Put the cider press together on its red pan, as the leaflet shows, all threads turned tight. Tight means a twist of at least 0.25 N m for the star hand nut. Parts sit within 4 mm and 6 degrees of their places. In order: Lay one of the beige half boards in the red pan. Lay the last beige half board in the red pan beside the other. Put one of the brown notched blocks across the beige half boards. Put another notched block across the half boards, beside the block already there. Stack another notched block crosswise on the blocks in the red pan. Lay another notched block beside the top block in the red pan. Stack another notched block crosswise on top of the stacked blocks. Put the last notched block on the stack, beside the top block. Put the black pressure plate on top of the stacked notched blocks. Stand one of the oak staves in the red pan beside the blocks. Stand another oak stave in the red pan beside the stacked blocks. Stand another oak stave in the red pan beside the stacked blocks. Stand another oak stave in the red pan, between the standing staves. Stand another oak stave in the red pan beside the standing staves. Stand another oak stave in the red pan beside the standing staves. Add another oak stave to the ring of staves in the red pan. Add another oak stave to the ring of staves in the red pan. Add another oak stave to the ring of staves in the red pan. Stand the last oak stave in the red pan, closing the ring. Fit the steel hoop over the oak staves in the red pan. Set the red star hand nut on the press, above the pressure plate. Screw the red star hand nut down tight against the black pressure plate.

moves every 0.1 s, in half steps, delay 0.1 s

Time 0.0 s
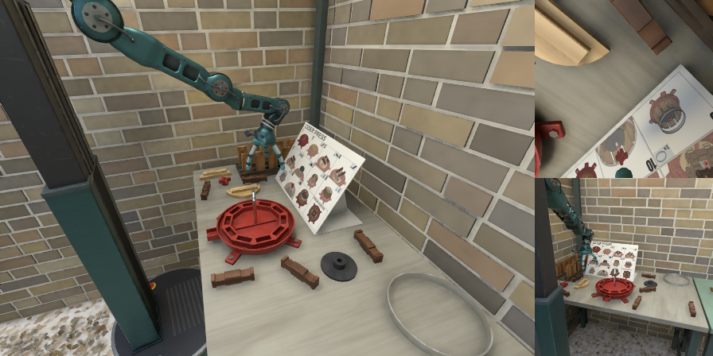C530 R495616486500600500588500547148t500416653i573542653m427542653e456533467

hold
R509490512499506496500t500506500i495497500m505497500
R525474529499514488500t500512500i490494500m510494500
R538454557498528476500t500511500i490494500m510494500
R545440586497546464500t500509500i491495500m509495500
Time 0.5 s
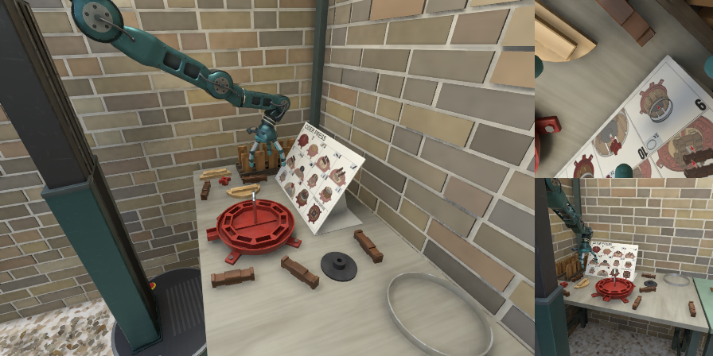C530 R501611492510600499593492537130t500426653i564537653m436537653e456531470

R529438602500562459500t500506500i491495500m509495500
R501446605507574459500t500505500i491495500m509495500
R460460590511580469500t500505500i491495500m509495500
R429464573518584479500t500507500i491495500m509495500
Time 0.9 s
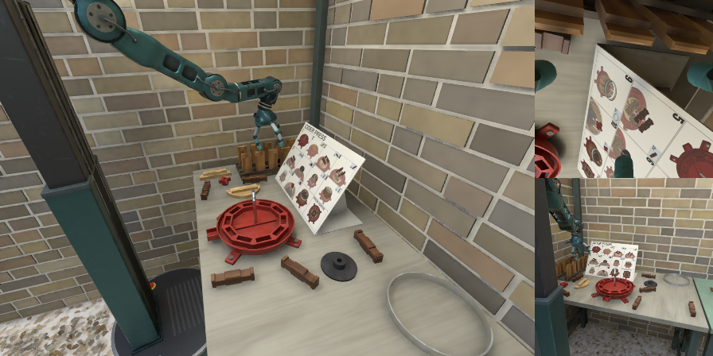C530 R504600511532594491594467494112t500433653i555532653m445532653e450534476

R400472555522584490500t500508500i491495500m509495500
R380482539525582502500t500508500i490494500m510494500
R372506525525574510500t500508500i490494500m510494500
R371536513525562517500t500508500i490494500m510494500
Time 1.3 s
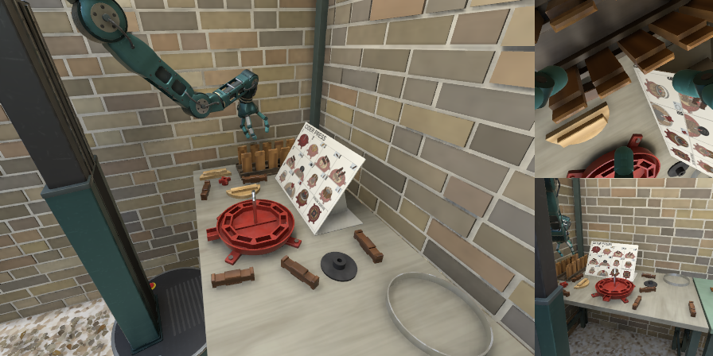C530 R478596523527595487567471432086t500444653i542524653m458524653e429553473

R376562499521550520500t500508500i490494500m510494500
R384580487517540521500t500509500i489494500m511494500
R391588475515532519500t500512500i489494500m511494500
R395590466512528516500t500512500i489493500m511493500
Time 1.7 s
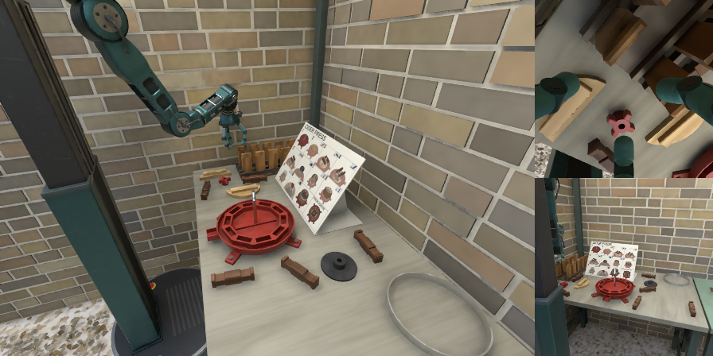C530 R452611521510599494545490411059t500455653i530517653m470517653e412565459

R406588459510524514500t500513500i489493500m511493500
R418580458509520512500t500513499i494497499m506497499
R440566465506514509500t500513499i495497499m505497499
R463554476503510505500t500504499
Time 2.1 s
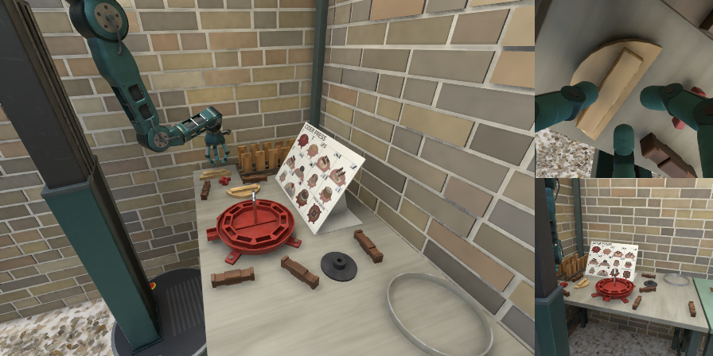C530 R434628513501600499531499405034t500471652i520512652m480512652e399570444

R483534490t500507497i487492494m513492494
R495514497t500502500i499499500m501499500
Rt500503501
hold
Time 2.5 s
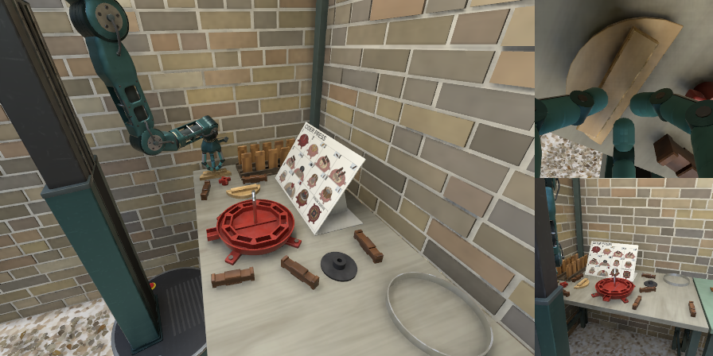C530 R431633512500600500529500404023t500476652i516509651m484509651e397571442

Rt500498500i501501501m499501501
Rt500487501i502501501m498501501
Rt500487500
hold
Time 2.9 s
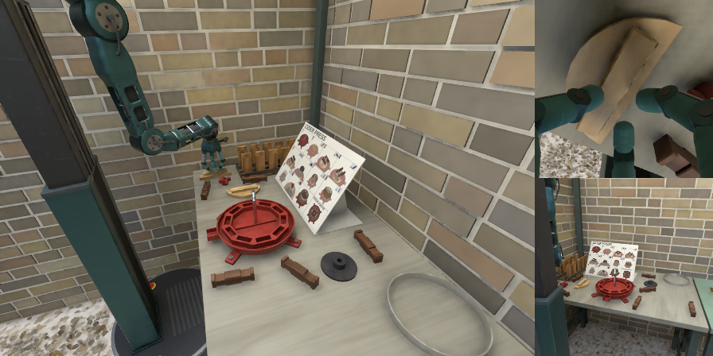C530 R431633512500600500529500404034t500467653i518511653m482511653e397571442

R500500500
hold
hold
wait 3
R500512502
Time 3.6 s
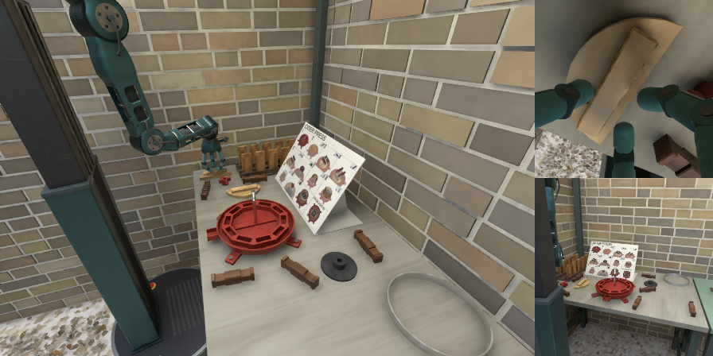C530 R431633512500600500529500404037t500463652i519511653m481511653e397571442

R499524502
R499526502
R500524500
R500516500
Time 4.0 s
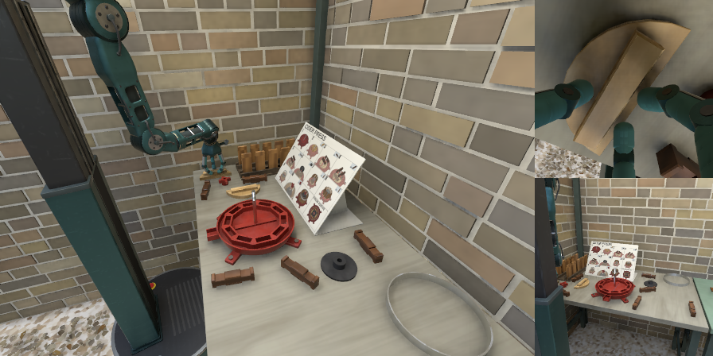C530 R431638512500600500529500404037t500463652i519511653m481511653e398570443

hold
hold
Rt500510500i491495500
Rt500513502i492495501m507496500
Rt500514502i492495501m508495501
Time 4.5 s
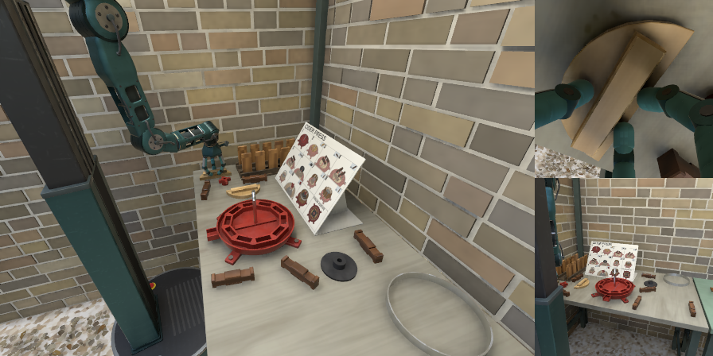C530 R431639512500600500529500404031t500468652i516509653m481511653e398570443

Rt500513501i492495500
Rt500515500i490494499m505497500
Rt500519497i488493496
hold
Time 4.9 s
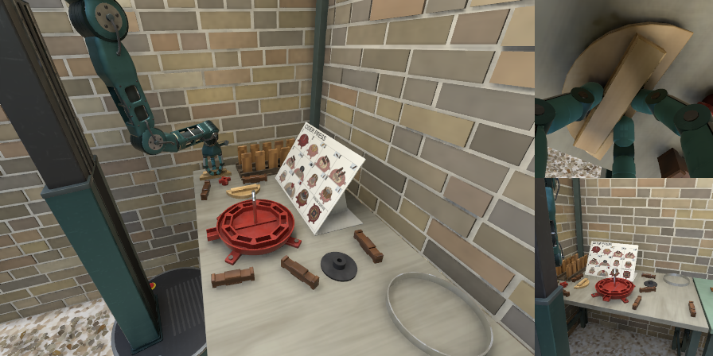C530 R431638513500600501529501404023t500472658i513507657m485508655e398570443

Rt500519495
hold
hold
R499498496
R499488496
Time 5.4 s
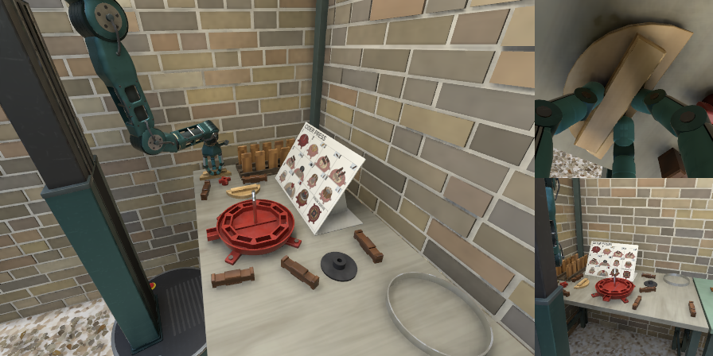C530 R431637512500600501529501404023t500473658i513508657m485509655e398571442

R500478500
R500472500
R500480500
R500492500
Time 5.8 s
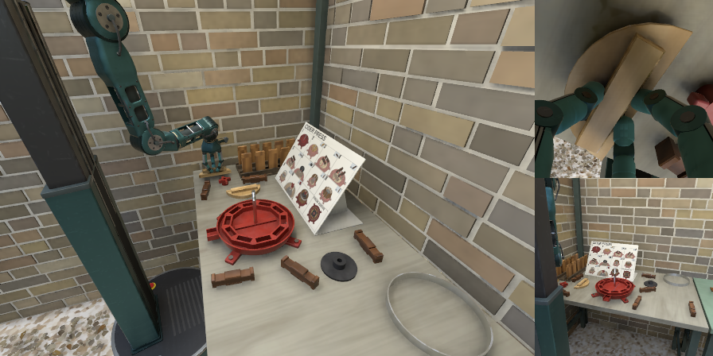C530 R431633512500600500529500404023t500473659i513508657m485508655e397571442

hold
hold
R500478498498490500500
R497460495496478499500
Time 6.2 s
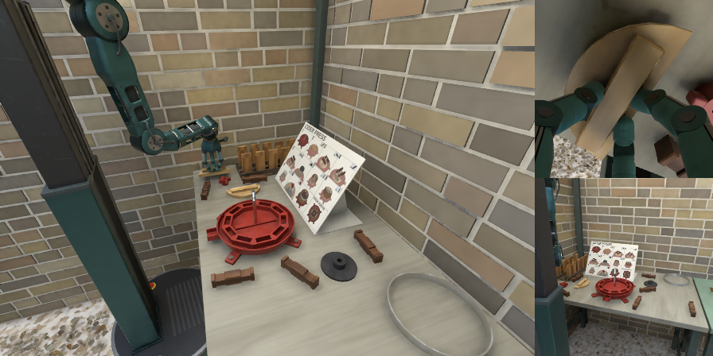C530 R431631512500600499532499405023t500473659i513508657m485508655e398571442

R498460499493456498500
R499470502494432499500
R502478508497414503500
R504486509501410506500
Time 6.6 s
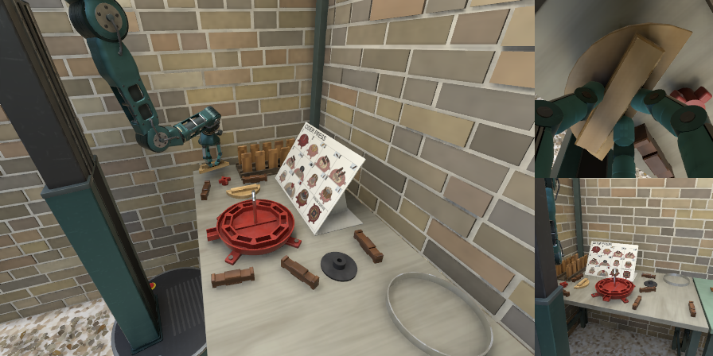C530 R431624512502600496571496429023t500473659i513507657m485508655e403569449

R500504508507416511500
R495522505509430512500
R493534504509454510500
R494536501506478507500
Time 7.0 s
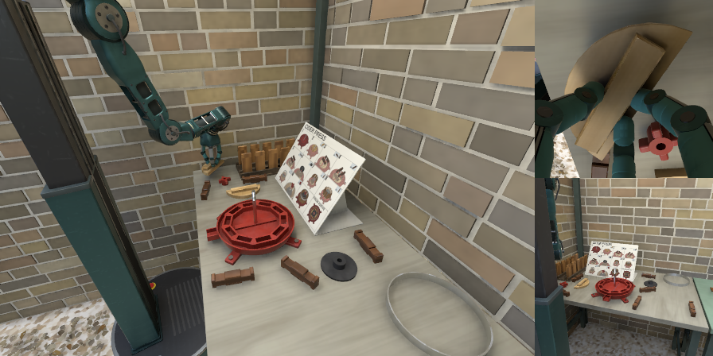C530 R430628514495600502596505473023t500473659i513508657m485508655e409567456

R496524501503492503500
hold
hold
hold
R500500498
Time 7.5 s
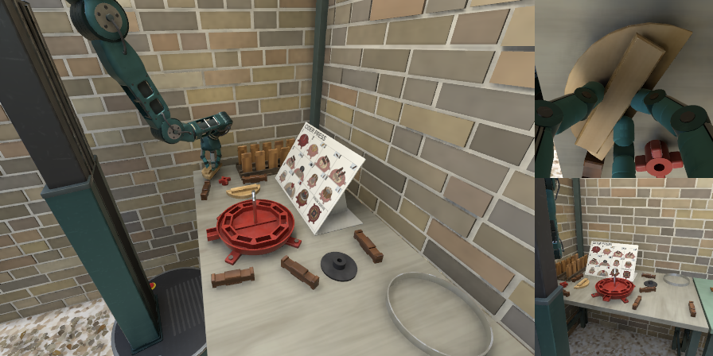C530 R430631514494600503597507477023t500473659i513508657m485508655e410566457

R501502498
R501502498500500498500
R500502500
R500506500
R500508500
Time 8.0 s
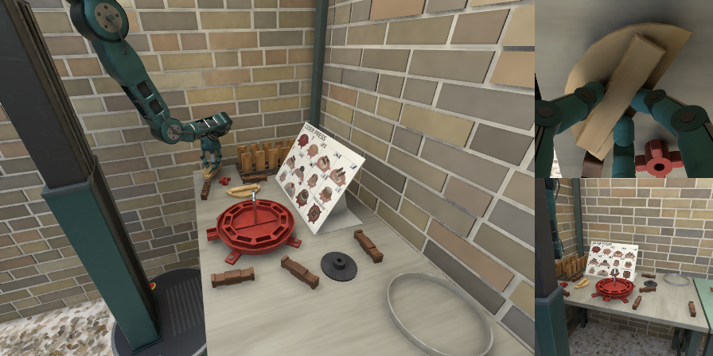C530 R430632514495600502597506477023t500473659i513508657m485508655e409567457

R500508500
R500510500
R500510500
R500510500
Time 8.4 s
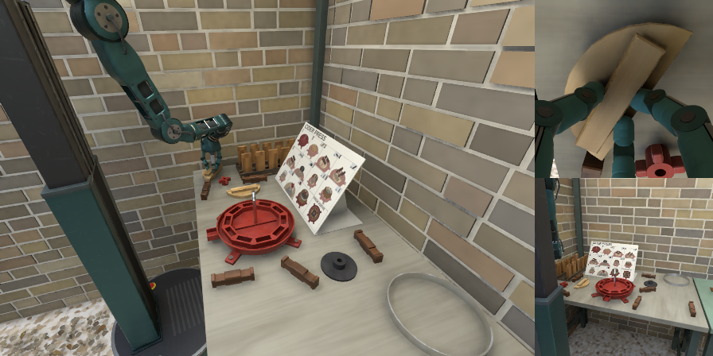C530 R430634514495600502597506477023t500473659i513508657m485508655e410566457

R500510500
R500508500
R500508500
R500510500
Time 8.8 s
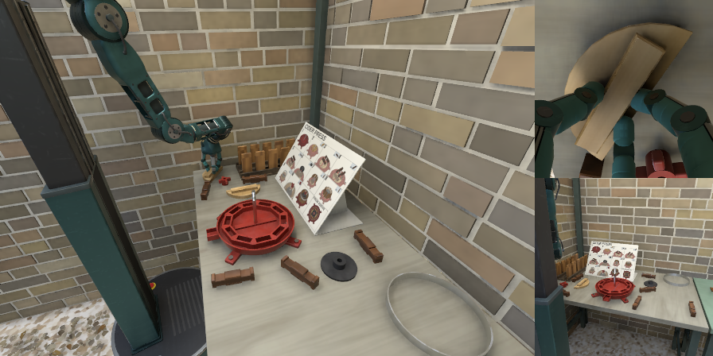C530 R430636514495600502597506477023t500473659i513508657m485508655e410566457

R500508500
hold
hold
Rt500487498i503502500m497502500
Rt500490497i505503500m495503500
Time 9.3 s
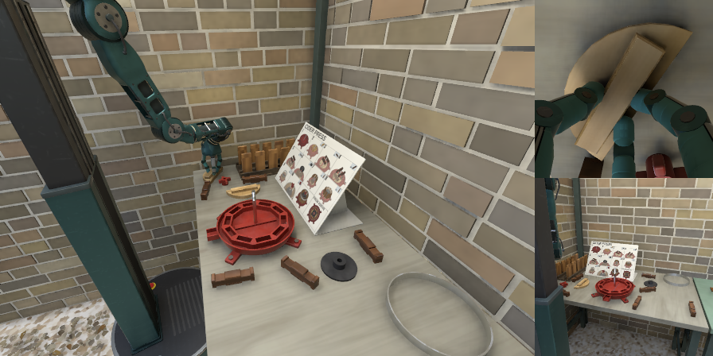C530 R430637514495600503597506477023t500473659i513507657m485509655e410566458

Rt500490496i507504500m494504500
Rt500484497i507504500m498501500
Rt500487500i505503501m501499500
Rt500492502i501501502
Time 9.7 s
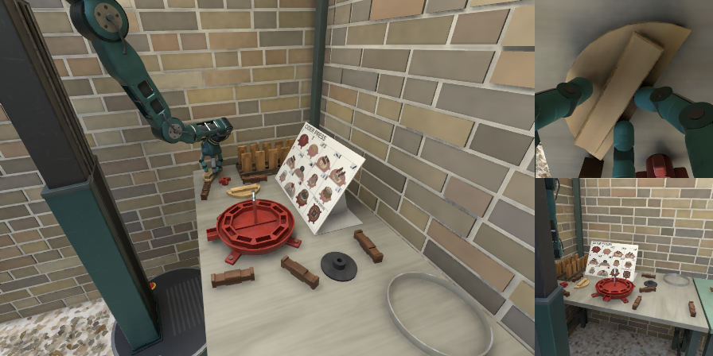C530 R430638514495600503597506477042t500456655i519511656m481511655e410566457

Ri496498502m502499500
Rt500501501i492495500
Ri491495500
R500504498i489494497
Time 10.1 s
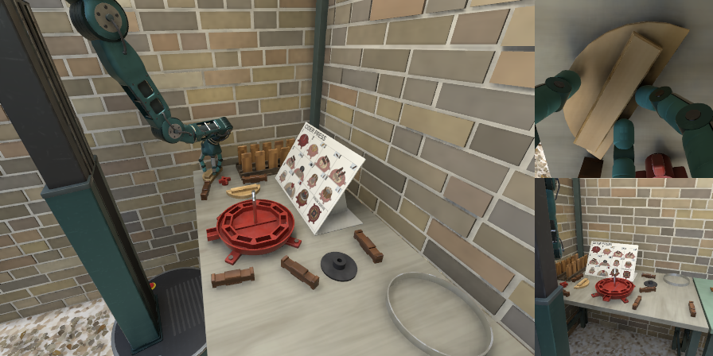C530 R430637514495600503597506477040t500452657i515509658m483510655e410566457

hold
Ri497498497
Ri507504500
Ri508505500
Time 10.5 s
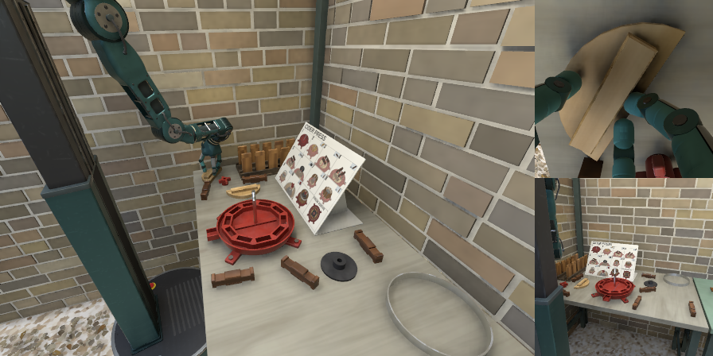C530 R430638514495600502597506477034t500452657i508504655m483510655e410566457

R500494500t500487496i508505497m500500497
R500470500t500493496
R500450500503494497500t500501497
R500454498508476484500
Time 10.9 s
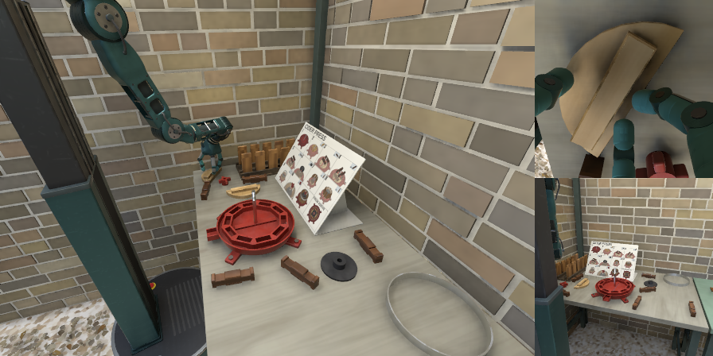C530 R430633514495600503597506477045t500444653i516509652m484509653e409567456

R499470494513454470500t500507499
R494480491519434458500t500508499
R487486487521420452500t500512499
R479488482519414452500t500512500
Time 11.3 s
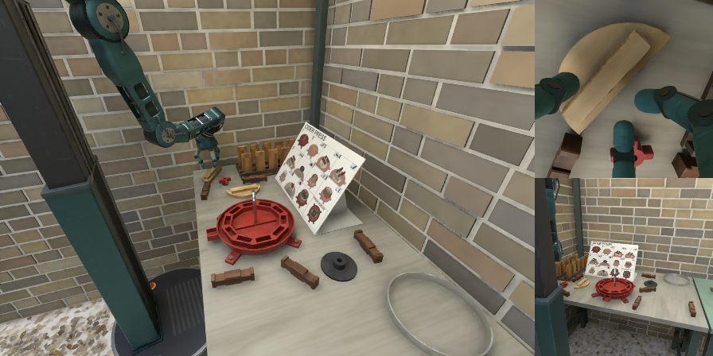C530 R430628513512598513599487507041t500453652i517510652m483510652e403569452

R473488482513412454500t500511500
R471486480510408456500t500511500
R468484479506406457500t500511500
R468480477500408459500t500511500
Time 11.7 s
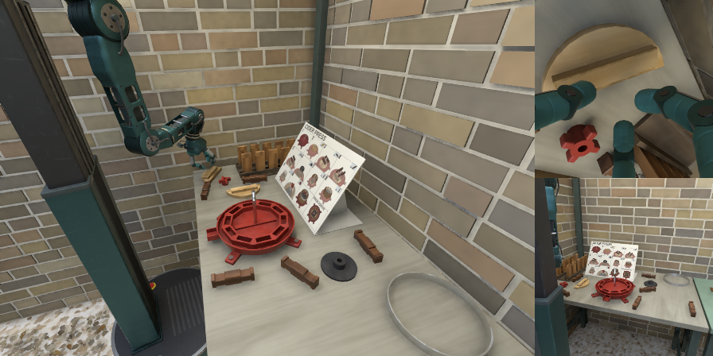C530 R424624509528587542557450565030t500469652i517510652m483510652e392571434

R464474472494410458500t500503500i499499500m501499500
R466466463491416461500t500506497i488493495m512493495
R469462458490428467500t500502500i500500501m500500501
R477466462490446476500t500503501m498501501
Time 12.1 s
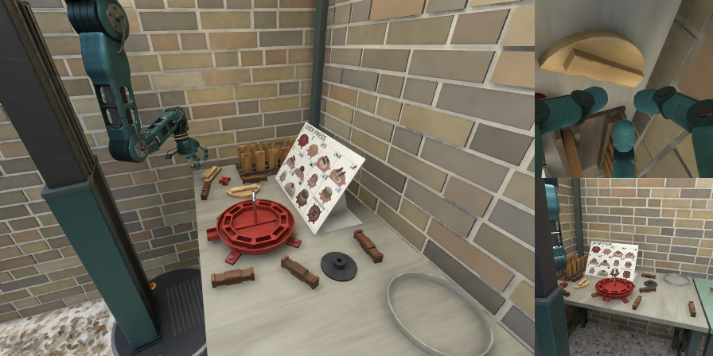C530 R417617503521581554491446584016t500478651i512507650m488507650e390570420

R485474473491464482500
R492486485496482491500t500502499i497498498m503498498
Rt500502500i501501500m499501500
hold
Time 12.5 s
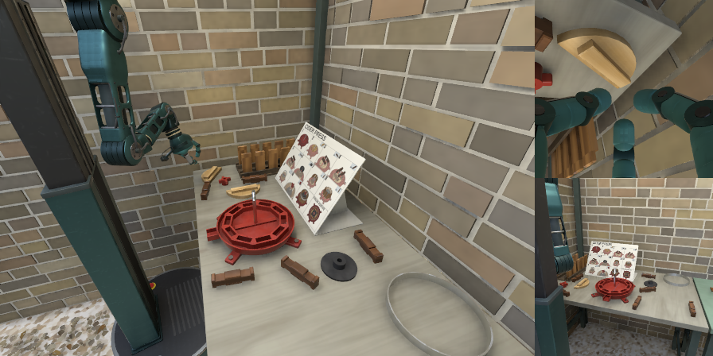C530 R414613497517582555466453581018t500480652i514508652m486508651e390569416

hold
R500502500
R500512500e500512500
R500528500e500530500
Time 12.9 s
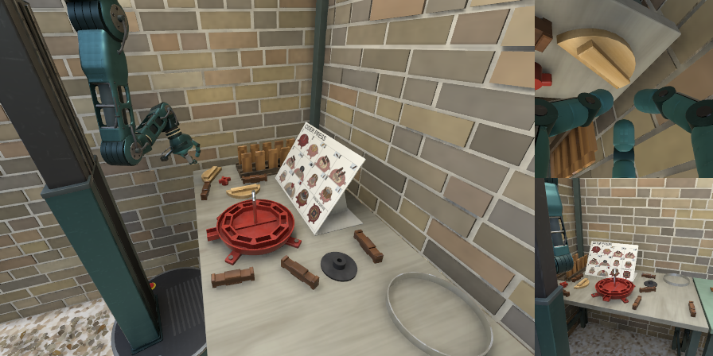C530 R414613498517582555467452581021t500481652i516509652m484509652e390569416

R500542500e500542500
R500544502e500544500
R500538500e500540500
R500522500e500526500
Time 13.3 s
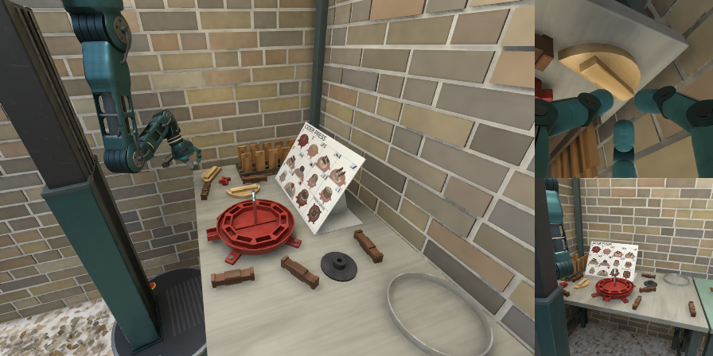C530 R414622498517582555467452582021t500481652i516509653m484509652e390578416

hold
hold
hold
hold
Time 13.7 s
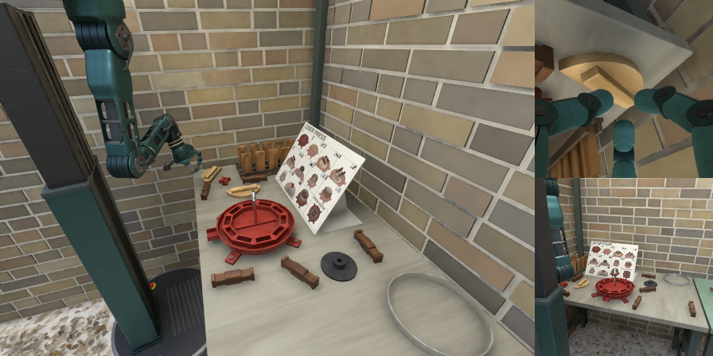C530 R414624498517582555467452581021t500481652i516509653m484509652e390579416

B500500501
B497500509
B491500524
B485499542
B481499556
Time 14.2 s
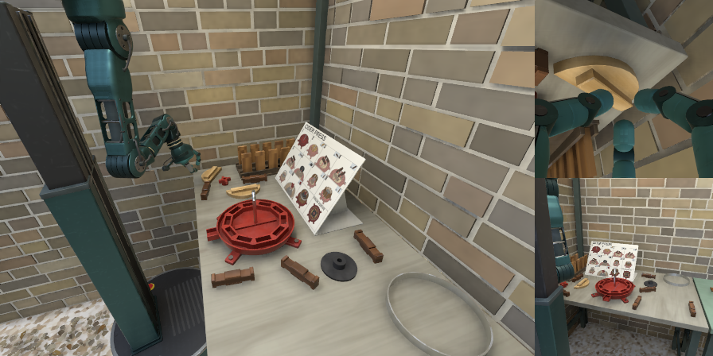C530 R409624498514582555463452580021t500481652i516509653m484509652e388579415

B478499564
B476499567
R500500500 B477499566
B480499559
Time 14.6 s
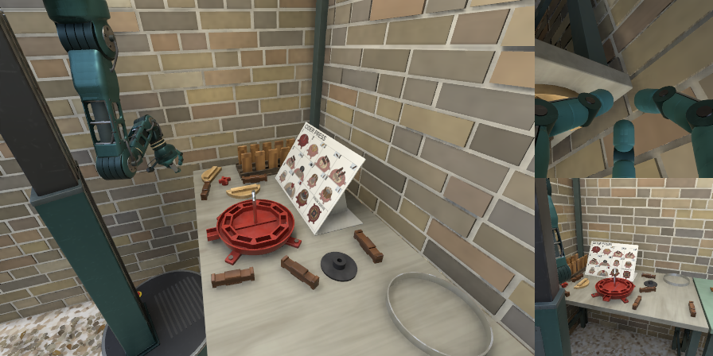C530 R386624498504582557449452572021t500481652i516509653m484509652e382579413

R500500502500498500500 B483499547
R502500501 B488499532
R502500501500500500500 B494500515
R504500501 B493500498
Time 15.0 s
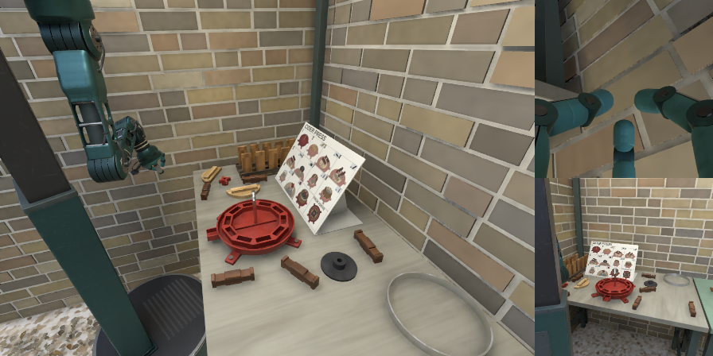C530 R371623495496582557439453564021t500481652i516509653m484509652e378579411

B481500483
B465501471
B452501463
R491496488 B446502460
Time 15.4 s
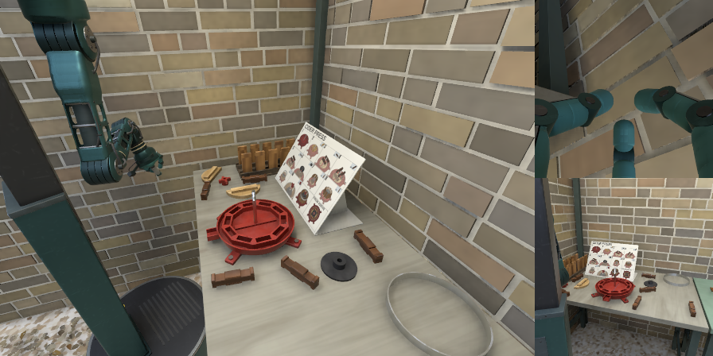C530 R370624488499582557444453568021t500481652i516509653m484509652e369579400

B446502459
B453501464
B465501474
B480500485
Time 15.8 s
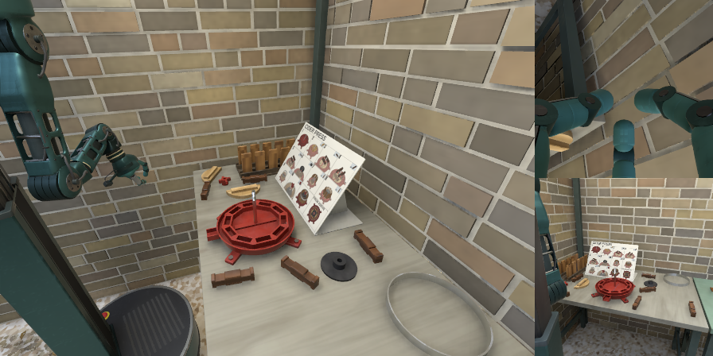C530 R361623470506582557451452573021t500481652i516510653m484509652e353579384

B495500492
B505500486
B511500469
B514500453
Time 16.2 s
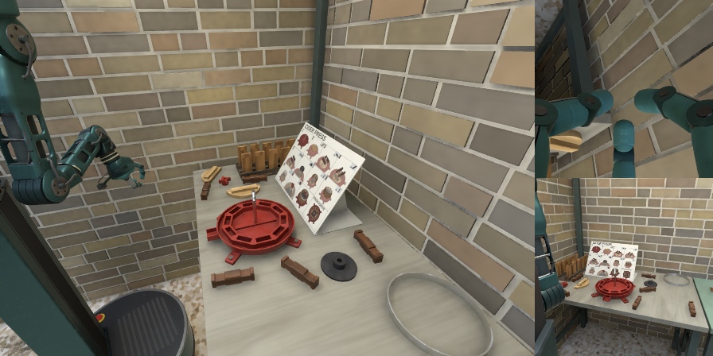C530 R362623468508582557454452575021t500481652i516510653m484509652e352579383

B517499441
B518499433
B519499431
R502500500 B518499434
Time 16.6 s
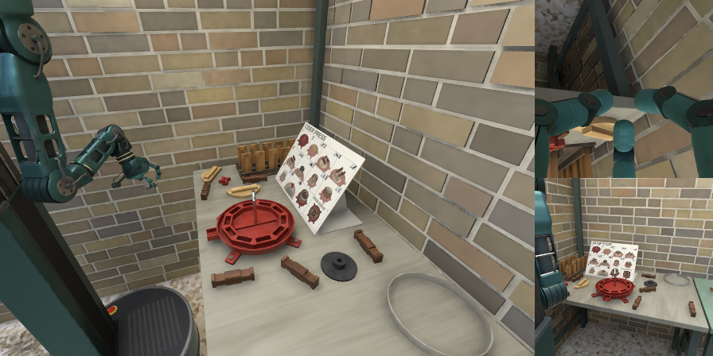C530 R380624466517582555467453581021t500481652i516510653m484509652e357579384

B517499440
B514499451
B510500466
B505500483
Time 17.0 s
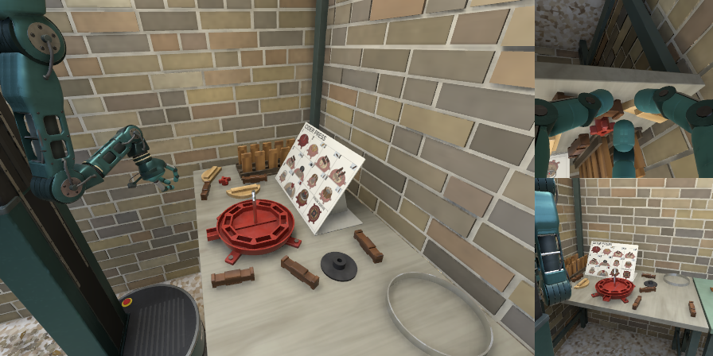C530 R401624460527582550483452586021t500481652i516510653m484509652e362579385

R496498501
hold
hold
hold
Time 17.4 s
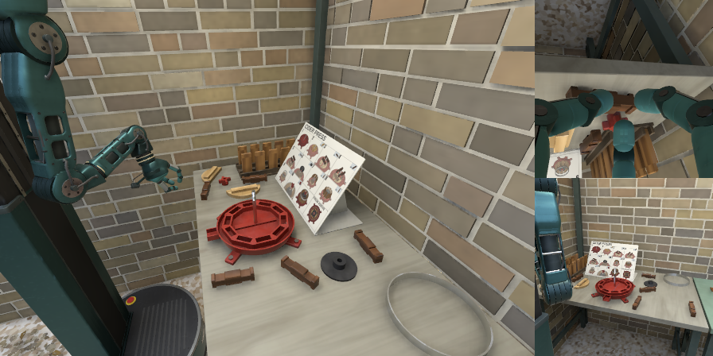C530 R402623460528582550485453587021t500481652i516510653m484509652e362579385

hold
R507510521493484498500
R513522546486464495500
R523526577478444493500
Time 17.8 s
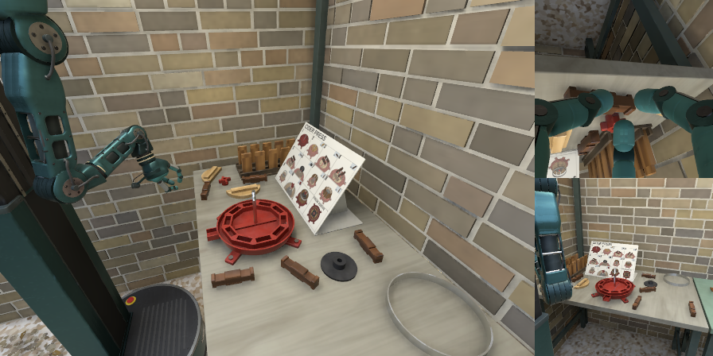C530 R403625463525583550477455586021t500481652i516510653m484509652e364580390

R532524599469430493500
R542516615461422491500
R551506617456420490500
R554498614454422490500
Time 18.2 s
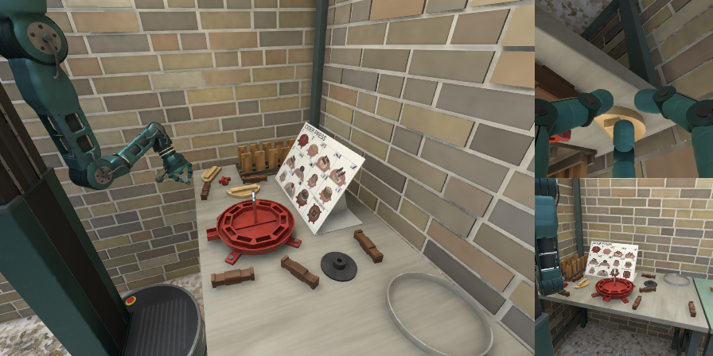C530 R410630484507593536433478570021t500481652i516510653m484509652e374580418

R555496606454426490500
R540498589459436491500
R523502571468448493500
R509512545478466495500
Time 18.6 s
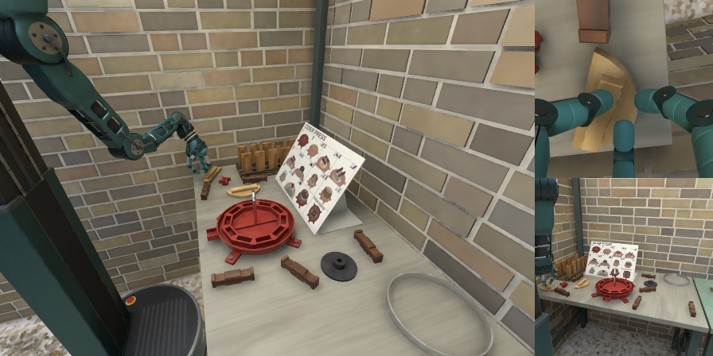C530 R421630504501600506405499531021t500481652i516510653m484509652e383569446

R501520520489484497500
R499516504498494499500
R498506500
hold
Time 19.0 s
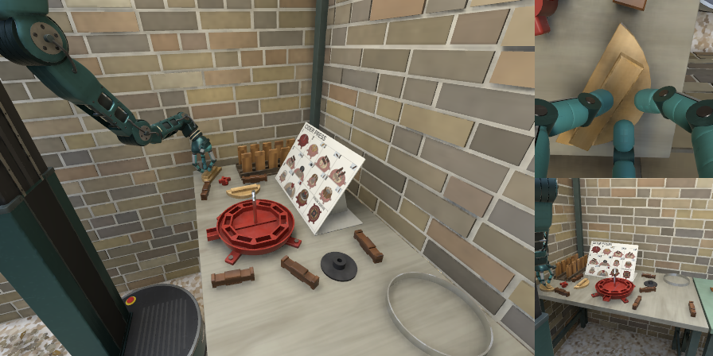C530 R421632509503600499402503520021t500481652i516510653m484509652e383566450

hold
Rt500483500
hold
Rt500486500
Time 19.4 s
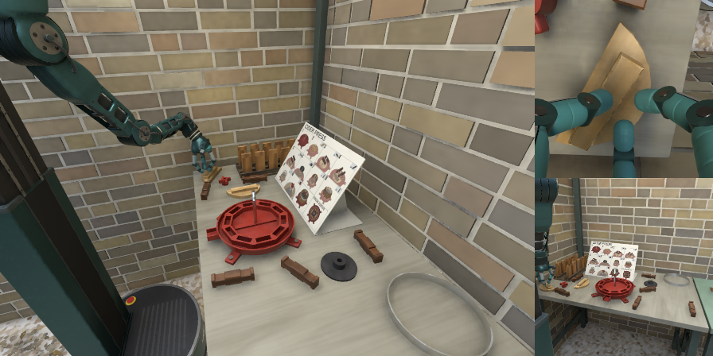C530 R421633509503600499402503520027t500473653i516510653m484509652e383566450

hold
Rt500498500
hold
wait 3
R500512502500502500500
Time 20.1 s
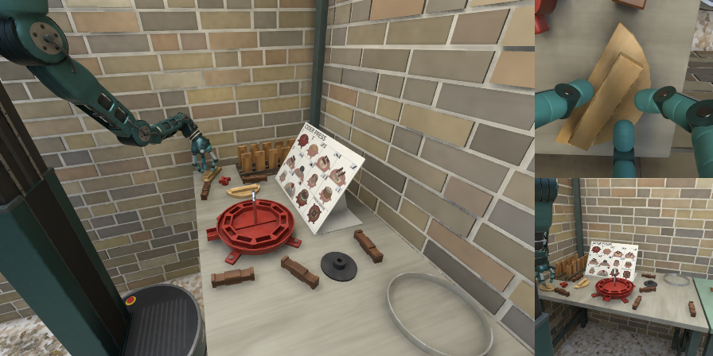C530 R421633509503600499402503520033t500463652i516510653m484509652e383566450

R501524504500504500500
R501528504
R500526502
R500516500
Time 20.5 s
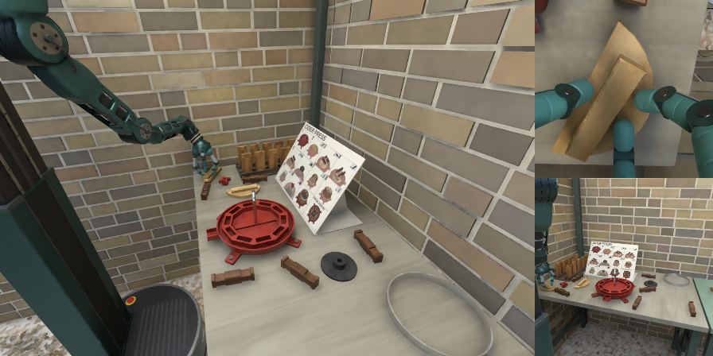C530 R421638509502600499402503522033t500463652i516510653m484509652e384565452

hold
Ri501501500m499501500
Ri502501500
Rt500510500i491495500m508495500
Rt500515501i492495500
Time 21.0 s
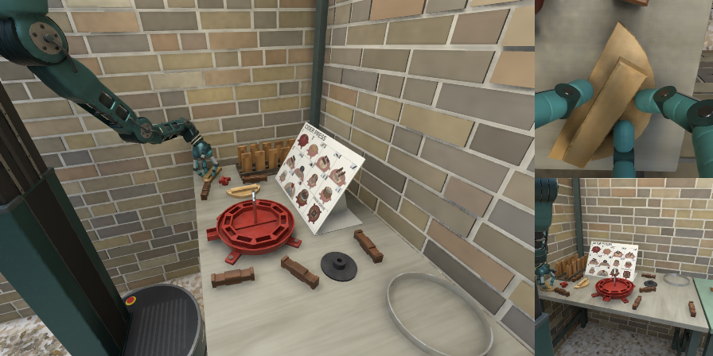C530 R421639509503600499402503522034t500463653i517510652m483510652e384564453

Rt500515501i492495501
R500502498t500515500i492495500m508495500
Rt500518498m509495499
Rt500520496i489494497m510494498
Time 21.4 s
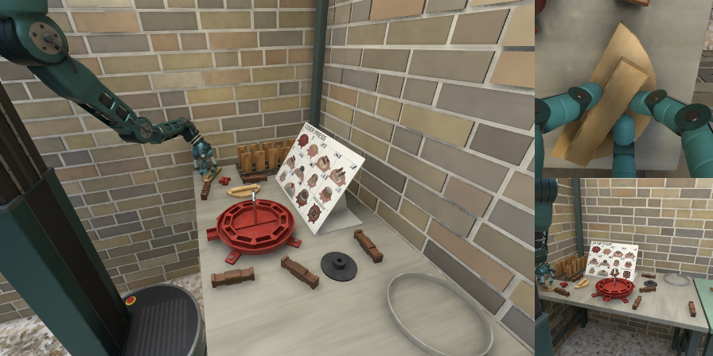C530 R421638509503600500402503522020t500471656i511507655m488507655e384565452

Ri488493495m512493495
hold
R498510499500500502500t500520494i489493495
hold
hold
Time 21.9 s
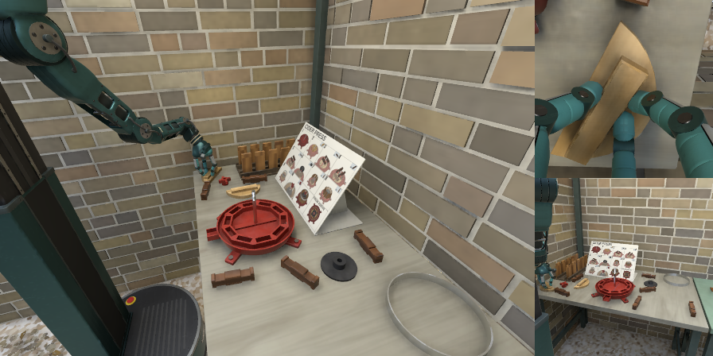C530 R421638509503600500402503522019t500471658i511506656m489506656e384565452

R498498499
R498488499
R500476500
R500470502
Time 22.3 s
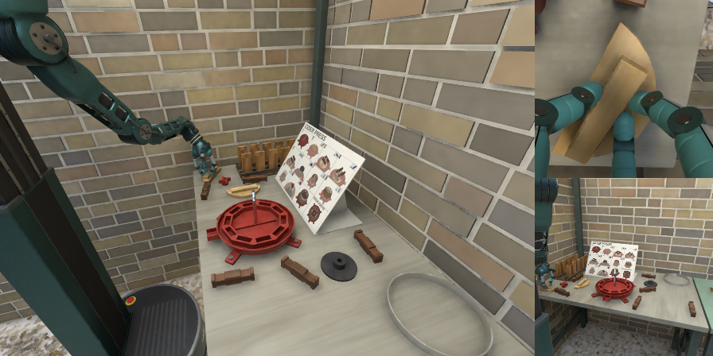C530 R421636509502600500402502522019t500471658i511506656m489506656e383566451

R500478500
hold
hold
hold
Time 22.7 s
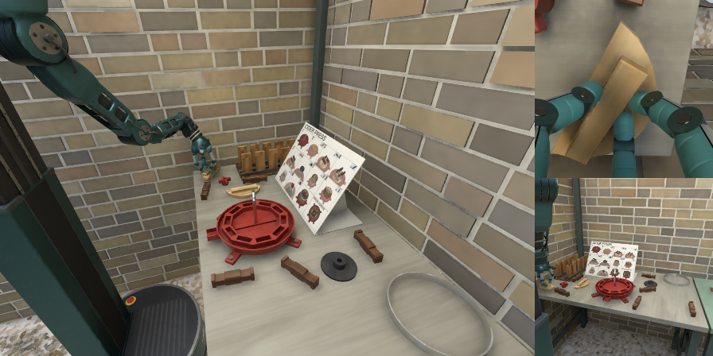C530 R421633509502600500402502522019t500471658i511506656m489506656e383566451

hold
R510472498500502500500
R522446490500506498500
R547440464500518498500
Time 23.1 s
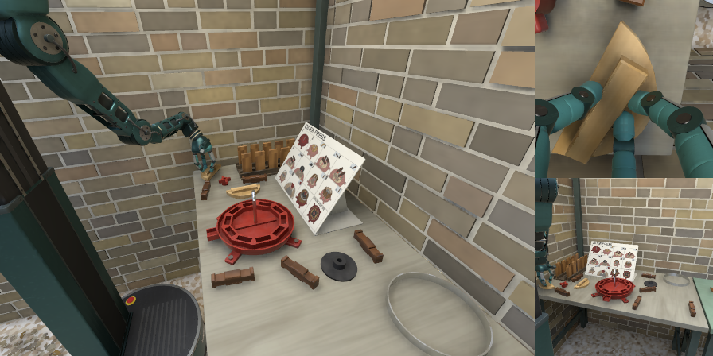C530 R423629509502600500403502523019t500471658i511506656m489506656e384566450

R566450433500528498500
R571466401500536498500
R567480377500540498500
R558490367500544500500
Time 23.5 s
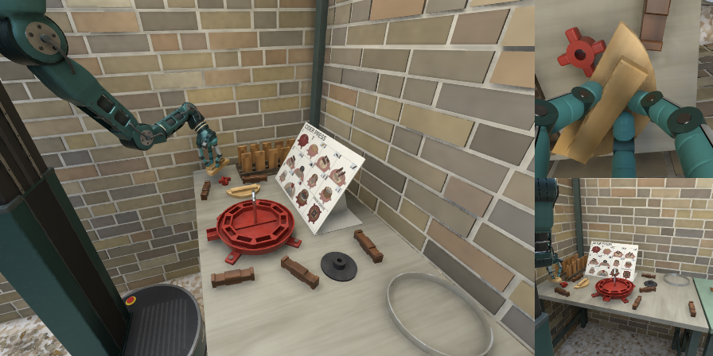C530 R436620493504600499410504543019t500471658i511506656m489506656e389571440

R551494364498548500500
R549498363498552499500
R554500366498554499500
R565502371498556499500
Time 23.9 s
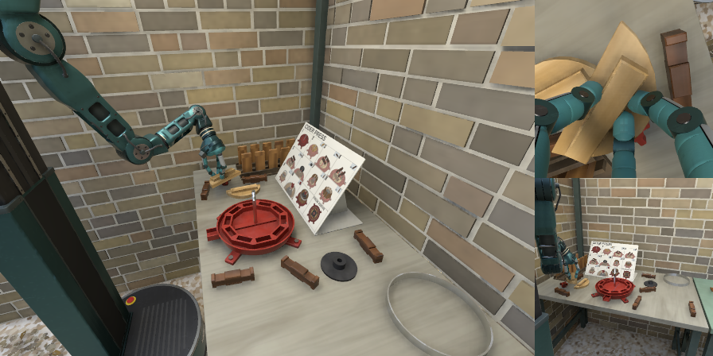C530 R447619463503600498431504573019t500471658i511506656m489506656e391575427

R576502379498554499500
R587504384498546499500
R595504393498534499500
R588506407498522499500
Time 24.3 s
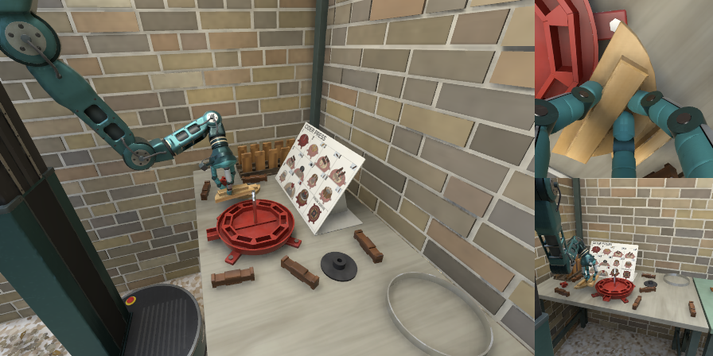C530 R461619440502600496459504591019t500471658i511506656m489506656e398574423

R576510422498512499500
R551518448
R530524470500502498500
R512516489
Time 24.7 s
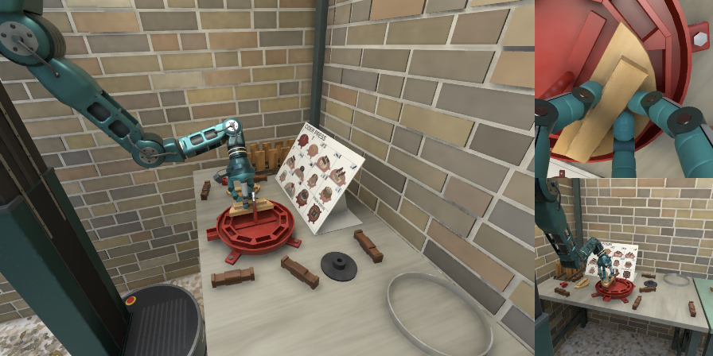C530 R477623422501600495470505595019t500471658i511506656m489506656e410570419

R504504499
R500500502
hold
hold
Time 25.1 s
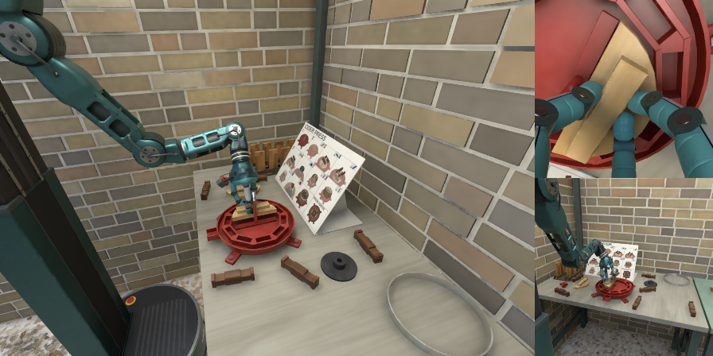C530 R478624422502600495470505595019t500471658i511506656m489506656e410570418

R498500499
R498500499501500498500
R498502499
R498504499
R500506500
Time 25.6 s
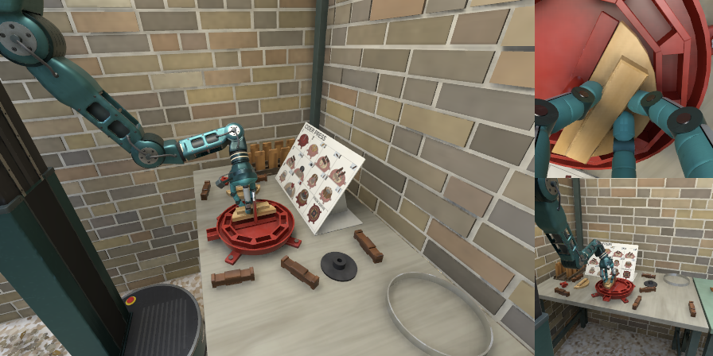C530 R478624421503600496470505595019t500471658i511506656m489506656e409570418

R500508500
R500508500
R500510500
R500510500
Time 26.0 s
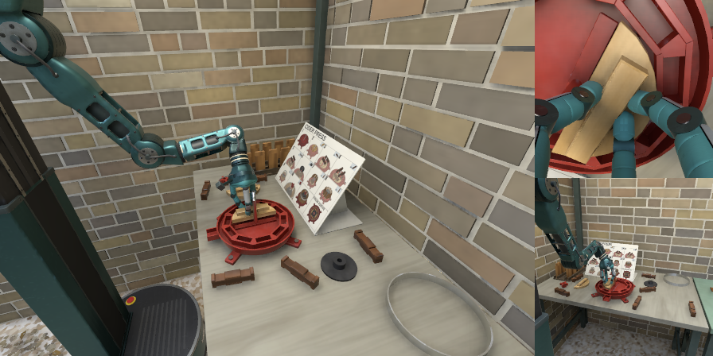C530 R478626421503600496470505595019t500471658i511506656m489506656e409570418

R500508500
R500508500
R500510500
R500510500
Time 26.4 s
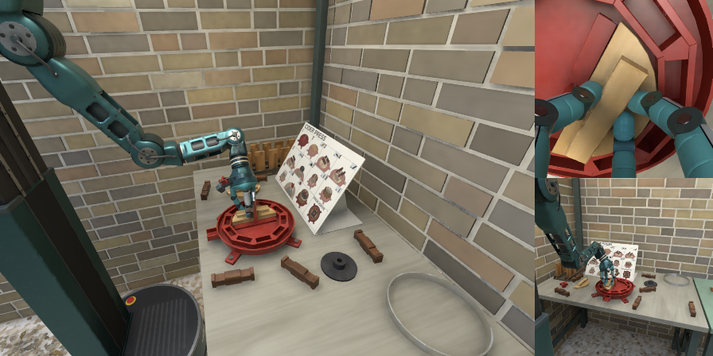C530 R478629421503600496470505595019t500471658i511506656m489506656e409570418

R500508500
R500504500
R500498500
hold
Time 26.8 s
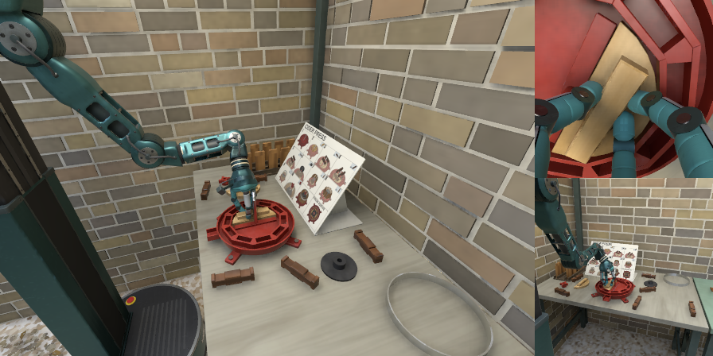C530 R478630421503600496470505595019t500471658i511506656m489506656e409570418

R500500500
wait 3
Rt500516495i493496496m507496496
Rt500486498i507504500m493504500
Rt500490496i509505500m491505500
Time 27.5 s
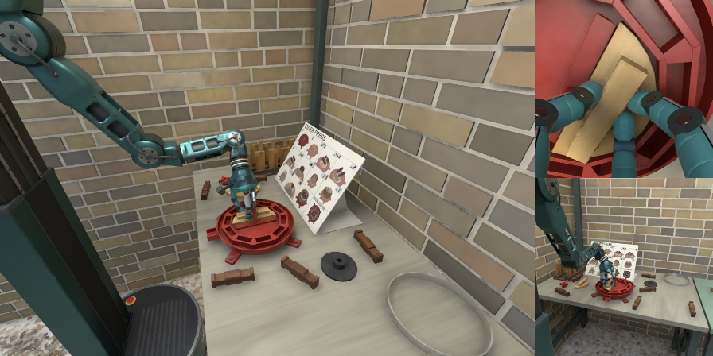C530 R478630421503600496470505595021t500469657i511506656m489506656e409570418

Rt500490496i509505500m491505500
Rt500488497i505503500m496503500
Rt500496499i500500498m500500498
Rt500502500m502499498
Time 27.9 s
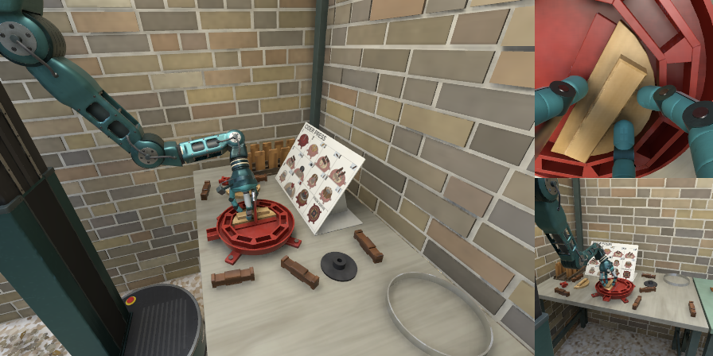C530 R478630421503600496470505595042t500455653i519511656m482511655e409570418

Rt500507500i498499498m502499498
Rt500506499i499500498
Rm500500499
hold
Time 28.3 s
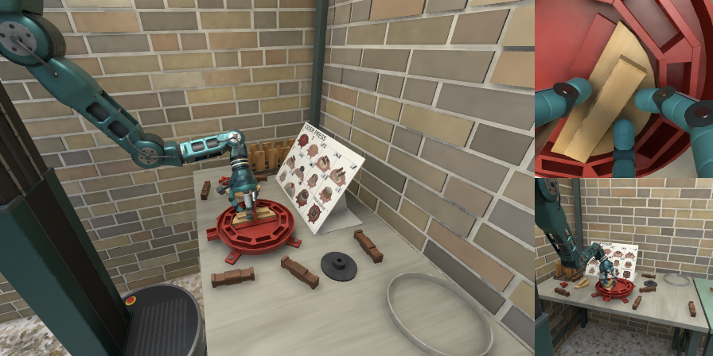C530 R478630421503600496470505595034t500463652i517510653m483510653e409570418

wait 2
R499474502501502498500
R498448509507508494500
R491440529526528479500
R483446549545548466500
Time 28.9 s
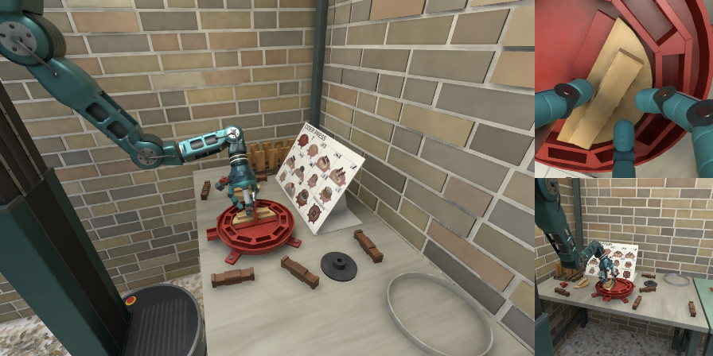C530 R478623423507600500475502597034t500463652i517510653m483510653e406572417

R484458563557562462500
R490472570563570464500
R499492570563576472500
R503506565561582481500
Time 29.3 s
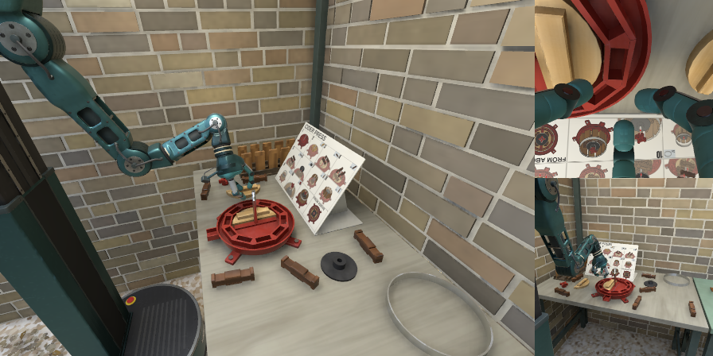C530 R476615438541586529517462591034t500463652i517510653m483510653e395577414

R505516554560586492500
R502522543558588500500
R497522532554590510500
R492518525549592517500
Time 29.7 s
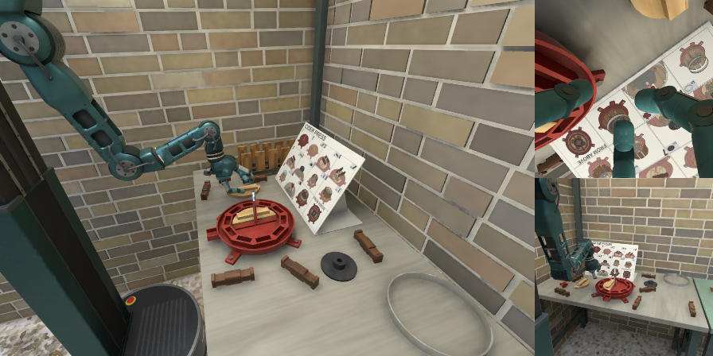C530 R477618449565571528559430542034t500463652i517510653m483510653e391578414

R489516521545592526500
R489514521543590533500
R490516525540590540500
R487520530538588546500
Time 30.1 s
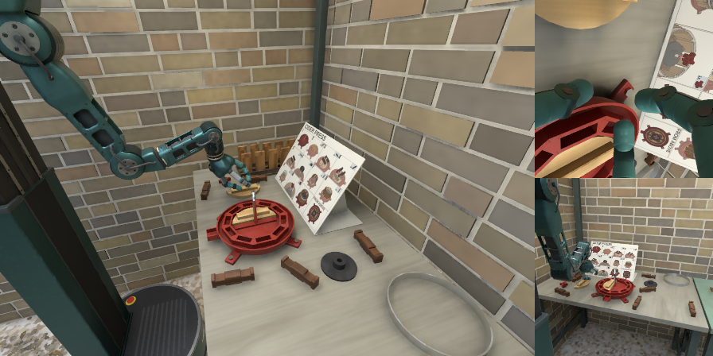C530 R475621453562578508576442471034t500463652i517510653m483510653e395577416

R485524539533584552500
R482526544530580556500
R480524546526574557500
R482522544521564553500
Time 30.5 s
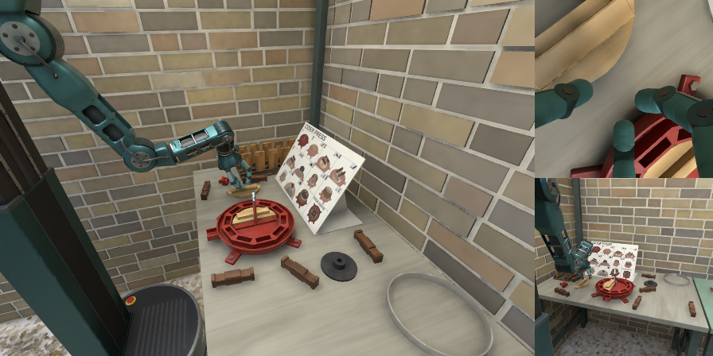C530 R471626461534594499560477423034t500463652i517510653m483510653e402573419

R485524532514544540500
R488526519508528525500
R494518508505514511500
R499506502
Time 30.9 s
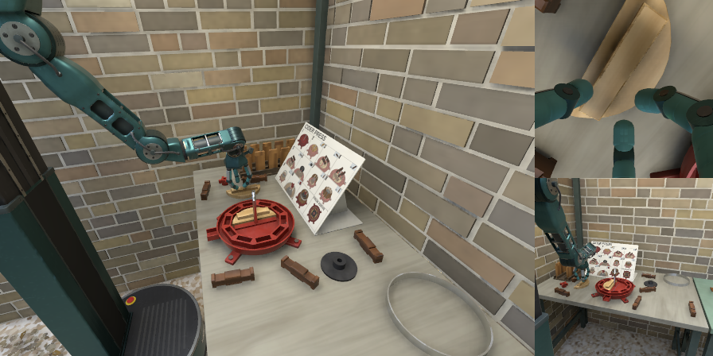C530 R467632468503600503530502405034t500463652i517510653m483510653e410568422

hold
hold
R499512502
R497524503
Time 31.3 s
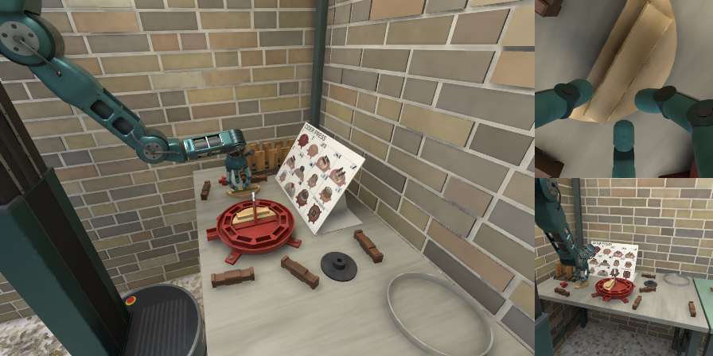C530 R467633468503600504530503405034t500463652i517510653m483510653e410568422

R499528502
R500524500
R500514500
R500506500
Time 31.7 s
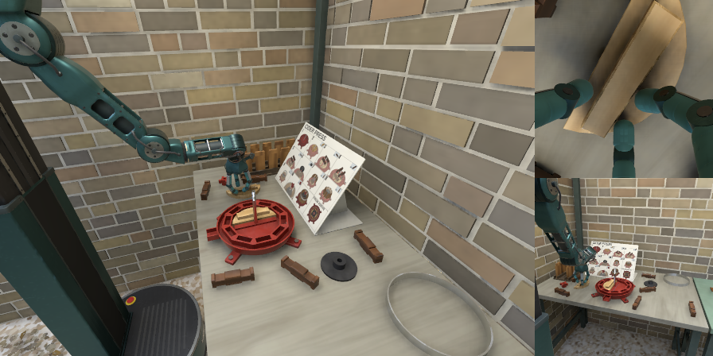C530 R466638469503600504530503405034t500463652i517510653m483510653e411568423

hold
Rm499501500
Rt500511500i492495500
Rt500515501i491495500m509495500
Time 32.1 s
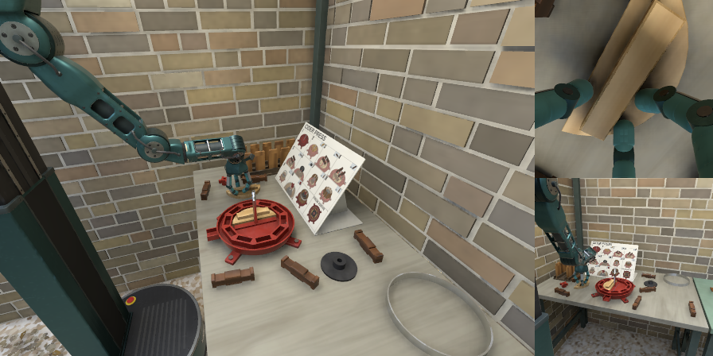C530 R466638469503600504530503405033t500463652i517510653m483510652e411568423

Rt500515501i491495500m508495501
Rt500515500i491495498
Rt500517498i488493496m505497499
Rt500520496i487492495
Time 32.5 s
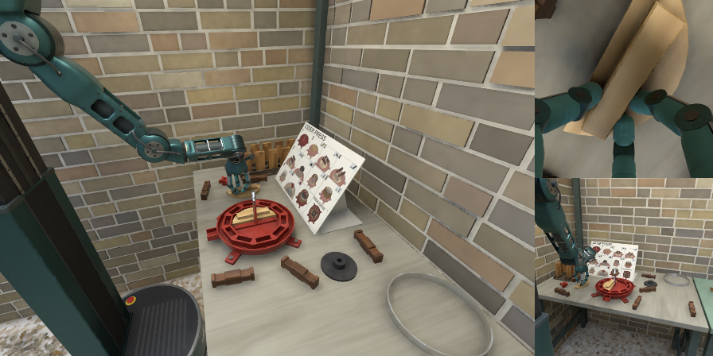C530 R466638469504600504530503405021t500471656i512507655m488507654e411568423

R500506498t500520495
hold
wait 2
R500496498
R500486498
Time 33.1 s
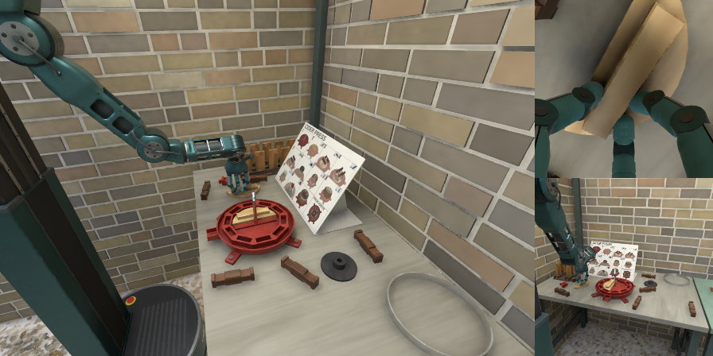C530 R466638469504600505530503405021t500472658i512507656m487507655e411568423

R500476500
R500472500
R500480500
R500490500
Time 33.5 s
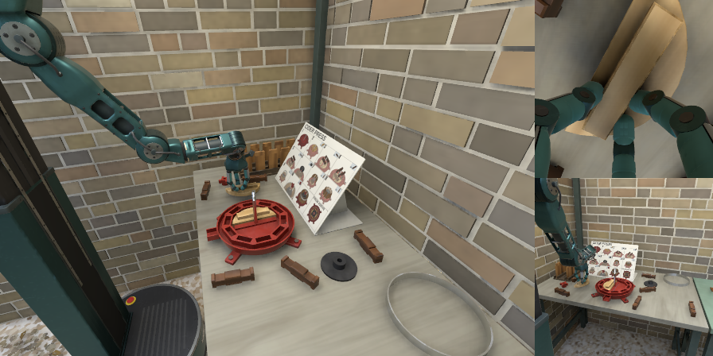C530 R466634469503600504530503405021t500472658i512507656m487507655e410569422

hold
hold
R519488483501500498500
R538474462503502495500
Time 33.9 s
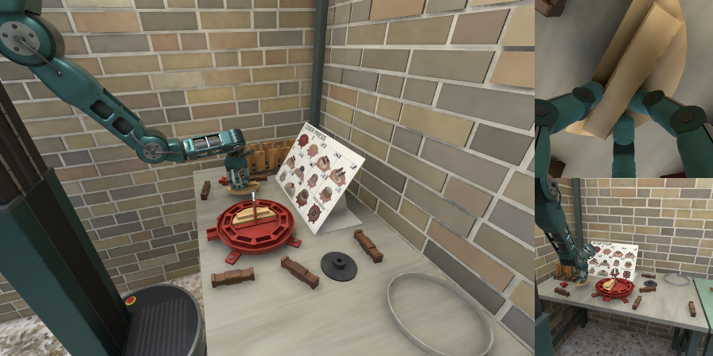C530 R467633469503600504530503405021t500472658i512507656m487507655e411568422

R561462436504502493500
R575458412506502490500
R587454399505504486500
R588454396503504487500
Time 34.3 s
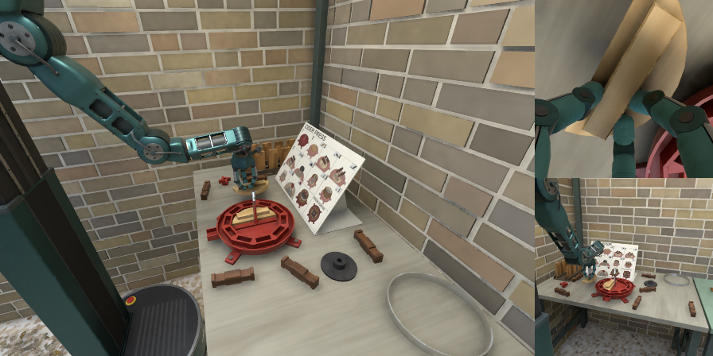C530 R478626456509599507529504404021t500472658i512507656m487507655e415567417

R589454398501502487500
R586454397500502490500
R577452393500502492500
R563450386500502492500
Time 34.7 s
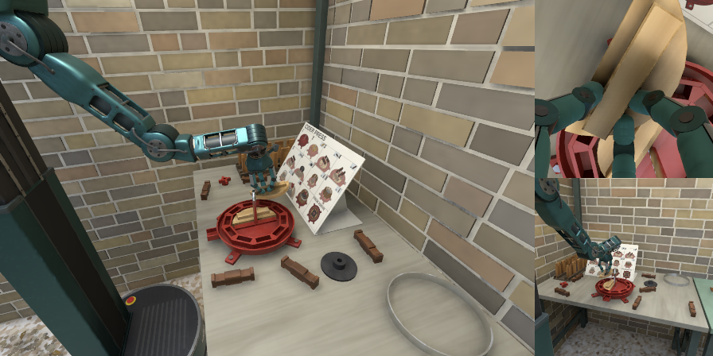C530 R500615431518598508527503404021t500472658i512507656m487507655e429556405

R538454376498504492500
R509462368497506497500
R475484372498506500500
R446506389499506504500
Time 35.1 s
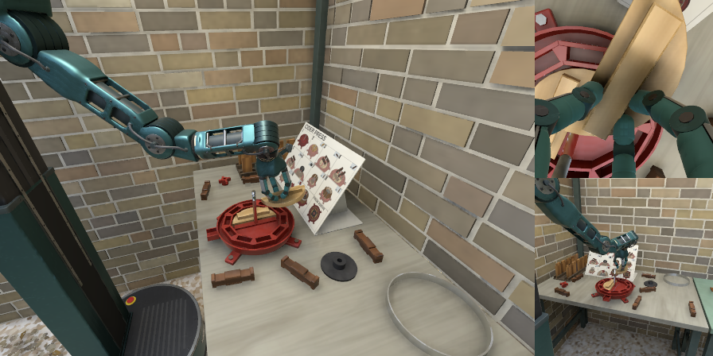C530 R506606404522597507524502403021t500472658i512507656m487507655e431553391

R424534426499504513500
R419552464500500518500
R430562507501492520500
R447562537502488518500
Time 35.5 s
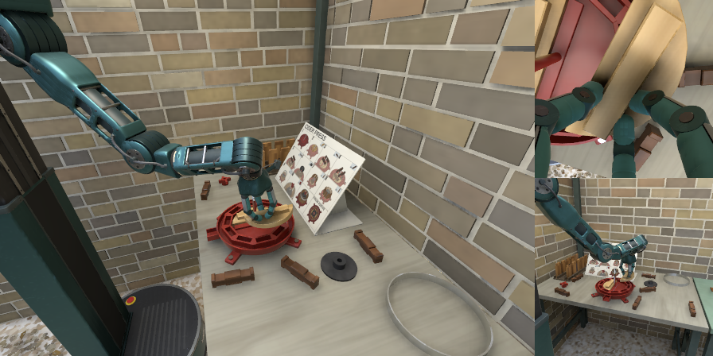C530 R490614390513599508523505403021t500472658i512507656m487507655e423560388

R472552544503488512500
R494536536501492506500
R503518520500496502500
hold
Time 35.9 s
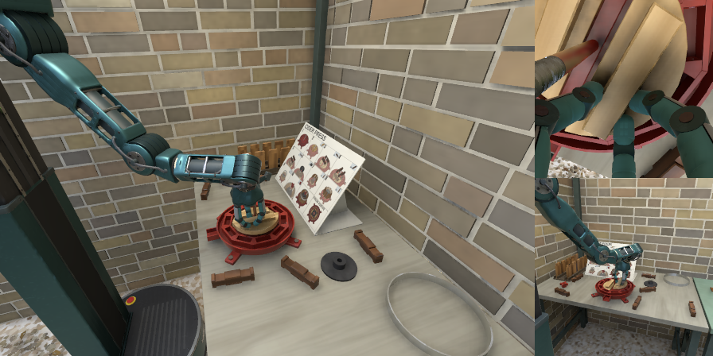C530 R485624399505599510530508405021t500472658i512507656m487507655e423561391

hold
hold
hold
hold
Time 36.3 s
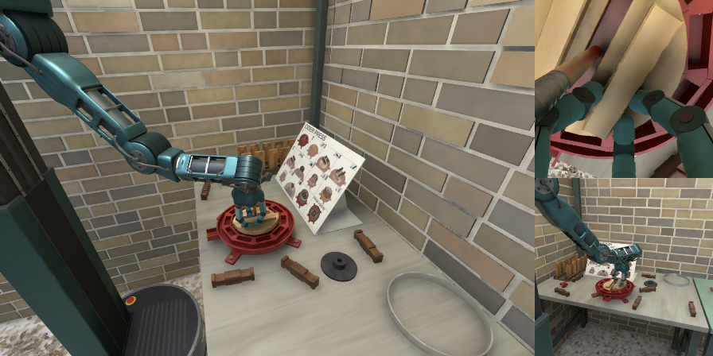C530 R485624399505599510530508405021t500472658i512507656m487507655e423561391

R500500500
R498500500500500498500
R498502500
R498504500
R500506500
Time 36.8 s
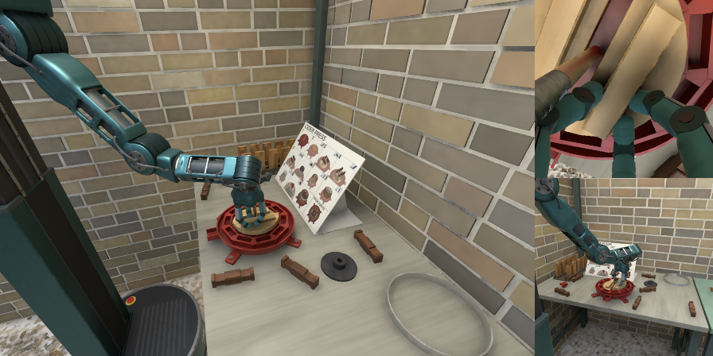C530 R485625399505599509530507405021t500472658i512507656m487507655e423561391

R500508500
R500508500
R500508500
R500510500
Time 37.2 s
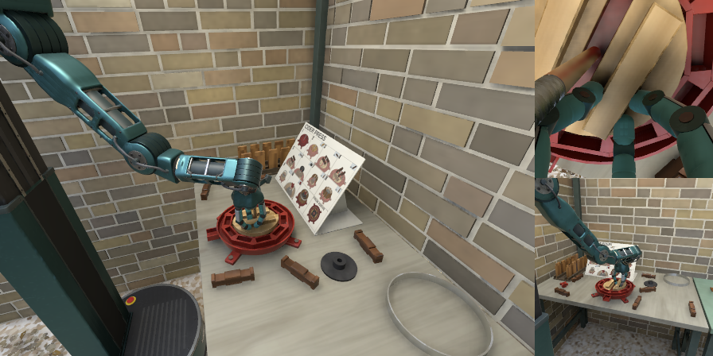C530 R485627399505599509530507405021t500472658i512507656m487507655e423561391

R500510500
R500508500
R500508500
R500510500
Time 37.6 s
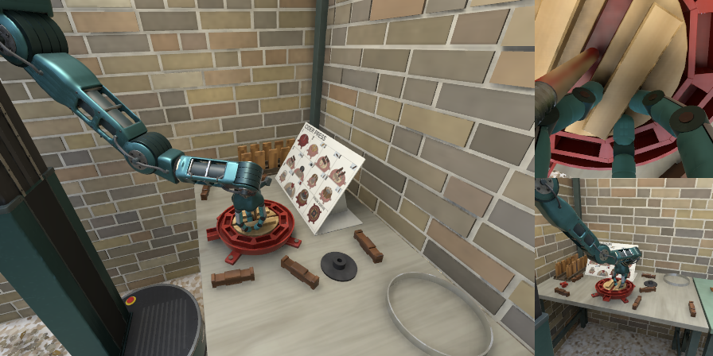C530 R485629399505599509530507405021t500472658i512507656m487507655e424561391

R500510500
R500506500
hold
R498502500
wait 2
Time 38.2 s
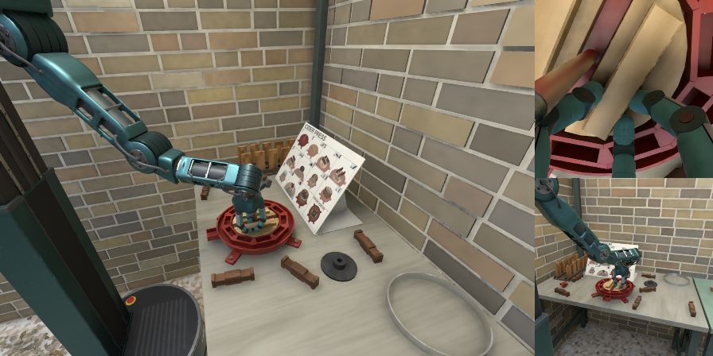C530 R485630399506599509530507405021t500472658i512507656m487507655e424560391

Rt500485498i503502500m497502500
Rt500490496i505503500m495503500
Rt500490496i506504501m494503501
Rt500484498i506504502m494504502
Rt500489501
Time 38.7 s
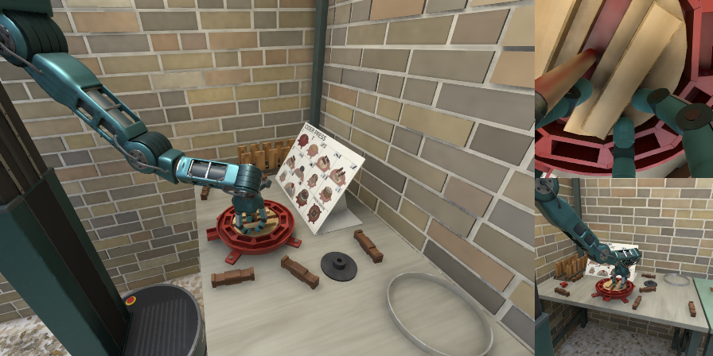C530 R485630399506599509530507405035t500458654i516509656m484509654e424560391

Rt500494502i501501502m497502503
hold
hold
Ri495497498m503498499
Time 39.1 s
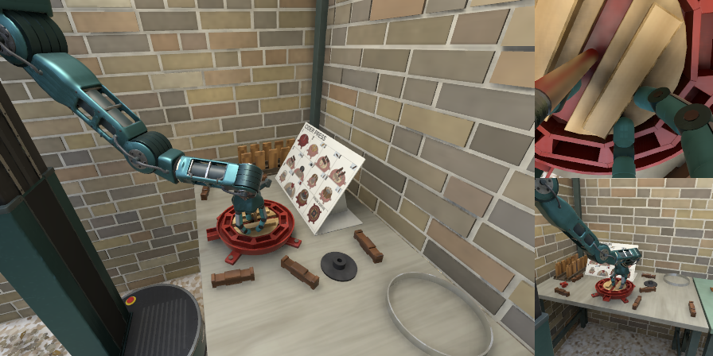C530 R485630399506599509530507405040t500452656i516509658m484509656e424560391

Ri492496496m504498497
Ri490494495m505497497
Ri495497497m504498497
R498496500t500489497i505503497m496502499
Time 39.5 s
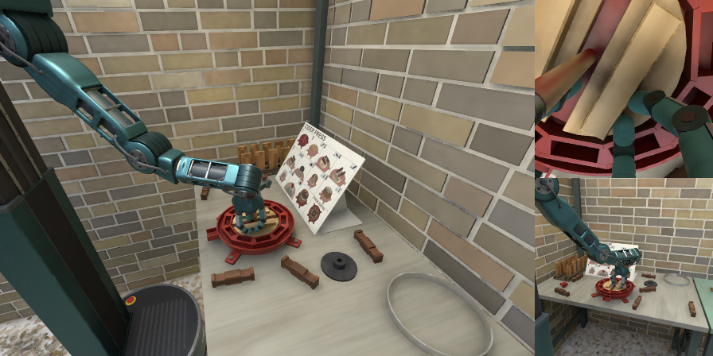C530 R485631398506599509530507405032t500452656i510506655m488507653e424560391

R496472501t500495497
R494448501500502500500t500501497
R478444510502510501500t500507499
R454454523505518505500t500510499
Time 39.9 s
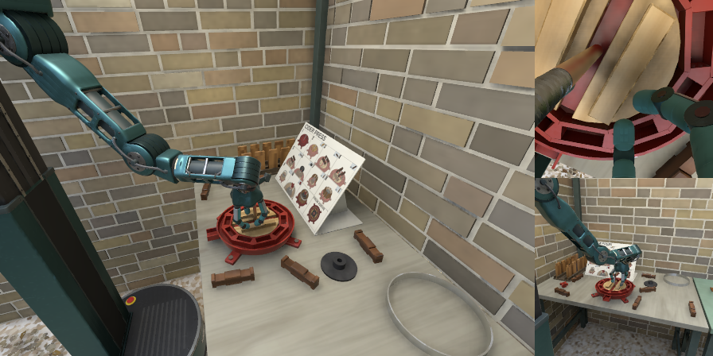C530 R484623399506599510529507404042t500449653i516509652m484509653e422562391

R426468551511524512500t500512500
R409480582514526517500t500512500
R413494609515518519500t500512500
R432504626513510520500t500512500
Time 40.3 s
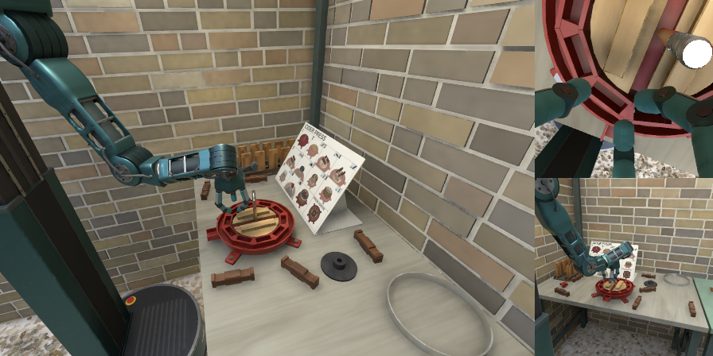C530 R466617415498598518510518402032t500465653i516509652m484509653e404574398

R454514635509502518500t500512500
R469522637506496515500t500512500
R476524629503494512500t500503499i495497498m505497498
R478524614500494508500t500511495i483490491m517490491
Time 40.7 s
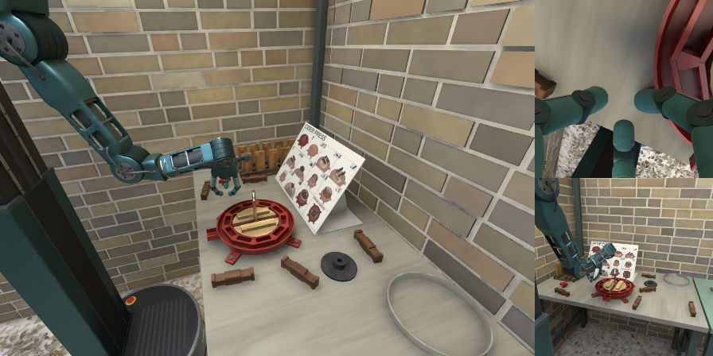C530 R458620441487597522508523403023t500478653i516509652m484509653e401575405

R482518587t500502500i499500500m501500500
R487512559500496500500t500510497i493496496m508496496
R494506528t500496503i509505504m491505504
R500502508t500498502
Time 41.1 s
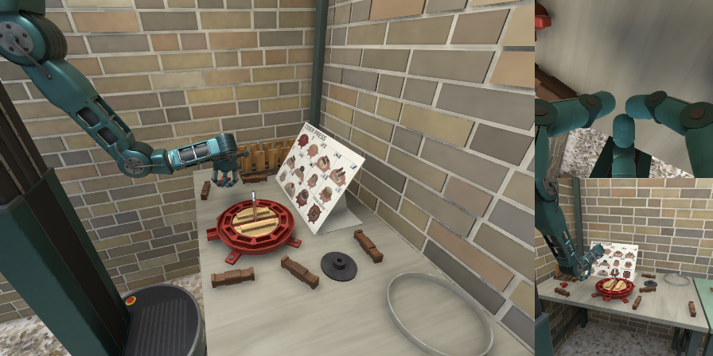C530 R454624458484597520511522403006t500485650i508505649m492505649e402574412

hold
hold
B504500501
B515500502
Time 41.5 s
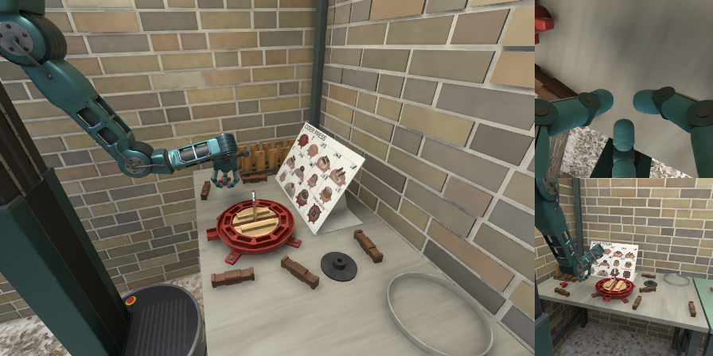C530 R454624458484597521511523403020t500481653i516509652m484509652e402575412

B530500505
B544500506
B553500508
B557500508
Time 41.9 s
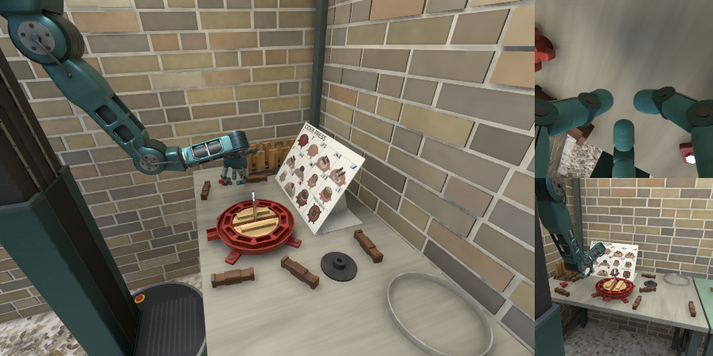C530 R466624463484597521513523403020t500481653i516509652m484509652e412575416

B556500509
B550500508
R493496498500500500500 B539500507
B525500505
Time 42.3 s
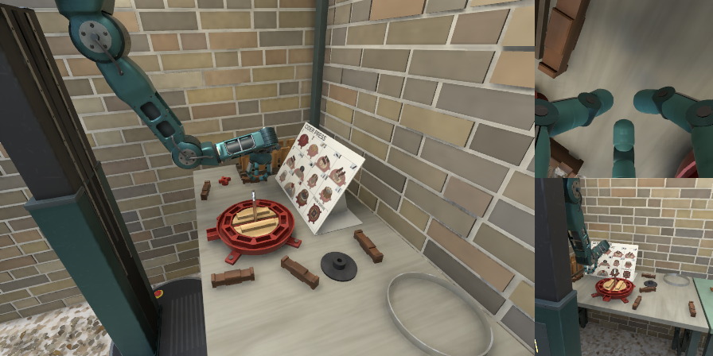C530 R489624474483596520515522404021t500481653i516509652m484509652e438575426

hold
hold
R493496498
hold
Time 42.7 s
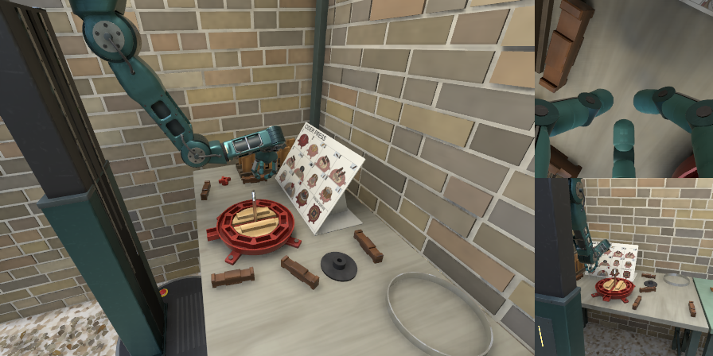C530 R491624475483596520516522404021t500481653i516509652m484509652e441575427

hold
hold
R502502501
hold
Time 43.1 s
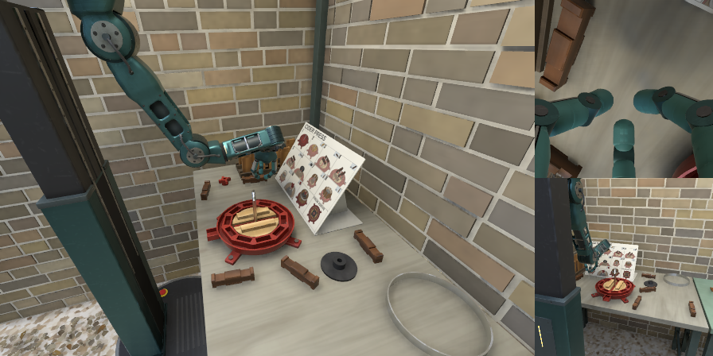C530 R491624475483596520516522404021t500481653i516509652m484509652e441575426

hold
hold
R497510530
R496522561
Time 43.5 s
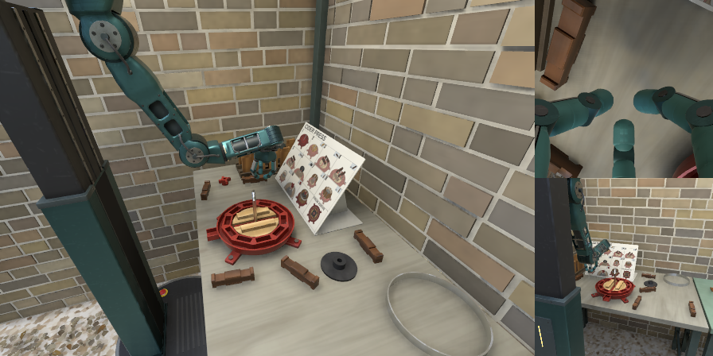C530 R490625477483596520516523404021t500481653i516509652m484509652e441574427

R504528585
R512528594
R511532571
R506536540
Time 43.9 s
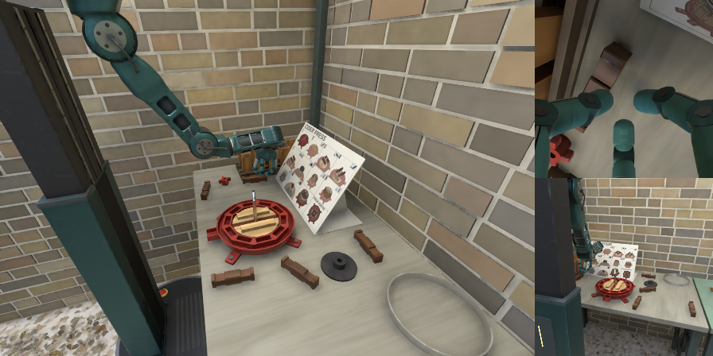C530 R492631494482597519516522404021t500481653i516509652m484509652e447570436

R501524514
hold
hold
hold
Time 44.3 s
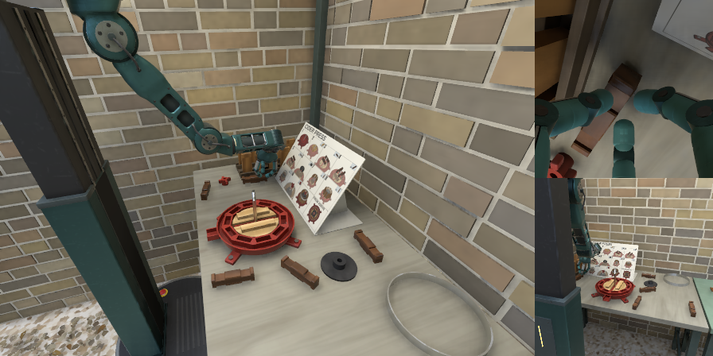C530 R492634496483597520516522404021t500481653i516509652m484509652e448569438

Rt500490500i501501500m499501500
Rt500484499
Rt500483500
Rt500489500
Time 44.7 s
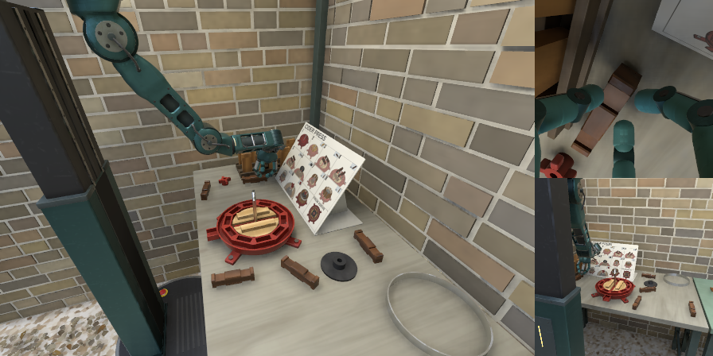C530 R492634496483597520516522404031t500467652i517510652m483510652e448569437

hold
hold
hold
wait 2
R500512502
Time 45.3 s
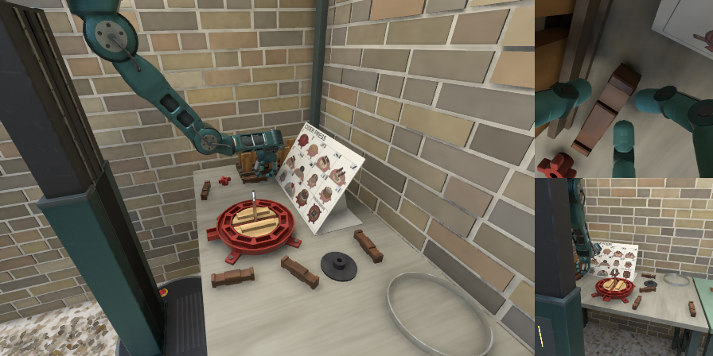C530 R492634496483597520516522404035t500462653i517510652m483510652e448569437

R500526502499502502500
R500532502
R500528500500500500500
R500516500
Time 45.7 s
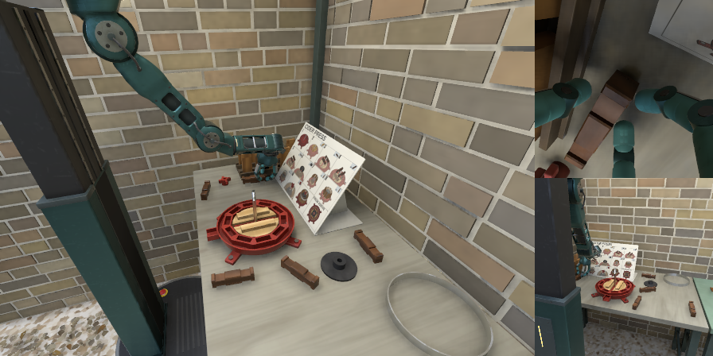C530 R492640496482596519515522404035t500462653i517510652m483510652e450567439

R502506500
hold
hold
Rt500510500i493496501m507496501
Rt500513502
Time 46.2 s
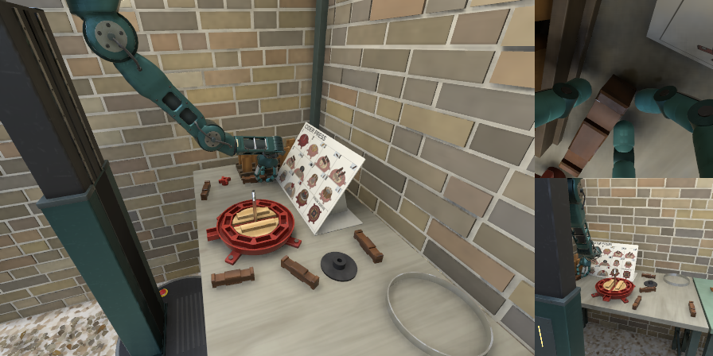C530 R492641496482596519515522404035t500462653i517510652m483510652e450567439

Rt500513501i493496500m508496500
Rt500513500i492496498m509495498
Rt500516498i490494497m511494496
Rt500517497
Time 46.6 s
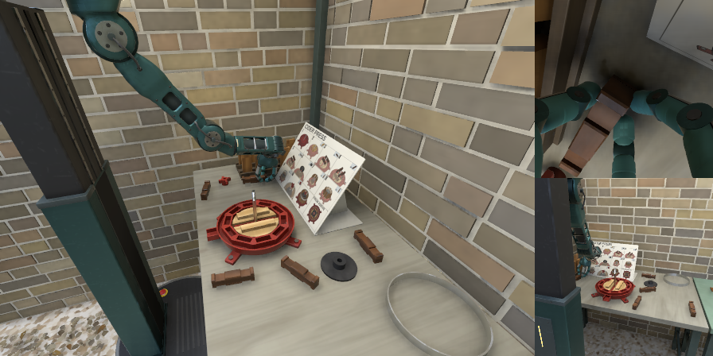C530 R492641496482596520515522404023t500470655i513507654m488507655e450567439

Ri489493496
hold
hold
R498492500
R498480500
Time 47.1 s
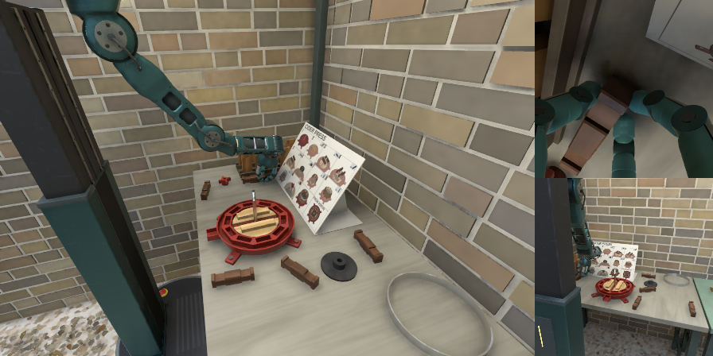C530 R493640496482596520515522404020t500470657i511506656m489506655e450567439

R500470500
R500470500
R498480500
hold
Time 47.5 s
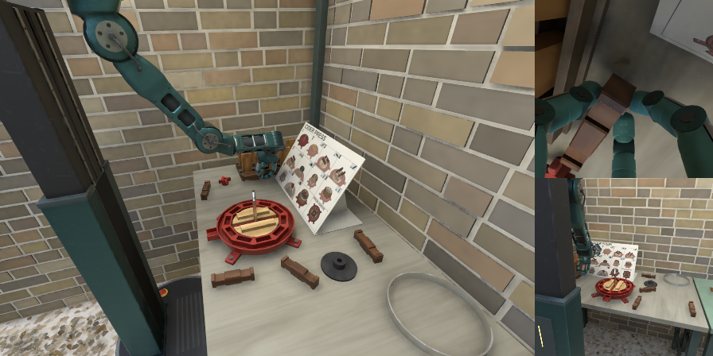C530 R492635496482596519515522404020t500470657i511506656m490506655e448568438

hold
hold
R505474488502500501500
R509448469502502501500
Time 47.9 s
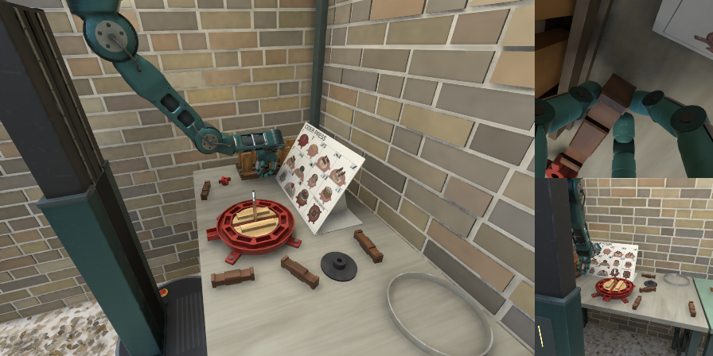C530 R492634496482596519515522404019t500470657i511506656m490506655e448569437

R512430438502504501500
R509422409503506503500
R502424388500512502500
R489434379496518501500
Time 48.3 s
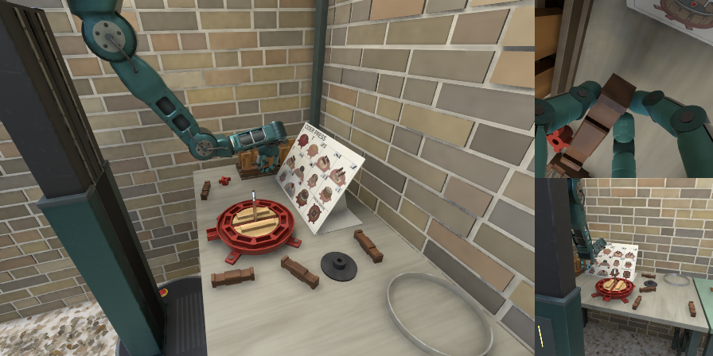C530 R494618482482596523511525404019t500470657i511506656m490506655e443573428

R472446375492528502500
R457456375490542502500
R445468375492560502500
R437476375495574503500
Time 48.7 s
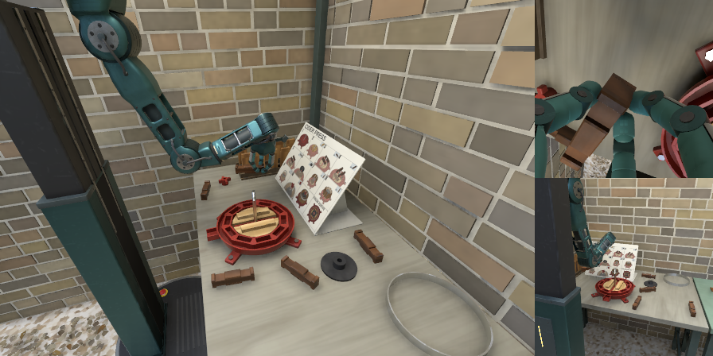C530 R488607455488597522486520403019t500470657i511506656m490506655e428579417

R438480373497582505500
R444484372499584504500
R452492370500584502500
R459502372500580502500
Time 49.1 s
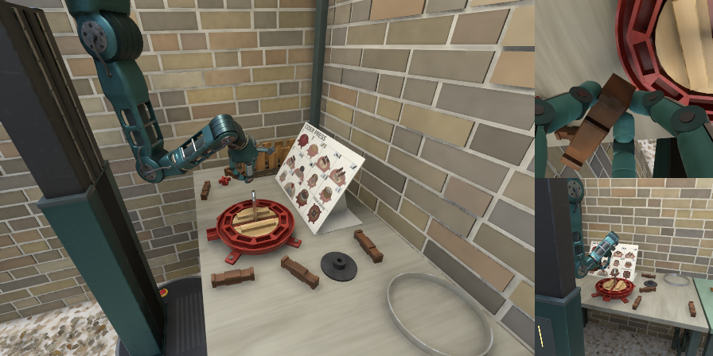C530 R476603427501597526433520428019t500470657i511506656m490506655e405582417

R476522384500568502500
R497542402500556502500
R520564429499538502500
R536578452497522503500
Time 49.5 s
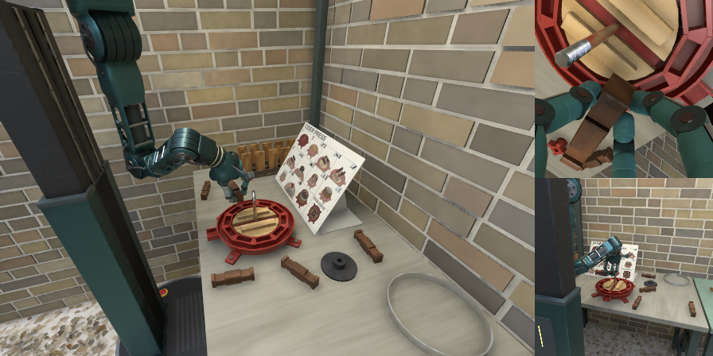C530 R472609405512596525408520467019t500470657i511506656m490506655e401581422

R533572474496510501500
R518554489
R508530498
R502510500
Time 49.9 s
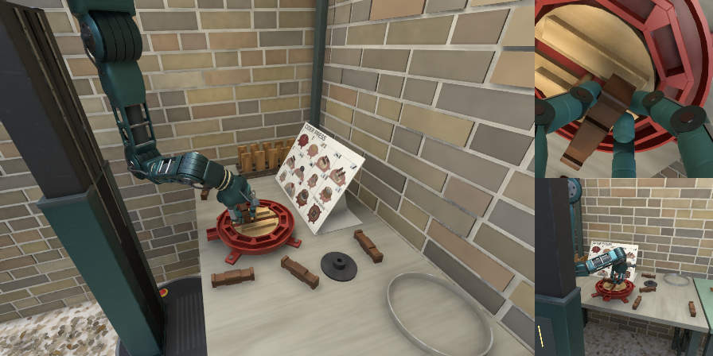C530 R478622400512597523406518473019t500470657i511506656m490506655e402581421

hold
hold
R502500491
R504498483500500502500
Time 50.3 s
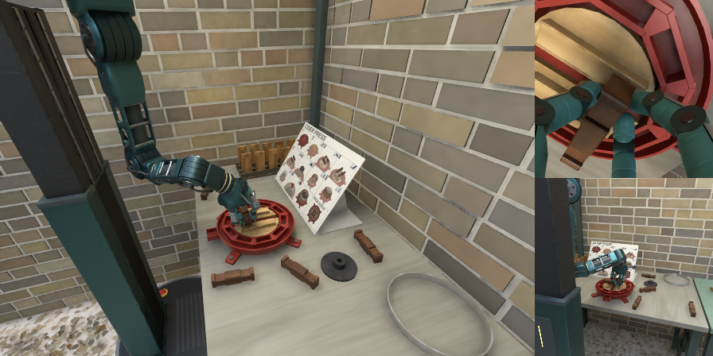C530 R478623400513597522406519473019t500470657i511506656m490506655e402581421

R503498485
hold
hold
hold
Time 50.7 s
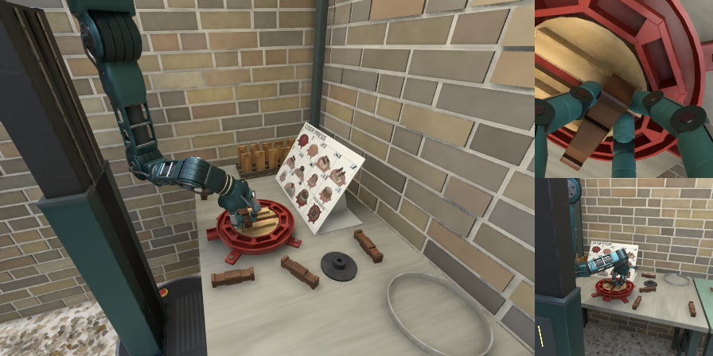C530 R478623397512597522405518473019t500470657i511506656m490506655e403582420

hold
R500500500502500500500
R500502500
R500504500
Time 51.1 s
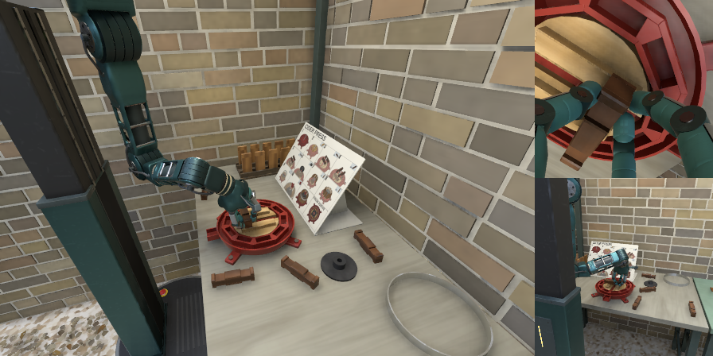C530 R478623397512597523406518473019t500470657i511506656m490506655e404582420

R500506500
R498508500
R498508500
R500508500
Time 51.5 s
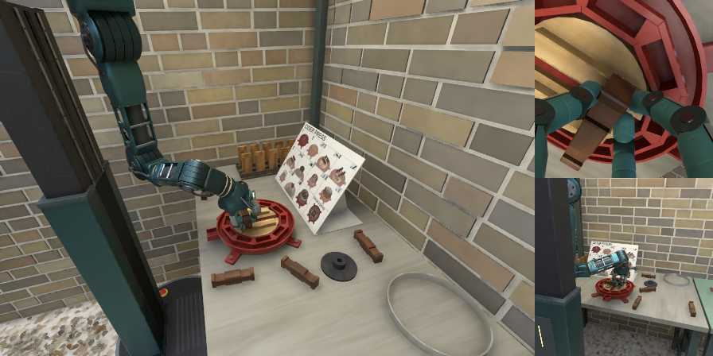C530 R478624397512597523406518473019t500470657i511506656m490506655e403581420

R500508500
R500508500
R500508500
R500508500
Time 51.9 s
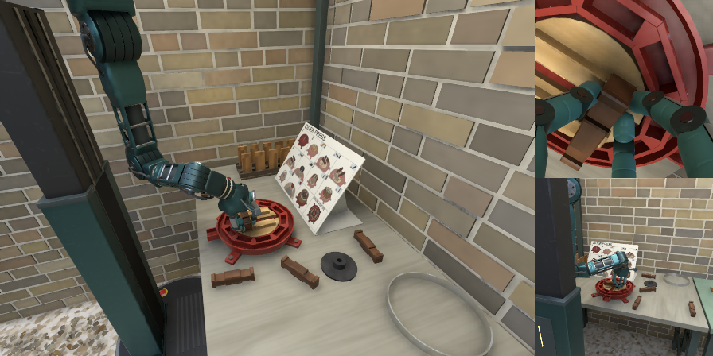C530 R478626397512597523406518473019t500470657i511506655m490506655e403581420

R500508500
hold
hold
Rt500498499i505503501m494504501
Rt500489498i508504501m493504500
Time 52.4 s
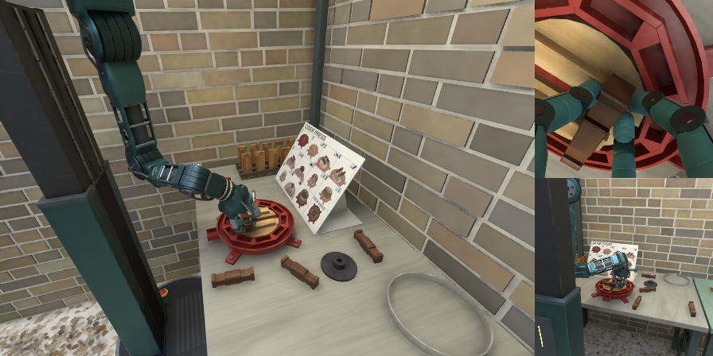C530 R478627397512596523406519473019t500470657i511506655m490506655e403581420

Rt500491496i508505500m493504499
Rt500491496i507504500m494504500
Rt500491498i501501499m498501500
Rt500497499i499499498m500500499
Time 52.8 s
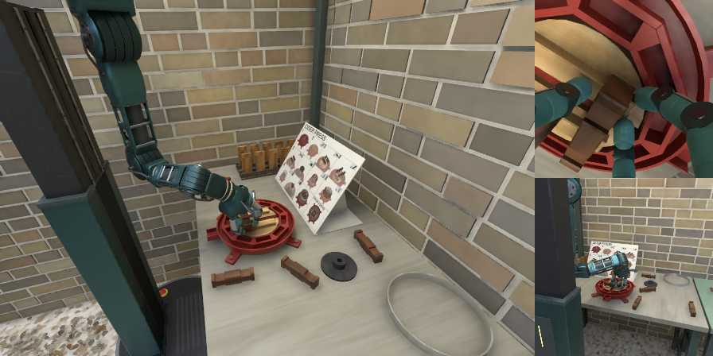C530 R478627397512597523406518473038t500459653i519511656m482510654e403581420

Rt500502500
Ri499499498
Rt500504500
hold
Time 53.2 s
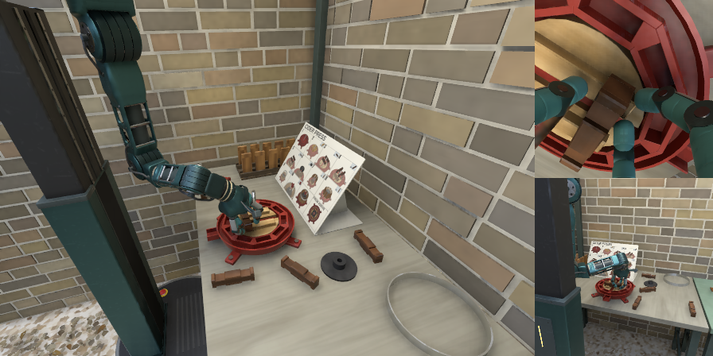C530 R478627397512597523406518473036t500459653i517510653m483510653e403581420

hold
R500474500t500507500i512507500m488507500
R502452493
R517452467496496501500
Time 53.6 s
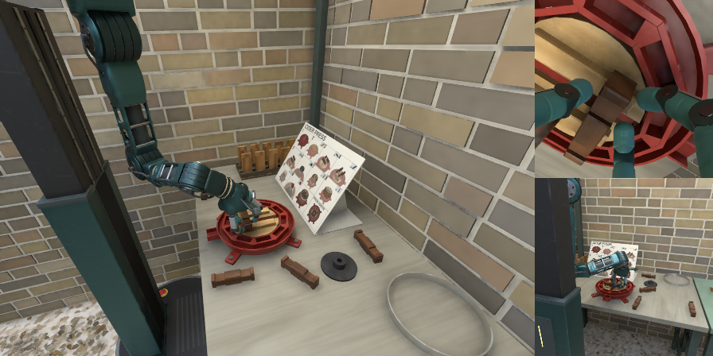C530 R478622397512597523406518473043t500466653i524514653m476514653e404582419

R535468440490488500500
R569488420478472501500
R598506412467458500500
R613526413463452499500
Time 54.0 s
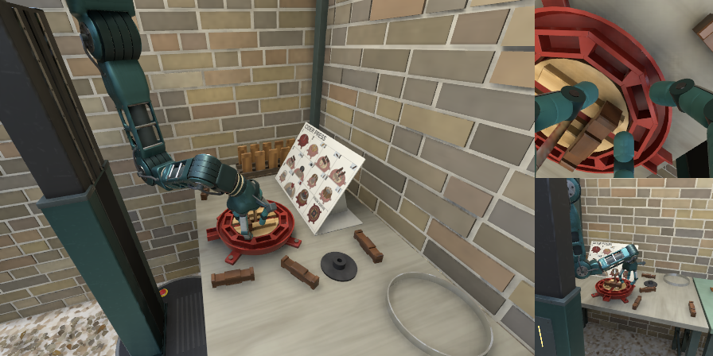C530 R492619381509599510413512453049t500467653i528516653m471517653e421580406

R610542420467454500500
R601546432475464498500
R587542444483474498500
R559540463489486498500
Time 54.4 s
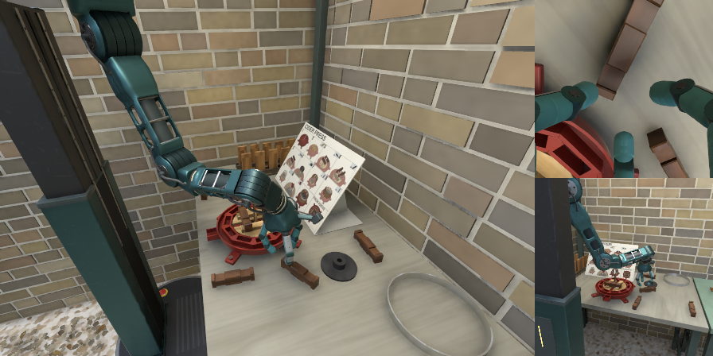C530 R513628365508599493429501429049t500467653i528516653m471517653e441571393

R531538482
R511526495
hold
hold
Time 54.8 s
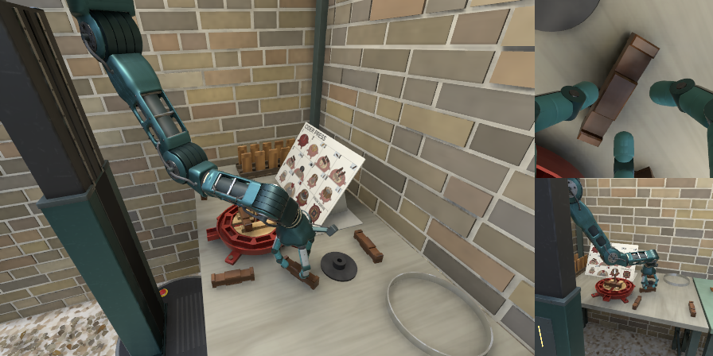C530 R518633362508599492431500428049t500467653i528516653m471517653e446569391

hold
R500514500
R500526500
R500530500
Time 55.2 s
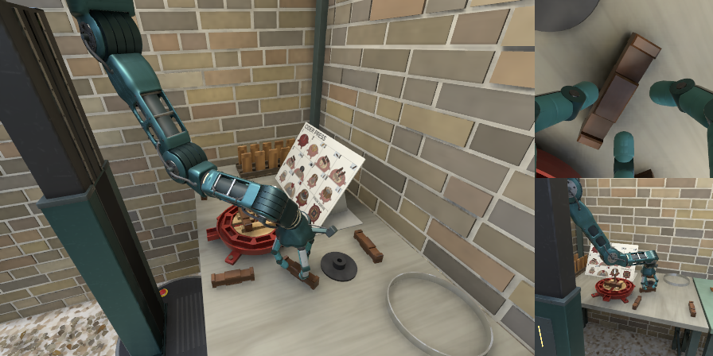C530 R517635363509599492430500428049t500467653i528516653m471517653e446569391

R500528500
hold
R499506502
hold
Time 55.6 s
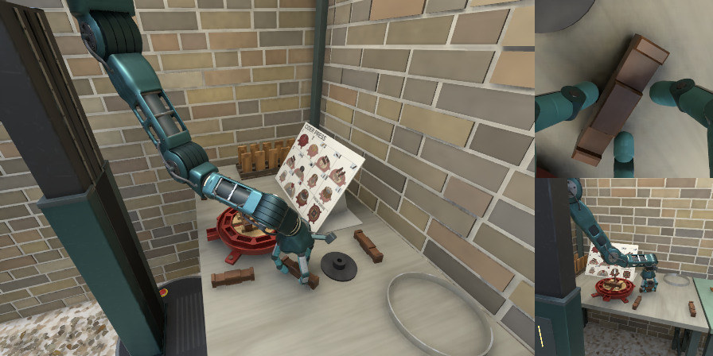C530 R517639363509599491430500428049t500467653i528516653m471517653e446568391

hold
Rt500511500i492495500m508495500
Rt500511501i491495500m509495500
Rt500512501i491495500m509495500
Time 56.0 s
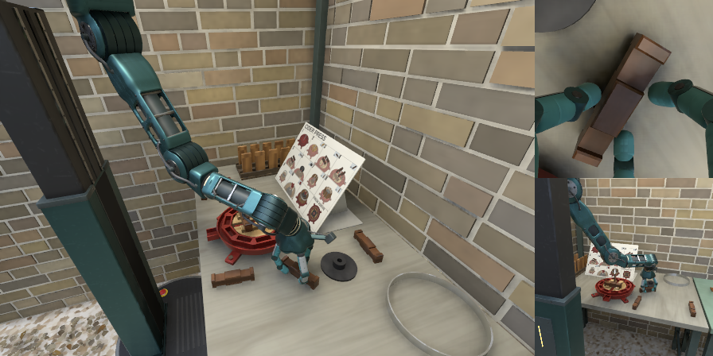C530 R517639363509599491430500428036t500475653i523514653m476514653e446568391

Rt500512500i491495499m510494499
R500500500t500513500i490494499m510494499
Rt500515498i489493498m511493498
Rt500520494m511493497
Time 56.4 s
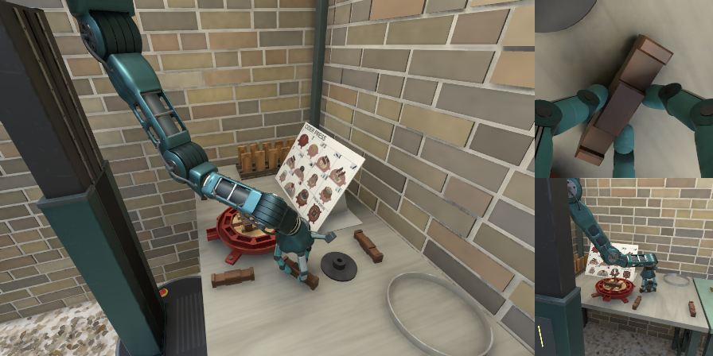C530 R518639363509599492431500428031t500477658i521512655m479512655e446568391

Rt500528487
Rt500529486i491494496m510494496
Rt500529486i491494496
hold
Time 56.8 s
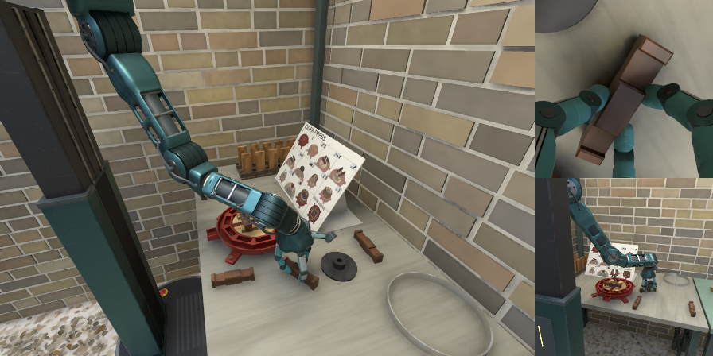C530 R518639363509599492431500428031t500478657i521512656m479512656e446568391

hold
R500494498
R500482498
R500470500
R500468500
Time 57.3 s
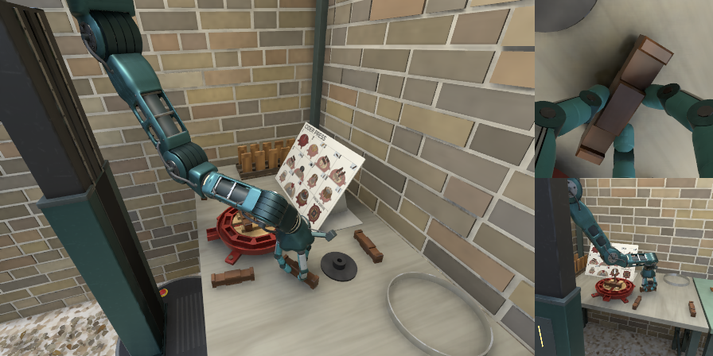C530 R517636363509599492430500428031t500478657i521512656m479512656e446568391

R500478500
R500492500
hold
hold
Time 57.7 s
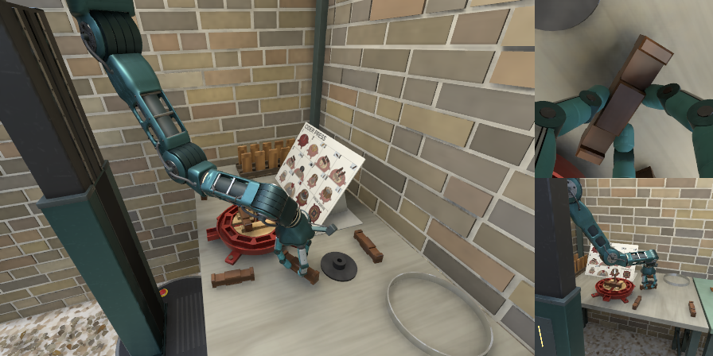C530 R517633363509599492430500428031t500478657i521512656m479512656e445569391

R499478515499502502500
R499456537499504504500
R494450578496510507500
R487454614494518510500
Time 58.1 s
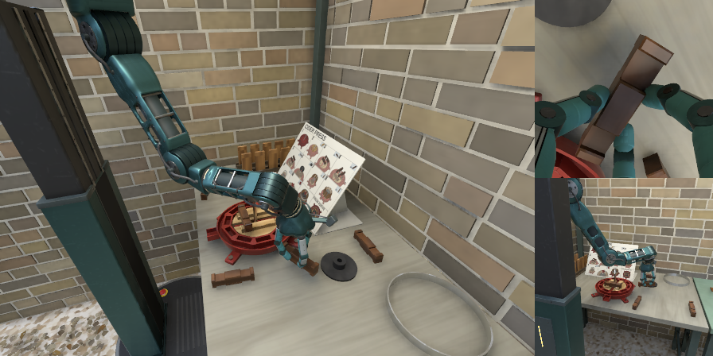C530 R517626371505599490428497431031t500478657i521512656m479512656e443571397

R479464635494524510500
R470470639495528505500
R454472633499538496500
R437472620503546489500
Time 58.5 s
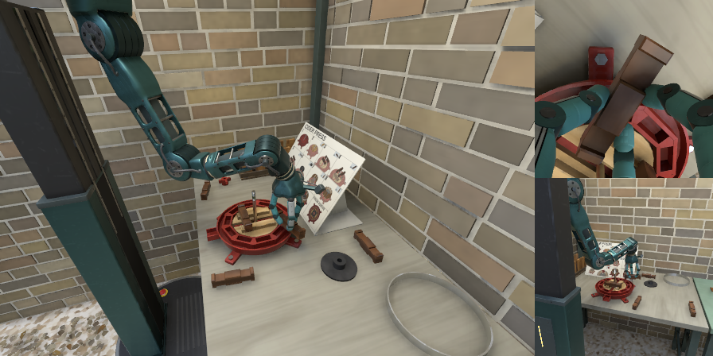C530 R510619400500599486415492448031t500478657i521512656m479512656e433578411

R423482591506542484500
R419496557507532486500
R439518527506518492500
R467532510503506497500
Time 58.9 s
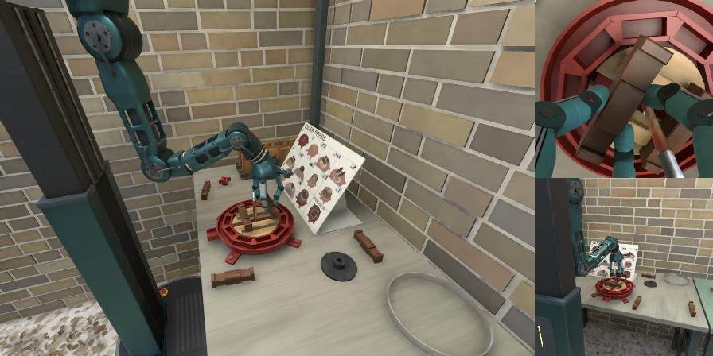C530 R495618414507599489405503470031t500478657i521512656m479512656e412582416

R488526503
hold
hold
hold
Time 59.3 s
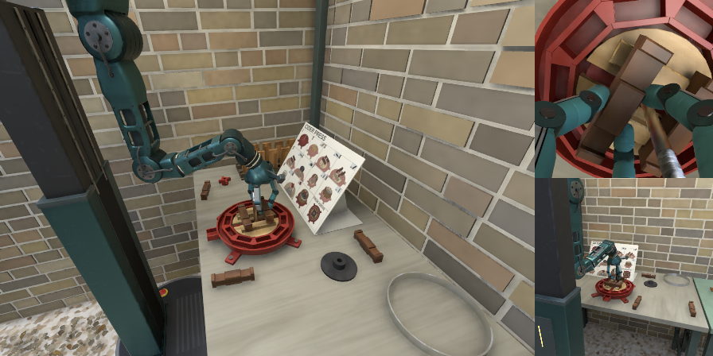C530 R494621414507599489405503470031t500478657i521512656m479512656e409582416

hold
R500500498
R500502498
R500504500
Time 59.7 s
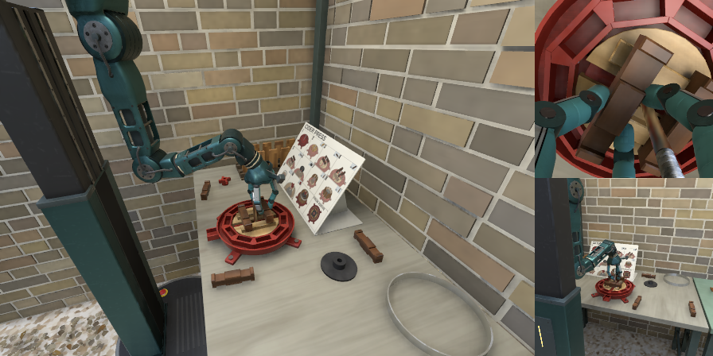C530 R493621414507599489405503470031t500478657i521512656m479512656e409582416

R498504500
R498506500
R500508500
R500508500
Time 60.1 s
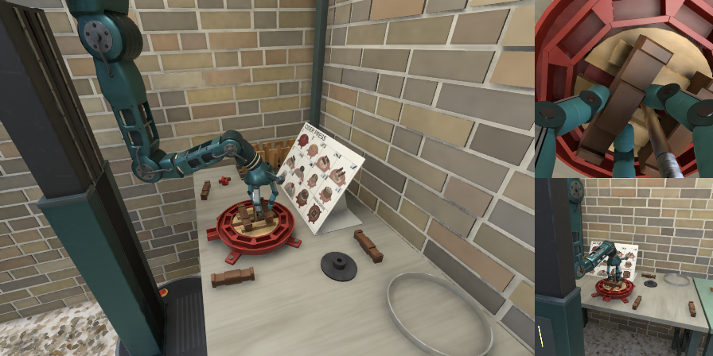C530 R493623414507599489405503470031t500478657i521512656m479512656e409582416

R500508500
R500510500
R500510500
R500508500
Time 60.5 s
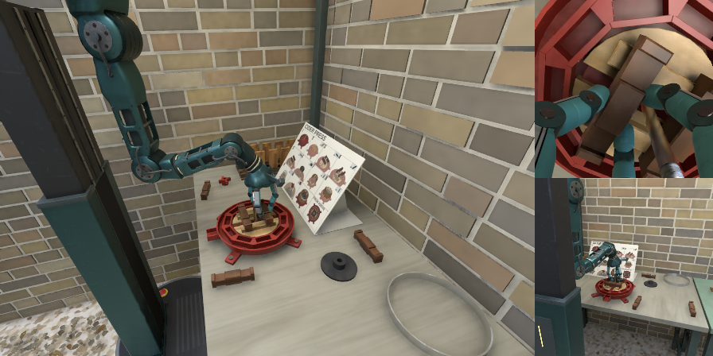C530 R493625414507599489405503470031t500478657i521512655m479512656e408582416

R500506500
R500506500
R500502500
hold
hold
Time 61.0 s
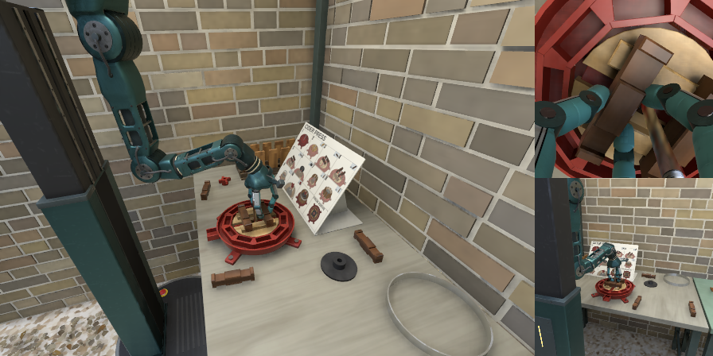C530 R493625414507599489405503470031t500477657i521512655m479512656e408582416

Rt500506497i495497498m505497498
Rt500499500i499500500m501500500
Ri501501500m499501500
Rt500500499i502501500m498501500
Rt500500499i503501500m497501500
Rt500499499i503502500m497502500
Rt500494497i505503498m495503498
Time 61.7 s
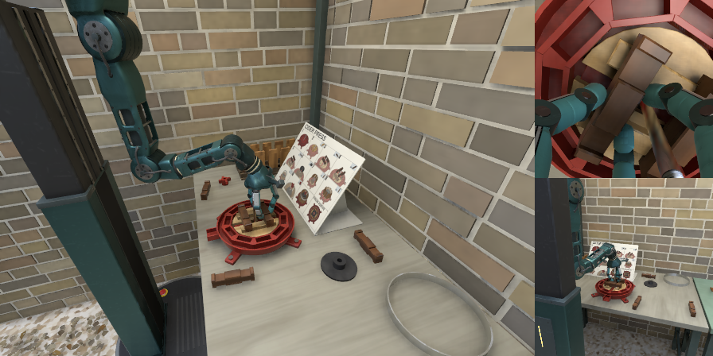C530 R493626414507599489405503470036t500474657i523513655m477513656e408582416

Rt500492495i507504497m493504497
Rt500492496i508505497m493504497
Rt500496499i504502499m496502499
Rt500499500i500500499m500500499
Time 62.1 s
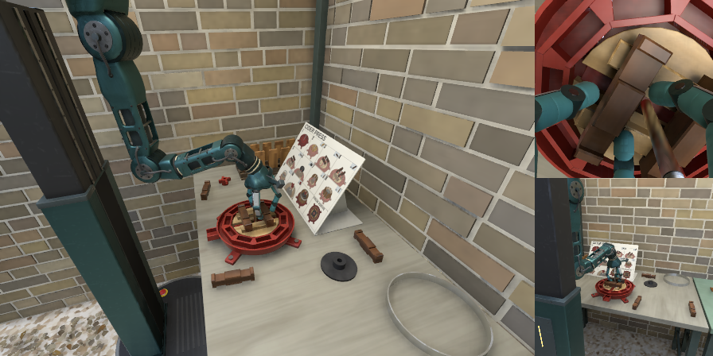C530 R493626414507599489405503470052t500466652i530517653m470517653e408582416

R500492500t500501500i498499500m502499500
R500466502498496500500i498499500
R502438510488484501500t500501500
R502418524467458500500t500501500
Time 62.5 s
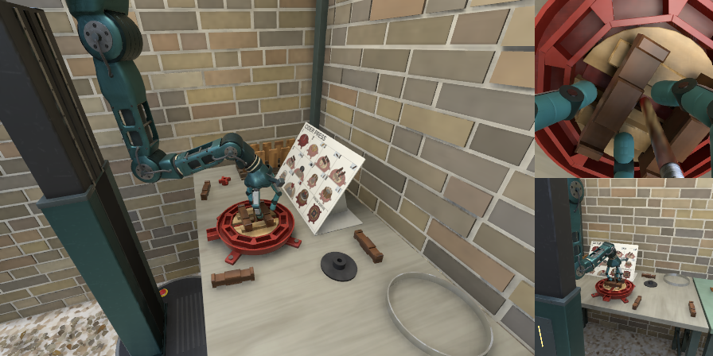C530 R493621414507599488406503467050t500466653i529517652m471517653e410582416

R501410537449434500500
R498410542440424500500
R495416540440422498500
R491424537440420498500
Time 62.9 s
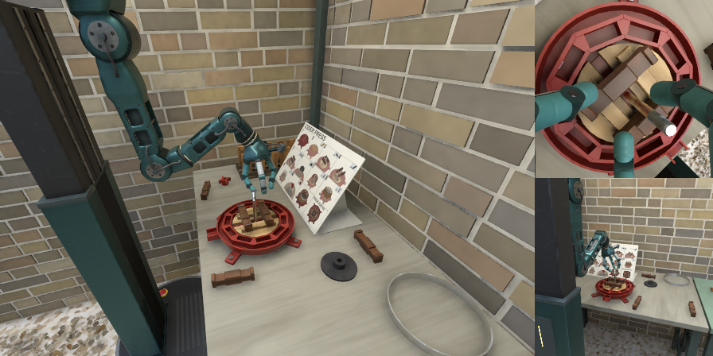C530 R494602421521588458431483430049t500467653i529517652m472516653e415581418

R489432531440420498500
R487446524442420498500
R488460519442418500500
R490474519443418502500
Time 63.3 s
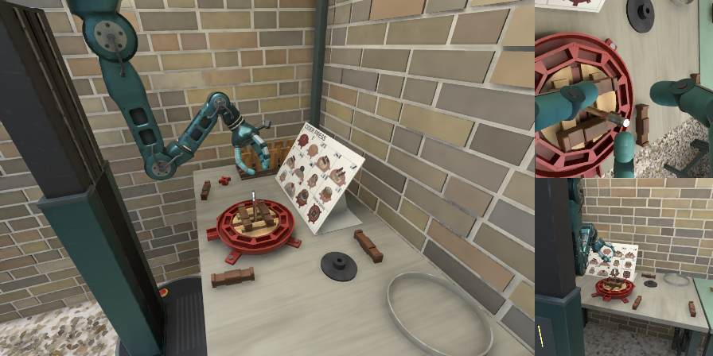C530 R492589427549568445472453416049t500467653i529517652m472516653e413581419

R491486521443418503500
R489500523443416503500
R488510528445414503500
R484518535448414504500
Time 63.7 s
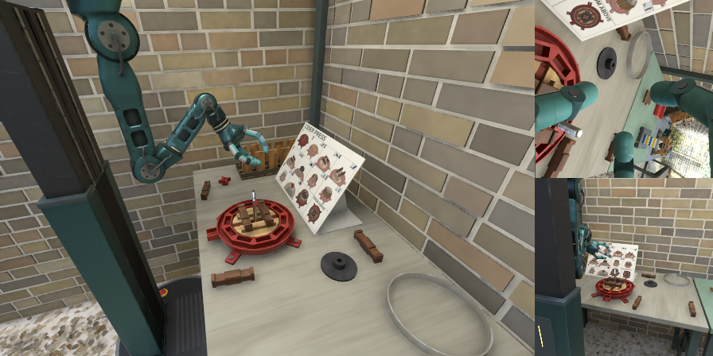C530 R490585432581546465524418448049t500467653i529517652m472516653e402581412

R477524543450414506500
R473530550452412505500
R469534557453412503500
R464536562453410501500
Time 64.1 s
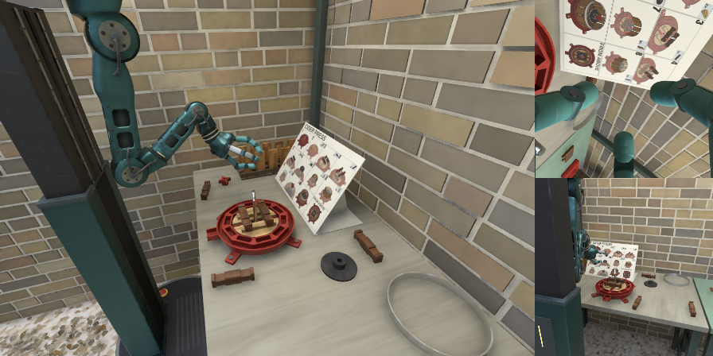C530 R486590443590544505543410504049t500467653i529517652m472516653e393580405

R459538568455410501500
R456538572457410500500
R452538575456410498500
R448540574455410494500
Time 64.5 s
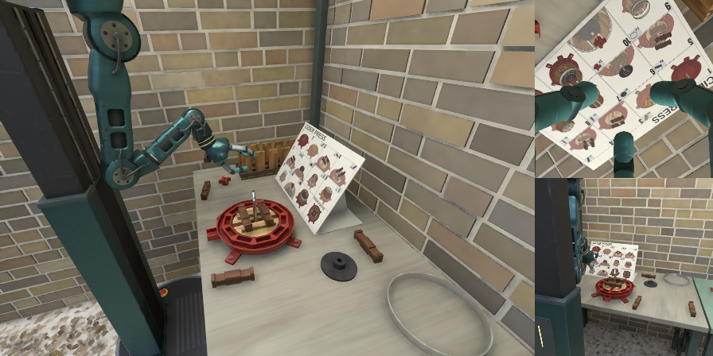C530 R477598457576551541527418551049t500467653i529517652m472516653e392579403

R443540569455410494500
R437542563453410495500
R434544557453410493500
R427546547453410491500
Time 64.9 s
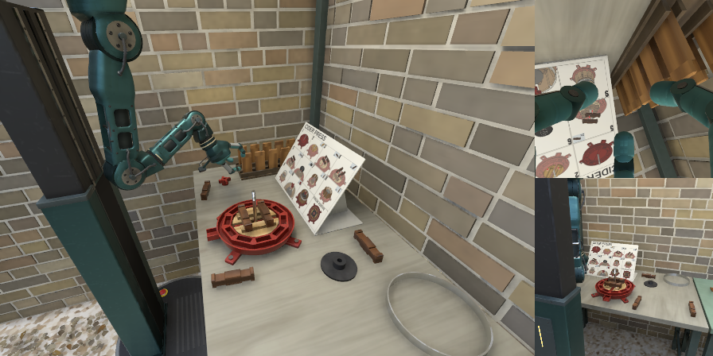C530 R462608474538569562471445579049t500467653i529517652m472516653e398580403

R425546537453412491500
R421546523451414491500
R418546512449414492500
R419544499446414490500
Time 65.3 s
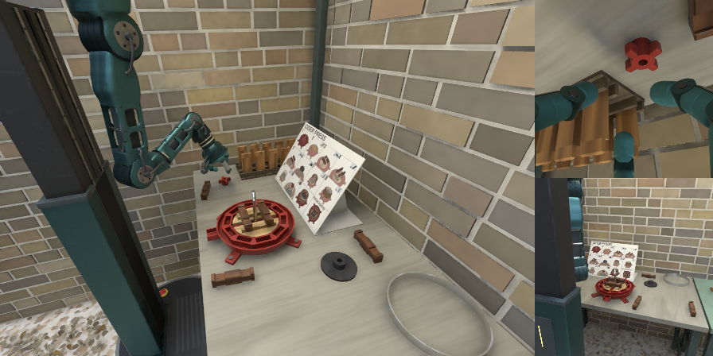C530 R445619481506588547422475558049t500467653i529517652m472516653e404581406

R425540489448418488500
R436536483454428487500
R448534482460440489500
R466532486471456493500
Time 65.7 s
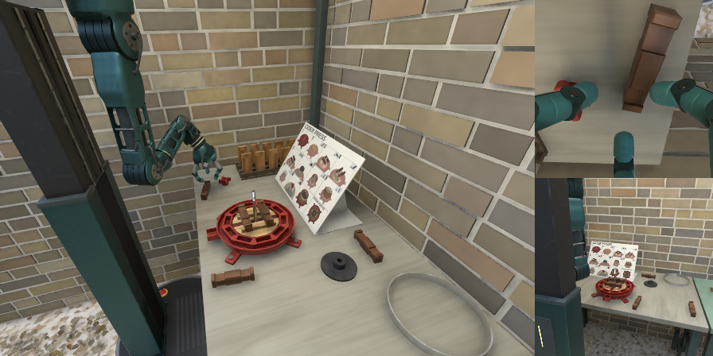C530 R429628477498599511401497510049t500467653i529517652m472516653e407581408

R481528490485474496500
R492516494493490498500
R500506498498498500500
hold
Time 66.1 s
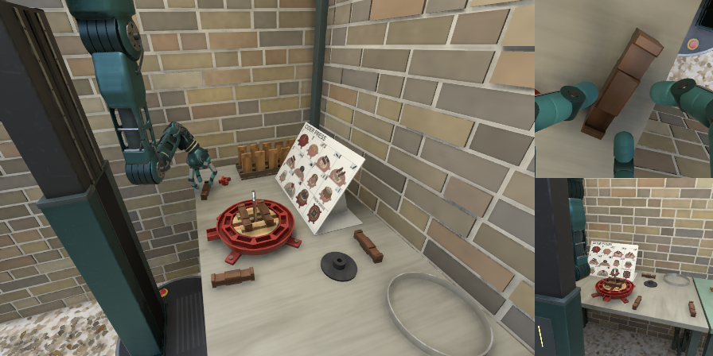C530 R426632475501600500400501494049t500467653i529517652m472516653e408581409

R500500500
R500502500
R500514500
R500526500
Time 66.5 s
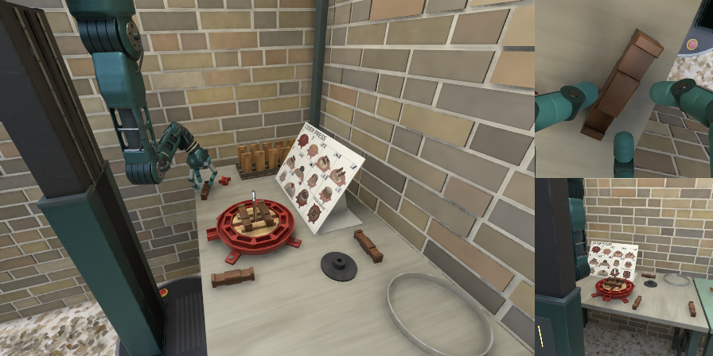C530 R426633475500600500400500493049t500467653i529517652m472516653e408581408

R500530500
R498526500
R498516500
hold
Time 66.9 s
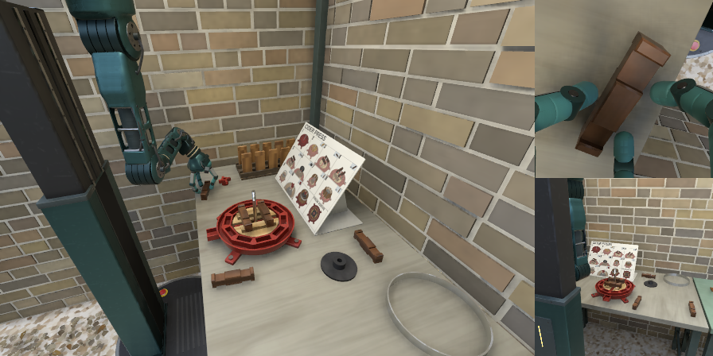C530 R426639475500600500400500494049t500467653i529517652m472516653e408581408

hold
Rt500504500i497498500m503498500
Rt500511502i492495501m509495501
Rt500511502i492495501
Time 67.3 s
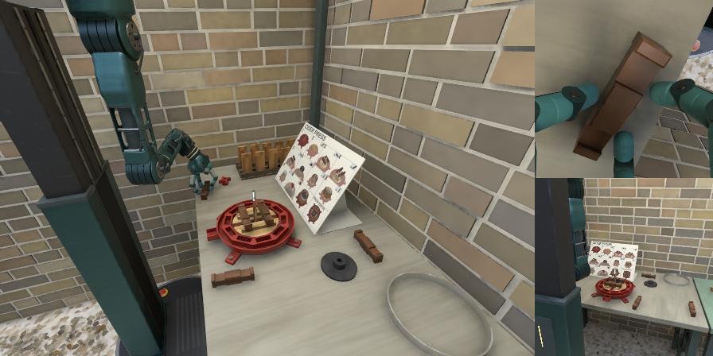C530 R426639475500600500400500494042t500471653i526515653m474515653e408581408

Rt500513500i491495500m510494500
Rt500515498i490494499m511494498
Rt500517497i489494498m513493497
Rt500520494i488493497m512493496
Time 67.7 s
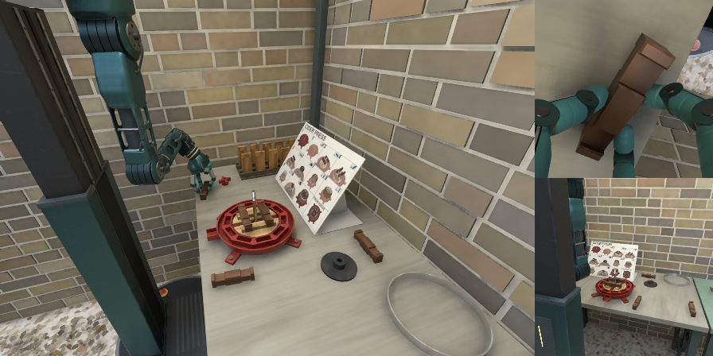C530 R426639475500600500400500494032t500477657i522512655m479512655e408581408

Rt500525490i489494497
Rt500528486
Rt500528486m511493496
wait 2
R500492500
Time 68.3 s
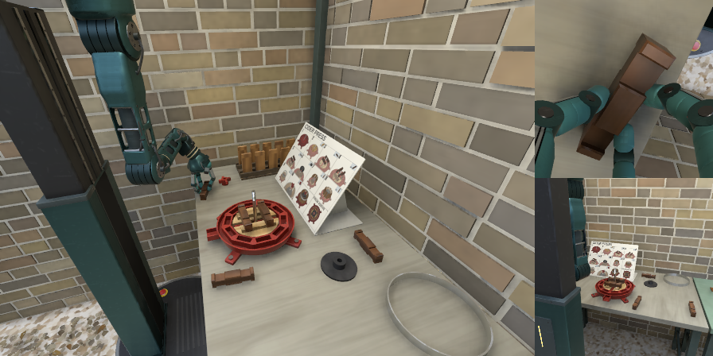C530 R426639475500600500400500494031t500478657i522512656m479512656e408581408

R500480500
R500470500
R500470500
R500480500
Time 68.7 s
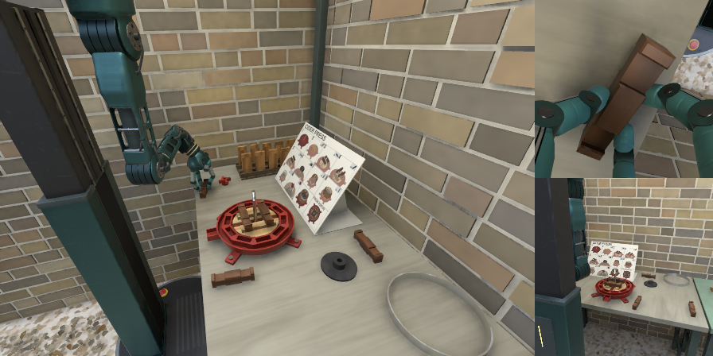C530 R426635475500600500400500494031t500478657i522513656m479512656e408581408

hold
hold
hold
R511478493500502500500
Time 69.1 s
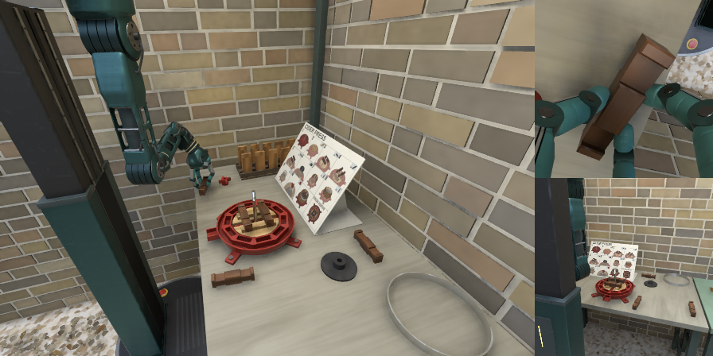C530 R426633475500600500400500494031t500478657i522513656m479512656e408581409

R526456481500504500500
R553442463501512498500
R578434448503520497500
R591426443503530495500
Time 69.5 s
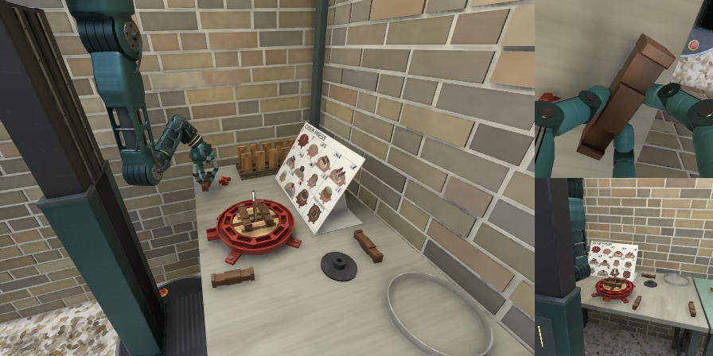C530 R436621468501600501400501502031t500478657i522513656m479512656e406581405

R595424444502540491500
R598424445502548489500
R599426443502552489500
R597430433502554489500
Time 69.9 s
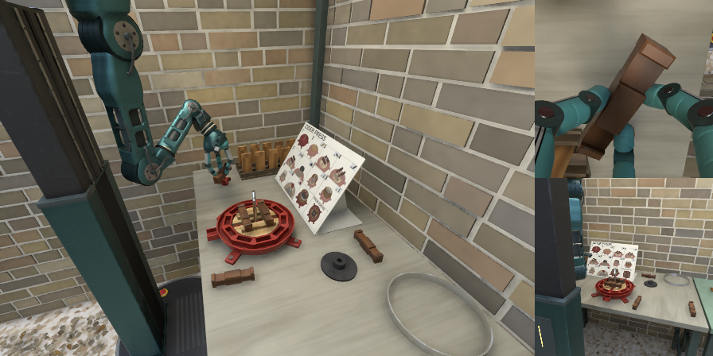C530 R457605456507600502406506535031t500478657i522513656m479512656e405582413

R592436422500552490500
R585444409500550490500
R578450399498548490500
R568460389494548493500
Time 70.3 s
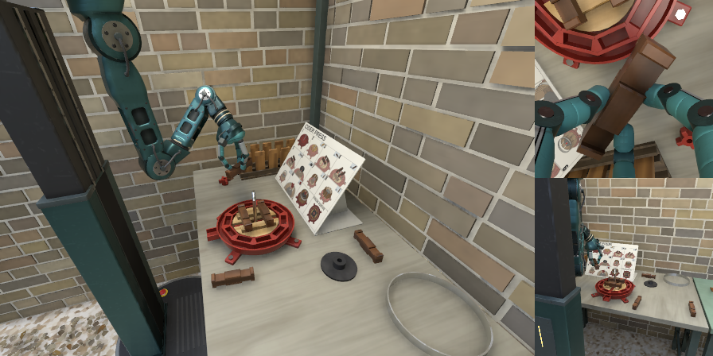C530 R475593437514599499426511566031t500478657i522513656m479512656e414581421

R560470383495546495500
R550490385496544499500
R544512391497542505500
R535544413500538510500
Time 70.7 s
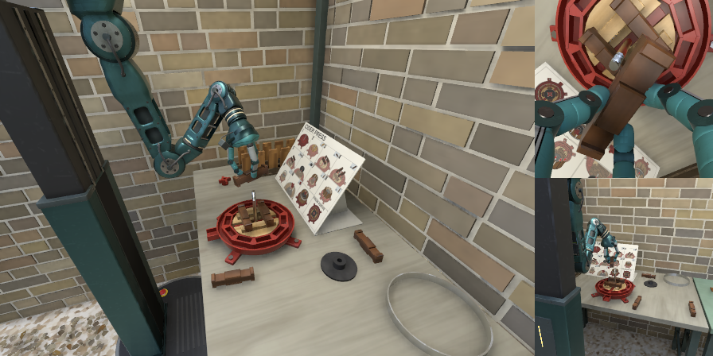C530 R486590412512599493451512586031t500478657i522513656m479512656e423580420

R527574440505532511500
R515594470509524512500
R506596492509518512500
R500580502506510509500
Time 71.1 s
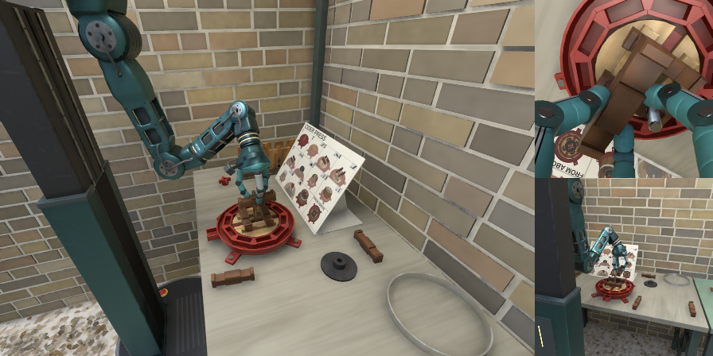C530 R489608404501600498468503595031t500478657i522513656m479512656e424580418

R497556505503504503500
R499530504502502501500
hold
hold
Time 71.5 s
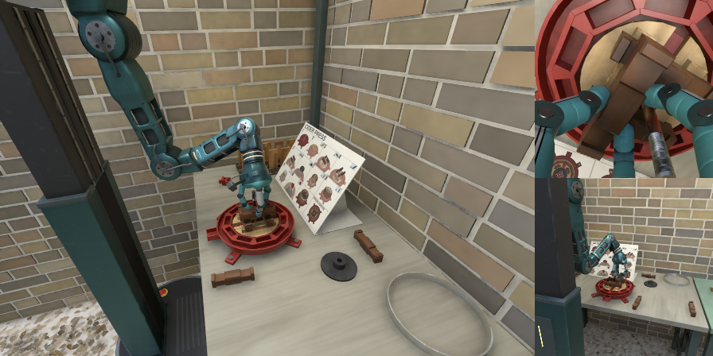C530 R489616405499600499470500595031t500478657i522513656m479512656e422580417

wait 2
R498500499
R498502499
R500504500
R500506500
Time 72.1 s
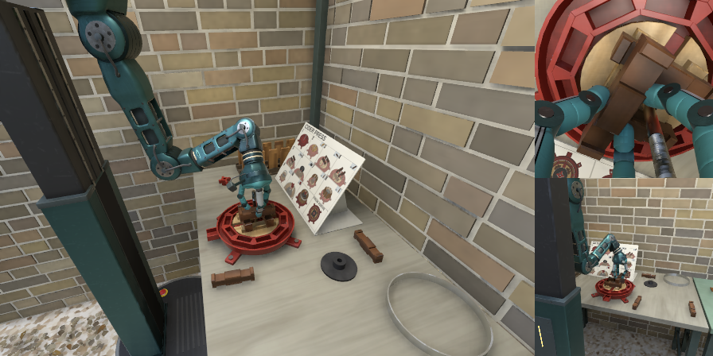C530 R489616405499600499470500595031t500478657i522513656m479512656e422580417

R500508500
R500508500
R500508500
R500508500
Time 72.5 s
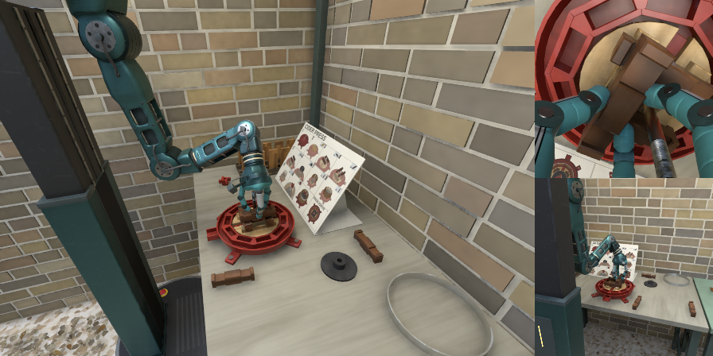C530 R489618405499600499469500595031t500478657i522513656m479512656e421581417

R500508500
R500508500
R500508500
R500506500
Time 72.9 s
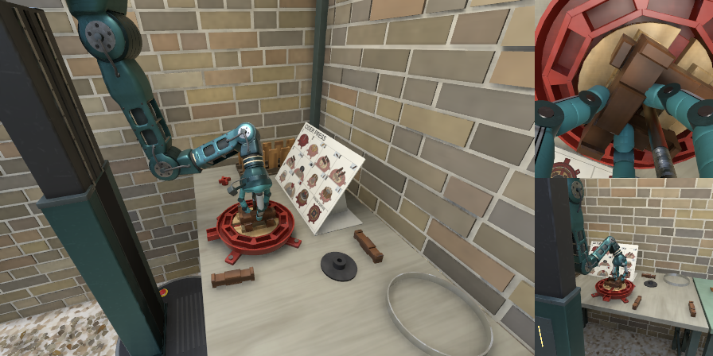C530 R489620405499600499469500595031t500478657i522513656m479512656e421581417

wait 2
R500502500t500508497i492495497m509495497
Rt500503499i497498499m503498499
Rt500500499i501500500m499500500
Rt500500499i502501500m498501500
R500502500t500500499i502501500m498501500
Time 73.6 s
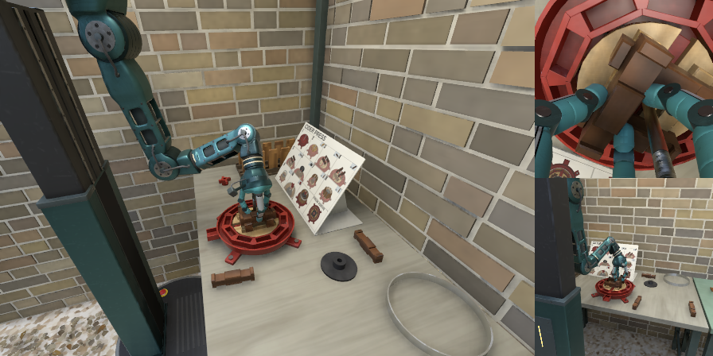C530 R489620405499600499469500595035t500475657i523513656m478513655e421581417

Rt500499500i503502500m497502500
R500500500t500496499i504502499m495503499
Rt500493497i506504498m492504498
Rt500491496i508505497m489506497
Rt500495497i504503498m495503498
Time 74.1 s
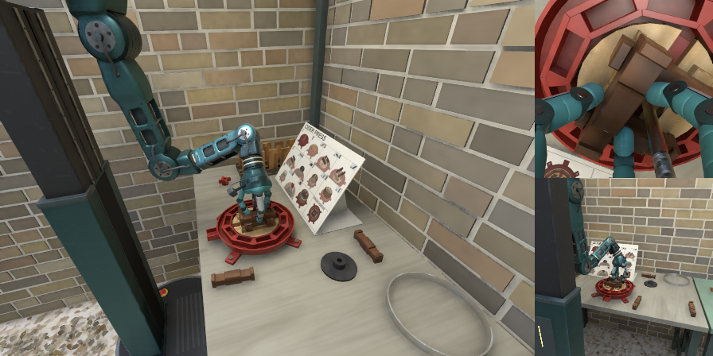C530 R489620405499600499469500595045t500470655i527516654m473516654e421581417

Ri500500499m500500499
R500494500t500501500
R501470498
R506442492501502498500t500501500
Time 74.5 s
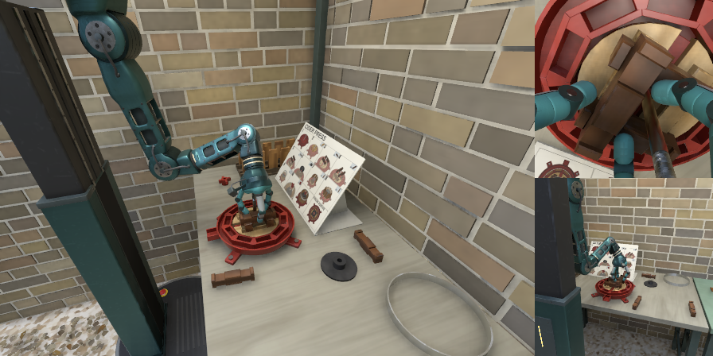C530 R489619405499600499469500595051t500466653i529517653m471517652e421581417

R526420479507508488500
R547410474513516476500
R569422498523530459500
R586440533532542445500
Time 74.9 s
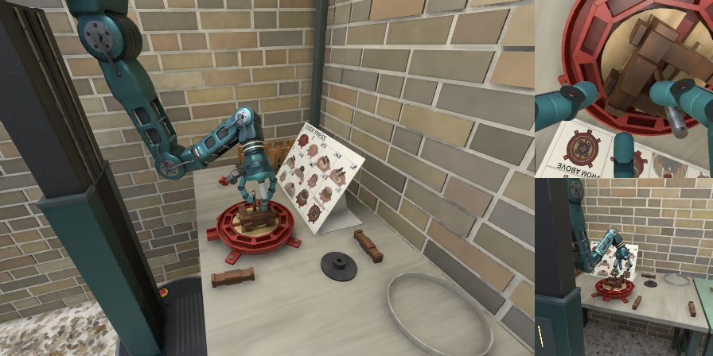C530 R497602401513599506478497597049t500467653i529516653m471517652e430579416

R590456567543550438500
R587462588551552438500
R575464599556554443500
R562464602560554449500
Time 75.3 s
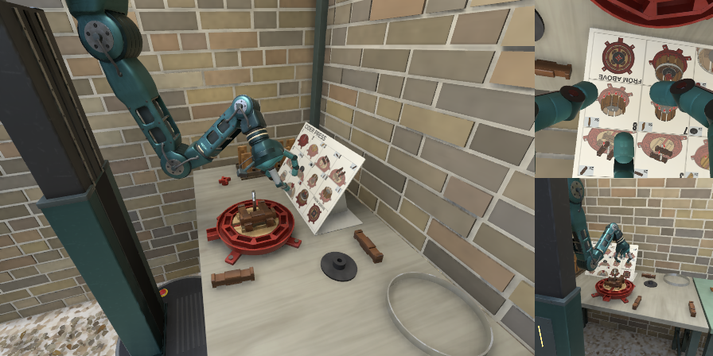C530 R517592416558578522507468594049t500467653i529516653m471517652e430579418

R543466603564554458500
R529468604566552466500
R513470612563550472500
R494474621563548479500
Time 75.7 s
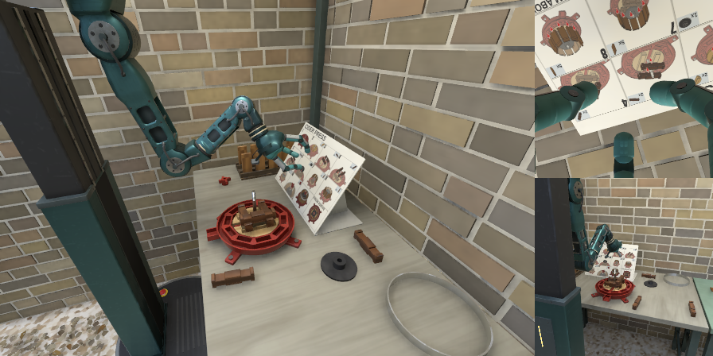C530 R526584436584549523522430568049t500467653i529516653m471517652e427579421

R477476625562548485500
R464478622564548491500
R456486607567550496500
R451500588570552500500
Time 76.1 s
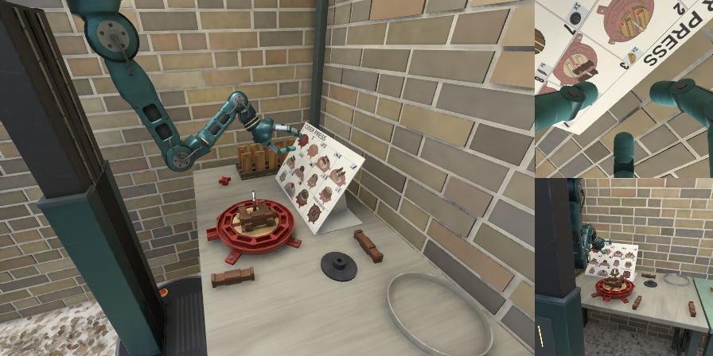C530 R522579462595530508528406520049t500467653i529516653m471517652e426579429

R449518568572554507500
R445534552576558515500
R440552543577560522500
R436564540577562529500
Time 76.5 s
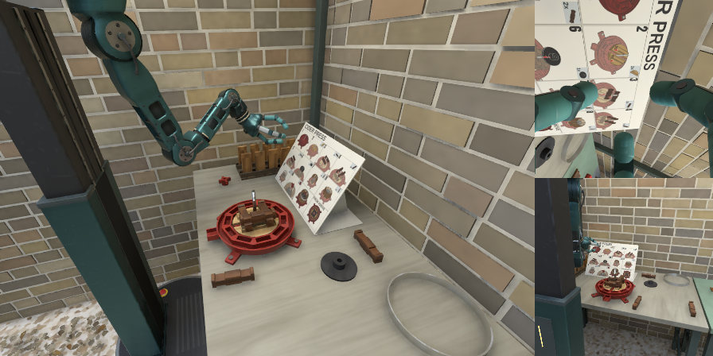C530 R509583479590539483527417451049t500467653i529516653m471517652e424578436

R429572540574562535500
R424574543572562542500
R426568543564556544500
R431560539555548542500
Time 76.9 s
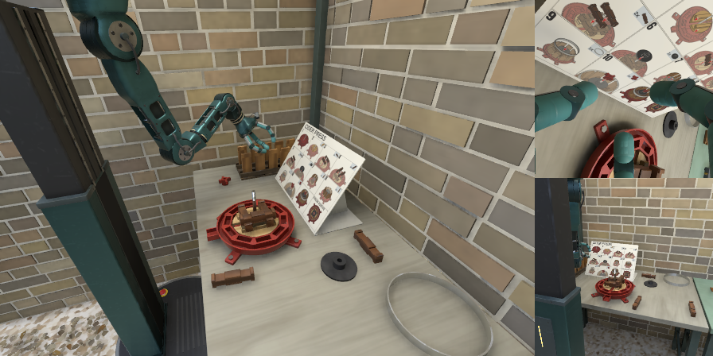C530 R493599488565572477510462408049t500467653i529516653m471517652e422578436

R444544532541536533500
R460528522528526524500
R480514511513514513500
R495506503505504505500
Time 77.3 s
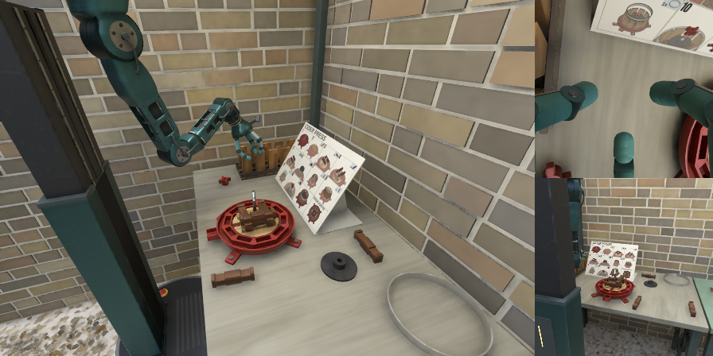C530 R483608494544589485493487401049t500467653i528516653m471517652e421579435

hold
hold
hold
hold
B499500497
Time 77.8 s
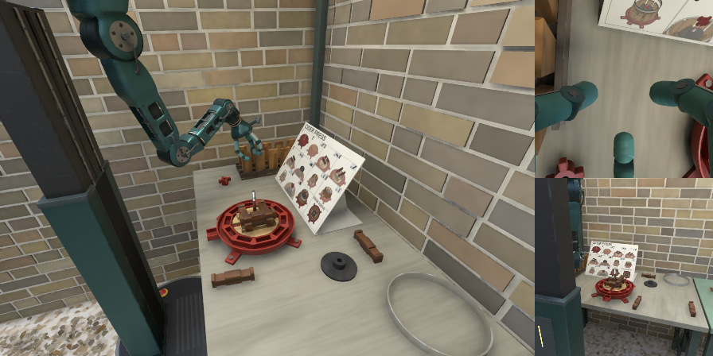C530 R482609495542590486491489401049t500467653i528516653m471517652e421579435

B497500486
B495500471
R500498498 B492500456
R501498496 B489501444
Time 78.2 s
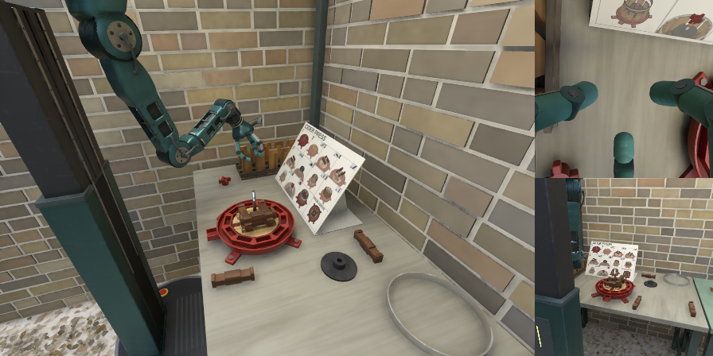C530 R484609491541590485487489401049t500467653i528516653m471517652e421579433

B487501434
B486501429
R500500500 B485501426
B485501426
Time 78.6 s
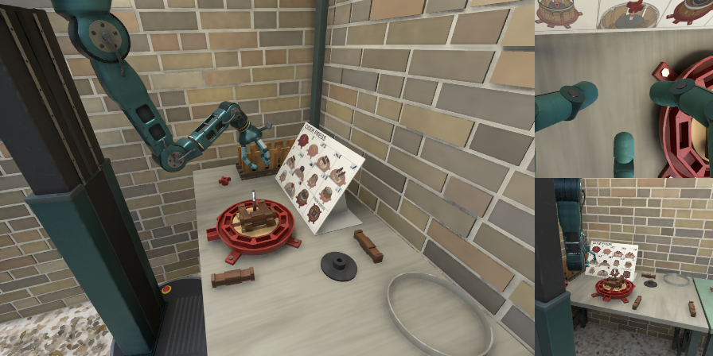C530 R493609467537590477467489406049t500467653i528516653m471517652e419579423

B486501430
B488501437
B490501448
R500500502 B492500461
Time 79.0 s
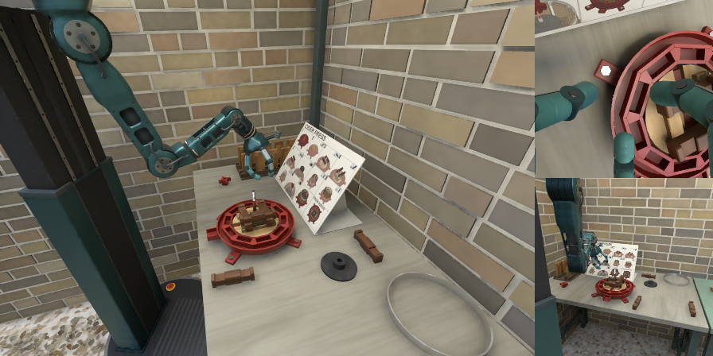C530 R497609444531590470449489415049t500467653i528516653m471517652e415579416

B495500475
B499500488
R501500504 B508500490
B521500480
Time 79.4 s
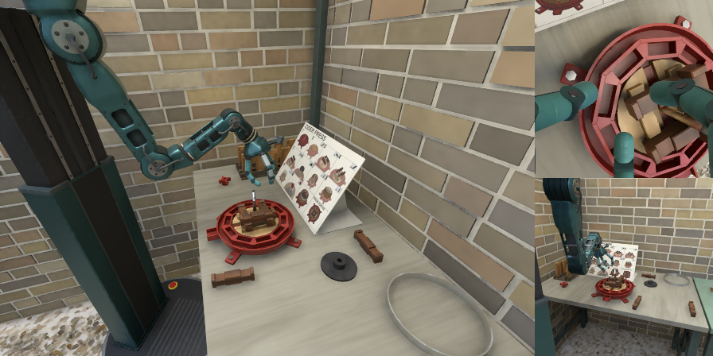C530 R497608436529590468443489418049t500467653i528516653m471517652e416579414

R505504497 B536499464
B548498451
B556497443
B559497441
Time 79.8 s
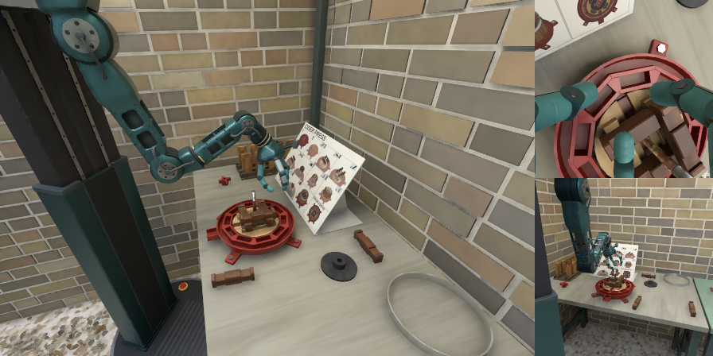C530 R516609418526590464434489426049t500467653i528516653m471517652e434579403

B558497443
B552498448
R496496501500500500500 B542498457
B528499470
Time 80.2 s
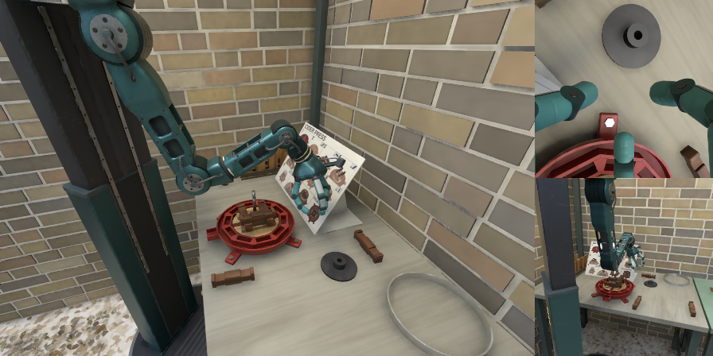C530 R539609387519590461423489438049t500467653i528516653m471517652e454579388

R495496503 B513500486
R491496506
hold
R495496505
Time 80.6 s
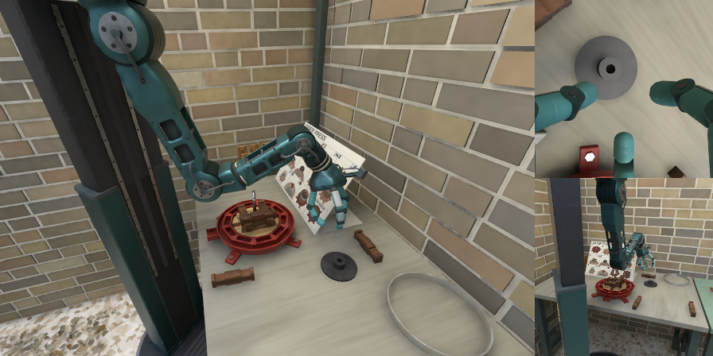C530 R542609380517590460420489441049t500467653i528516653m471517652e457579386

hold
hold
hold
hold
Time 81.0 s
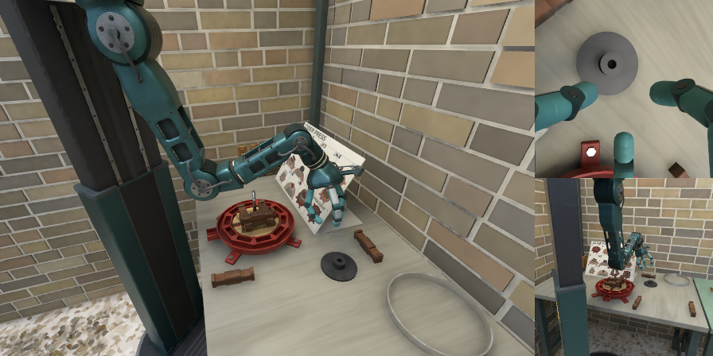C530 R542609380517590460420489441049t500467653i528516653m471517652e457579386

hold
hold
R527516508509510502500
R557534513519522502500
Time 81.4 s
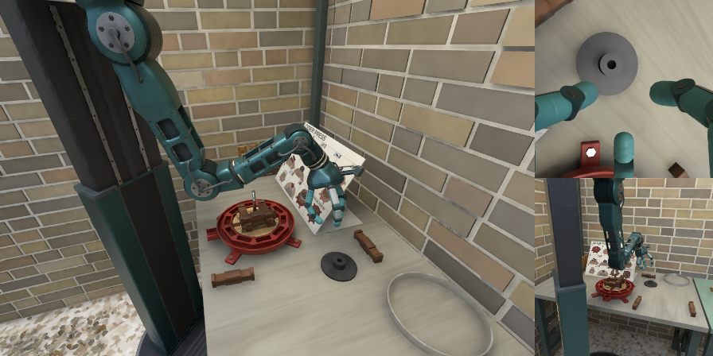C530 R542609380517590460420489441049t500467653i528516653m471517652e459578386

R585552512525530502500
R599566511530536503500
R602562512530538503500
R593554517529536501500
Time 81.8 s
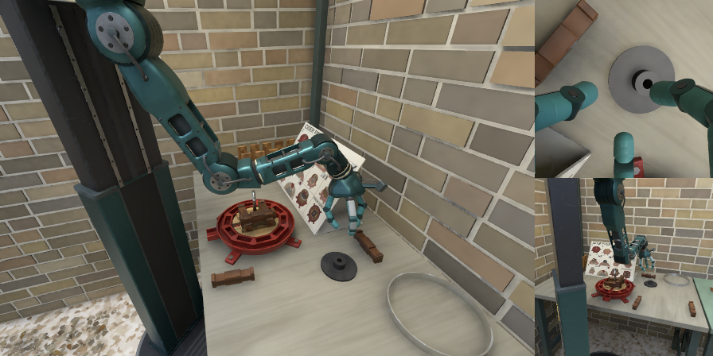C530 R561621383506597475408496461049t500467653i528516653m471517652e478570386

R568546517522526499500
R536544514512514499500
R515534511506506499500
hold
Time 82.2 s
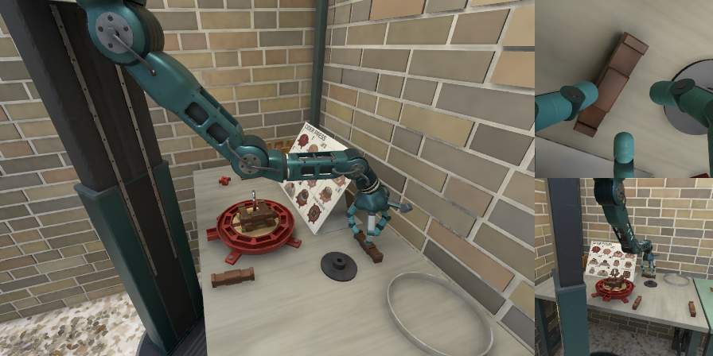C530 R573631387502599488403499476049t500467653i528516653m471517652e490561386

hold
hold
R500502498
R500514498
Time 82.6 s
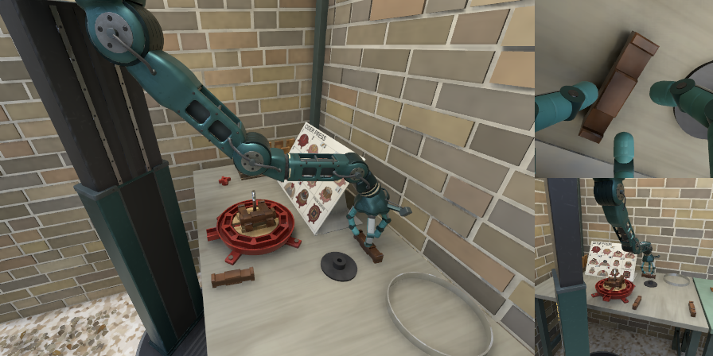C530 R573632387503599488403500476049t500467653i528516653m471517652e490561386

R500526498500500498500
R502530500
R502528500
R500516500
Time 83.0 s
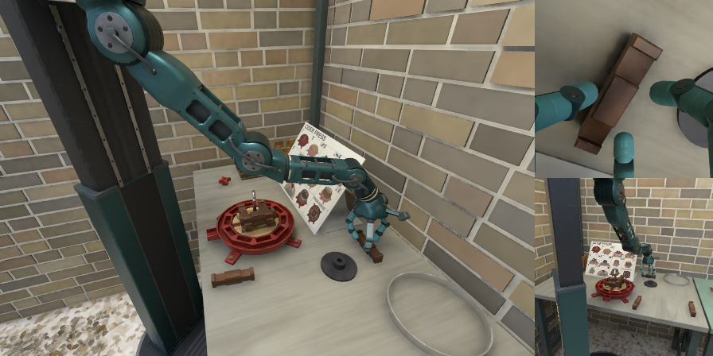C530 R573637387503599488403500476049t500467653i528516653m471517652e492560386

hold
R500500500
hold
hold
Rt500510500i492495500m508495500
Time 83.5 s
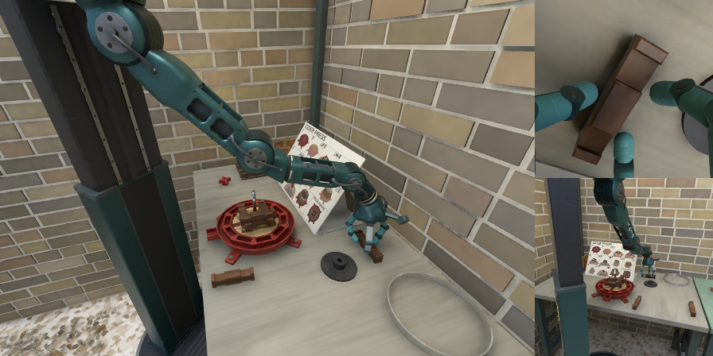C530 R573639387504599488403501476049t500467653i528516653m471517652e492560386

Rt500511502m508495501
Rt500511502i491495500m508495501
Rt500511501i492495499m508495499
Rt500513500i490494499m510494499
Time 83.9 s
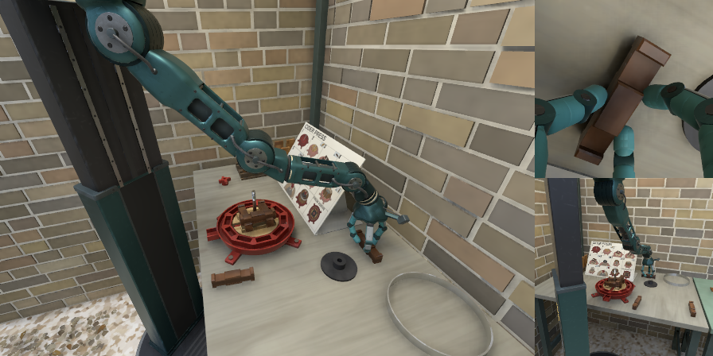C530 R573638387504599488403501476033t500476656i522513654m478513654e492560386

Rt500516497m511494498
Rt500521493i489494498
Rt500528487
Rt500529486
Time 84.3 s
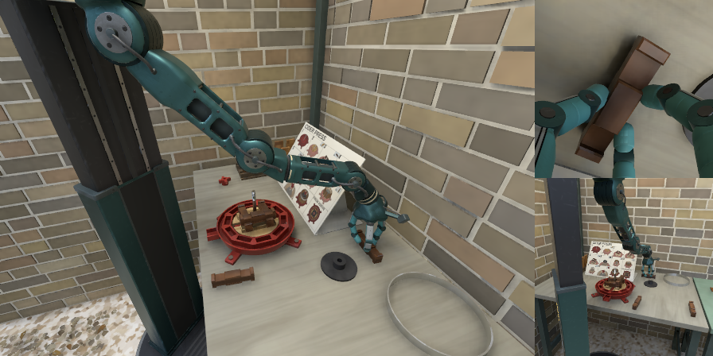C530 R573638387504599488403501476031t500477657i521512656m479512655e492560386

Rt500529486
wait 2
R498494499
R498482499
R500470500
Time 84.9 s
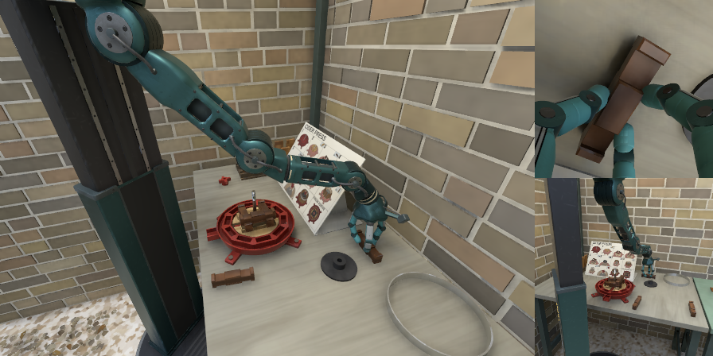C530 R573637387504599488403501476031t500478657i521512656m479512656e490561386

R500468500
R500478500
hold
hold
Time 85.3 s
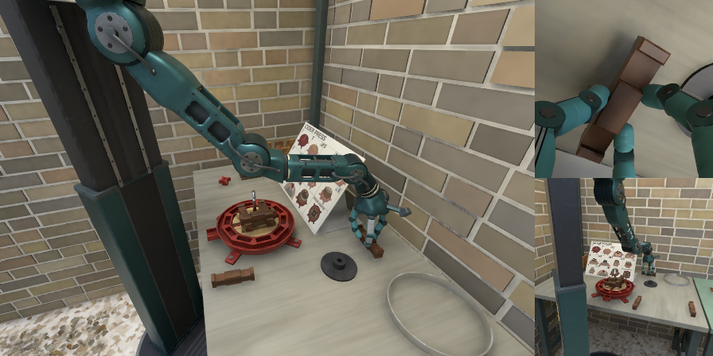C530 R573632387504599488403501476031t500478657i521512656m479512656e489562386

hold
hold
R491474498500498502500
R481446496500496502500
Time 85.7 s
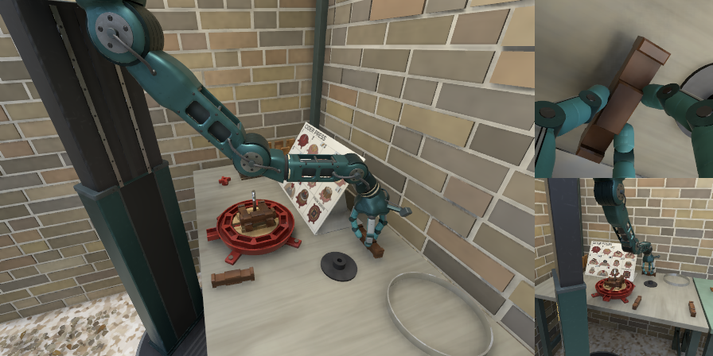C530 R573632387503599488403500476031t500478657i521512656m479512656e488562386

R458426496501492504500
R436418497501488506500
R415418504502478508500
R398424519500466510500
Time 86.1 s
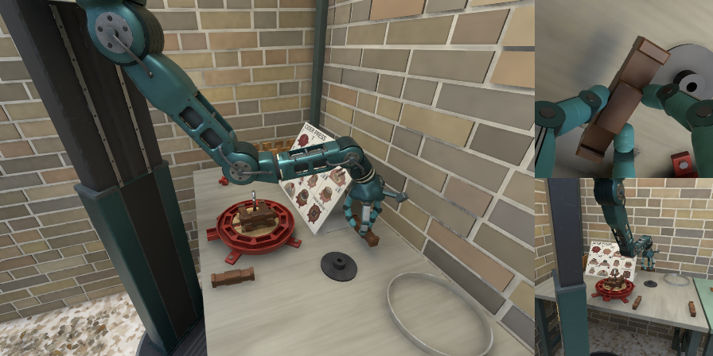C530 R563615386502599489405498469031t500478657i521512656m479512656e478570385

R391444543500452510500
R391466568500436510500
R396490587500428510500
R403506600501426506500
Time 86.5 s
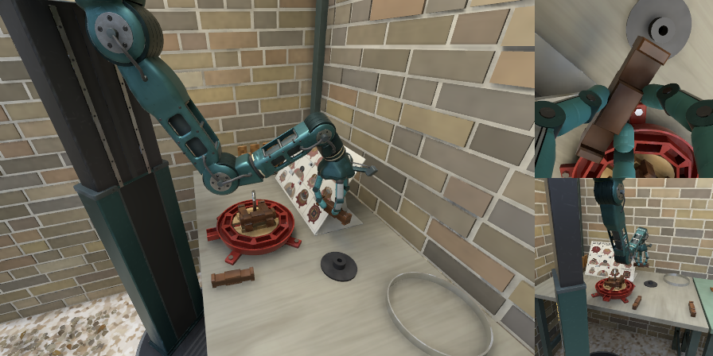C530 R540605397501599489424493435031t500478657i521512656m479512656e465576387

R401516600503428503500
R395518595504430501500
R388516583506432499500
R381514570507432496500
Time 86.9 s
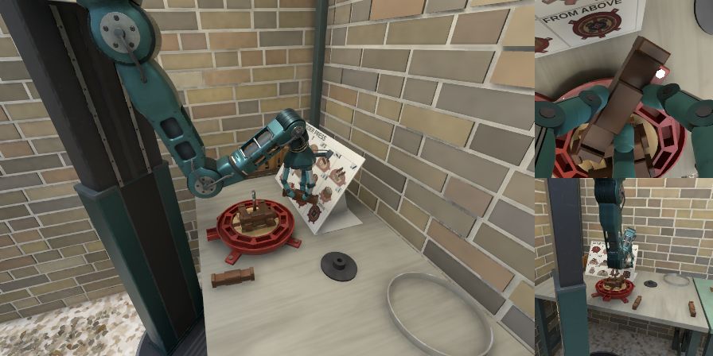C530 R518608417505600492467494406031t500478657i521512656m479512656e451580389

R376512549507434496500
R377508528507436496500
R396510494507444496500
R426514465508458498500
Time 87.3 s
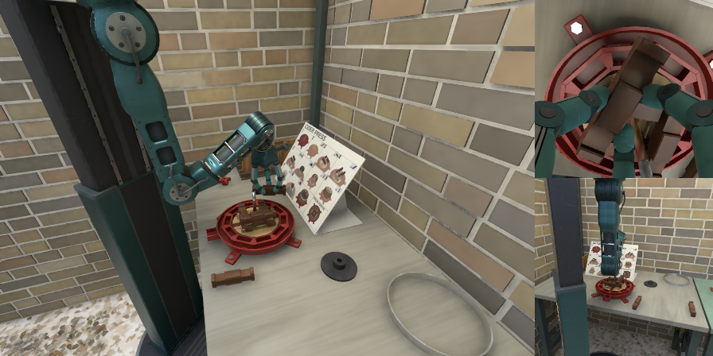C530 R493610426512599500514498401031t500478657i521512656m479512656e433582383

R455520457506474499500
R480528470504488501500
R494526485
hold
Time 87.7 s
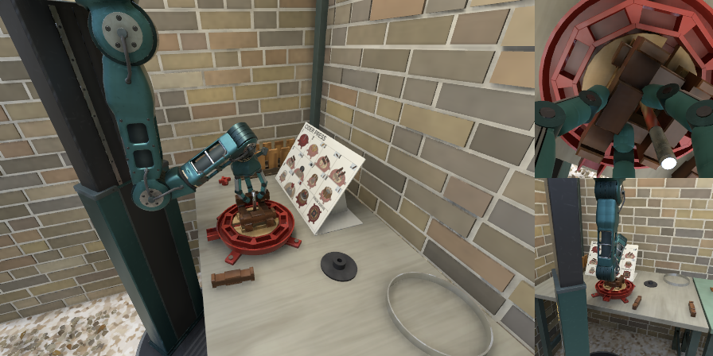C530 R484614419512599506530502405031t500478657i521512656m479512656e424581380

R500502500
hold
hold
R500500498
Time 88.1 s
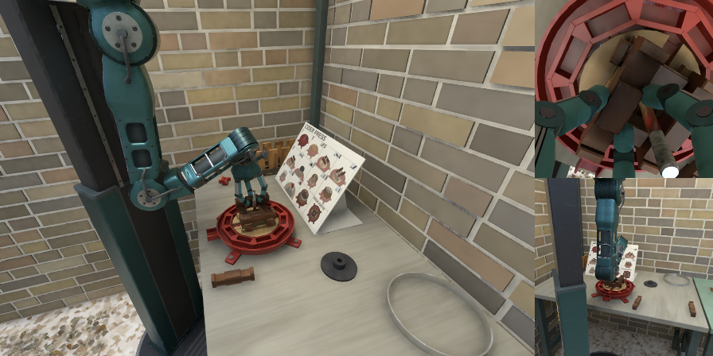C530 R484615419512599506530502405031t500478657i521512656m479512656e424581380

R500502498
R500504498498500499500
R500504500
R500504500
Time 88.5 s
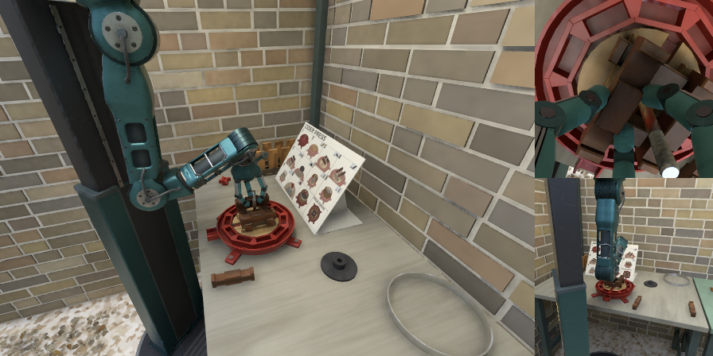C530 R484616418512599505530501405031t500478657i521512656m479512656e423581380

R500506500
R500508500
R500510500
R500508500
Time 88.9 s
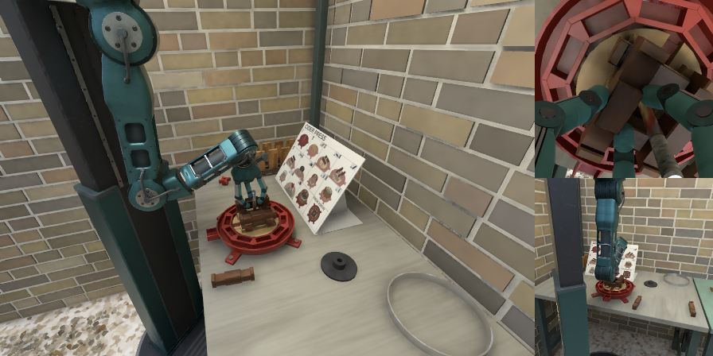C530 R484617418513599505530501405031t500478657i521512656m479512655e423581379

R498510500
R500508500
R500508500
R500506500
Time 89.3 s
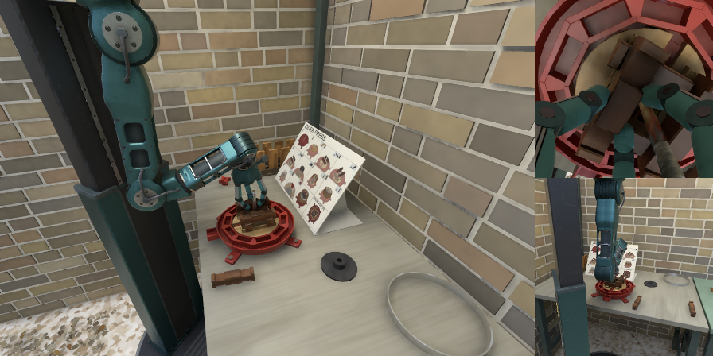C530 R484619418512599505530501405031t500478657i521512656m479512656e422581379

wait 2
Rt500507497i493496498m507496498
Rt500502499i498499499m502499499
Rt500499500i501500500m499500500
Ri502501500m498501500
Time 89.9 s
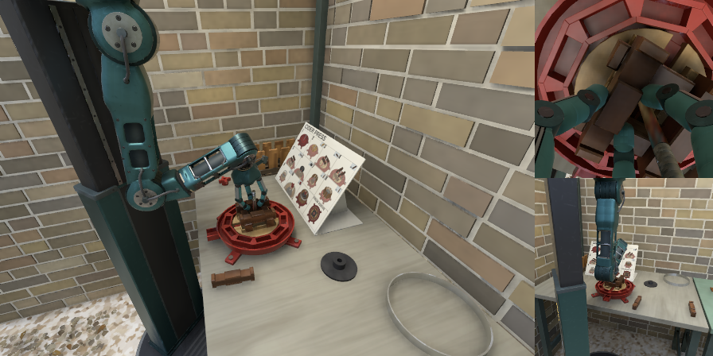C530 R484620418513599505530501405033t500475658i522512656m478512655e422581379

Rt500500499i502501500m498501500
Rt500499499i503502500m497502500
Rt500495498i504502499m495503499
Rt500493496i506504497m493504497
Rt500491496i508504497m489506497
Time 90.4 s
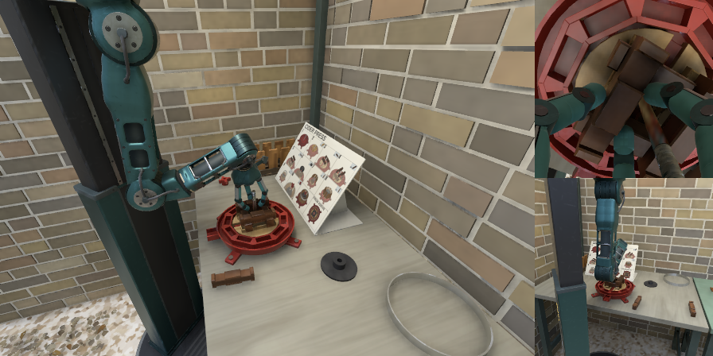C530 R484620418512599505530501405040t500472656i525514655m475514655e422581379

Rt500495498i504502498m492505498
Rt500499499i501501499m498501499
R500494500t500507499i494496499m505497500
R499472502t500513499i489494499m510494500
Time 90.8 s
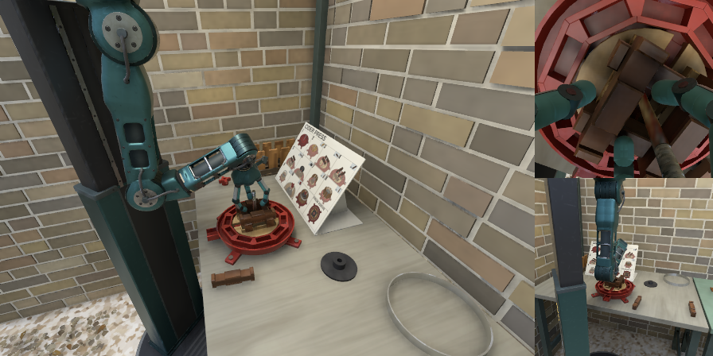C530 R484620418512599505530501405053t500466653i529517653m468519652e422581379

R497454511495492495500t500513500i489494500m510494500
R493458531481476482500t500507500i491495500m510494500
R493464549471460464500t500504500i496498500m509495500
R505462556468444446500t500502500i497498500m504498500
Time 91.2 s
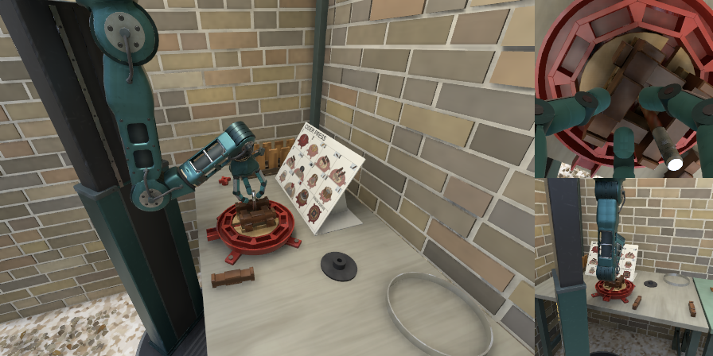C530 R484612422522598498541489409027t500479652i518510653m479512653e427581378

R528456547470434435500i498499499m501499499
R560454518469432433500t500507497i491495496m507496496
R585458484467434440500t500501500i501500500m501499500
R589468452464438453500i502501501
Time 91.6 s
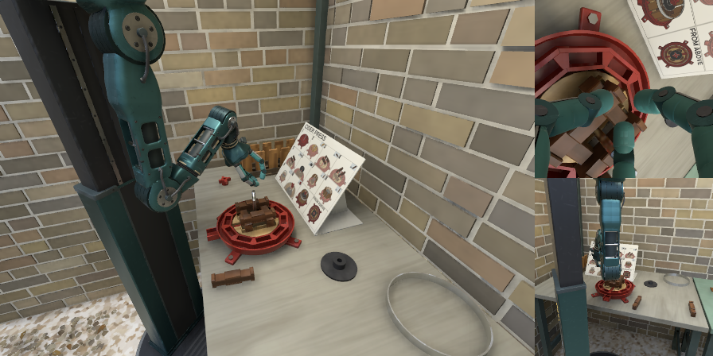C530 R494602429565576498561446443016t500484651i513507651m485509651e429581377

R584478432462442464500m498501502
R567490420461446474500
R549502412458448481500t500499500
R527514407456448490500
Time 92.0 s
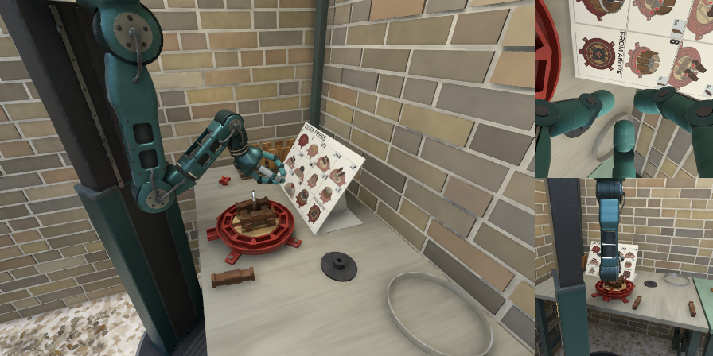C530 R509597417580560509560422483020t500482652i516509652m484509652e426581377

R508522405456448498500
R488530408456446506500
R471538414454444513500
R452548421453438520500
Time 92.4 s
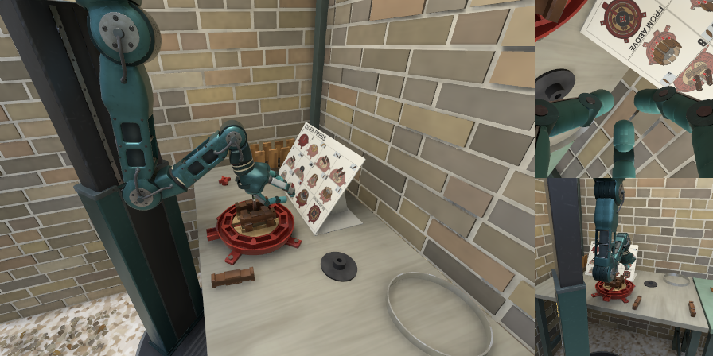C530 R511602396573564523554425538021t500481652i516509652m484510652e419580381

R439558428453434528500
R428564433452428538500
R423568436450424547500
R424566440451422553500
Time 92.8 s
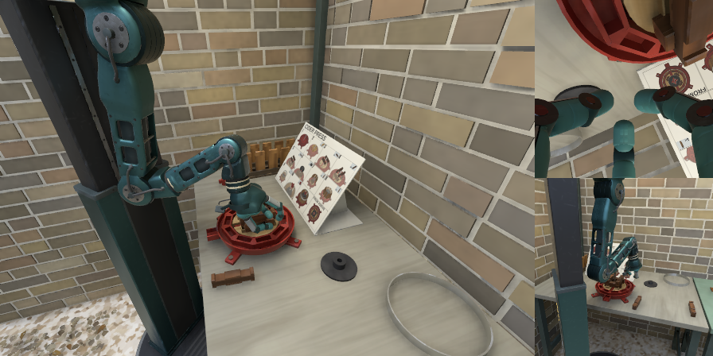C530 R496615381541587527535457583021t500481652i516509652m484510652e417580384

R429560443456426556500
R440548447460434555500
R452540454467444549500
R470534468478460536500
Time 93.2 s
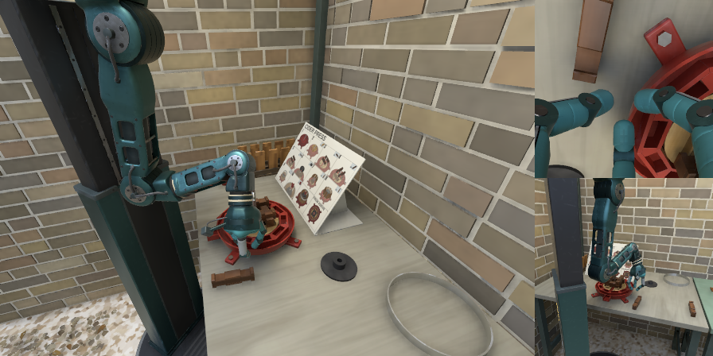C530 R482626370498599510500490599021t500481652i516509652m484509652e418580384

R483528481487478522500
R492516492494490508500
hold
hold
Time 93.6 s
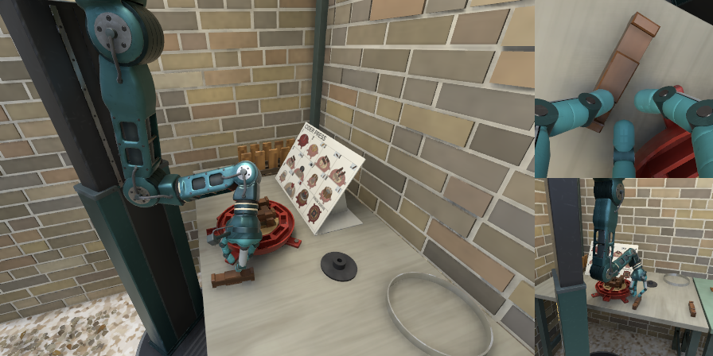C530 R477632365479598496480500598021t500481652i516509652m484509652e419580383

Rt500495500m499500500
Rt500486500
Rt500485500
Rt500487500
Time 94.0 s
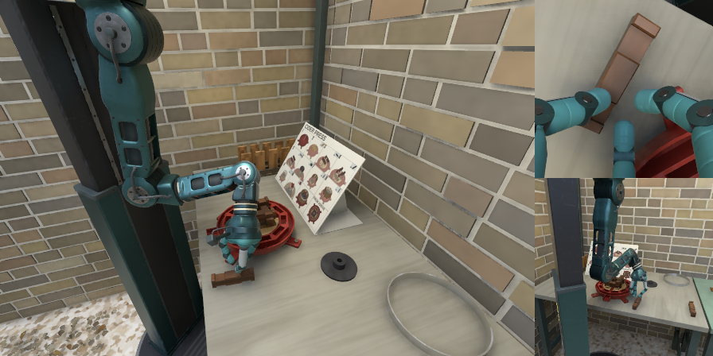C530 R477632365480598496481500598027t500472652i516509652m483510652e419580383

hold
Rt500497500
hold
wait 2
R501514498
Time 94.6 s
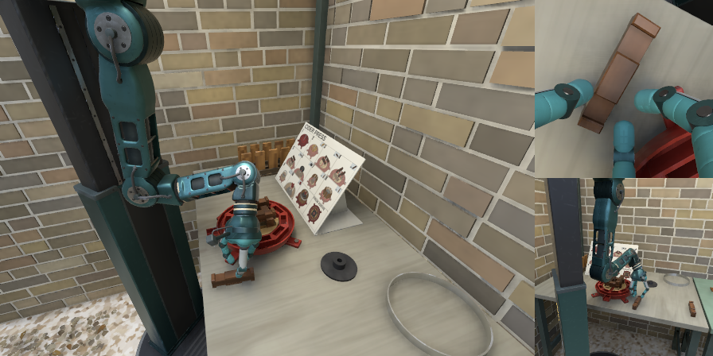C530 R477632365480598496481500598034t500463652i516509652m483510652e419580383

R503526495
R501530498
R502526500
R500516500
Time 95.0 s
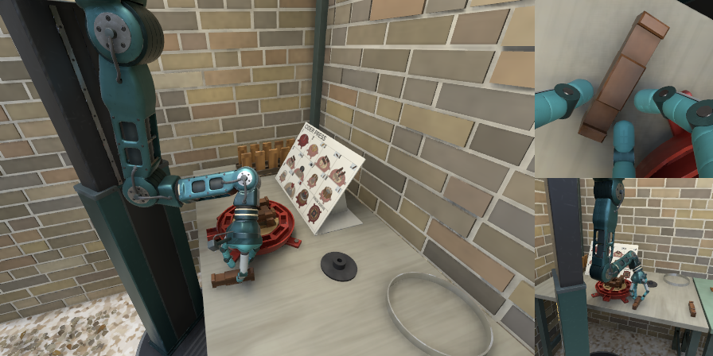C530 R477637364480598496481500598034t500463652i516509652m483510652e419580383

R500506500
hold
hold
Rt500512502i493496501m507496501
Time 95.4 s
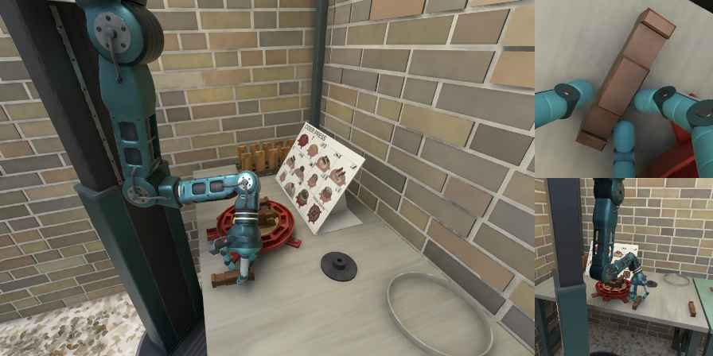C530 R477639364480598496481500598034t500463652i516509652m483510652e419580383

hold
Rt500514501i492495500m508496500
Rt500517498i491495498m510494498
Rt500519496i489494496m511494497
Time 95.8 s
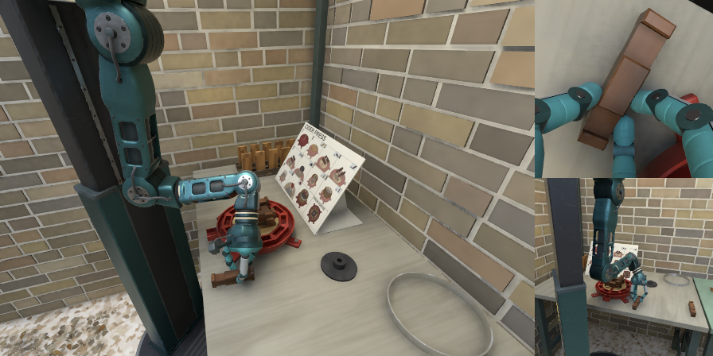C530 R477638364480598496481500598022t500471656i512507655m487507655e419580383

Rt500519495i488493495
Ri489493495
Rm510494495
Ri490494495
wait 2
R498492500
R498480500
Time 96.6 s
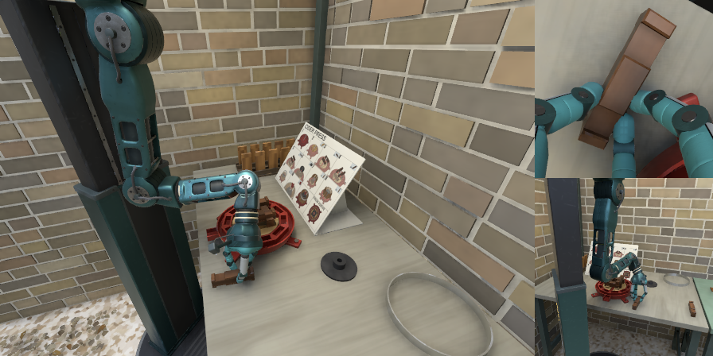C530 R477638364480598496481500598021t500472657i512507655m488507656e419580383

R500472500
R500470500
R502480500
hold
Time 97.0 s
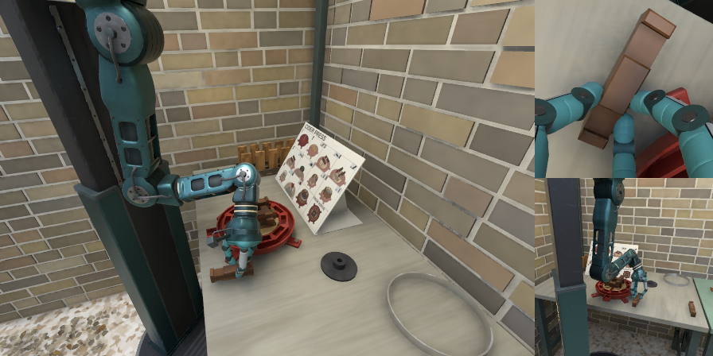C530 R477632364480598496481500598021t500472657i512507655m488507656e419580383

hold
hold
R498472511498494500500
R498444525498486500500
R494420551498462500500
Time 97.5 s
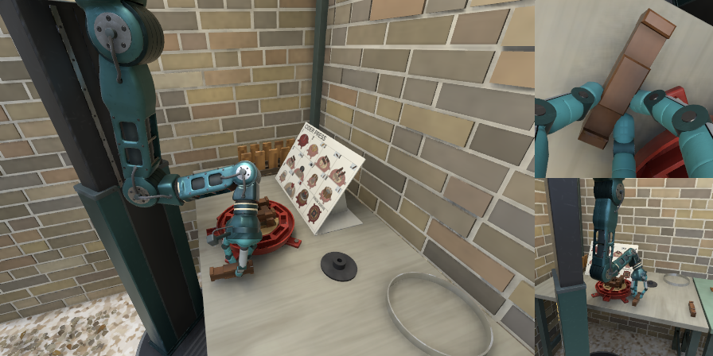C530 R477628366480598495478501598021t500472657i512507655m488507656e419580382

R491408572498436500500
R488410579495416503500
R490424577494406508500
R488446585496402507500
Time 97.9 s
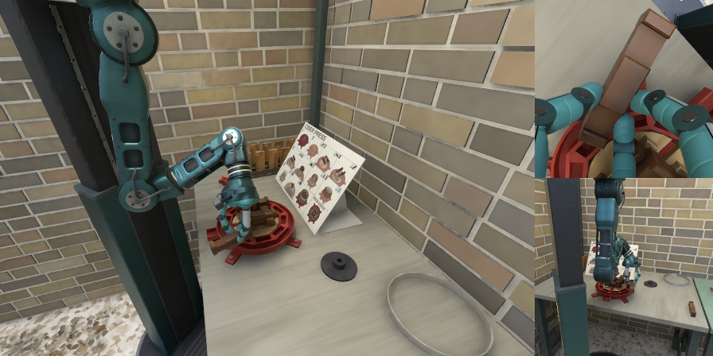C530 R475610380485597482434503575020t500472657i512507655m488507656e420580374

R483464599497400503500
R471484608502402501500
R465500609509408502500
R482514589511422502500
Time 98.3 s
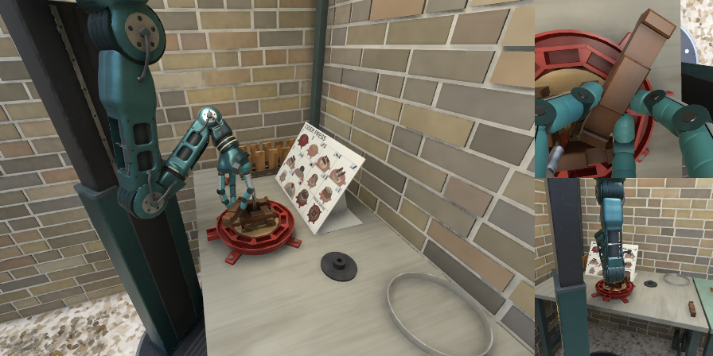C530 R471603401499597474401503512020t500472657i512507655m488507656e426580367

R507522562509438502500
R521532534507458502500
R522536515504478501500
R514524505
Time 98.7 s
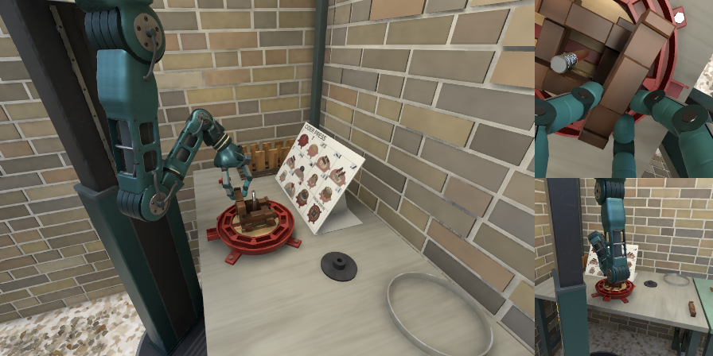C530 R473608413508598480404502473020t500472657i512507655m488507656e425579364

hold
hold
hold
hold
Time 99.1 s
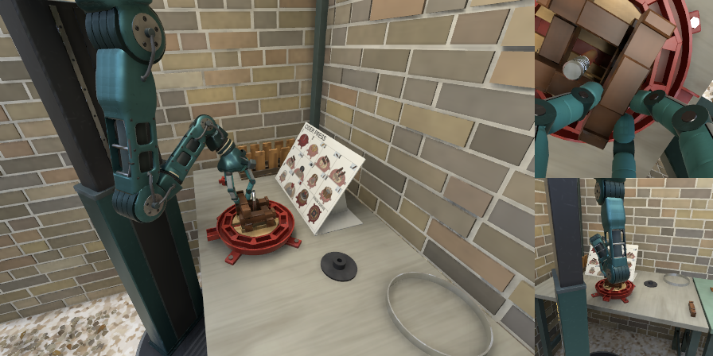C530 R474610413508598481404502471020t500472657i512507655m488507656e425579364

R500502500500498500500
hold
R500502500
R500504502
R500506502
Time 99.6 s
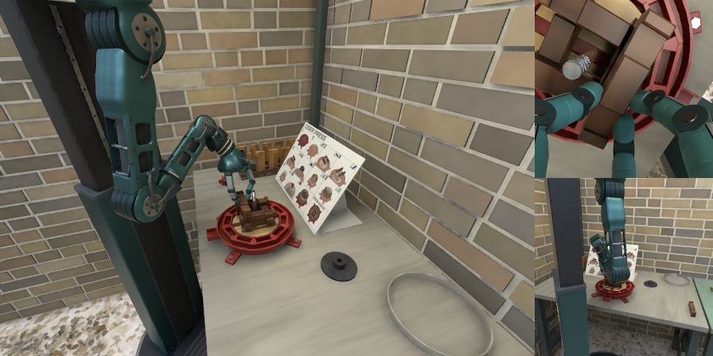C530 R474611413508598481405502470020t500472657i512507655m488507656e425579364

R500508500
R500508500
R500508500
R500508500
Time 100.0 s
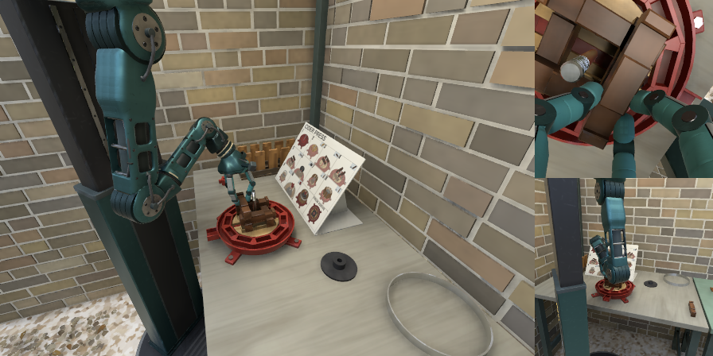C530 R474613413508598481404502470020t500472657i512507655m488507656e424579363

R500510500
R500510500
R500508500
hold
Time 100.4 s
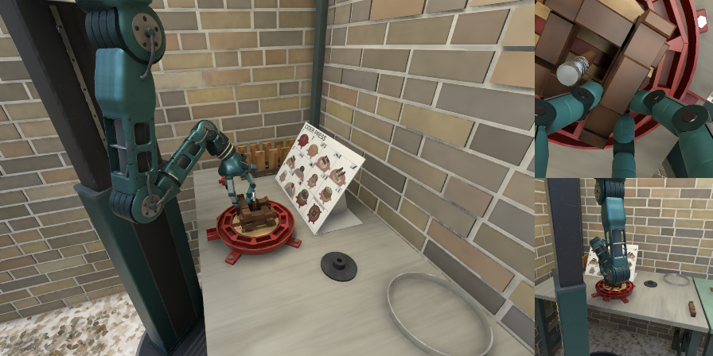C530 R474615413508598481405502470020t500472657i512507655m488507656e424579363

hold
Rt500487498i503502500m497502500
Rt500491497i505503501m495503501
Rt500491496i506503501m494503501
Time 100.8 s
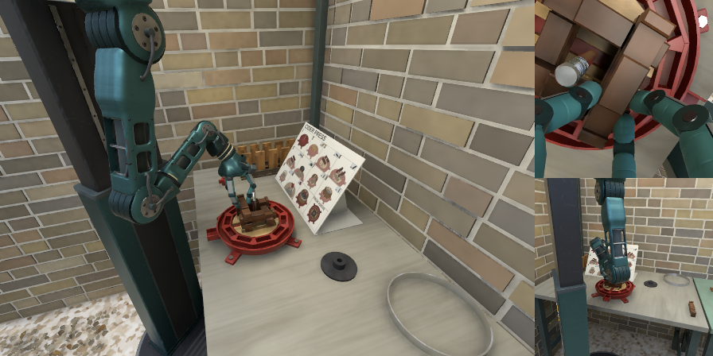C530 R474615413508598481405502470027t500465655i513508655m487507655e424579362

Rt500486498i503502501m493504502
Rt500490501i499499500m493504502
Rt500494502m494504503
Rt500500502i497498499m495503503
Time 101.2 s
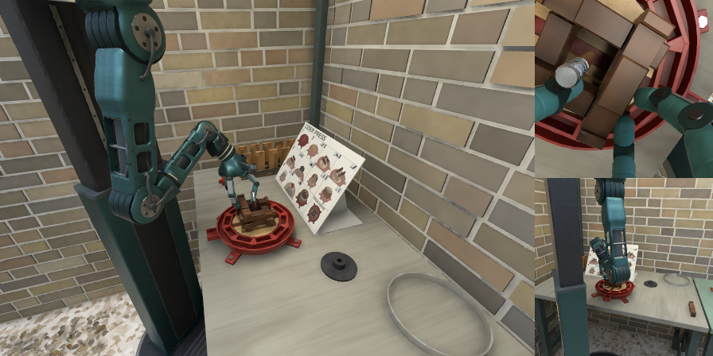C530 R474615413508598481405502470037t500453655i515509656m485508655e424579363

Rm498501503
Rm499501503
Rm499501502
hold
Rm497502500
R501500498t500521497i508504497m491505495
R502476500498498499500t500516497i513507497m484509494
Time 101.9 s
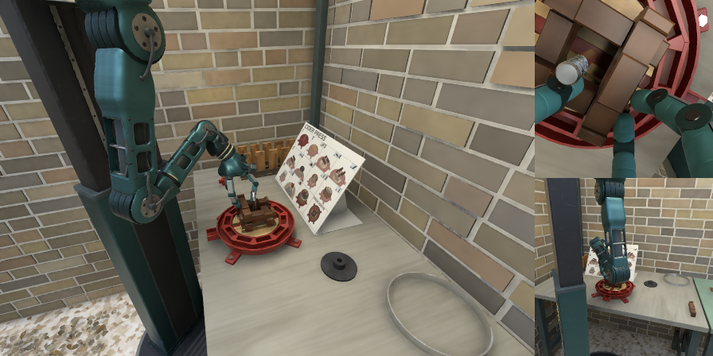C530 R474615413508598481405502470033t500458655i514508655m486508655e424579363

R503444505495498495500t500509497i514508498m483510495
R507422521486496485500m490506500
R514420534480498476500
R535444533483514481500m500500501
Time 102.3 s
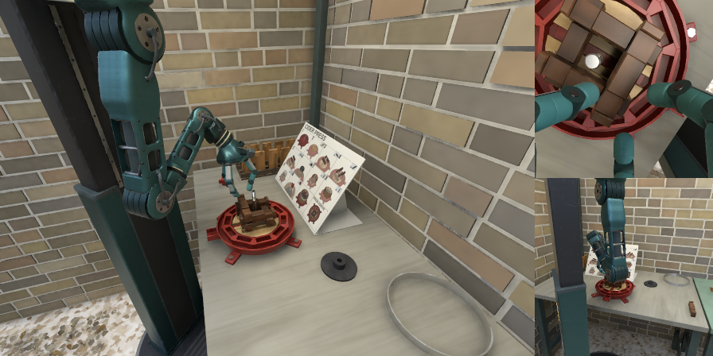C530 R476600417519594473406510468048t500468652i527516653m471517652e431581373

R560472520492536494500
R593498492502552501500
R617516464510558506500
R622526433512558507500
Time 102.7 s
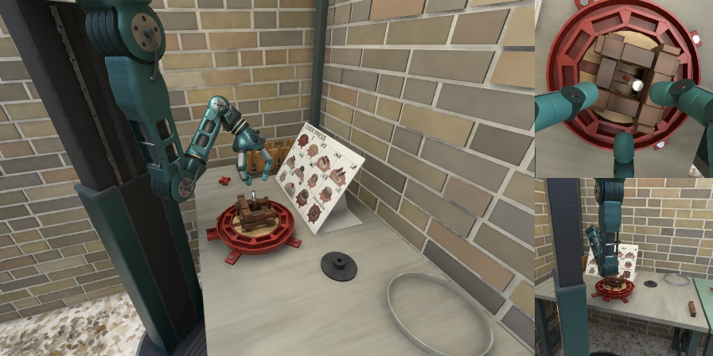C530 R493598416508594468400509501049t500468652i528516653m471517652e439581389

R613528413514556505500
R594528395515552503500
R578526380515548501500
R559526370512546497500
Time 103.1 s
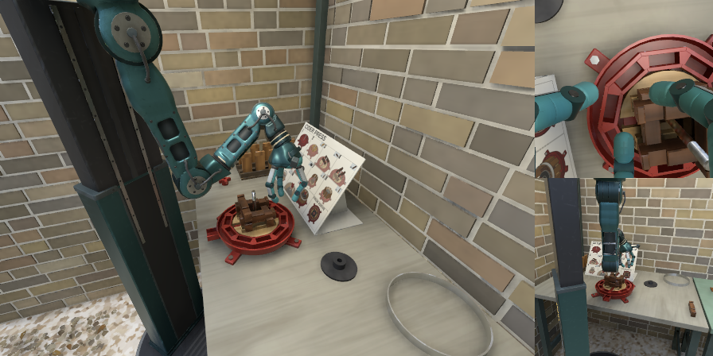C530 R514604394493597478408503540049t500468652i528516653m471517652e449580390

R543526364508542498500
R528530361505540497500
R516530362505536497500
R505532361503534497500
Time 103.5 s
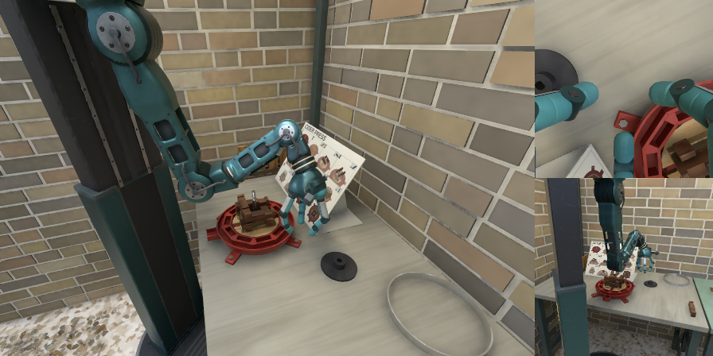C530 R521610365488598486425500566049t500468652i528516653m471517652e454579383

R499532360501532496500
R493534360499530496500
R489536361500528498500
R481536363500528498500
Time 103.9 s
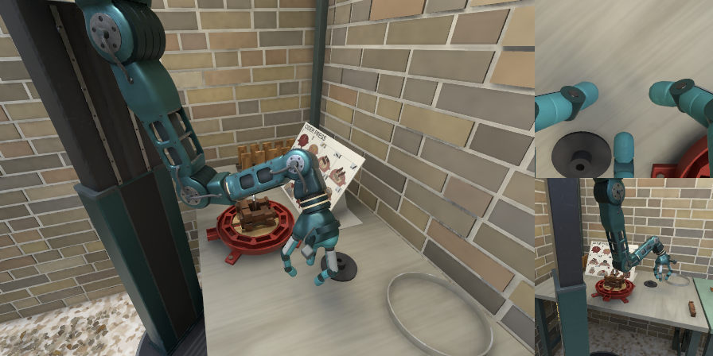C530 R520617335487599491442500581049t500468652i528516653m471517652e457578375

R475536364499528496500
R466538366499528496500
R459538372501526496500
R454536386501522496500
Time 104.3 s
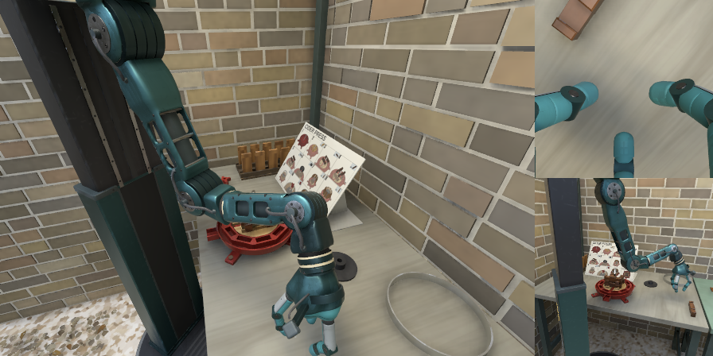C530 R513624307487599495460500591049t500468652i528516653m471517652e460576364

R454534404499518496500
R466534434500514498500
R479532464500508498500
R490520486498504499500
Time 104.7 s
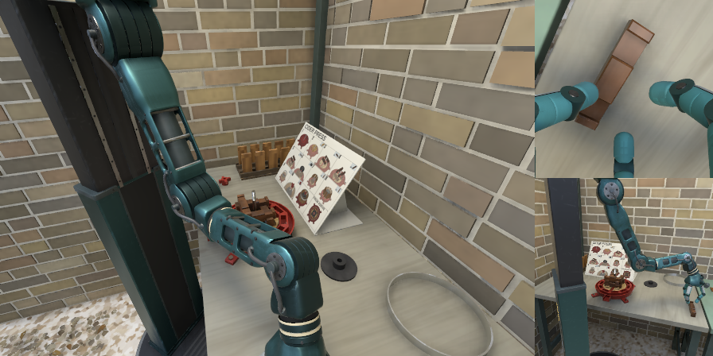C530 R505631291488599497469499595049t500468652i528516653m471517652e460573357

hold
hold
hold
R500512498
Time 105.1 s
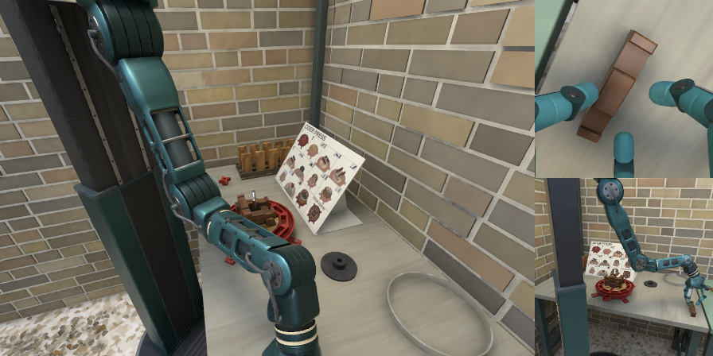C530 R505632291488599496470500595049t500468652i528516653m471517652e460574357

R499526494
R501530494
R501528498
R500518500
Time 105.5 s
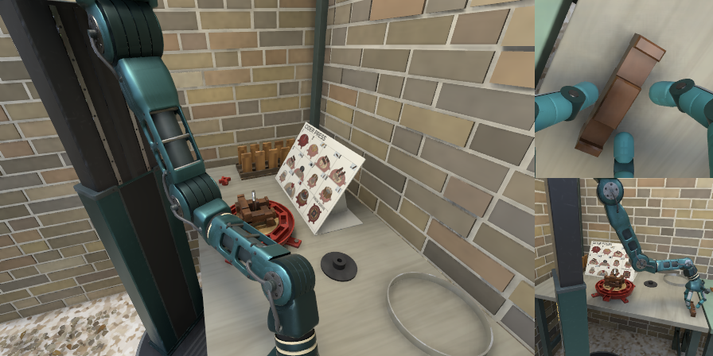C530 R505638290488599496470500595049t500468652i528516653m471517652e461573356

hold
hold
Rt500510500i491495500m509495500
Rt500510503i491495501m508496502
Rt500511502i491495500m508495501
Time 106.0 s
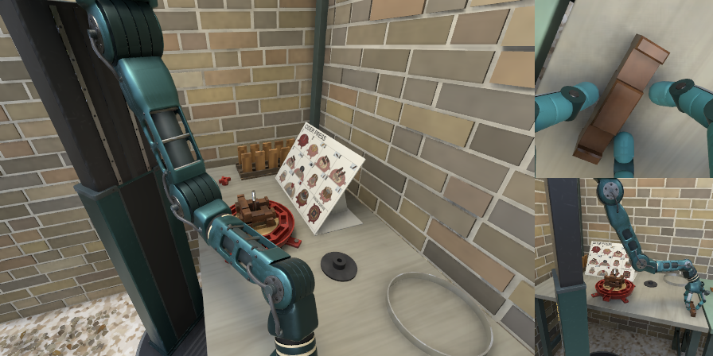C530 R505639290488599496470500595040t500472653i525514653m475514652e461573356

Rt500511501i492495499m509495499
Rt500514499i489493498m511494498
Rt500517496i489493497m511494497
Rt500523492i490494497m510494498
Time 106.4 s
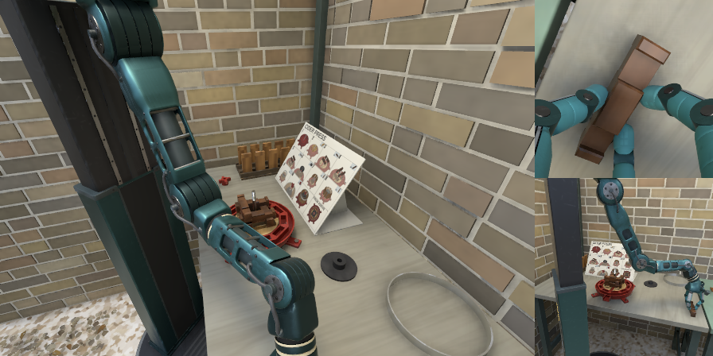C530 R505638290488599495470501595030t500476657i520511655m479512655e461573356

R499504502t500528487i492494497m508494498
Rt500529486i492494497m508494497
Ri492494497m508494497
hold
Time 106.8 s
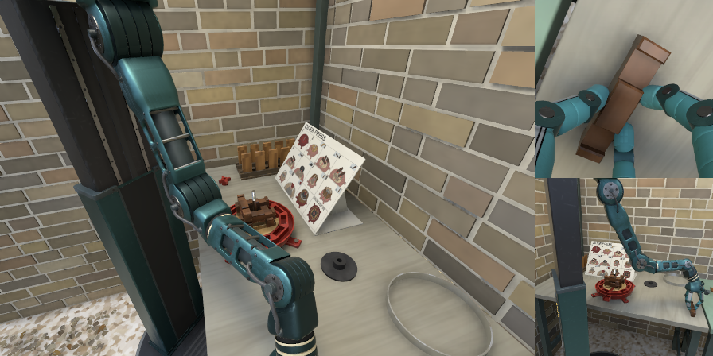C530 R505638290488599495470501595030t500477657i520512655m479512656e460573356

hold
R499492502
R499480502
R500470500
R500470500
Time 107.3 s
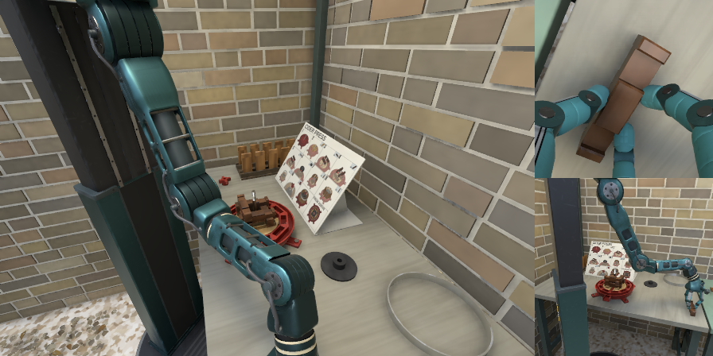C530 R505636290488599496470501595030t500478657i520512655m479512656e460573357

R500480500
R500492500
hold
hold
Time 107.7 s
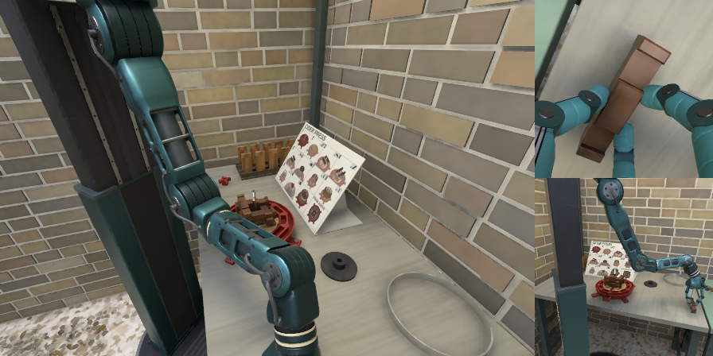C530 R505632290488599496470501595030t500478657i520512655m479512656e460573357

R501486514
R504470534500498500500
R509466570500492500500
R515468603500488500500
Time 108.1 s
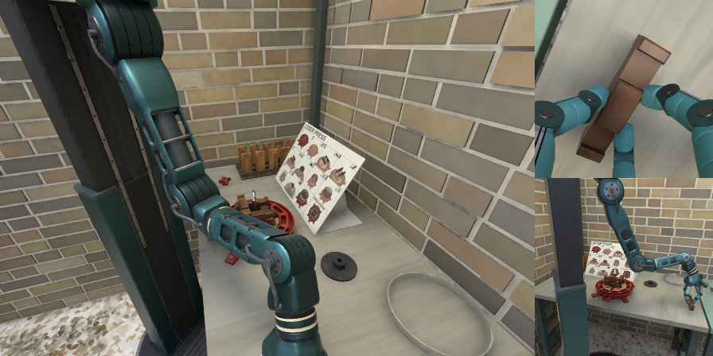C530 R506627298488599495468501595030t500478657i520512655m479512656e458575362

R516470624500482500500
R516470634500476500500
R516472636502470501500
R516470636502464501500
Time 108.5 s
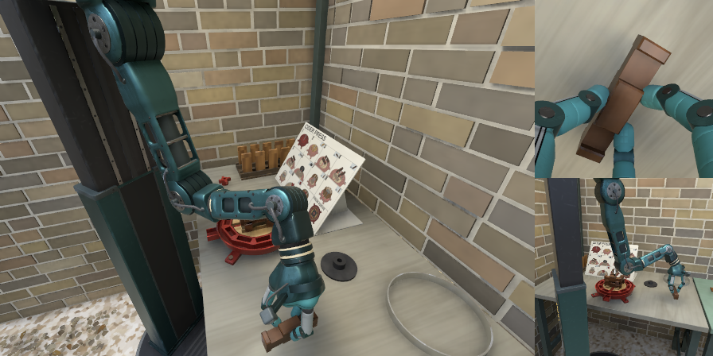C530 R509621325489599493452501588030t500478657i520512655m479512656e450580375

R514470634502456500500
R510470635502452500500
R504470637504448499500
R500472638504442499500
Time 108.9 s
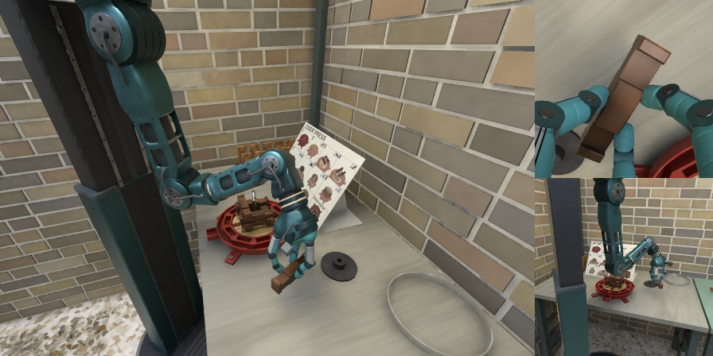C530 R512614354493599490425501566030t500478657i520512655m479512656e442581382

R495476639504438499500
R490480638506436499500
R484482638508434498500
R478486637506432499500
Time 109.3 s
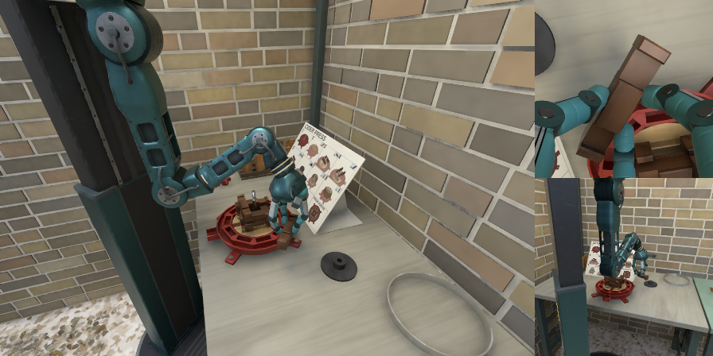C530 R510609384499600490403501525030t500478657i520512655m479512656e435582383

R464488632504434499500
R451490621504438499500
R442492599500448500500
R439498570496462501500
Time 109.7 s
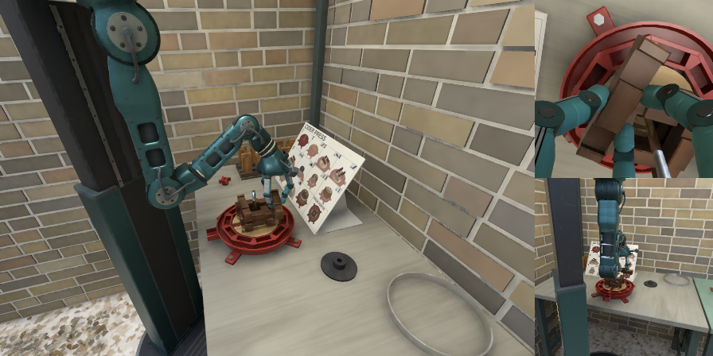C530 R500607409504600491402502481030t500478657i520512655m479512656e431582381

R454512540498478499500
R474522519500488498500
R489518507500496500500
hold
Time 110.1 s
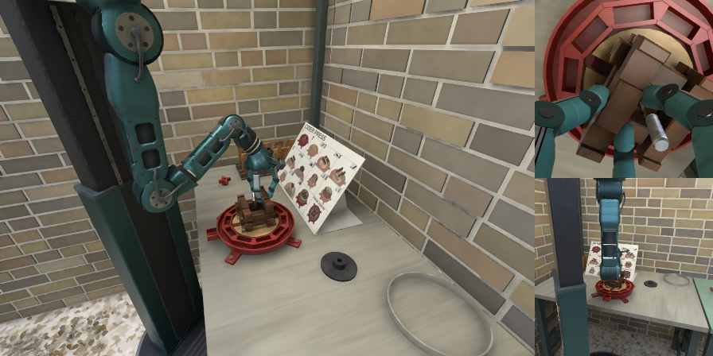C530 R493610414506599489404502471030t500478657i520512655m479512656e427581377

hold
hold
R500500500
R498502499500500502500
R498504499
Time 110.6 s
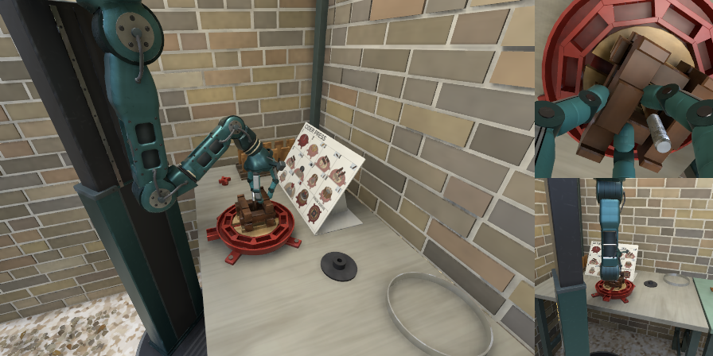C530 R493610414505599490404502471030t500478657i520512655m479512656e427581377

R500504498
R500504500
R500506500
R500508500
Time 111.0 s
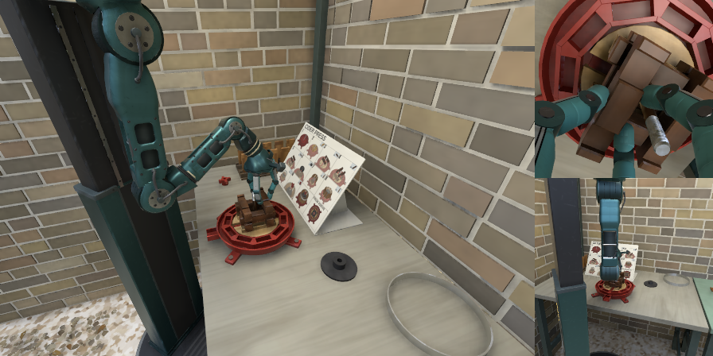C530 R493611414504599490404501471030t500478657i520512655m479512656e427581377

R500510500
R500508500
R500508500
R500508500
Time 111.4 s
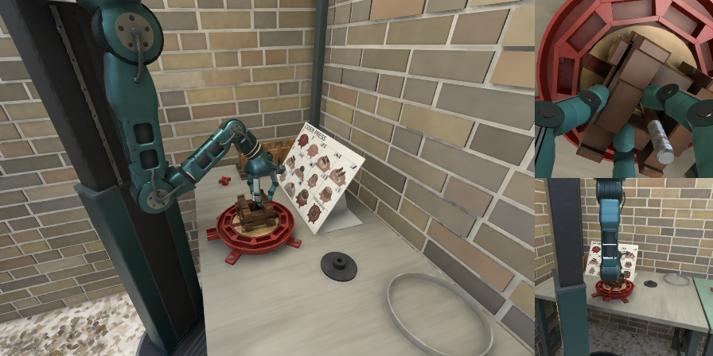C530 R493613414504599490404501471030t500478657i520512655m479512656e426581376

R500508500
R500506500
hold
hold
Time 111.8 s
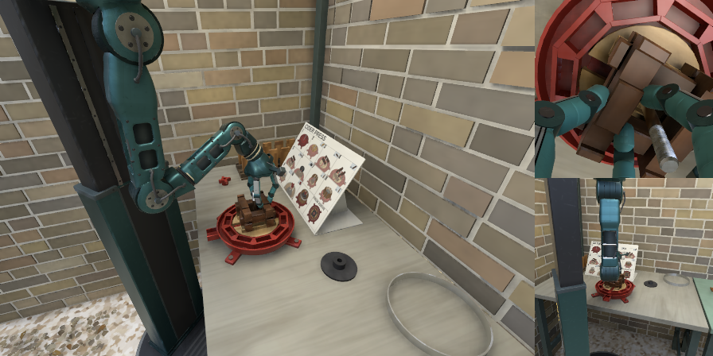C530 R493615414505599490404501471030t500478657i520512655m479512656e426581376

R500502500t500506498i495497499m505497499
Rt500501500i499500500m501500500
Rt500499500i501501500m499501500
Ri502501500m498501500
Rt500499499i503501500m497502500
R502502500t500499499i503502500
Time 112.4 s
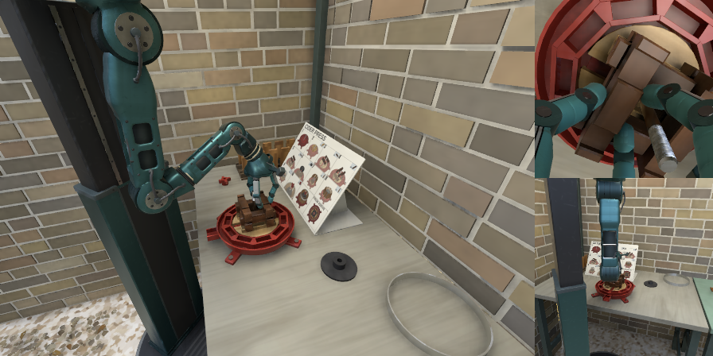C530 R493615414505599490404501471035t500474658i522513656m478513656e426581376

Rt500495497i505503498m494503498
Rt500492495i508504497m491505497
Rt500492496i508505497m487507496
Rt500496498i504502499m494504498
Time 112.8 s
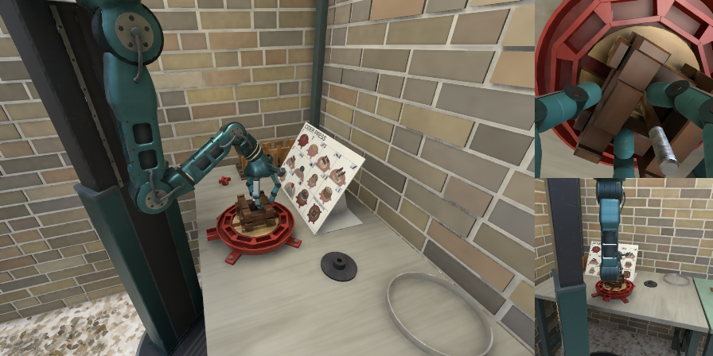C530 R493615414504599490404501471050t500467653i529517653m470517653e426581376

R500498500t500503500i498499500m502499500
R500480500t500507498i492496498m508495499
R502458500500502500500t500501500i499499500m500500501
R521452493501518504500t500501500i499499500m502499500
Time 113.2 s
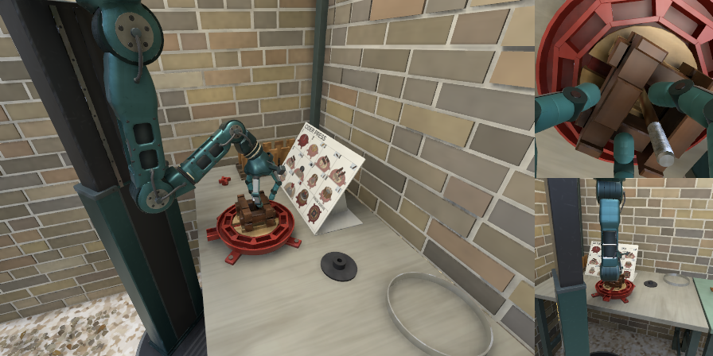C530 R493611414505599490404501471044t500471652i526515652m473516652e427581377

R543460481502540508500t500505499i493496498m507496498
R573486468507564511500t500501500i499500500m501500500
R594516457509580512500m501500501
R605538440507586511500t500497501
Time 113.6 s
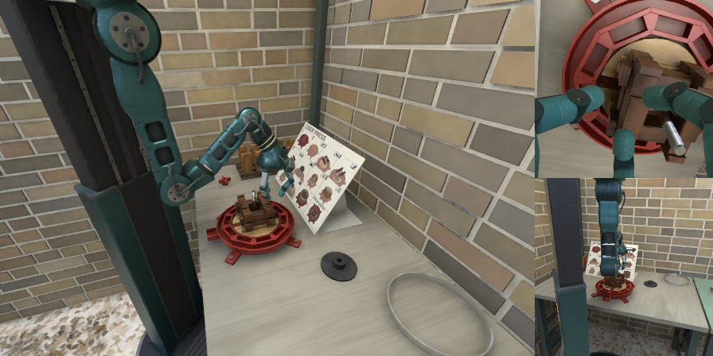C530 R507607408494600495401494514041t500471652i524514652m474515652e442581387

R602550428506584507500
R598554419503584503500
R595552417500584500500
R596552421497588497500
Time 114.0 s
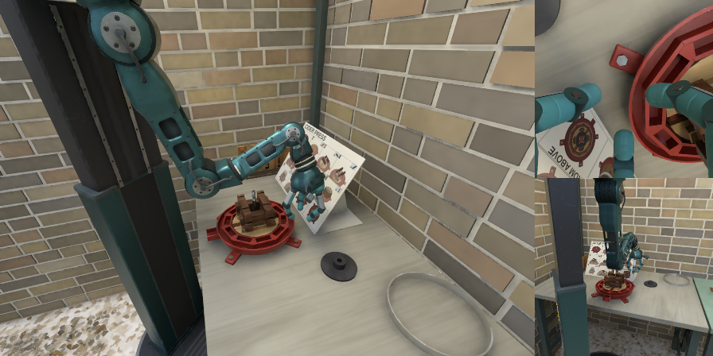C530 R528618392489599505428489569043t500470652i526515652m474515653e460578388

R595554426494594493500
R582550429489586490500
R566544431487574489500
R543538448487550491500
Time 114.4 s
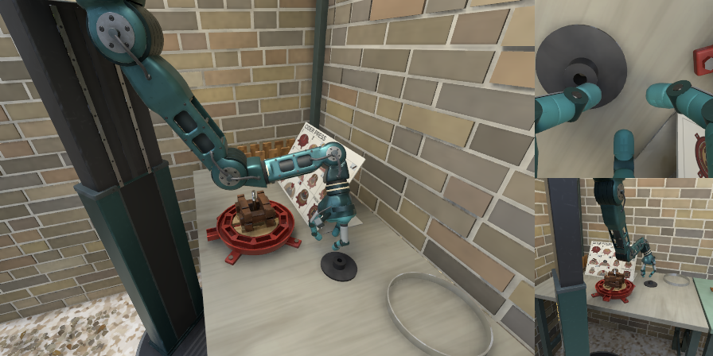C530 R544627378496600505476494597043t500470652i526515652m474515653e475571387

R523534468490530494500
R509522486495514497500
R501508496
hold
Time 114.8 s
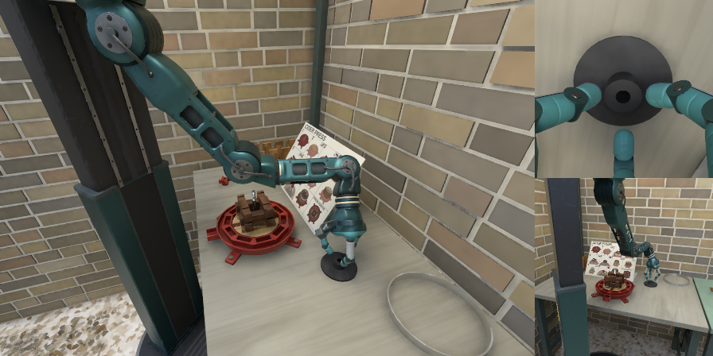C530 R549633371500600500497500600043t500470652i526515652m474515653e483566386

hold
R500514500
R500528498
R501532498
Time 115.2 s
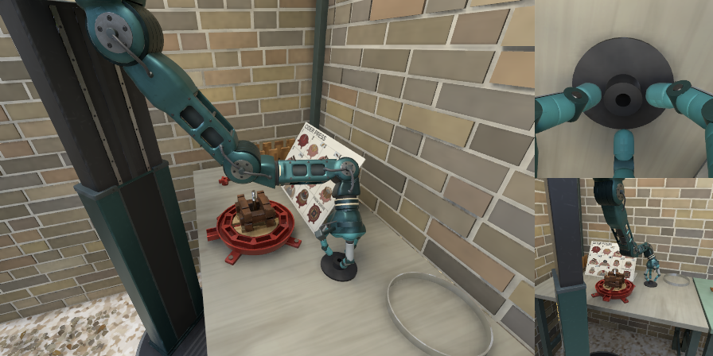C530 R549635371500600500496500600043t500470652i526515652m474515653e483566386

R501530498
R500518500
hold
hold
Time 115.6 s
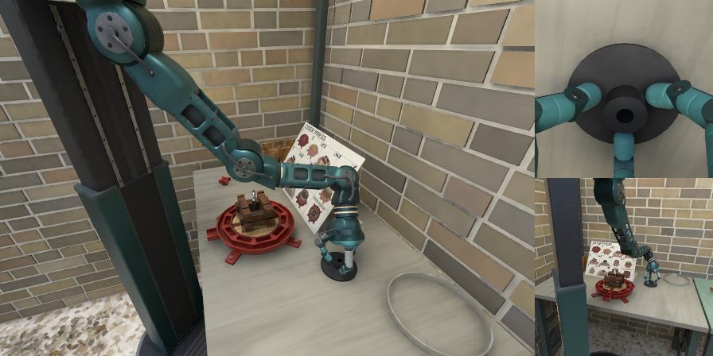C530 R549640371500600500496500600043t500470652i526515652m474515653e485565385

hold
Rt500505500i496498500m505497500
Ri492495500
Rt500505500i496498500m505497500
Rt500505500i496498500m505497500
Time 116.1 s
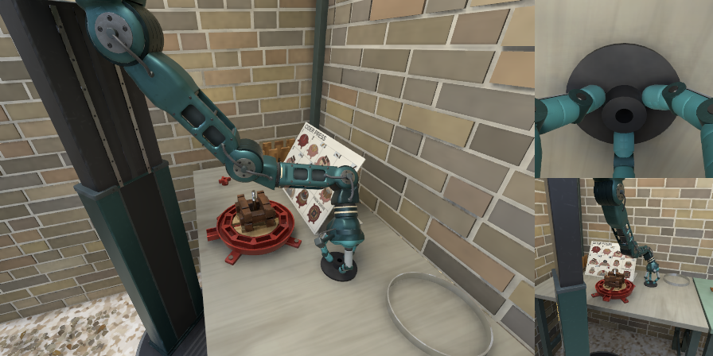C530 R549640371500600500496500600033t500475652i521512653m478513653e485565386

Rt500505500i501501500
Rt500507497i489494495m510494495
Rt500515493i479488489m521488488
Rt500519490i473485485m526485484
Rt500519490i474485485m525486484
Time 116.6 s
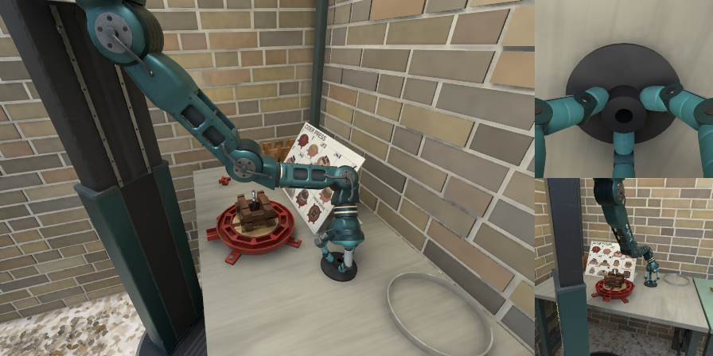C530 R549640371500600500496500600029t500478652i520511652m481511652e485565386

Rt500520489i474485484m526485483
Rt500521489i473484483m527485482
Rt500522488i472484481m528484481
Rt500523488i471483481m529484481
Rt500523487i470483480m529483480
Rt500524487m530483479
Ri469482479
R500496500t500525486i469482478m531482478
Rt500526486i468481478m532482477
Rt500526485i468481477m532481476
Rt500527485i467481476m533481476
R500494500t500527484i466480475m534480475
R500484500t500528484i466480474m534480474
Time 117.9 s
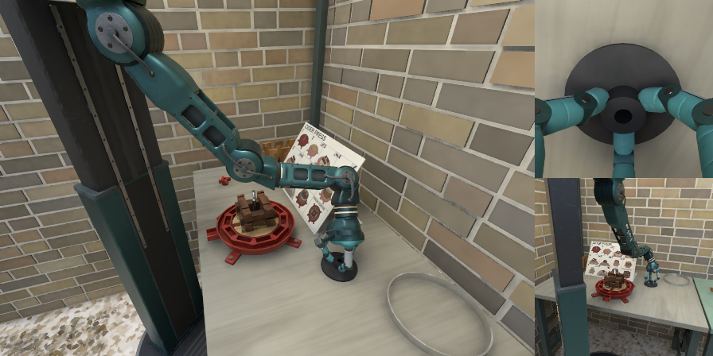C530 R549640371500600500496500600027t500478651i519511651m481511652e485565386

R500474500t500529483i465479473m535480473
R500466500
R500462500
R500472500
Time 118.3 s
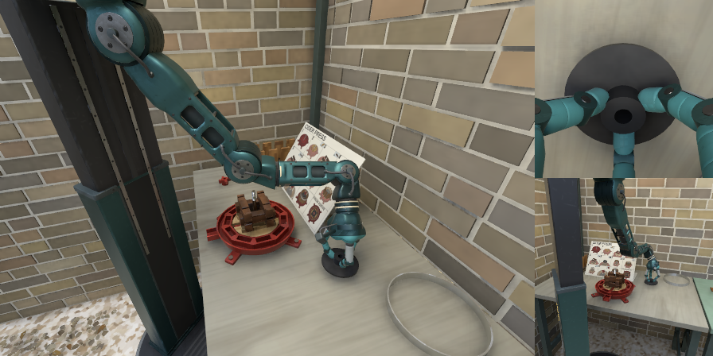C530 R549634371500600500496500600027t500478651i519511651m481511652e483566385

hold
hold
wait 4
R498498500
hold
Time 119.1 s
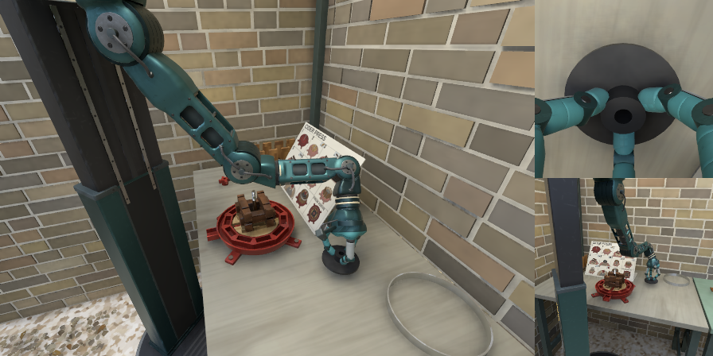C530 R549633371500600500496500600027t500478651i519511651m481511652e483566385

hold
hold
R496466491500502498500
R494432477498504499500
R492402450498510499500
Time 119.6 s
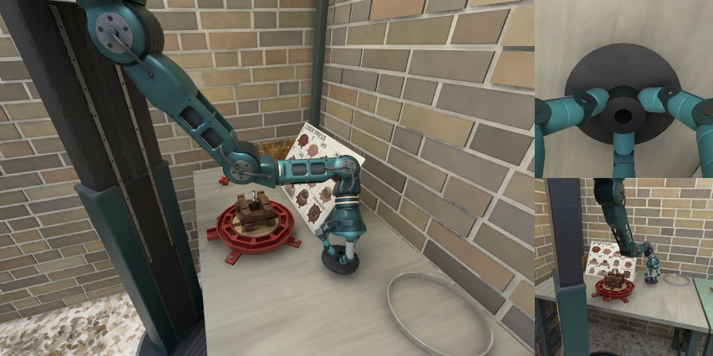C530 R549631370500600500497500600027t500478651i519511651m481511652e482567385

R491386428498514499500
R490386416498516499500
R491398420500516498500
R491422438500512500500i466479474
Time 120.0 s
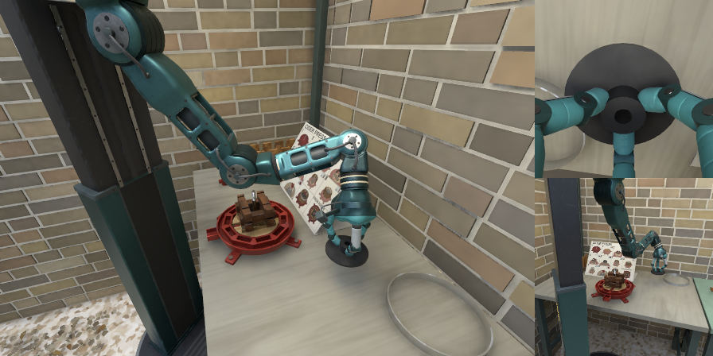C530 R547606355502600498507502600027t500478651i519511651m481511652e484566378

R491446461500508500500
R494472483i466479474
Ri466479474
Ri466479474
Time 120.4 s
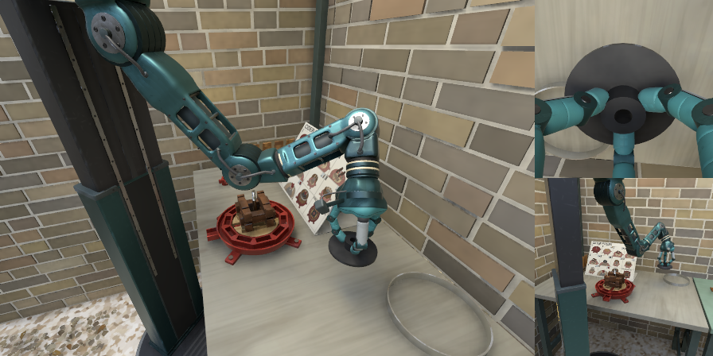C530 R545597347502600498512501599027t500478651i519511651m481511652e486564375

R500498500i466479474
R500496500i466479474
R498486500i466479474e500490500
R498470500i466479474e500472500
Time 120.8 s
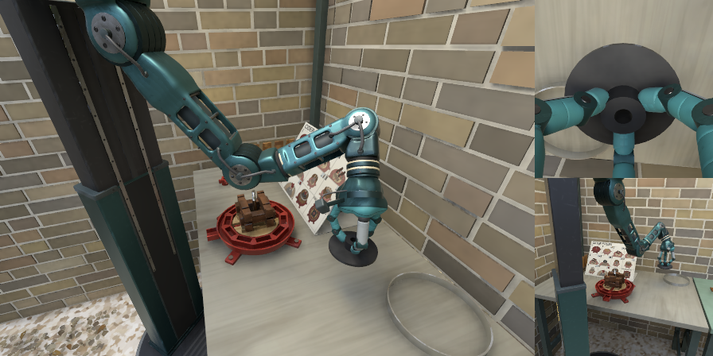C530 R545596347502600498512502599027t500478651i519511651m481511652e486563375

R500456500i466479474e502458500
R498448500i466479474m534479474e504454499
R498446500i466478474m534479474e504456499
R500454500i466478474m534479474e502458500
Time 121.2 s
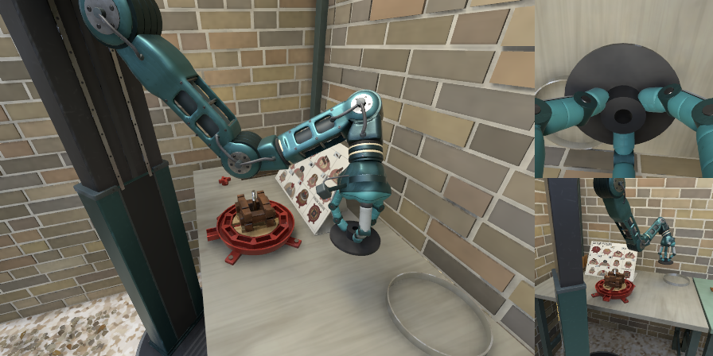C530 R545588347502600498512502599027t500478651i519511651m481511652e486557375

R500468500i466478474m534479474e498460500
R498484500i466478474m534479474
Ri466478474m534479474
Ri466478474m534479474
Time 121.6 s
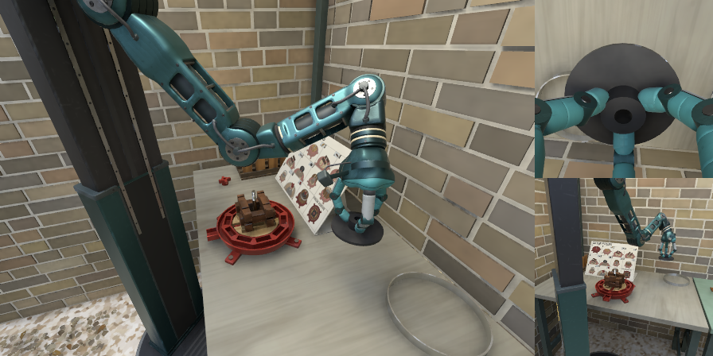C530 R545583347502600498512502599027t500478651i519511651m481511652e485550375

Ri466478474m534479474
Ri466478474m534479474
R500496500i466478474m534479474
Ri466478474m534479474 B493500497
Ri466478474m534479474 B482500492
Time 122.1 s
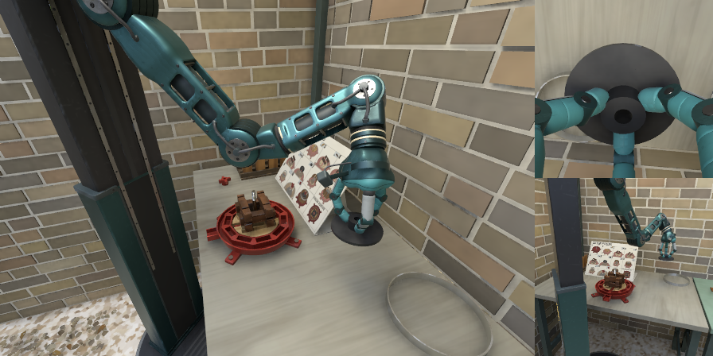C530 R545583347502600498513502599027t500478651i519511651m481511652e485550375

Ri466478474m534479474 B470500486
Ri466478474m534479474 B460500483
Ri466478474m534479474 B451501479
Ri466478474m534479474 B444501474
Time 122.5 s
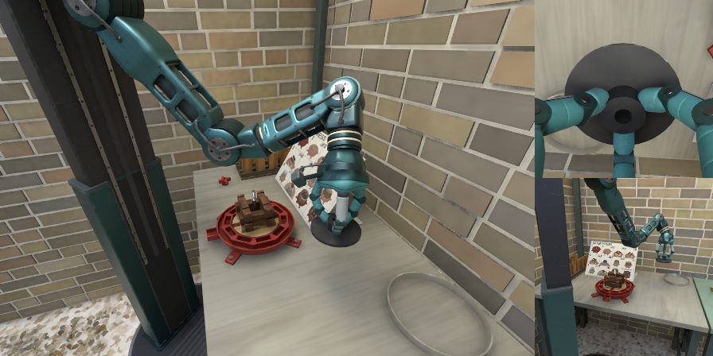C530 R528583348501600498518501598027t500478651i519511651m481511652e470549380

R496494501i466478474m534479474 B438501471
Ri466478474m534479474 B435502470
Ri466478474m534479474 B434502468
Ri466478474m534479474 B435502469
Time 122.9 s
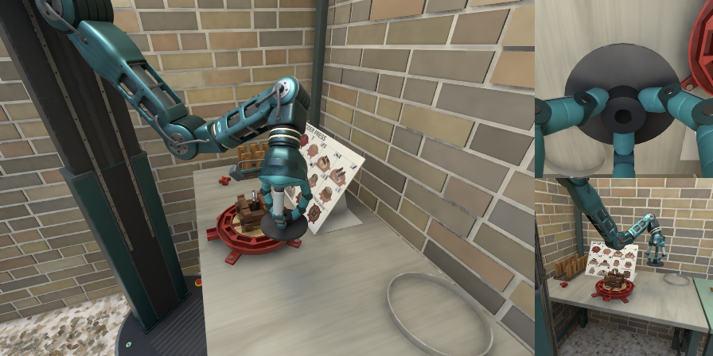C530 R500583353501600498527502596027t500478651i519511651m481511652e445550390

Ri466478474m534479474 B438502471
Ri466478474m534479474 B444501473
Ri466478474m534479474 B451501477
Ri466478474m534479474 B460501480
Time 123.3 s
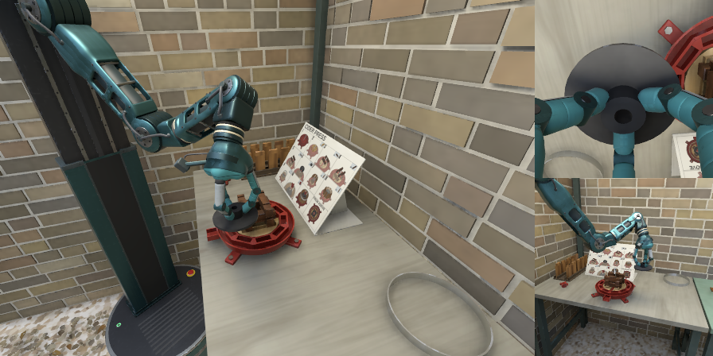C530 R475582360502600498535502594027t500478651i519511651m481511652e424550401

Ri466478474m534479474 B471501485
R503500497i466478474m534479474 B482500492
Ri466478474m534479474 B493500498
Ri466478474m534479474 B500500505
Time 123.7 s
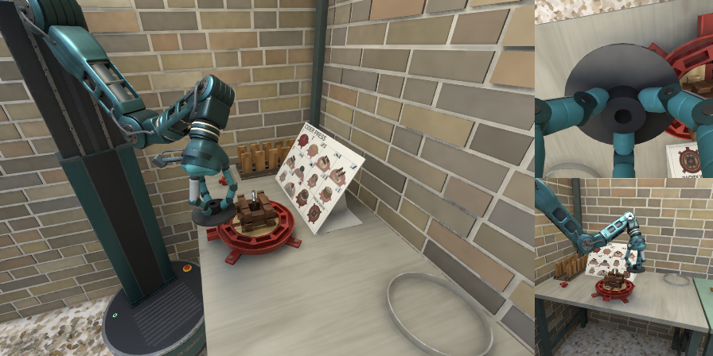C530 R467582364502600498537502593027t500478651i519511651m481511652e417550406

Ri466478474m534479474 B502500514
R504498499i466478474m534479474 B501500524
R501496504i466478474m534479474 B501500535
R498494507i466478474m534479474 B502500545
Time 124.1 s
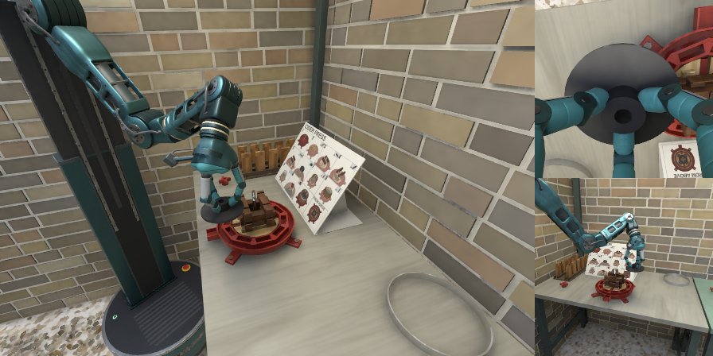C530 R472583368501600498532501595027t500478651i519511651m481511652e419550408

Ri466478474m534479474 B502500554
R500496502i466478474m534479474 B502500561
Ri466478474m534479474 B503500568
Ri466477474m534479474 B503500573
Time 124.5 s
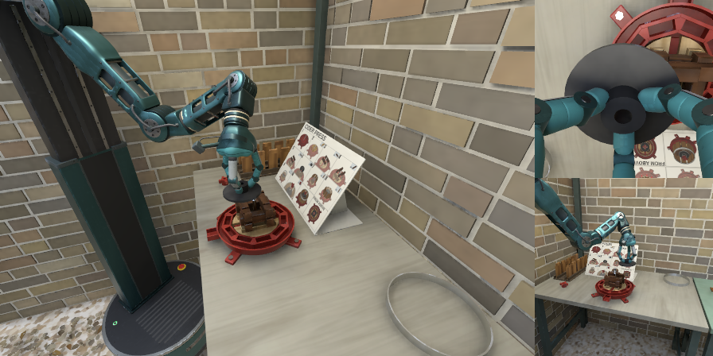C530 R484583392502600498513502599027t500478651i519511651m481511652e425549421

R499496502i466477474m534479474 B503500577
Ri467477474m534479474 B503500579
Ri467477474m534479474 B503500581
Ri467477474m534479474 B503500580
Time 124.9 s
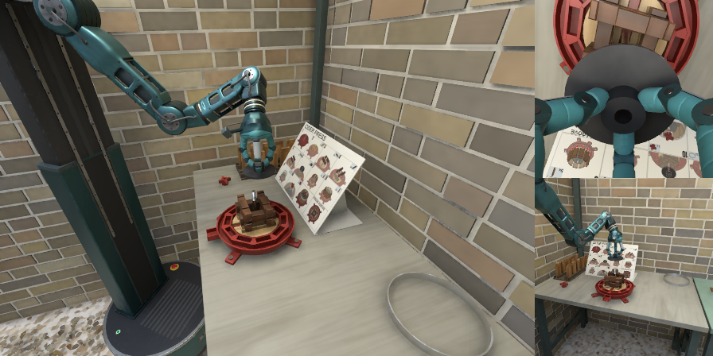C530 R493583423502600499490502599027t500478651i519511651m481511652e429550437

Ri467477474m534479474 B503500580
Ri467477474m533479474 B503500577
Ri467477474m533478474 B503500572
Ri467477474m533478474 B503500567
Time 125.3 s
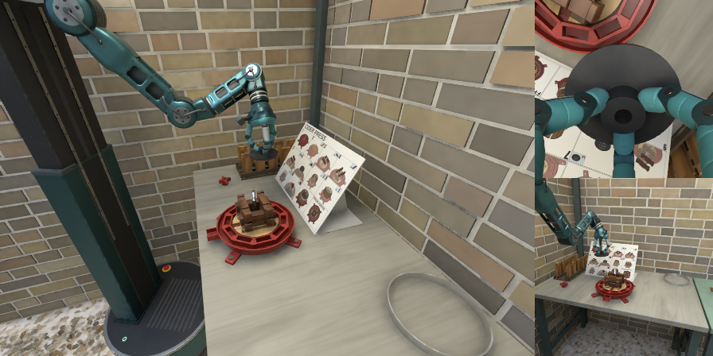C530 R494583454502600499467502595027t500478651i519511651m481511652e429550453

Ri467477474m533478474 B503500560
Ri467477474m533478474 B502500552
Ri467477474m533478474 B502500543
R500496498i467477474m533478474 B501500534
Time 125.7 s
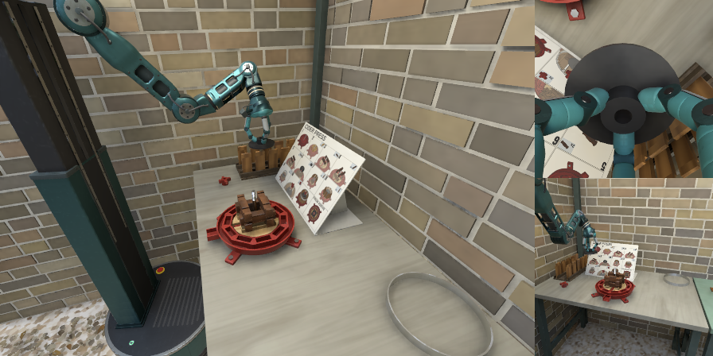C530 R492583474502600499454502589027t500478651i519511651m481511652e427550462

Ri467477474m533478474 B501500524
R501496496i467477474m533478474 B501500514
Ri467477474m533478474
Ri467477474m533478474
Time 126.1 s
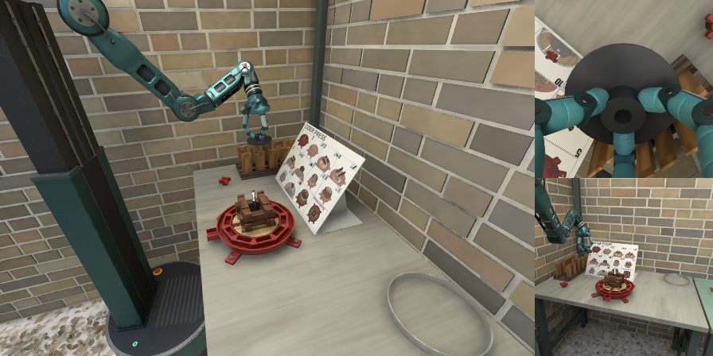C530 R490583482503600499448502586027t500478651i519511651m481511652e426550467

Ri467477474m533478474
Ri467477474m533478474
Ri467477474m533478474
Ri467477474m533478474
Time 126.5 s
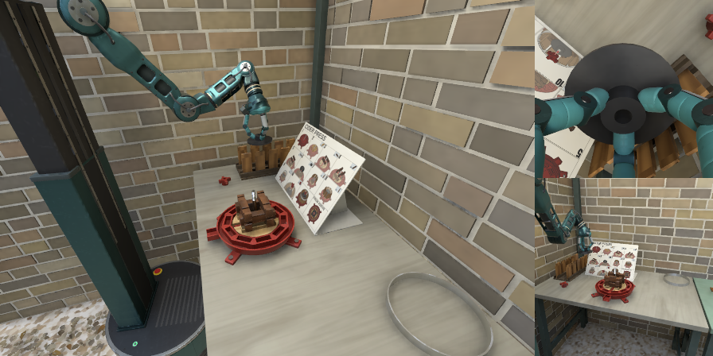C530 R490583482502600500448502586027t500478651i519511651m481511652e426550467

Ri467477474m533478474
Ri467477474m533478474
Ri467477474m533478474
Ri467477474m533478474
R499498488500502500500i467477474m533478474
R499502461500508500500i467477474m533478474
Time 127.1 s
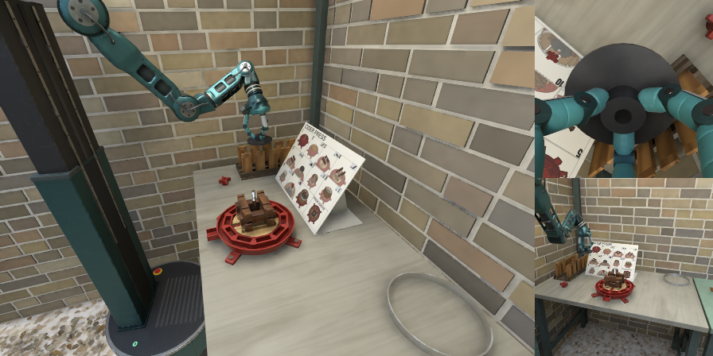C530 R490583481502600500449502586027t500478651i519511651m481511652e426550466

R498508424500514502500i467477474m533478474
R497510387500520502500i467477474m533478474
R496510363500524502500i467477474m533478474
R498510354500524502500t500529482i467477474m533478474
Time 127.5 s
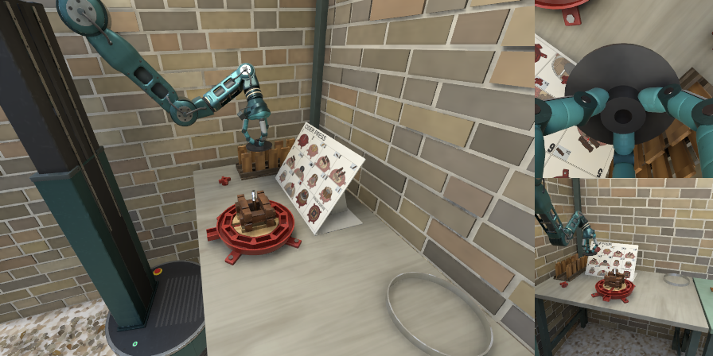C530 R490585463501600500459501591027t500478651i519511651m481511652e424554456

R499510352499524502500i467477474m533478474
R500512354499524502500i467477474m533478474
R499518360498524500500i467477474m533478474
R494526374500522500500i467477474m533478474
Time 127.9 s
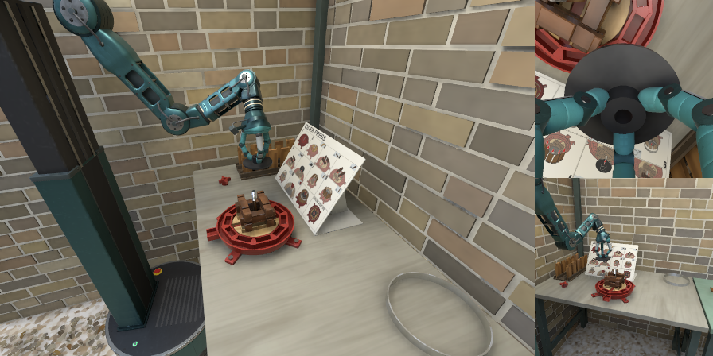C530 R489588431500600500476500597027t500478651i519511651m481511652e424555443

R490530400500516500500i467477474m533478474
R491534436498510500500i467477474m533478474
R494530468i467477474m533478474
R498516490500502500500i467477474m533478474
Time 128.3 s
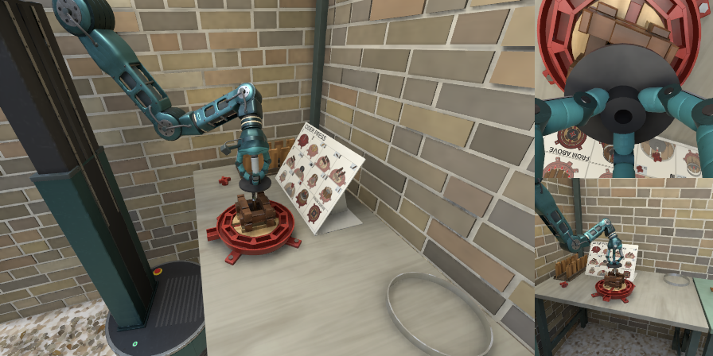C530 R488596412499600500487499599027t500478651i519511651m481511652e422556437

Ri467477474m533478474
Ri467476474m533478474
Ri467476474m533478474
R498496500i467476474m533478474
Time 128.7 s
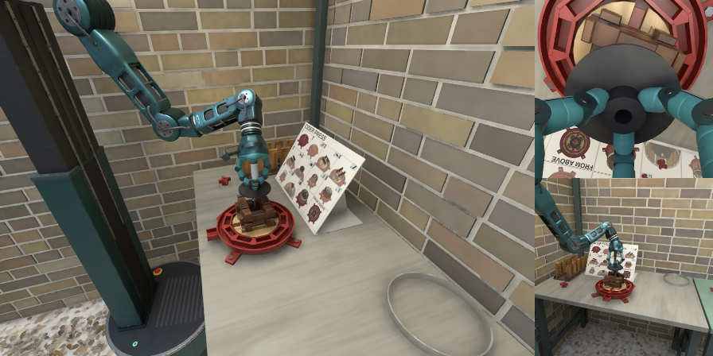C530 R488597412499600501487499599027t500478651i519511651m481511652e422556437

R494496499i467476474m533478474
R492496500i467476474m533478474
R494498499i467476474m533478474
R498502499i467476474m533478475
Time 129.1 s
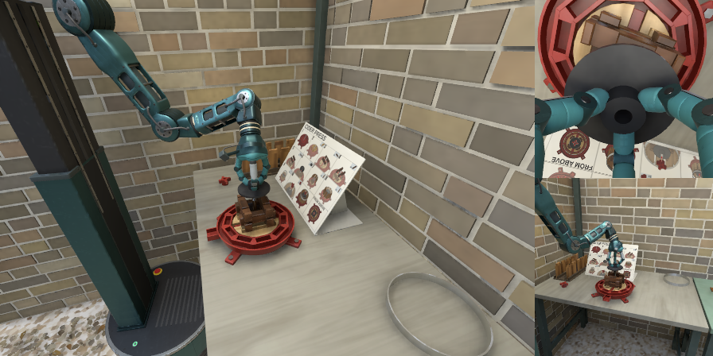C530 R487597412499600501487499599027t500478651i519511651m481511652e422556437

R500504500i467476474m533478475
R500506500i467476474m533478475
R498508500i467476474m533478474
R498508500i467476473m533478474
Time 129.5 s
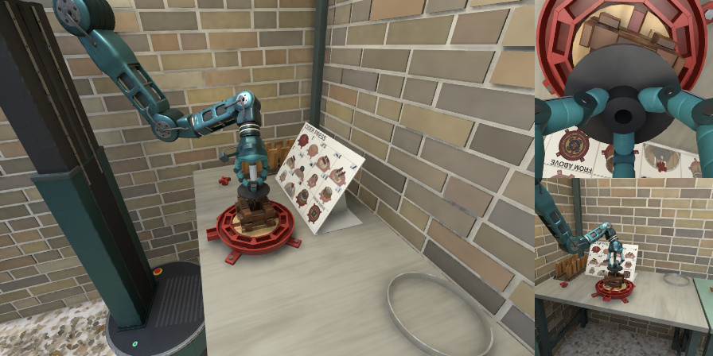C530 R487599412499600501487499599027t500478651i519511651m481511652e421557437

R500506500i467476474m533478475
R500506500i467476474m533478475
R500508500i467476474m533478475
R498508500i467476473m533478474
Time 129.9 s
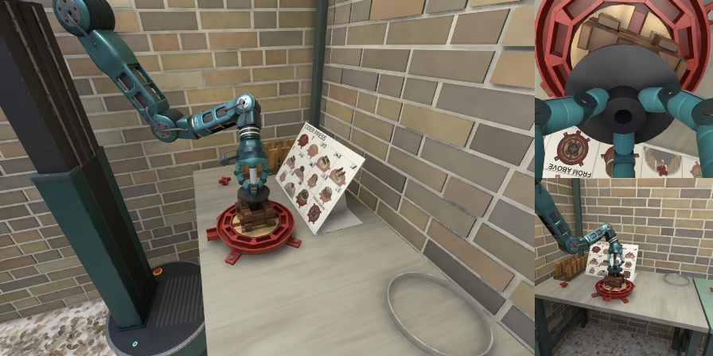C530 R487601412499600501487499599027t500478651i519511651m481511652e421557437

R498506500i467476473m533478474
R500506500i467476474m533478475
R500508500i467476474m533478475
R500508500i467476474m533478475
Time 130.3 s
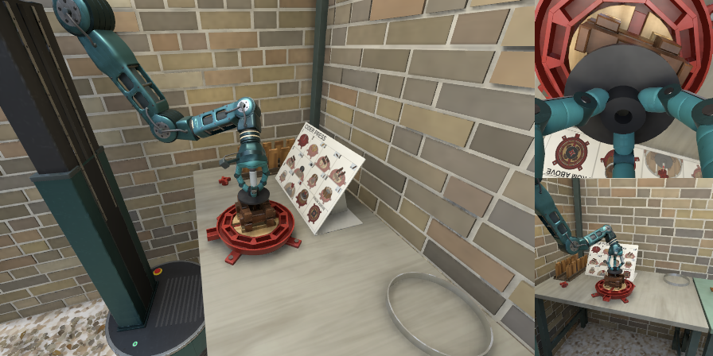C530 R487604412499600501487499599027t500478651i519511651m481511652e420557437

R498508500i467476473m533478474
R498506500i467476473m533478474
R498508500i467476474m533478475
R500508500i467476474m533478475
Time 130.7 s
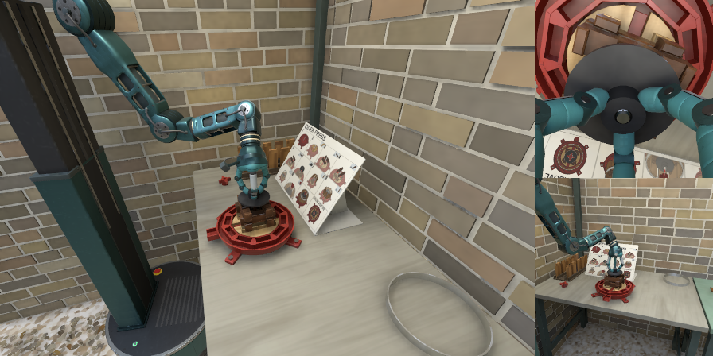C530 R487606412499600501487499599027t500478651i519511651m481511652e420557437

R498508500i467476474m533478475
R500506500i467476473m533478474
R500508500i467476473m533478474
R500504500i467476474m533478475
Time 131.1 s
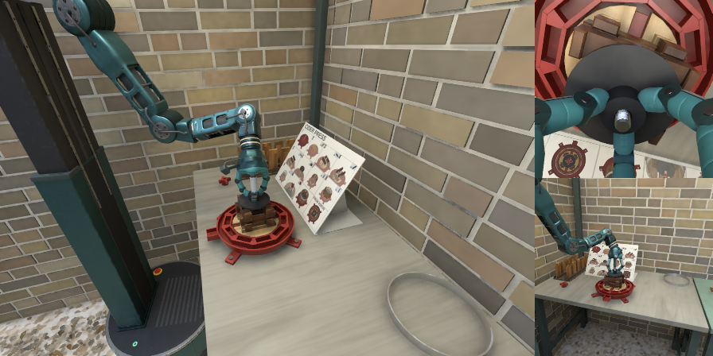C530 R487608412499600501487499599027t500478651i519511651m481511652e420557437

R498500500i467476474m533478475
Ri467476474m533478475
Ri467476474m533478475
Ri467476474m533478475
R500502500t500519491i479484487m521485487
Rt500503499i496497499m504497499
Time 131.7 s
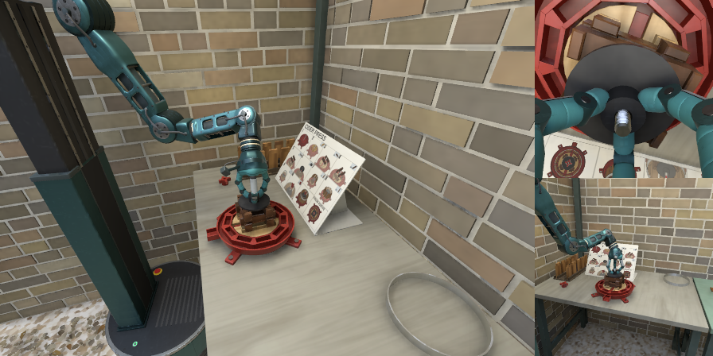C530 R487609412499600501487499599027t500478651i519511651m481511652e419557437

Rt500499500i501500500m499500500
Rt500499500m499501500
R500502500t500499499i501501499m499501499
Rt500498500i501501500m499501500
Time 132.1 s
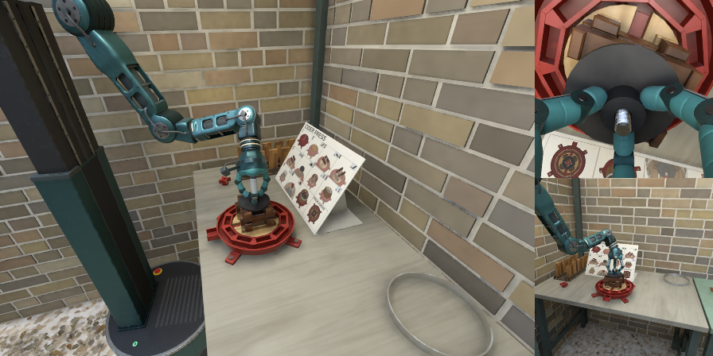C530 R487609412499600501487499599032t500475652i521512652m479512652e419557437

Rt500495500i504502500m495503500
Rt500494500i505503500m495503500
Rt500497500i504502500
Rt500499501i502501501
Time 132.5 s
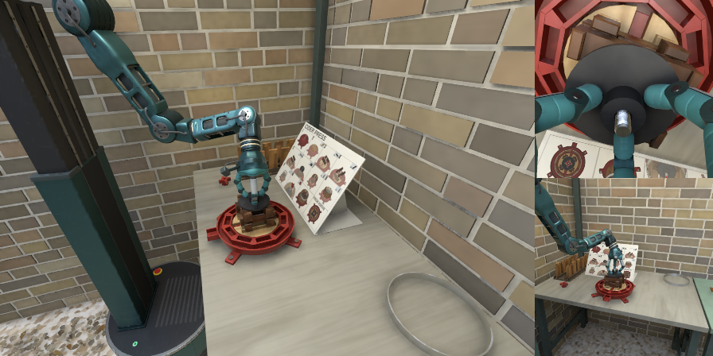C530 R487609412499600501487499599043t500470652i526515652m474515652e419557437

hold
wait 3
R500468500t500505500i496497500m503498501
R500438502500500498500
R508426508502504493500m504498500
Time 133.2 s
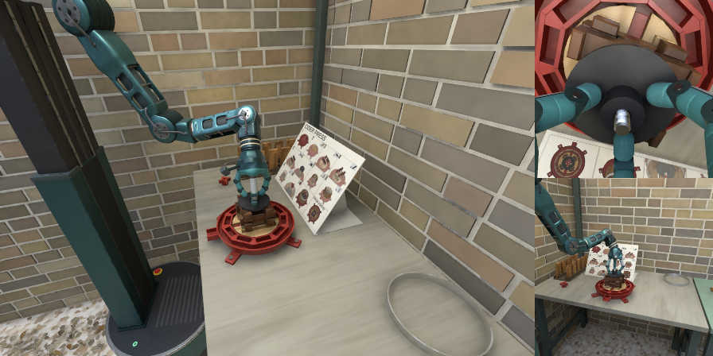C530 R487605412500600501487499599040t500472653i524514653m475515653e420557437

R515432521509510487500t500503499i495497498m505497498
R532452556520520473500t500501500i499500500m502499500
R545480592531532458500t500499500
R547498618542544453500
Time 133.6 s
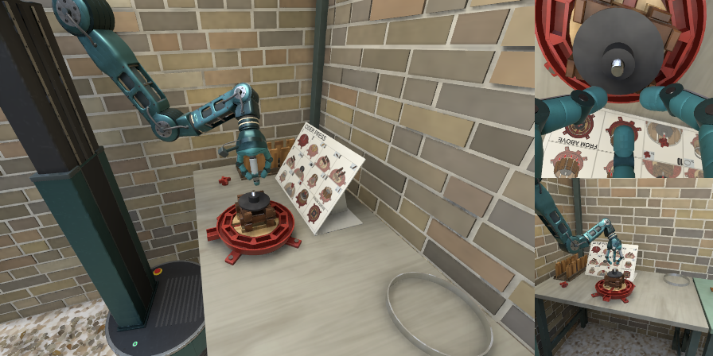C530 R492593421516598510497491600032t500476652i521512652m479512652e420557439

R547504633550550453500t500499500
R541504636558558457500
R534502634563564464500
R528502623566568474500
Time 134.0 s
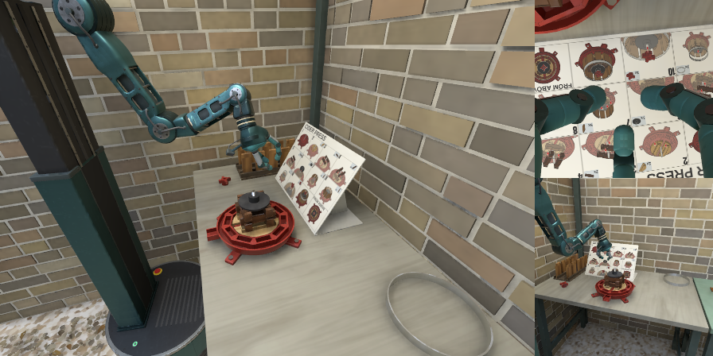C530 R503593449554579529525451584034t500474652i521512653m478513653e413561444

R524504616568570484500
R520510608569574496500
R517514605570576508500
R515520603566576519500
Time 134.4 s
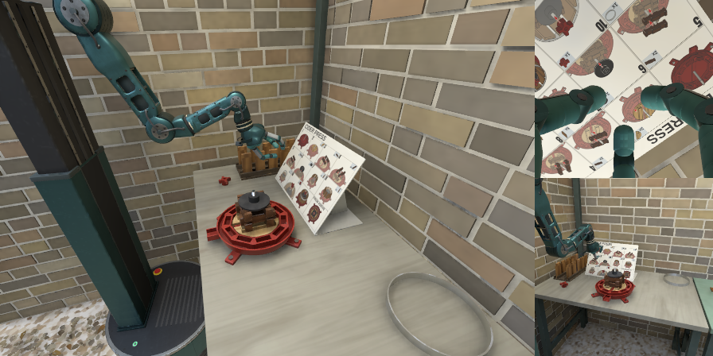C530 R508593473577558526551419529034t500474652i521512653m478513653e411561449

R511526604562576528500
R500530611559578539500
R487530616555578548500
R468526621547576557500
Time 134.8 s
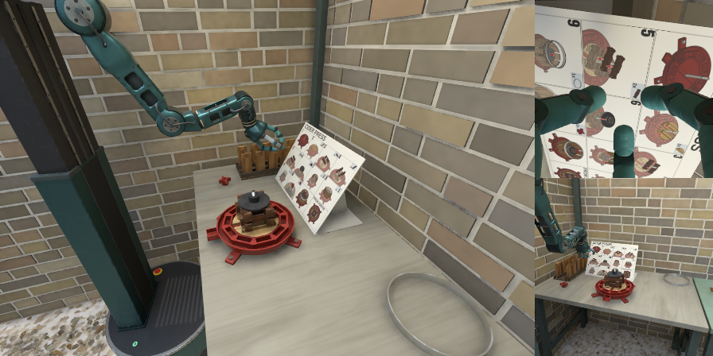C530 R509599496573568509565435460034t500474652i522512653m478513653e419555459

R450520623542572562500
R433510621534566564500
R419504614528560563500
R414502597520550557500
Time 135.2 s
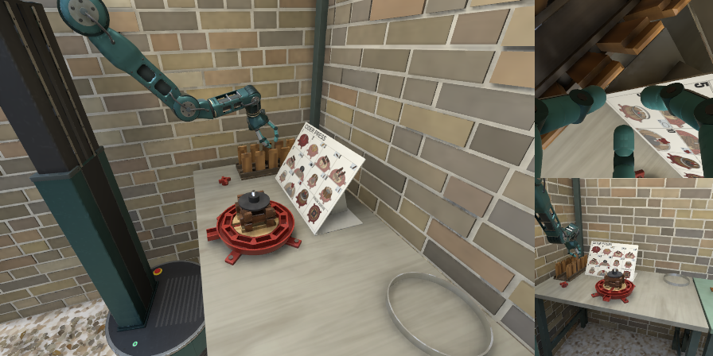C530 R496603522539592501550480416034t500474652i522512653m478513653e427546472

R421504573513538546500
R443516545507522529500
R468524522504512516500
R485520508
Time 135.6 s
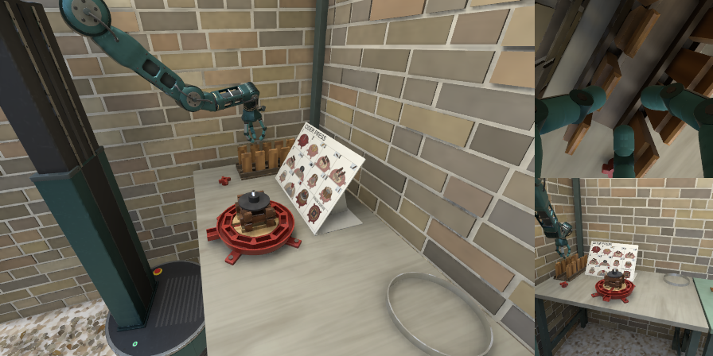C530 R481606536511599503531499405034t500474652i522512653m478513653e428543478

hold
hold
hold
hold
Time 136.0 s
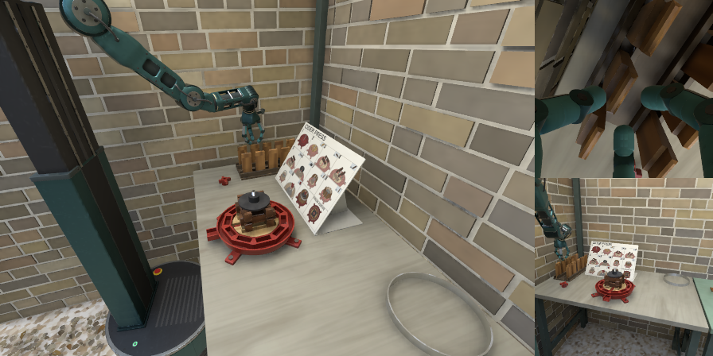C530 R480608536510599503530500405034t500474652i522512653m478513653e427543478

hold
R476498495494500510500
R453494493486500518500
R441488487480500521500
R442486483480500519500
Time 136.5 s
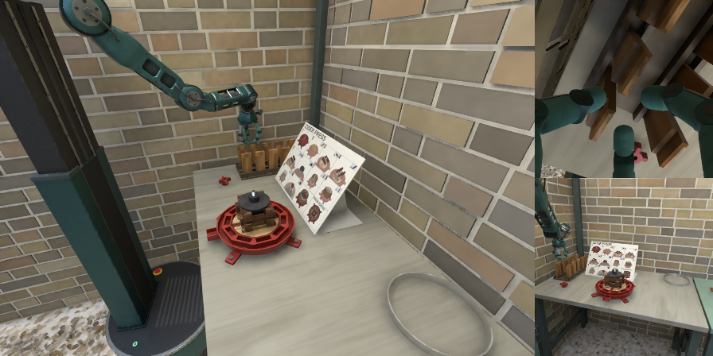C530 R472606535500600495530495405034t500474652i522512653m478513653e426543479

R457500484485500514500
R475512490492500508500
R491512496
hold
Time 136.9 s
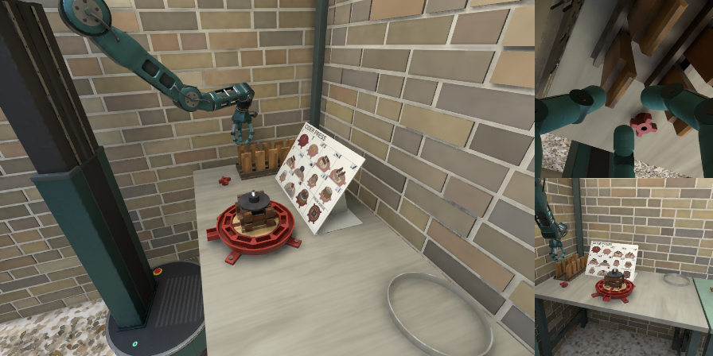C530 R465608532493599487531490405034t500474652i522512653m478513653e425544479

hold
hold
R498506509
R496514515
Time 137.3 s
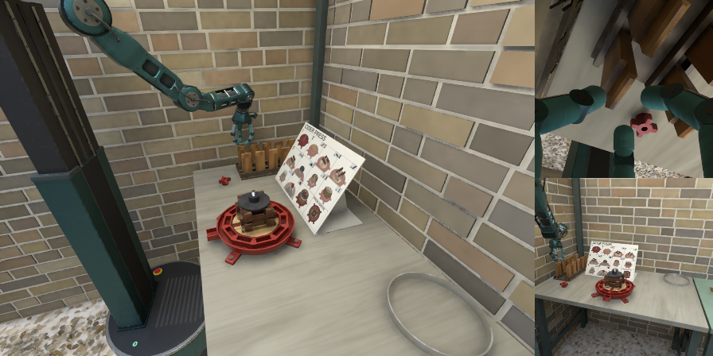C530 R465608532493599488531490405034t500474652i522512653m478513653e425544480

R497522511
R499524504500498498500
R500524500
R500522500500500500500
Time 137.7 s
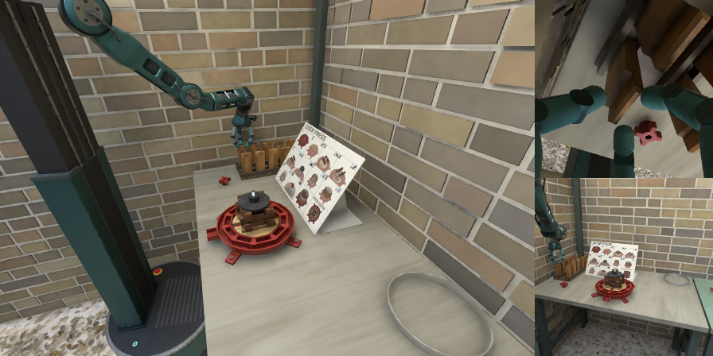C530 R465613534493599487531490406034t500474652i522512653m478513653e425542482

R502514500
hold
hold
hold
Rt500510500i491495500m509495500
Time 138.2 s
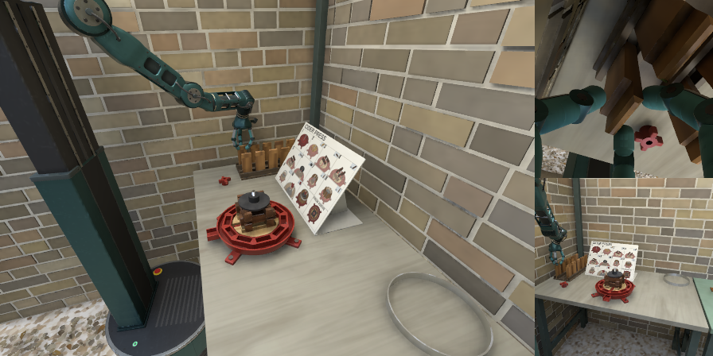C530 R465615534493599487531490405034t500474652i522512653m478513653e426541482

Rt500517498
Rt500517497i490494499m510494499
Rt500518494i494497499
Rt500520492i492495498m508495498
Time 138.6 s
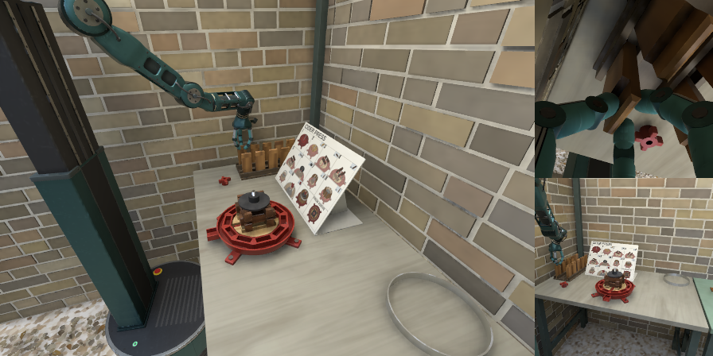C530 R465615534493599487531490405014t500488652i515509654m485509654e426541482

Rt500520492i488493497m512493497
Rt500521490m513492495
Rt500522489i485491494m516491493
Ri482490490m518490490
hold
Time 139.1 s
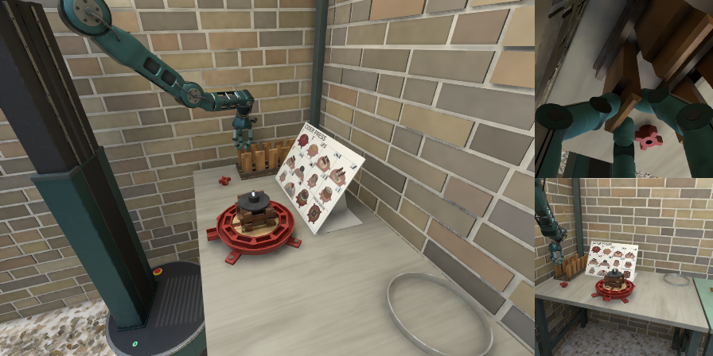C530 R465614534493599487531490405012t500488654i514508655m486508655e426541482

hold
R498492500
R498478500
R500468500
R500466500
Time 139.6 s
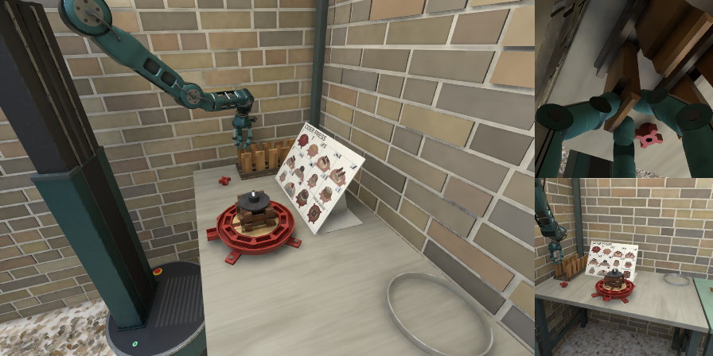C530 R465612534493599487531490405012t500488654i513508655m487508655e425543481

R500478500
hold
hold
hold
R505472495
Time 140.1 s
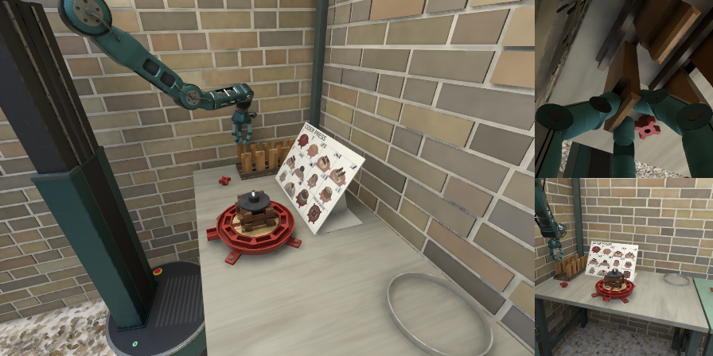C530 R465608534493599487531490405012t500488654i513508655m487508655e425543481

R509442486502500501500
R518414463502502501500
R525402441501506504500
R534404418500510502500
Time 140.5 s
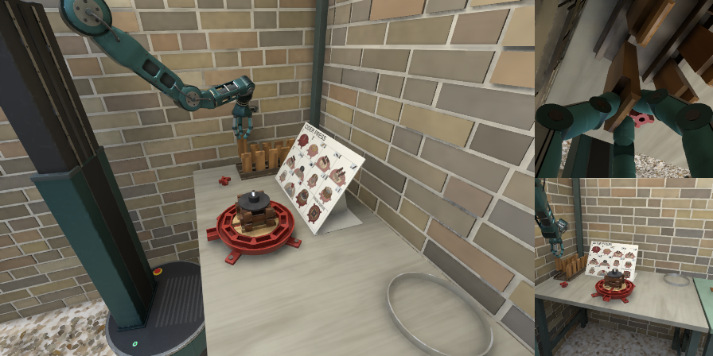C530 R467594529493599489530491405012t500488654i513508655m487508655e426544477

R541420397500514500500
R548450383500522500500
R555478378500530502500
R556504375500532502500
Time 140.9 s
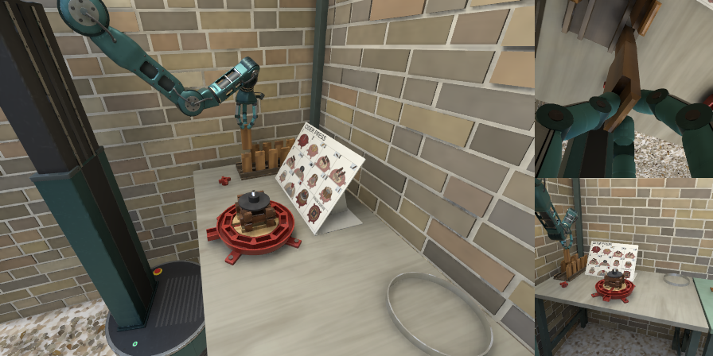C530 R477580507491599491517493402012t500488654i513508655m487508655e431547465

R552520374502532501500
R543532372502532501500
R537536372502530500500
R530540369501526498500
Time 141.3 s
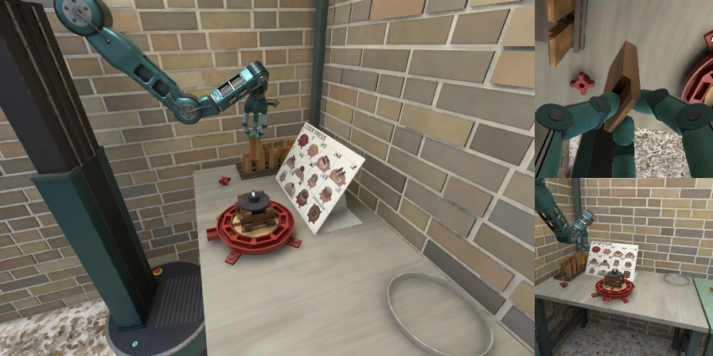C530 R487585480488599496493495400012t500488654i513508655m487508655e431550450

R524540371501524498500
R522540371501522498500
R521538374500518500500
R517538383500514500500
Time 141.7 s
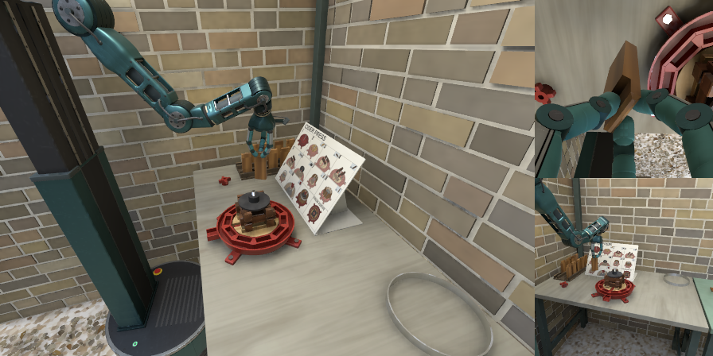C530 R492594452489599500476497403012t500488654i513508655m487508655e430551437

R511536401500512498500
R506536433500508498500
R503532462500504498500
R501520485
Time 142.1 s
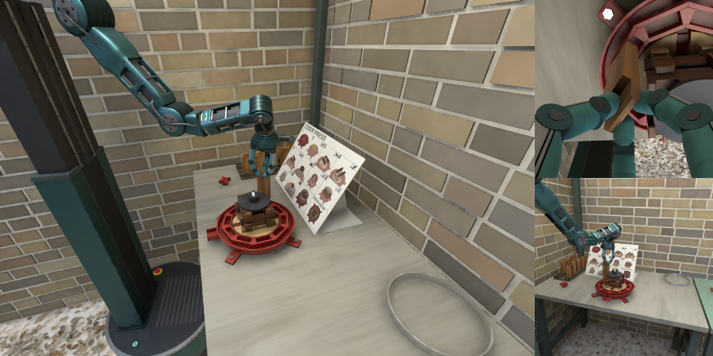C530 R494602433489599502468498405012t500488654i513508655m487508655e431550430

R500506498
hold
hold
hold
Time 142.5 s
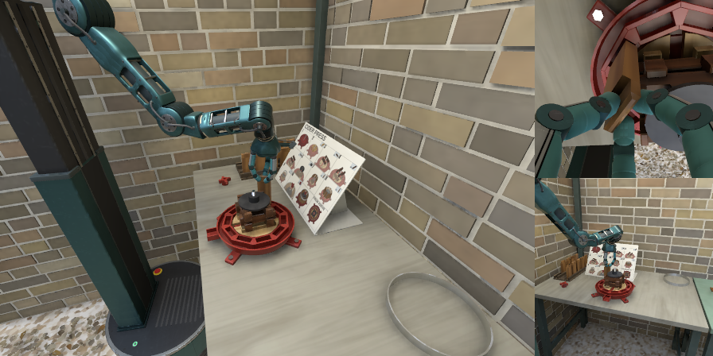C530 R494603432490599501468498405012t500488654i513508655m487508655e430550430

R499500502
R499502502502500500500
R499504502
R500504500
R500506500
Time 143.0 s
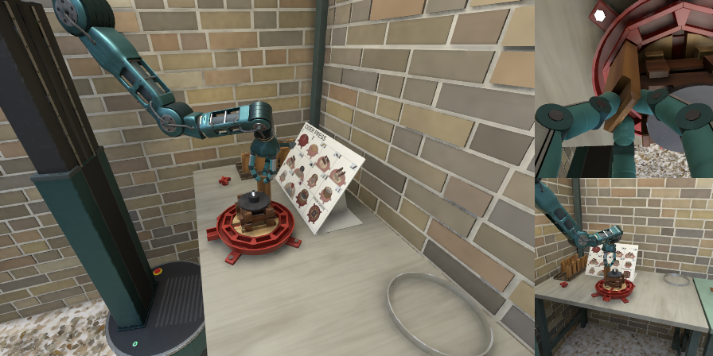C530 R494604433490599502468499405012t500488654i513508655m487508655e430550430

R500508500
R500510500
R500510500
R500510500
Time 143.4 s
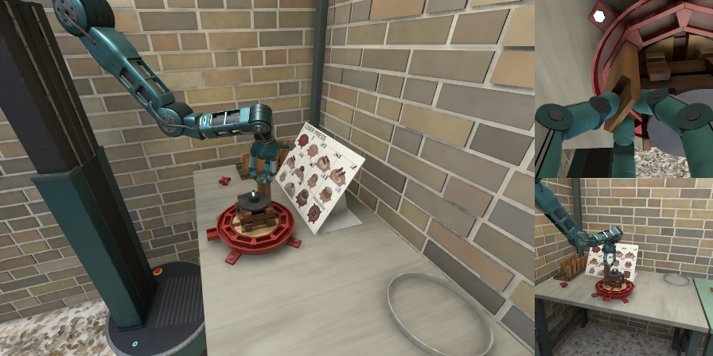C530 R494606433490599502468499405012t500488654i513508655m487508655e430550430

R500510500
R500510500
R500510500
R500510500
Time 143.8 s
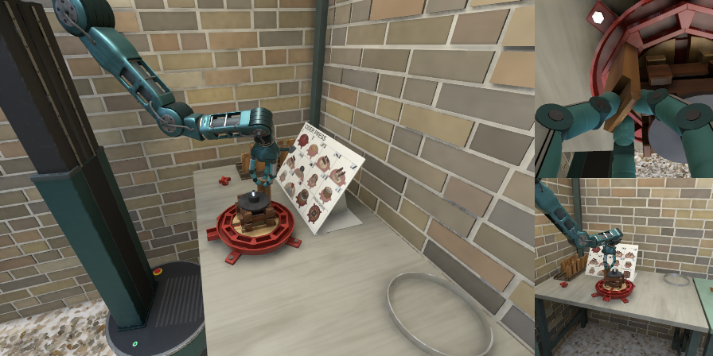C530 R494608433490599502468499405012t500488654i513508655m487508655e430550430

R500510500
hold
hold
hold
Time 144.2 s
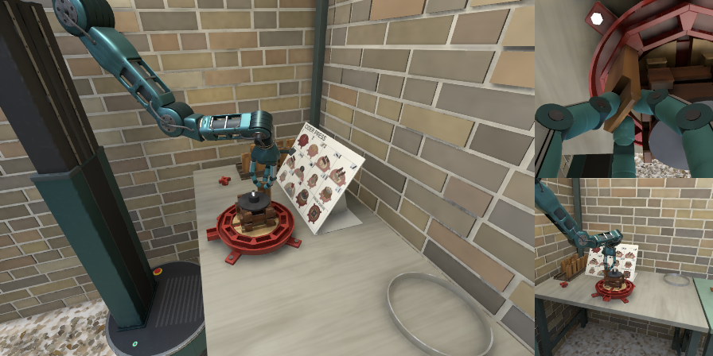C530 R494610433490599502468499405013t500488654i514508655m486508655e430550430

R500502500t500512495i499499499m502499499
Rt500499500i499500500m501500500
Ri501500500m499500500
Rt500499500i501500500m499501500
Rt500499499i502501499m498501499
Rt500498499i503502499m497502499
Rt500493498i506504498m494503498
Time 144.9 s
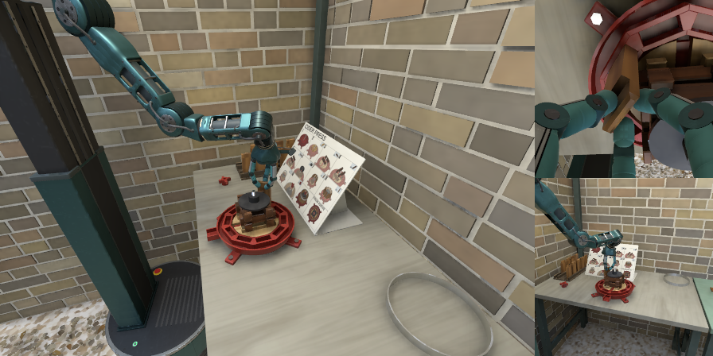C530 R494610433490599502468499405018t500484654i515509654m484509654e430550430

Rt500487498i509505499m491505499
Rt500491499i506504499m494503499
Rt500496500i503502500
R500494500
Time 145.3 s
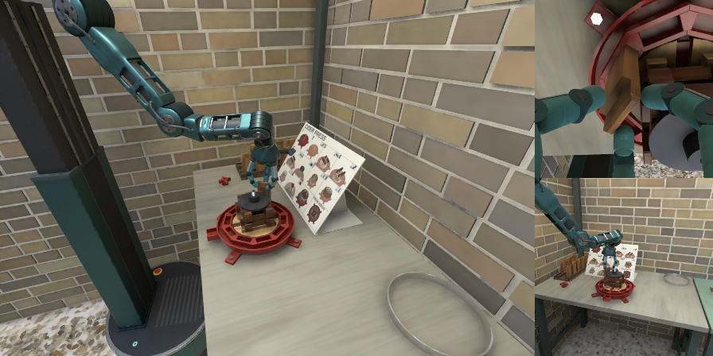C530 R494610433490599502468499405035t500474653i522513653m478513653e430550430

R500472502t500501500i499500500m501500500
R500448508
R501428529502494500500
R501420555503488497500
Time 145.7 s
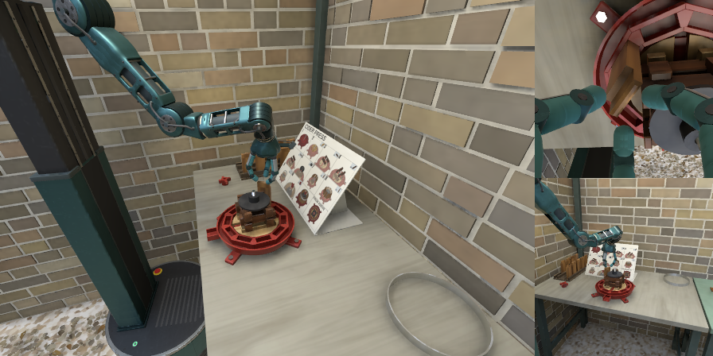C530 R494600435490599502470499405034t500474653i522513653m478513653e430550431

R500428586505482495500
R496440610504480493500
R486452621504478493500
R477460617505476495500
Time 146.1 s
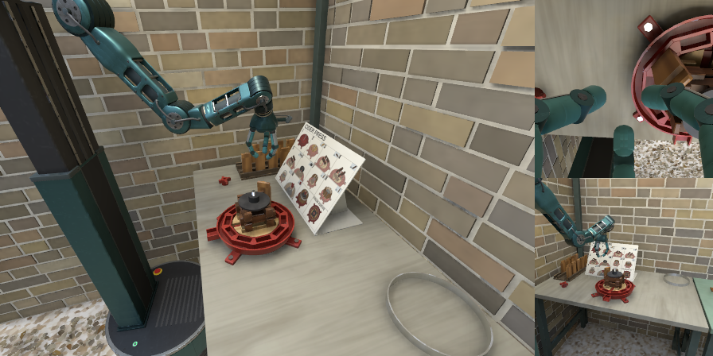C530 R493586457495600504484503401034t500475653i522513653m478513653e431551440

R469464602505478495500
R469466584505482495500
R473472558503488497500
R480482538502492500500
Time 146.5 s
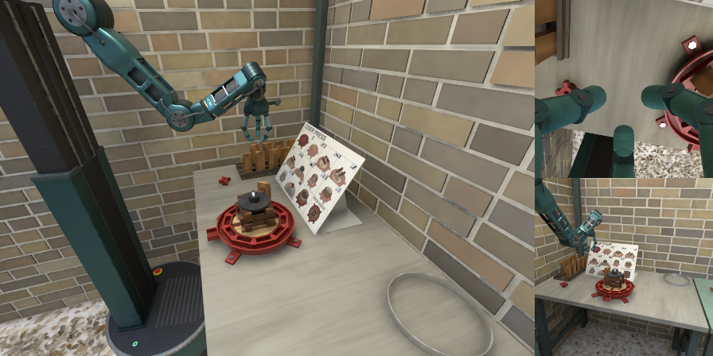C530 R488580475498600506497506400034t500475653i522513653m478513653e429552446

R490492519
hold
R500500500
hold
hold
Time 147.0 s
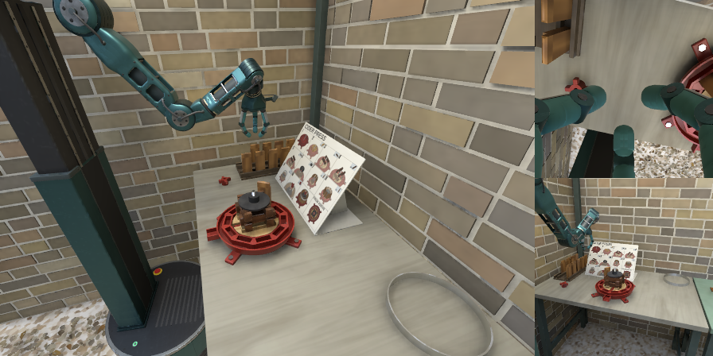C530 R486578478498600506499506400034t500475653i522513653m478513653e429552448

R500512500e500512498
R500528500e500528498
R500544500e498540499
R500550500e498544499
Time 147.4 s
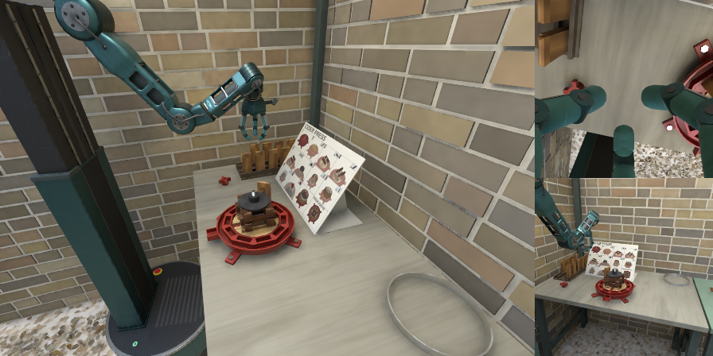C530 R486582478498600507499507400034t500475653i522513653m478513653e429554448

R500550500e498544499
R500542500e500542500
R500526500e506538501
R500510500
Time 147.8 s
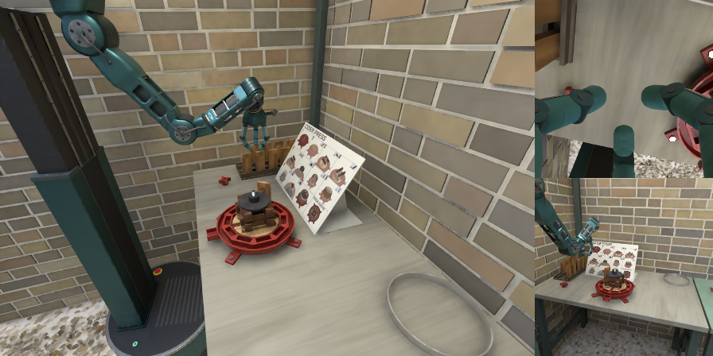C530 R486593478498600507499507400034t500475653i522513653m478513653e428566448

hold
hold
hold
hold
B501500498
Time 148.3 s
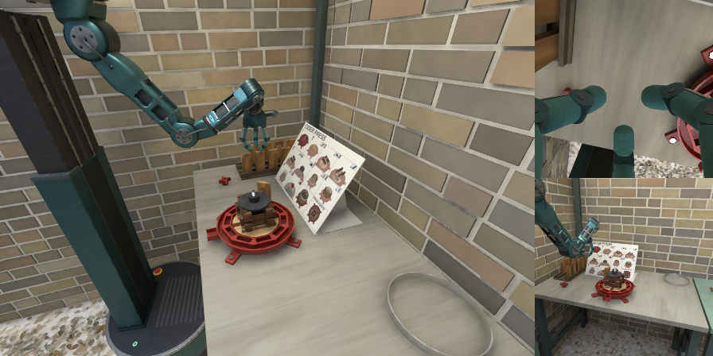C530 R486593478498600507499507400034t500475653i522513653m478513653e429566448

B506500490
B514500477
R503502497 B523499462
B531499449
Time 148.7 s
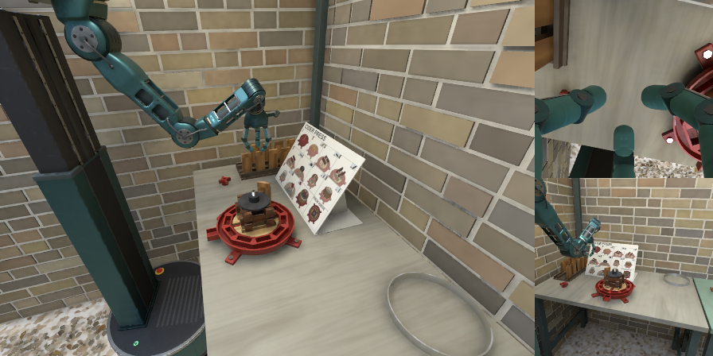C530 R491592473499600507495506400034t500475653i522513653m478513653e435566445

B537498440
R505502497 B542497432
B544497428
B545497428
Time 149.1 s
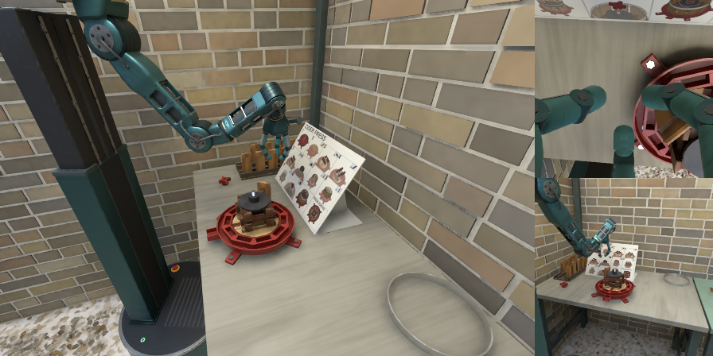C530 R512593448499600507476506403034t500475653i522513653m478513653e452566430

B544497429
B541497433
B536498441
B530498452
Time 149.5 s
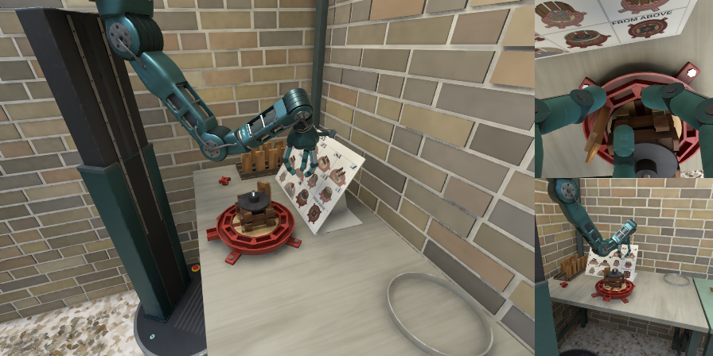C530 R529593417501600507456507410034t500475653i522513653m478513653e466566413

B523499464
B514499478
R497498505 B505500493
R498498507 B500500506
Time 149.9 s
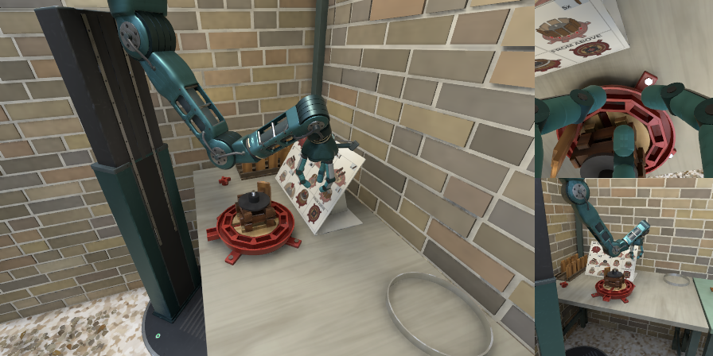C530 R535593402501600507448507415034t500475653i522513653m478513653e470566406

B498500518
B497500529
R500500502500498500500 B497499540
B497499551
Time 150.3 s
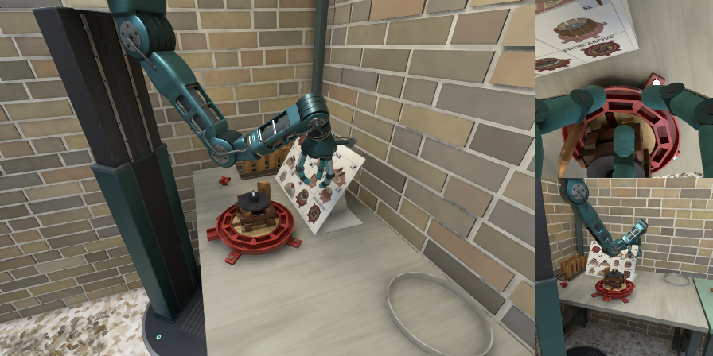C530 R536593411501600507454507412034t500475653i522513653m478513653e471566412

B496499560
R500500502 B495499567
B495499572
R499498502 B495499576
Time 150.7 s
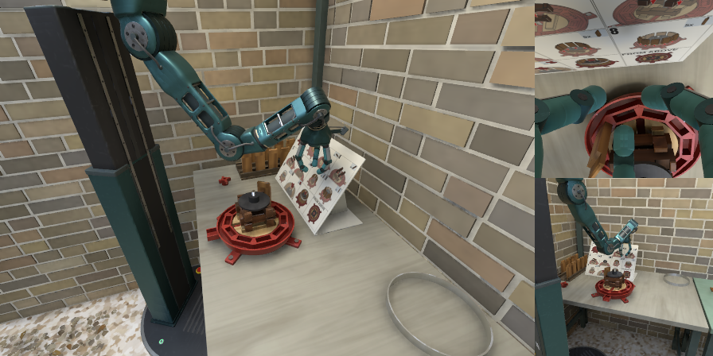C530 R536593436500600507472507404034t500475653i522513653m478513653e473566425

B494499578
B494499578
B495499575
B496499571
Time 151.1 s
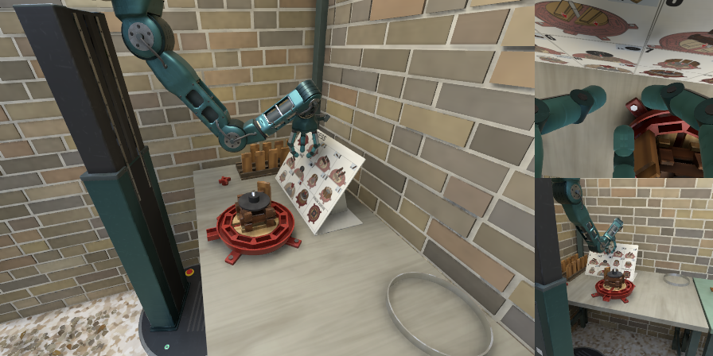C530 R529593467498600507495507400034t500475653i522513653m478513653e470566442

B496499566
B496499559
B496499550
R500500498 B497499540
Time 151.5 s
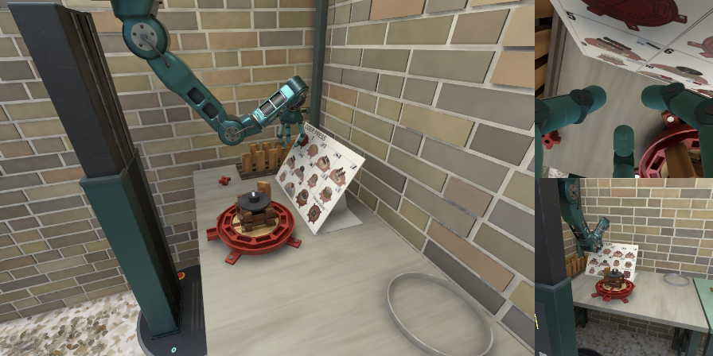C530 R518593490497600506514506401034t500475653i522513653m478513653e466566453

B499499529
R501500498 B500499517
R503502497
hold
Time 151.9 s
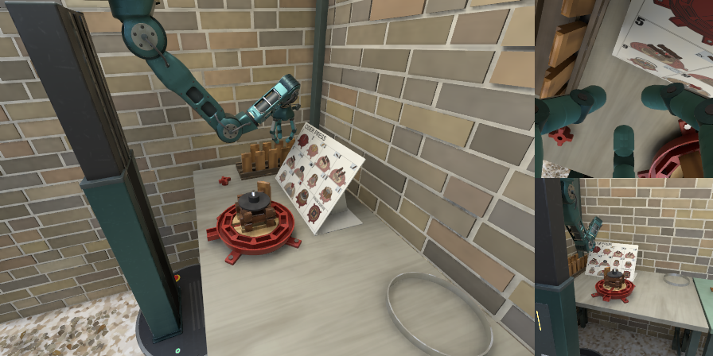C530 R513593498497600506521506402034t500475653i522513653m478513653e464566457

hold
hold
hold
R498508527 B500500500
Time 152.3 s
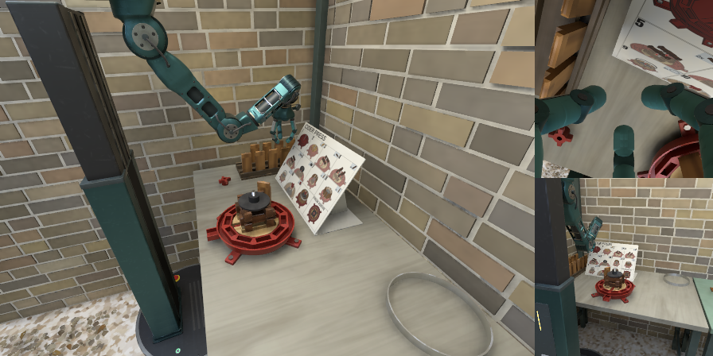C530 R513593498496600506521507402034t500475653i522513653m478513653e464566457

R500516558502498501500
R500520593506492501500
R500524617508490498500
R501526631506490499500
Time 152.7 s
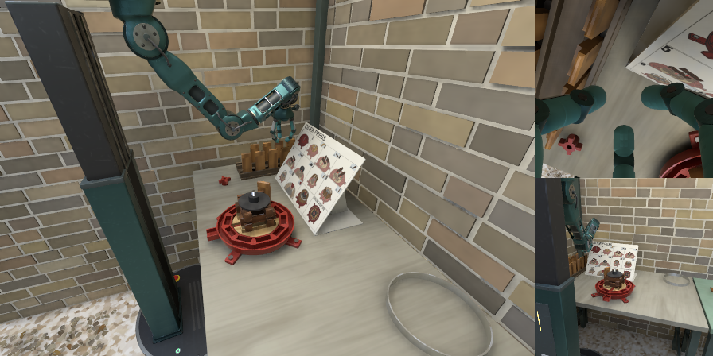C530 R513596513496600509524509404034t500475653i522513653m478513653e465563465

R504526635503492497500
R501528621
R494530602501498498500
R492534568
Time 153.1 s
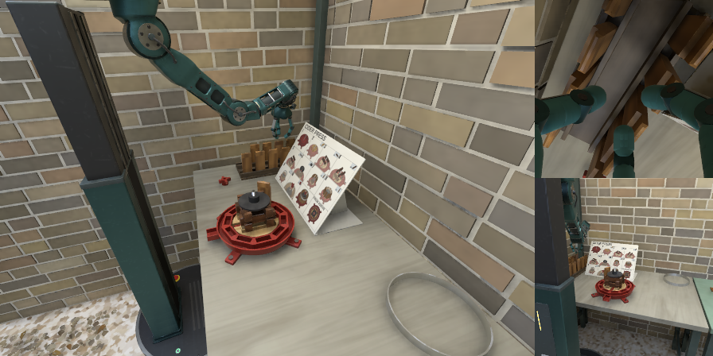C530 R513603539496599509529510405034t500475653i522513653m478513653e469553479

R494534534501500498500
R497522511
R500506502
hold
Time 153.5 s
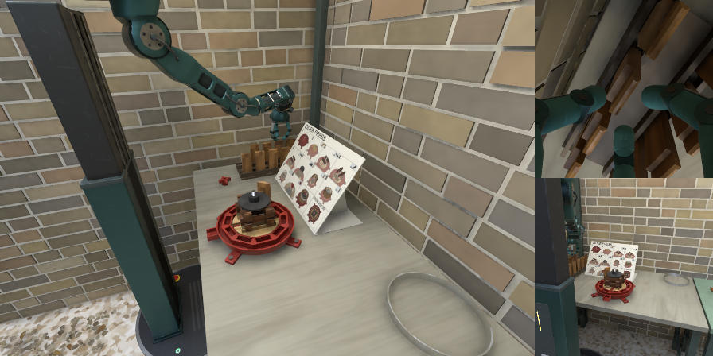C530 R512608547497599510529510405034t500475653i522513653m478513653e469551482

R500500500
R500502500
R500514502
R500526502
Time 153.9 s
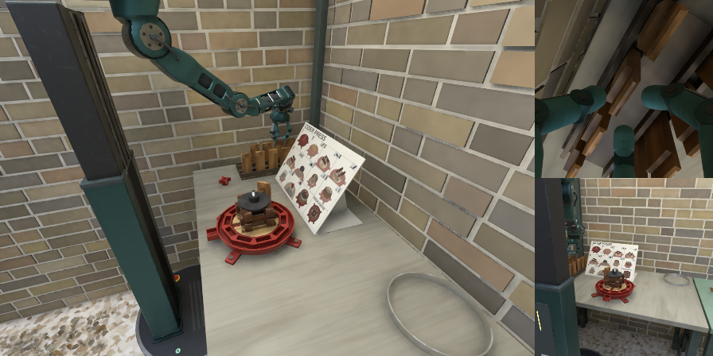C530 R512608547497599510529511405034t500475653i522513653m478513653e468551482

R500530502
R500528500
R500518500
hold
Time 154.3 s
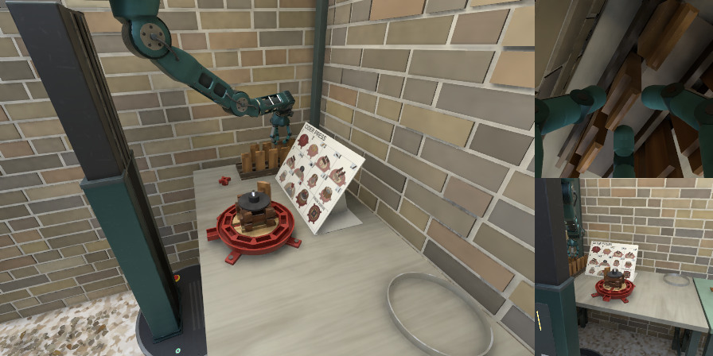C530 R512615547497599510529510405034t500475653i522513653m478513653e469550482

hold
R500500498
Rt500510500i492495500m508495500
Rt500518497i490494500m509495500
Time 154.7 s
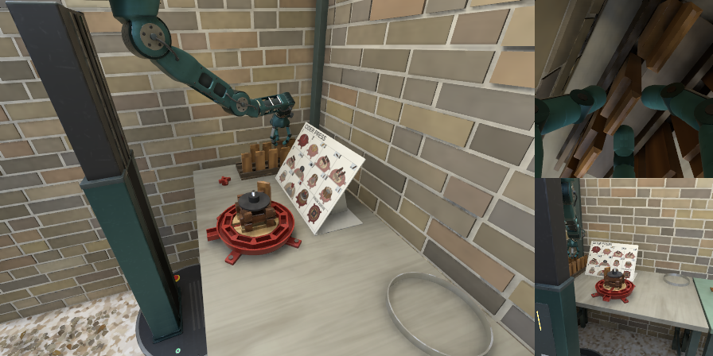C530 R512615547497599510529511405031t500477653i521512653m479512653e469550482

Rt500518496i490494499m510494499
Rt500517494
Rt500520492i491495498m509495498
Rt500520492i487493496m512493497
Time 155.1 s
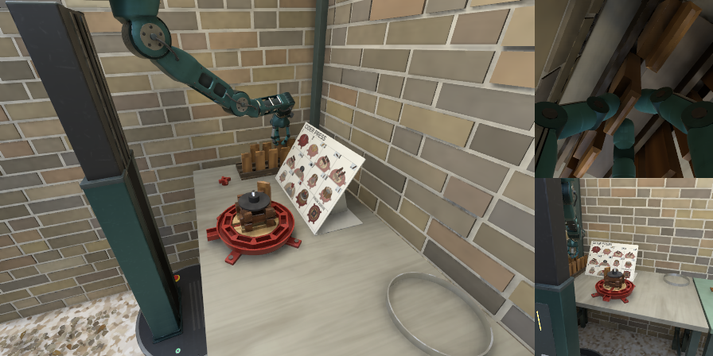C530 R512615547497599510529510405015t500488652i515509654m485509654e469550482

Rt500521491i486492495m513493496
Rt500523489i484491492m515491493
Ri482490490m518490490
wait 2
R500492500
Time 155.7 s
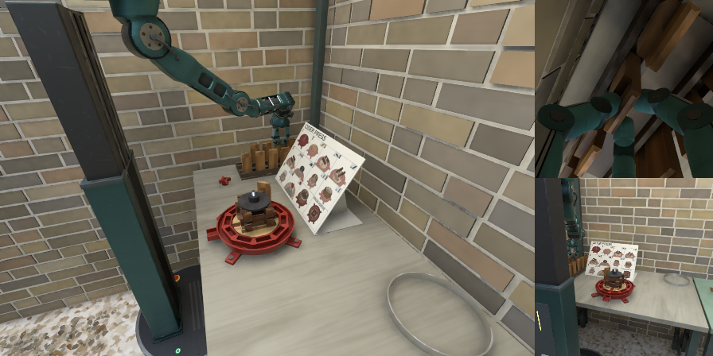C530 R513615547497599510529511405013t500488654i514508655m486508655e469550482

R500478500
R500468502
R500466500
R500478500
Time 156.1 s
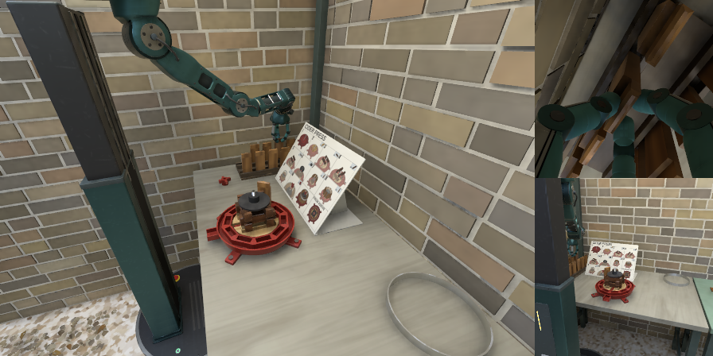C530 R512609547497599510529510405012t500488655i514508655m486508655e469551482

R500492500
R500498500
hold
R500494500
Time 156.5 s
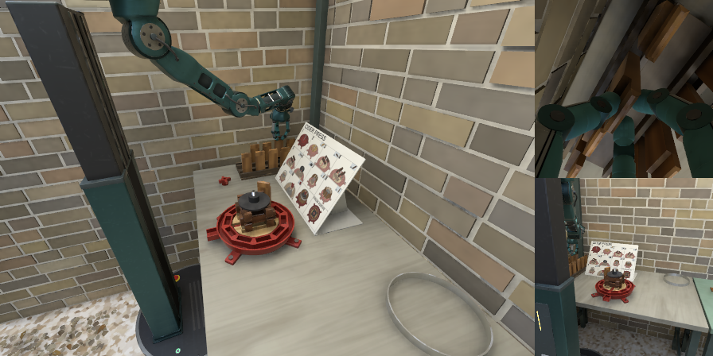C530 R513608547497599510529510405012t500488655i514508655m486508655e469551482

R496470501
R491440504501496498500
R479408499501490487500
R469386489500482475500
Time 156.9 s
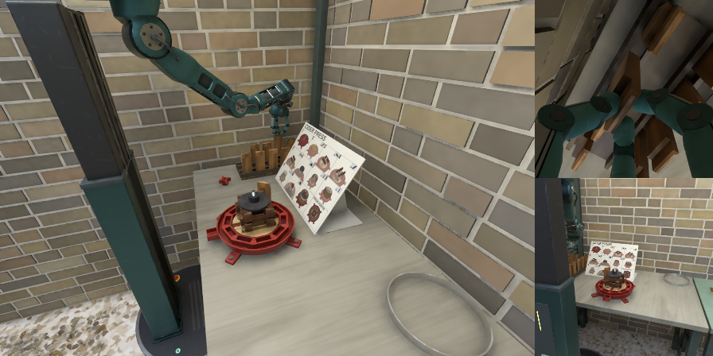C530 R511596547501599511533510406012t500488655i514508655m486508655e467553482

R472398470500472457500
R484418452498462439500
R500444440494454425500
R512460439490450418500
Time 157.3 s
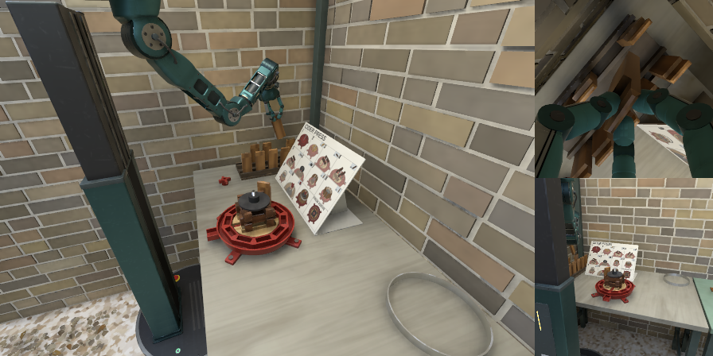C530 R508577538538591515556490418012t500488655i513508655m486508655e458562478

R517468442484446417500
R515468445478444419500
R511464450473442422500
R507460453469442423500
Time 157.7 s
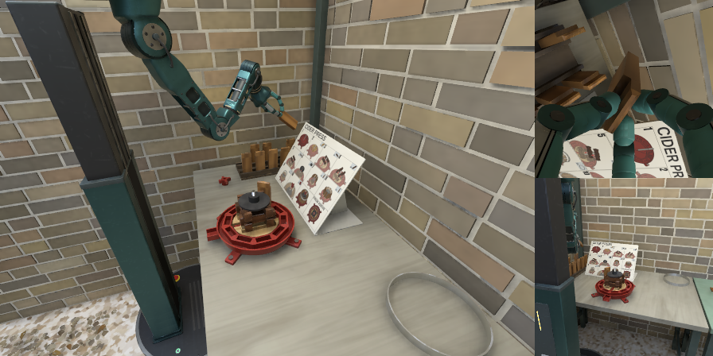C530 R512569527576558529564442449012t500488655i513508655m486508655e447572468

R502460458464442426500
R498462459458442430500
R497468462451442434500
R495472464446444437500
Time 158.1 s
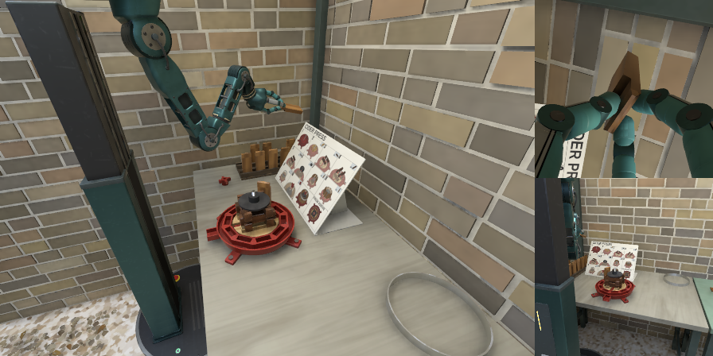C530 R512560518581529551535407496012t500488655i513508655m487508655e439577459

R499480463441446442500
R506488457438448449500
R514496449436450456500
R521504441431452461500
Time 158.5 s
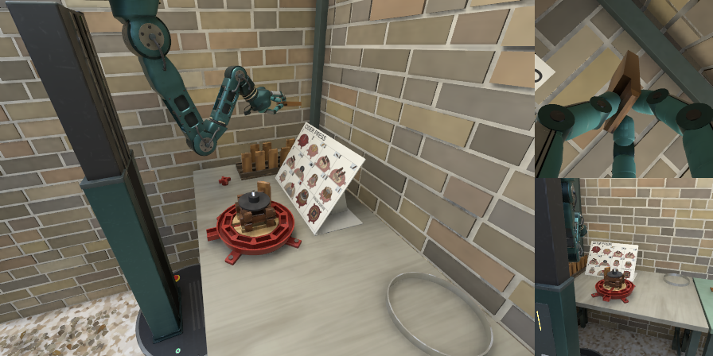C530 R513557509567527569491411545012t500488655i513508655m487508655e439578454

R528514427428454468500
R532524410426456475500
R534532393426460483500
R532536379425464489500
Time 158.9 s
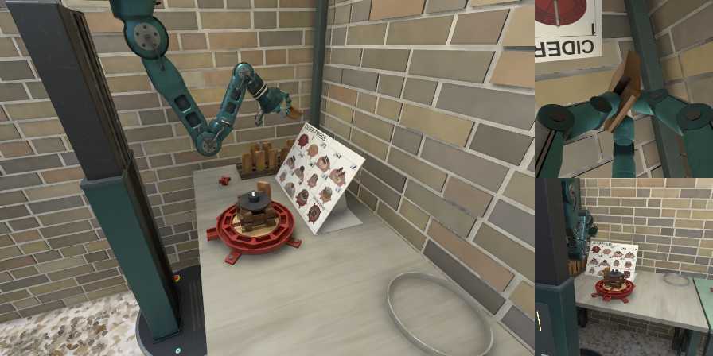C530 R519563490552554567457449574012t500488655i513508655m487508655e446576451

R526540370431470496500
R520542370438474501500
R510544370446476505500
R501546370450478508500
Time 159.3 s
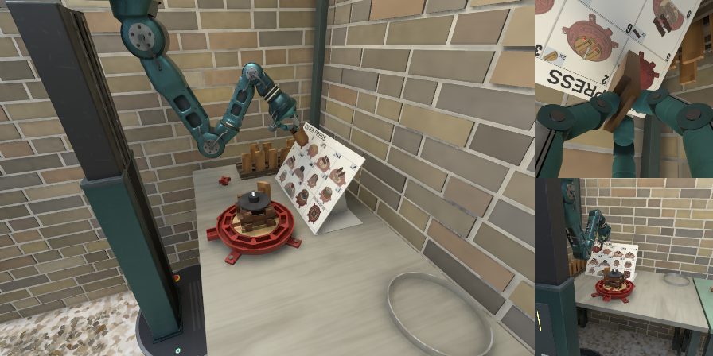C530 R524572462539580545440485579012t500488655i513508655m487508655e450575444

R491548370453482511500
R483548372456484513500
R474550375460484514500
R468552376464484515500
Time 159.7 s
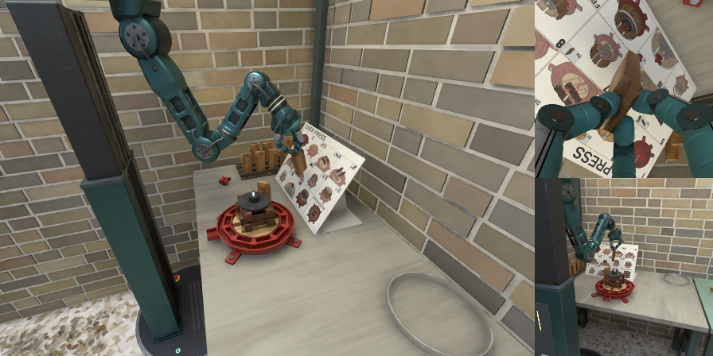C530 R521582436528593524432502573012t500488655i513508655m487508655e448576439

R461554380467486516500
R453556384469486518500
R450554397473488517500
R453552415479490515500
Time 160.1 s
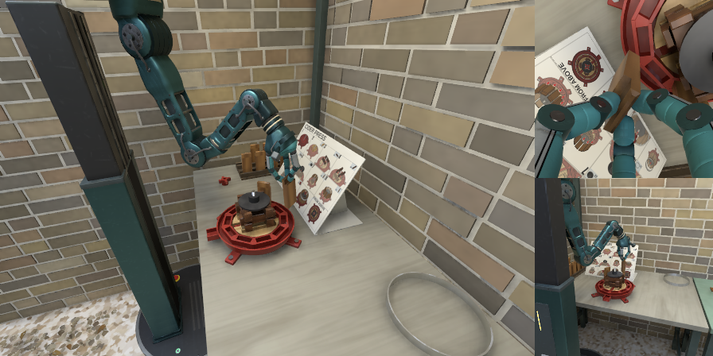C530 R510595407513599502423508563012t500488655i513508655m487508655e439579433

R463546441484494512500
R477538466491496506500
R488522486
R497508497498500500500
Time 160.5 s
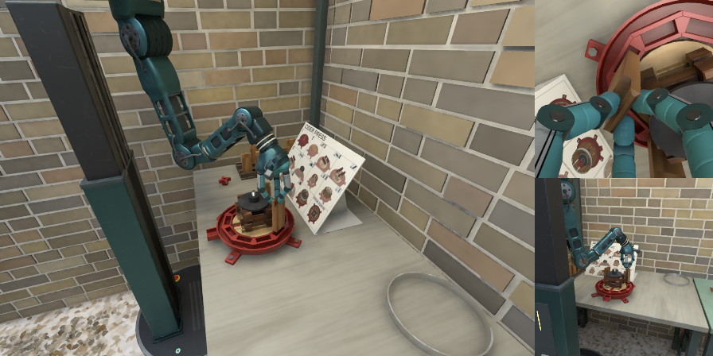C530 R504603398507600496420508560012t500488655i513508655m487508655e433580433

hold
hold
R500498500
R500500498
R501502498
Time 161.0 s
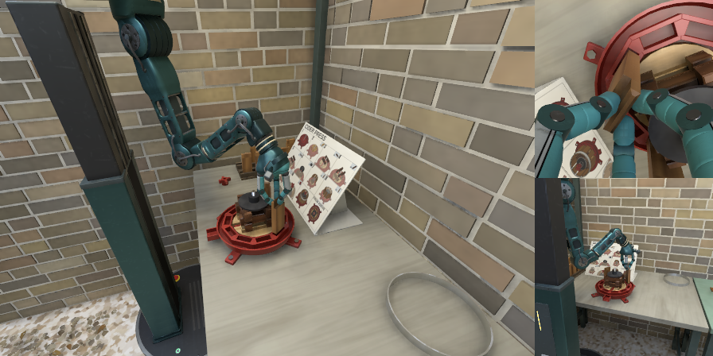C530 R504603398507600495420508560012t500488655i513508655m487508655e433580434

hold
R500504500
R500508500
R500510500
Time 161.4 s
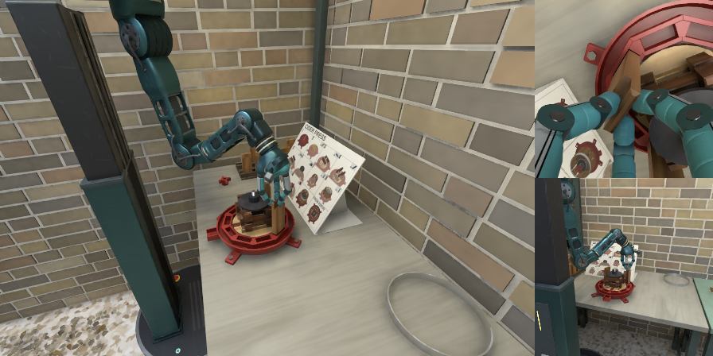C530 R505604398507600495420508560012t500488655i513508655m487508655e433580434

R500510500
R500510500
R500510500
R500510500
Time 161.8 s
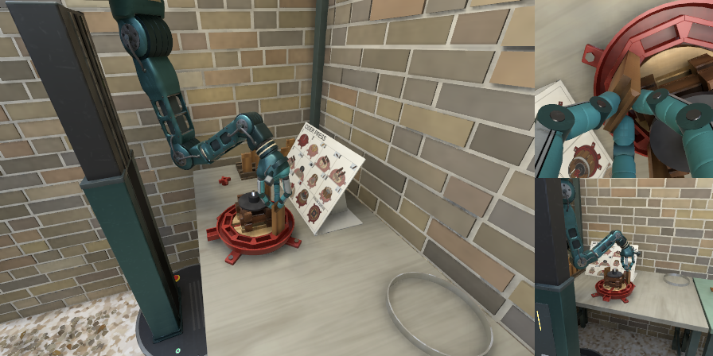C530 R505606398507600495420508560012t500488655i513508655m487508655e432580434

R500510500
R500510500
R500510500
R500508500
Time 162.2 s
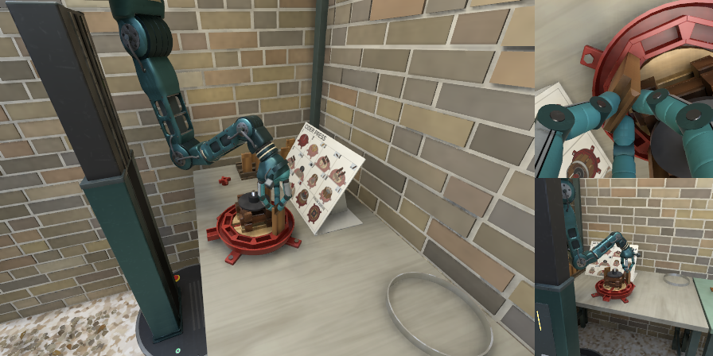C530 R505609398507600495420508560012t500488655i513508655m487508655e431581434

R498506500
hold
hold
hold
Rt500513494i498499499m509495496
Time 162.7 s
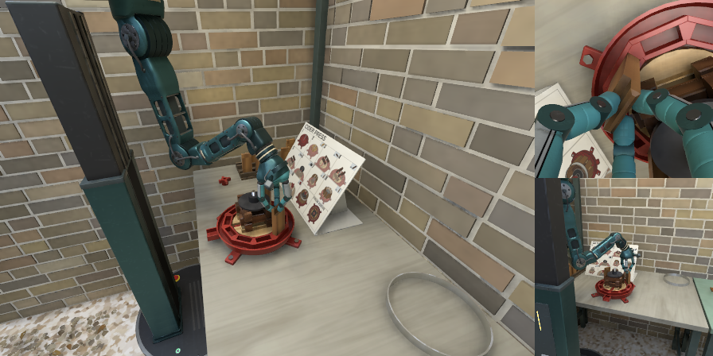C530 R505609398507600495420509560012t500488655i514508655m487508655e431581435

Rt500501500i499500500m501499500
Rt500499500i501500500m499500500
Rt500499500i501500500m499501500
Rt500499499i502501500m498501500
Rt500499499i503502500m497502500
Rt500493498i506503499m494504499
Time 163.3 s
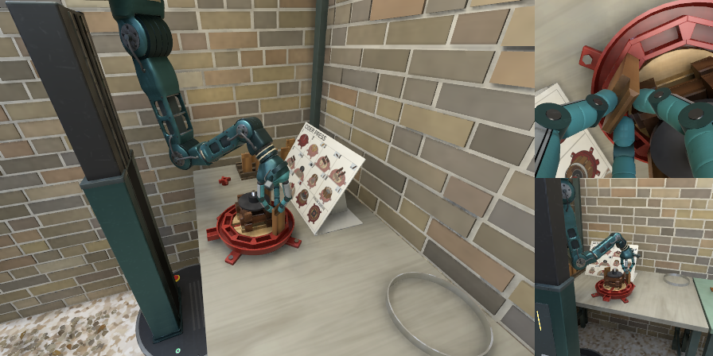C530 R504610398507600495420508560018t500484655i516509655m485509655e431581435

Rt500488497i509505498m490506498
Rt500490498i507504498m493504498
Rt500495499i503502499m497502499
Rt500499500
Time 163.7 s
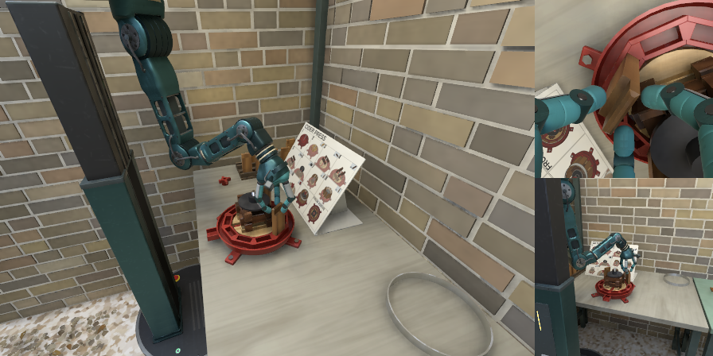C530 R504610398507600495420508560036t500474652i523513653m477513653e431581435

R500492500t500501500m501499500
R500468502501500498500
R505444511511504495500
R514432534534518486500
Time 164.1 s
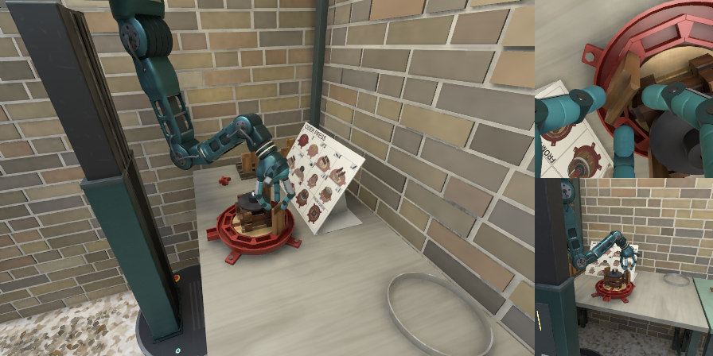C530 R505604399509600498421508561035t500474652i522513653m478513653e433580433

R525432562554530477500
R535434586567536471500i499500500
R545436602570536475500
R552436611570536481500
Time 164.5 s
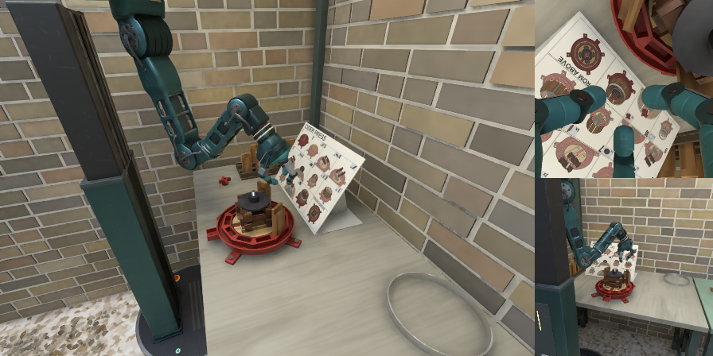C530 R513589417531588536438490578034t500474652i522513653m478513653e438579431

R554440614569534485500
R554444614568534490500
R556444614569534496500
R556444614570536501500
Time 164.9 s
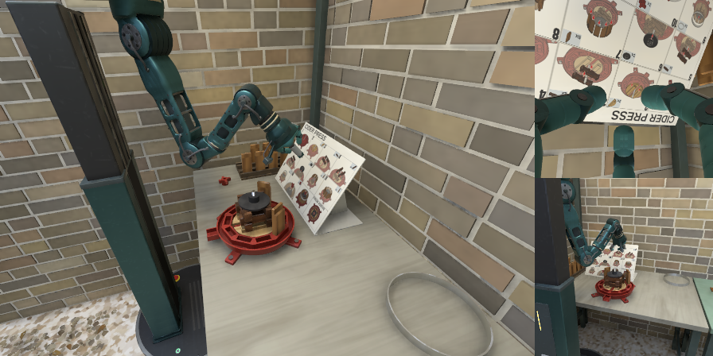C530 R525576442550559563457454577034t500474652i522513653m478513653e442578433

R558446613572538507500
R559450615571540514500
R561454617572540518500
R564460618574542525500
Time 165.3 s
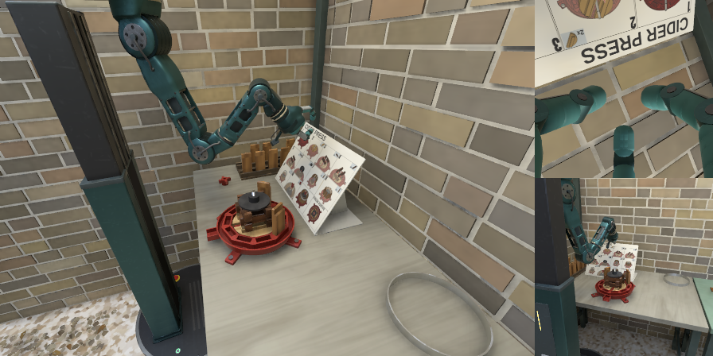C530 R538564468566528569482416552034t500474652i522513653m478513653e447577439

R568466619573544532500
R572476620571546538500
R571488623569546545500
R566502628566546552500
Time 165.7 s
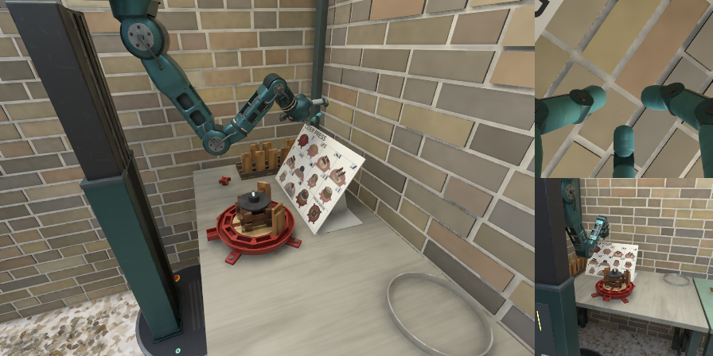C530 R554558493582515555517401502034t500474652i522513653m478513653e458571449

R554516631562546559500
R535534629559546564500
R512554625554546569500
R484574613547546573500
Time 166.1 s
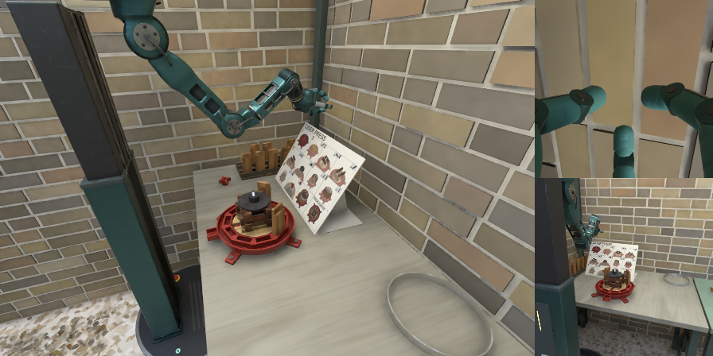C530 R562565520587535536549428451034t500474652i522513653m478513653e467562464

R462584600541544575500
R442590584534542574500
R430592575530540571500
R419592565525538568500
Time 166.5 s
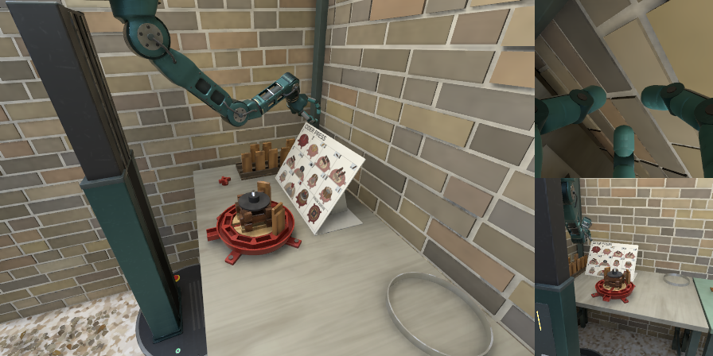C530 R550585539567570524555475420034t500474652i522513653m478513653e468556475

R415588556520536565500
R418580545514532558500
R430568533510526549500
R451552520506518534500
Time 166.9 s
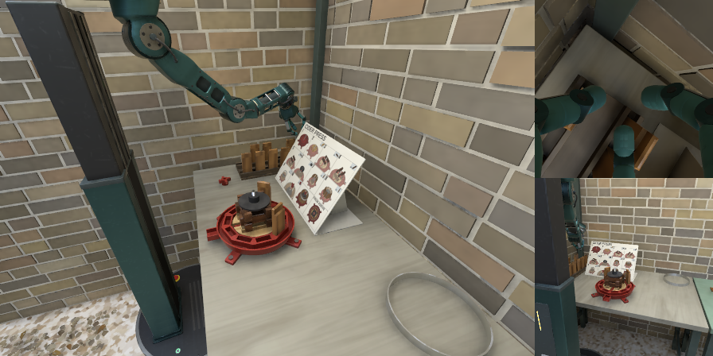C530 R532603549538590520538505408034t500474652i522513653m478513653e466555479

R471538509504510517500
R488520503502504508500
R498506500500500502500
R502498500
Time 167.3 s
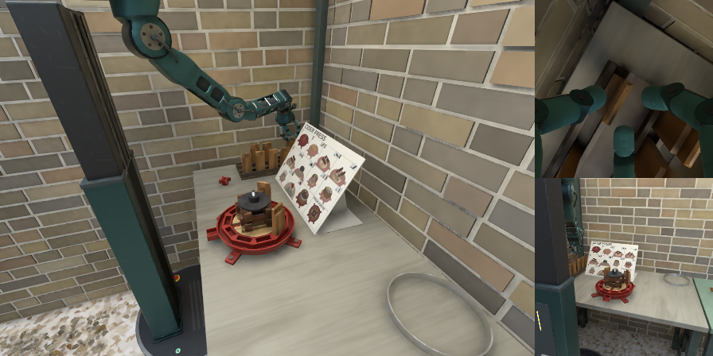C530 R528608551531593520533510406034t500474652i522513653m478513653e466555480

hold
R500504500
R499516502
R499526502
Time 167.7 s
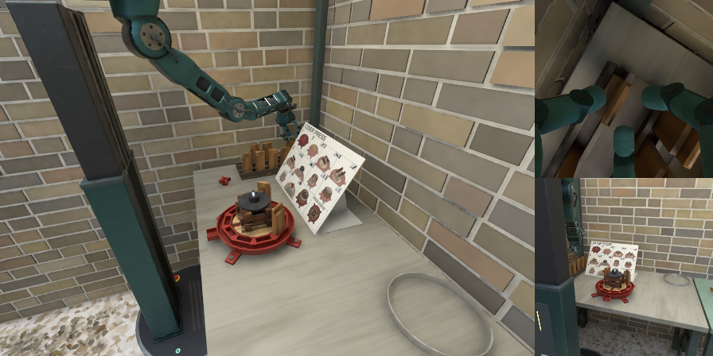C530 R528610551531593520533510406034t500474652i522513653m478513653e466555480

R499532502
R500528502
R500516500
hold
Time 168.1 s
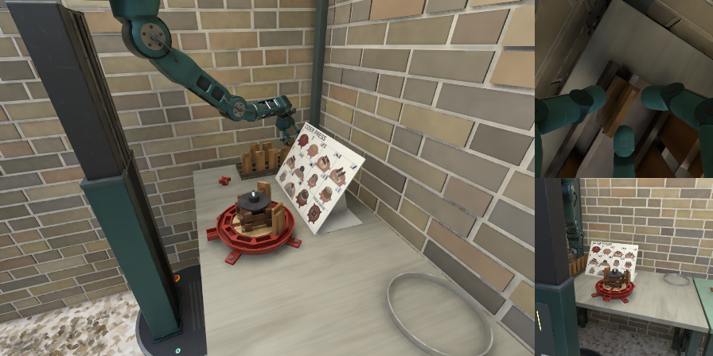C530 R528615551531593520533510406034t500474652i522513653m478513653e466554481

hold
Rt500504500i497498500m503498500
Rt500517498i491495500m509495500
Rt500517498i491495500m509495500
Rt500518496i491495500m509495500
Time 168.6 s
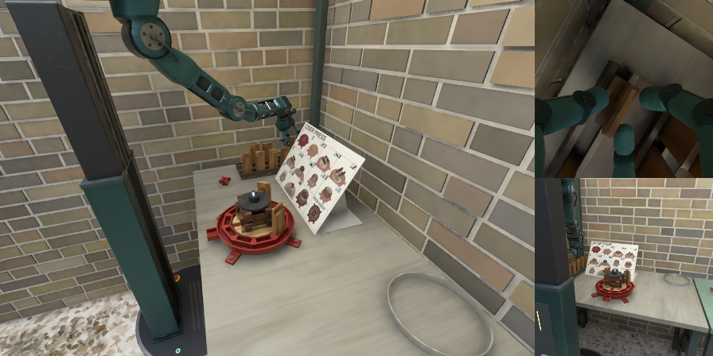C530 R528615551531593520533510406026t500480652i519511653m481511653e466554480

Rt500520493i492495499m509495499
Rt500521491i488493497m512493497
Rt500523488i486492495m514492495
hold
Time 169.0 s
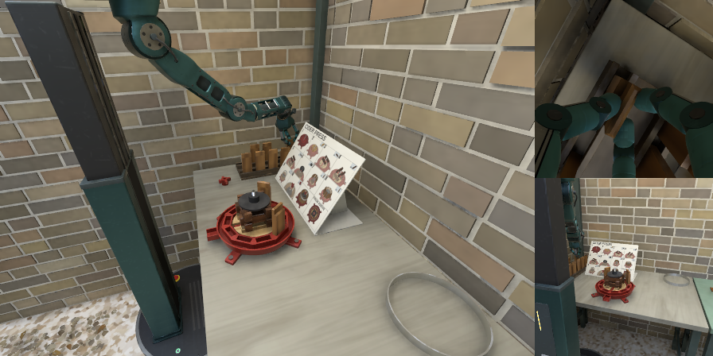C530 R528615551531593520533510406014t500489654i515509655m485509656e466554480

Ri487492494m513492494
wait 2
R500492500
R500480500
R500468502
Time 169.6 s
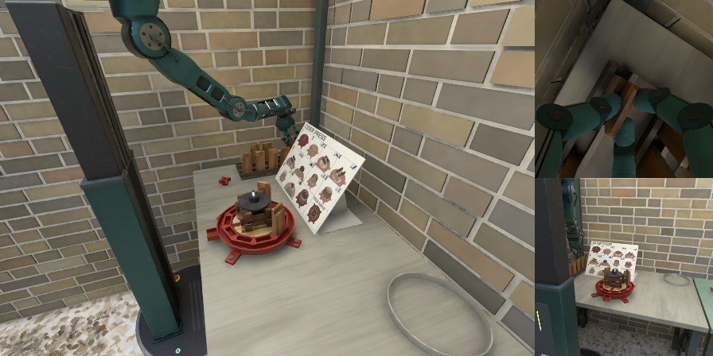C530 R528613551531593520533509406014t500489654i515509656m485509656e466555480

R500466500
R498476500
R500490500
hold
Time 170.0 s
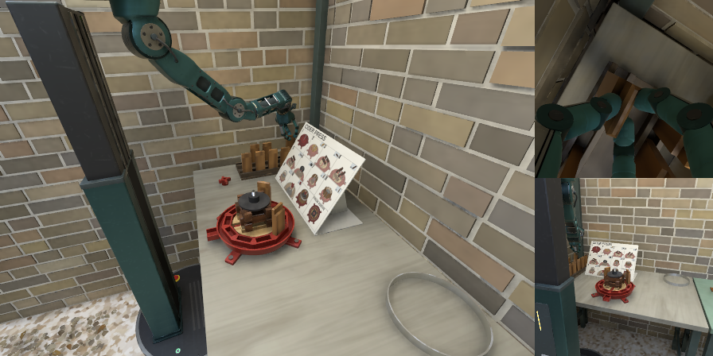C530 R528608551531593520533510406014t500489653i515509656m485509656e465555480

hold
hold
R506468499
R513434495
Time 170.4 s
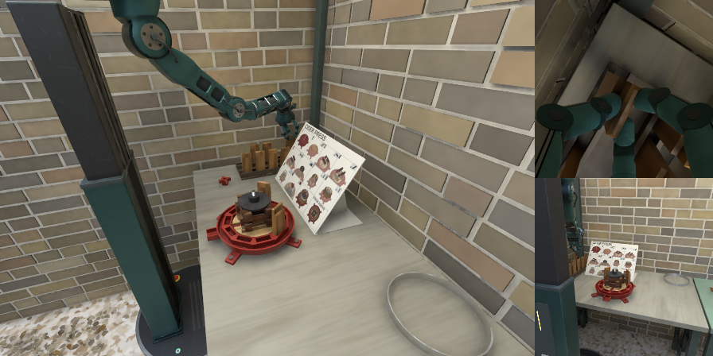C530 R528608551531593520533509406014t500489653i515509656m485509656e466555480

R527400485500502502500
R537380475499506502500
R547368458496512501500
R550374443492518502500
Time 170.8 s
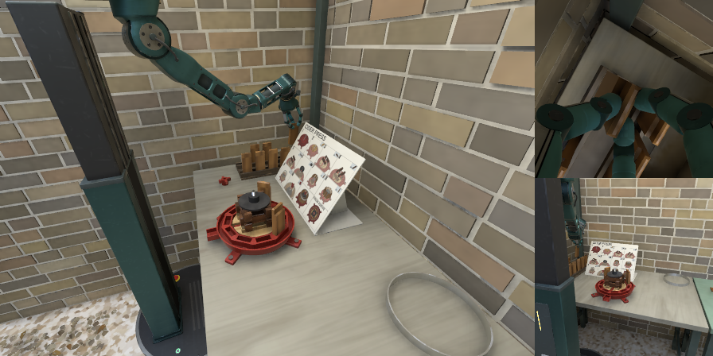C530 R534585547531593519530509405014t500489653i515509656m485509656e472549480

R552384428488526501500
R552394415484536502500
R551406403484546502500
R550416391484556502500
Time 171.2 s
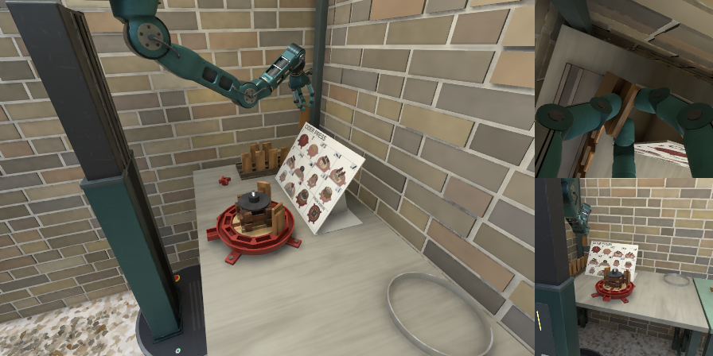C530 R546561530532595504508501400014t500489653i515509656m485509656e481539479

R543430381486564501500
R535442374488570501500
R523458365489574498500
R511472357491576496500
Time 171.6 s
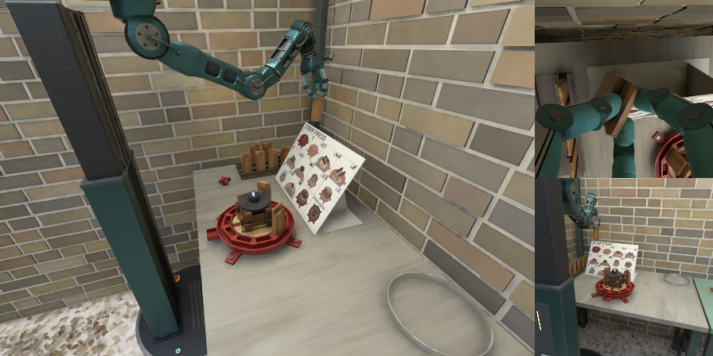C530 R554547503527594480461492408014t500489653i515509656m485509656e487534474

R496492357493576496500
R484508356497574495500
R470528359498570492500
R463544363498564492500
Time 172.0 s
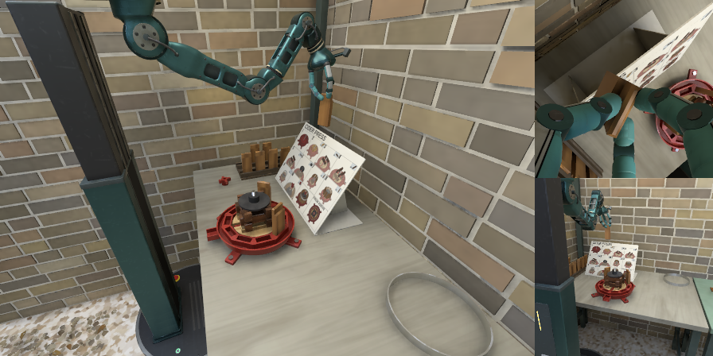C530 R552545472515593466418492443014t500489653i515509656m485509656e487541464

R455560373497554495500
R450572380499546494500
R446582388499538494500
R444588394497532497500
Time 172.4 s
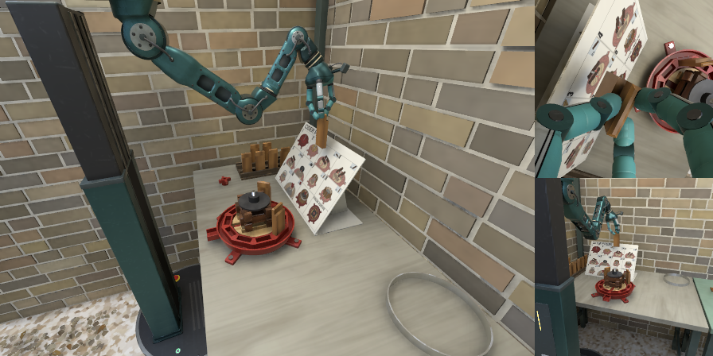C530 R542559445506593463402497478014t500489653i515509656m485509656e477557452

R437594402498526500500
R433598409500520500500
R427598419500514500500
R423598428500512500500
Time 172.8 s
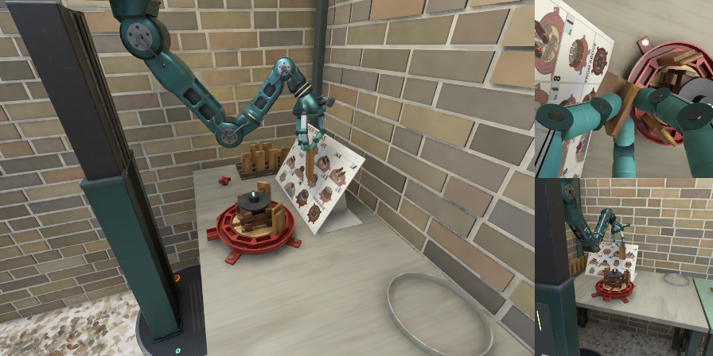C530 R528579424500592462400498496014t500489653i515509656m485509656e459571442

R422594441502510501500
R429584453502506501500
R450568471502504501500
R470550487
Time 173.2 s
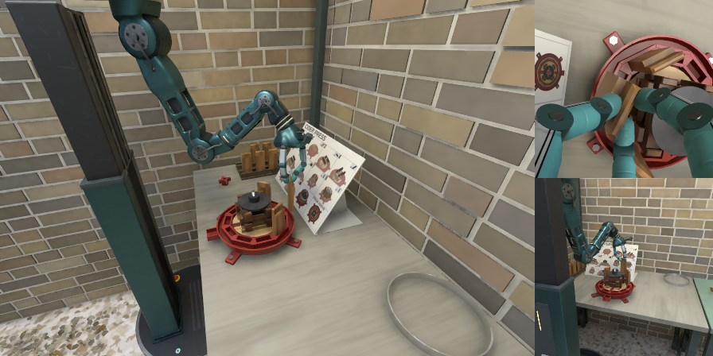C530 R512598413497593464400497502014t500489653i515509656m485509656e439579438

R487526497
hold
R502500500
hold
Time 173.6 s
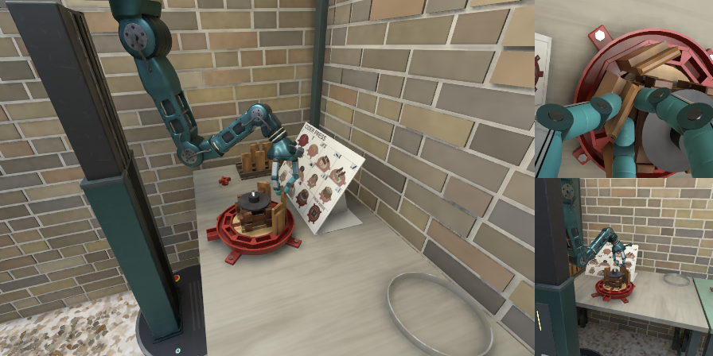C530 R509603412496593464400497503014t500489653i515509656m485509656e436580438

hold
hold
R500500502500500502500
R500502502
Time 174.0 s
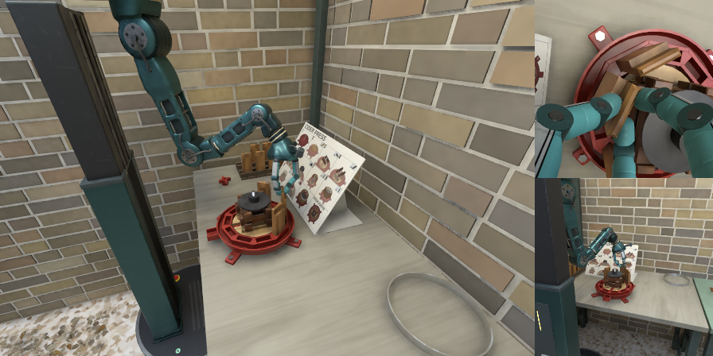C530 R509603412496593464400497503014t500489653i515509656m485509656e436580438

R502504501
R500508500
R500510500
R500510500
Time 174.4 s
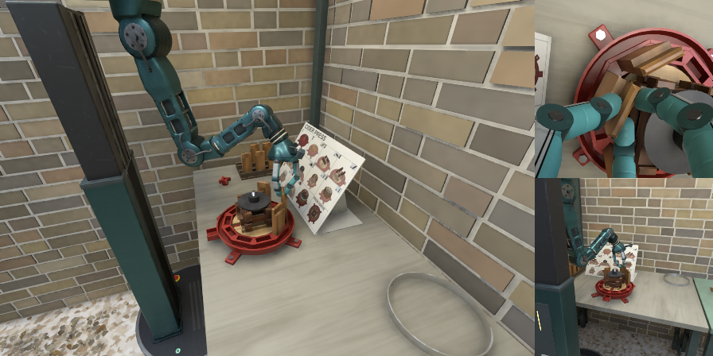C530 R510605412496593464400496503014t500489653i515509656m485509656e436580438

R500510500
R500510500
R500510500
R498510500
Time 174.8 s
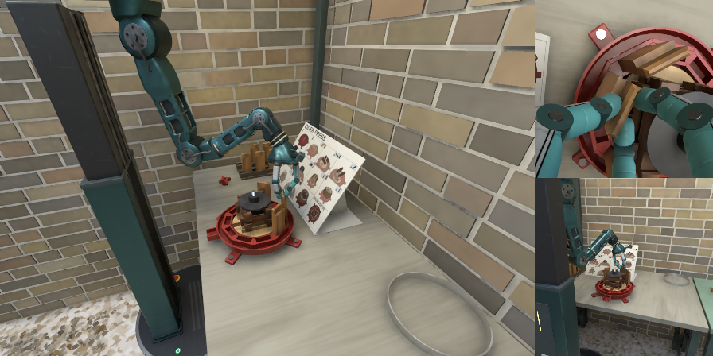C530 R510607412496593464400496503014t500489653i515509656m485509656e435580438

R498512500
R500512500
R500510500
hold
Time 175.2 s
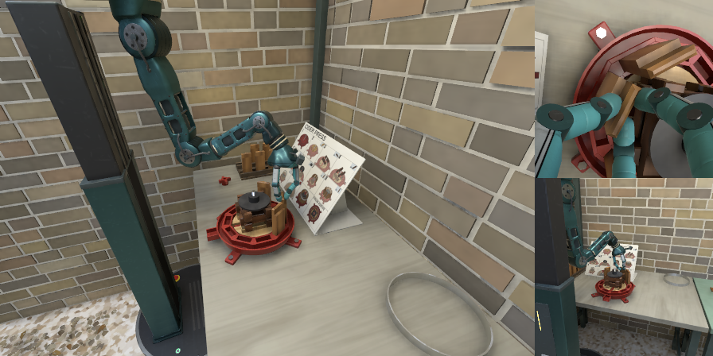C530 R510610412496593464400496503014t500489653i515509656m485509656e434580438

hold
Rt500517491i490494496m510494496
Rt500506498i497498499m503498499
Rt500499500i501500500m499500500
Rt500499500i501501500m499501500
Rt500499499i502501499m498501499
Rt500499499i502501499m497501499
Rt500496499i504502499m496502499
Rt500490499i507504498m493504498
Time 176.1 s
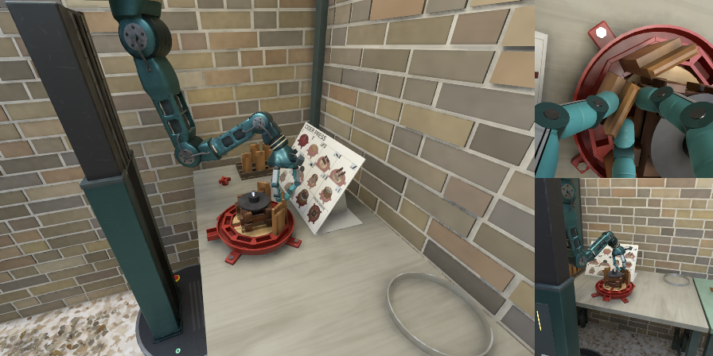C530 R510610412496593464400496503019t500486654i517510655m483510655e434580438

R500500500t500488499
Rt500492499i503502498m497502498
Rt500497500m500500499
R500492500i499500499
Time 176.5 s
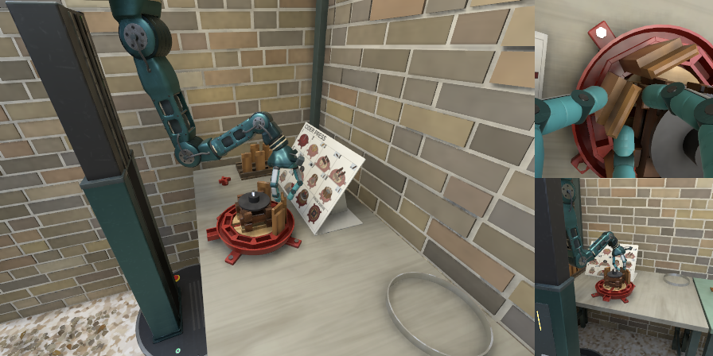C530 R510610412496593464400496503036t500474652i523513653m477513653e434580438

R500470502
R503448514502496501500
R507442546503486503500
R512444582502476508500
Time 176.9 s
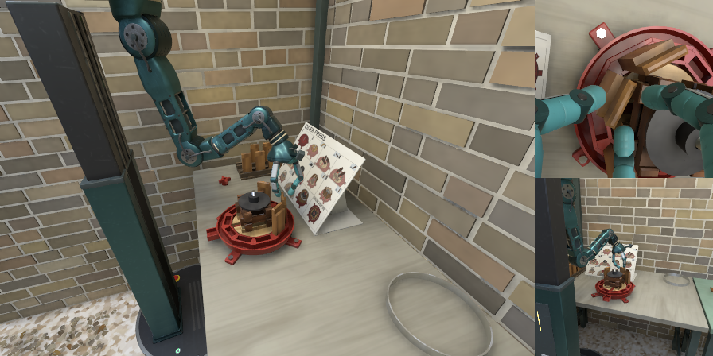C530 R510602414496594465400496500035t500474653i522513652m478513653e438579439

R513450614503464512500
R516456634503454512500
R514464643505448511500
R511470646505446513500
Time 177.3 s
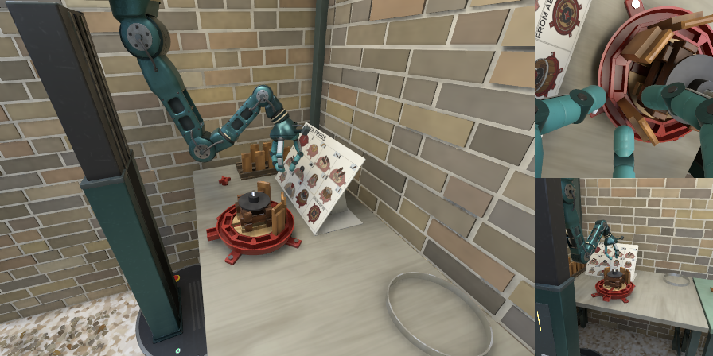C530 R513593435499594465403490476035t500474653i522513652m478513653e445577444

R509474646503444514500
R507478647503438514500
R505482647505434513500
R507486648505428513500
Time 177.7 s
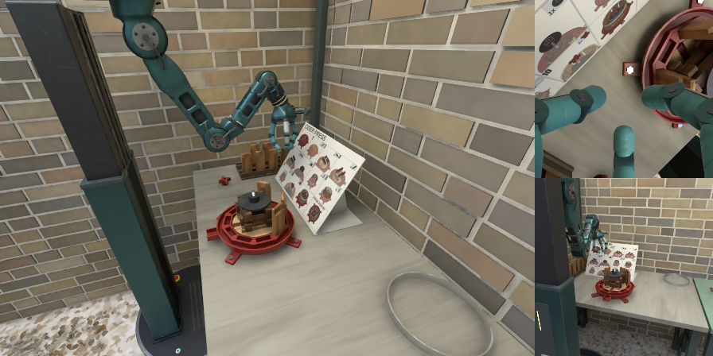C530 R515587470505595468427481434035t500474653i522513652m478513653e455571458

R511494648505422511500
R515502647509420510500
R523510645515418511500
R533520638519420510500
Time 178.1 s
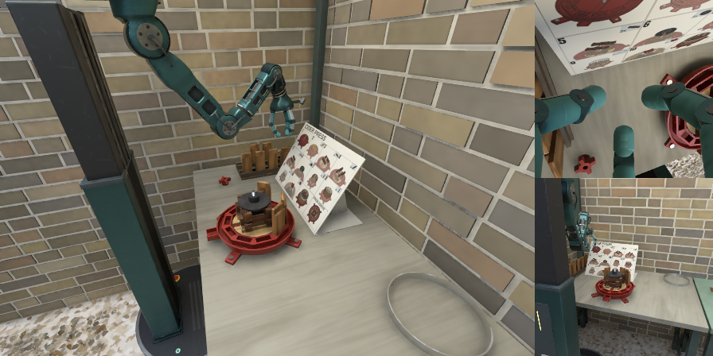C530 R518586502513596477476480405035t500474653i522513652m478513653e462563470

R546536623524430506500
R555552600526444506500
R564570561522462505500
R562580528517480502500
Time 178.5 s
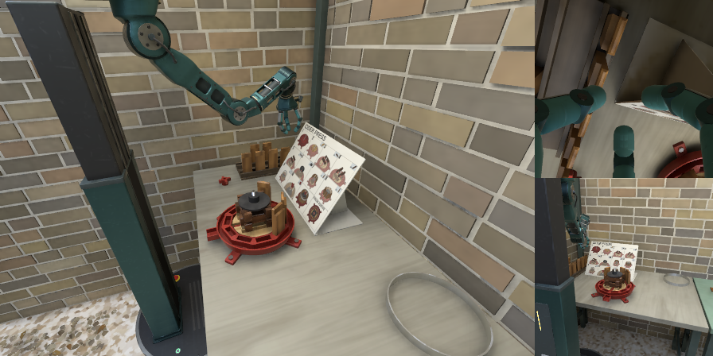C530 R528594527514599498524494403035t500474653i522513652m478513653e472552476

R544574504510492500500
R523556494
R511530493
R503510495
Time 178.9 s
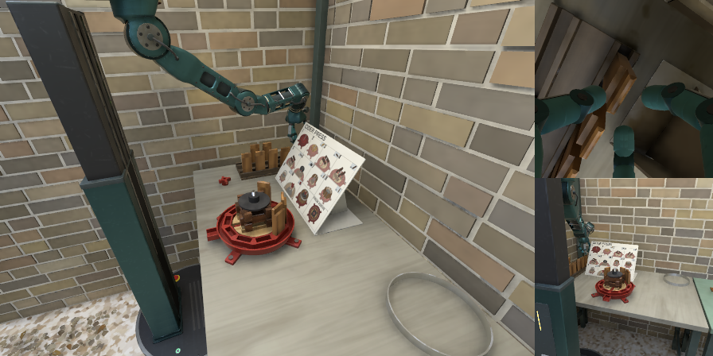C530 R535608528513599504530499405035t500474653i522513652m478513653e477548475

hold
hold
hold
R500502500
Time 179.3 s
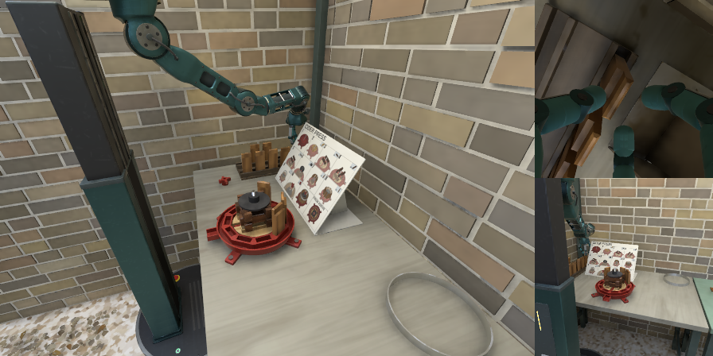C530 R536608528514599504530500404035t500474653i522513652m478513653e476548475

R499514502
R497526503
R496532501
R500530500502500500500
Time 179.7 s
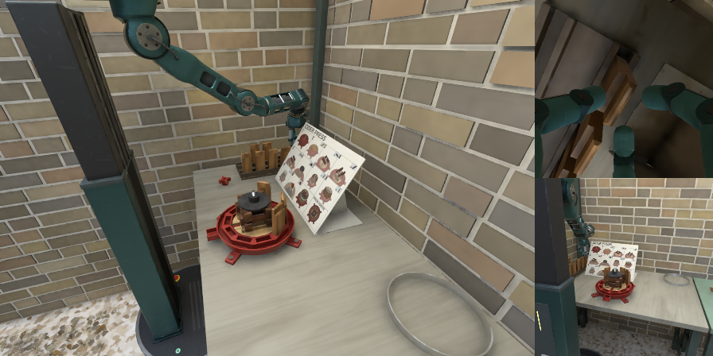C530 R535612528514599504530500404035t500474653i522513652m478513653e476548475

R500518500
hold
hold
R500500500
hold
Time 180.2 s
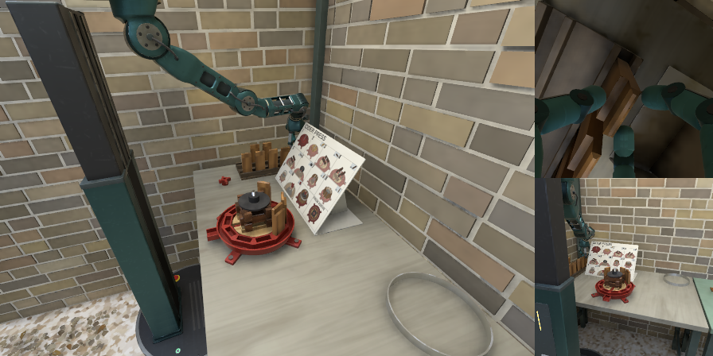C530 R535615528514599505530500404035t500474653i522513652m478513653e477548475

hold
Rt500510500i492495500m508495500
Rt500517498i491495501m509495501
Rt500518497i491495501m510494500
Rt500518494i493496499
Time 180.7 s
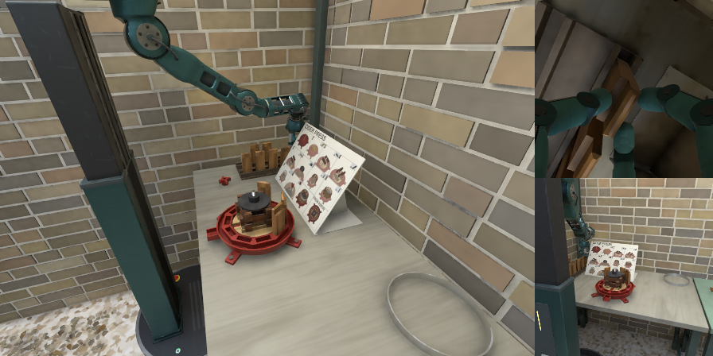C530 R535615529514599505529500404017t500486652i516509653m484509654e477548475

Rt500521491i491495498m509495497
Rt500523489i487492495m513492495
Ri485492494m515491493
Ri485491493
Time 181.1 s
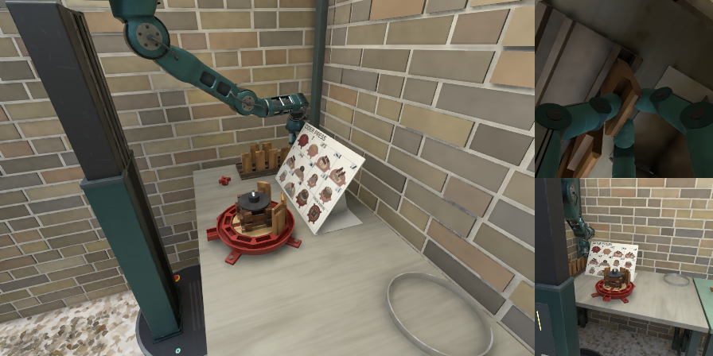C530 R535615529514599505529500404014t500489653i515509655m485509655e477548475

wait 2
R500490500
R500478500
R500468500
R500466500
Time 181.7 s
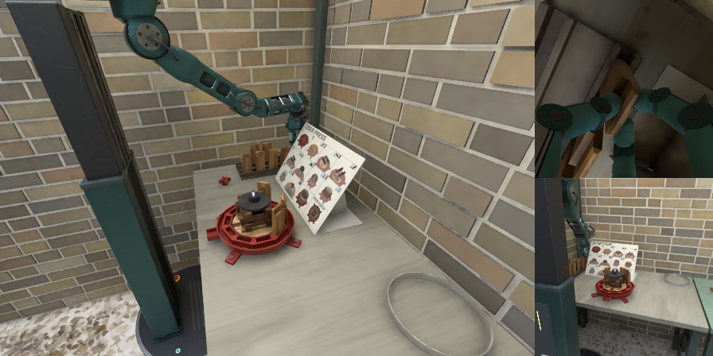C530 R535612529514599505530500404014t500489653i515509655m485509655e476549475

R500476500
hold
hold
hold
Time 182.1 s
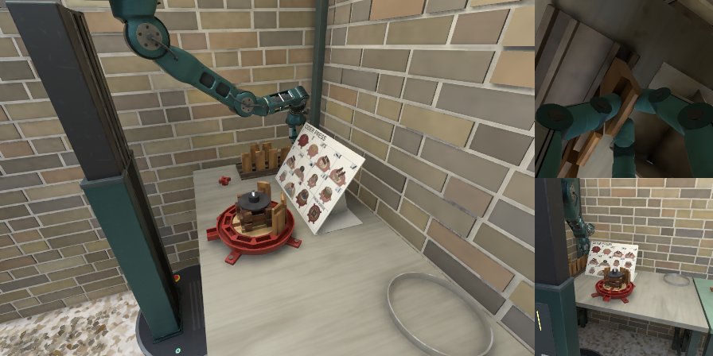C530 R535608528514599505529500404014t500489653i515509655m485509655e476549475

R502472508
R499442515500502500500
R492410525498508499500
R477396524495514497500
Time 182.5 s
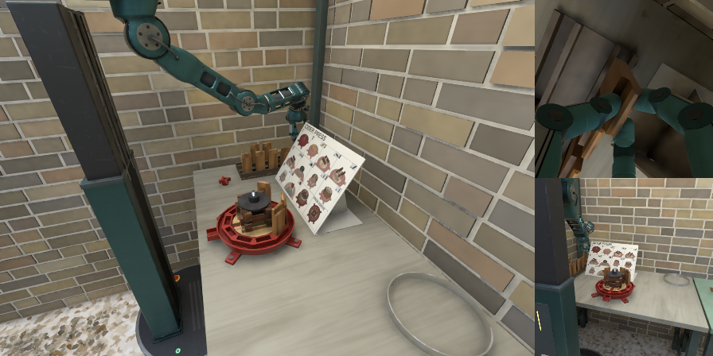C530 R535600531514599504528500404014t500489653i515509655m485509655e476548477

R458398506495522495500
R442414481497528495500
R431426455499534496500
R429436427503540497500
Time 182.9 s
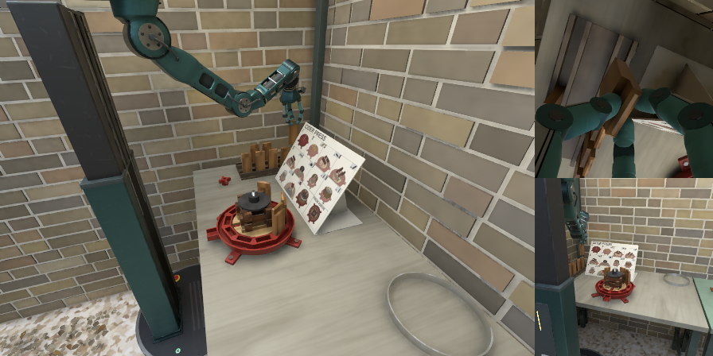C530 R526579530518598499511497401014t500489653i515509655m485509655e469554477

R431452403505544497500
R445468382506542499500
R465486371506538501500
R485502362504532501500
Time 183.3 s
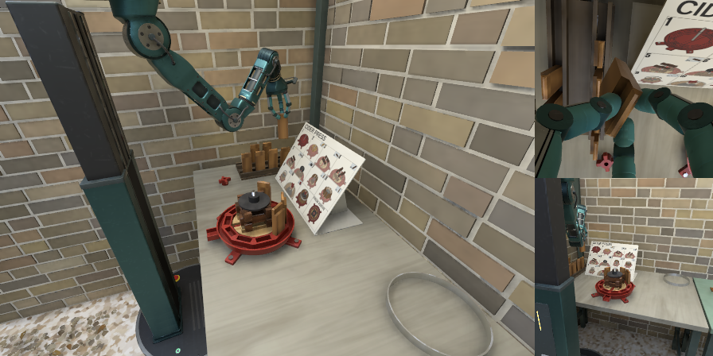C530 R512570509520598499481503402014t500489653i515509655m485509655e461565467

R503516359502526501500
R514526361499522502500
R518534362499522502500
R517538366499522502500
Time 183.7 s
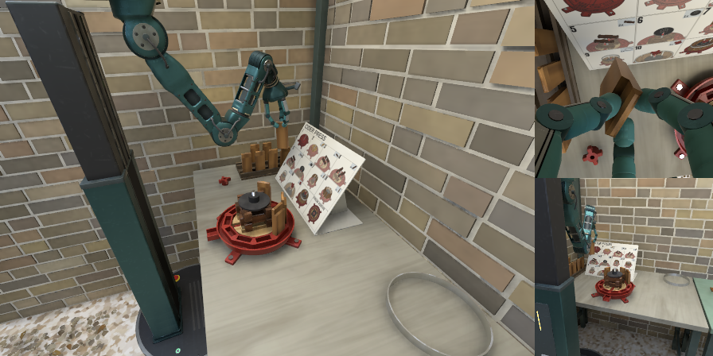C530 R513574479519598497463505407014t500489653i515509655m485509655e457572451

R510544370499526502500
R500552372497530503500
R490558375497536505500
R480562381498542507500
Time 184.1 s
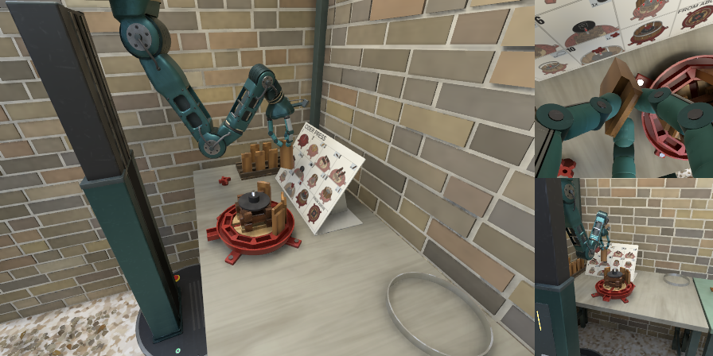C530 R514584451516598493444503417014t500489653i515509655m485509655e448576439

R472566392496544507500
R467564407496540507500
R469558431495532505500
R478550458495520503500
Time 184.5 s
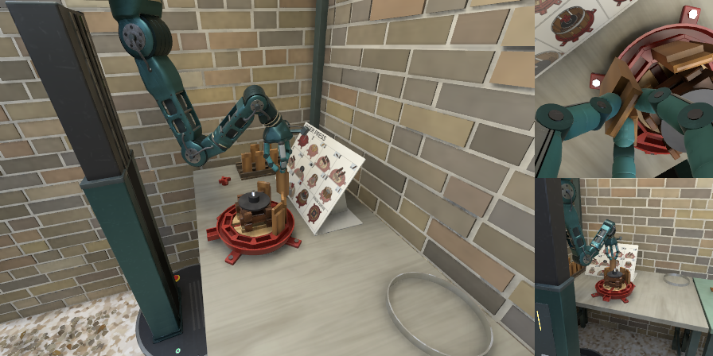C530 R508597429508599488422499437014t500489653i515509655m485509655e436580436

R489534480496510501500
R496516493498504500500
hold
hold
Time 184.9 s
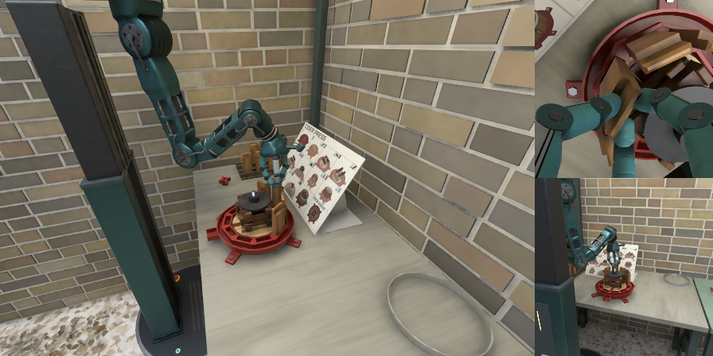C530 R505604425506599486418497443014t500489653i515509655m485509655e433580436

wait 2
R498500500
R499502502500498498500
R500504500
R500506500
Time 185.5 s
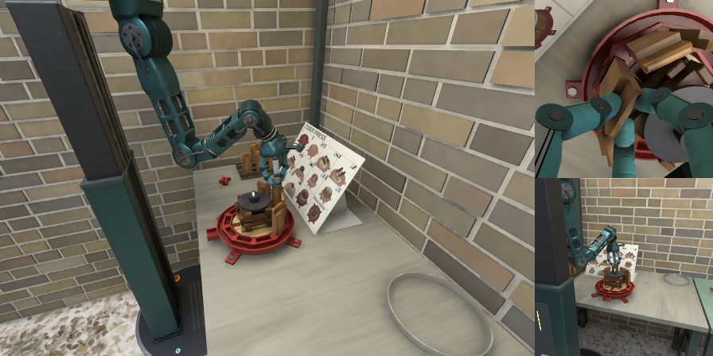C530 R505604425506599486418497442014t500489653i515509655m485509655e432581436

R500508500
R500510500
R500510500
R500510500
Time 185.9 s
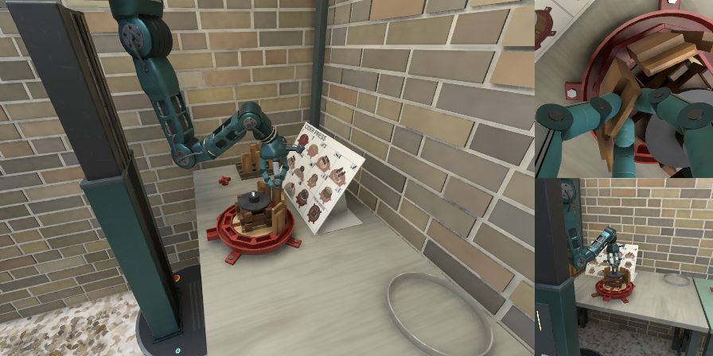C530 R505606425507599486418497442014t500489653i515509655m485509655e431581437

R500510500
R500510500
R500510500
R500510500
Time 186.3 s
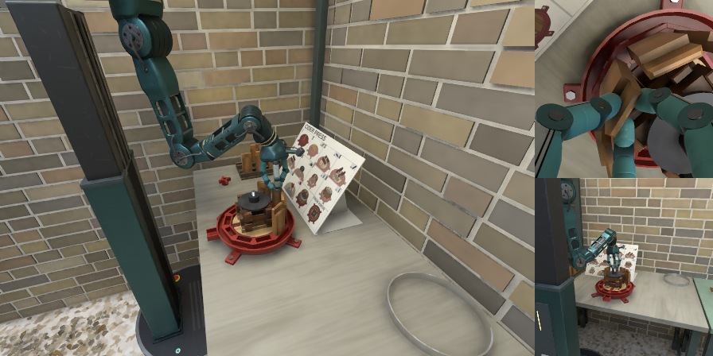C530 R505608425506599486418497442014t500489653i515509655m485509655e430581437

R500510500
R500508500
hold
R498502500
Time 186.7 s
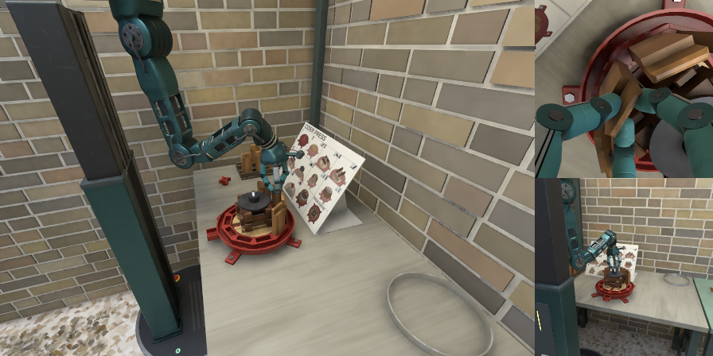C530 R505610425507599486418497442014t500489653i515509655m485509655e429581437

hold
hold
Rt500494498i508505500m492505500
Rt500490498i510505500m490505500
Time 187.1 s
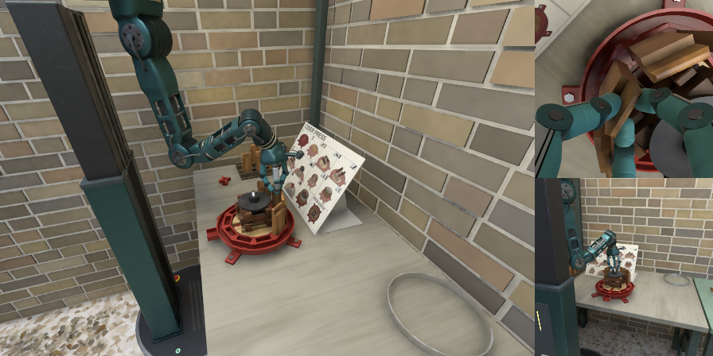C530 R505610425507599486418497442015t500488653i515509655m485509655e429581437

Rt500490497i509505499m491505499
Rt500488498i507504500m493504500
Rt500494501i501500499m499500499
Rt500499502i499499499m502499499
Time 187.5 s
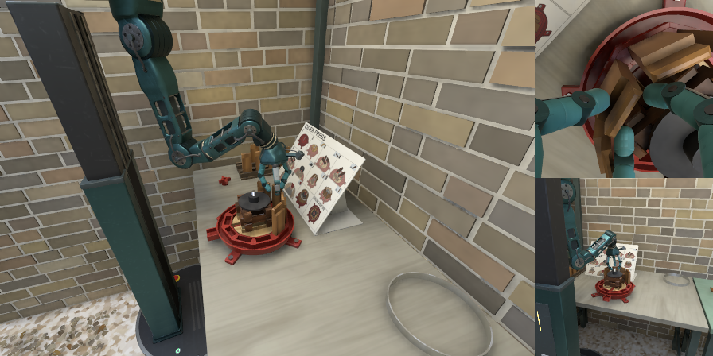C530 R505610425506599486418497442038t500475651i524514654m476514654e429581437

Rt500503502
Ri498499499m502499499
Rt500502500
hold
hold
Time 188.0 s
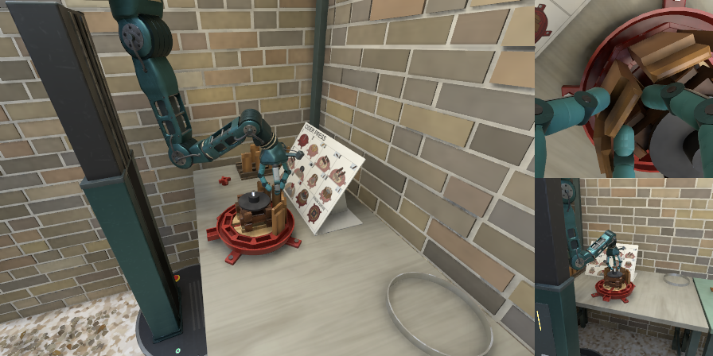C530 R505610425507599486418497442032t500478652i522513653m478513653e429581437

R500474502t500497500i500500499
R500448510498498500500
R502440541485484499500
R503442573472466496500
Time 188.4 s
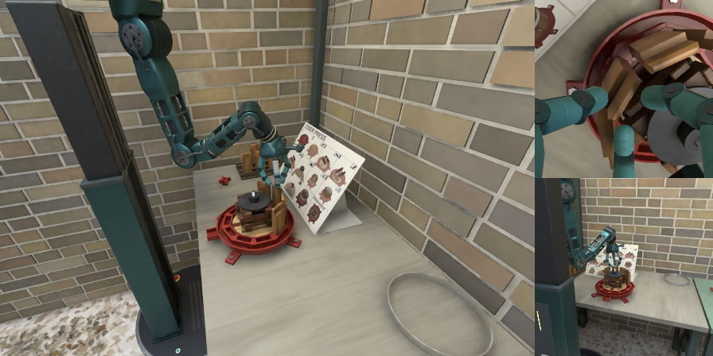C530 R505602428508598482421495439033t500475652i522513652m478513653e433580437

R513442589456446490500
R526442590445430485500
R537440586439420484500
R544438580438418482500
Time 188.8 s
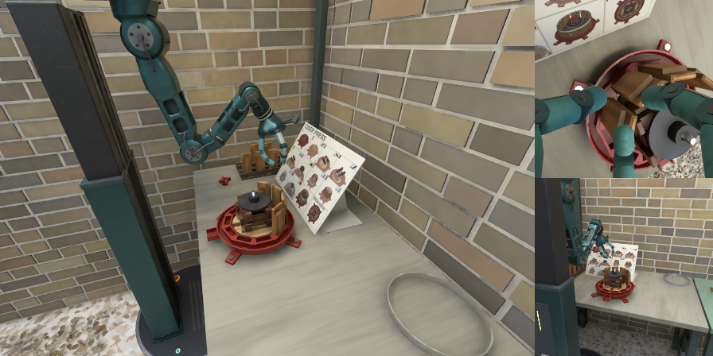C530 R510590444528586458450476417034t500475652i522513652m478513653e436580443

R546438579440420482500
R547438585440420482500
R546440596439418484500
R545442602437418484500
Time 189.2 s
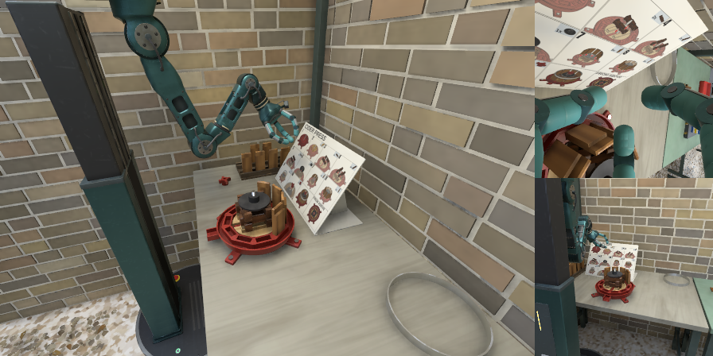C530 R521576462566558452495440420034t500475652i522513652m478513653e440578451

R541446609435420487500
R537454612434422489500
R532464614433422494500
R528474615431422496500
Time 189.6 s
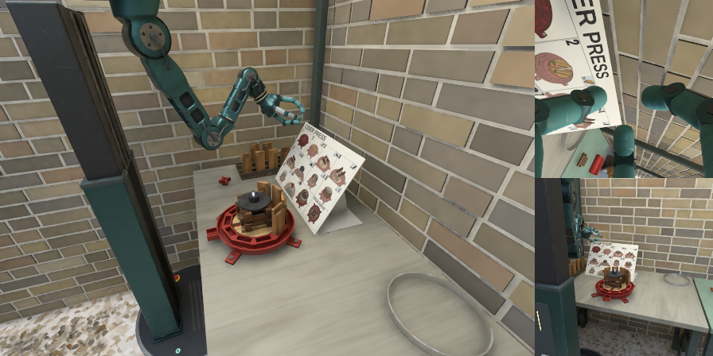C530 R531564489593532482526407473034t500475652i522513652m478513653e445574463

R525486611430424499500
R522500606429426503500
R515514597426426510500
R511526586425428514500
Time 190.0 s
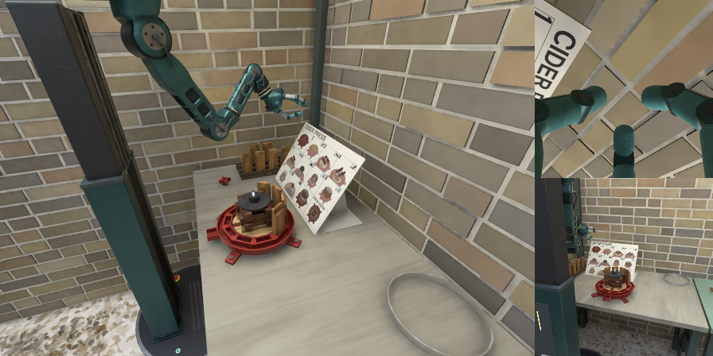C530 R536563513592534518526411539034t500475652i522513652m478513653e450568473

R503540573427428520500
R498550558428430524500
R491560541427432530500
R482570527426436536500
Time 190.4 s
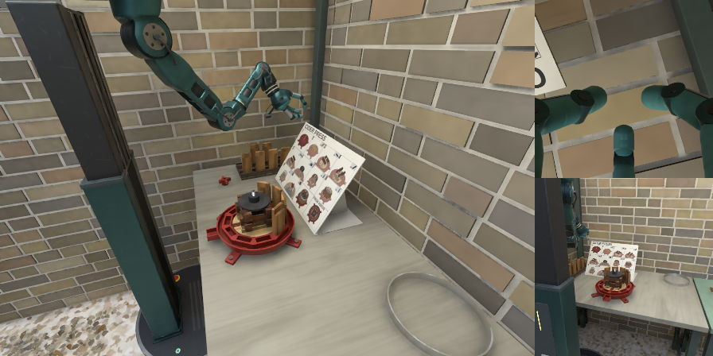C530 R535574527569564534504450587034t500475652i522513652m478513653e456561481

R468584512428440544500
R455596501434446549500
R447600492447458544500
R445596486461472536500
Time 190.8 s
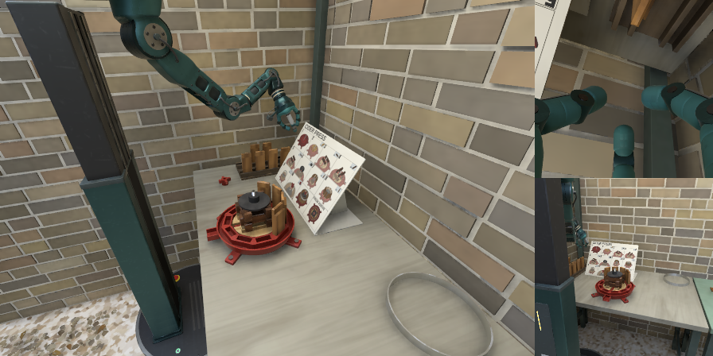C530 R525595527532594515476492597034t500475652i522513652m478513653e460554487

R460578489477486524500
R478554493488494511500
R491528498
R498510499
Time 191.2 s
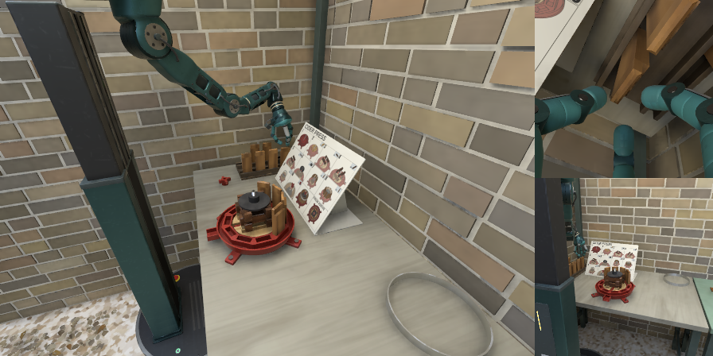C530 R519608525520598506470500595034t500475652i522513652m478513653e459554488

R500500500
hold
R500502500
R500512500
R501526498
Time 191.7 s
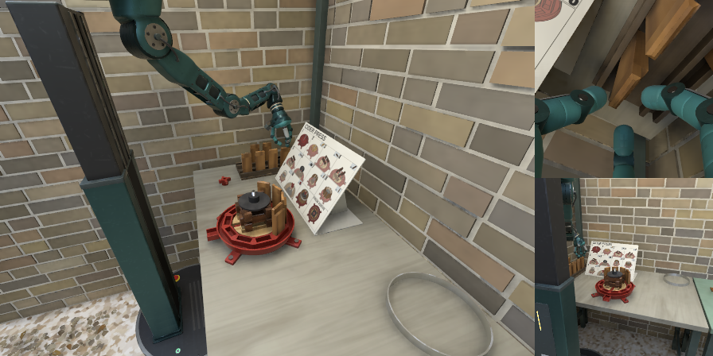C530 R519608525520598506470500595034t500475652i522513652m478513653e459554488

R501532498
R500530500
R500518500
hold
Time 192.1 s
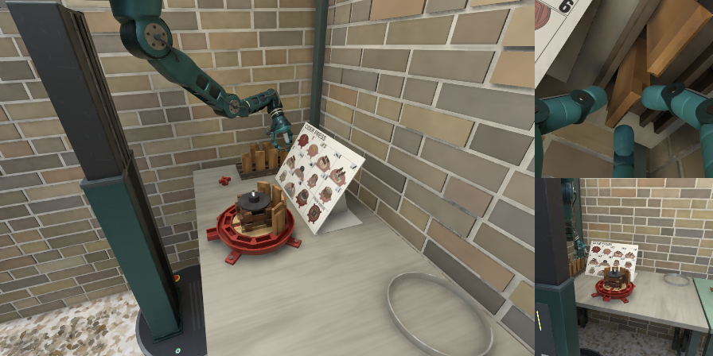C530 R519615525520598506470500595033t500475652i522513652m478513653e459554488

R500500500
hold
Rt500509500m509495500
Rt500517498i496498501m510494500
Rt500518497i492495501m510494499
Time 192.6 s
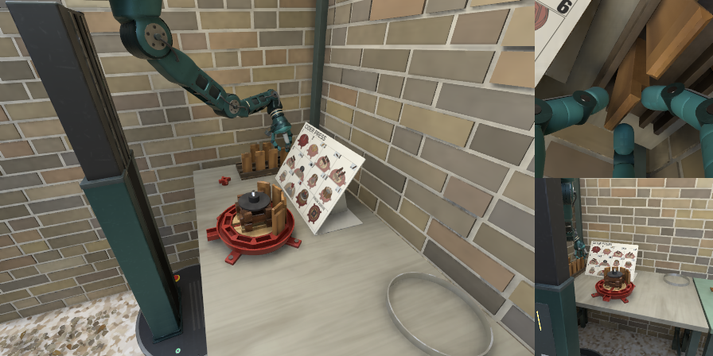C530 R519615525520598506470500595023t500483652i521512652m484509653e459554488

Rt500518495
Rt500521491m508495497
Rt500522490m512493496
Rt500523488m514492494
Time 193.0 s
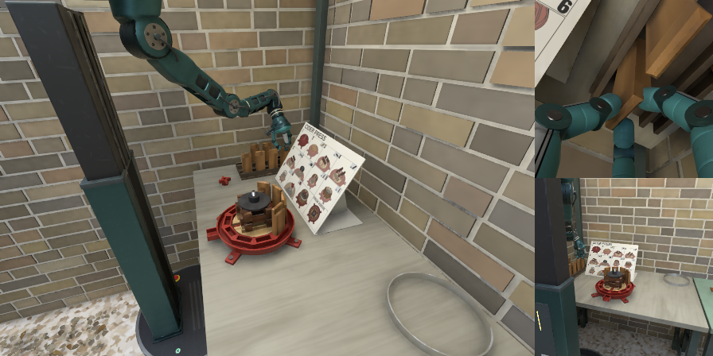C530 R519614525520598506470500595016t500490653i518510654m485509655e459554488

Rm516491493
Ri495497499m518490490
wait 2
R500492500
R500480500
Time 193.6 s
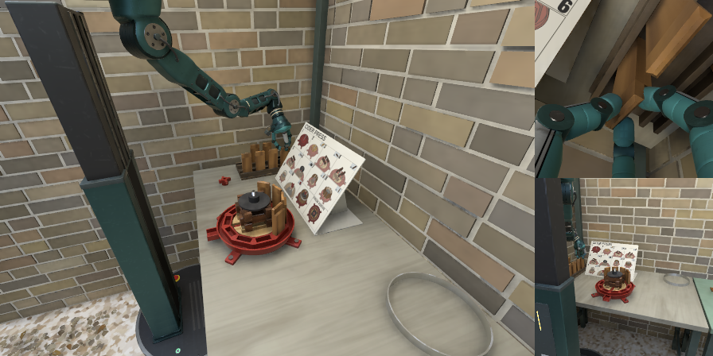C530 R519614525520598506470500595015t500490653i518510655m486508655e459554488

R502468500
R500466500
R500478498
R500492500
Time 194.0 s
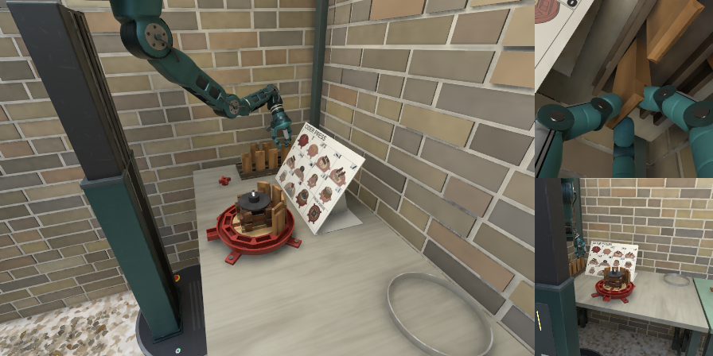C530 R519609525520598506470500595015t500490653i518511655m486508655e459554488

hold
hold
R501478494501496498500
R498456484502492493500
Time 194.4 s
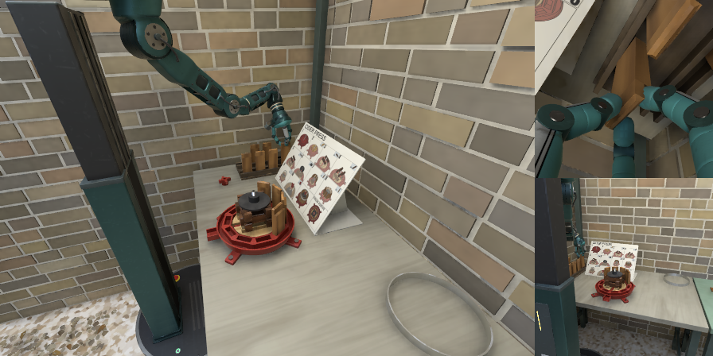C530 R519607525520598506470500595015t500490653i518511655m486508655e459555487

R487446464503486485500
R477446448504482481500
R459454440505480480500
R435464435507482480500
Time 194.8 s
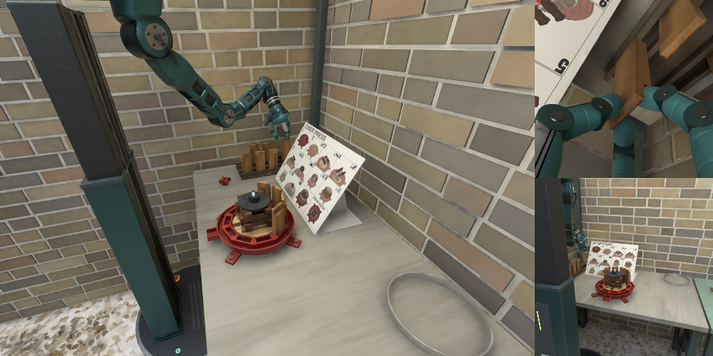C530 R516596517530595512460501591015t500490653i518511655m486508655e450566477

R414482434510482481500
R396510435510484489500
R392532427508490498500
R403542412505496503500
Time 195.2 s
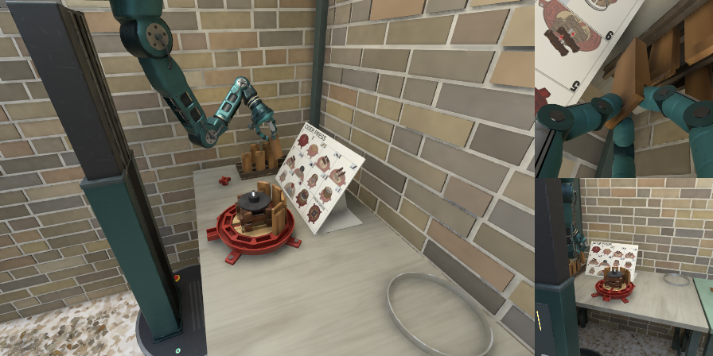C530 R497594503538590523449500586015t500490653i518511655m486508655e431579457

R422540398500500508500
R439532383497502511500
R453520375493506514500
R466510368492510516500
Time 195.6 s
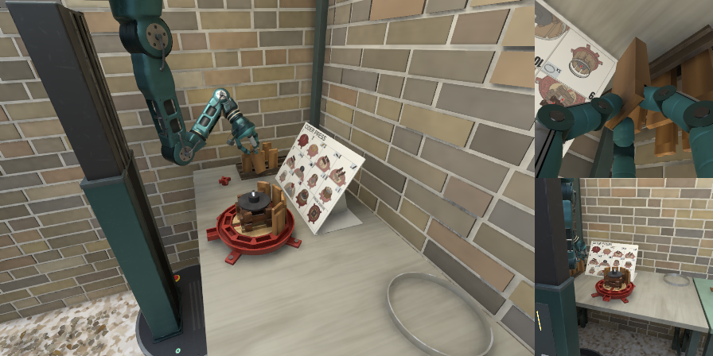C530 R481602480533592523449497586015t500490653i518511655m486508655e415582437

R482500366490514519500
R499492367490516519500
R511490374492514518500
R516492387493512514500
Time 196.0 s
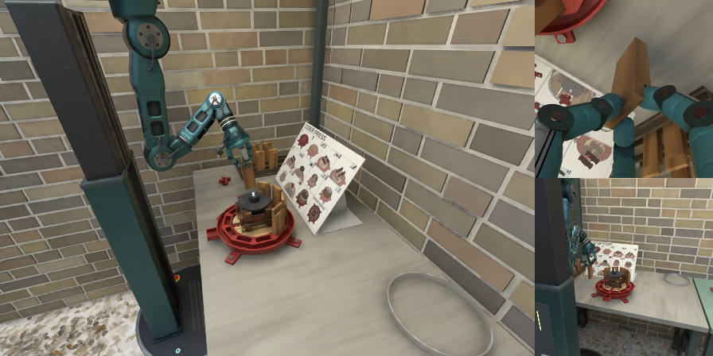C530 R477602451522596515458495591015t500490653i518511655m486508655e408581436

R516498412492510510500
R511510442
R507514468497502503500
R501508487498502500500
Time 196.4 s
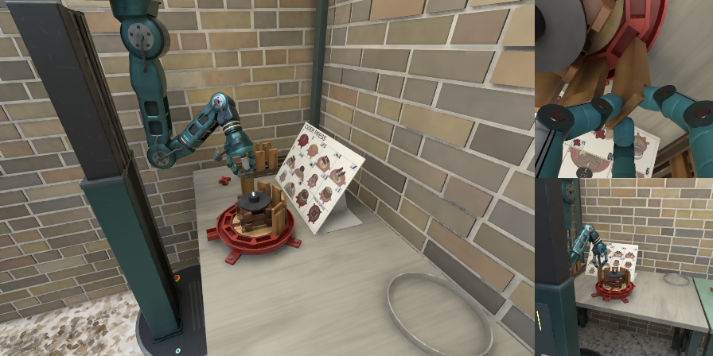C530 R479602435516598511464496593015t500490653i518511655m486508655e409581439

R501502498
hold
hold
hold
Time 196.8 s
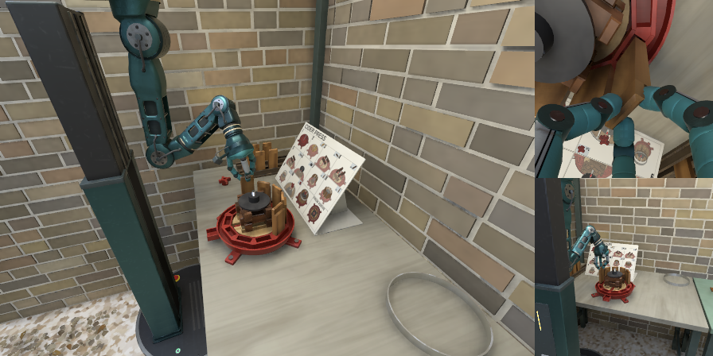C530 R480603434516598510464496593015t500490653i518511655m486508655e409581439

hold
R501502498
R501504498
R500506500
R500508500
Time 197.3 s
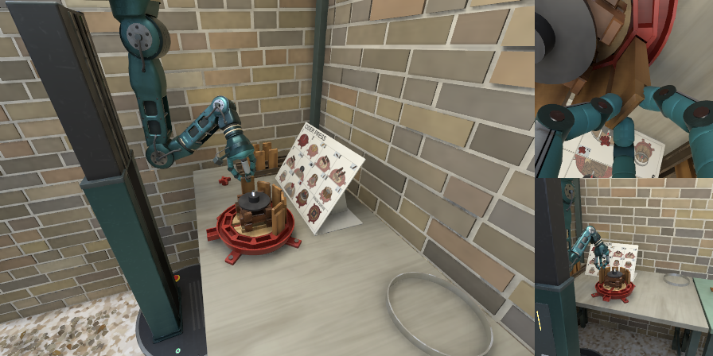C530 R480604434516598510464496593015t500490653i518511655m486508655e408581439

R500510500
R500510500
R500510500
R500510500
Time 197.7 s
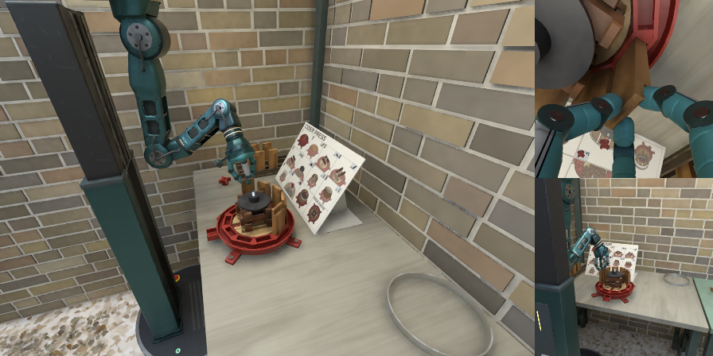C530 R480606434516598510464496593015t500490653i518511655m486508655e407581439

R500510500
R500510500
R500510500
R500510500
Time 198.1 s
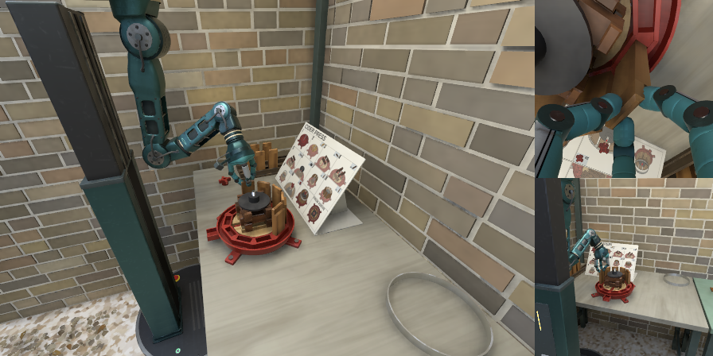C530 R480608434516598510464496593015t500490653i518511655m486508655e406581439

R500508500
R498504500
hold
hold
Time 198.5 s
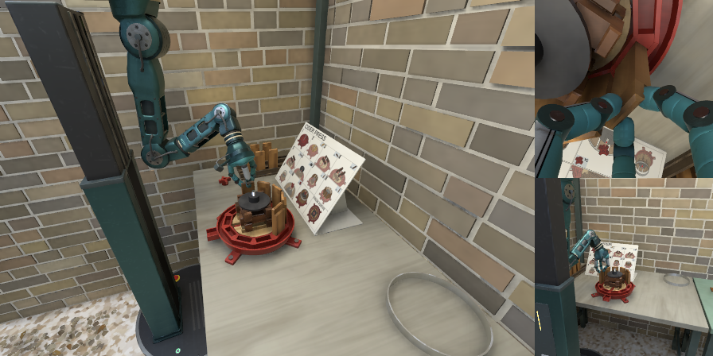C530 R480609434516598510464496593015t500490653i518511655m486508655e405581439

Rt500512493i502501500m495503500
Rt500490497i503502500m491505500
Rt500490498i505503501m490506500
Rt500490497i506503501m489506500
Rt500488501i506504502m498501501
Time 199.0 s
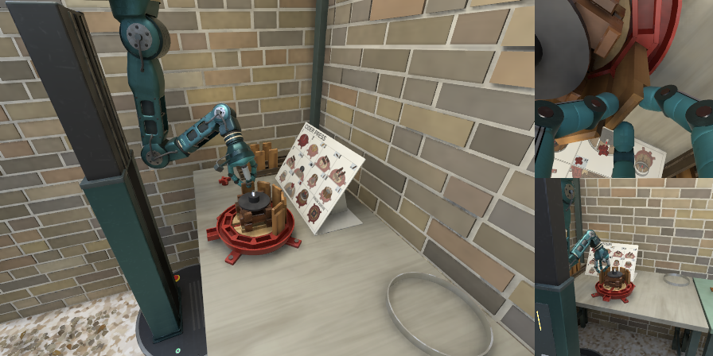C530 R480609434516598510464496593028t500482651i519511655m477513655e405581439

Rt500494502i506504502m503498500
Rt500498503i505503503m506496501
Rt500502501i504502503m505497500
Ri502501503
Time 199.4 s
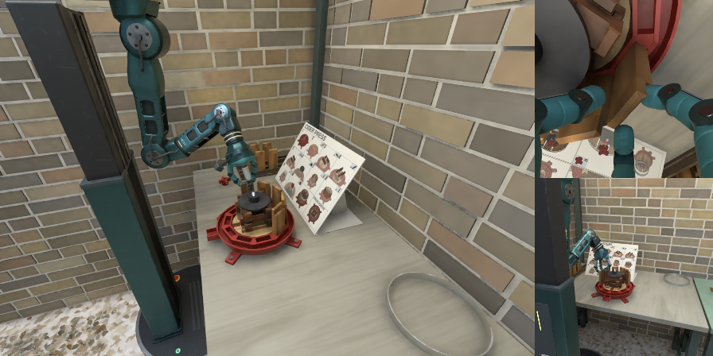C530 R480609434516598510464496593033t500475653i521512655m479512655e405581439

Rt500501500i501501502
Ri501501502
hold
Ri504502501
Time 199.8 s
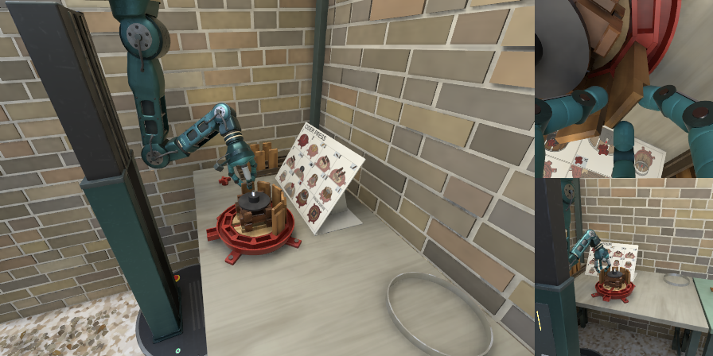C530 R480609434516598510464496593028t500476653i518510656m481511655e405581439

R502496500t500501499i501501495m500500497
R502476500t500499499i504503495m498501497
R507458502500498500500
R516452508497494505500t500498500i503502499
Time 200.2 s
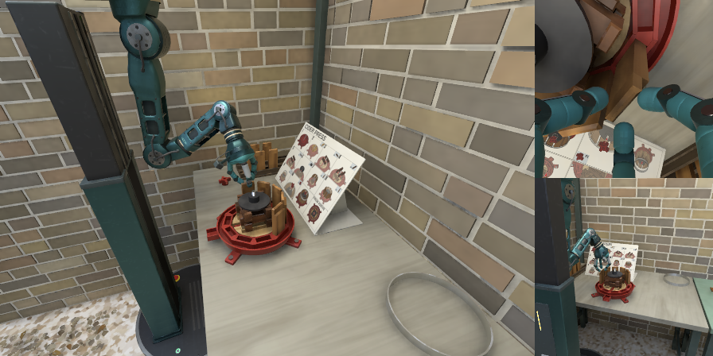C530 R480606434516598510464496593030t500476652i520511652m480511653e406581439

R536466520491488513500i501501501
R563490538485480522500
R578514549482478527500
R574530552481478525500
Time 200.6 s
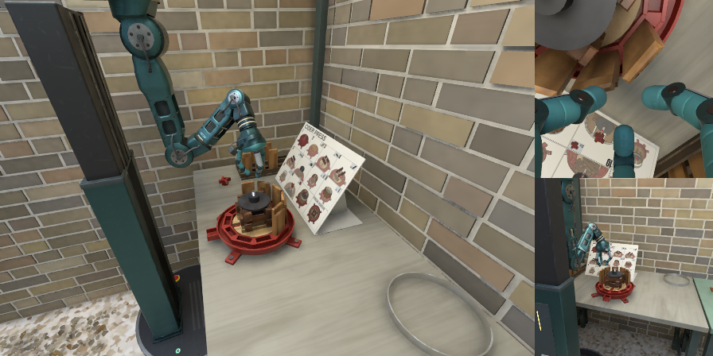C530 R491602440501600501453499588033t500475652i522513652m479512652e429581443

R558534546484482520500
R543528533491488514500
R527518518496494507500
R512508507
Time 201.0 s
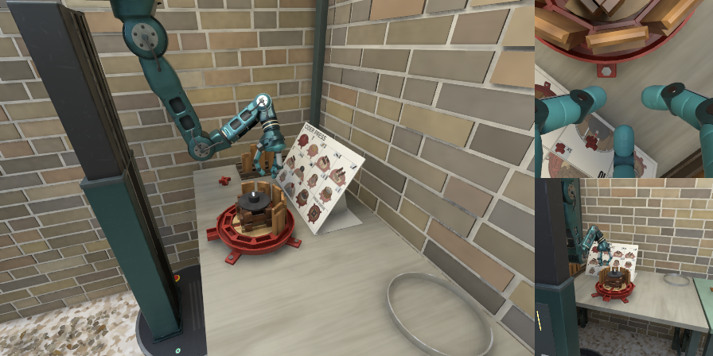C530 R501607448489599492444500583033t500475652i522513652m479512652e441578448

R504502501500498500500
hold
hold
hold
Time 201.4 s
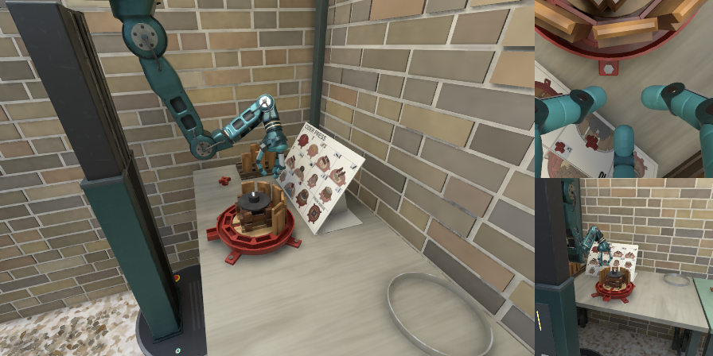C530 R502608448489599492444500583033t500475652i522513652m479512652e441578448

R498492500e498492499
R498476500e498476500
R500460500e500462500
R500450500e502456501
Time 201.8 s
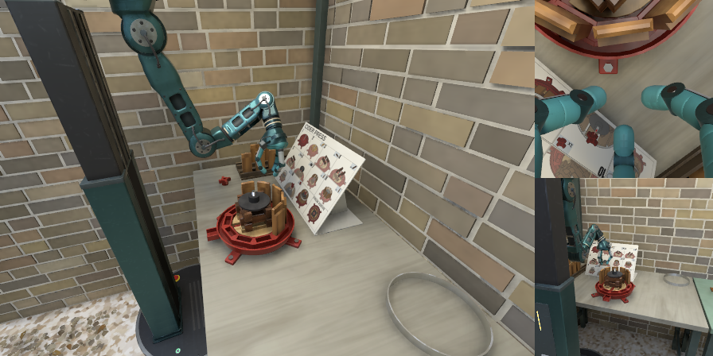C530 R501604448489599492444500583033t500475652i522513652m479512652e441576448

R500448500e502456501
R500454500e500458500
R500468500e496460499
R500486500e495474497
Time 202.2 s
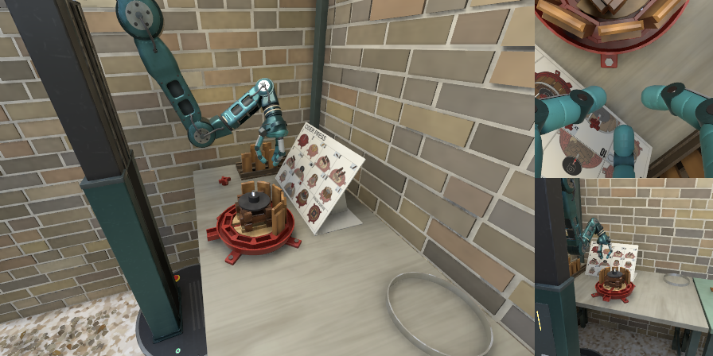C530 R502593448489599492444500583033t500475652i522513652m479512652e441564448

hold
hold
hold
hold
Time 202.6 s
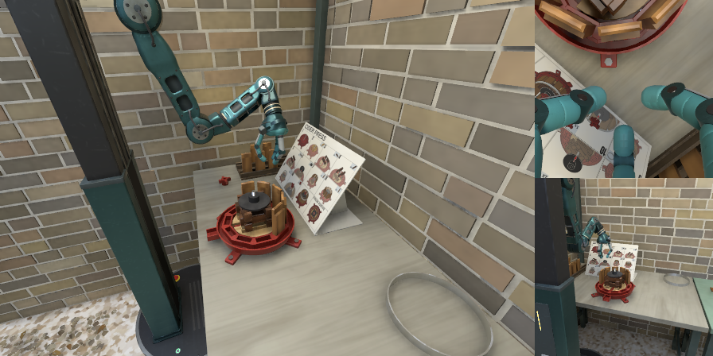C530 R501593448489599492444500583033t500475652i522513652m479512652e441563448

hold
B496500496
B485500483
R498498499 B471501465
R492496494 B457502448
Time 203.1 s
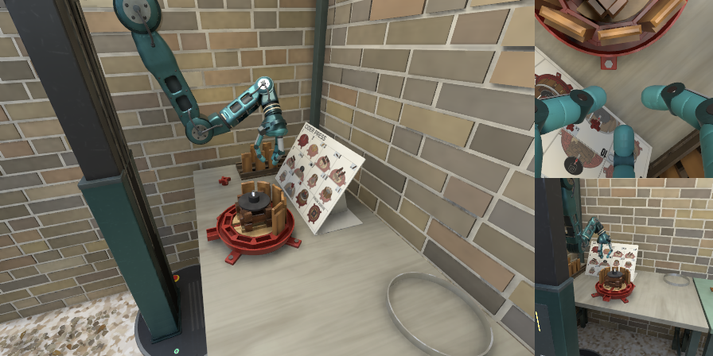C530 R499593444488599492446500584033t500475652i522513652m479512652e436563444

B448503439
B445503436
R496498499500502498500 B448503439
B456502448
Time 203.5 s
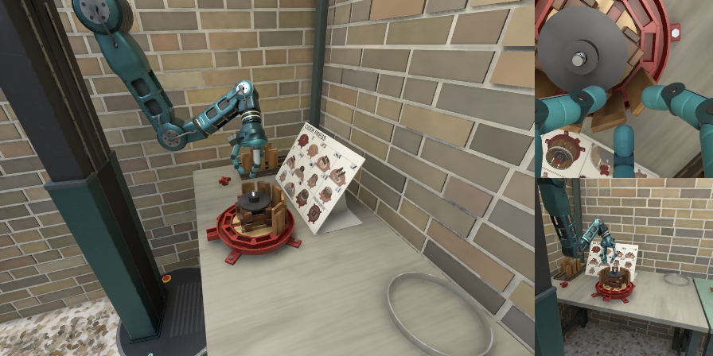C530 R476593419488599495463500593033t500475652i522513652m479512652e416563431

R508502506 B468501462
B483501480
B493501499
R509504502500498502500 B492500518
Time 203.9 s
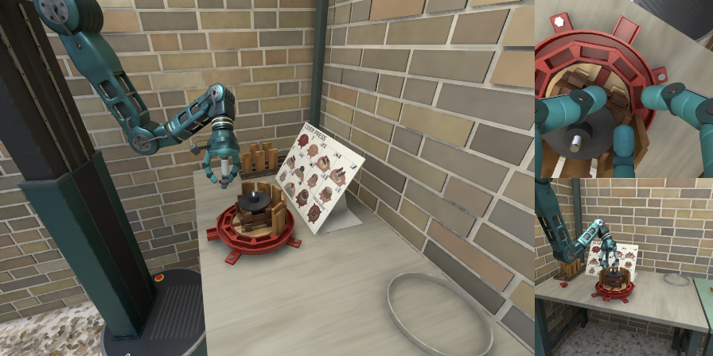C530 R463592408488599496473501596033t500475652i522513652m479512652e406563427

B484500536
R497498503 B475499551
R486494503 B469499562
R488494503 B465498569
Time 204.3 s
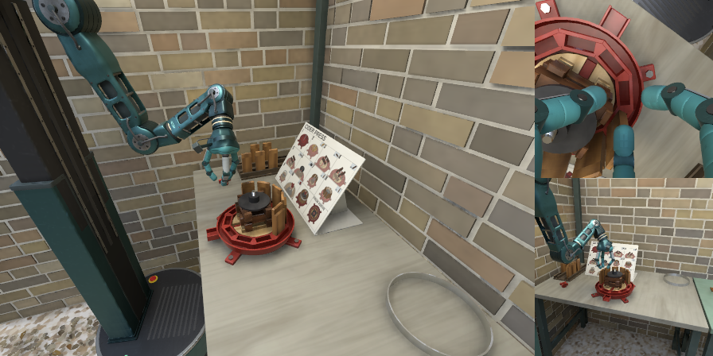C530 R459593420487599495461500592033t500475652i522513652m479512652e397563432

B464498571
B465498568
B469499560
B475499550
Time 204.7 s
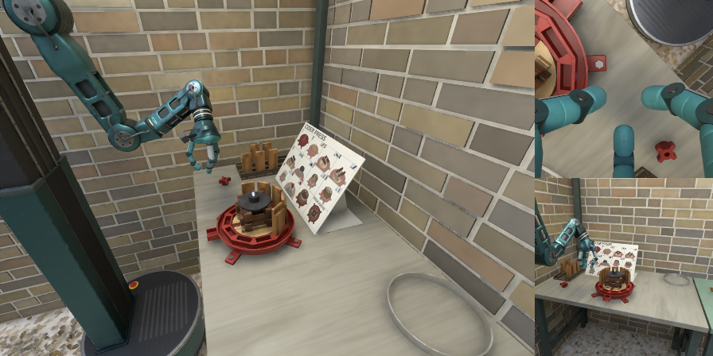C530 R442593437489599492443500582033t500475652i522513652m479512652e380563436

B483499536
B492500518
R504502499 B503500508
B518500512
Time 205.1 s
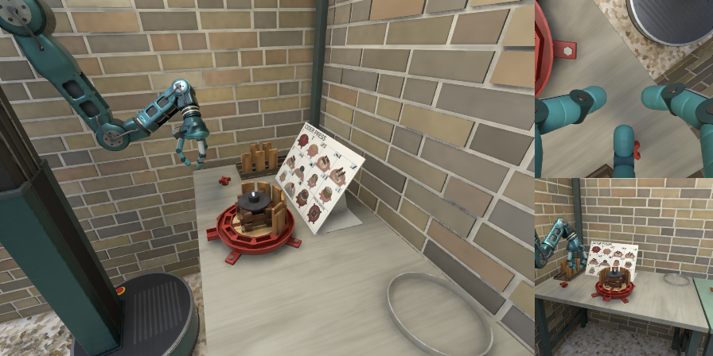C530 R434592443490599491436501577033t500475652i522513652m479512652e375563438

B533500525
B546501536
R508504508 B555502545
B558502548
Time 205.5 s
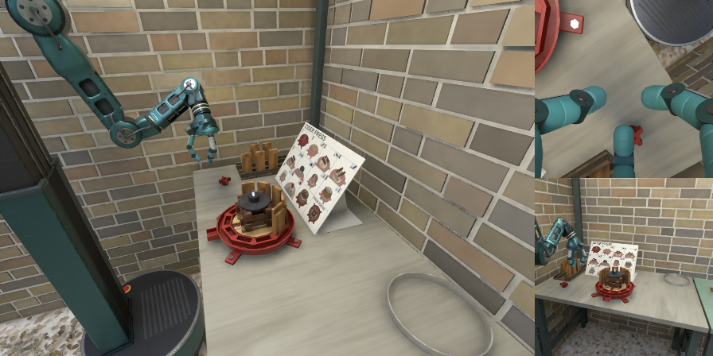C530 R445593458491599491430500571033t500475652i522513652m479512652e389563450

B557502546
B551502542
B540501534
B526501522
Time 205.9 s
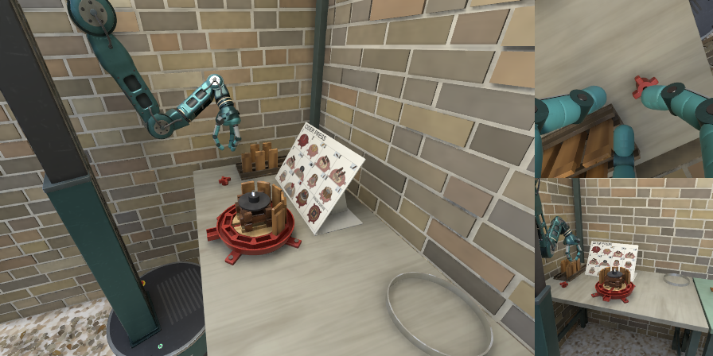C530 R460593486492599489421500561033t500475652i522513652m479512652e404563468

B511500509
R494496491
R494496491
hold
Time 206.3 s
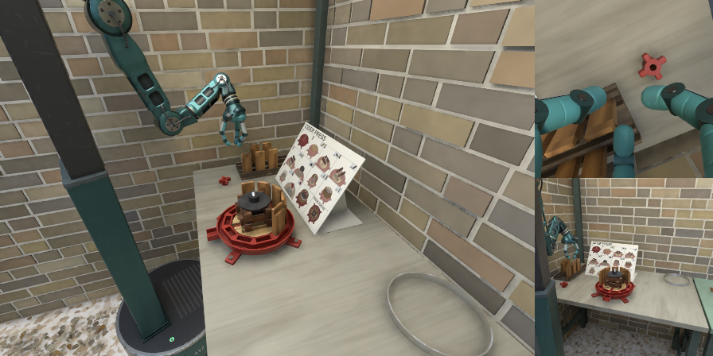C530 R462593490492599489419500559033t500475652i522513652m479512652e405563470

hold
hold
hold
hold
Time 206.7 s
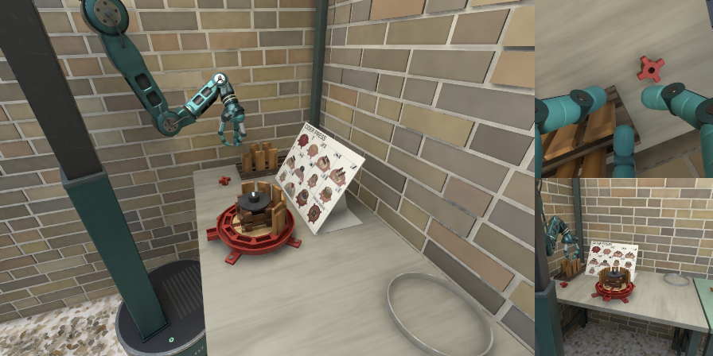C530 R462593490492599489419500559033t500475652i522513652m479512652e405563470

hold
R520514514504514499500
R548530538507530496500
R576536568511552493500
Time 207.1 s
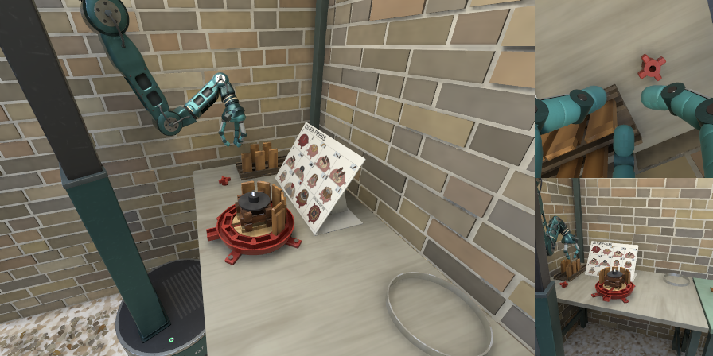C530 R465595492492599491424500565033t500475652i522513652m479512652e409562472

R592534589510566491500
R588528590507564488500
R571526580503552489500
R541530552502534491500
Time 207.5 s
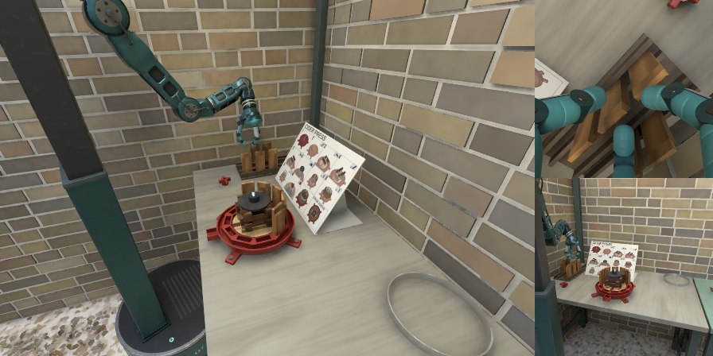C530 R483602510497600500458499591033t500475652i522513652m479512652e427549487

R518536524501518494500
R505530505500508498500
hold
R500502500
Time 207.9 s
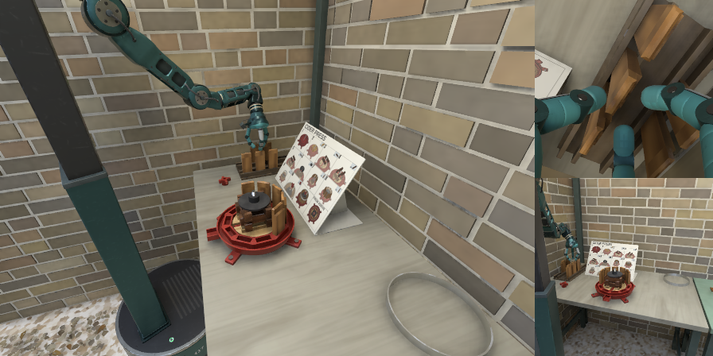C530 R487608515500600500470500595033t500475652i522513652m479512652e431544491

hold
R498502500
R500512500
R502526501500500498500
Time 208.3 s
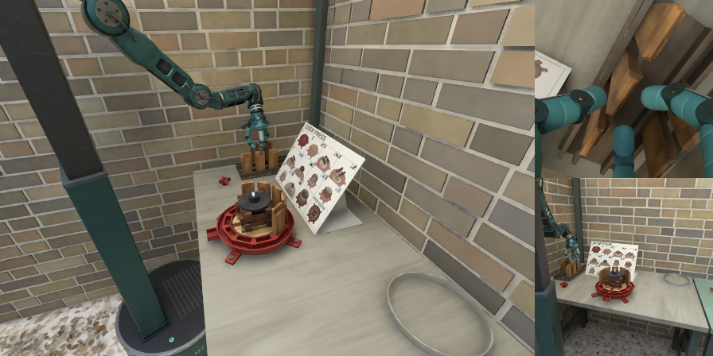C530 R487608515500600500470500595033t500475652i522513652m479512652e431544491

R502532501
R500532500
R500520500
hold
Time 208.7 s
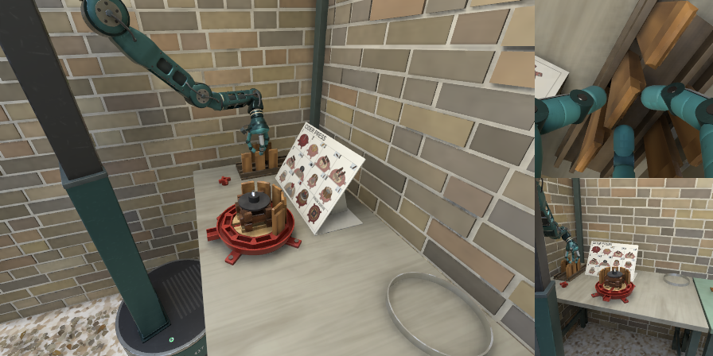C530 R488615515501600500470500595033t500475652i522513652m479512652e432543492

hold
Rt500507500i494496500m508496500
Rt500517498i492495501m509495501
Rt500517497i491495500m509495500
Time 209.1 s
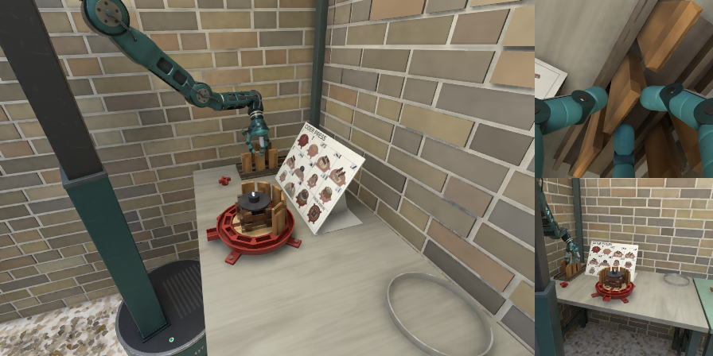C530 R488615515501600500470500595022t500482652i518510653m483510653e432543492

Rt500519495i493496500m506496500
Rt500520493i491495498m507496498
Rt500520492i488493497m511494496
Rt500522490i487492496m515491494
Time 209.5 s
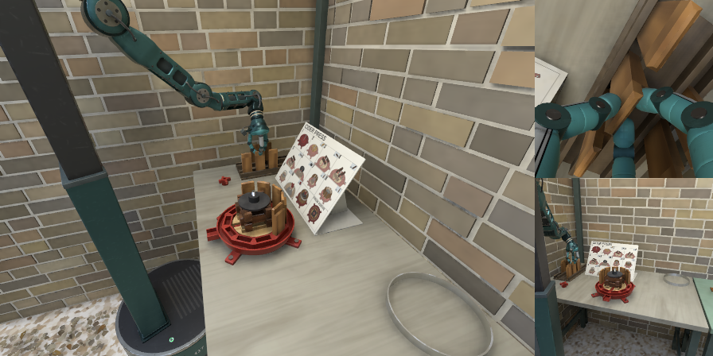C530 R488615515501600500470500595014t500489653i516509655m485509655e432543492

Rt500523488m516491492
Rm518490490
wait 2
R500492500
R500480500
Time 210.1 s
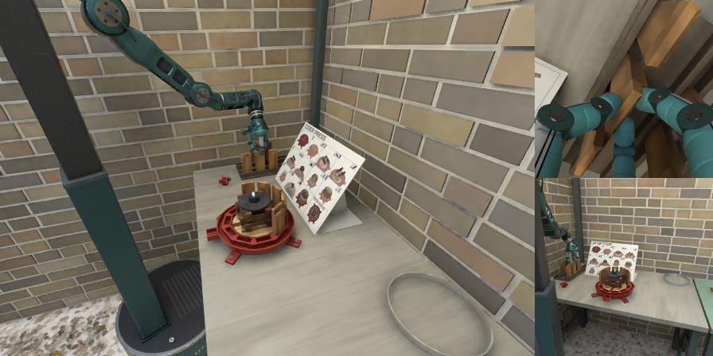C530 R488614515501600500470500595013t500489654i515509656m486508655e432543492

R500470500
R500468500
R500476500
hold
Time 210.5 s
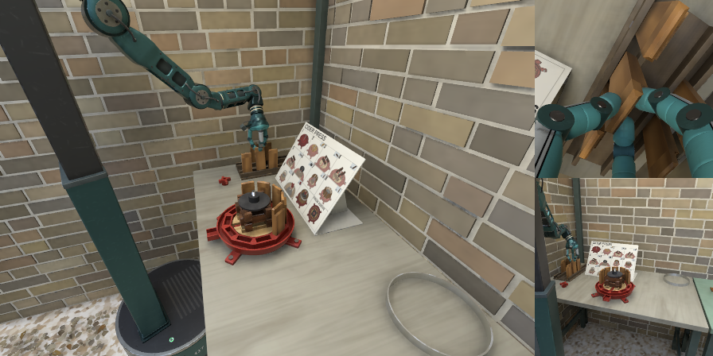C530 R488608515501600500470500595013t500489654i515509656m486508655e431544491

hold
hold
hold
R502488483503498503500
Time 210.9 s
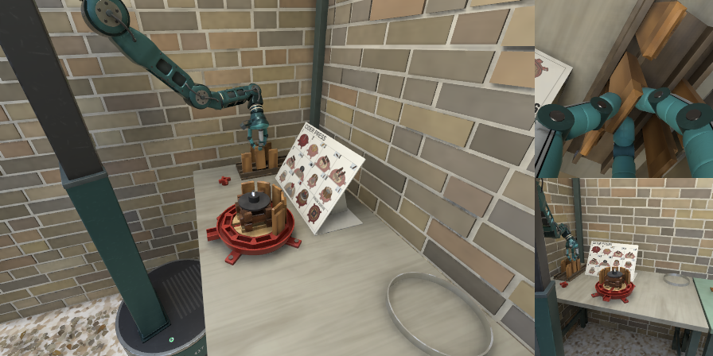C530 R488608515501600500470500595013t500489654i515509656m486508655e431544491

R503476460508492508500
R501476419515482513500
R495480384520474516500
R475478364517468512500
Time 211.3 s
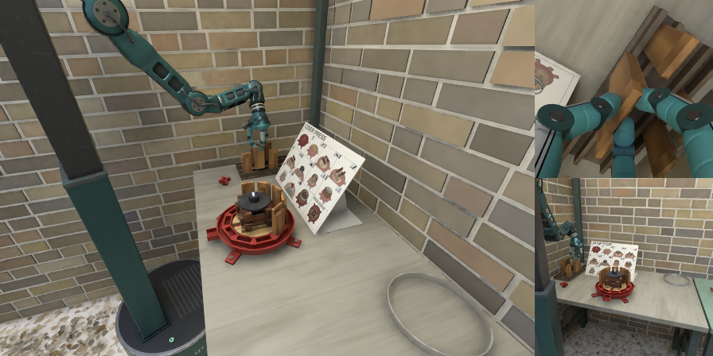C530 R487604500492599509460488591013t500489654i515509656m486508655e428552478

R456472362516466506500
R436476371511470503500
R427482376506476501500
R432492372503480497500
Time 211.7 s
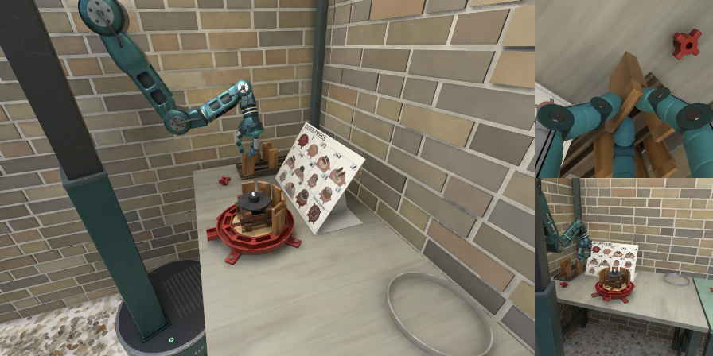C530 R475599472486598516442479579013t500489654i515509656m486508655e413562461

R445502365501480496500
R456506360494478493500
R467504362489476490500
R489504377485474487500
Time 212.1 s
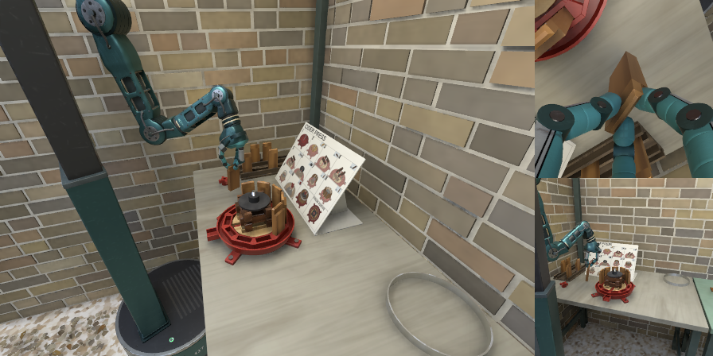C530 R465599442489599512429484569013t500489654i515509656m486508655e398566453

R510506399480474486500
R519516434483480490500
R518524465490488492500
R511518487
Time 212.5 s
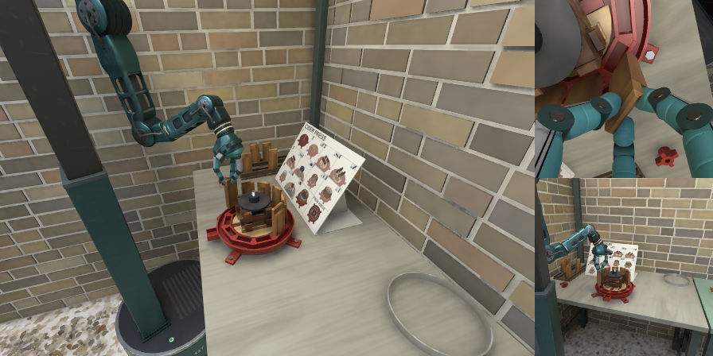C530 R467603426496600501419496559013t500489654i515509656m486508655e395566452

R503506497498498499500
hold
hold
hold
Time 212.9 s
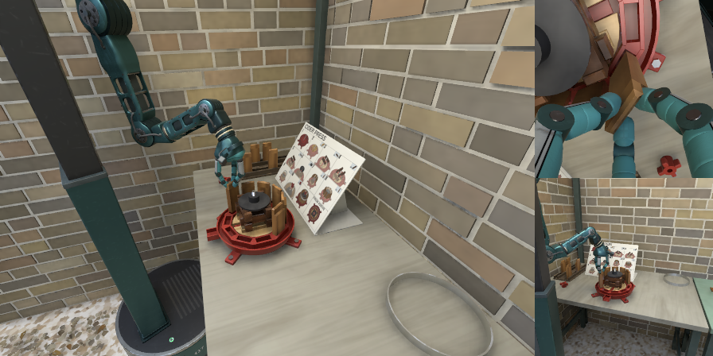C530 R468603426496600500419497558013t500489654i515509656m486508655e395566452

R502500500500502500500
R502502500
R500504500
R500506500
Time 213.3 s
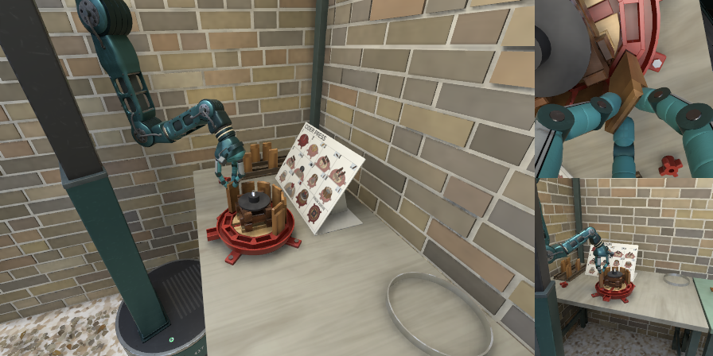C530 R468604426496600500419497559013t500489654i515509656m486508655e395566452

R500508500
R500508500
R500510500
R498512500
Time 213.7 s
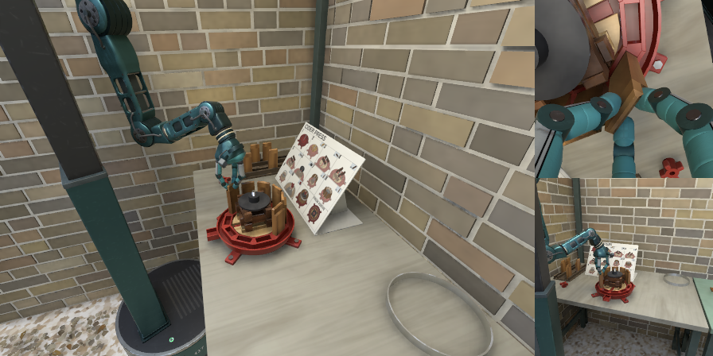C530 R468606426496600500419497559013t500489654i515509656m486508655e395566452

R499510502
R500510502
R500510500
R500510500
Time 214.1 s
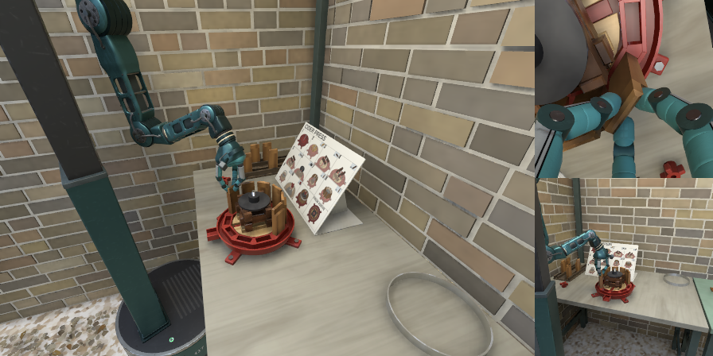C530 R468608426496600500419497559013t500489654i515509656m486508655e394566453

R500510500
R500508500
hold
hold
Rt500512495i494496498m502499499
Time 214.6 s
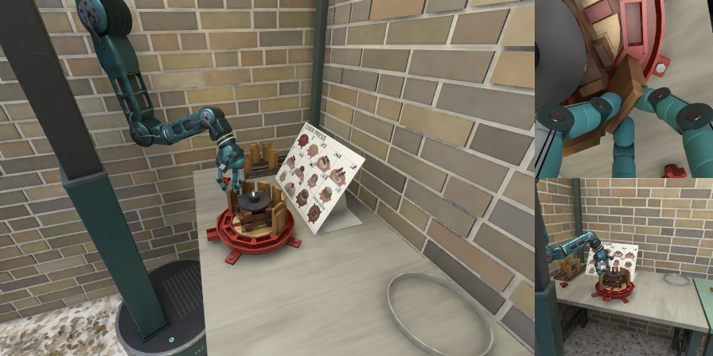C530 R468610426497600500419498559014t500488654i515509656m485509655e393566453

Rt500501500i499500500m501500500
Rt500499500i501500500m499500500
Rt500499499i502501499m499500499
Rt500499499m498501500
R500502500t500498499i503502500m497502500
Rt500493499i505503499m494503499
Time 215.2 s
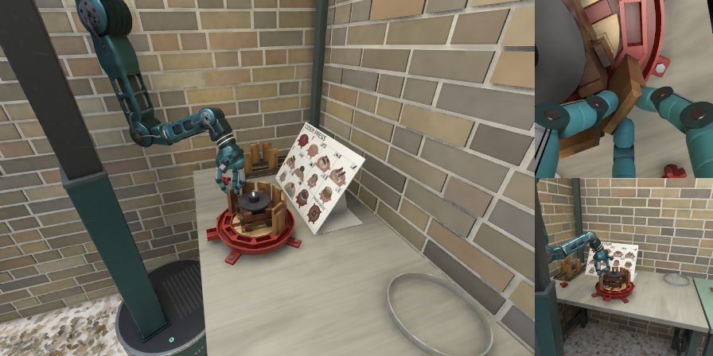C530 R468610426496600500419497559019t500485654i517510656m484509655e393567453

Rt500487498i508505497m490506498
Rt500490499i506504497m492505498
Rt500495499i503501498m498501499
R500492500i499500500
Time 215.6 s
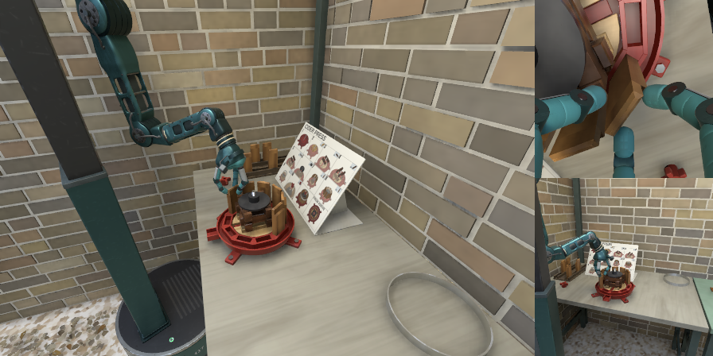C530 R468610426496600500419497559038t500474653i524514653m476514653e393567453

R500468502t500501500
R505444511502504500500
R518434539511512502500
R532442573517520504500
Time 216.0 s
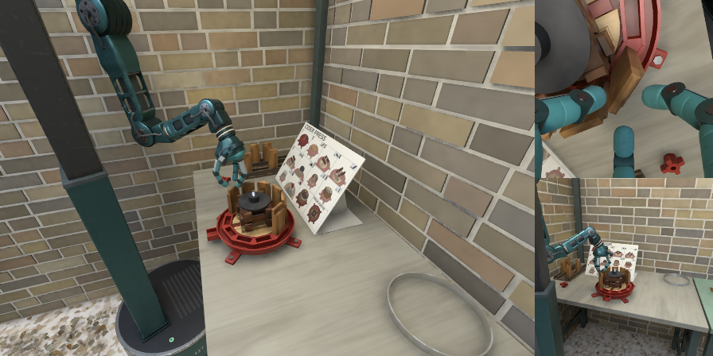C530 R469600429497600503421495562035t500475653i522513653m478513653e398566452

R545464602520526505500
R554488623517528504500
R558504630515528503500
R557514632511526502500
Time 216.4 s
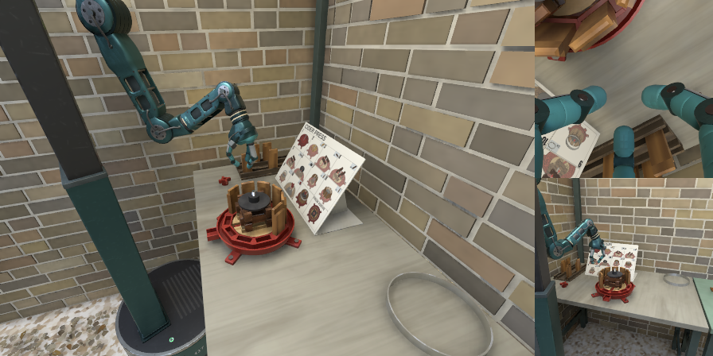C530 R480596454496599516435485575034t500475653i522513653m478513653e411563456

R552514631508524500500
R548512632506522499500
R547508635503522495500
R544506638501522494500
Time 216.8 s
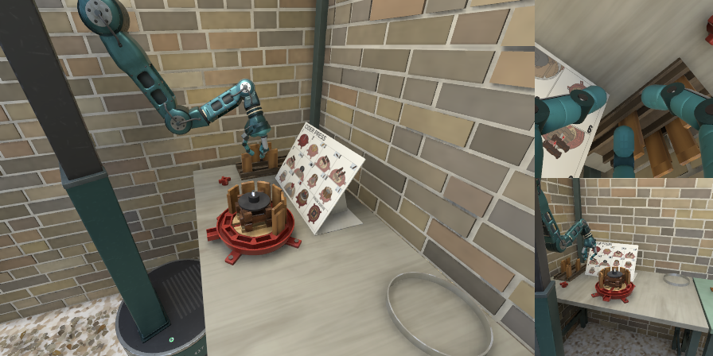C530 R491599483500598520449483584034t500475653i522513653m478513653e422558467

R542508638500524492500
R540512632500524490500
R537520619499522486500
R530528598499520486500
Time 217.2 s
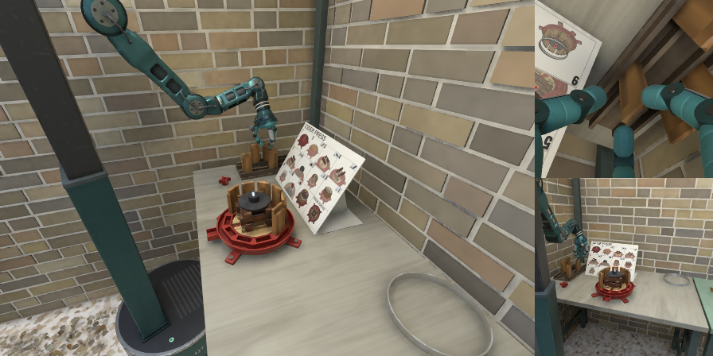C530 R500601511510598518462487592034t500475653i522513653m478513653e432548483

R519534561500514490500
R509532531499508494500
R502520510
hold
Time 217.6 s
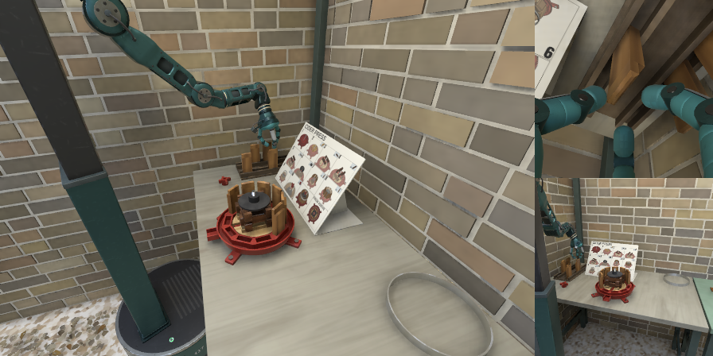C530 R503607520516597516468490594034t500475653i522513653m478513653e435542490

R500500498502500500500
hold
hold
R500514500
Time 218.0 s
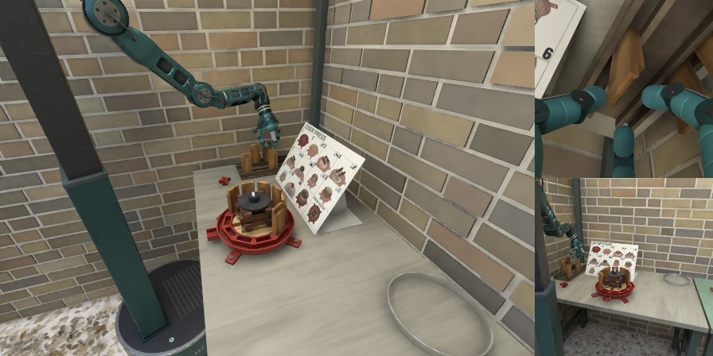C530 R503607520516597516468489594034t500475653i522513653m478513653e435543489

R500528500
R500532500500502500500
R500528500
R500518500
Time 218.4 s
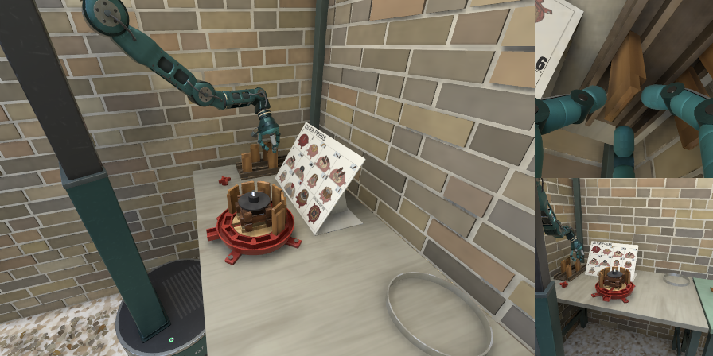C530 R503614520517597516469489595034t500475653i522513653m478513653e436541490

hold
hold
hold
Rt500516499i490494500m509495501
Rt500517498
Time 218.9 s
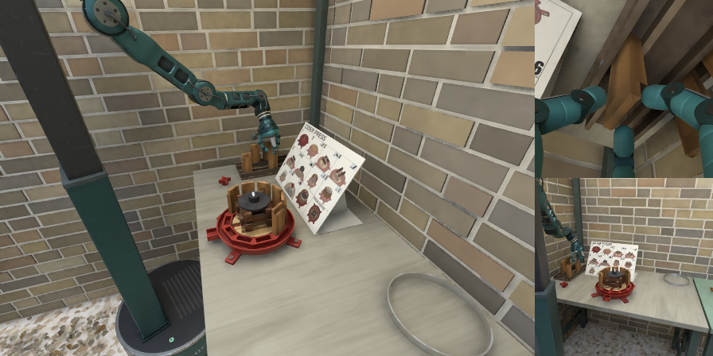C530 R503614520517597516469489595034t500475653i522513653m478513653e436541490

Rt500519496i490494499m510494500
Rt500519493i493496499m508495499
Rt500522490i489494497m513493496
Rt500523488i486492495m514492495
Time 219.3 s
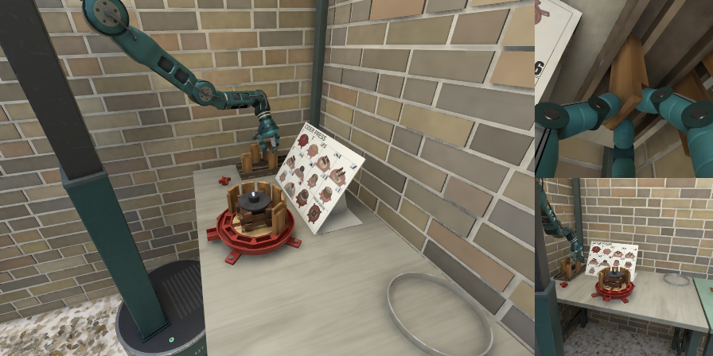C530 R503614520517597516469489595015t500489653i516509655m484509655e436541490

Ri485491493m514492494
hold
Rm513492494
Rm513492494
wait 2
R500490500
R500478500
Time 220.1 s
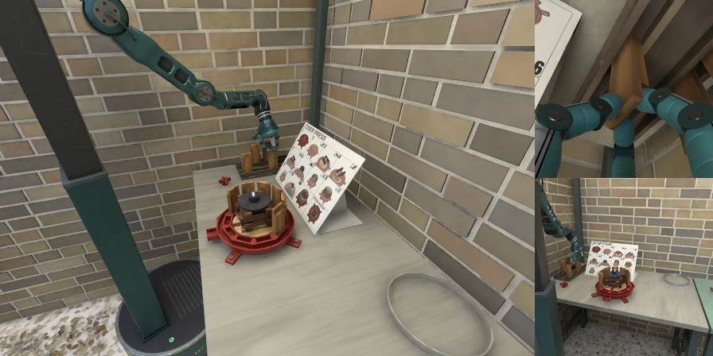C530 R503614520516597516469489595014t500489653i515509655m484509656e436542490

R502468501
R500466500
R500476500
hold
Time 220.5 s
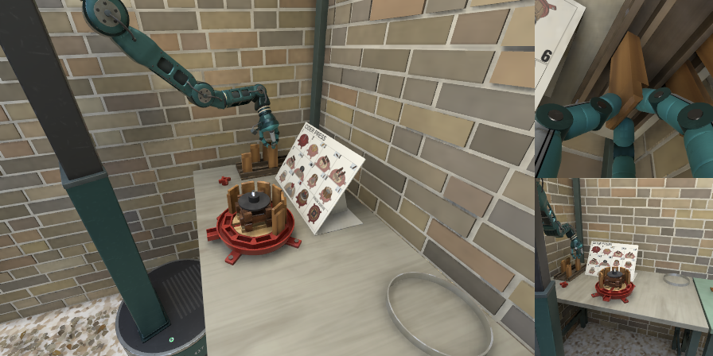C530 R503608520517597516469489595014t500489653i515509655m484509656e435543489

hold
hold
hold
R514474507501500498500
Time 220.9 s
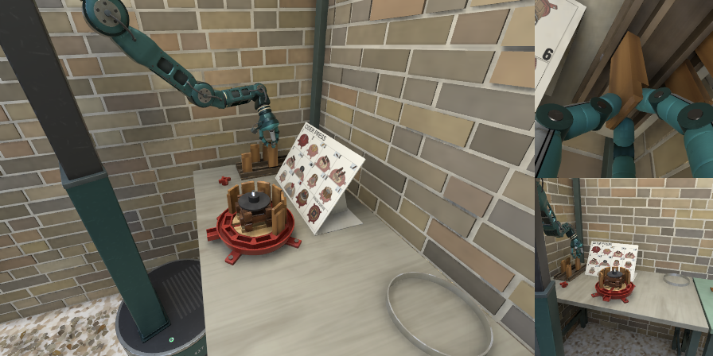C530 R503608520517597516469490595014t500489653i515509655m484509656e435543489

R530444515503502495500
R556418528506506492500
R574404534512510489500
R586392533517518484500
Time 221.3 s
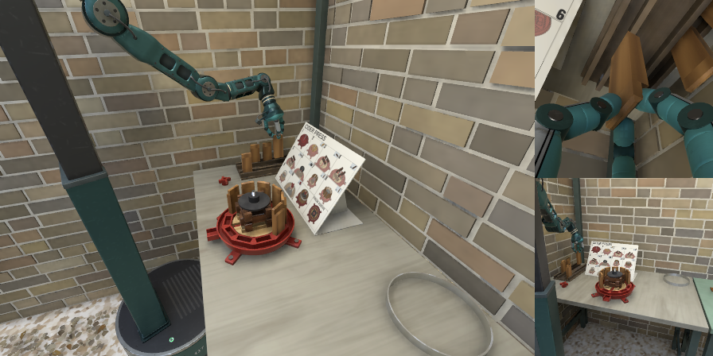C530 R514592525523595520472486595014t500489653i515509655m484509656e442534493

R591390525520526481500
R589390511526536479500
R589390495534548477500
R588402471539564474500
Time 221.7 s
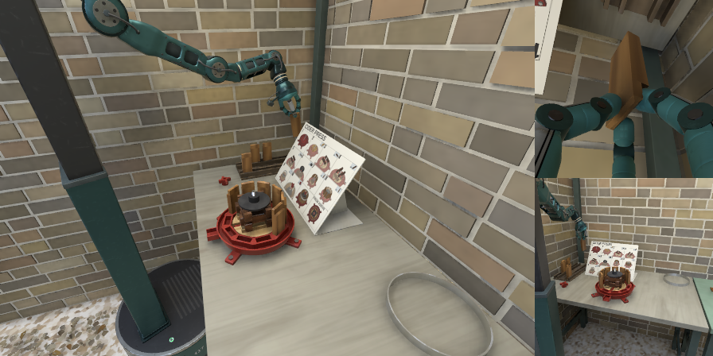C530 R534568528543585529495471595014t500489653i515509655m484509656e452519494

R584416447545578475500
R572438423548586476500
R559454403548590476500
R538474384547592480500
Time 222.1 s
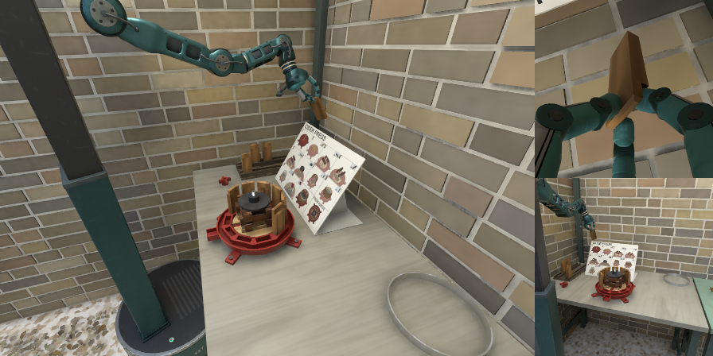C530 R551553513573566518539439569014t500489653i515509655m484509656e457517487

R522486371545592483500
R506498365541590484500
R495506359540588486500
R481512361538586489500
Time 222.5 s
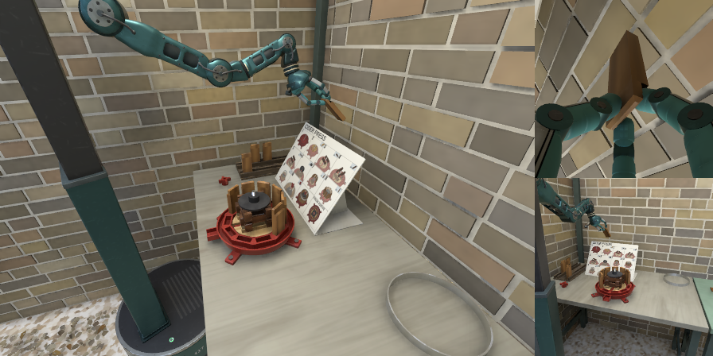C530 R553552483581556484558419511014t500489653i515509655m484509656e457525476

R469516362537584491500
R455520367533580492500
R448524369534578494500
R438526373534578494500
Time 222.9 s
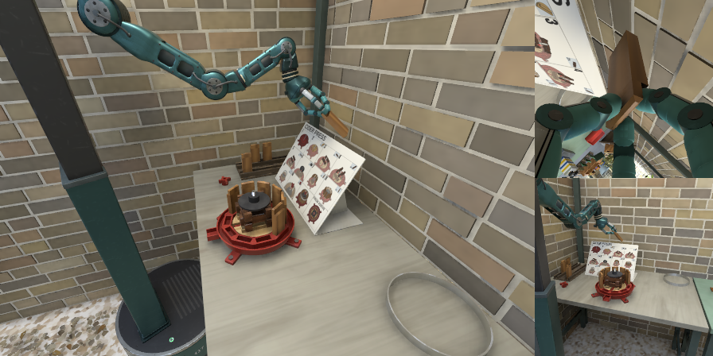C530 R544556453565560454543421457014t500489653i515509655m484509656e454533464

R431526377532578494500
R422526383532578494500
R417526388534578494500
R409528395534580496500
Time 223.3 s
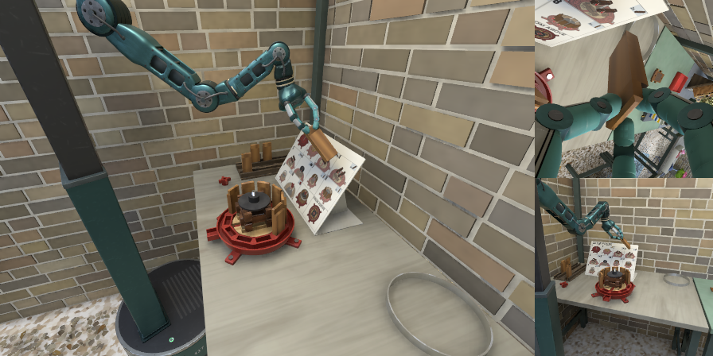C530 R527562427537572441504435424014t500489653i515509655m484509656e448540451

R402530400536582495500
R393532408536584495500
R387532416538586497500
R380532430542590496500
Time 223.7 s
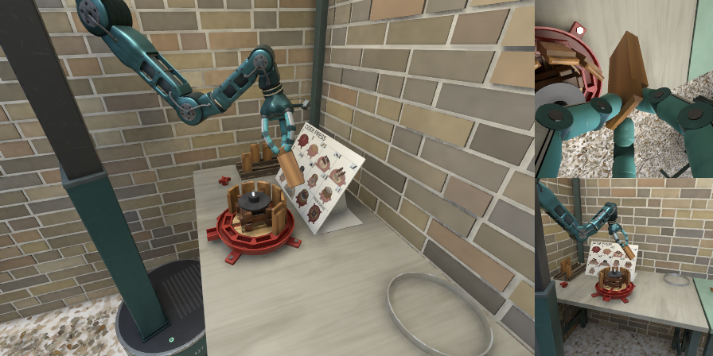C530 R503569407504587450453458422014t500489653i515509655m484509656e439547439

R377534443544592494500
R381536461546592495500
R388540480548590495500
R401556506549586496500
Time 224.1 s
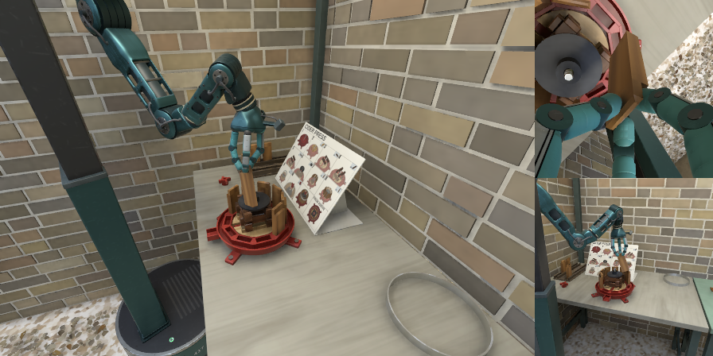C530 R478578400487598488410483460014t500489653i515509655m484509656e423554430

R416574528545578499500
R445586546533554502500
R469590551522532505500
R485580539510514506500
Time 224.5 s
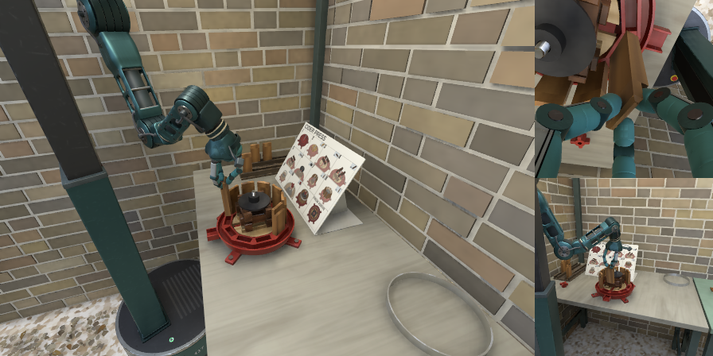C530 R465595409487597520401488497014t500489653i515509655m484509656e408562436

R493558520
R498530507
R499510502500500500500
hold
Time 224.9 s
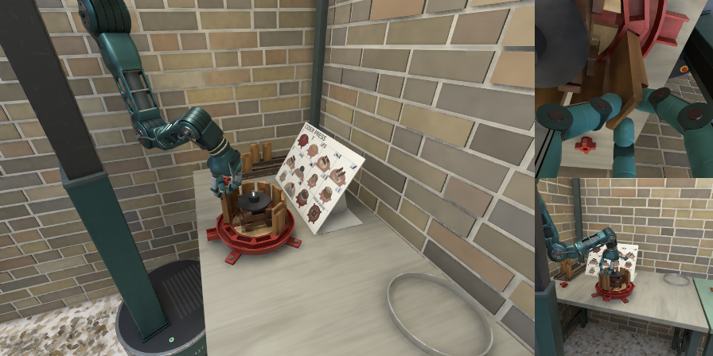C530 R464603411486597521401486499014t500489653i515509655m484509656e405563439

hold
hold
R500500500500500502500
hold
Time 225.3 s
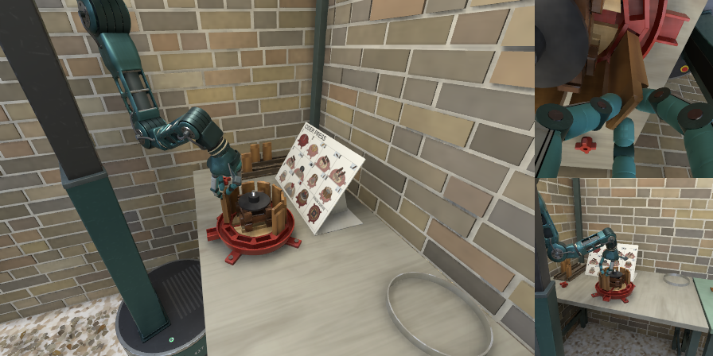C530 R463603412486597521401486499014t500489653i515509655m484509656e405563439

R500502500500502502500
R500504500
R500506500
R500508500
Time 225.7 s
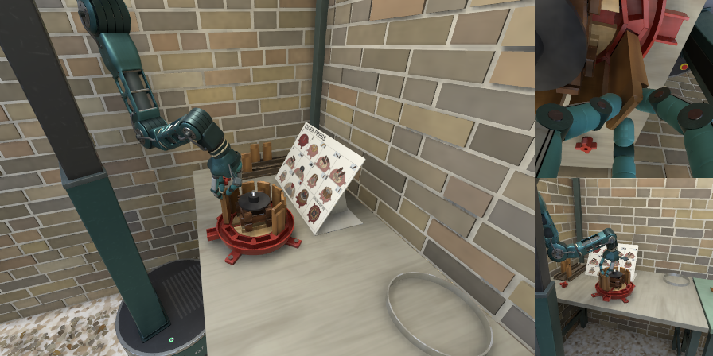C530 R464604411485597521401485500014t500489653i515509655m484509656e405563439

R500510500
R500512500
R500510500
R500510500
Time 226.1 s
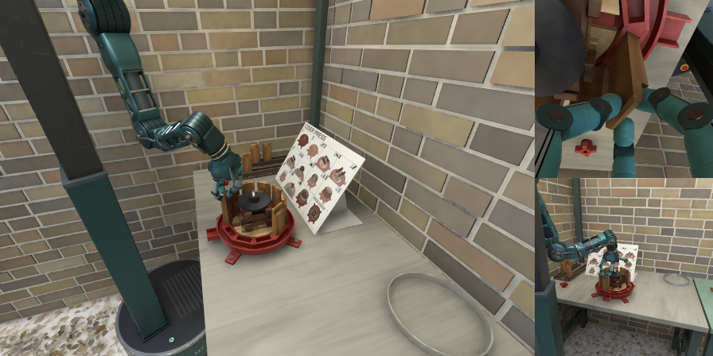C530 R464607411485597522401485500014t500489653i515509655m484509656e405563440

R500510500
R498510500
R500510500
R500510500
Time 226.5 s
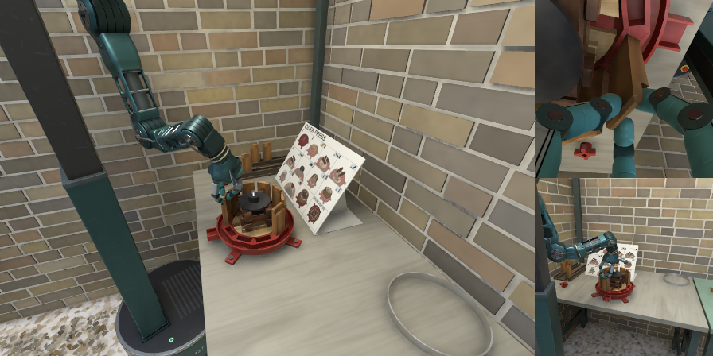C530 R463609411485597521401485500014t500489653i515509655m484509656e404564440

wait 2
Rt500517491i489494495m510494496
Rt500506498i496498499m503498499
Rt500499500i501500500m499500500
Rt500499500i501501500m499501500
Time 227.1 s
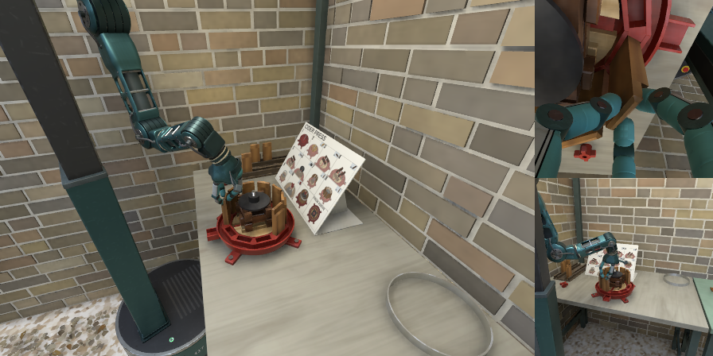C530 R463609411485597521401485500017t500487654i516509656m483510656e404564440

Rt500499499i502501499m498501499
Rt500499499i502501499m498501499
Rt500495499i505503499m496502499
Rt500489499i508505499m494504498
Rt500487499i510506498m494503498
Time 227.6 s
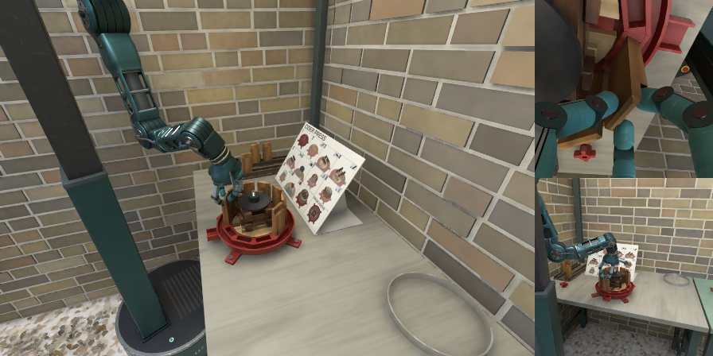C530 R463610411485597521401485500023t500483653i518510654m481511655e404564440

Rt500493500m497502498
Rt500498500i501501499m500500499
R500492500498498500500i497498500
R500470502496492501500
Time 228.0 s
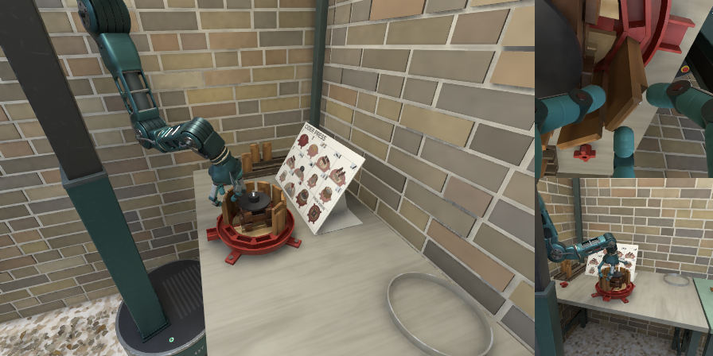C530 R463609411485597521401485500038t500474653i525515652m477513653e404564440

R501456504488478501500
R502470510472448503500
R506488515458422506500
R512494518452410505500
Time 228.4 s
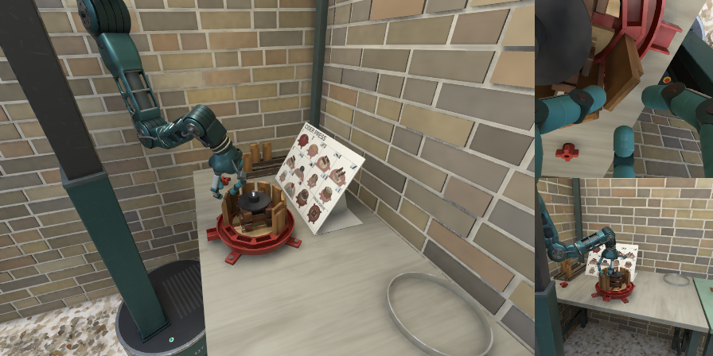C530 R464603412481598502405482476035t500474653i522513652m478513653e406564442

R519490520452408505500
R526486524456406505500
R532484529458404504500
R536482539458404504500
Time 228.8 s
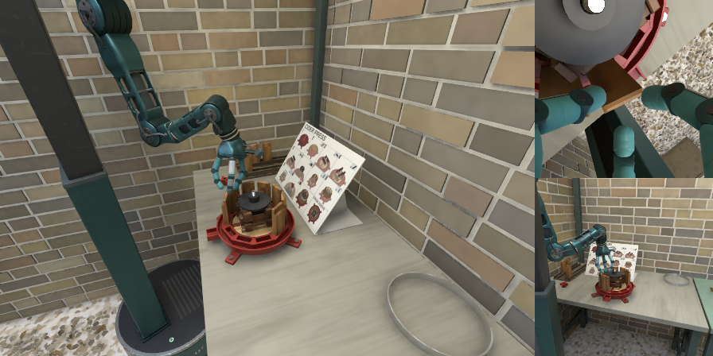C530 R469600416492590457441461430035t500474653i522513652m478513653e404565449

R538480548460404506500
R541480558463402507500
R539482567463402507500
R533488578463402509500
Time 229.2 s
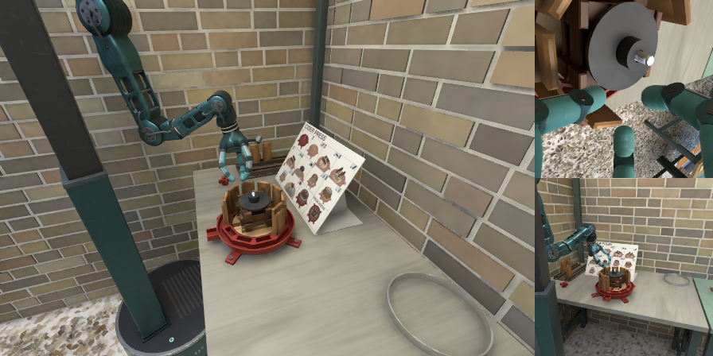C530 R478596426528574439499436423035t500474653i522513652m478513653e400566454

R529498586465402510500
R522512598466402512500
R512524610466402514500
R502528621467402516500
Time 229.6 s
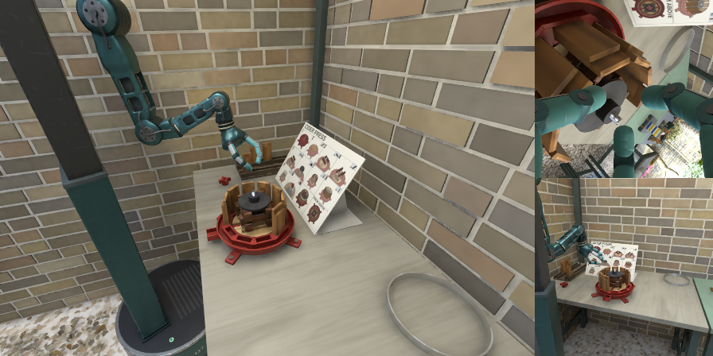C530 R485596446563563455550422461035t500474653i522513652m478513653e394566456

R494530627467400518500
R486526629468402520500
R483522626466402521500
R481518616465402519500
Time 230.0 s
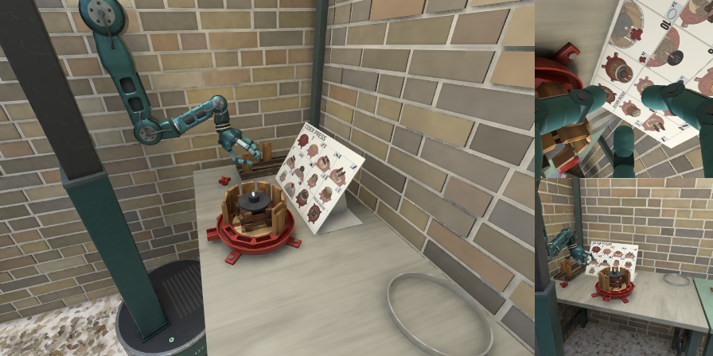C530 R483602475575566491566429526034t500474653i522513652m478513653e394566458

R478516606466404521500
R478512596464404523500
R479506585461404524500
R479502573459406526500
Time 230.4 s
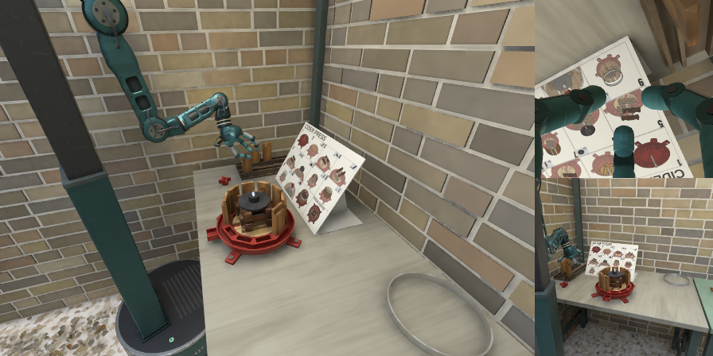C530 R478605498558579521535453581034t500474653i522513652m478513653e399565464

R479500559460412528500
R481496542461420528500
R484498529465434525500
R489506515475454516500
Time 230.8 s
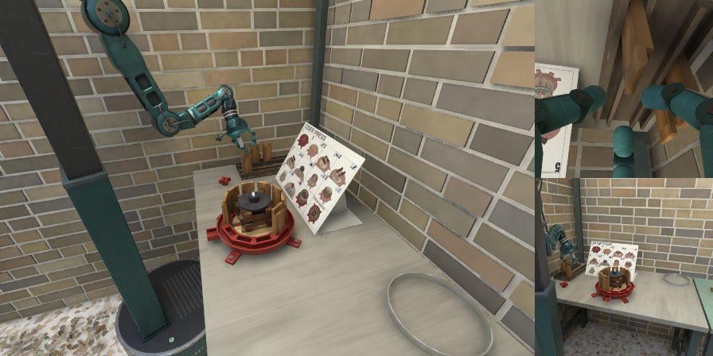C530 R473605509526594522484482597034t500474653i522513652m478513653e407562473

R493512506486474510500
R496508501495488505500
hold
R500500500500500500500
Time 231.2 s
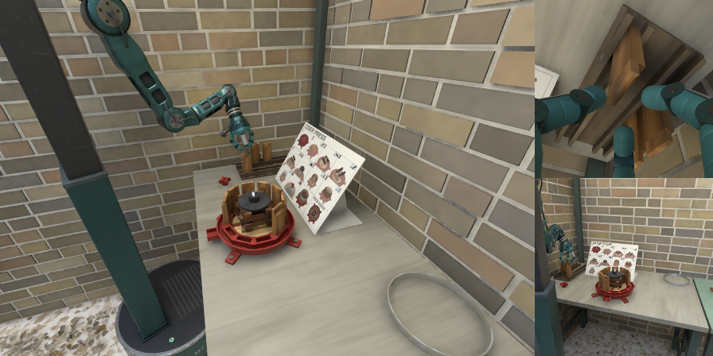C530 R472607510516597516468490594034t500474653i522513652m478513653e408562474

hold
hold
R500514500
R500528500
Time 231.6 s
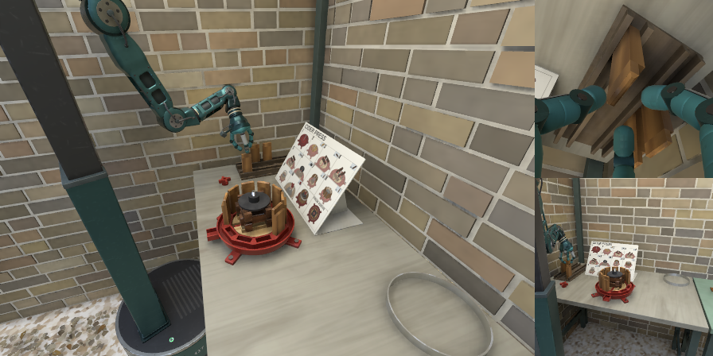C530 R472607510517597516468490594034t500474653i522513652m478513653e408562474

R500534498
R500530498
R500518500
R500506500
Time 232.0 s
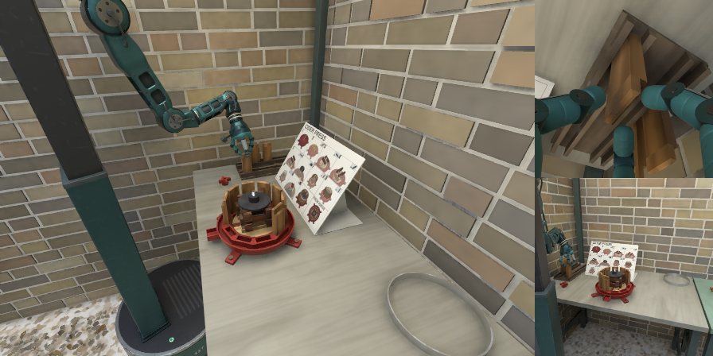C530 R472614510516597516468490594034t500474653i522513652m478513653e408562474

hold
hold
Rt500515500i491495501m509495501
Rt500517498
Rt500519496i490494500m510494500
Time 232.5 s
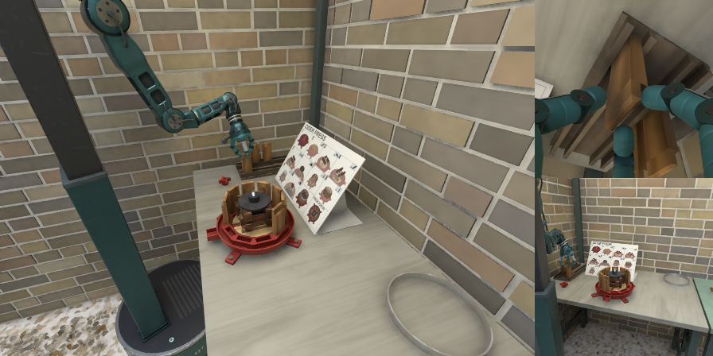C530 R472614510516597516468490594025t500482653i519511653m481511654e407562474

Rt500518493i493496499m507496499
Rt500523489i489494496m511493496
Rt500523488i488493495m512493495
Rt500523488
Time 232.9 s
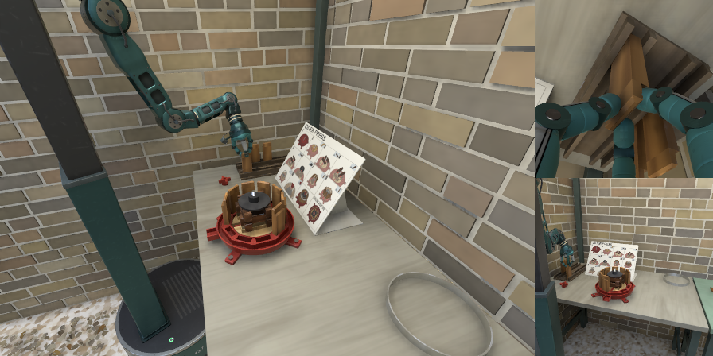C530 R472614510516597516468490594014t500489653i516509655m484509655e407562474

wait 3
R500490502
R500476502
R500466500
R500466498
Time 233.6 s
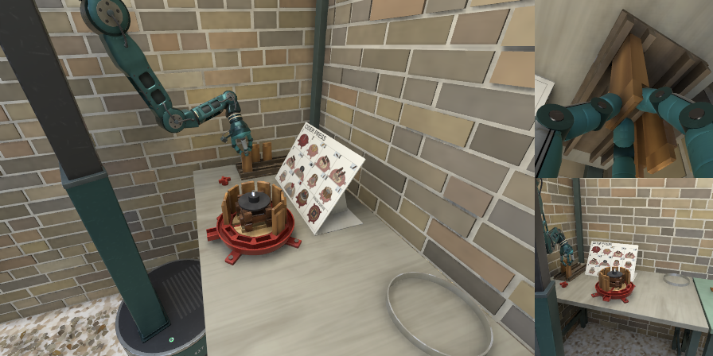C530 R472611510516597516468490594014t500490653i516509655m484509655e408562474

R500478500
hold
hold
hold
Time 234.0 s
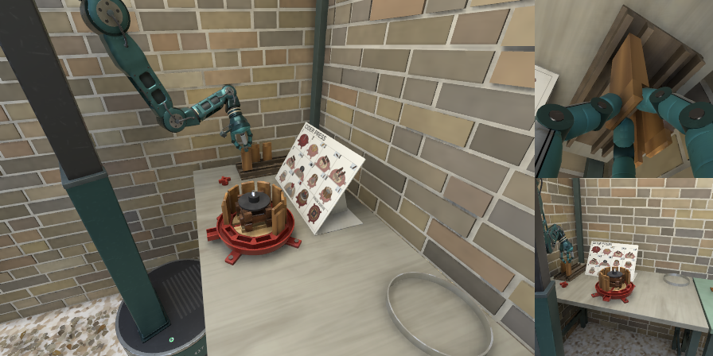C530 R472607510516597516468490594014t500490653i516509655m484509655e408562474

R512488491505512497500
R528478479513528495500
R553476456524552490500
R575480435534572486500
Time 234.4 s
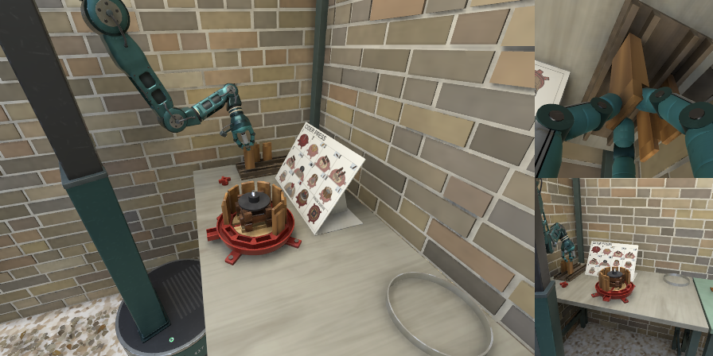C530 R478604506525595521488481597014t500490653i516509655m484509655e410561472

R584482412537584483500
R582484398537590483500
R575484385535592483500
R565484377532592486500
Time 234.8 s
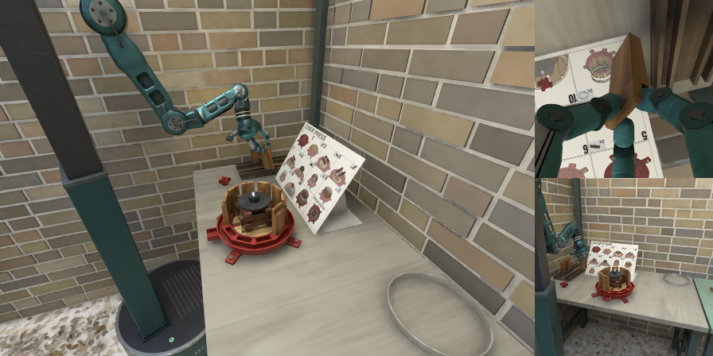C530 R496600485551584521543454578014t500490653i516509655m484509655e415561465

R555486369530590487500
R546490367526586488500
R539492365524582490500
R533492364523580492500
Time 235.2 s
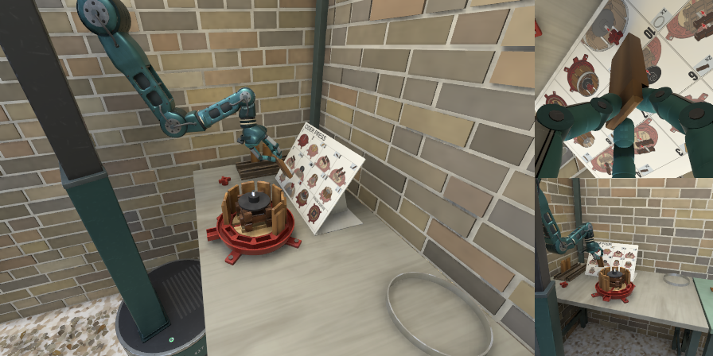C530 R507597455565576500573437527014t500490653i516509655m484509655e419560456

R526492362523580492500
R520490361523580492500
R509484360525584492500
R496480363527588491500
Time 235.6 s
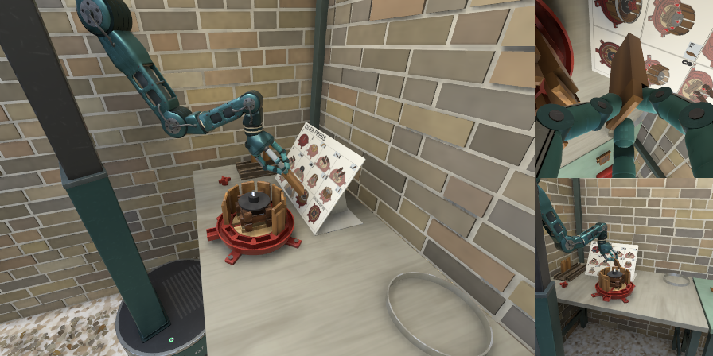C530 R511595425561575474569434470014t500490653i516509655m484509655e425557447

R479478371529594491500
R462478384529596491500
R447480400532596494500
R436482415536596495500
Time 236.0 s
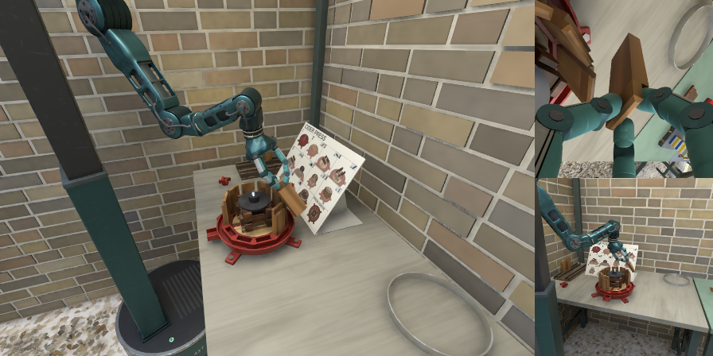C530 R503591399540580456525444421014t500490653i516509655m484509655e427554436

R426484432538596497500
R419486447541594500500
R418490466544592504500
R418494485547590507500
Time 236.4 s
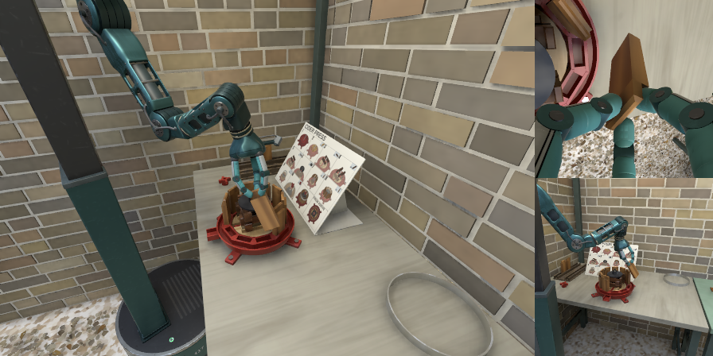C530 R486588387511593465463471412014t500490653i516509655m484509655e423554428

R425502504548584513500
R433514522550574519500
R450538539543556523500
R464560548533536525500
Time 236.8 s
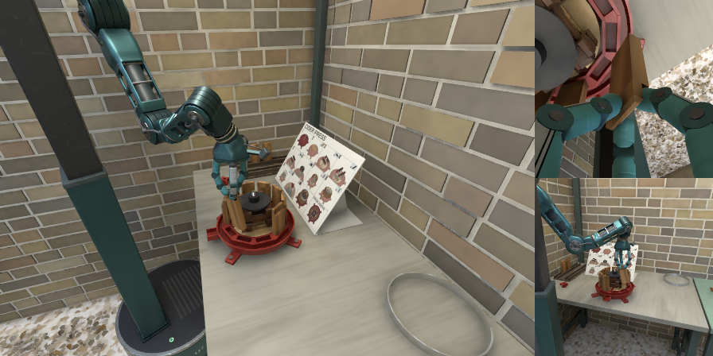C530 R472591390491599496425490434014t500490653i516509655m484509655e420554424

R480562538519516520500
R493552522509502510500
R498528509501498504500
R499508502
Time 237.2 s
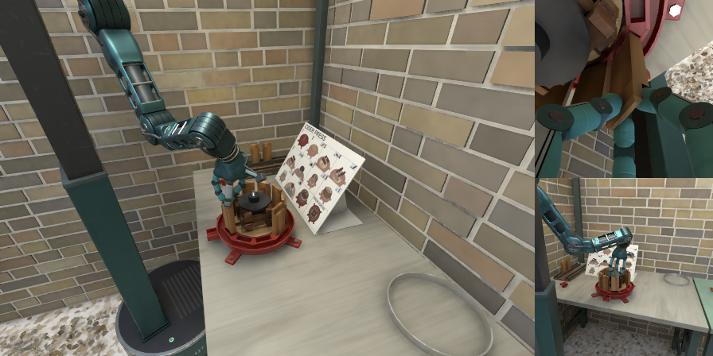C530 R468603398479597510420489441014t500490653i516509655m484509655e418555425

hold
hold
R500500500
R500502500
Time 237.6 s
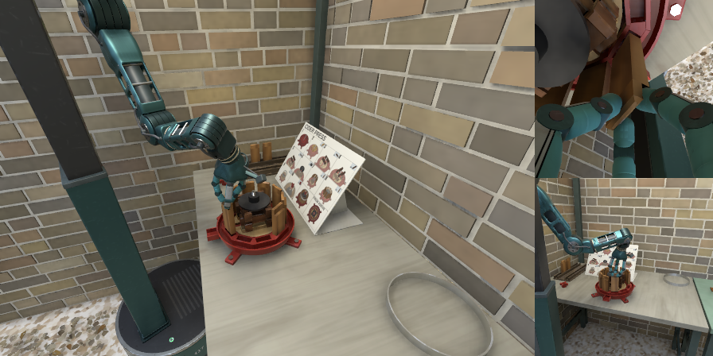C530 R468603398479597510420488441014t500490653i516509655m484509655e418555426

R500504500
hold
R498504500
R498508500
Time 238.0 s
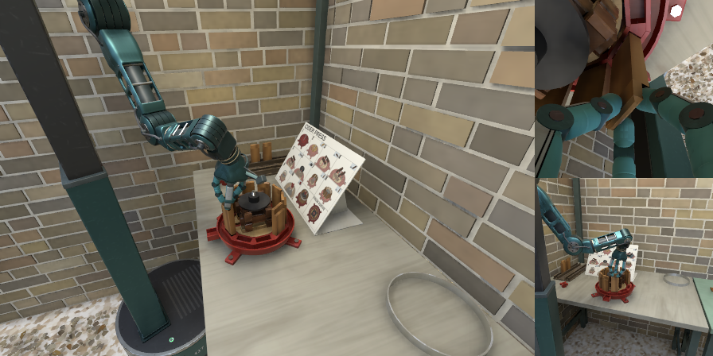C530 R468604398479597510420488441014t500490653i516509655m484509655e418555426

R500510500
R500510500
R500510500
R500510500
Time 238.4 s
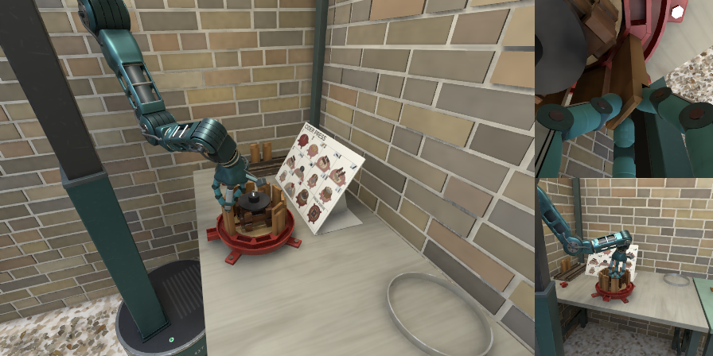C530 R468606398479597510420488441014t500490653i516509655m484509655e418556426

R500510500
R500510500
R500510500
R500510500
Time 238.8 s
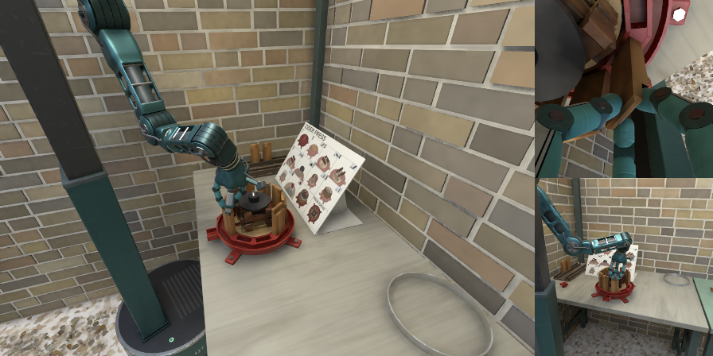C530 R468608398479597510420488441014t500490653i516509655m484509655e418556426

R500508500
hold
hold
Rt500493497i506503500m494503500
Rt500490497i509505500m491505500
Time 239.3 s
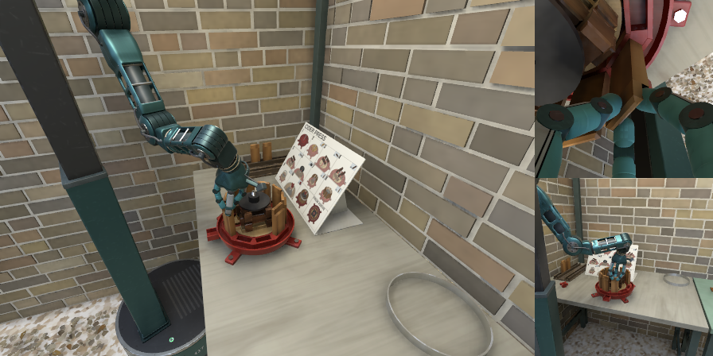C530 R468609398479597510420488441014t500490653i515509655m484509655e418556426

Rt500490497i511506500m489506500
Rt500486499i512507502m493504501
Rt500493502i508505503m501499501
Rt500498503i502501503m505497500
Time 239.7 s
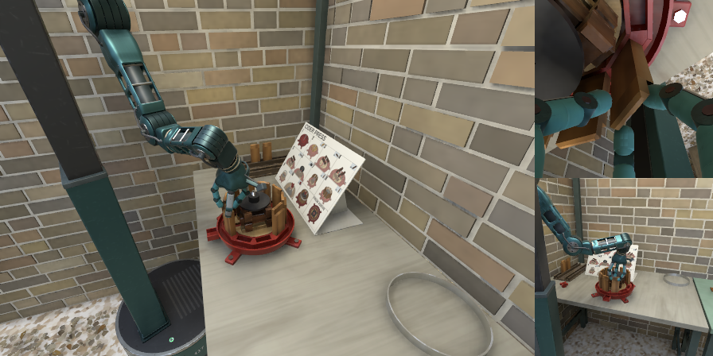C530 R468609398479597509420488441038t500475650i524514655m475515655e417556426

Ri494496502m506497500
Rt500502501i492495501
Ri491495500
Rt500501500i492496499
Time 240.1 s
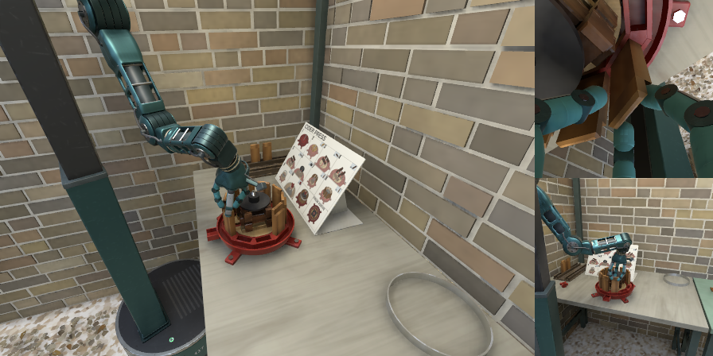C530 R468609397479597509420488441028t500476653i517510656m480511656e417556426

R499504502502502500500i497498499
Ri503502499
Ri508505499
R500496502t500504500i505503498m502499497
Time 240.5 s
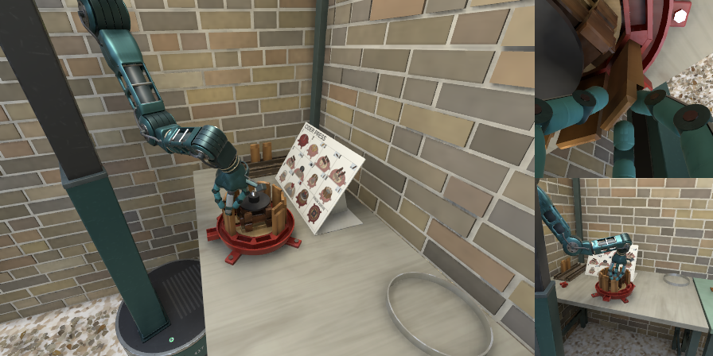C530 R468610398479597510420489442024t500476653i513508654m481511656e417556426

R502476500t500499500i509505498m498501497
R503452505m497502497
R513438530500498500500i504502499
R523434560500494498500i501501500
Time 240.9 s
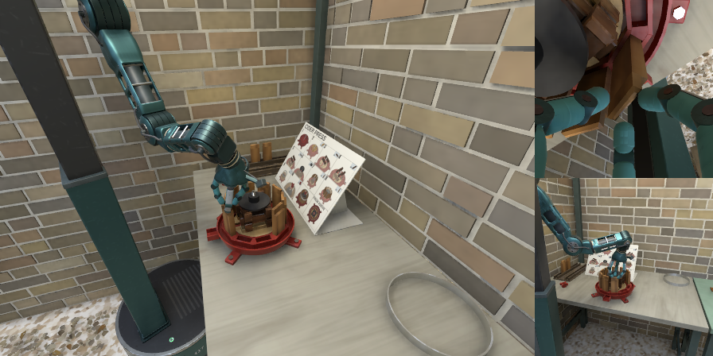C530 R469603399479597510420489442032t500476653i522512652m480512652e418556427

R531444593499486496500
R533460620499478496500
R530478633499472494500
R523492638499466494500
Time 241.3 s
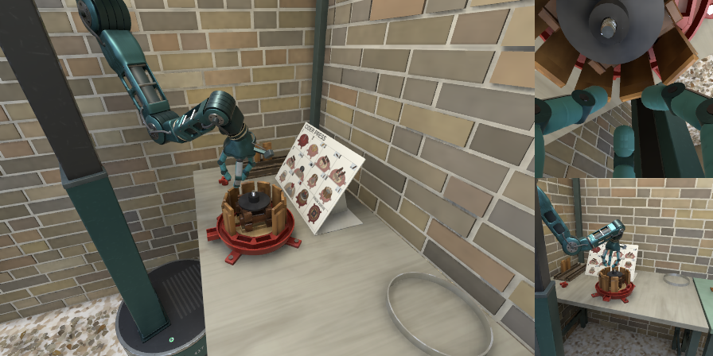C530 R475592420481598506427491432033t500476653i522513652m478513652e420558437

R515504638501460494500
R511512639502456493500
R505518639502452491500
R500522638502450491500
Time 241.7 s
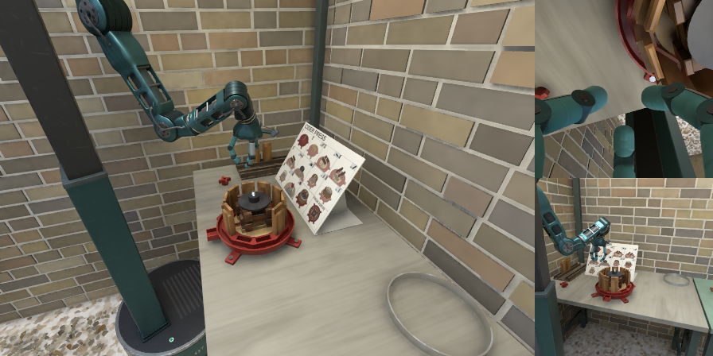C530 R479593450485599500451493413033t500475653i522513652m478513652e419560449

R498524638504448491500
R498528638504446491500
R500530638506446490500
R504528635506448492500
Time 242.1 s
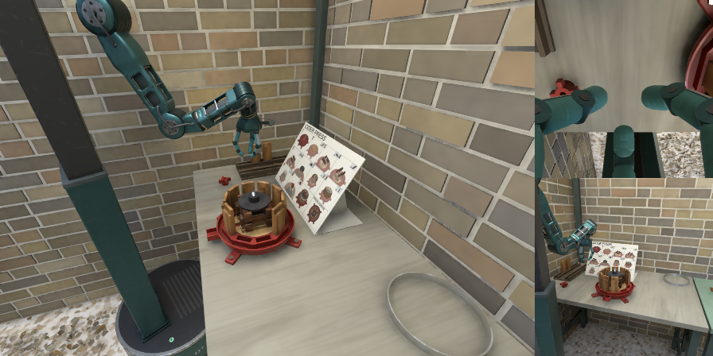C530 R479599480492600497488496401033t500475653i522513652m478513652e419560459

R506526636506454492500
R509522638506460492500
R511516639505470495500
R512510635505478497500
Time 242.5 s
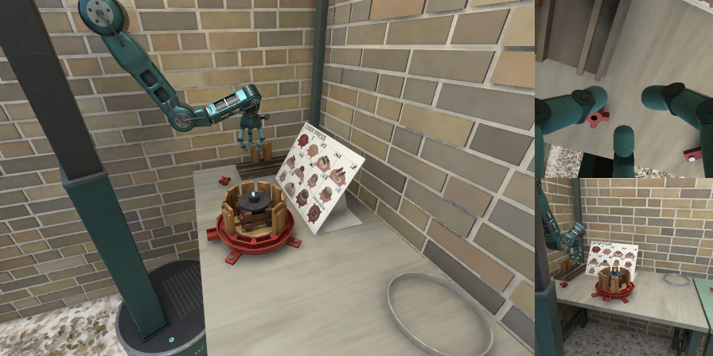C530 R480604509498600498520499402033t500475653i522513652m478513652e425556471

R509508621503486497500
R506508601503492497500
R504514569
R501518539
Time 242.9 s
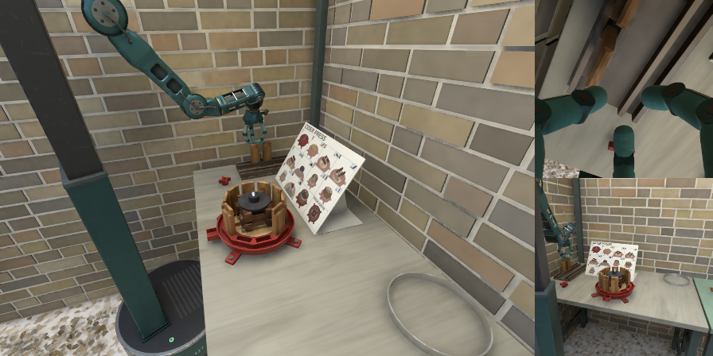C530 R481606534499600499529500404033t500475653i522513652m478513652e431549483

R501514514
hold
R502500500
hold
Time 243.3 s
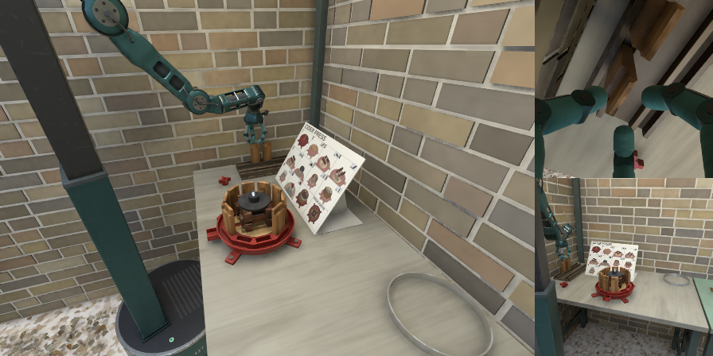C530 R481608537500600500529500404033t500475653i522513652m478513652e431548484

R500502500
R498514500500498500500
R496526501
R498532500
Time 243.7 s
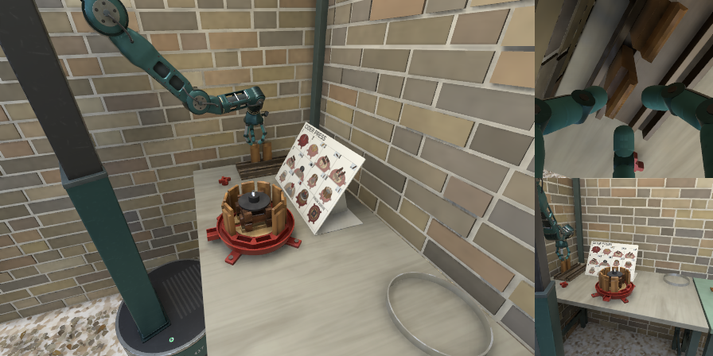C530 R481611537500600500530500405033t500475653i522513652m478513652e431548484

R500530500
R500518500
hold
R500500500
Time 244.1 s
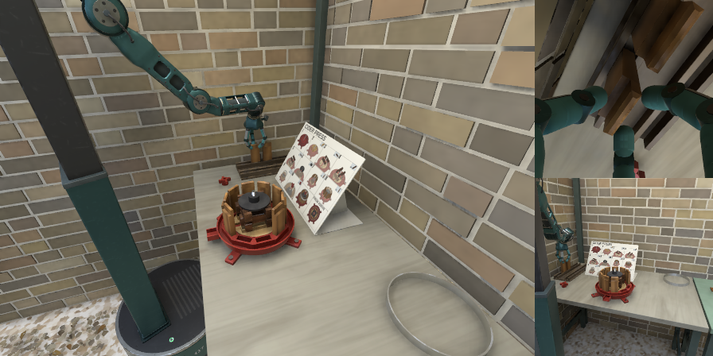C530 R481615537500600500530500405033t500475653i522513652m478513652e432547484

hold
Rt500511499i491495500m509495500
Rt500518496i492495501m508495501
Rt500519496i491495501m509495501
Rt500517495i494496500m506496500
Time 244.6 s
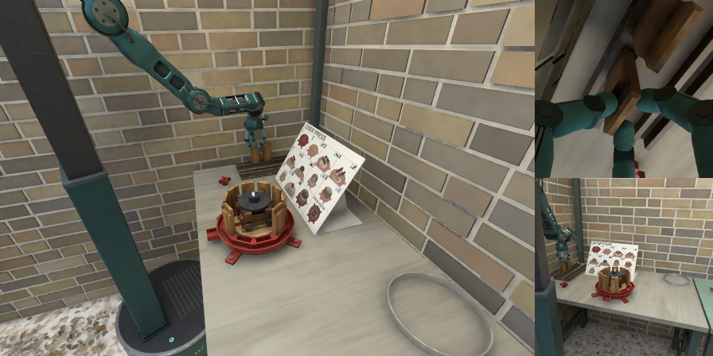C530 R481615537500600500530500405017t500487652i516509653m484509653e432547484

Rt500520492i489494498m510494498
Rt500522490i487492496m514492495
Rt500523488
hold
Rm513492494
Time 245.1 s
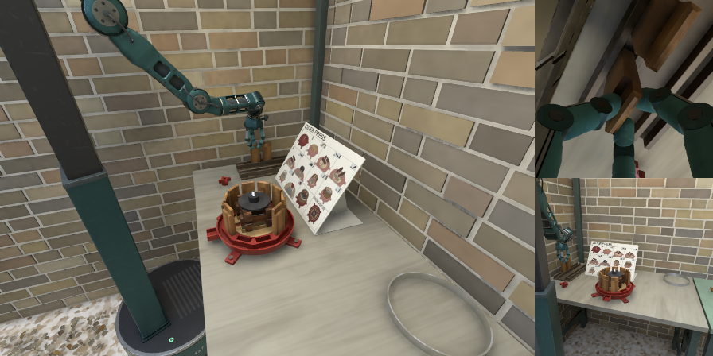C530 R481615537500600500530500405014t500489654i515509656m485509656e432547484

Rm513492494
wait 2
R500492500
R500480500
R500468500
R500466500
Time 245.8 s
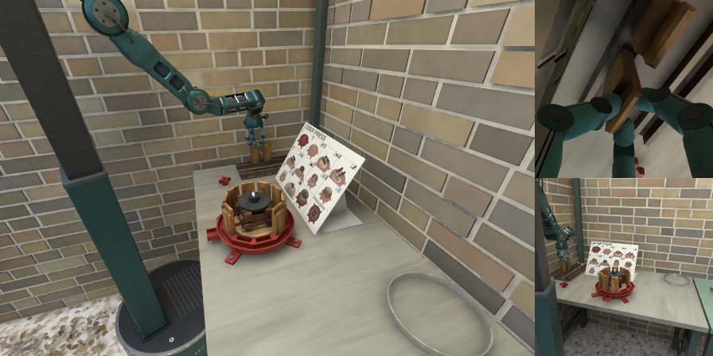C530 R481611537500600500530500405014t500489654i515509656m485509656e431548484

R500478500
R500492500
hold
hold
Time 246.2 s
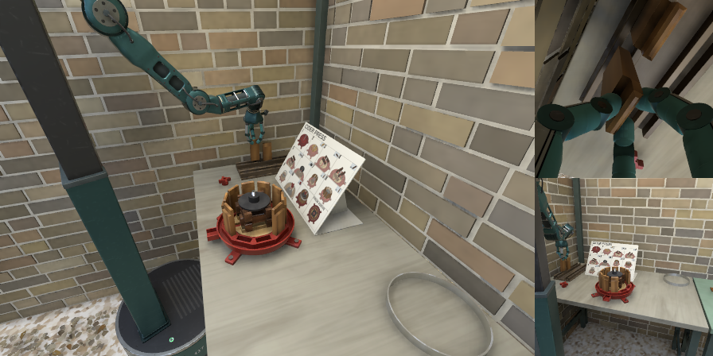C530 R481608537500600500530500405014t500489654i515509656m485509656e431548484

hold
hold
R497470505
R497436513501500498500
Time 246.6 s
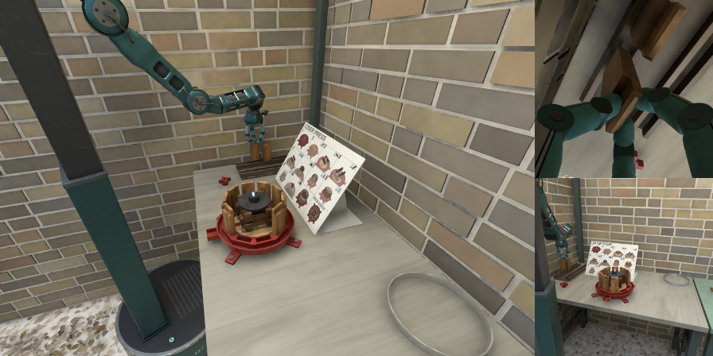C530 R481608537499600500530500405014t500489654i515509656m485509656e431548484

R500402518502496493500
R506378515502492489500
R522368499499488480500
R542374478497486470500
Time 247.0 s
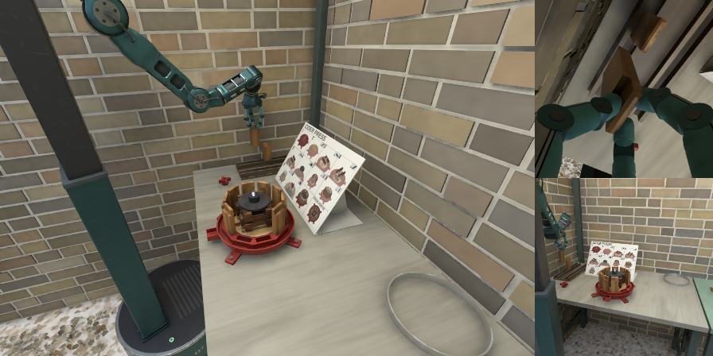C530 R483582540509600502535498406014t500489654i515509656m485509656e433546486

R567394455495482462500
R588416440492480457500
R601436426487478456500
R602450420483476457500
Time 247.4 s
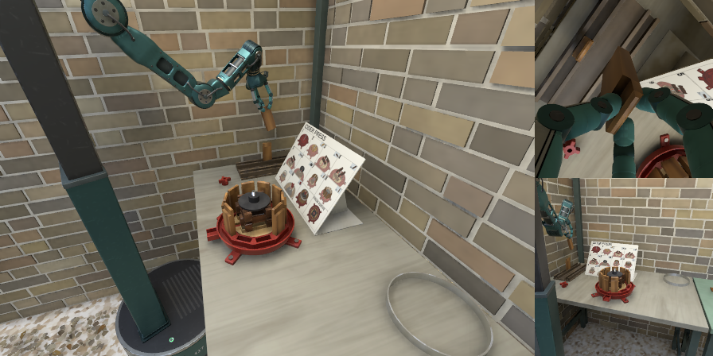C530 R501563527539592500545481413014t500489654i515509656m485509656e439542485

R601458416480474460500
R600464410476472461500
R594466403473470463500
R588470396469468464500
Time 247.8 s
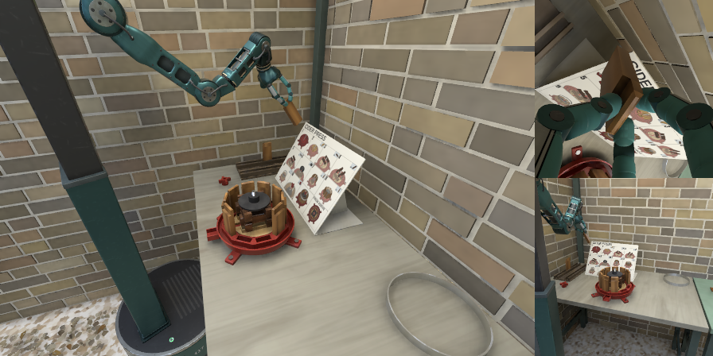C530 R523554508564577496552453429014t500489654i515509656m485509656e445539477

R582474390465464467500
R577476383462460470500
R564480375459458475500
R551486370454456480500
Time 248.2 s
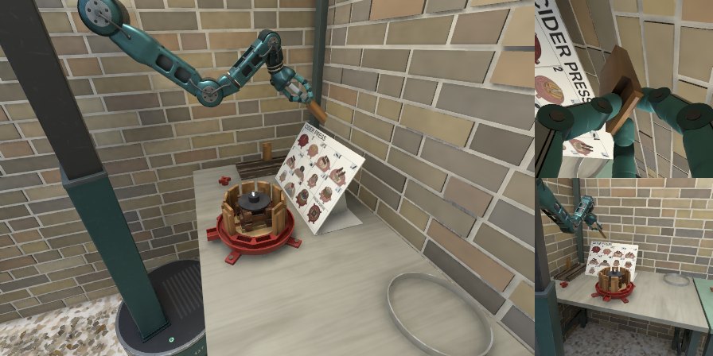C530 R540549482580560498555426461014t500489654i515509656m485509656e450537466

R535494366451454485500
R522502361449452492500
R501512360448452498500
R483516362450454506500
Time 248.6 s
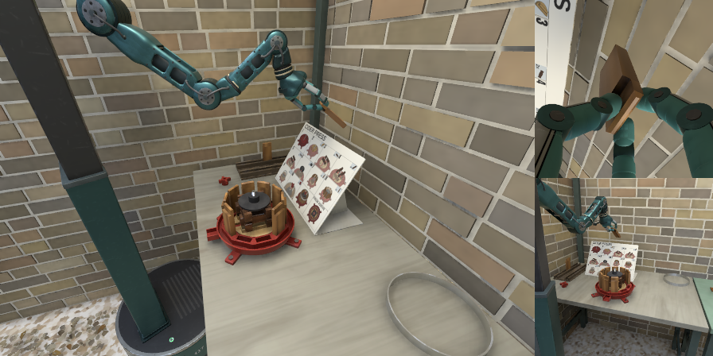C530 R545549452583556506555417510014t500489654i515509656m485509656e451537452

R466524366453454511500
R453530374457456517500
R438534379460460522500
R430536387463462525500
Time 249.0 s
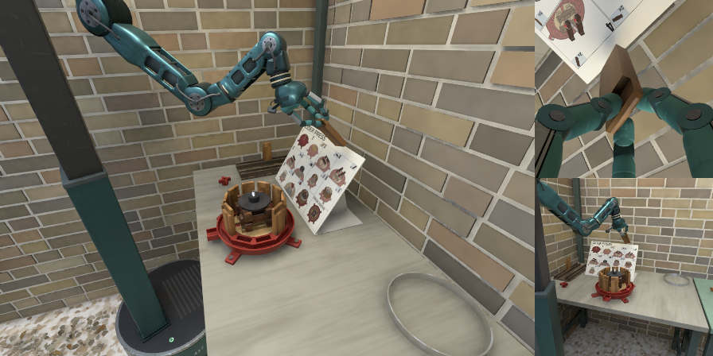C530 R535555424572568512553434553014t500489654i515509656m485509656e448539440

R421540394466464531500
R412544402471466534500
R406546410475470535500
R402550419478470536500
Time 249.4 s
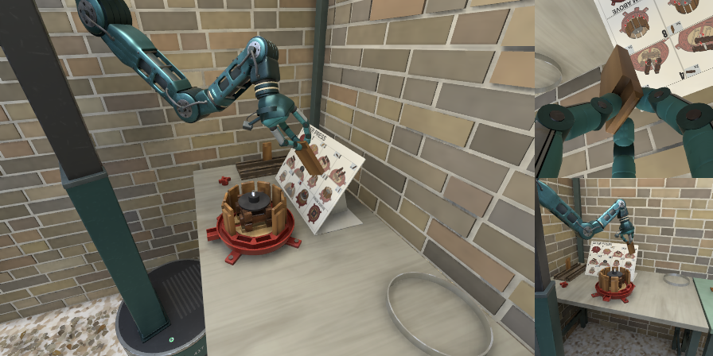C530 R516565402551585511549460577014t500489654i515509656m485509656e442542431

R396558428481472540500
R395566441485474541500
R399580459489474540500
R408592475491476539500
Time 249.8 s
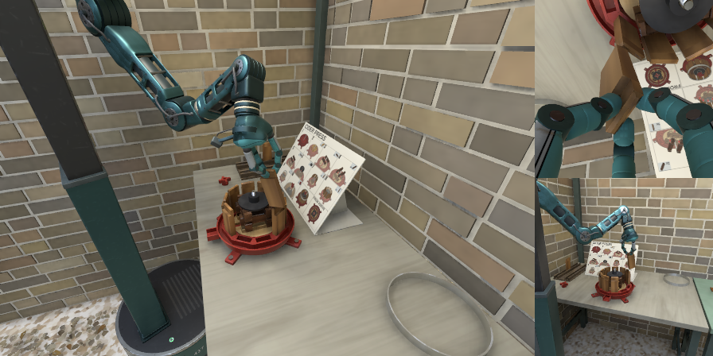C530 R493580389522597509540483590014t500489654i515509656m485509656e434547429

R427598495493482532500
R449594510495486524500
R471578515497492515500
R486554512498496507500
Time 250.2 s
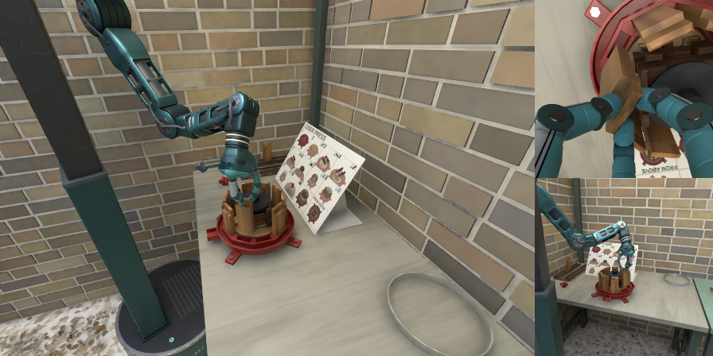C530 R481598389503600507533492594014t500489654i515509656m485509656e428552432

R495528505
R498510500500500500500
hold
hold
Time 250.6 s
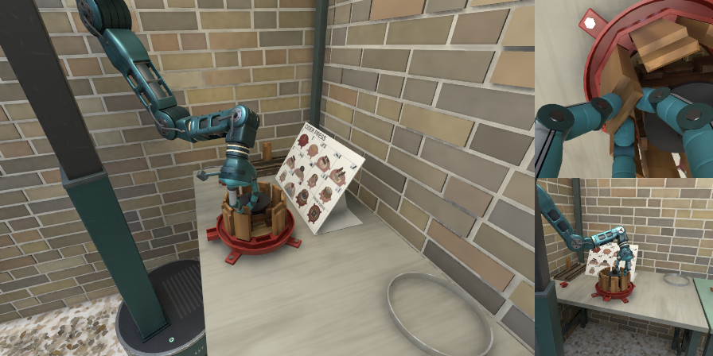C530 R479604390501600507532493595014t500489654i515509656m485509656e426554433

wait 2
R500498500502500500500
R500500498506500499500
R499502496
hold
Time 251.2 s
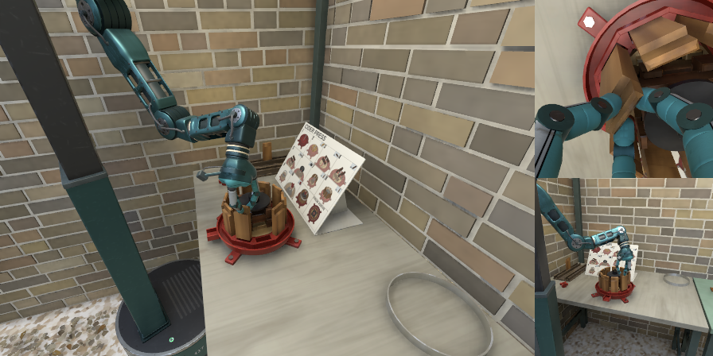C530 R480603390502600508532491594014t500489654i515509656m485509656e426554433

R500506500
R499508502
R499510502
R500510500
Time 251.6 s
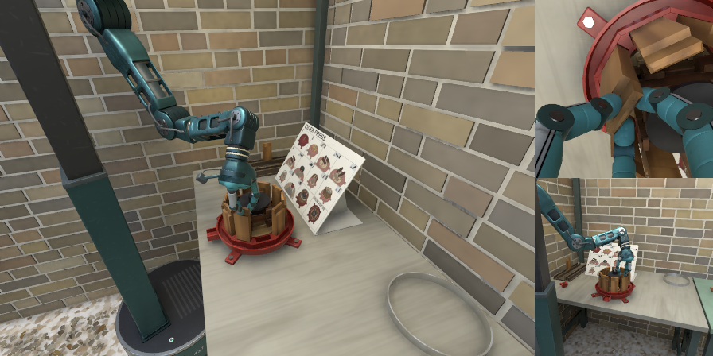C530 R479605390502600509532491594014t500489654i515509656m485509656e426554433

R500510500
R500510500
R500512500
R500510500
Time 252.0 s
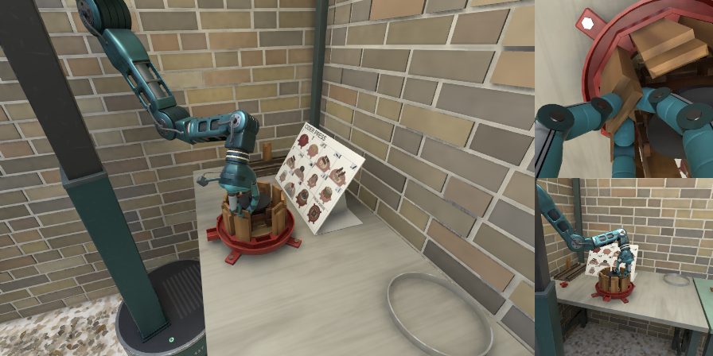C530 R479607390502600509532491594014t500489654i515509656m485509656e426554433

R500508500
R500510500
R500508500
hold
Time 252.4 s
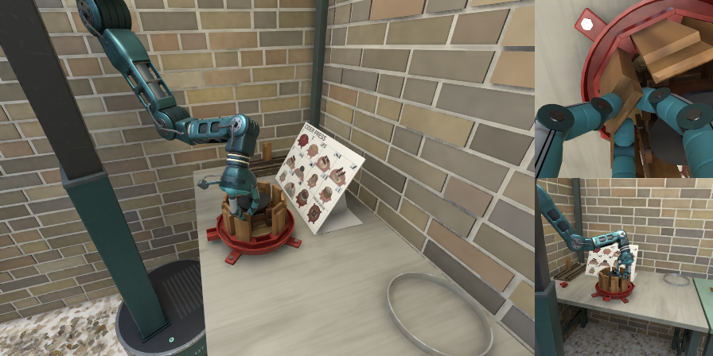C530 R479610390502600509532491594014t500490654i515509656m485509656e426554433

hold
R500502500t500517491i490494496m510494496
R500502500502500500500t500506498i497498499m503498499
Rt500499500i501500500m499500500
Rt500499500i501501500m499501500
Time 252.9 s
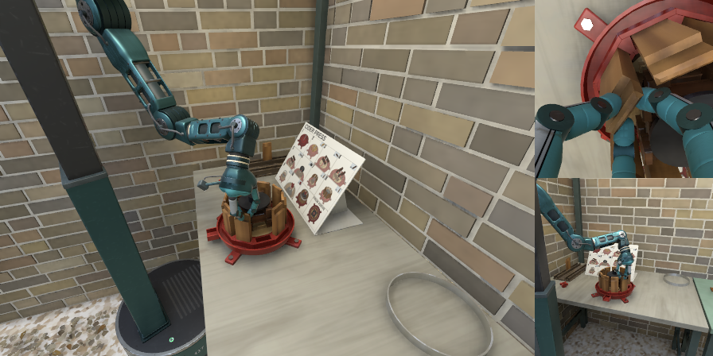C530 R479609390502599510532490594015t500488654i516509657m484509656e426554432

Rt500499499i502501499m498501499
Rt500499499i502501499m498501499
Rt500495499i504502499m496502499
Rt500490499i506503498m493504498
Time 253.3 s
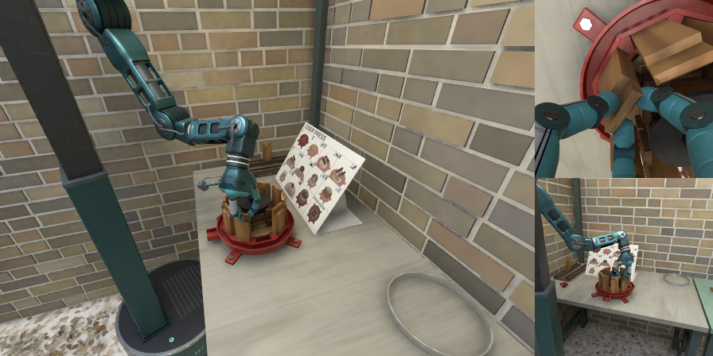C530 R479610390502599510532490594020t500486654i518510656m483510655e426554432

Rt500488499i506504498m493504498
Rt500492499i503502498m497502498
Rt500497500
R500494502i499500499m501499499
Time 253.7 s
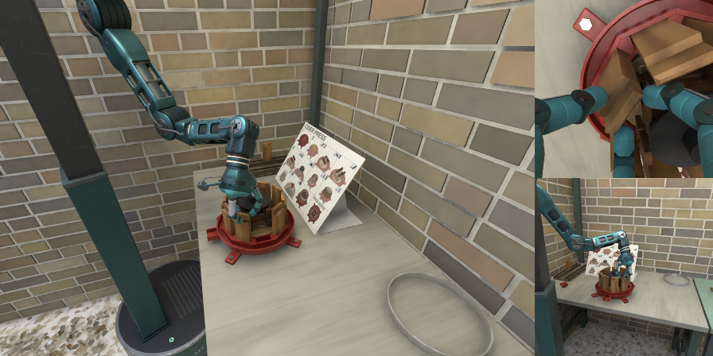C530 R479610390502599510532490594036t500474652i523513653m477513653e426554432

R499470502t500501500
R494450510500500498500
R484446537500504492500
R481456573502508483500
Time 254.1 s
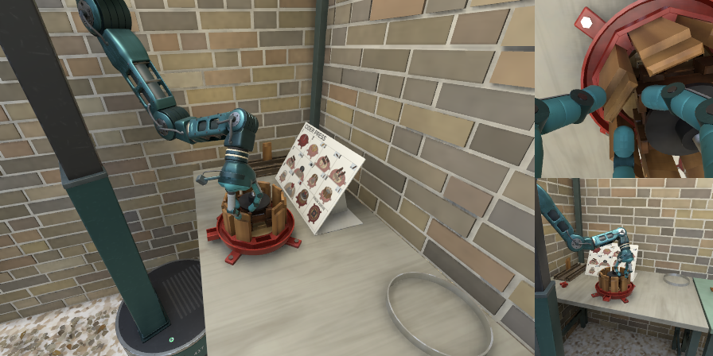C530 R479603391504599509532490594034t500475653i522513653m478513652e424555434

R494472611505516470500
R512486635511524460500
R529494643520530454500
R539498643526534453500
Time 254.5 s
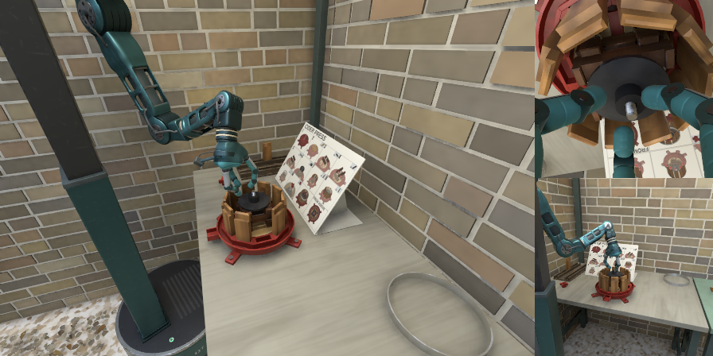C530 R480597415529595512541476588034t500475653i522513653m478513652e411563446

R542498640534540455500
R540496640542546459500
R535494638549552465500
R531496635555558472500
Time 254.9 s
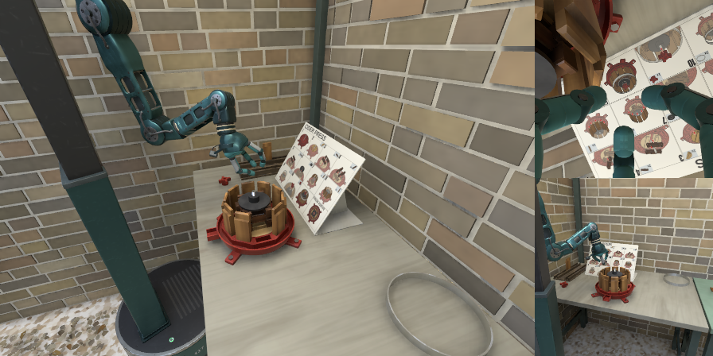C530 R489595445562576519552443563034t500475653i522513653m478513652e401566453

R527504629560562483500
R523512622563564495500
R522520618566566509500
R522528618564568519500
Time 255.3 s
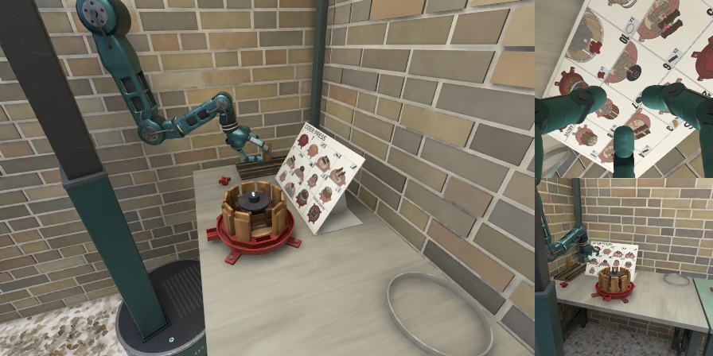C530 R495596472577562515562422506034t500475653i522513653m478513652e400566457

R519534621562572534500
R515536628560572545500
R507534638557570556500
R500526644550566564500
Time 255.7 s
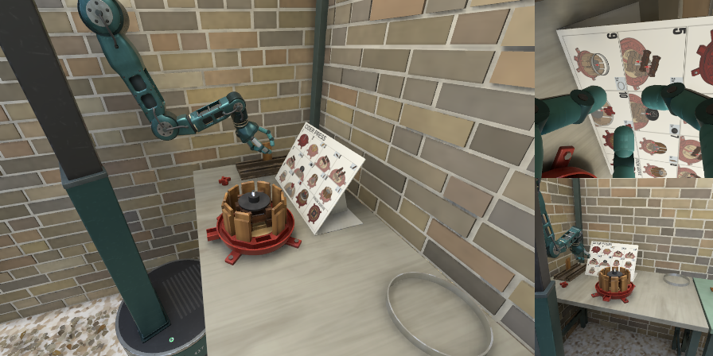C530 R499603498565576506564450442034t500475653i522513653m478513652e414562465

R495510647541562568500
R491498642533556568500
R494492629527544559500
R497494606520532547500
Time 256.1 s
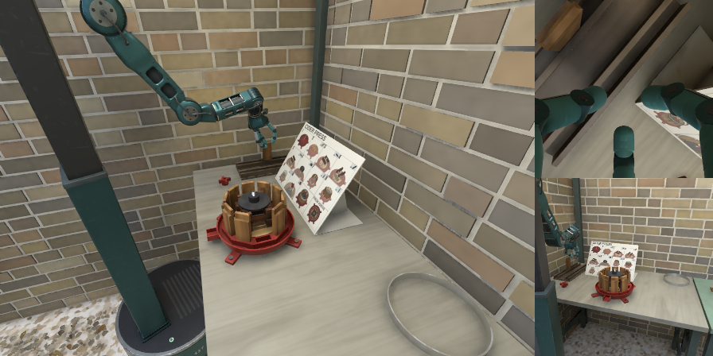C530 R496606529526596510543498410034t500475653i522513653m478513652e432549479

R501506565511518528500
R505518530505508511500
R502516510
hold
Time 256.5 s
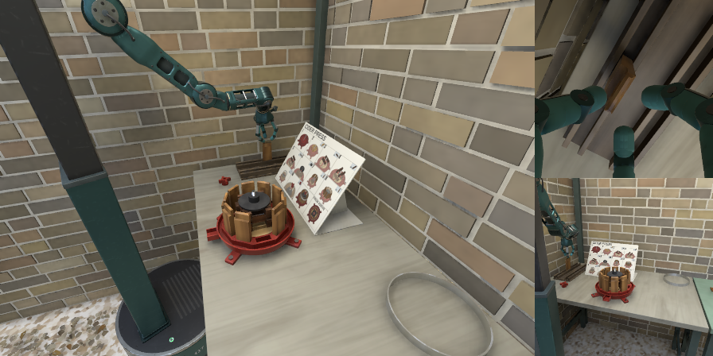C530 R497608541510599514531510406034t500475653i522513653m478513652e439541484

hold
hold
R502516501
R503530503
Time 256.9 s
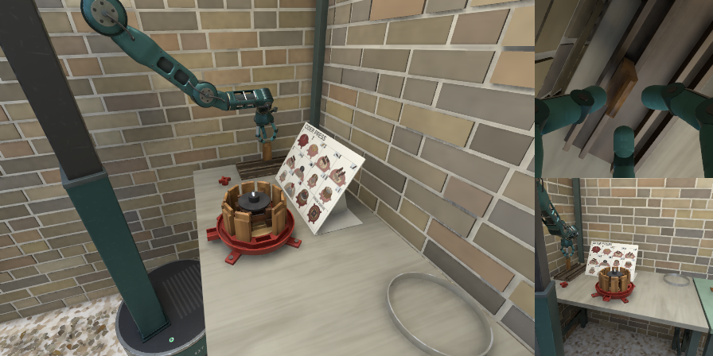C530 R496608541510598514531511406034t500475653i522513653m478513652e440541484

R501532504498502500500
R500528502
R500518500500500500500
hold
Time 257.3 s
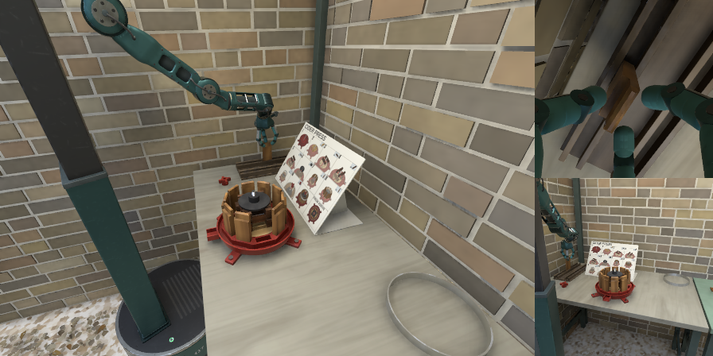C530 R497614542510599513530510405034t500475653i522513653m478513652e442538486

hold
hold
Rt500510500i492495500m508495500
Rt500517498i491495501m508495501
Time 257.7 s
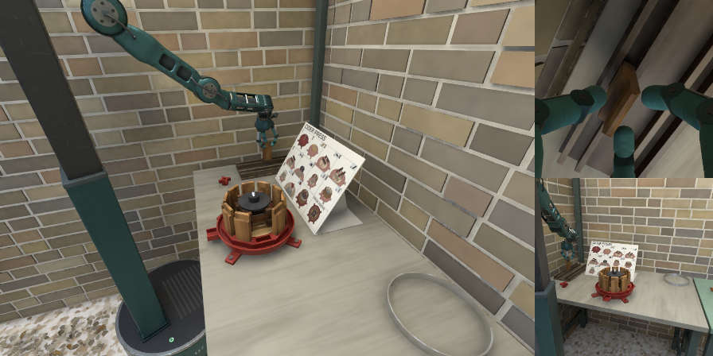C530 R497615542510599514531510405031t500477653i521512653m479512652e442538486

Rt500518497i491495500m509495501
Rt500517495i493496500m507496500
Rt500522491i490494498m510494498
Rt500523489i487492496m513492496
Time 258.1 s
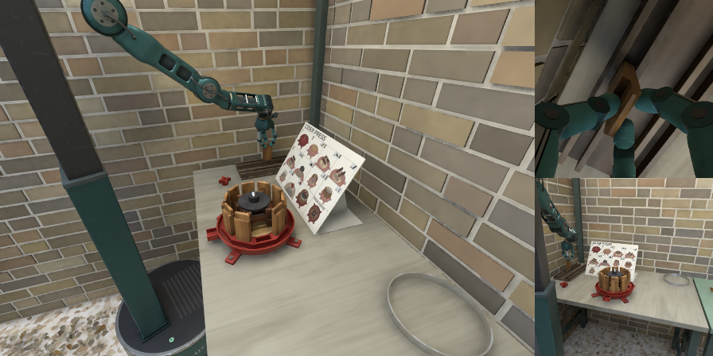C530 R497615542510599514531510405015t500489653i516509655m484509655e442538486

Rt500523488i486492494
hold
hold
R500492502i487492494
R500478502
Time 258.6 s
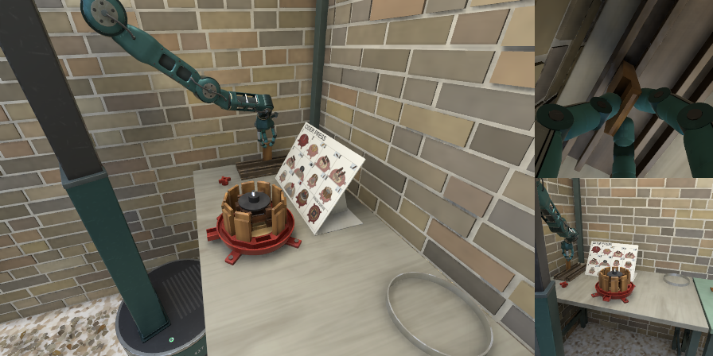C530 R497615541510599514531510405014t500489654i515509656m485509656e442538486

R500468502
R498466500
R498478499
R500490500
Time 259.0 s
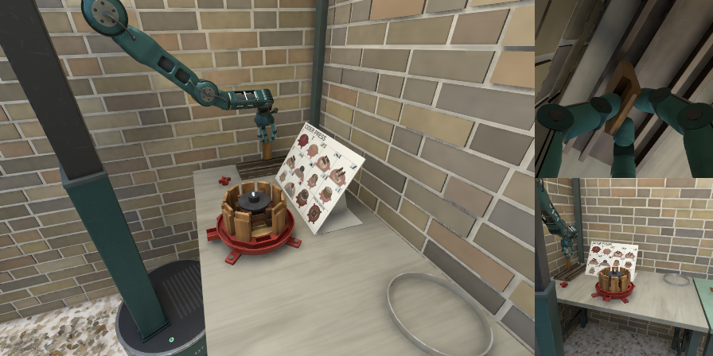C530 R497608542510599514531510405014t500489654i515509656m485509656e440541485

hold
hold
hold
hold
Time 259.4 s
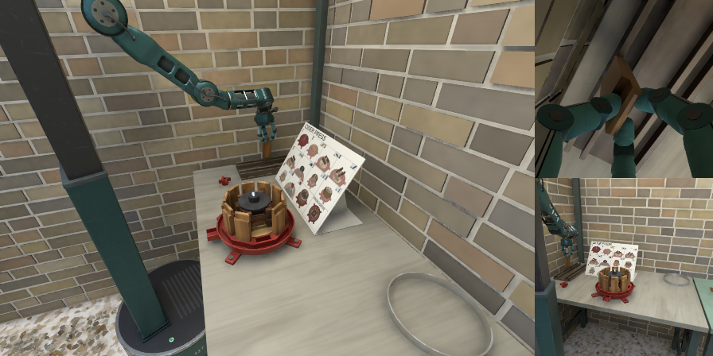C530 R497608542510599514531510405014t500489654i515509656m485509656e440541485

R508470500
R521440501501498498500
R543408498501494494500
R559392490499490488500
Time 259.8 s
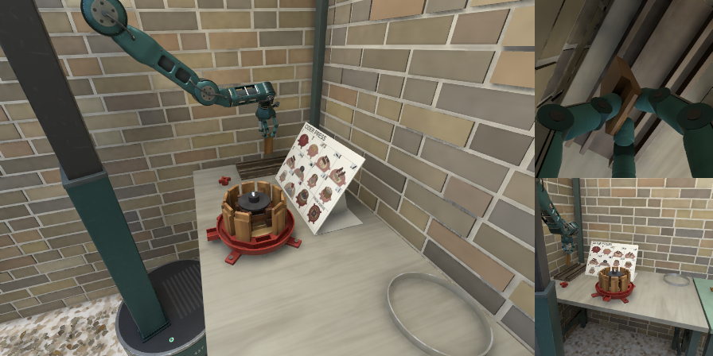C530 R500600542511598514532510406014t500489654i515509656m485509656e441540485

R573384478495486479500
R578390467491482471500
R584394455489474462500
R585404444485468454500
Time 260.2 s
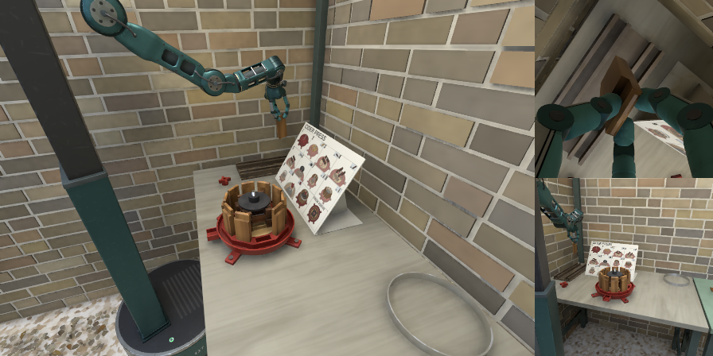C530 R519573535531594512546496411014t500489654i515509656m485509656e450530484

R587414436479460447500
R589422427473454441500
R585428420466446436500
R579434411460440436500
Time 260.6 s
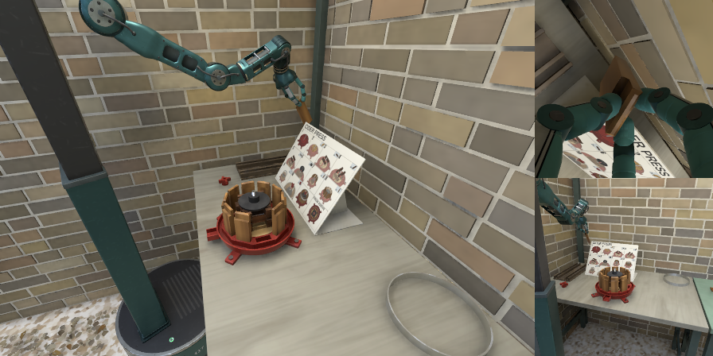C530 R538555519564576512563457435014t500489654i515509656m485509656e455526479

R569442403452434439500
R556454398450434446500
R540470392446434454500
R527482382443436460500
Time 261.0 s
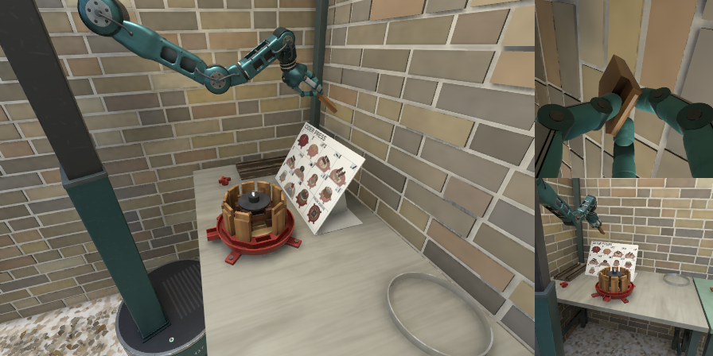C530 R551544497581553525556418490014t500489654i515509656m485509656e456528469

R513496373442438471500
R502508364440440480500
R489520363443444487500
R479526363447450494500
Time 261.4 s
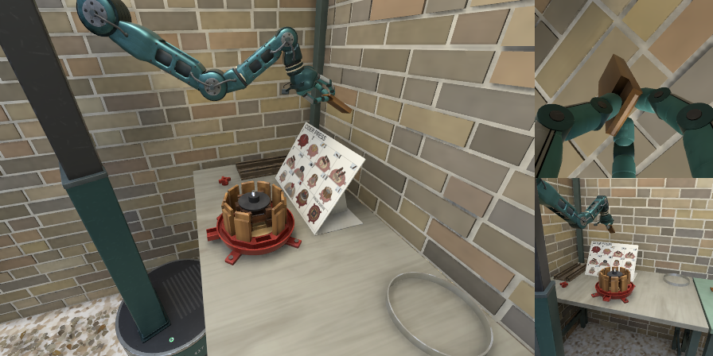C530 R552545469575553538534418547014t500489654i515509656m485509656e456531455

R469532365451456502500
R462536369454460507500
R455538373457464510500
R448538377458466514500
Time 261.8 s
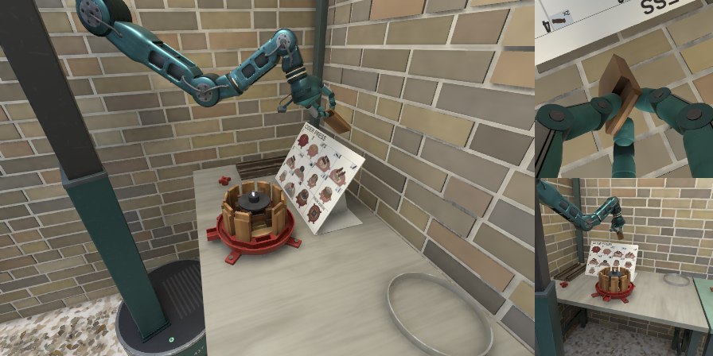C530 R544554440561570539517441579014t500489654i515509656m485509656e454532442

R442540380461468516500
R436542382463468519500
R431542385466470523500
R428540388469472524500
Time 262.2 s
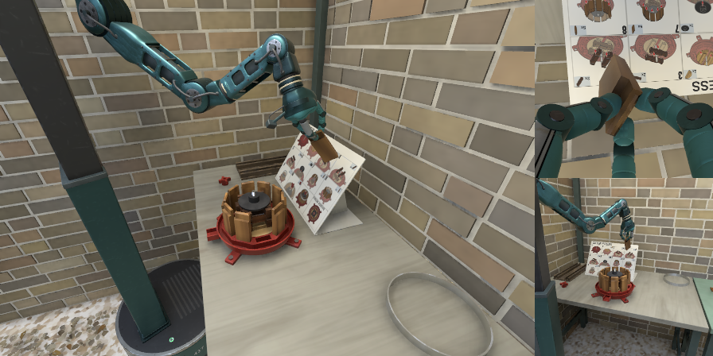C530 R532562417544584531505463593014t500489654i515509656m485509656e451534435

R423542393469474526500
R418546398472474529500
R411552406473472533500
R410558417474472535500
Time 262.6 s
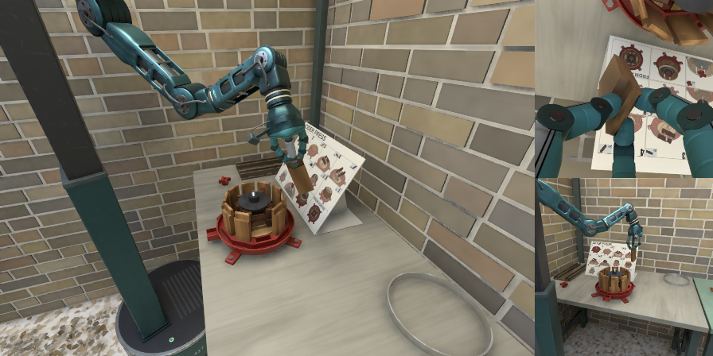C530 R511573391516597516488485598014t500489654i515509656m485509656e444537426

R416574444476474537500
R428586474479478534500
R449594510486482526500
R472592538490488517500
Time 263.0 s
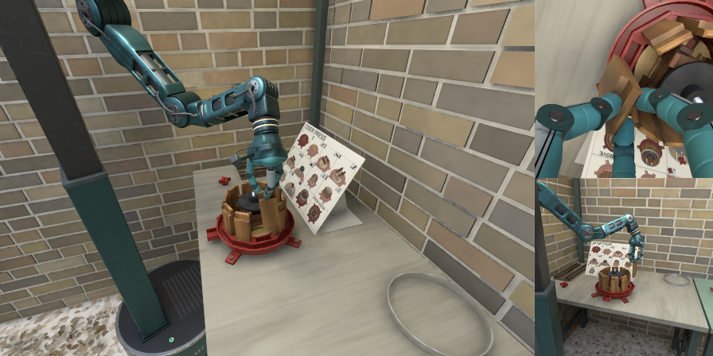C530 R495591384491600503474495596014t500489654i515509656m485509656e438544428

R489574540494494508500
R496552526497498503500
R498526511
R501508504
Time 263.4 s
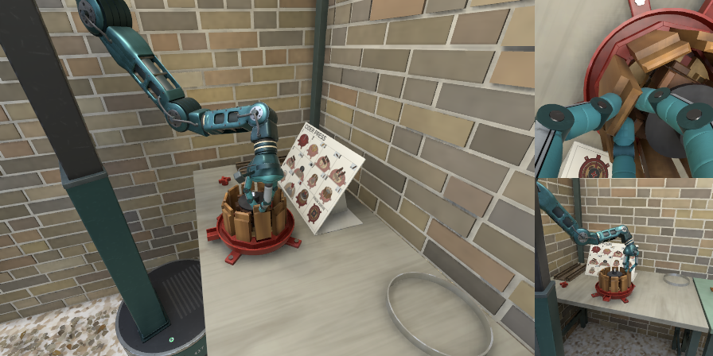C530 R493603390486599499472497596014t500489654i515509656m485509656e436548433

hold
hold
hold
hold
R500500500502498500500
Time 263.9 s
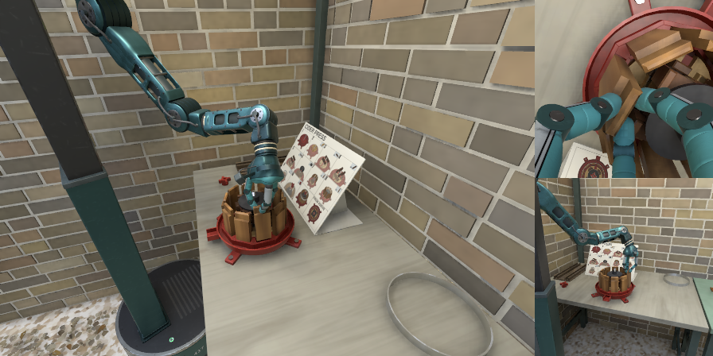C530 R494603390487599500472497596014t500489654i515509656m485509656e436548433

R500500498504498501500
R500502498
R500504500
R500506502
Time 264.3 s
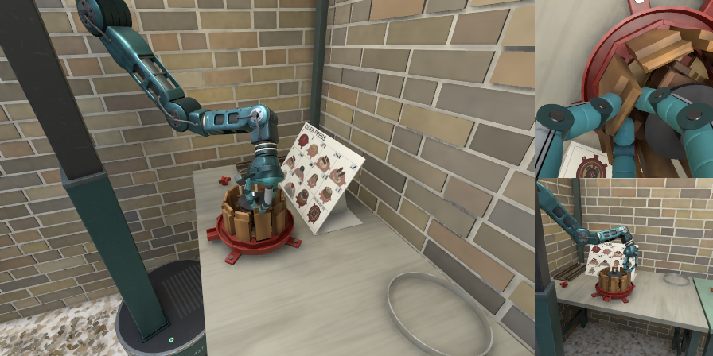C530 R494604390486599501471495595014t500489654i515509656m485509656e436547432

R500508502
R500510500
R500510500
R500510500
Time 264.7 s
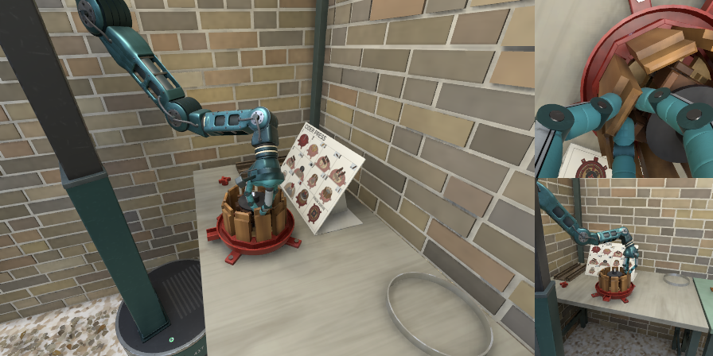C530 R494606390486599501471495595014t500489654i515509656m485509656e436547432

R500510500
R498510500
R498510500
R500510500
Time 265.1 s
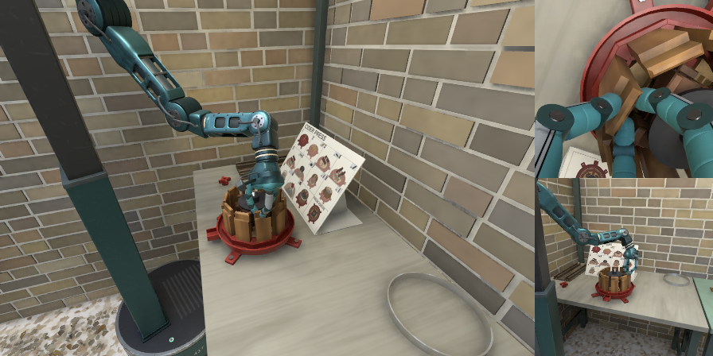C530 R494608390486599501471495596014t500489654i515509656m485509656e436547432

R500510500
R500508500
hold
hold
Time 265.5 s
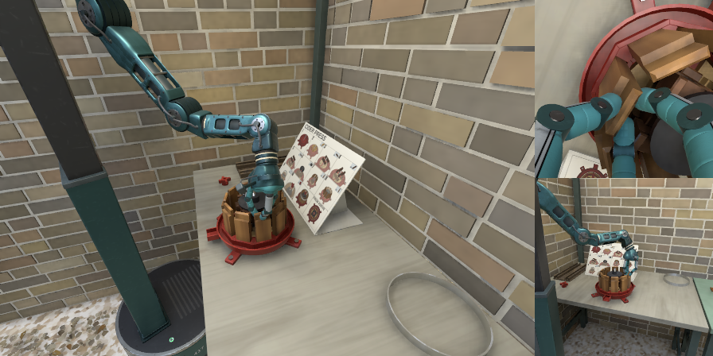C530 R494610390486599501471495595014t500489654i515509656m485509656e436547432

Rt500517491i490494495m510494496
Rt500506498i497498499m503498499
Rt500499500i501500500m499500500
Rt500499500i501501500m499501500
Rt500499499i502501499m498501499
Rt500499499i502501500m497501500
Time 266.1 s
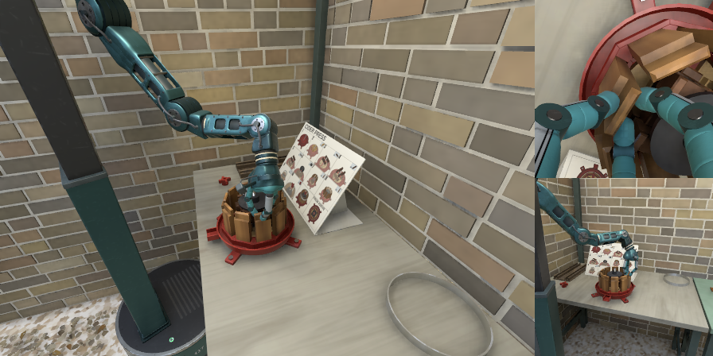C530 R494610390486599501471495595018t500486654i516510656m483510656e436547432

Rt500495499i504502499m496502499
Rt500490499i506504498m494503498
Rt500488499i507504497m494503497
Rt500493499i504502498m497502498
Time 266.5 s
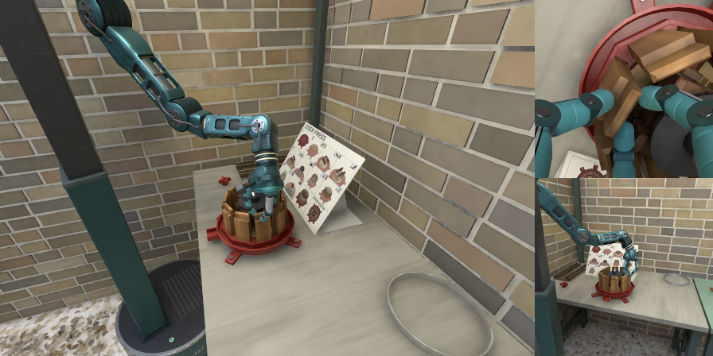C530 R494610390486599501471495596032t500477653i522512654m479512654e436547432

Ri501500499
R500498500t500499500
R500476500t500494500i505503500m495503499
R499450504502498500500t500488500i510506500m490506499
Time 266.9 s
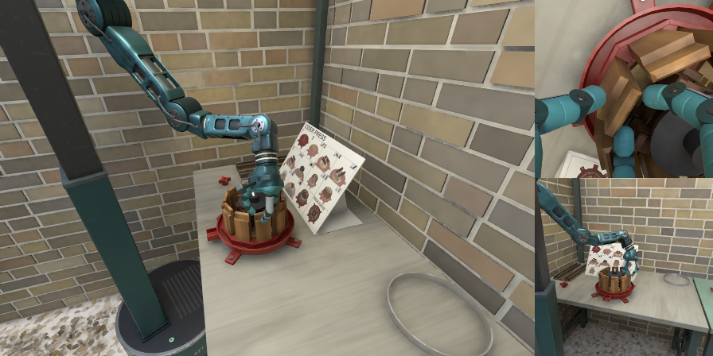C530 R494608390486599501471495596037t500473652i523514653m477513653e436547432

R495432530502488500500t500484500i514508500m486508500
R487424565502474500500t500483500i515509500m484509500
R479430602503462497500t500482500i516509500m484509500
R473440626503456497500t500482500i516509500m484509500
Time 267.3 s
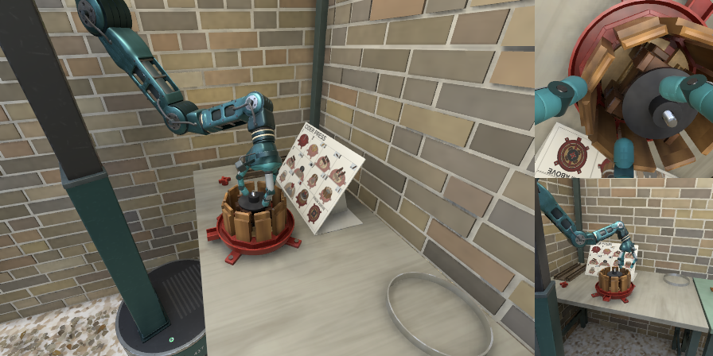C530 R492593402488599501455494589077t500452653i540523653m460523653e431553439

R465454638503454497500t500482500i516509500m484509500
R462462641503454497500t500482500i516509500m484509500
R458468640504454499500t500485500i516509500m484510500
R454472641504452499500t500483500i516509499m484509499
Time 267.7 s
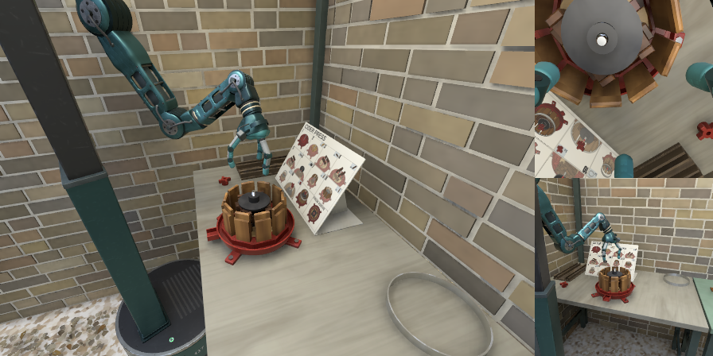C530 R484584431491600498428495569122t500430653i560535653m440535653e420560451

R451474639506452499500
R449476640506450499500t500492499
R450478642504450499500
R452480641504450499500t500499500i501501500m499501500
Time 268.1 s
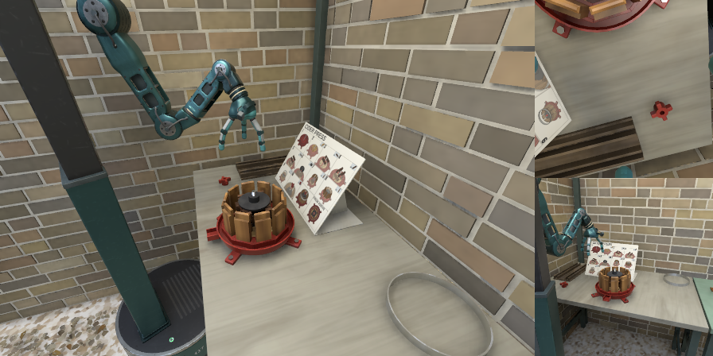C530 R474579461494600497408496539147t500417652i570541652m430541652e411563460

R454482641506448499500
R454482641506446499500
R452482641506444499500t500501500
R450480642505442497500
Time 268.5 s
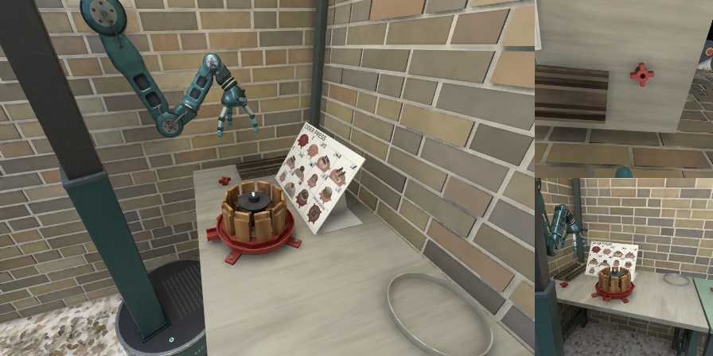C530 R464574491497600498400497500148t500417653i571541652m429541652e408563468

R450478632503446497500
R452478617504450499500
R460482590504460499500
R472488562504472499500
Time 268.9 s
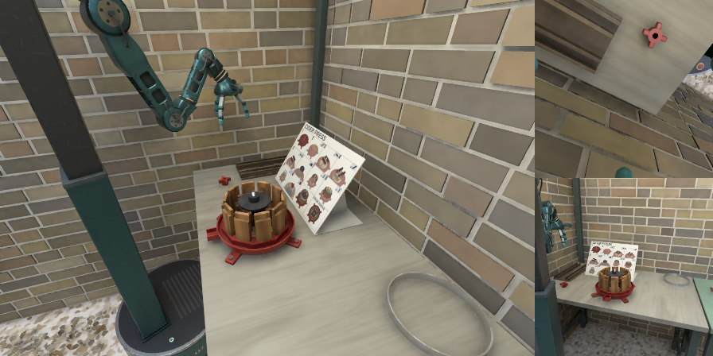C530 R454570515500600499406499465148t500418652i571541652m429541652e407561477

R484492535504484499500
hold
hold
hold
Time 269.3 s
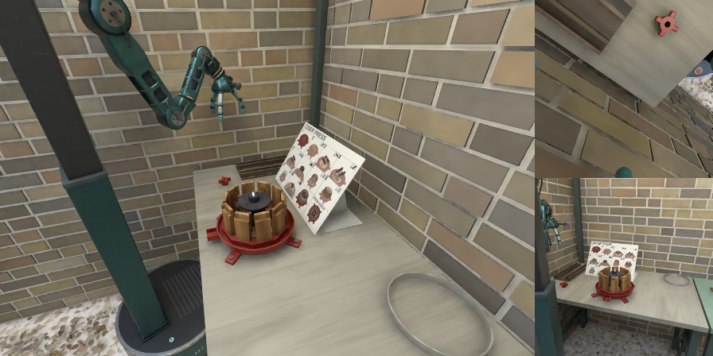C530 R452569520500600500409500458148t500418652i571541652m429541652e407561479

hold
hold
R500506500
R500514500e500514500
R500526500e502528501
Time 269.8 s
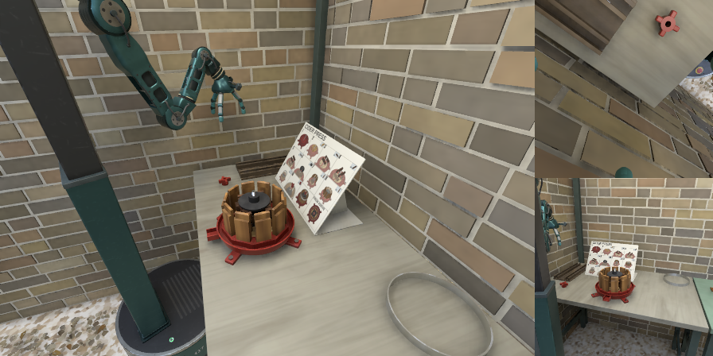C530 R452571520500600500409500458148t500418652i571541652m429541652e407562478

R500536500e502538501
R500546502e498542499
R500552500e495544495
R500548500e497544497
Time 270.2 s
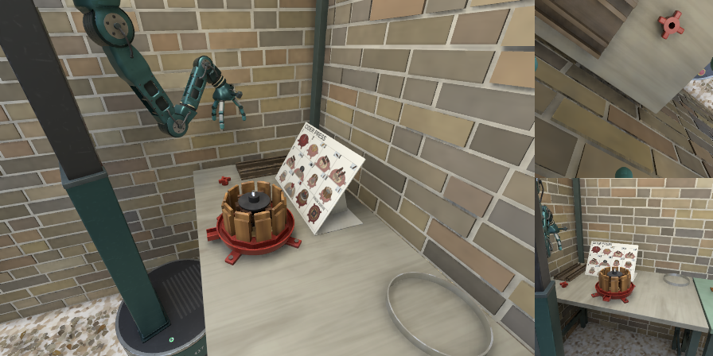C530 R452579520500600500409500458148t500418652i571541652m429541652e407568478

R500544500e500542498
R500538500e500540502
R500540500e500540500
R500542500e500540500
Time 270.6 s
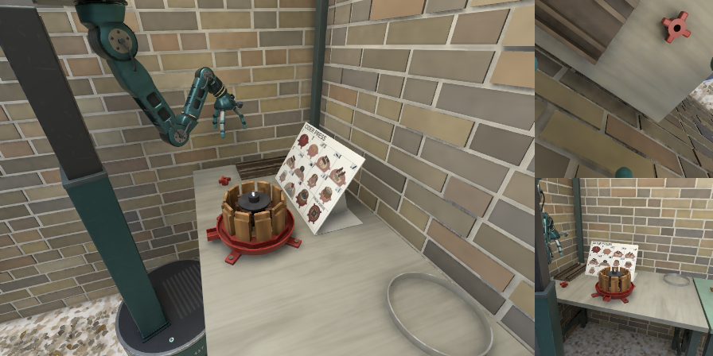C530 R452589520500600500409500458148t500418652i571541652m429541652e406580478

R500540500e500542502
R500542500e500542500
R500540500e502540501
R500542500e500542500
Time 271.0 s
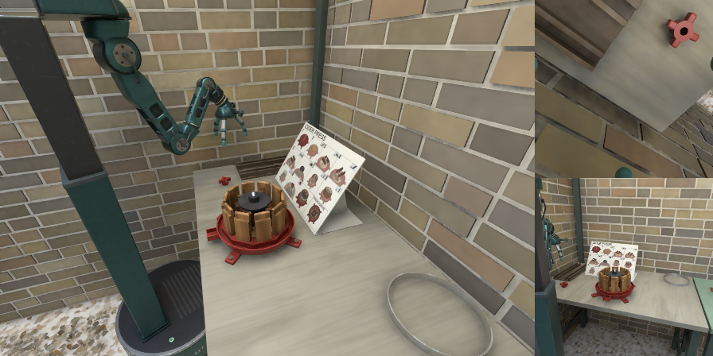C530 R452599520500600500409500458148t500418652i571541652m429541652e406589478

R500540500e502542501
R500542500e500542500
R500540500e502540501
R500542500e500542500
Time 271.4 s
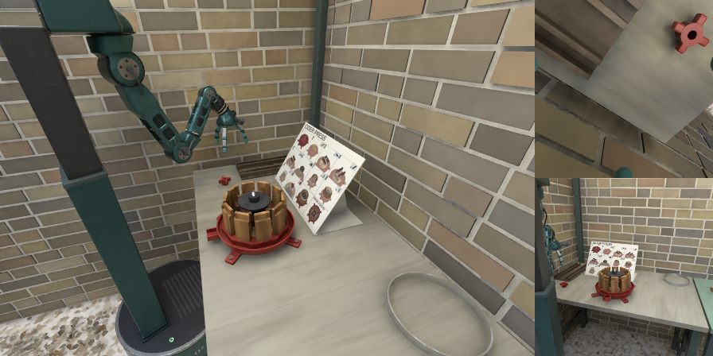C530 R452608520500600500409500458148t500418652i571541652m429541652e406598478

R500538500e503540503
R500530500e506538507
R500516500e506524507
R500506500
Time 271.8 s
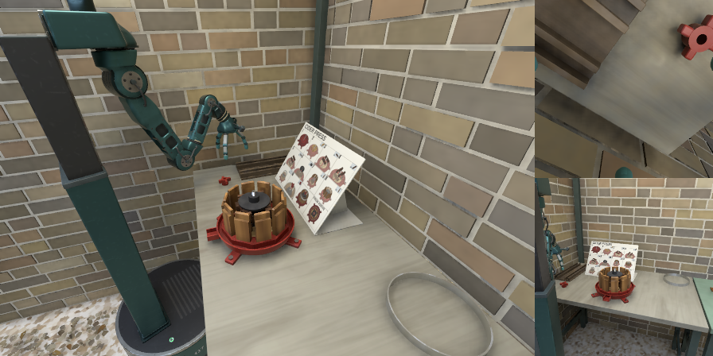C530 R452614520500600500409500458148t500418652i571541652m429541652e407605479

hold
hold
hold
hold
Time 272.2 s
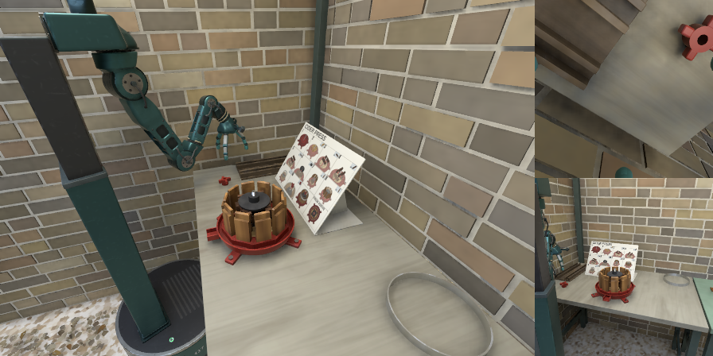C530 R452614520500600500409500458148t500418652i571541652m429541652e407605479

B499500498
B493500491
B483500480
R499498496 B473501466
B463502453
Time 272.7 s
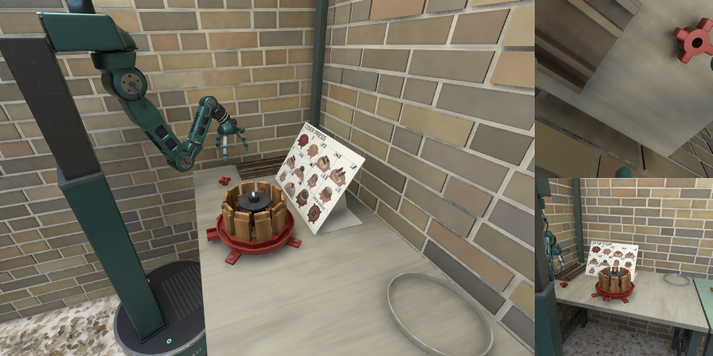C530 R452615515500600500408500462148t500418652i571541652m429541652e404605473

B455502443
R497498497 B448503436
B442504428
R498500499 B439504425
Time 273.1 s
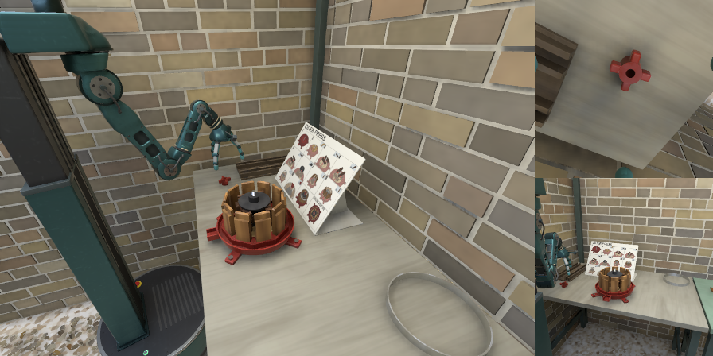C530 R447614487500600500402500479148t500418652i571541652m429541652e391605454

B437505424
B437505423
B439505426
B443504432
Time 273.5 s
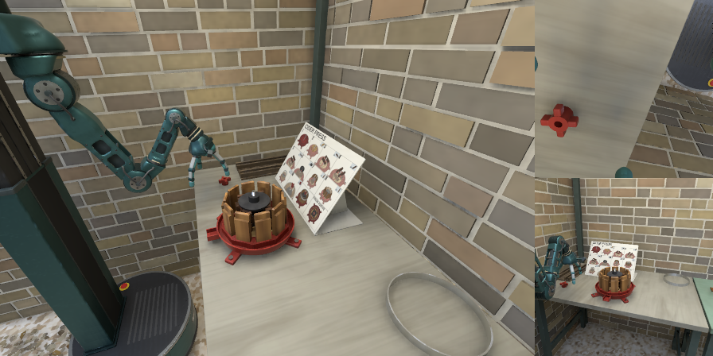C530 R432614453500600500400500502148t500418652i571541652m429541652e371605434

B448504438
B455503446
B463502456
R503502503 B472502469
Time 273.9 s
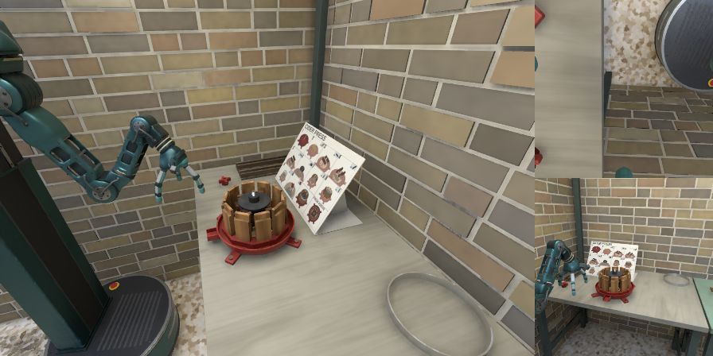C530 R415614429500600500402500520148t500418652i571541652m429541652e353605422

B482501480
R505502503 B494501491
B506501491
B517501479
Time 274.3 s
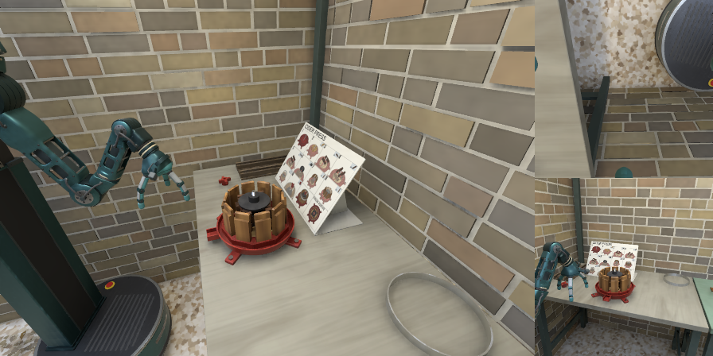C530 R409614424501600500403501525148t500418652i571541652m429541652e350605420

B528500460
B537499444
B546498433
R503502495 B552497427
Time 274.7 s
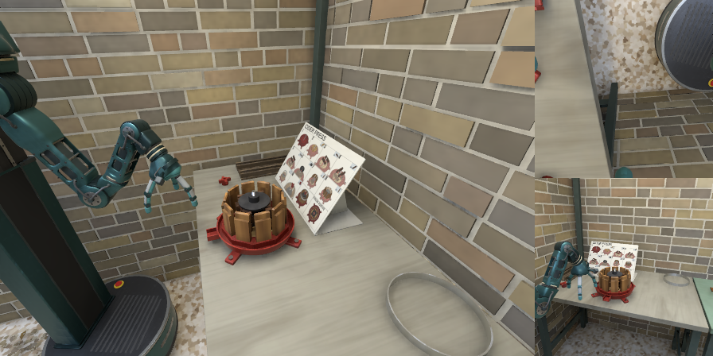C530 R423614412500600500406500535148t500418652i571541652m429541652e365605413

B555496422
B556496421
B555496425
B552496429
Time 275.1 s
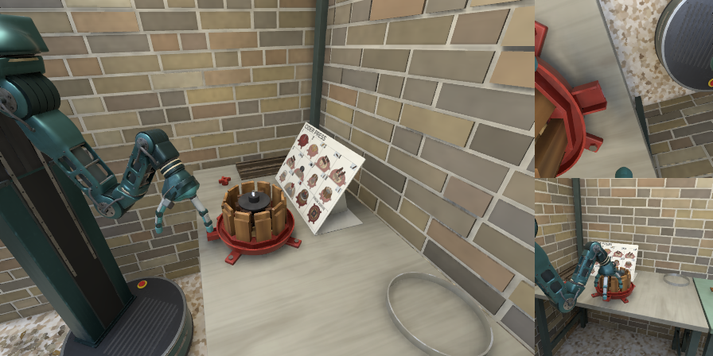C530 R443614382500600500416500555148t500418652i571541652m429541652e387605396

B546496437
B537497450
B527498465
B516499480
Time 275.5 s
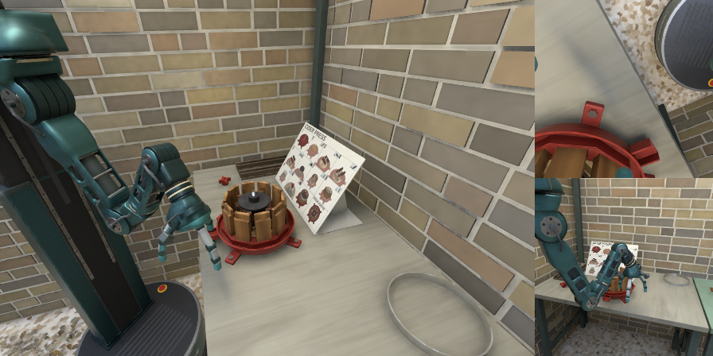C530 R454614356500600500427500568148t500418652i571541652m429541652e400605382

R495496505 B508499493
R498498507 B508499501
B517499502
B530499502
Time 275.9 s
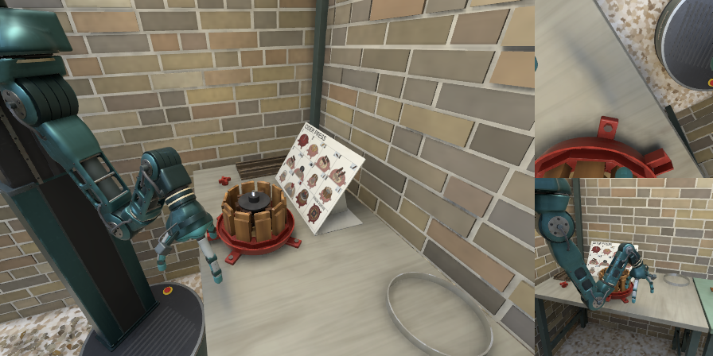C530 R456614353501600500429500570148t500418652i571541652m429541652e403605379

B541499502
B549499502
B556499502
B562499503
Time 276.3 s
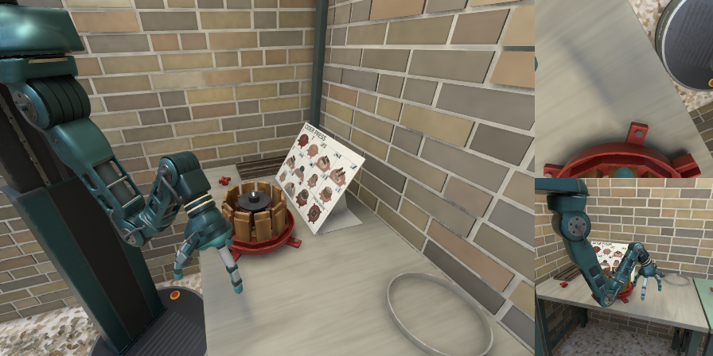C530 R473614343500600500429500570148t500418652i571541652m429541652e421606369

B566500503
B567500503
B567500502
B565500501
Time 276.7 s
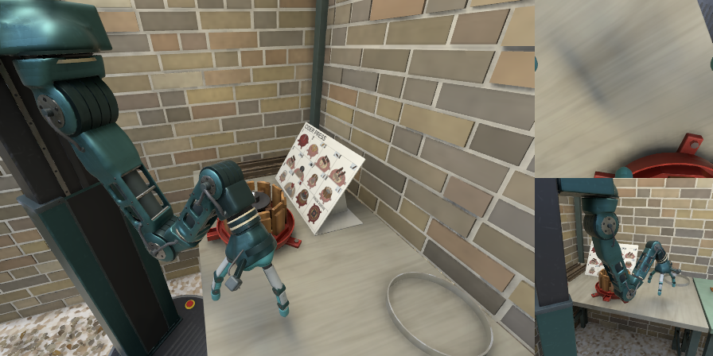C530 R498614330500600500428500570148t500418652i571541652m429541652e446605355

R498498500 B562500501
B556500501
B548500501
B539500501
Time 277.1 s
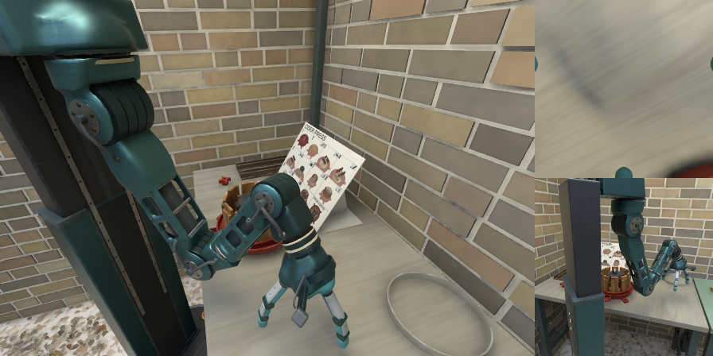C530 R520614317500600500428500570148t500418652i571541652m429541652e468605343

B530500501
B520500501
hold
hold
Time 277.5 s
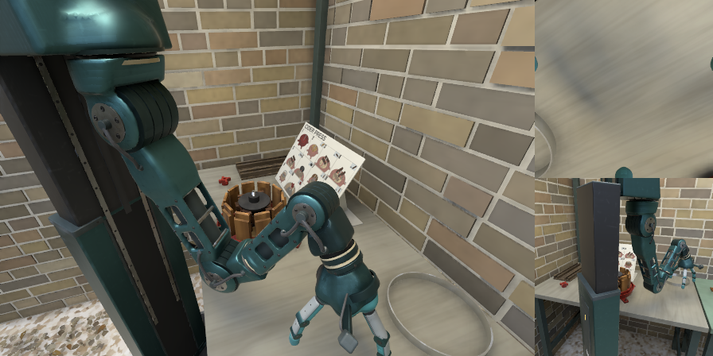C530 R531614312500600500428500570148t500418652i571541652m429541652e476605339

hold
hold
hold
hold
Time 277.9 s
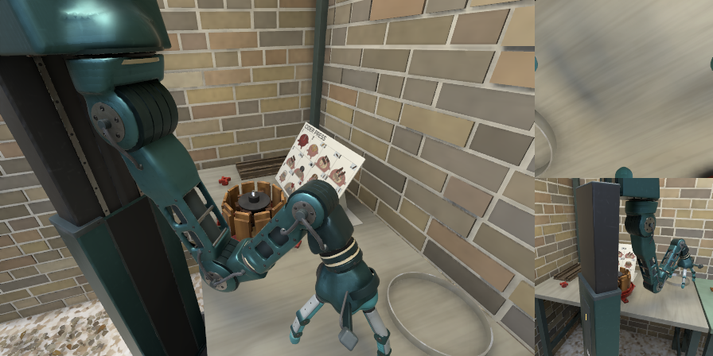C530 R530614312500600500428500570148t500418652i571541652m429541652e476605339

hold
hold
hold
hold
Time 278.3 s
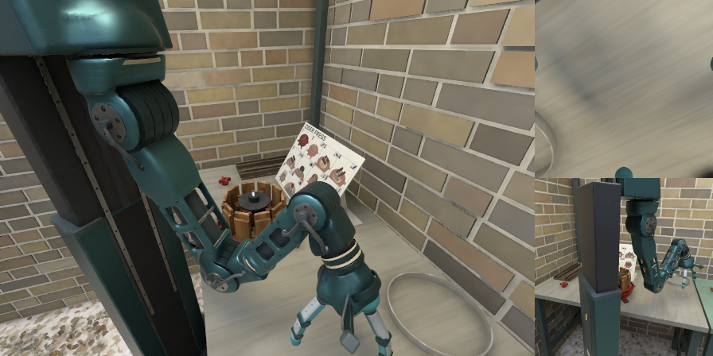C530 R530614312500600500428500570148t500418652i571541652m429541652e476605339

R531508509500496500500
R564516519499490502500
R600524529499486502500
R626528537498482500500
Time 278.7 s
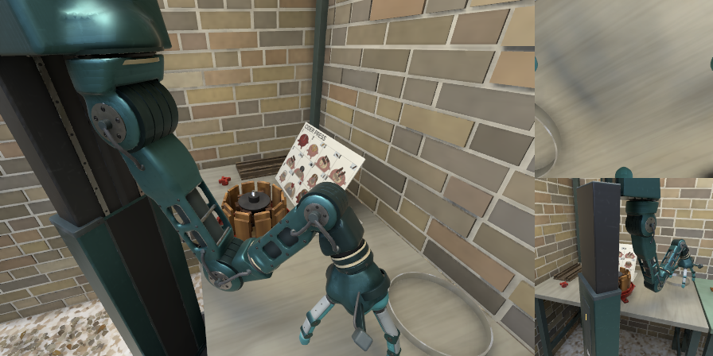C530 R536616314499600500426500567148t500418652i571541652m429541652e479604340

R640532542498478500500
R642532544500474500500
R640530544502474500500
R635530546501474498500
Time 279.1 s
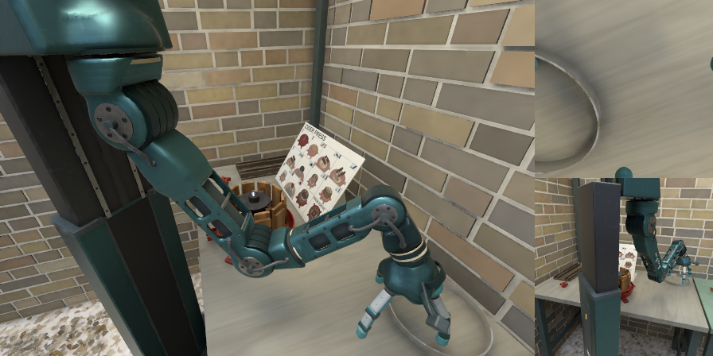C530 R568623323497600499415498553148t500418652i571541652m429541652e499593342

R618532546503478497500
R601534543503484497500
R574536534501490498500
R545538524501494496500
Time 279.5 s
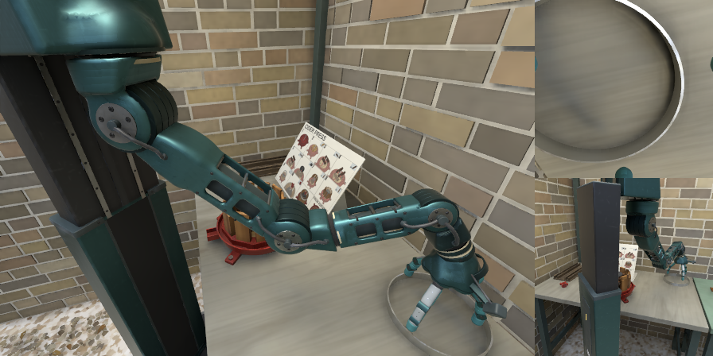C530 R590629332496600500409496541148t500418652i571541652m429541652e511581344

R520528514
R507512504501500498500
hold
hold
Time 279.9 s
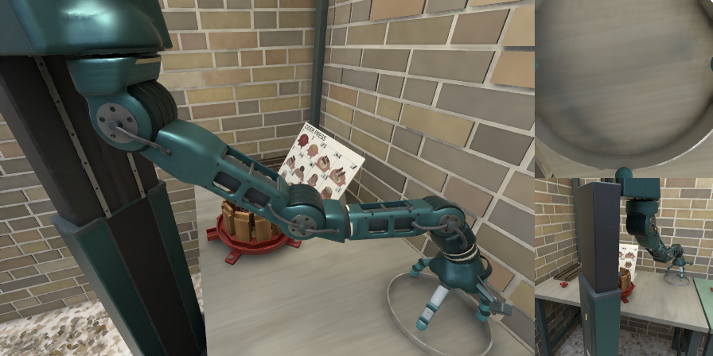C530 R596635335497600501408497538148t500418652i571541652m429541652e516575345

R500502498
R500512498
R500522498500500498500
R500526498
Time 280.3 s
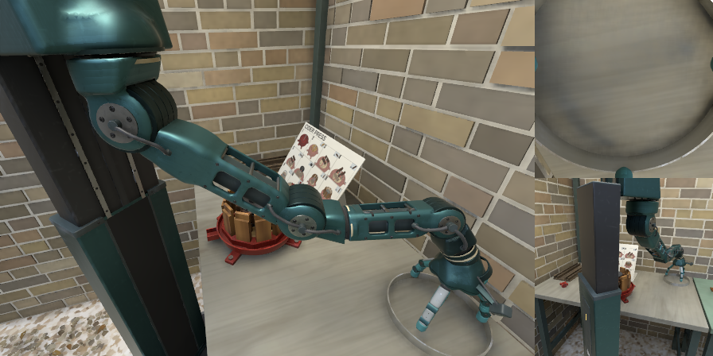C530 R596637335498600501408497538148t500418652i571541652m429541652e515576345

R498526500
R500516500
hold
R500500500
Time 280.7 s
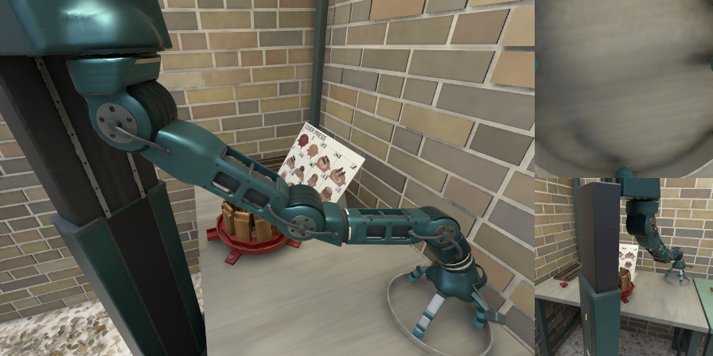C530 R596641335498600501408498538148t500418652i571541652m429541652e515575345

hold
Rt500491497i507504498m493504498
Rt500478489i518510490m483510491
Rt500477487i519511489m481511489
Rt500483489i515509489m484509489
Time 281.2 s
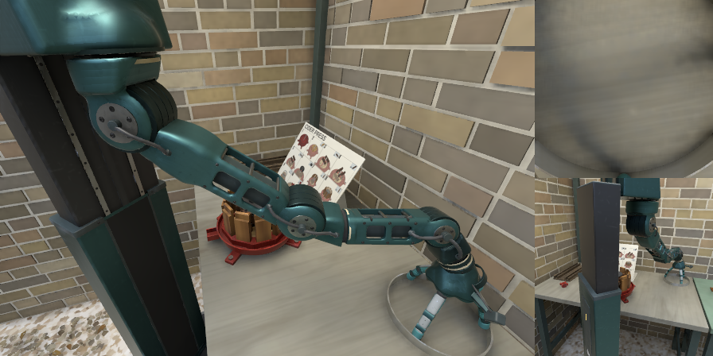C530 R596641335498600501408498538148t500406647i580546649m419546648e515576345

Rt500481486i517510487m483510487
Rt500482487i518510486m482510486
Rt500481486
Rt500479486
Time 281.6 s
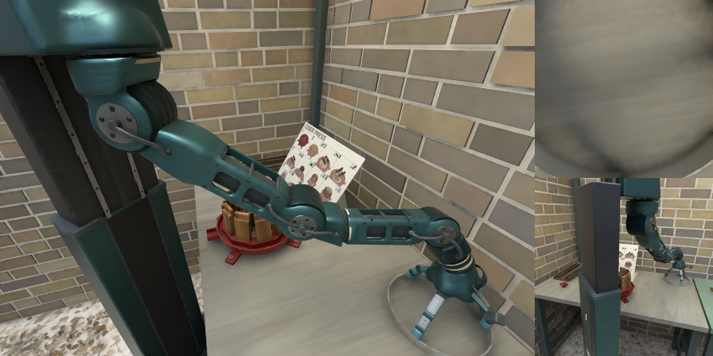C530 R596641335498600501408498538148t500406645i580546648m419547648e515575345

Rt500477486
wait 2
R500488500
R502478500
R502470500
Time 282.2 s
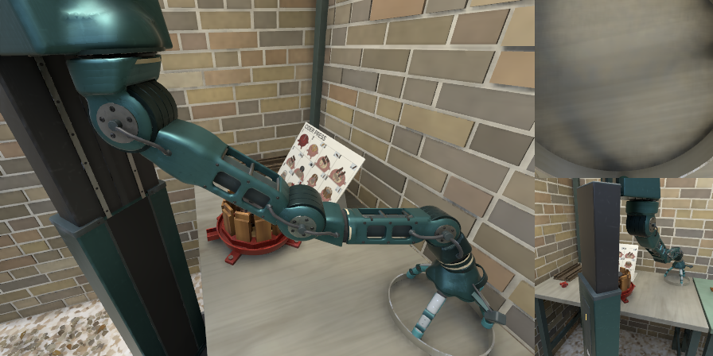C530 R596640335498600501408498538148t500404645i580546648m420546648e515576345

R500468500
R498478500
hold
hold
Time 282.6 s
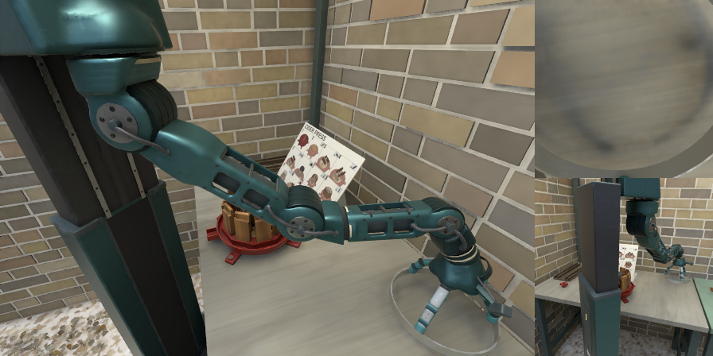C530 R596635335498600501408498538148t500403645i579546649m421546649e515576345

hold
R500468502
R501436506
R502400518500498500500
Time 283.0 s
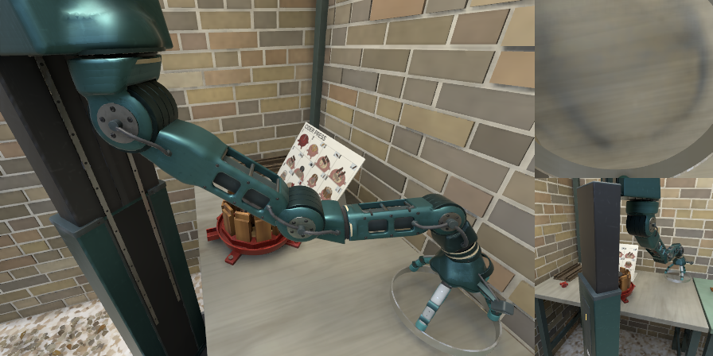C530 R596629335498600501408498538148t500403645i579546649m421546649e515576345

R499378531
R497364538499496502500
R494362536
R493372531500496502500
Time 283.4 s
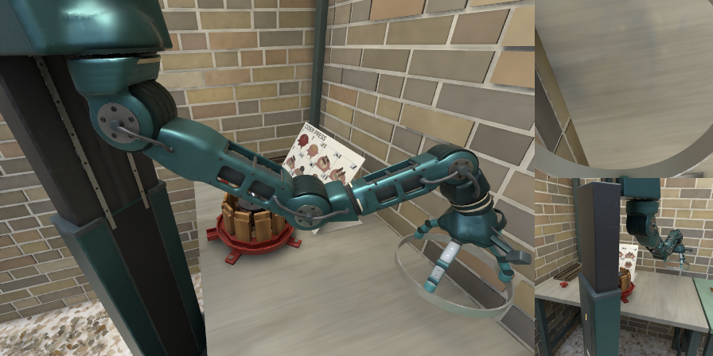C530 R596602342497600500407498536148t500403645i579546649m421546649e520569349

R490388525
R492414518502498501500
R495442512
R498470507500498500500
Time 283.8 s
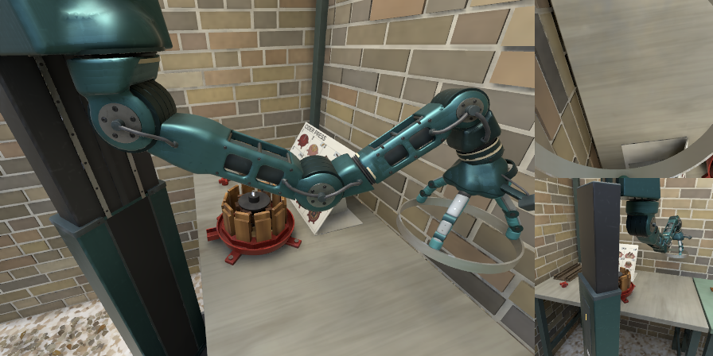C530 R594584346497600501406496535148t500403645i579546649m421546649e524561351

R499490502500498500500
hold
hold
hold
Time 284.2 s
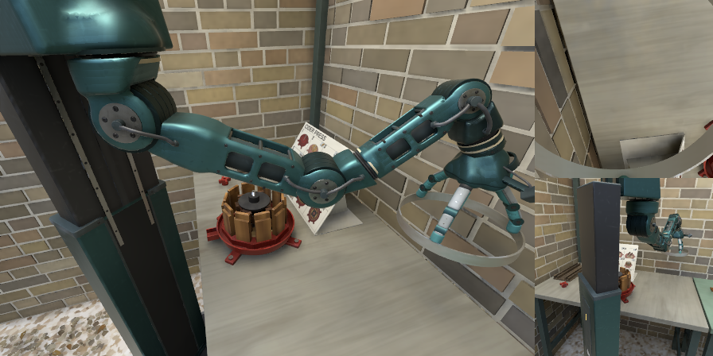C530 R594583347497600501406496534148t500403645i579546649m421546649e524560351

B496500500
B488500500
B478500500
R493492504 B470500500
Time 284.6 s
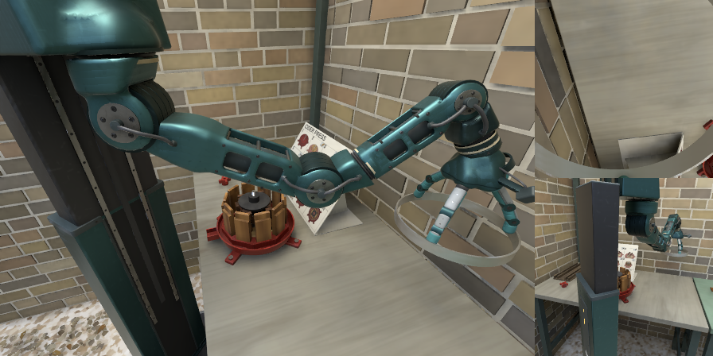C530 R591584349496600501406496534148t500403645i579546649m421546649e520560353

B462500500
B455500499
B448500499
B443500500
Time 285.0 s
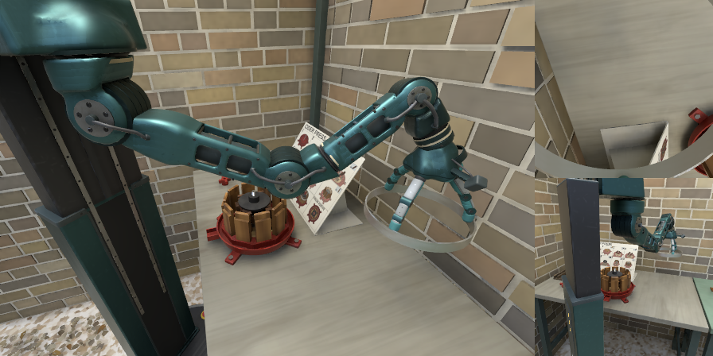C530 R574583358496600501406496534148t500403645i579546649m421546649e503560362

B438500500
B434500500
B431500500
B429500501
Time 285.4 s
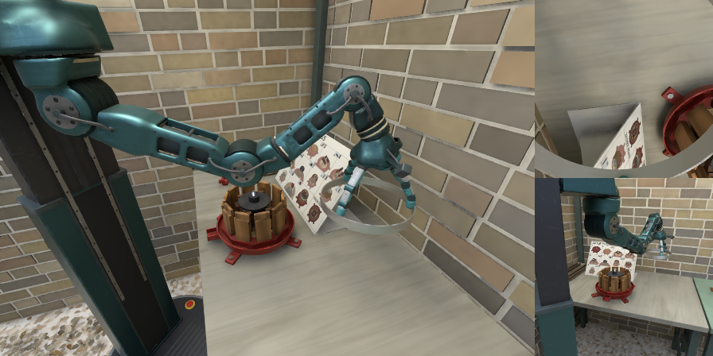C530 R549583372497600501406496534148t500403645i579546649m421546649e479560376

B428500501
B430500500
B431500500
B434500500
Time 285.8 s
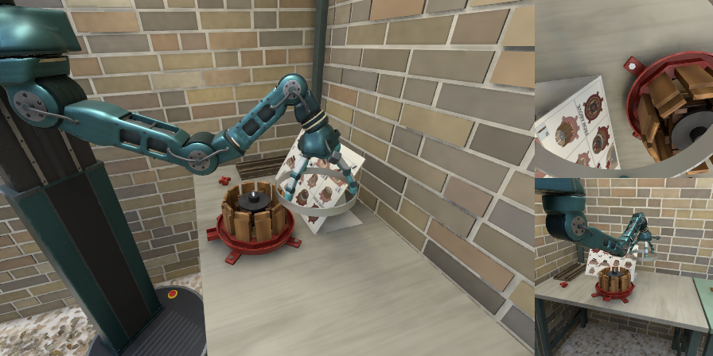C530 R522583387497600501406496534148t500403645i579546649m421546649e452560391

B438500501
B443500501
B448500500
B455500500
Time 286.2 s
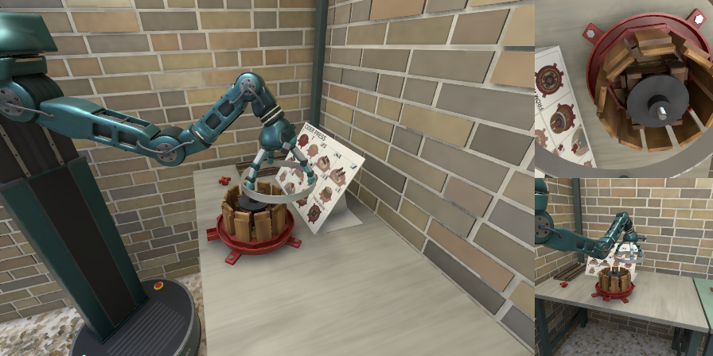C530 R502583398497600501406497534148t500403645i579546649m421546649e435560400

B462500500
B470500500
B479500500
B488500500
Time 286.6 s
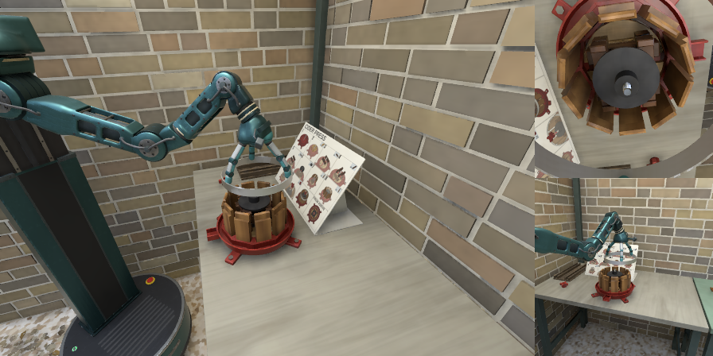C530 R489582405497600501406497534148t500403645i579546649m421546649e420561409

hold
hold
hold
hold
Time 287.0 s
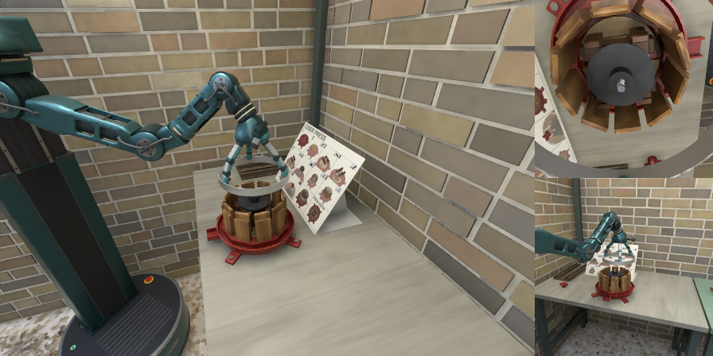C530 R488583406496600501406496534148t500403645i579546649m421546649e417560410

hold
R494518510
R494544516500498500500
R493566522
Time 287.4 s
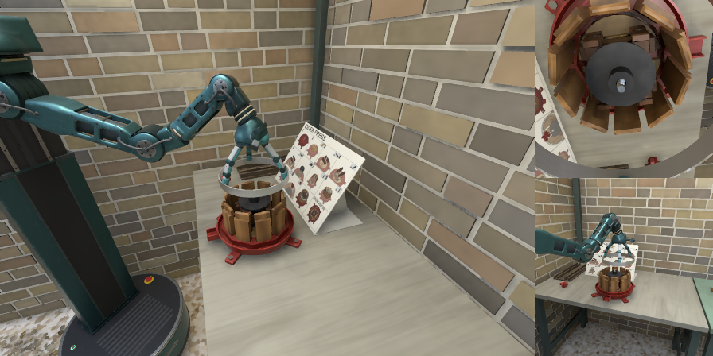C530 R487588408497600501406496533148t500403645i579546649m421546649e416564411

R492572527500498500500
R489562521500498500500
R491542513
R495520505
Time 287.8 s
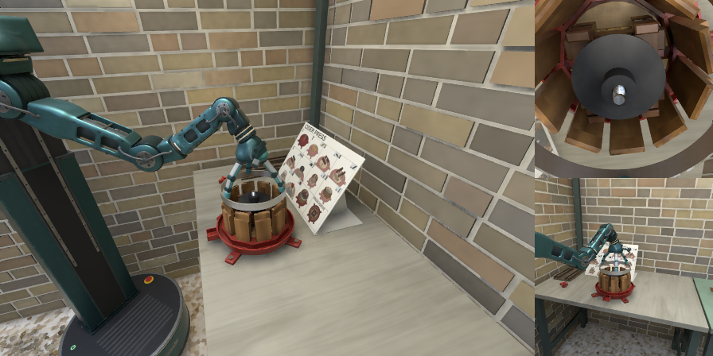C530 R485601412496600501405496532148t500403645i579546649m421546649e411572413

hold
hold
hold
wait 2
R498496499
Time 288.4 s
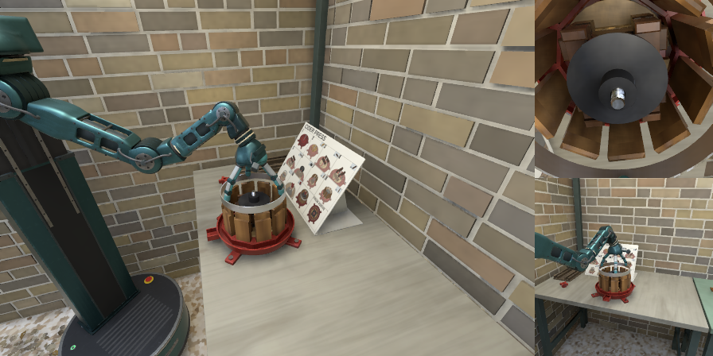C530 R485602412496600501405496532148t500403645i579546649m421546649e411572413

hold
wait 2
R501498498
R503498497502500501500
R503500497
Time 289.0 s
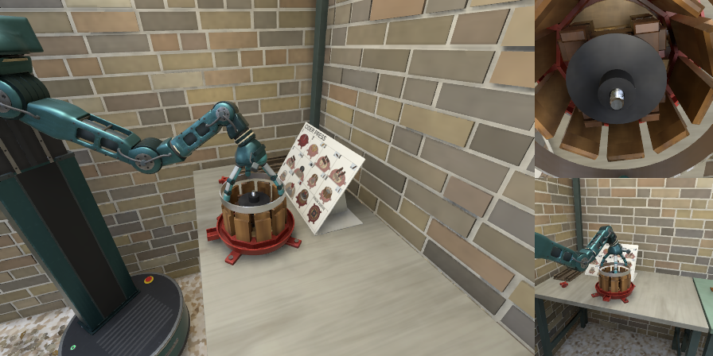C530 R485602412496600501405496532148t500403645i579546649m421546649e411572413

R502502500
R500504500
R498506500
R498506500
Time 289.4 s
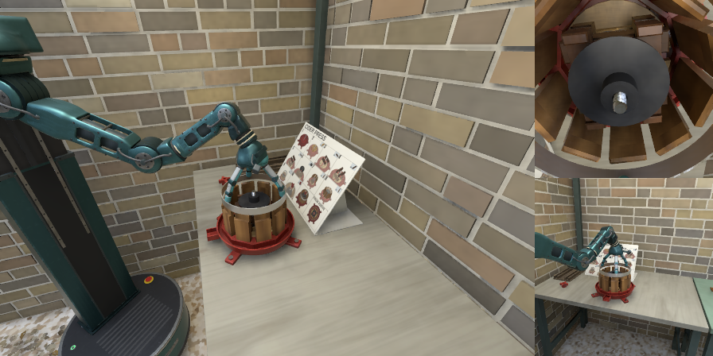C530 R486603412496600502405495532148t500403645i579546649m421546649e411572413

R500506500
R500506500
R498508500
R498506500
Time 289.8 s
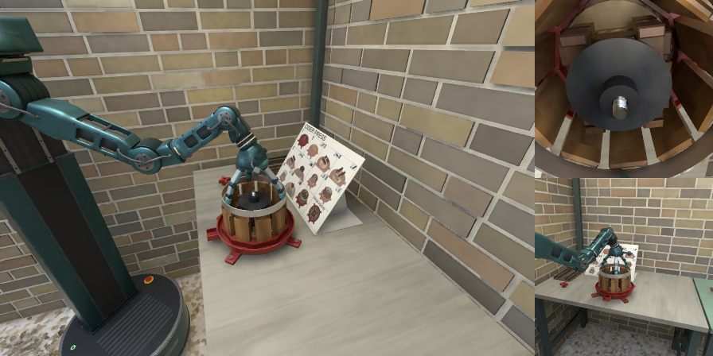C530 R486605412496600502405495532148t500403645i579546649m421546649e411573413

R500506500
R500504500
hold
hold
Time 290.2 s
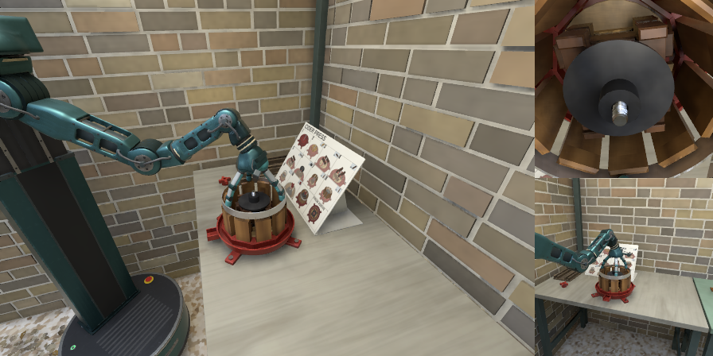C530 R486607412495600502405495532148t500403645i579546649m421546649e410573413

hold
Rt500506505i498499502m502499502
Rt500507505i497498503m503498503
Ri495497504m506497505
R498502500i497498502m503498502
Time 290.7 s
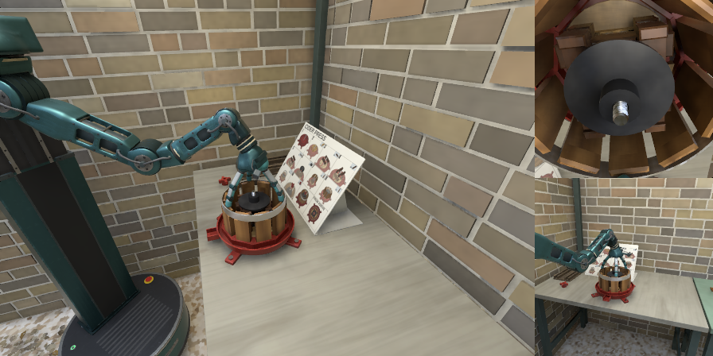C530 R486606412496600502405495532148t500408649i577545651m423545651e411573413

Ri500500499m500500499
Ri503502498m497501498
Ri504502496
Ri505503496m498501499
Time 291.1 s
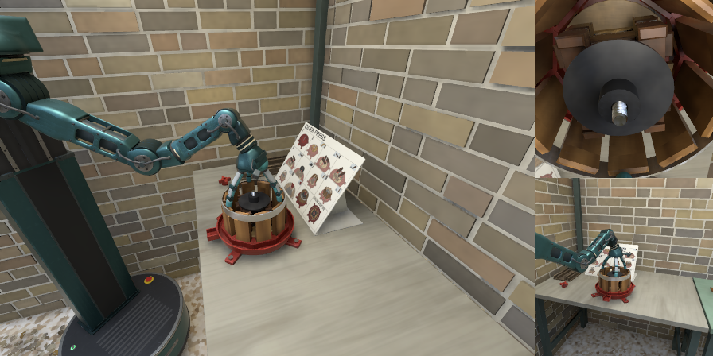C530 R486607412496600502405495532148t500410650i578545650m423545650e410573413

Ri501501499
Ri499500501
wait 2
Ri499499501
hold
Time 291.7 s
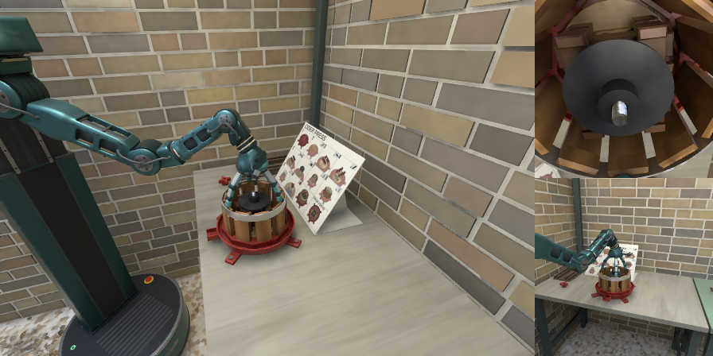C530 R486607412496600502405495532148t500410650i579546649m422545650e410573413

hold
hold
R500480502t500512503i490494503m510494503
R500460510t500517503i485491503m515491503
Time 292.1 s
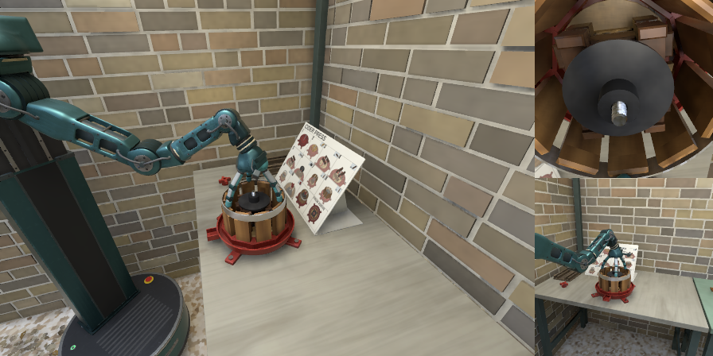C530 R486605412496600502405495532148t500412651i577544650m424544651e411573413

R497456540500502502500t500516502i485492502m514492502
R491466574503508503500i489493500m511494500
R476476607503516505500t500504500i490494500m509495500
R463486626506526509500t500503500i489494500m510494500
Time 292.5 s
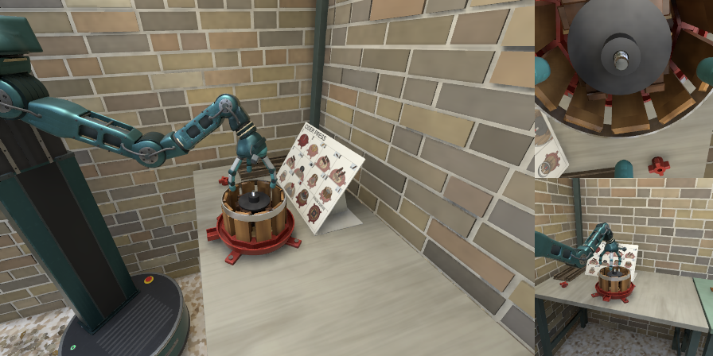C530 R483598426494600504408493538122t500428653i559534652m441534653e412568421

R450496632508536508500t500504500i489494500m510494500
R442508627508542508500t500506500i489494500m510494500
R438530620505542505500t500509500i489494500m510494500
R437550612502540501500t500510500i489494500m510494500
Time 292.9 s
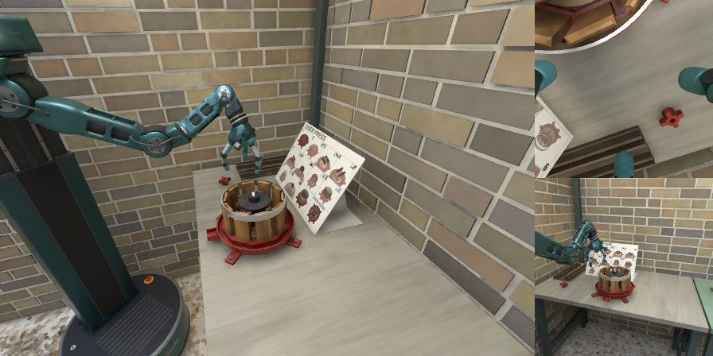C530 R472600454491599512423486562098t500435653i546527652m452527653e408569436

R435568604500534498500t500510500i489494500m510494500
R436578600499530494500t500509500i496498500m510494500
R433582598496530491500t500509500i496498500m504497500
R435578596495528487500t500509500i497498500m504498500
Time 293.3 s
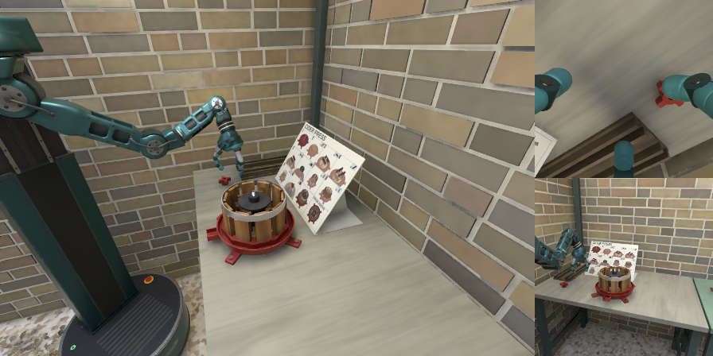C530 R458616476498599512439490579076t500448653i538522652m463521653e396576448

R439570589494524485500t500511500
R449558578496520484500t500503499i495497499m507496499
R464550554497514486500t500513497i481489494m519489494
R480540529498508492500t500504500i500500501m499500500
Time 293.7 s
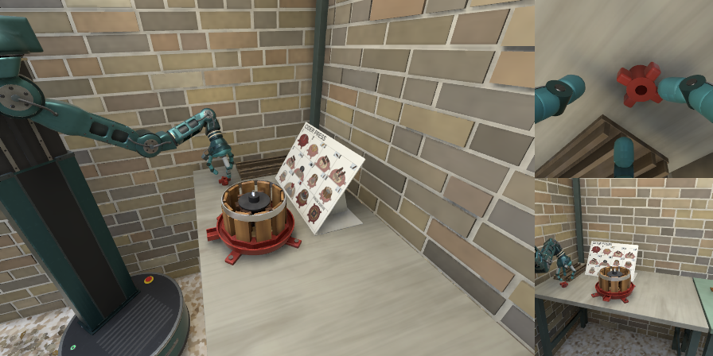C530 R447629493511599507451499587057t500457652i530517651m471517651e386578457

R492524510i505503501
R499506502502502500500
R500500500
R500498500500500500500
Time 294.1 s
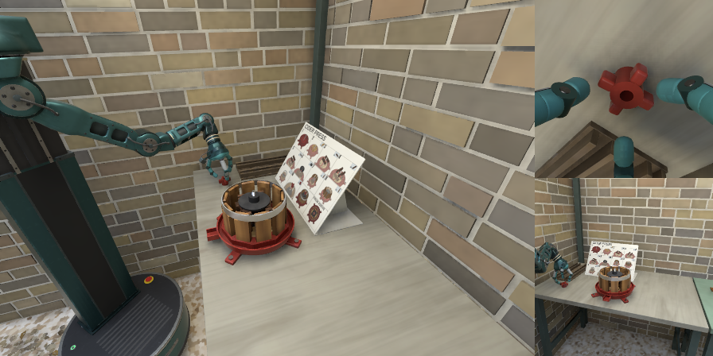C530 R446632494512599507453500588063t500460653i535520652m465520653e385578458

hold
R500502500
R500516500
R500528500500498500500
R500534500
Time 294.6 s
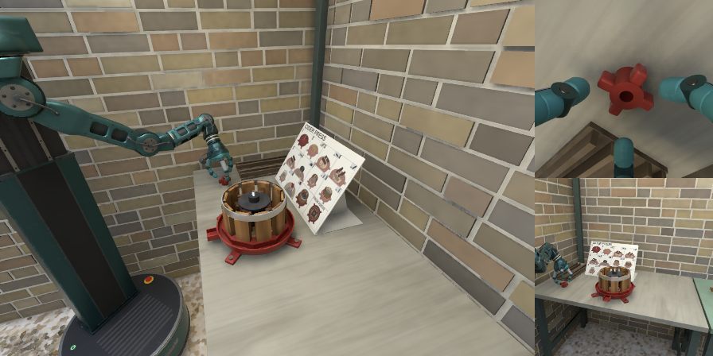C530 R446634494512599507453500588064t500460653i535520652m465520653e385578458

R500532500
R500520500
hold
hold
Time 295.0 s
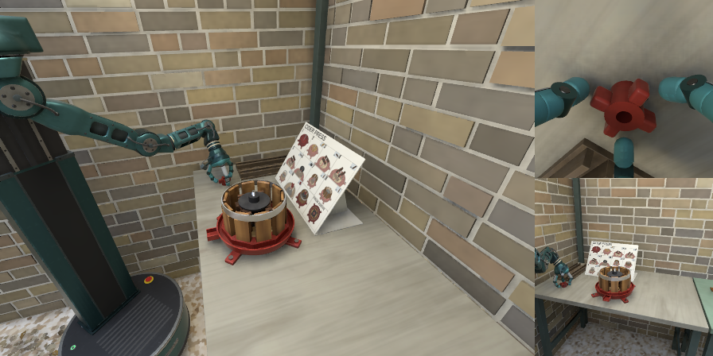C530 R446640494512599507452500588064t500460653i535520652m465520653e385578458

hold
Rt500506500i496497500m505497500
Rt500512500i491495500m510494500
Rt500513500i490494500m511494500
Rt500500499i490494501m511494500
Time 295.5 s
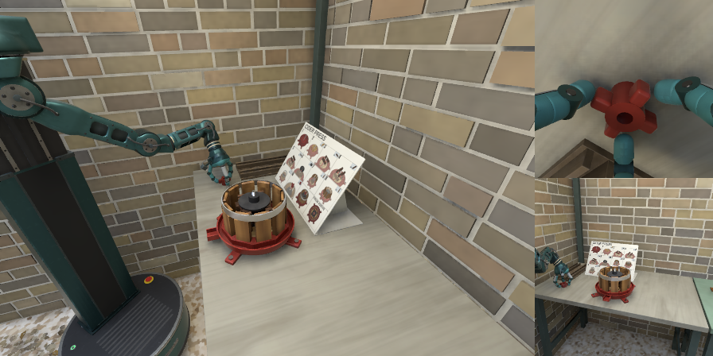C530 R446640494512599507452500588048t500468653i529517652m472516653e385578458

Ri490494500m500500499
Rt500497499i488493499
Rt500508498i494496497m508495497
Rt500521493i481489489m524486489
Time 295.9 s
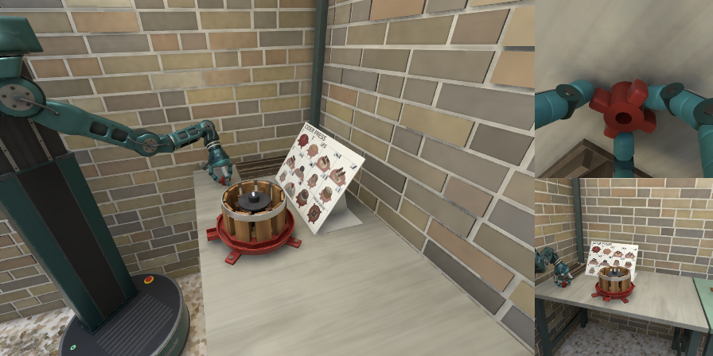C530 R446640494512599507452500588043t500464653i520512653m474515652e385578458

Rt500532486i471483478m536479478
Rt500536483i467481475m534480477
Rt500537482i471482478m529483479
Rt500535484i472482480m529483480
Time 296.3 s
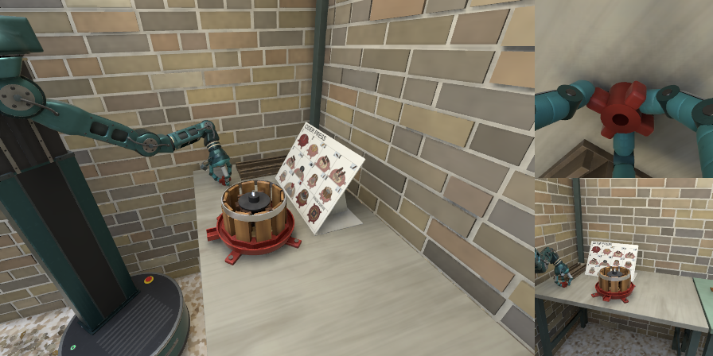C530 R446640494512599507452500588034t500465653i517510650m482510650e385578458

Ri472482480m528482480
Rt500536483i473482480m528482480
Ri473481480m528482480
Ri473481480m528481480
Ri474480480m528481480
R500496500i474480480m528481480
Ri474480481m528481480
Ri475479481m527480480
Ri475479481m527480480
Ri475478481m527480480
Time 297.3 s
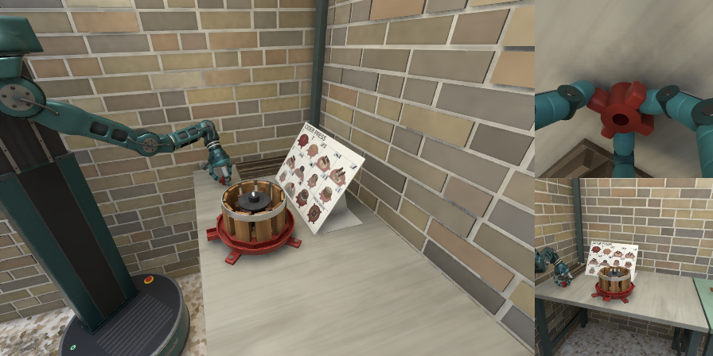C530 R446640494512599507452500588034t500465653i517510650m482510650e385578458

R500496500i475478481m527480480
R500484500i476478481m526480480
R500472500i476478480m526480480
R500466498t500536482i476478480m526480480
R500464498i476477481m526480481
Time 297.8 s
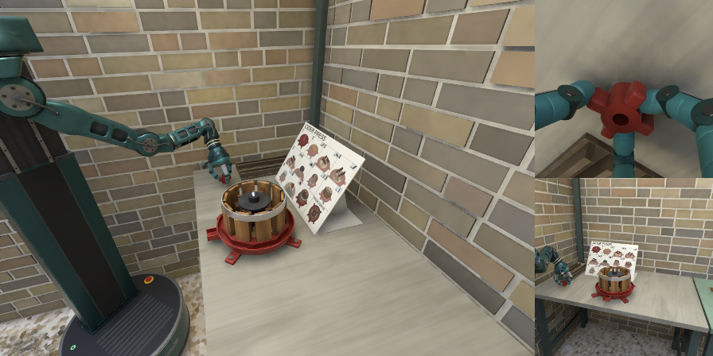C530 R446636494512599507452500588034t500465653i517510650m482510650e385579458

R500474500i477477481m525480481
Ri477477481m525480481
Ri477477481m525480481
Ri477477481m524479481
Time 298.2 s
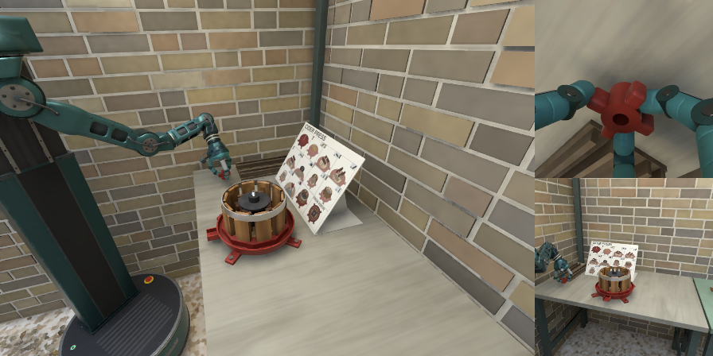C530 R446632494512599507452500588034t500465652i517510650m482510650e386578458

Ri478476481m524479481
Ri478476481m524479482
Ri478476482m524479482
R500500498i478476482m523479482
Ri479476482m523479483
Ri479476482m523479483
Ri479475482m522479483
Ri479475482m522479483
R505484495500498502500i480475482m522479483
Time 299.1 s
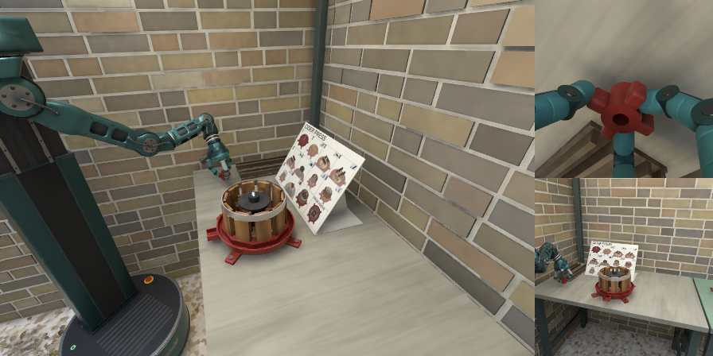C530 R446632494512599507452500588034t500465652i517510650m482510650e385578458

R517458486503496505500i480475482m521479483
R536436460509488510500t500537482i480475483m521479484
R558426424512478516500i480475483m521479484
R565426394514472517500t500537481i481474483m521479484
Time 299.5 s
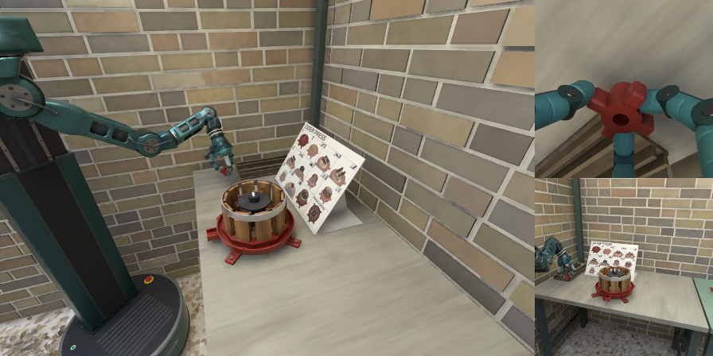C530 R451623488506599511447494584034t500465652i517510650m482510650e389578455

R559428379515468513500i481474483m520479484
R551432372514464505500i481474483m520479484
R547434371510462498500i481474483m520479484
R550434375506464492500i481474483m520478484
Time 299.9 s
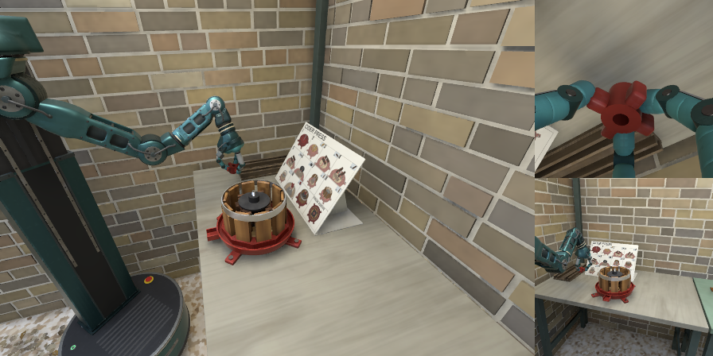C530 R465606459495597522426481565034t500465652i517510650m482510650e402578435

R557436377502466489500i481474483m519478484
R563442376499466486500i481475483m519478484
R562452374496468483500i481475483m519478484
R556466375491472482500i481475483m519478485
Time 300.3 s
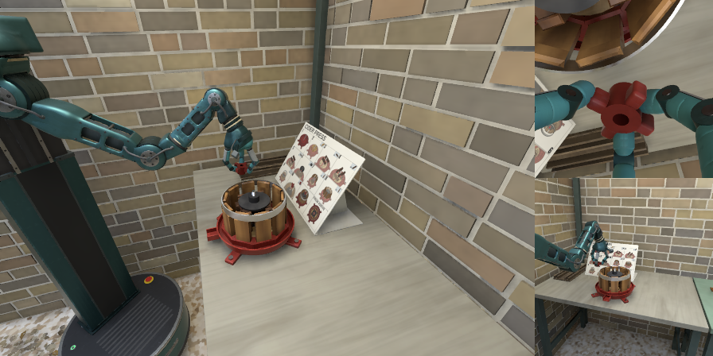C530 R478594432499598521411489544034t500465652i517510650m482510650e409573419

R546486384489476480500i481475483m518478485
R534506410491482482500i481475484m518477485
R519524442495488489500i481475484m518477485
R508526473497494495500i481475484m518477485
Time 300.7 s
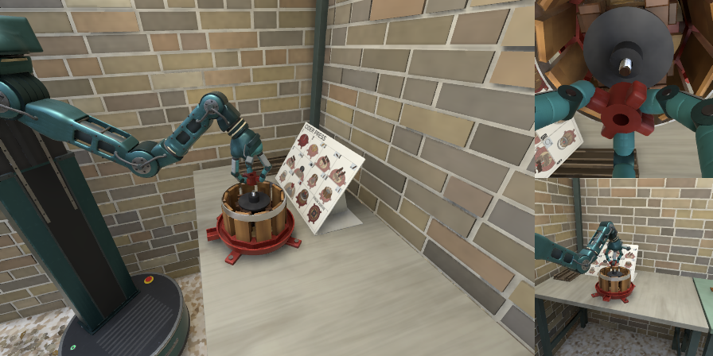C530 R486595412507598516405502531034t500465652i517510650m482510650e410574409

R502514491i481475484m518477485
Ri481475484m517477485
Ri481475484m517476485
Rt501537481i481475484m517476485
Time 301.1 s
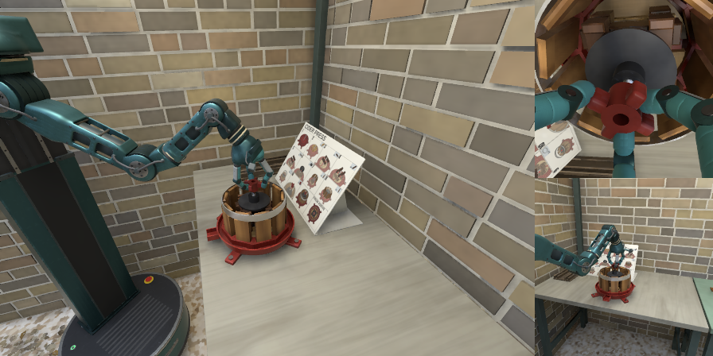C530 R486597411508599515405503531034t500465652i517510650m482510650e409576408

Rt501537481i481475484m517476485
Rt501537481i481476484m516476486
Rt501537481i481476484m516476486
R498500500t501537481i481476484m516476486
R498502500t501537481i481476484m516475486
R498502500i481476484m516475485
R500502500i481476484m515475485
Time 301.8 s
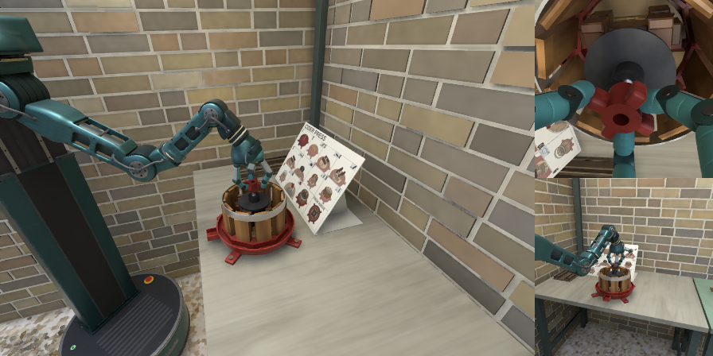C530 R486597411508599515405503531034t500465652i517510650m482510650e409576408

R500504500t501537480i481476484m515475485
R500506500t501537481i481476485m515475486
R498506500t501537481i481476485m515475486
R498504500t501537481i481476484m514474486
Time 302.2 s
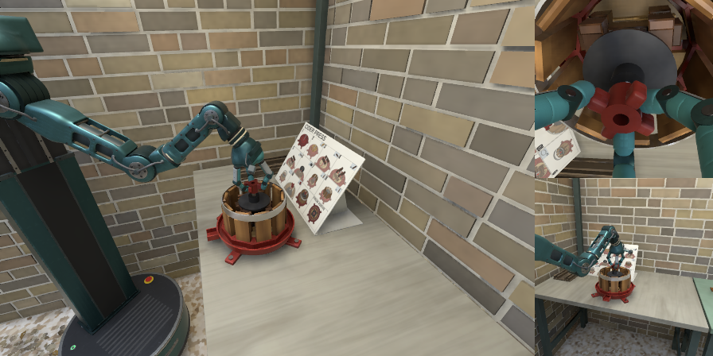C530 R486599411508599515405503531034t500465652i517510650m482510650e408577408

R500504500t501537481i481476484m514474486
R500504500t501537481i481476484m514474486
Ri481477484m514474486
R500500500i481477484m513474486
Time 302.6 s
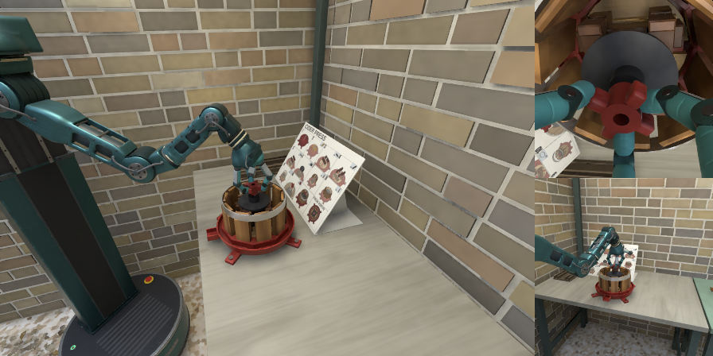C530 R486600411508599515405503531034t500465652i517510651m482510650e408577408

Rt501537480i481477484m513474486
Rt501537480i481477484m513474486
Ri481477484m513474486
R500500500500502500500t501537481i481477485m513474487
R500500500500512500500t501537481i481477484m513474486
R498502500500522500500t501537481i481477484m513474487
R498502500500530500500t501537481i481477484m513474487
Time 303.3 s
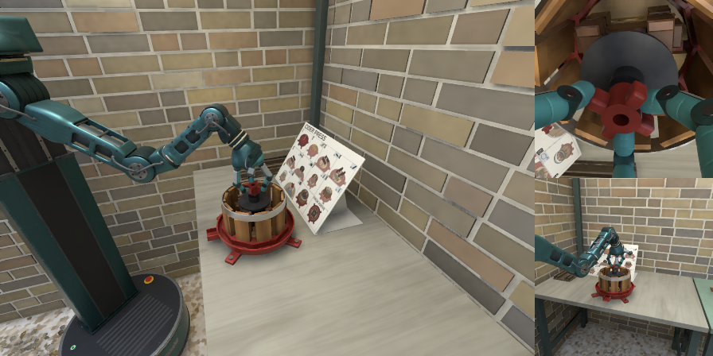C530 R486600411509599514407503536034t500465652i517510650m482510650e408577409

R499502502500536500500t501537481i481477484m513474487
R499502502500538500500t501537481i481477485m513474487
R499502502500538500500t501537481i481477485m513474487
R499502502500538500500t501537481i481477484m513474487
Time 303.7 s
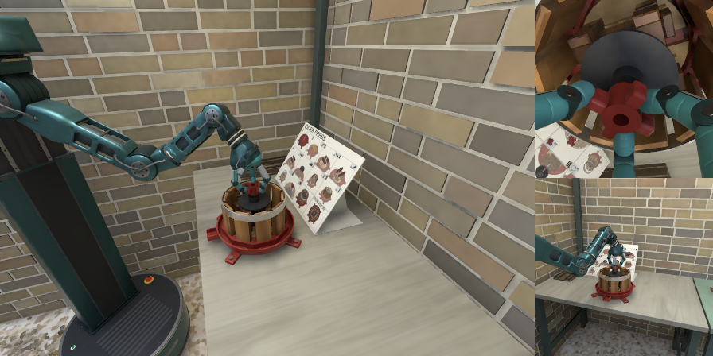C530 R486600412513598512419503559034t500465652i517510650m482510650e408577412

R499502502500538500500t501537481i481477484m513474487
R500502502500538500500t501537481i481477484m513474487
R500502502500536502500t501537481i481477485m513474487
R500502502500536500500t501537481i481477485m513474487
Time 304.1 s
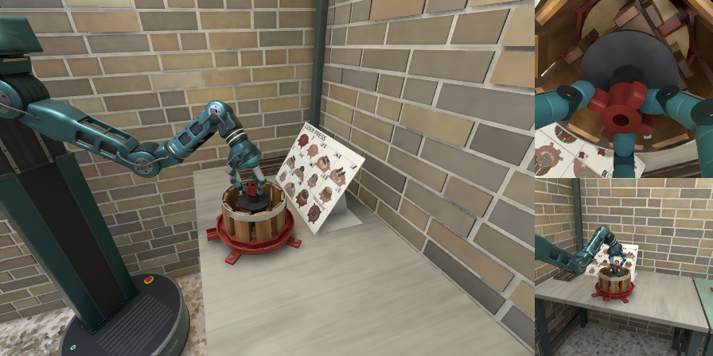C530 R486600412516598508439503579034t500465652i517510650m482510650e409575416

R500502502500534500500t501537481i481477484m513474487
R500502502500522500500t501537481i481477484m513474487
Rt501537481i481477484m513474487
Rt501537481i481477484m513474487
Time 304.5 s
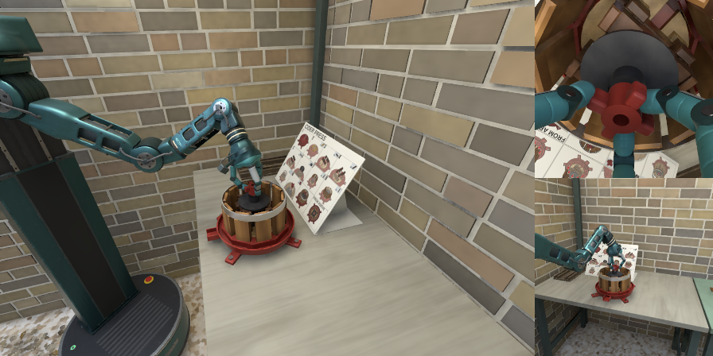C530 R486600412517598505456503590034t500465652i517510650m482510650e410573417

Rt501537481i481477484m513474487
Rt501517494i496492496m501492497
Rt500472501i511507501m489507501
Rt500471500i519511505m481511505
Rt500471500i519511505m481511505
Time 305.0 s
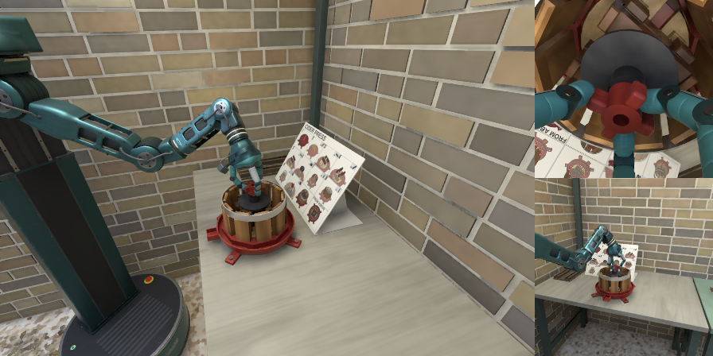C530 R486600412517598505456503590047t500455653i521512650m478513650e410573417

Rt500478498i519511503m481511503
Rt500489500i520511501m480511501
Rt500493501i520512500m480511500
Rt500495501i520512498m480512498
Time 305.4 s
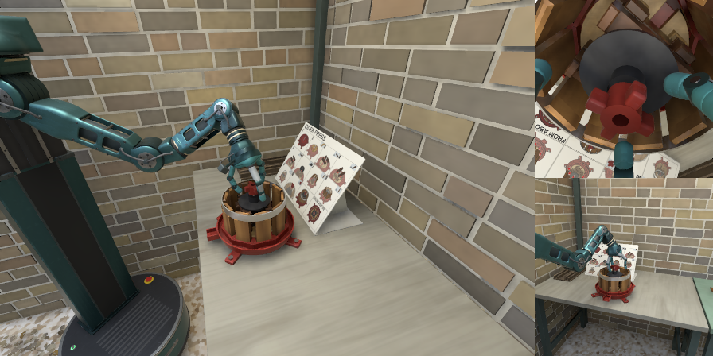C530 R486600412517598505456503590104t500427652i546527655m453527655e410573417

Rt500494500i517510497m484509497
hold
Rt500498500m495503499
Rt500501500
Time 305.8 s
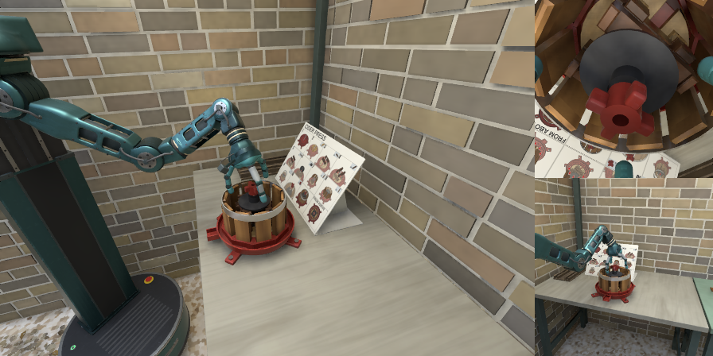C530 R486600412517598505456503590136t500421652i565538653m435538653e410573417

Rt500502500
R496500499499498502500
R479500497497488505500
R459500493496476507500
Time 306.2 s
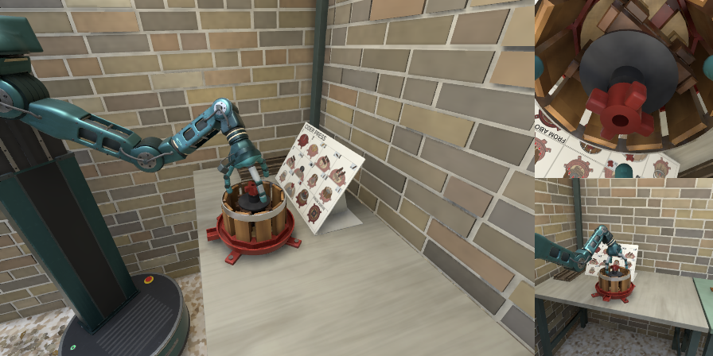C530 R485600412516599505454503589137t500423652i566538653m433538653e409574417

R444500497493464512500
R435498505492458516500
R442498516492456516500
R458498522493462514500
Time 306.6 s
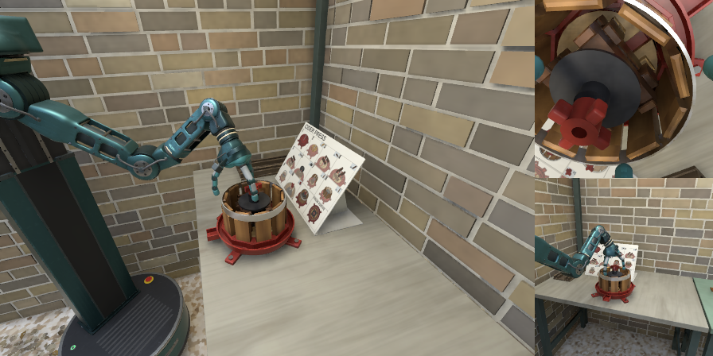C530 R473600412506600502432502573137t500423652i566538653m433538653e404581417

R475498525494476510500
R486500526
R483500531
R478500536
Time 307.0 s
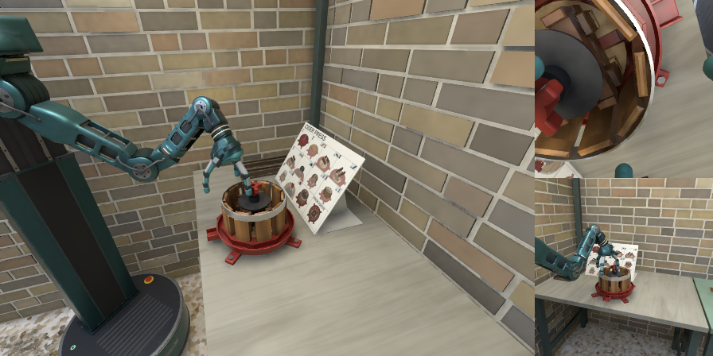C530 R468600418500600499422501562137t500423652i566538653m433538653e402583420

R484500545
R499500548t500503501
R517500545
R534500537t500503501
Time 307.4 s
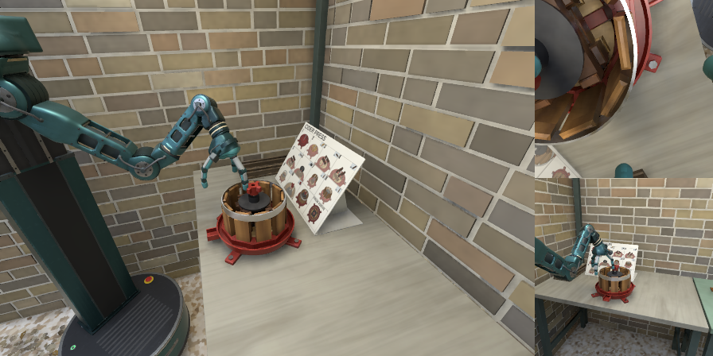C530 R466600426500600499422500563137t500422652i566538653m433538653e402582425

R544500520
R549500500
R545500481
R535500467t500497499
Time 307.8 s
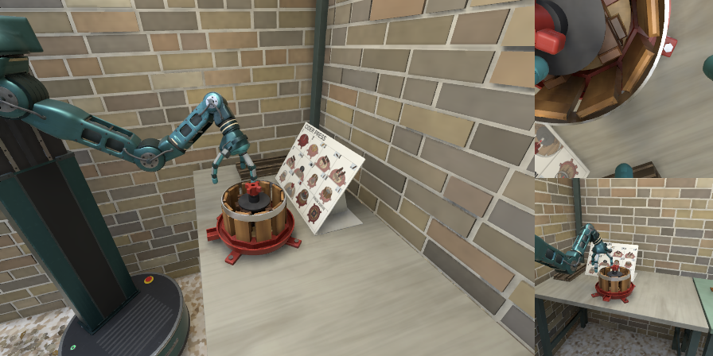C530 R475600430499600499422500562135t500426653i566538653m433538653e407575426

R520500456t500496499
R504500450t500495499
R485500454t500496499
R468500462
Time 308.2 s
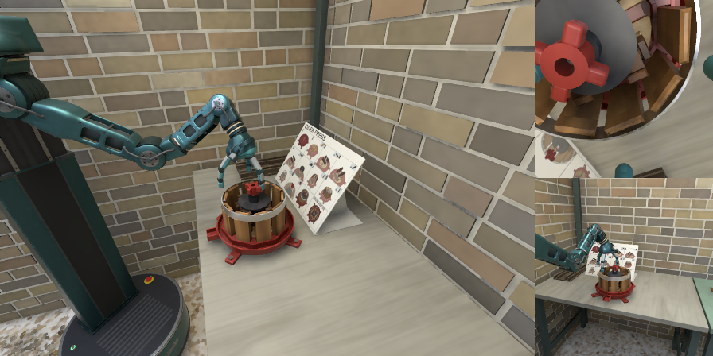C530 R478600421500600499422500562136t500424653i566538653m433538653e407576421

R457502477t500498499
R453500493
R454500513t500501500
R462500530
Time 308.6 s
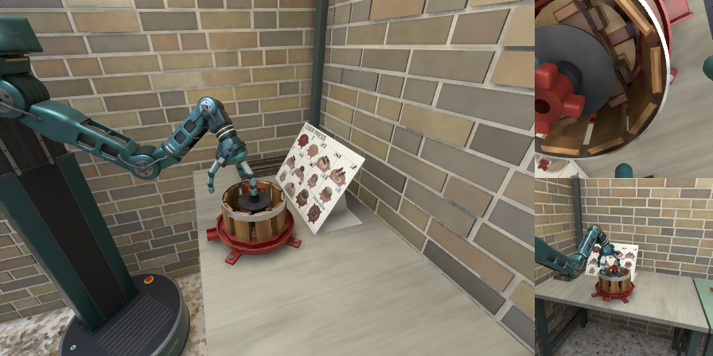C530 R469600417500600499422501562139t500419651i566538653m433538653e402583420

R475502541t500504501
R491500547
R511500547t500505502
R528500540t500504502
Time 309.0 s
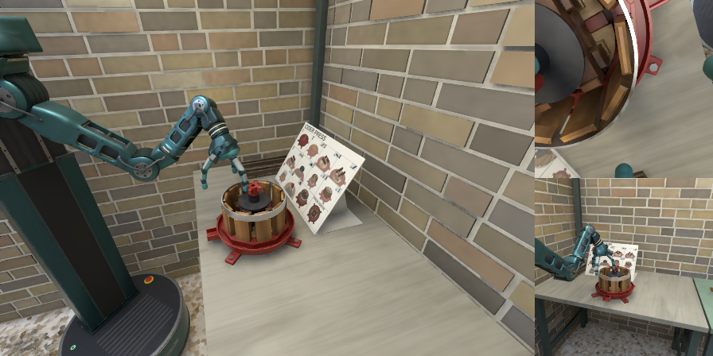C530 R465601425500600499422501563138t500421652i566538653m434538653e401583425

R542500527t500504501
R547500509t500501500
R547500491t500499499
R541500474t500497499
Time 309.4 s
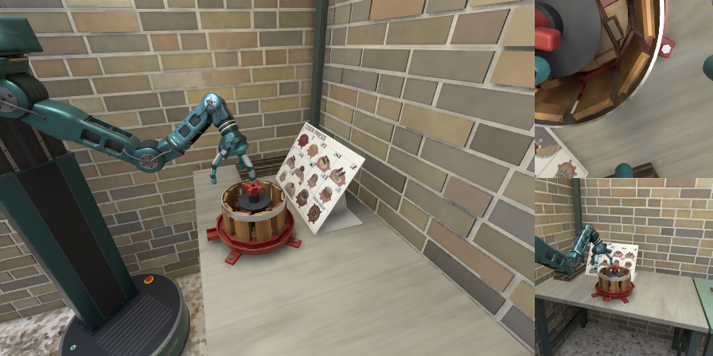C530 R474601430499600499422500563134t500428654i566538653m434538653e406576426

R527500458t500495499
R511500452t500494499
R493500452t500494499
R475500457
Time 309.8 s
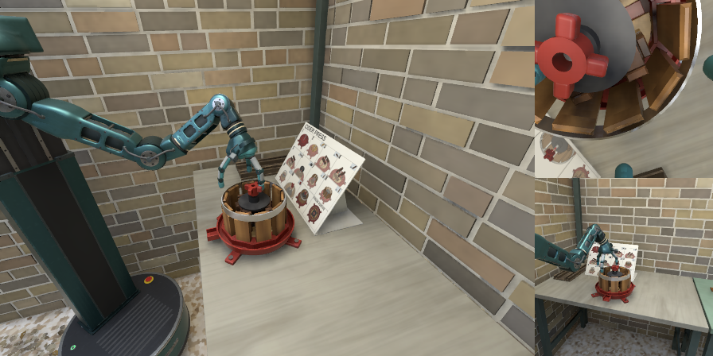C530 R478601422500600499422500562136t500425653i566538653m434538653e408576421

R460500471t500497499
R452500487
R452502507
R458502522t500502501
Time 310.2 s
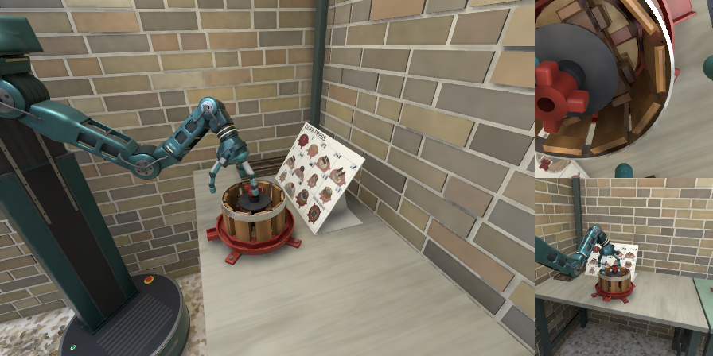C530 R470601417500600499422501562139t500419651i566538653m434538653e402582419

R470500538t500503501
R485500547t500505501
R505500548
R519500543t500505501
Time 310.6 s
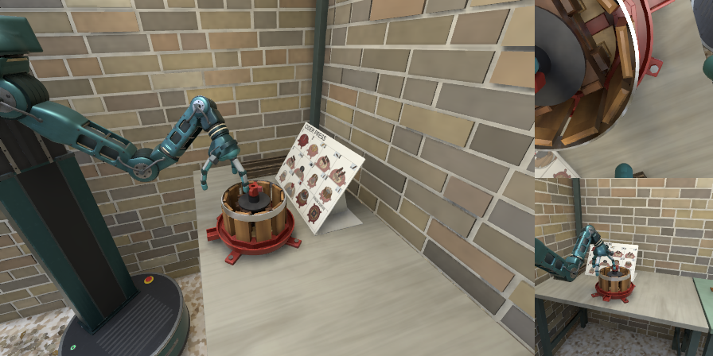C530 R465601424500600499422501563138t500421652i566538653m434538653e401583424

R517500529t500504501
hold
hold
Rt500499500
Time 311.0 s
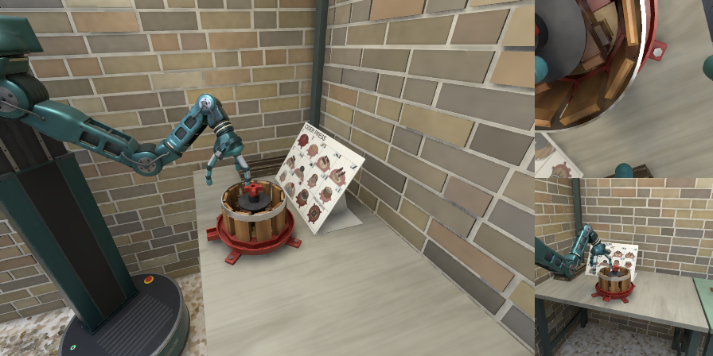C530 R467601429500600499422500563135t500426653i566538653m434538653e402581426

Rt500498500
hold
R511500502t500497500
R531500507t500497499
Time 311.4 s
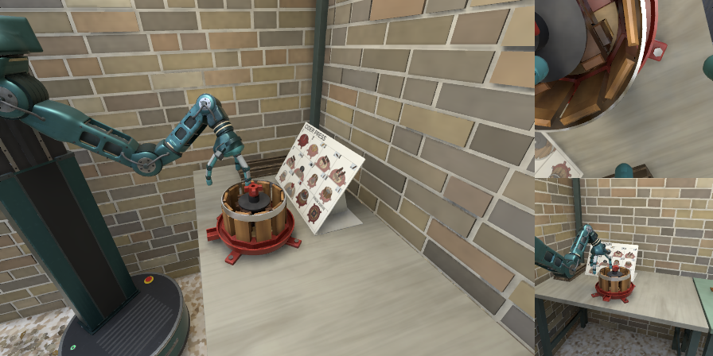C530 R468601429500600499422500563135t500426653i566538653m434538653e402581426

R544500502t500496499
R547502489t500496499
R539502472t500496499
R527500458t500495499
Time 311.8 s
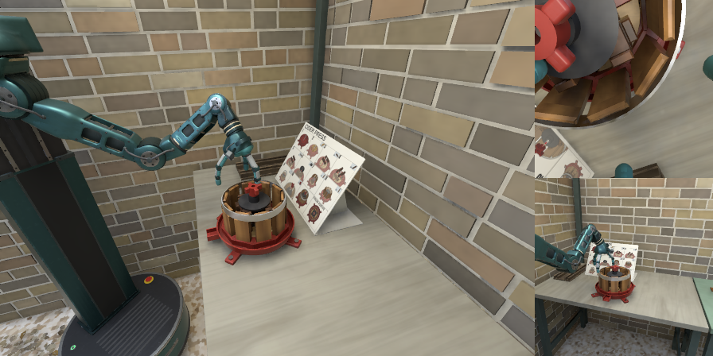C530 R476601429499600499422500562136t500425653i566538653m434538653e406576426

R509500453
R491500453
R472500460t500498499
R458500473
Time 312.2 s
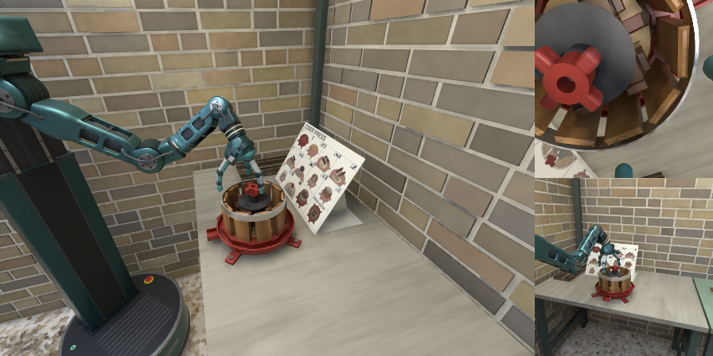C530 R476601418500600499422500562139t500421652i566538653m434538653e406578420

R452500489
R452500507t500502500
R461500524t500503501
R472500538t500504501
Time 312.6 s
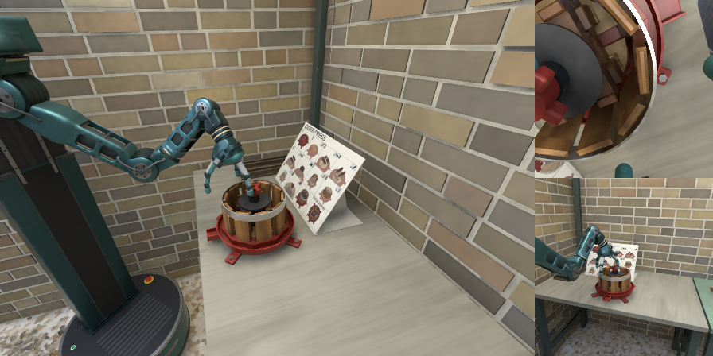C530 R467601419500600499422501562139t500419651i566538653m434538653e401584420

R487500548t500505501
R504502550t500506501
R523500544t500505501
R539500532t500502501
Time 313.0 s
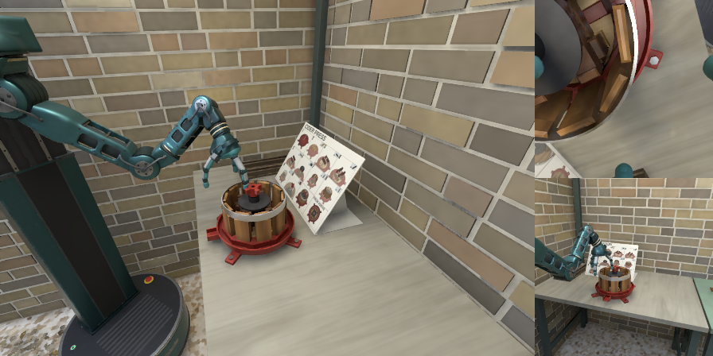C530 R467601428500600499422500563136t500425652i566538653m434538653e401582425

R549500515
R548500495t500498500
R541500476t500497500
R532500461t500496499
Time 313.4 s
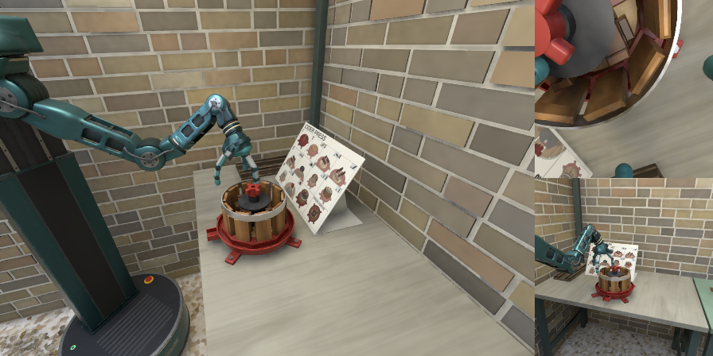C530 R476602428499600499422500562134t500427653i566538653m434538653e407576425

R516500455t500495499
R498500451t500495499
R479500456t500496499
R463502466
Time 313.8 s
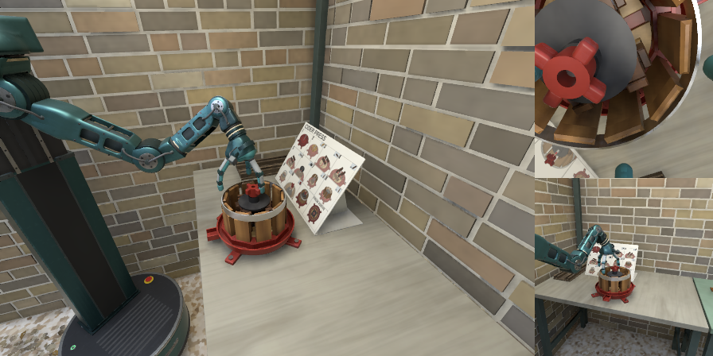C530 R477602419500600499422500562138t500422652i566538653m434538653e407577420

R455500484
R452500499
R457500519t500502500
R465502535t500503501
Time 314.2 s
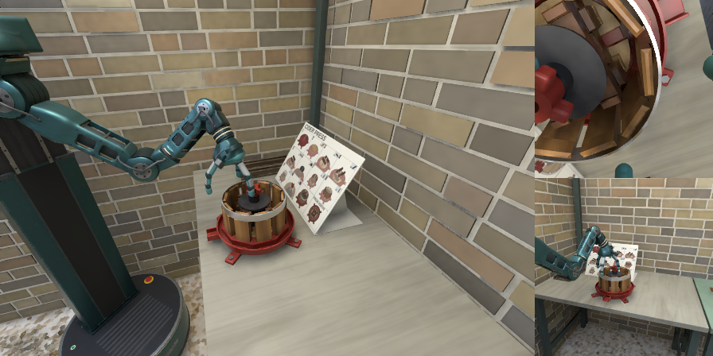C530 R467602418500600499422501562140t500419651i566538653m434538653e401584420

R482500544t500504501
R497500548t500505501
R515500546t500505501
R534502539t500504501
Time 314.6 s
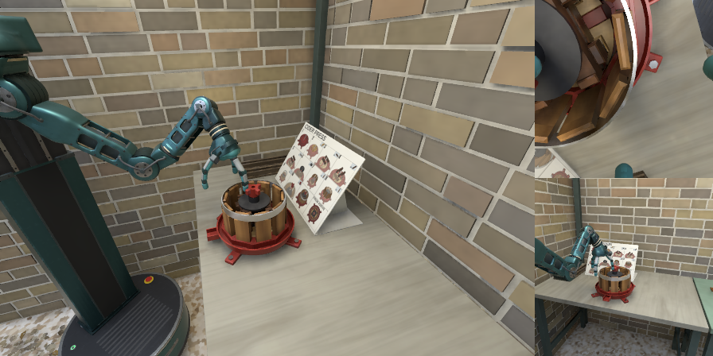C530 R466602427500600499422500563137t500423652i566538653m434538653e401583425

R546500522t500501501
R550500504t500499500
R546500485
R535500467t500497499
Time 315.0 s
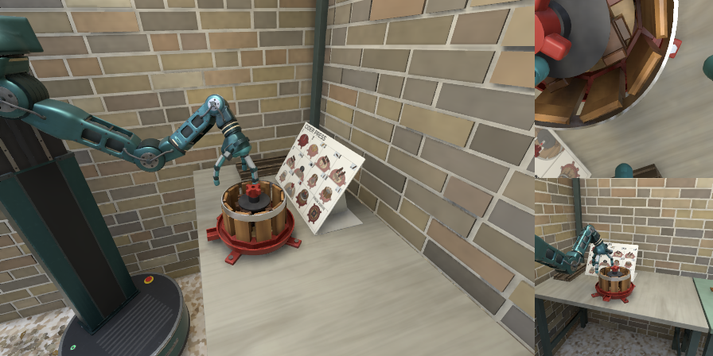C530 R475602430499600499422500562135t500427653i566538653m434538653e405578426

R520500456t500495499
R505500452t500494499
R487500454t500495499
R468500462
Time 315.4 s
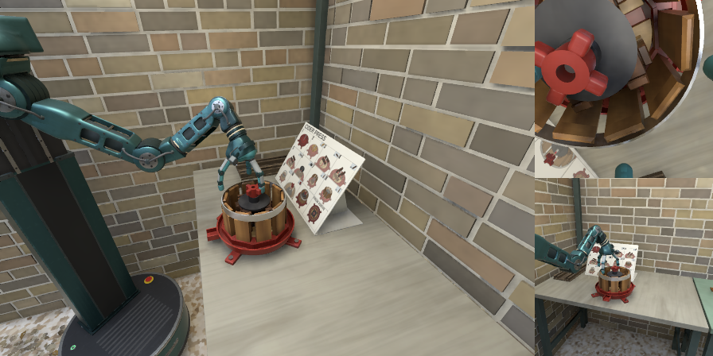C530 R477602420500600499422500562137t500422653i566538653m434538653e407577421

R457500477t500498499
R453500495
R464500505t500502500
R481500505t500504501
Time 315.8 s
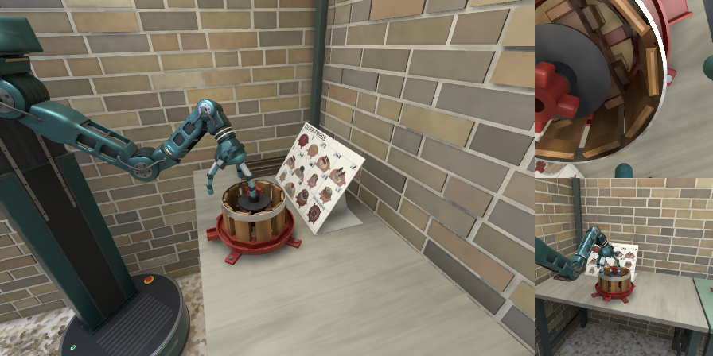C530 R470602417500600499422501562140t500418651i566538653m434538653e403582419

Rt500506502
Rt500507502
Rt500509502
R495500505t500509502
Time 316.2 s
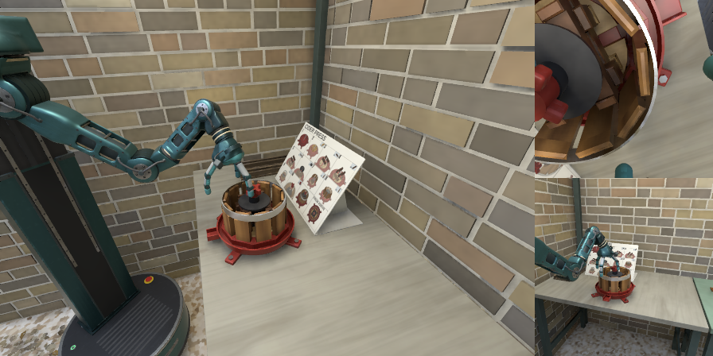C530 R469602417500600499422501562140t500418651i566538653m434538653e402583419

R490500509t500510503
R485500514t500510503
R484500518t500510503
R486500520t500511503
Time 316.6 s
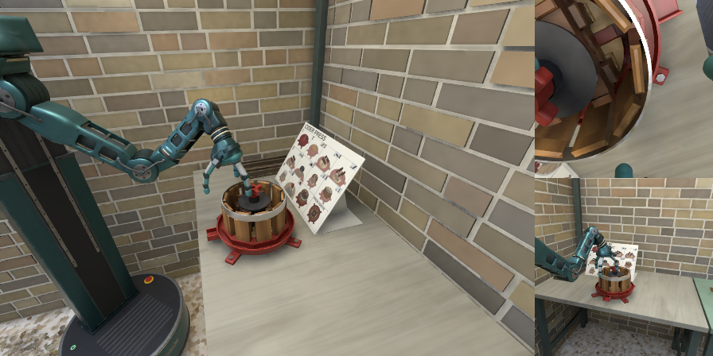C530 R467602419500600499422501562139t500419652i566538653m434538653e401584420

R487500524t500512503
R490500525t500514503
R493500529t500515503
R494500528t500516503
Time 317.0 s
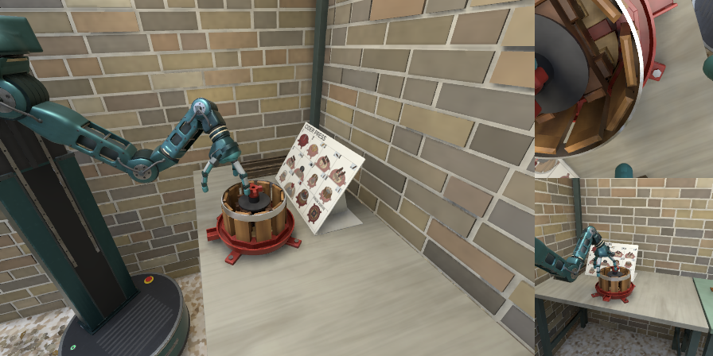C530 R466602421500600499423501564140t500418651i566538653m434538653e400584422

Rt500517503
Rt500519503
Rt500520504
Rt500521504
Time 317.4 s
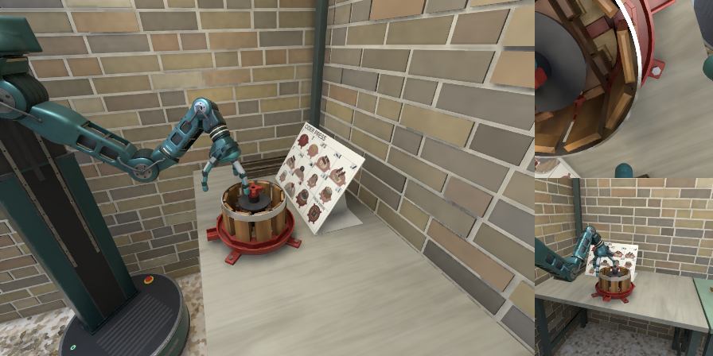C530 R466602421500600499424501565140t500418651i566538653m434538653e400584422

R495500522t500521504
R497500530t500522504
R496500536t500523504
R496500534t500523504
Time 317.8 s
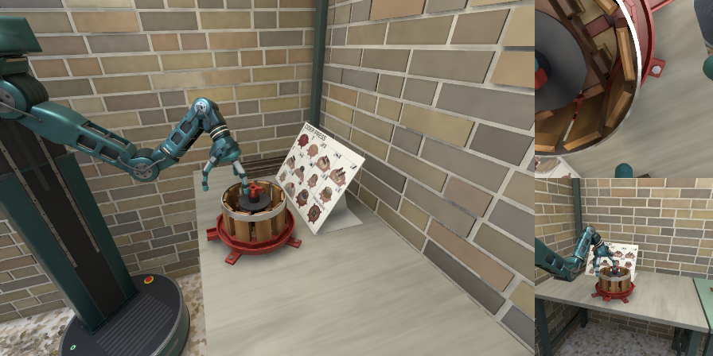C530 R466602422500600499424501565140t500419651i566538653m434538653e400584423

Rt500524504
Rt500525504
Rt500526504
R498500525t500527504
R499498513t500528504
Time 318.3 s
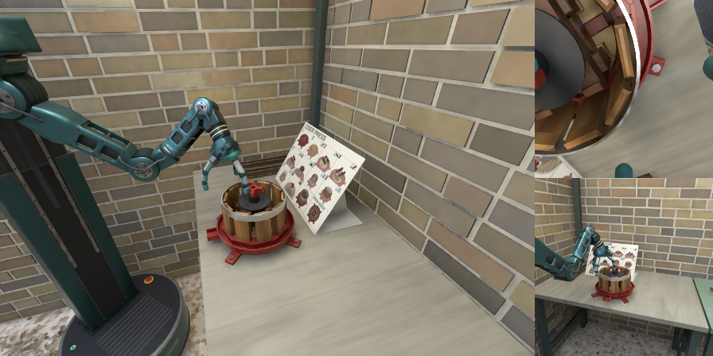C530 R466602422500600499425501566139t500420652i566538653m434538653e400584423

R498498499t500528503
R496500493
R496494493
R498466499t500513501
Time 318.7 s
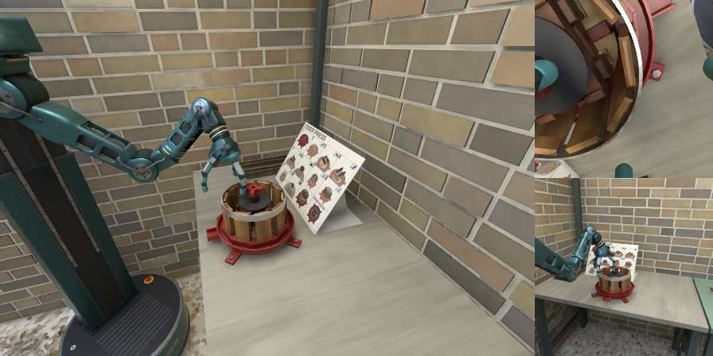C530 R465602420500600499423500563123t500444655i566538653m434538653e400584421

R498436500499496494500t500491500
R487412515493494481500t500480499
R477406526490490474500t500480498
R476420526492492477500t500487498
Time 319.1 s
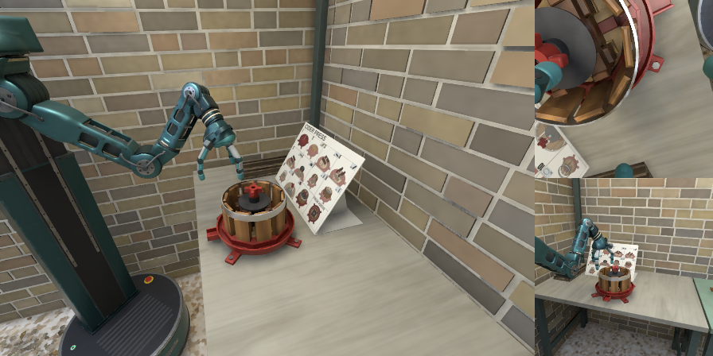C530 R463585423512599495421512560133t500429654i566538653m434538653e402581425

R482444521496496484500
R495474512498498492500t500498499
R500494502
hold
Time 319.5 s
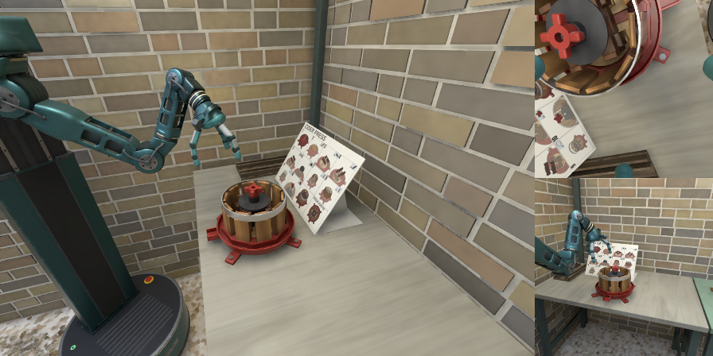C530 R461577425520598494421520558137t500423653i566538653m434538653e402580428

R500500502
hold
hold
hold
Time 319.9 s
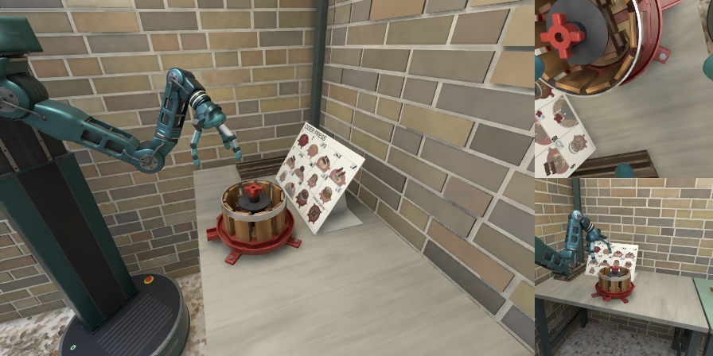C530 R461577426519598494421519558137t500423652i566538653m434538653e402580429

hold
hold
hold
hold
hold
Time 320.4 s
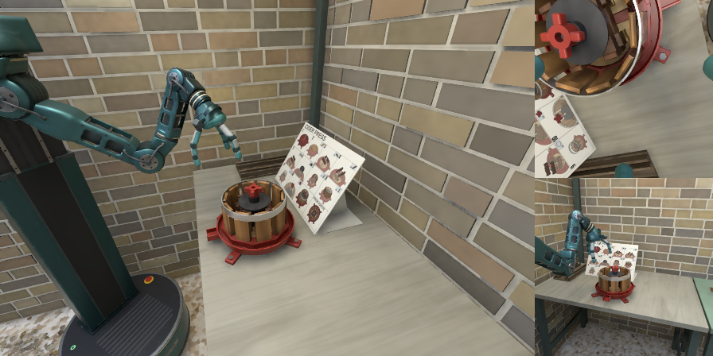C530 R461577425519598494421519558137t500423652i566538653m434538653e402580429

hold
hold
hold
hold
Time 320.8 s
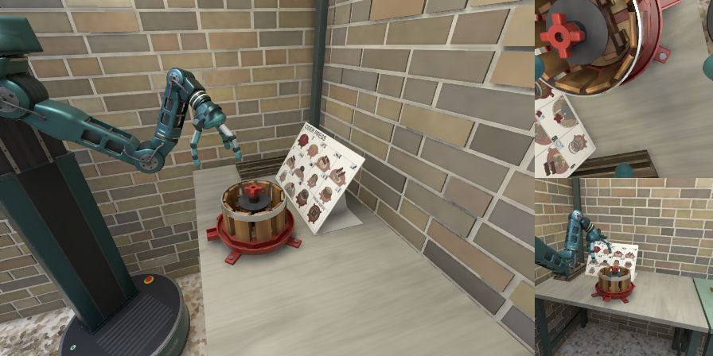C530 R461577425519598494421519558137t500423652i566538653m434538653e402580429

done
